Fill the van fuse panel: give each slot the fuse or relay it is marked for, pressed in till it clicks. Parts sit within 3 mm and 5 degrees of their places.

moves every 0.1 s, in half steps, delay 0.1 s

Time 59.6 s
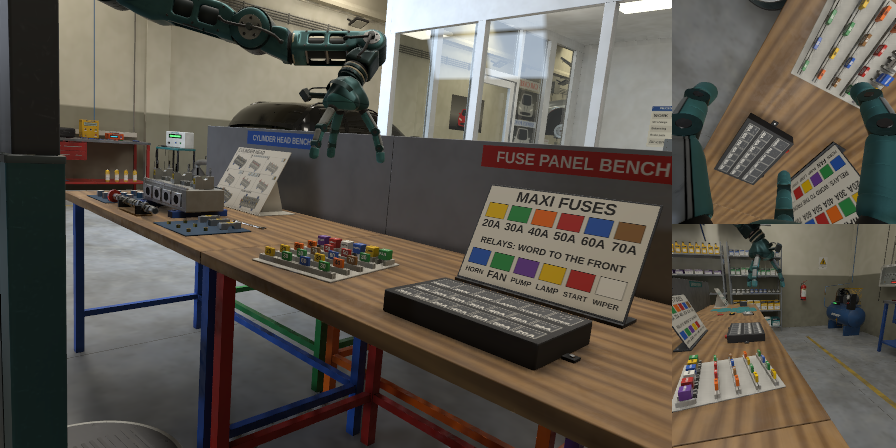C509 R504506533500600500568500574148t500416653i573542653m427542653e450443552

hold
R506500499499496496500t500506500i495497500m505497500
R516502499498490489500t500512500i490494500m510494500
R519506506495480483500t500511500i490494500m510494500
R514510513492470478500t500509500i491495500m509495500
R497518530487460479500t500506500i491495500m509495500
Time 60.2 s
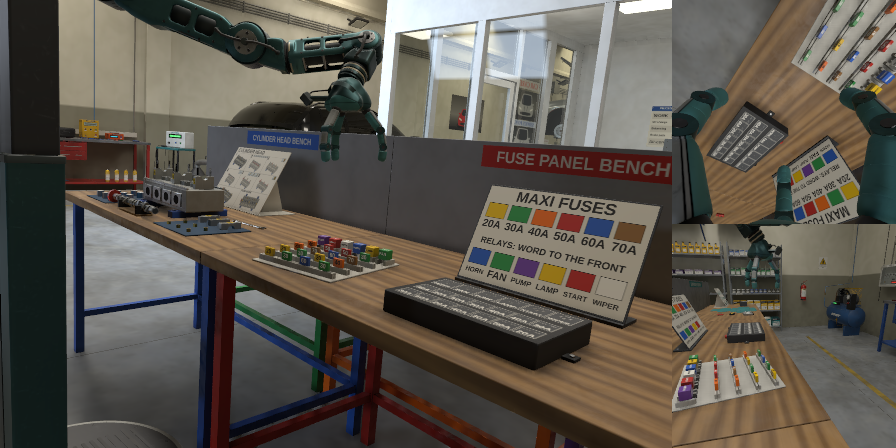C509 R507507533509600498559496580127t500428653i562536653m438536653e448450553

R481524549485452483500t500505500i491495500m509495500
R463528568488452490500t500505500i491495500m509495500
R450530582490454498500t500507500i491495500m509495500
R445532590493458505500t500508500i490494500m510494500
R445536592497460508500t500508500i490494500m510494500
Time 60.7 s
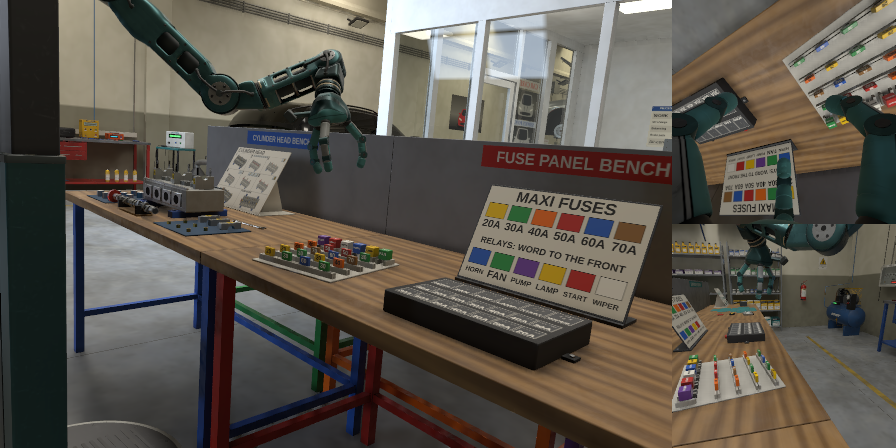C509 R499514550520598494521501598100t500438653i549528653m451528653e431478564

R443536589498462510500t500508500i490494500m510494500
R443536589500462512500t500508500i490494500m510494500
R441534589500464512500t500508500i489494500m511494500
R439536590500464512500t500510500i489494500m511494500
R439536589501464514500t500512500i489493500m511493500
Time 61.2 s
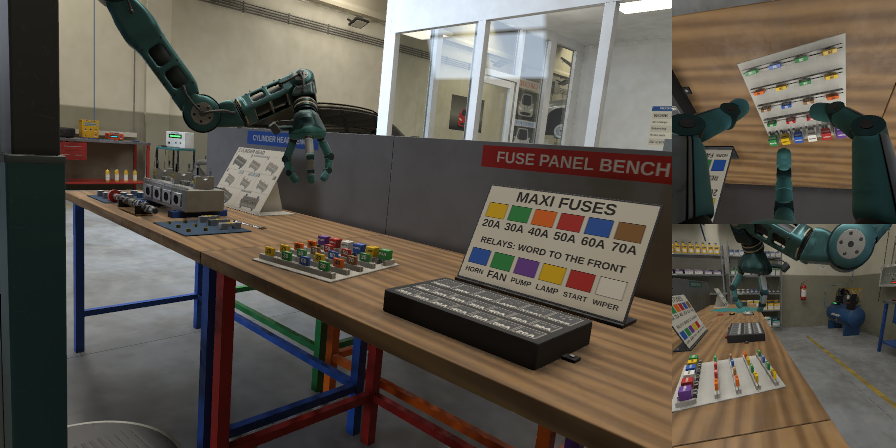C509 R484523574512599498486504599067t500451653i533519653m467519653e417489573

R439536589501466516500t500512500i489493500m511493500
R441536587499464514500t500513499i494497499m505497499
R441538587500458510500t500513499i495497499m505497499
R448534582501458506500t500513500
R456530571502462502500t500509497i486492494m514492494
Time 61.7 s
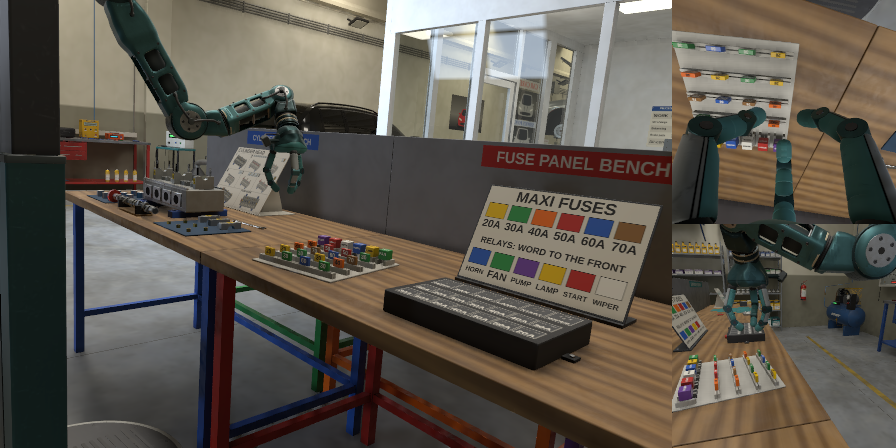C509 R467533597501600500452501588036t500471652i521512652m478512652e405494580

R468524553502472500500t500501500i499499500m501499500
R482514533500482500500t500503499i497498499m503498499
R491508517500490500500t500516494i486492492m514492492
Rt500500501i504502502m496502502
Rt500496503
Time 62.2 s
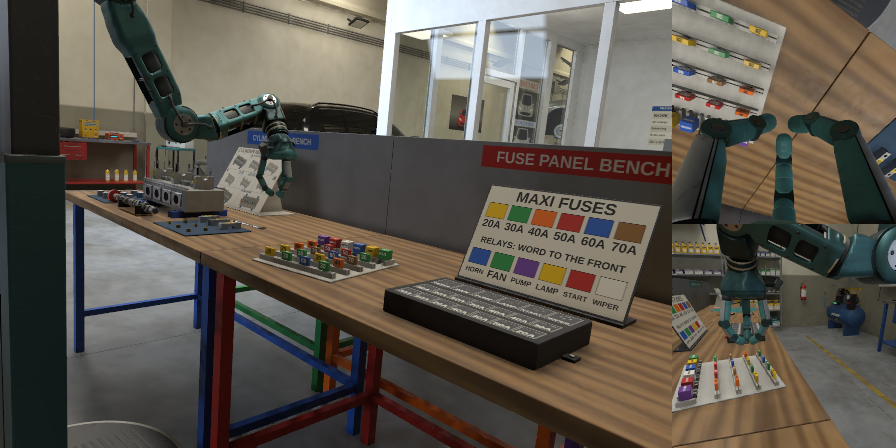C509 R461538608500600500436501577007t500485648i509505647m491505647e399496583

R502498500t500492504
hold
B500500498
B500500493
B500500486
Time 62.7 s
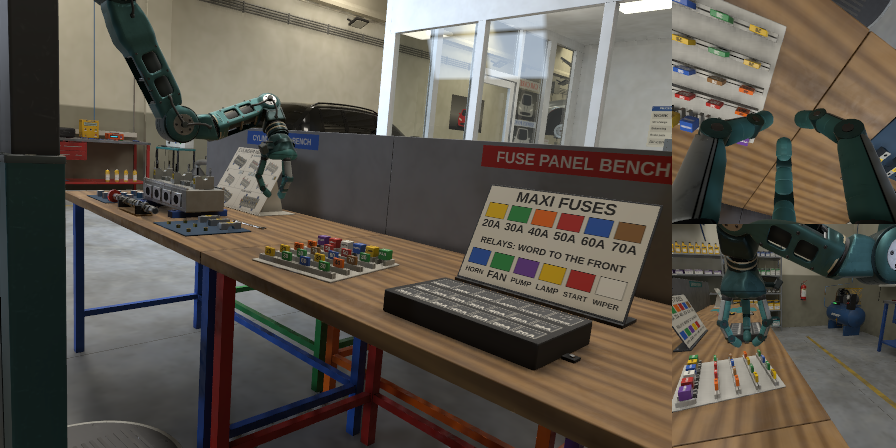C509 R461538607500600500436500577029t500478653i519511653m480511653e399496583

B500500479
R500500498 B500500472
B500500465
B500500458
B500500452
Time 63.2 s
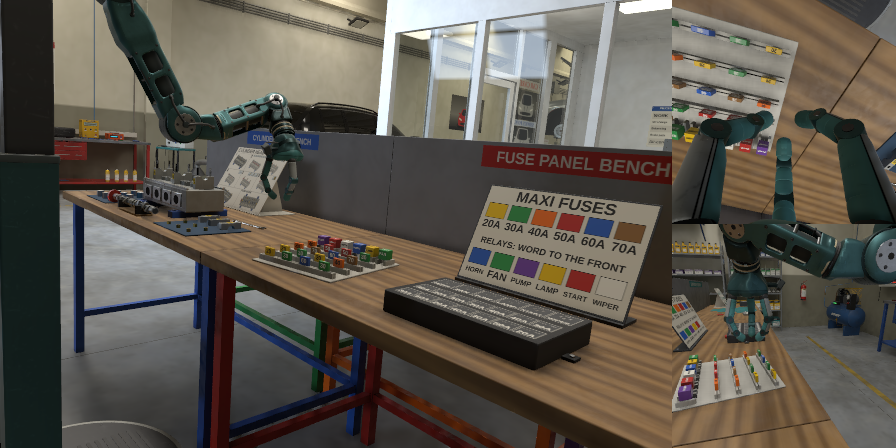C509 R467538597500600500444500583029t500477653i520511653m480511653e402496579

B500500447
R500500498 B500500442
B500500437
B500500432
B500500428
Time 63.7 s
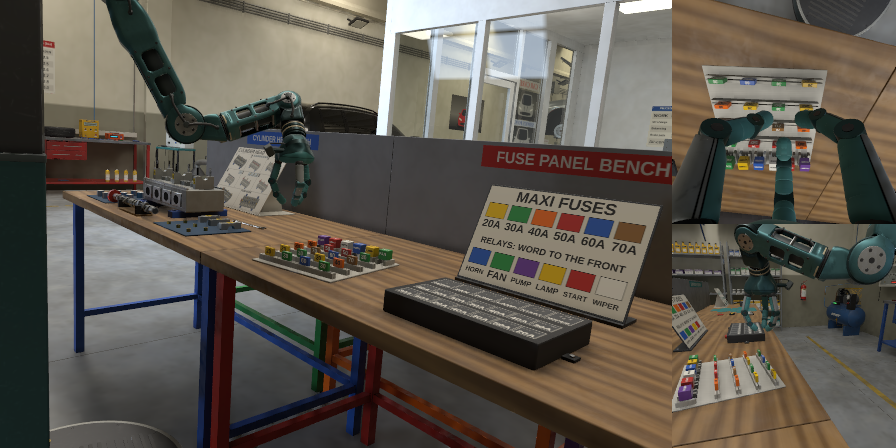C509 R475538571500600500463500593029t500477653i520511653m480511653e408497569

B500500424
B500500421
B500500418
B500500417
B500500415
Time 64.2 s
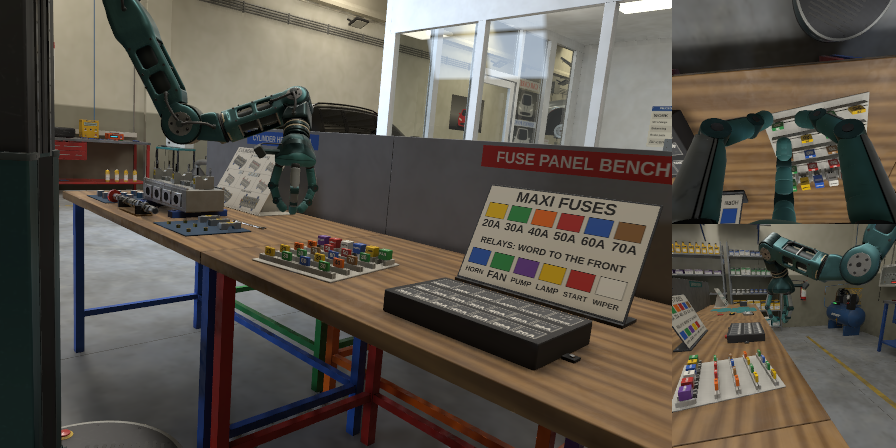C509 R478538536500600500491500600029t500477653i520511653m480511653e412497553

R499500498 B500500414
B500500413
B500500413
B500500414
B500500415
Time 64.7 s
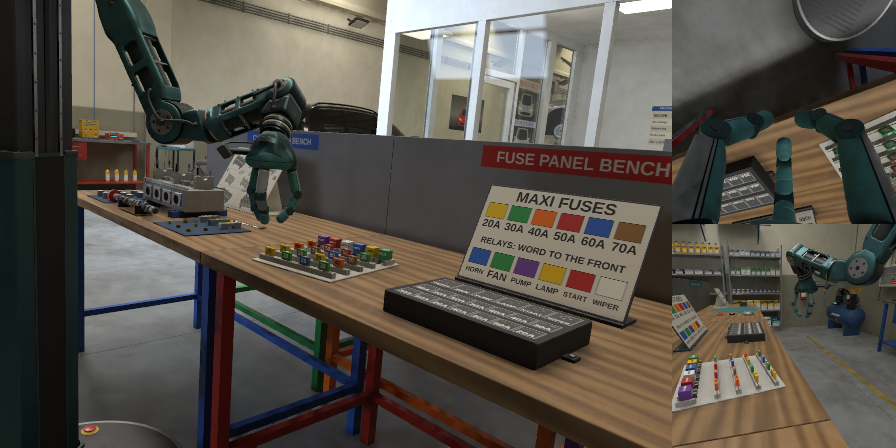C509 R469538497500600500523500597029t500477653i520511653m480511653e412497534

B500500418
B500500421
B500500423
B500500427
R502500501 B500500432
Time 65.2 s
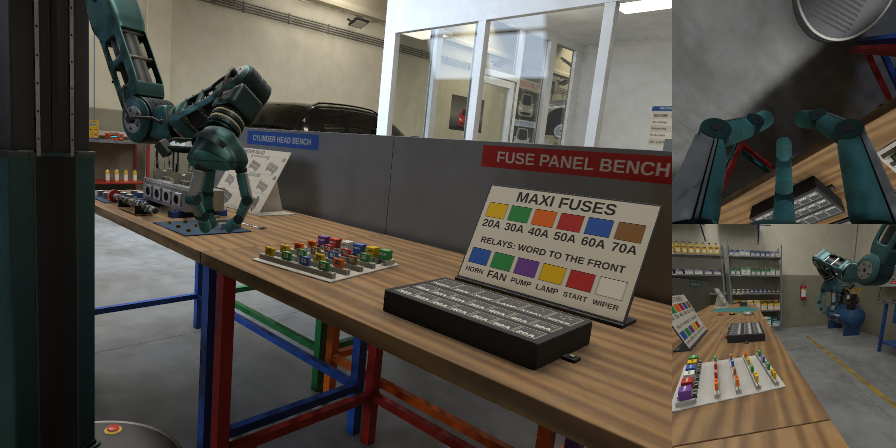C509 R450538465500600500551500586029t500477653i520511653m480511653e406497517

B500500436
B500500441
B500500446
B500500452
B500500458
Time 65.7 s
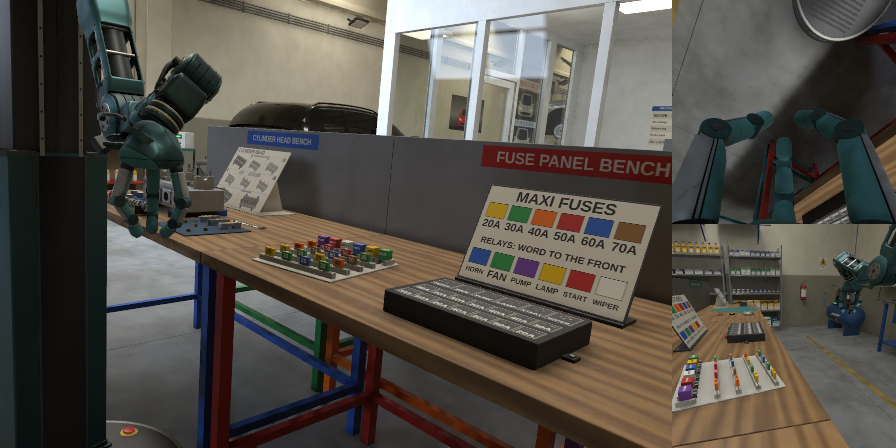C509 R430538446500600500568500573029t500477653i520511653m480511653e398497506

B500500465
B500500472
R502500500 B500500478
B500500485
R502498502 B500500492
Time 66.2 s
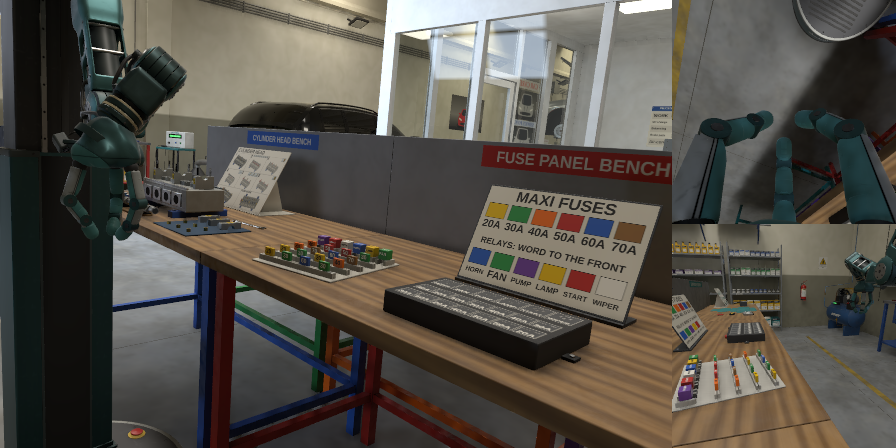C509 R418538439500600500576500565029t500477653i520511653m480511653e393496501

R502498502 B502500498
B508500500
B516500500
B526500500
B534500500
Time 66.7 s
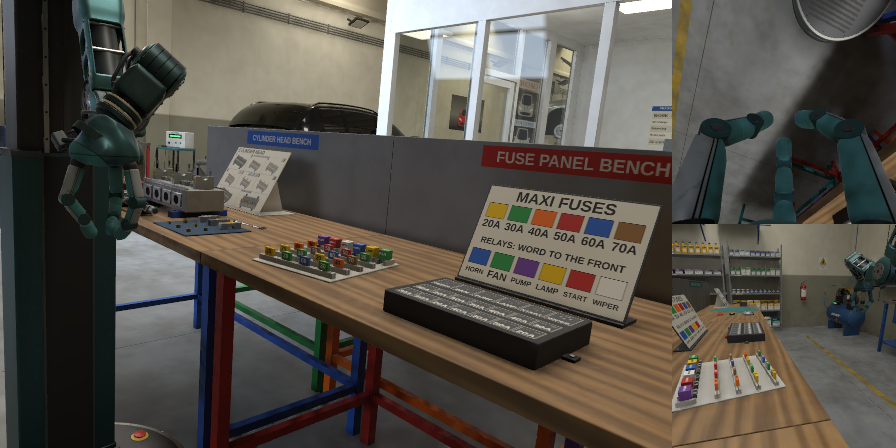C509 R420537436500600499577500564029t500477653i520511653m480511653e395497498

B542500500
B549500500
B555500500
B560500500
B564500500
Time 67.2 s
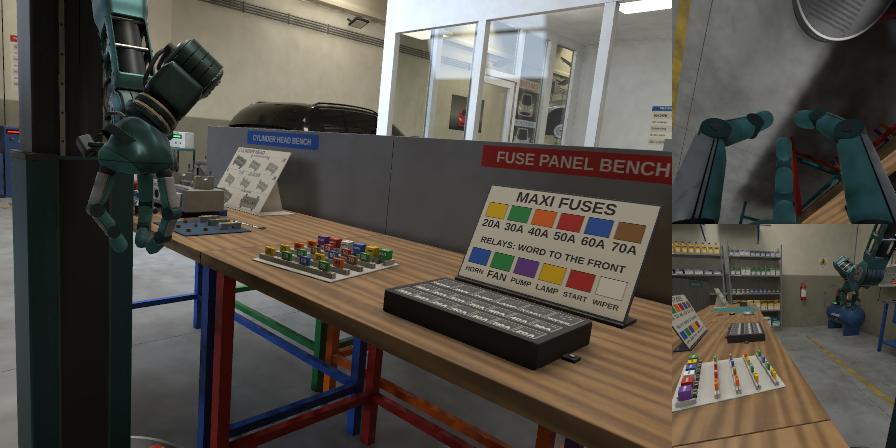C509 R439538418500600500577500564029t500477653i520511653m480511653e412497483

B568500500
B570500500
B572500500
B572500500
B571500500
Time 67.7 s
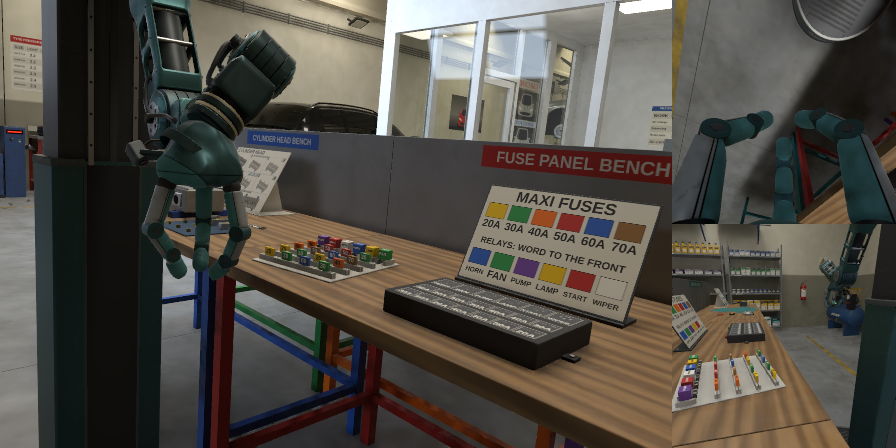C509 R467538393500600500577500564029t500477653i520511653m480511653e439496458

B568500500
B565500499
B560500499
B555500500
B549500500
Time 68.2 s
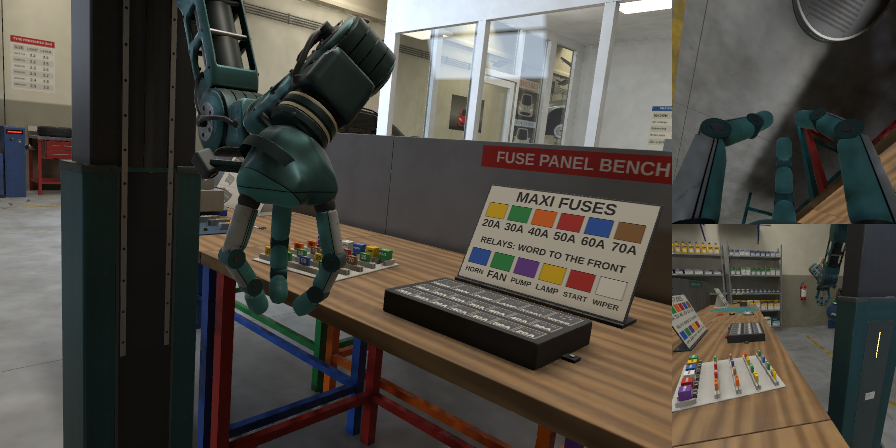C509 R493538369500600500577500564029t500477653i520511653m480511653e465496434

B542500500
B534500500
B526500500
B517500500
B508500500
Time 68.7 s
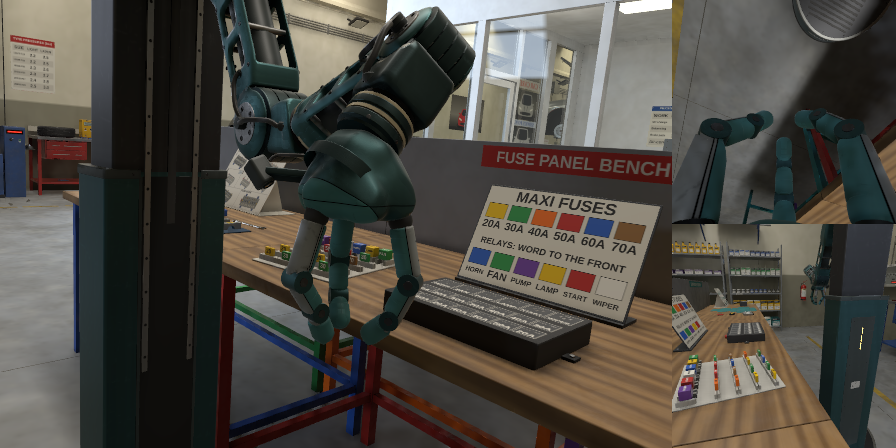C509 R507538356500600500577500564029t500477653i520511653m480511653e481496420

B502500503
B500500509
B500500518
B500500527
R504502499 B500500536
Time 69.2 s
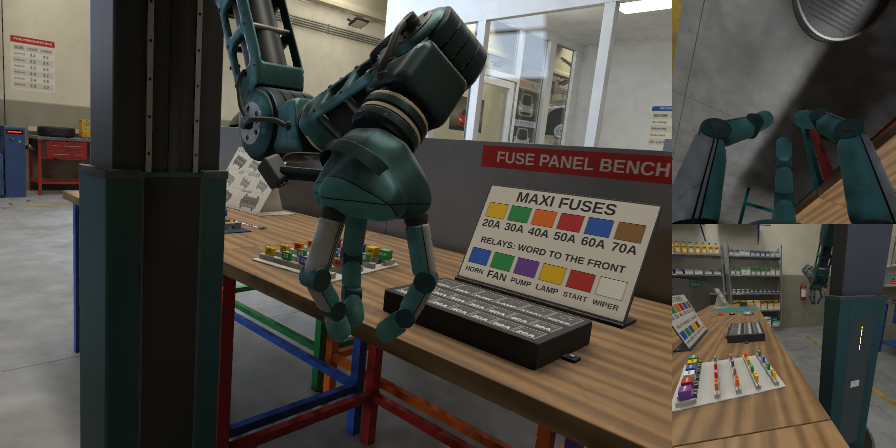C509 R510538358500600500575500567029t500477653i520511653m480511653e483496419

B500500544
B500500551
B500500557
R499500502 B500500563
B500500569
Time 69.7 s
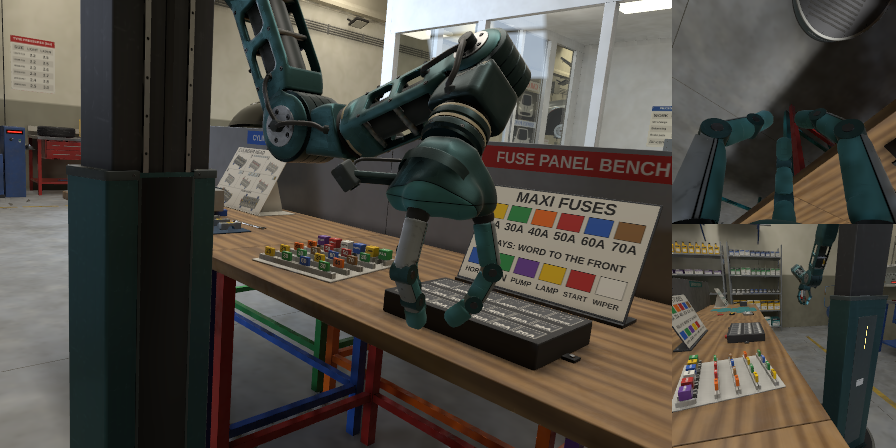C509 R529538372500600500561500579029t500477653i520511653m480511653e490496426

R502500501 B500500574
B500500578
R501500503500498500500 B500500581
R499500502 B500500583
B500500584
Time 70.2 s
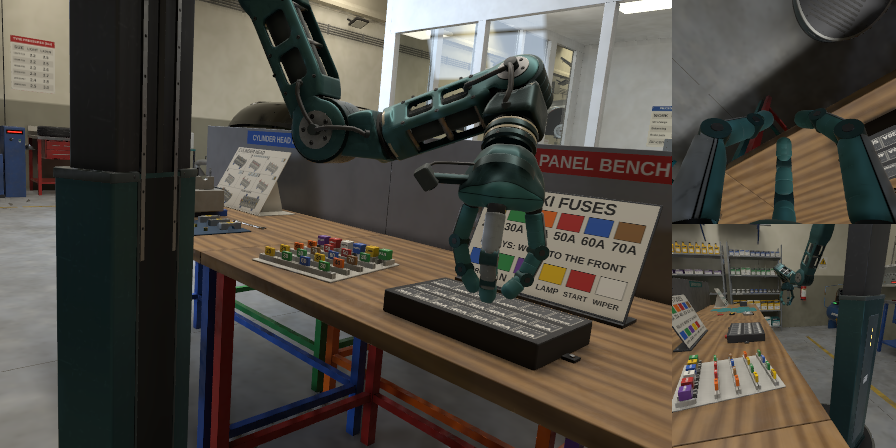C509 R551538400500600500536500593029t500477653i520511653m480511653e498496441

B500500584
B500500584
B500500582
B500500580
B500500576
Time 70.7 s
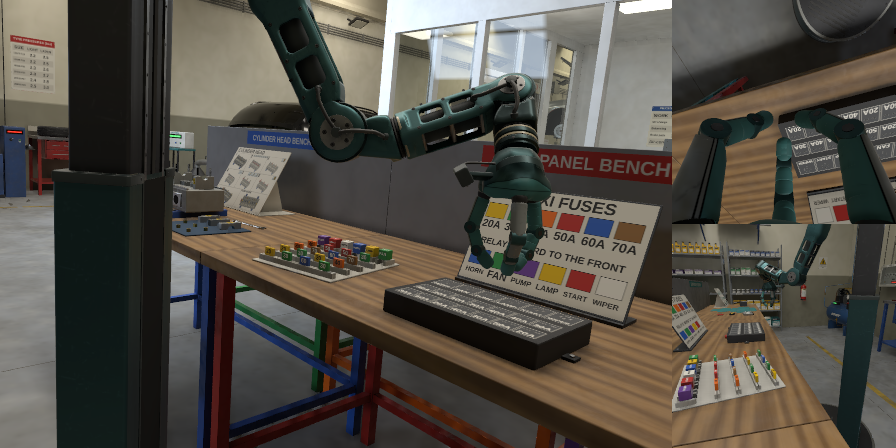C509 R565538435500600500506500600029t500477653i520511653m480511653e502497458

B500500572
B500500567
B500500561
B500500555
B500500548
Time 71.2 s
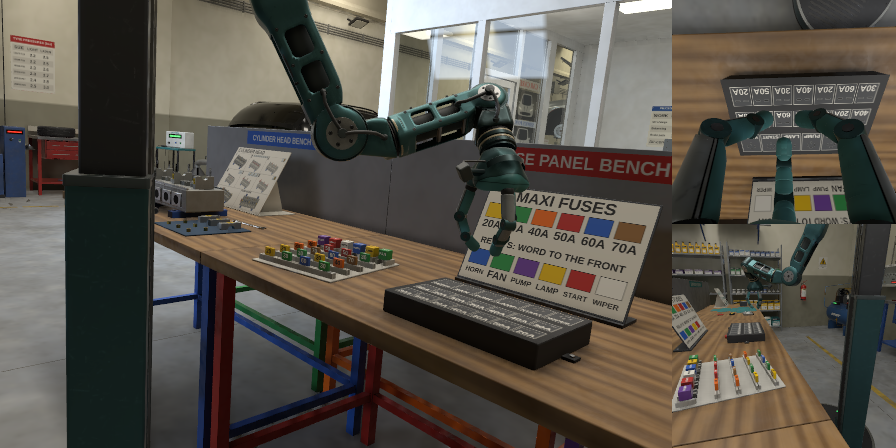C509 R568538466500600500481500598029t500477653i520511653m480511653e502497473

B500500540
R499500498 B500500532
B500500524
R502500498 B500500515
R502500498500502500500 B500500506
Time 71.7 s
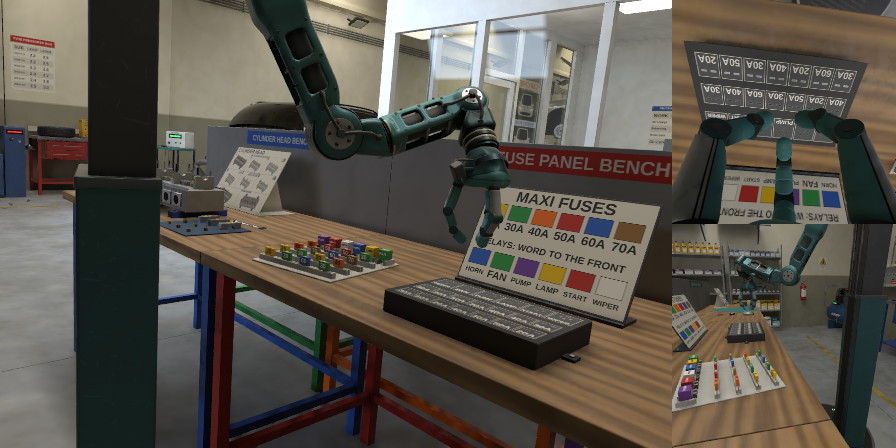C509 R566538482500600500468500595029t500477653i520511653m480511653e499497481

hold
hold
R500504500 B500500500
R500516500e500516500
R500532500e500534500
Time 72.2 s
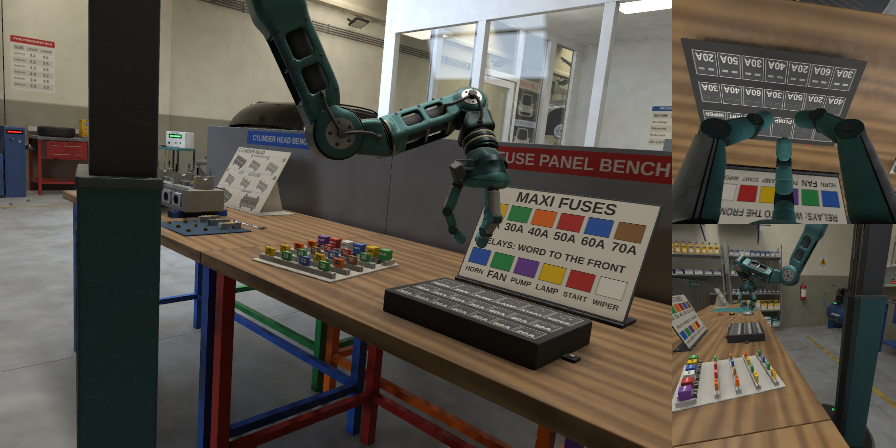C509 R567539482500600500469500595029t500477653i520511653m480511653e499496482

R500546500e500544500
R500552500e498544500
R500550500e498544500
R500544500e500544500
R500536500e500542500
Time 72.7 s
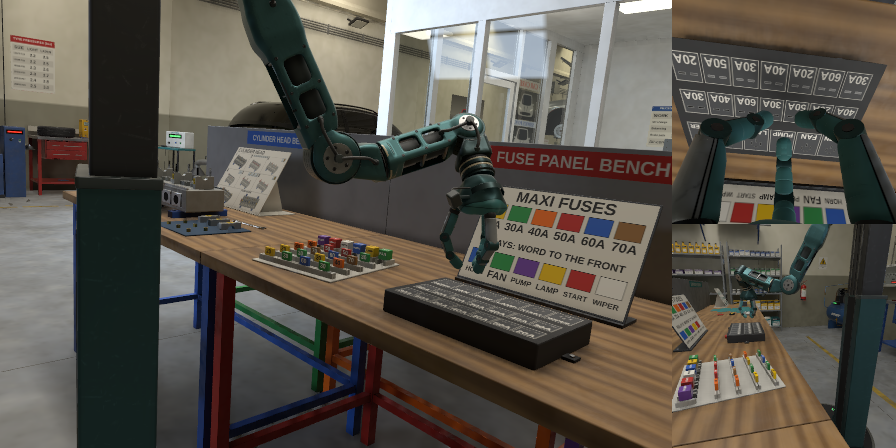C509 R567551482500600500469500595029t500477653i520511653m480511653e499507482

R500524500e502538502
hold
hold
R500500500
hold
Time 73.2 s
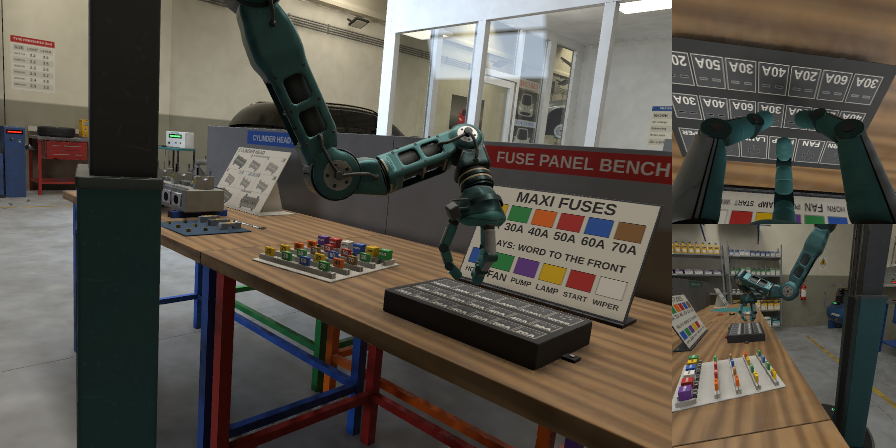C509 R567555482500600500469500595029t500477653i520511653m480511653e500514482

hold
E505500
E525501
E556501
E591502
E618503
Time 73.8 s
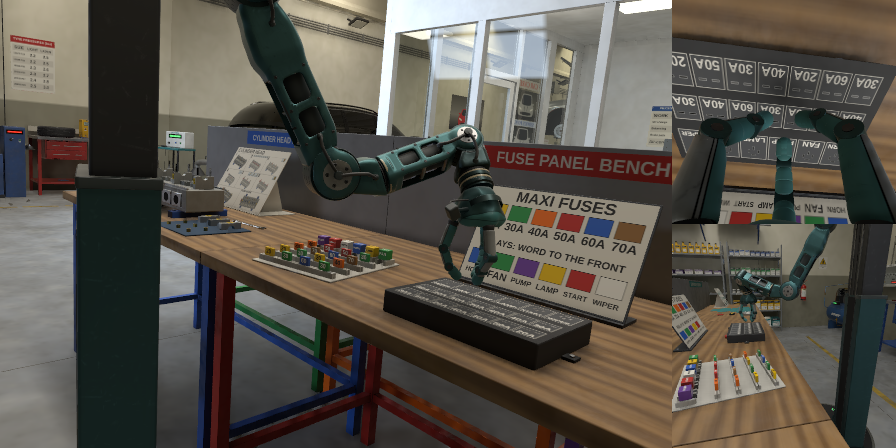C509 R567555482500600500469500595029t500477653i520511653m480511653e499514482

E631504
E627504
E606503
E572502
hold
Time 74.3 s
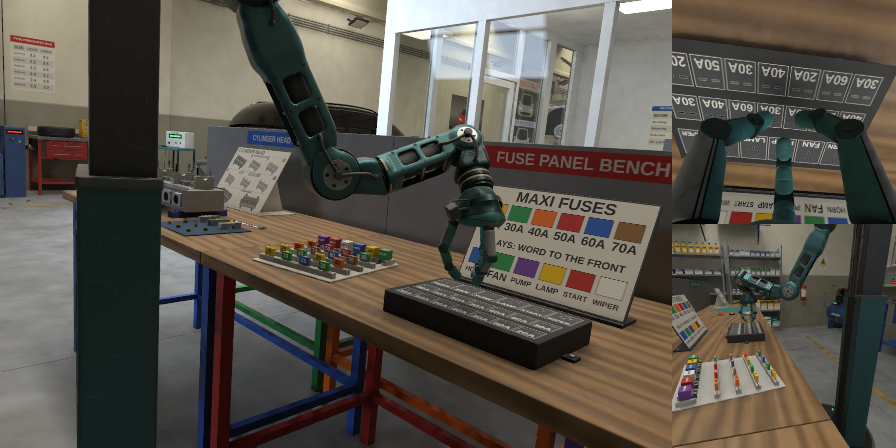C509 R567555482500600500469500595029t500477653i520511653m480511653e499514482

hold
hold
hold
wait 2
R498500503
R491498511500496500500
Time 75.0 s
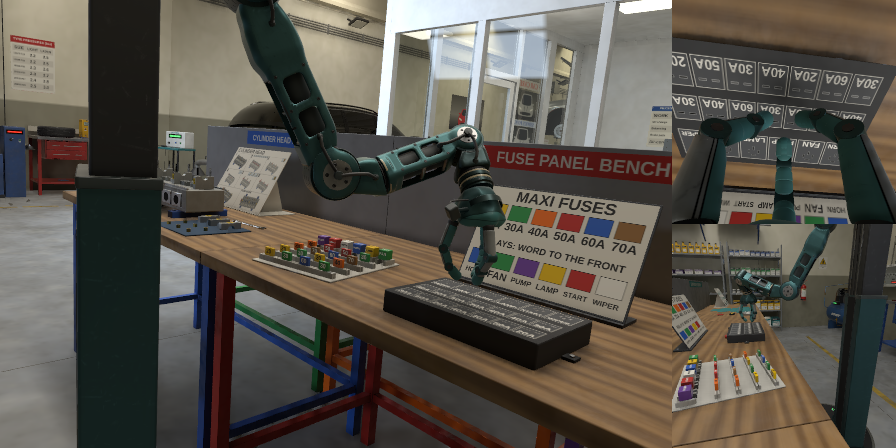C509 R567555482500600500469500595029t500477653i520511653m480511653e499514482

R482496524500490500500
R466494547500482500500
R449496569500474500500
R439498582500468500500
R435500587500464500500
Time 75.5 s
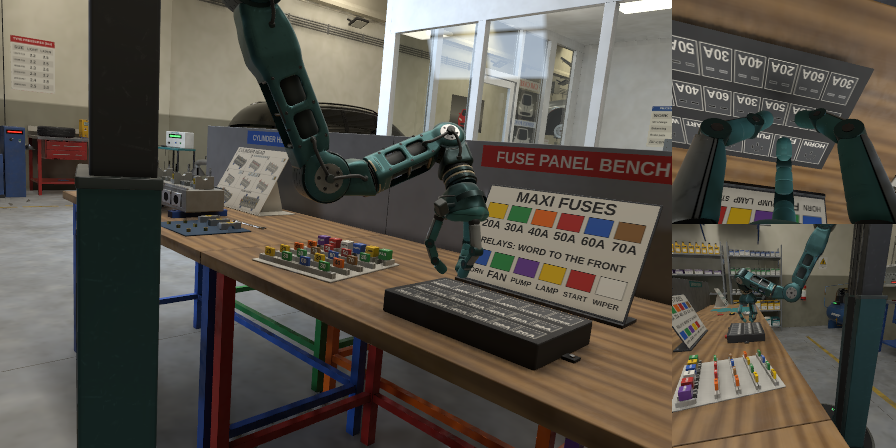C509 R560554492500600500457501590029t500477653i520511653m480511653e493516484

R435500587502464501500
R437500588502466501500
R437500588502466501500
R435500587502464501500
R435500587502464501500
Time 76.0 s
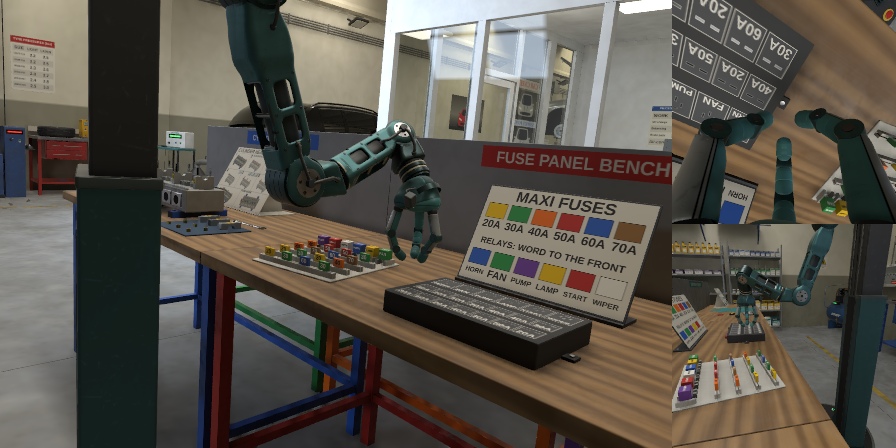C509 R543554515501600500430501572029t500477653i520511653m480511653e482519488

R437500588502464501500
R437500588502466501500
R437500588502466501500
R435500587500466500500
R435504587499464502500
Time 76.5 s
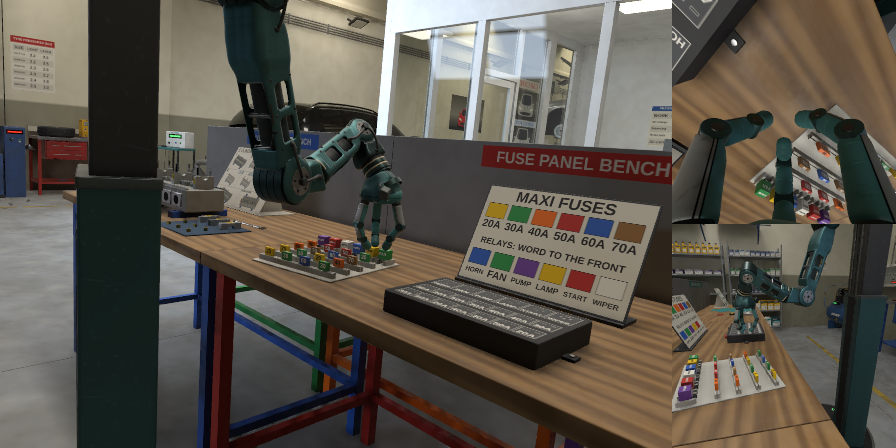C509 R525554538501600500411501546029t500477653i520511653m480511653e476519494

R437510585500466503500
R442518581502468501500
R455532561502476501500
R471542541502486501500
R485540519502494501500
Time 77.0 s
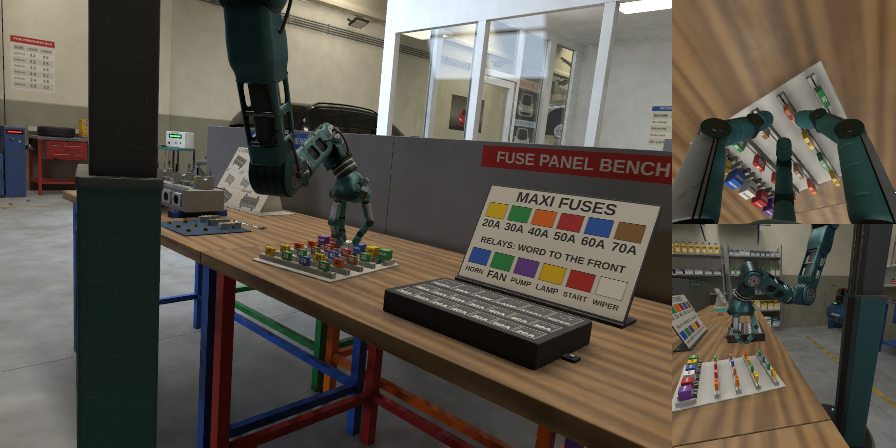C509 R510558560500600499402500518029t500477653i520511653m480511653e472517502

R495528506
R500514500
R501504498
hold
hold
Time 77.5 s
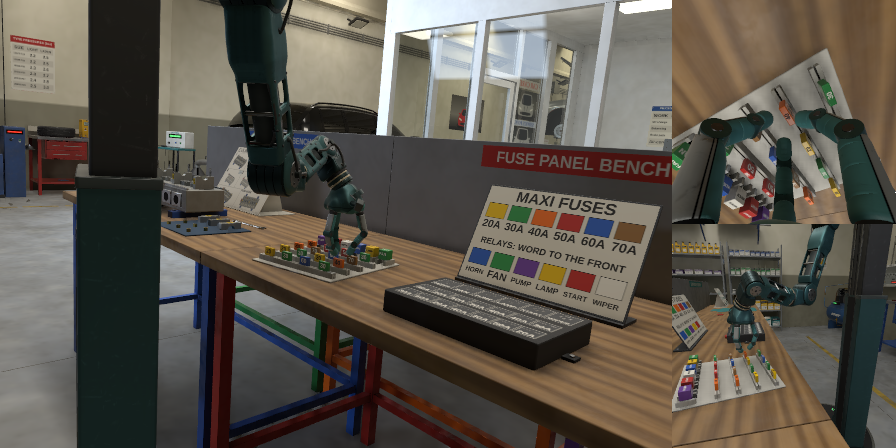C509 R508565562500600499401500515029t500477653i520511653m480511653e472517503

R501510498
R502522497501500498500
R502528497
R501526498t500503500i497498500m503498500
R500518500t500505500i495497500m505497500
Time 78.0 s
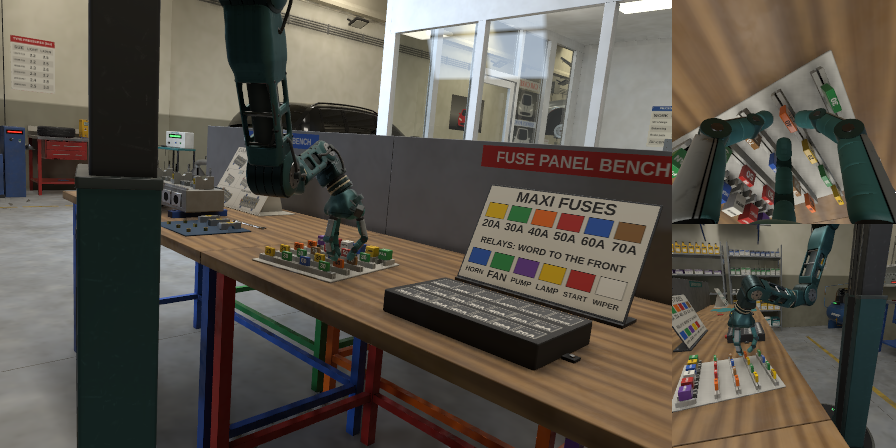C509 R508569562500600500401500515029t500477653i520511653m480511653e471517502

R500510500t500505500
Rt500505500i495497500m505497500
Rt500505500i495497500m505497500
Rt500505500i495497500m505497500
Rt500501499i498499499m502499499
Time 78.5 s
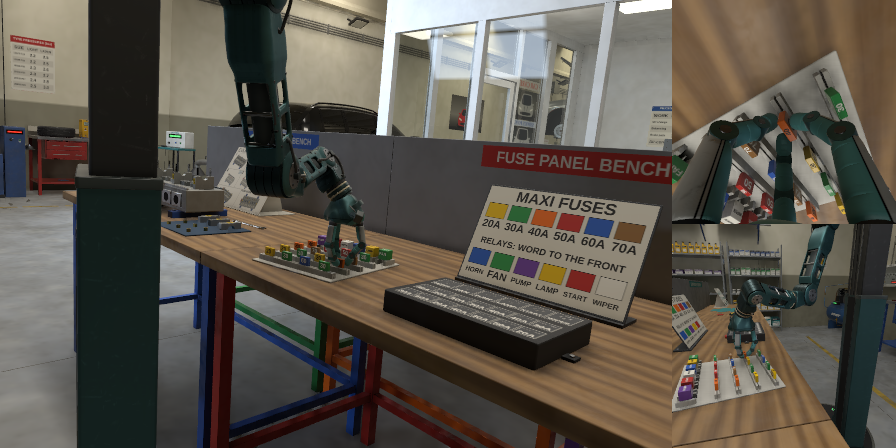C509 R508571562500600500401500515015t500485653i514508653m486508653e471517501

Rt500514492i480488487m518490488
Rt500527482i465480469m533481471
R499498502t500534474i457475453m539477458
R500486503t500528477i457475455m535480462
R501468498t500525481i458476459m532481467
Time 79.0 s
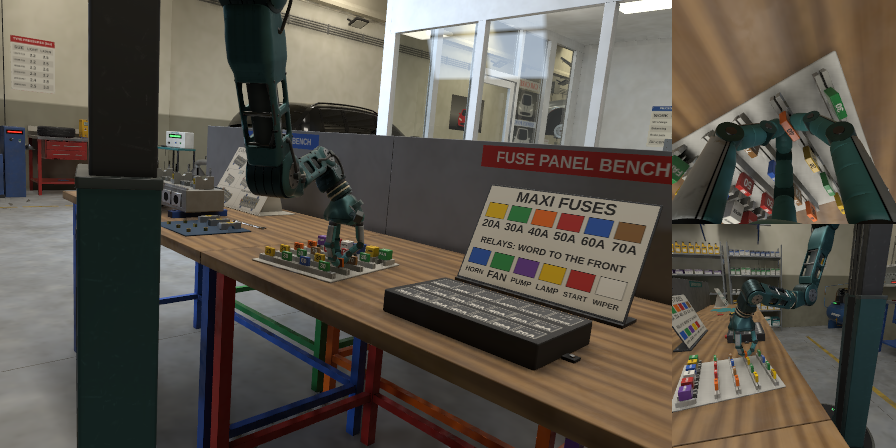C509 R508571562500600500401500515003t500494648i514508653m494503649e471517501

R509440492t500520486i463479468m527484475
R519422479502502501500t500517489i466480472m525486479
R536422460t500519487i464479469m527485476
R553438438499504502500t500522483i460477463m530483471
R566462425498506503500t500525480i458476458m533481466
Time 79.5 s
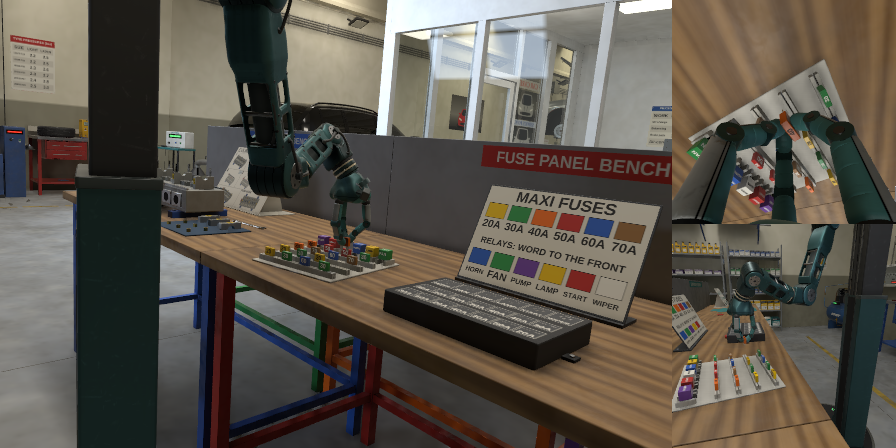C509 R512556557500600501401500516003t500494648i514508653m494503649e473517500

R571480418t500527478i456475455m534480463
R573494415499504502500t500525481i458476459m532481467
R574498418500506503500t500520486i463479468m527484475
R572500417500506503500t500517489i466480472m525486479
R572500417500506500500t500517488
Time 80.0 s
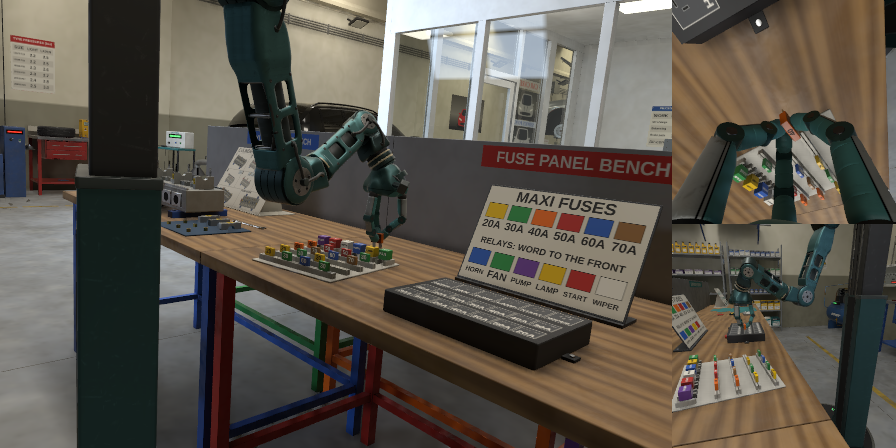C509 R531550536497600501402497521002t500494648i514508653m494503649e478519492

R573500415500506500500
R575500416499506502500
R575500416499504502500
R574500418500504500500t500521485i462478467m528484474
R572500417500506500500t500524482i459476461m531482469
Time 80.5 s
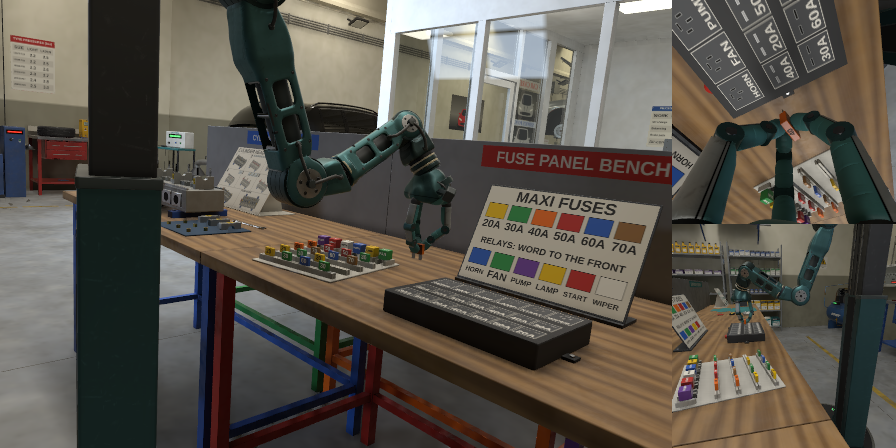C509 R550550514495600501403495525003t500494648i514508653m494503649e485519486

R572500417499506502500t500521485i462478467m528484474
R573500415499506502500t500517488i465480472m525486479
R574500418500506500500t500521485i462478467m528484474
R574500418500504500500t500524482i459476461m531482469
R572500417500504500500t500527478i456475455m534480463
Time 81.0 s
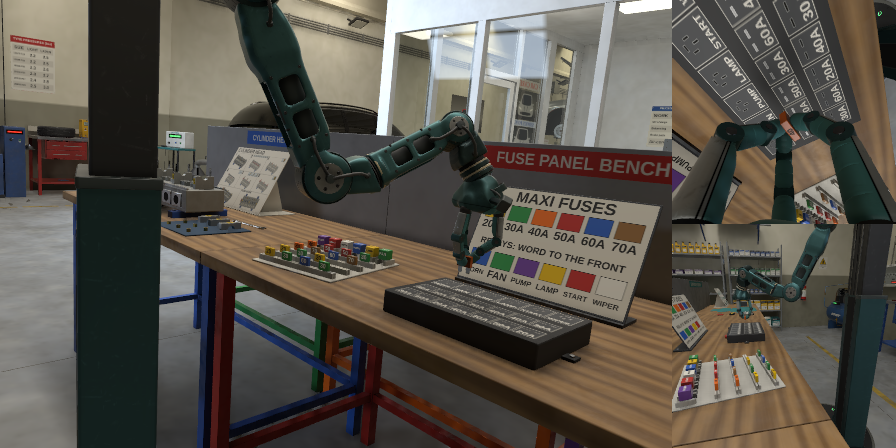C509 R570550491493600502405493530003t500494648i514508653m494503649e497515480

R572504417500506500500
R568510421500506500500t500526479
R553526438500504500500
R535538459
R516536482
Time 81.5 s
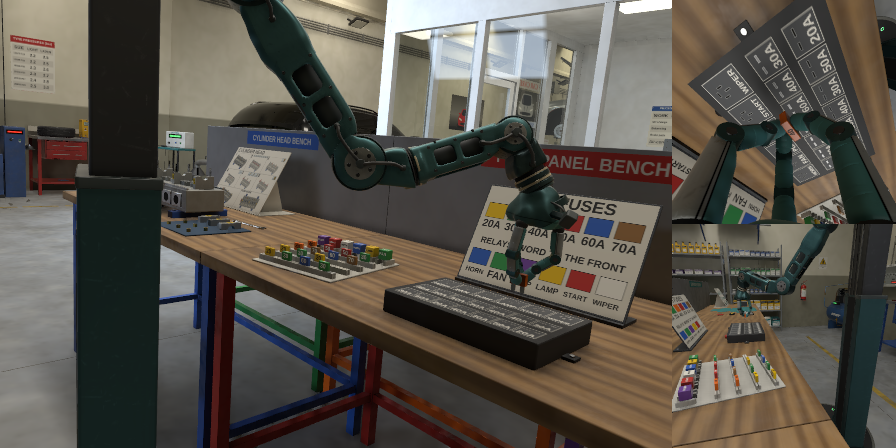C509 R588553471492600503407491534002t500494648i514508653m494503649e512508473

R505526496
R499514502t500524481i458476459m532481467
Rt500520486i463479468m527484475
R500500500500500500500t500517489i466480472m525486479
Rt500517488
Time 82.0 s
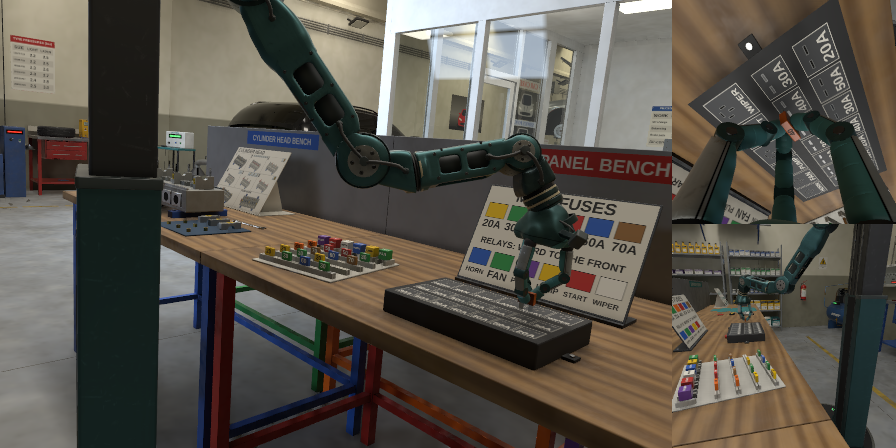C509 R590559468492600503407492535002t500494648i514508653m494503649e512507472

hold
R499502502
R500510500496502502500
R501518498494504505500
R501522498
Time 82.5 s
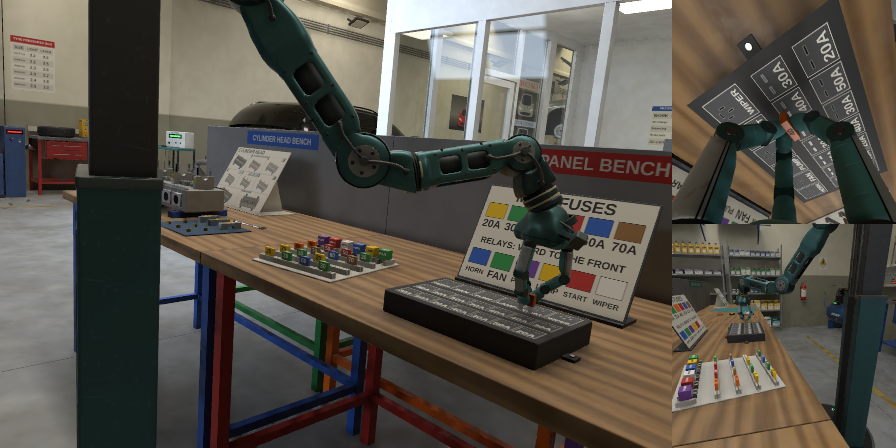C509 R590560468491600502407491535003t500494648i514508653m494503649e513507472

R500524500
R498516499
Rt500519486i464479469m526485476
Rt500522483i460477463m530483471
Rt500525480i458476458m533481466
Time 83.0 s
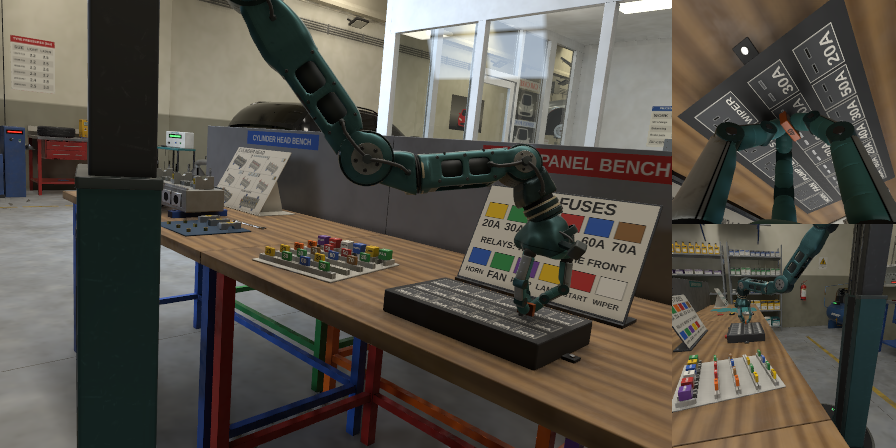C509 R590564468490600500407491536003t500494648i514508653m494503649e514506473

R499506502t500526479i456475455m534480463
R497516500
R494528501
R492534501
R492534501
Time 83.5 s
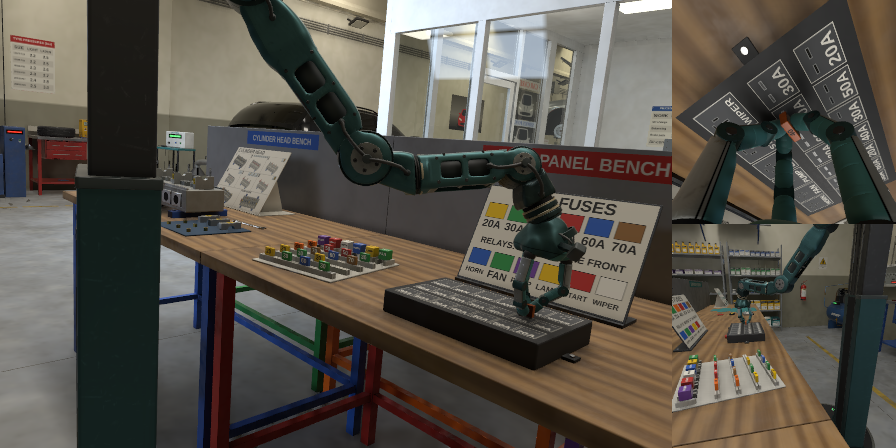C509 R590565468491600500407491536002t500495648i514508653m494503648e514506473

R492532501m534481464
R492534501i457475456
R492536501
hold
Ri457475457
hold
R506506499500500500500t500525480i457475458m533481465
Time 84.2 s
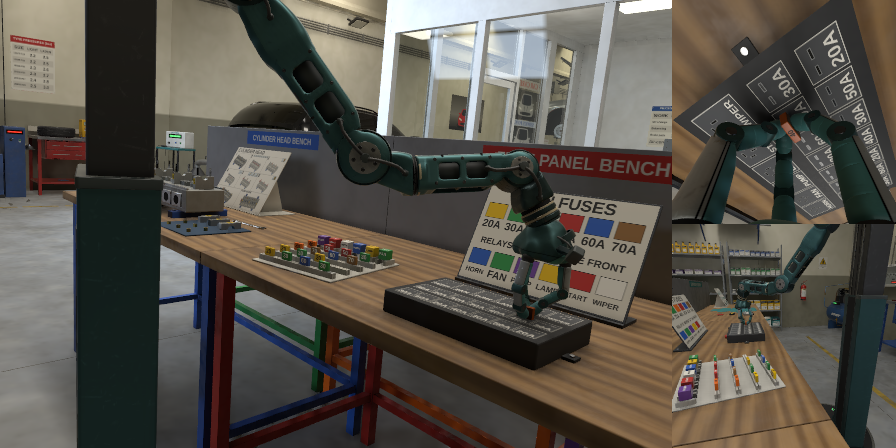C509 R590566468492600500407492536002t500495647i514508652m495503648e514506473

R502510501500500503500t500515489i466480472m524486478
R497514500t500495500i489494492m502499496
R497510500502500501500t500480505i507504500m484509504
R499504502t500479506i510506501m482510505
R502498501t500481505i511507502m481511505
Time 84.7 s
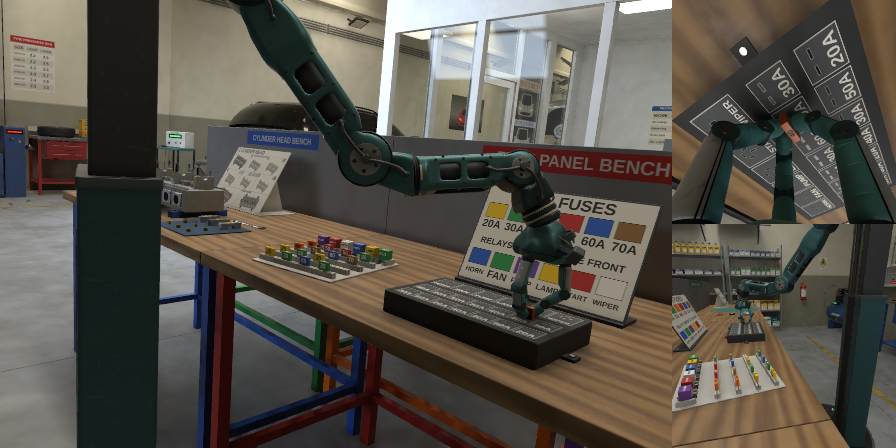C509 R590566468490600500407491537009t500488648i515509651m492505648e513506473

R503496500t500484504i506504501m491505502
R501494498t500487502i502501500m497501500
R500490500t500498502i497498500m503498500
R500478500t500505500i496498500m504497500
R499466504i496498500m504498500
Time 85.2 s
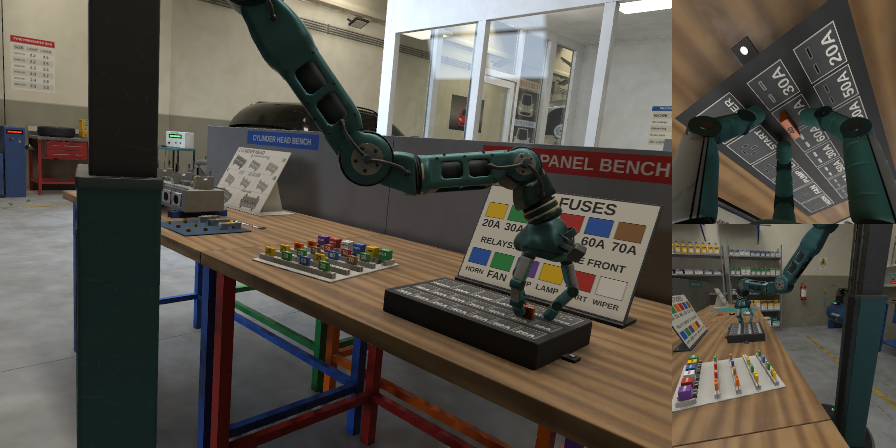C509 R590565468490600500407491537042t500468653i524514652m476514652e514506473

R486456525t500506498i495497498m505497498
R471454551500498500500t500515494i483490492m517490492
R456468577498496499500t500503499i497498499m503498499
R449484592500494497500t500509497i489494495m511494495
R444496598501494498500t500495503i509505504m491505504
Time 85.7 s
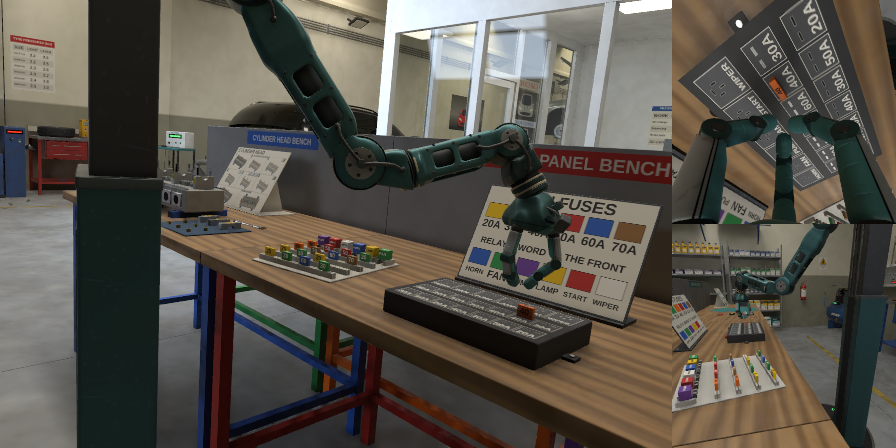C509 R585554477491600500407492535012t500483649i511506648m489506648e509509477

R444498598501494498500
R444500598500494500500
R444502598500494500500
R446502600501496498500t500499500
R444500598501496498500
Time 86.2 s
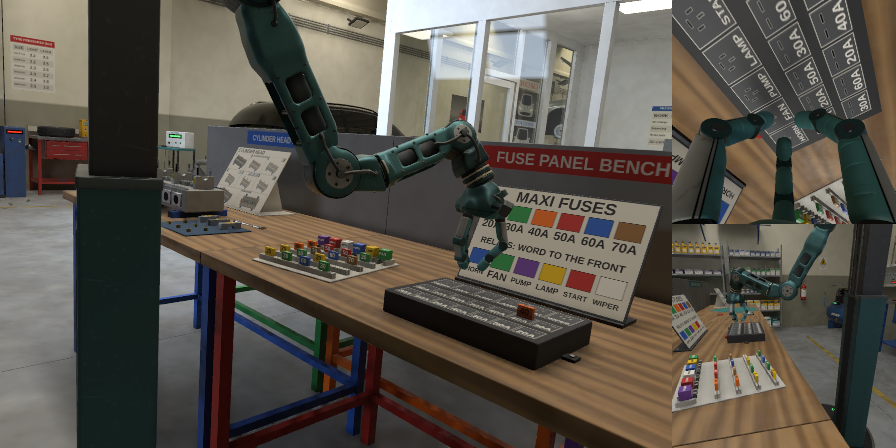C509 R570554504493600499405494530028t500478652i519511652m481511652e498514486

R445500597501494498500
R445500597501494498500
R446500600501494498500
R446500600501494498500
R447500598501494498500
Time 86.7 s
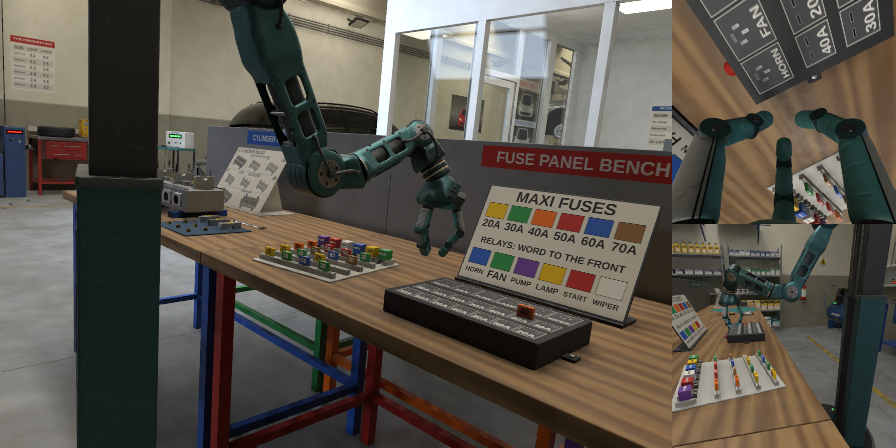C509 R555554530496600499403496525029t500477652i520511652m480511652e492514495

R445500597501494498500
R444500598501494498500
R444500598501496498500
R444500598501496498500
R445502597501494498500
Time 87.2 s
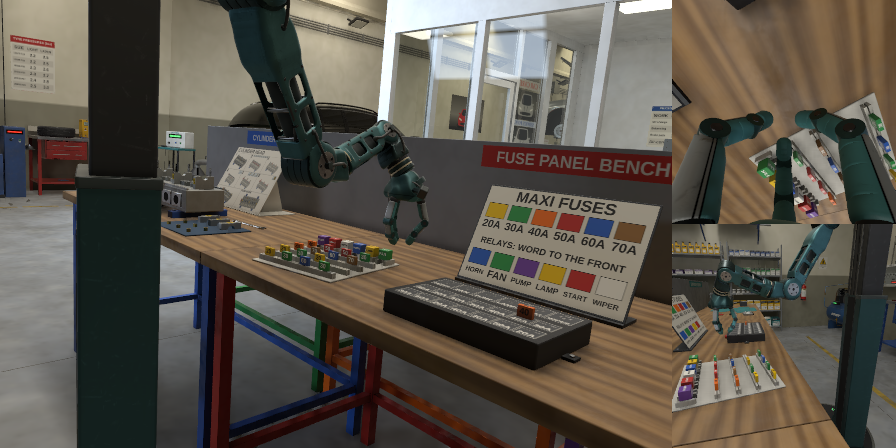C509 R541554556498600499402498520029t500477652i520511652m480511652e488511508

R445508597501494498500
R450516590501494498500
R459530572
R472542549501498498500
R487540523
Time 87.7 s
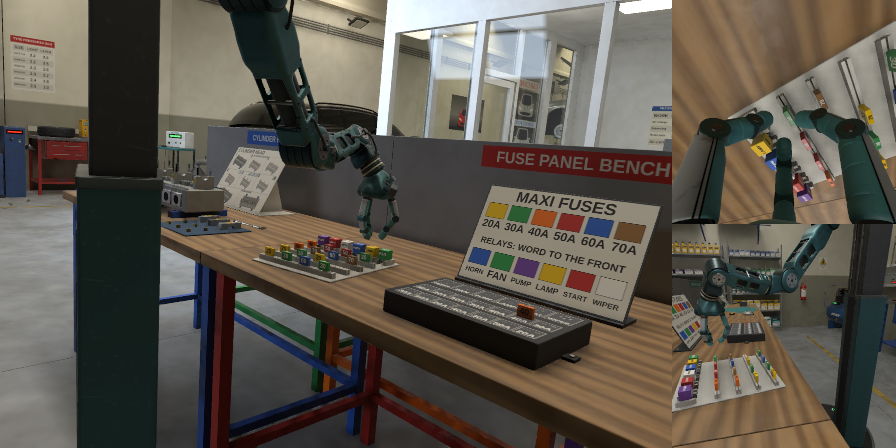C509 R527558580500600499401500516029t500477652i520511652m480511652e484503523

R497528508
R500516500
hold
hold
hold
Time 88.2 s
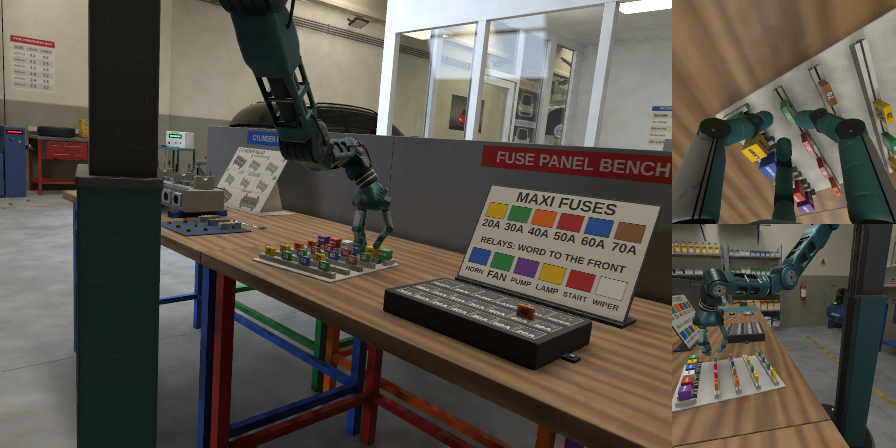C509 R525564583500600500401500515029t500477652i520511652m480511652e483501525

R500514497502500501500
R500528497
R501532498
R500526500t500502500i498499500m502499500
R500518500t500505500i496498500m504498500
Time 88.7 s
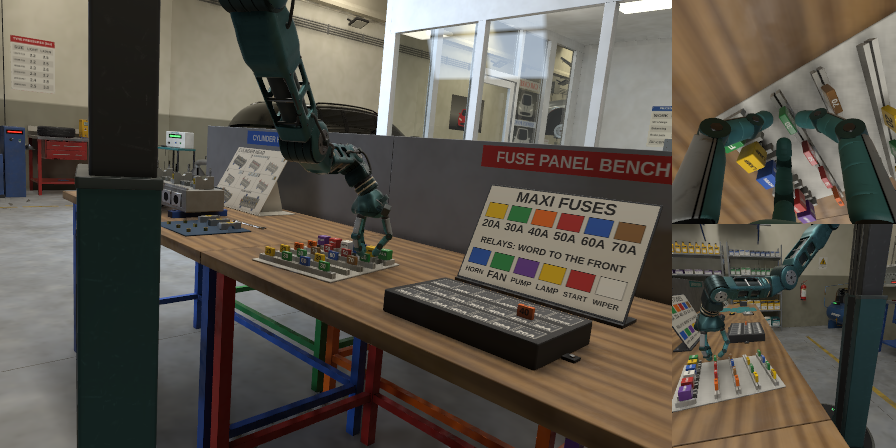C509 R525569583500600500401500515029t500477652i520511652m480511652e484501525

R500510500
Rt500505500i496498500m504498500
Rt500504500i496498500m504498500
Rt500504500i496498500m504498500
Rt500505500i496498500m504498500
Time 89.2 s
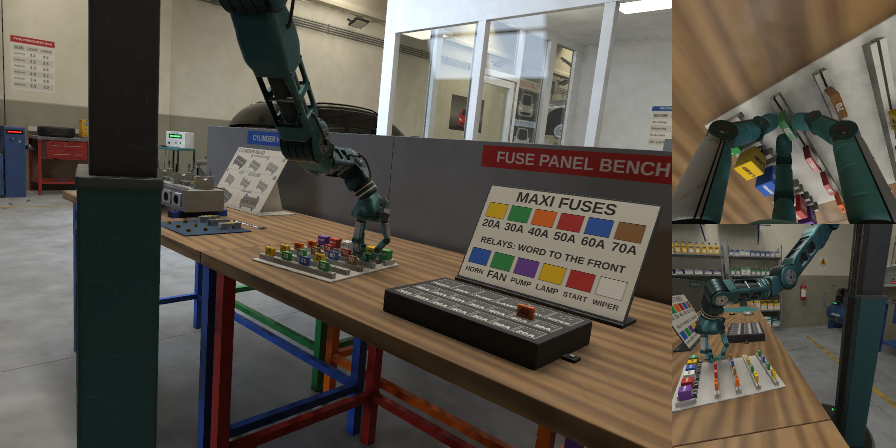C509 R525571583500600500401500515016t500485652i515508652m486508652e484500526

Rt500502500i501500500m504498500
Rt500499500m504497500
Rm505497500
Rm503498500
Rt500515492i481489489m517490488
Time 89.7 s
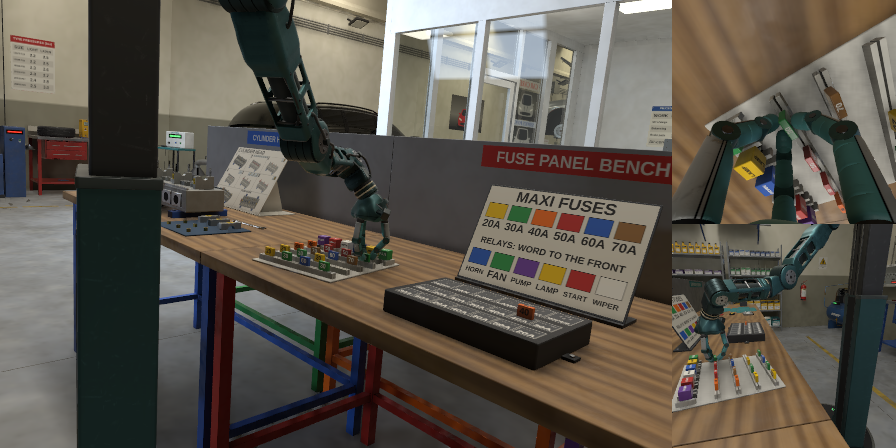C509 R525571583500600500401500515013t500485653i516509653m490506653e484500526

Rt500529482i466480473m532482471
Rt500534473i458476457m539478455
Rt500529477i458476458m537479459
R500498500
R500486500i458476459
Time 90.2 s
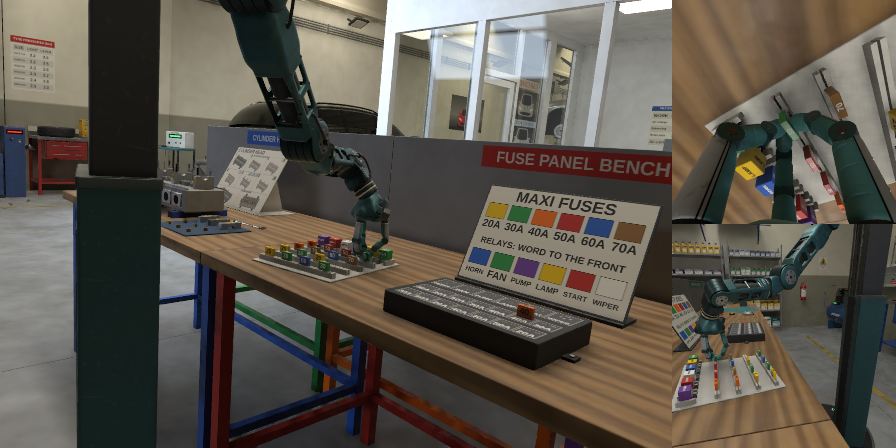C509 R525571583500600500401500515002t500494648i514508651m495503650e484500526

R501468498
R505440491
R511420476500502500500
R525422451499504502500
R536438427499504502500
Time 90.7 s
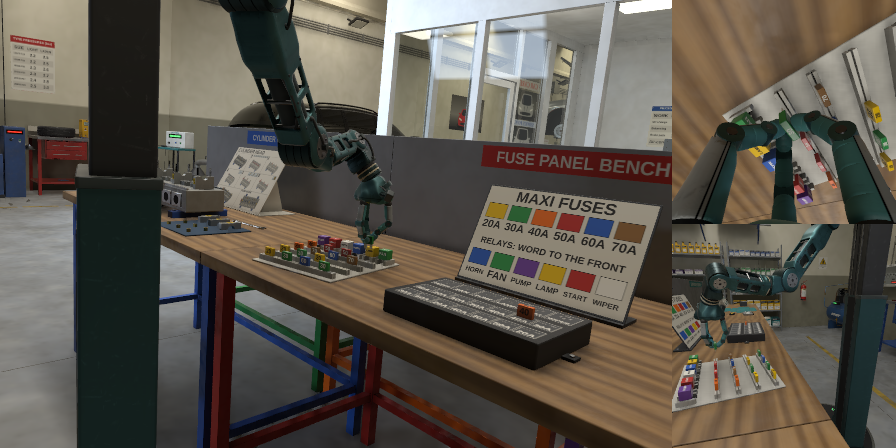C509 R527558580500600501401500516002t500494648i514508651m495503650e484503523

R546460412499506504500
R549480404499506504500
R552492401498506503500
R550498400499506502500
R550500400499506502500
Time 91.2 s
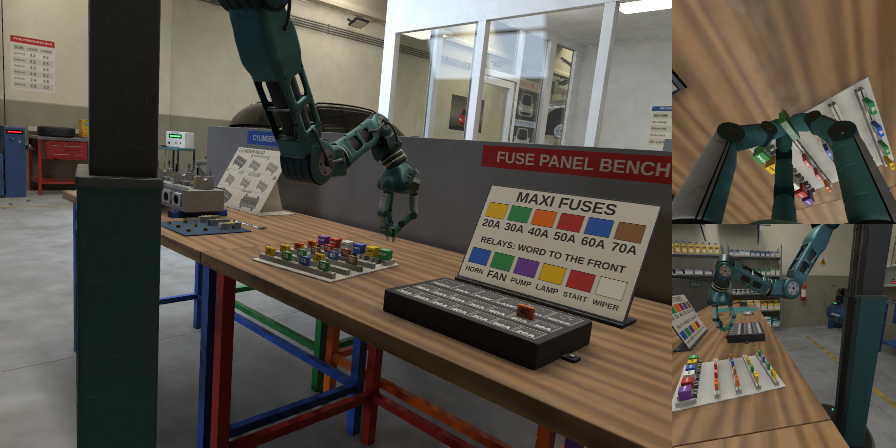C509 R539550556497600501402497521002t500494648i514508651m495503650e487510509

R552502401499506502500
R550502402500506503500
R550500402500506503500
R552500401499506502500
R552500401498506503500
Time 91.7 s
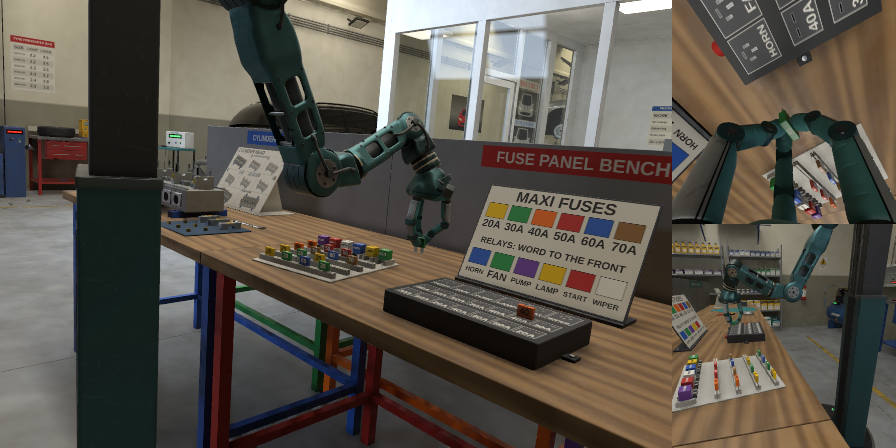C509 R553550529495600501404495527002t500494648i514508651m495503650e490515496

R550500402499506502500
R550500402499506502500
R550500400499506502500
R552500401500506503500
R550506402500506503500
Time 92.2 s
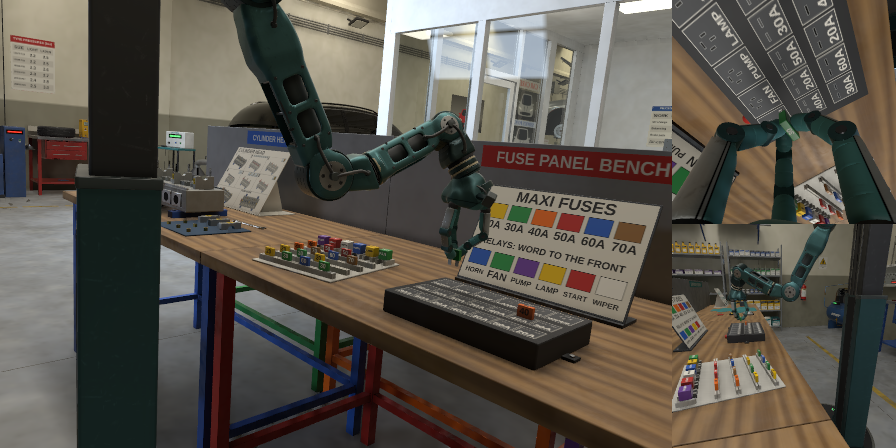C509 R566550503492600501406492532002t500494648i514508651m495503650e496515486

R548514408499506502500
R537528430
R524540453500502500500
R510538477
R502528494
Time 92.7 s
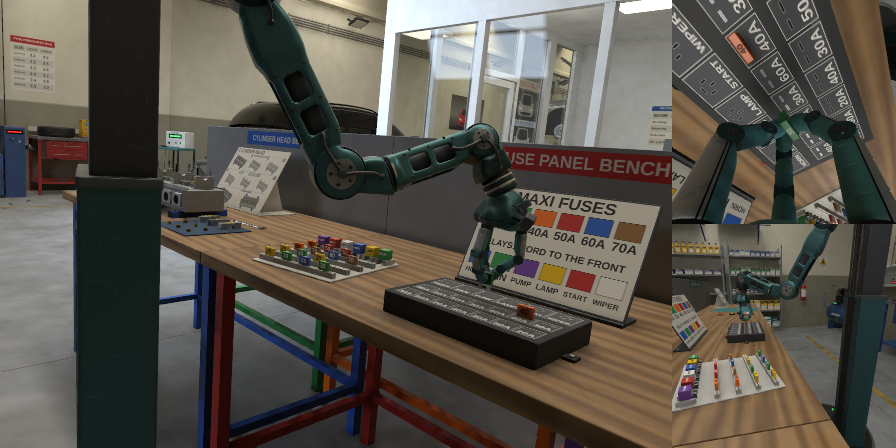C509 R576557484490599502407490535002t500494648i514508651m495503650e502513479

R500514500
hold
R500500500
hold
R499502502
R498510503498500499500
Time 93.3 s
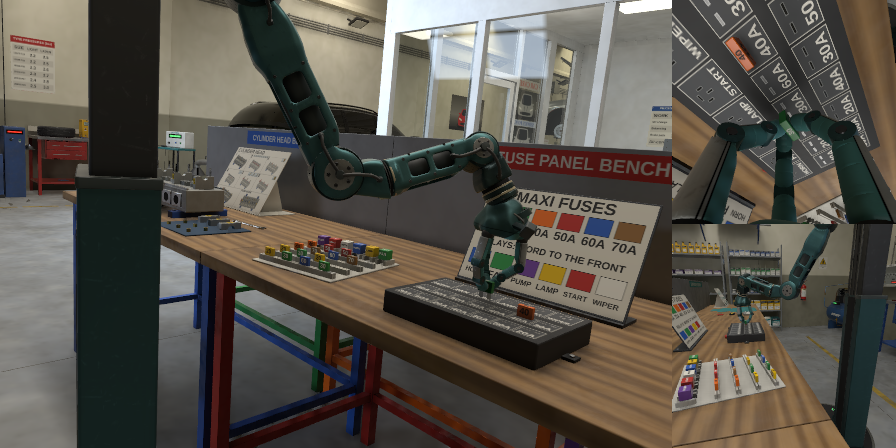C509 R576559484491600502407491535002t500494648i514508651m495503650e501514478

R496520502497500498500
R497524500
R498522499
R498514499
hold
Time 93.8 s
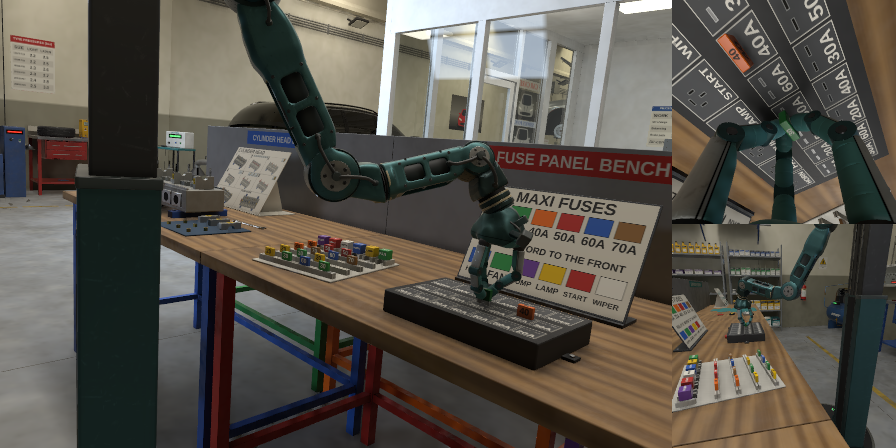C509 R576564484492600501407492535002t500494648i514508651m495503650e500514478

hold
hold
R496512499
R493524499
R493532499
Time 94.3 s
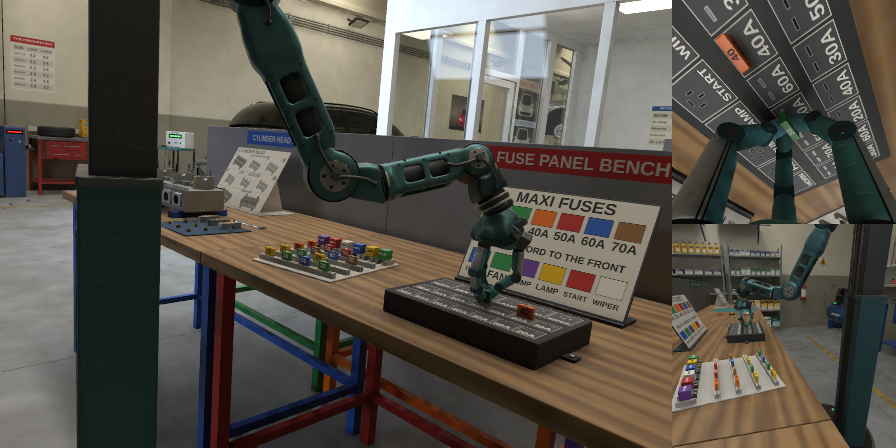C509 R576564484493600501407493536002t500494648i514508651m495503650e499514478

R491536498
R491532498
R490532500m536479460
hold
R490532500t500527479i458476460
hold
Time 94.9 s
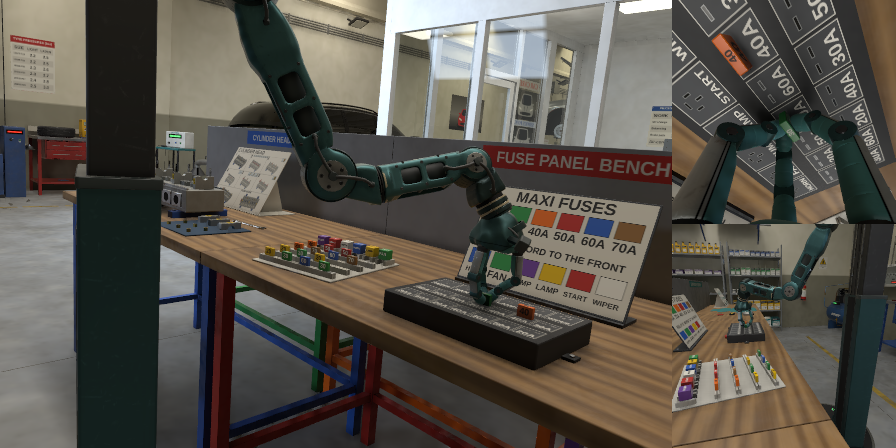C509 R576566484494600500407494536002t500495648i514508651m495503650e499515478

hold
R500510500500500503500t500523482i462478466m532481466
R497514500t500507494i478487485m515491486
R497510500500500503500t500486503i500500499m491505500
R497504500t500479505i509505502m482511503
R500500500t500478505i511506502m481511504
R503496500t500484503i511506502m485508503
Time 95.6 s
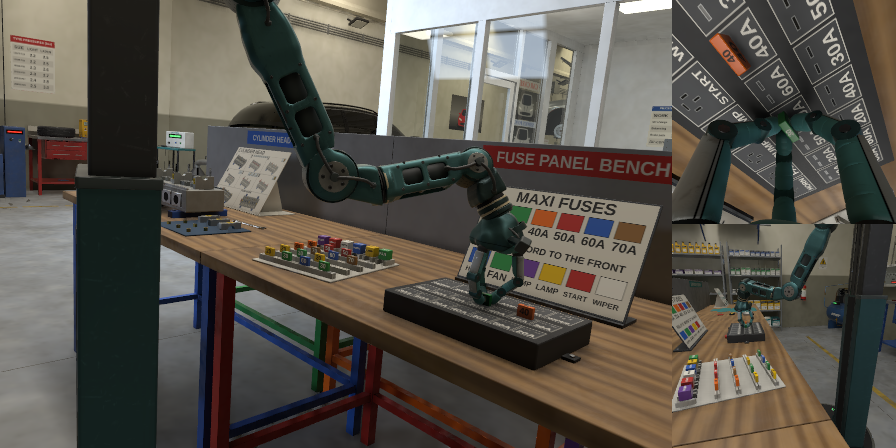C509 R575566484492600501407492536015t500484650i516509651m488507649e499515478

R503494500t500488503i504502501m495503501
R500488500t500498502i497498500m502499500
R500478500t500504500m504498500
R498468503t500507499i496498499m504498500
R481458521500498500500t500505498i495497498m504497498
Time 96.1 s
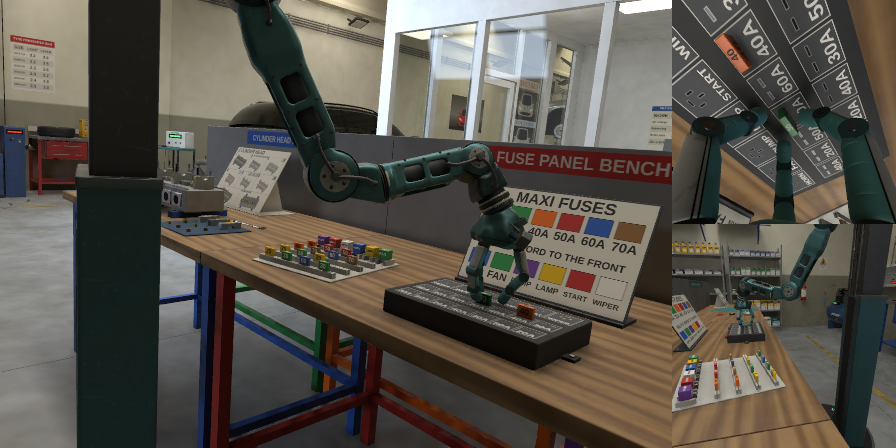C509 R576563484492600501407492536037t500472653i522513653m478513652e500514478

R463454542500496500500t500515494i481489491m518490491
R444466563501496498500t500503499i497498499m503498499
R430484577501494498500t500510496i488493494m513493494
R423494582498494499500t500494504i510506505m491505505
R423498582498494499500t500494503i509505504
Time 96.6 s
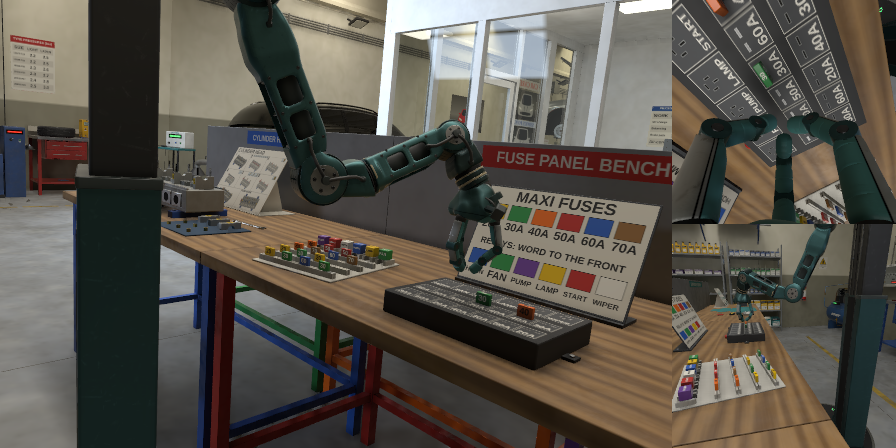C509 R565554496494600501406494532012t500483649i511506648m489507648e493517482

R426500582501494498500
R426502582501494498500
R425502584500496500500
R425500584500496500500
R426500582500494500500
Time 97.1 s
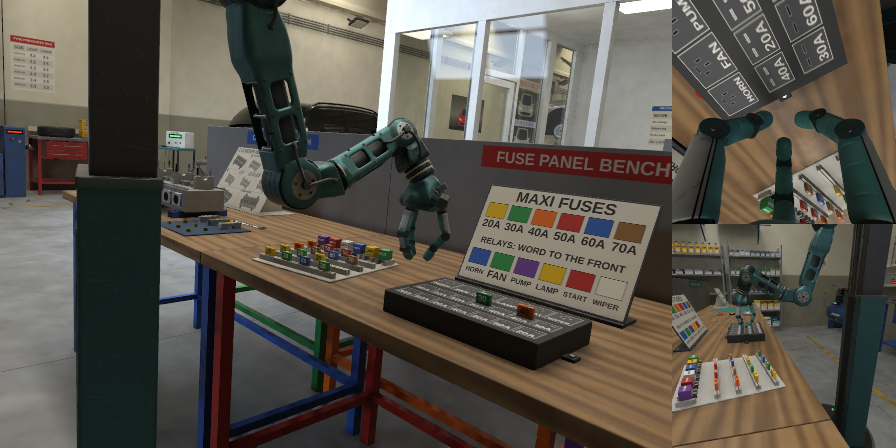C509 R545554518496600500404496528029t500477652i519511652m480511652e481520486

R425500581501494498500
R425500581501494498500
R425502584500494500500
R425500584500494500500
R426500582501494498500
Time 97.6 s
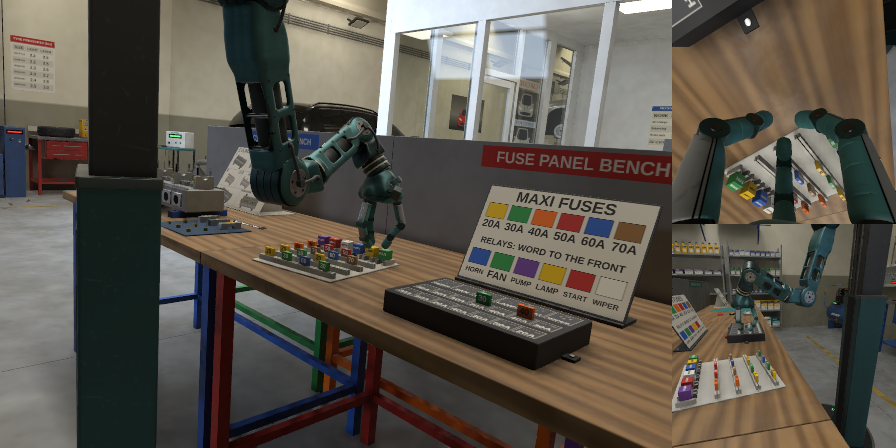C509 R524554540498600499403498523029t500477652i520511652m480511652e476520493

R426500582503494500500
R425502581502494501500
R428508580501494498500
R430518577
R445532561500496500500
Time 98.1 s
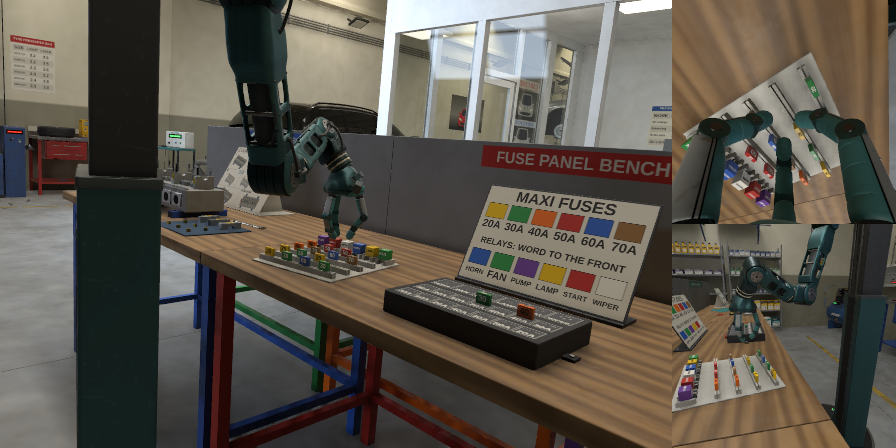C509 R505555562500600500401500517029t500477652i520511652m480511652e471516504

R464542540
R482540519
R495528506
R501514498
hold
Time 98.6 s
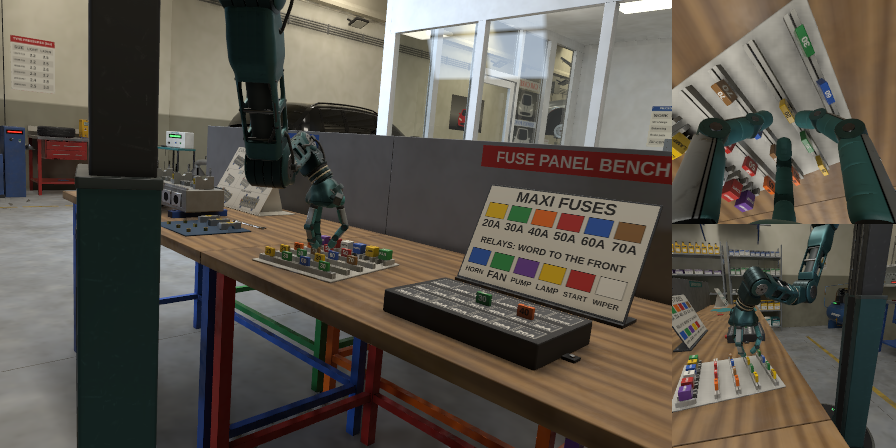C509 R496564572500600499401500515029t500477652i520511652m480511652e468514510

R500500500
hold
R500502500
R500514500501500498500
R501526498
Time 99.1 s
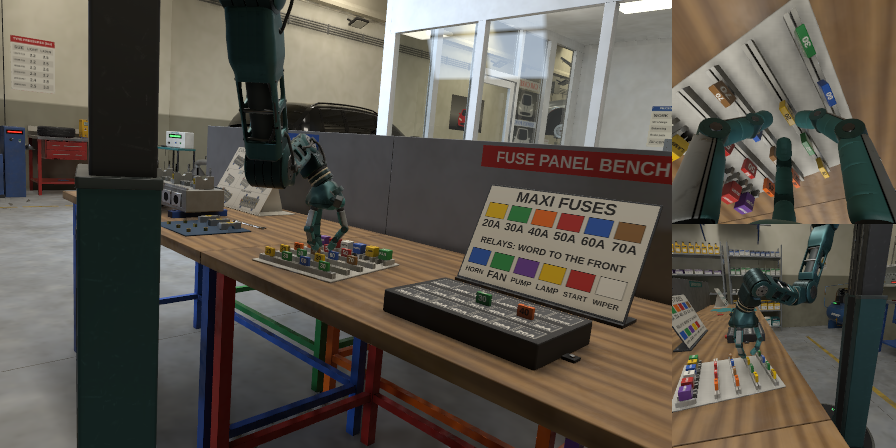C509 R496565572500600500401500515029t500477652i520511652m480511652e468514510

R501528498
R500524500t500502500i498499500m502499500
R500518500t500505500i496498500m504498500
R500512500m504497500
Rt500505500i496498500m504497500
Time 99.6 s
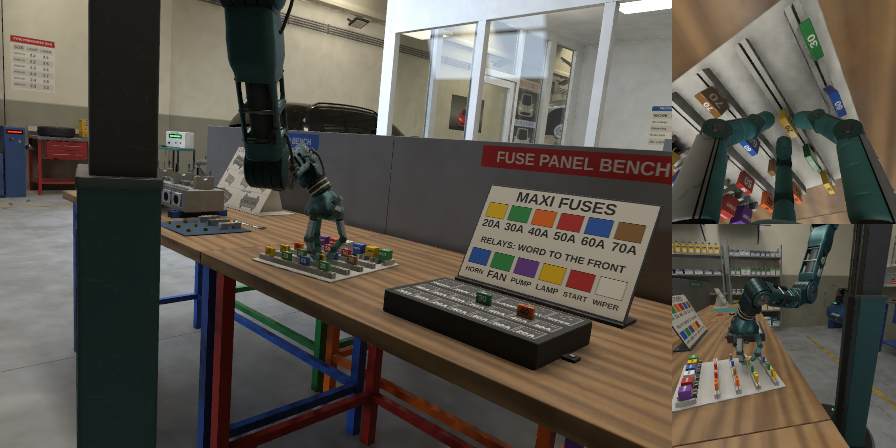C509 R496571572500600500401500515023t500480652i517510652m483510653e468514509

R500500500t500505500i496498500m505497500
Rt500505500i496498500m505497500
Rt500505500i496498500m505497500
Rt500500499i501500500m505497500
Rt500499500m506497500
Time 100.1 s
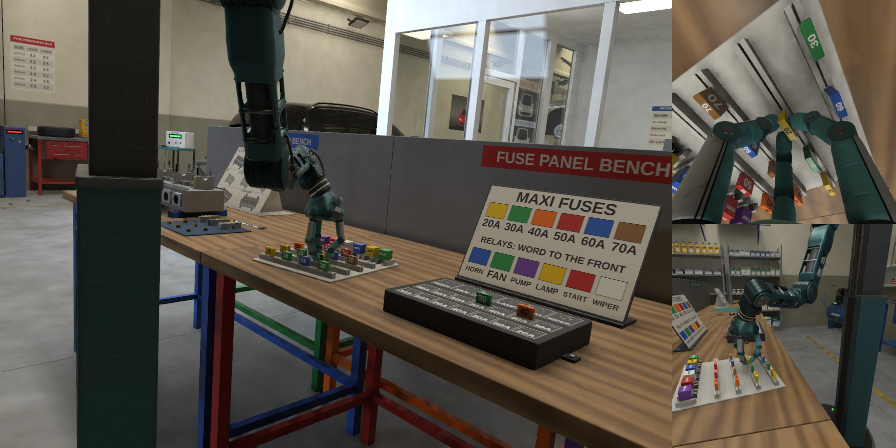C509 R496571572500600500401500515012t500487653i514508653m488507653e468514509

Rt500507497i490494495m509495495
Rt500522488i472484481m525485479
Rt500532477i459477463m537479461
Rt500531475i456475456m538478457
R500498500t500529477
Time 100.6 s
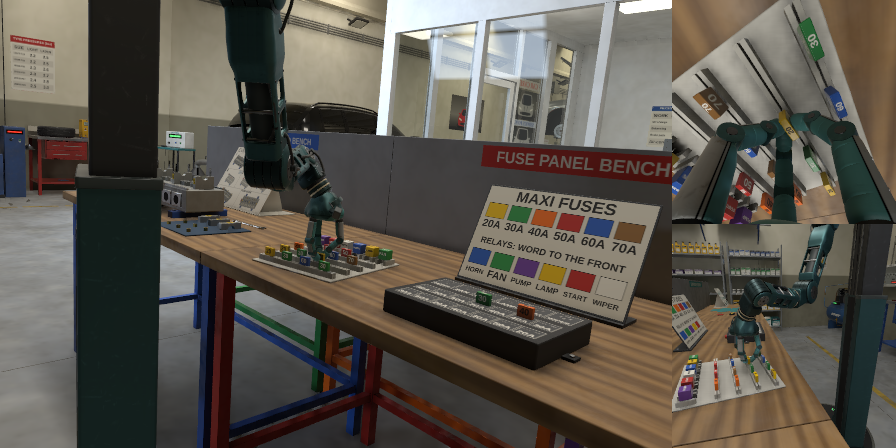C509 R496571572500600500401500515002t500494649i514508652m495503650e468514509

R500486500m537479459
R501468498
R508442493
R516424482
R535424461500502503500
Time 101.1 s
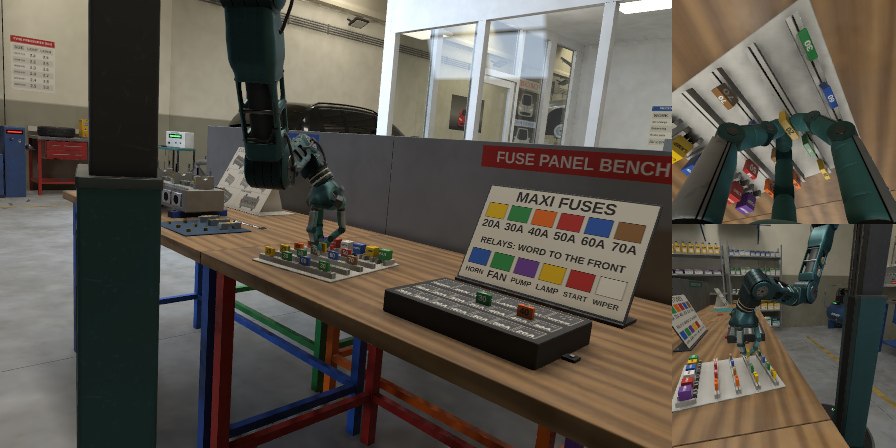C509 R497562571501600500401501515002t500494649i514508652m495503650e468514509

R554438440500506503500
R566460427500506503500
R571478421498506503500
R572492420498506503500
R574498421499508502500
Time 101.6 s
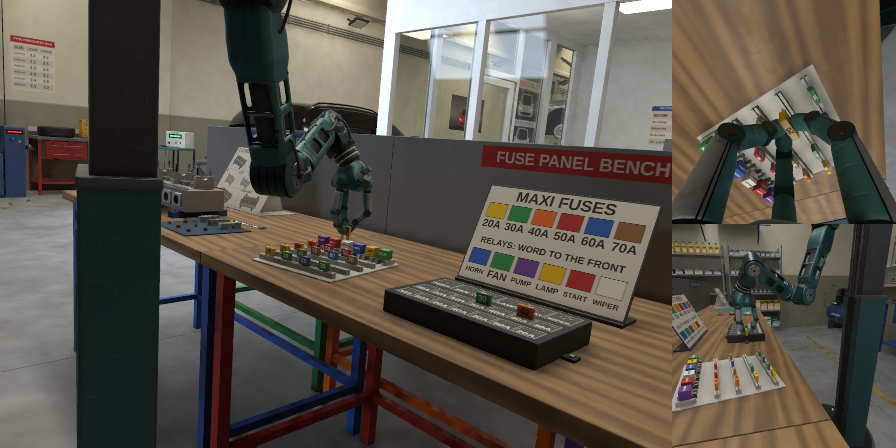C509 R512550554498600501402498520002t500494649i514508652m495503650e473517501

R574500421499508502500
R574500418499506502500
R572500420500506503500
R572502420500508503500
R575500419499508502500
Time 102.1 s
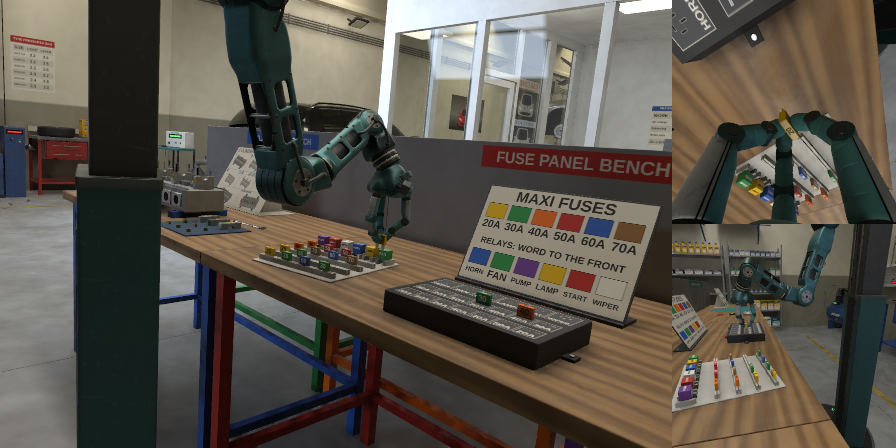C509 R532550532495600501404495526002t500494649i514508652m495503650e478519492

R575500419499506502500
R574500421499506502500
R572502420499506502500
R571506421499508502500
R569514424500506500500
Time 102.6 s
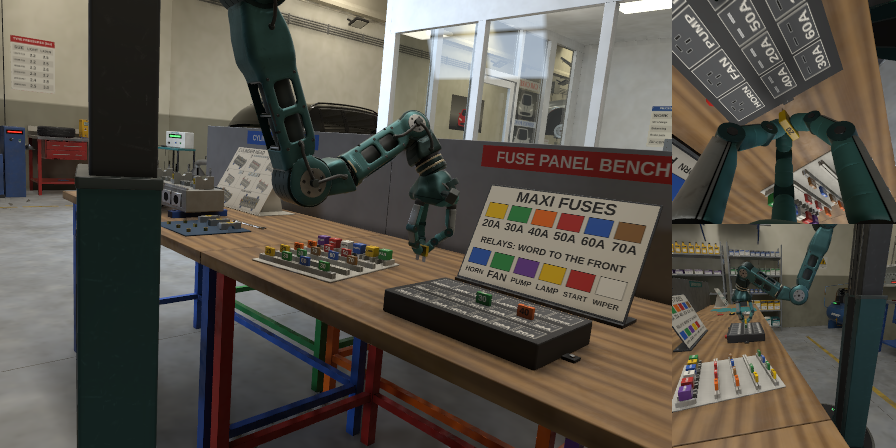C509 R552551510492600501406492532002t500494649i514508652m495503650e486518486

R554528443500504500500
R534540463500504500500
R516538482
R504528495
R499514502
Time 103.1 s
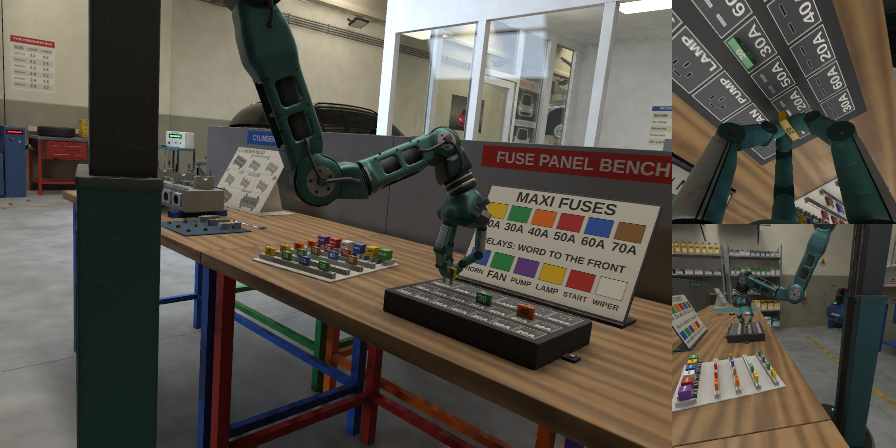C509 R562559499491600502407491536002t500494649i514508652m495503650e491517482

hold
hold
hold
R499508502495496496500
R498516503492494494500
R496522502494496495500
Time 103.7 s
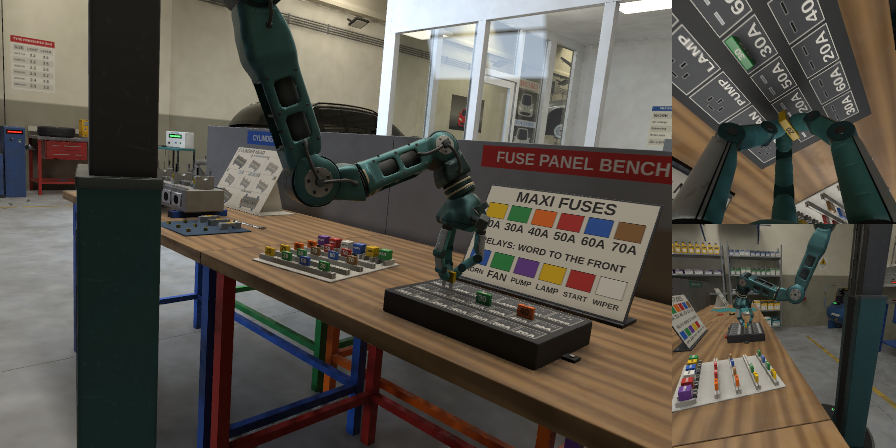C509 R562560499492600500407493535002t500494649i514508652m495503650e490518482

R497522500
R498514499
R498508499
hold
hold
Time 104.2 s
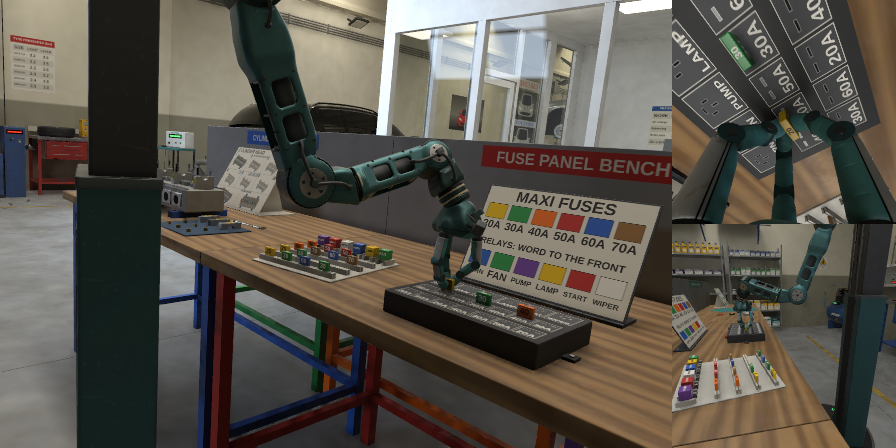C509 R562564500495600497406496533002t500494649i514508652m495503650e488518482

R498510499
R496522499
R494530498
R492534497i457475457
R491530498
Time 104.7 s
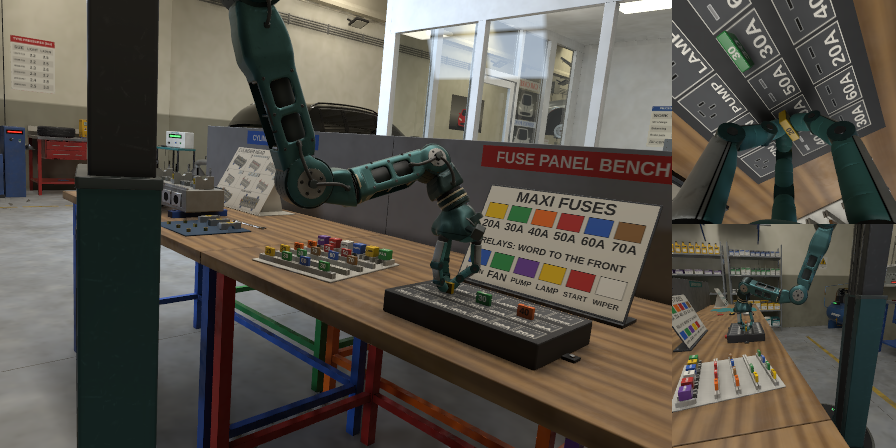C509 R562566499496600497406497533002t500495648i514508652m495503650e488519482

R491530498
R491532498i457475458
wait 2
R500508500500500503500t500524482i460477464m533481466
R497512500499500504500t500507494i477486484m516491486
R497510500t500486503i500500498m492505500
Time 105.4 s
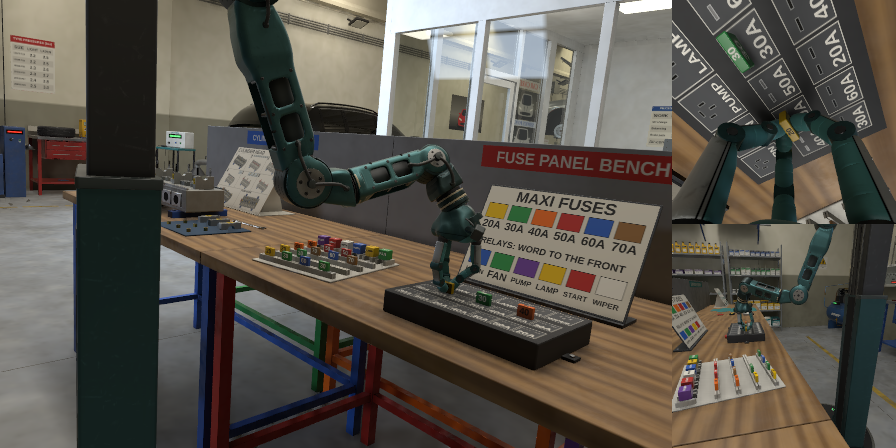C509 R562566499496600498406497534002t500495648i514508652m495503650e488519482

R497504500t500479504i509505501m482511503
R500500500t500479505i511506502m481511504
R502494501t500486503i511506502m485509503
R502492501t500491502i504502501
R503488500t500501501i497498500m502499500
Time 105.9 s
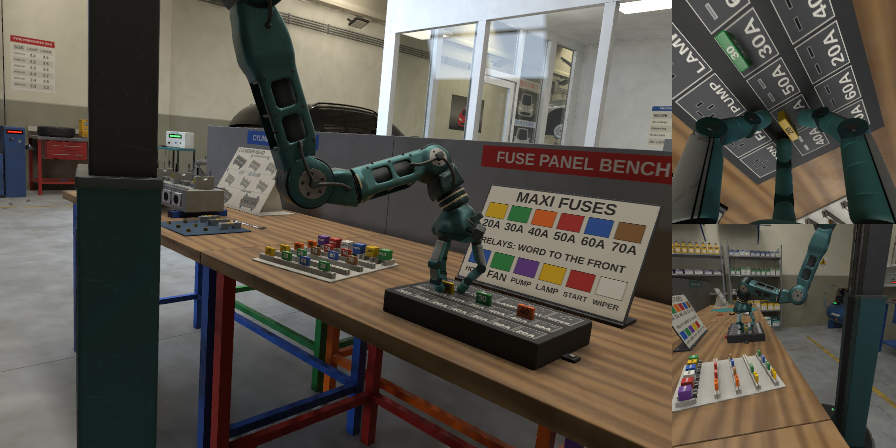C509 R561566500495600497406496533037t500473652i524514653m477513652e488519482

R501480498t500506498i493496497m507496497
R498470503t500519492i479488489m523487489
R487458520t500503500i498499500m502499500
R471454541500498500500t500508497i490494496m509495496
R455466564500496500500t500494504i508505505m491505505
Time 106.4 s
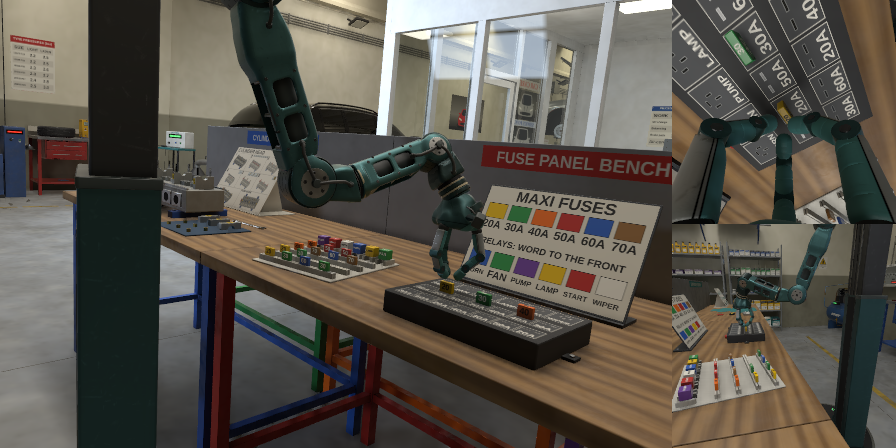C509 R561559501495600497406496533012t500483649i511507647m489506647e489518483

R443482580500494500500
R440494587501494498500
R440498587501494498500
R440500587503494500500
R440500587503494500500
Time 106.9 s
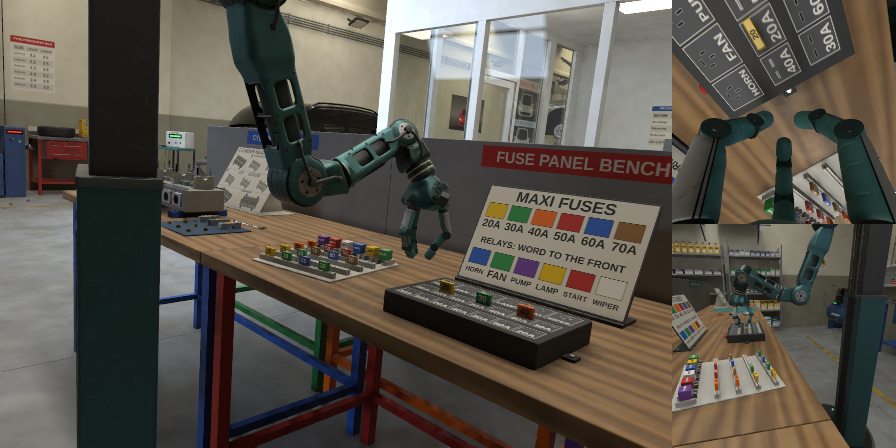C509 R546554521497600497404498529028t500478653i519511652m481511652e484519489

R440500587501494498500
R439500589501494498500
R440500587502494501500
R440500587502494501500
R440500587503494500500
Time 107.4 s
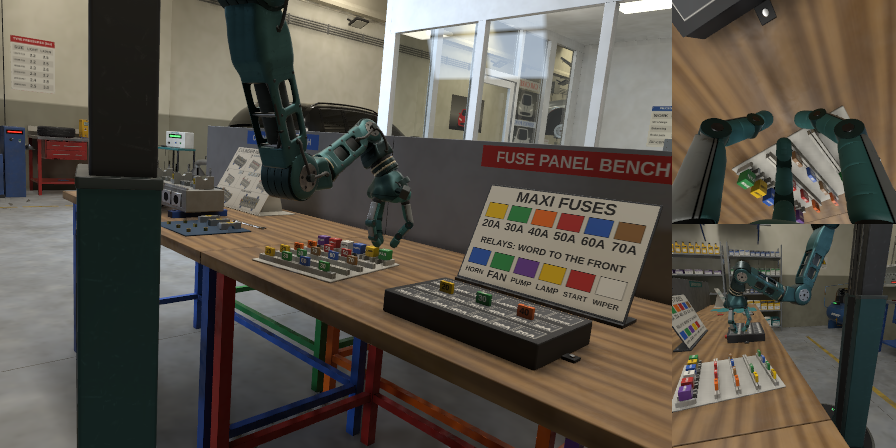C509 R530554545498600498403498523028t500477653i519511652m480511652e480517498

R440500587501494498500
R441500586501494498500
R440502587503494500500
R441510586503496500500
R446520580503496500500
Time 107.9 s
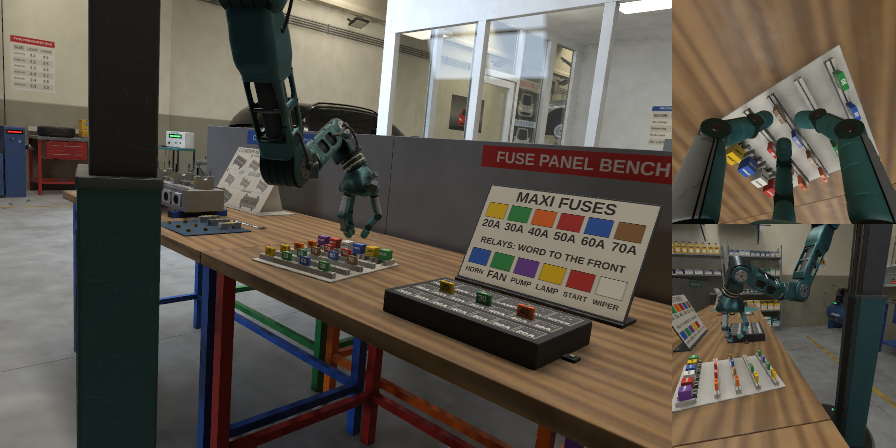C509 R514554568499600499402500518028t500477653i519511652m480511652e476512512

R459534559503496500500
R473542538
R487538517
R496526505
R500514500
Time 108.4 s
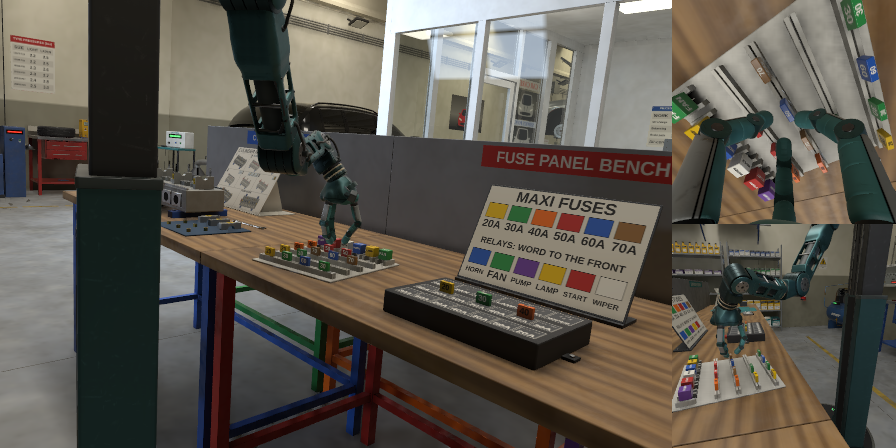C509 R505563582500600500401500516028t500477653i519511652m480511652e473507521

hold
hold
hold
R501514498
R501526498498498499500
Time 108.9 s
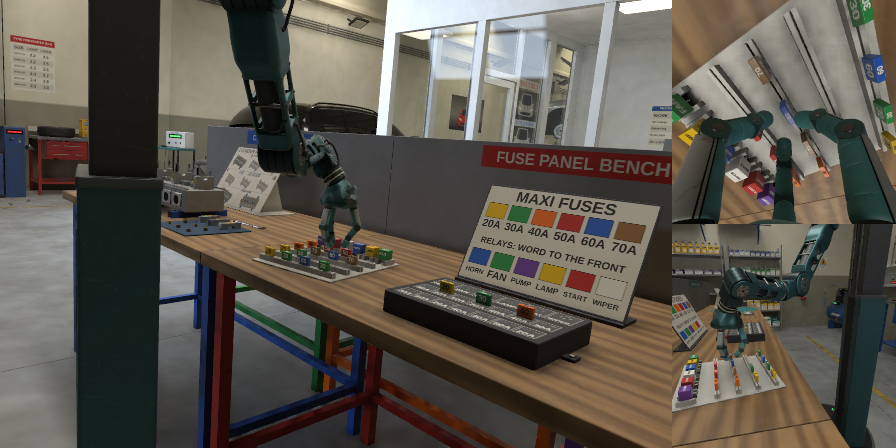C509 R505565583500600501401500516028t500477653i519511652m480511652e473507521

R501530498
R500526500500500500500t500503499i498499500m502499500
R500518500t500506499i496498500m504498500
R500510500t500505500
Rt500504500i496498500m504498500
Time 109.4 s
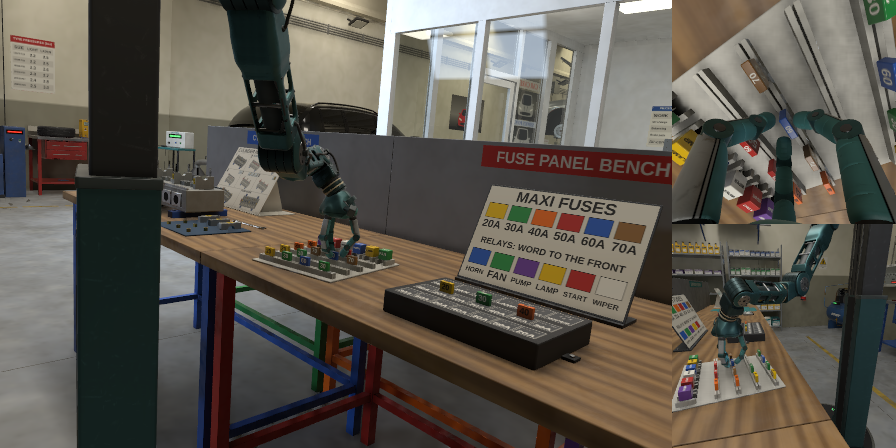C509 R505571582500600500401500515022t500482652i517510652m483510652e473507521

Rt500504500i496498500m504498500
Rt500504500i496498500m504498500
Rt500504500i496498500m504498500
Rt500499500i501500500m504498500
Rm504497500
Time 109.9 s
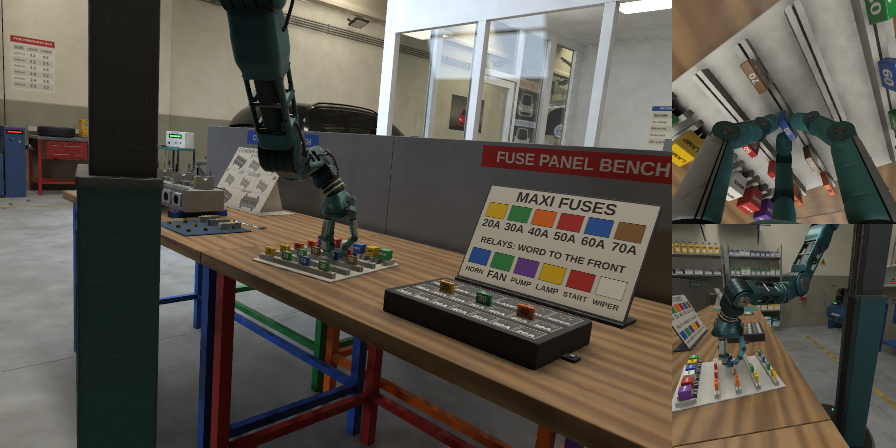C509 R505571582500600500401500515013t500486653i514508653m487507653e473507521

Ri500500499m505497500
Rt500506497i490494495m508495495
Rt500521489i472484482m524486481
Rt500532478i460477464m536479463
R500498500t500530476i457475456m537478458
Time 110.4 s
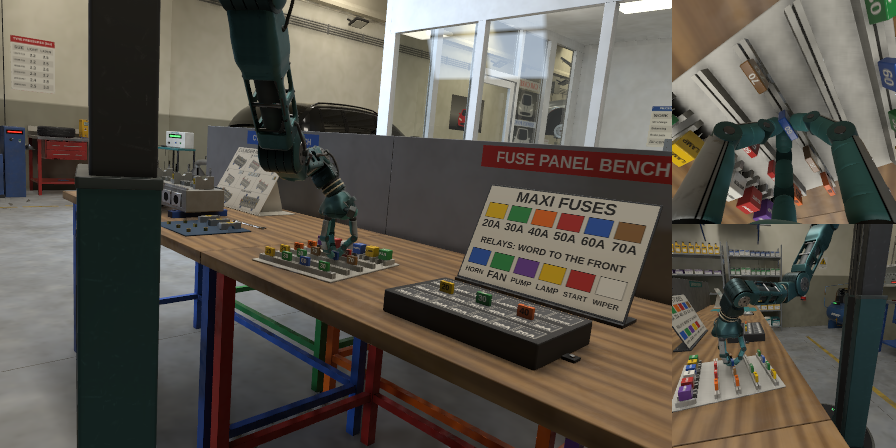C509 R505571582500600500401500515004t500492649i514508652m494504650e473507521

R500486500t500527478i457475457m536479461
R501470498
R506442492
R515422481
R530422458499502502500
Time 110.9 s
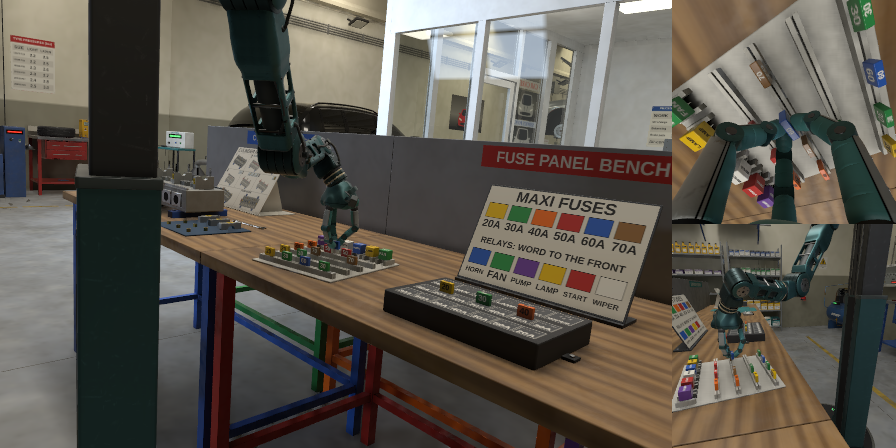C509 R505562581500600500401500515002t500494648i514508652m495503650e473507520

R546438437499504502500
R558460421499504502500
R563478415499504502500
R563490412499506502500
R565498413499506502500
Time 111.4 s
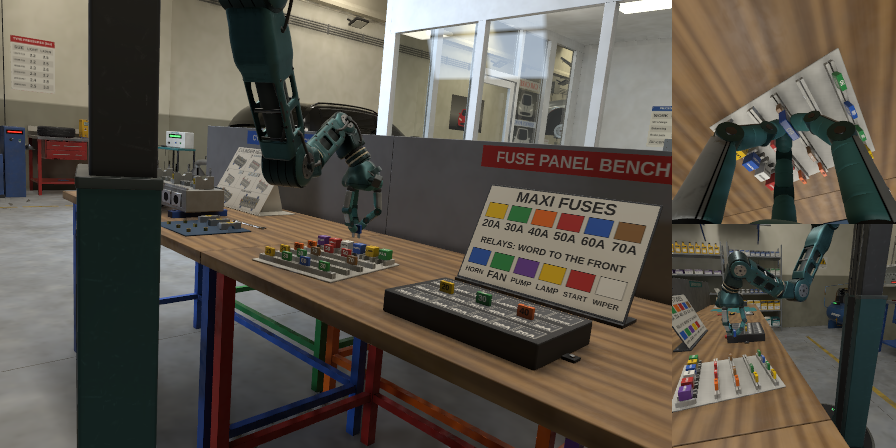C509 R519550563499600500402499519002t500494648i514508652m495503650e477513510

R566500412499504502500
R565500413499504502500
R565500413499506502500
R566500412499506502500
R565500413499504502500
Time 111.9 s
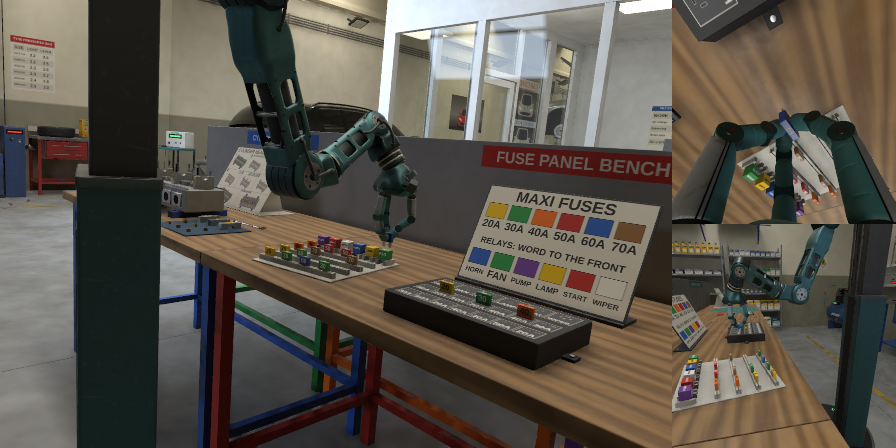C509 R536550539497600500403497524002t500494648i514508652m495503649e482517497

R563502412499504502500
R565500413500506500500
R565500413500506500500
R565500413499504502500
R565500413499504502500
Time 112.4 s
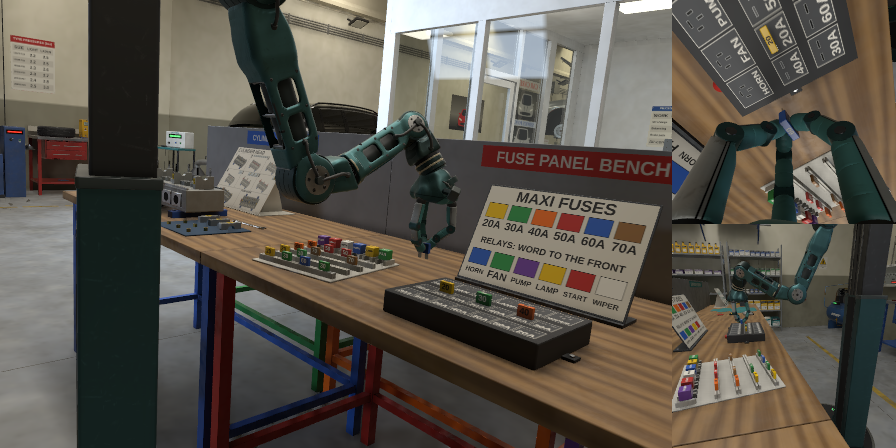C509 R553550516495600500404495528002t500494648i514508652m495503649e488518489

R565498413500506500500
R564500411500506500500
R566500412499504502500
R565500413499504502500
R563504415500506500500
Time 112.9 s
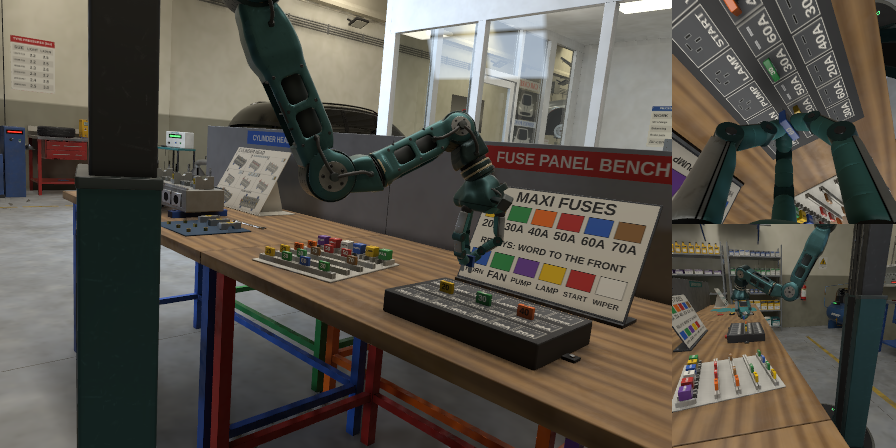C509 R571550493493600500406493532002t500494648i514508652m495503649e498515482

R558514419
R545530439498502499500
R529540459497502500500
R513536483
R504526495
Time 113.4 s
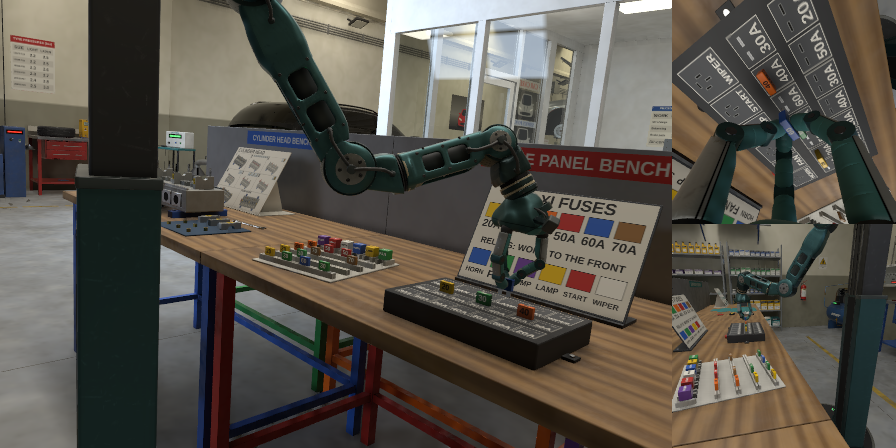C509 R583557476491600500407492535002t500494648i514508652m495503650e507511476

R499514502
hold
hold
R500500500
R500502500
R499510502497500498500
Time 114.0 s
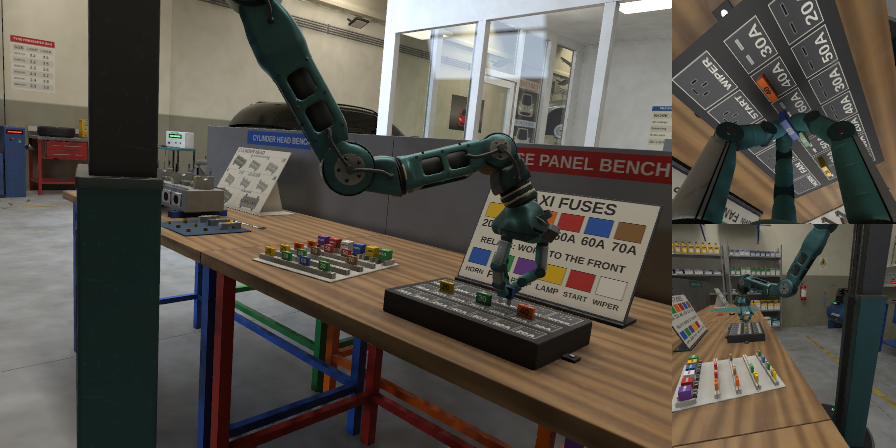C509 R583559476492600500407493535002t500494648i514508652m495503650e506511476

R498518503495498496500
R496524502
R497522500498500499500
R500514500
Rt500526480
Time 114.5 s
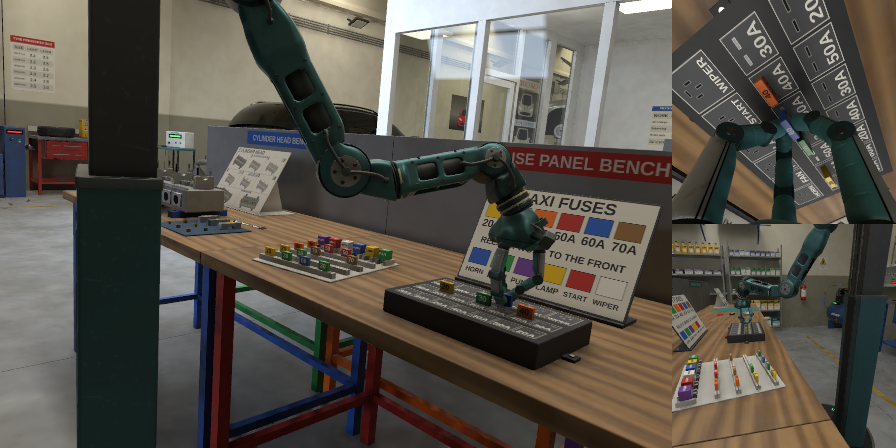C509 R583563476494600497406495534002t500494648i514508652m495503649e504512476

R498506499
hold
R498506499
R496516499
R493528499
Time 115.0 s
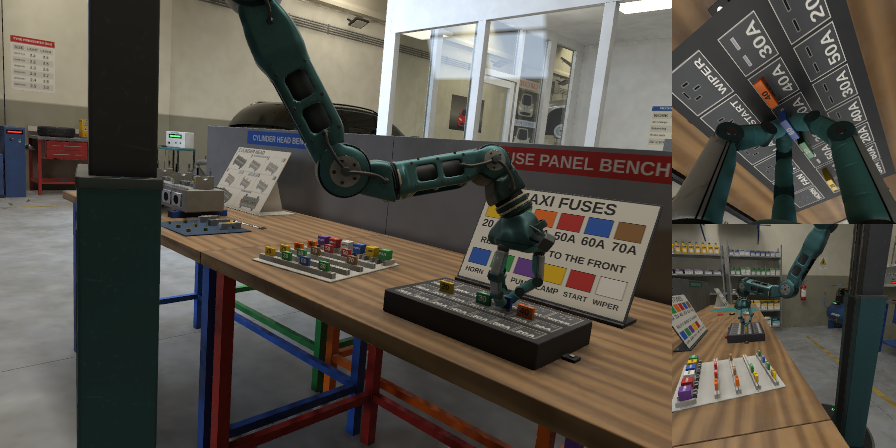C509 R583564476494600497406496535002t500494648i514508652m495503649e504512476

R493536499
R491534498
R490532500
R490534500
hold
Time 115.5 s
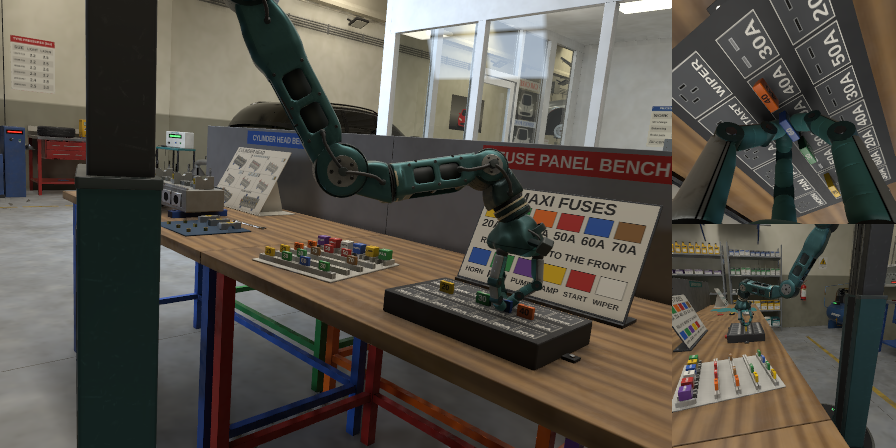C509 R583566476496600497406497535002t500495648i514508652m495503649e504512476

R490534500m535480462
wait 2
R500510500500500503500t500522483i460477464m532482467
R497514500t500506495i477487484m515491487
R497512500500500503500t500486503i500500498m491505500
R499506502t500479505i509505501m482510503
R500500500t500479506i511506502m481511505
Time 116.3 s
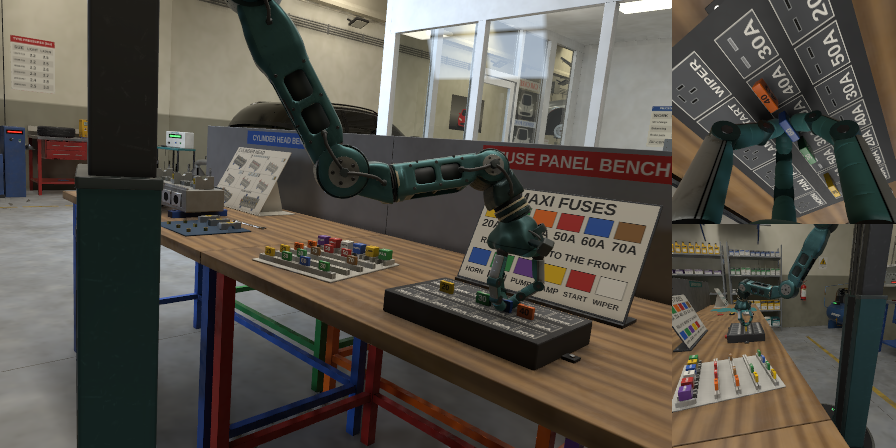C509 R582566476494600497406496535009t500488648i515509651m492505648e504512476

R503494500t500485504i511506502m486508504
R501492498t500489502i504502500m495503501
R500488500t500500501i497498500m503498500
R500478500t500510497i489494496m510494496
R498466503t500526489i473484485m527484484
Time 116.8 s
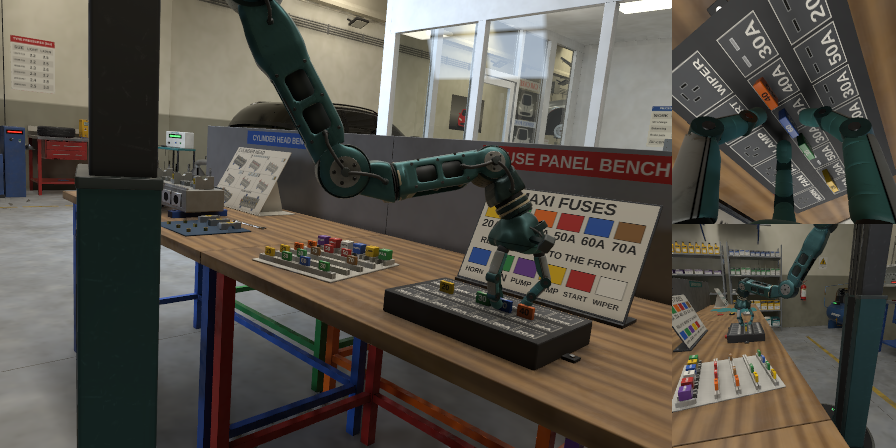C509 R583564476494600497406495535037t500472653i523513652m478513652e504512476

R480456522500498500500t500503500i499499501m500500501
R458454544t500504499i494497498m506496498
R438468563500496500500t500490505i512507507m488507507
R428484576500496500500
R423496582500496500500
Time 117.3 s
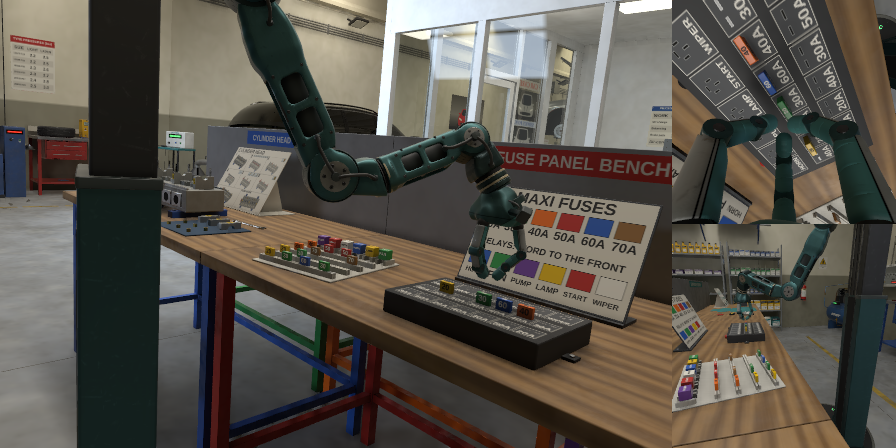C509 R573554486495600497406496533018t500481651i514508650m486508650e499515479

R423500582503496500500t500498501
R423502582503496500500
R423500582500496500500
R423500582500494500500
R423502582
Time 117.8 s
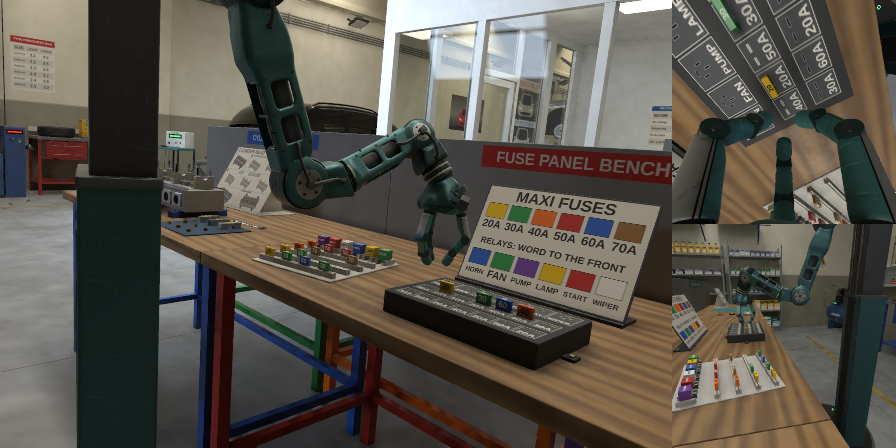C509 R552554508497600497404498529028t500477652i520511653m481511652e485519484

R423502582502496501500
R423500580503496500500
R423500580503494500500
R423500582
R423500582502496501500
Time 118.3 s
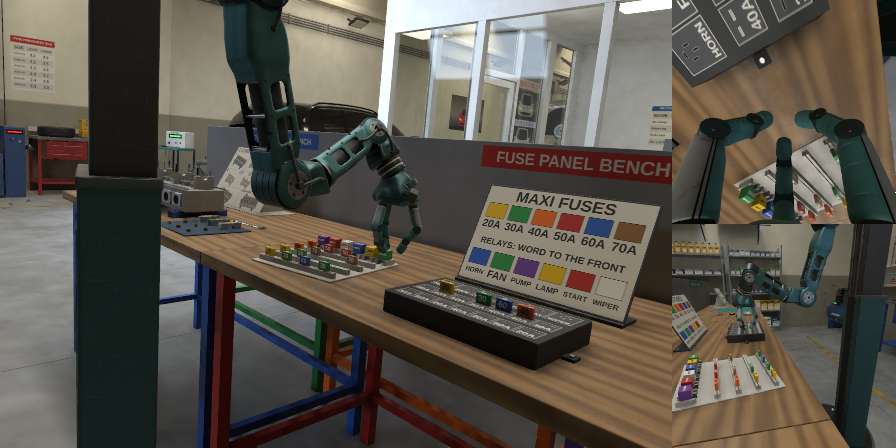C509 R532554530498600498403498524028t500477652i520511653m481511652e477520488

R423500582502496501500
R423500582501494498500
R423500582
R423500582502496501500
R425500581502496501500
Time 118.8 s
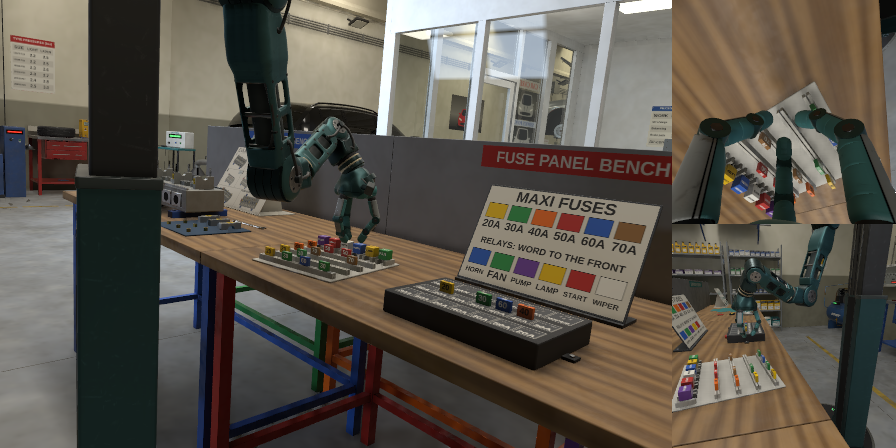C509 R511554552499600499402500521028t500477652i520511653m481511652e473519497

R425500581503494500500
R423502580
R423508580502496501500
R428516576500496500500
R443532560501496498500
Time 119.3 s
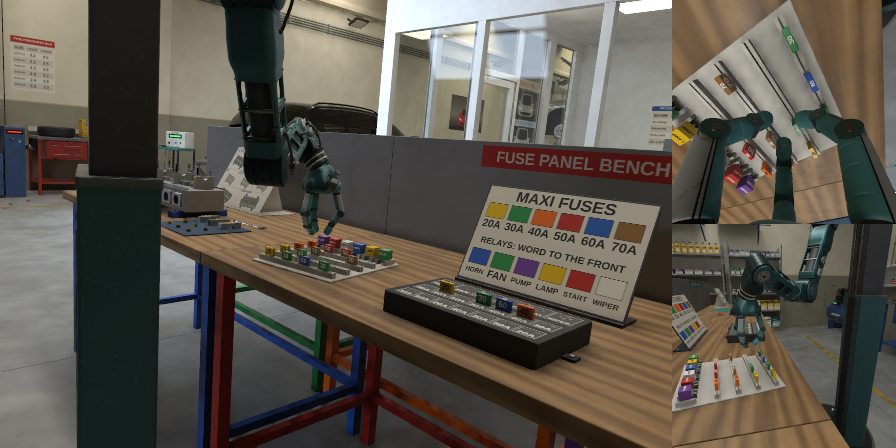C509 R491555574500600499401500517028t500477652i520511653m481511652e467513512

R463544542
R481540521
R495528506
R501514498
hold
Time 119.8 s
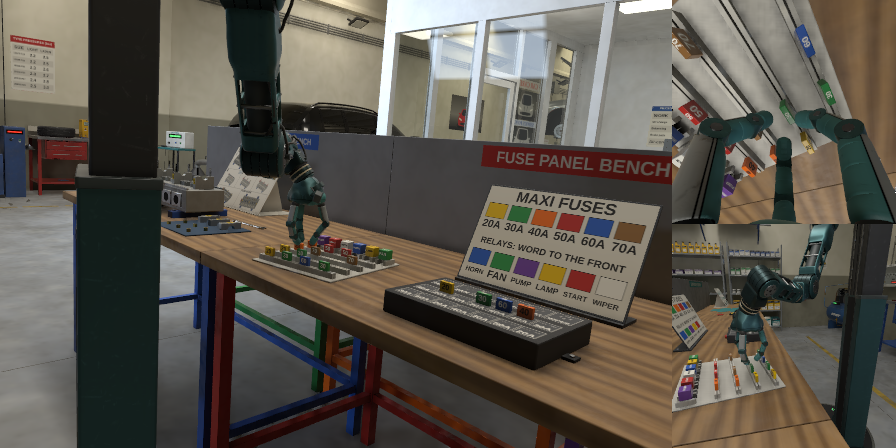C509 R484564581501600500401501515028t500477652i520511653m481511652e464509518

hold
hold
R500516500
R500528500500500503500
R500530500
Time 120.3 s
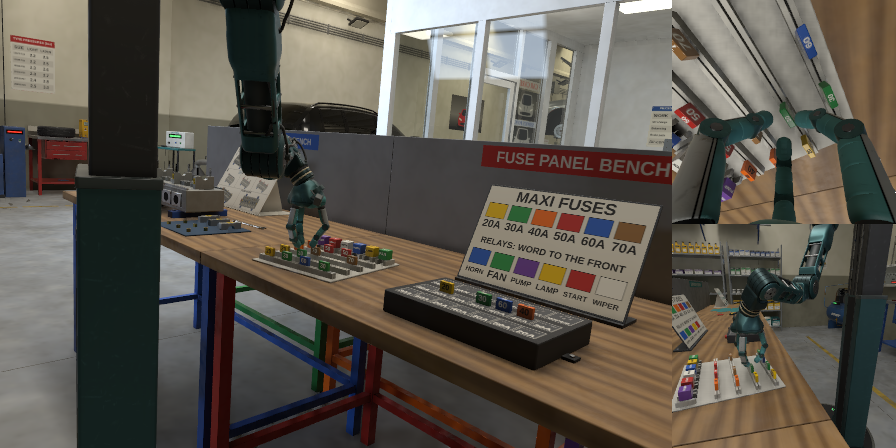C509 R484567581500600500401500515028t500477652i520511653m481511652e464509518

R500526500t500503500i497499500m502499500
R500520500t500505500i496497500m504498500
R500510500t500505500i495497500
Rt500505500i495497500m504498500
R500500500t500505500i495497500m504498500
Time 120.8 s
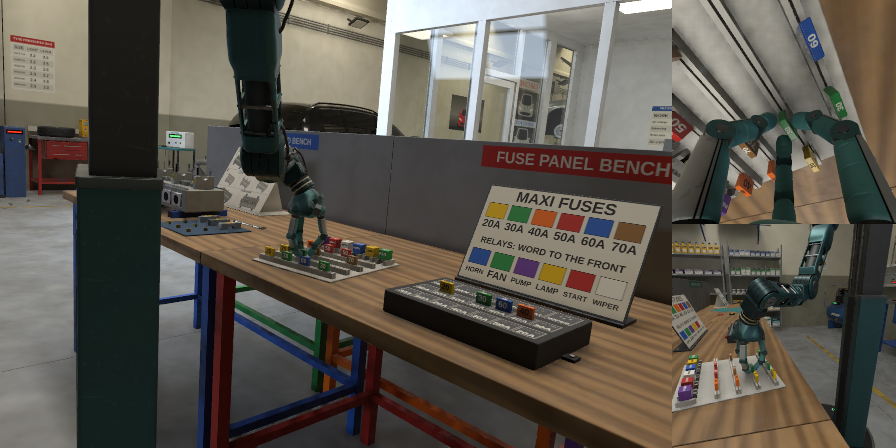C509 R484572581499600500401499515019t500482652i515509653m484509652e464509518

Rt500505500i495497500m504498500
Rt500500499i499500499m504498500
Rt500499500m505497500
Rm505497500
Rt500506497i490494495m508495495
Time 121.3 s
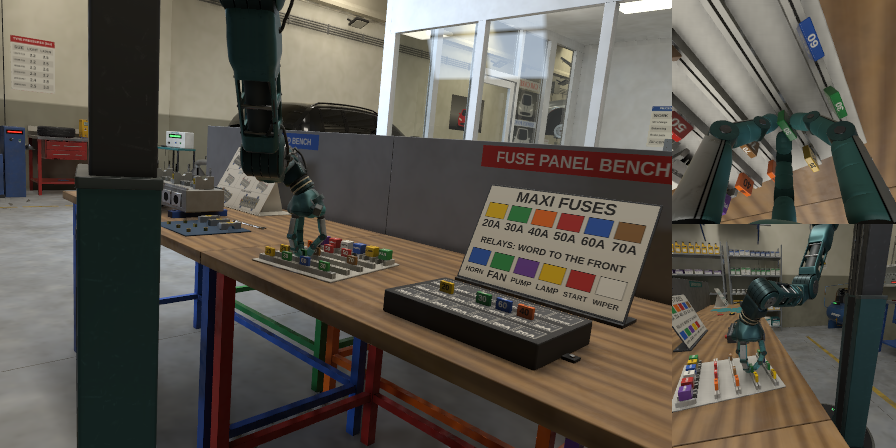C509 R484572581499600500401499515014t500485652i514508653m489507653e464509518

Rt500521488i472484481m525486480
Rt500532478i460477464m536479463
Rt500530477i457475456m538478459
R500498500m536480461
R500484500t500526479
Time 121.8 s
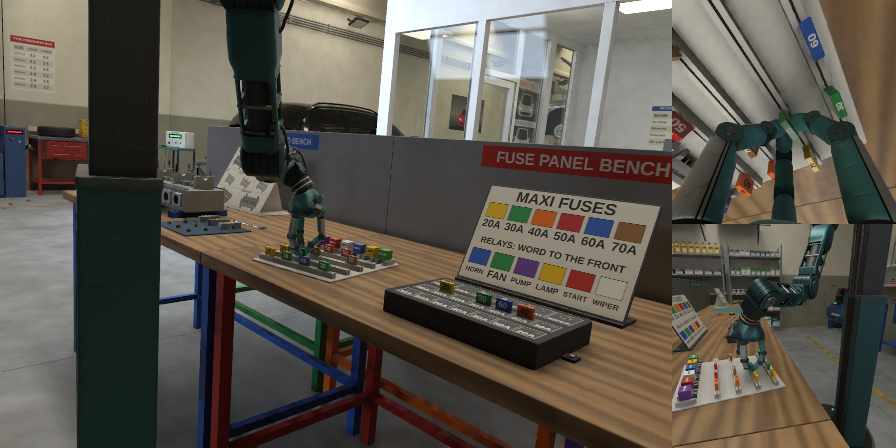C509 R484572581499600500401499515002t500494648i514508652m495503649e464509518

R501466498
R509438489
R520418478
R540422458500502500500
R559440437m535480462
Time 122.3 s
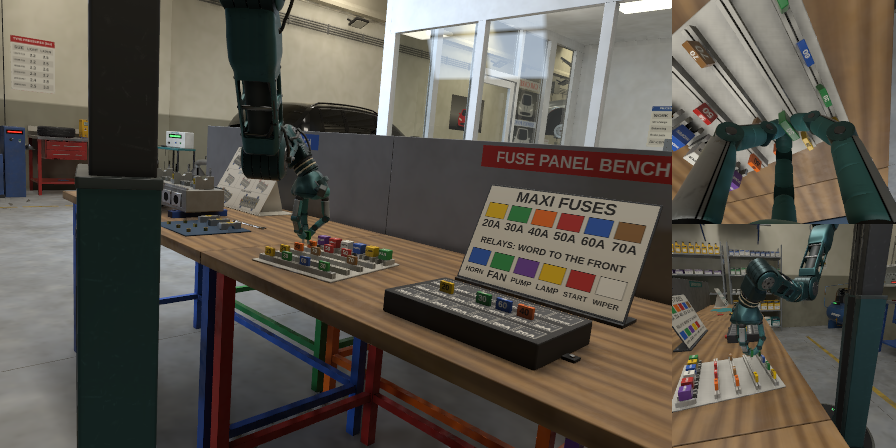C509 R487557578499600501401499516002t500494648i514508652m495503649e465511516

R573464422499504502500
R577482418499504502500
R578494416497504500500
R578498416497504500500
R579500417499504502500
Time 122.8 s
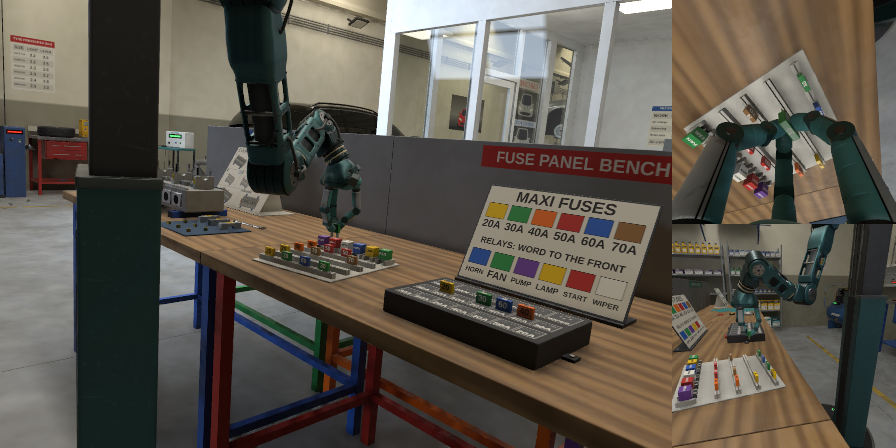C509 R506550557498600500402498519002t500494648i514508652m495503649e471516504

R579502417499504502500
R578500416499504502500
R578500416498504499500
R578500416498504499500
R578500416500504500500
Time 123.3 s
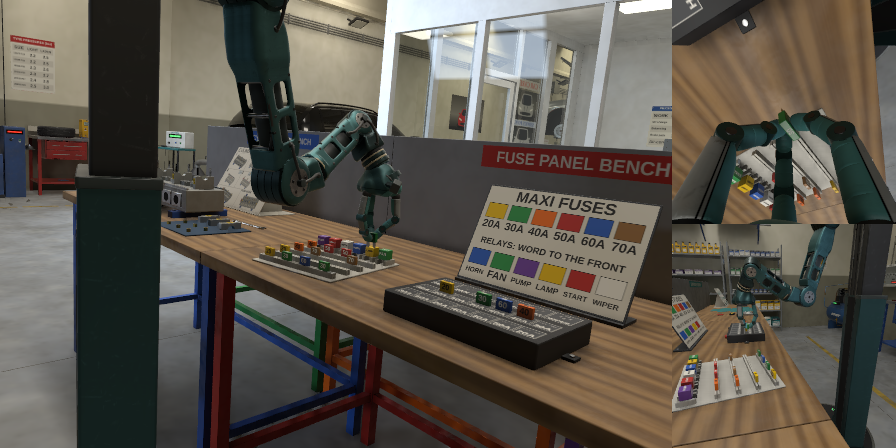C509 R527550535497600500403497523002t500494648i514508652m495503649e476520492

R579500417500504500500
R579500417497504500500
R579500417497504500500
R578500419500506500500
R577500418
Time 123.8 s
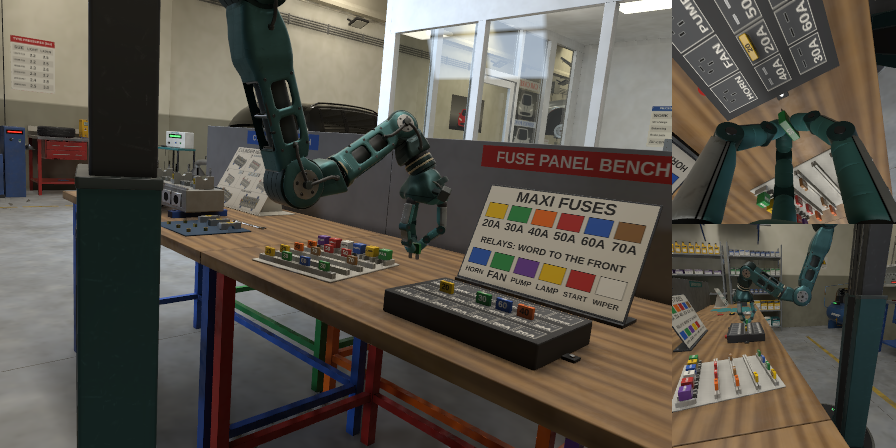C509 R548550513495600500404495526002t500494648i514508652m495503649e483520486

R578498416500504500500
R578500416499504502500
R579500417497504500500
R578500419498504499500
R577498418500504500500
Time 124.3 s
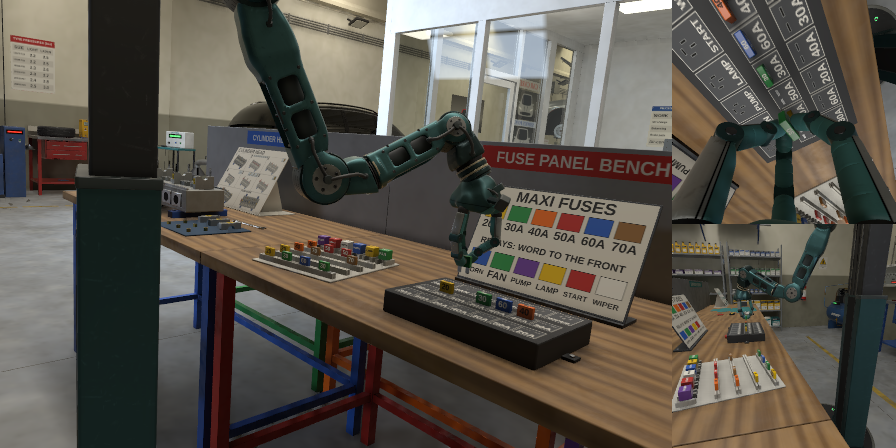C509 R569550490493600499405494530002t500494648i514508652m495503649e495516481

R578498416500504500500
R578500416498504499500
R577506418498504499500
R574512421500504500500
R559528437500504500500
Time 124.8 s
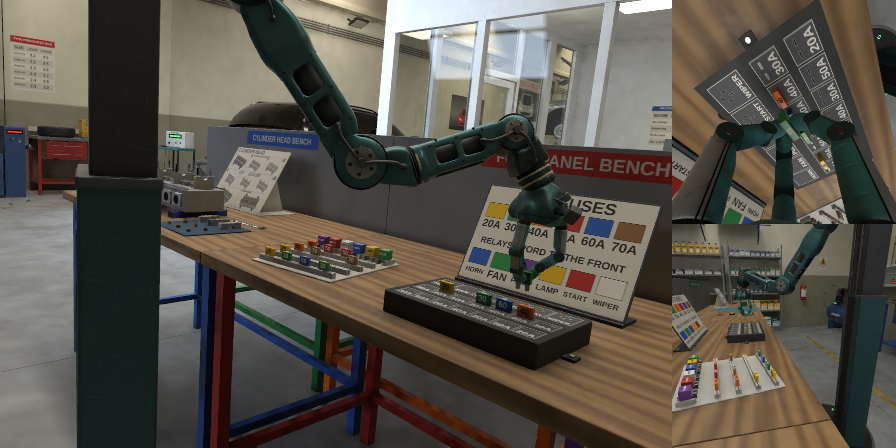C509 R590551468492600500406493533002t500494648i514508652m495503649e511508474

R540540458
R519540482
R505528496
R499516502
hold
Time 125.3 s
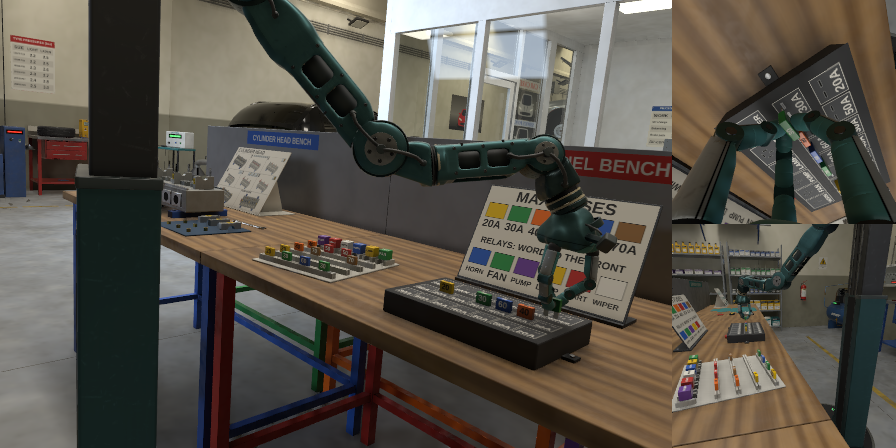C509 R597560460492600500407493535002t500494648i514508652m495503649e519502469

hold
hold
R500508503499504502500
R500516503498506503500
R499522502
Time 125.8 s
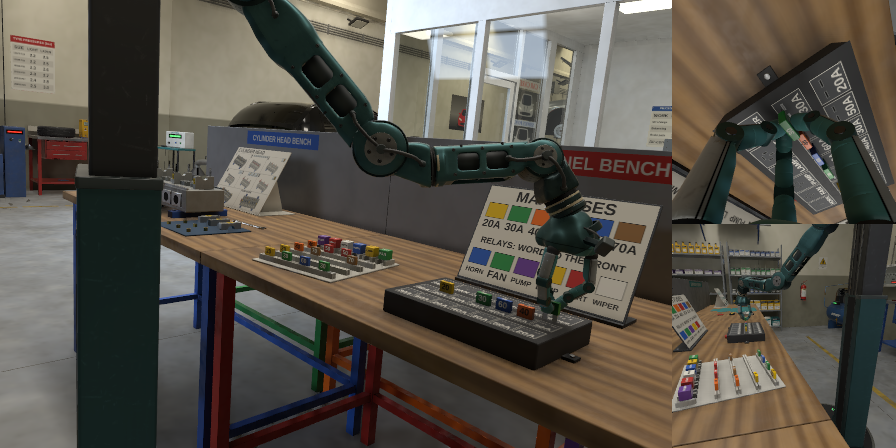C509 R597561460492600499407492536002t500494648i514508652m495503649e519502469

R497522500
R497514500
hold
hold
R497512500
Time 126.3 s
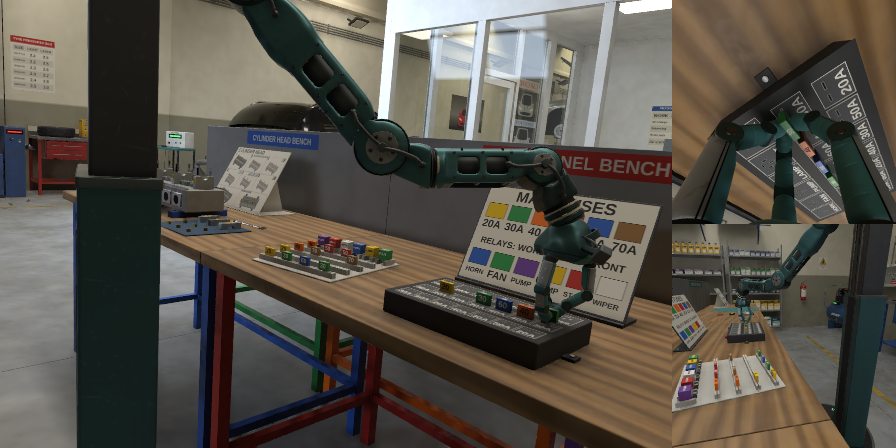C509 R597564460491600499408492537002t500494648i514508652m495503649e520501470

R496524502
R493532502
R492534501
R492534501t500525480
R490536503
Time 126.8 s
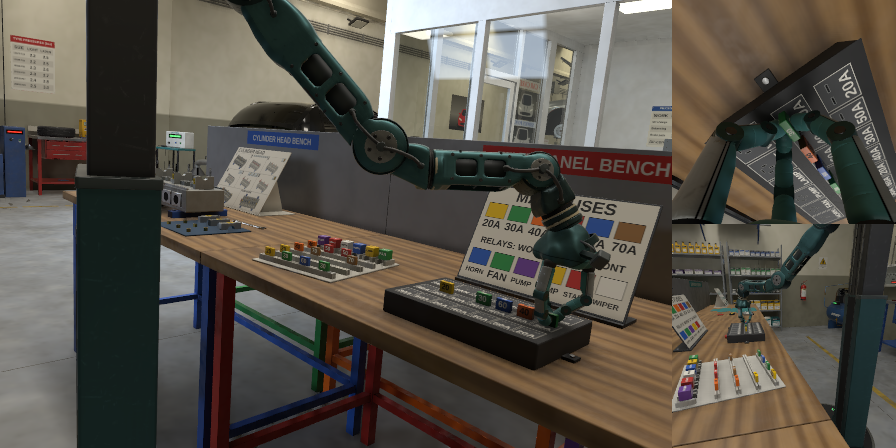C509 R597566460493600499407494537002t500495647i514508652m495503649e520501470

R490536503
Ri457475457
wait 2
R502512501500500503500t500521484i460477463m531482468
R497516500t500506495i476486483m515492487
R498512503500500503500t500486504i500500498m491505501
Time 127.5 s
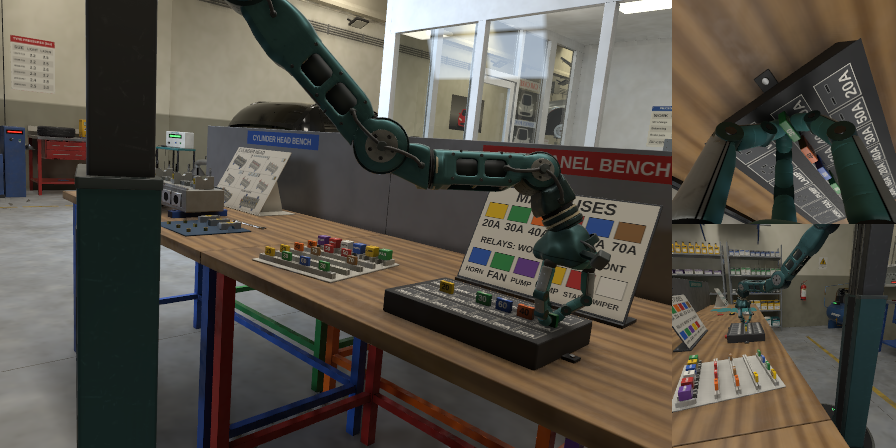C509 R597566460492600498408493538002t500494647i514508652m495503649e520501470

R499506502t500479506i509505501m482510504
R502502501t500478506i511506502m482510505
R503496500t500480504i511506501m487508503
R500494500t500484503i504502500m491505501
R500490500t500497502i497498500m501500500
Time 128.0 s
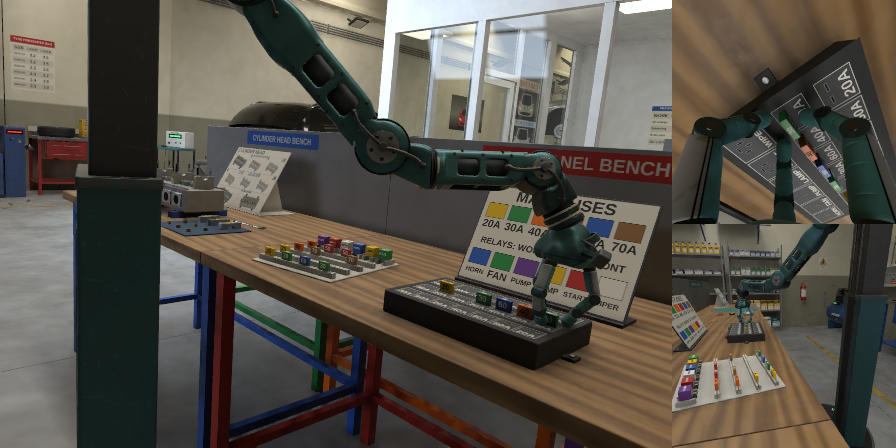C509 R597566460491600498408493538039t500472652i525514652m477513652e520501470

R500480500t500506499i493496498m507496498
R498468503t500521493i479488490m523487489
R480456520t500531484i466481476m535480475
R457452540500498500500t500499502i504502503m496502503
R435466561501494498500t500488507
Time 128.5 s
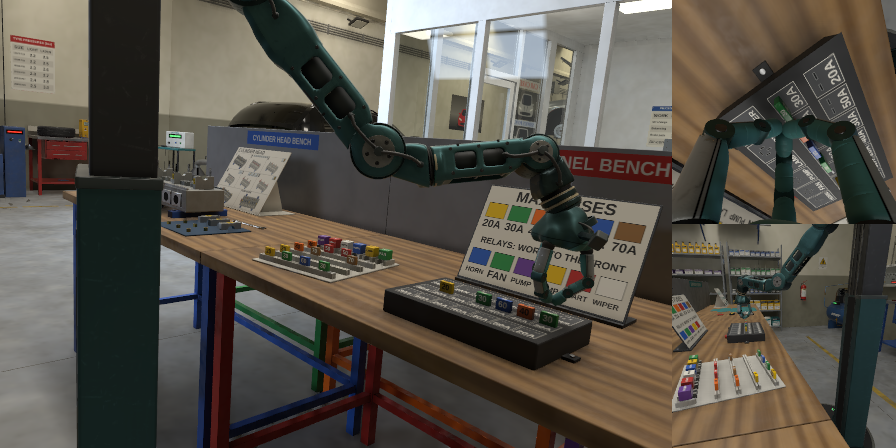C509 R594558463491600499408493537000t500491645i506504644m495503643e518503471

R422484571501494498500m486508509
R416496576500494500500m493504503
R414498578500494500500
R416500579501494498500
R417502577501494498500
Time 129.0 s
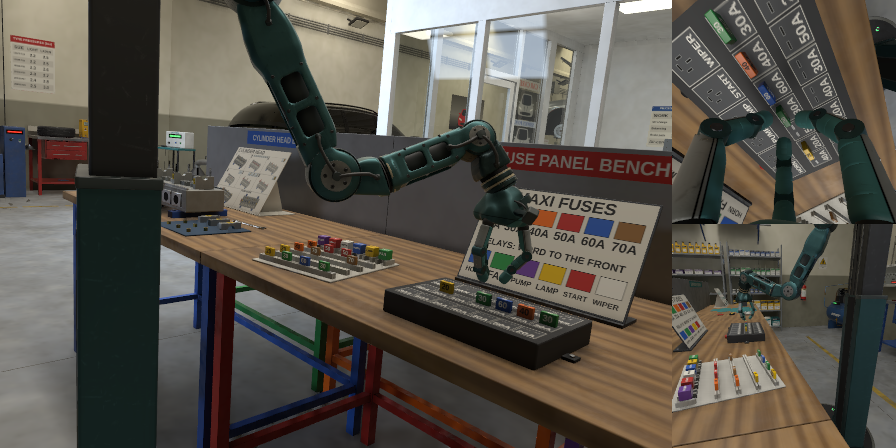C509 R573554482494600498405495532029t500477653i520511652m480511653e500514477

R417502577500494500500
R417502577500494500500
R417502577501494498500
R417500577
R417500577502496501500
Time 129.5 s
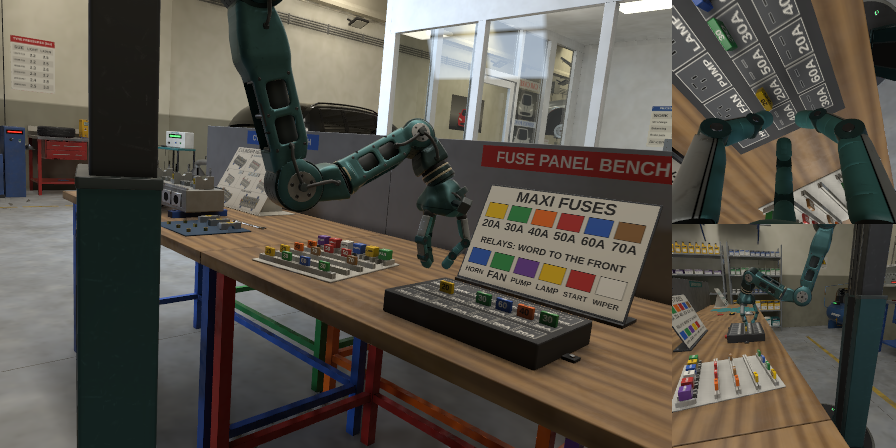C509 R551554503496600498404497527029t500477653i520511652m480511653e483520481

R417502577502494501500
R418502576501494498500
R418500576501494498500
R417500577503494500500
R417500577503494500500
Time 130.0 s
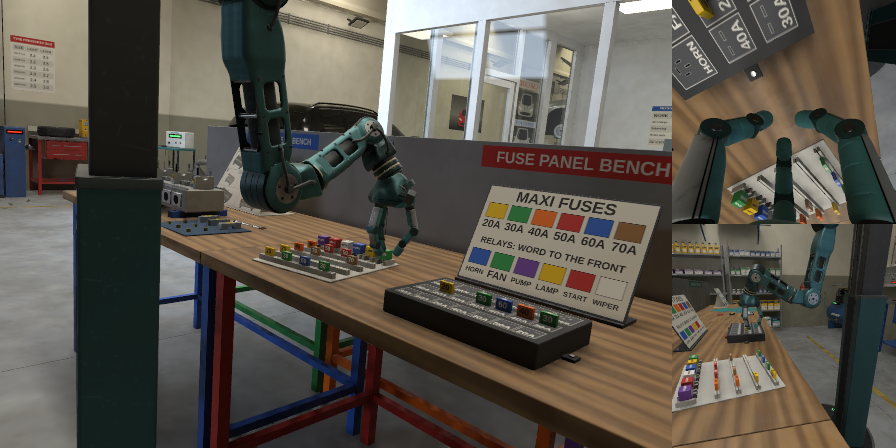C509 R529554523498600499403498522029t500477653i520511652m480511653e473522483

R417500577500494500500
R418502576500494500500
R418508576503494500500
R422518571503494500500
R440532557
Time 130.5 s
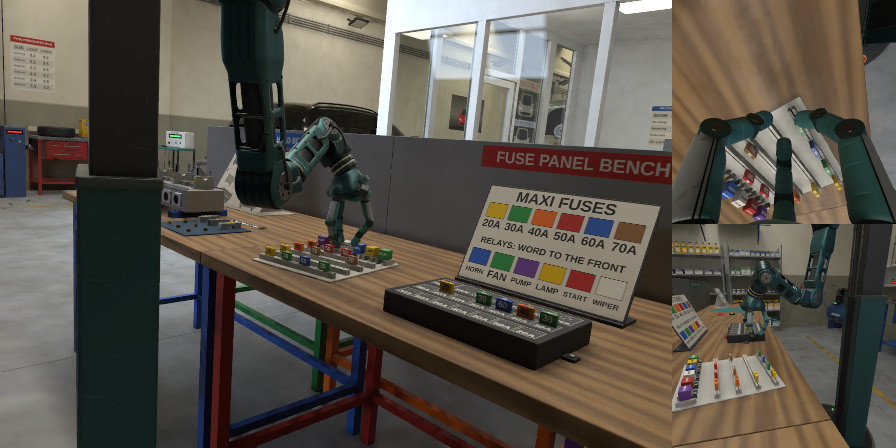C509 R507555544500600500401500517029t500477653i520511652m480511653e469521488

R458544538
R480540520
R494530508502498501500
R500516500
hold
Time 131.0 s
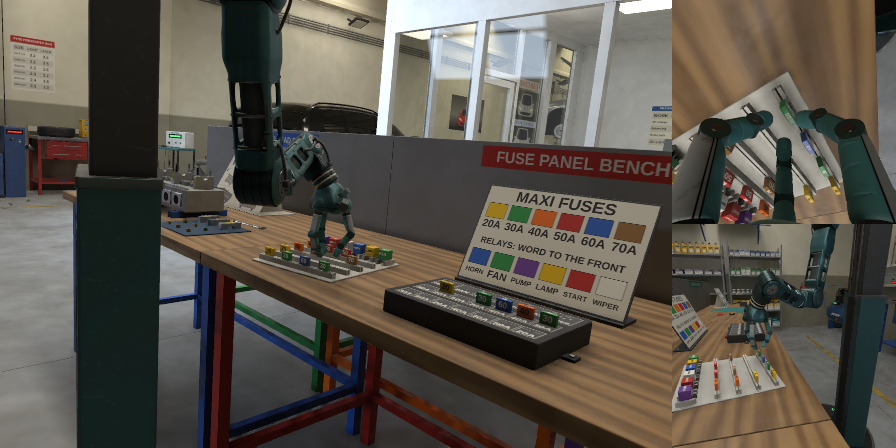C509 R499564551500600500401500515029t500477653i520511652m480511653e467521492

hold
hold
R500512500
R500526500498502499500
R501530498
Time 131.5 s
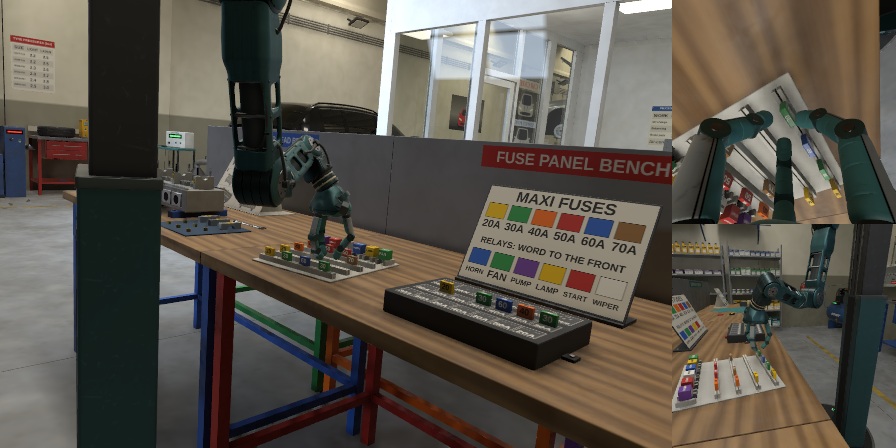C509 R499566551500600500401500515029t500477653i520511652m480511653e467521491

R500524500t500503500i498499500m503499500
R500518500t500505500i496498500m504497500
R500510500t500505500
R501504498t500505500i496498500m505497500
Rt500505500i496498500m505497500
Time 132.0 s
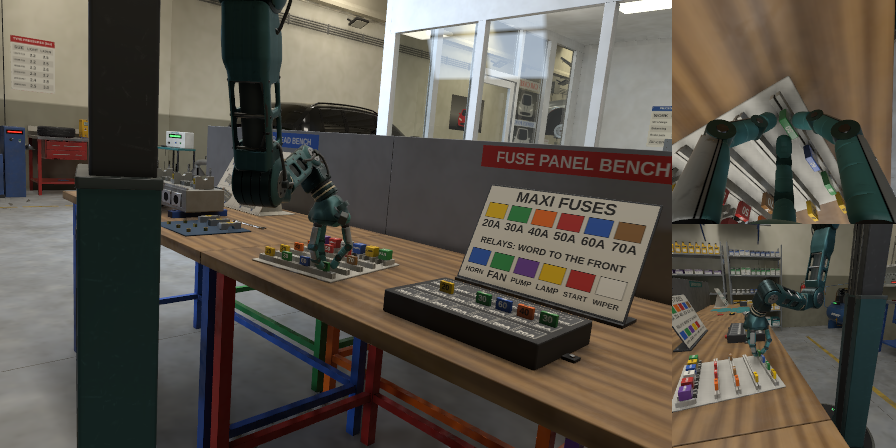C509 R499571551500600500401500516020t500482653i516510652m484509653e467521491

Rt500505500i496498500m505497500
Rt500505500i495497500m505497500
Rt500508496i489494494m511494494
Rt500521486i472484479m527485479
Rt500532475i460477460m537478461
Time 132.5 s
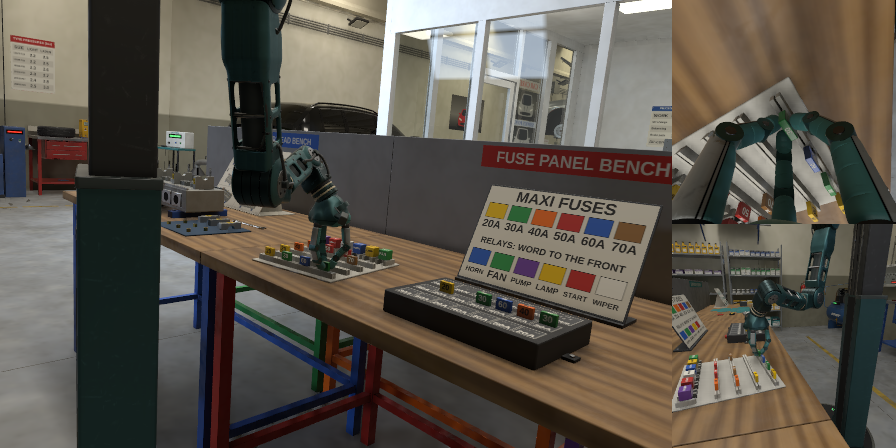C509 R500571551500600500401500516008t500489652i514508653m491505652e467521490

Rt500530475i458476456m536479460
R500498500t500528478i458476457m534480462
R500486500
R501468498
R508440493
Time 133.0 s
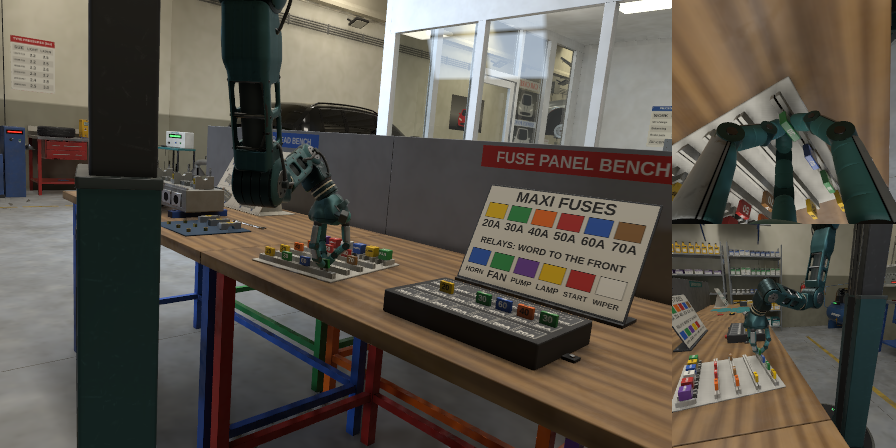C509 R500569551500600500401500516002t500494648i514508652m494503649e467521490

R518420481
R536422460499502502500
R552438439500504503500
R563462425500506503500
R571480418499506502500
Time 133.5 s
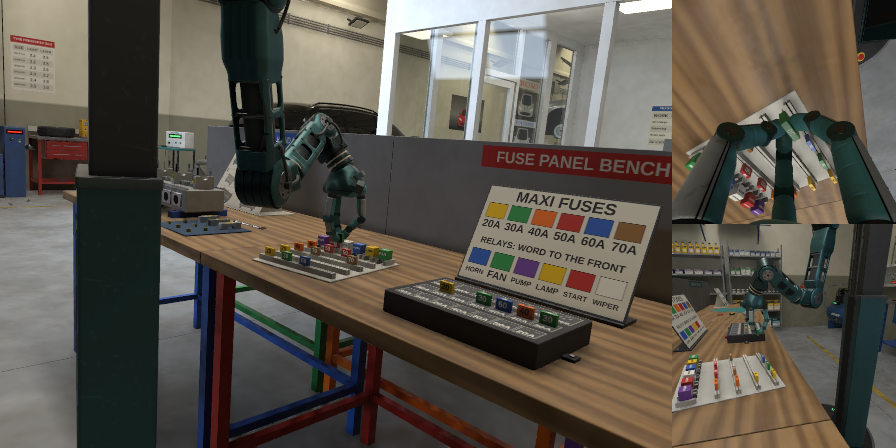C509 R508552541499600501402499518002t500494648i514508652m494503649e469521489

R572492417497506500500
R572498417499506502500
R572500417499506502500
R572500417499506502500
R572502417499506502500
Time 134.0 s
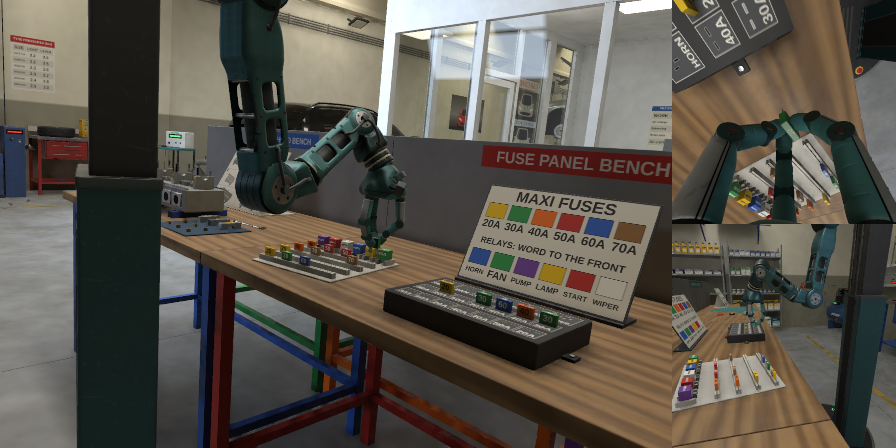C509 R528550519497600500403497524002t500494648i514508652m494503649e471522481

R574500418499506502500
R574500418497506500500
R572500417497506500500
R572500417499506502500
R572498417500506500500
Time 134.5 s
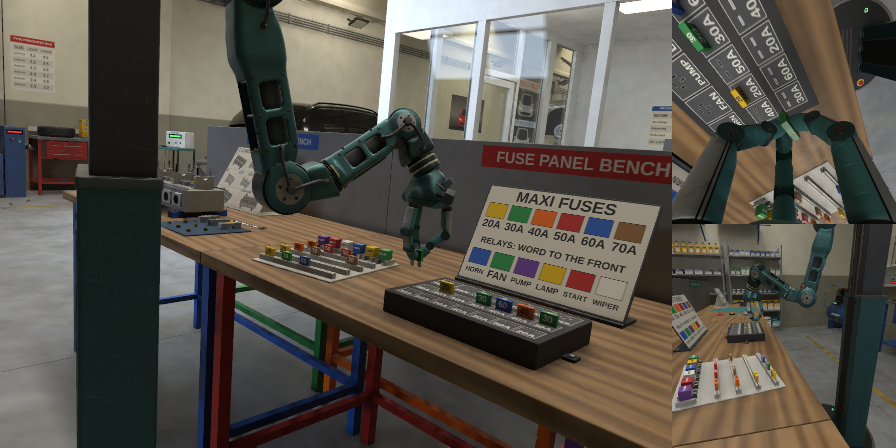C509 R547550496494600499404495529002t500494648i514508652m494503649e478521479

R572500417500506500500
R572502417499506502500
R574506418499506502500
R570512423
R552528439498504499500
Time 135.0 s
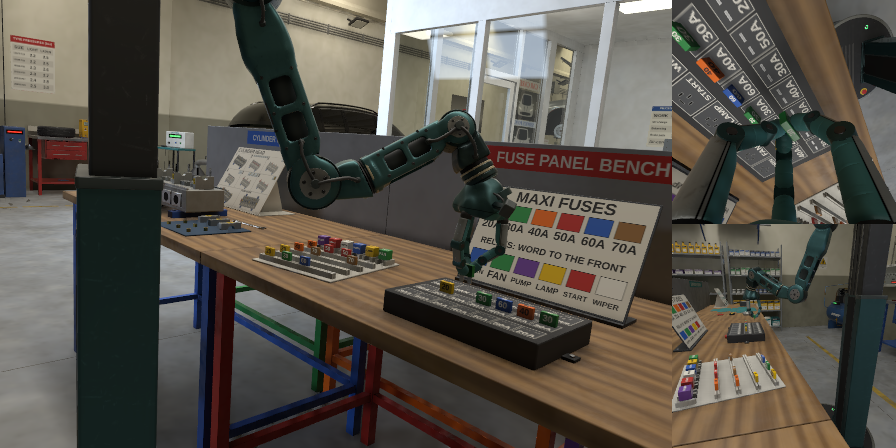C509 R566551474492600500406492534002t500494648i514508652m494503649e492518475

R533540460
R515538484
R502528497
hold
R499504502
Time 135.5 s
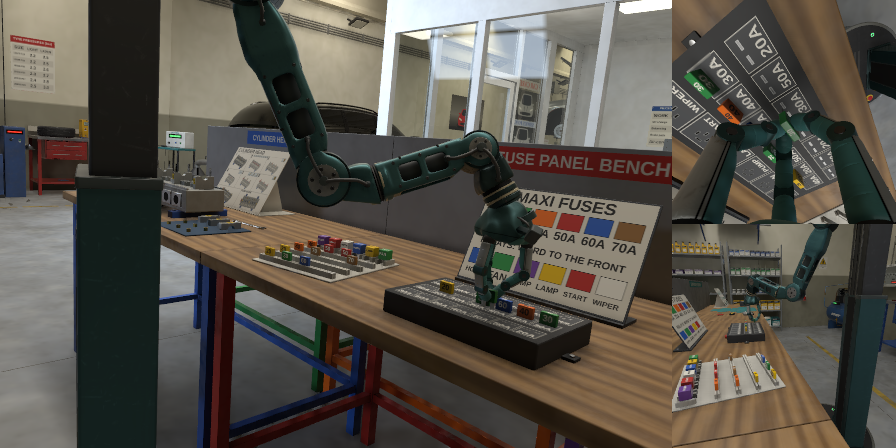C509 R572560467492600500407493535002t500494648i514508652m494503649e497516472

R500500500500500500500
hold
R500502500
R501508498502500504500
R502516497505500506500
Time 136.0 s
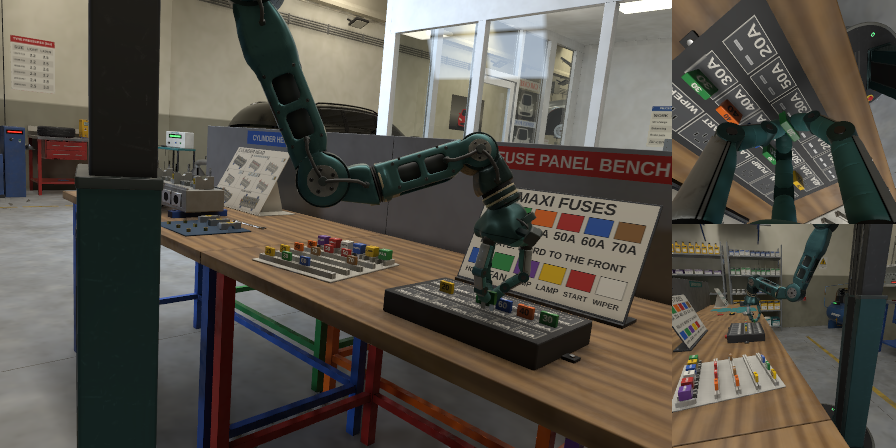C509 R572560467492600500407493535002t500494648i514508652m494503649e496516472

R502522497504500505500
R500522500
R497514500
hold
R497508500
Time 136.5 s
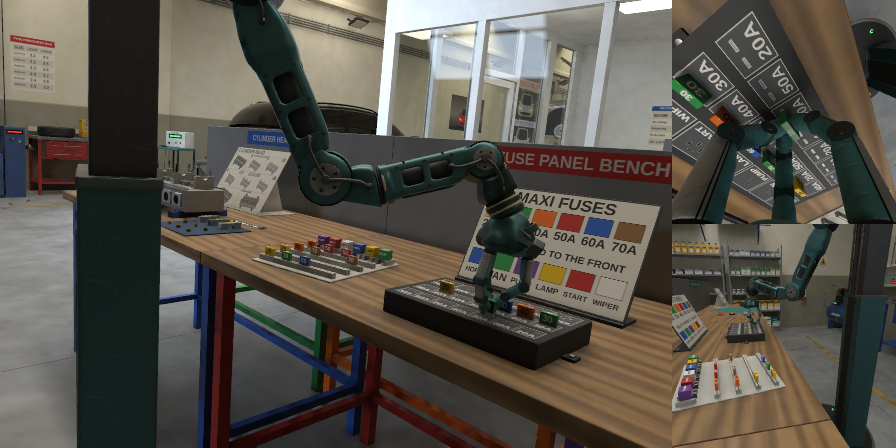C509 R573564466489599502407489535002t500494648i514508652m494503649e498515472

hold
R497510500
R496520499
R493530499
R490534500
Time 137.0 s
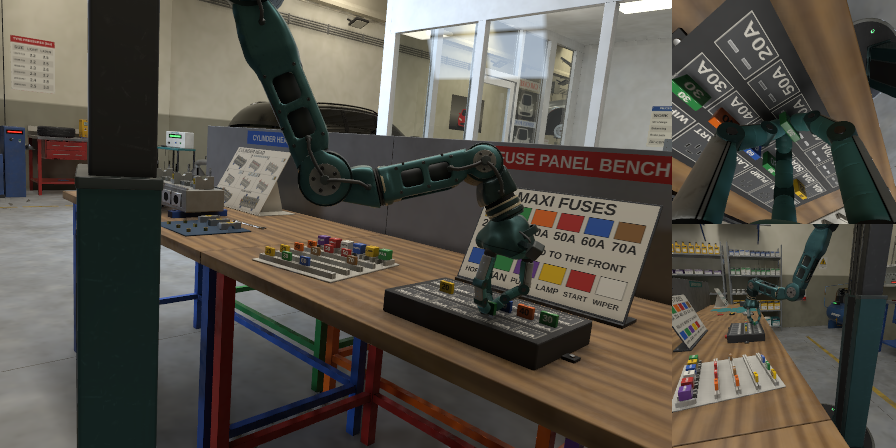C509 R573565466490599502407490535002t500494648i514508652m494503649e498516472

R489536501t500526479i458476459m534480464
R490530500
R490530500
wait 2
R500508500500500503500t500522483i461478465m531482470
R496512499t500506495i477487484m514492488
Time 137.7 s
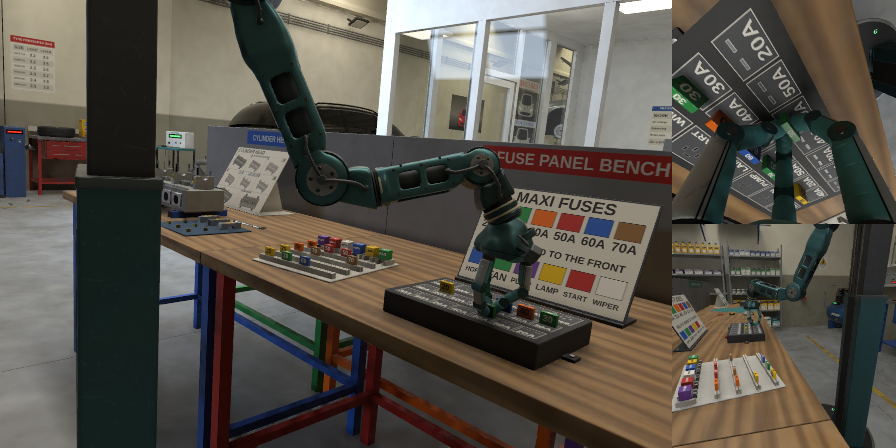C509 R573566466491600501407491535002t500495648i514508651m495503648e497516472

R497510500500498503500t500486503i500500498m491505501
R497504500t500479505i509505501m482510504
R500500500t500478505i511506502m479512505
R503496500t500483504i511506502
R503494500t500486503i504502501m495503501
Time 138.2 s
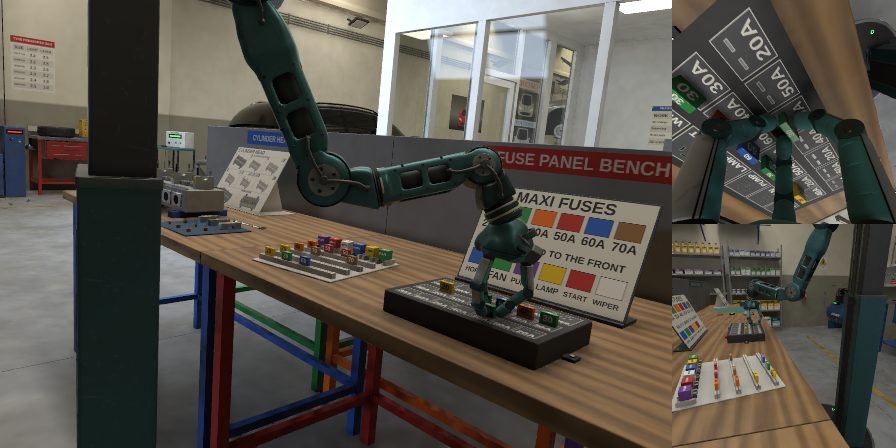C509 R572566466489599501407489535028t500479650i520512652m480511652e497516472

R500490500t500497502i497498500m503498500
R500480500t500504500
R498468503i496498500m504497500
R482458519t500502500i499499500m501500500
R464454540500498500500t500509497i488493495m511493495
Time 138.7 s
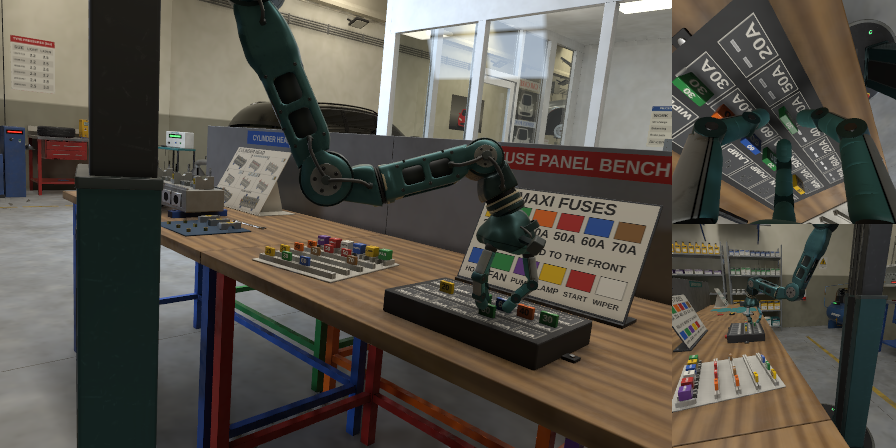C509 R573561467489599502407489535034t500474653i521512653m478512652e498516472

R445466561501496498500t500502500i499499500m501499500
R432482574500496497500t500506498i493496497m507496497
R425494581498496499500t500498501i505503502m496502502
R426498582500494500500
R427500580501494498500
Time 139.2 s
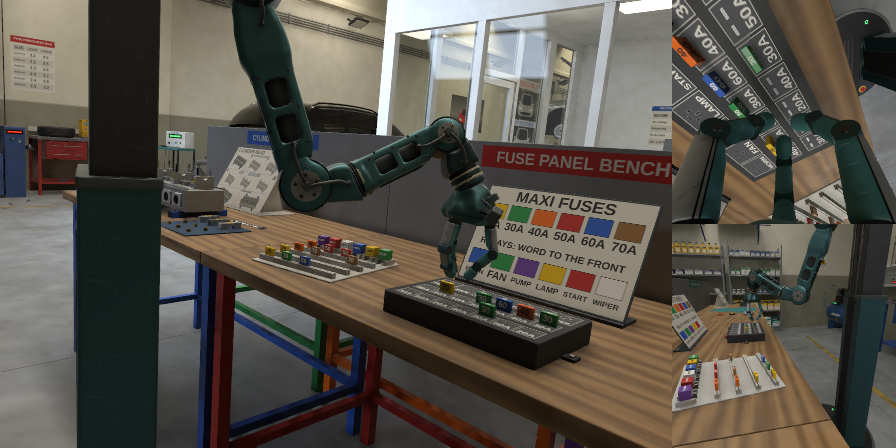C509 R558554483491600501406491532021t500479651i515509651m485509650e486520476

R427502580501496498500
R427502580501496498500
R428500580501494498500
R428500580501494498500
R428500580501496498500
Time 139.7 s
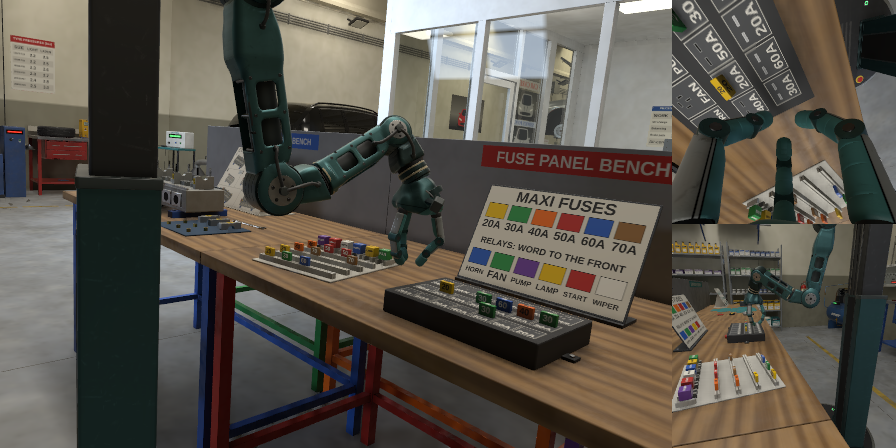C509 R539554504494600500404494527029t500477652i520511652m481511652e473522478

R428500580500496497500
R428502580500494500500
R426502582500494500500
R426500582501494498500
R426500582501494498500
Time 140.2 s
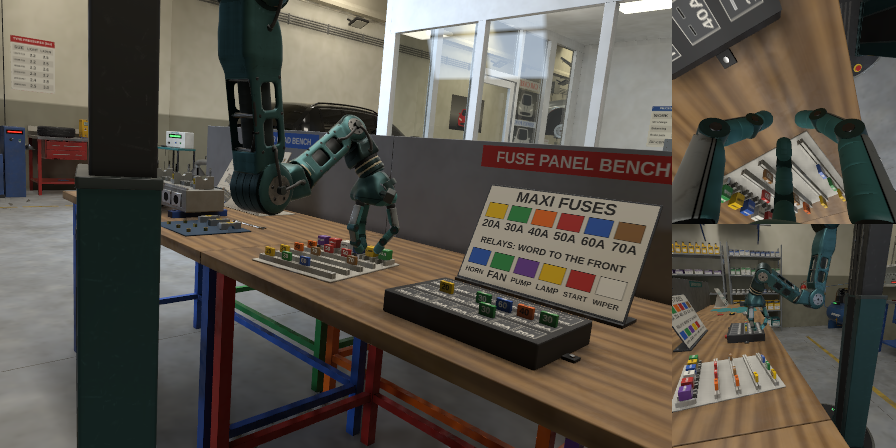C509 R519554526496600500403496523029t500477652i520511652m481511652e469522481

R428500580501496498500
R428500580500496500500
R428502580500494500500
R429508579501494498500
R432518574501496498500
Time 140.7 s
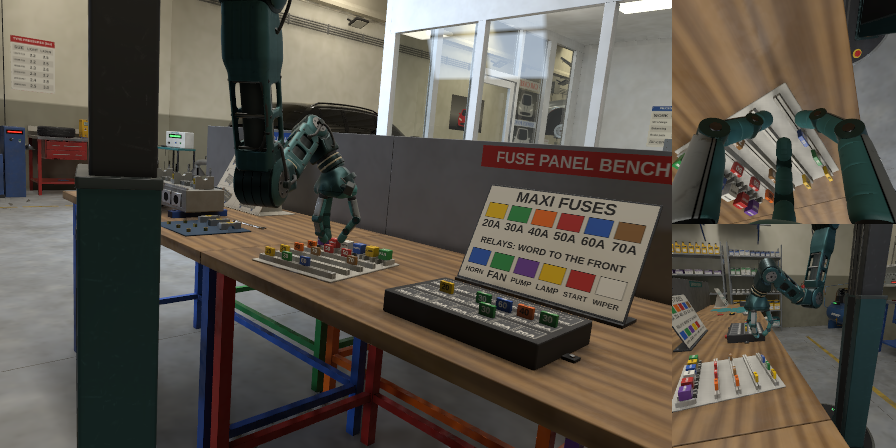C509 R499554547499600499402499518029t500477652i520511652m481511652e467521492

R447532558
R465542539500498500500
R484538518
R495528504
R500514500
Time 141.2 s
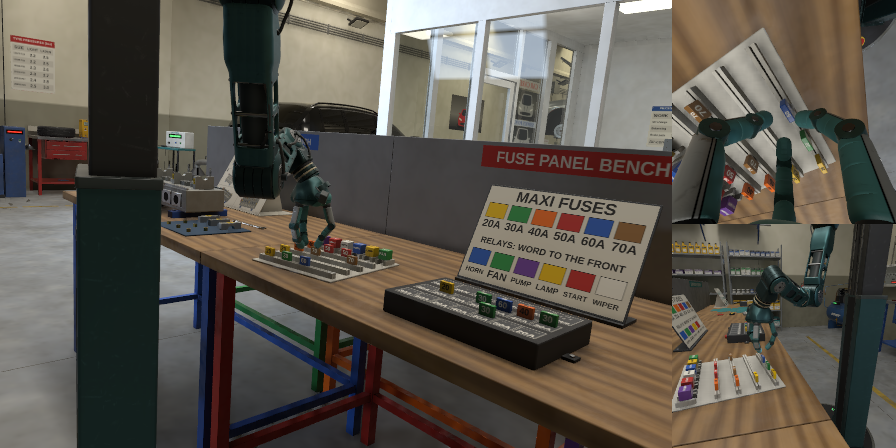C509 R487562561500600499401501516029t500477652i520511652m481511652e464518500

R500504500
hold
hold
R501514498502500501500
R503528500
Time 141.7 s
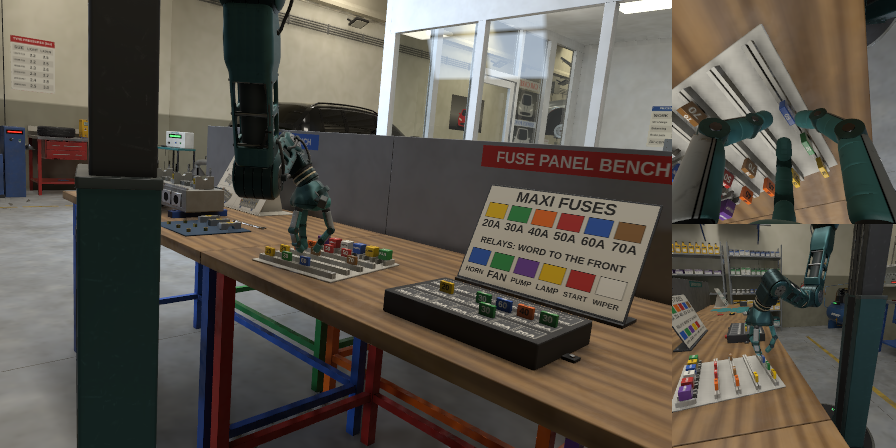C509 R487564561500600500401500516029t500477652i520511652m481511652e464519499

R501532498
R500526500t500502500i498499500m502499500
R500518500501498498500t500504500i496498500m504498500
R499510502t500504500
R500504500500500500500t500504500i496498500m504498500
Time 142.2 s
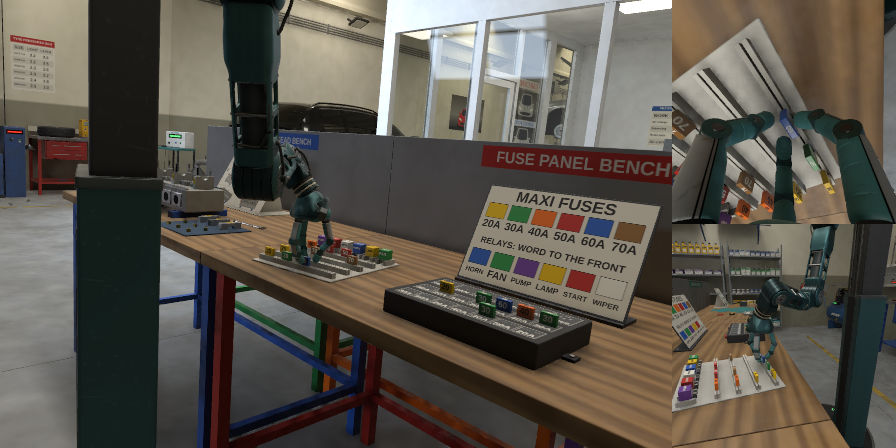C509 R488571561500600501401500515024t500480652i518510652m483510652e464519498

Rt500504500i496498500m504498500
R500500500t500504500i496498500m504498500
Rt500504500i496497500m504498500
Rt500504500i500500499m504498500
Rt500500501i500500499m505497500
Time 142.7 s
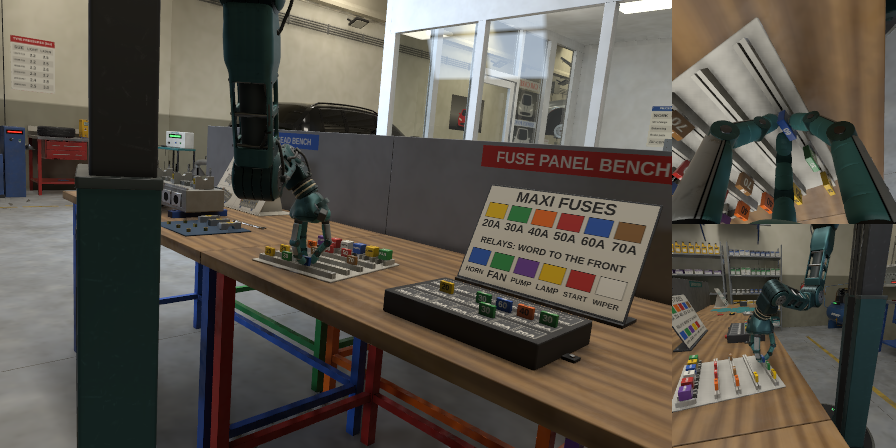C509 R487571561500600500401500515014t500485652i514508653m487507653e464519498

Rt500499500m505497500
Rt500507497i490494496m509495495
Rt500522487i473484481m525486480
Rt500532477i460477464m536479462
R500498500t500531476i457475457m537478458
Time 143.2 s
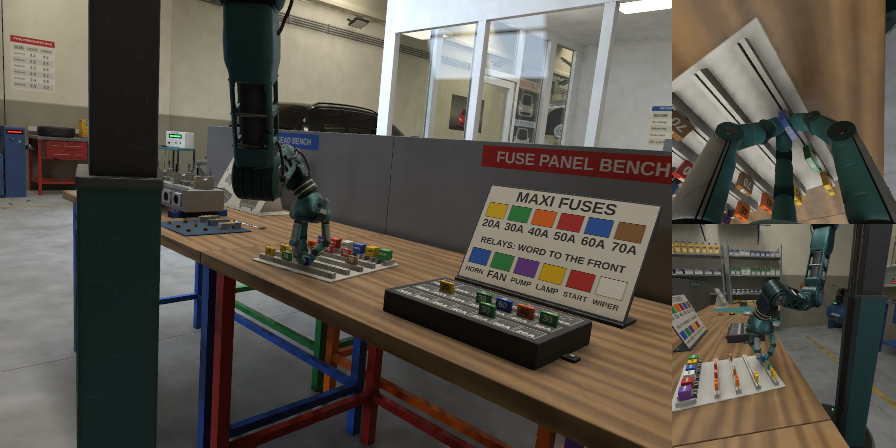C509 R487571561500600500401500515004t500493649i514508652m494503650e464519498

R500486500t500528477m536479460
R501468498
R508444493t500527478
R515424484
R533424465500502500500
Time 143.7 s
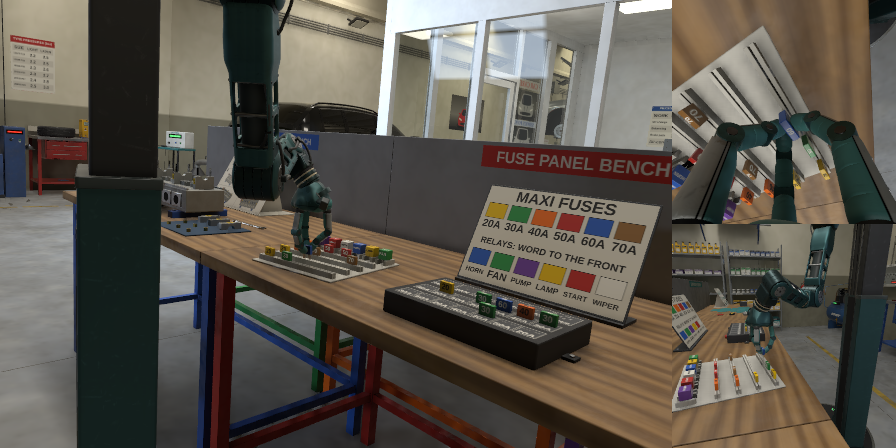C509 R488563560500600501401500515002t500494648i514508652m494503650e465519498

R553436445502504501500
R565458429500506503500
R570476423498508503500
R571490421496508502500
R571498421496508502500
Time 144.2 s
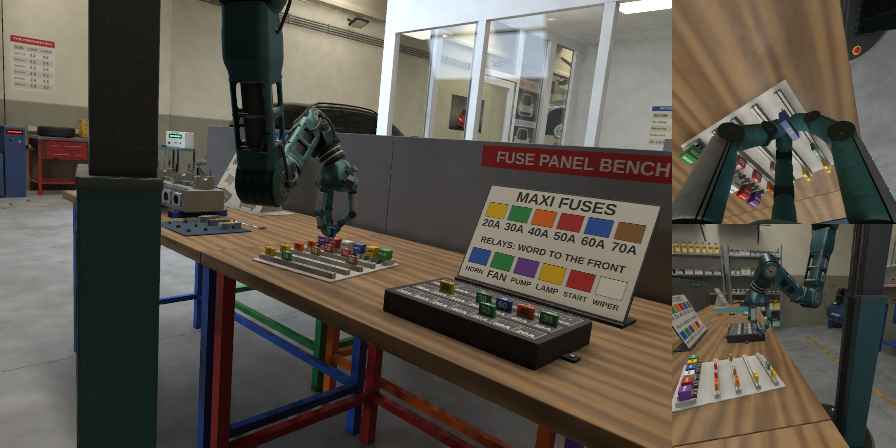C509 R503550543498600501402498520002t500494648i514508652m494503650e468521491

R571502421498506503500
R572502420499506502500
R572500420499508502500
R574500421499508502500
R573500422499506502500
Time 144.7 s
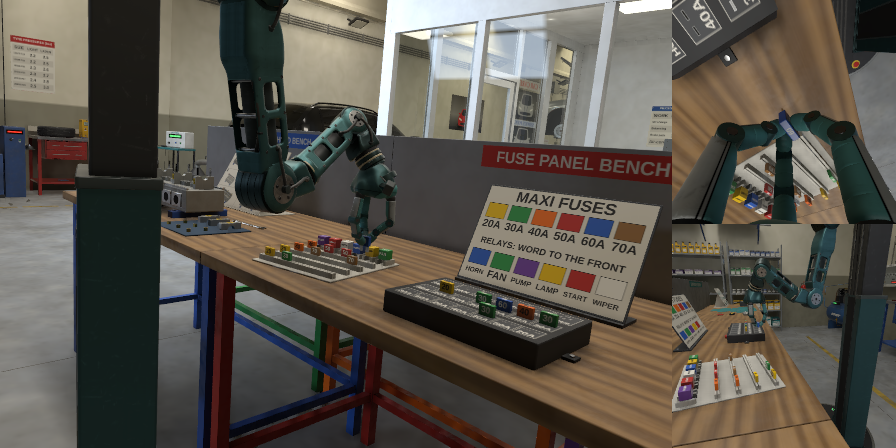C509 R523550522495600500404495526002t500494648i514508652m494503650e471522483

R571500421499506502500
R571500421499506502500
R571502421499508502500
R572508424499508502500
R566516427
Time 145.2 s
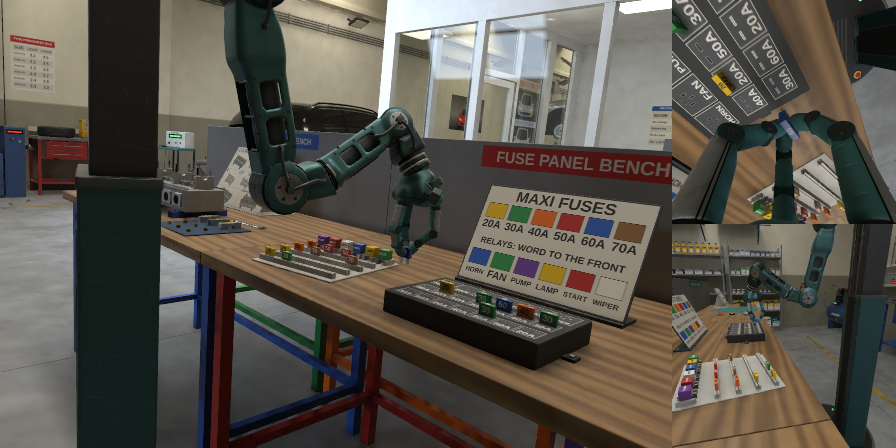C509 R542550501492600500406492533002t500494648i514508652m494503650e477522480

R551530444498504499500
R533540465
R514536485
R502526497
R500514500
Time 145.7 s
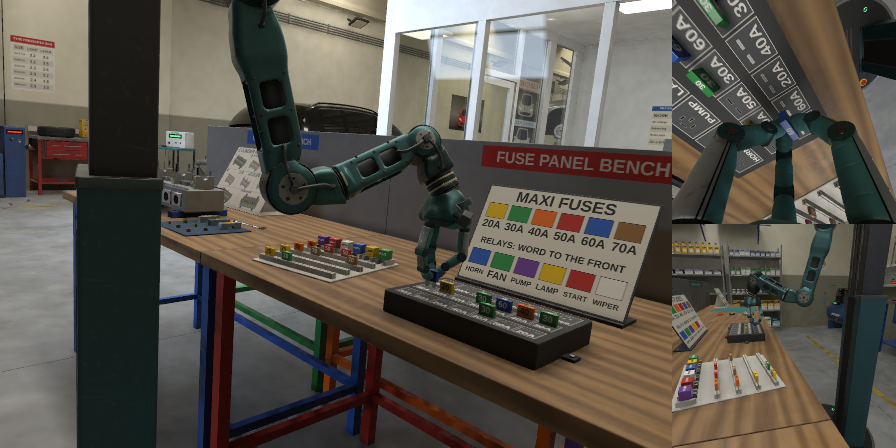C509 R552559490491600500407492535002t500494648i514508652m494503650e481521477

hold
hold
hold
R499508502
R496516502496498499500
R496522502
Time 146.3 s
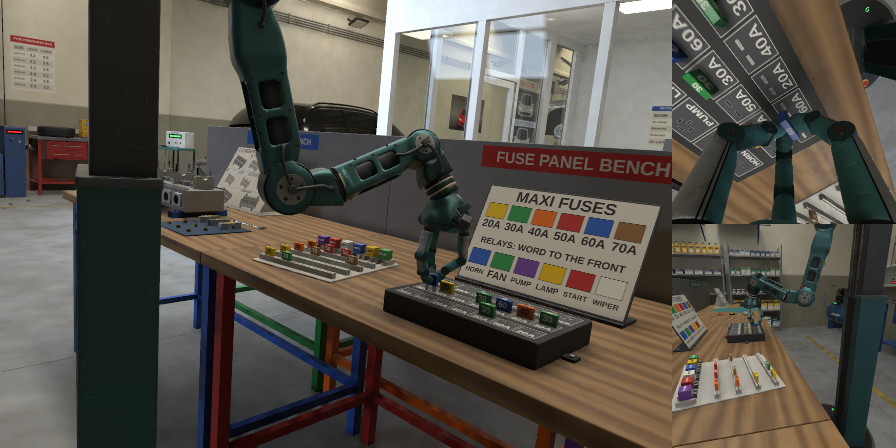C509 R552560490492600500407492535002t500494648i514508652m494503650e480521477

R497522500
R500514500
hold
R498506499
hold
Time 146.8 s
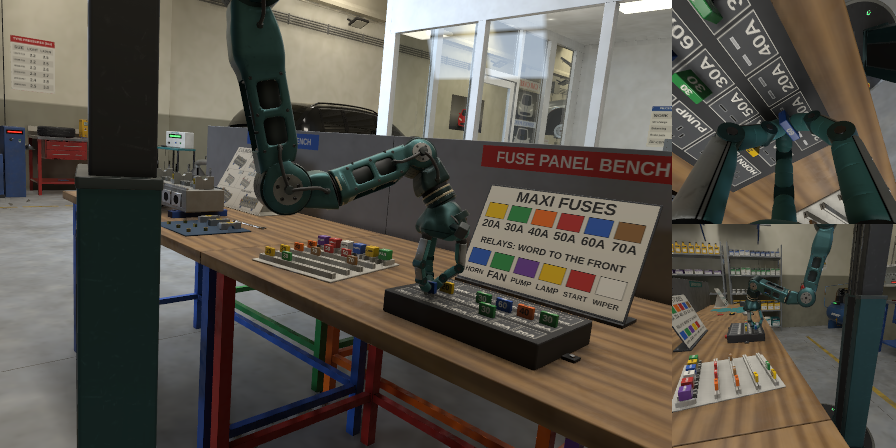C509 R551564490493600498406494534002t500495648i514508652m495503650e479521477

R497508500
R496518499
R494528498
R491532498
R490534497
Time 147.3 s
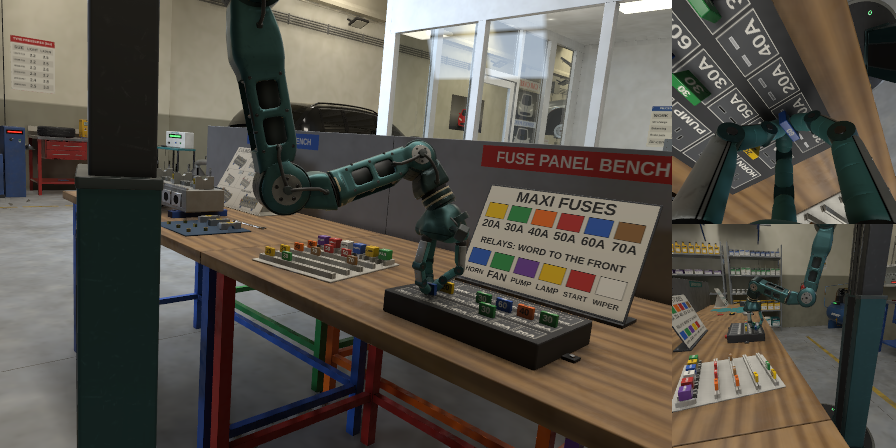C509 R551565490493600498406495534002t500495648i514508652m495503649e478521477

hold
R488530499
hold
Ri458476459
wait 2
R500508500500500503500t500523483i461477465m532481467
R496512499499500504500t500507494i477487484m515491486
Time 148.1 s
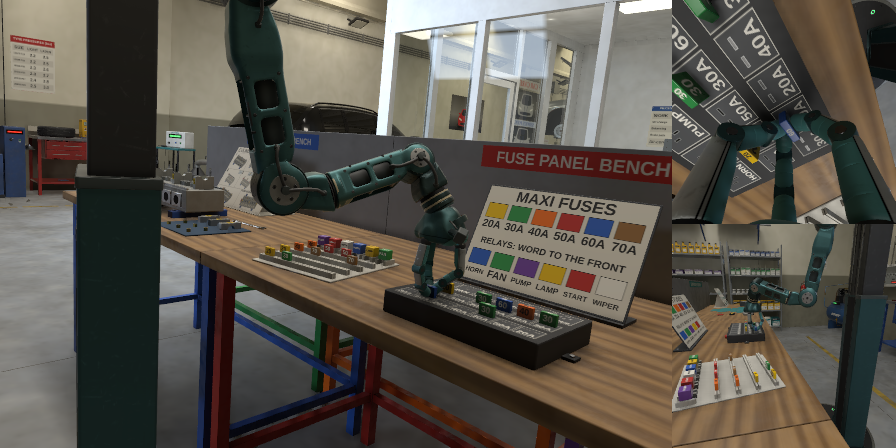C509 R551566490494600498406495534002t500495648i514508651m495503649e478522477

R497510500t500486503i500500498m491505500
R497506500t500479505i509505501m482510503
R500500500t500478506i511506502m480511505
R502496501t500482504i510506502m485509504
R502494501t500486503i504502501m493504502
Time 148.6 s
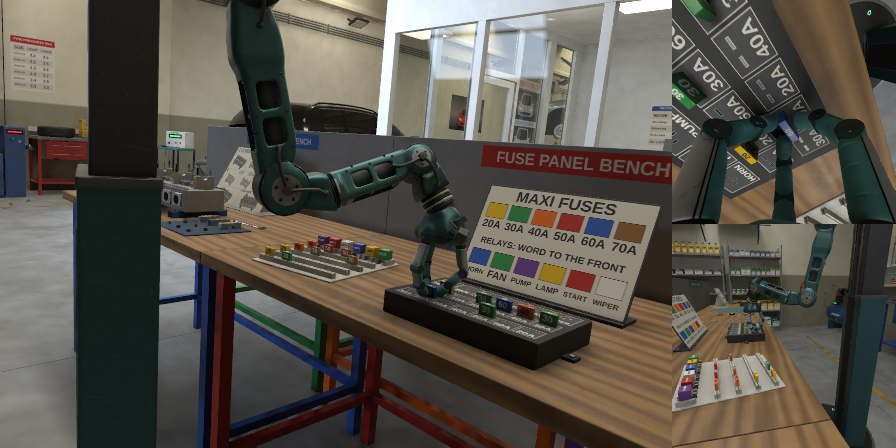C509 R551566490493600498406494534027t500480650i520512652m481511651e478522477

R503490500t500498502i497498500m503499500
R501478498t500508498i491495497m510494496
R499466504t500526489i473485485m528484484
R489456527500498500500t500503500i499500501m501500501
R479454557501496498500t500503500i497498500m503498500
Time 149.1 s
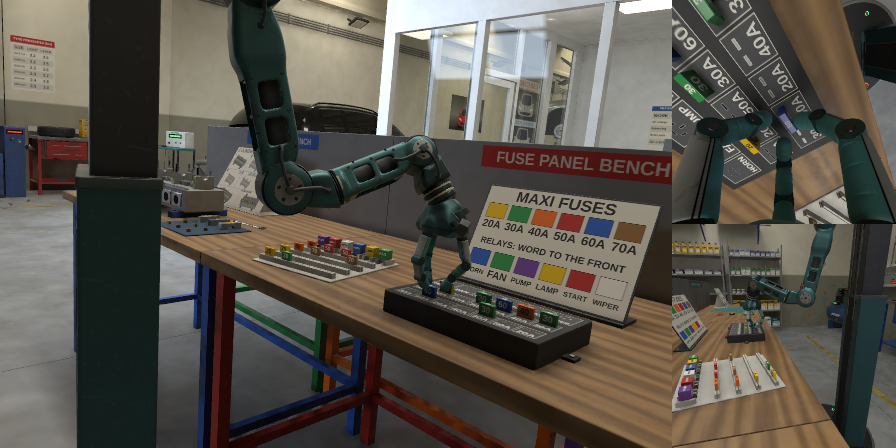C509 R551561491492600498406494534016t500481650i513508648m487508648e479521477

R469468582501496498500t500491505i512507507m488507507
R463484600501494498500i507504503
R461494606501494498500
R461498606501494498500
R461500606501494498500
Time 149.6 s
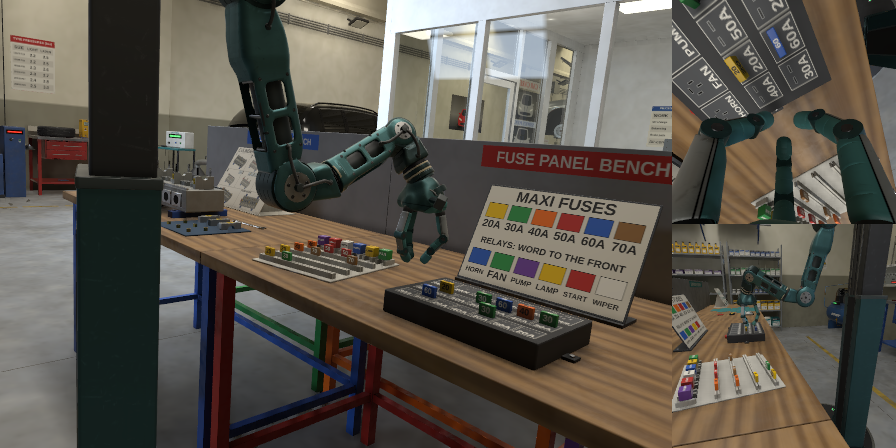C509 R543554512495600498405496530027t500478652i519511652m481511652e480521484

R461500606
R461500606503494500500
R461500606503494500500
R459500605501494498500
R461500606501494498500
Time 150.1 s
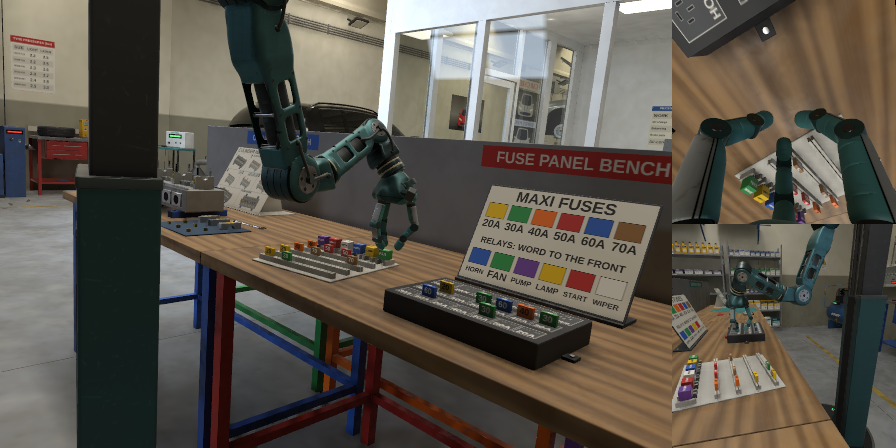C509 R533554541496600498403497525029t500477653i519511652m480511652e481518496

R461500606501494498500
R461500606503494500500
R461500606504494498500
R461500606502494497500
R460506603501494498500
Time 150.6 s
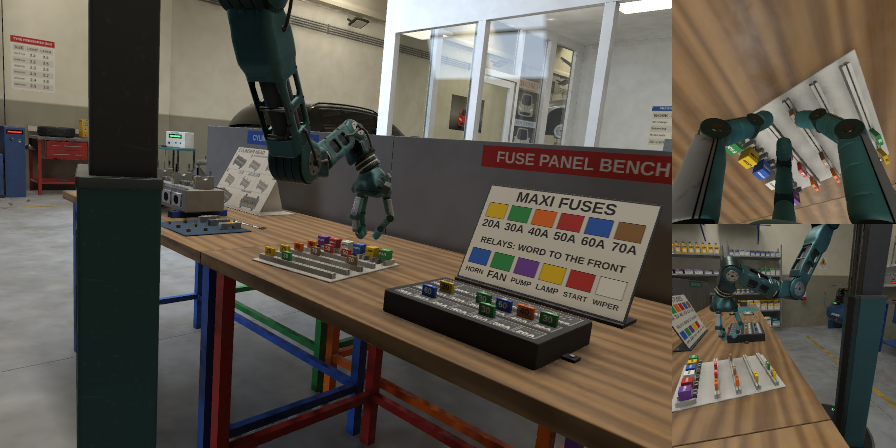C509 R522554569498600499402498520029t500477653i519511652m480511652e480510514

R461516599501494498500
R470532578
R481542554503498500500
R490540525
R497530508
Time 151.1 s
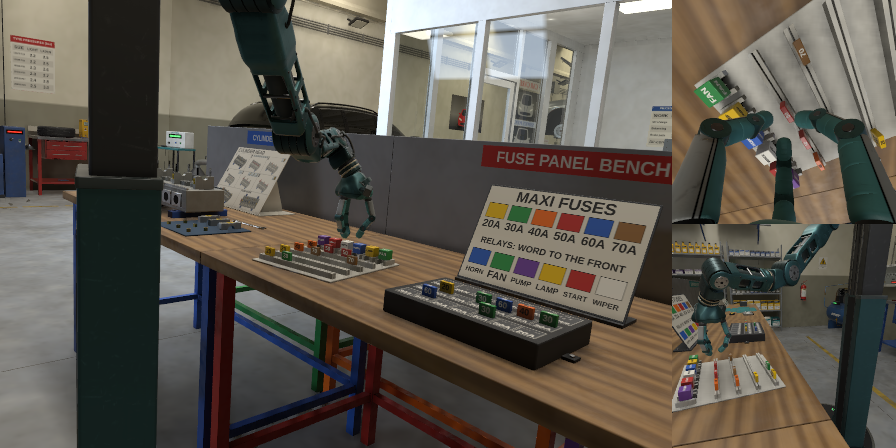C509 R514560592500600499401500516029t500477653i519511652m480511652e479496532

R500516497
hold
hold
hold
R502516501
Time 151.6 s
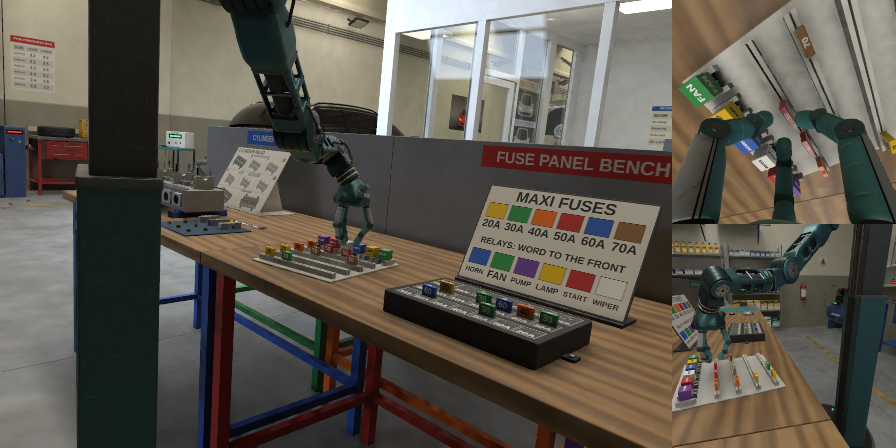C509 R513564593500600500401500516029t500477653i519511652m480511652e479495533

R502530501
R502532501
R501526498t500503500i498499500m502499500
R500518500t500505500i496498500m504498500
R500510500t500505500
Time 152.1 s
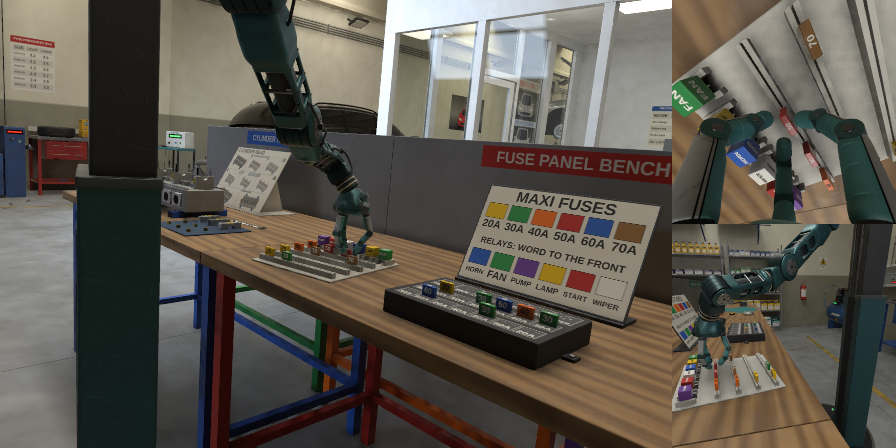C509 R513570593500600500401500515028t500478653i519511652m481511652e480492535

Rt500505500i496498500m504498500
Rt500505500i496498500m504498500
Rt500505500i496498500m504498500
R500500500498500499500t500505500i495497500m504497500
Rt500500499i500500499m505497500
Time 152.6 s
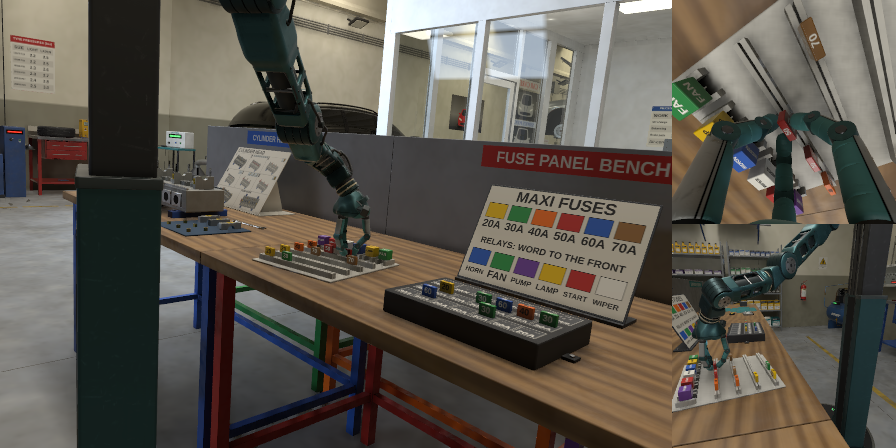C509 R513571593500600500401500516014t500486653i514508653m486508653e480491536

R500500500t500507496i490494494m509495495
Rt500521487i473484480m524486482
Rt500530479i462478467m534480467
Rt500523484i465480472m528484475
Rt500520486i466480473m525486478
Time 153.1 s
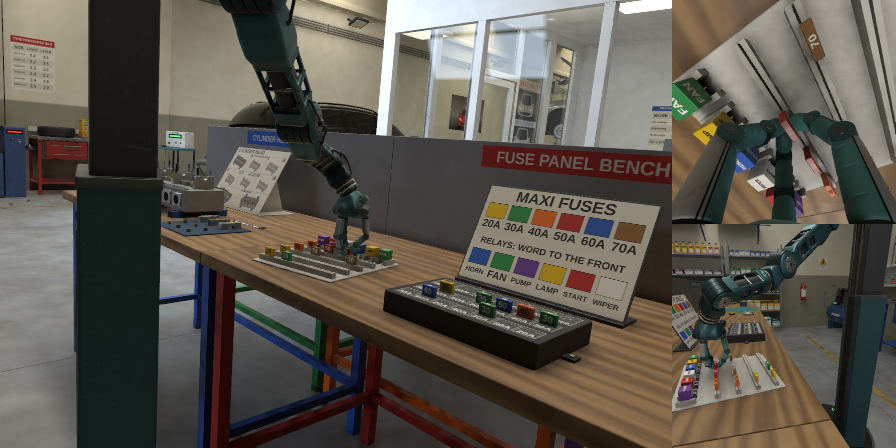C509 R513572593500600499401500515003t500493649i514508652m494503649e480491536

R500498500
R500486500
R501468498
R506440489
R512420474
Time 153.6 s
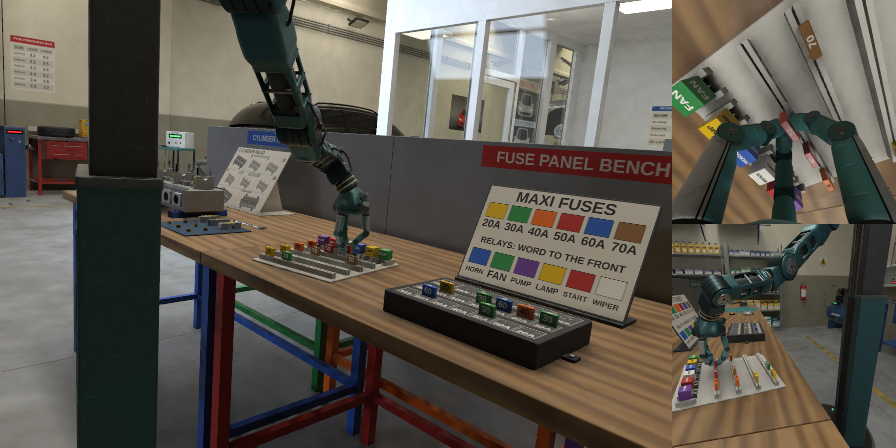C509 R513568593500600500401500516003t500494649i514508652m494503649e479493534

R525422448500502500500t500522485i464479471m527485476
R536438424499504502500t500525482i461478465m530483471
R545462406499504504500t500528479i458476460m533481466
R550482400499504504500t500529477i457475457m534480463
R551494398499504502500
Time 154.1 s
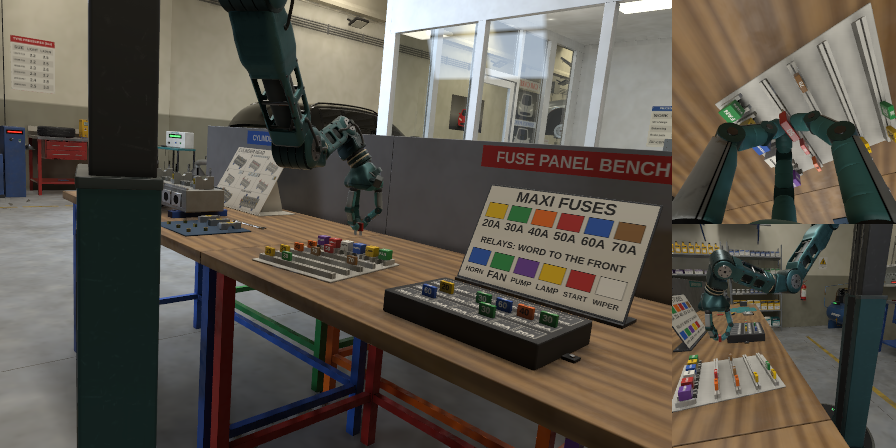C509 R521551578499600500402499518002t500494649i514508652m494503649e481505521

R550498400497504500500
R550500400497504500500
R550502400499506502500
R550502400499506502500t500524482i461477465m530483470
R550500400499504502500t500519487i466480473m525486478
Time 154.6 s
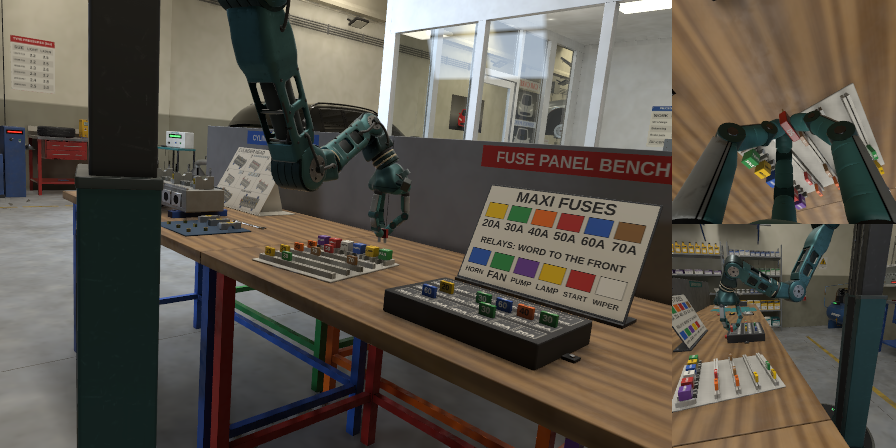C509 R534550551498600500402498522002t500494649i514508652m494503649e484514503

R550500400499504502500
R550500400499504502500
R550500400499504502500
R550502400499504502500
R550500400499504502500
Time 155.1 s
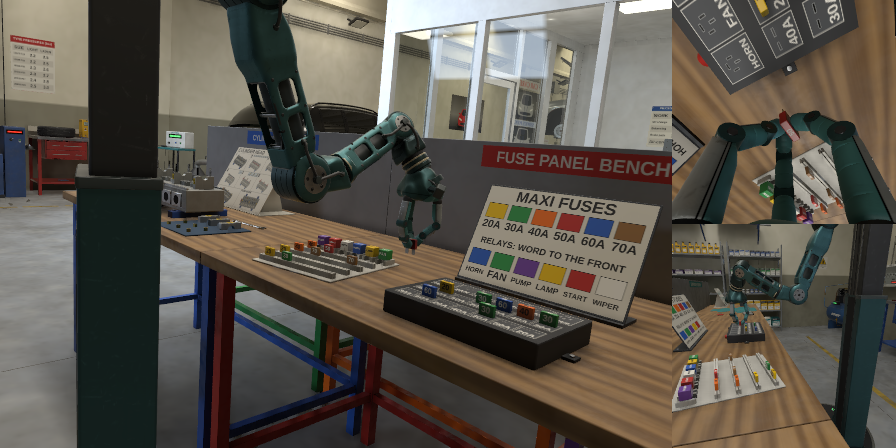C509 R547550524496600500403496526003t500494649i514508652m494503649e486518491

R550500400499504502500
R550500400499506502500
R550500400
R550500400500504500500
R550500400499504502500
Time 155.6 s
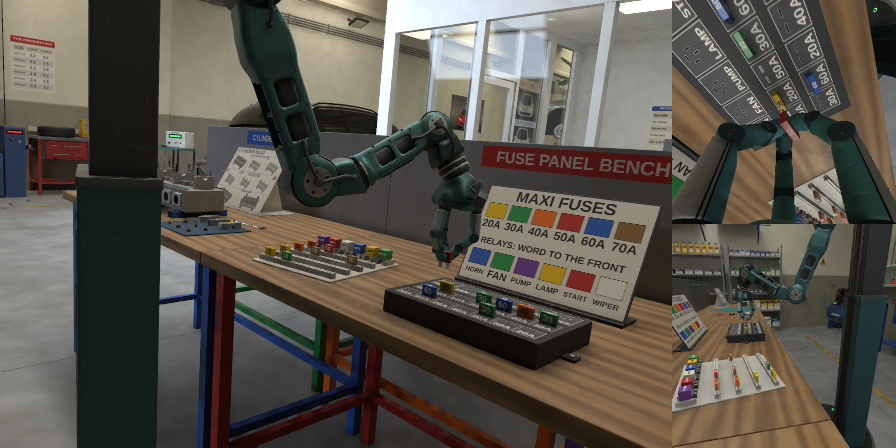C509 R561550497493600500405494530003t500494649i514508652m494503649e491518482

R550500400497506500500
R550500400t500523483i463478468m528484473
R549506401500504500500t500526480i460477462m531482468
R547514407500504500500t500529477i457475457m534480463
R536528427499504502500
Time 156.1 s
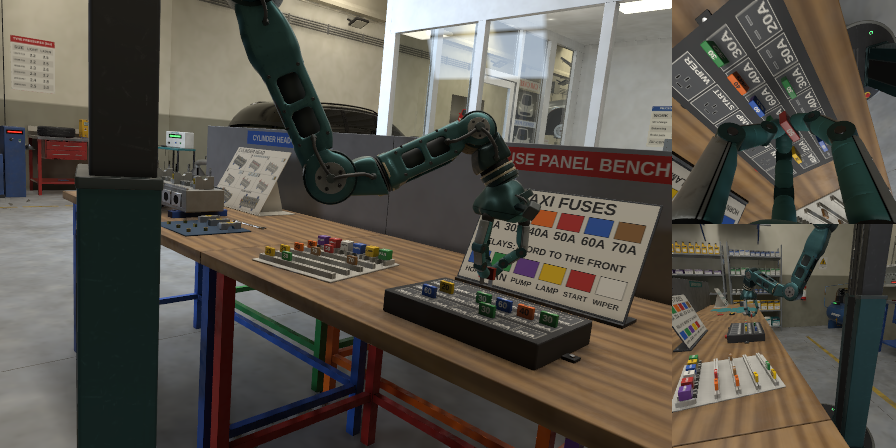C509 R574551471492600500406493533002t500494649i514508652m494503649e500514473

R525540451
R511538476t500528477
R502528494
R499514502t500526479i459476460m532481466
Rt500522484i463479469m527484474
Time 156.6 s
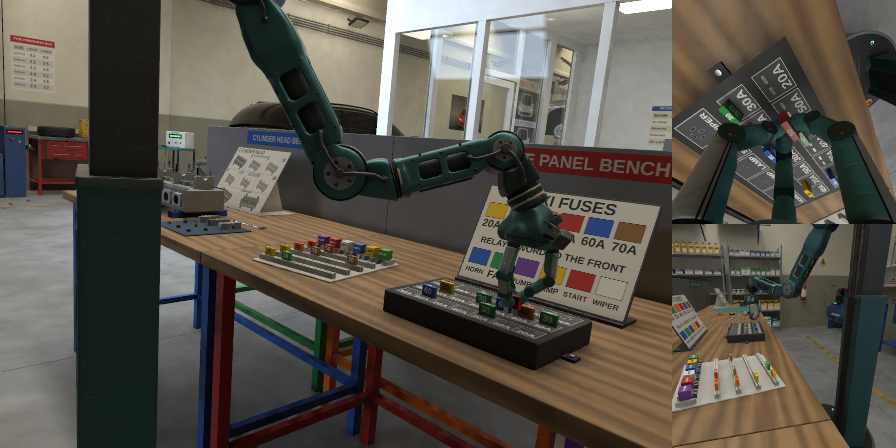C509 R580559459491600500407492535002t500494649i514508652m494503649e504513469

Rt500519487i466480473m525486478
hold
R500502500
R500508500
R500514500503500500500
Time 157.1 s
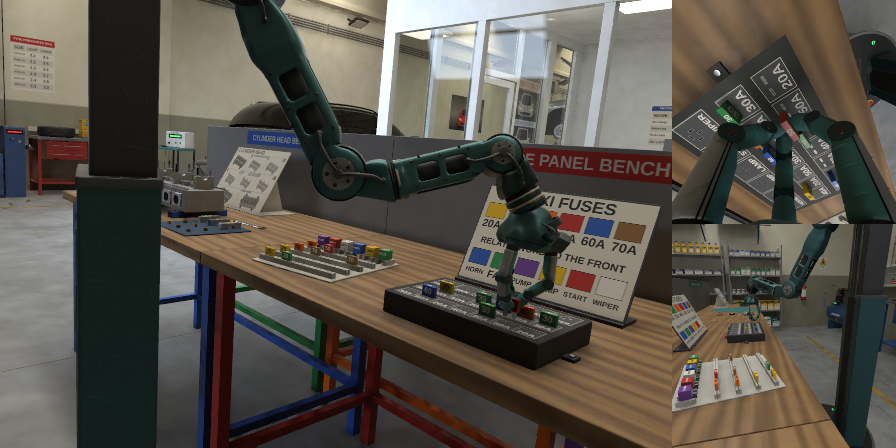C509 R580560459492600500407492535003t500494649i514508652m494503649e503513469

R498520499
R497522500
R499514502
Rt500521485i464479471m527485476
Rt500524482i461478465m530483471
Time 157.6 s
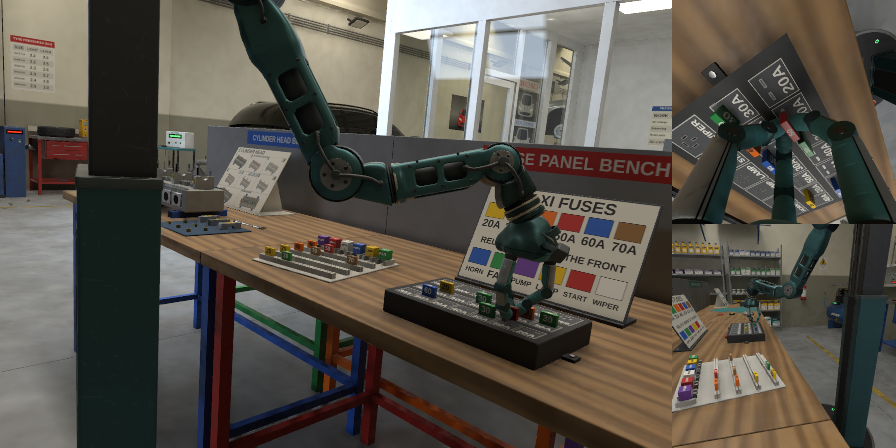C509 R580564459492600501407492535003t500494649i514508652m494503649e503513469

Rt500527479i458476460m533481466
R499510502t500528477i457475457m534480463
R497520500
R494528501
R492534501
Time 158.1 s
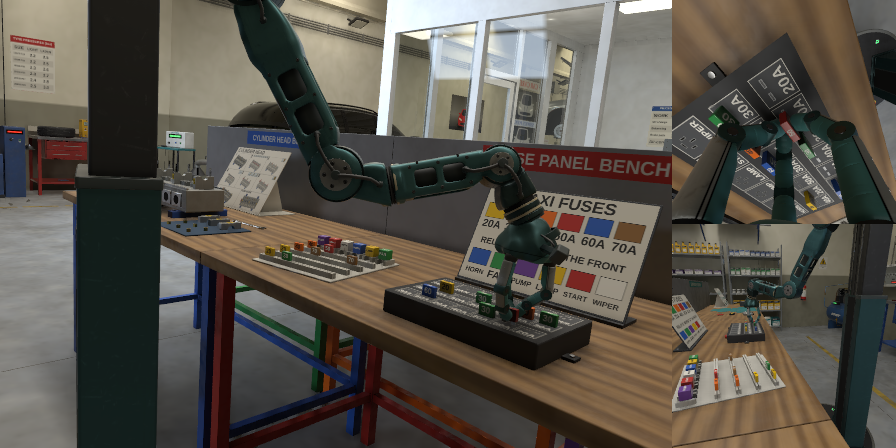C509 R580565459492600500407492535002t500495649i514508652m494503649e502513469

R490536503
R490530503
R490532503i457475458m534481464
hold
hold
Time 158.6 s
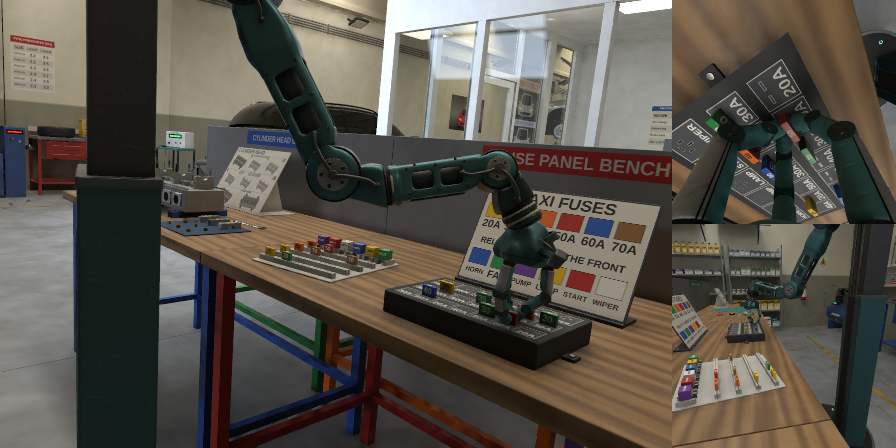C509 R580566459494600500406494535002t500495648i514508651m494503648e502513469

R500510500500500503500t500524482i460477464m530483470
R497514500502500504500t500507494i477487484m514492488
R497512500t500486502i500500498m491505501
R499506502t500479504i509505501m482510504
R502502501t500477505i511506502m482511505
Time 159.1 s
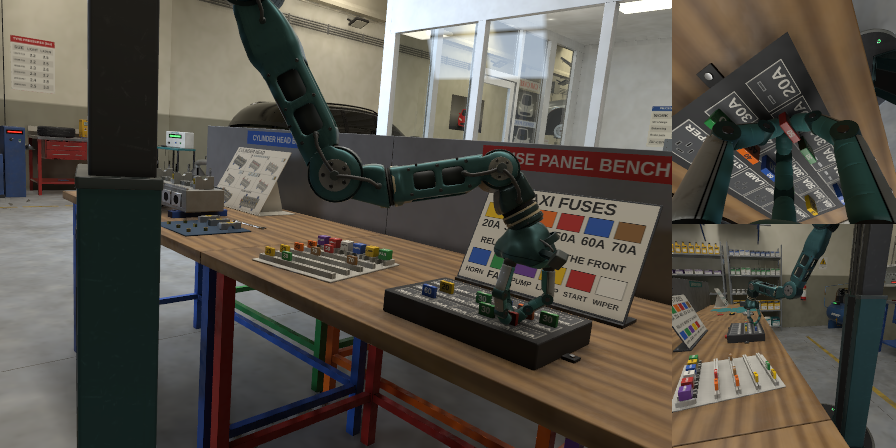C509 R579566459492600501407492535009t500488649i515509651m492505648e502513469

R502496501t500480505i511507502m486508504
R502494501t500484504i504502501m495503502
R500490500499500502500t500496502i497498500m502499500
R501480498t500503501m505497500
R499468502t500507500i496498500
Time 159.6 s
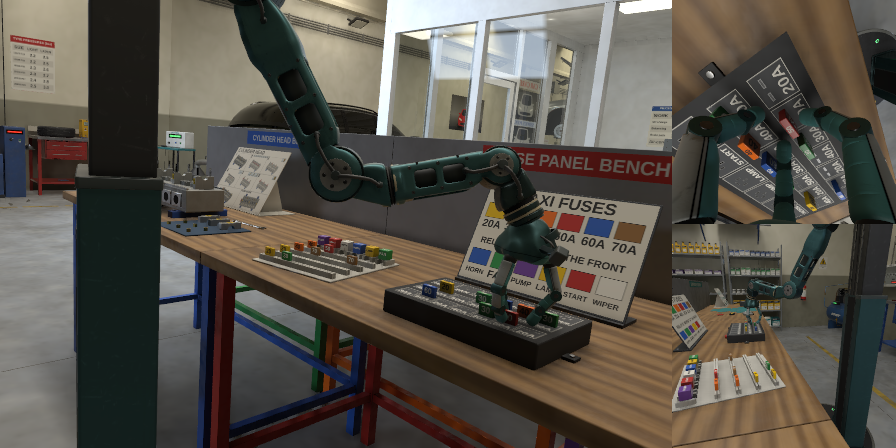C509 R579564459492600500407492535040t500469653i523513653m477513653e502513469

R482456519500498500500t500507499m502499500
R463452542t500509497i490494496m510494496
R442466561500496500500t500503500i499499500m500500499
R430484574501496498500m498501500
R425494581501496498500t500498501
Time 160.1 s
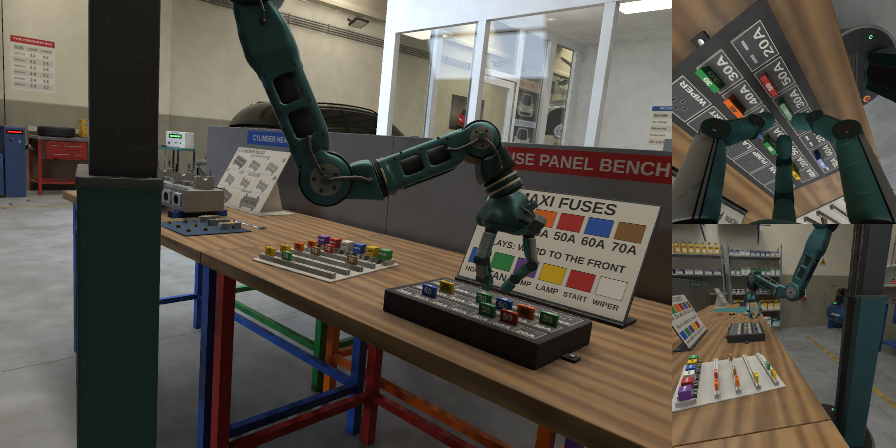C509 R571555468493600500406493533023t500478652i517510651m484510651e498516472

R423498582500496500500m498501501
R425500581500496500500
R425502581500496500500
R425502581500496500500
R425502581501496498500
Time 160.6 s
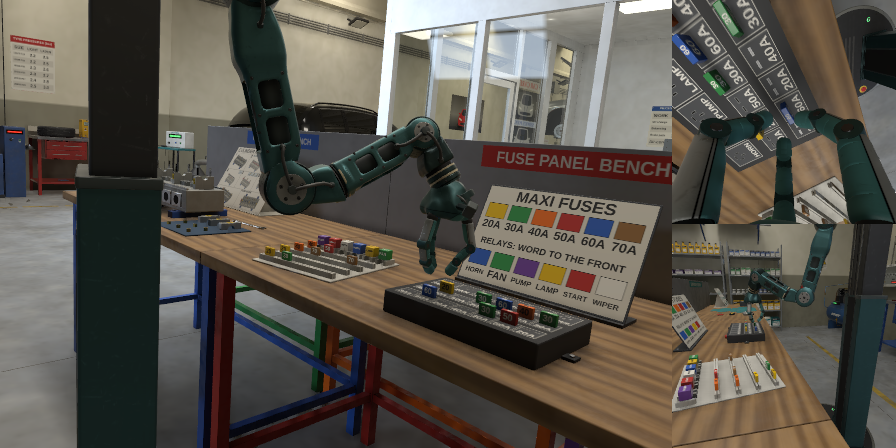C509 R550554490495600499405495529029t500477653i519511653m480511652e481521477

R425500581503496500500
R425500581502496501500
R425500581500496500500
R425502581500496500500
R426500582503496500500
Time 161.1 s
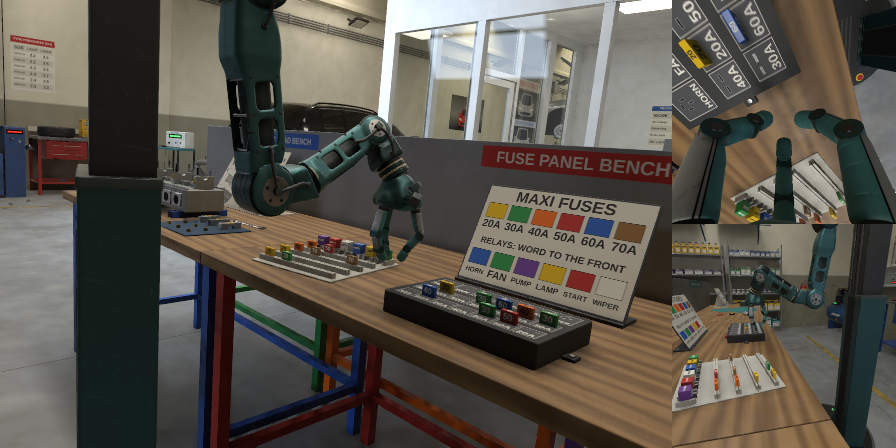C509 R530554512496600499403497526029t500477653i519511653m480511652e470523478

R426500582503496500500
R425500581500496500500
R425500581500496500500
R425500581500496500500
R425500581503494500500
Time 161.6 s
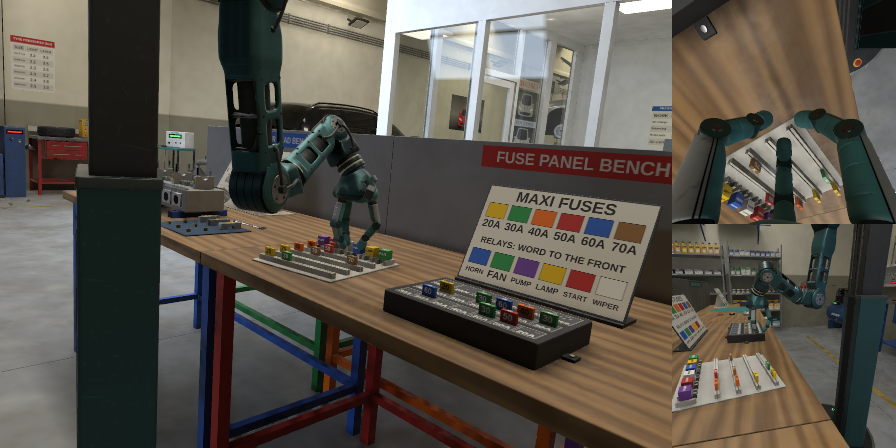C509 R510554533498600499403498522029t500477653i519511653m480511652e468522482

R426500582503494500500
R426500582504494498500
R428500583505492496500
R426502582504492498500
R426508579500496500500
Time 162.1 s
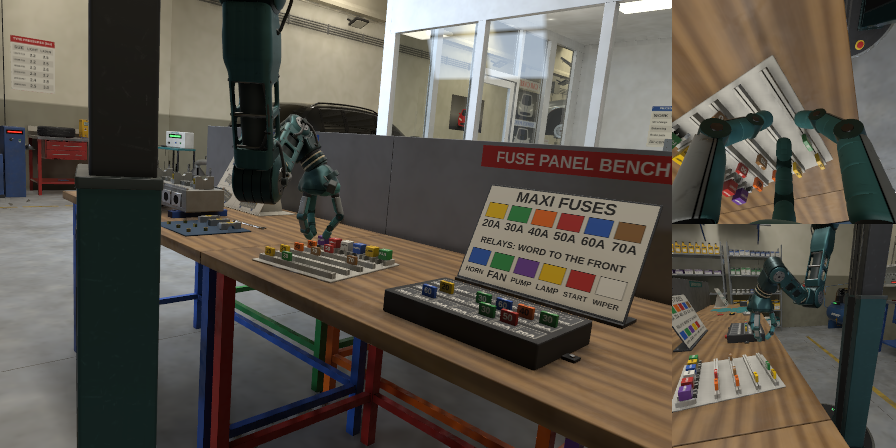C509 R490554555501600502401501516029t500477653i519511653m480511652e465520494

R428518573496500502500
R444532556
R463544537
R482540517
R494528505
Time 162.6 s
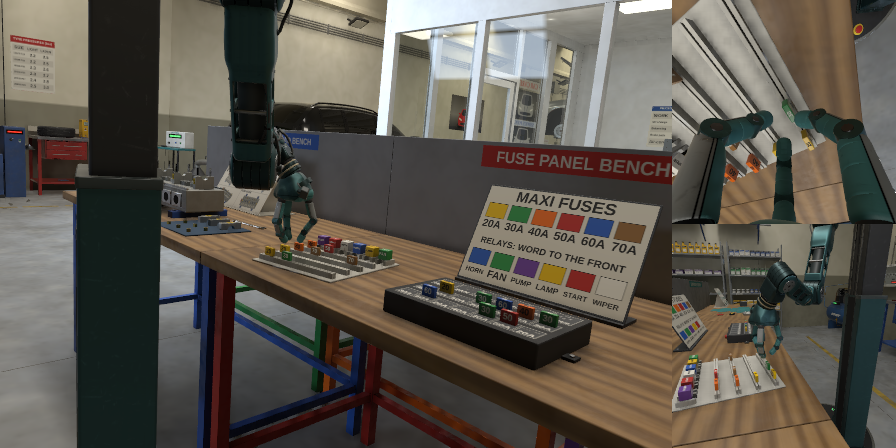C509 R476562571501600500401501516029t500477653i519511653m480511652e461515508

R500514500
hold
hold
R501514498
R501526498
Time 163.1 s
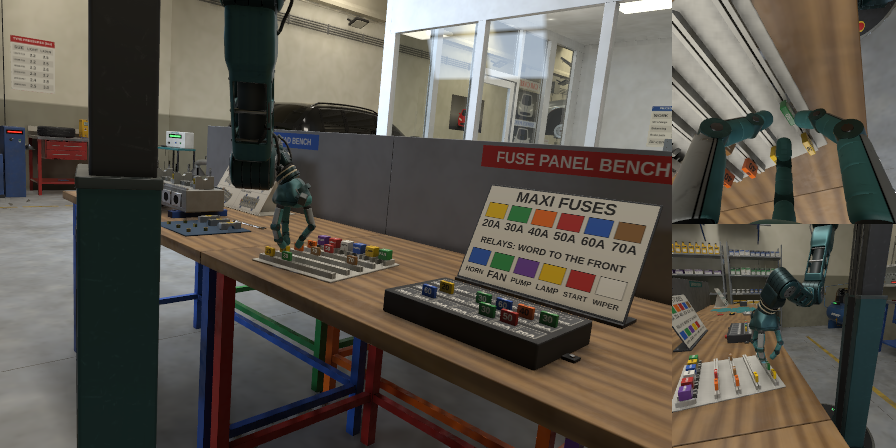C509 R475565571500600500401500516029t500477653i519511653m480511652e460515508

R501530498
R500524500t500503500i497498500m502499500
R500518500t500505500i495497500m504498500
R500510500t500505500
R500504500t500505500i495497500m504498500
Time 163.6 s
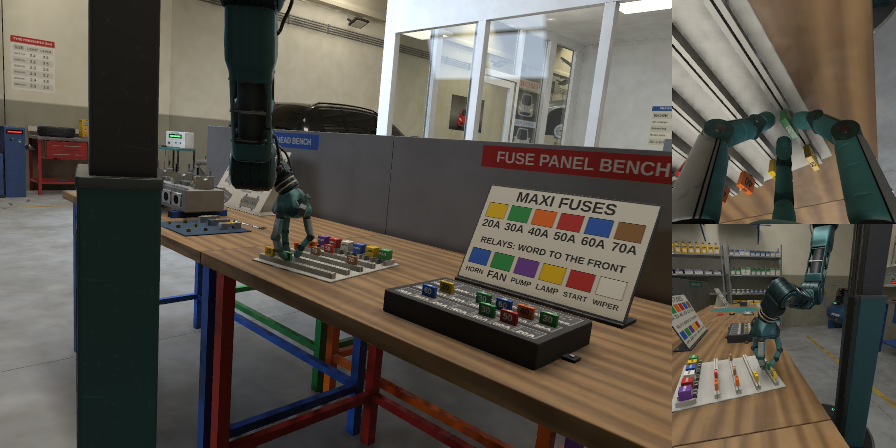C509 R475571571500600500401500516022t500481653i516509653m483510652e461515507

Rt500505500i495497500m504498500
Rt500505500i495497500m504498500
Rt500506500i500500499m504498500
Rt500506500m505497500
Rt500502499m505497500
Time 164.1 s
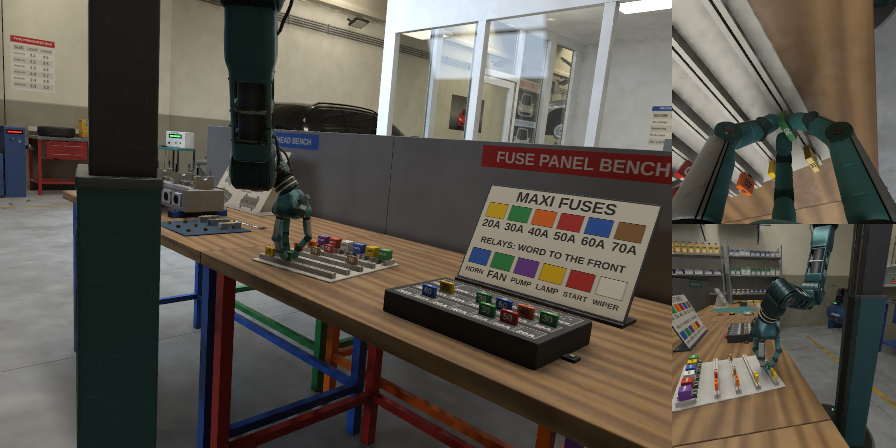C509 R475571571500600500401500516013t500487653i514508654m487507653e461515507

R500500500499500502500m505497500
Rm506497499
Rm506497499
Rt500514492i481489489m518490487
Rt500527482i466480473m532481470
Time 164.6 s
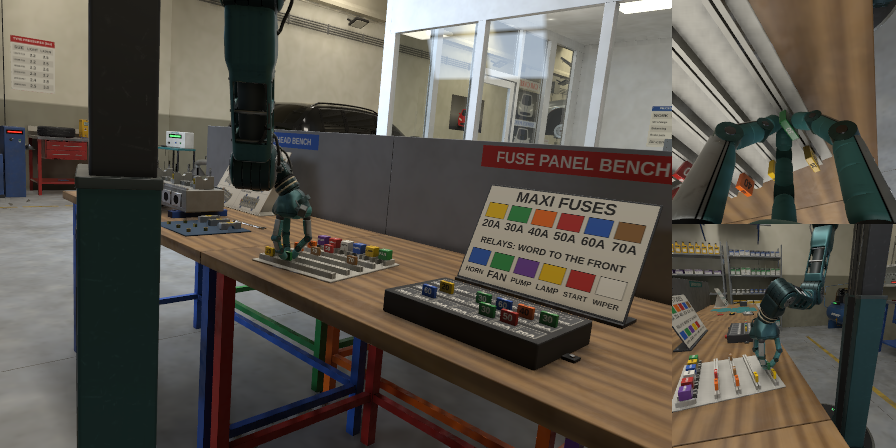C509 R475571571500600500401500516009t500489652i516509653m493504653e461515508

Rt500534473i457475456m540477453
R500498500t500531475i457475457m538478455
R500486500m538478456
R501468498t500530476i458476458
R509440492
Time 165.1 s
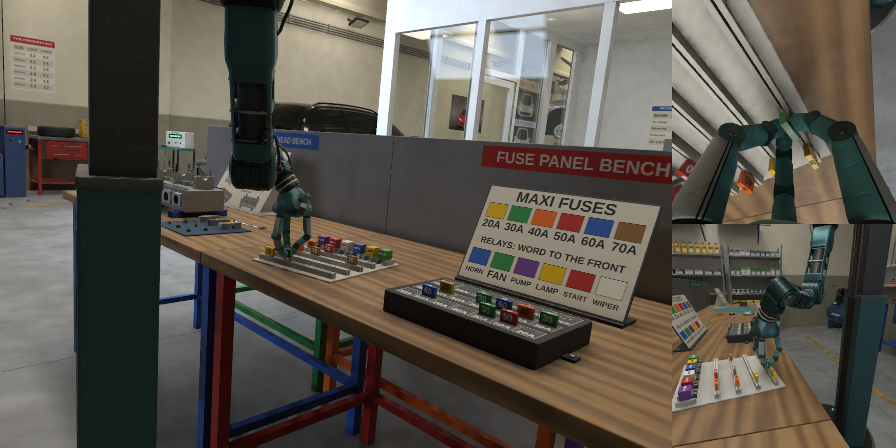C509 R475569571500600500401500515002t500494649i514508652m495503651e461515508

R519420482503500500500
R540422465507496498500
R562438449512494494500
R573462432508498496500
R577480420500504500500
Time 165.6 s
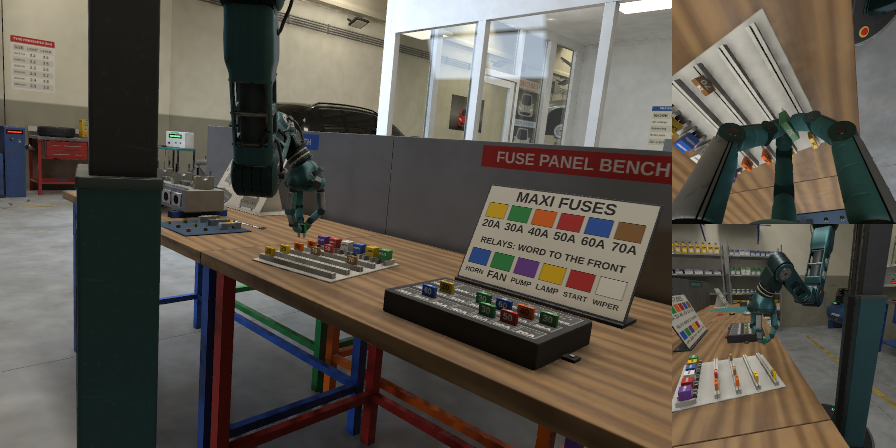C509 R485552562502600506401501513002t500494649i514508652m495503651e463518501

R577492418495510504500
R574498418492512504500
R572502417491512505500
R573502415491514508500
R575500416495512506500
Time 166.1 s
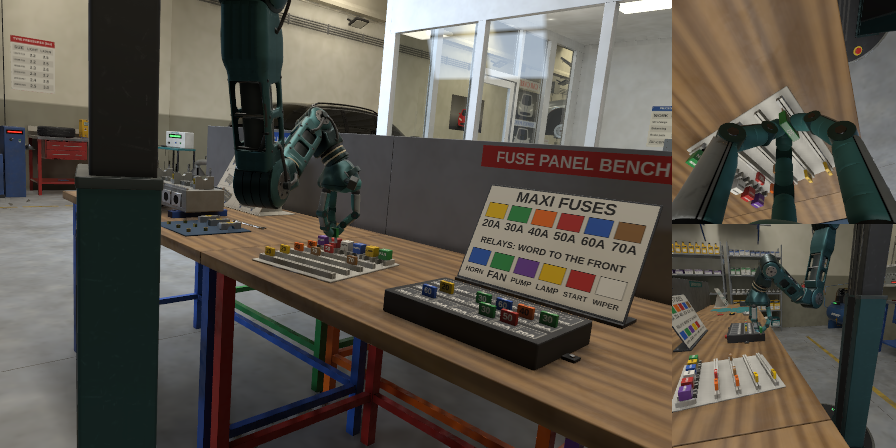C509 R505550540498600501403497522002t500494649i514508652m495503651e468521489

R577500418498508503500
R577500418497506500500
R577500420499506502500
R577500420499508502500
R577502420499508502500
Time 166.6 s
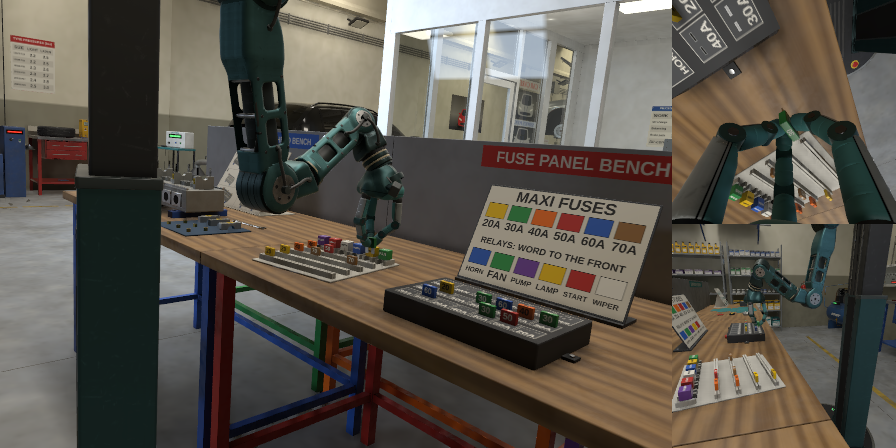C509 R526550518493600500405493530002t500494649i514508652m495503651e471522482

R577506420499506502500
R573514425499506502500
R558528441
R538540461498502499500
R518540481
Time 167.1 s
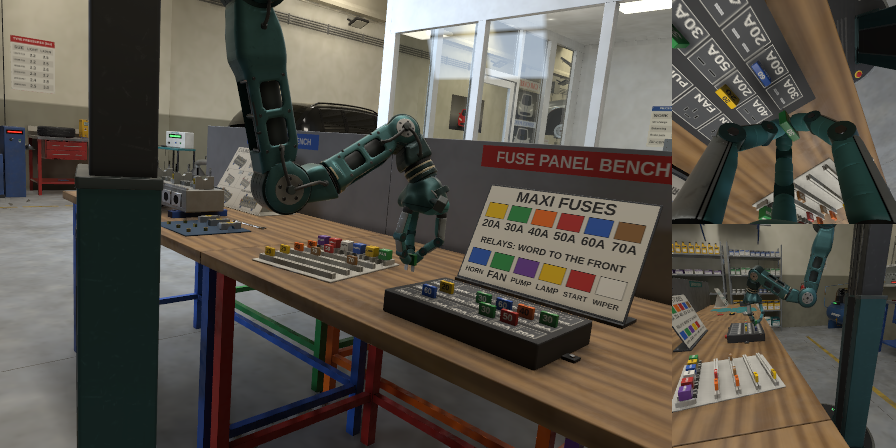C509 R543555499491600500407491534002t500494649i514508652m495503651e478522479

R504528495
R499514502
hold
hold
hold
R500510500506500499500
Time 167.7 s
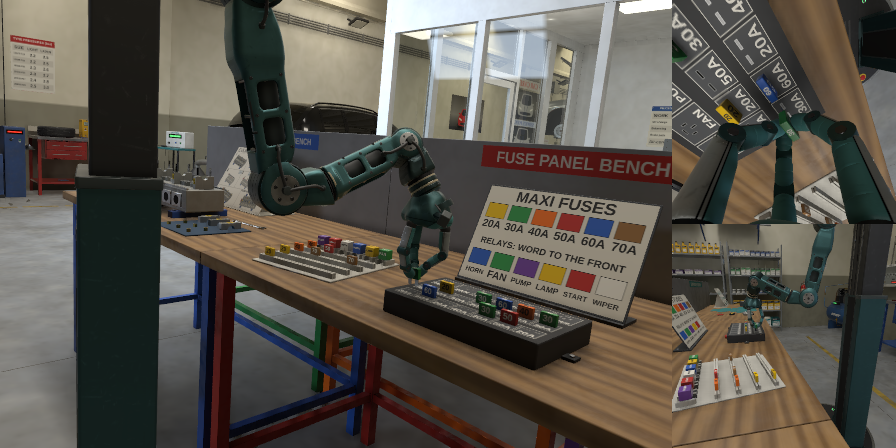C509 R545560498491600500407492535002t500494649i514508652m495503651e476522478

R500518500508498499500
R498522499507498501500
R498522499
R498516499500500500500
hold
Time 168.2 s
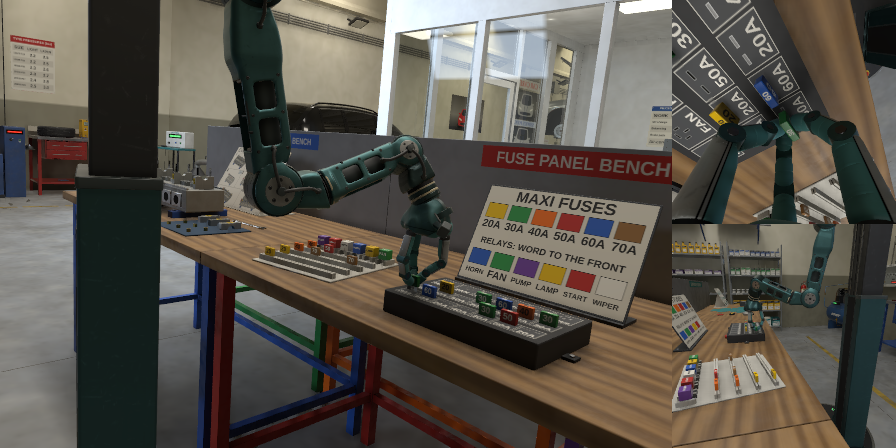C509 R545564498491600504406491533002t500494649i514508652m495503651e475522477

hold
R498512499
R496522499
R494530498
R492532497i458476459
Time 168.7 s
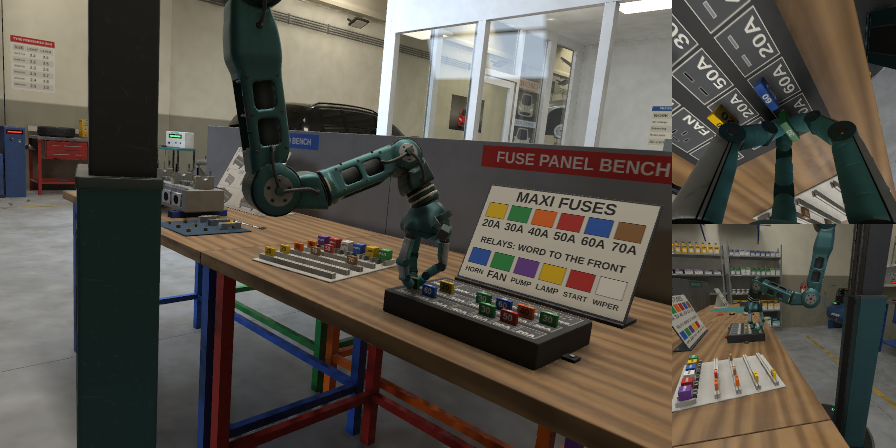C509 R545565498492600504406491533002t500494649i514508651m495503651e474522476

R492528497
R491528498
hold
hold
R500508500499500502500t500525480i461478465m535480463
R497512500499500504500t500508493i477487484m517490484
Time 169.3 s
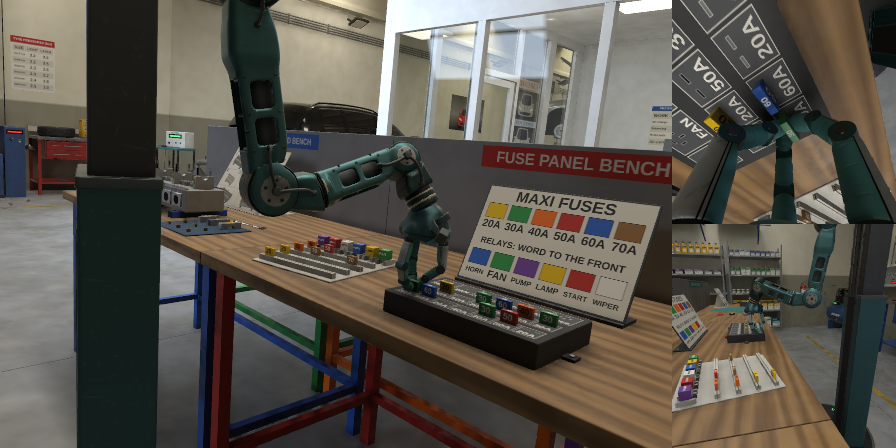C509 R544566498493600504406492533001t500495649i514508651m495503651e473522476

R497510500t500487502i500500499m492505499
R500506500t500479504i509505501m481511502
R500502500t500479505i511506502m480511503
R502498501t500481504i511507502m484509503
R503494500t500483504i505503501m495503501
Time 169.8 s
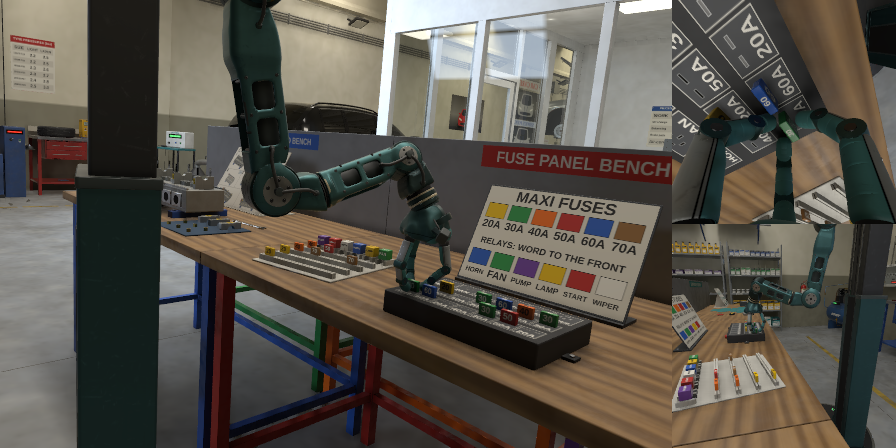C509 R544566498492600504406491533031t500480650i522513652m478513652e474522476

R503490500t500495503i498499500m503498500
R503480500t500502501
R498470503t500506500i496498500m504498500
R481456518498498499500t500505498i496498498m504497498
R461452538t500516493i482489491m518489491
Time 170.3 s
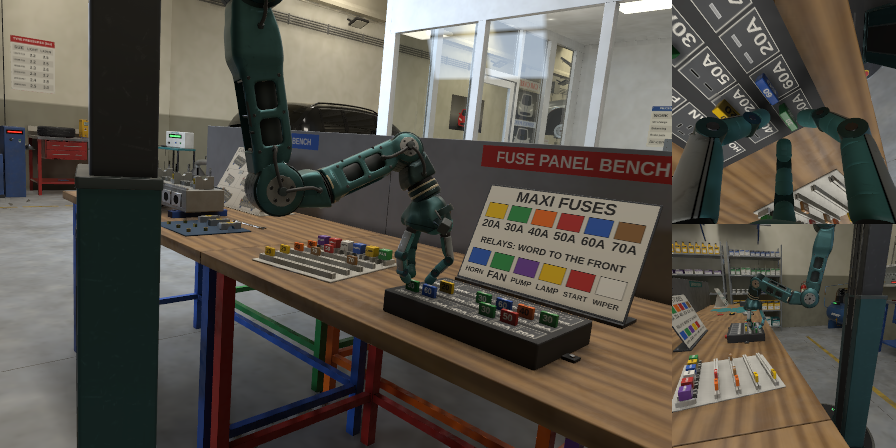C509 R544561499492600504406491533033t500474653i522512652m479512652e475522477

R442464559498496499500t500504499i496498499m504498499
R429482572498496499500t500510496i488493494m512493494
R424494578500496500500t500494504i508505505m491505505
R424500578501494498500t500494503m491505504
R423502577501494498500
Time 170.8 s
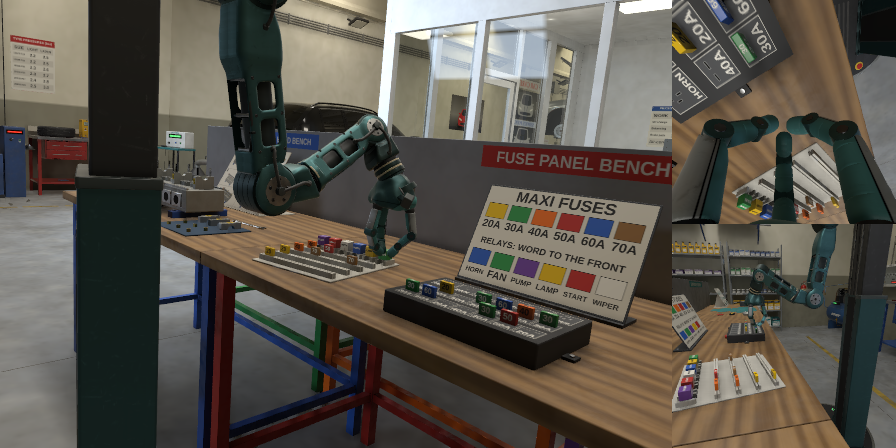C509 R527554516494600503405493530016t500482651i513508650m487507650e471523479

R422500578498496499500
R423500580498496499500
R425500581500494500500
R424500578501494498500
R424500578502494497500
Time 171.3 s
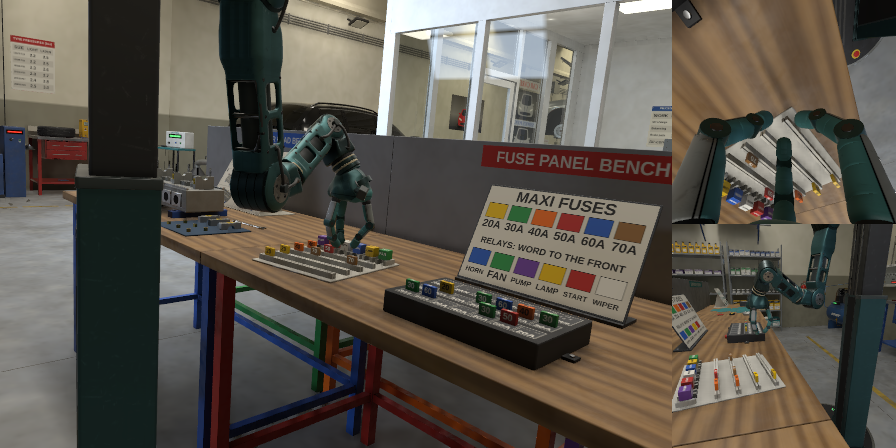C509 R507554537496600501403496525028t500477652i519511653m481511652e468522484

R426500579505490496500
R426500582508488496500
R429500582508488496500
R428500580505490496500
R426500579504492498500
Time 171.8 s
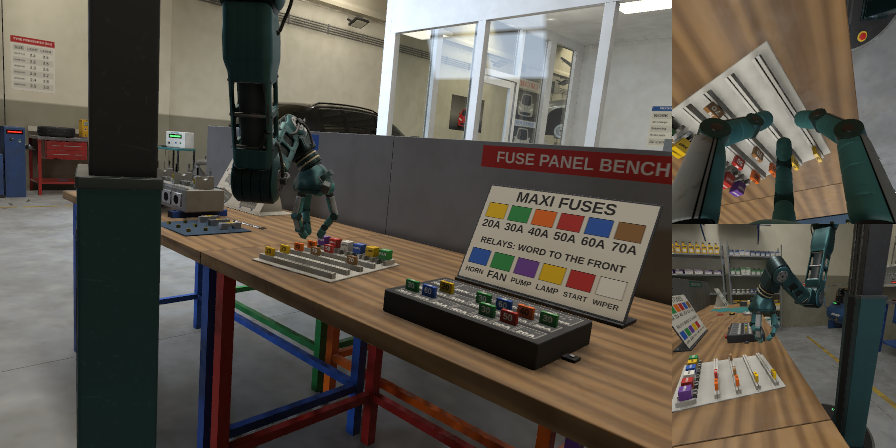C509 R487554558501600506401500516029t500477652i519511653m480511652e465520495

R426502579503494500500
R422510574496500502500
R424518565488506503500
R441532550489506504500
R461542533496502502500
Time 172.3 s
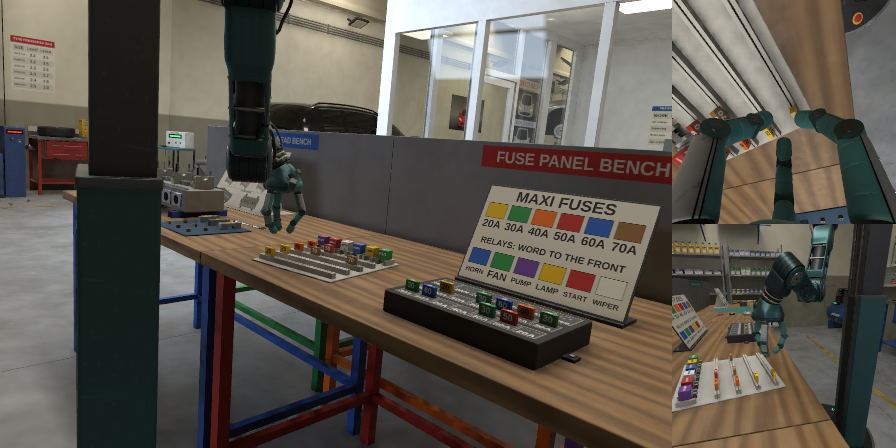C509 R467557577501600501401501516029t500477652i519511653m480511652e458512513

R482540517
R495528504
R501514498
hold
hold
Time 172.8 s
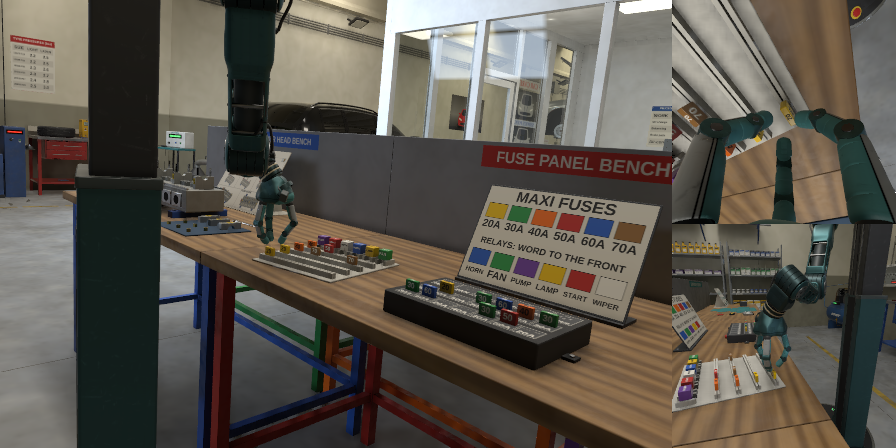C509 R463565580500600500401500516029t500477652i519511653m480511652e455509518

hold
R500512500
R498524499499498502500
R500528497
R500526500t500503500i497498500m502499500
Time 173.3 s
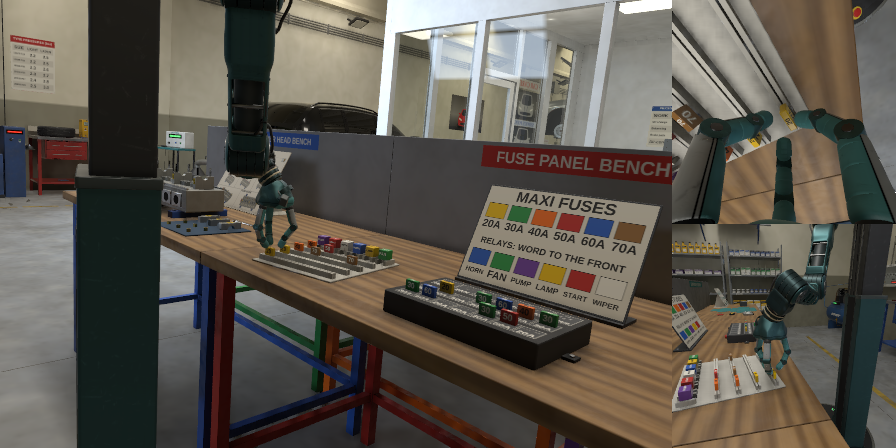C509 R463568580500600500401500515029t500477652i519511653m480511652e455509518

R500518500t500505500i495497500m504498500
R500510500t500505500
Rt500505500i495497500m504498500
Rt500505500i495497500m504498500
Rt500505500i495497500m504498500
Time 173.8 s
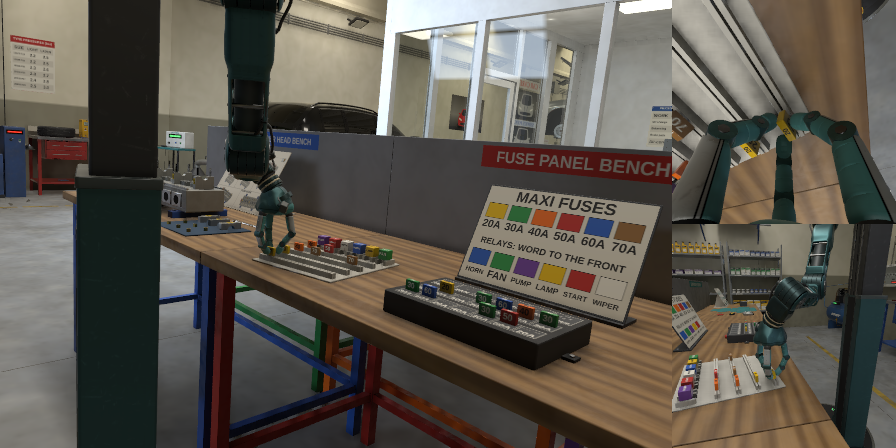C509 R463571580499600500401500515017t500484653i514508653m485509652e455509518

Rt500500499i499500499m504498500
Rt500499500m505497500
Rm505497500
Ri498499499m501499499
Rt500515492i480488488m518490487
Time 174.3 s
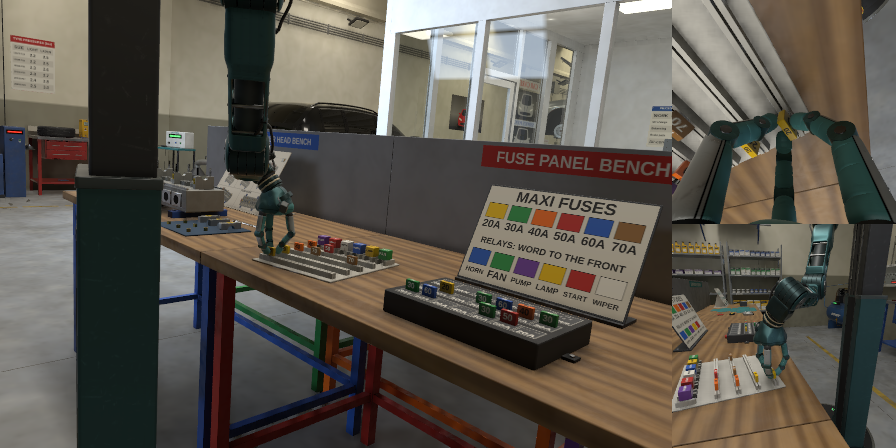C509 R463571580500600500401500515014t500484653i515508653m489506653e455509518

Rt500528482i465480472m533481471
Rt500534474i457475456m540477457
R500498500t500528478m536479461
R500484500t500526479
R501466498
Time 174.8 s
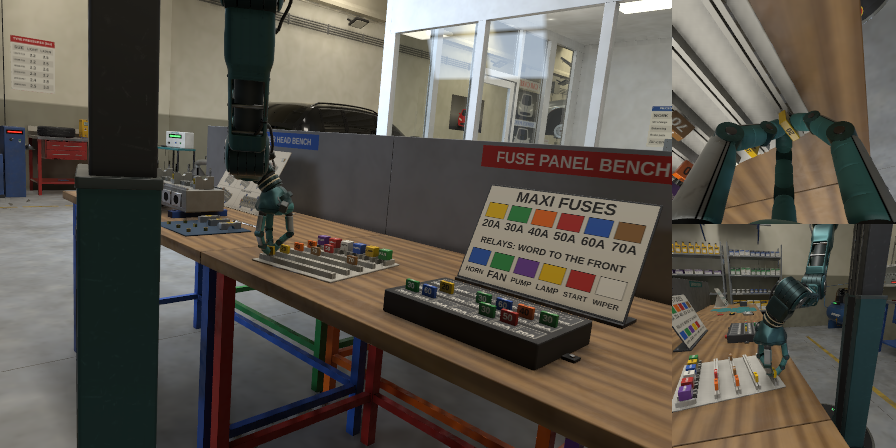C509 R463571580500600500401500515002t500494648i514508652m494503649e455509518

R509440492
R521422483503498500500
R540424471511492496500
R559440457518488493500
R573462438514492495500
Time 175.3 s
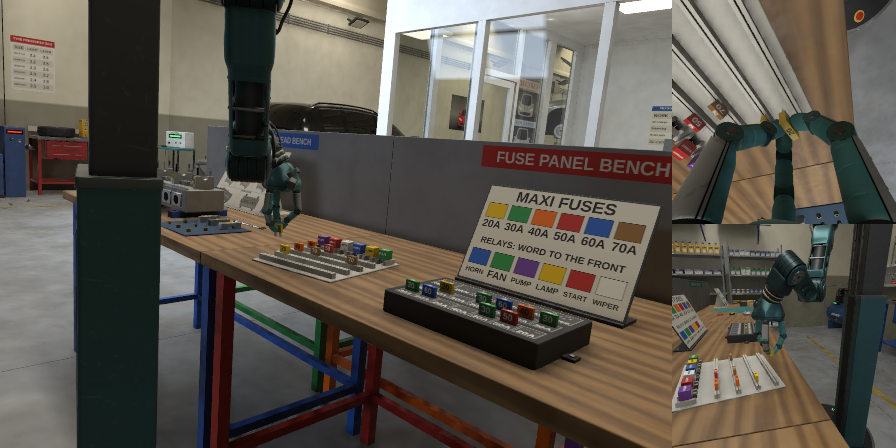C509 R469554576501600506401501512002t500494648i514508652m494503649e457512513

R579480424505500496500
R578492419498504499500
R577500418494508501500
R577502418492510501500
R575500416490512503500
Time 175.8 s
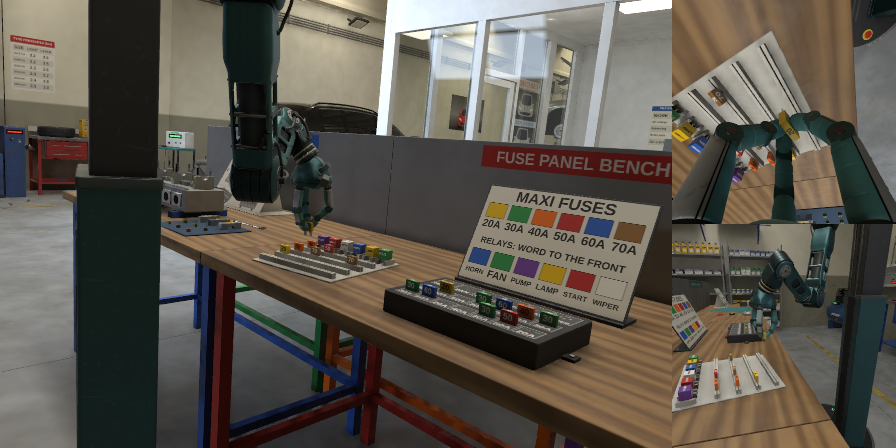C509 R490550556502600508401501514002t500494648i514508652m494503649e464520495

R573500415491512505500
R575500414489512507500
R576500415492512507500
R577500418494510505500
R577500420496508505500
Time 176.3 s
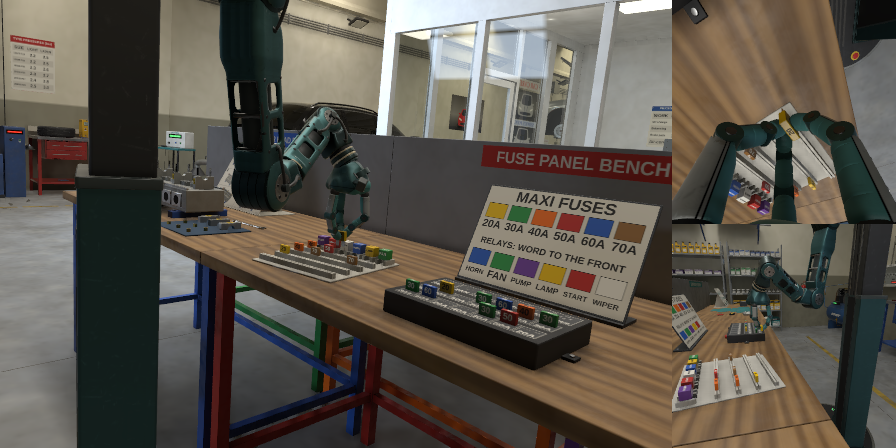C509 R510550533496600501403496524002t500494648i514508652m494503649e468522485

R578500419499506502500
R579500417500504500500
R580500420498504499500
R580500420497506500500
R580500420499506502500
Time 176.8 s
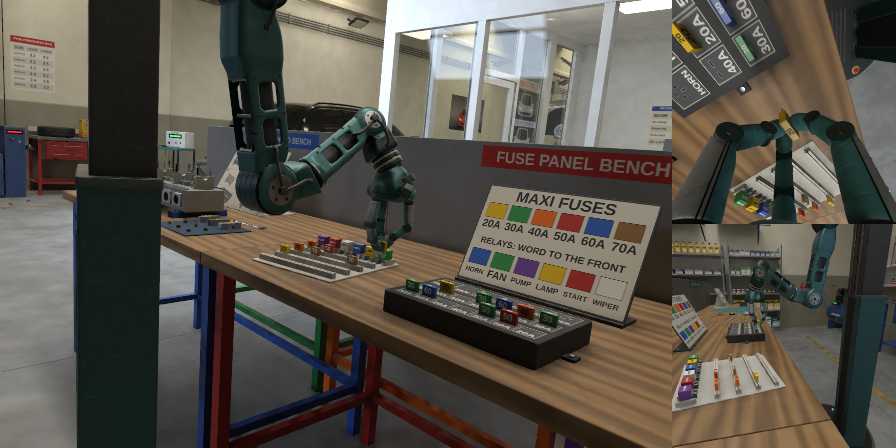C509 R531550511494600500405494529002t500494648i514508652m494503649e472522480

R580500420500504500500
R580502420500504500500
R580506420497506500500
R573512425
R558528441500504500500
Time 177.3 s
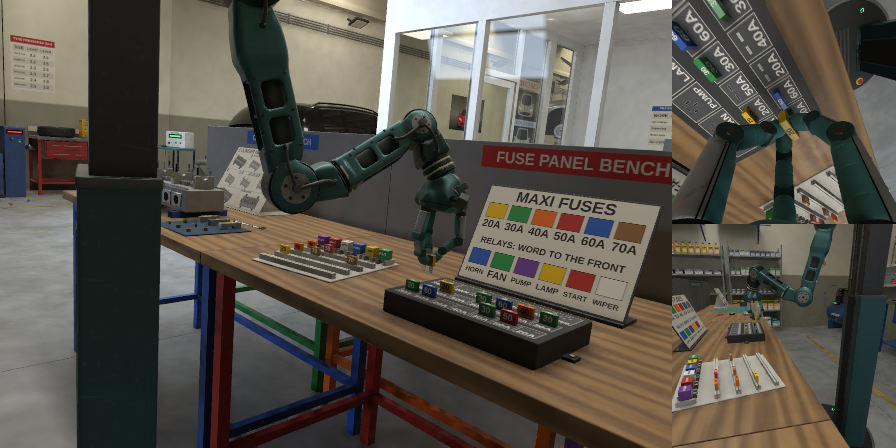C509 R552551490492600500406492534002t500494648i514508652m494503649e482521478

R538540461
R519538482
R505528494
R499516502
hold
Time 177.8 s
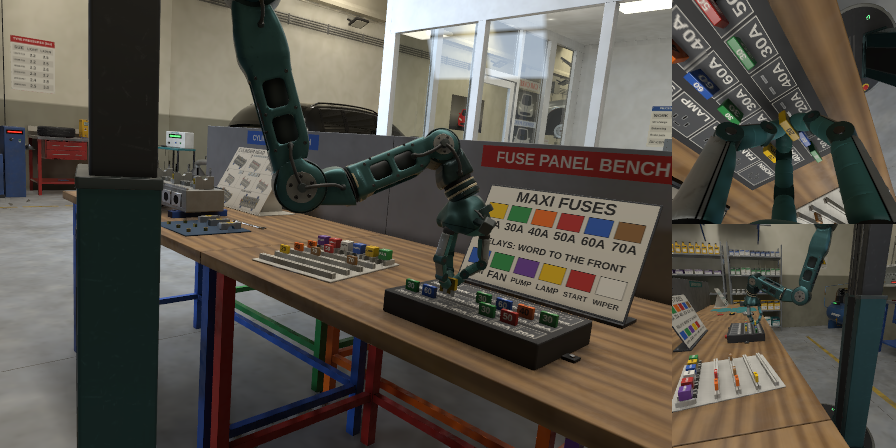C509 R559560482491600500407492535002t500494648i514508652m494503649e486520476

hold
hold
R500508500498500499500
R497516500496498499500
R497522500
R497522500
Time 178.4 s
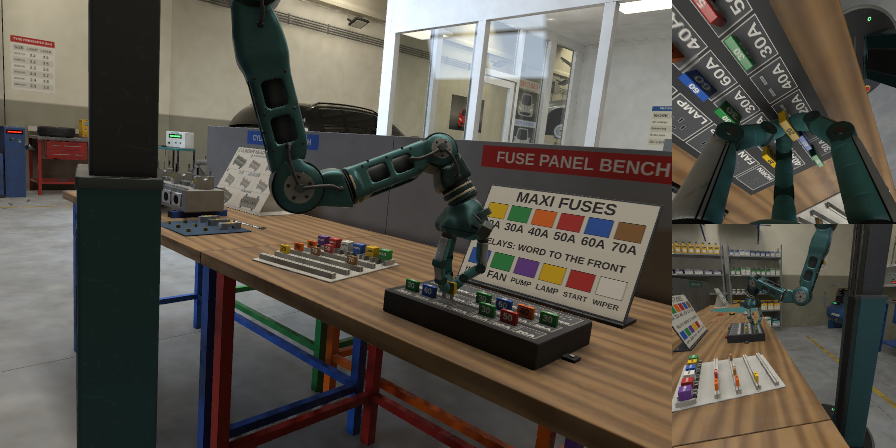C509 R558561482492600499406493535002t500494648i514508652m494503649e484520476

R498514499
hold
R498504499500500500500
hold
R498506499
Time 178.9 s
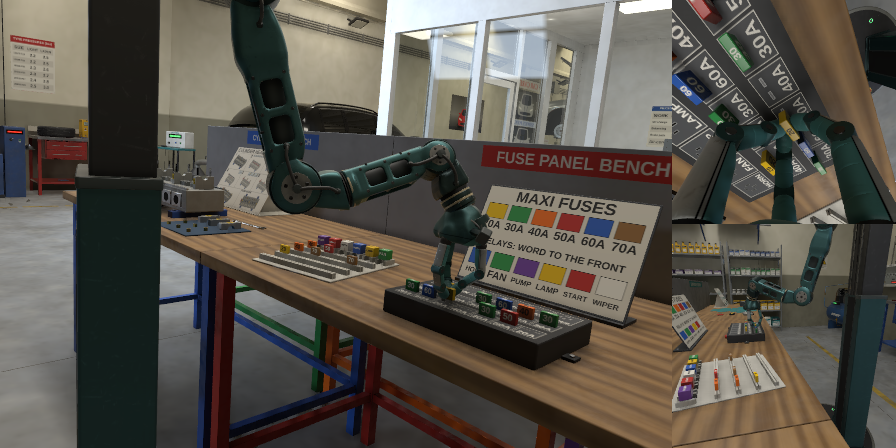C509 R558564483493600498406494534002t500494648i514508652m494503649e484520476

R496516499
R494528498
R493534499t500525480
R491532498
R490530500m535480462
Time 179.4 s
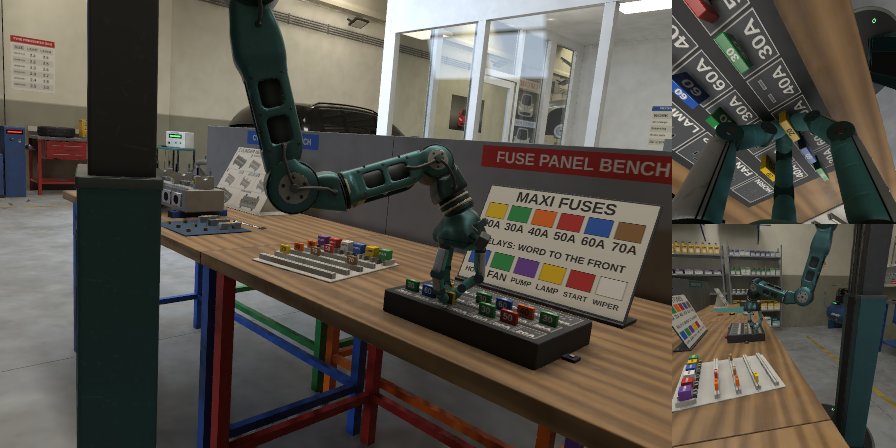C509 R558566482494600498406495534002t500495647i514508652m495503649e483521476

hold
R491530498
Rm535480463
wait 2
R500508500500500503500t500521484i460477463m532482468
R497514500t500506495i476486483m515491487
R497512500500500503500t500486504i500500498m491505501
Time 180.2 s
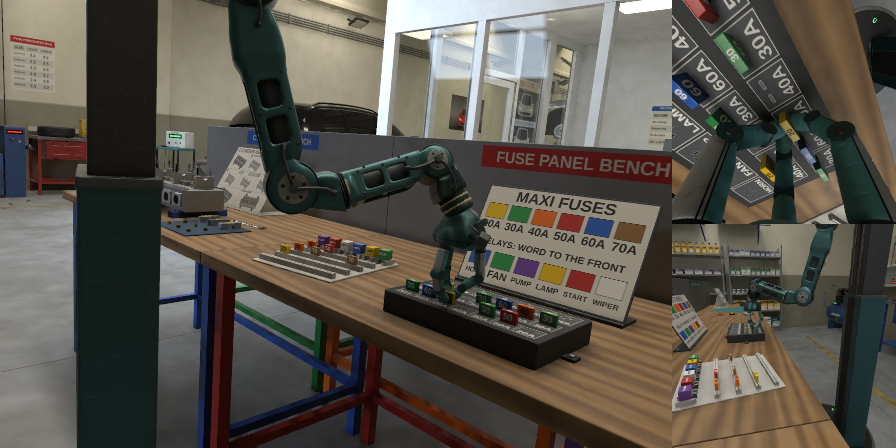C509 R559566482493600498406494534002t500495647i514508652m495503649e483521476

R499506502t500479506i509505501m482510504
R500502500t500479506i511506502m479512505
R503496500t500483504i511506502
R503494500t500486503i504502500
R502490501t500497502i496498500m502499500
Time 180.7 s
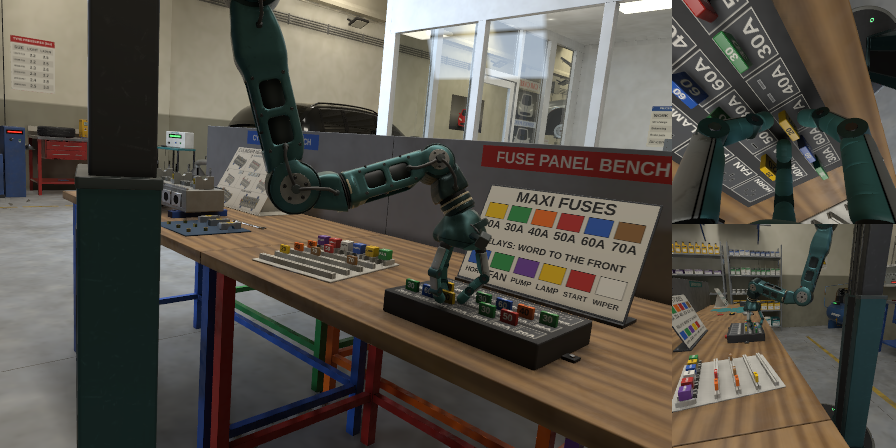C509 R558566483492600498406493534036t500476651i524514653m476514652e483521476

R500480500t500504501
R498470503t500507500m505497500
R482458519t500508497i492495497m508496497
R467452540500498500500t500519491i477487487m523487488
R448466564500496500500t500501500i501501500m501500500
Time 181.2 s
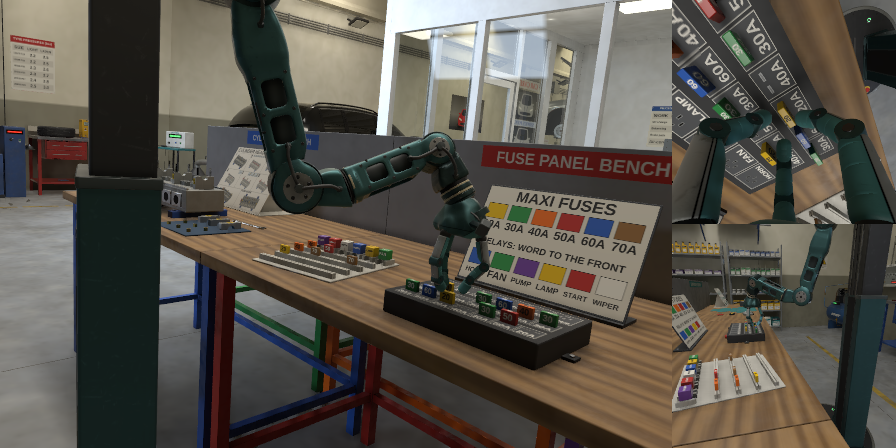C509 R557559484492600499406493534029t500477653i519511652m480512652e484520477

R437484581501496498500t500494503
R432494584501496498500
R432498584500496500500
R431500586500496500500m498501501
R431502586500496500500
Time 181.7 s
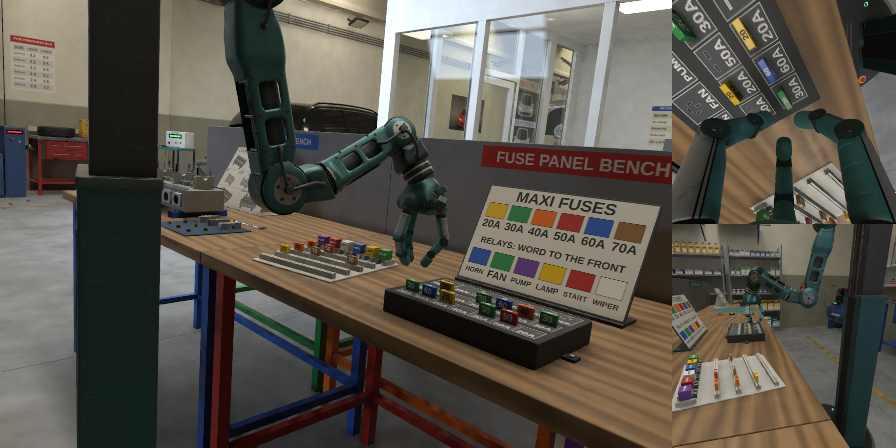C509 R541554504494600498405495531028t500477653i519511652m481511652e476522480

R434502585501494498500
R434500585
R431500586503496500500
R431500586502496501500
R432500584500494500500
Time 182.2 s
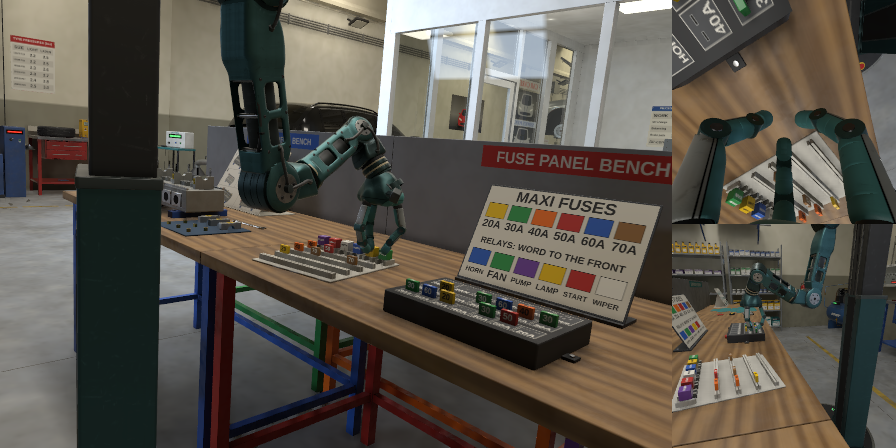C509 R523554527496600498404497527029t500477653i520511652m480511652e472522484

R434500585
R434500585503496500500
R431500586503496500500
R432500584501496498500
R432500584500494500500
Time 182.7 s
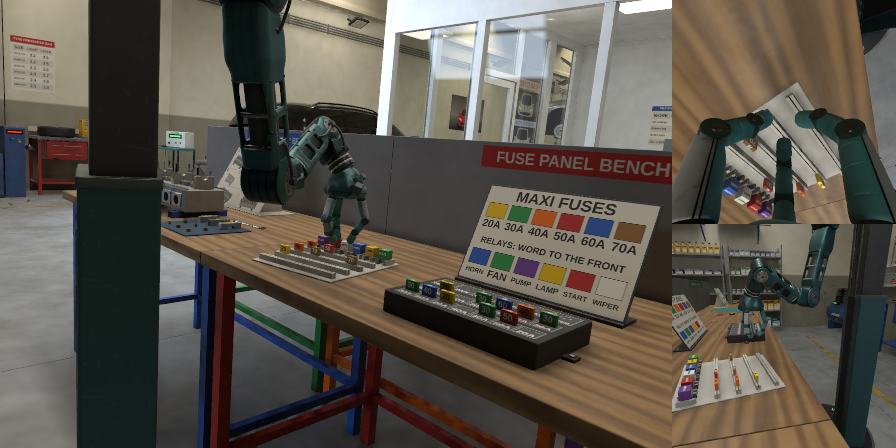C509 R505554550498600499403498523029t500477653i520511652m480511652e470519496

R434500585503494500500
R433500587503496500500
R431500586501496498500
R432502584500496500500
R433510583502496501500
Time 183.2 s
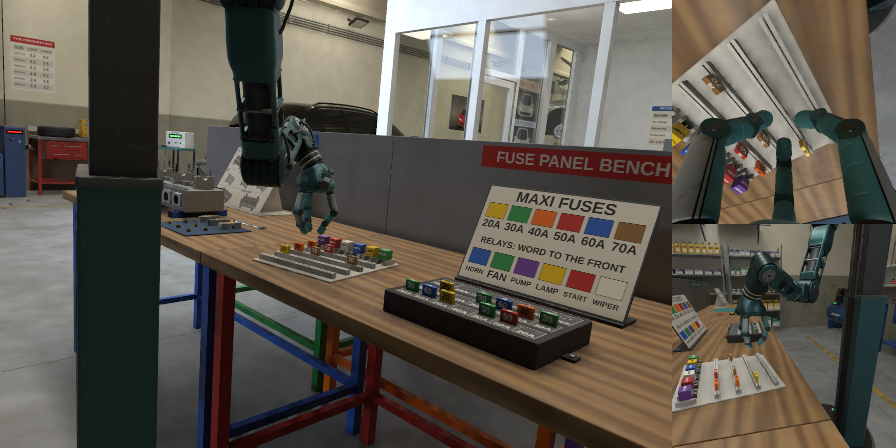C509 R487554573500600499402500519029t500477653i520511652m480511652e465513513

R437518578503496500500
R451532560
R469542540
R487540517502498501500
R496528505
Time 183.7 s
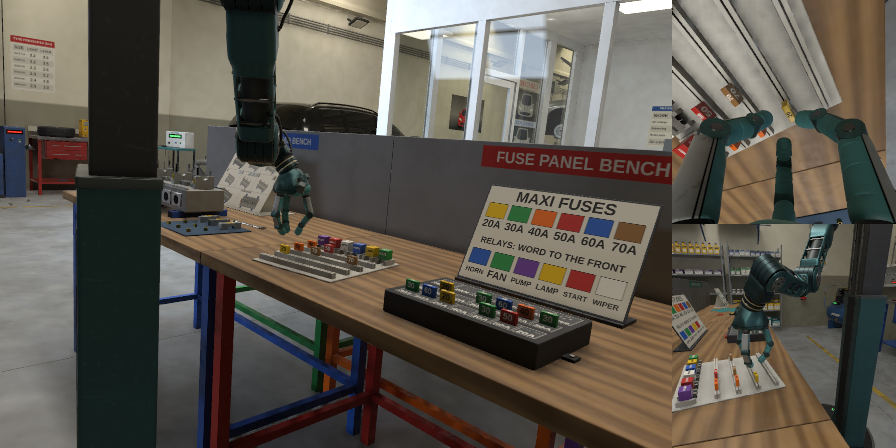C509 R472561590500600499401500516029t500477653i520511652m480511652e459502528

R501514498
R501504498
hold
hold
R500512500
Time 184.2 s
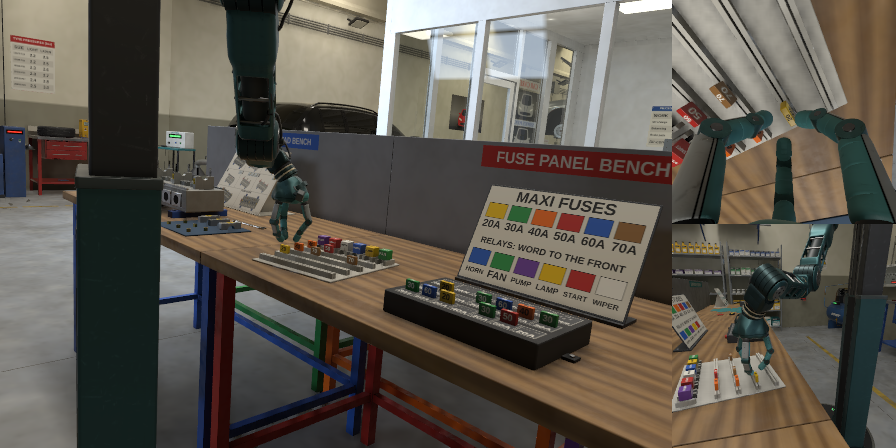C509 R472565591500600500401500515029t500477653i520511652m480511652e459502528

R498524499
R498528499
R500526500t500504500i498499500m502499500
R500518500t500506500i496498500m504498500
R500510500t500506500m504498500
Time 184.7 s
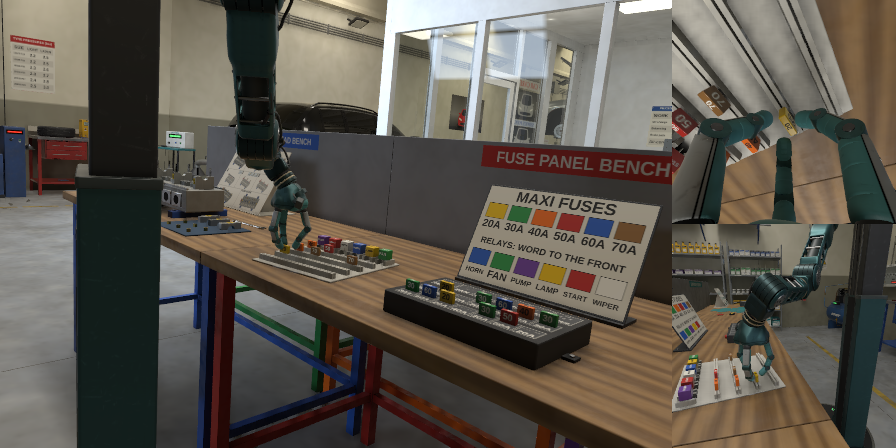C509 R472570591500600500401500515028t500478653i520511652m480511652e459501529

Rt500506500i496498500m504497500
Rt500506500i496498500m504497500
Rt500506500i496498500m504497500
Ri496498500m505497500
Rt500501499i500500499m505497500
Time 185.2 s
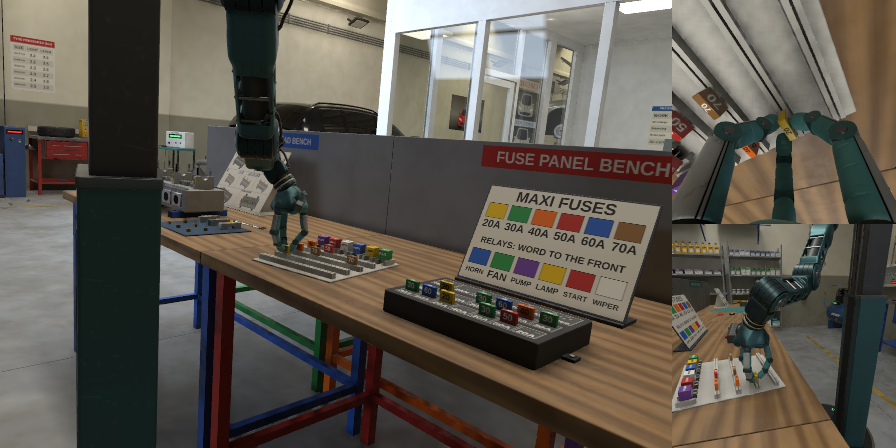C509 R472571591500600500401500515014t500487653i515508653m487508653e459501529

Ri500500499m505497499
Rm506497499
Rm505497500
Rt500514493i482490490m517490489
Rt500527483i466481474m532482471
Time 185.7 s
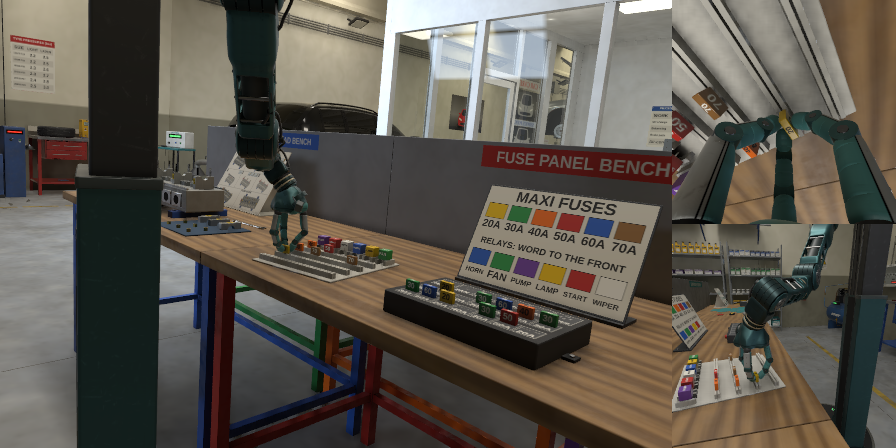C509 R472571591500600500401500515010t500488652i516509653m492505653e459501529

R500498500t500533473i457475457m539477453
R500486500t500531475i458476458m538478455
R501468498m537478456
R507442491t500529476i459476459
R516422479
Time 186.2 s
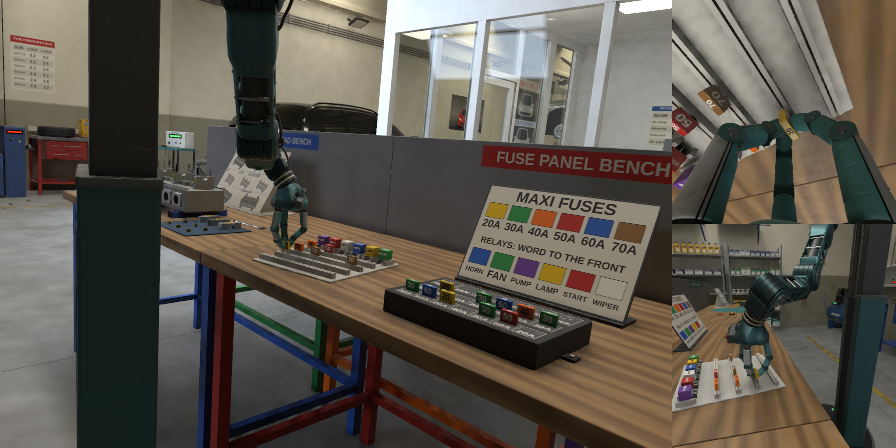C509 R472568591500600500401500515002t500494649i514508651m495503651e459502528

R535424459500502500500
R551438438
R564460423500500500500
R572478420503500500500
R573492415
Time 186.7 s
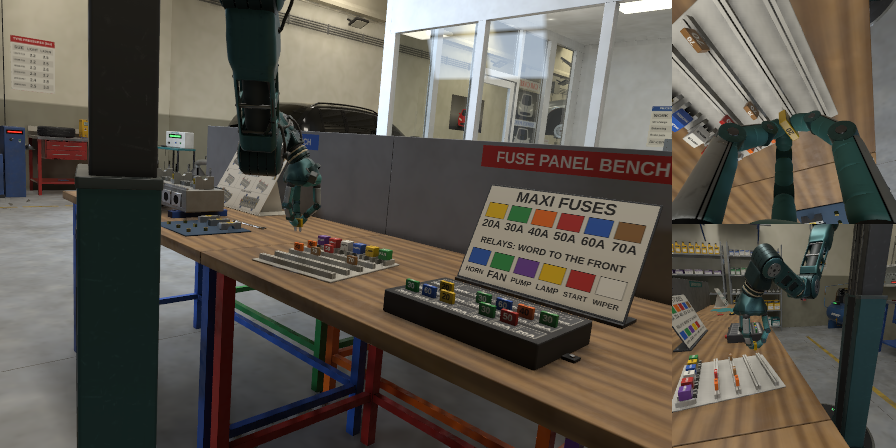C509 R482551579500600501401500516002t500494649i514508651m495503651e463510517

R571498416500504500500
R569500414496506502500
R567500413495506504500
R567500413496506502500
R569502414497506500500
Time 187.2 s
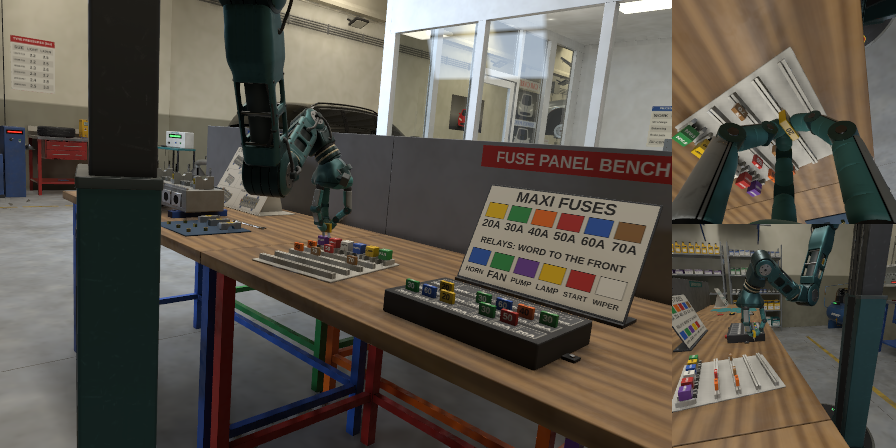C509 R501550556498600501402498519002t500494649i514508651m495503651e470518500

R569500414497504500500
R569500414497504500500
R571500416499504502500
R571500416499504502500
R569500417
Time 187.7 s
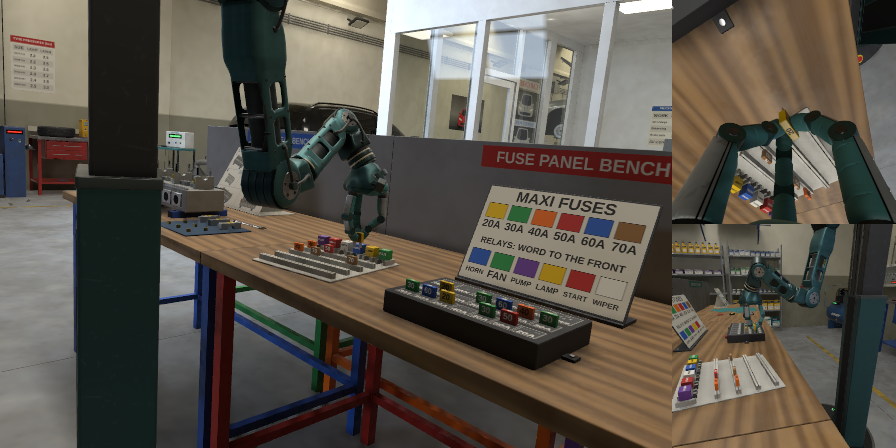C509 R519550533496600500403496524002t500494649i514508651m495503651e473521488

R569500417498504499500
R569500414500504500500
R569500414500504500500
R569500414
R569500417497504500500
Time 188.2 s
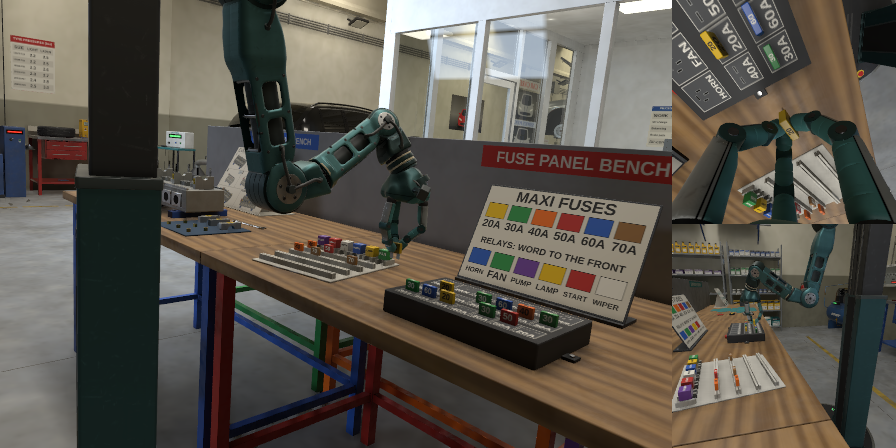C509 R538550510495600500404495527002t500494649i514508651m495503651e476522481

R571498416
R571498416500504500500
R571500416500504500500
R569500417500504500500
R569500417500504500500
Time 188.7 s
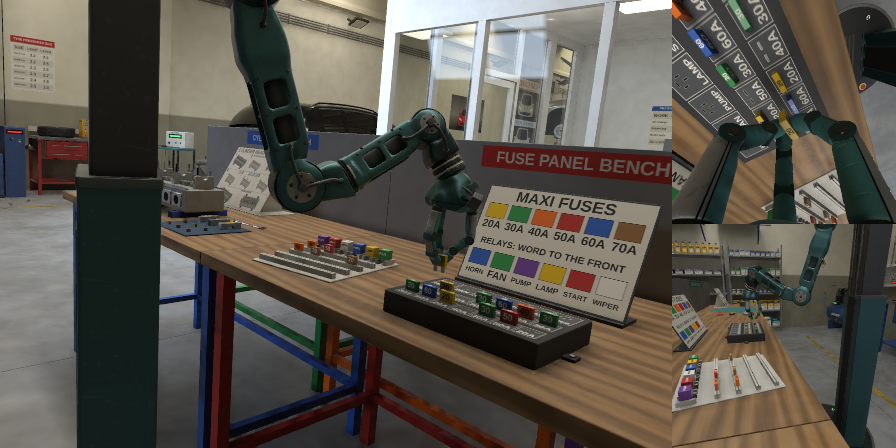C509 R557550488493600500405494530002t500494649i514508651m495503651e486520478

R569498414
R569498414497504500500
R568500416
R569506417499504502500
R566514422
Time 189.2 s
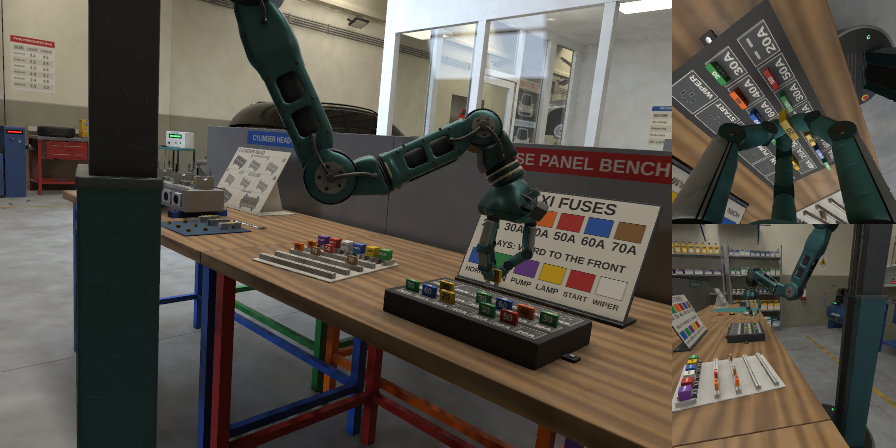C509 R575550465492600500406493533002t500494649i514508651m495503651e501514471

R549528440
R531542460500502497500
R513538483
R505526496
R500514503
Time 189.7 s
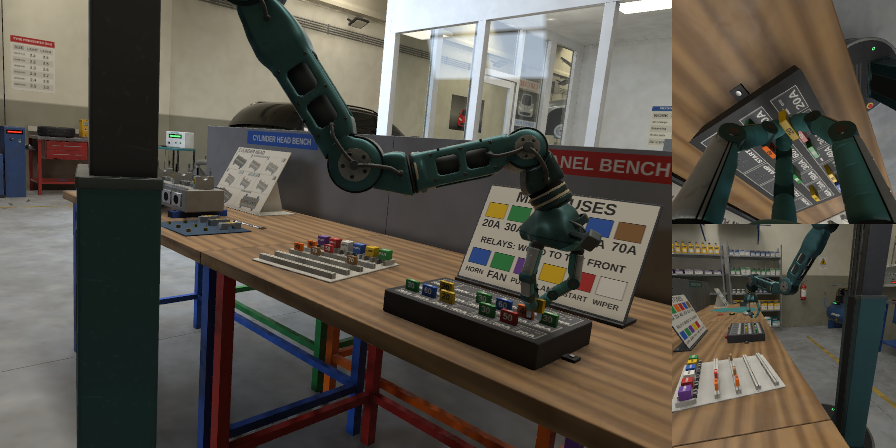C509 R586558451491600500407492535002t500494649i514508651m495503651e510508465

R499506502
hold
hold
R498508499503496500500
R497516500503494500500
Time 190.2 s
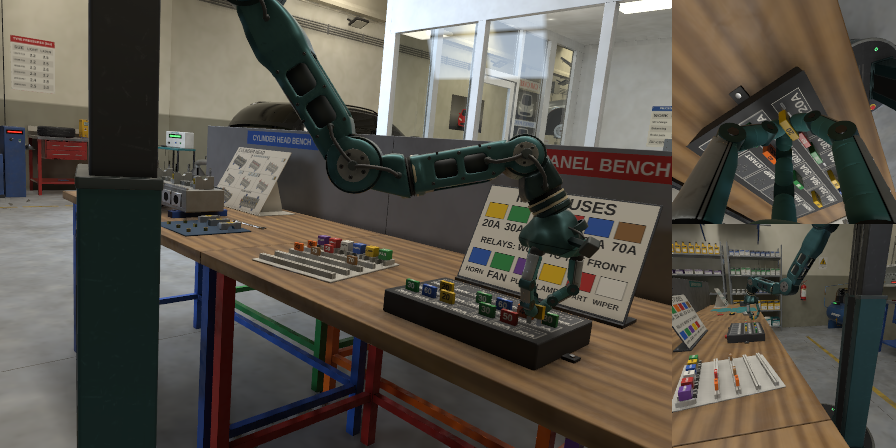C509 R587560451492600500406493535002t500494649i514508651m495503651e510509465

R497522500
R499522502
R497516500
hold
R498504499
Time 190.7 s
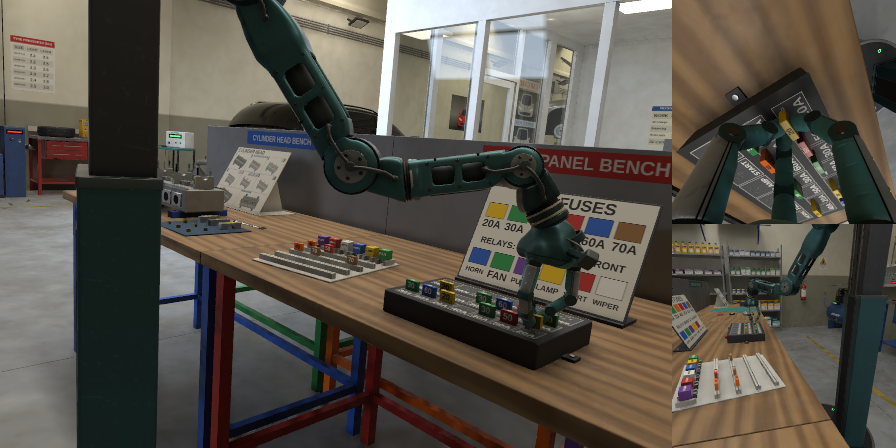C509 R586564451493600501406493532002t500495649i514508651m495503651e509509465

hold
R498506499
R496516499
R493528499
R492534501
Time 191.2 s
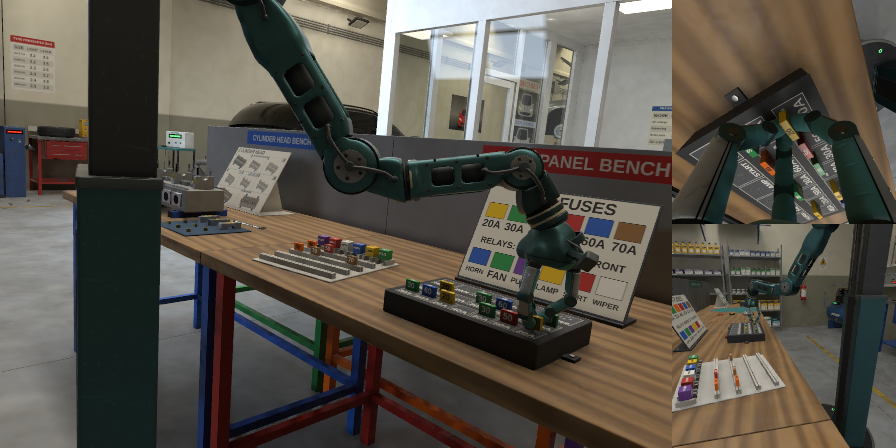C509 R586565451493600501406493532002t500495649i514508651m495503651e509509465

R490534500
R489532501i459476460m537478457
R489534501
hold
R489534501t500528477
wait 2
R500510500500500503500t500525481i462478466m534480463
R496516502502500504500t500508493i478487485m516491484
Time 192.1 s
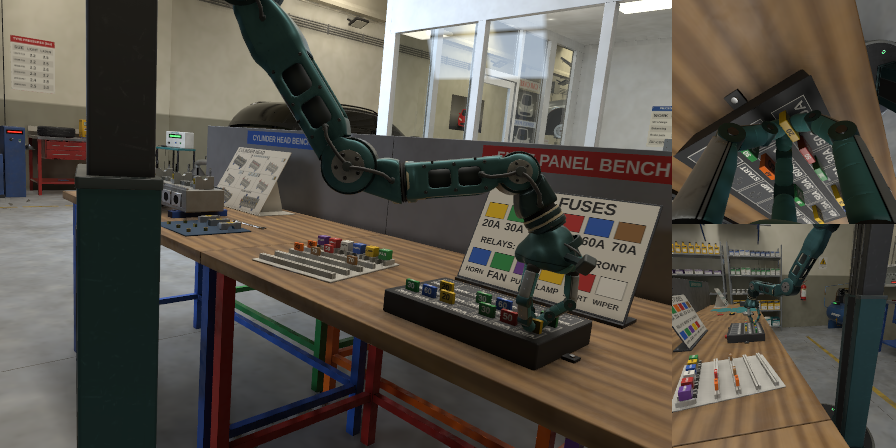C509 R586566451495600501406495533001t500495648i514508651m495503651e508509465

R496512502t500486502i501500499m492505499
R497506500t500479504i509505502m482511502
R500502500t500478505i511506502m481511503
R502496501t500483504i511506502m484509503
R502494501t500487503i504503501m494503501
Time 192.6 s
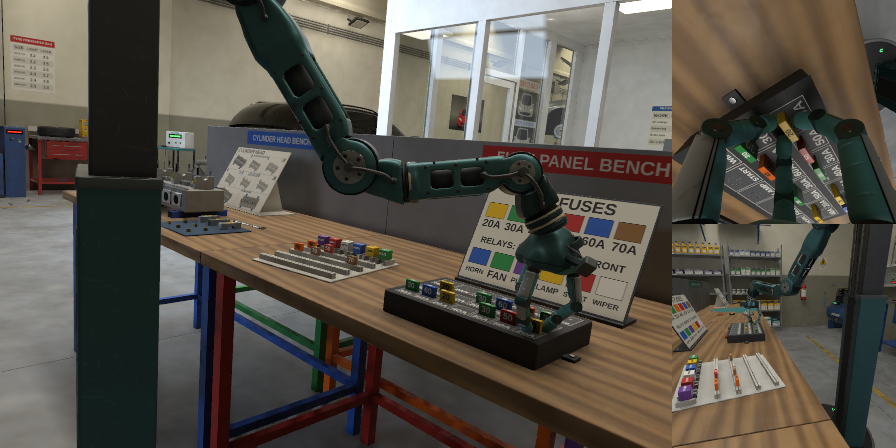C509 R586566451493600501406493532027t500480650i520512652m481511651e508510465

R500490500t500488502i502501500m497502500
R501478498t500487501i504502500m496502500
R500466503500502500500t500497500
R500452523500516500500t500503499
R497446543500532500500
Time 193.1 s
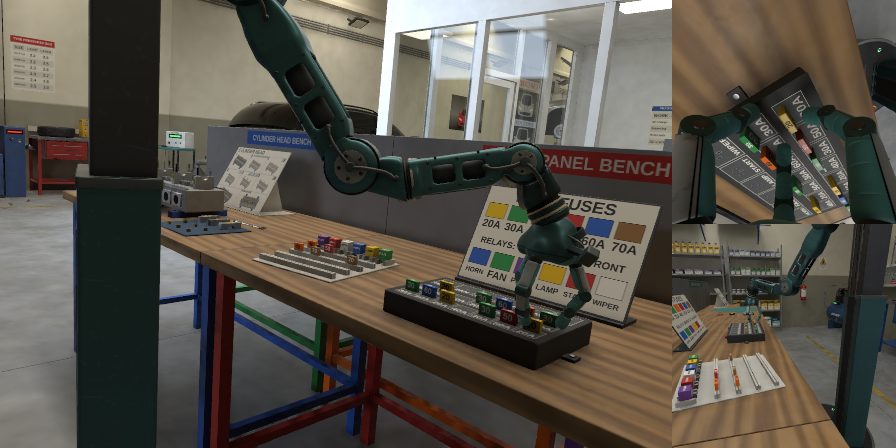C509 R586561451493600501406493533052t500461653i528516652m472516652e509509465

R497458566500548500500t500503500
R493476581500562500500
R493490588498568499500
R491496587498570499500
R488498587500570500500
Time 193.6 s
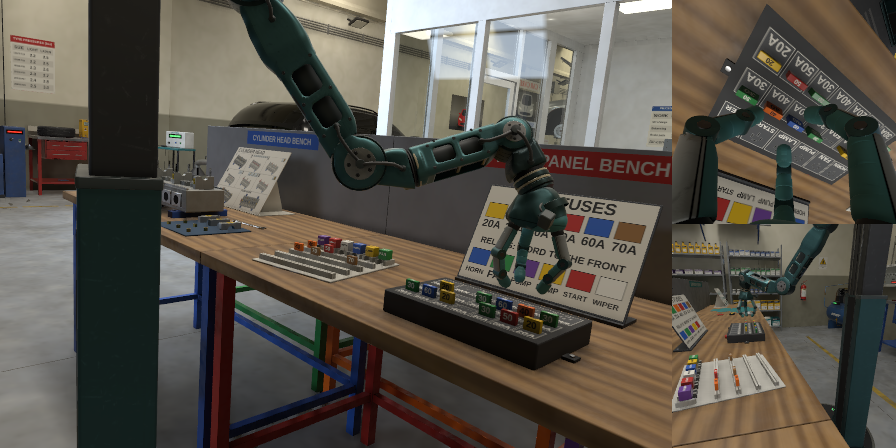C509 R585552469495600504430494571050t500466653i529517653m471517652e511508475

R485498587500570500500
R483500588499568502500
R484502589501566498500
R496502593507562485500
R508500597512554471500
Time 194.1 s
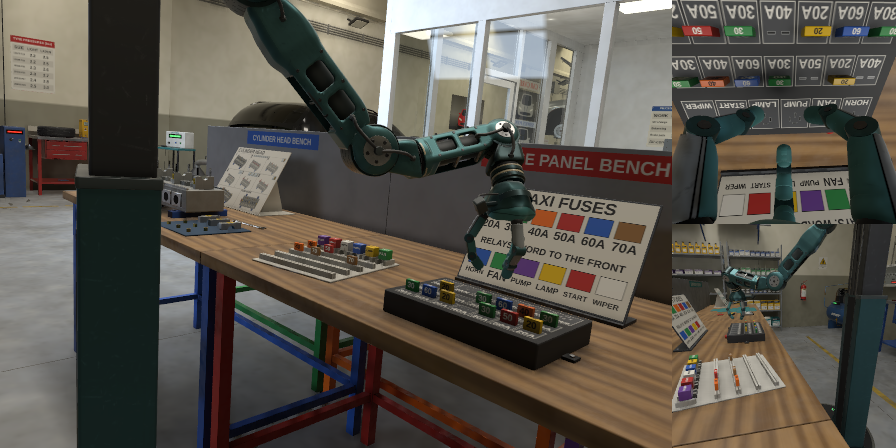C509 R581552492499600505486495599050t500466653i529517653m471517652e516502488

R513500601520550465500
R514500599528548464500
R512502595535550471500
R507502589539554479500
R501500584541556489500
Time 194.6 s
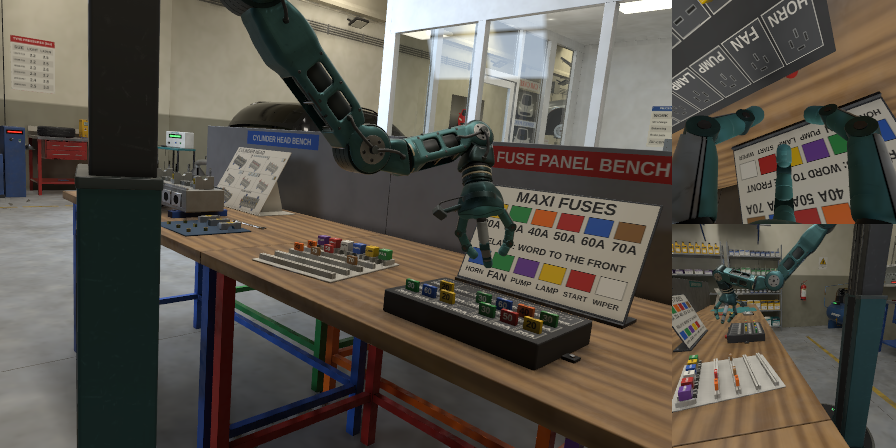C509 R584552519532593517529473592050t500466653i529517653m471517652e513502496

R494500579541556496500
R488500574538558504500
R482500569537558511500
R473500565534558519500
R466500560529558525500
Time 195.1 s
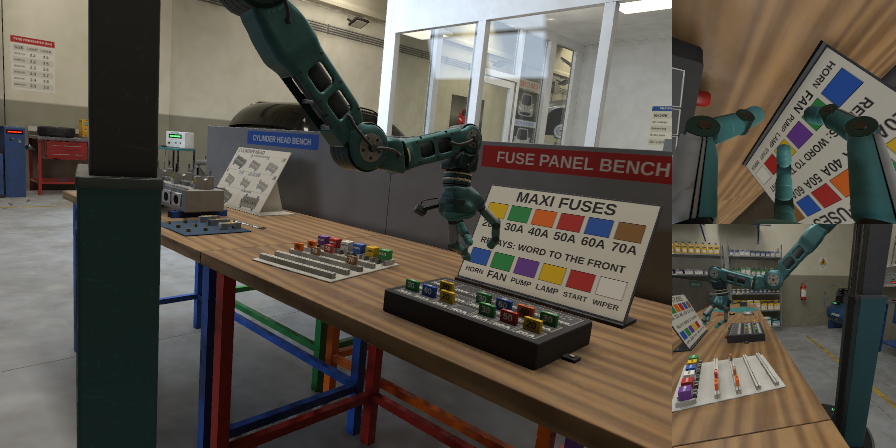C509 R583552540546585527567447551050t500466653i529517653m471517652e511501500

R459498557522558530500
R453498554516556535500
R441500550509554540500
R433498547503554542500
R423498541493552545500
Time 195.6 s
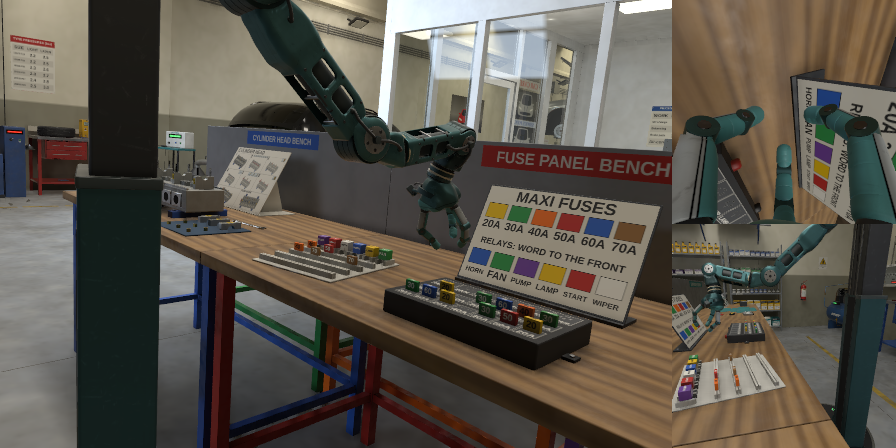C509 R570552555534592521594465499050t500466653i529517653m471517652e513497506

R417498539486548545500
R415500541485548539500
R418500547485552529500
R427500558491560518500
R439500566497566508500
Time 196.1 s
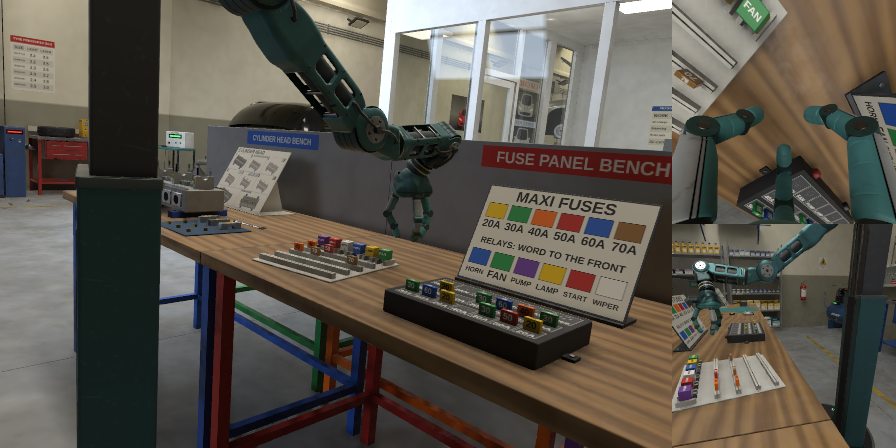C509 R548552566505600501590496456050t500466653i529517653m471517652e511493515

R442500569500570503500
R440500567502570501500
R440502565503568500500
R439500562503566500500
R446500554503558500500
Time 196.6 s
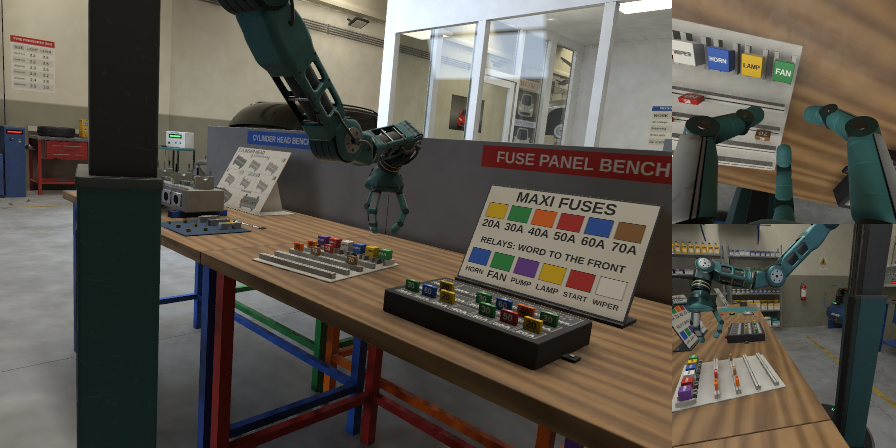C509 R532552584500600499547499412050t500466653i529517653m471517652e499499518

R456500544503548500500
R470500530502530501500
R478500518502514501500
hold
R496500502
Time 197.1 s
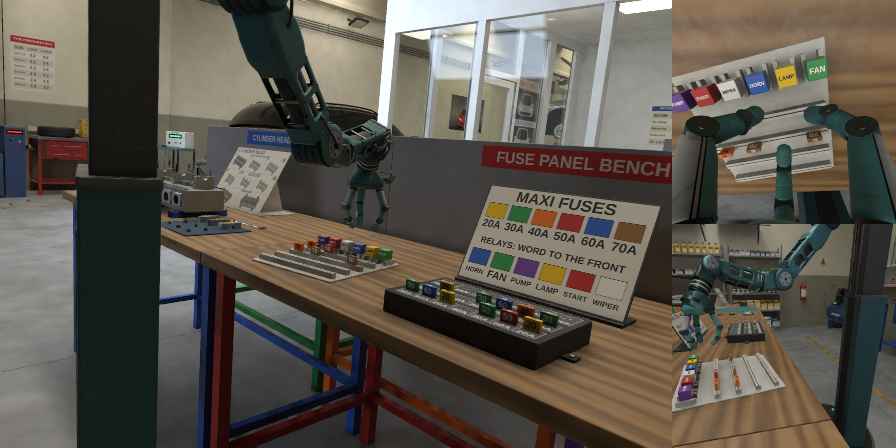C509 R521552595500600500513500401050t500466653i529517653m471517652e491502521

hold
hold
B503500505
B513500519
B527501538
R503504505 B538502553
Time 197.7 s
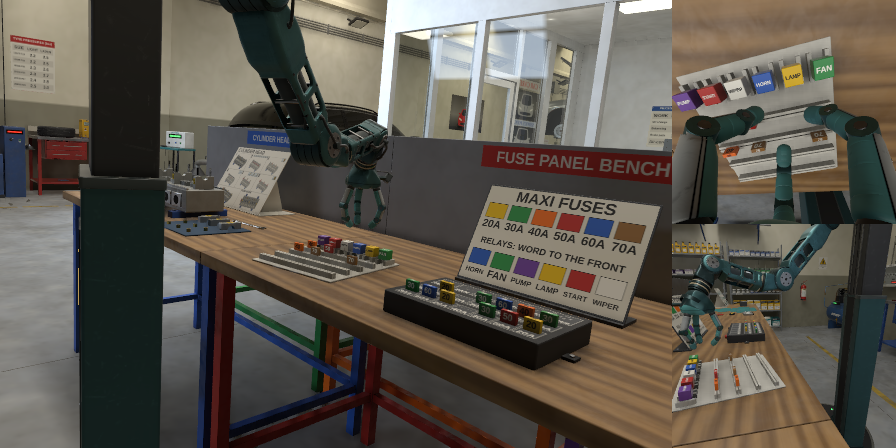C509 R519552597500600501515501401050t500466653i529517653m471517652e491502522

B542502559
B541502557
B534502548
B522501531
hold
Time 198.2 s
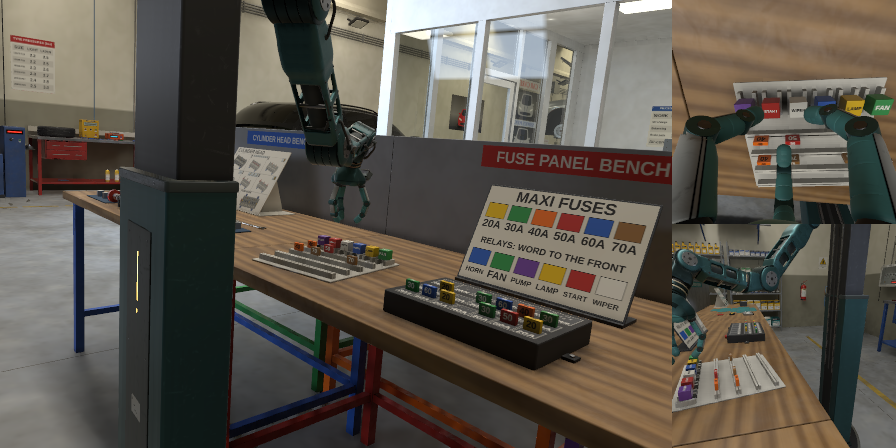C509 R509553621499600500534500406050t500466653i529517653m471517652e495502541

R498494491
hold
hold
hold
hold
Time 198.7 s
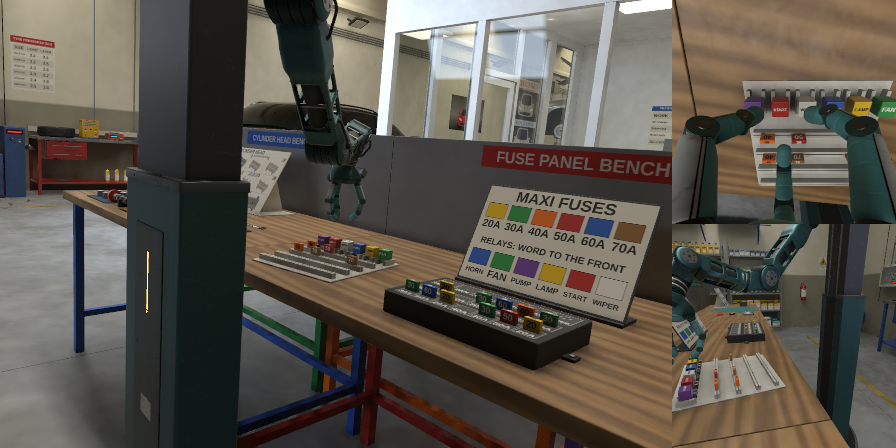C509 R507552622500600500536500407050t500466653i529517653m471517652e496502543

R501502502
hold
hold
hold
R494544502
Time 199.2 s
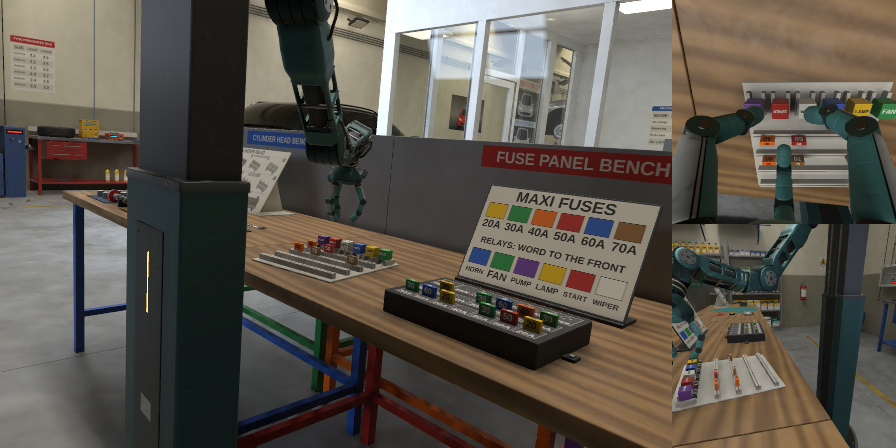C509 R508552622500600500536500407050t500466653i529517653m471517652e496502543

R487582503
R487576500
R496546501
R500530500
R502524499t500503500i497499500m502499500
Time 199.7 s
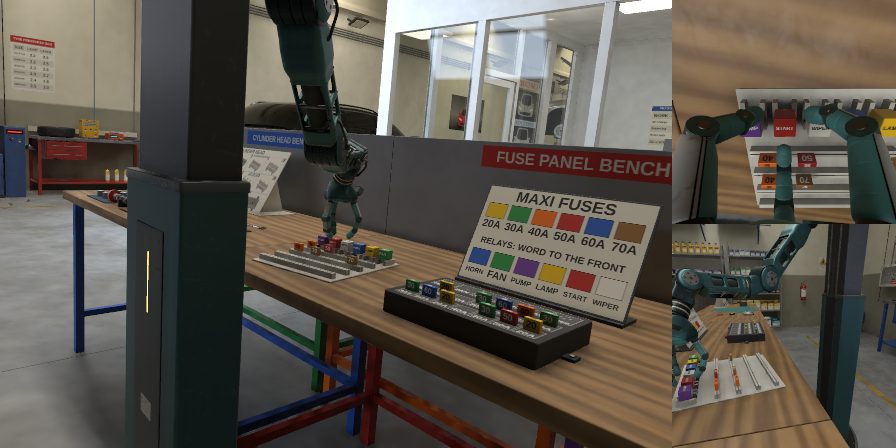C509 R506566623500600500536500407050t500466653i529517653m471517652e495502543

R502516499t500509500i493496500m507496500
R500510500t500512500i490494500m510494500
Rt500504499i495497499m504498499
Rt500512495i484491493m515491493
Rt500520491i476486486m524486487
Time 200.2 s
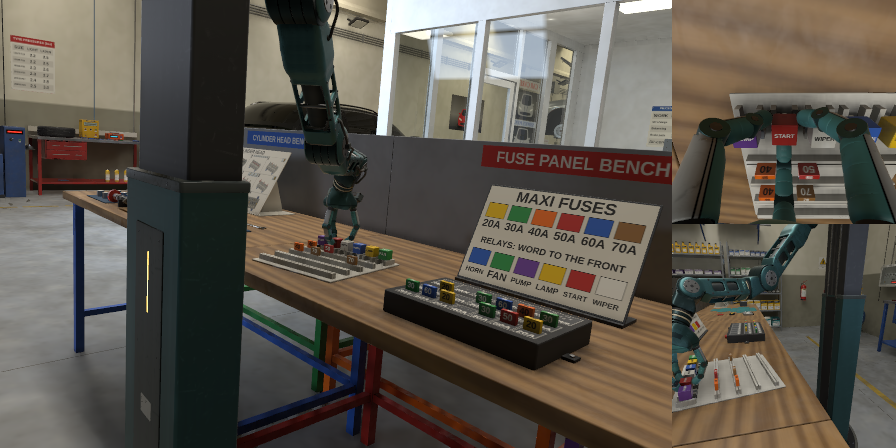C509 R506570623500600500536500407033t500476653i522512653m478513652e495502543

Rt500523489i473484483m527484484
Ri472484482
Rt500519490i475485485m523487487
R500498500t500517492i478487488m519489490
R500486500
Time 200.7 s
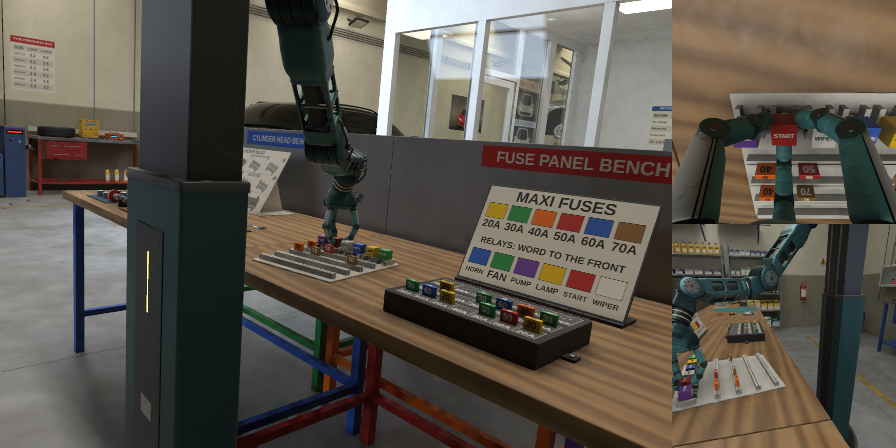C509 R506570623500600500536500407028t500478651i520511651m481511651e495502543

R502468499
R507442489
R517422476
R531426452t500518491i476486486m521488488
R546442430500502500500t500521489i473484483m524486485
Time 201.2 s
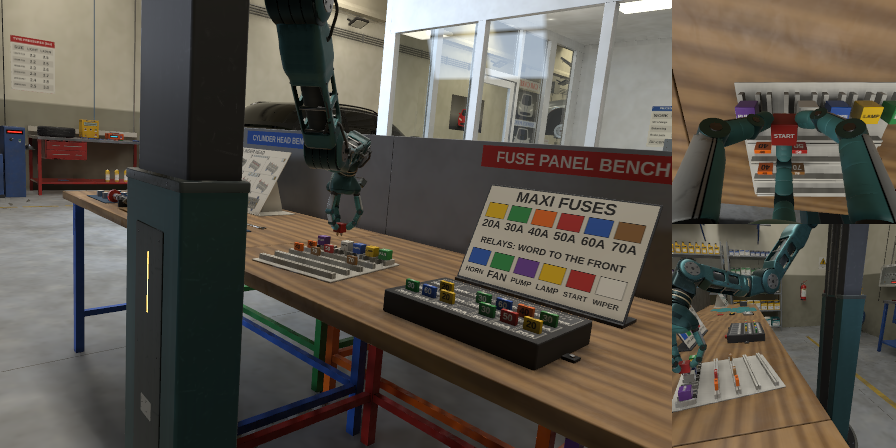C509 R508557619500600501536501407028t500478651i520511652m481511651e495504540

R555466415t500523488i471483481m527485483
R561482410499502498500t500524487i470482479m528484482
R562494407499504498500i470482479
R562500407i470482479
R562502407
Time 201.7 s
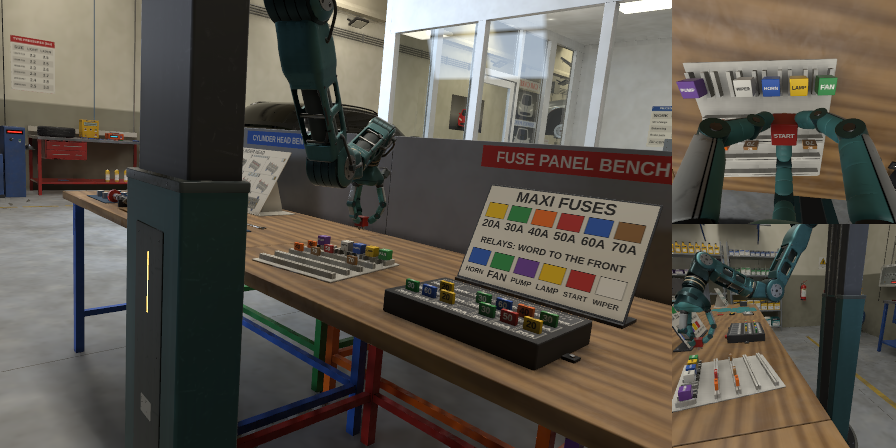C509 R523550596501600502533501406027t500478651i519511651m481511651e499513525

R560502409500502500500
R560500409500504500500
R563500409
R563500409499502498500
R560502409499504498500
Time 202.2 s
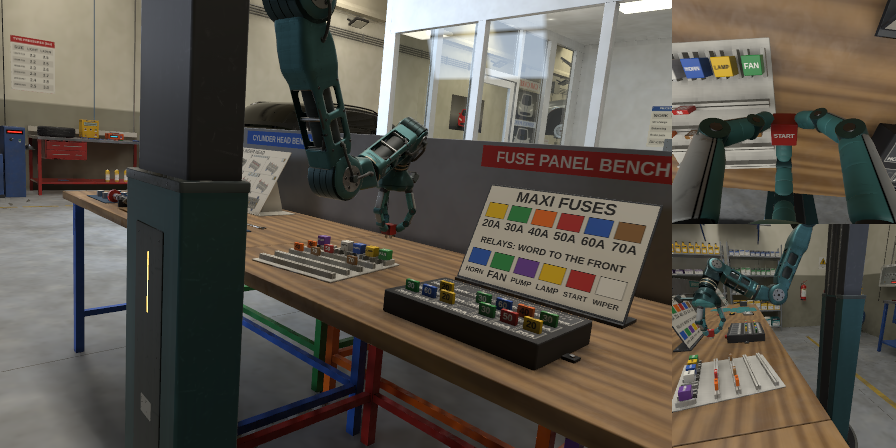C509 R540550572501600502531502405027t500478651i519511651m481511651e501517511

R560500409t500522489i473483482m525486485
R560500409t500521489i474484483m524487486
R560500409499502498500t500517492i479486488m519490490
R561500410499504498500i479486488
R561500410500504500500i478486488m519489490
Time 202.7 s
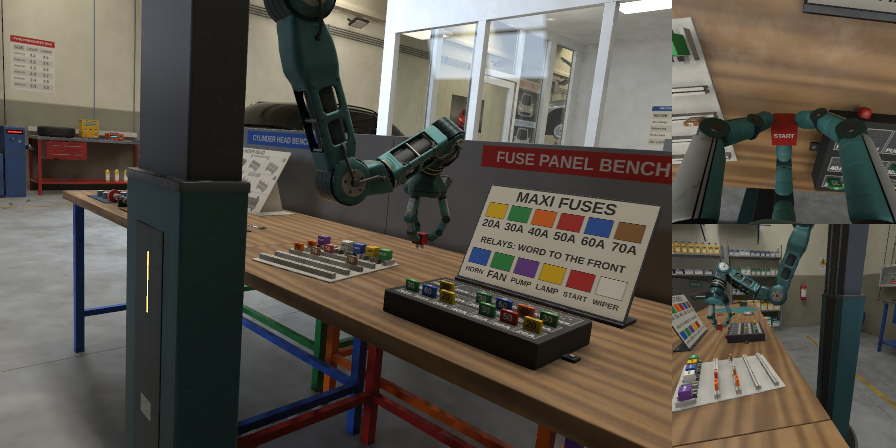C509 R556550547502600503529502404028t500478651i520511651m481511651e505518502

R563500409500504500500i478486487
R563500409500504497500i478486487
R563500409501506494500t500518491i477485486m521489488
R563500412502508493500t500521489i474483483m524487485
R564500413504510492500t500517492i478485487m520489490
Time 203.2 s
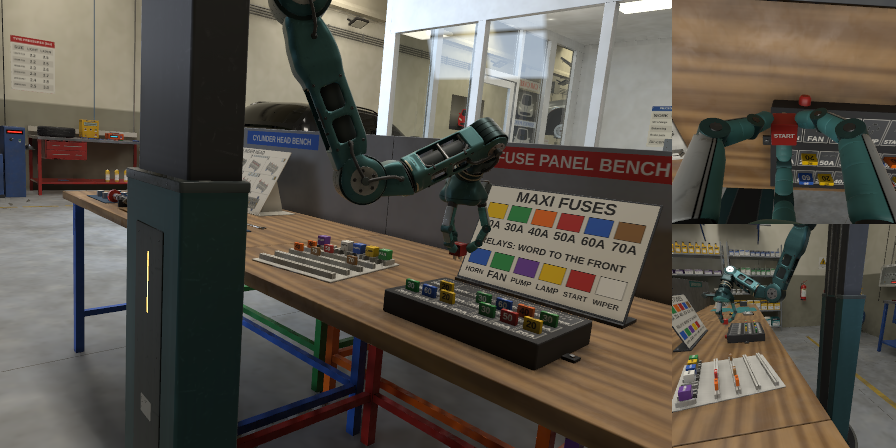C509 R572550523504600504524503403028t500478651i520511652m481511651e513517495

R565500412503510490500i479485487m519490490
R565500412501510492500i479485487m519490490
R564498413499508496500t500520490i476484484m523488487
R563498412t500522488i473482481m526486484
R556504407495498504500t500520490i476484484m523488487
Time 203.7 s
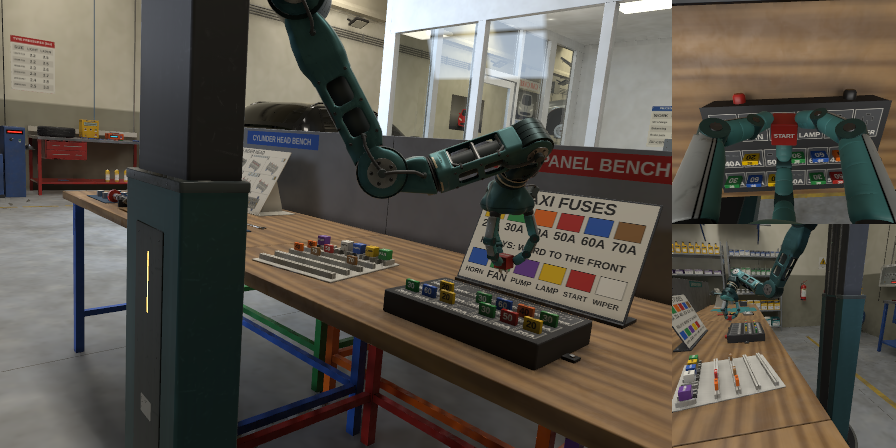C509 R590550500510599506517504402028t500478651i520511651m481511651e522512486

R549510407495492509500t500518491i477484486m521489488
R537520427497492510500t500521490i475483484m524487486
R525530452498494507500t500523488i472481481m527485483
R511532476t501525487i470480479m528485482
R504524492i471480479m528485482
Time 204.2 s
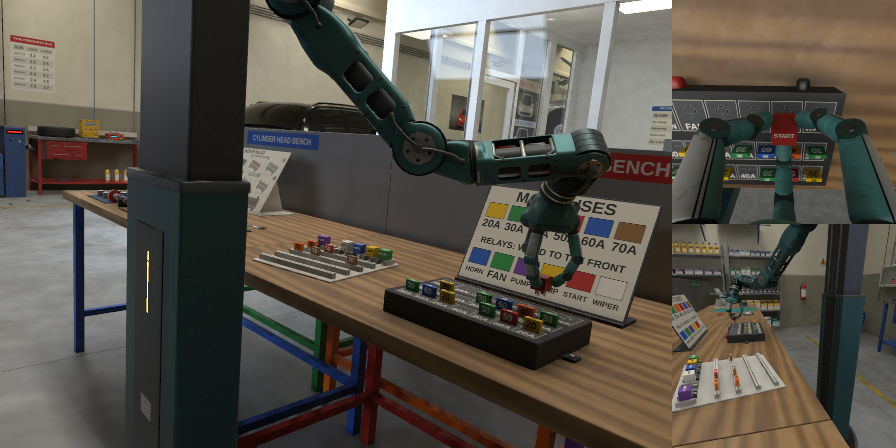C509 R600556481503600504522503402027t500478651i519511651m481511651e537500476

R498514501t501522489i473482482m525486485
Rt501517492i479485488m519490490
Ri479485488m519490490
Ri479485488m519490490
R500502500t501517492i479485487m520490490
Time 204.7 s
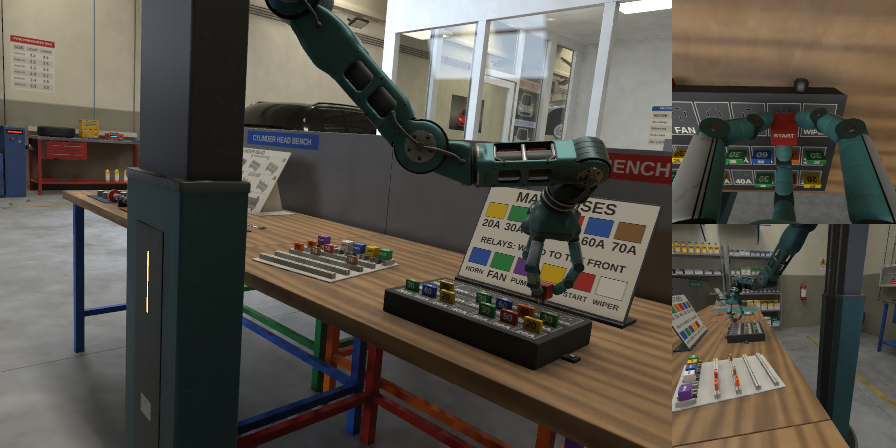C509 R600558480503600504522503402028t500478651i520511652m481511651e538499475

R500512500498502504500t501517492i479484487m520490490
R498520501498502507500t501517492i479484487m520490490
R498520501t501517492i479484487m520490489
R500516500498500501500t501517492i479484487m520490489
R499516498t501517492i479484487m520490489
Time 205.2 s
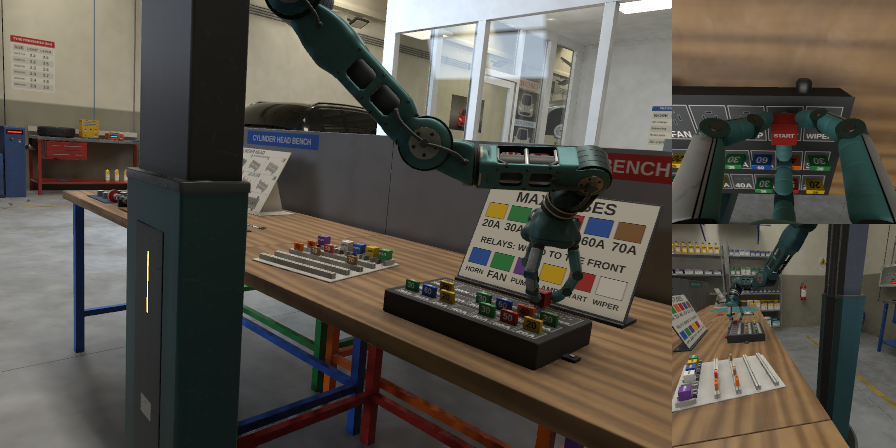C509 R600562480500600502521502402028t500478651i520511652m481511651e539498476

R497516500t501517492i479484487m520490490
R496516501t501520490i476482484m522488487
Rt501522489i473481482m525487485
Rt501525487i471479479m528485483
Rt501525487i471479479m527485483
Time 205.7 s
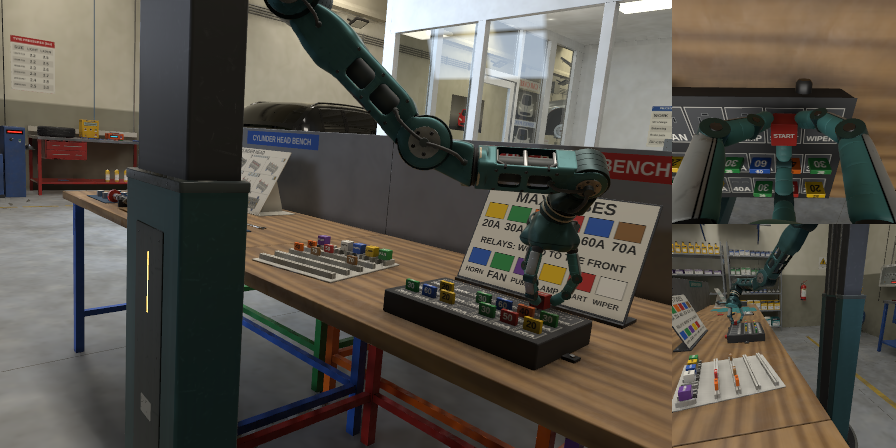C509 R600563480501600502521502402027t500478651i519511651m482511650e540498476

R497510500t501519491i477484486m521489489
R497508500t500507497i492494496m508496497
R498506501t500499500i500500501m500500501
R500504500t500499500i501500500m499501500
R501502502t500499500i501501500m499501500
Rt500498500i501501500m498501500
R501498502t500495500i504502500m496502500
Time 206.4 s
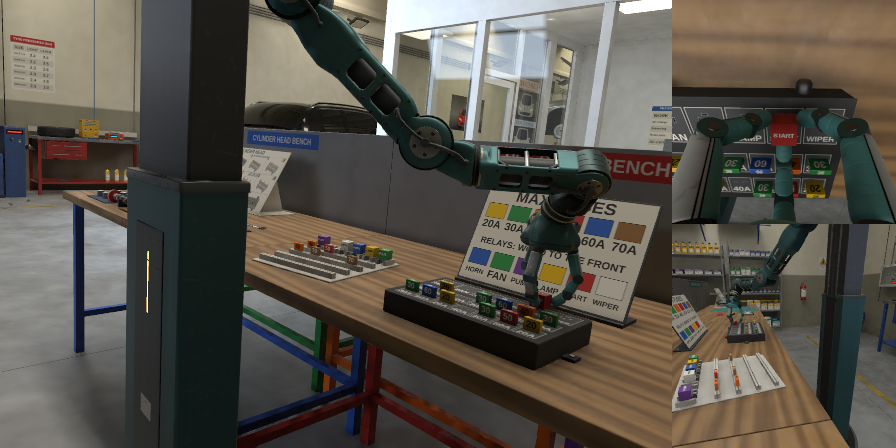C509 R600563480500600502521502402032t500476652i522513652m480512651e540498476

R500496500t500494500i505503500m494503501
R500492500
R496488498
R496482498497500500500t500502501i498499501m501499501
R495476497t500508501i493496501m507496501
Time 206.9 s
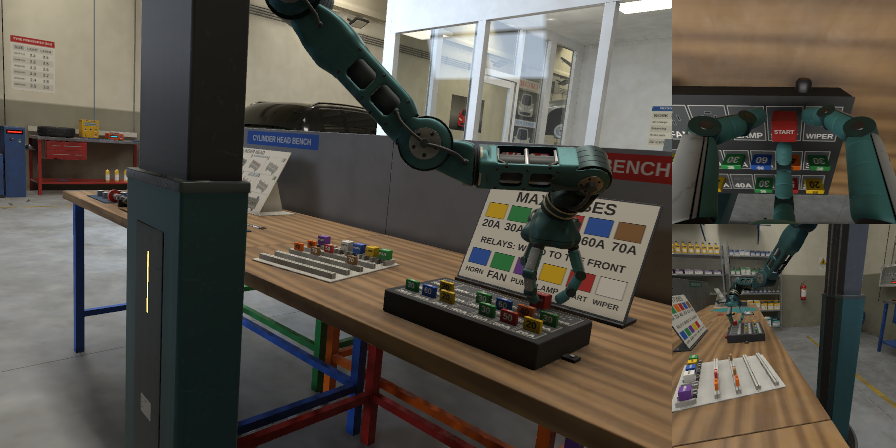C509 R600561480500600502521502402044t500470652i527515652m474515652e539498476

R498474497497502500500t500511500i490494500m510494500
R498484497498502501500t500513500i489494500m511494500
Rt500509500i491495500m508495500
Rt500507497i491495496m509495496
Rt500502500i498499500m502499500
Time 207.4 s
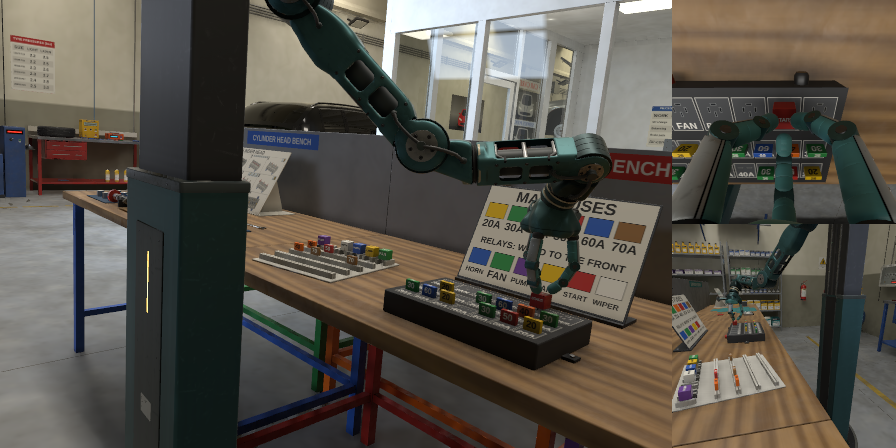C509 R599557480500600500520500402015t500485653i514508653m486508653e538499476

Rt500502499i497498498m503498498
R500504500t500511495i486492492m514492492
R500508500t500502501i499499501m501499501
R500512500500498500500t500504498i494497497m506497497
R500514500t500496502i504502503m496502503
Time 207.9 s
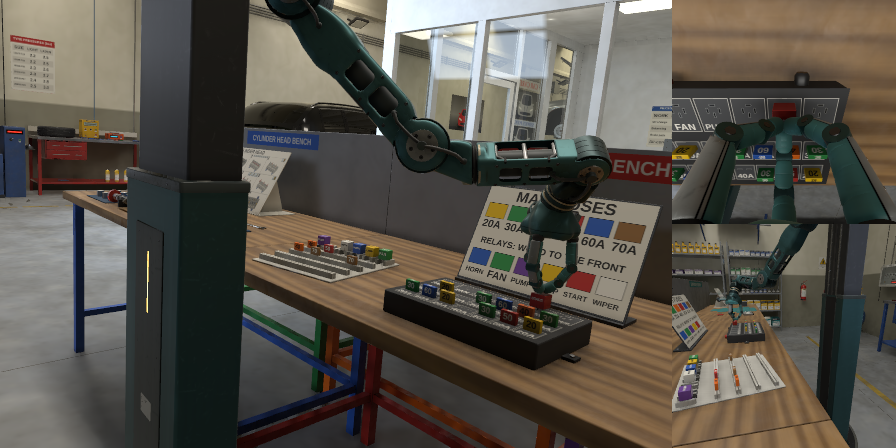C509 R599558480500600500520500402002t500490651i508505651m492504651e538499476

R500518500t500497502i503502502m497502502
R499524498t500499501i499500500m500500501
R497530500t500506497i491495495m508495495
R497534500t500512494i484491490m516491490
R496534501t500511494
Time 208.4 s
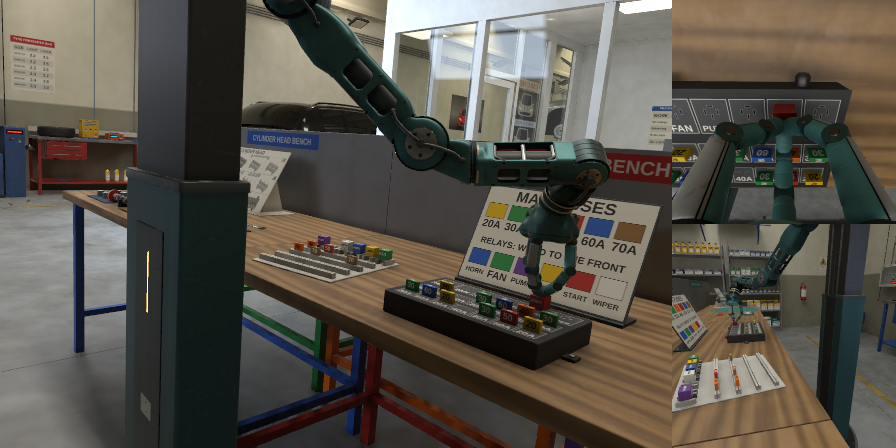C509 R599560480501600500521500402000t500492649i506504649m494504649e539498476

R493532501t500511494i484491489m516491489
R493534501
R493536501t500511494i483490488m517490488
Rt500513493i481489487m519489487
R493538501t500514492i480488485m520488485
Rt500515492
hold
Ri479488484m521488484
Rt500515491
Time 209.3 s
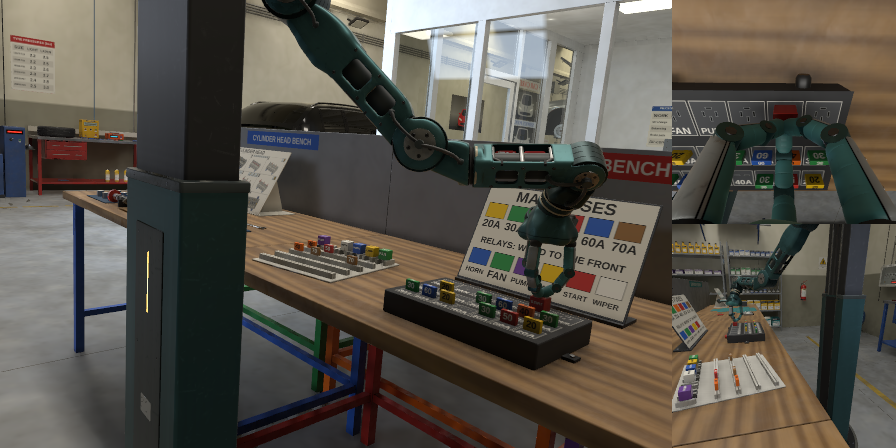C509 R599560480502600501521500402000t500494648i506503649m494503649e538499476

R507504499500500500500
R503506500500500503500t500516491i478487483m522487483
R500508500
R493500501498502501500t500515491i479488484m521488484
R494492502
R497482505t500508495i486492490m514492490
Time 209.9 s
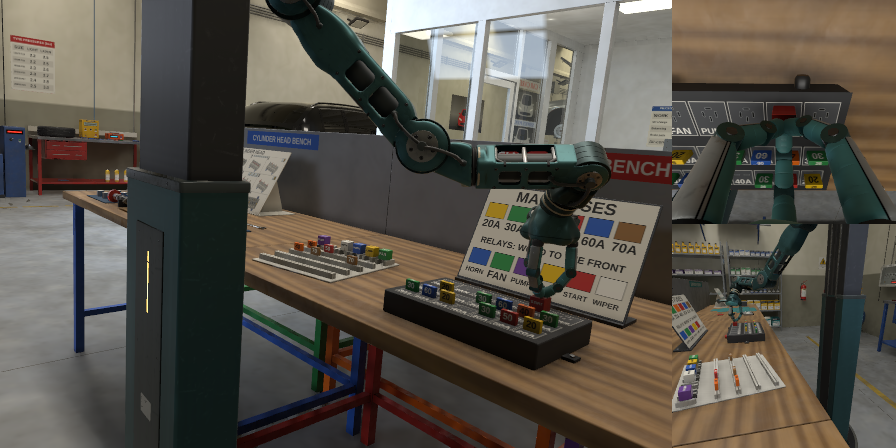C509 R599560480500600500521500402000t500493649i506503649m494503649e538500476

R494474512t500491501i504502499m496502499
R479476537500500497500t500477503i520511503m480511503
R463480566501502494500t500475503i522513503m477513503
R448486585502504493500t500483502
R444492593504504492500i509505501m491505501
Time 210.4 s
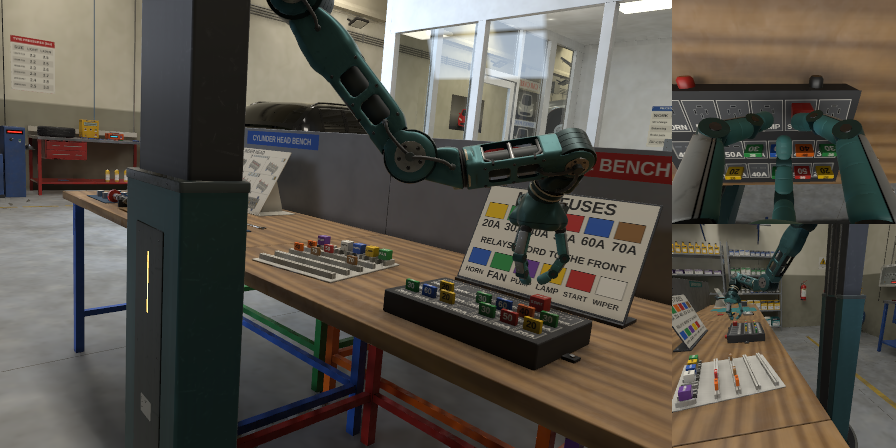C509 R595555487502600500520500402032t500473652i520512651m480512651e532505480

R441498593
R439500590501498502500
R437500588499494506500
R435502588499490508500
R433502586499490508500
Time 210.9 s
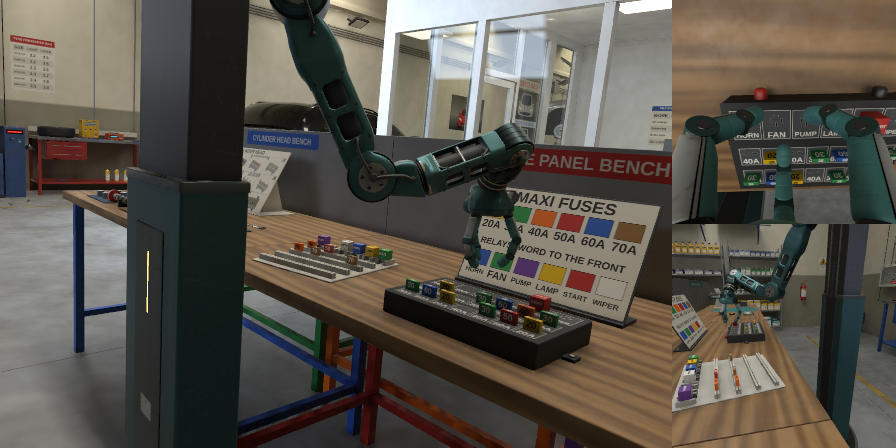C509 R579553512505600501520500402050t500467652i529516652m471517652e517515490

R435500588498492507500
R436500590500494503500
R439500590501496502500
R439500590
R439500590501498502500
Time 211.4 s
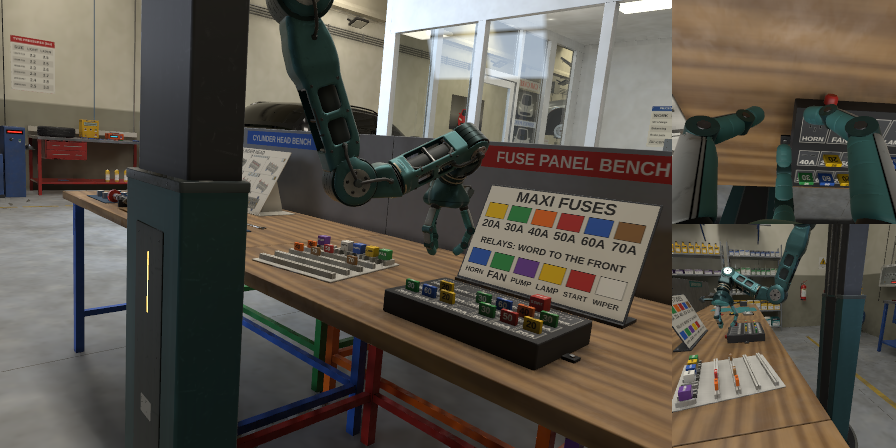C509 R562553535500600500527500404050t500467652i529517652m471517652e507518498

R439500590501496502500
R439500590
R439502590500496500500
R439500590
R437500591503498500500
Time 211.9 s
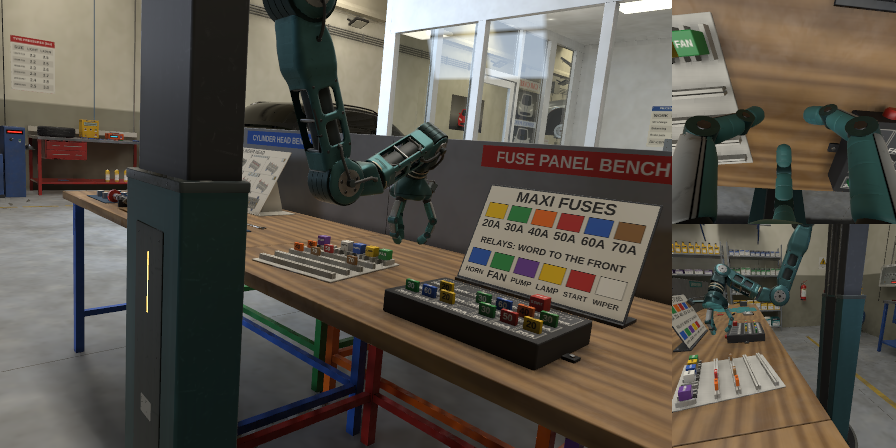C509 R545554559500600499529499404050t500467652i529517652m471517652e501519505

R439500590503498500500
R440500591503496500500
R440500591
R439500590500498500500
R439500590500496500500
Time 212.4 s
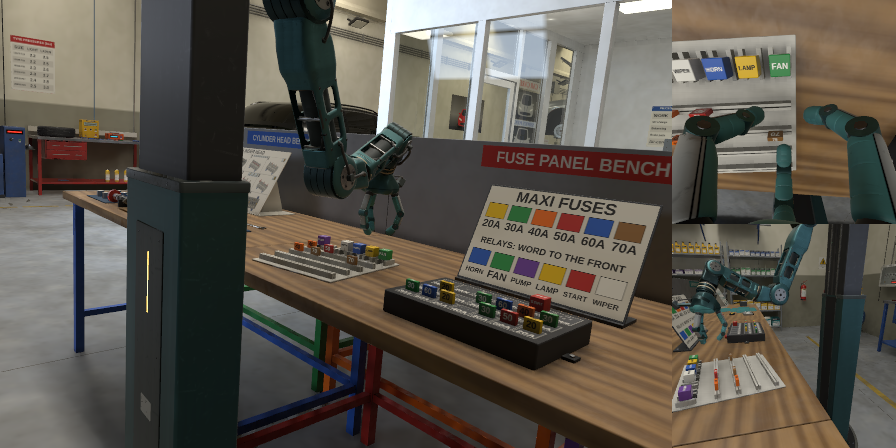C509 R529554584500600500531500405050t500467652i529517652m471517652e499517516

R439498590
R439498590503498500500
R439500590503498500500
R439500590501496502500
R439504590
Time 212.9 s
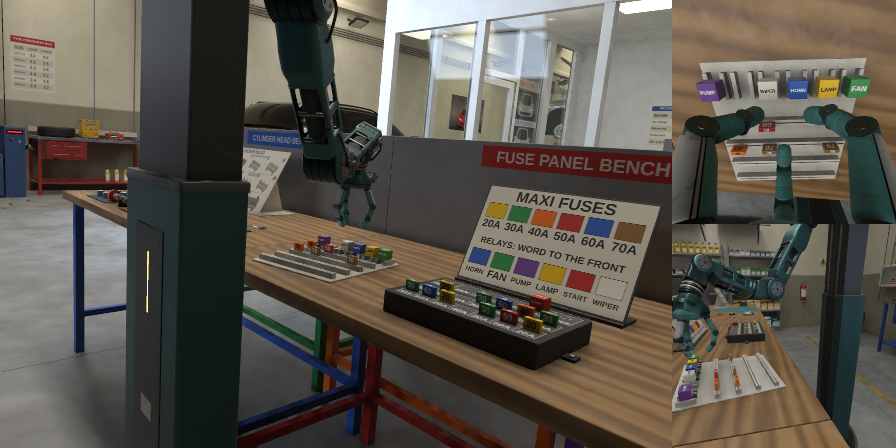C509 R512554608500600499534499406050t500467652i529517652m471517652e496510531

R442512587502498499500
R451524570502498499500
R466536550503498500500
R483538527
R496530508
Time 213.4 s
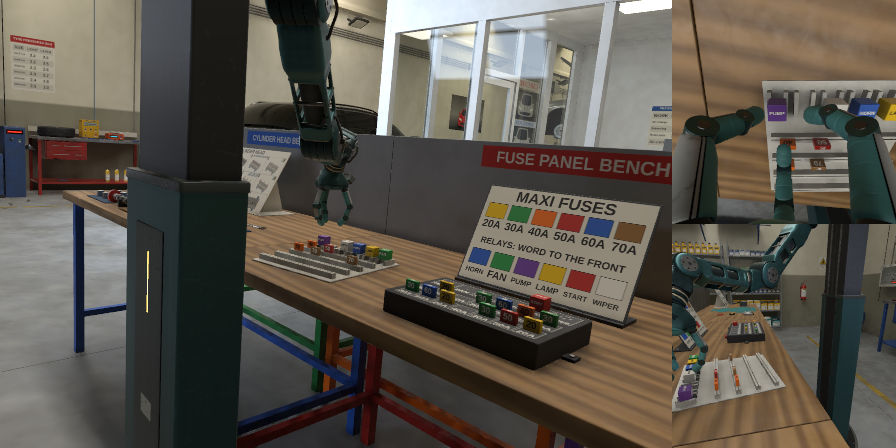C509 R498559628500600499536499407050t500467652i529517652m471517652e492499548

R502516499
R502506499
hold
hold
R500516500
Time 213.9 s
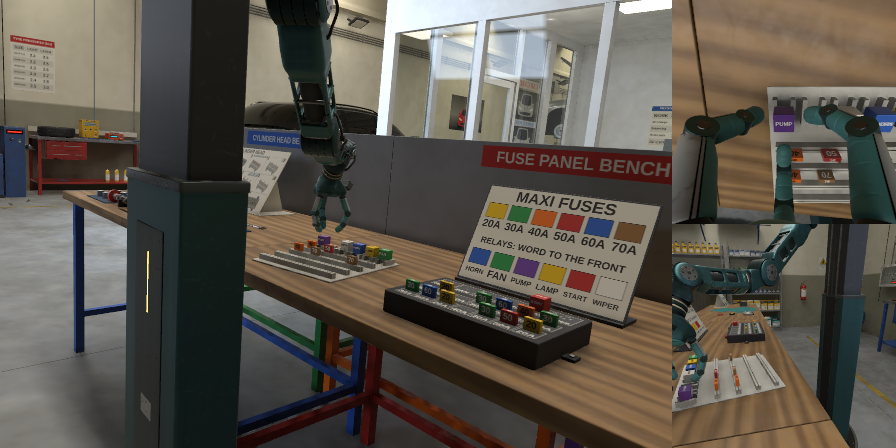C509 R498563630500600500536500407050t500467652i529517652m471517652e492497549

R499532498
R499534498
R500526500t500502500i498499500m502499500
R500516500t500508500i493496500m507496500
R500510500t500511500i490494500m510494500
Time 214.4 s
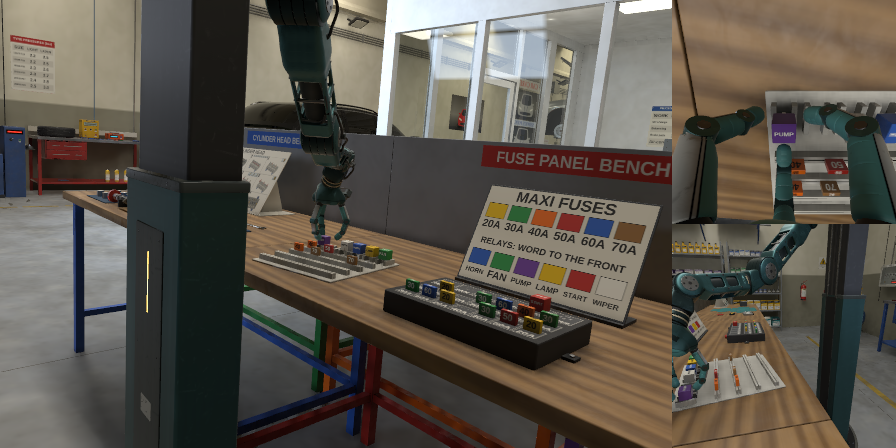C509 R497569629500600500536500407049t500467652i528516652m472516652e492496550

Rt500503499i496497499m504497499
Rt500512495i485491493m515491493
Rt500520491i476486486m524486486
Rt500518492i479488488m521488488
Ri479488489
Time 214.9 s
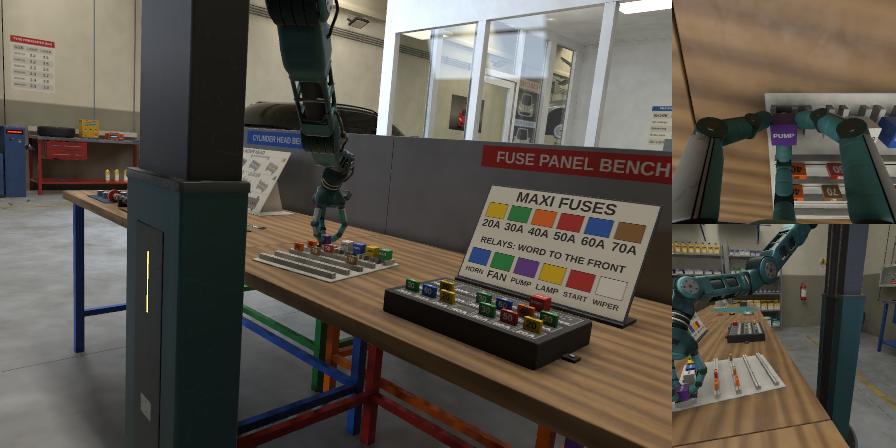C509 R497570629500600500536500407028t500477651i519511651m481511650e492496550

Rm519489490
R500498500
R500486500
R502468499
R507442489
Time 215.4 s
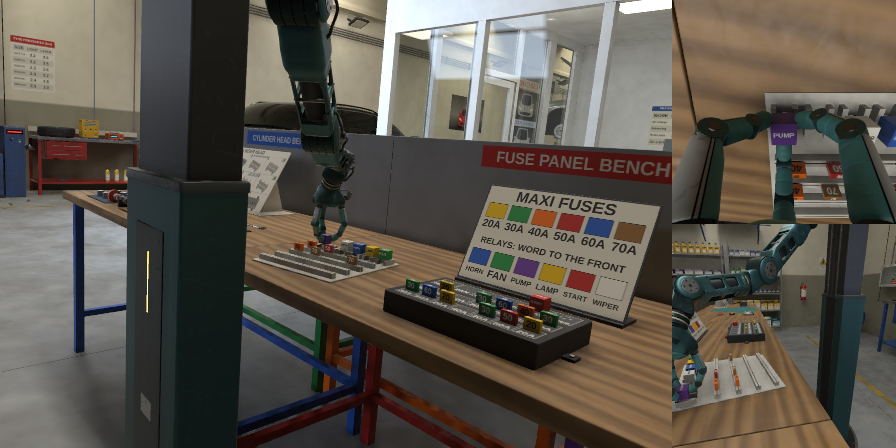C509 R497569630500600500536500407027t500477651i519511651m482511651e492496550

R515424478
R529426453499502498500t500518492i478487487m521488488
R545442431t500521490i475485485m524486486
R555464415500504500500t500523488i472483482m526485483
R560480411t500524487i471483480m527484482
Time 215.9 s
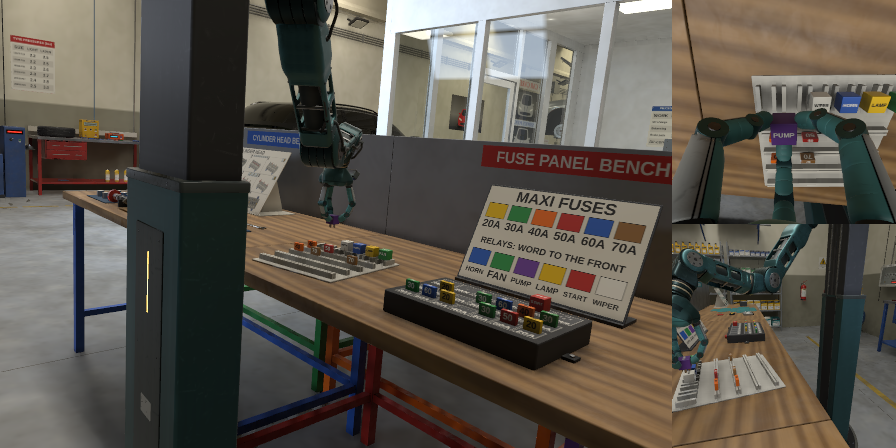C509 R503553621501600501535500406027t500477651i519511651m482510651e493505540

R560492409498502501500
R560500409497504500500i472483481
R560502409
R562502407500502500500
R562502407500502500500
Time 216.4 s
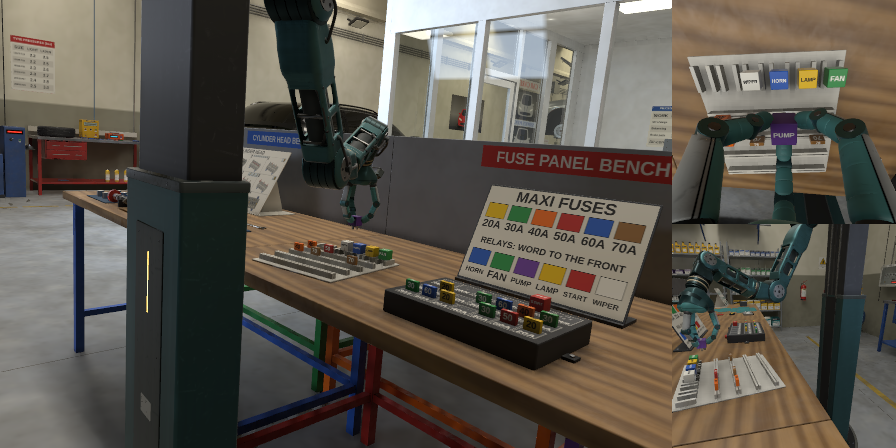C509 R519550597501600501532501405027t500478651i519511651m482510650e497514523

R560502409499504498500
R561500410499504498500
R560500409
R558500410498502501500
R558500410500504500500i472482481
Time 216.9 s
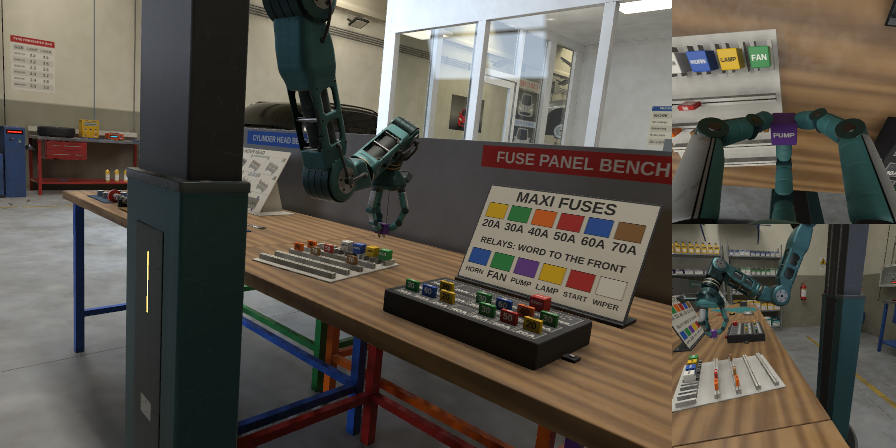C509 R535550572501600502530502405027t500478651i519511651m482510650e499519509

R560500409
R560502409499504498500i472482481
R561500410i472482481
R560500411498504501500i472482481
R560500411500504500500i472482481
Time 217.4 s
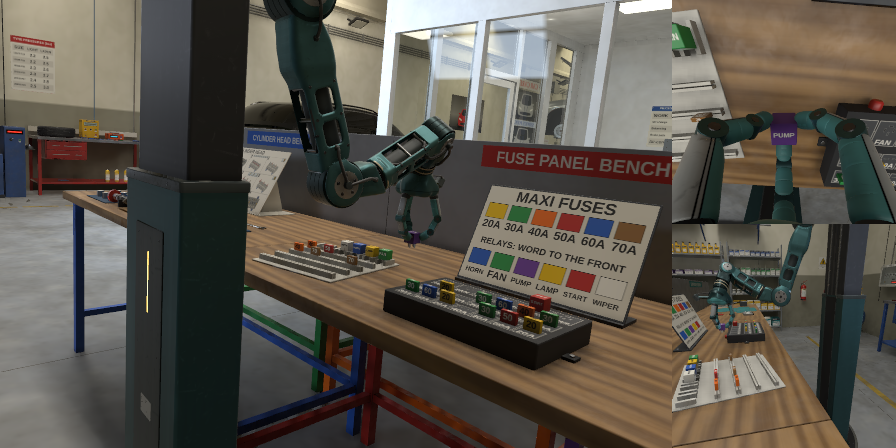C509 R551550548501600503527502404027t500478651i519511651m482510650e502520500

R560500409499504498500i472482481
R561500410502506496500i472482481
R564500413502510493500i472482481
R564500413504510492500i472482481
R564500413502510493500i472482481m526485483
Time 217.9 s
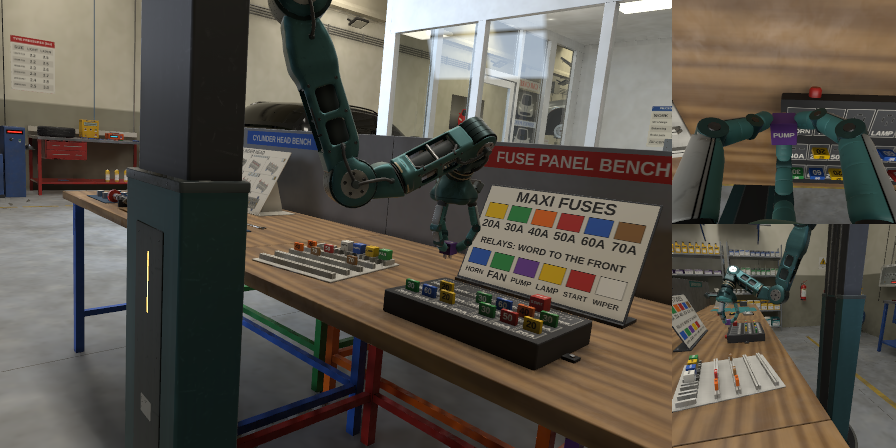C509 R567550524503600504521504402027t500478651i519511651m482510650e509518493

R561504413i472482481
R554512414496500501500i472482481
R538524432495494507500i472482481
R522534454496492508500i472482481
R510534477497496505500i472482481
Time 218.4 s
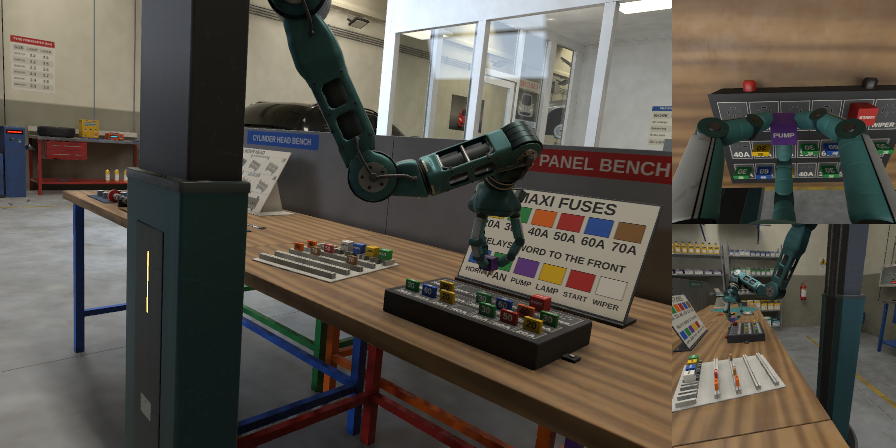C509 R582553502504600505519504402027t500478651i519511651m482510650e519514486

R502526493i472481481
R498514501i472481481
R498504501i472481481
Ri472481481
Ri472481480
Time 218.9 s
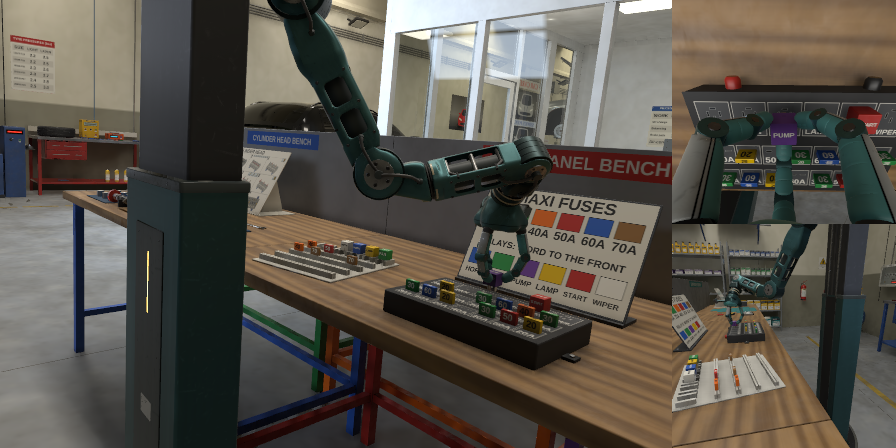C509 R583559499502600503521503402027t500478651i519511651m482510650e521513485

R500502500i472481480
R500508500499502498500i472481480
R500516500499504498500i472481480
R500518500i472481480
R500516500500502500500i472481480
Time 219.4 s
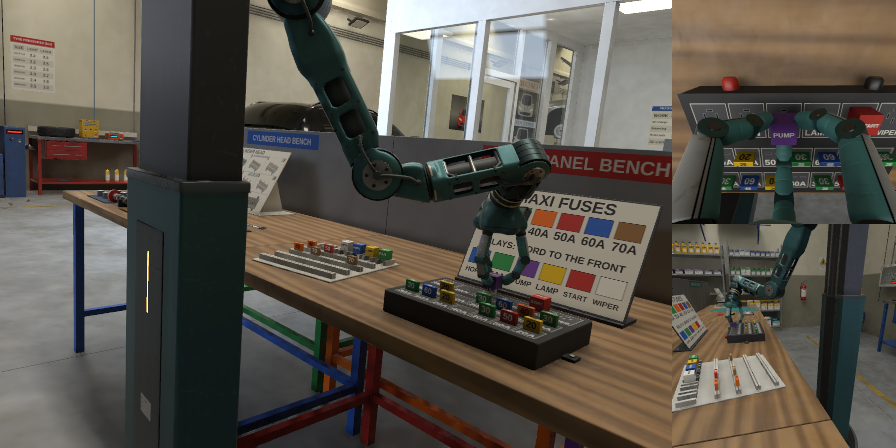C509 R583561499502600502519502402027t500478651i519511651m482510650e520513485

R499516498i473481480
R497516500i473481480
R497514500i473481480
Ri473481481
Ri473481481m526485484
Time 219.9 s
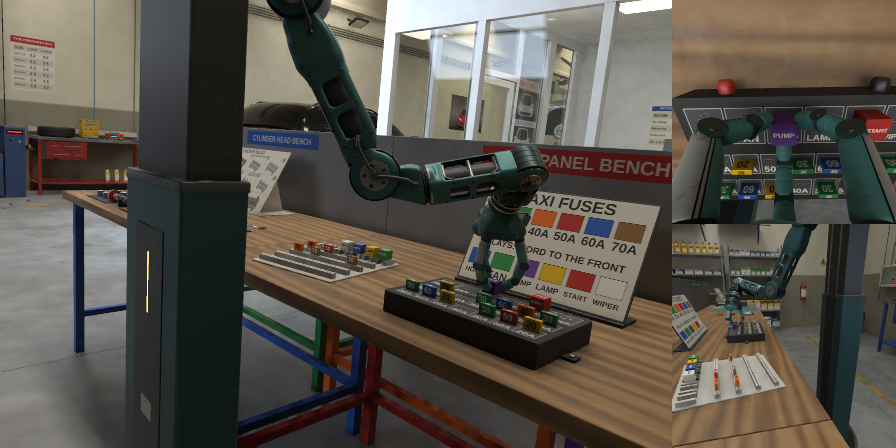C509 R583563499503600503519502402026t500478651i519511650m482510650e520513485

Ri473481481
Rt500519491i479485487m520488489
R499508498t500506498i492494497m507496497
R500506500t500499500i500500501m500500501
R500504500t500499500i501500500m499501500
R500502500t500499500i501501500m498501500
Rt500498499i501501499
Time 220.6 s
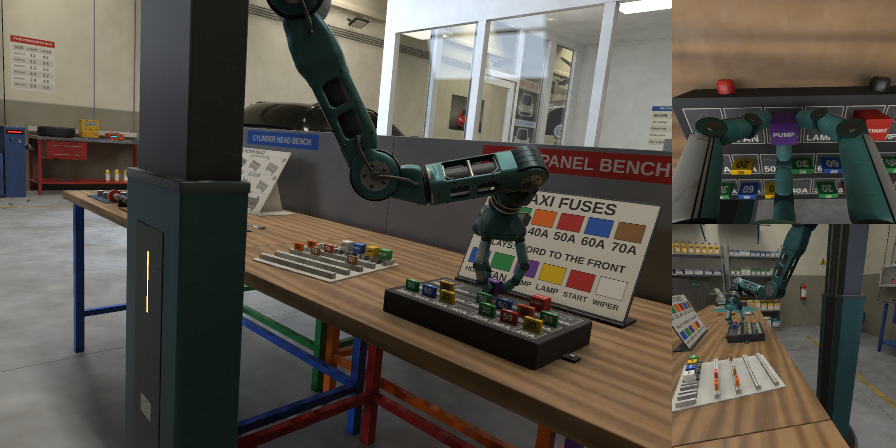C509 R583563498503600502518502402030t500475651i520512652m481511651e520513485

R501498502t500497500i502501500m497502500
R501496502i502501500m498501500
R500492500t500499500
R497486500498498501500t500499501i503502501m497502501
R497482500497498502500t500500501i500500501m499501502
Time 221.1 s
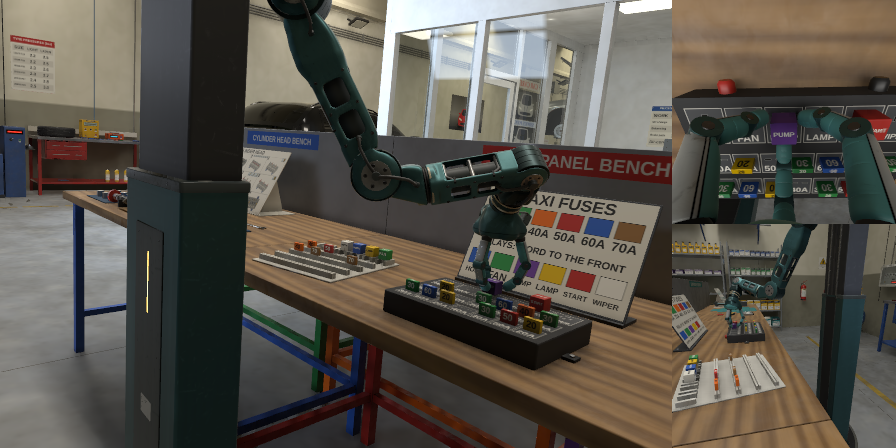C509 R583563499502600502519502402036t500472651i523513651m478512651e520513485

R499476498497498502500t500506501i494497501m504497502
R499474498497498502500t500510501i491495501m509495501
R499482498t500511500i490494500m510494500
Ri495497499m505497499
Rt500507497i490494495m510494495
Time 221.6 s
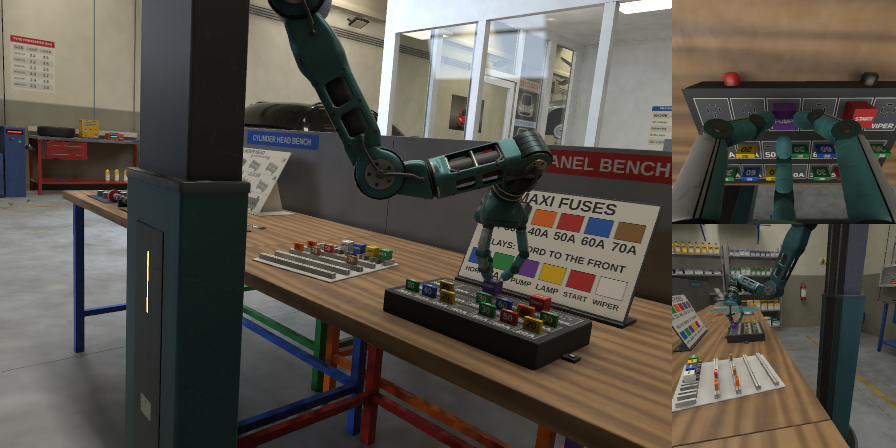C509 R583557498501600500520500402021t500481653i516509653m484509653e522512485

Rt500501500i498499500m502499500
Rt500501500i498499500m502499500
R498506501t500510495i489494493m511493493
R498512501t500501501i499500501m501500501
R498514501t500502500i497498499m503498499
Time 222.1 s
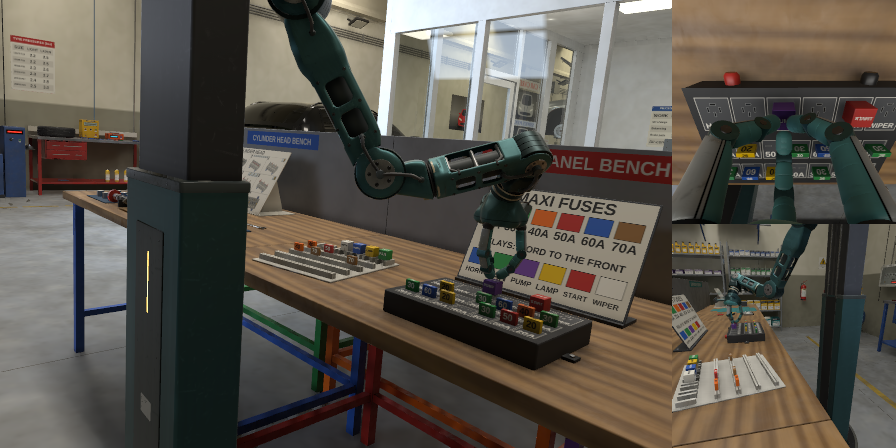C509 R583557498500600500520500402004t500488650i508505650m492505650e521513485

R500514500498500501500t500495503i505503503m495503503
R500518500t500500501i499499499m501499499
R499524498t500509496i488493493m512493493
R498530497t500517490i478487484m522487484
R496532495500500503500t500518489i477487482m524486482
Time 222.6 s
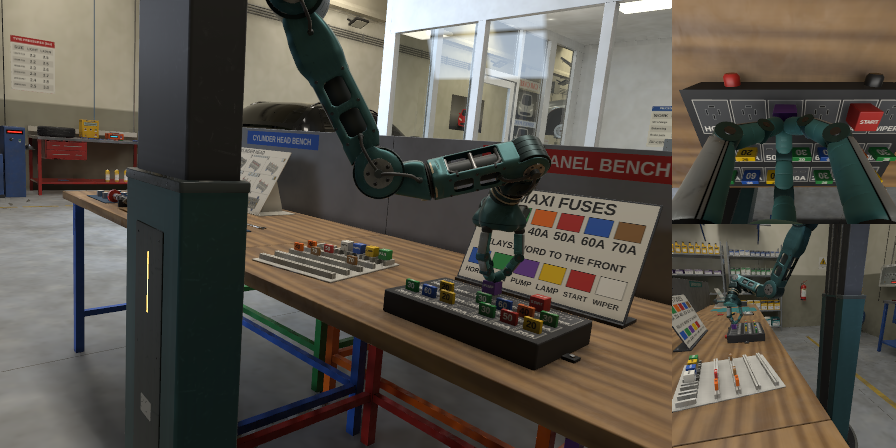C509 R582559499501600500521500402000t500492650i507504649m494504649e521512486

R496528498t500515490i478488483m522487483
R493530498t500514491i479488484m521488484
R492534499t500515491i478488483m522487483
R490534497t500492504i506503504m494503504
Rt500495503i501501502m499501502
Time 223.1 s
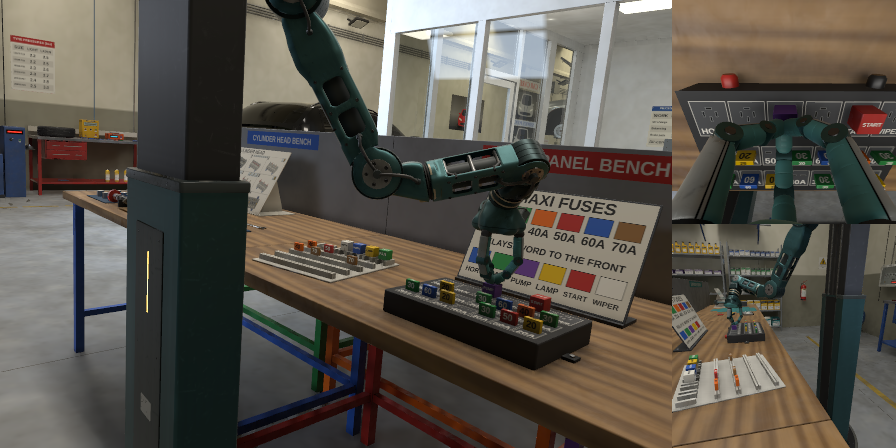C509 R582561498501600501521500402000t500493648i506503648m495503648e521513486

R490536497t500504498i490494494m510494494
Rt500514492i479488484m521488484
Rt500517489i475486480m525486480
Rt500517490i476486481m524486481
hold
R506504501500500500500t500516491
R503504500500500503500
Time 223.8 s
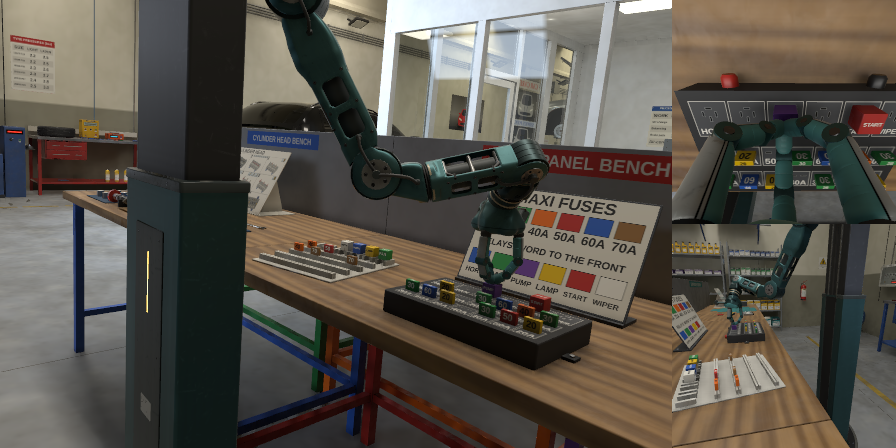C509 R582561498501600501521500402000t500493647i506503648m495503648e521513486

R500508500498500504500t500516490
R494504499
R494494499
R495484504499500498500t500512492i481489485m519489485
R497474510501496494500t500500499i495497496m505497496
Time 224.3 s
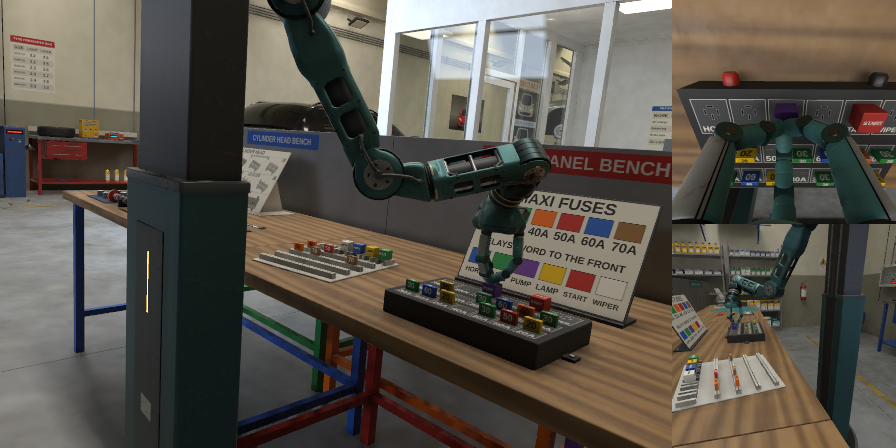C509 R582560498500600500521500402000t500493648i506503649m495503649e521513486

R491474533505484483500t500487504i510506503m490506503
R482478563508470468500t500485504i514508504m486508504
R469488583508460458500
R463494588505452455500
R461498585502446458500
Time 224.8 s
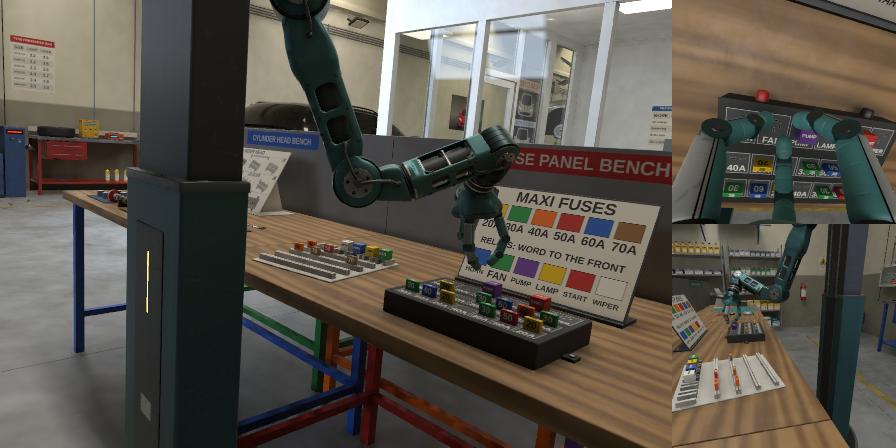C509 R578554513524597507543496410026t500478652i518510652m482510652e511517489

R458500579497442464500
R459502574492442468500
R458504569489442468500
R458502566488440469500
R457502562487440467500
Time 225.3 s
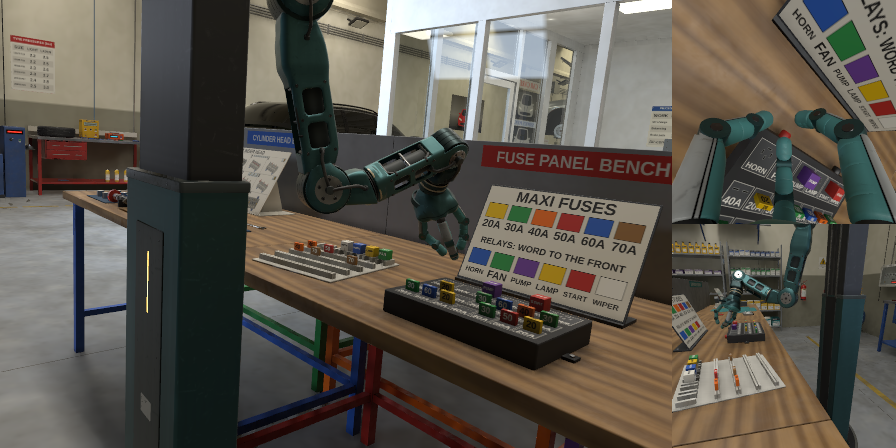C509 R568554534547586521578471444029t500477652i520511653m481511653e496522493

R458502559485440468500
R458502557483442470500
R458502557483440473500
R457502555483440473500
R455502556483440473500
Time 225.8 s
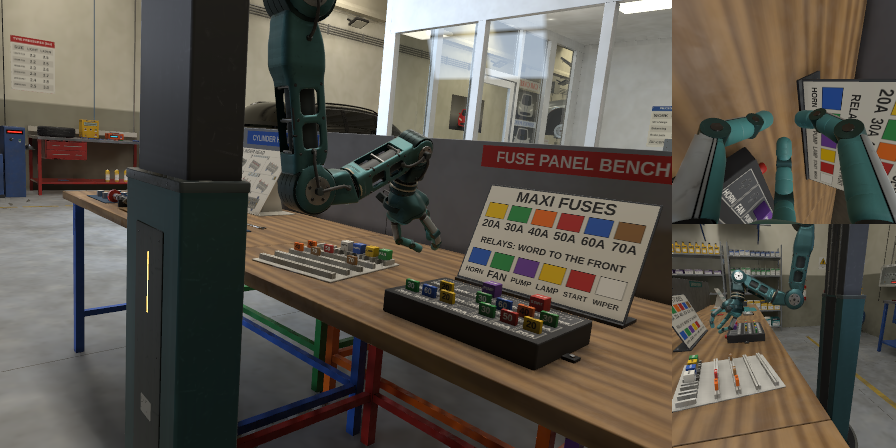C509 R556554550553576538582443497029t500477652i520511653m481511653e488523494

R454500555480440472500
R454500555480440472500
R456500553482440474500
R457502552480440475500
R457500552480440475500
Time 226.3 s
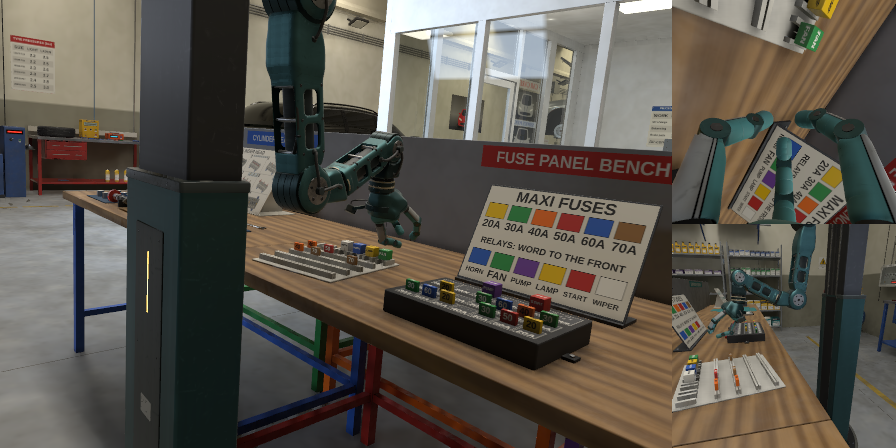C509 R544554565547571553553429547029t500477652i520511653m481511653e486523495

R457500552477440475500
R460500552477442475500
R462500551476442476500
R462498548473442476500
R461498547471442477500
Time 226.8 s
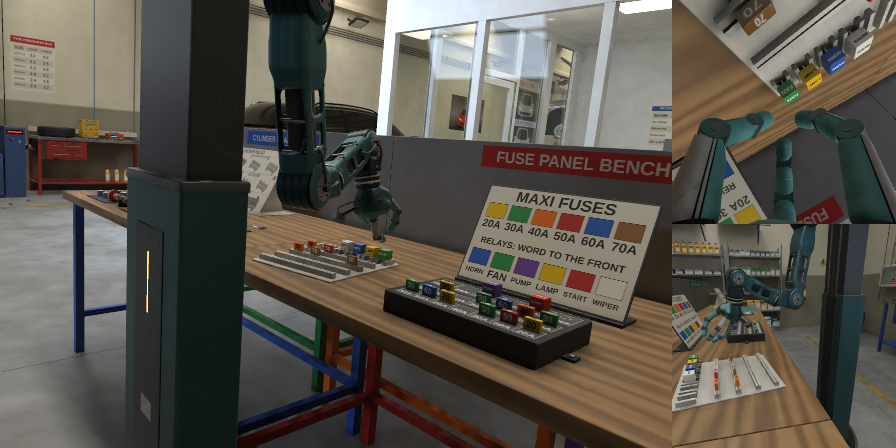C509 R533554579532574559501437578029t500477652i520511653m481511653e487522501

R461498547471442477500
R459498548470442478500
R456498548467442481500
R451498547465444485500
R445498549463444486500
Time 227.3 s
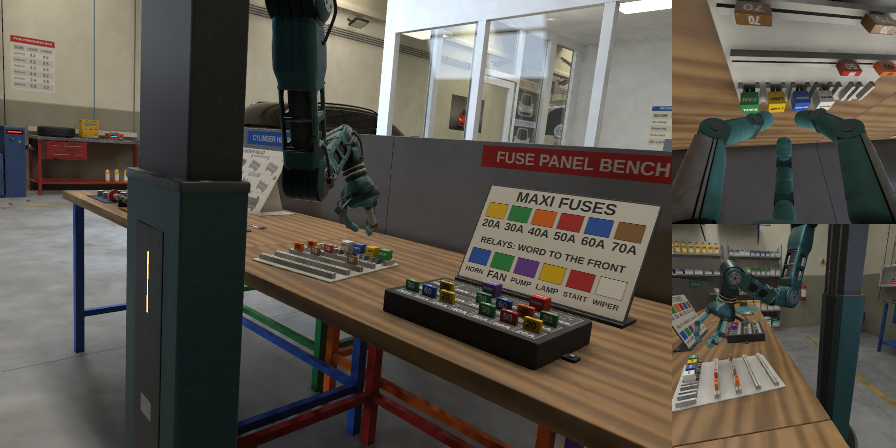C509 R521554591518585549448466578029t500477652i520511653m481511653e487519513

R439498551463444489500
R432498552461446493500
R425500547456448499500
R423502541453452505500
R428506537458454505500
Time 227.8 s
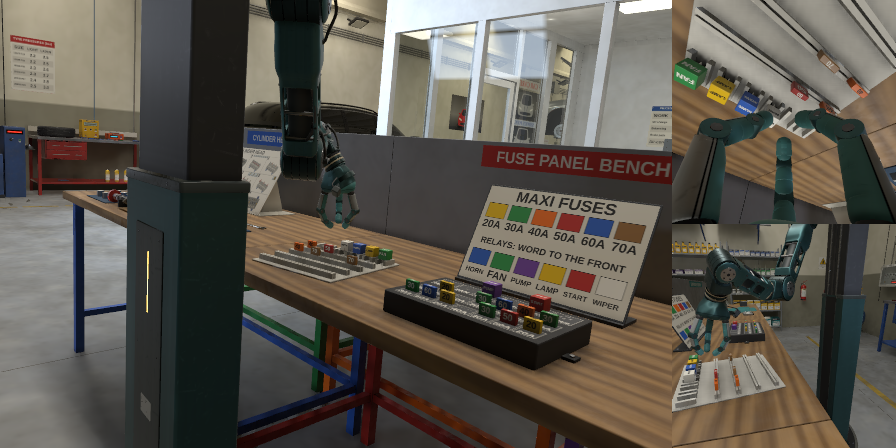C509 R503554603505598520413494550029t500477652i520511653m481511653e483511533

R435512537467452503500
R451526534481458502500
R465540530493470501500
R481542521498482501500
R492532509
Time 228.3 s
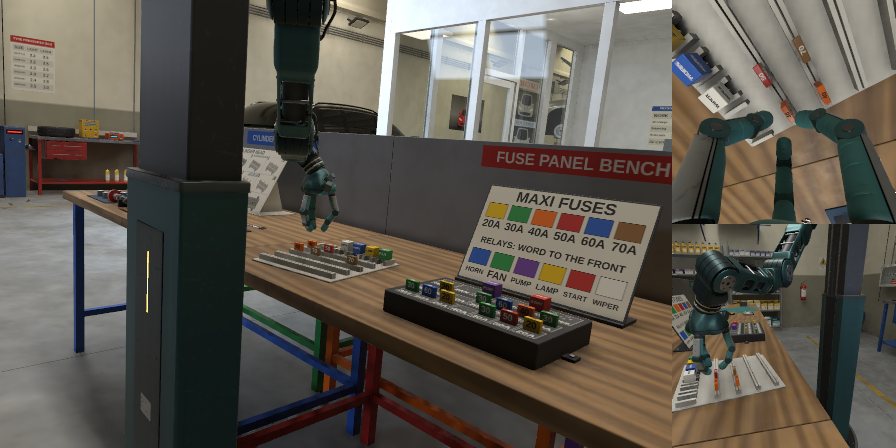C509 R489561612501600499401501517029t500477652i520511653m481511653e476498549

R498520501
hold
hold
R503512500503500500500
R504526502
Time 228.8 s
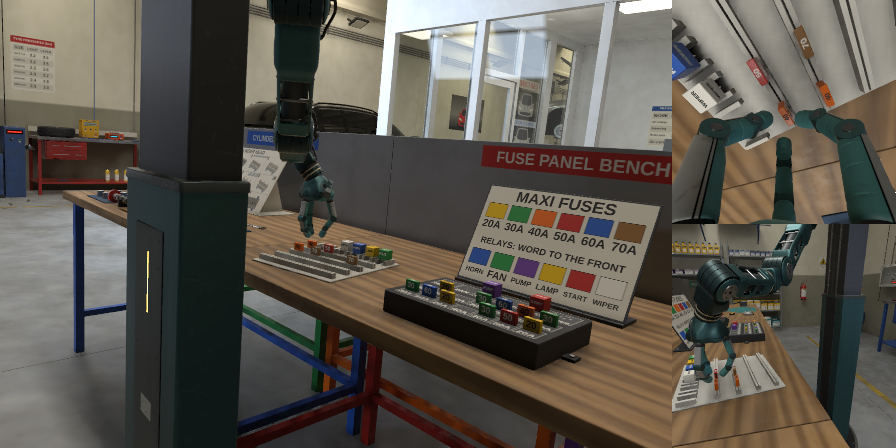C509 R489564612500600500401500515029t500477652i520511653m481511653e476497550

R504530502
R502526503t500503500i497498500m503498500
R501518502t500505500i495497500m505497500
R500510497
R500504497t500505500i495497500m505497500
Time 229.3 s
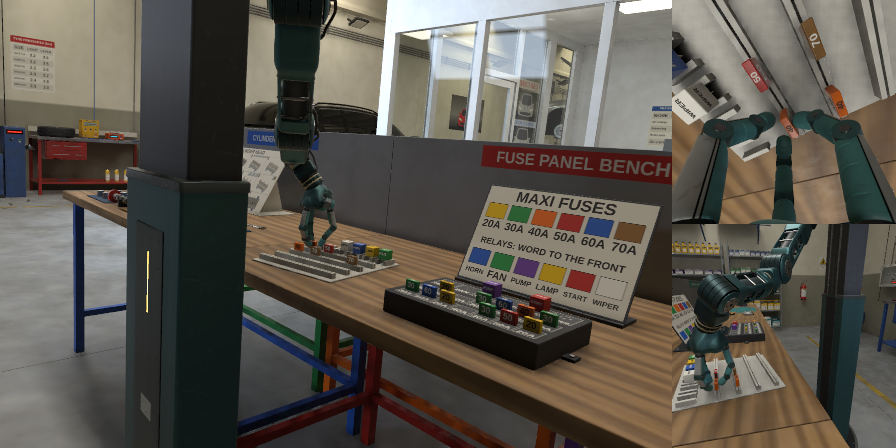C509 R489571613500600500401500515021t500481652i516510653m484509653e476495552

Rt500505500i495497500m505497500
R500500500t500505500i495497500m505497500
Rt500503500i499500499
Rt500513493i480489487m518490488
Rt500526482i465480469m533481471
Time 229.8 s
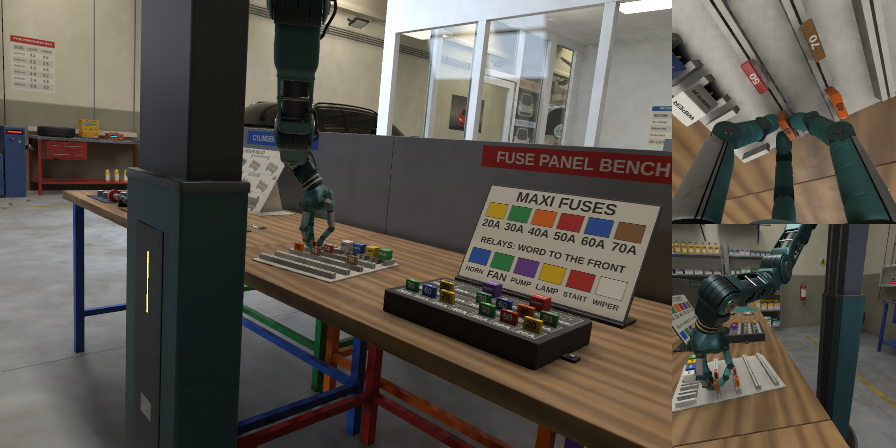C509 R489571612500600500401500515012t500487653i514508653m489506653e476495552

R500498500t500533473i457475454m540477456
R501484502t500524482i460477463m532482468
R502468499t500517488i465480472m526485477
R507442492500502500500
R515422478
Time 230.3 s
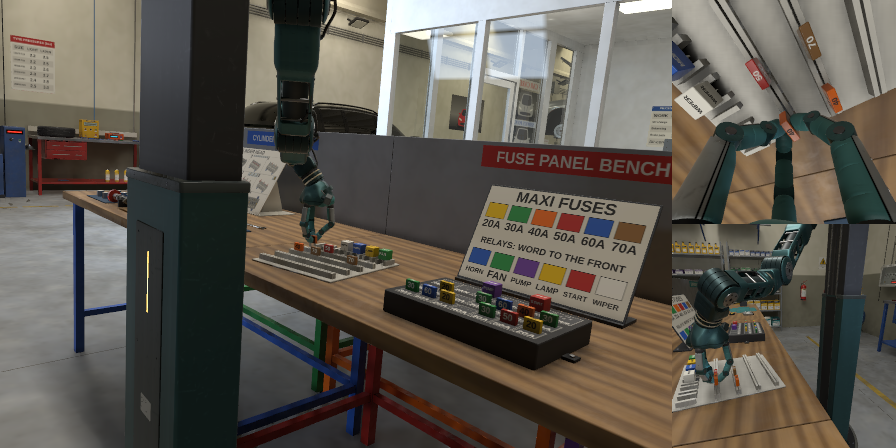C509 R489567612500600500401500515003t500494648i514508653m494503649e476497550

R529422453500502500500t500519487i464479470m527484475
R543438429501504502500t500522484i460477464m531482470
R557462414503502500500t500525480i458475458m534481464
R563480409504498499500t500526479i456475456m535480462
R563494406504498499500
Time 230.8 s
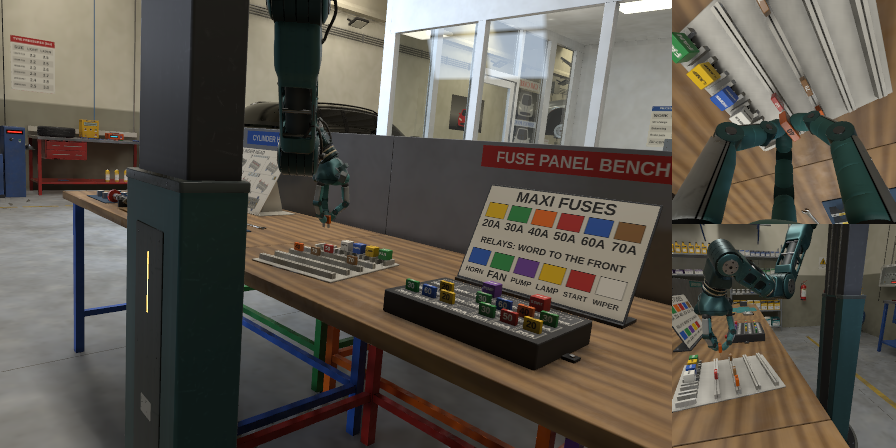C509 R500551597500600503401499517002t500494648i514508652m495503649e480508537

R562498404502502499500
R560500406
R559502407497506500500
R558502405497508502500
R556500404495508504500
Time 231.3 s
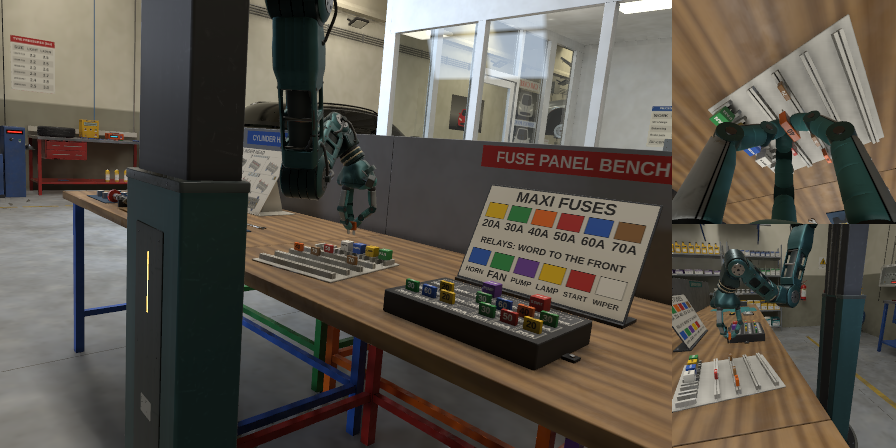C509 R516550571500600504402499520002t500494648i514508652m495503649e485519516

R555500405494510505500
R555502405492510506500
R556502404494508505500
R558500405497506502500t500523483i459476461m532482467
R559500407498506501500t500526480i456475456m535480462
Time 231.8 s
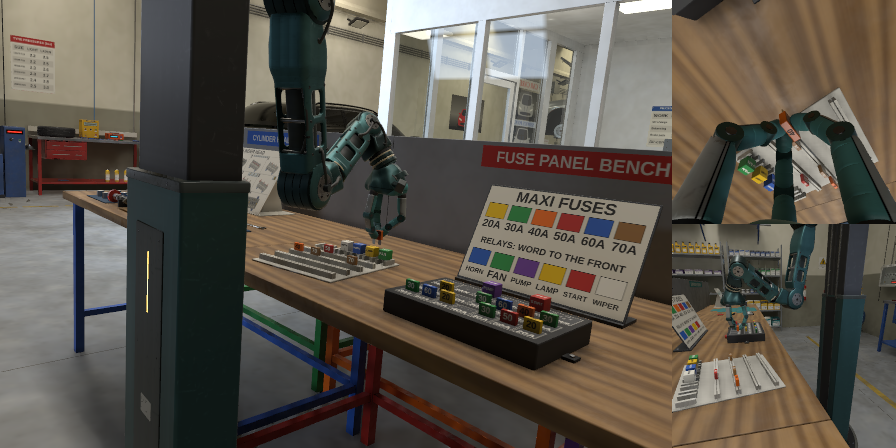C509 R531550546494600500404494528002t500494648i514508652m495503649e487522501

R559500407498506501500
R559500407498506501500
R559502407498506501500
R559506407
R555514412498504501500
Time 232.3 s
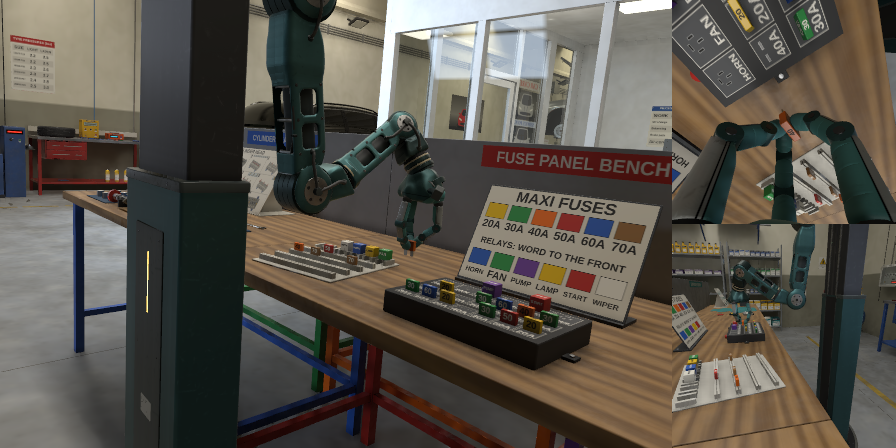C509 R547551521492600501406492533002t500494648i514508652m495503649e487523493

R543530432
R528542455499502498500
R512538480
R503528495
Rt500524481i458476459m533481465
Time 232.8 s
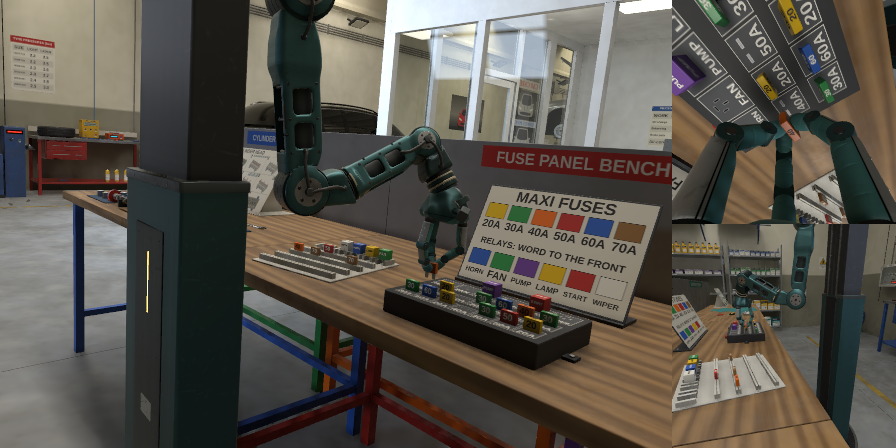C509 R555559507492600500406492534002t500494648i514508652m495503649e486523491

Rt500519487i463478468m528484474
R501500502t500517489i465480472m525485477
hold
R500502500
R502508499500504503500
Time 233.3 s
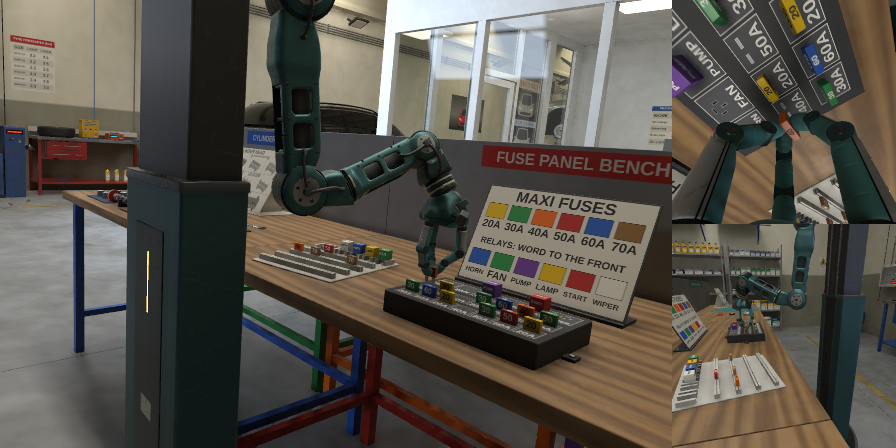C509 R555560507492600500406492534003t500494648i514508653m494503649e485523491

R502516496499508506500
R500520497
R499522498
hold
R498508501t500520485i462478466m529483472
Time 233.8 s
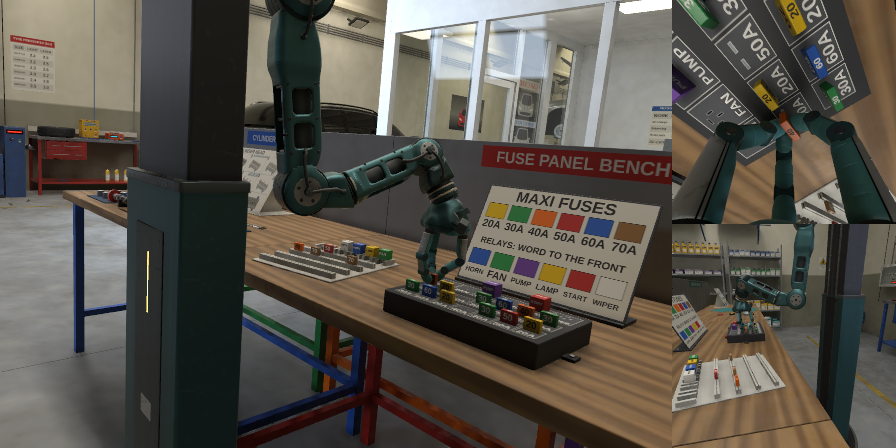C509 R555564507490599500408490538003t500494648i514508653m494503649e486523491

Rt500523482i459476461m532482467
Rt500526479i456475455m535480462
R497506500
R497516500
R494528499i456475456
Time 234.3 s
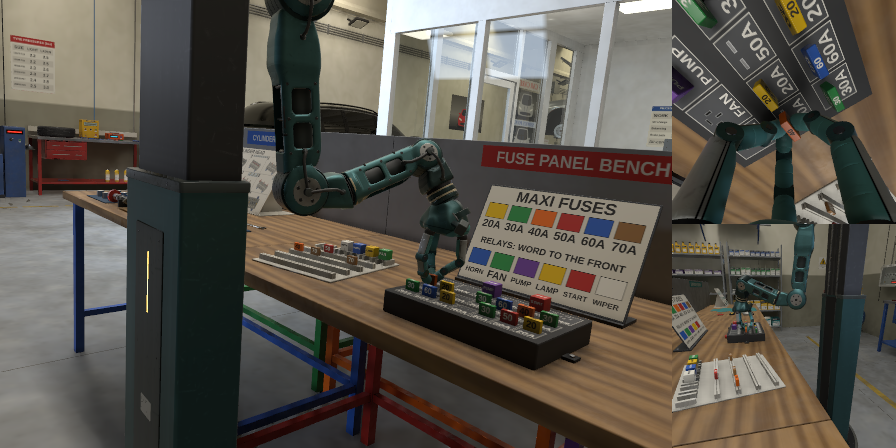C509 R555564507490599500408491538002t500494648i514508652m495503649e486523491

R493532498
R492528499
R492526499
R492528499
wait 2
R500508500500500503500t500521484i460477462m531482468
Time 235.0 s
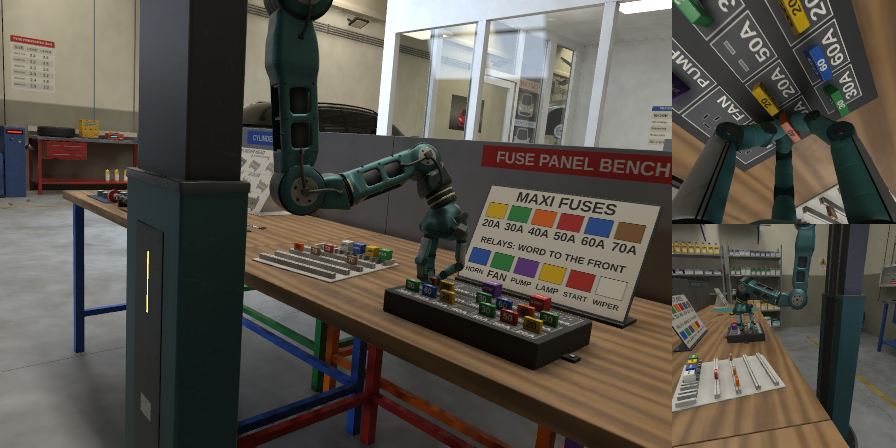C509 R555566507491600500408492538002t500495647i514508652m495503649e485523490

R497512500t500506495i476486482m515492487
R497510500t500486503i500500497m491505500
R498504501t500479506i509505501m482510504
R501500502t500478506i511506502m482510505
R503496500t500481505i511506502m487508504
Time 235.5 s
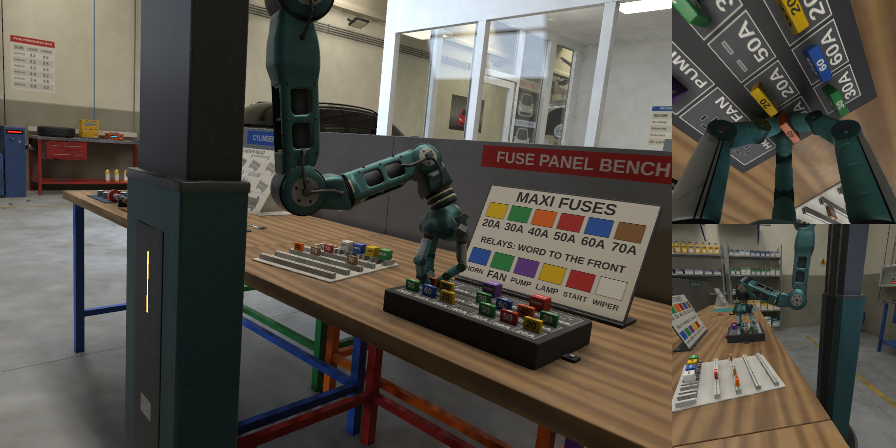C509 R555566507490599500408490538014t500485649i516509651m488507649e485523490

R503494500t500484503i504502500m495503501
R502490499t500486503i502501500m497502500
R502482499t500486501i504502500m495503500
R500470503t500497500
R496458524500498500500t500504499
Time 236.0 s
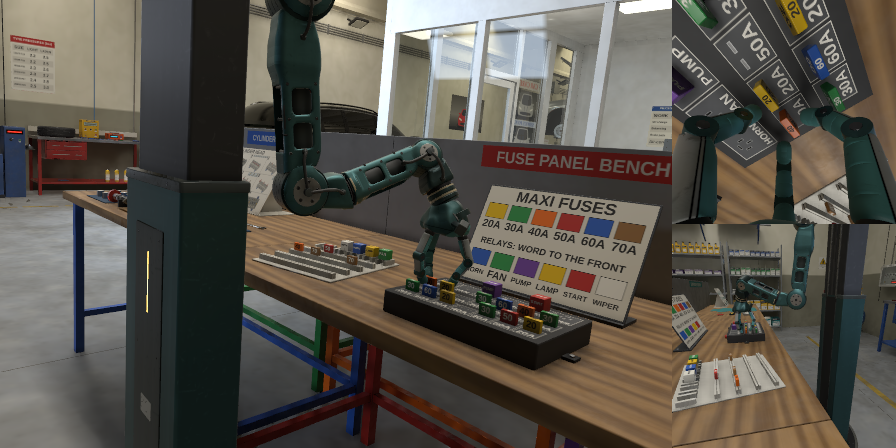C509 R555564507490599500408491538048t500462654i526515652m475515652e486523491

R490452549500496500500t500507499
R489464576500494497500
R485482597500494497500
R482494606500492497500
R482498606500492497500
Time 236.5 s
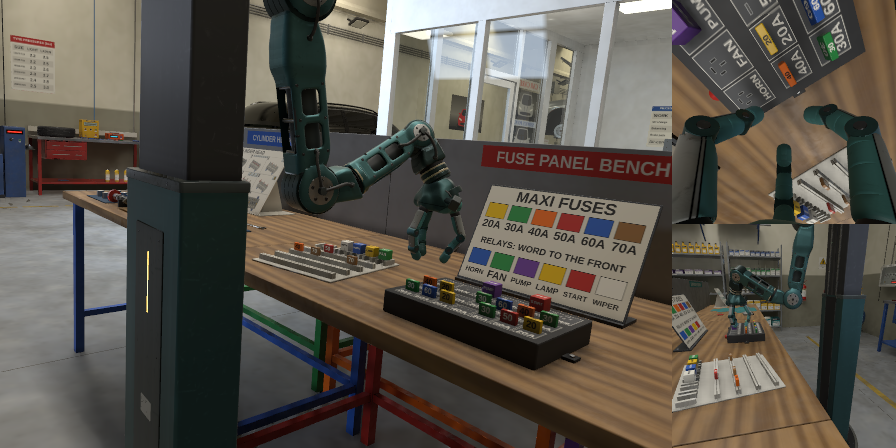C509 R553554522492600500406492534050t500466652i529517653m471516653e490522495

R483500603500492497500
R483500603502492499500
R481500605503492498500
R482500606502492496500
R483500603502492496500
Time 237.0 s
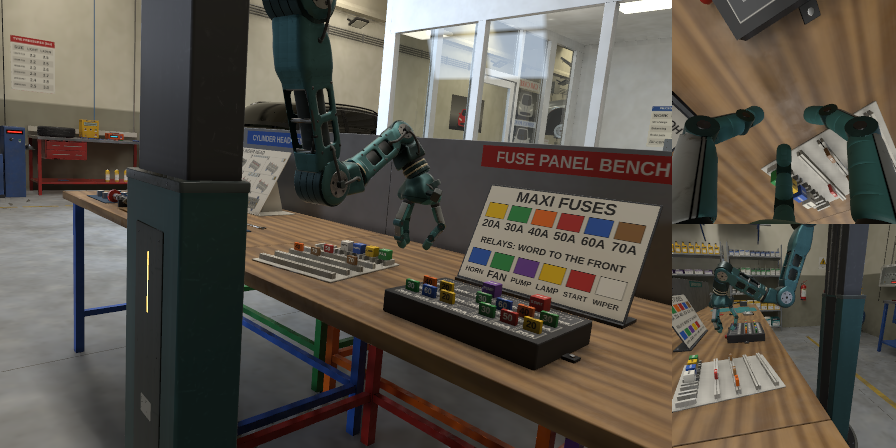C509 R548554550495600499404495527050t500466652i529517653m471517653e495520508

R483498603502492496500
R483500603502492496500
R484502605500492497500
R483508603502492499500
R482514596503492498500
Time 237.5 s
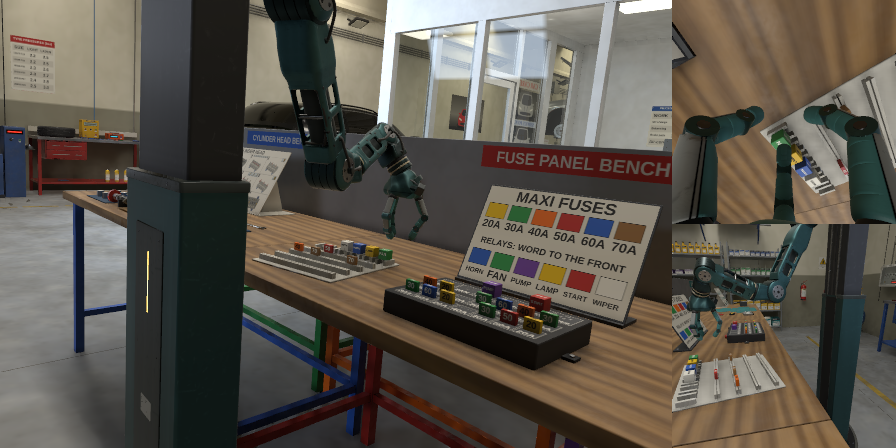C509 R544554578498600499402499520050t500466652i529517653m471517653e498513525

R487528574
R493538549502498499500
R496536524502498499500
R498526507
hold
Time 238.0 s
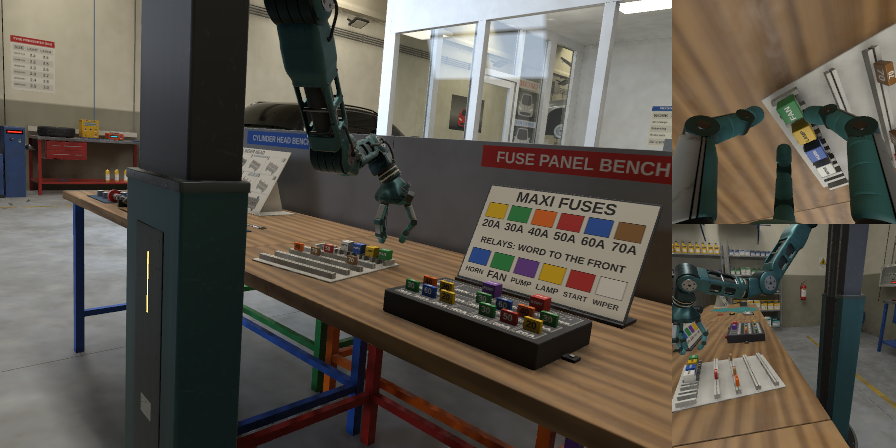C509 R541562595500600500401500515050t500466652i529517653m471517653e499506537

R500504497
hold
hold
R500512500
R500526500
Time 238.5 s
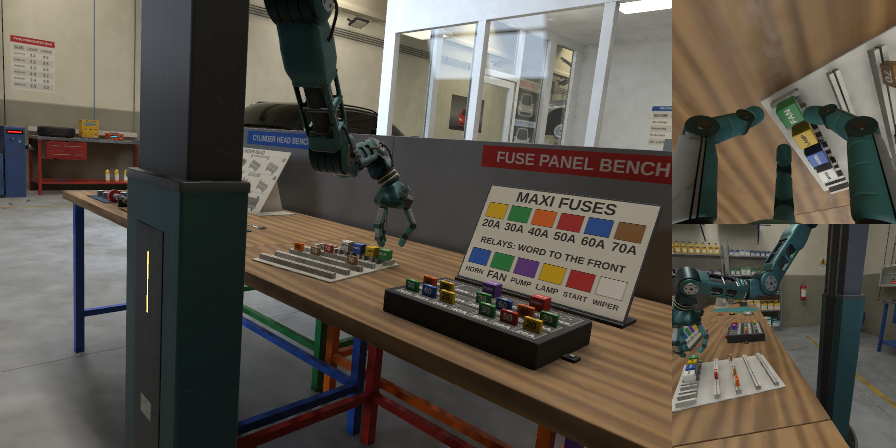C509 R541563595500600500401500515050t500466652i529517653m471517653e499506536

R499530498
R500526500t500503500i497499500m503498500
R500518500t500508500i493496500m507496500
R500510500t500507500i495497500m505497500
R500504500500502500500t500507498i490494497m510494497
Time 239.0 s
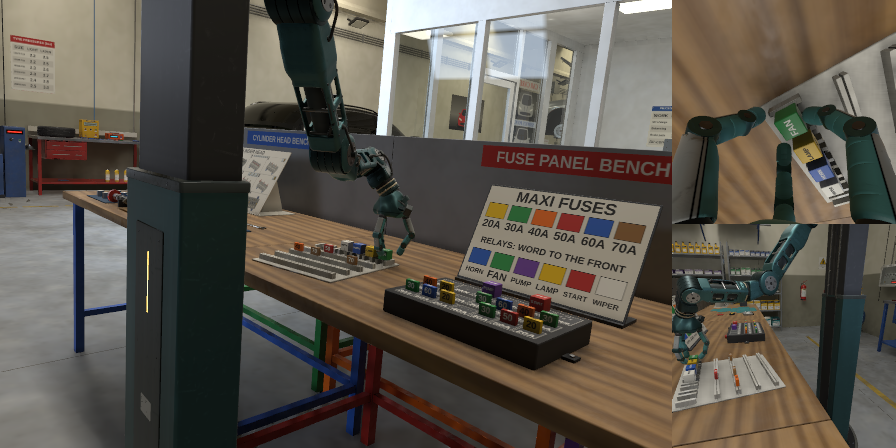C509 R540570595500600500401500515044t500470652i526515653m474515653e499506537

Rt500502500i498499500m502499500
Rt500504500i496498500m503498500
Rt500507498i492495497m508495497
Rt500516492i479488488m521488488
Rt500524487i470483479m531482479
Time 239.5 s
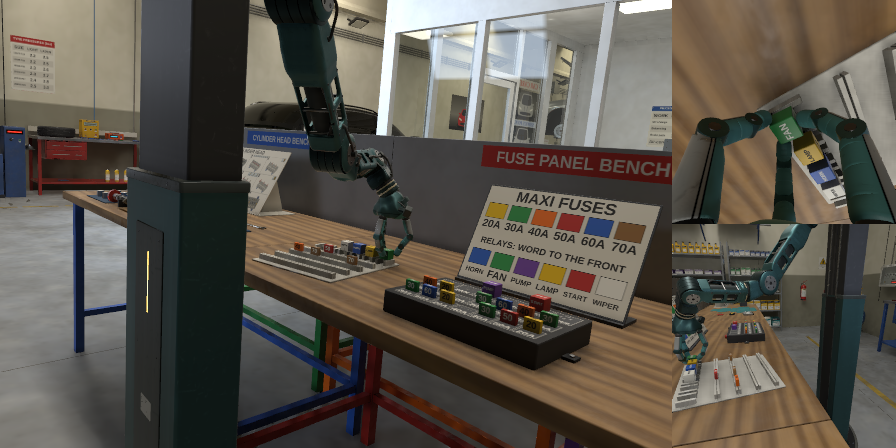C509 R540570595500600500401500516031t500476652i520512652m480512652e499506537

R500496500
R500484500i473484482m529483480
R500466497
R504438486
R513420469
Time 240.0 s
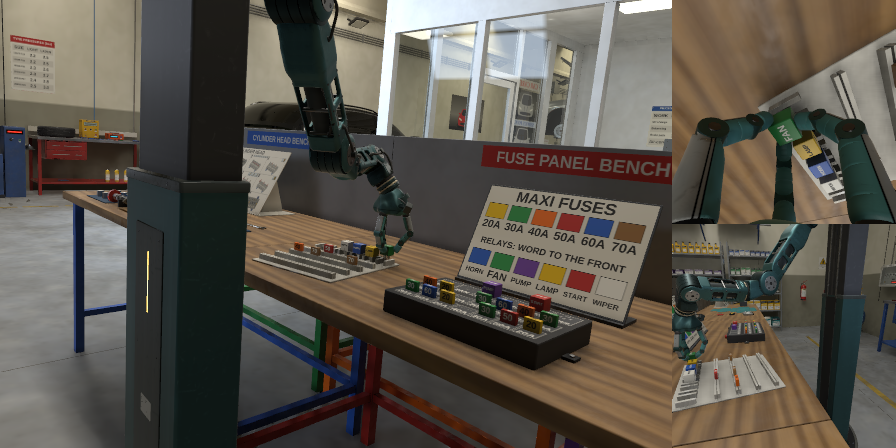C509 R540567595500600500401500516027t500478651i518510650m481511651e499506536

R524426440500502500500
R532444415502506499500
R538468400502506499500
R542486395500506500500
R542496392499506498500
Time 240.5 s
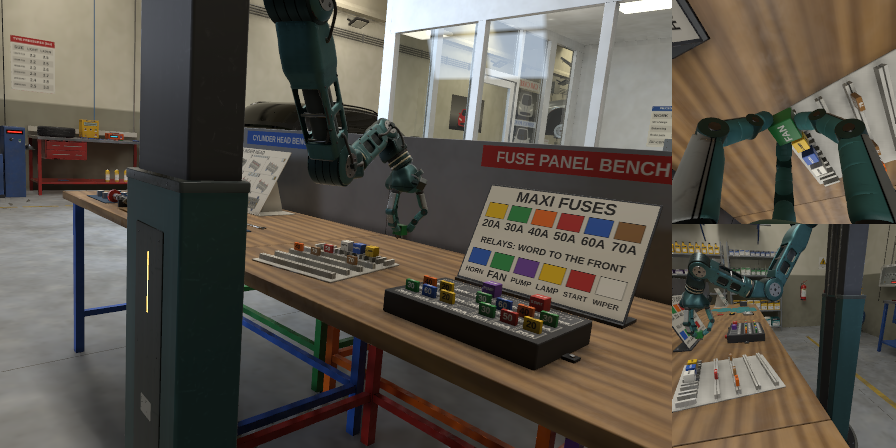C509 R547550578501600502402501519027t500478651i518510650m481511651e500513525

R542500392499506498500
R542500392499506498500
R542500395502506499500
R542500395502506499500
R542500392500506497500
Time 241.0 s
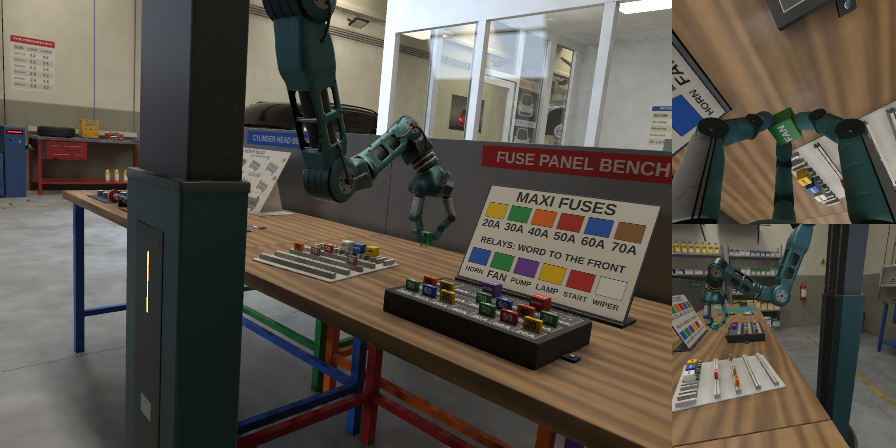C509 R558550550502600502403501524027t500478651i518510650m481511651e499519508

R542500392500506497500
R540502394499506498500t500523488i474485483m529482480
R542504395499506498500m529482480
R540510399500506497500m529482480
R532522418m529482480
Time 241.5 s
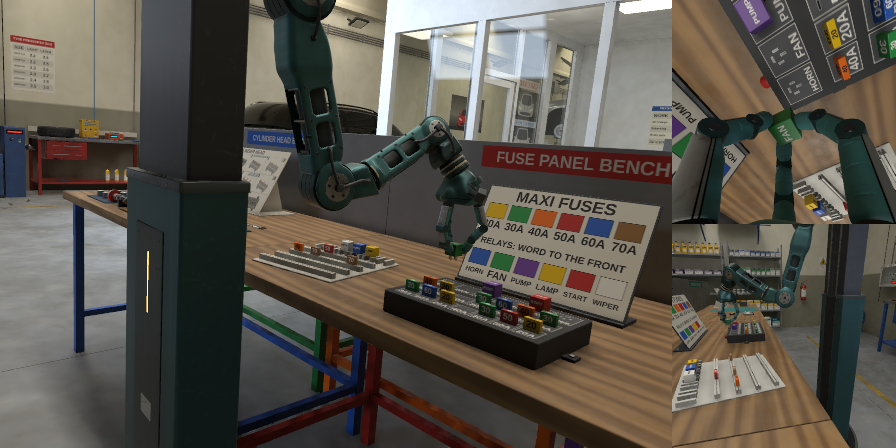C509 R569550521503600503404502530027t500478651i518510650m481511651e498521497

R522534441499504498500m528482480
R512534470499502498500m528482480
R504528492m528482480
R500516500m528482480
R498506501i474485484m528482480
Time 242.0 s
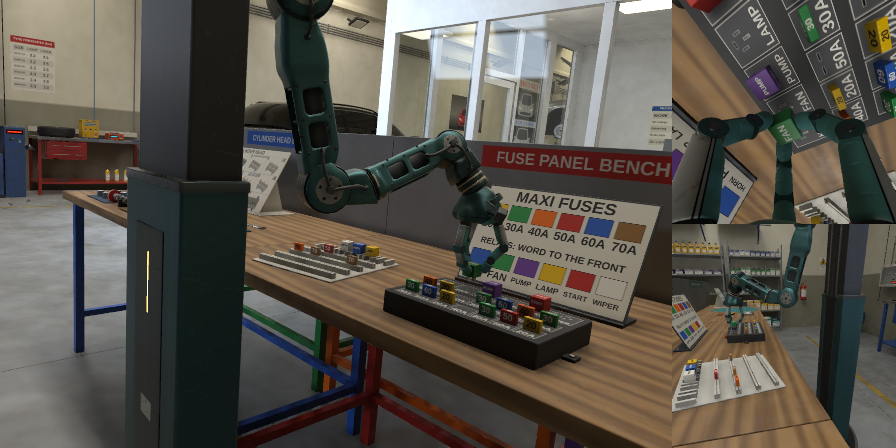C509 R575558508504600503405503532027t500478651i518510650m481511651e496522493

Rm528482480
Rm528482480
R500500500m528481480
R501508502500498503500m528481480
R502516503499494506500m528481480
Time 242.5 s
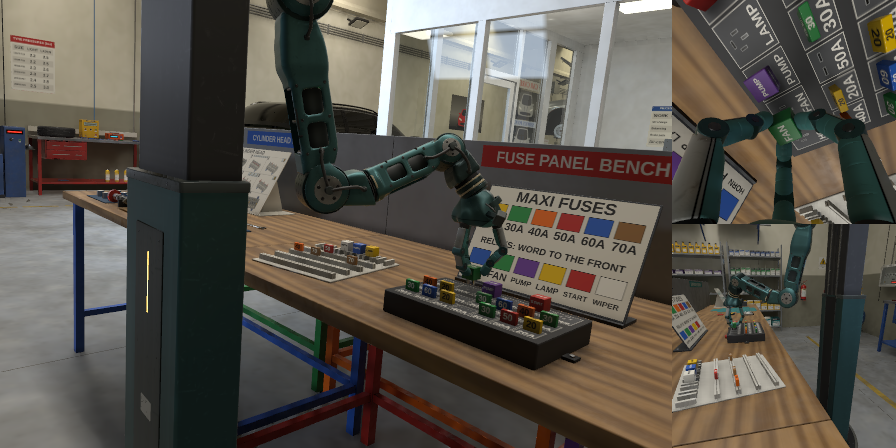C509 R575558508504600503405503532027t500478651i518510650m481511651e495522493

R503518500m528481480
R500516500m528481480
R497516500m528481480
R497516500m528481480
R496516498m528481480
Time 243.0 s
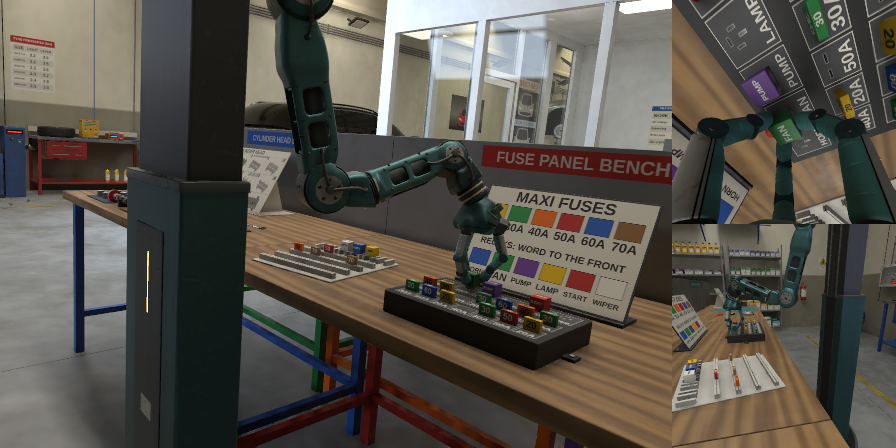C509 R575562508502600503404501529027t500478651i518510650m481511651e496522493

Rm528481480
R497512500m528481480
Rm528481480
R497510500t500518491i480489489m522485486
R497508500t500506497i493496497m508494496
R500506500t500499500i500500501m500500501
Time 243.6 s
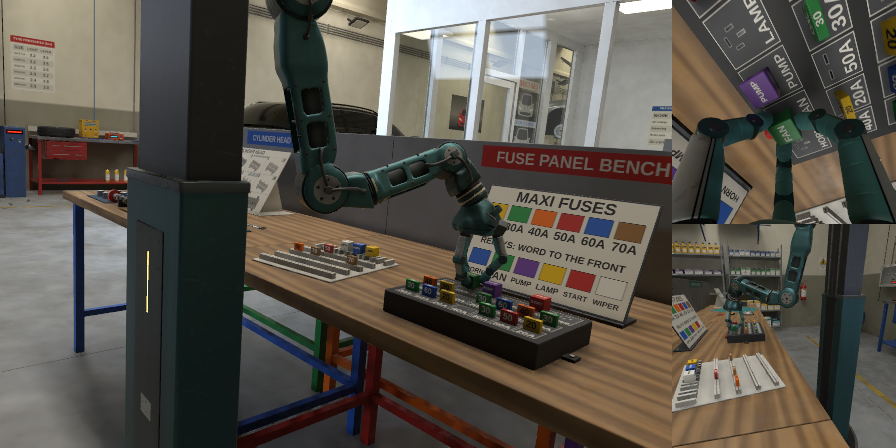C509 R575563508503600503404502529027t500477651i518510650m481511651e495522493

R500504500t500499500i501501500m499500500
R500502500t500499500i501501500m499501500
R500500500t500498500i502501500m499501500
R500498500t500497500i503502500m497502500
R500494500t500497500
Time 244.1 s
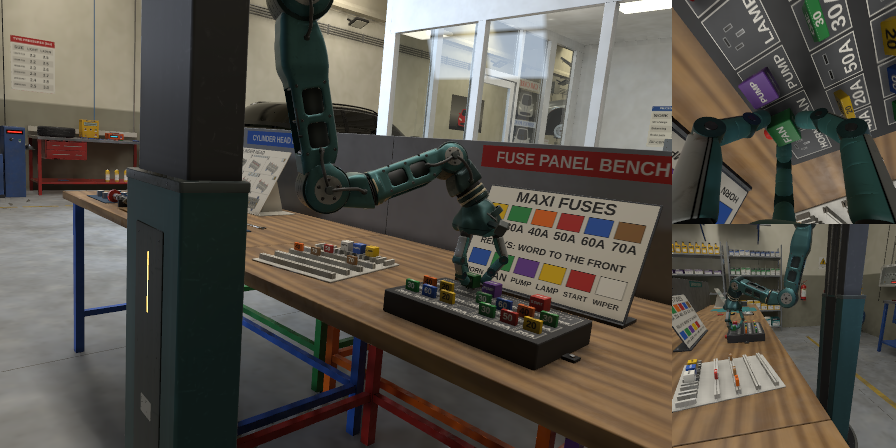C509 R575563508502600503404501529033t500474651i520512651m478512652e496522493

R500492500t500499500i503502500
R500488500498500501500t500498500i503502500m498501500
R499482498497502502500t500500501i500500502m501499501
R499476498497504502500t500506501i494497502m506496501
R497476500497504502500t500510501i492495501m509495501
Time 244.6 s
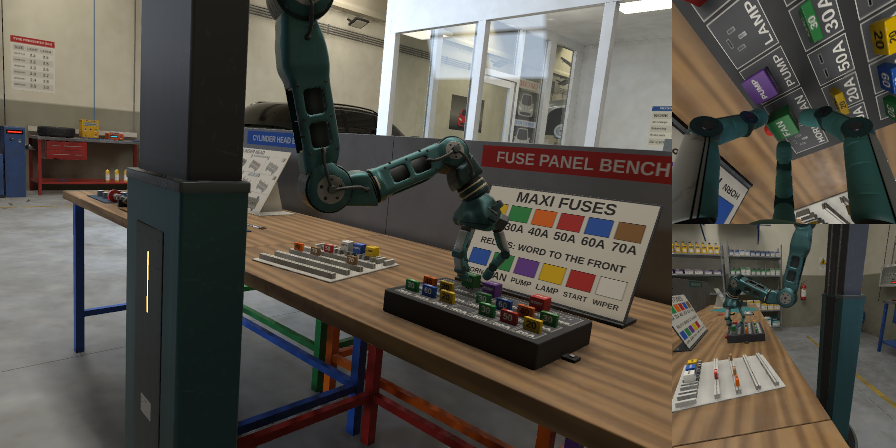C509 R575560508501600502405500530039t500472652i524514652m476514652e497521494

R498484501t500511500i489494500m511494500
Rt500509500i495497499
Rt500507497i490494495m510494495
Rt500501500i498499500m502499500
Rt500501500i498499500m503499499
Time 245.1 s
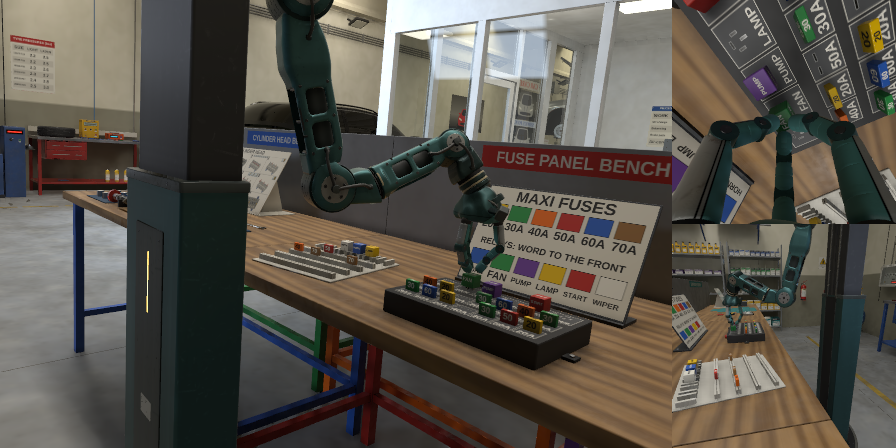C509 R574557508500600501405500531008t500486651i511506650m490506651e498521494

R500504500t500510496i489493494m512493493
R499510498497500500500t500501501i499500501m500500501
R499514498t500502499i496498498m503498499
R500516500t500503499i495497498m505497498
R500518500t500500501i499500500m500500501
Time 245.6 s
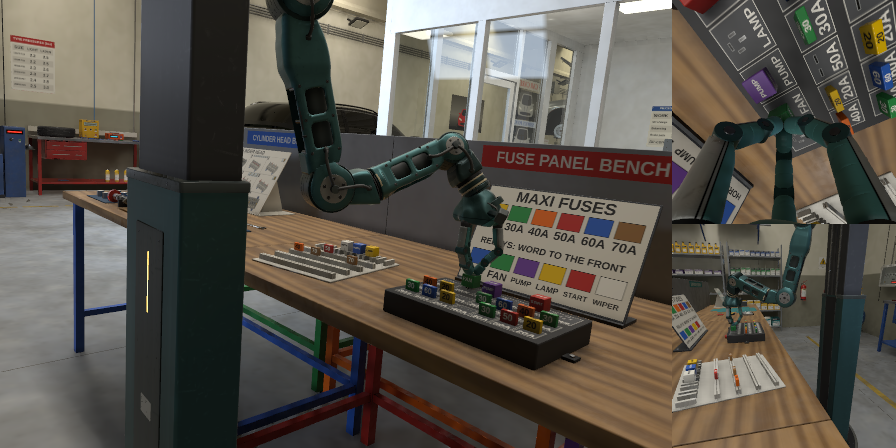C509 R574558507500600499405501531001t500490650i507504650m493504650e498521494

R497524500t500504498i493496496m506496496
R494530499t500510495i486492491m514492491
R493534501t500512493i484491489m516491489
R492536499t500512494i483490489m516491489
R492534499t500514492i480488486m520489486
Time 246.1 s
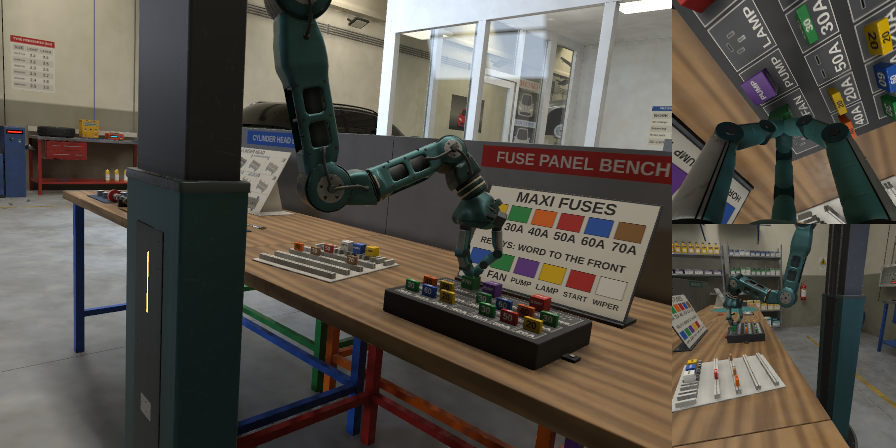C509 R574560507502600500405502531000t500493649i506503649m495503649e497521494

R492532499t500515491i479488484m521488484
R490536497i479488484
R490538497
Rt500516491i478487483m523487483
Rt500518489i476486481m524486481
Ri475486480m525486480
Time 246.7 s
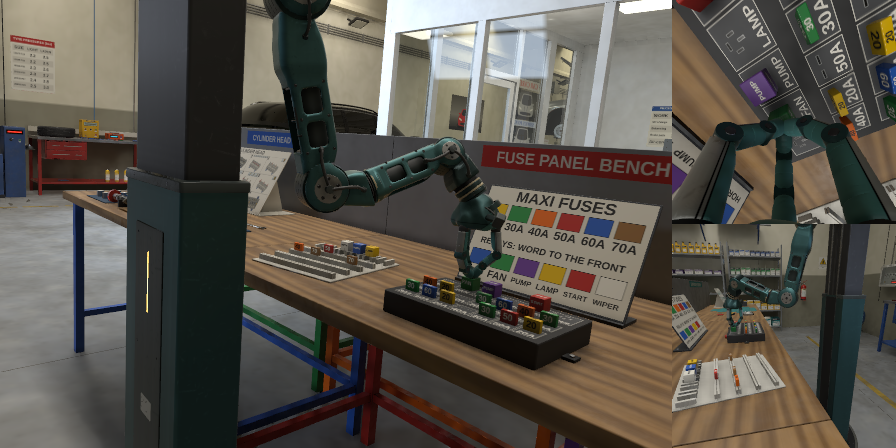C509 R574560507503600500405503531000t500493648i506503648m495503648e496521494

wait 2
R494526499
R497514500
R500504500
R498494501
R496484508t500508495i486492489m514492489
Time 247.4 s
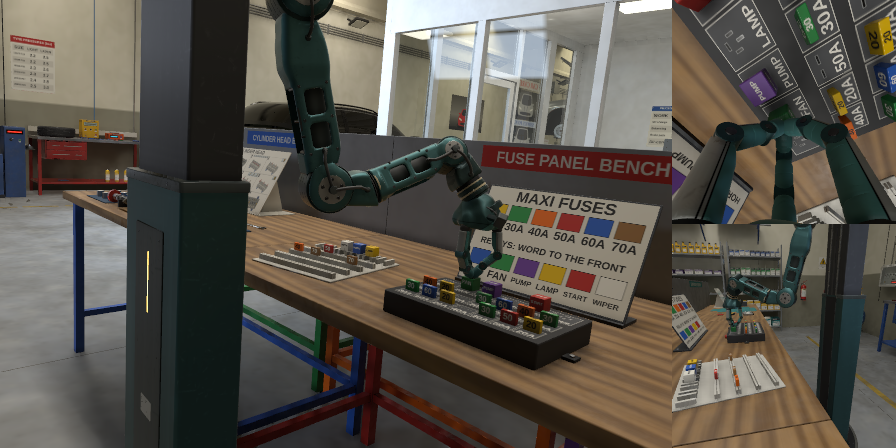C509 R574560507500600499405501531000t500493649i506503649m495503649e497522494

R492474519500498500500t500489501i506504500m494504500
R479474547500496500500t500475503i521512503m478512503
R466480576t500476504i522513504m477513504
R458488595500496500500
R454494603501494502500
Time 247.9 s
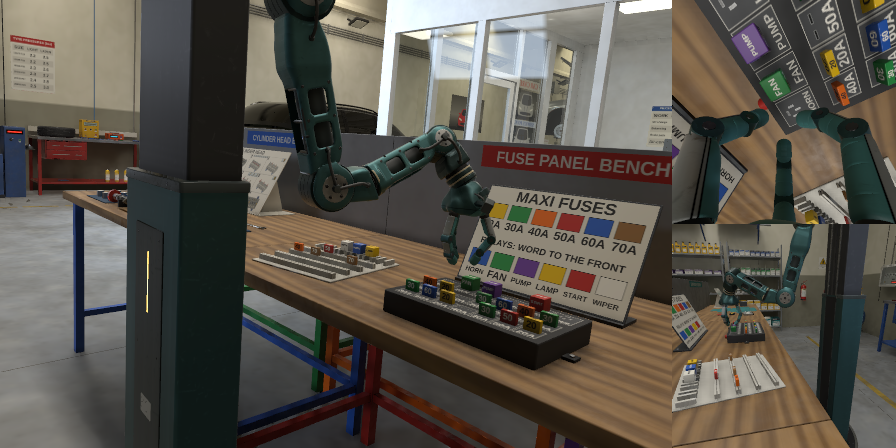C509 R569555519500600499404501529041t500470652i524514652m476514652e497521497

R453498604501494502500
R453500604501496502500
R453502604501496502500
R453502604501494502500
R454500603500494500500
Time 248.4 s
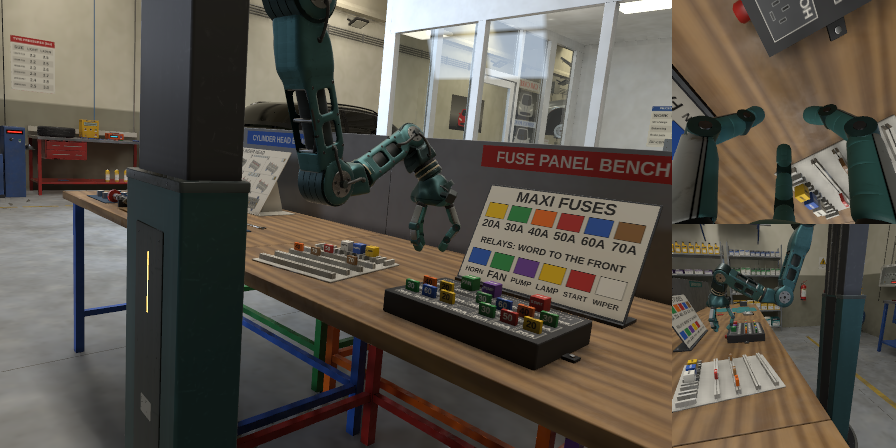C509 R556554547500600499403500525049t500467653i528516652m471517653e497520506

R454500603502494499500
R453500604503494500500
R453500604501496502500
R454500603501496502500
R454500603501494502500
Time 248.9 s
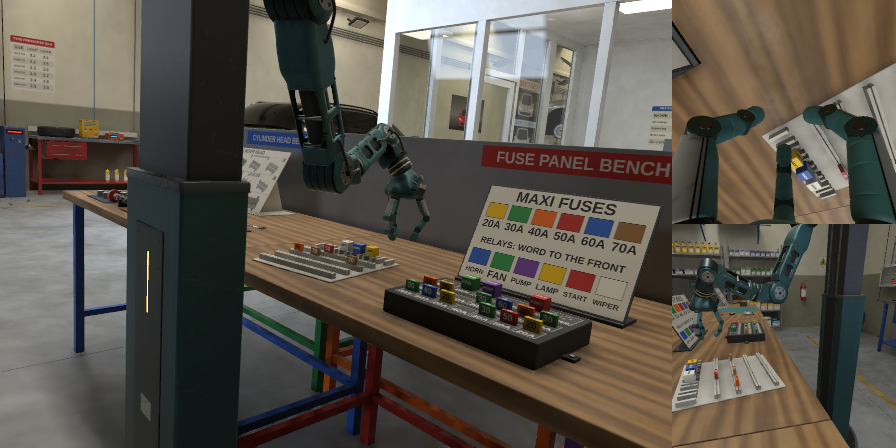C509 R544554575500600499402500520049t500467653i528516652m471517653e497515521

R454504603501494502500
R456512599
R464528580502496499500
R474538557
R487536528
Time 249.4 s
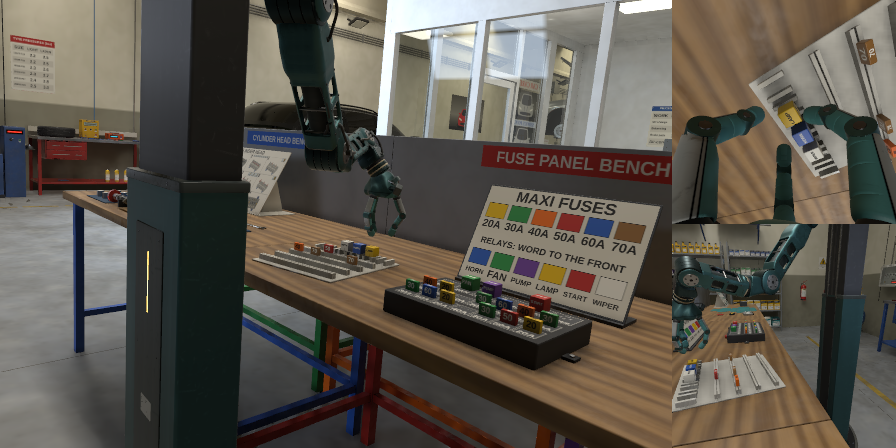C509 R533559600500600499401501516049t500467653i528516652m471517653e496505539

R496528508
hold
R500506497
hold
R500500500
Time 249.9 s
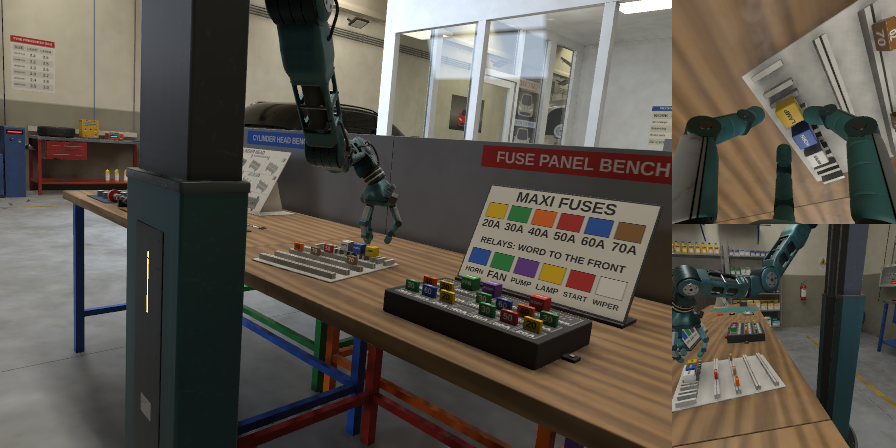C509 R532563602500600500401500516049t500467653i528516652m471517653e496503542

R500502500
R500512500
R500524500500498503500
R500526500
R500524500t500504500i498499500m503499500
R501518502t500509500i493496500m507496500
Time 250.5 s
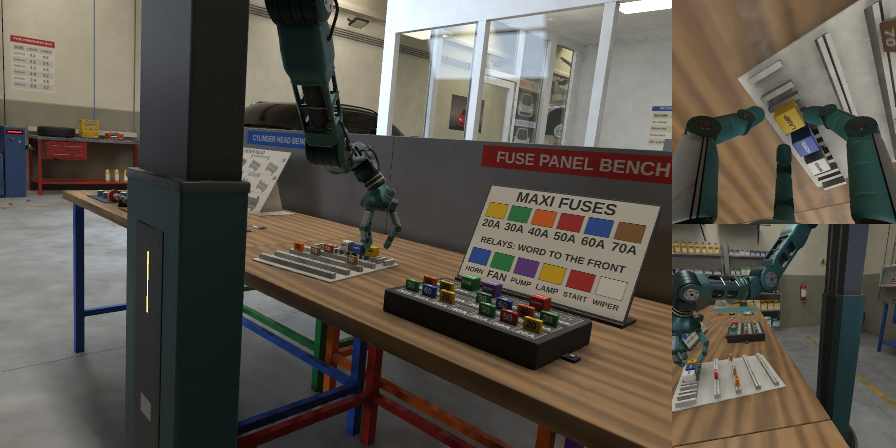C509 R532567602499600500401499515049t500467653i528516652m471517653e496503542

R500510500t500504500i498499500m503499500
R500504500t500508497i489494496m510494496
Rt500503500i498499500m502499500
Rt500504501i497498501m503498501
Rt500505498i494497498m506496498
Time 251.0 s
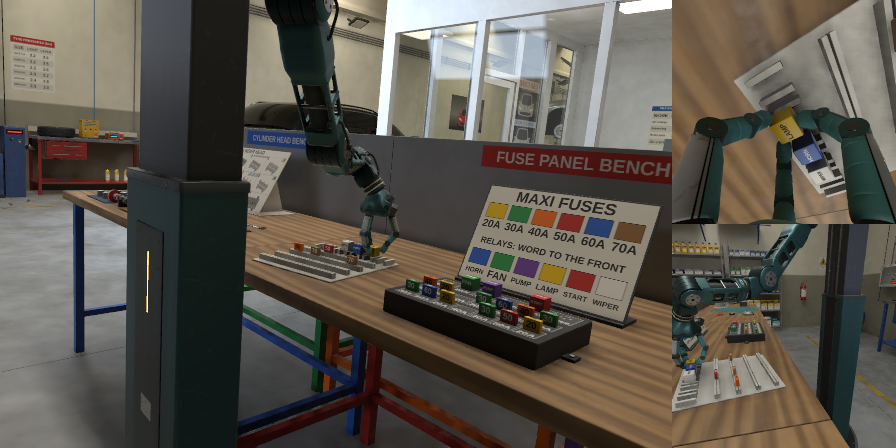C509 R532570602499600500401499515032t500476652i521512651m479512651e496502542

Rt500515492i481489489m519489489
Rt500523487i471483480m529483480
R500498500t500523487m529483480
R500484500t500522488i473485483
R502466499m528484481
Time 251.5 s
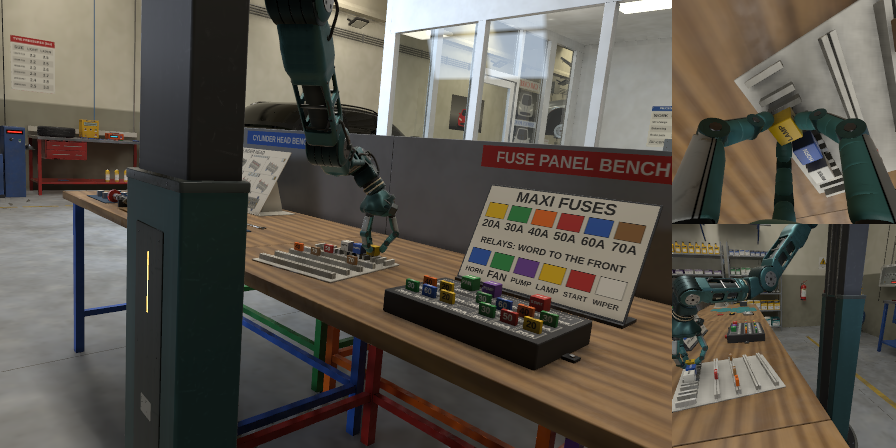C509 R532570602499600500401499515027t500478651i518511650m480511651e496502542

R507442487
R515424470500502500500t500517492i480489489m522487487
R529428446t500516493i481489490m521488488
R543444422502504499500t500518491i478488487m524486485
R550466406t500521488i475486484m527484482
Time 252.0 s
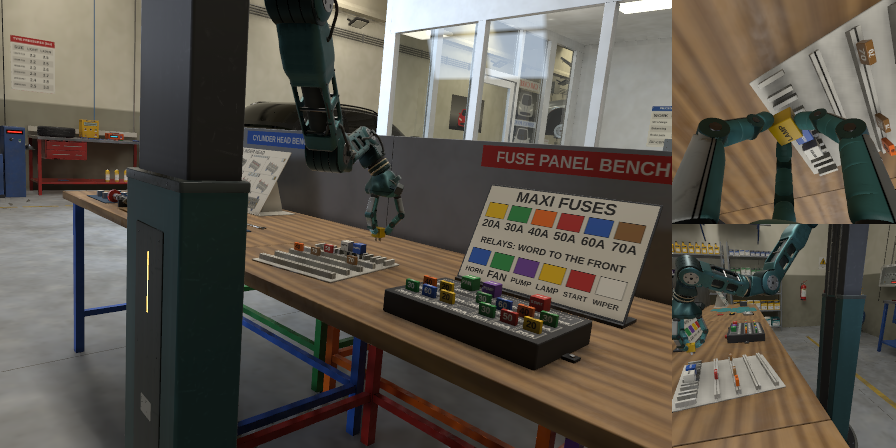C509 R535555596499600501401499516027t500478651i519511650m480511651e497506537

R552484402499504498500t500522488i474485483m528483481
R553496399499504498500
R553500399500504500500
R552500402500504500500
R552500402499504498500
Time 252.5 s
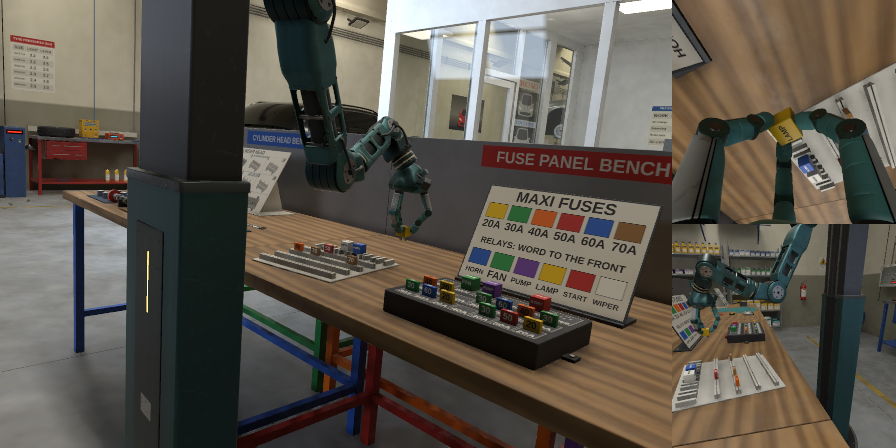C509 R549550570500600502402500519027t500479651i518511650m480511651e499515520

R554500401499504498500
R554500401502504499500
R552500402502504499500
R551500400499504498500
R551500400499504498500
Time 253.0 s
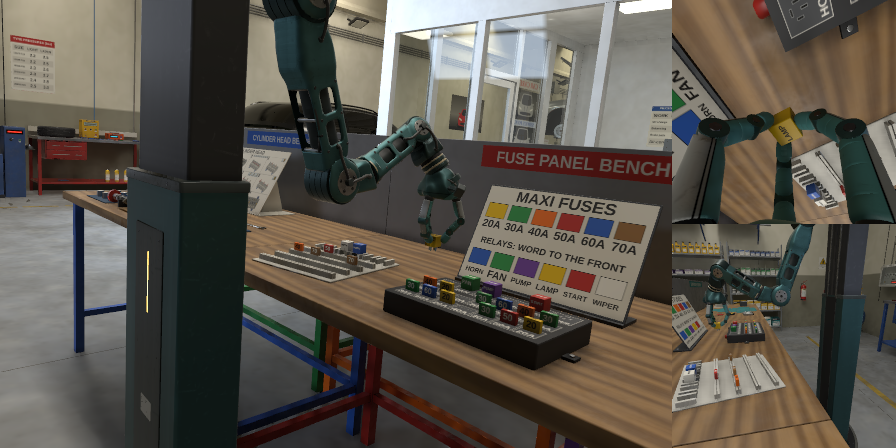C509 R563550544501600503403500523027t500479651i518511650m480511651e500519506

R552500402499504498500
R554500401500504497500
R554500401500504497500
R551500400499506498500
R551502400
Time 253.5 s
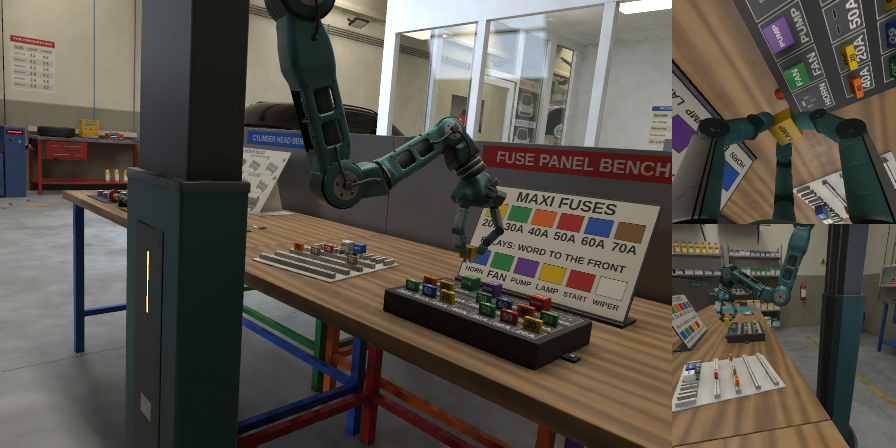C509 R577550517502600503404501526027t500479651i518511650m480511651e503520498

R552504402500504497500
R550510406500504497500
R540524425
R528534449500502500500
R513534474
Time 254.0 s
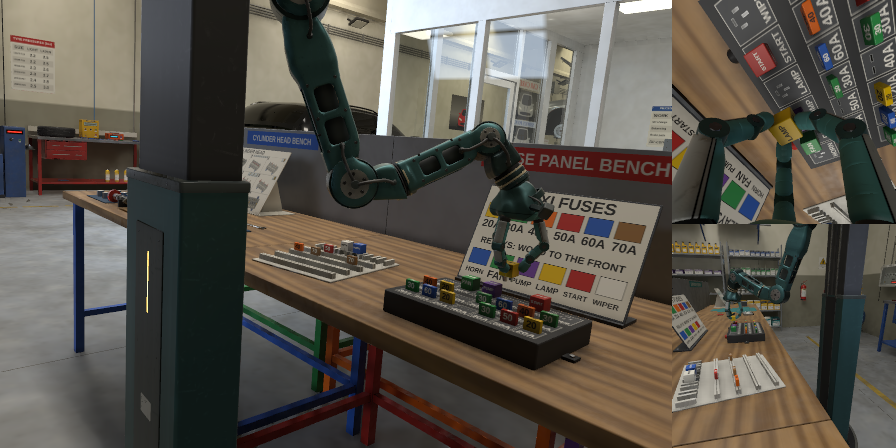C509 R590553493503600503405501530027t500479651i518511650m480511651e510518491

R504526492
R498514501i474486483m528483480
Ri474486483m528482480
Ri474486484m528482481
R500500500i474486484m528482481
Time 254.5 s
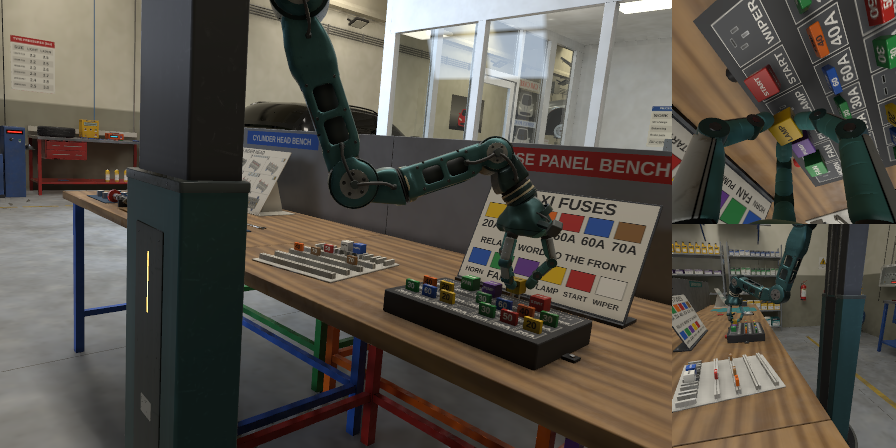C509 R591559489502600503405501530027t500479651i518511650m480511651e510518490

R500502500i474486484m528482481
R501508502497502502500i474486484m528482481
R501514502495504504500i474486484m528482481
R501516502i474487484m528482481
R500516500i474487484m528482481
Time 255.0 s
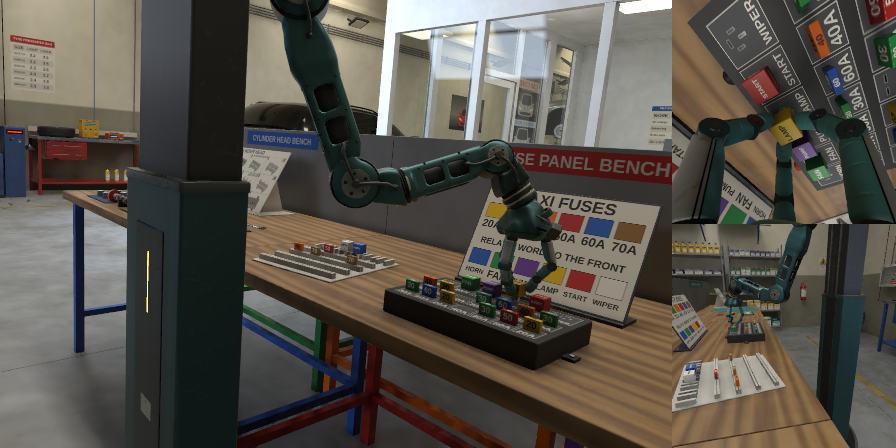C509 R592561489501600501405500532027t500479651i518511650m480511651e510518490

R500516500i474487484m528482480
R497518500i474487484m528482480
R497516500500500503500i474487484m528482480
R497514500i474487485m528482481
Ri474487485m528482481
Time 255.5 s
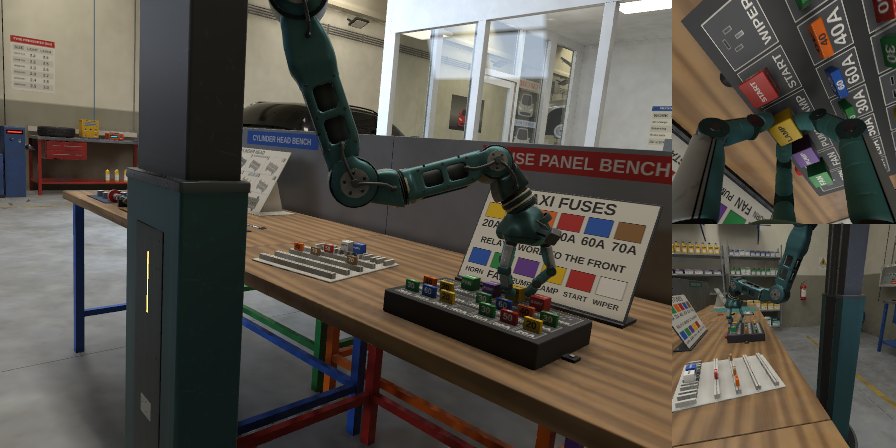C509 R592563489501600501405501532027t500479651i518510650m481511650e510518490

Ri474487485m528482481
Rt500517492i480490490m522486487
R497510500t500506498i493496498m508495497
R500508500t500499500i500500501m500500501
R500506500t500499500i501501500m499500500
R501504502t500499500i502501500m499501500
R501500502t500498499i502501499m499501499
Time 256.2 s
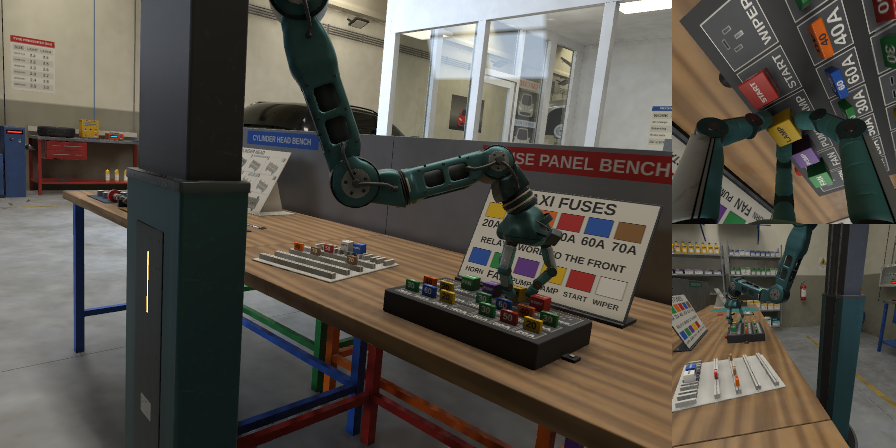C509 R592563489500600501405500532030t500476651i519511651m479512651e510518490

Rt500497500i503501500m498501500
R500496500
R500492500t500498500
R499486498t500498501i503502502m498501501
R498482497t500500501i502501502m500500501
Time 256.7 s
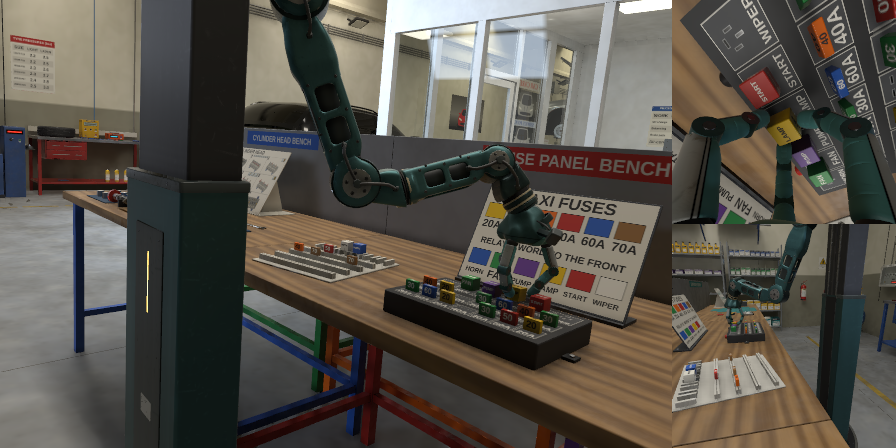C509 R592563490500600501405500532036t500473651i522513650m477513651e511518490

R498476497t500506501i496498502m505497501
R496476498498498501500t500511501i491495501m509495501
R497484500t500511500i490494500m510494500
Rt500508500i492496500
Rt500507497i490494496m509495496
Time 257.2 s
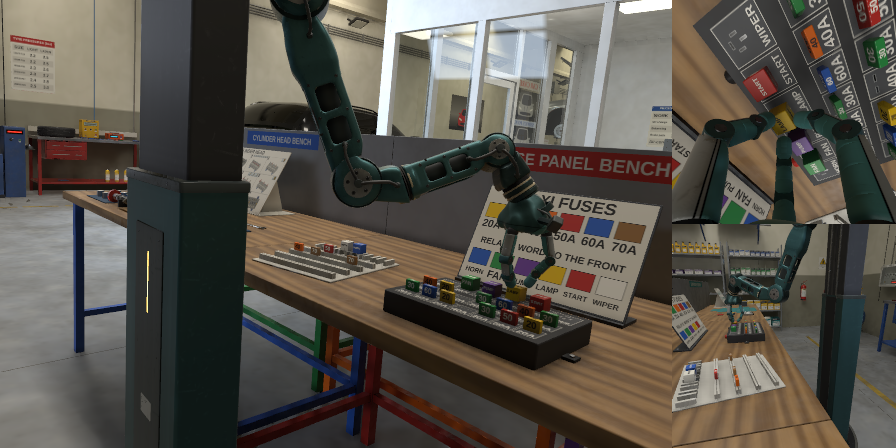C509 R591557489500600500405500531021t500482653i517510653m483510653e511517490

Rt500502500i498499500m501499500
Rt500502499i497498498m502499499
R499504498t500510495i487493492m512493493
R499508498499500498500t500501501i500500501m501499501
R499512498t500503499i495497498m505497498
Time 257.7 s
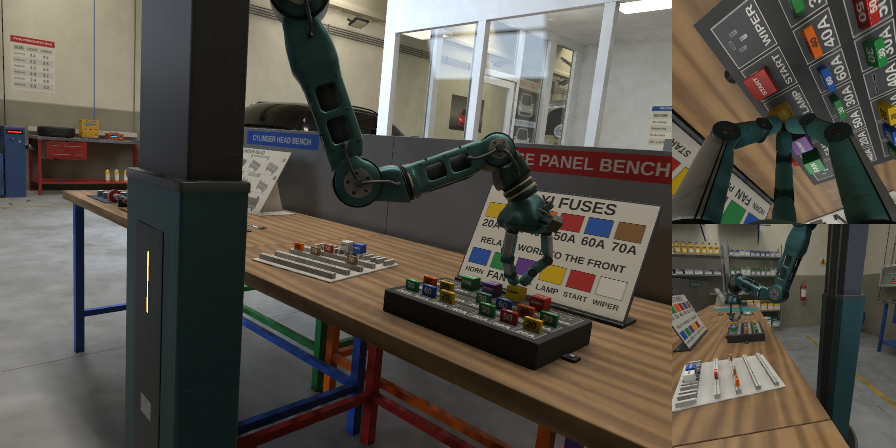C509 R591558489500600500405500531002t500490650i507504649m492505650e511517490

R500514500t500496502i504503503m496502503
R498518501t500499501i501500501m499500501
R497524500t500505497i493496496m507496496
R496532501t500512493i485491490m515491490
R494536502t500514492i483490488m517490488
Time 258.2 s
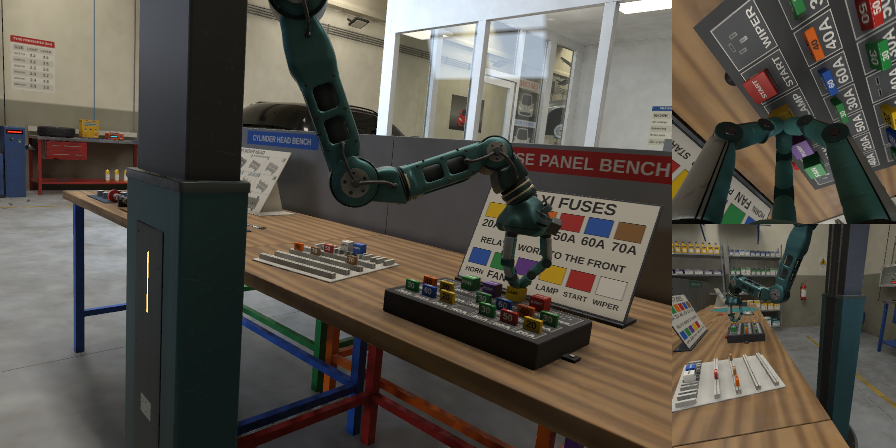C509 R591559489502600499405502531000t500491650i506504650m493504650e510518490

R491538502t500516492i480488486m520489486
R488540502t500519489i476486482m523486482
R490534500i476486481m524486481
R490538500t500493504i505503504m495503504
R490540500t500499501i498499500m502499500
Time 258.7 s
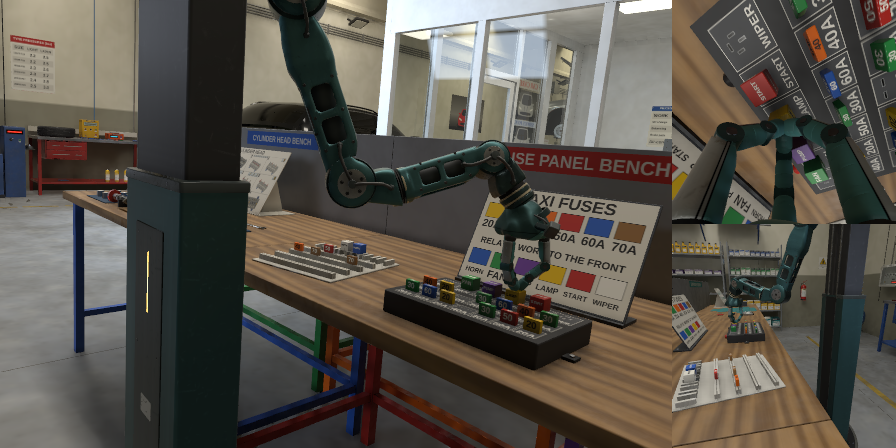C509 R591560489503600499405503531000t500494649i505503649m494503648e509518490

R490542500t500507497i488493493m512493493
Rt500515491i478488484m521488484
Rt500518489i476486481m524486481
Rm524486481
Ri476486481
hold
R493530501
R496516501
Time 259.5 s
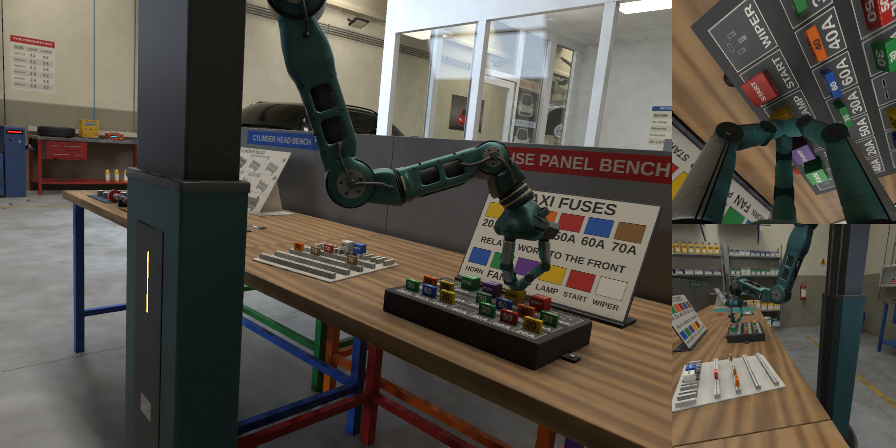C509 R591561489504600499405504531000t500494648i505503648m494503648e509518490

R498506501m524486481
R500496500
R497486505t500512492i482489486m518490486
R492476512t500499499i497498497m503498497
R475474533t500487503i511507503m489506503
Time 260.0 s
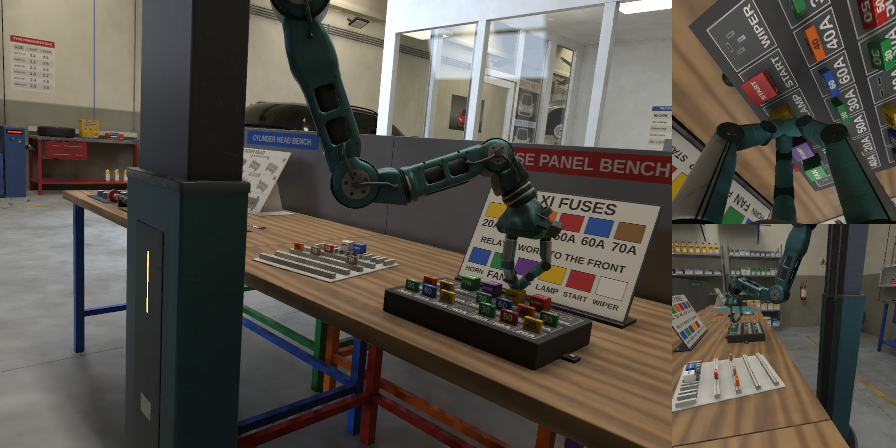C509 R591559489500600500405500531000t500493649i505503649m494503649e510518490

R454478557500498500500t500485504i514508504m486508504
R439486577t500488503
R432492585501496502500
R432498588501496502500
R433500586501496502500
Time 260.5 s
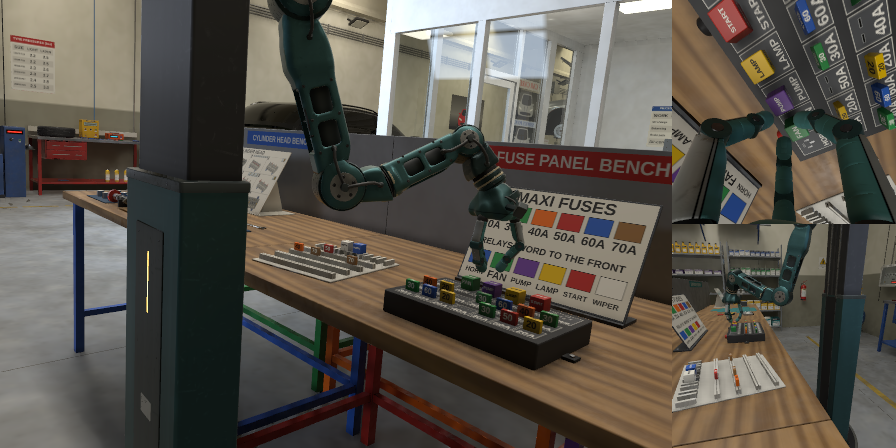C509 R579554504501600500404501529027t500478652i519511653m481511653e502520494

R432502585501496502500
R432502585501496502500
R432502588
R432502588501496502500
R432500588
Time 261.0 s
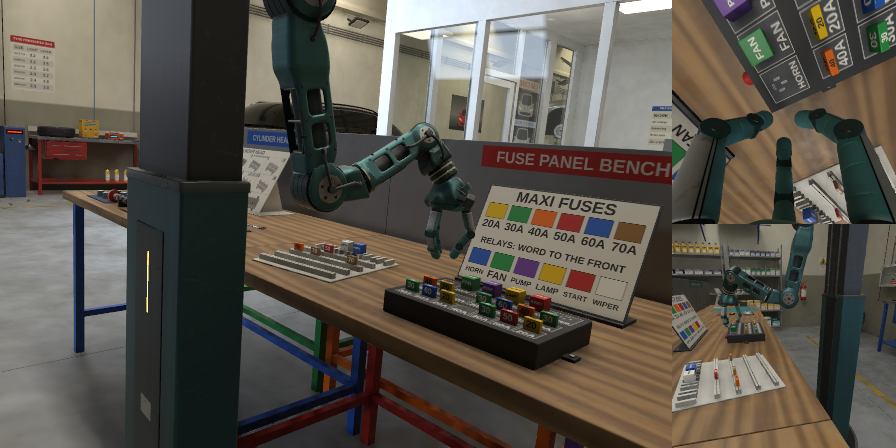C509 R561554528501600500404501526029t500477652i519511653m480511653e493522498

R432500585501496502500
R432500585500496500500
R432500585501496502500
R433500586500496503500
R432500588500496503500
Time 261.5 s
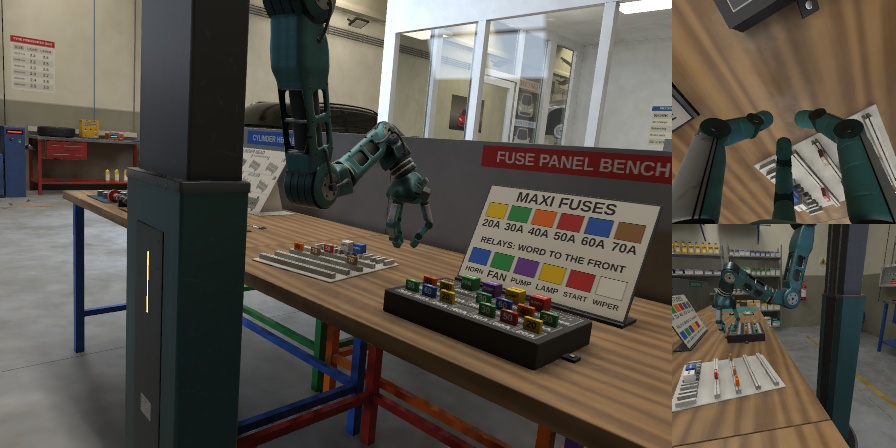C509 R542554550501600500403501523029t500477652i519511653m480511653e490521504

R432500588501496502500
R433500586501496502500
R432500585501496502500
R432500585501496502500
R433500586500496500500
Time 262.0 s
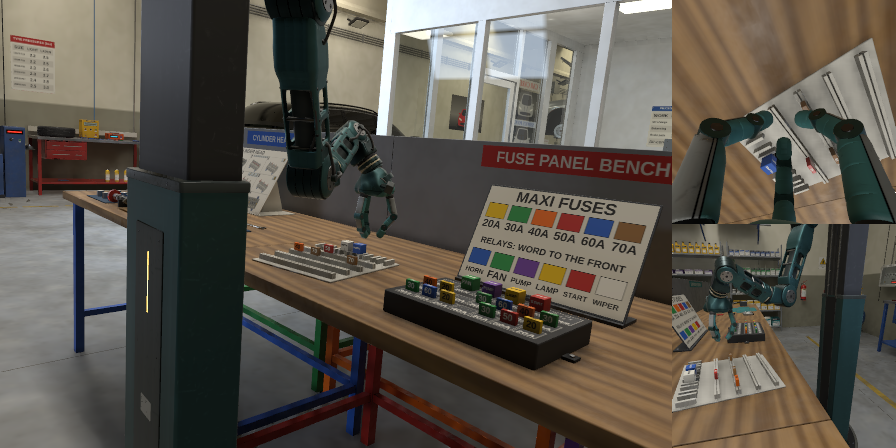C509 R524554574500600500402500519029t500477652i519511653m480511653e489518518

R433502586500496500500
R432508585501496502500
R434516581
R447528565501498502500
R465540546
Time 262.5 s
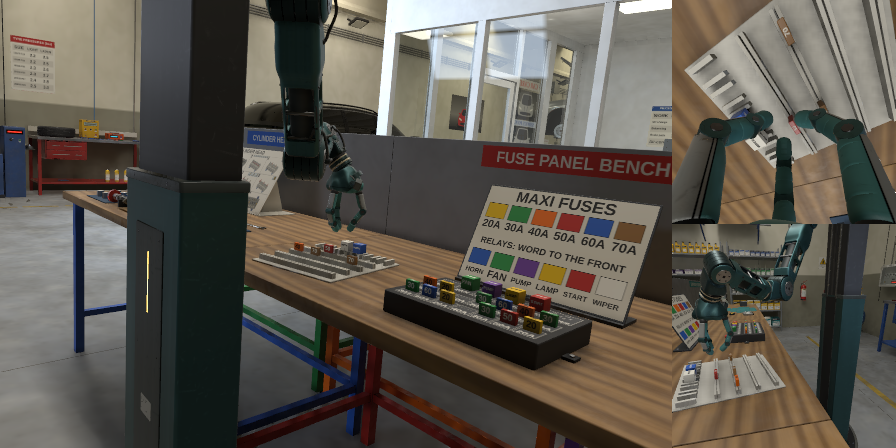C509 R506556596500600499401500516029t500477652i519511653m480511653e484510535

R482542522
R493532508
R500516500
hold
hold
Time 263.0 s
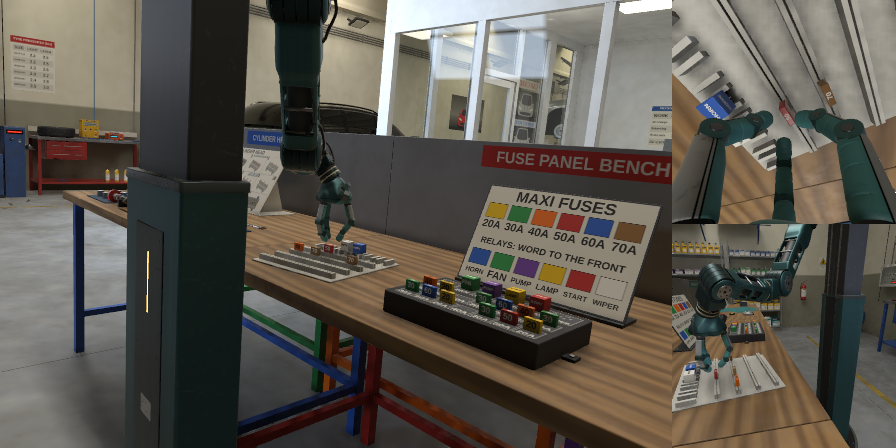C509 R501564603500600500401500516029t500477652i519511653m480511653e482506540

hold
R502514499
R502528499
R500530500
R500524500t500503500i497498500m503498500
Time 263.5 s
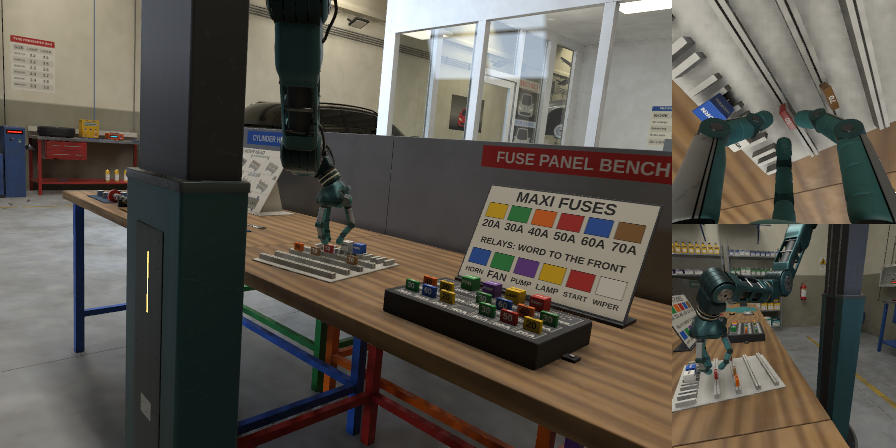C509 R501567603500600500401500516029t500477652i519511653m480511653e482506540

R500518500502498499500t500505500i495497500m505497500
R500510500t500505500
R500504500500500500500t500505500i495497500m505497500
Rt500505500i495497500m505497500
Rt500505500i495497500m505497500
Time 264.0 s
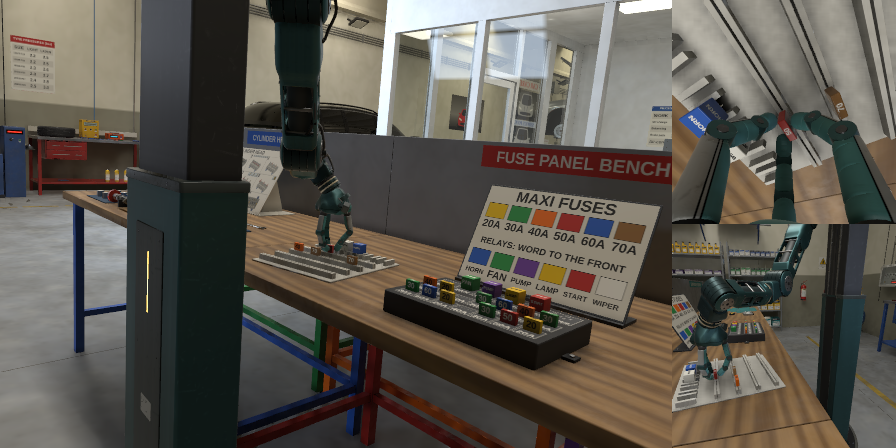C509 R501571603500600500401500515017t500483652i515508653m485509653e482506540

Rt500501500i498499499m503498499
Rt500513493i480488487m518489488
Rt500526482i464479469m533481471
R500498500t500534474i456475453m540477458
R500486500t500524482i460477462m532482469
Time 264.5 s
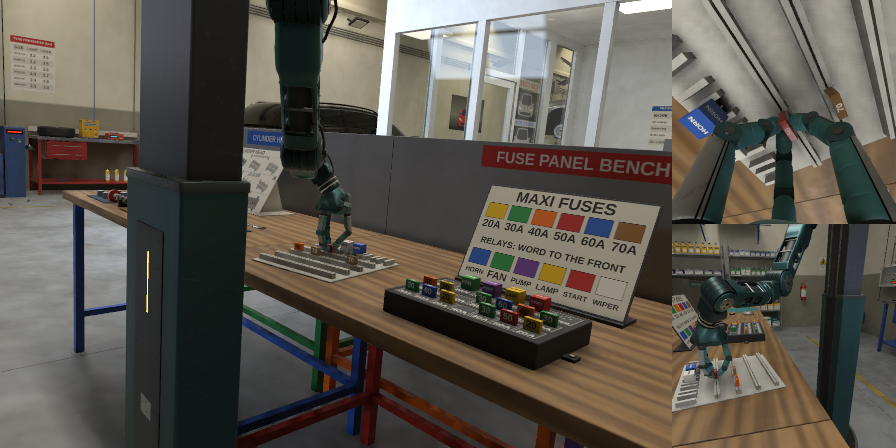C509 R501572603500600500401500515004t500492649i514508653m494504650e482506540

R502470499t500517488i465480471m526485477
R505444493
R512424480
R525424457500502500500t500519487i463479468m527484475
R540436435498504501500t500522484i460477463m531482470
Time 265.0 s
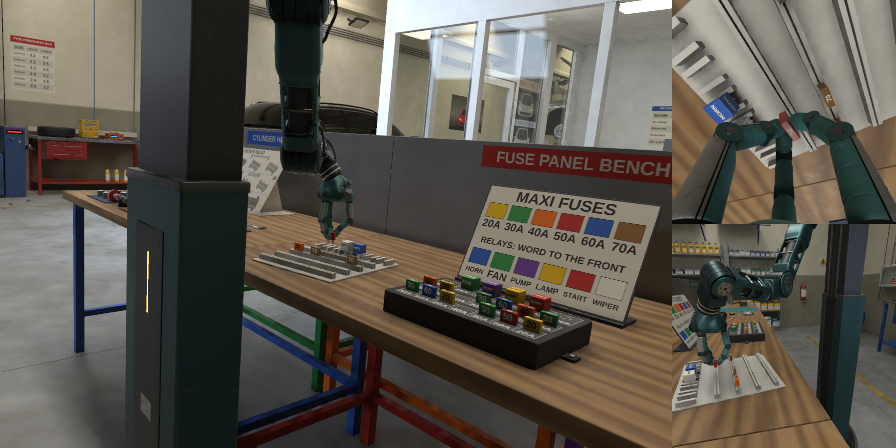C509 R502560601500600500401500515003t500494648i514508653m494503649e482508538

R550458419500504503500t500525480i457475457m533481464
R557476411500504503500t500526479i456474454m535480462
R557492408498504501500
R556498407498504501500
R556500407498506501500
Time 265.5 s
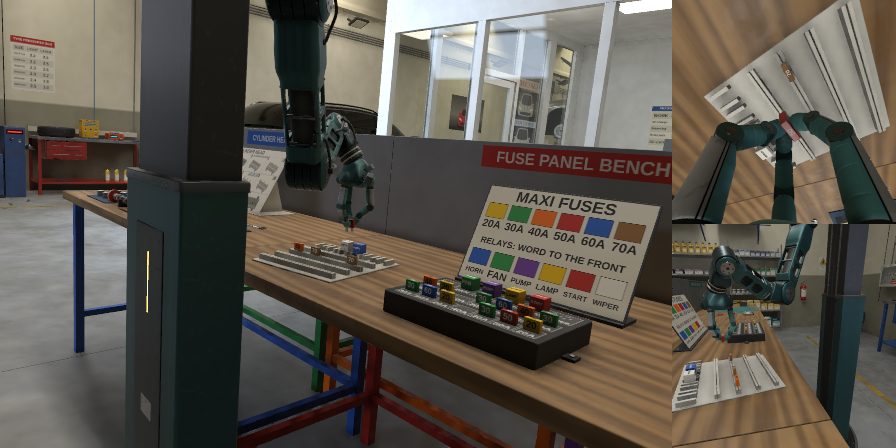C509 R515550580498600501402498519002t500494648i514508653m494503649e487516523

R556500407497506502500
R557502408497506502500
R556502409498506501500t500524481i458475458m533481465
R556500409t500519487i462478467m528484474
R556500409498504501500t500517489i465480471m525485478
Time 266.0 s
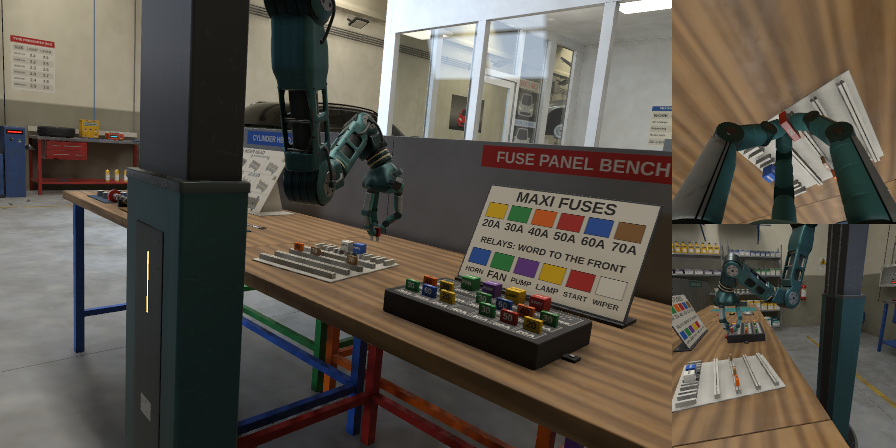C509 R530550555496600500403496524002t500494648i514508653m494503649e489521507

R557500408498506501500
R556502407498506501500t500517488m526485477
R556500409498504501500t500519486i463479468m527484475
R556500409498504501500t500522484i460477463m531482470
R556500409498504501500t500525480i457475457m533481464
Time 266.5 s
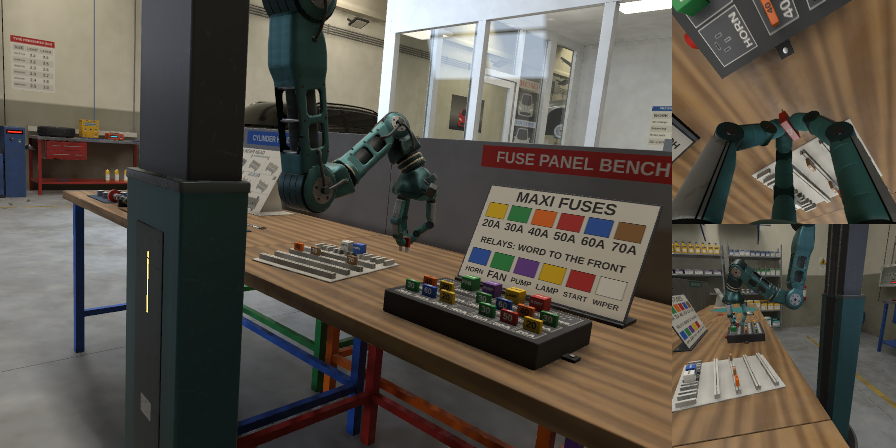C509 R545550531494600500404494528003t500494648i514508653m494503649e489522496

R554500408498506501500t500526479i456475454m535480462
R557500408500506500500
R557502408500504500500
R556508409498504501500
R551514416497504500500
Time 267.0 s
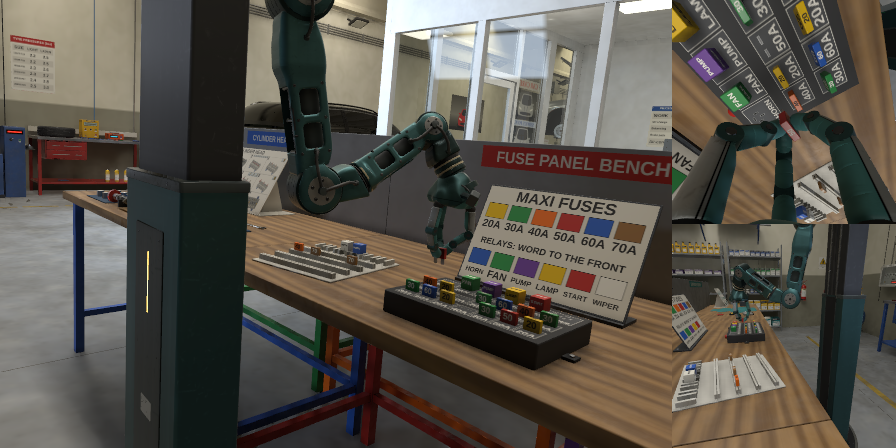C509 R560551506492600501406492532002t500494648i514508653m494503649e493522493

R538530436497504500500
R524540460
R512538483
R502526496
R498514501t500522484i460477463m531482470
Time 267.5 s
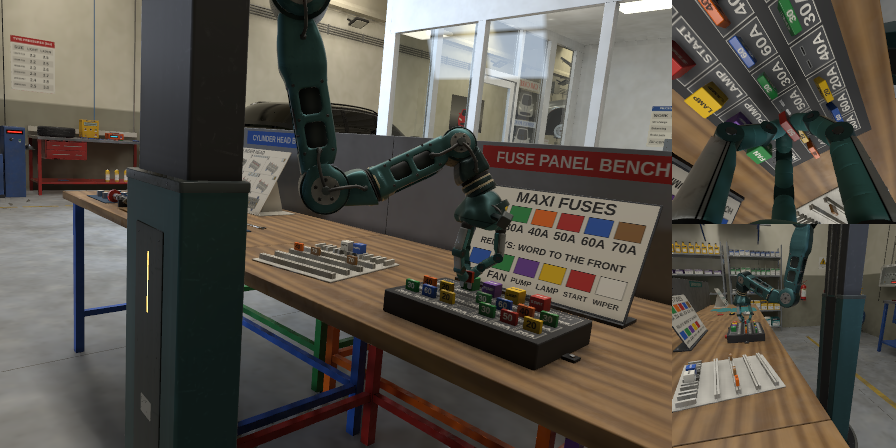C509 R569558492491600500407492535002t500494648i514508653m494503649e496522490

Rt500517488i465480471m525485477
hold
hold
R502506499502502503500
R503514498502504506500
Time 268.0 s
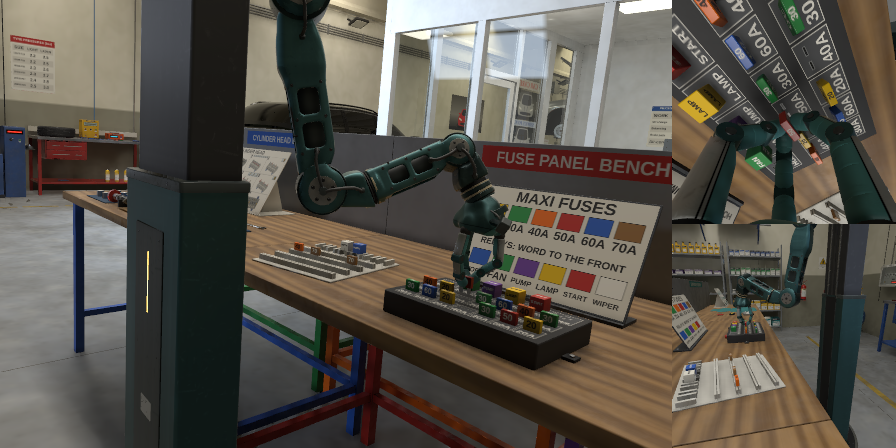C509 R569560492492600500406492535003t500494648i514508653m494503649e495522490

R502520499
R500522500
R497516500
Rt500519487i463479468m527484475
Rt500522484i460477463m531482470
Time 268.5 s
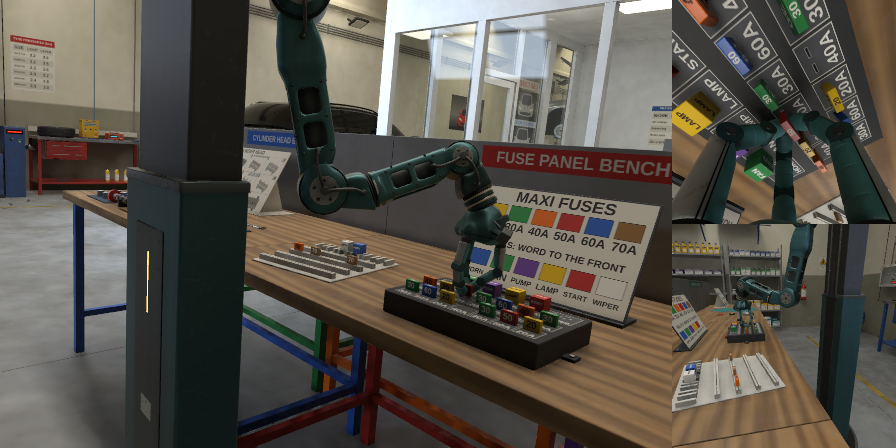C509 R569564491489599501407490536003t500494648i514508653m494503649e496522490

Rt500525481i457475457m533481465
R498506501t500526479i456474454m535480462
R497516500
R494526499
R493530501
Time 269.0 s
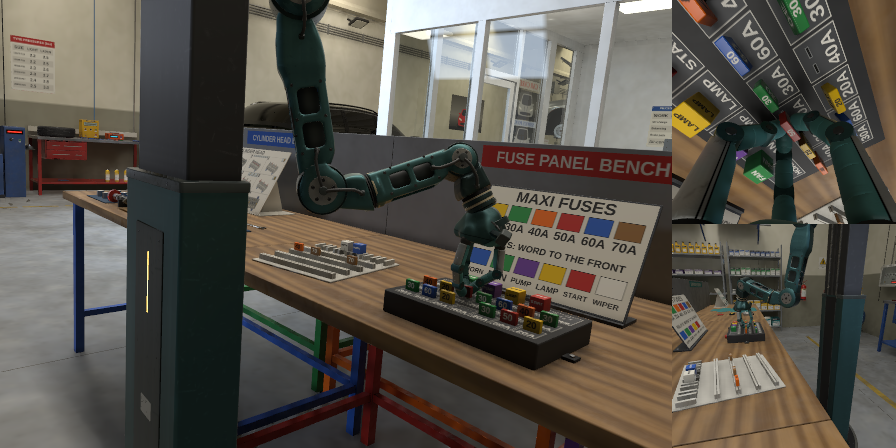C509 R569565491490599501407490536002t500495647i514508653m494503649e495522490

R493530501t500525480
Ri456475455
R493530501m534480463
hold
Ri456475456
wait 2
R500508500500500503500t500521484i459476462m531482469
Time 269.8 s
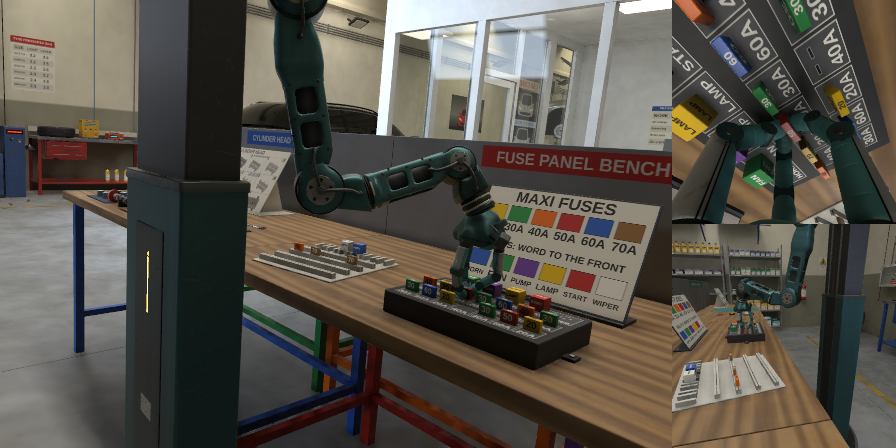C509 R569566491491600501407491536002t500495647i514508652m495503648e495522490

R498510501t500506495i476486482m514492487
R498508501500500503500t500486503i500500497m491505501
R498502501501500502500t500479505i509505500m482510504
R501498502t500478506i511506501m482510505
R503494500t500482505i510506502m487508504
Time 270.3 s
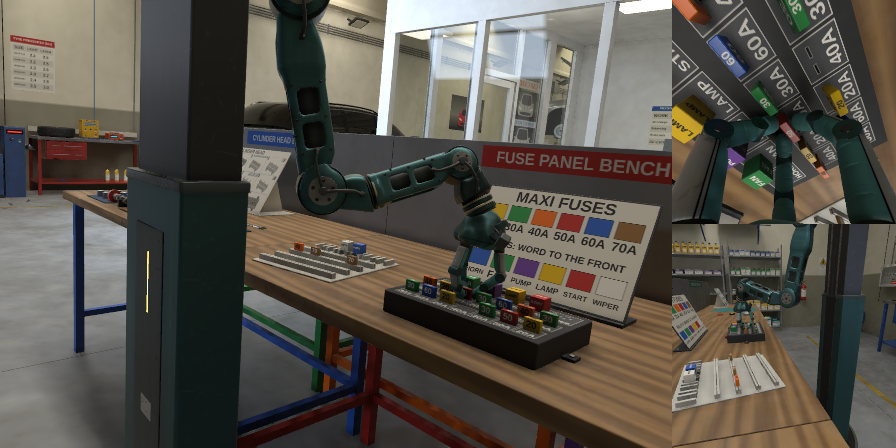C509 R569566491489599501408489537022t500482649i518511651m484509651e495522490

R503494500t500486504i504502501m495503501
R502490499t500487502i502501500m497502500
R502480499t500486501i504502500m495503500
R500470503t500496500
R490458523500498500500t500503499
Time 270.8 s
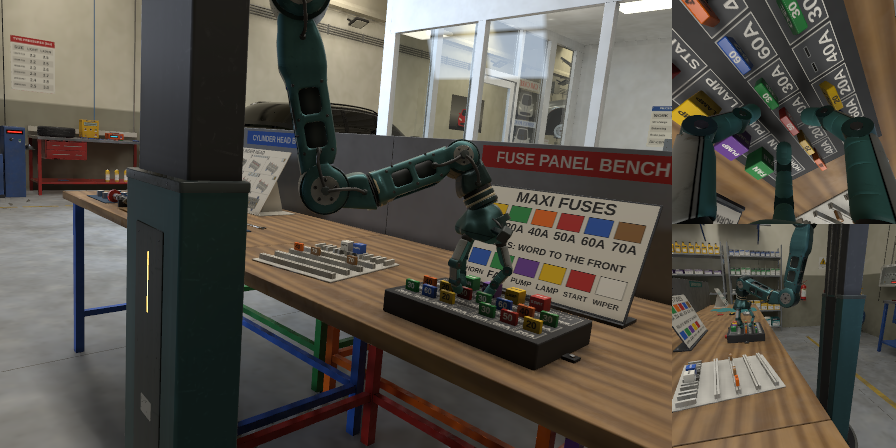C509 R569562491489599501408489537051t500460653i527515652m473515653e496522490

R482452548t500506499
R472464574500496497500
R464482593500494497500t500502500
R459494599499494498500
R460498601500496497500
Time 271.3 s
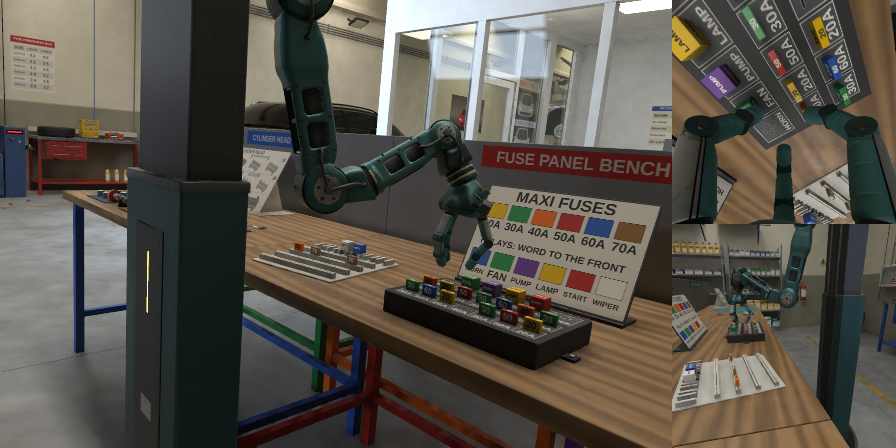C509 R563554509491600500406491533050t500466653i529516653m471517653e495522493

R460500601502496499500
R460500601502494499500
R460500601502494499500
R460500601502494499500
R462500600502494499500
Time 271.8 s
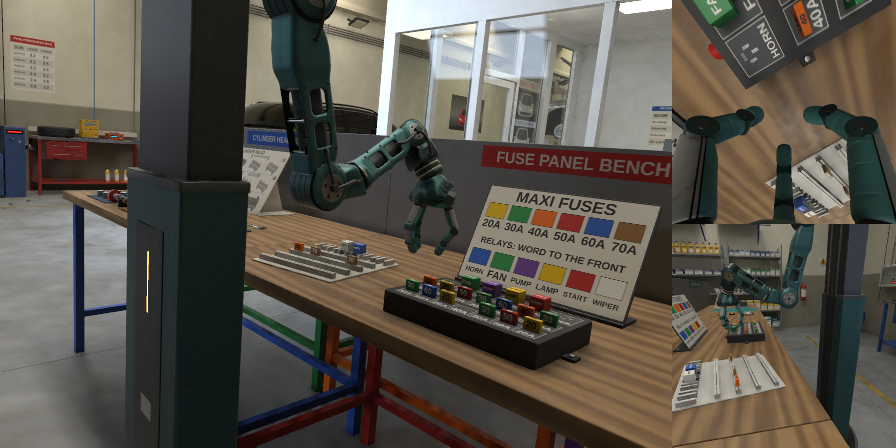C509 R552554535493600499404494529050t500466653i529516653m471517653e494521500

R462500600500494497500
R460500601500496497500
R460500601502496499500
R460500601502494499500
R462500600502494499500
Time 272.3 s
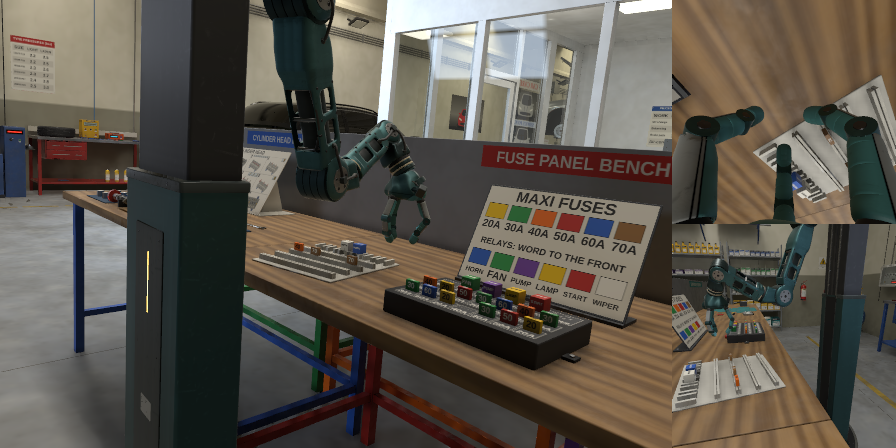C509 R541554562496600499403496524050t500466653i529516653m471517653e495518512

R460500601503494498500
R460500601503494498500
R462498600500494497500
R462500600500494497500
R461506598
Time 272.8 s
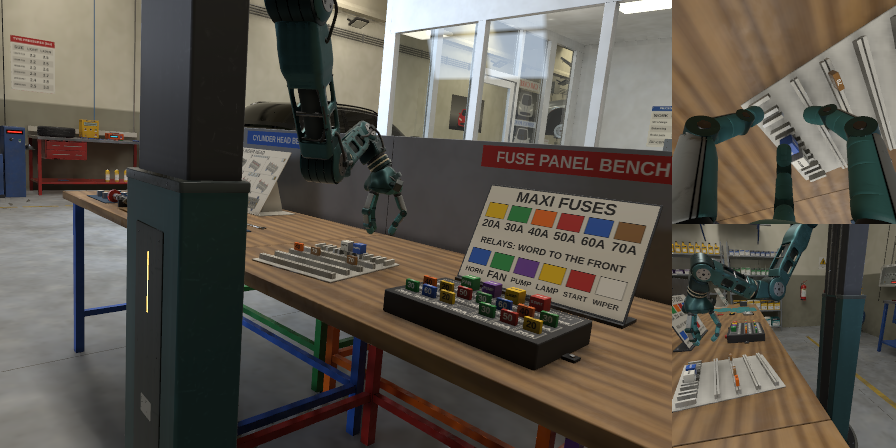C509 R531554589498600499402499519050t500466653i529516653m471517653e495511530

R462516594503496498500
R472528574
R480538549502496499500
R490536523
R498526507
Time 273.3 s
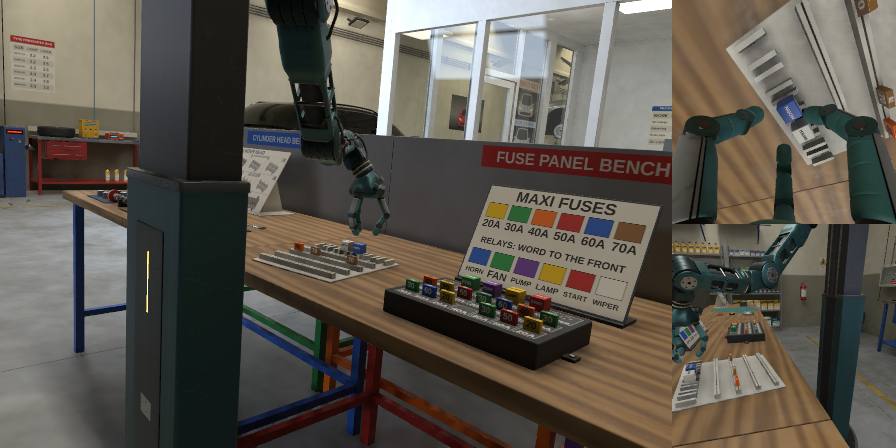C509 R523560609500600500401500515050t500466653i529516653m471517653e492499546

R502514499
hold
hold
hold
R500514500
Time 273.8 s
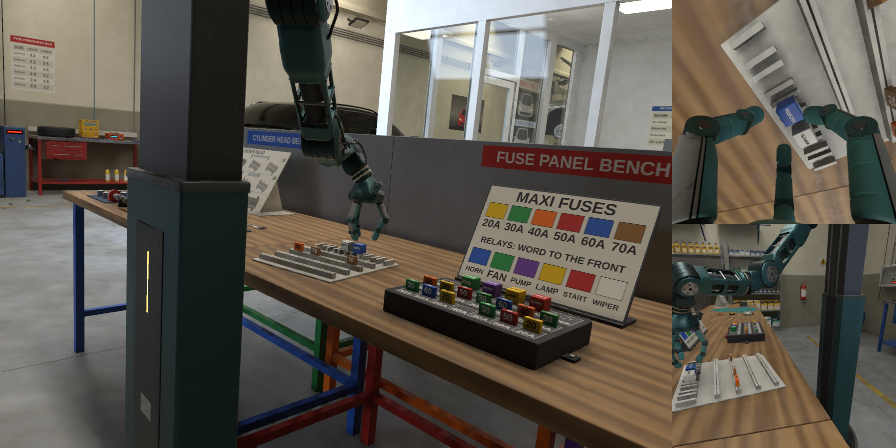C509 R523563609500600500401500515050t500466653i529516653m471517653e492499547

R499528498
R499532498500502500500
R500526500t500503500i498499500m503498500
R498518501t500509500i493496500m508496500
R500510500t500505500i498499500m502499500
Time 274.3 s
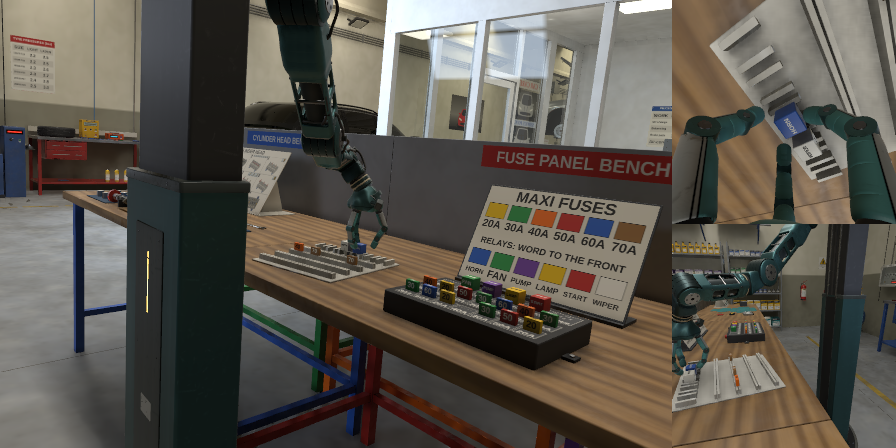C509 R523569609500600500401500516047t500468653i528516652m473516653e492498548

R500504500t500508497i490494496m510494496
Rt500517493i478487489m522488489
Rt500524488i469482481m531482481
Rt500501500i498499500m502499500
Rt500510496i490494495m512493494
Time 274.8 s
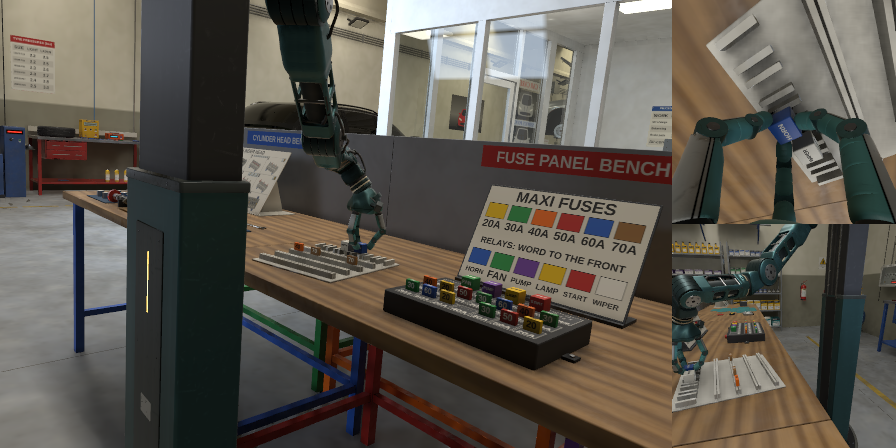C509 R523570609500600500401500516026t500477651i517510649m481511650e492497549

Rt500519491i483490490m522487487
R500498500t500521489i479488487m525485484
R500486500t500521489i480488488m525485484
R502468499i480488488m525485484
R507442489t500521489m525484483
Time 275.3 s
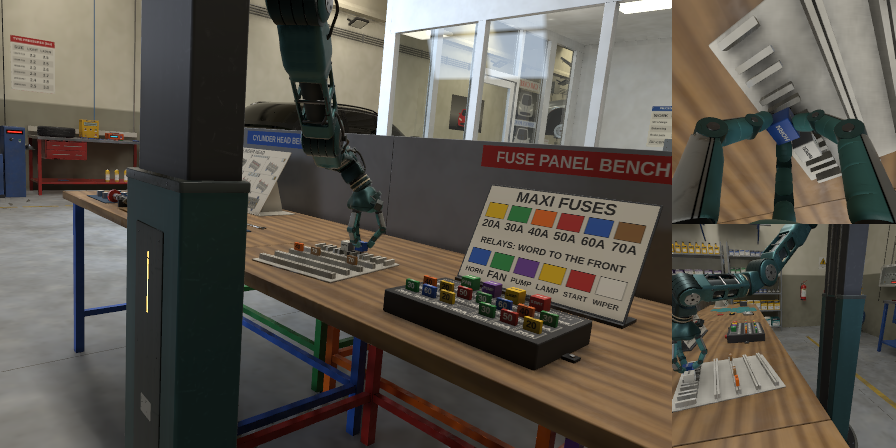C509 R523568609500600500401500516025t500477651i516509649m481511650e492498548

R512422473t500522489i479488487m526484483
R524426447500502500500t500523488i478487486m527483482
R537444422500504500500m527483482
R545466405500504500500m526483482
R547482401500504500500i479487487m526482482
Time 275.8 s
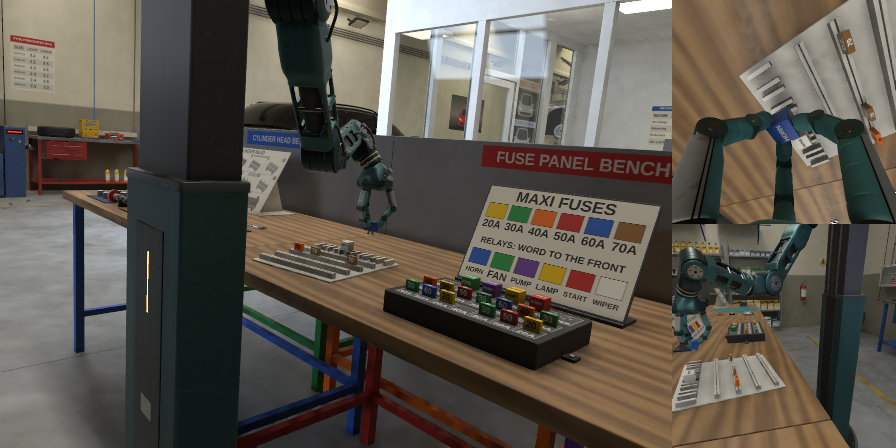C509 R529551596500600501402500518025t500477651i516509649m481511650e494506538

R548494400500506500500i479487487m526482482
R548498400500506500500i479487487m526482482
R547500399499506498500i479487487m526482482
R547502399i479487487m526482482
R548502400500504500500i479487487m526481482
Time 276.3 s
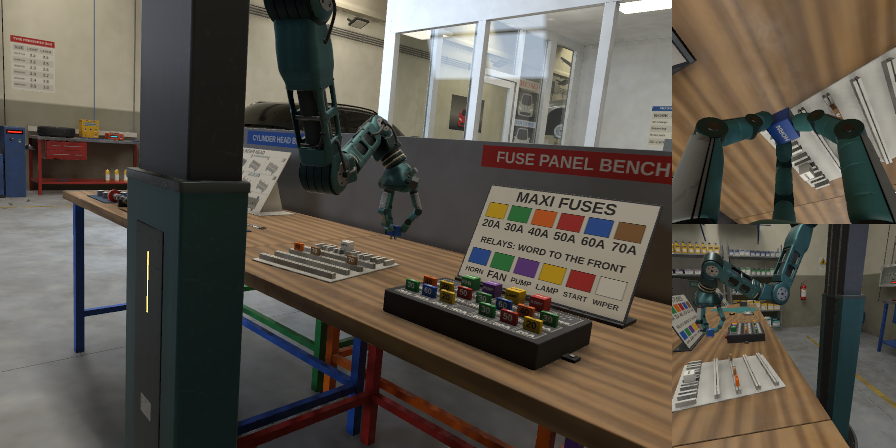C509 R542550569501600502403500523025t500477651i516509649m481511650e496516520

R548500400500506500500i479487487m526481482
R547500401499506498500i479487487m526481482
R547500401499504498500i479487487m526481482
R548500400499504498500i479487487m525481482
R548502400500506497500i479487487m525480482
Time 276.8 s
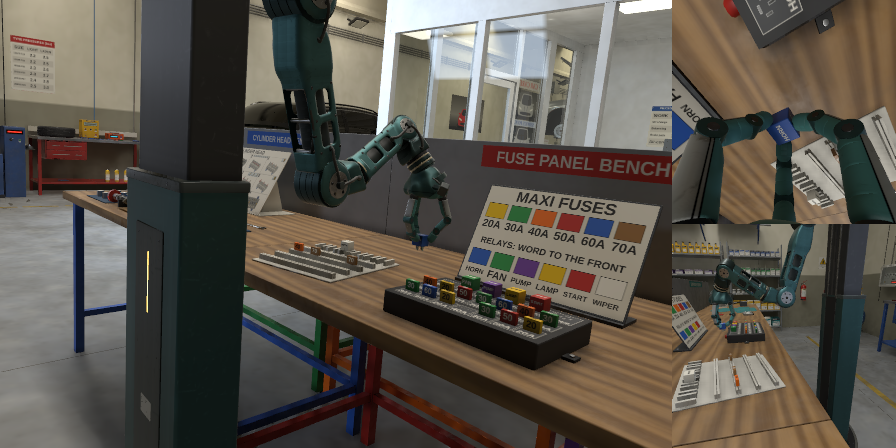C509 R555550543501600502404500527025t500477651i516509649m482511650e495520505

R547506401502506499500i479487487m525480482
R545510405500504500500i479487487m525480482
R535524426499504498500i479487487m525480482
R523536448i480487487m525480481
R510536474i480487487m525480481
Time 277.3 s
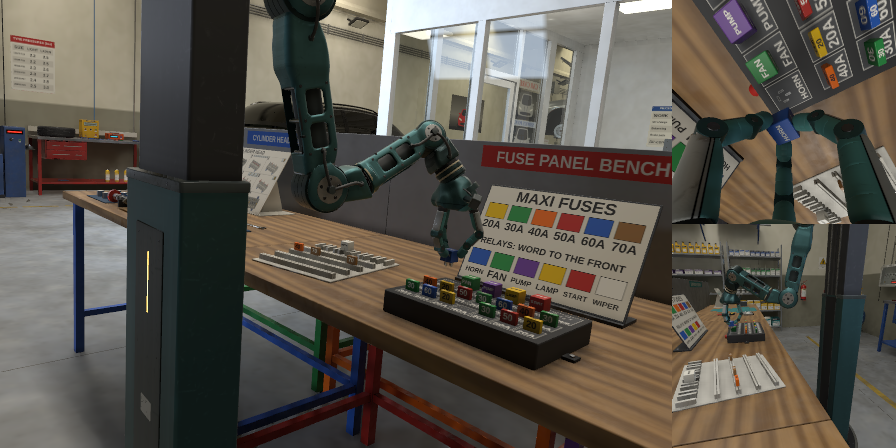C509 R566554519501600503405500531025t500477651i516509649m482511650e494522496

R504526492i480487487m525480481
R500514500t499524487i480487487m525479481
Rt499524487i480487488m525479481
Rt499524487i480487488m525479481
Rt499524487i481487488m525479481
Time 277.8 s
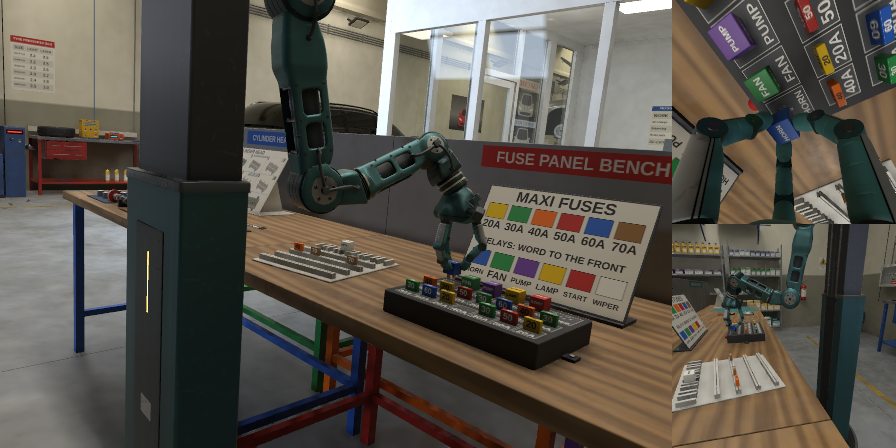C509 R567559517502600502405501531025t500477651i516509649m482511650e492522494

R498502501t499524487i481487488m525479481
R497506500502500496500t499524487i481487488m525479481
R496512498503500495500t499524487i481487488m525479481
R496514498503502495500t499524487i481487488m525479481
R497516500t499524487i481487489m525479481
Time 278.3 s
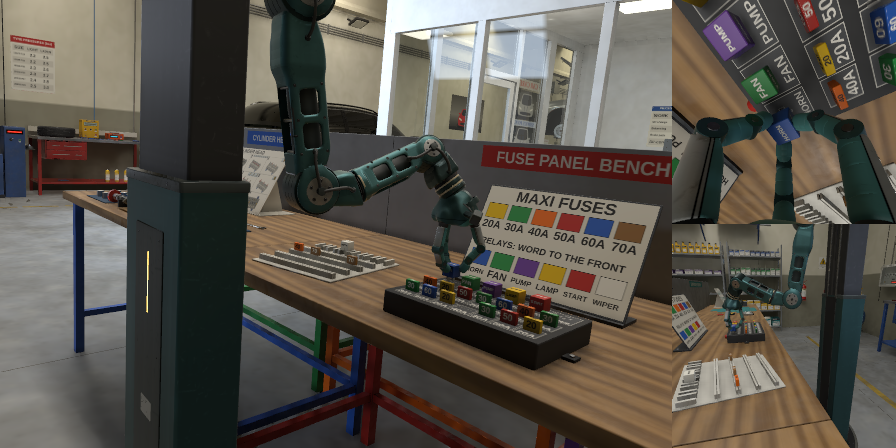C509 R566560517504600504405503531025t500477651i516509649m482511650e490523493

R500518500t499524487i481487489m525479481
R497518500t499524487i482488489m525478481
Rt499524487i482488489m525478481
Rt499524487i482488489m525478481
Ri482488489m525478480
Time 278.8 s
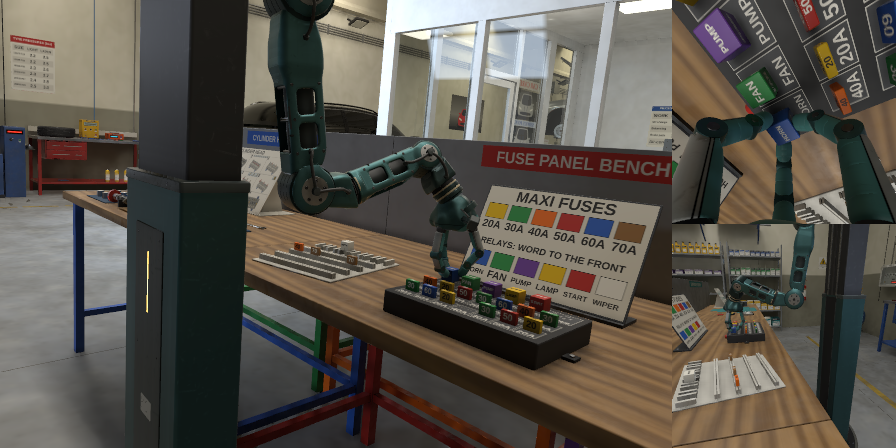C509 R566563517506600505405504532025t500477650i516509649m482511650e488523492

Rt499524487i482488490m525478481
Rt499519491i487491493m521485487
R497508500t500507498i495497498m507494497
R500506500t500499500i501500500m500500501
R500504500t500499500m499500500
Rt500499500i501501500m499501500
R500500500t500498499i502501500m499501499
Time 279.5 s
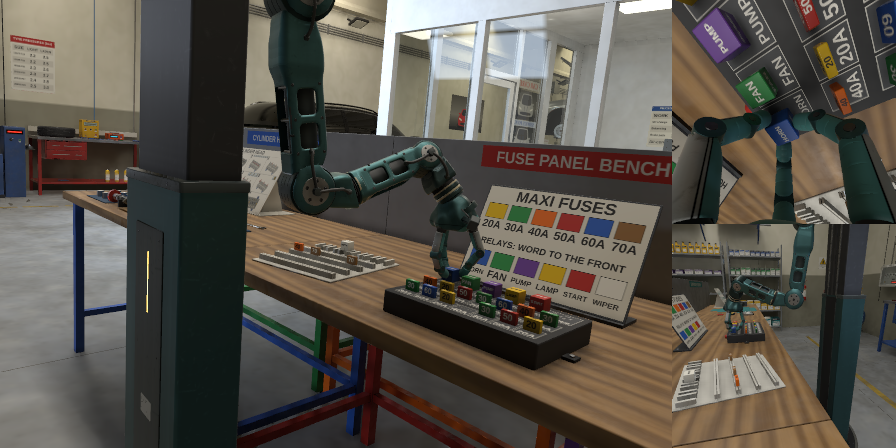C509 R566563517506600504405504532029t500475651i517510650m480512651e489523493

Ri502501500m498501499
R501496502t500498499i502501500
R500492500t500499500
R500486500497500502500t500499501i504503501m497501501
R500482500495500507500t500498503i503502503m498501503
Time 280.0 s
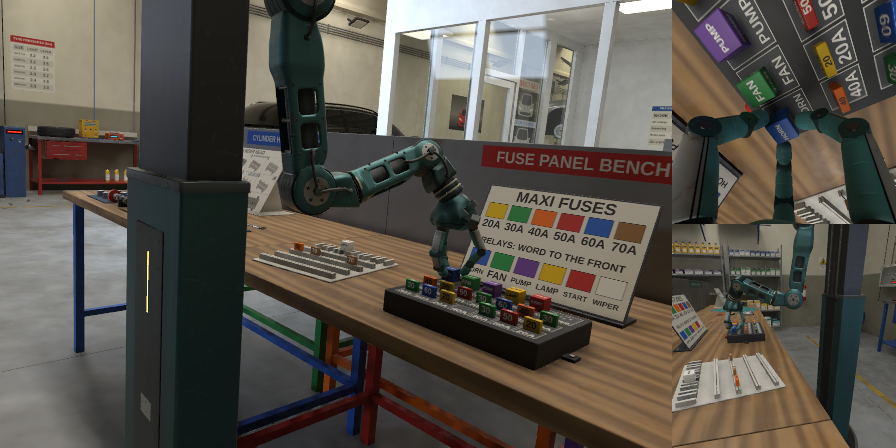C509 R566562517505600504405503532034t500473650i520511650m478513650e489523493

R503478500493500508500t500504502i497498503m503498502
R502478499495500507500t500510501i493496502m508495501
R500486500t500512500i490494500m510494500
Rt500512500i495497500m510494500
Rt500505500i495497500m505497500
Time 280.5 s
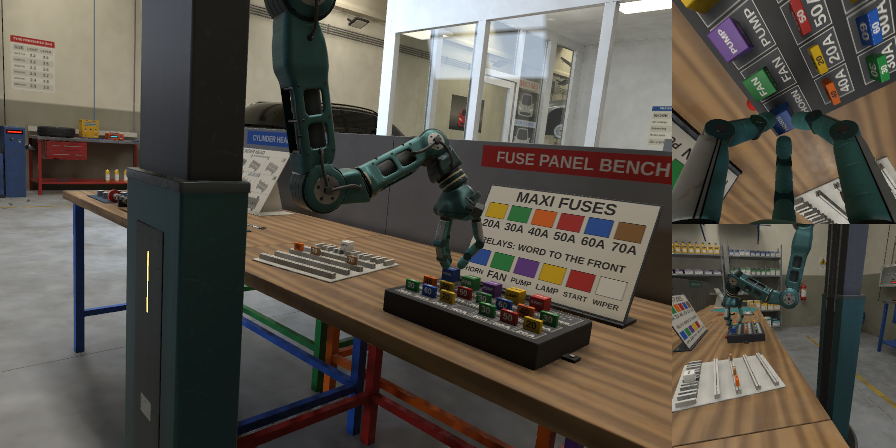C509 R566557517500600500405500532019t500482653i515509653m484509653e493522495

Rt500504500i496498500m504497500
Rt500507497i489494495m509495495
R503504500498498501500t500503499i496497498m504498498
R503510500t500500501i501500501m500500501
R500512500t500498501i503502502
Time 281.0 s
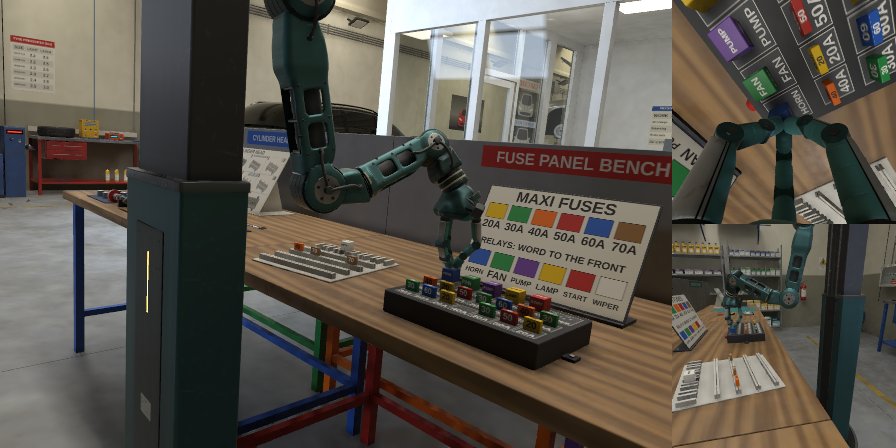C509 R566558517500600500405500531002t500490651i507504651m492505650e493522495

R497514500t500498501
R497522500m498501501
R496528498t500497501i503502501
R494532499i503502502
R493534498t500497502m497502502
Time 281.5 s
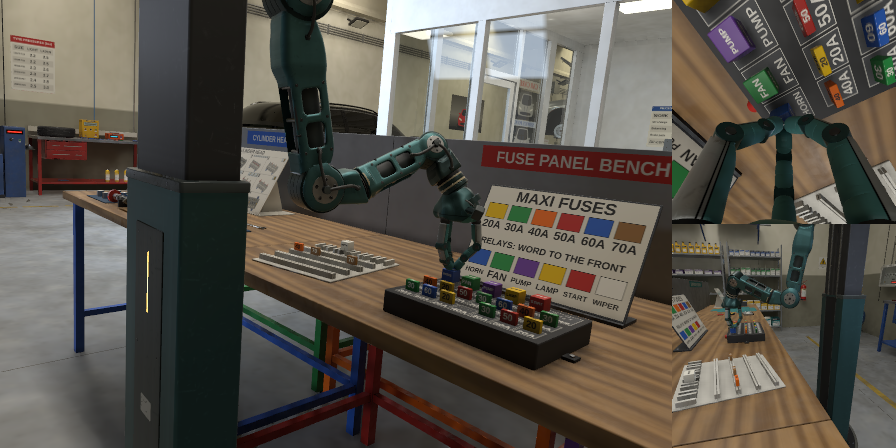C509 R566559517502600500405501531003t500490651i508505651m491505651e493522495

R492536499t500498501i502501501m498501501
R490530497t500503499i495497498m505497498
R490534497t500508496i490494494m511494494
R490536497t500512494i484491490m516491490
Rt500512494i485491490m515491490
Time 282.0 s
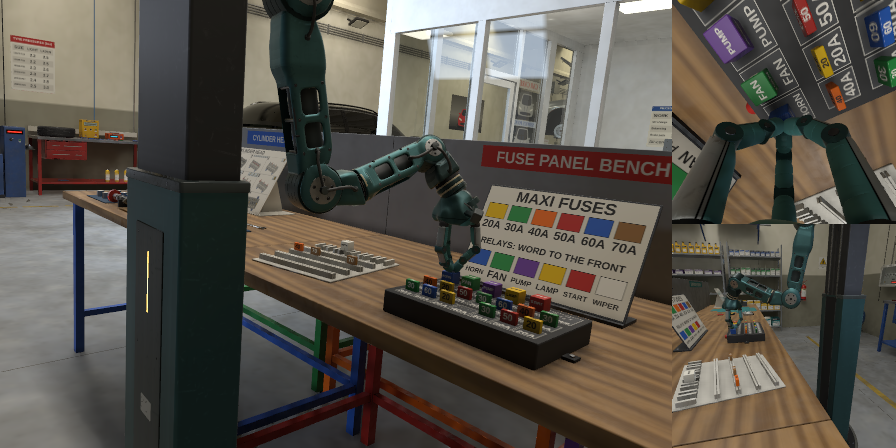C509 R566560517502600500405502531000t500492649i506504649m494504649e492522494

Rt500513493i482490488m518490488
R490534497t500514492i481489486m519489486
Rt500515492
Ri480489486m520489486
Rt500516491i479488484m521488484
R490532497
R493524498
R494514499
R497504500
R498496501t500515491
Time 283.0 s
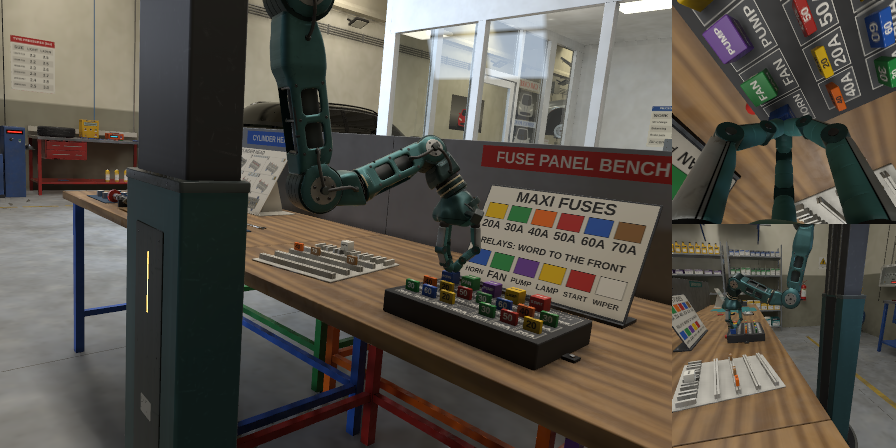C509 R566560517502600500405502531000t500493649i506503649m494503649e492522494

R495486507t500506496i489494492m511494492
R490476516501496502500t500488501i508504500m492504500
R475476543500484500500t500475503i521512503m479512503
R461480570500474500500t500476504i522513504m478513504
R451488586500468500500t500485502
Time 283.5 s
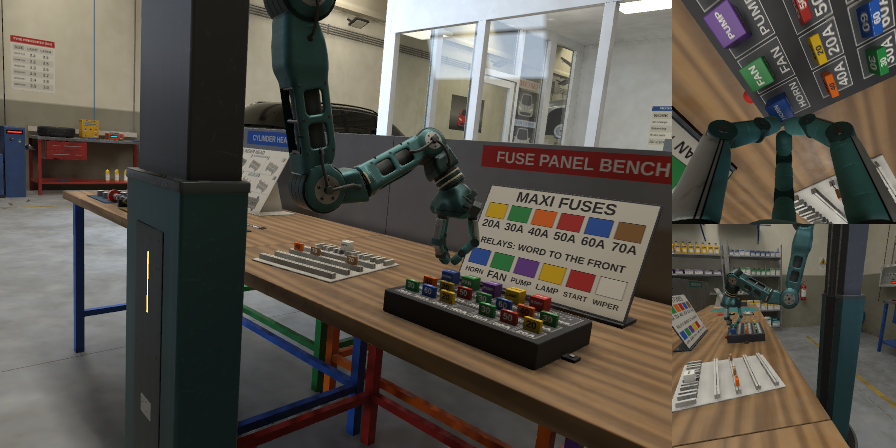C509 R564556521500600500403500526015t500482650i512507649m488507649e493522496

R447494594501466502500
R446498596501466502500
R446500596501466502500
R446500596501464502500
R447500594501464502500
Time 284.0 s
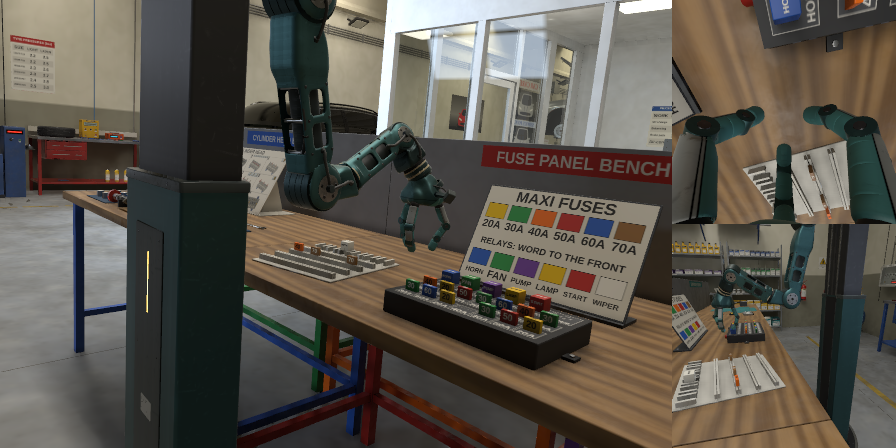C509 R550554545500600499400500496049t500467652i528516652m471516653e491522500

R447502594502466499500
R448500595502466499500
R447500596501464502500
R445500595501464502500
R447500594503466500500
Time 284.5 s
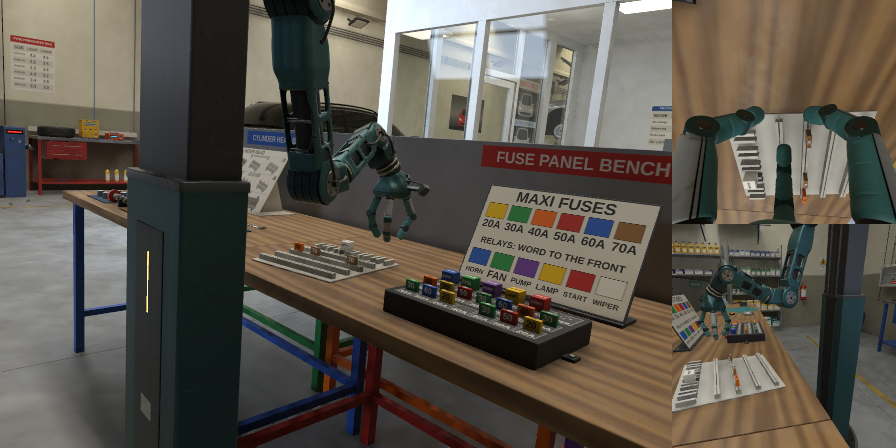C509 R535554571500600499407500464050t500467652i529516653m471517653e491520510

R448500595501466502500
R448500595501464502500
R445500595503464500500
R447506594503466500500
R450514588501468502500
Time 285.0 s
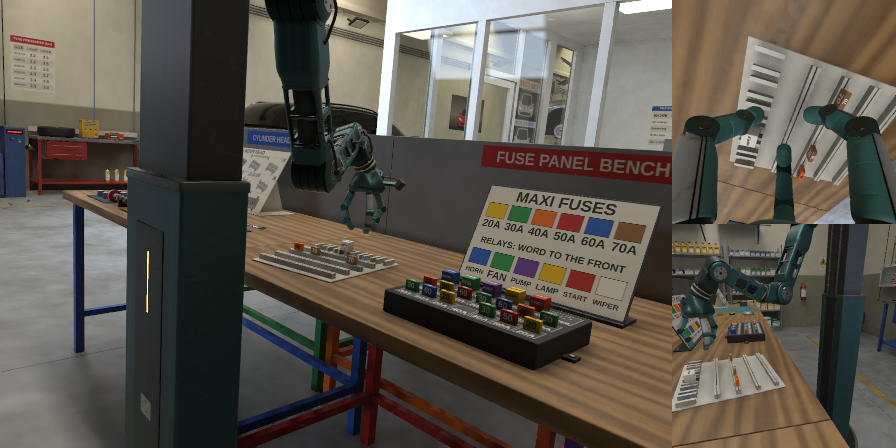C509 R521555596500600500424500435050t500467652i529516653m471517653e490515524

R461528570500476500500
R472538548502486499500
R486536524503494500500
R498526507
R502514499
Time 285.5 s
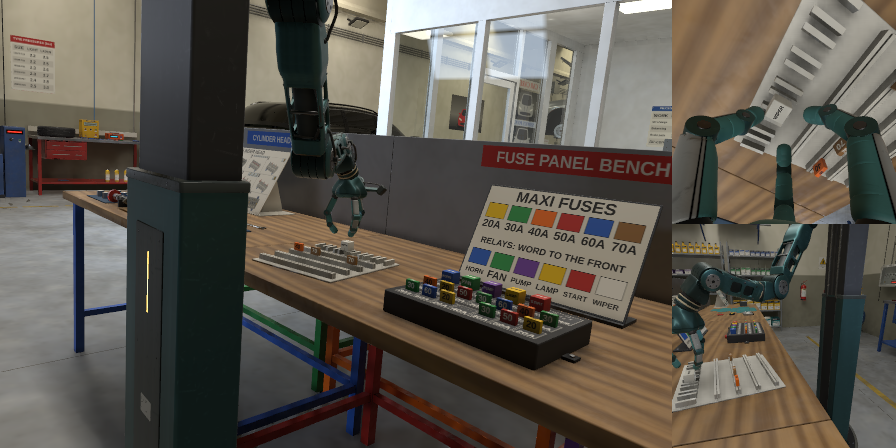C509 R512562613500600499437500422050t500467652i529516653m471517653e488509535

hold
hold
hold
R502512499500498500500
R503524498
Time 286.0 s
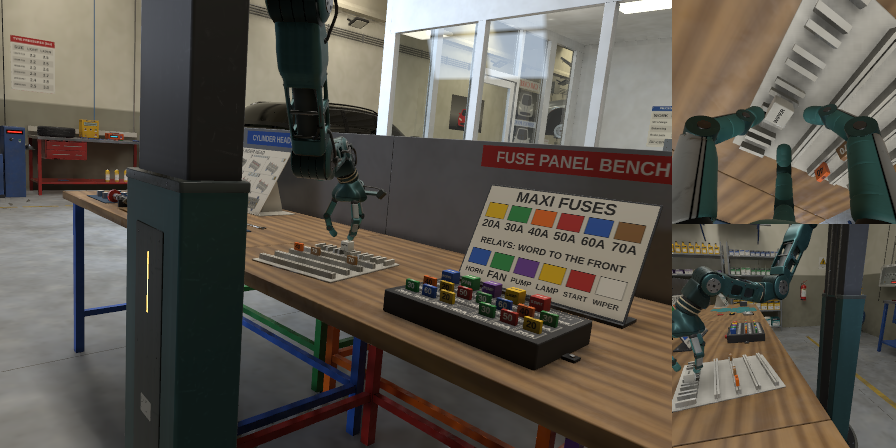C509 R512564613500600500437500422050t500467652i529516653m471517653e489510534

R503528498
R503524500t500503500i497499500m503499500
R500518500t500508500i493496500m507496500
R500510500t500507500i495497500m505497500
Rt500507498i490494497m510494497
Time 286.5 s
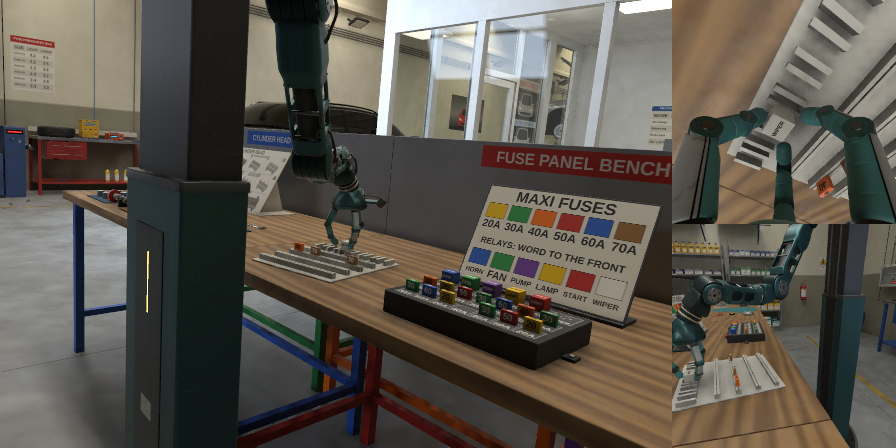C509 R512570613500600500438500422040t500472652i525514653m475514653e489510534

Rt500516494i479488490m521488490
R500500500t500524488i470483481m530483481
Rt500524487i470483480m530483480
Rt500522488
Rt500521489
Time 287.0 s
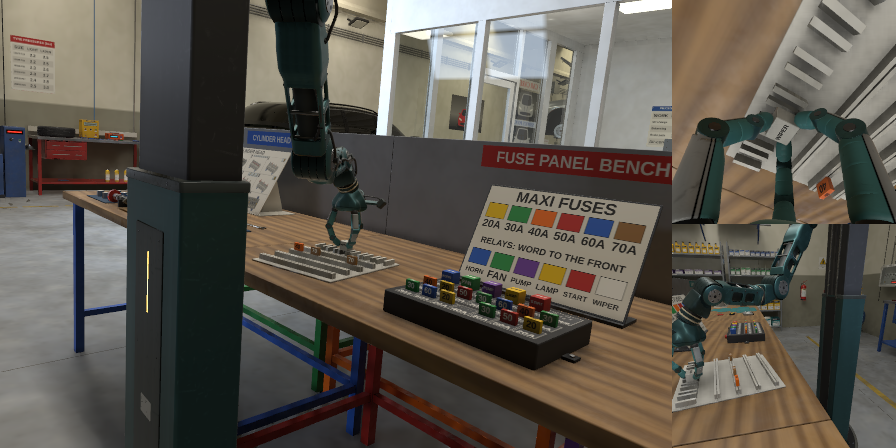C509 R512570612500600500438500422027t500479650i519511651m481511651e489510534

R500496500
R500484500
R502466499500502500500
R508442488500512500500
R516424475500528500500
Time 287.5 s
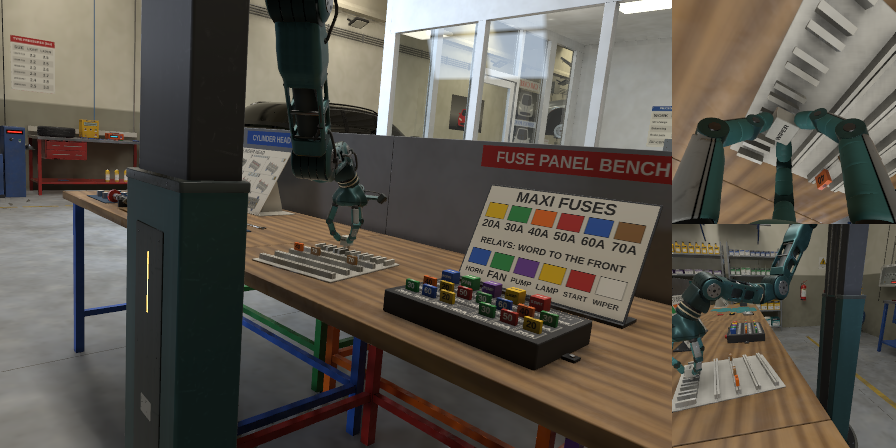C509 R513565612500600500436500423027t500479650i519511651m481511651e489510534

R526432462498546501500
R534450453498562501500
R537470447498570501500
R537482447497572500500
R537492447497572500500
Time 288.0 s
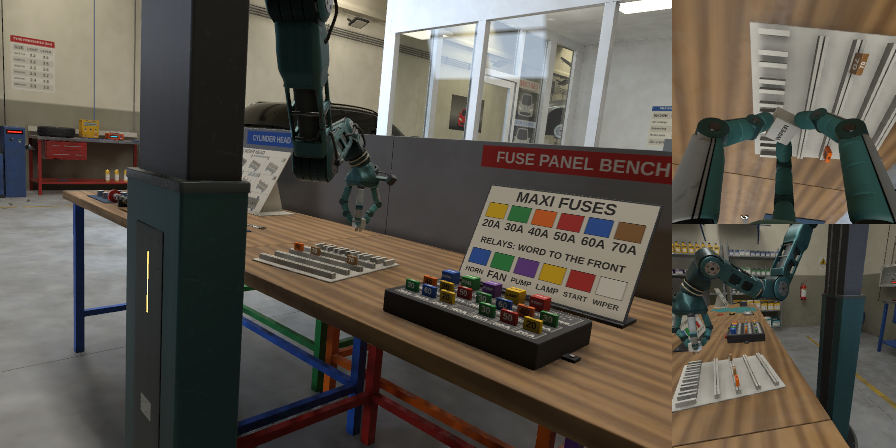C509 R520551601499600501407500463027t500479650i519511651m481511651e490511532

R537496447498572501500
R536498446498570501500
R537498447498570501500
R540500448503568498500
R547500450511566494500
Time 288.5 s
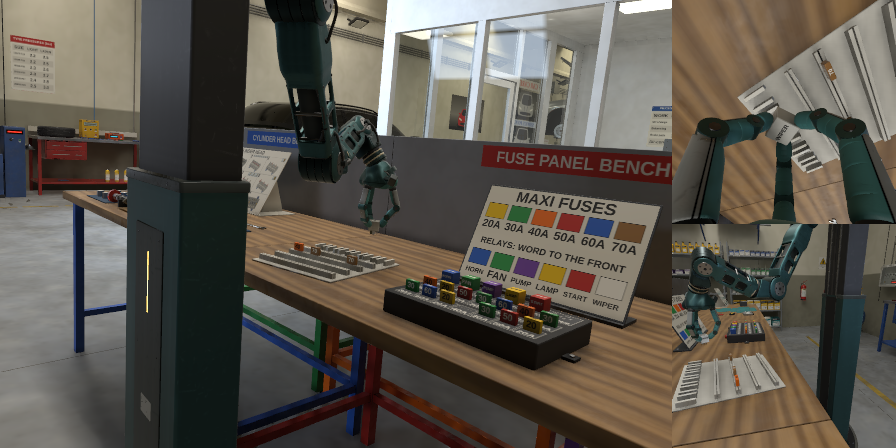C509 R530550587499600502404498527027t500479650i519511651m481511651e493511531

R555500451520562489500
R564500452527560483500
R565502450532558482500
R565502450535558483500i470484480m530484480
R561500449536558487500i470484480m530484480
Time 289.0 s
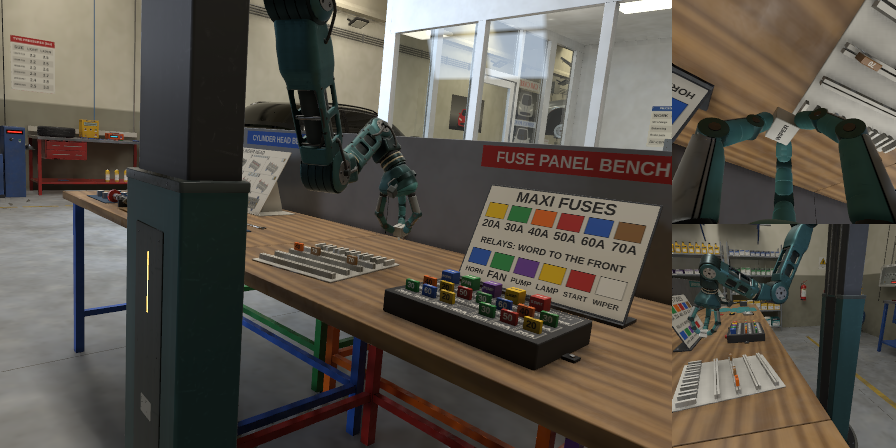C509 R546550574517596521433495574027t500479650i519511651m481511651e496515521

R557502449538558493500i470485480m530484480
R551502452537558496500i470485480m530484480
R548502454539558497500i470485480m530484480
R542500456538558500500i470485480m530484480
R538502457541558503500i470485480m530485480
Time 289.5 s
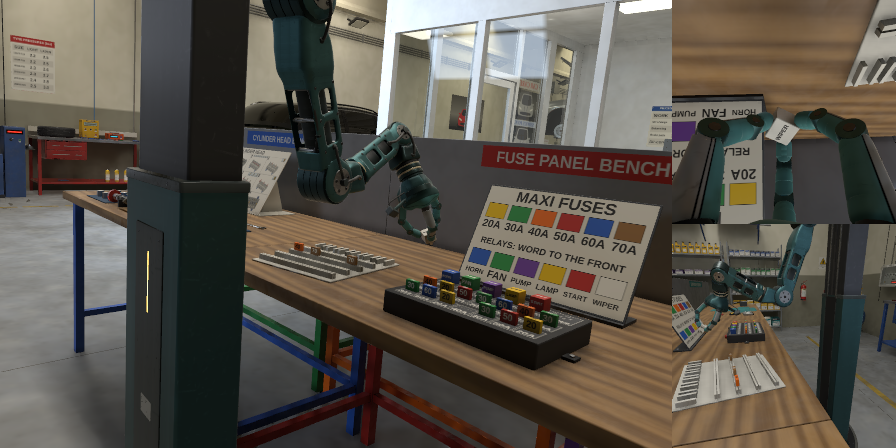C509 R561551562538584538479468592027t500479650i519511651m481511651e496519509

R534502460541558506500i470485480m530485480
R533502461540558509500i470485480m530485480
R530502461537556511500i470485480m530485480
R527500460537556511500i470485480m530485480
R527500460537558514500i470485480m530485480
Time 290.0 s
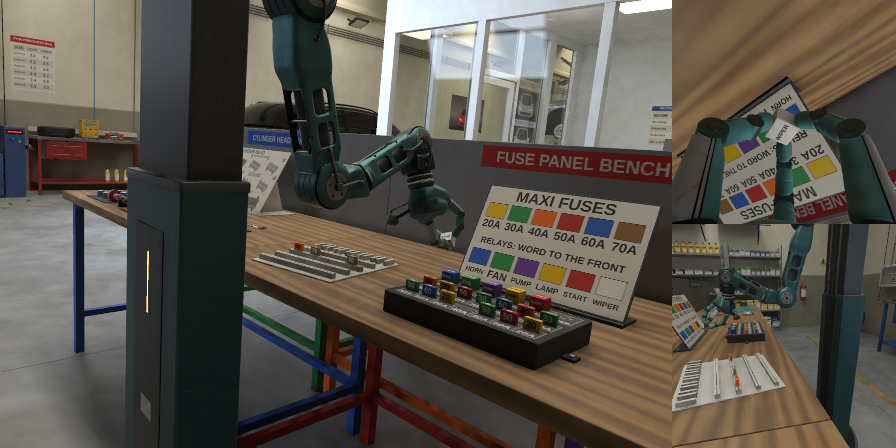C509 R570551551554572542528437572027t500479650i519511651m481511651e496521501

R527502460537558517500t500520490i470485480m530485480
R527500460535558518500i470485480m530485480
R527500460535558518500i470485480m530485480
R526500462533558519500i470485480m530485480
R526500462533558522500i470485480m530485480
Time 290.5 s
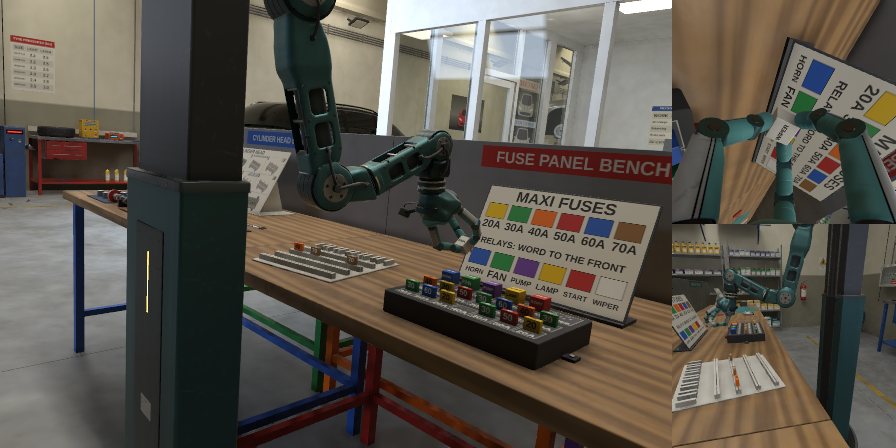C509 R578551540564569533565428523027t500479650i519511651m481511651e497521497

R526498462532558523500i470485480m530485480
R526496459530558525500i470485480m530485480
R526496459530558528500i470485480m531485480
R525498457527558530500i470485480m531485480
R525498454525556531500i469485480m531485480
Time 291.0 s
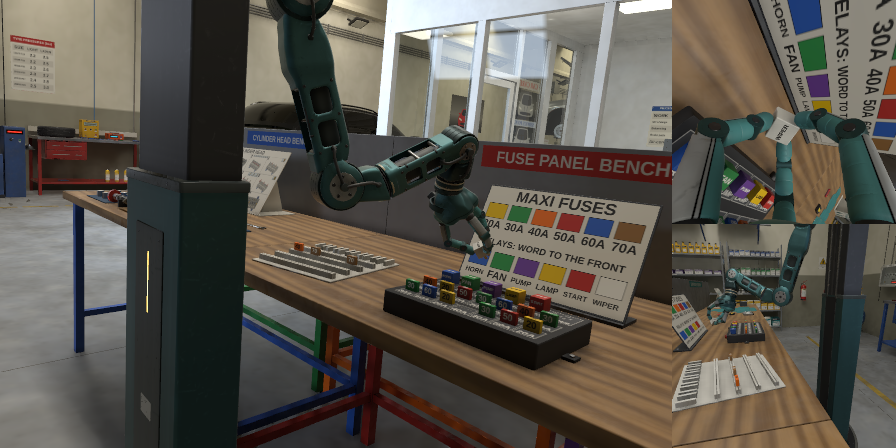C509 R584551529561577519577447465027t500479650i519511651m481511651e502520495

R524498450523556533500i469486480m531485480
R523498446522558534500i469486480m531485480
R525498442517558535500i469486480m531485480
R523498436513558536500i469486480m531485480
R523498430509558537500i469486480m531485480
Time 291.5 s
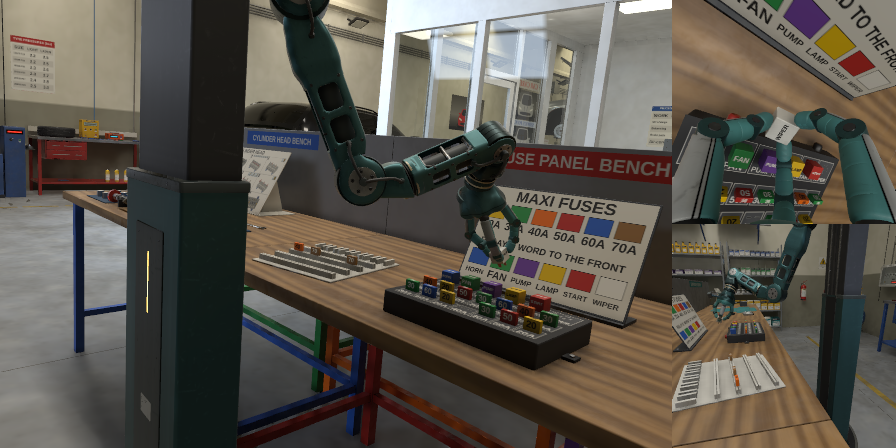C509 R590550515542590507557480420027t500479650i519511651m481511651e513517492

R521498427504558540500i469486480m531486480
R520498425501558540500i469486480m531486480
R517500425497558538500i469486480m531486480
R517500428495560535500i469486480m531486480
R522498434497562522500i469486480m531486480
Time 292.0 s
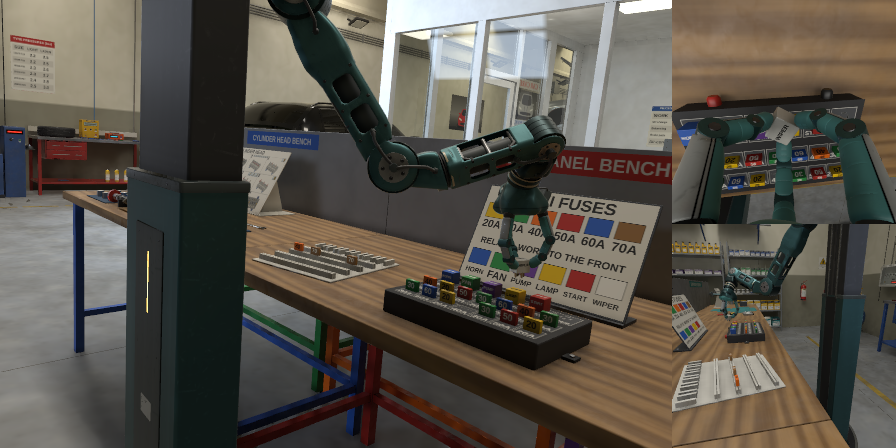C509 R595551495508600496512495401027t500479650i519511651m481511651e527509485

R529498443499566508500i469486480m531486480
R532502447498570501500i469486480m531486480
R534502447499570498500i469486480m531486480
R537506447499570498500i469486480m531486480
R537510450500566500500i469486480m531486480
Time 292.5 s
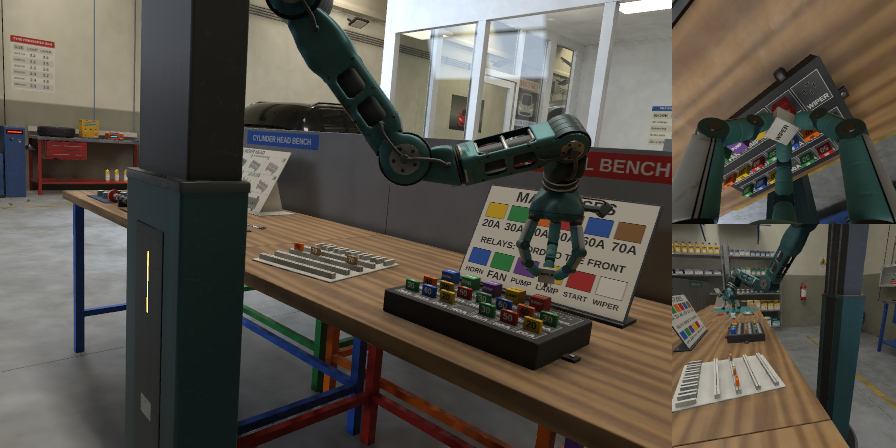C509 R602551479497600494451494413027t500479650i519511651m481511651e532505479

R529522456500550500500i469486480m531486480
R522532467499532498500i469486480m531486480
R511534481i469486480m531486480
R503528495499504498500i469486480m531486480
R500516500i469486480m531486480
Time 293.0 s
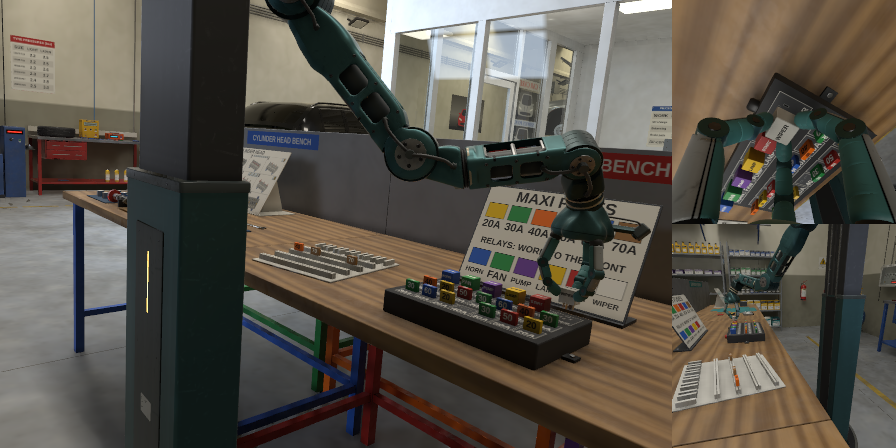C509 R608558471495600496426493434027t500479650i519511651m481511651e534503476

Ri469486480m531486480
R498500501i469486480m531486480
Ri469486480m531486480
Ri469486480m531486480
R496502498505500496500i469486480m532486480
R493506495508502494500i468486480m532486480
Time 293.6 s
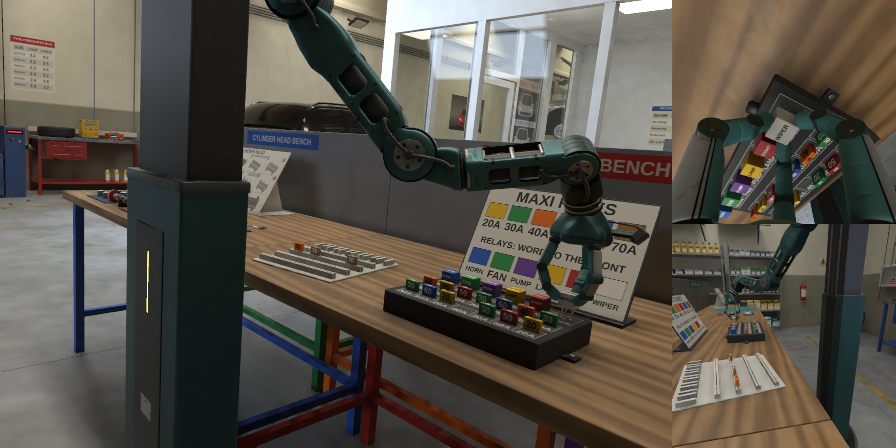C509 R608559471496600496425494434027t500479650i519511651m481511651e534503476

R493506495506502495500i468486479m532486479
R498504497i468486479m532486479
R499510498i468486479m532486479
R500514500i468486479m532486479
R498516501i468487479m532486479
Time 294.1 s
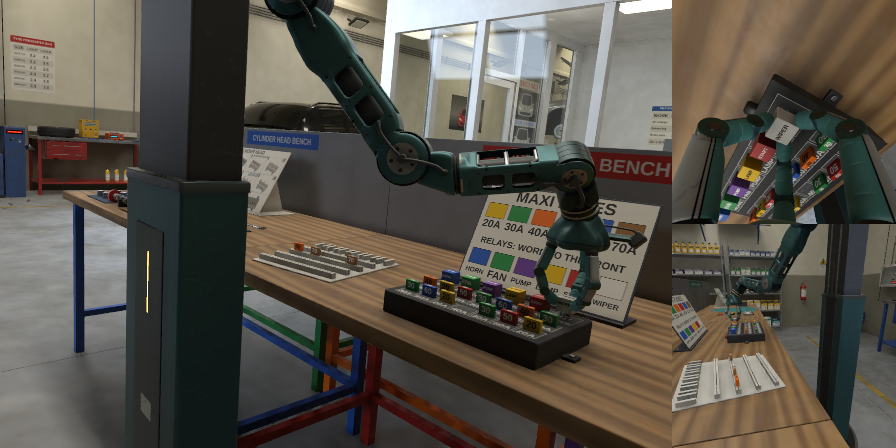C509 R607561470498600500425499434027t500479650i519511651m481511651e531505475

R496516501i468487479m532486479
R496514501500500500500t500519491i468487480m532486480
Ri468487480m532486480
Ri468487480m532486480
Ri468487480m532486480
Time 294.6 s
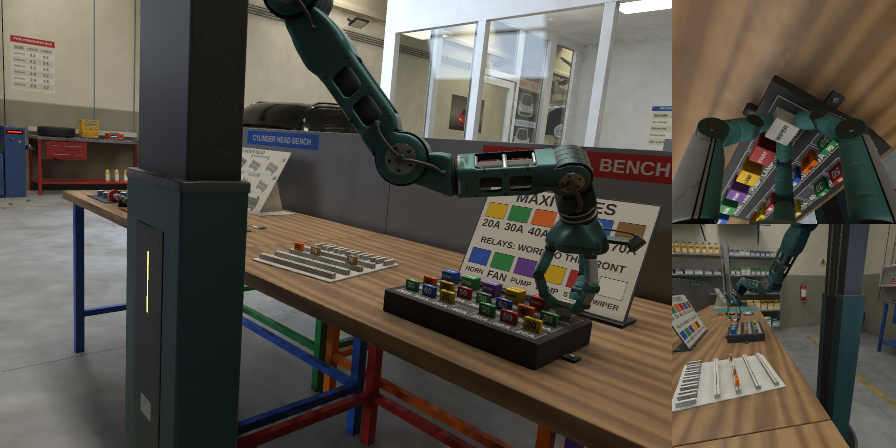C509 R607562470500600500425499434027t500479650i519511651m481511651e531505475

Rt500515494i475489486m525489486
R496508501t500505498i491496496m509496496
R498504501t500499500i500500501m500500501
R498502501t500499500i501500500m499500500
R498500501t500498500i501501500m499501500
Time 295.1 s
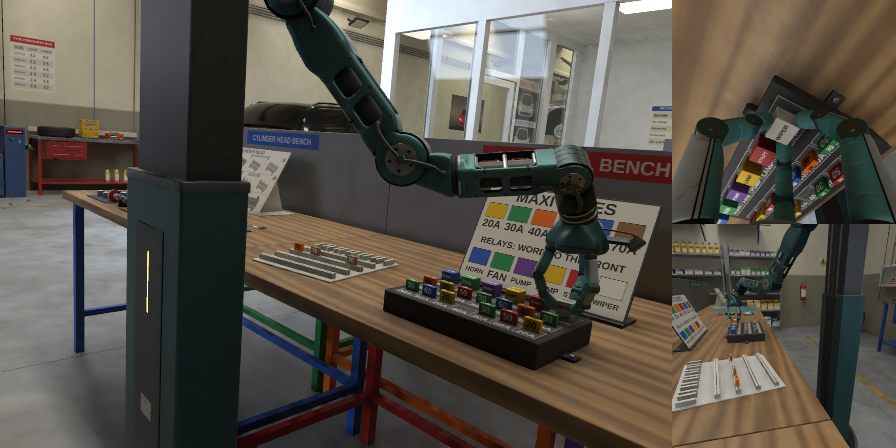C509 R607562470499600500425499434030t500477651i520512651m479512652e531505475

Rt500498500i501501499m499501499
R500498500t500497500i502501500m498501500
R500496500t500498500i502501500m498501500
R500492500t500499500
R501488502t500498500i502501500m498501500
R504482505500498497500t500499501i500500501m500500501
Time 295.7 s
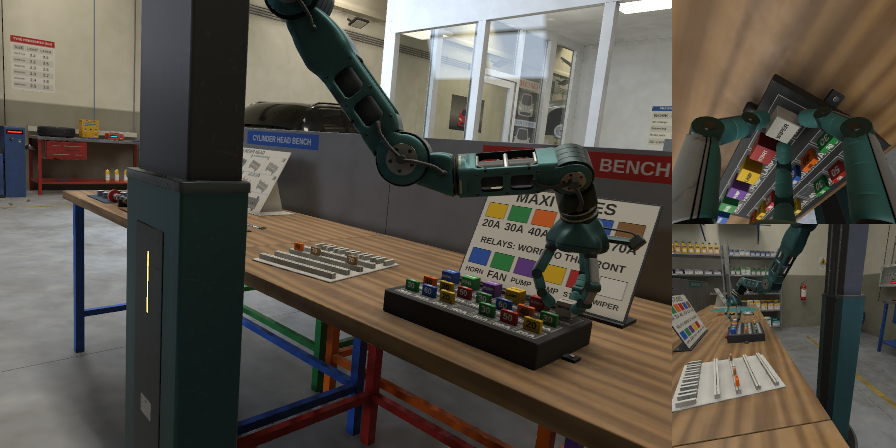C509 R607562470499600500425499434037t500474651i523513651m477513651e531505475

R507478505t500505501i495497501m506497501
R504478505t500509501i492495501m508495501
R501484502t500510500i490495500m510494500
Rt500511500i490494500m509495500
Rt500505498i492496496m508495496
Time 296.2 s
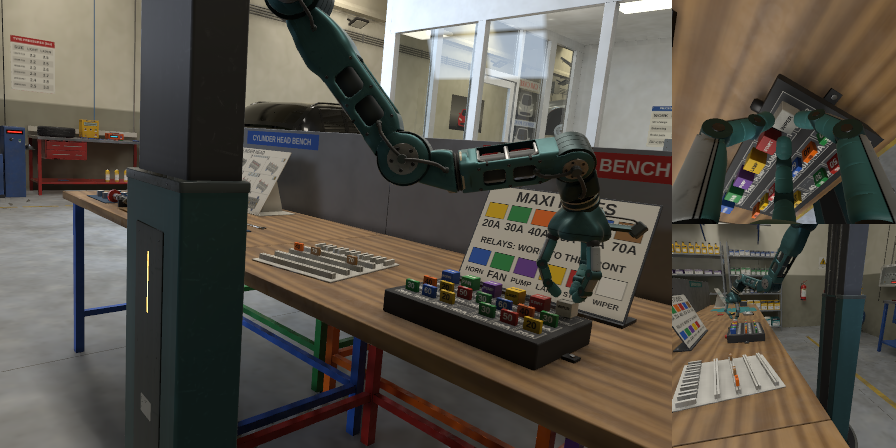C509 R608557471500600500425500434022t500481652i517510652m483510653e531505476

Rt500500501i499499500m501499500
Rt500501500i500500501m501500500
R502506499t500509496i489494494m511494494
R502512499t500500501i500500501m499500501
R502516499t500501500i498499499m502499499
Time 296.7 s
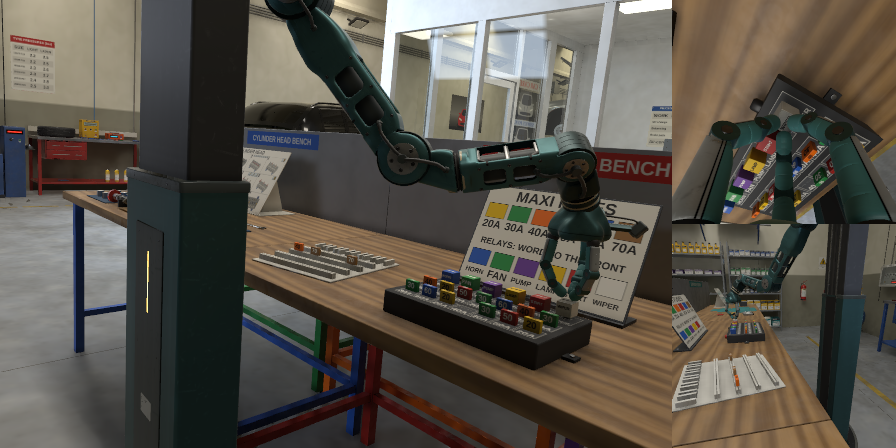C509 R608557471500600500425500434005t500488651i509505651m491505650e531505475

R500516500t500509496i488493493m512493493
R498518501t500520488i477487483m523487483
R496524501501500502500
R493530501t500515491i481489486m519489486
R489534499m518490487
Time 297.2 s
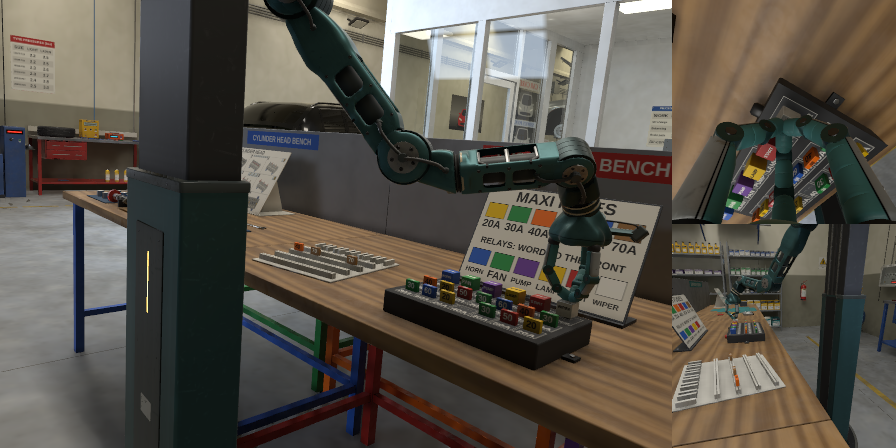C509 R609559471501600500425501434000t500492650i505503648m495503648e532505475

R487538500t500496502i503502503m496502503
R487542500t500504498i494496497m506496497
R487538500t500512493i485491490m515491490
R486542498t500519488i477487482m523487482
Ri476486481m524486481
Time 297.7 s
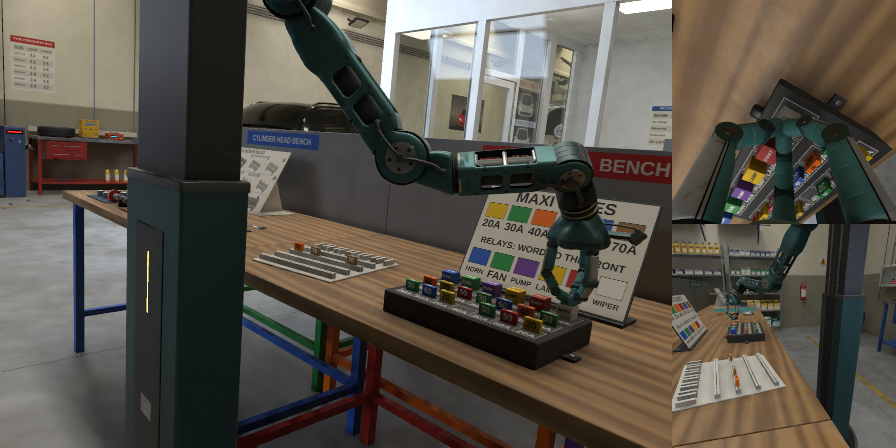C509 R609561471502600500425502434000t500492649i505503648m494503648e531505475

R486544498
Rt500519488
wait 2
R490528500
R496514501
R497504500
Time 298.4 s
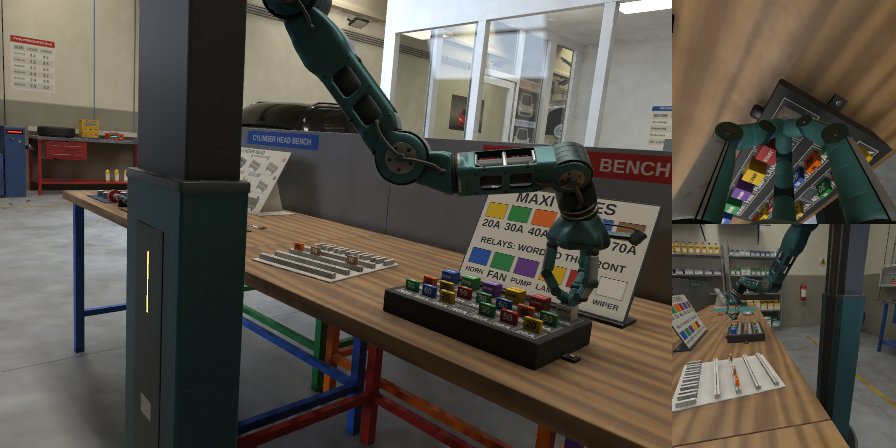C509 R609561471502600500425502434000t500492649i505503648m495503648e531505475

R497492502500498503500i477487482m523487482
R494482505t500511493i485491489m515491489
R488474510500492500500t500496500i501500499m499500499
R472476525500470500500t500486503i513507504m487507504
R457480542500448500500t500486503i514508504m486508504
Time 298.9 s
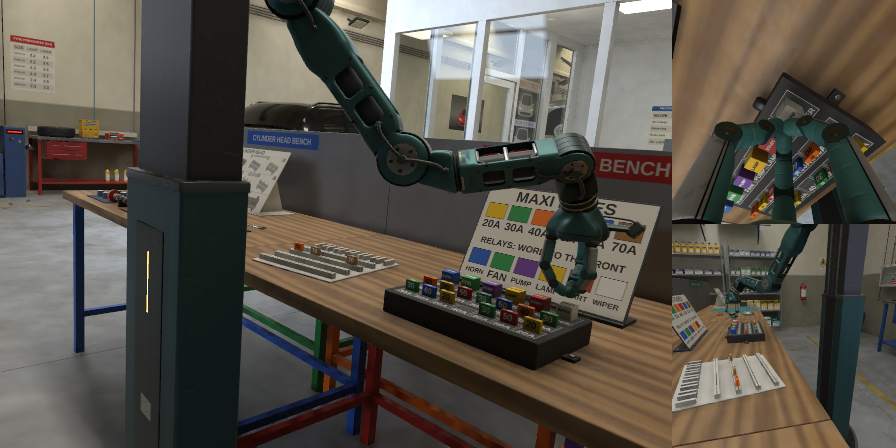C509 R607557473500600500429500430001t500490649i507504649m493504648e531505476

R448488554500438500500
R445494559501432502500
R444496558501430502500
R444498558500432500500
R447500562501434492500
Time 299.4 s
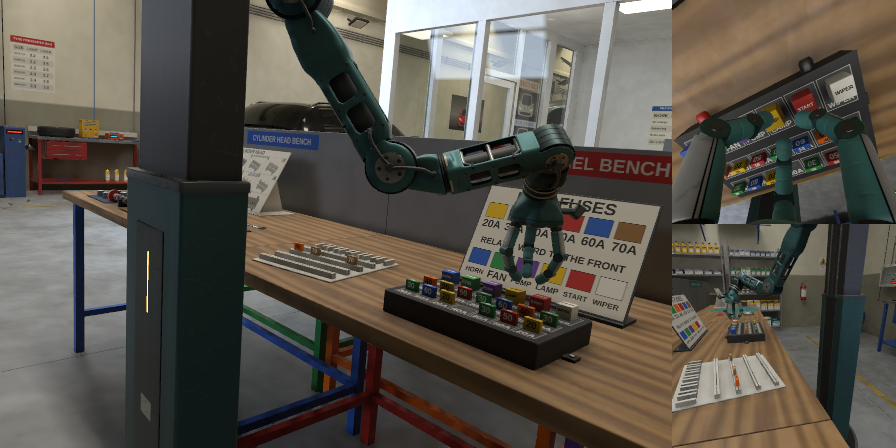C509 R593554487501600500480500402028t500478652i520511652m480511652e526509480

R451500570501436482500
R454500577502442470500
R455502582504446463500
R454502583502444460500
R451502580497444461500
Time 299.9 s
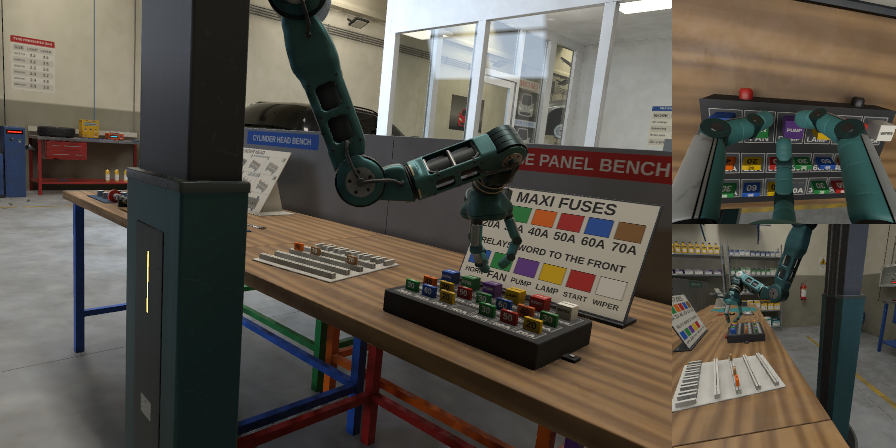C509 R581554507524597506535498406029t500478652i520511652m480511652e513517487

R452502574494444464500
R454502567491442466500
R455502562487442467500
R455502556484442467500
R456502553484442467500
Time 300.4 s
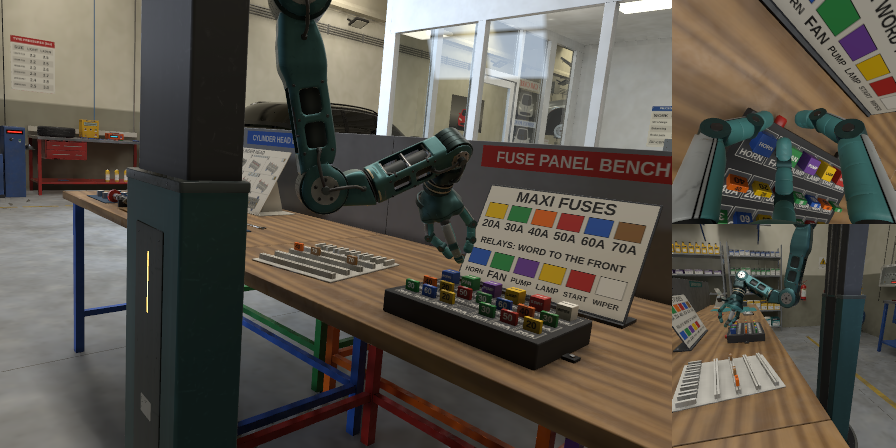C509 R569554526548586518573472438029t500478652i520511652m480511652e495522491

R456502551482442468500
R456502548481442469500
R455502546480442472500
R452502549479440473500
R449502548480440475500
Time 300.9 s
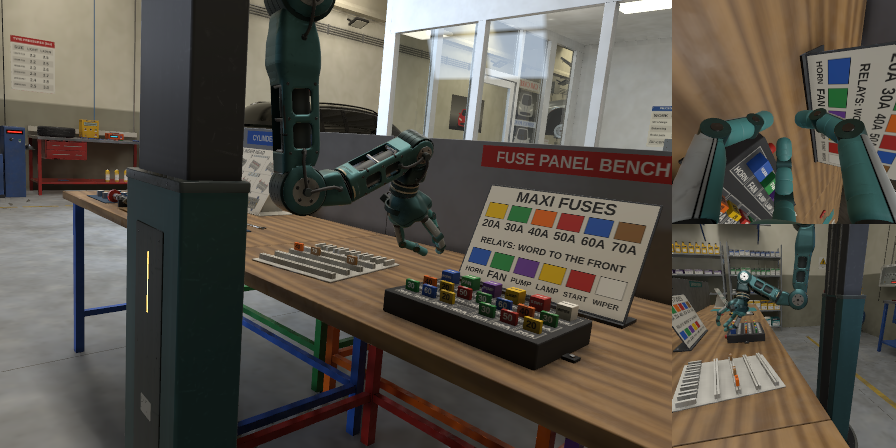C509 R558554540557575533581443489029t500478652i520511652m480511652e484523490

R447500550480440475500
R446500551481440477500
R444500555480438478500
R444500555480438478500
R445500556481438477500
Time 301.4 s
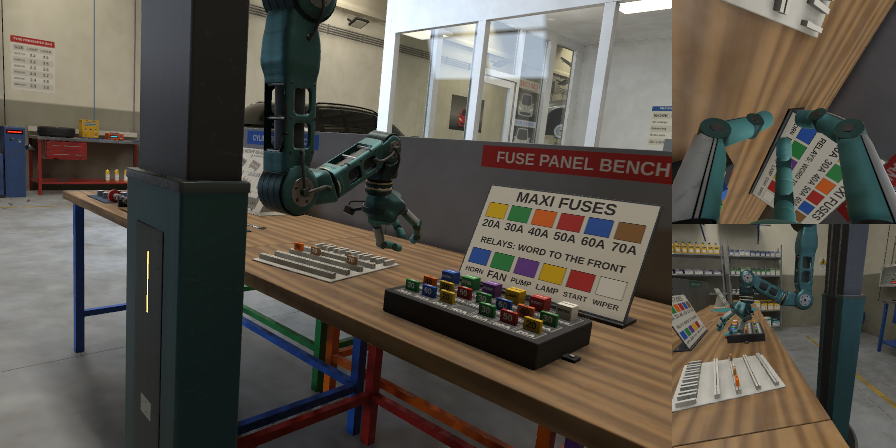C509 R543554554550570550557429542029t500478652i520511652m480511652e480523489

R445500556481438477500
R445500556480438478500
R448500554480440478500
R452500551478440476500
R453500550477440475500
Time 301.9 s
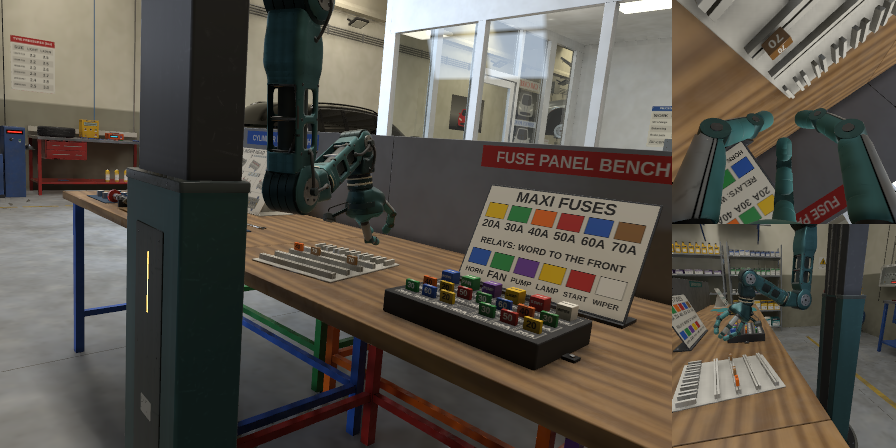C509 R528554569534572561508433574029t500478652i520511652m480511652e481523491

R453498547476442476500
R455498546474442477500
R455498546473442476500
R454498545471442477500
R451498544470442478500
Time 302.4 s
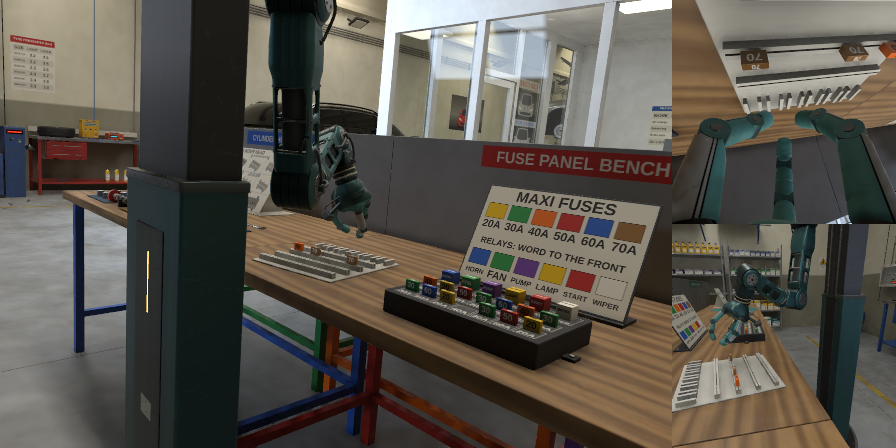C509 R515554581518580557452457577029t500478652i520511652m480511652e483522501

R448498544468444479500
R442498546465444482500
R437498546463444486500
R429500546460444491500
R424502543458448495500
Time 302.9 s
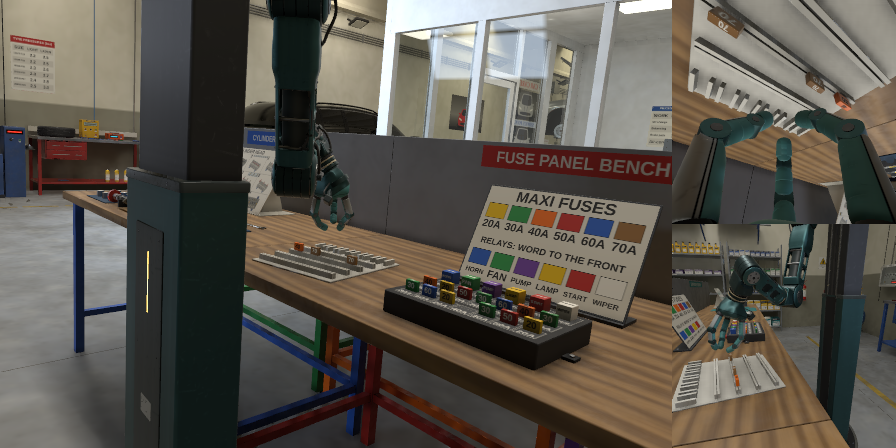C509 R500554593508593535414489549029t500478652i520511652m480511652e481519517

R422508534453456502500
R426516526450464504500
R442530523465472505500
R462542523487480503500
R482540512498490501500
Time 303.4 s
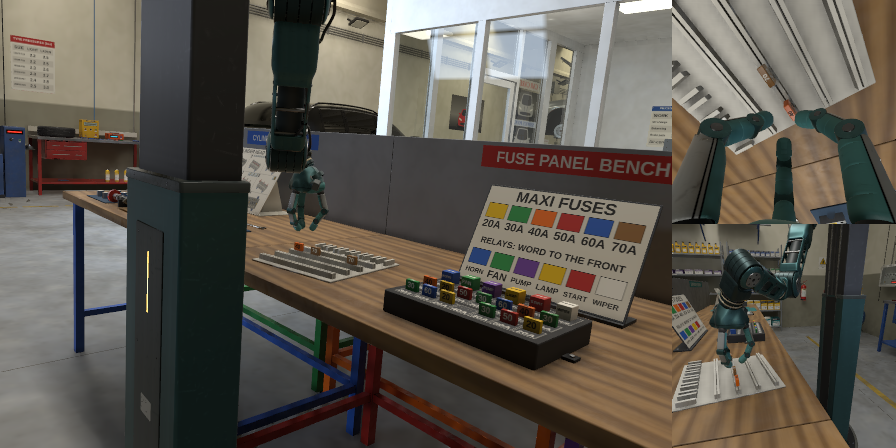C509 R481559600500600500402500518029t500478652i520511652m480511652e473507538

R495528504
R500514500
hold
hold
R503514500
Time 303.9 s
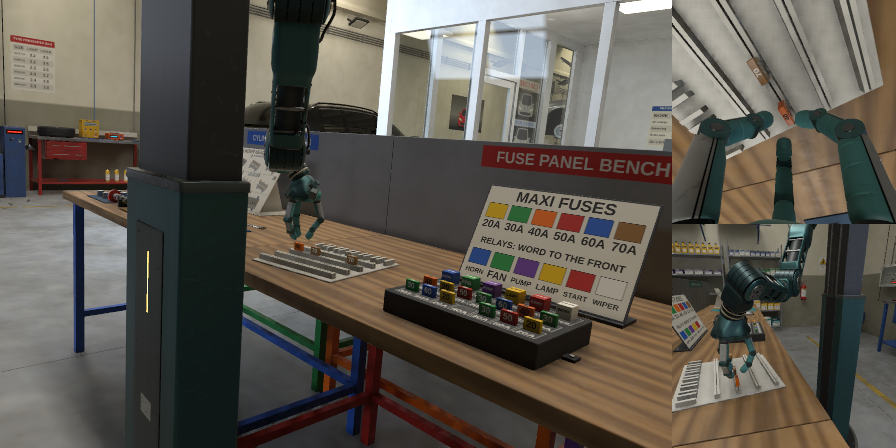C509 R480564602500600500401500515029t500478652i520511652m480511652e472506539

R506528501
R503532500
R501526502t500502500i498499500m502499500
R500516500t500505500i496497500m504498500
R500508500
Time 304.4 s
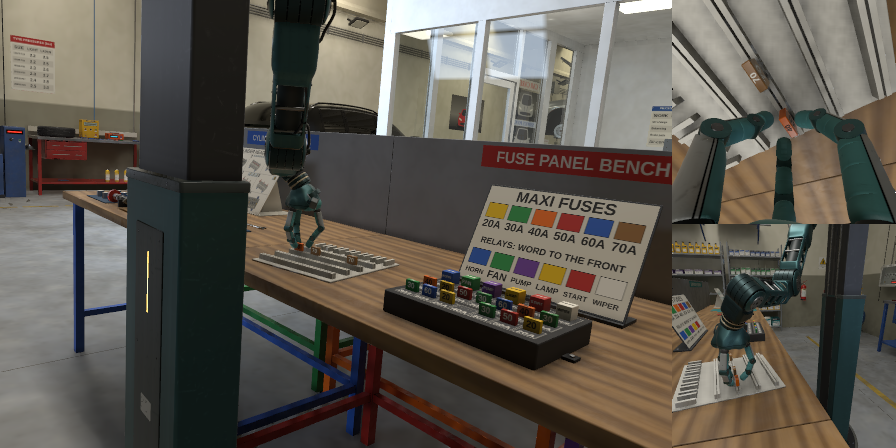C509 R481571602500600500401500515027t500479652i519511653m481511652e473506539

R500504500t500505500i495497500m504498500
Rt500505500i495497500m504498500
Rt500505500i495497500m504498500
Rt500502500i499500500m504497500
Rt500499500m505497500
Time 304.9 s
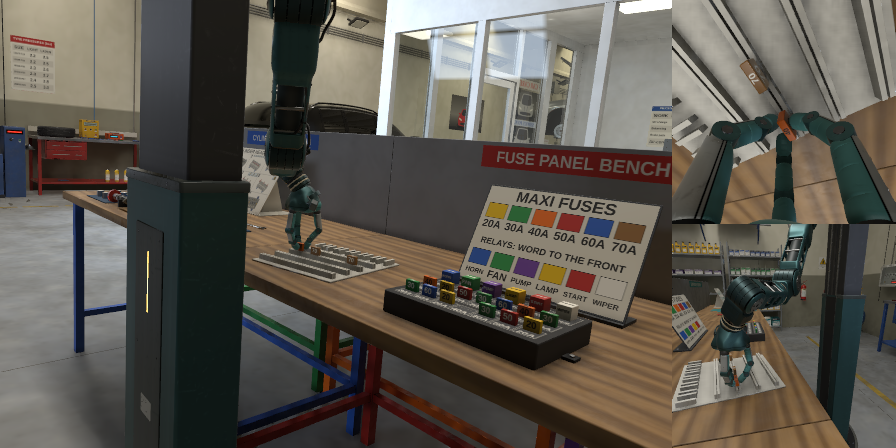C509 R481571602500600500401500515014t500486653i514508654m486508653e472506540

Rm505497500
Rm505497500
Rt500515493i480489488m517490488
Rt500528483i465480472m532482471
Rt500535474i456475455m539477455
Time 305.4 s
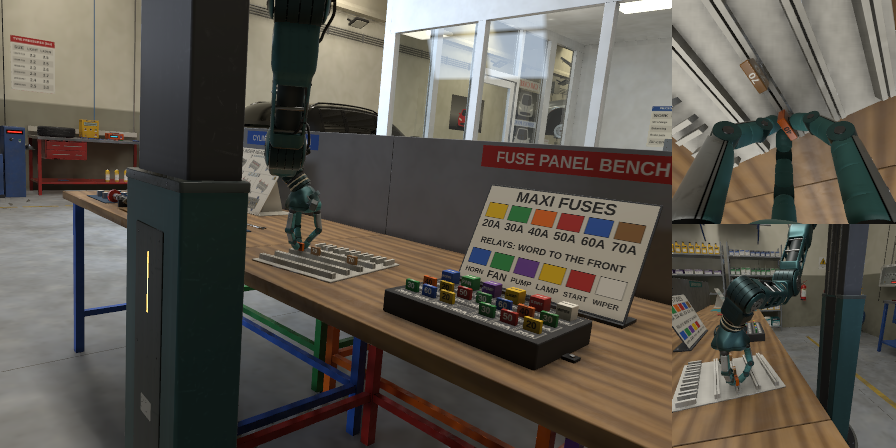C509 R481571602500600500401500515005t500491650i514508653m493504651e472506540

R500498500t500529477m536479459
R500486500
R502468499
R508442491t500527478
R515424480501500502500
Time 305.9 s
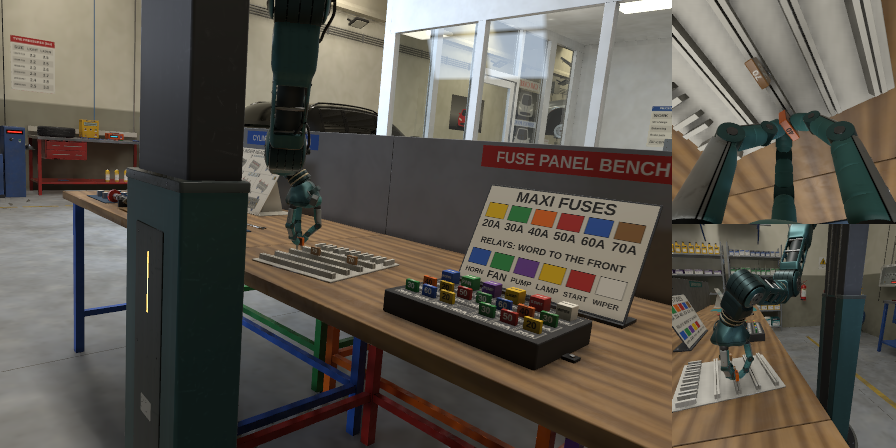C509 R481567602500600500401500515002t500494648i514508652m494503650e473506539

R528428468510494500500
R542442456515488496500
R553460435513488494500
R562476420511494494500
R564490410
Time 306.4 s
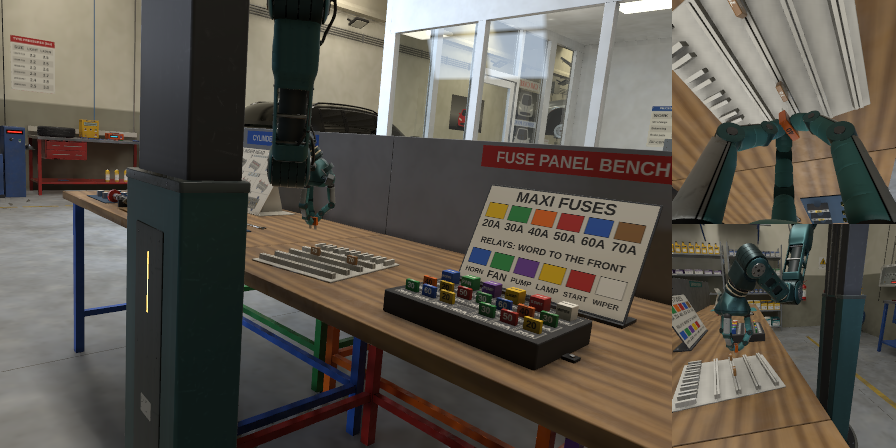C509 R491551590502599510400501509002t500494648i514508652m494503650e476514526

R563498409500502497500
R560500409497506500500
R560500409494508499500
R558502410493510501500
R557502408491510505500
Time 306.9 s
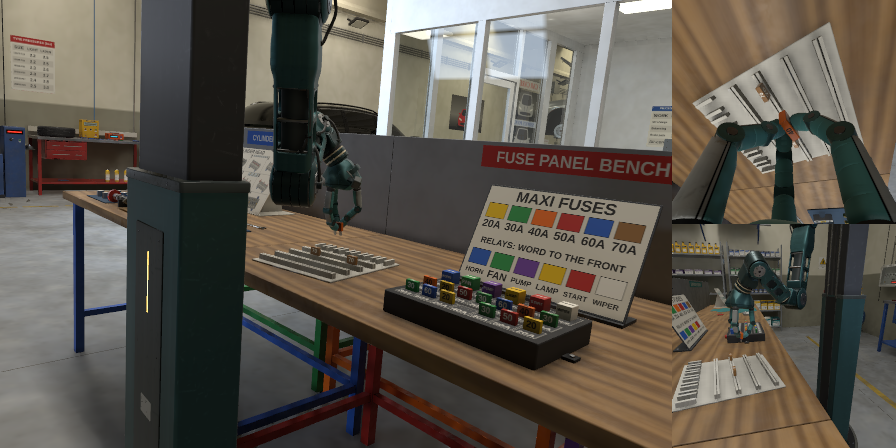C509 R507550566503599510401502513002t500494648i514508652m494503650e481522505

R556500407489512506500
R556500407489512506500
R554500408491512507500
R556500407491512507500
R557500408494510505500
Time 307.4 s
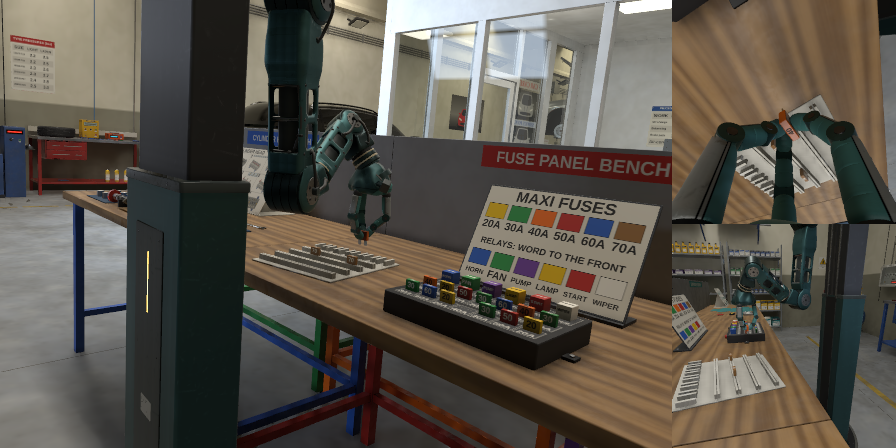C509 R522550541497600502403496523002t500494648i514508652m494503650e482523492

R561502410497506502500
R561500410498504501500
R561500410498504501500
R561500410498504501500
R561500410497504500500
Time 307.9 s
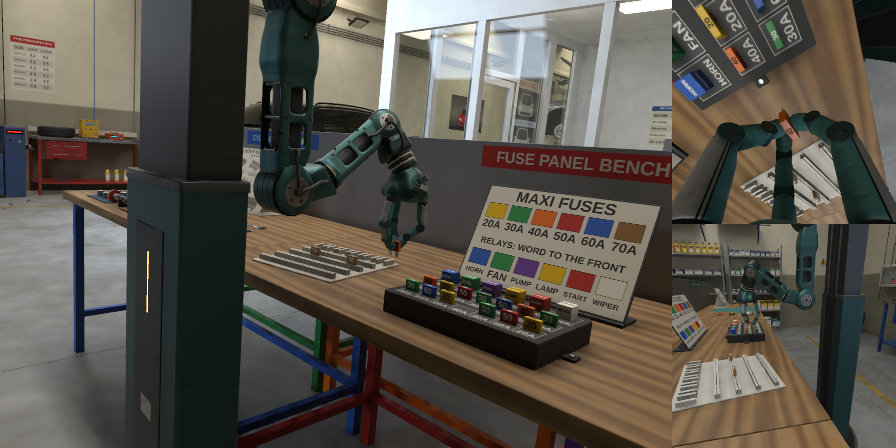C509 R538550516493600500404493529002t500494648i514508652m494503650e478523487

R564500410499504498500
R564500410500504500500
R564500410498504501500
R563502409497504500500
R561508410497504500500
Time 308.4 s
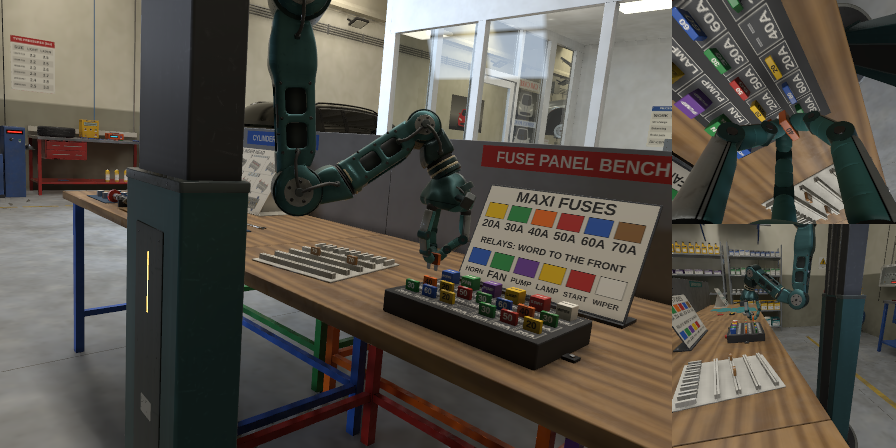C509 R554550492491600500406492532002t500494648i514508652m494503650e484523489

R558516415500504500500
R544528437
R529540459
R513538482
R503528495
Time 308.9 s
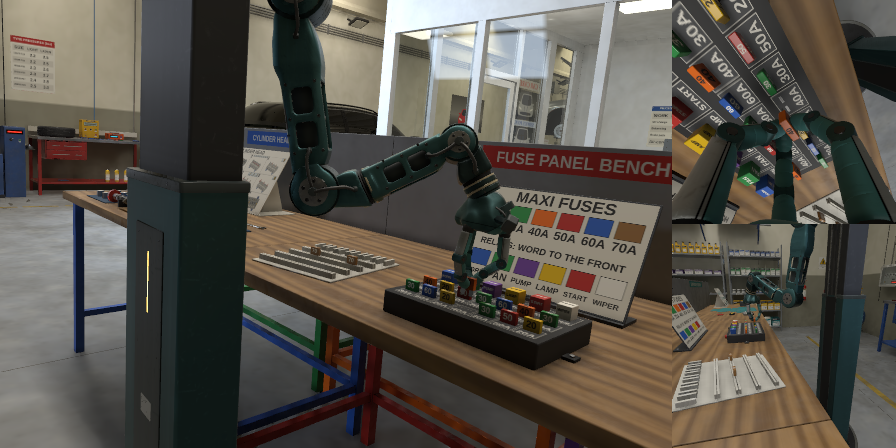C509 R566558475491600501407491534002t500494648i514508652m494503650e493522487

R498514501
hold
hold
hold
R498506501497500500500
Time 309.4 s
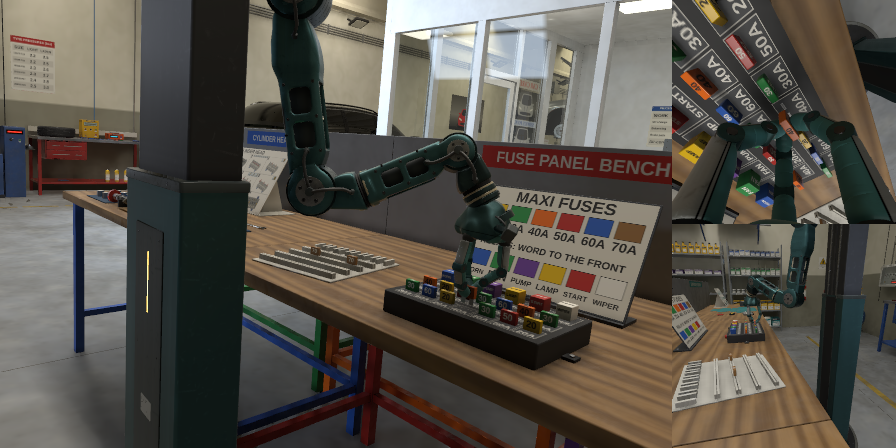C509 R566560475491600501406492534002t500494648i514508652m494503650e492522487

R498514501496500498500
R497520500
R497520500
R498514501
hold
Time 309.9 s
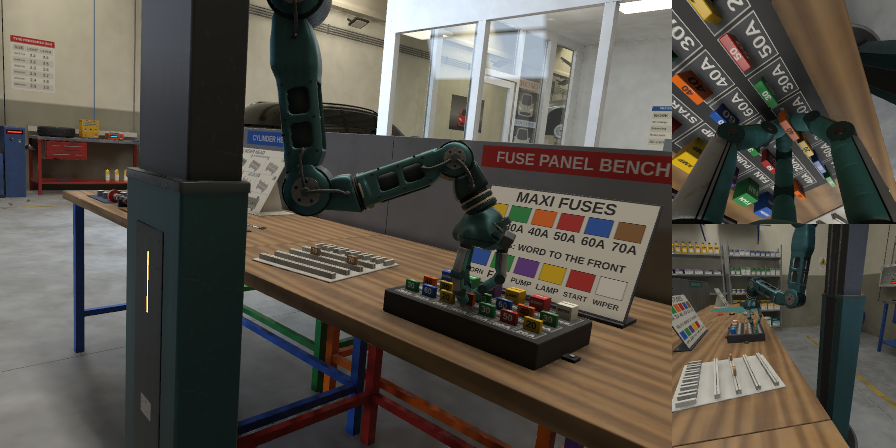C509 R565564475493600499406493535002t500494648i514508652m495503650e490523487

Rm536479460
hold
R498504501
R497516500
R496528501
R493532501
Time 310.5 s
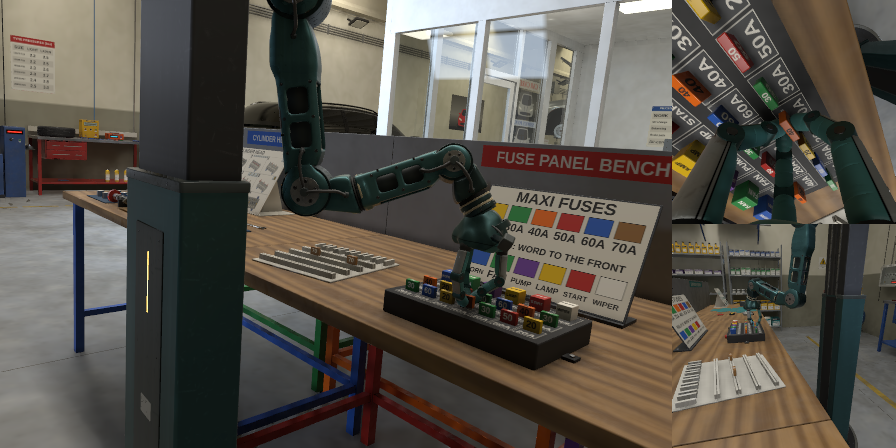C509 R565565475493600499406494535002t500495648i514508652m495503650e490523488

R491530502
R491530502i457475457
R491530502
R491530502t500526479
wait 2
R500508500501500502500t500523483i460477463m532481467
R498514501502500503500t500506494i476486483m515491486
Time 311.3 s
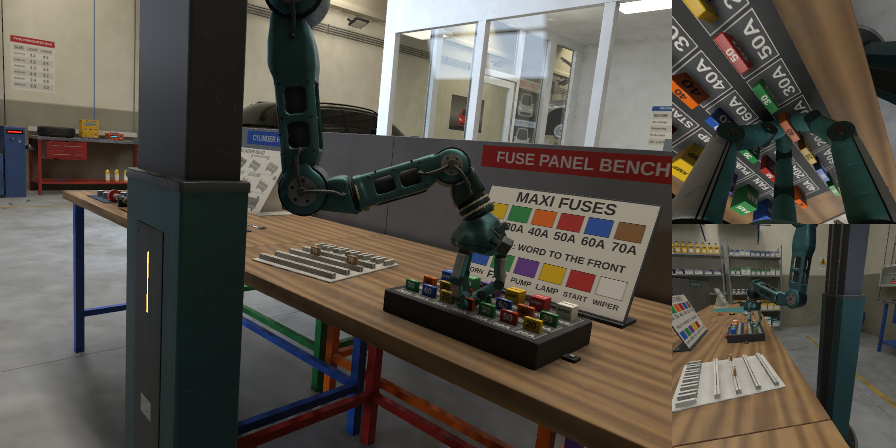C509 R565566475494600498406495535002t500495648i514508652m495503649e489523488

R498512501t500486503i500500498m491505500
R498506501t500479505i509505501m482510503
R501502502t500478506i511506502m482511505
R504498502t500482504i511506502m486508504
R503496500t500485504i504502501
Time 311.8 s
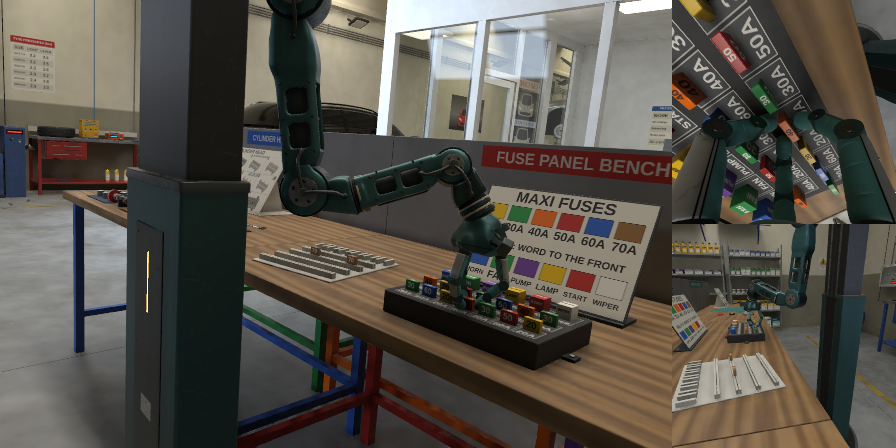C509 R565566475493600499406494535026t500480650i520512652m481511651e489523488

R500492500t500487503i502501500m495503501
R500484500t500485502i505503500m494504500
R500472500t500486499i510506499m490505499
R500448500i513508500m487507500
R493430501t500493499i513507500m488507500
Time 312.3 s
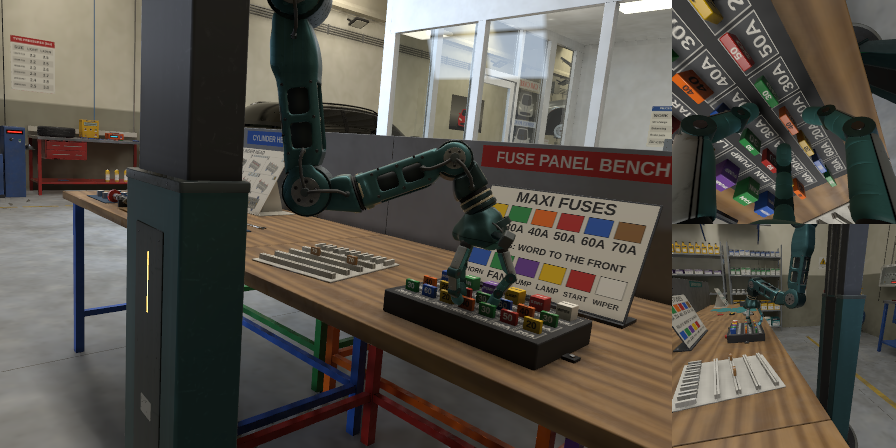C509 R565562475493600499406494535057t500458654i529517653m470517653e490523487

R475422504t500497500
R455426508
R433450510
R420476512
R423492513
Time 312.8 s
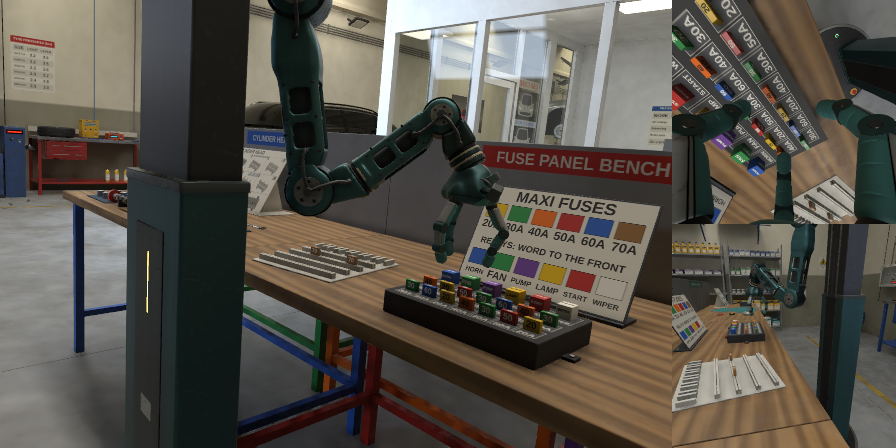C509 R557545476493600499406494535080t500452653i542524653m459524653e489523488

R439498510
R459500507
R475502504
hold
hold
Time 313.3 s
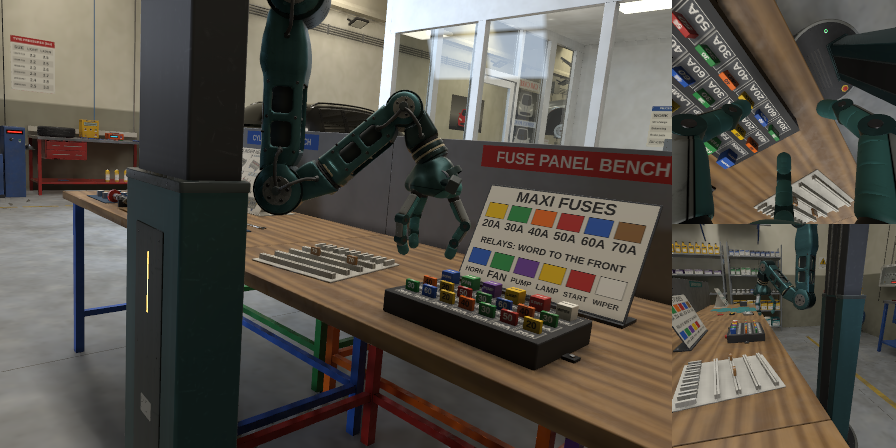C509 R542543479493600499406494535080t500452653i542524653m459524653e476523489

R500500500
hold
hold
hold
hold
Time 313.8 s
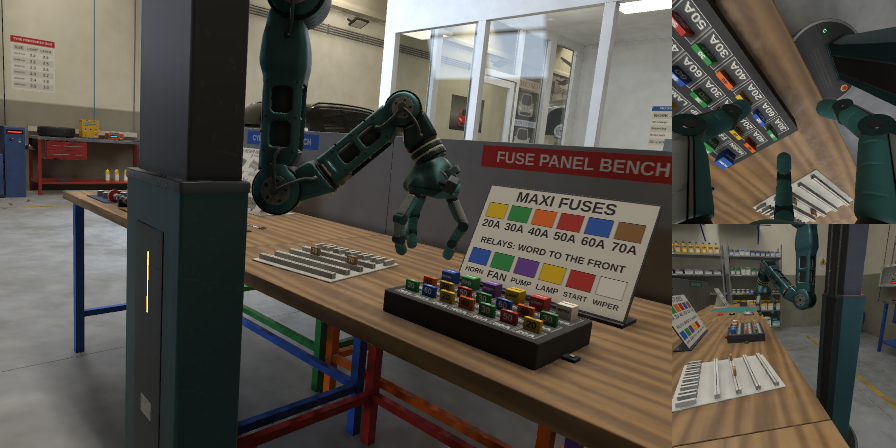C509 R542543479493600499406494535080t500452653i542524653m459524653e476523489

hold
hold
hold
hold
hold
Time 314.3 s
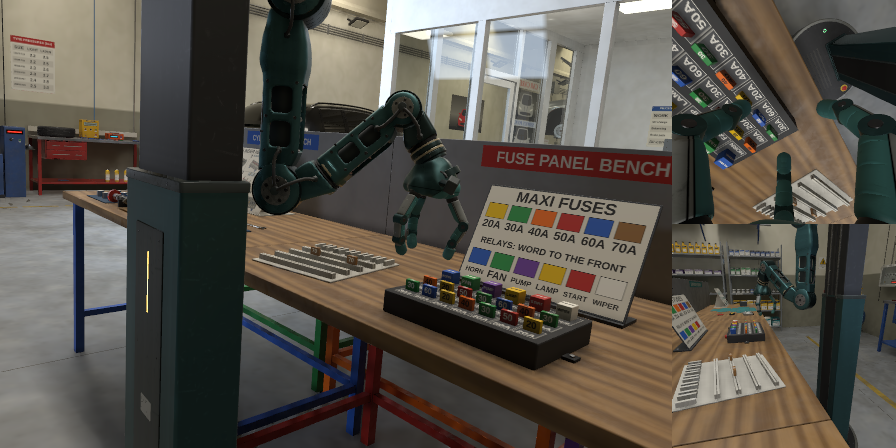C509 R542544479493600499406493535080t500452653i542524653m459524653e476523489

done
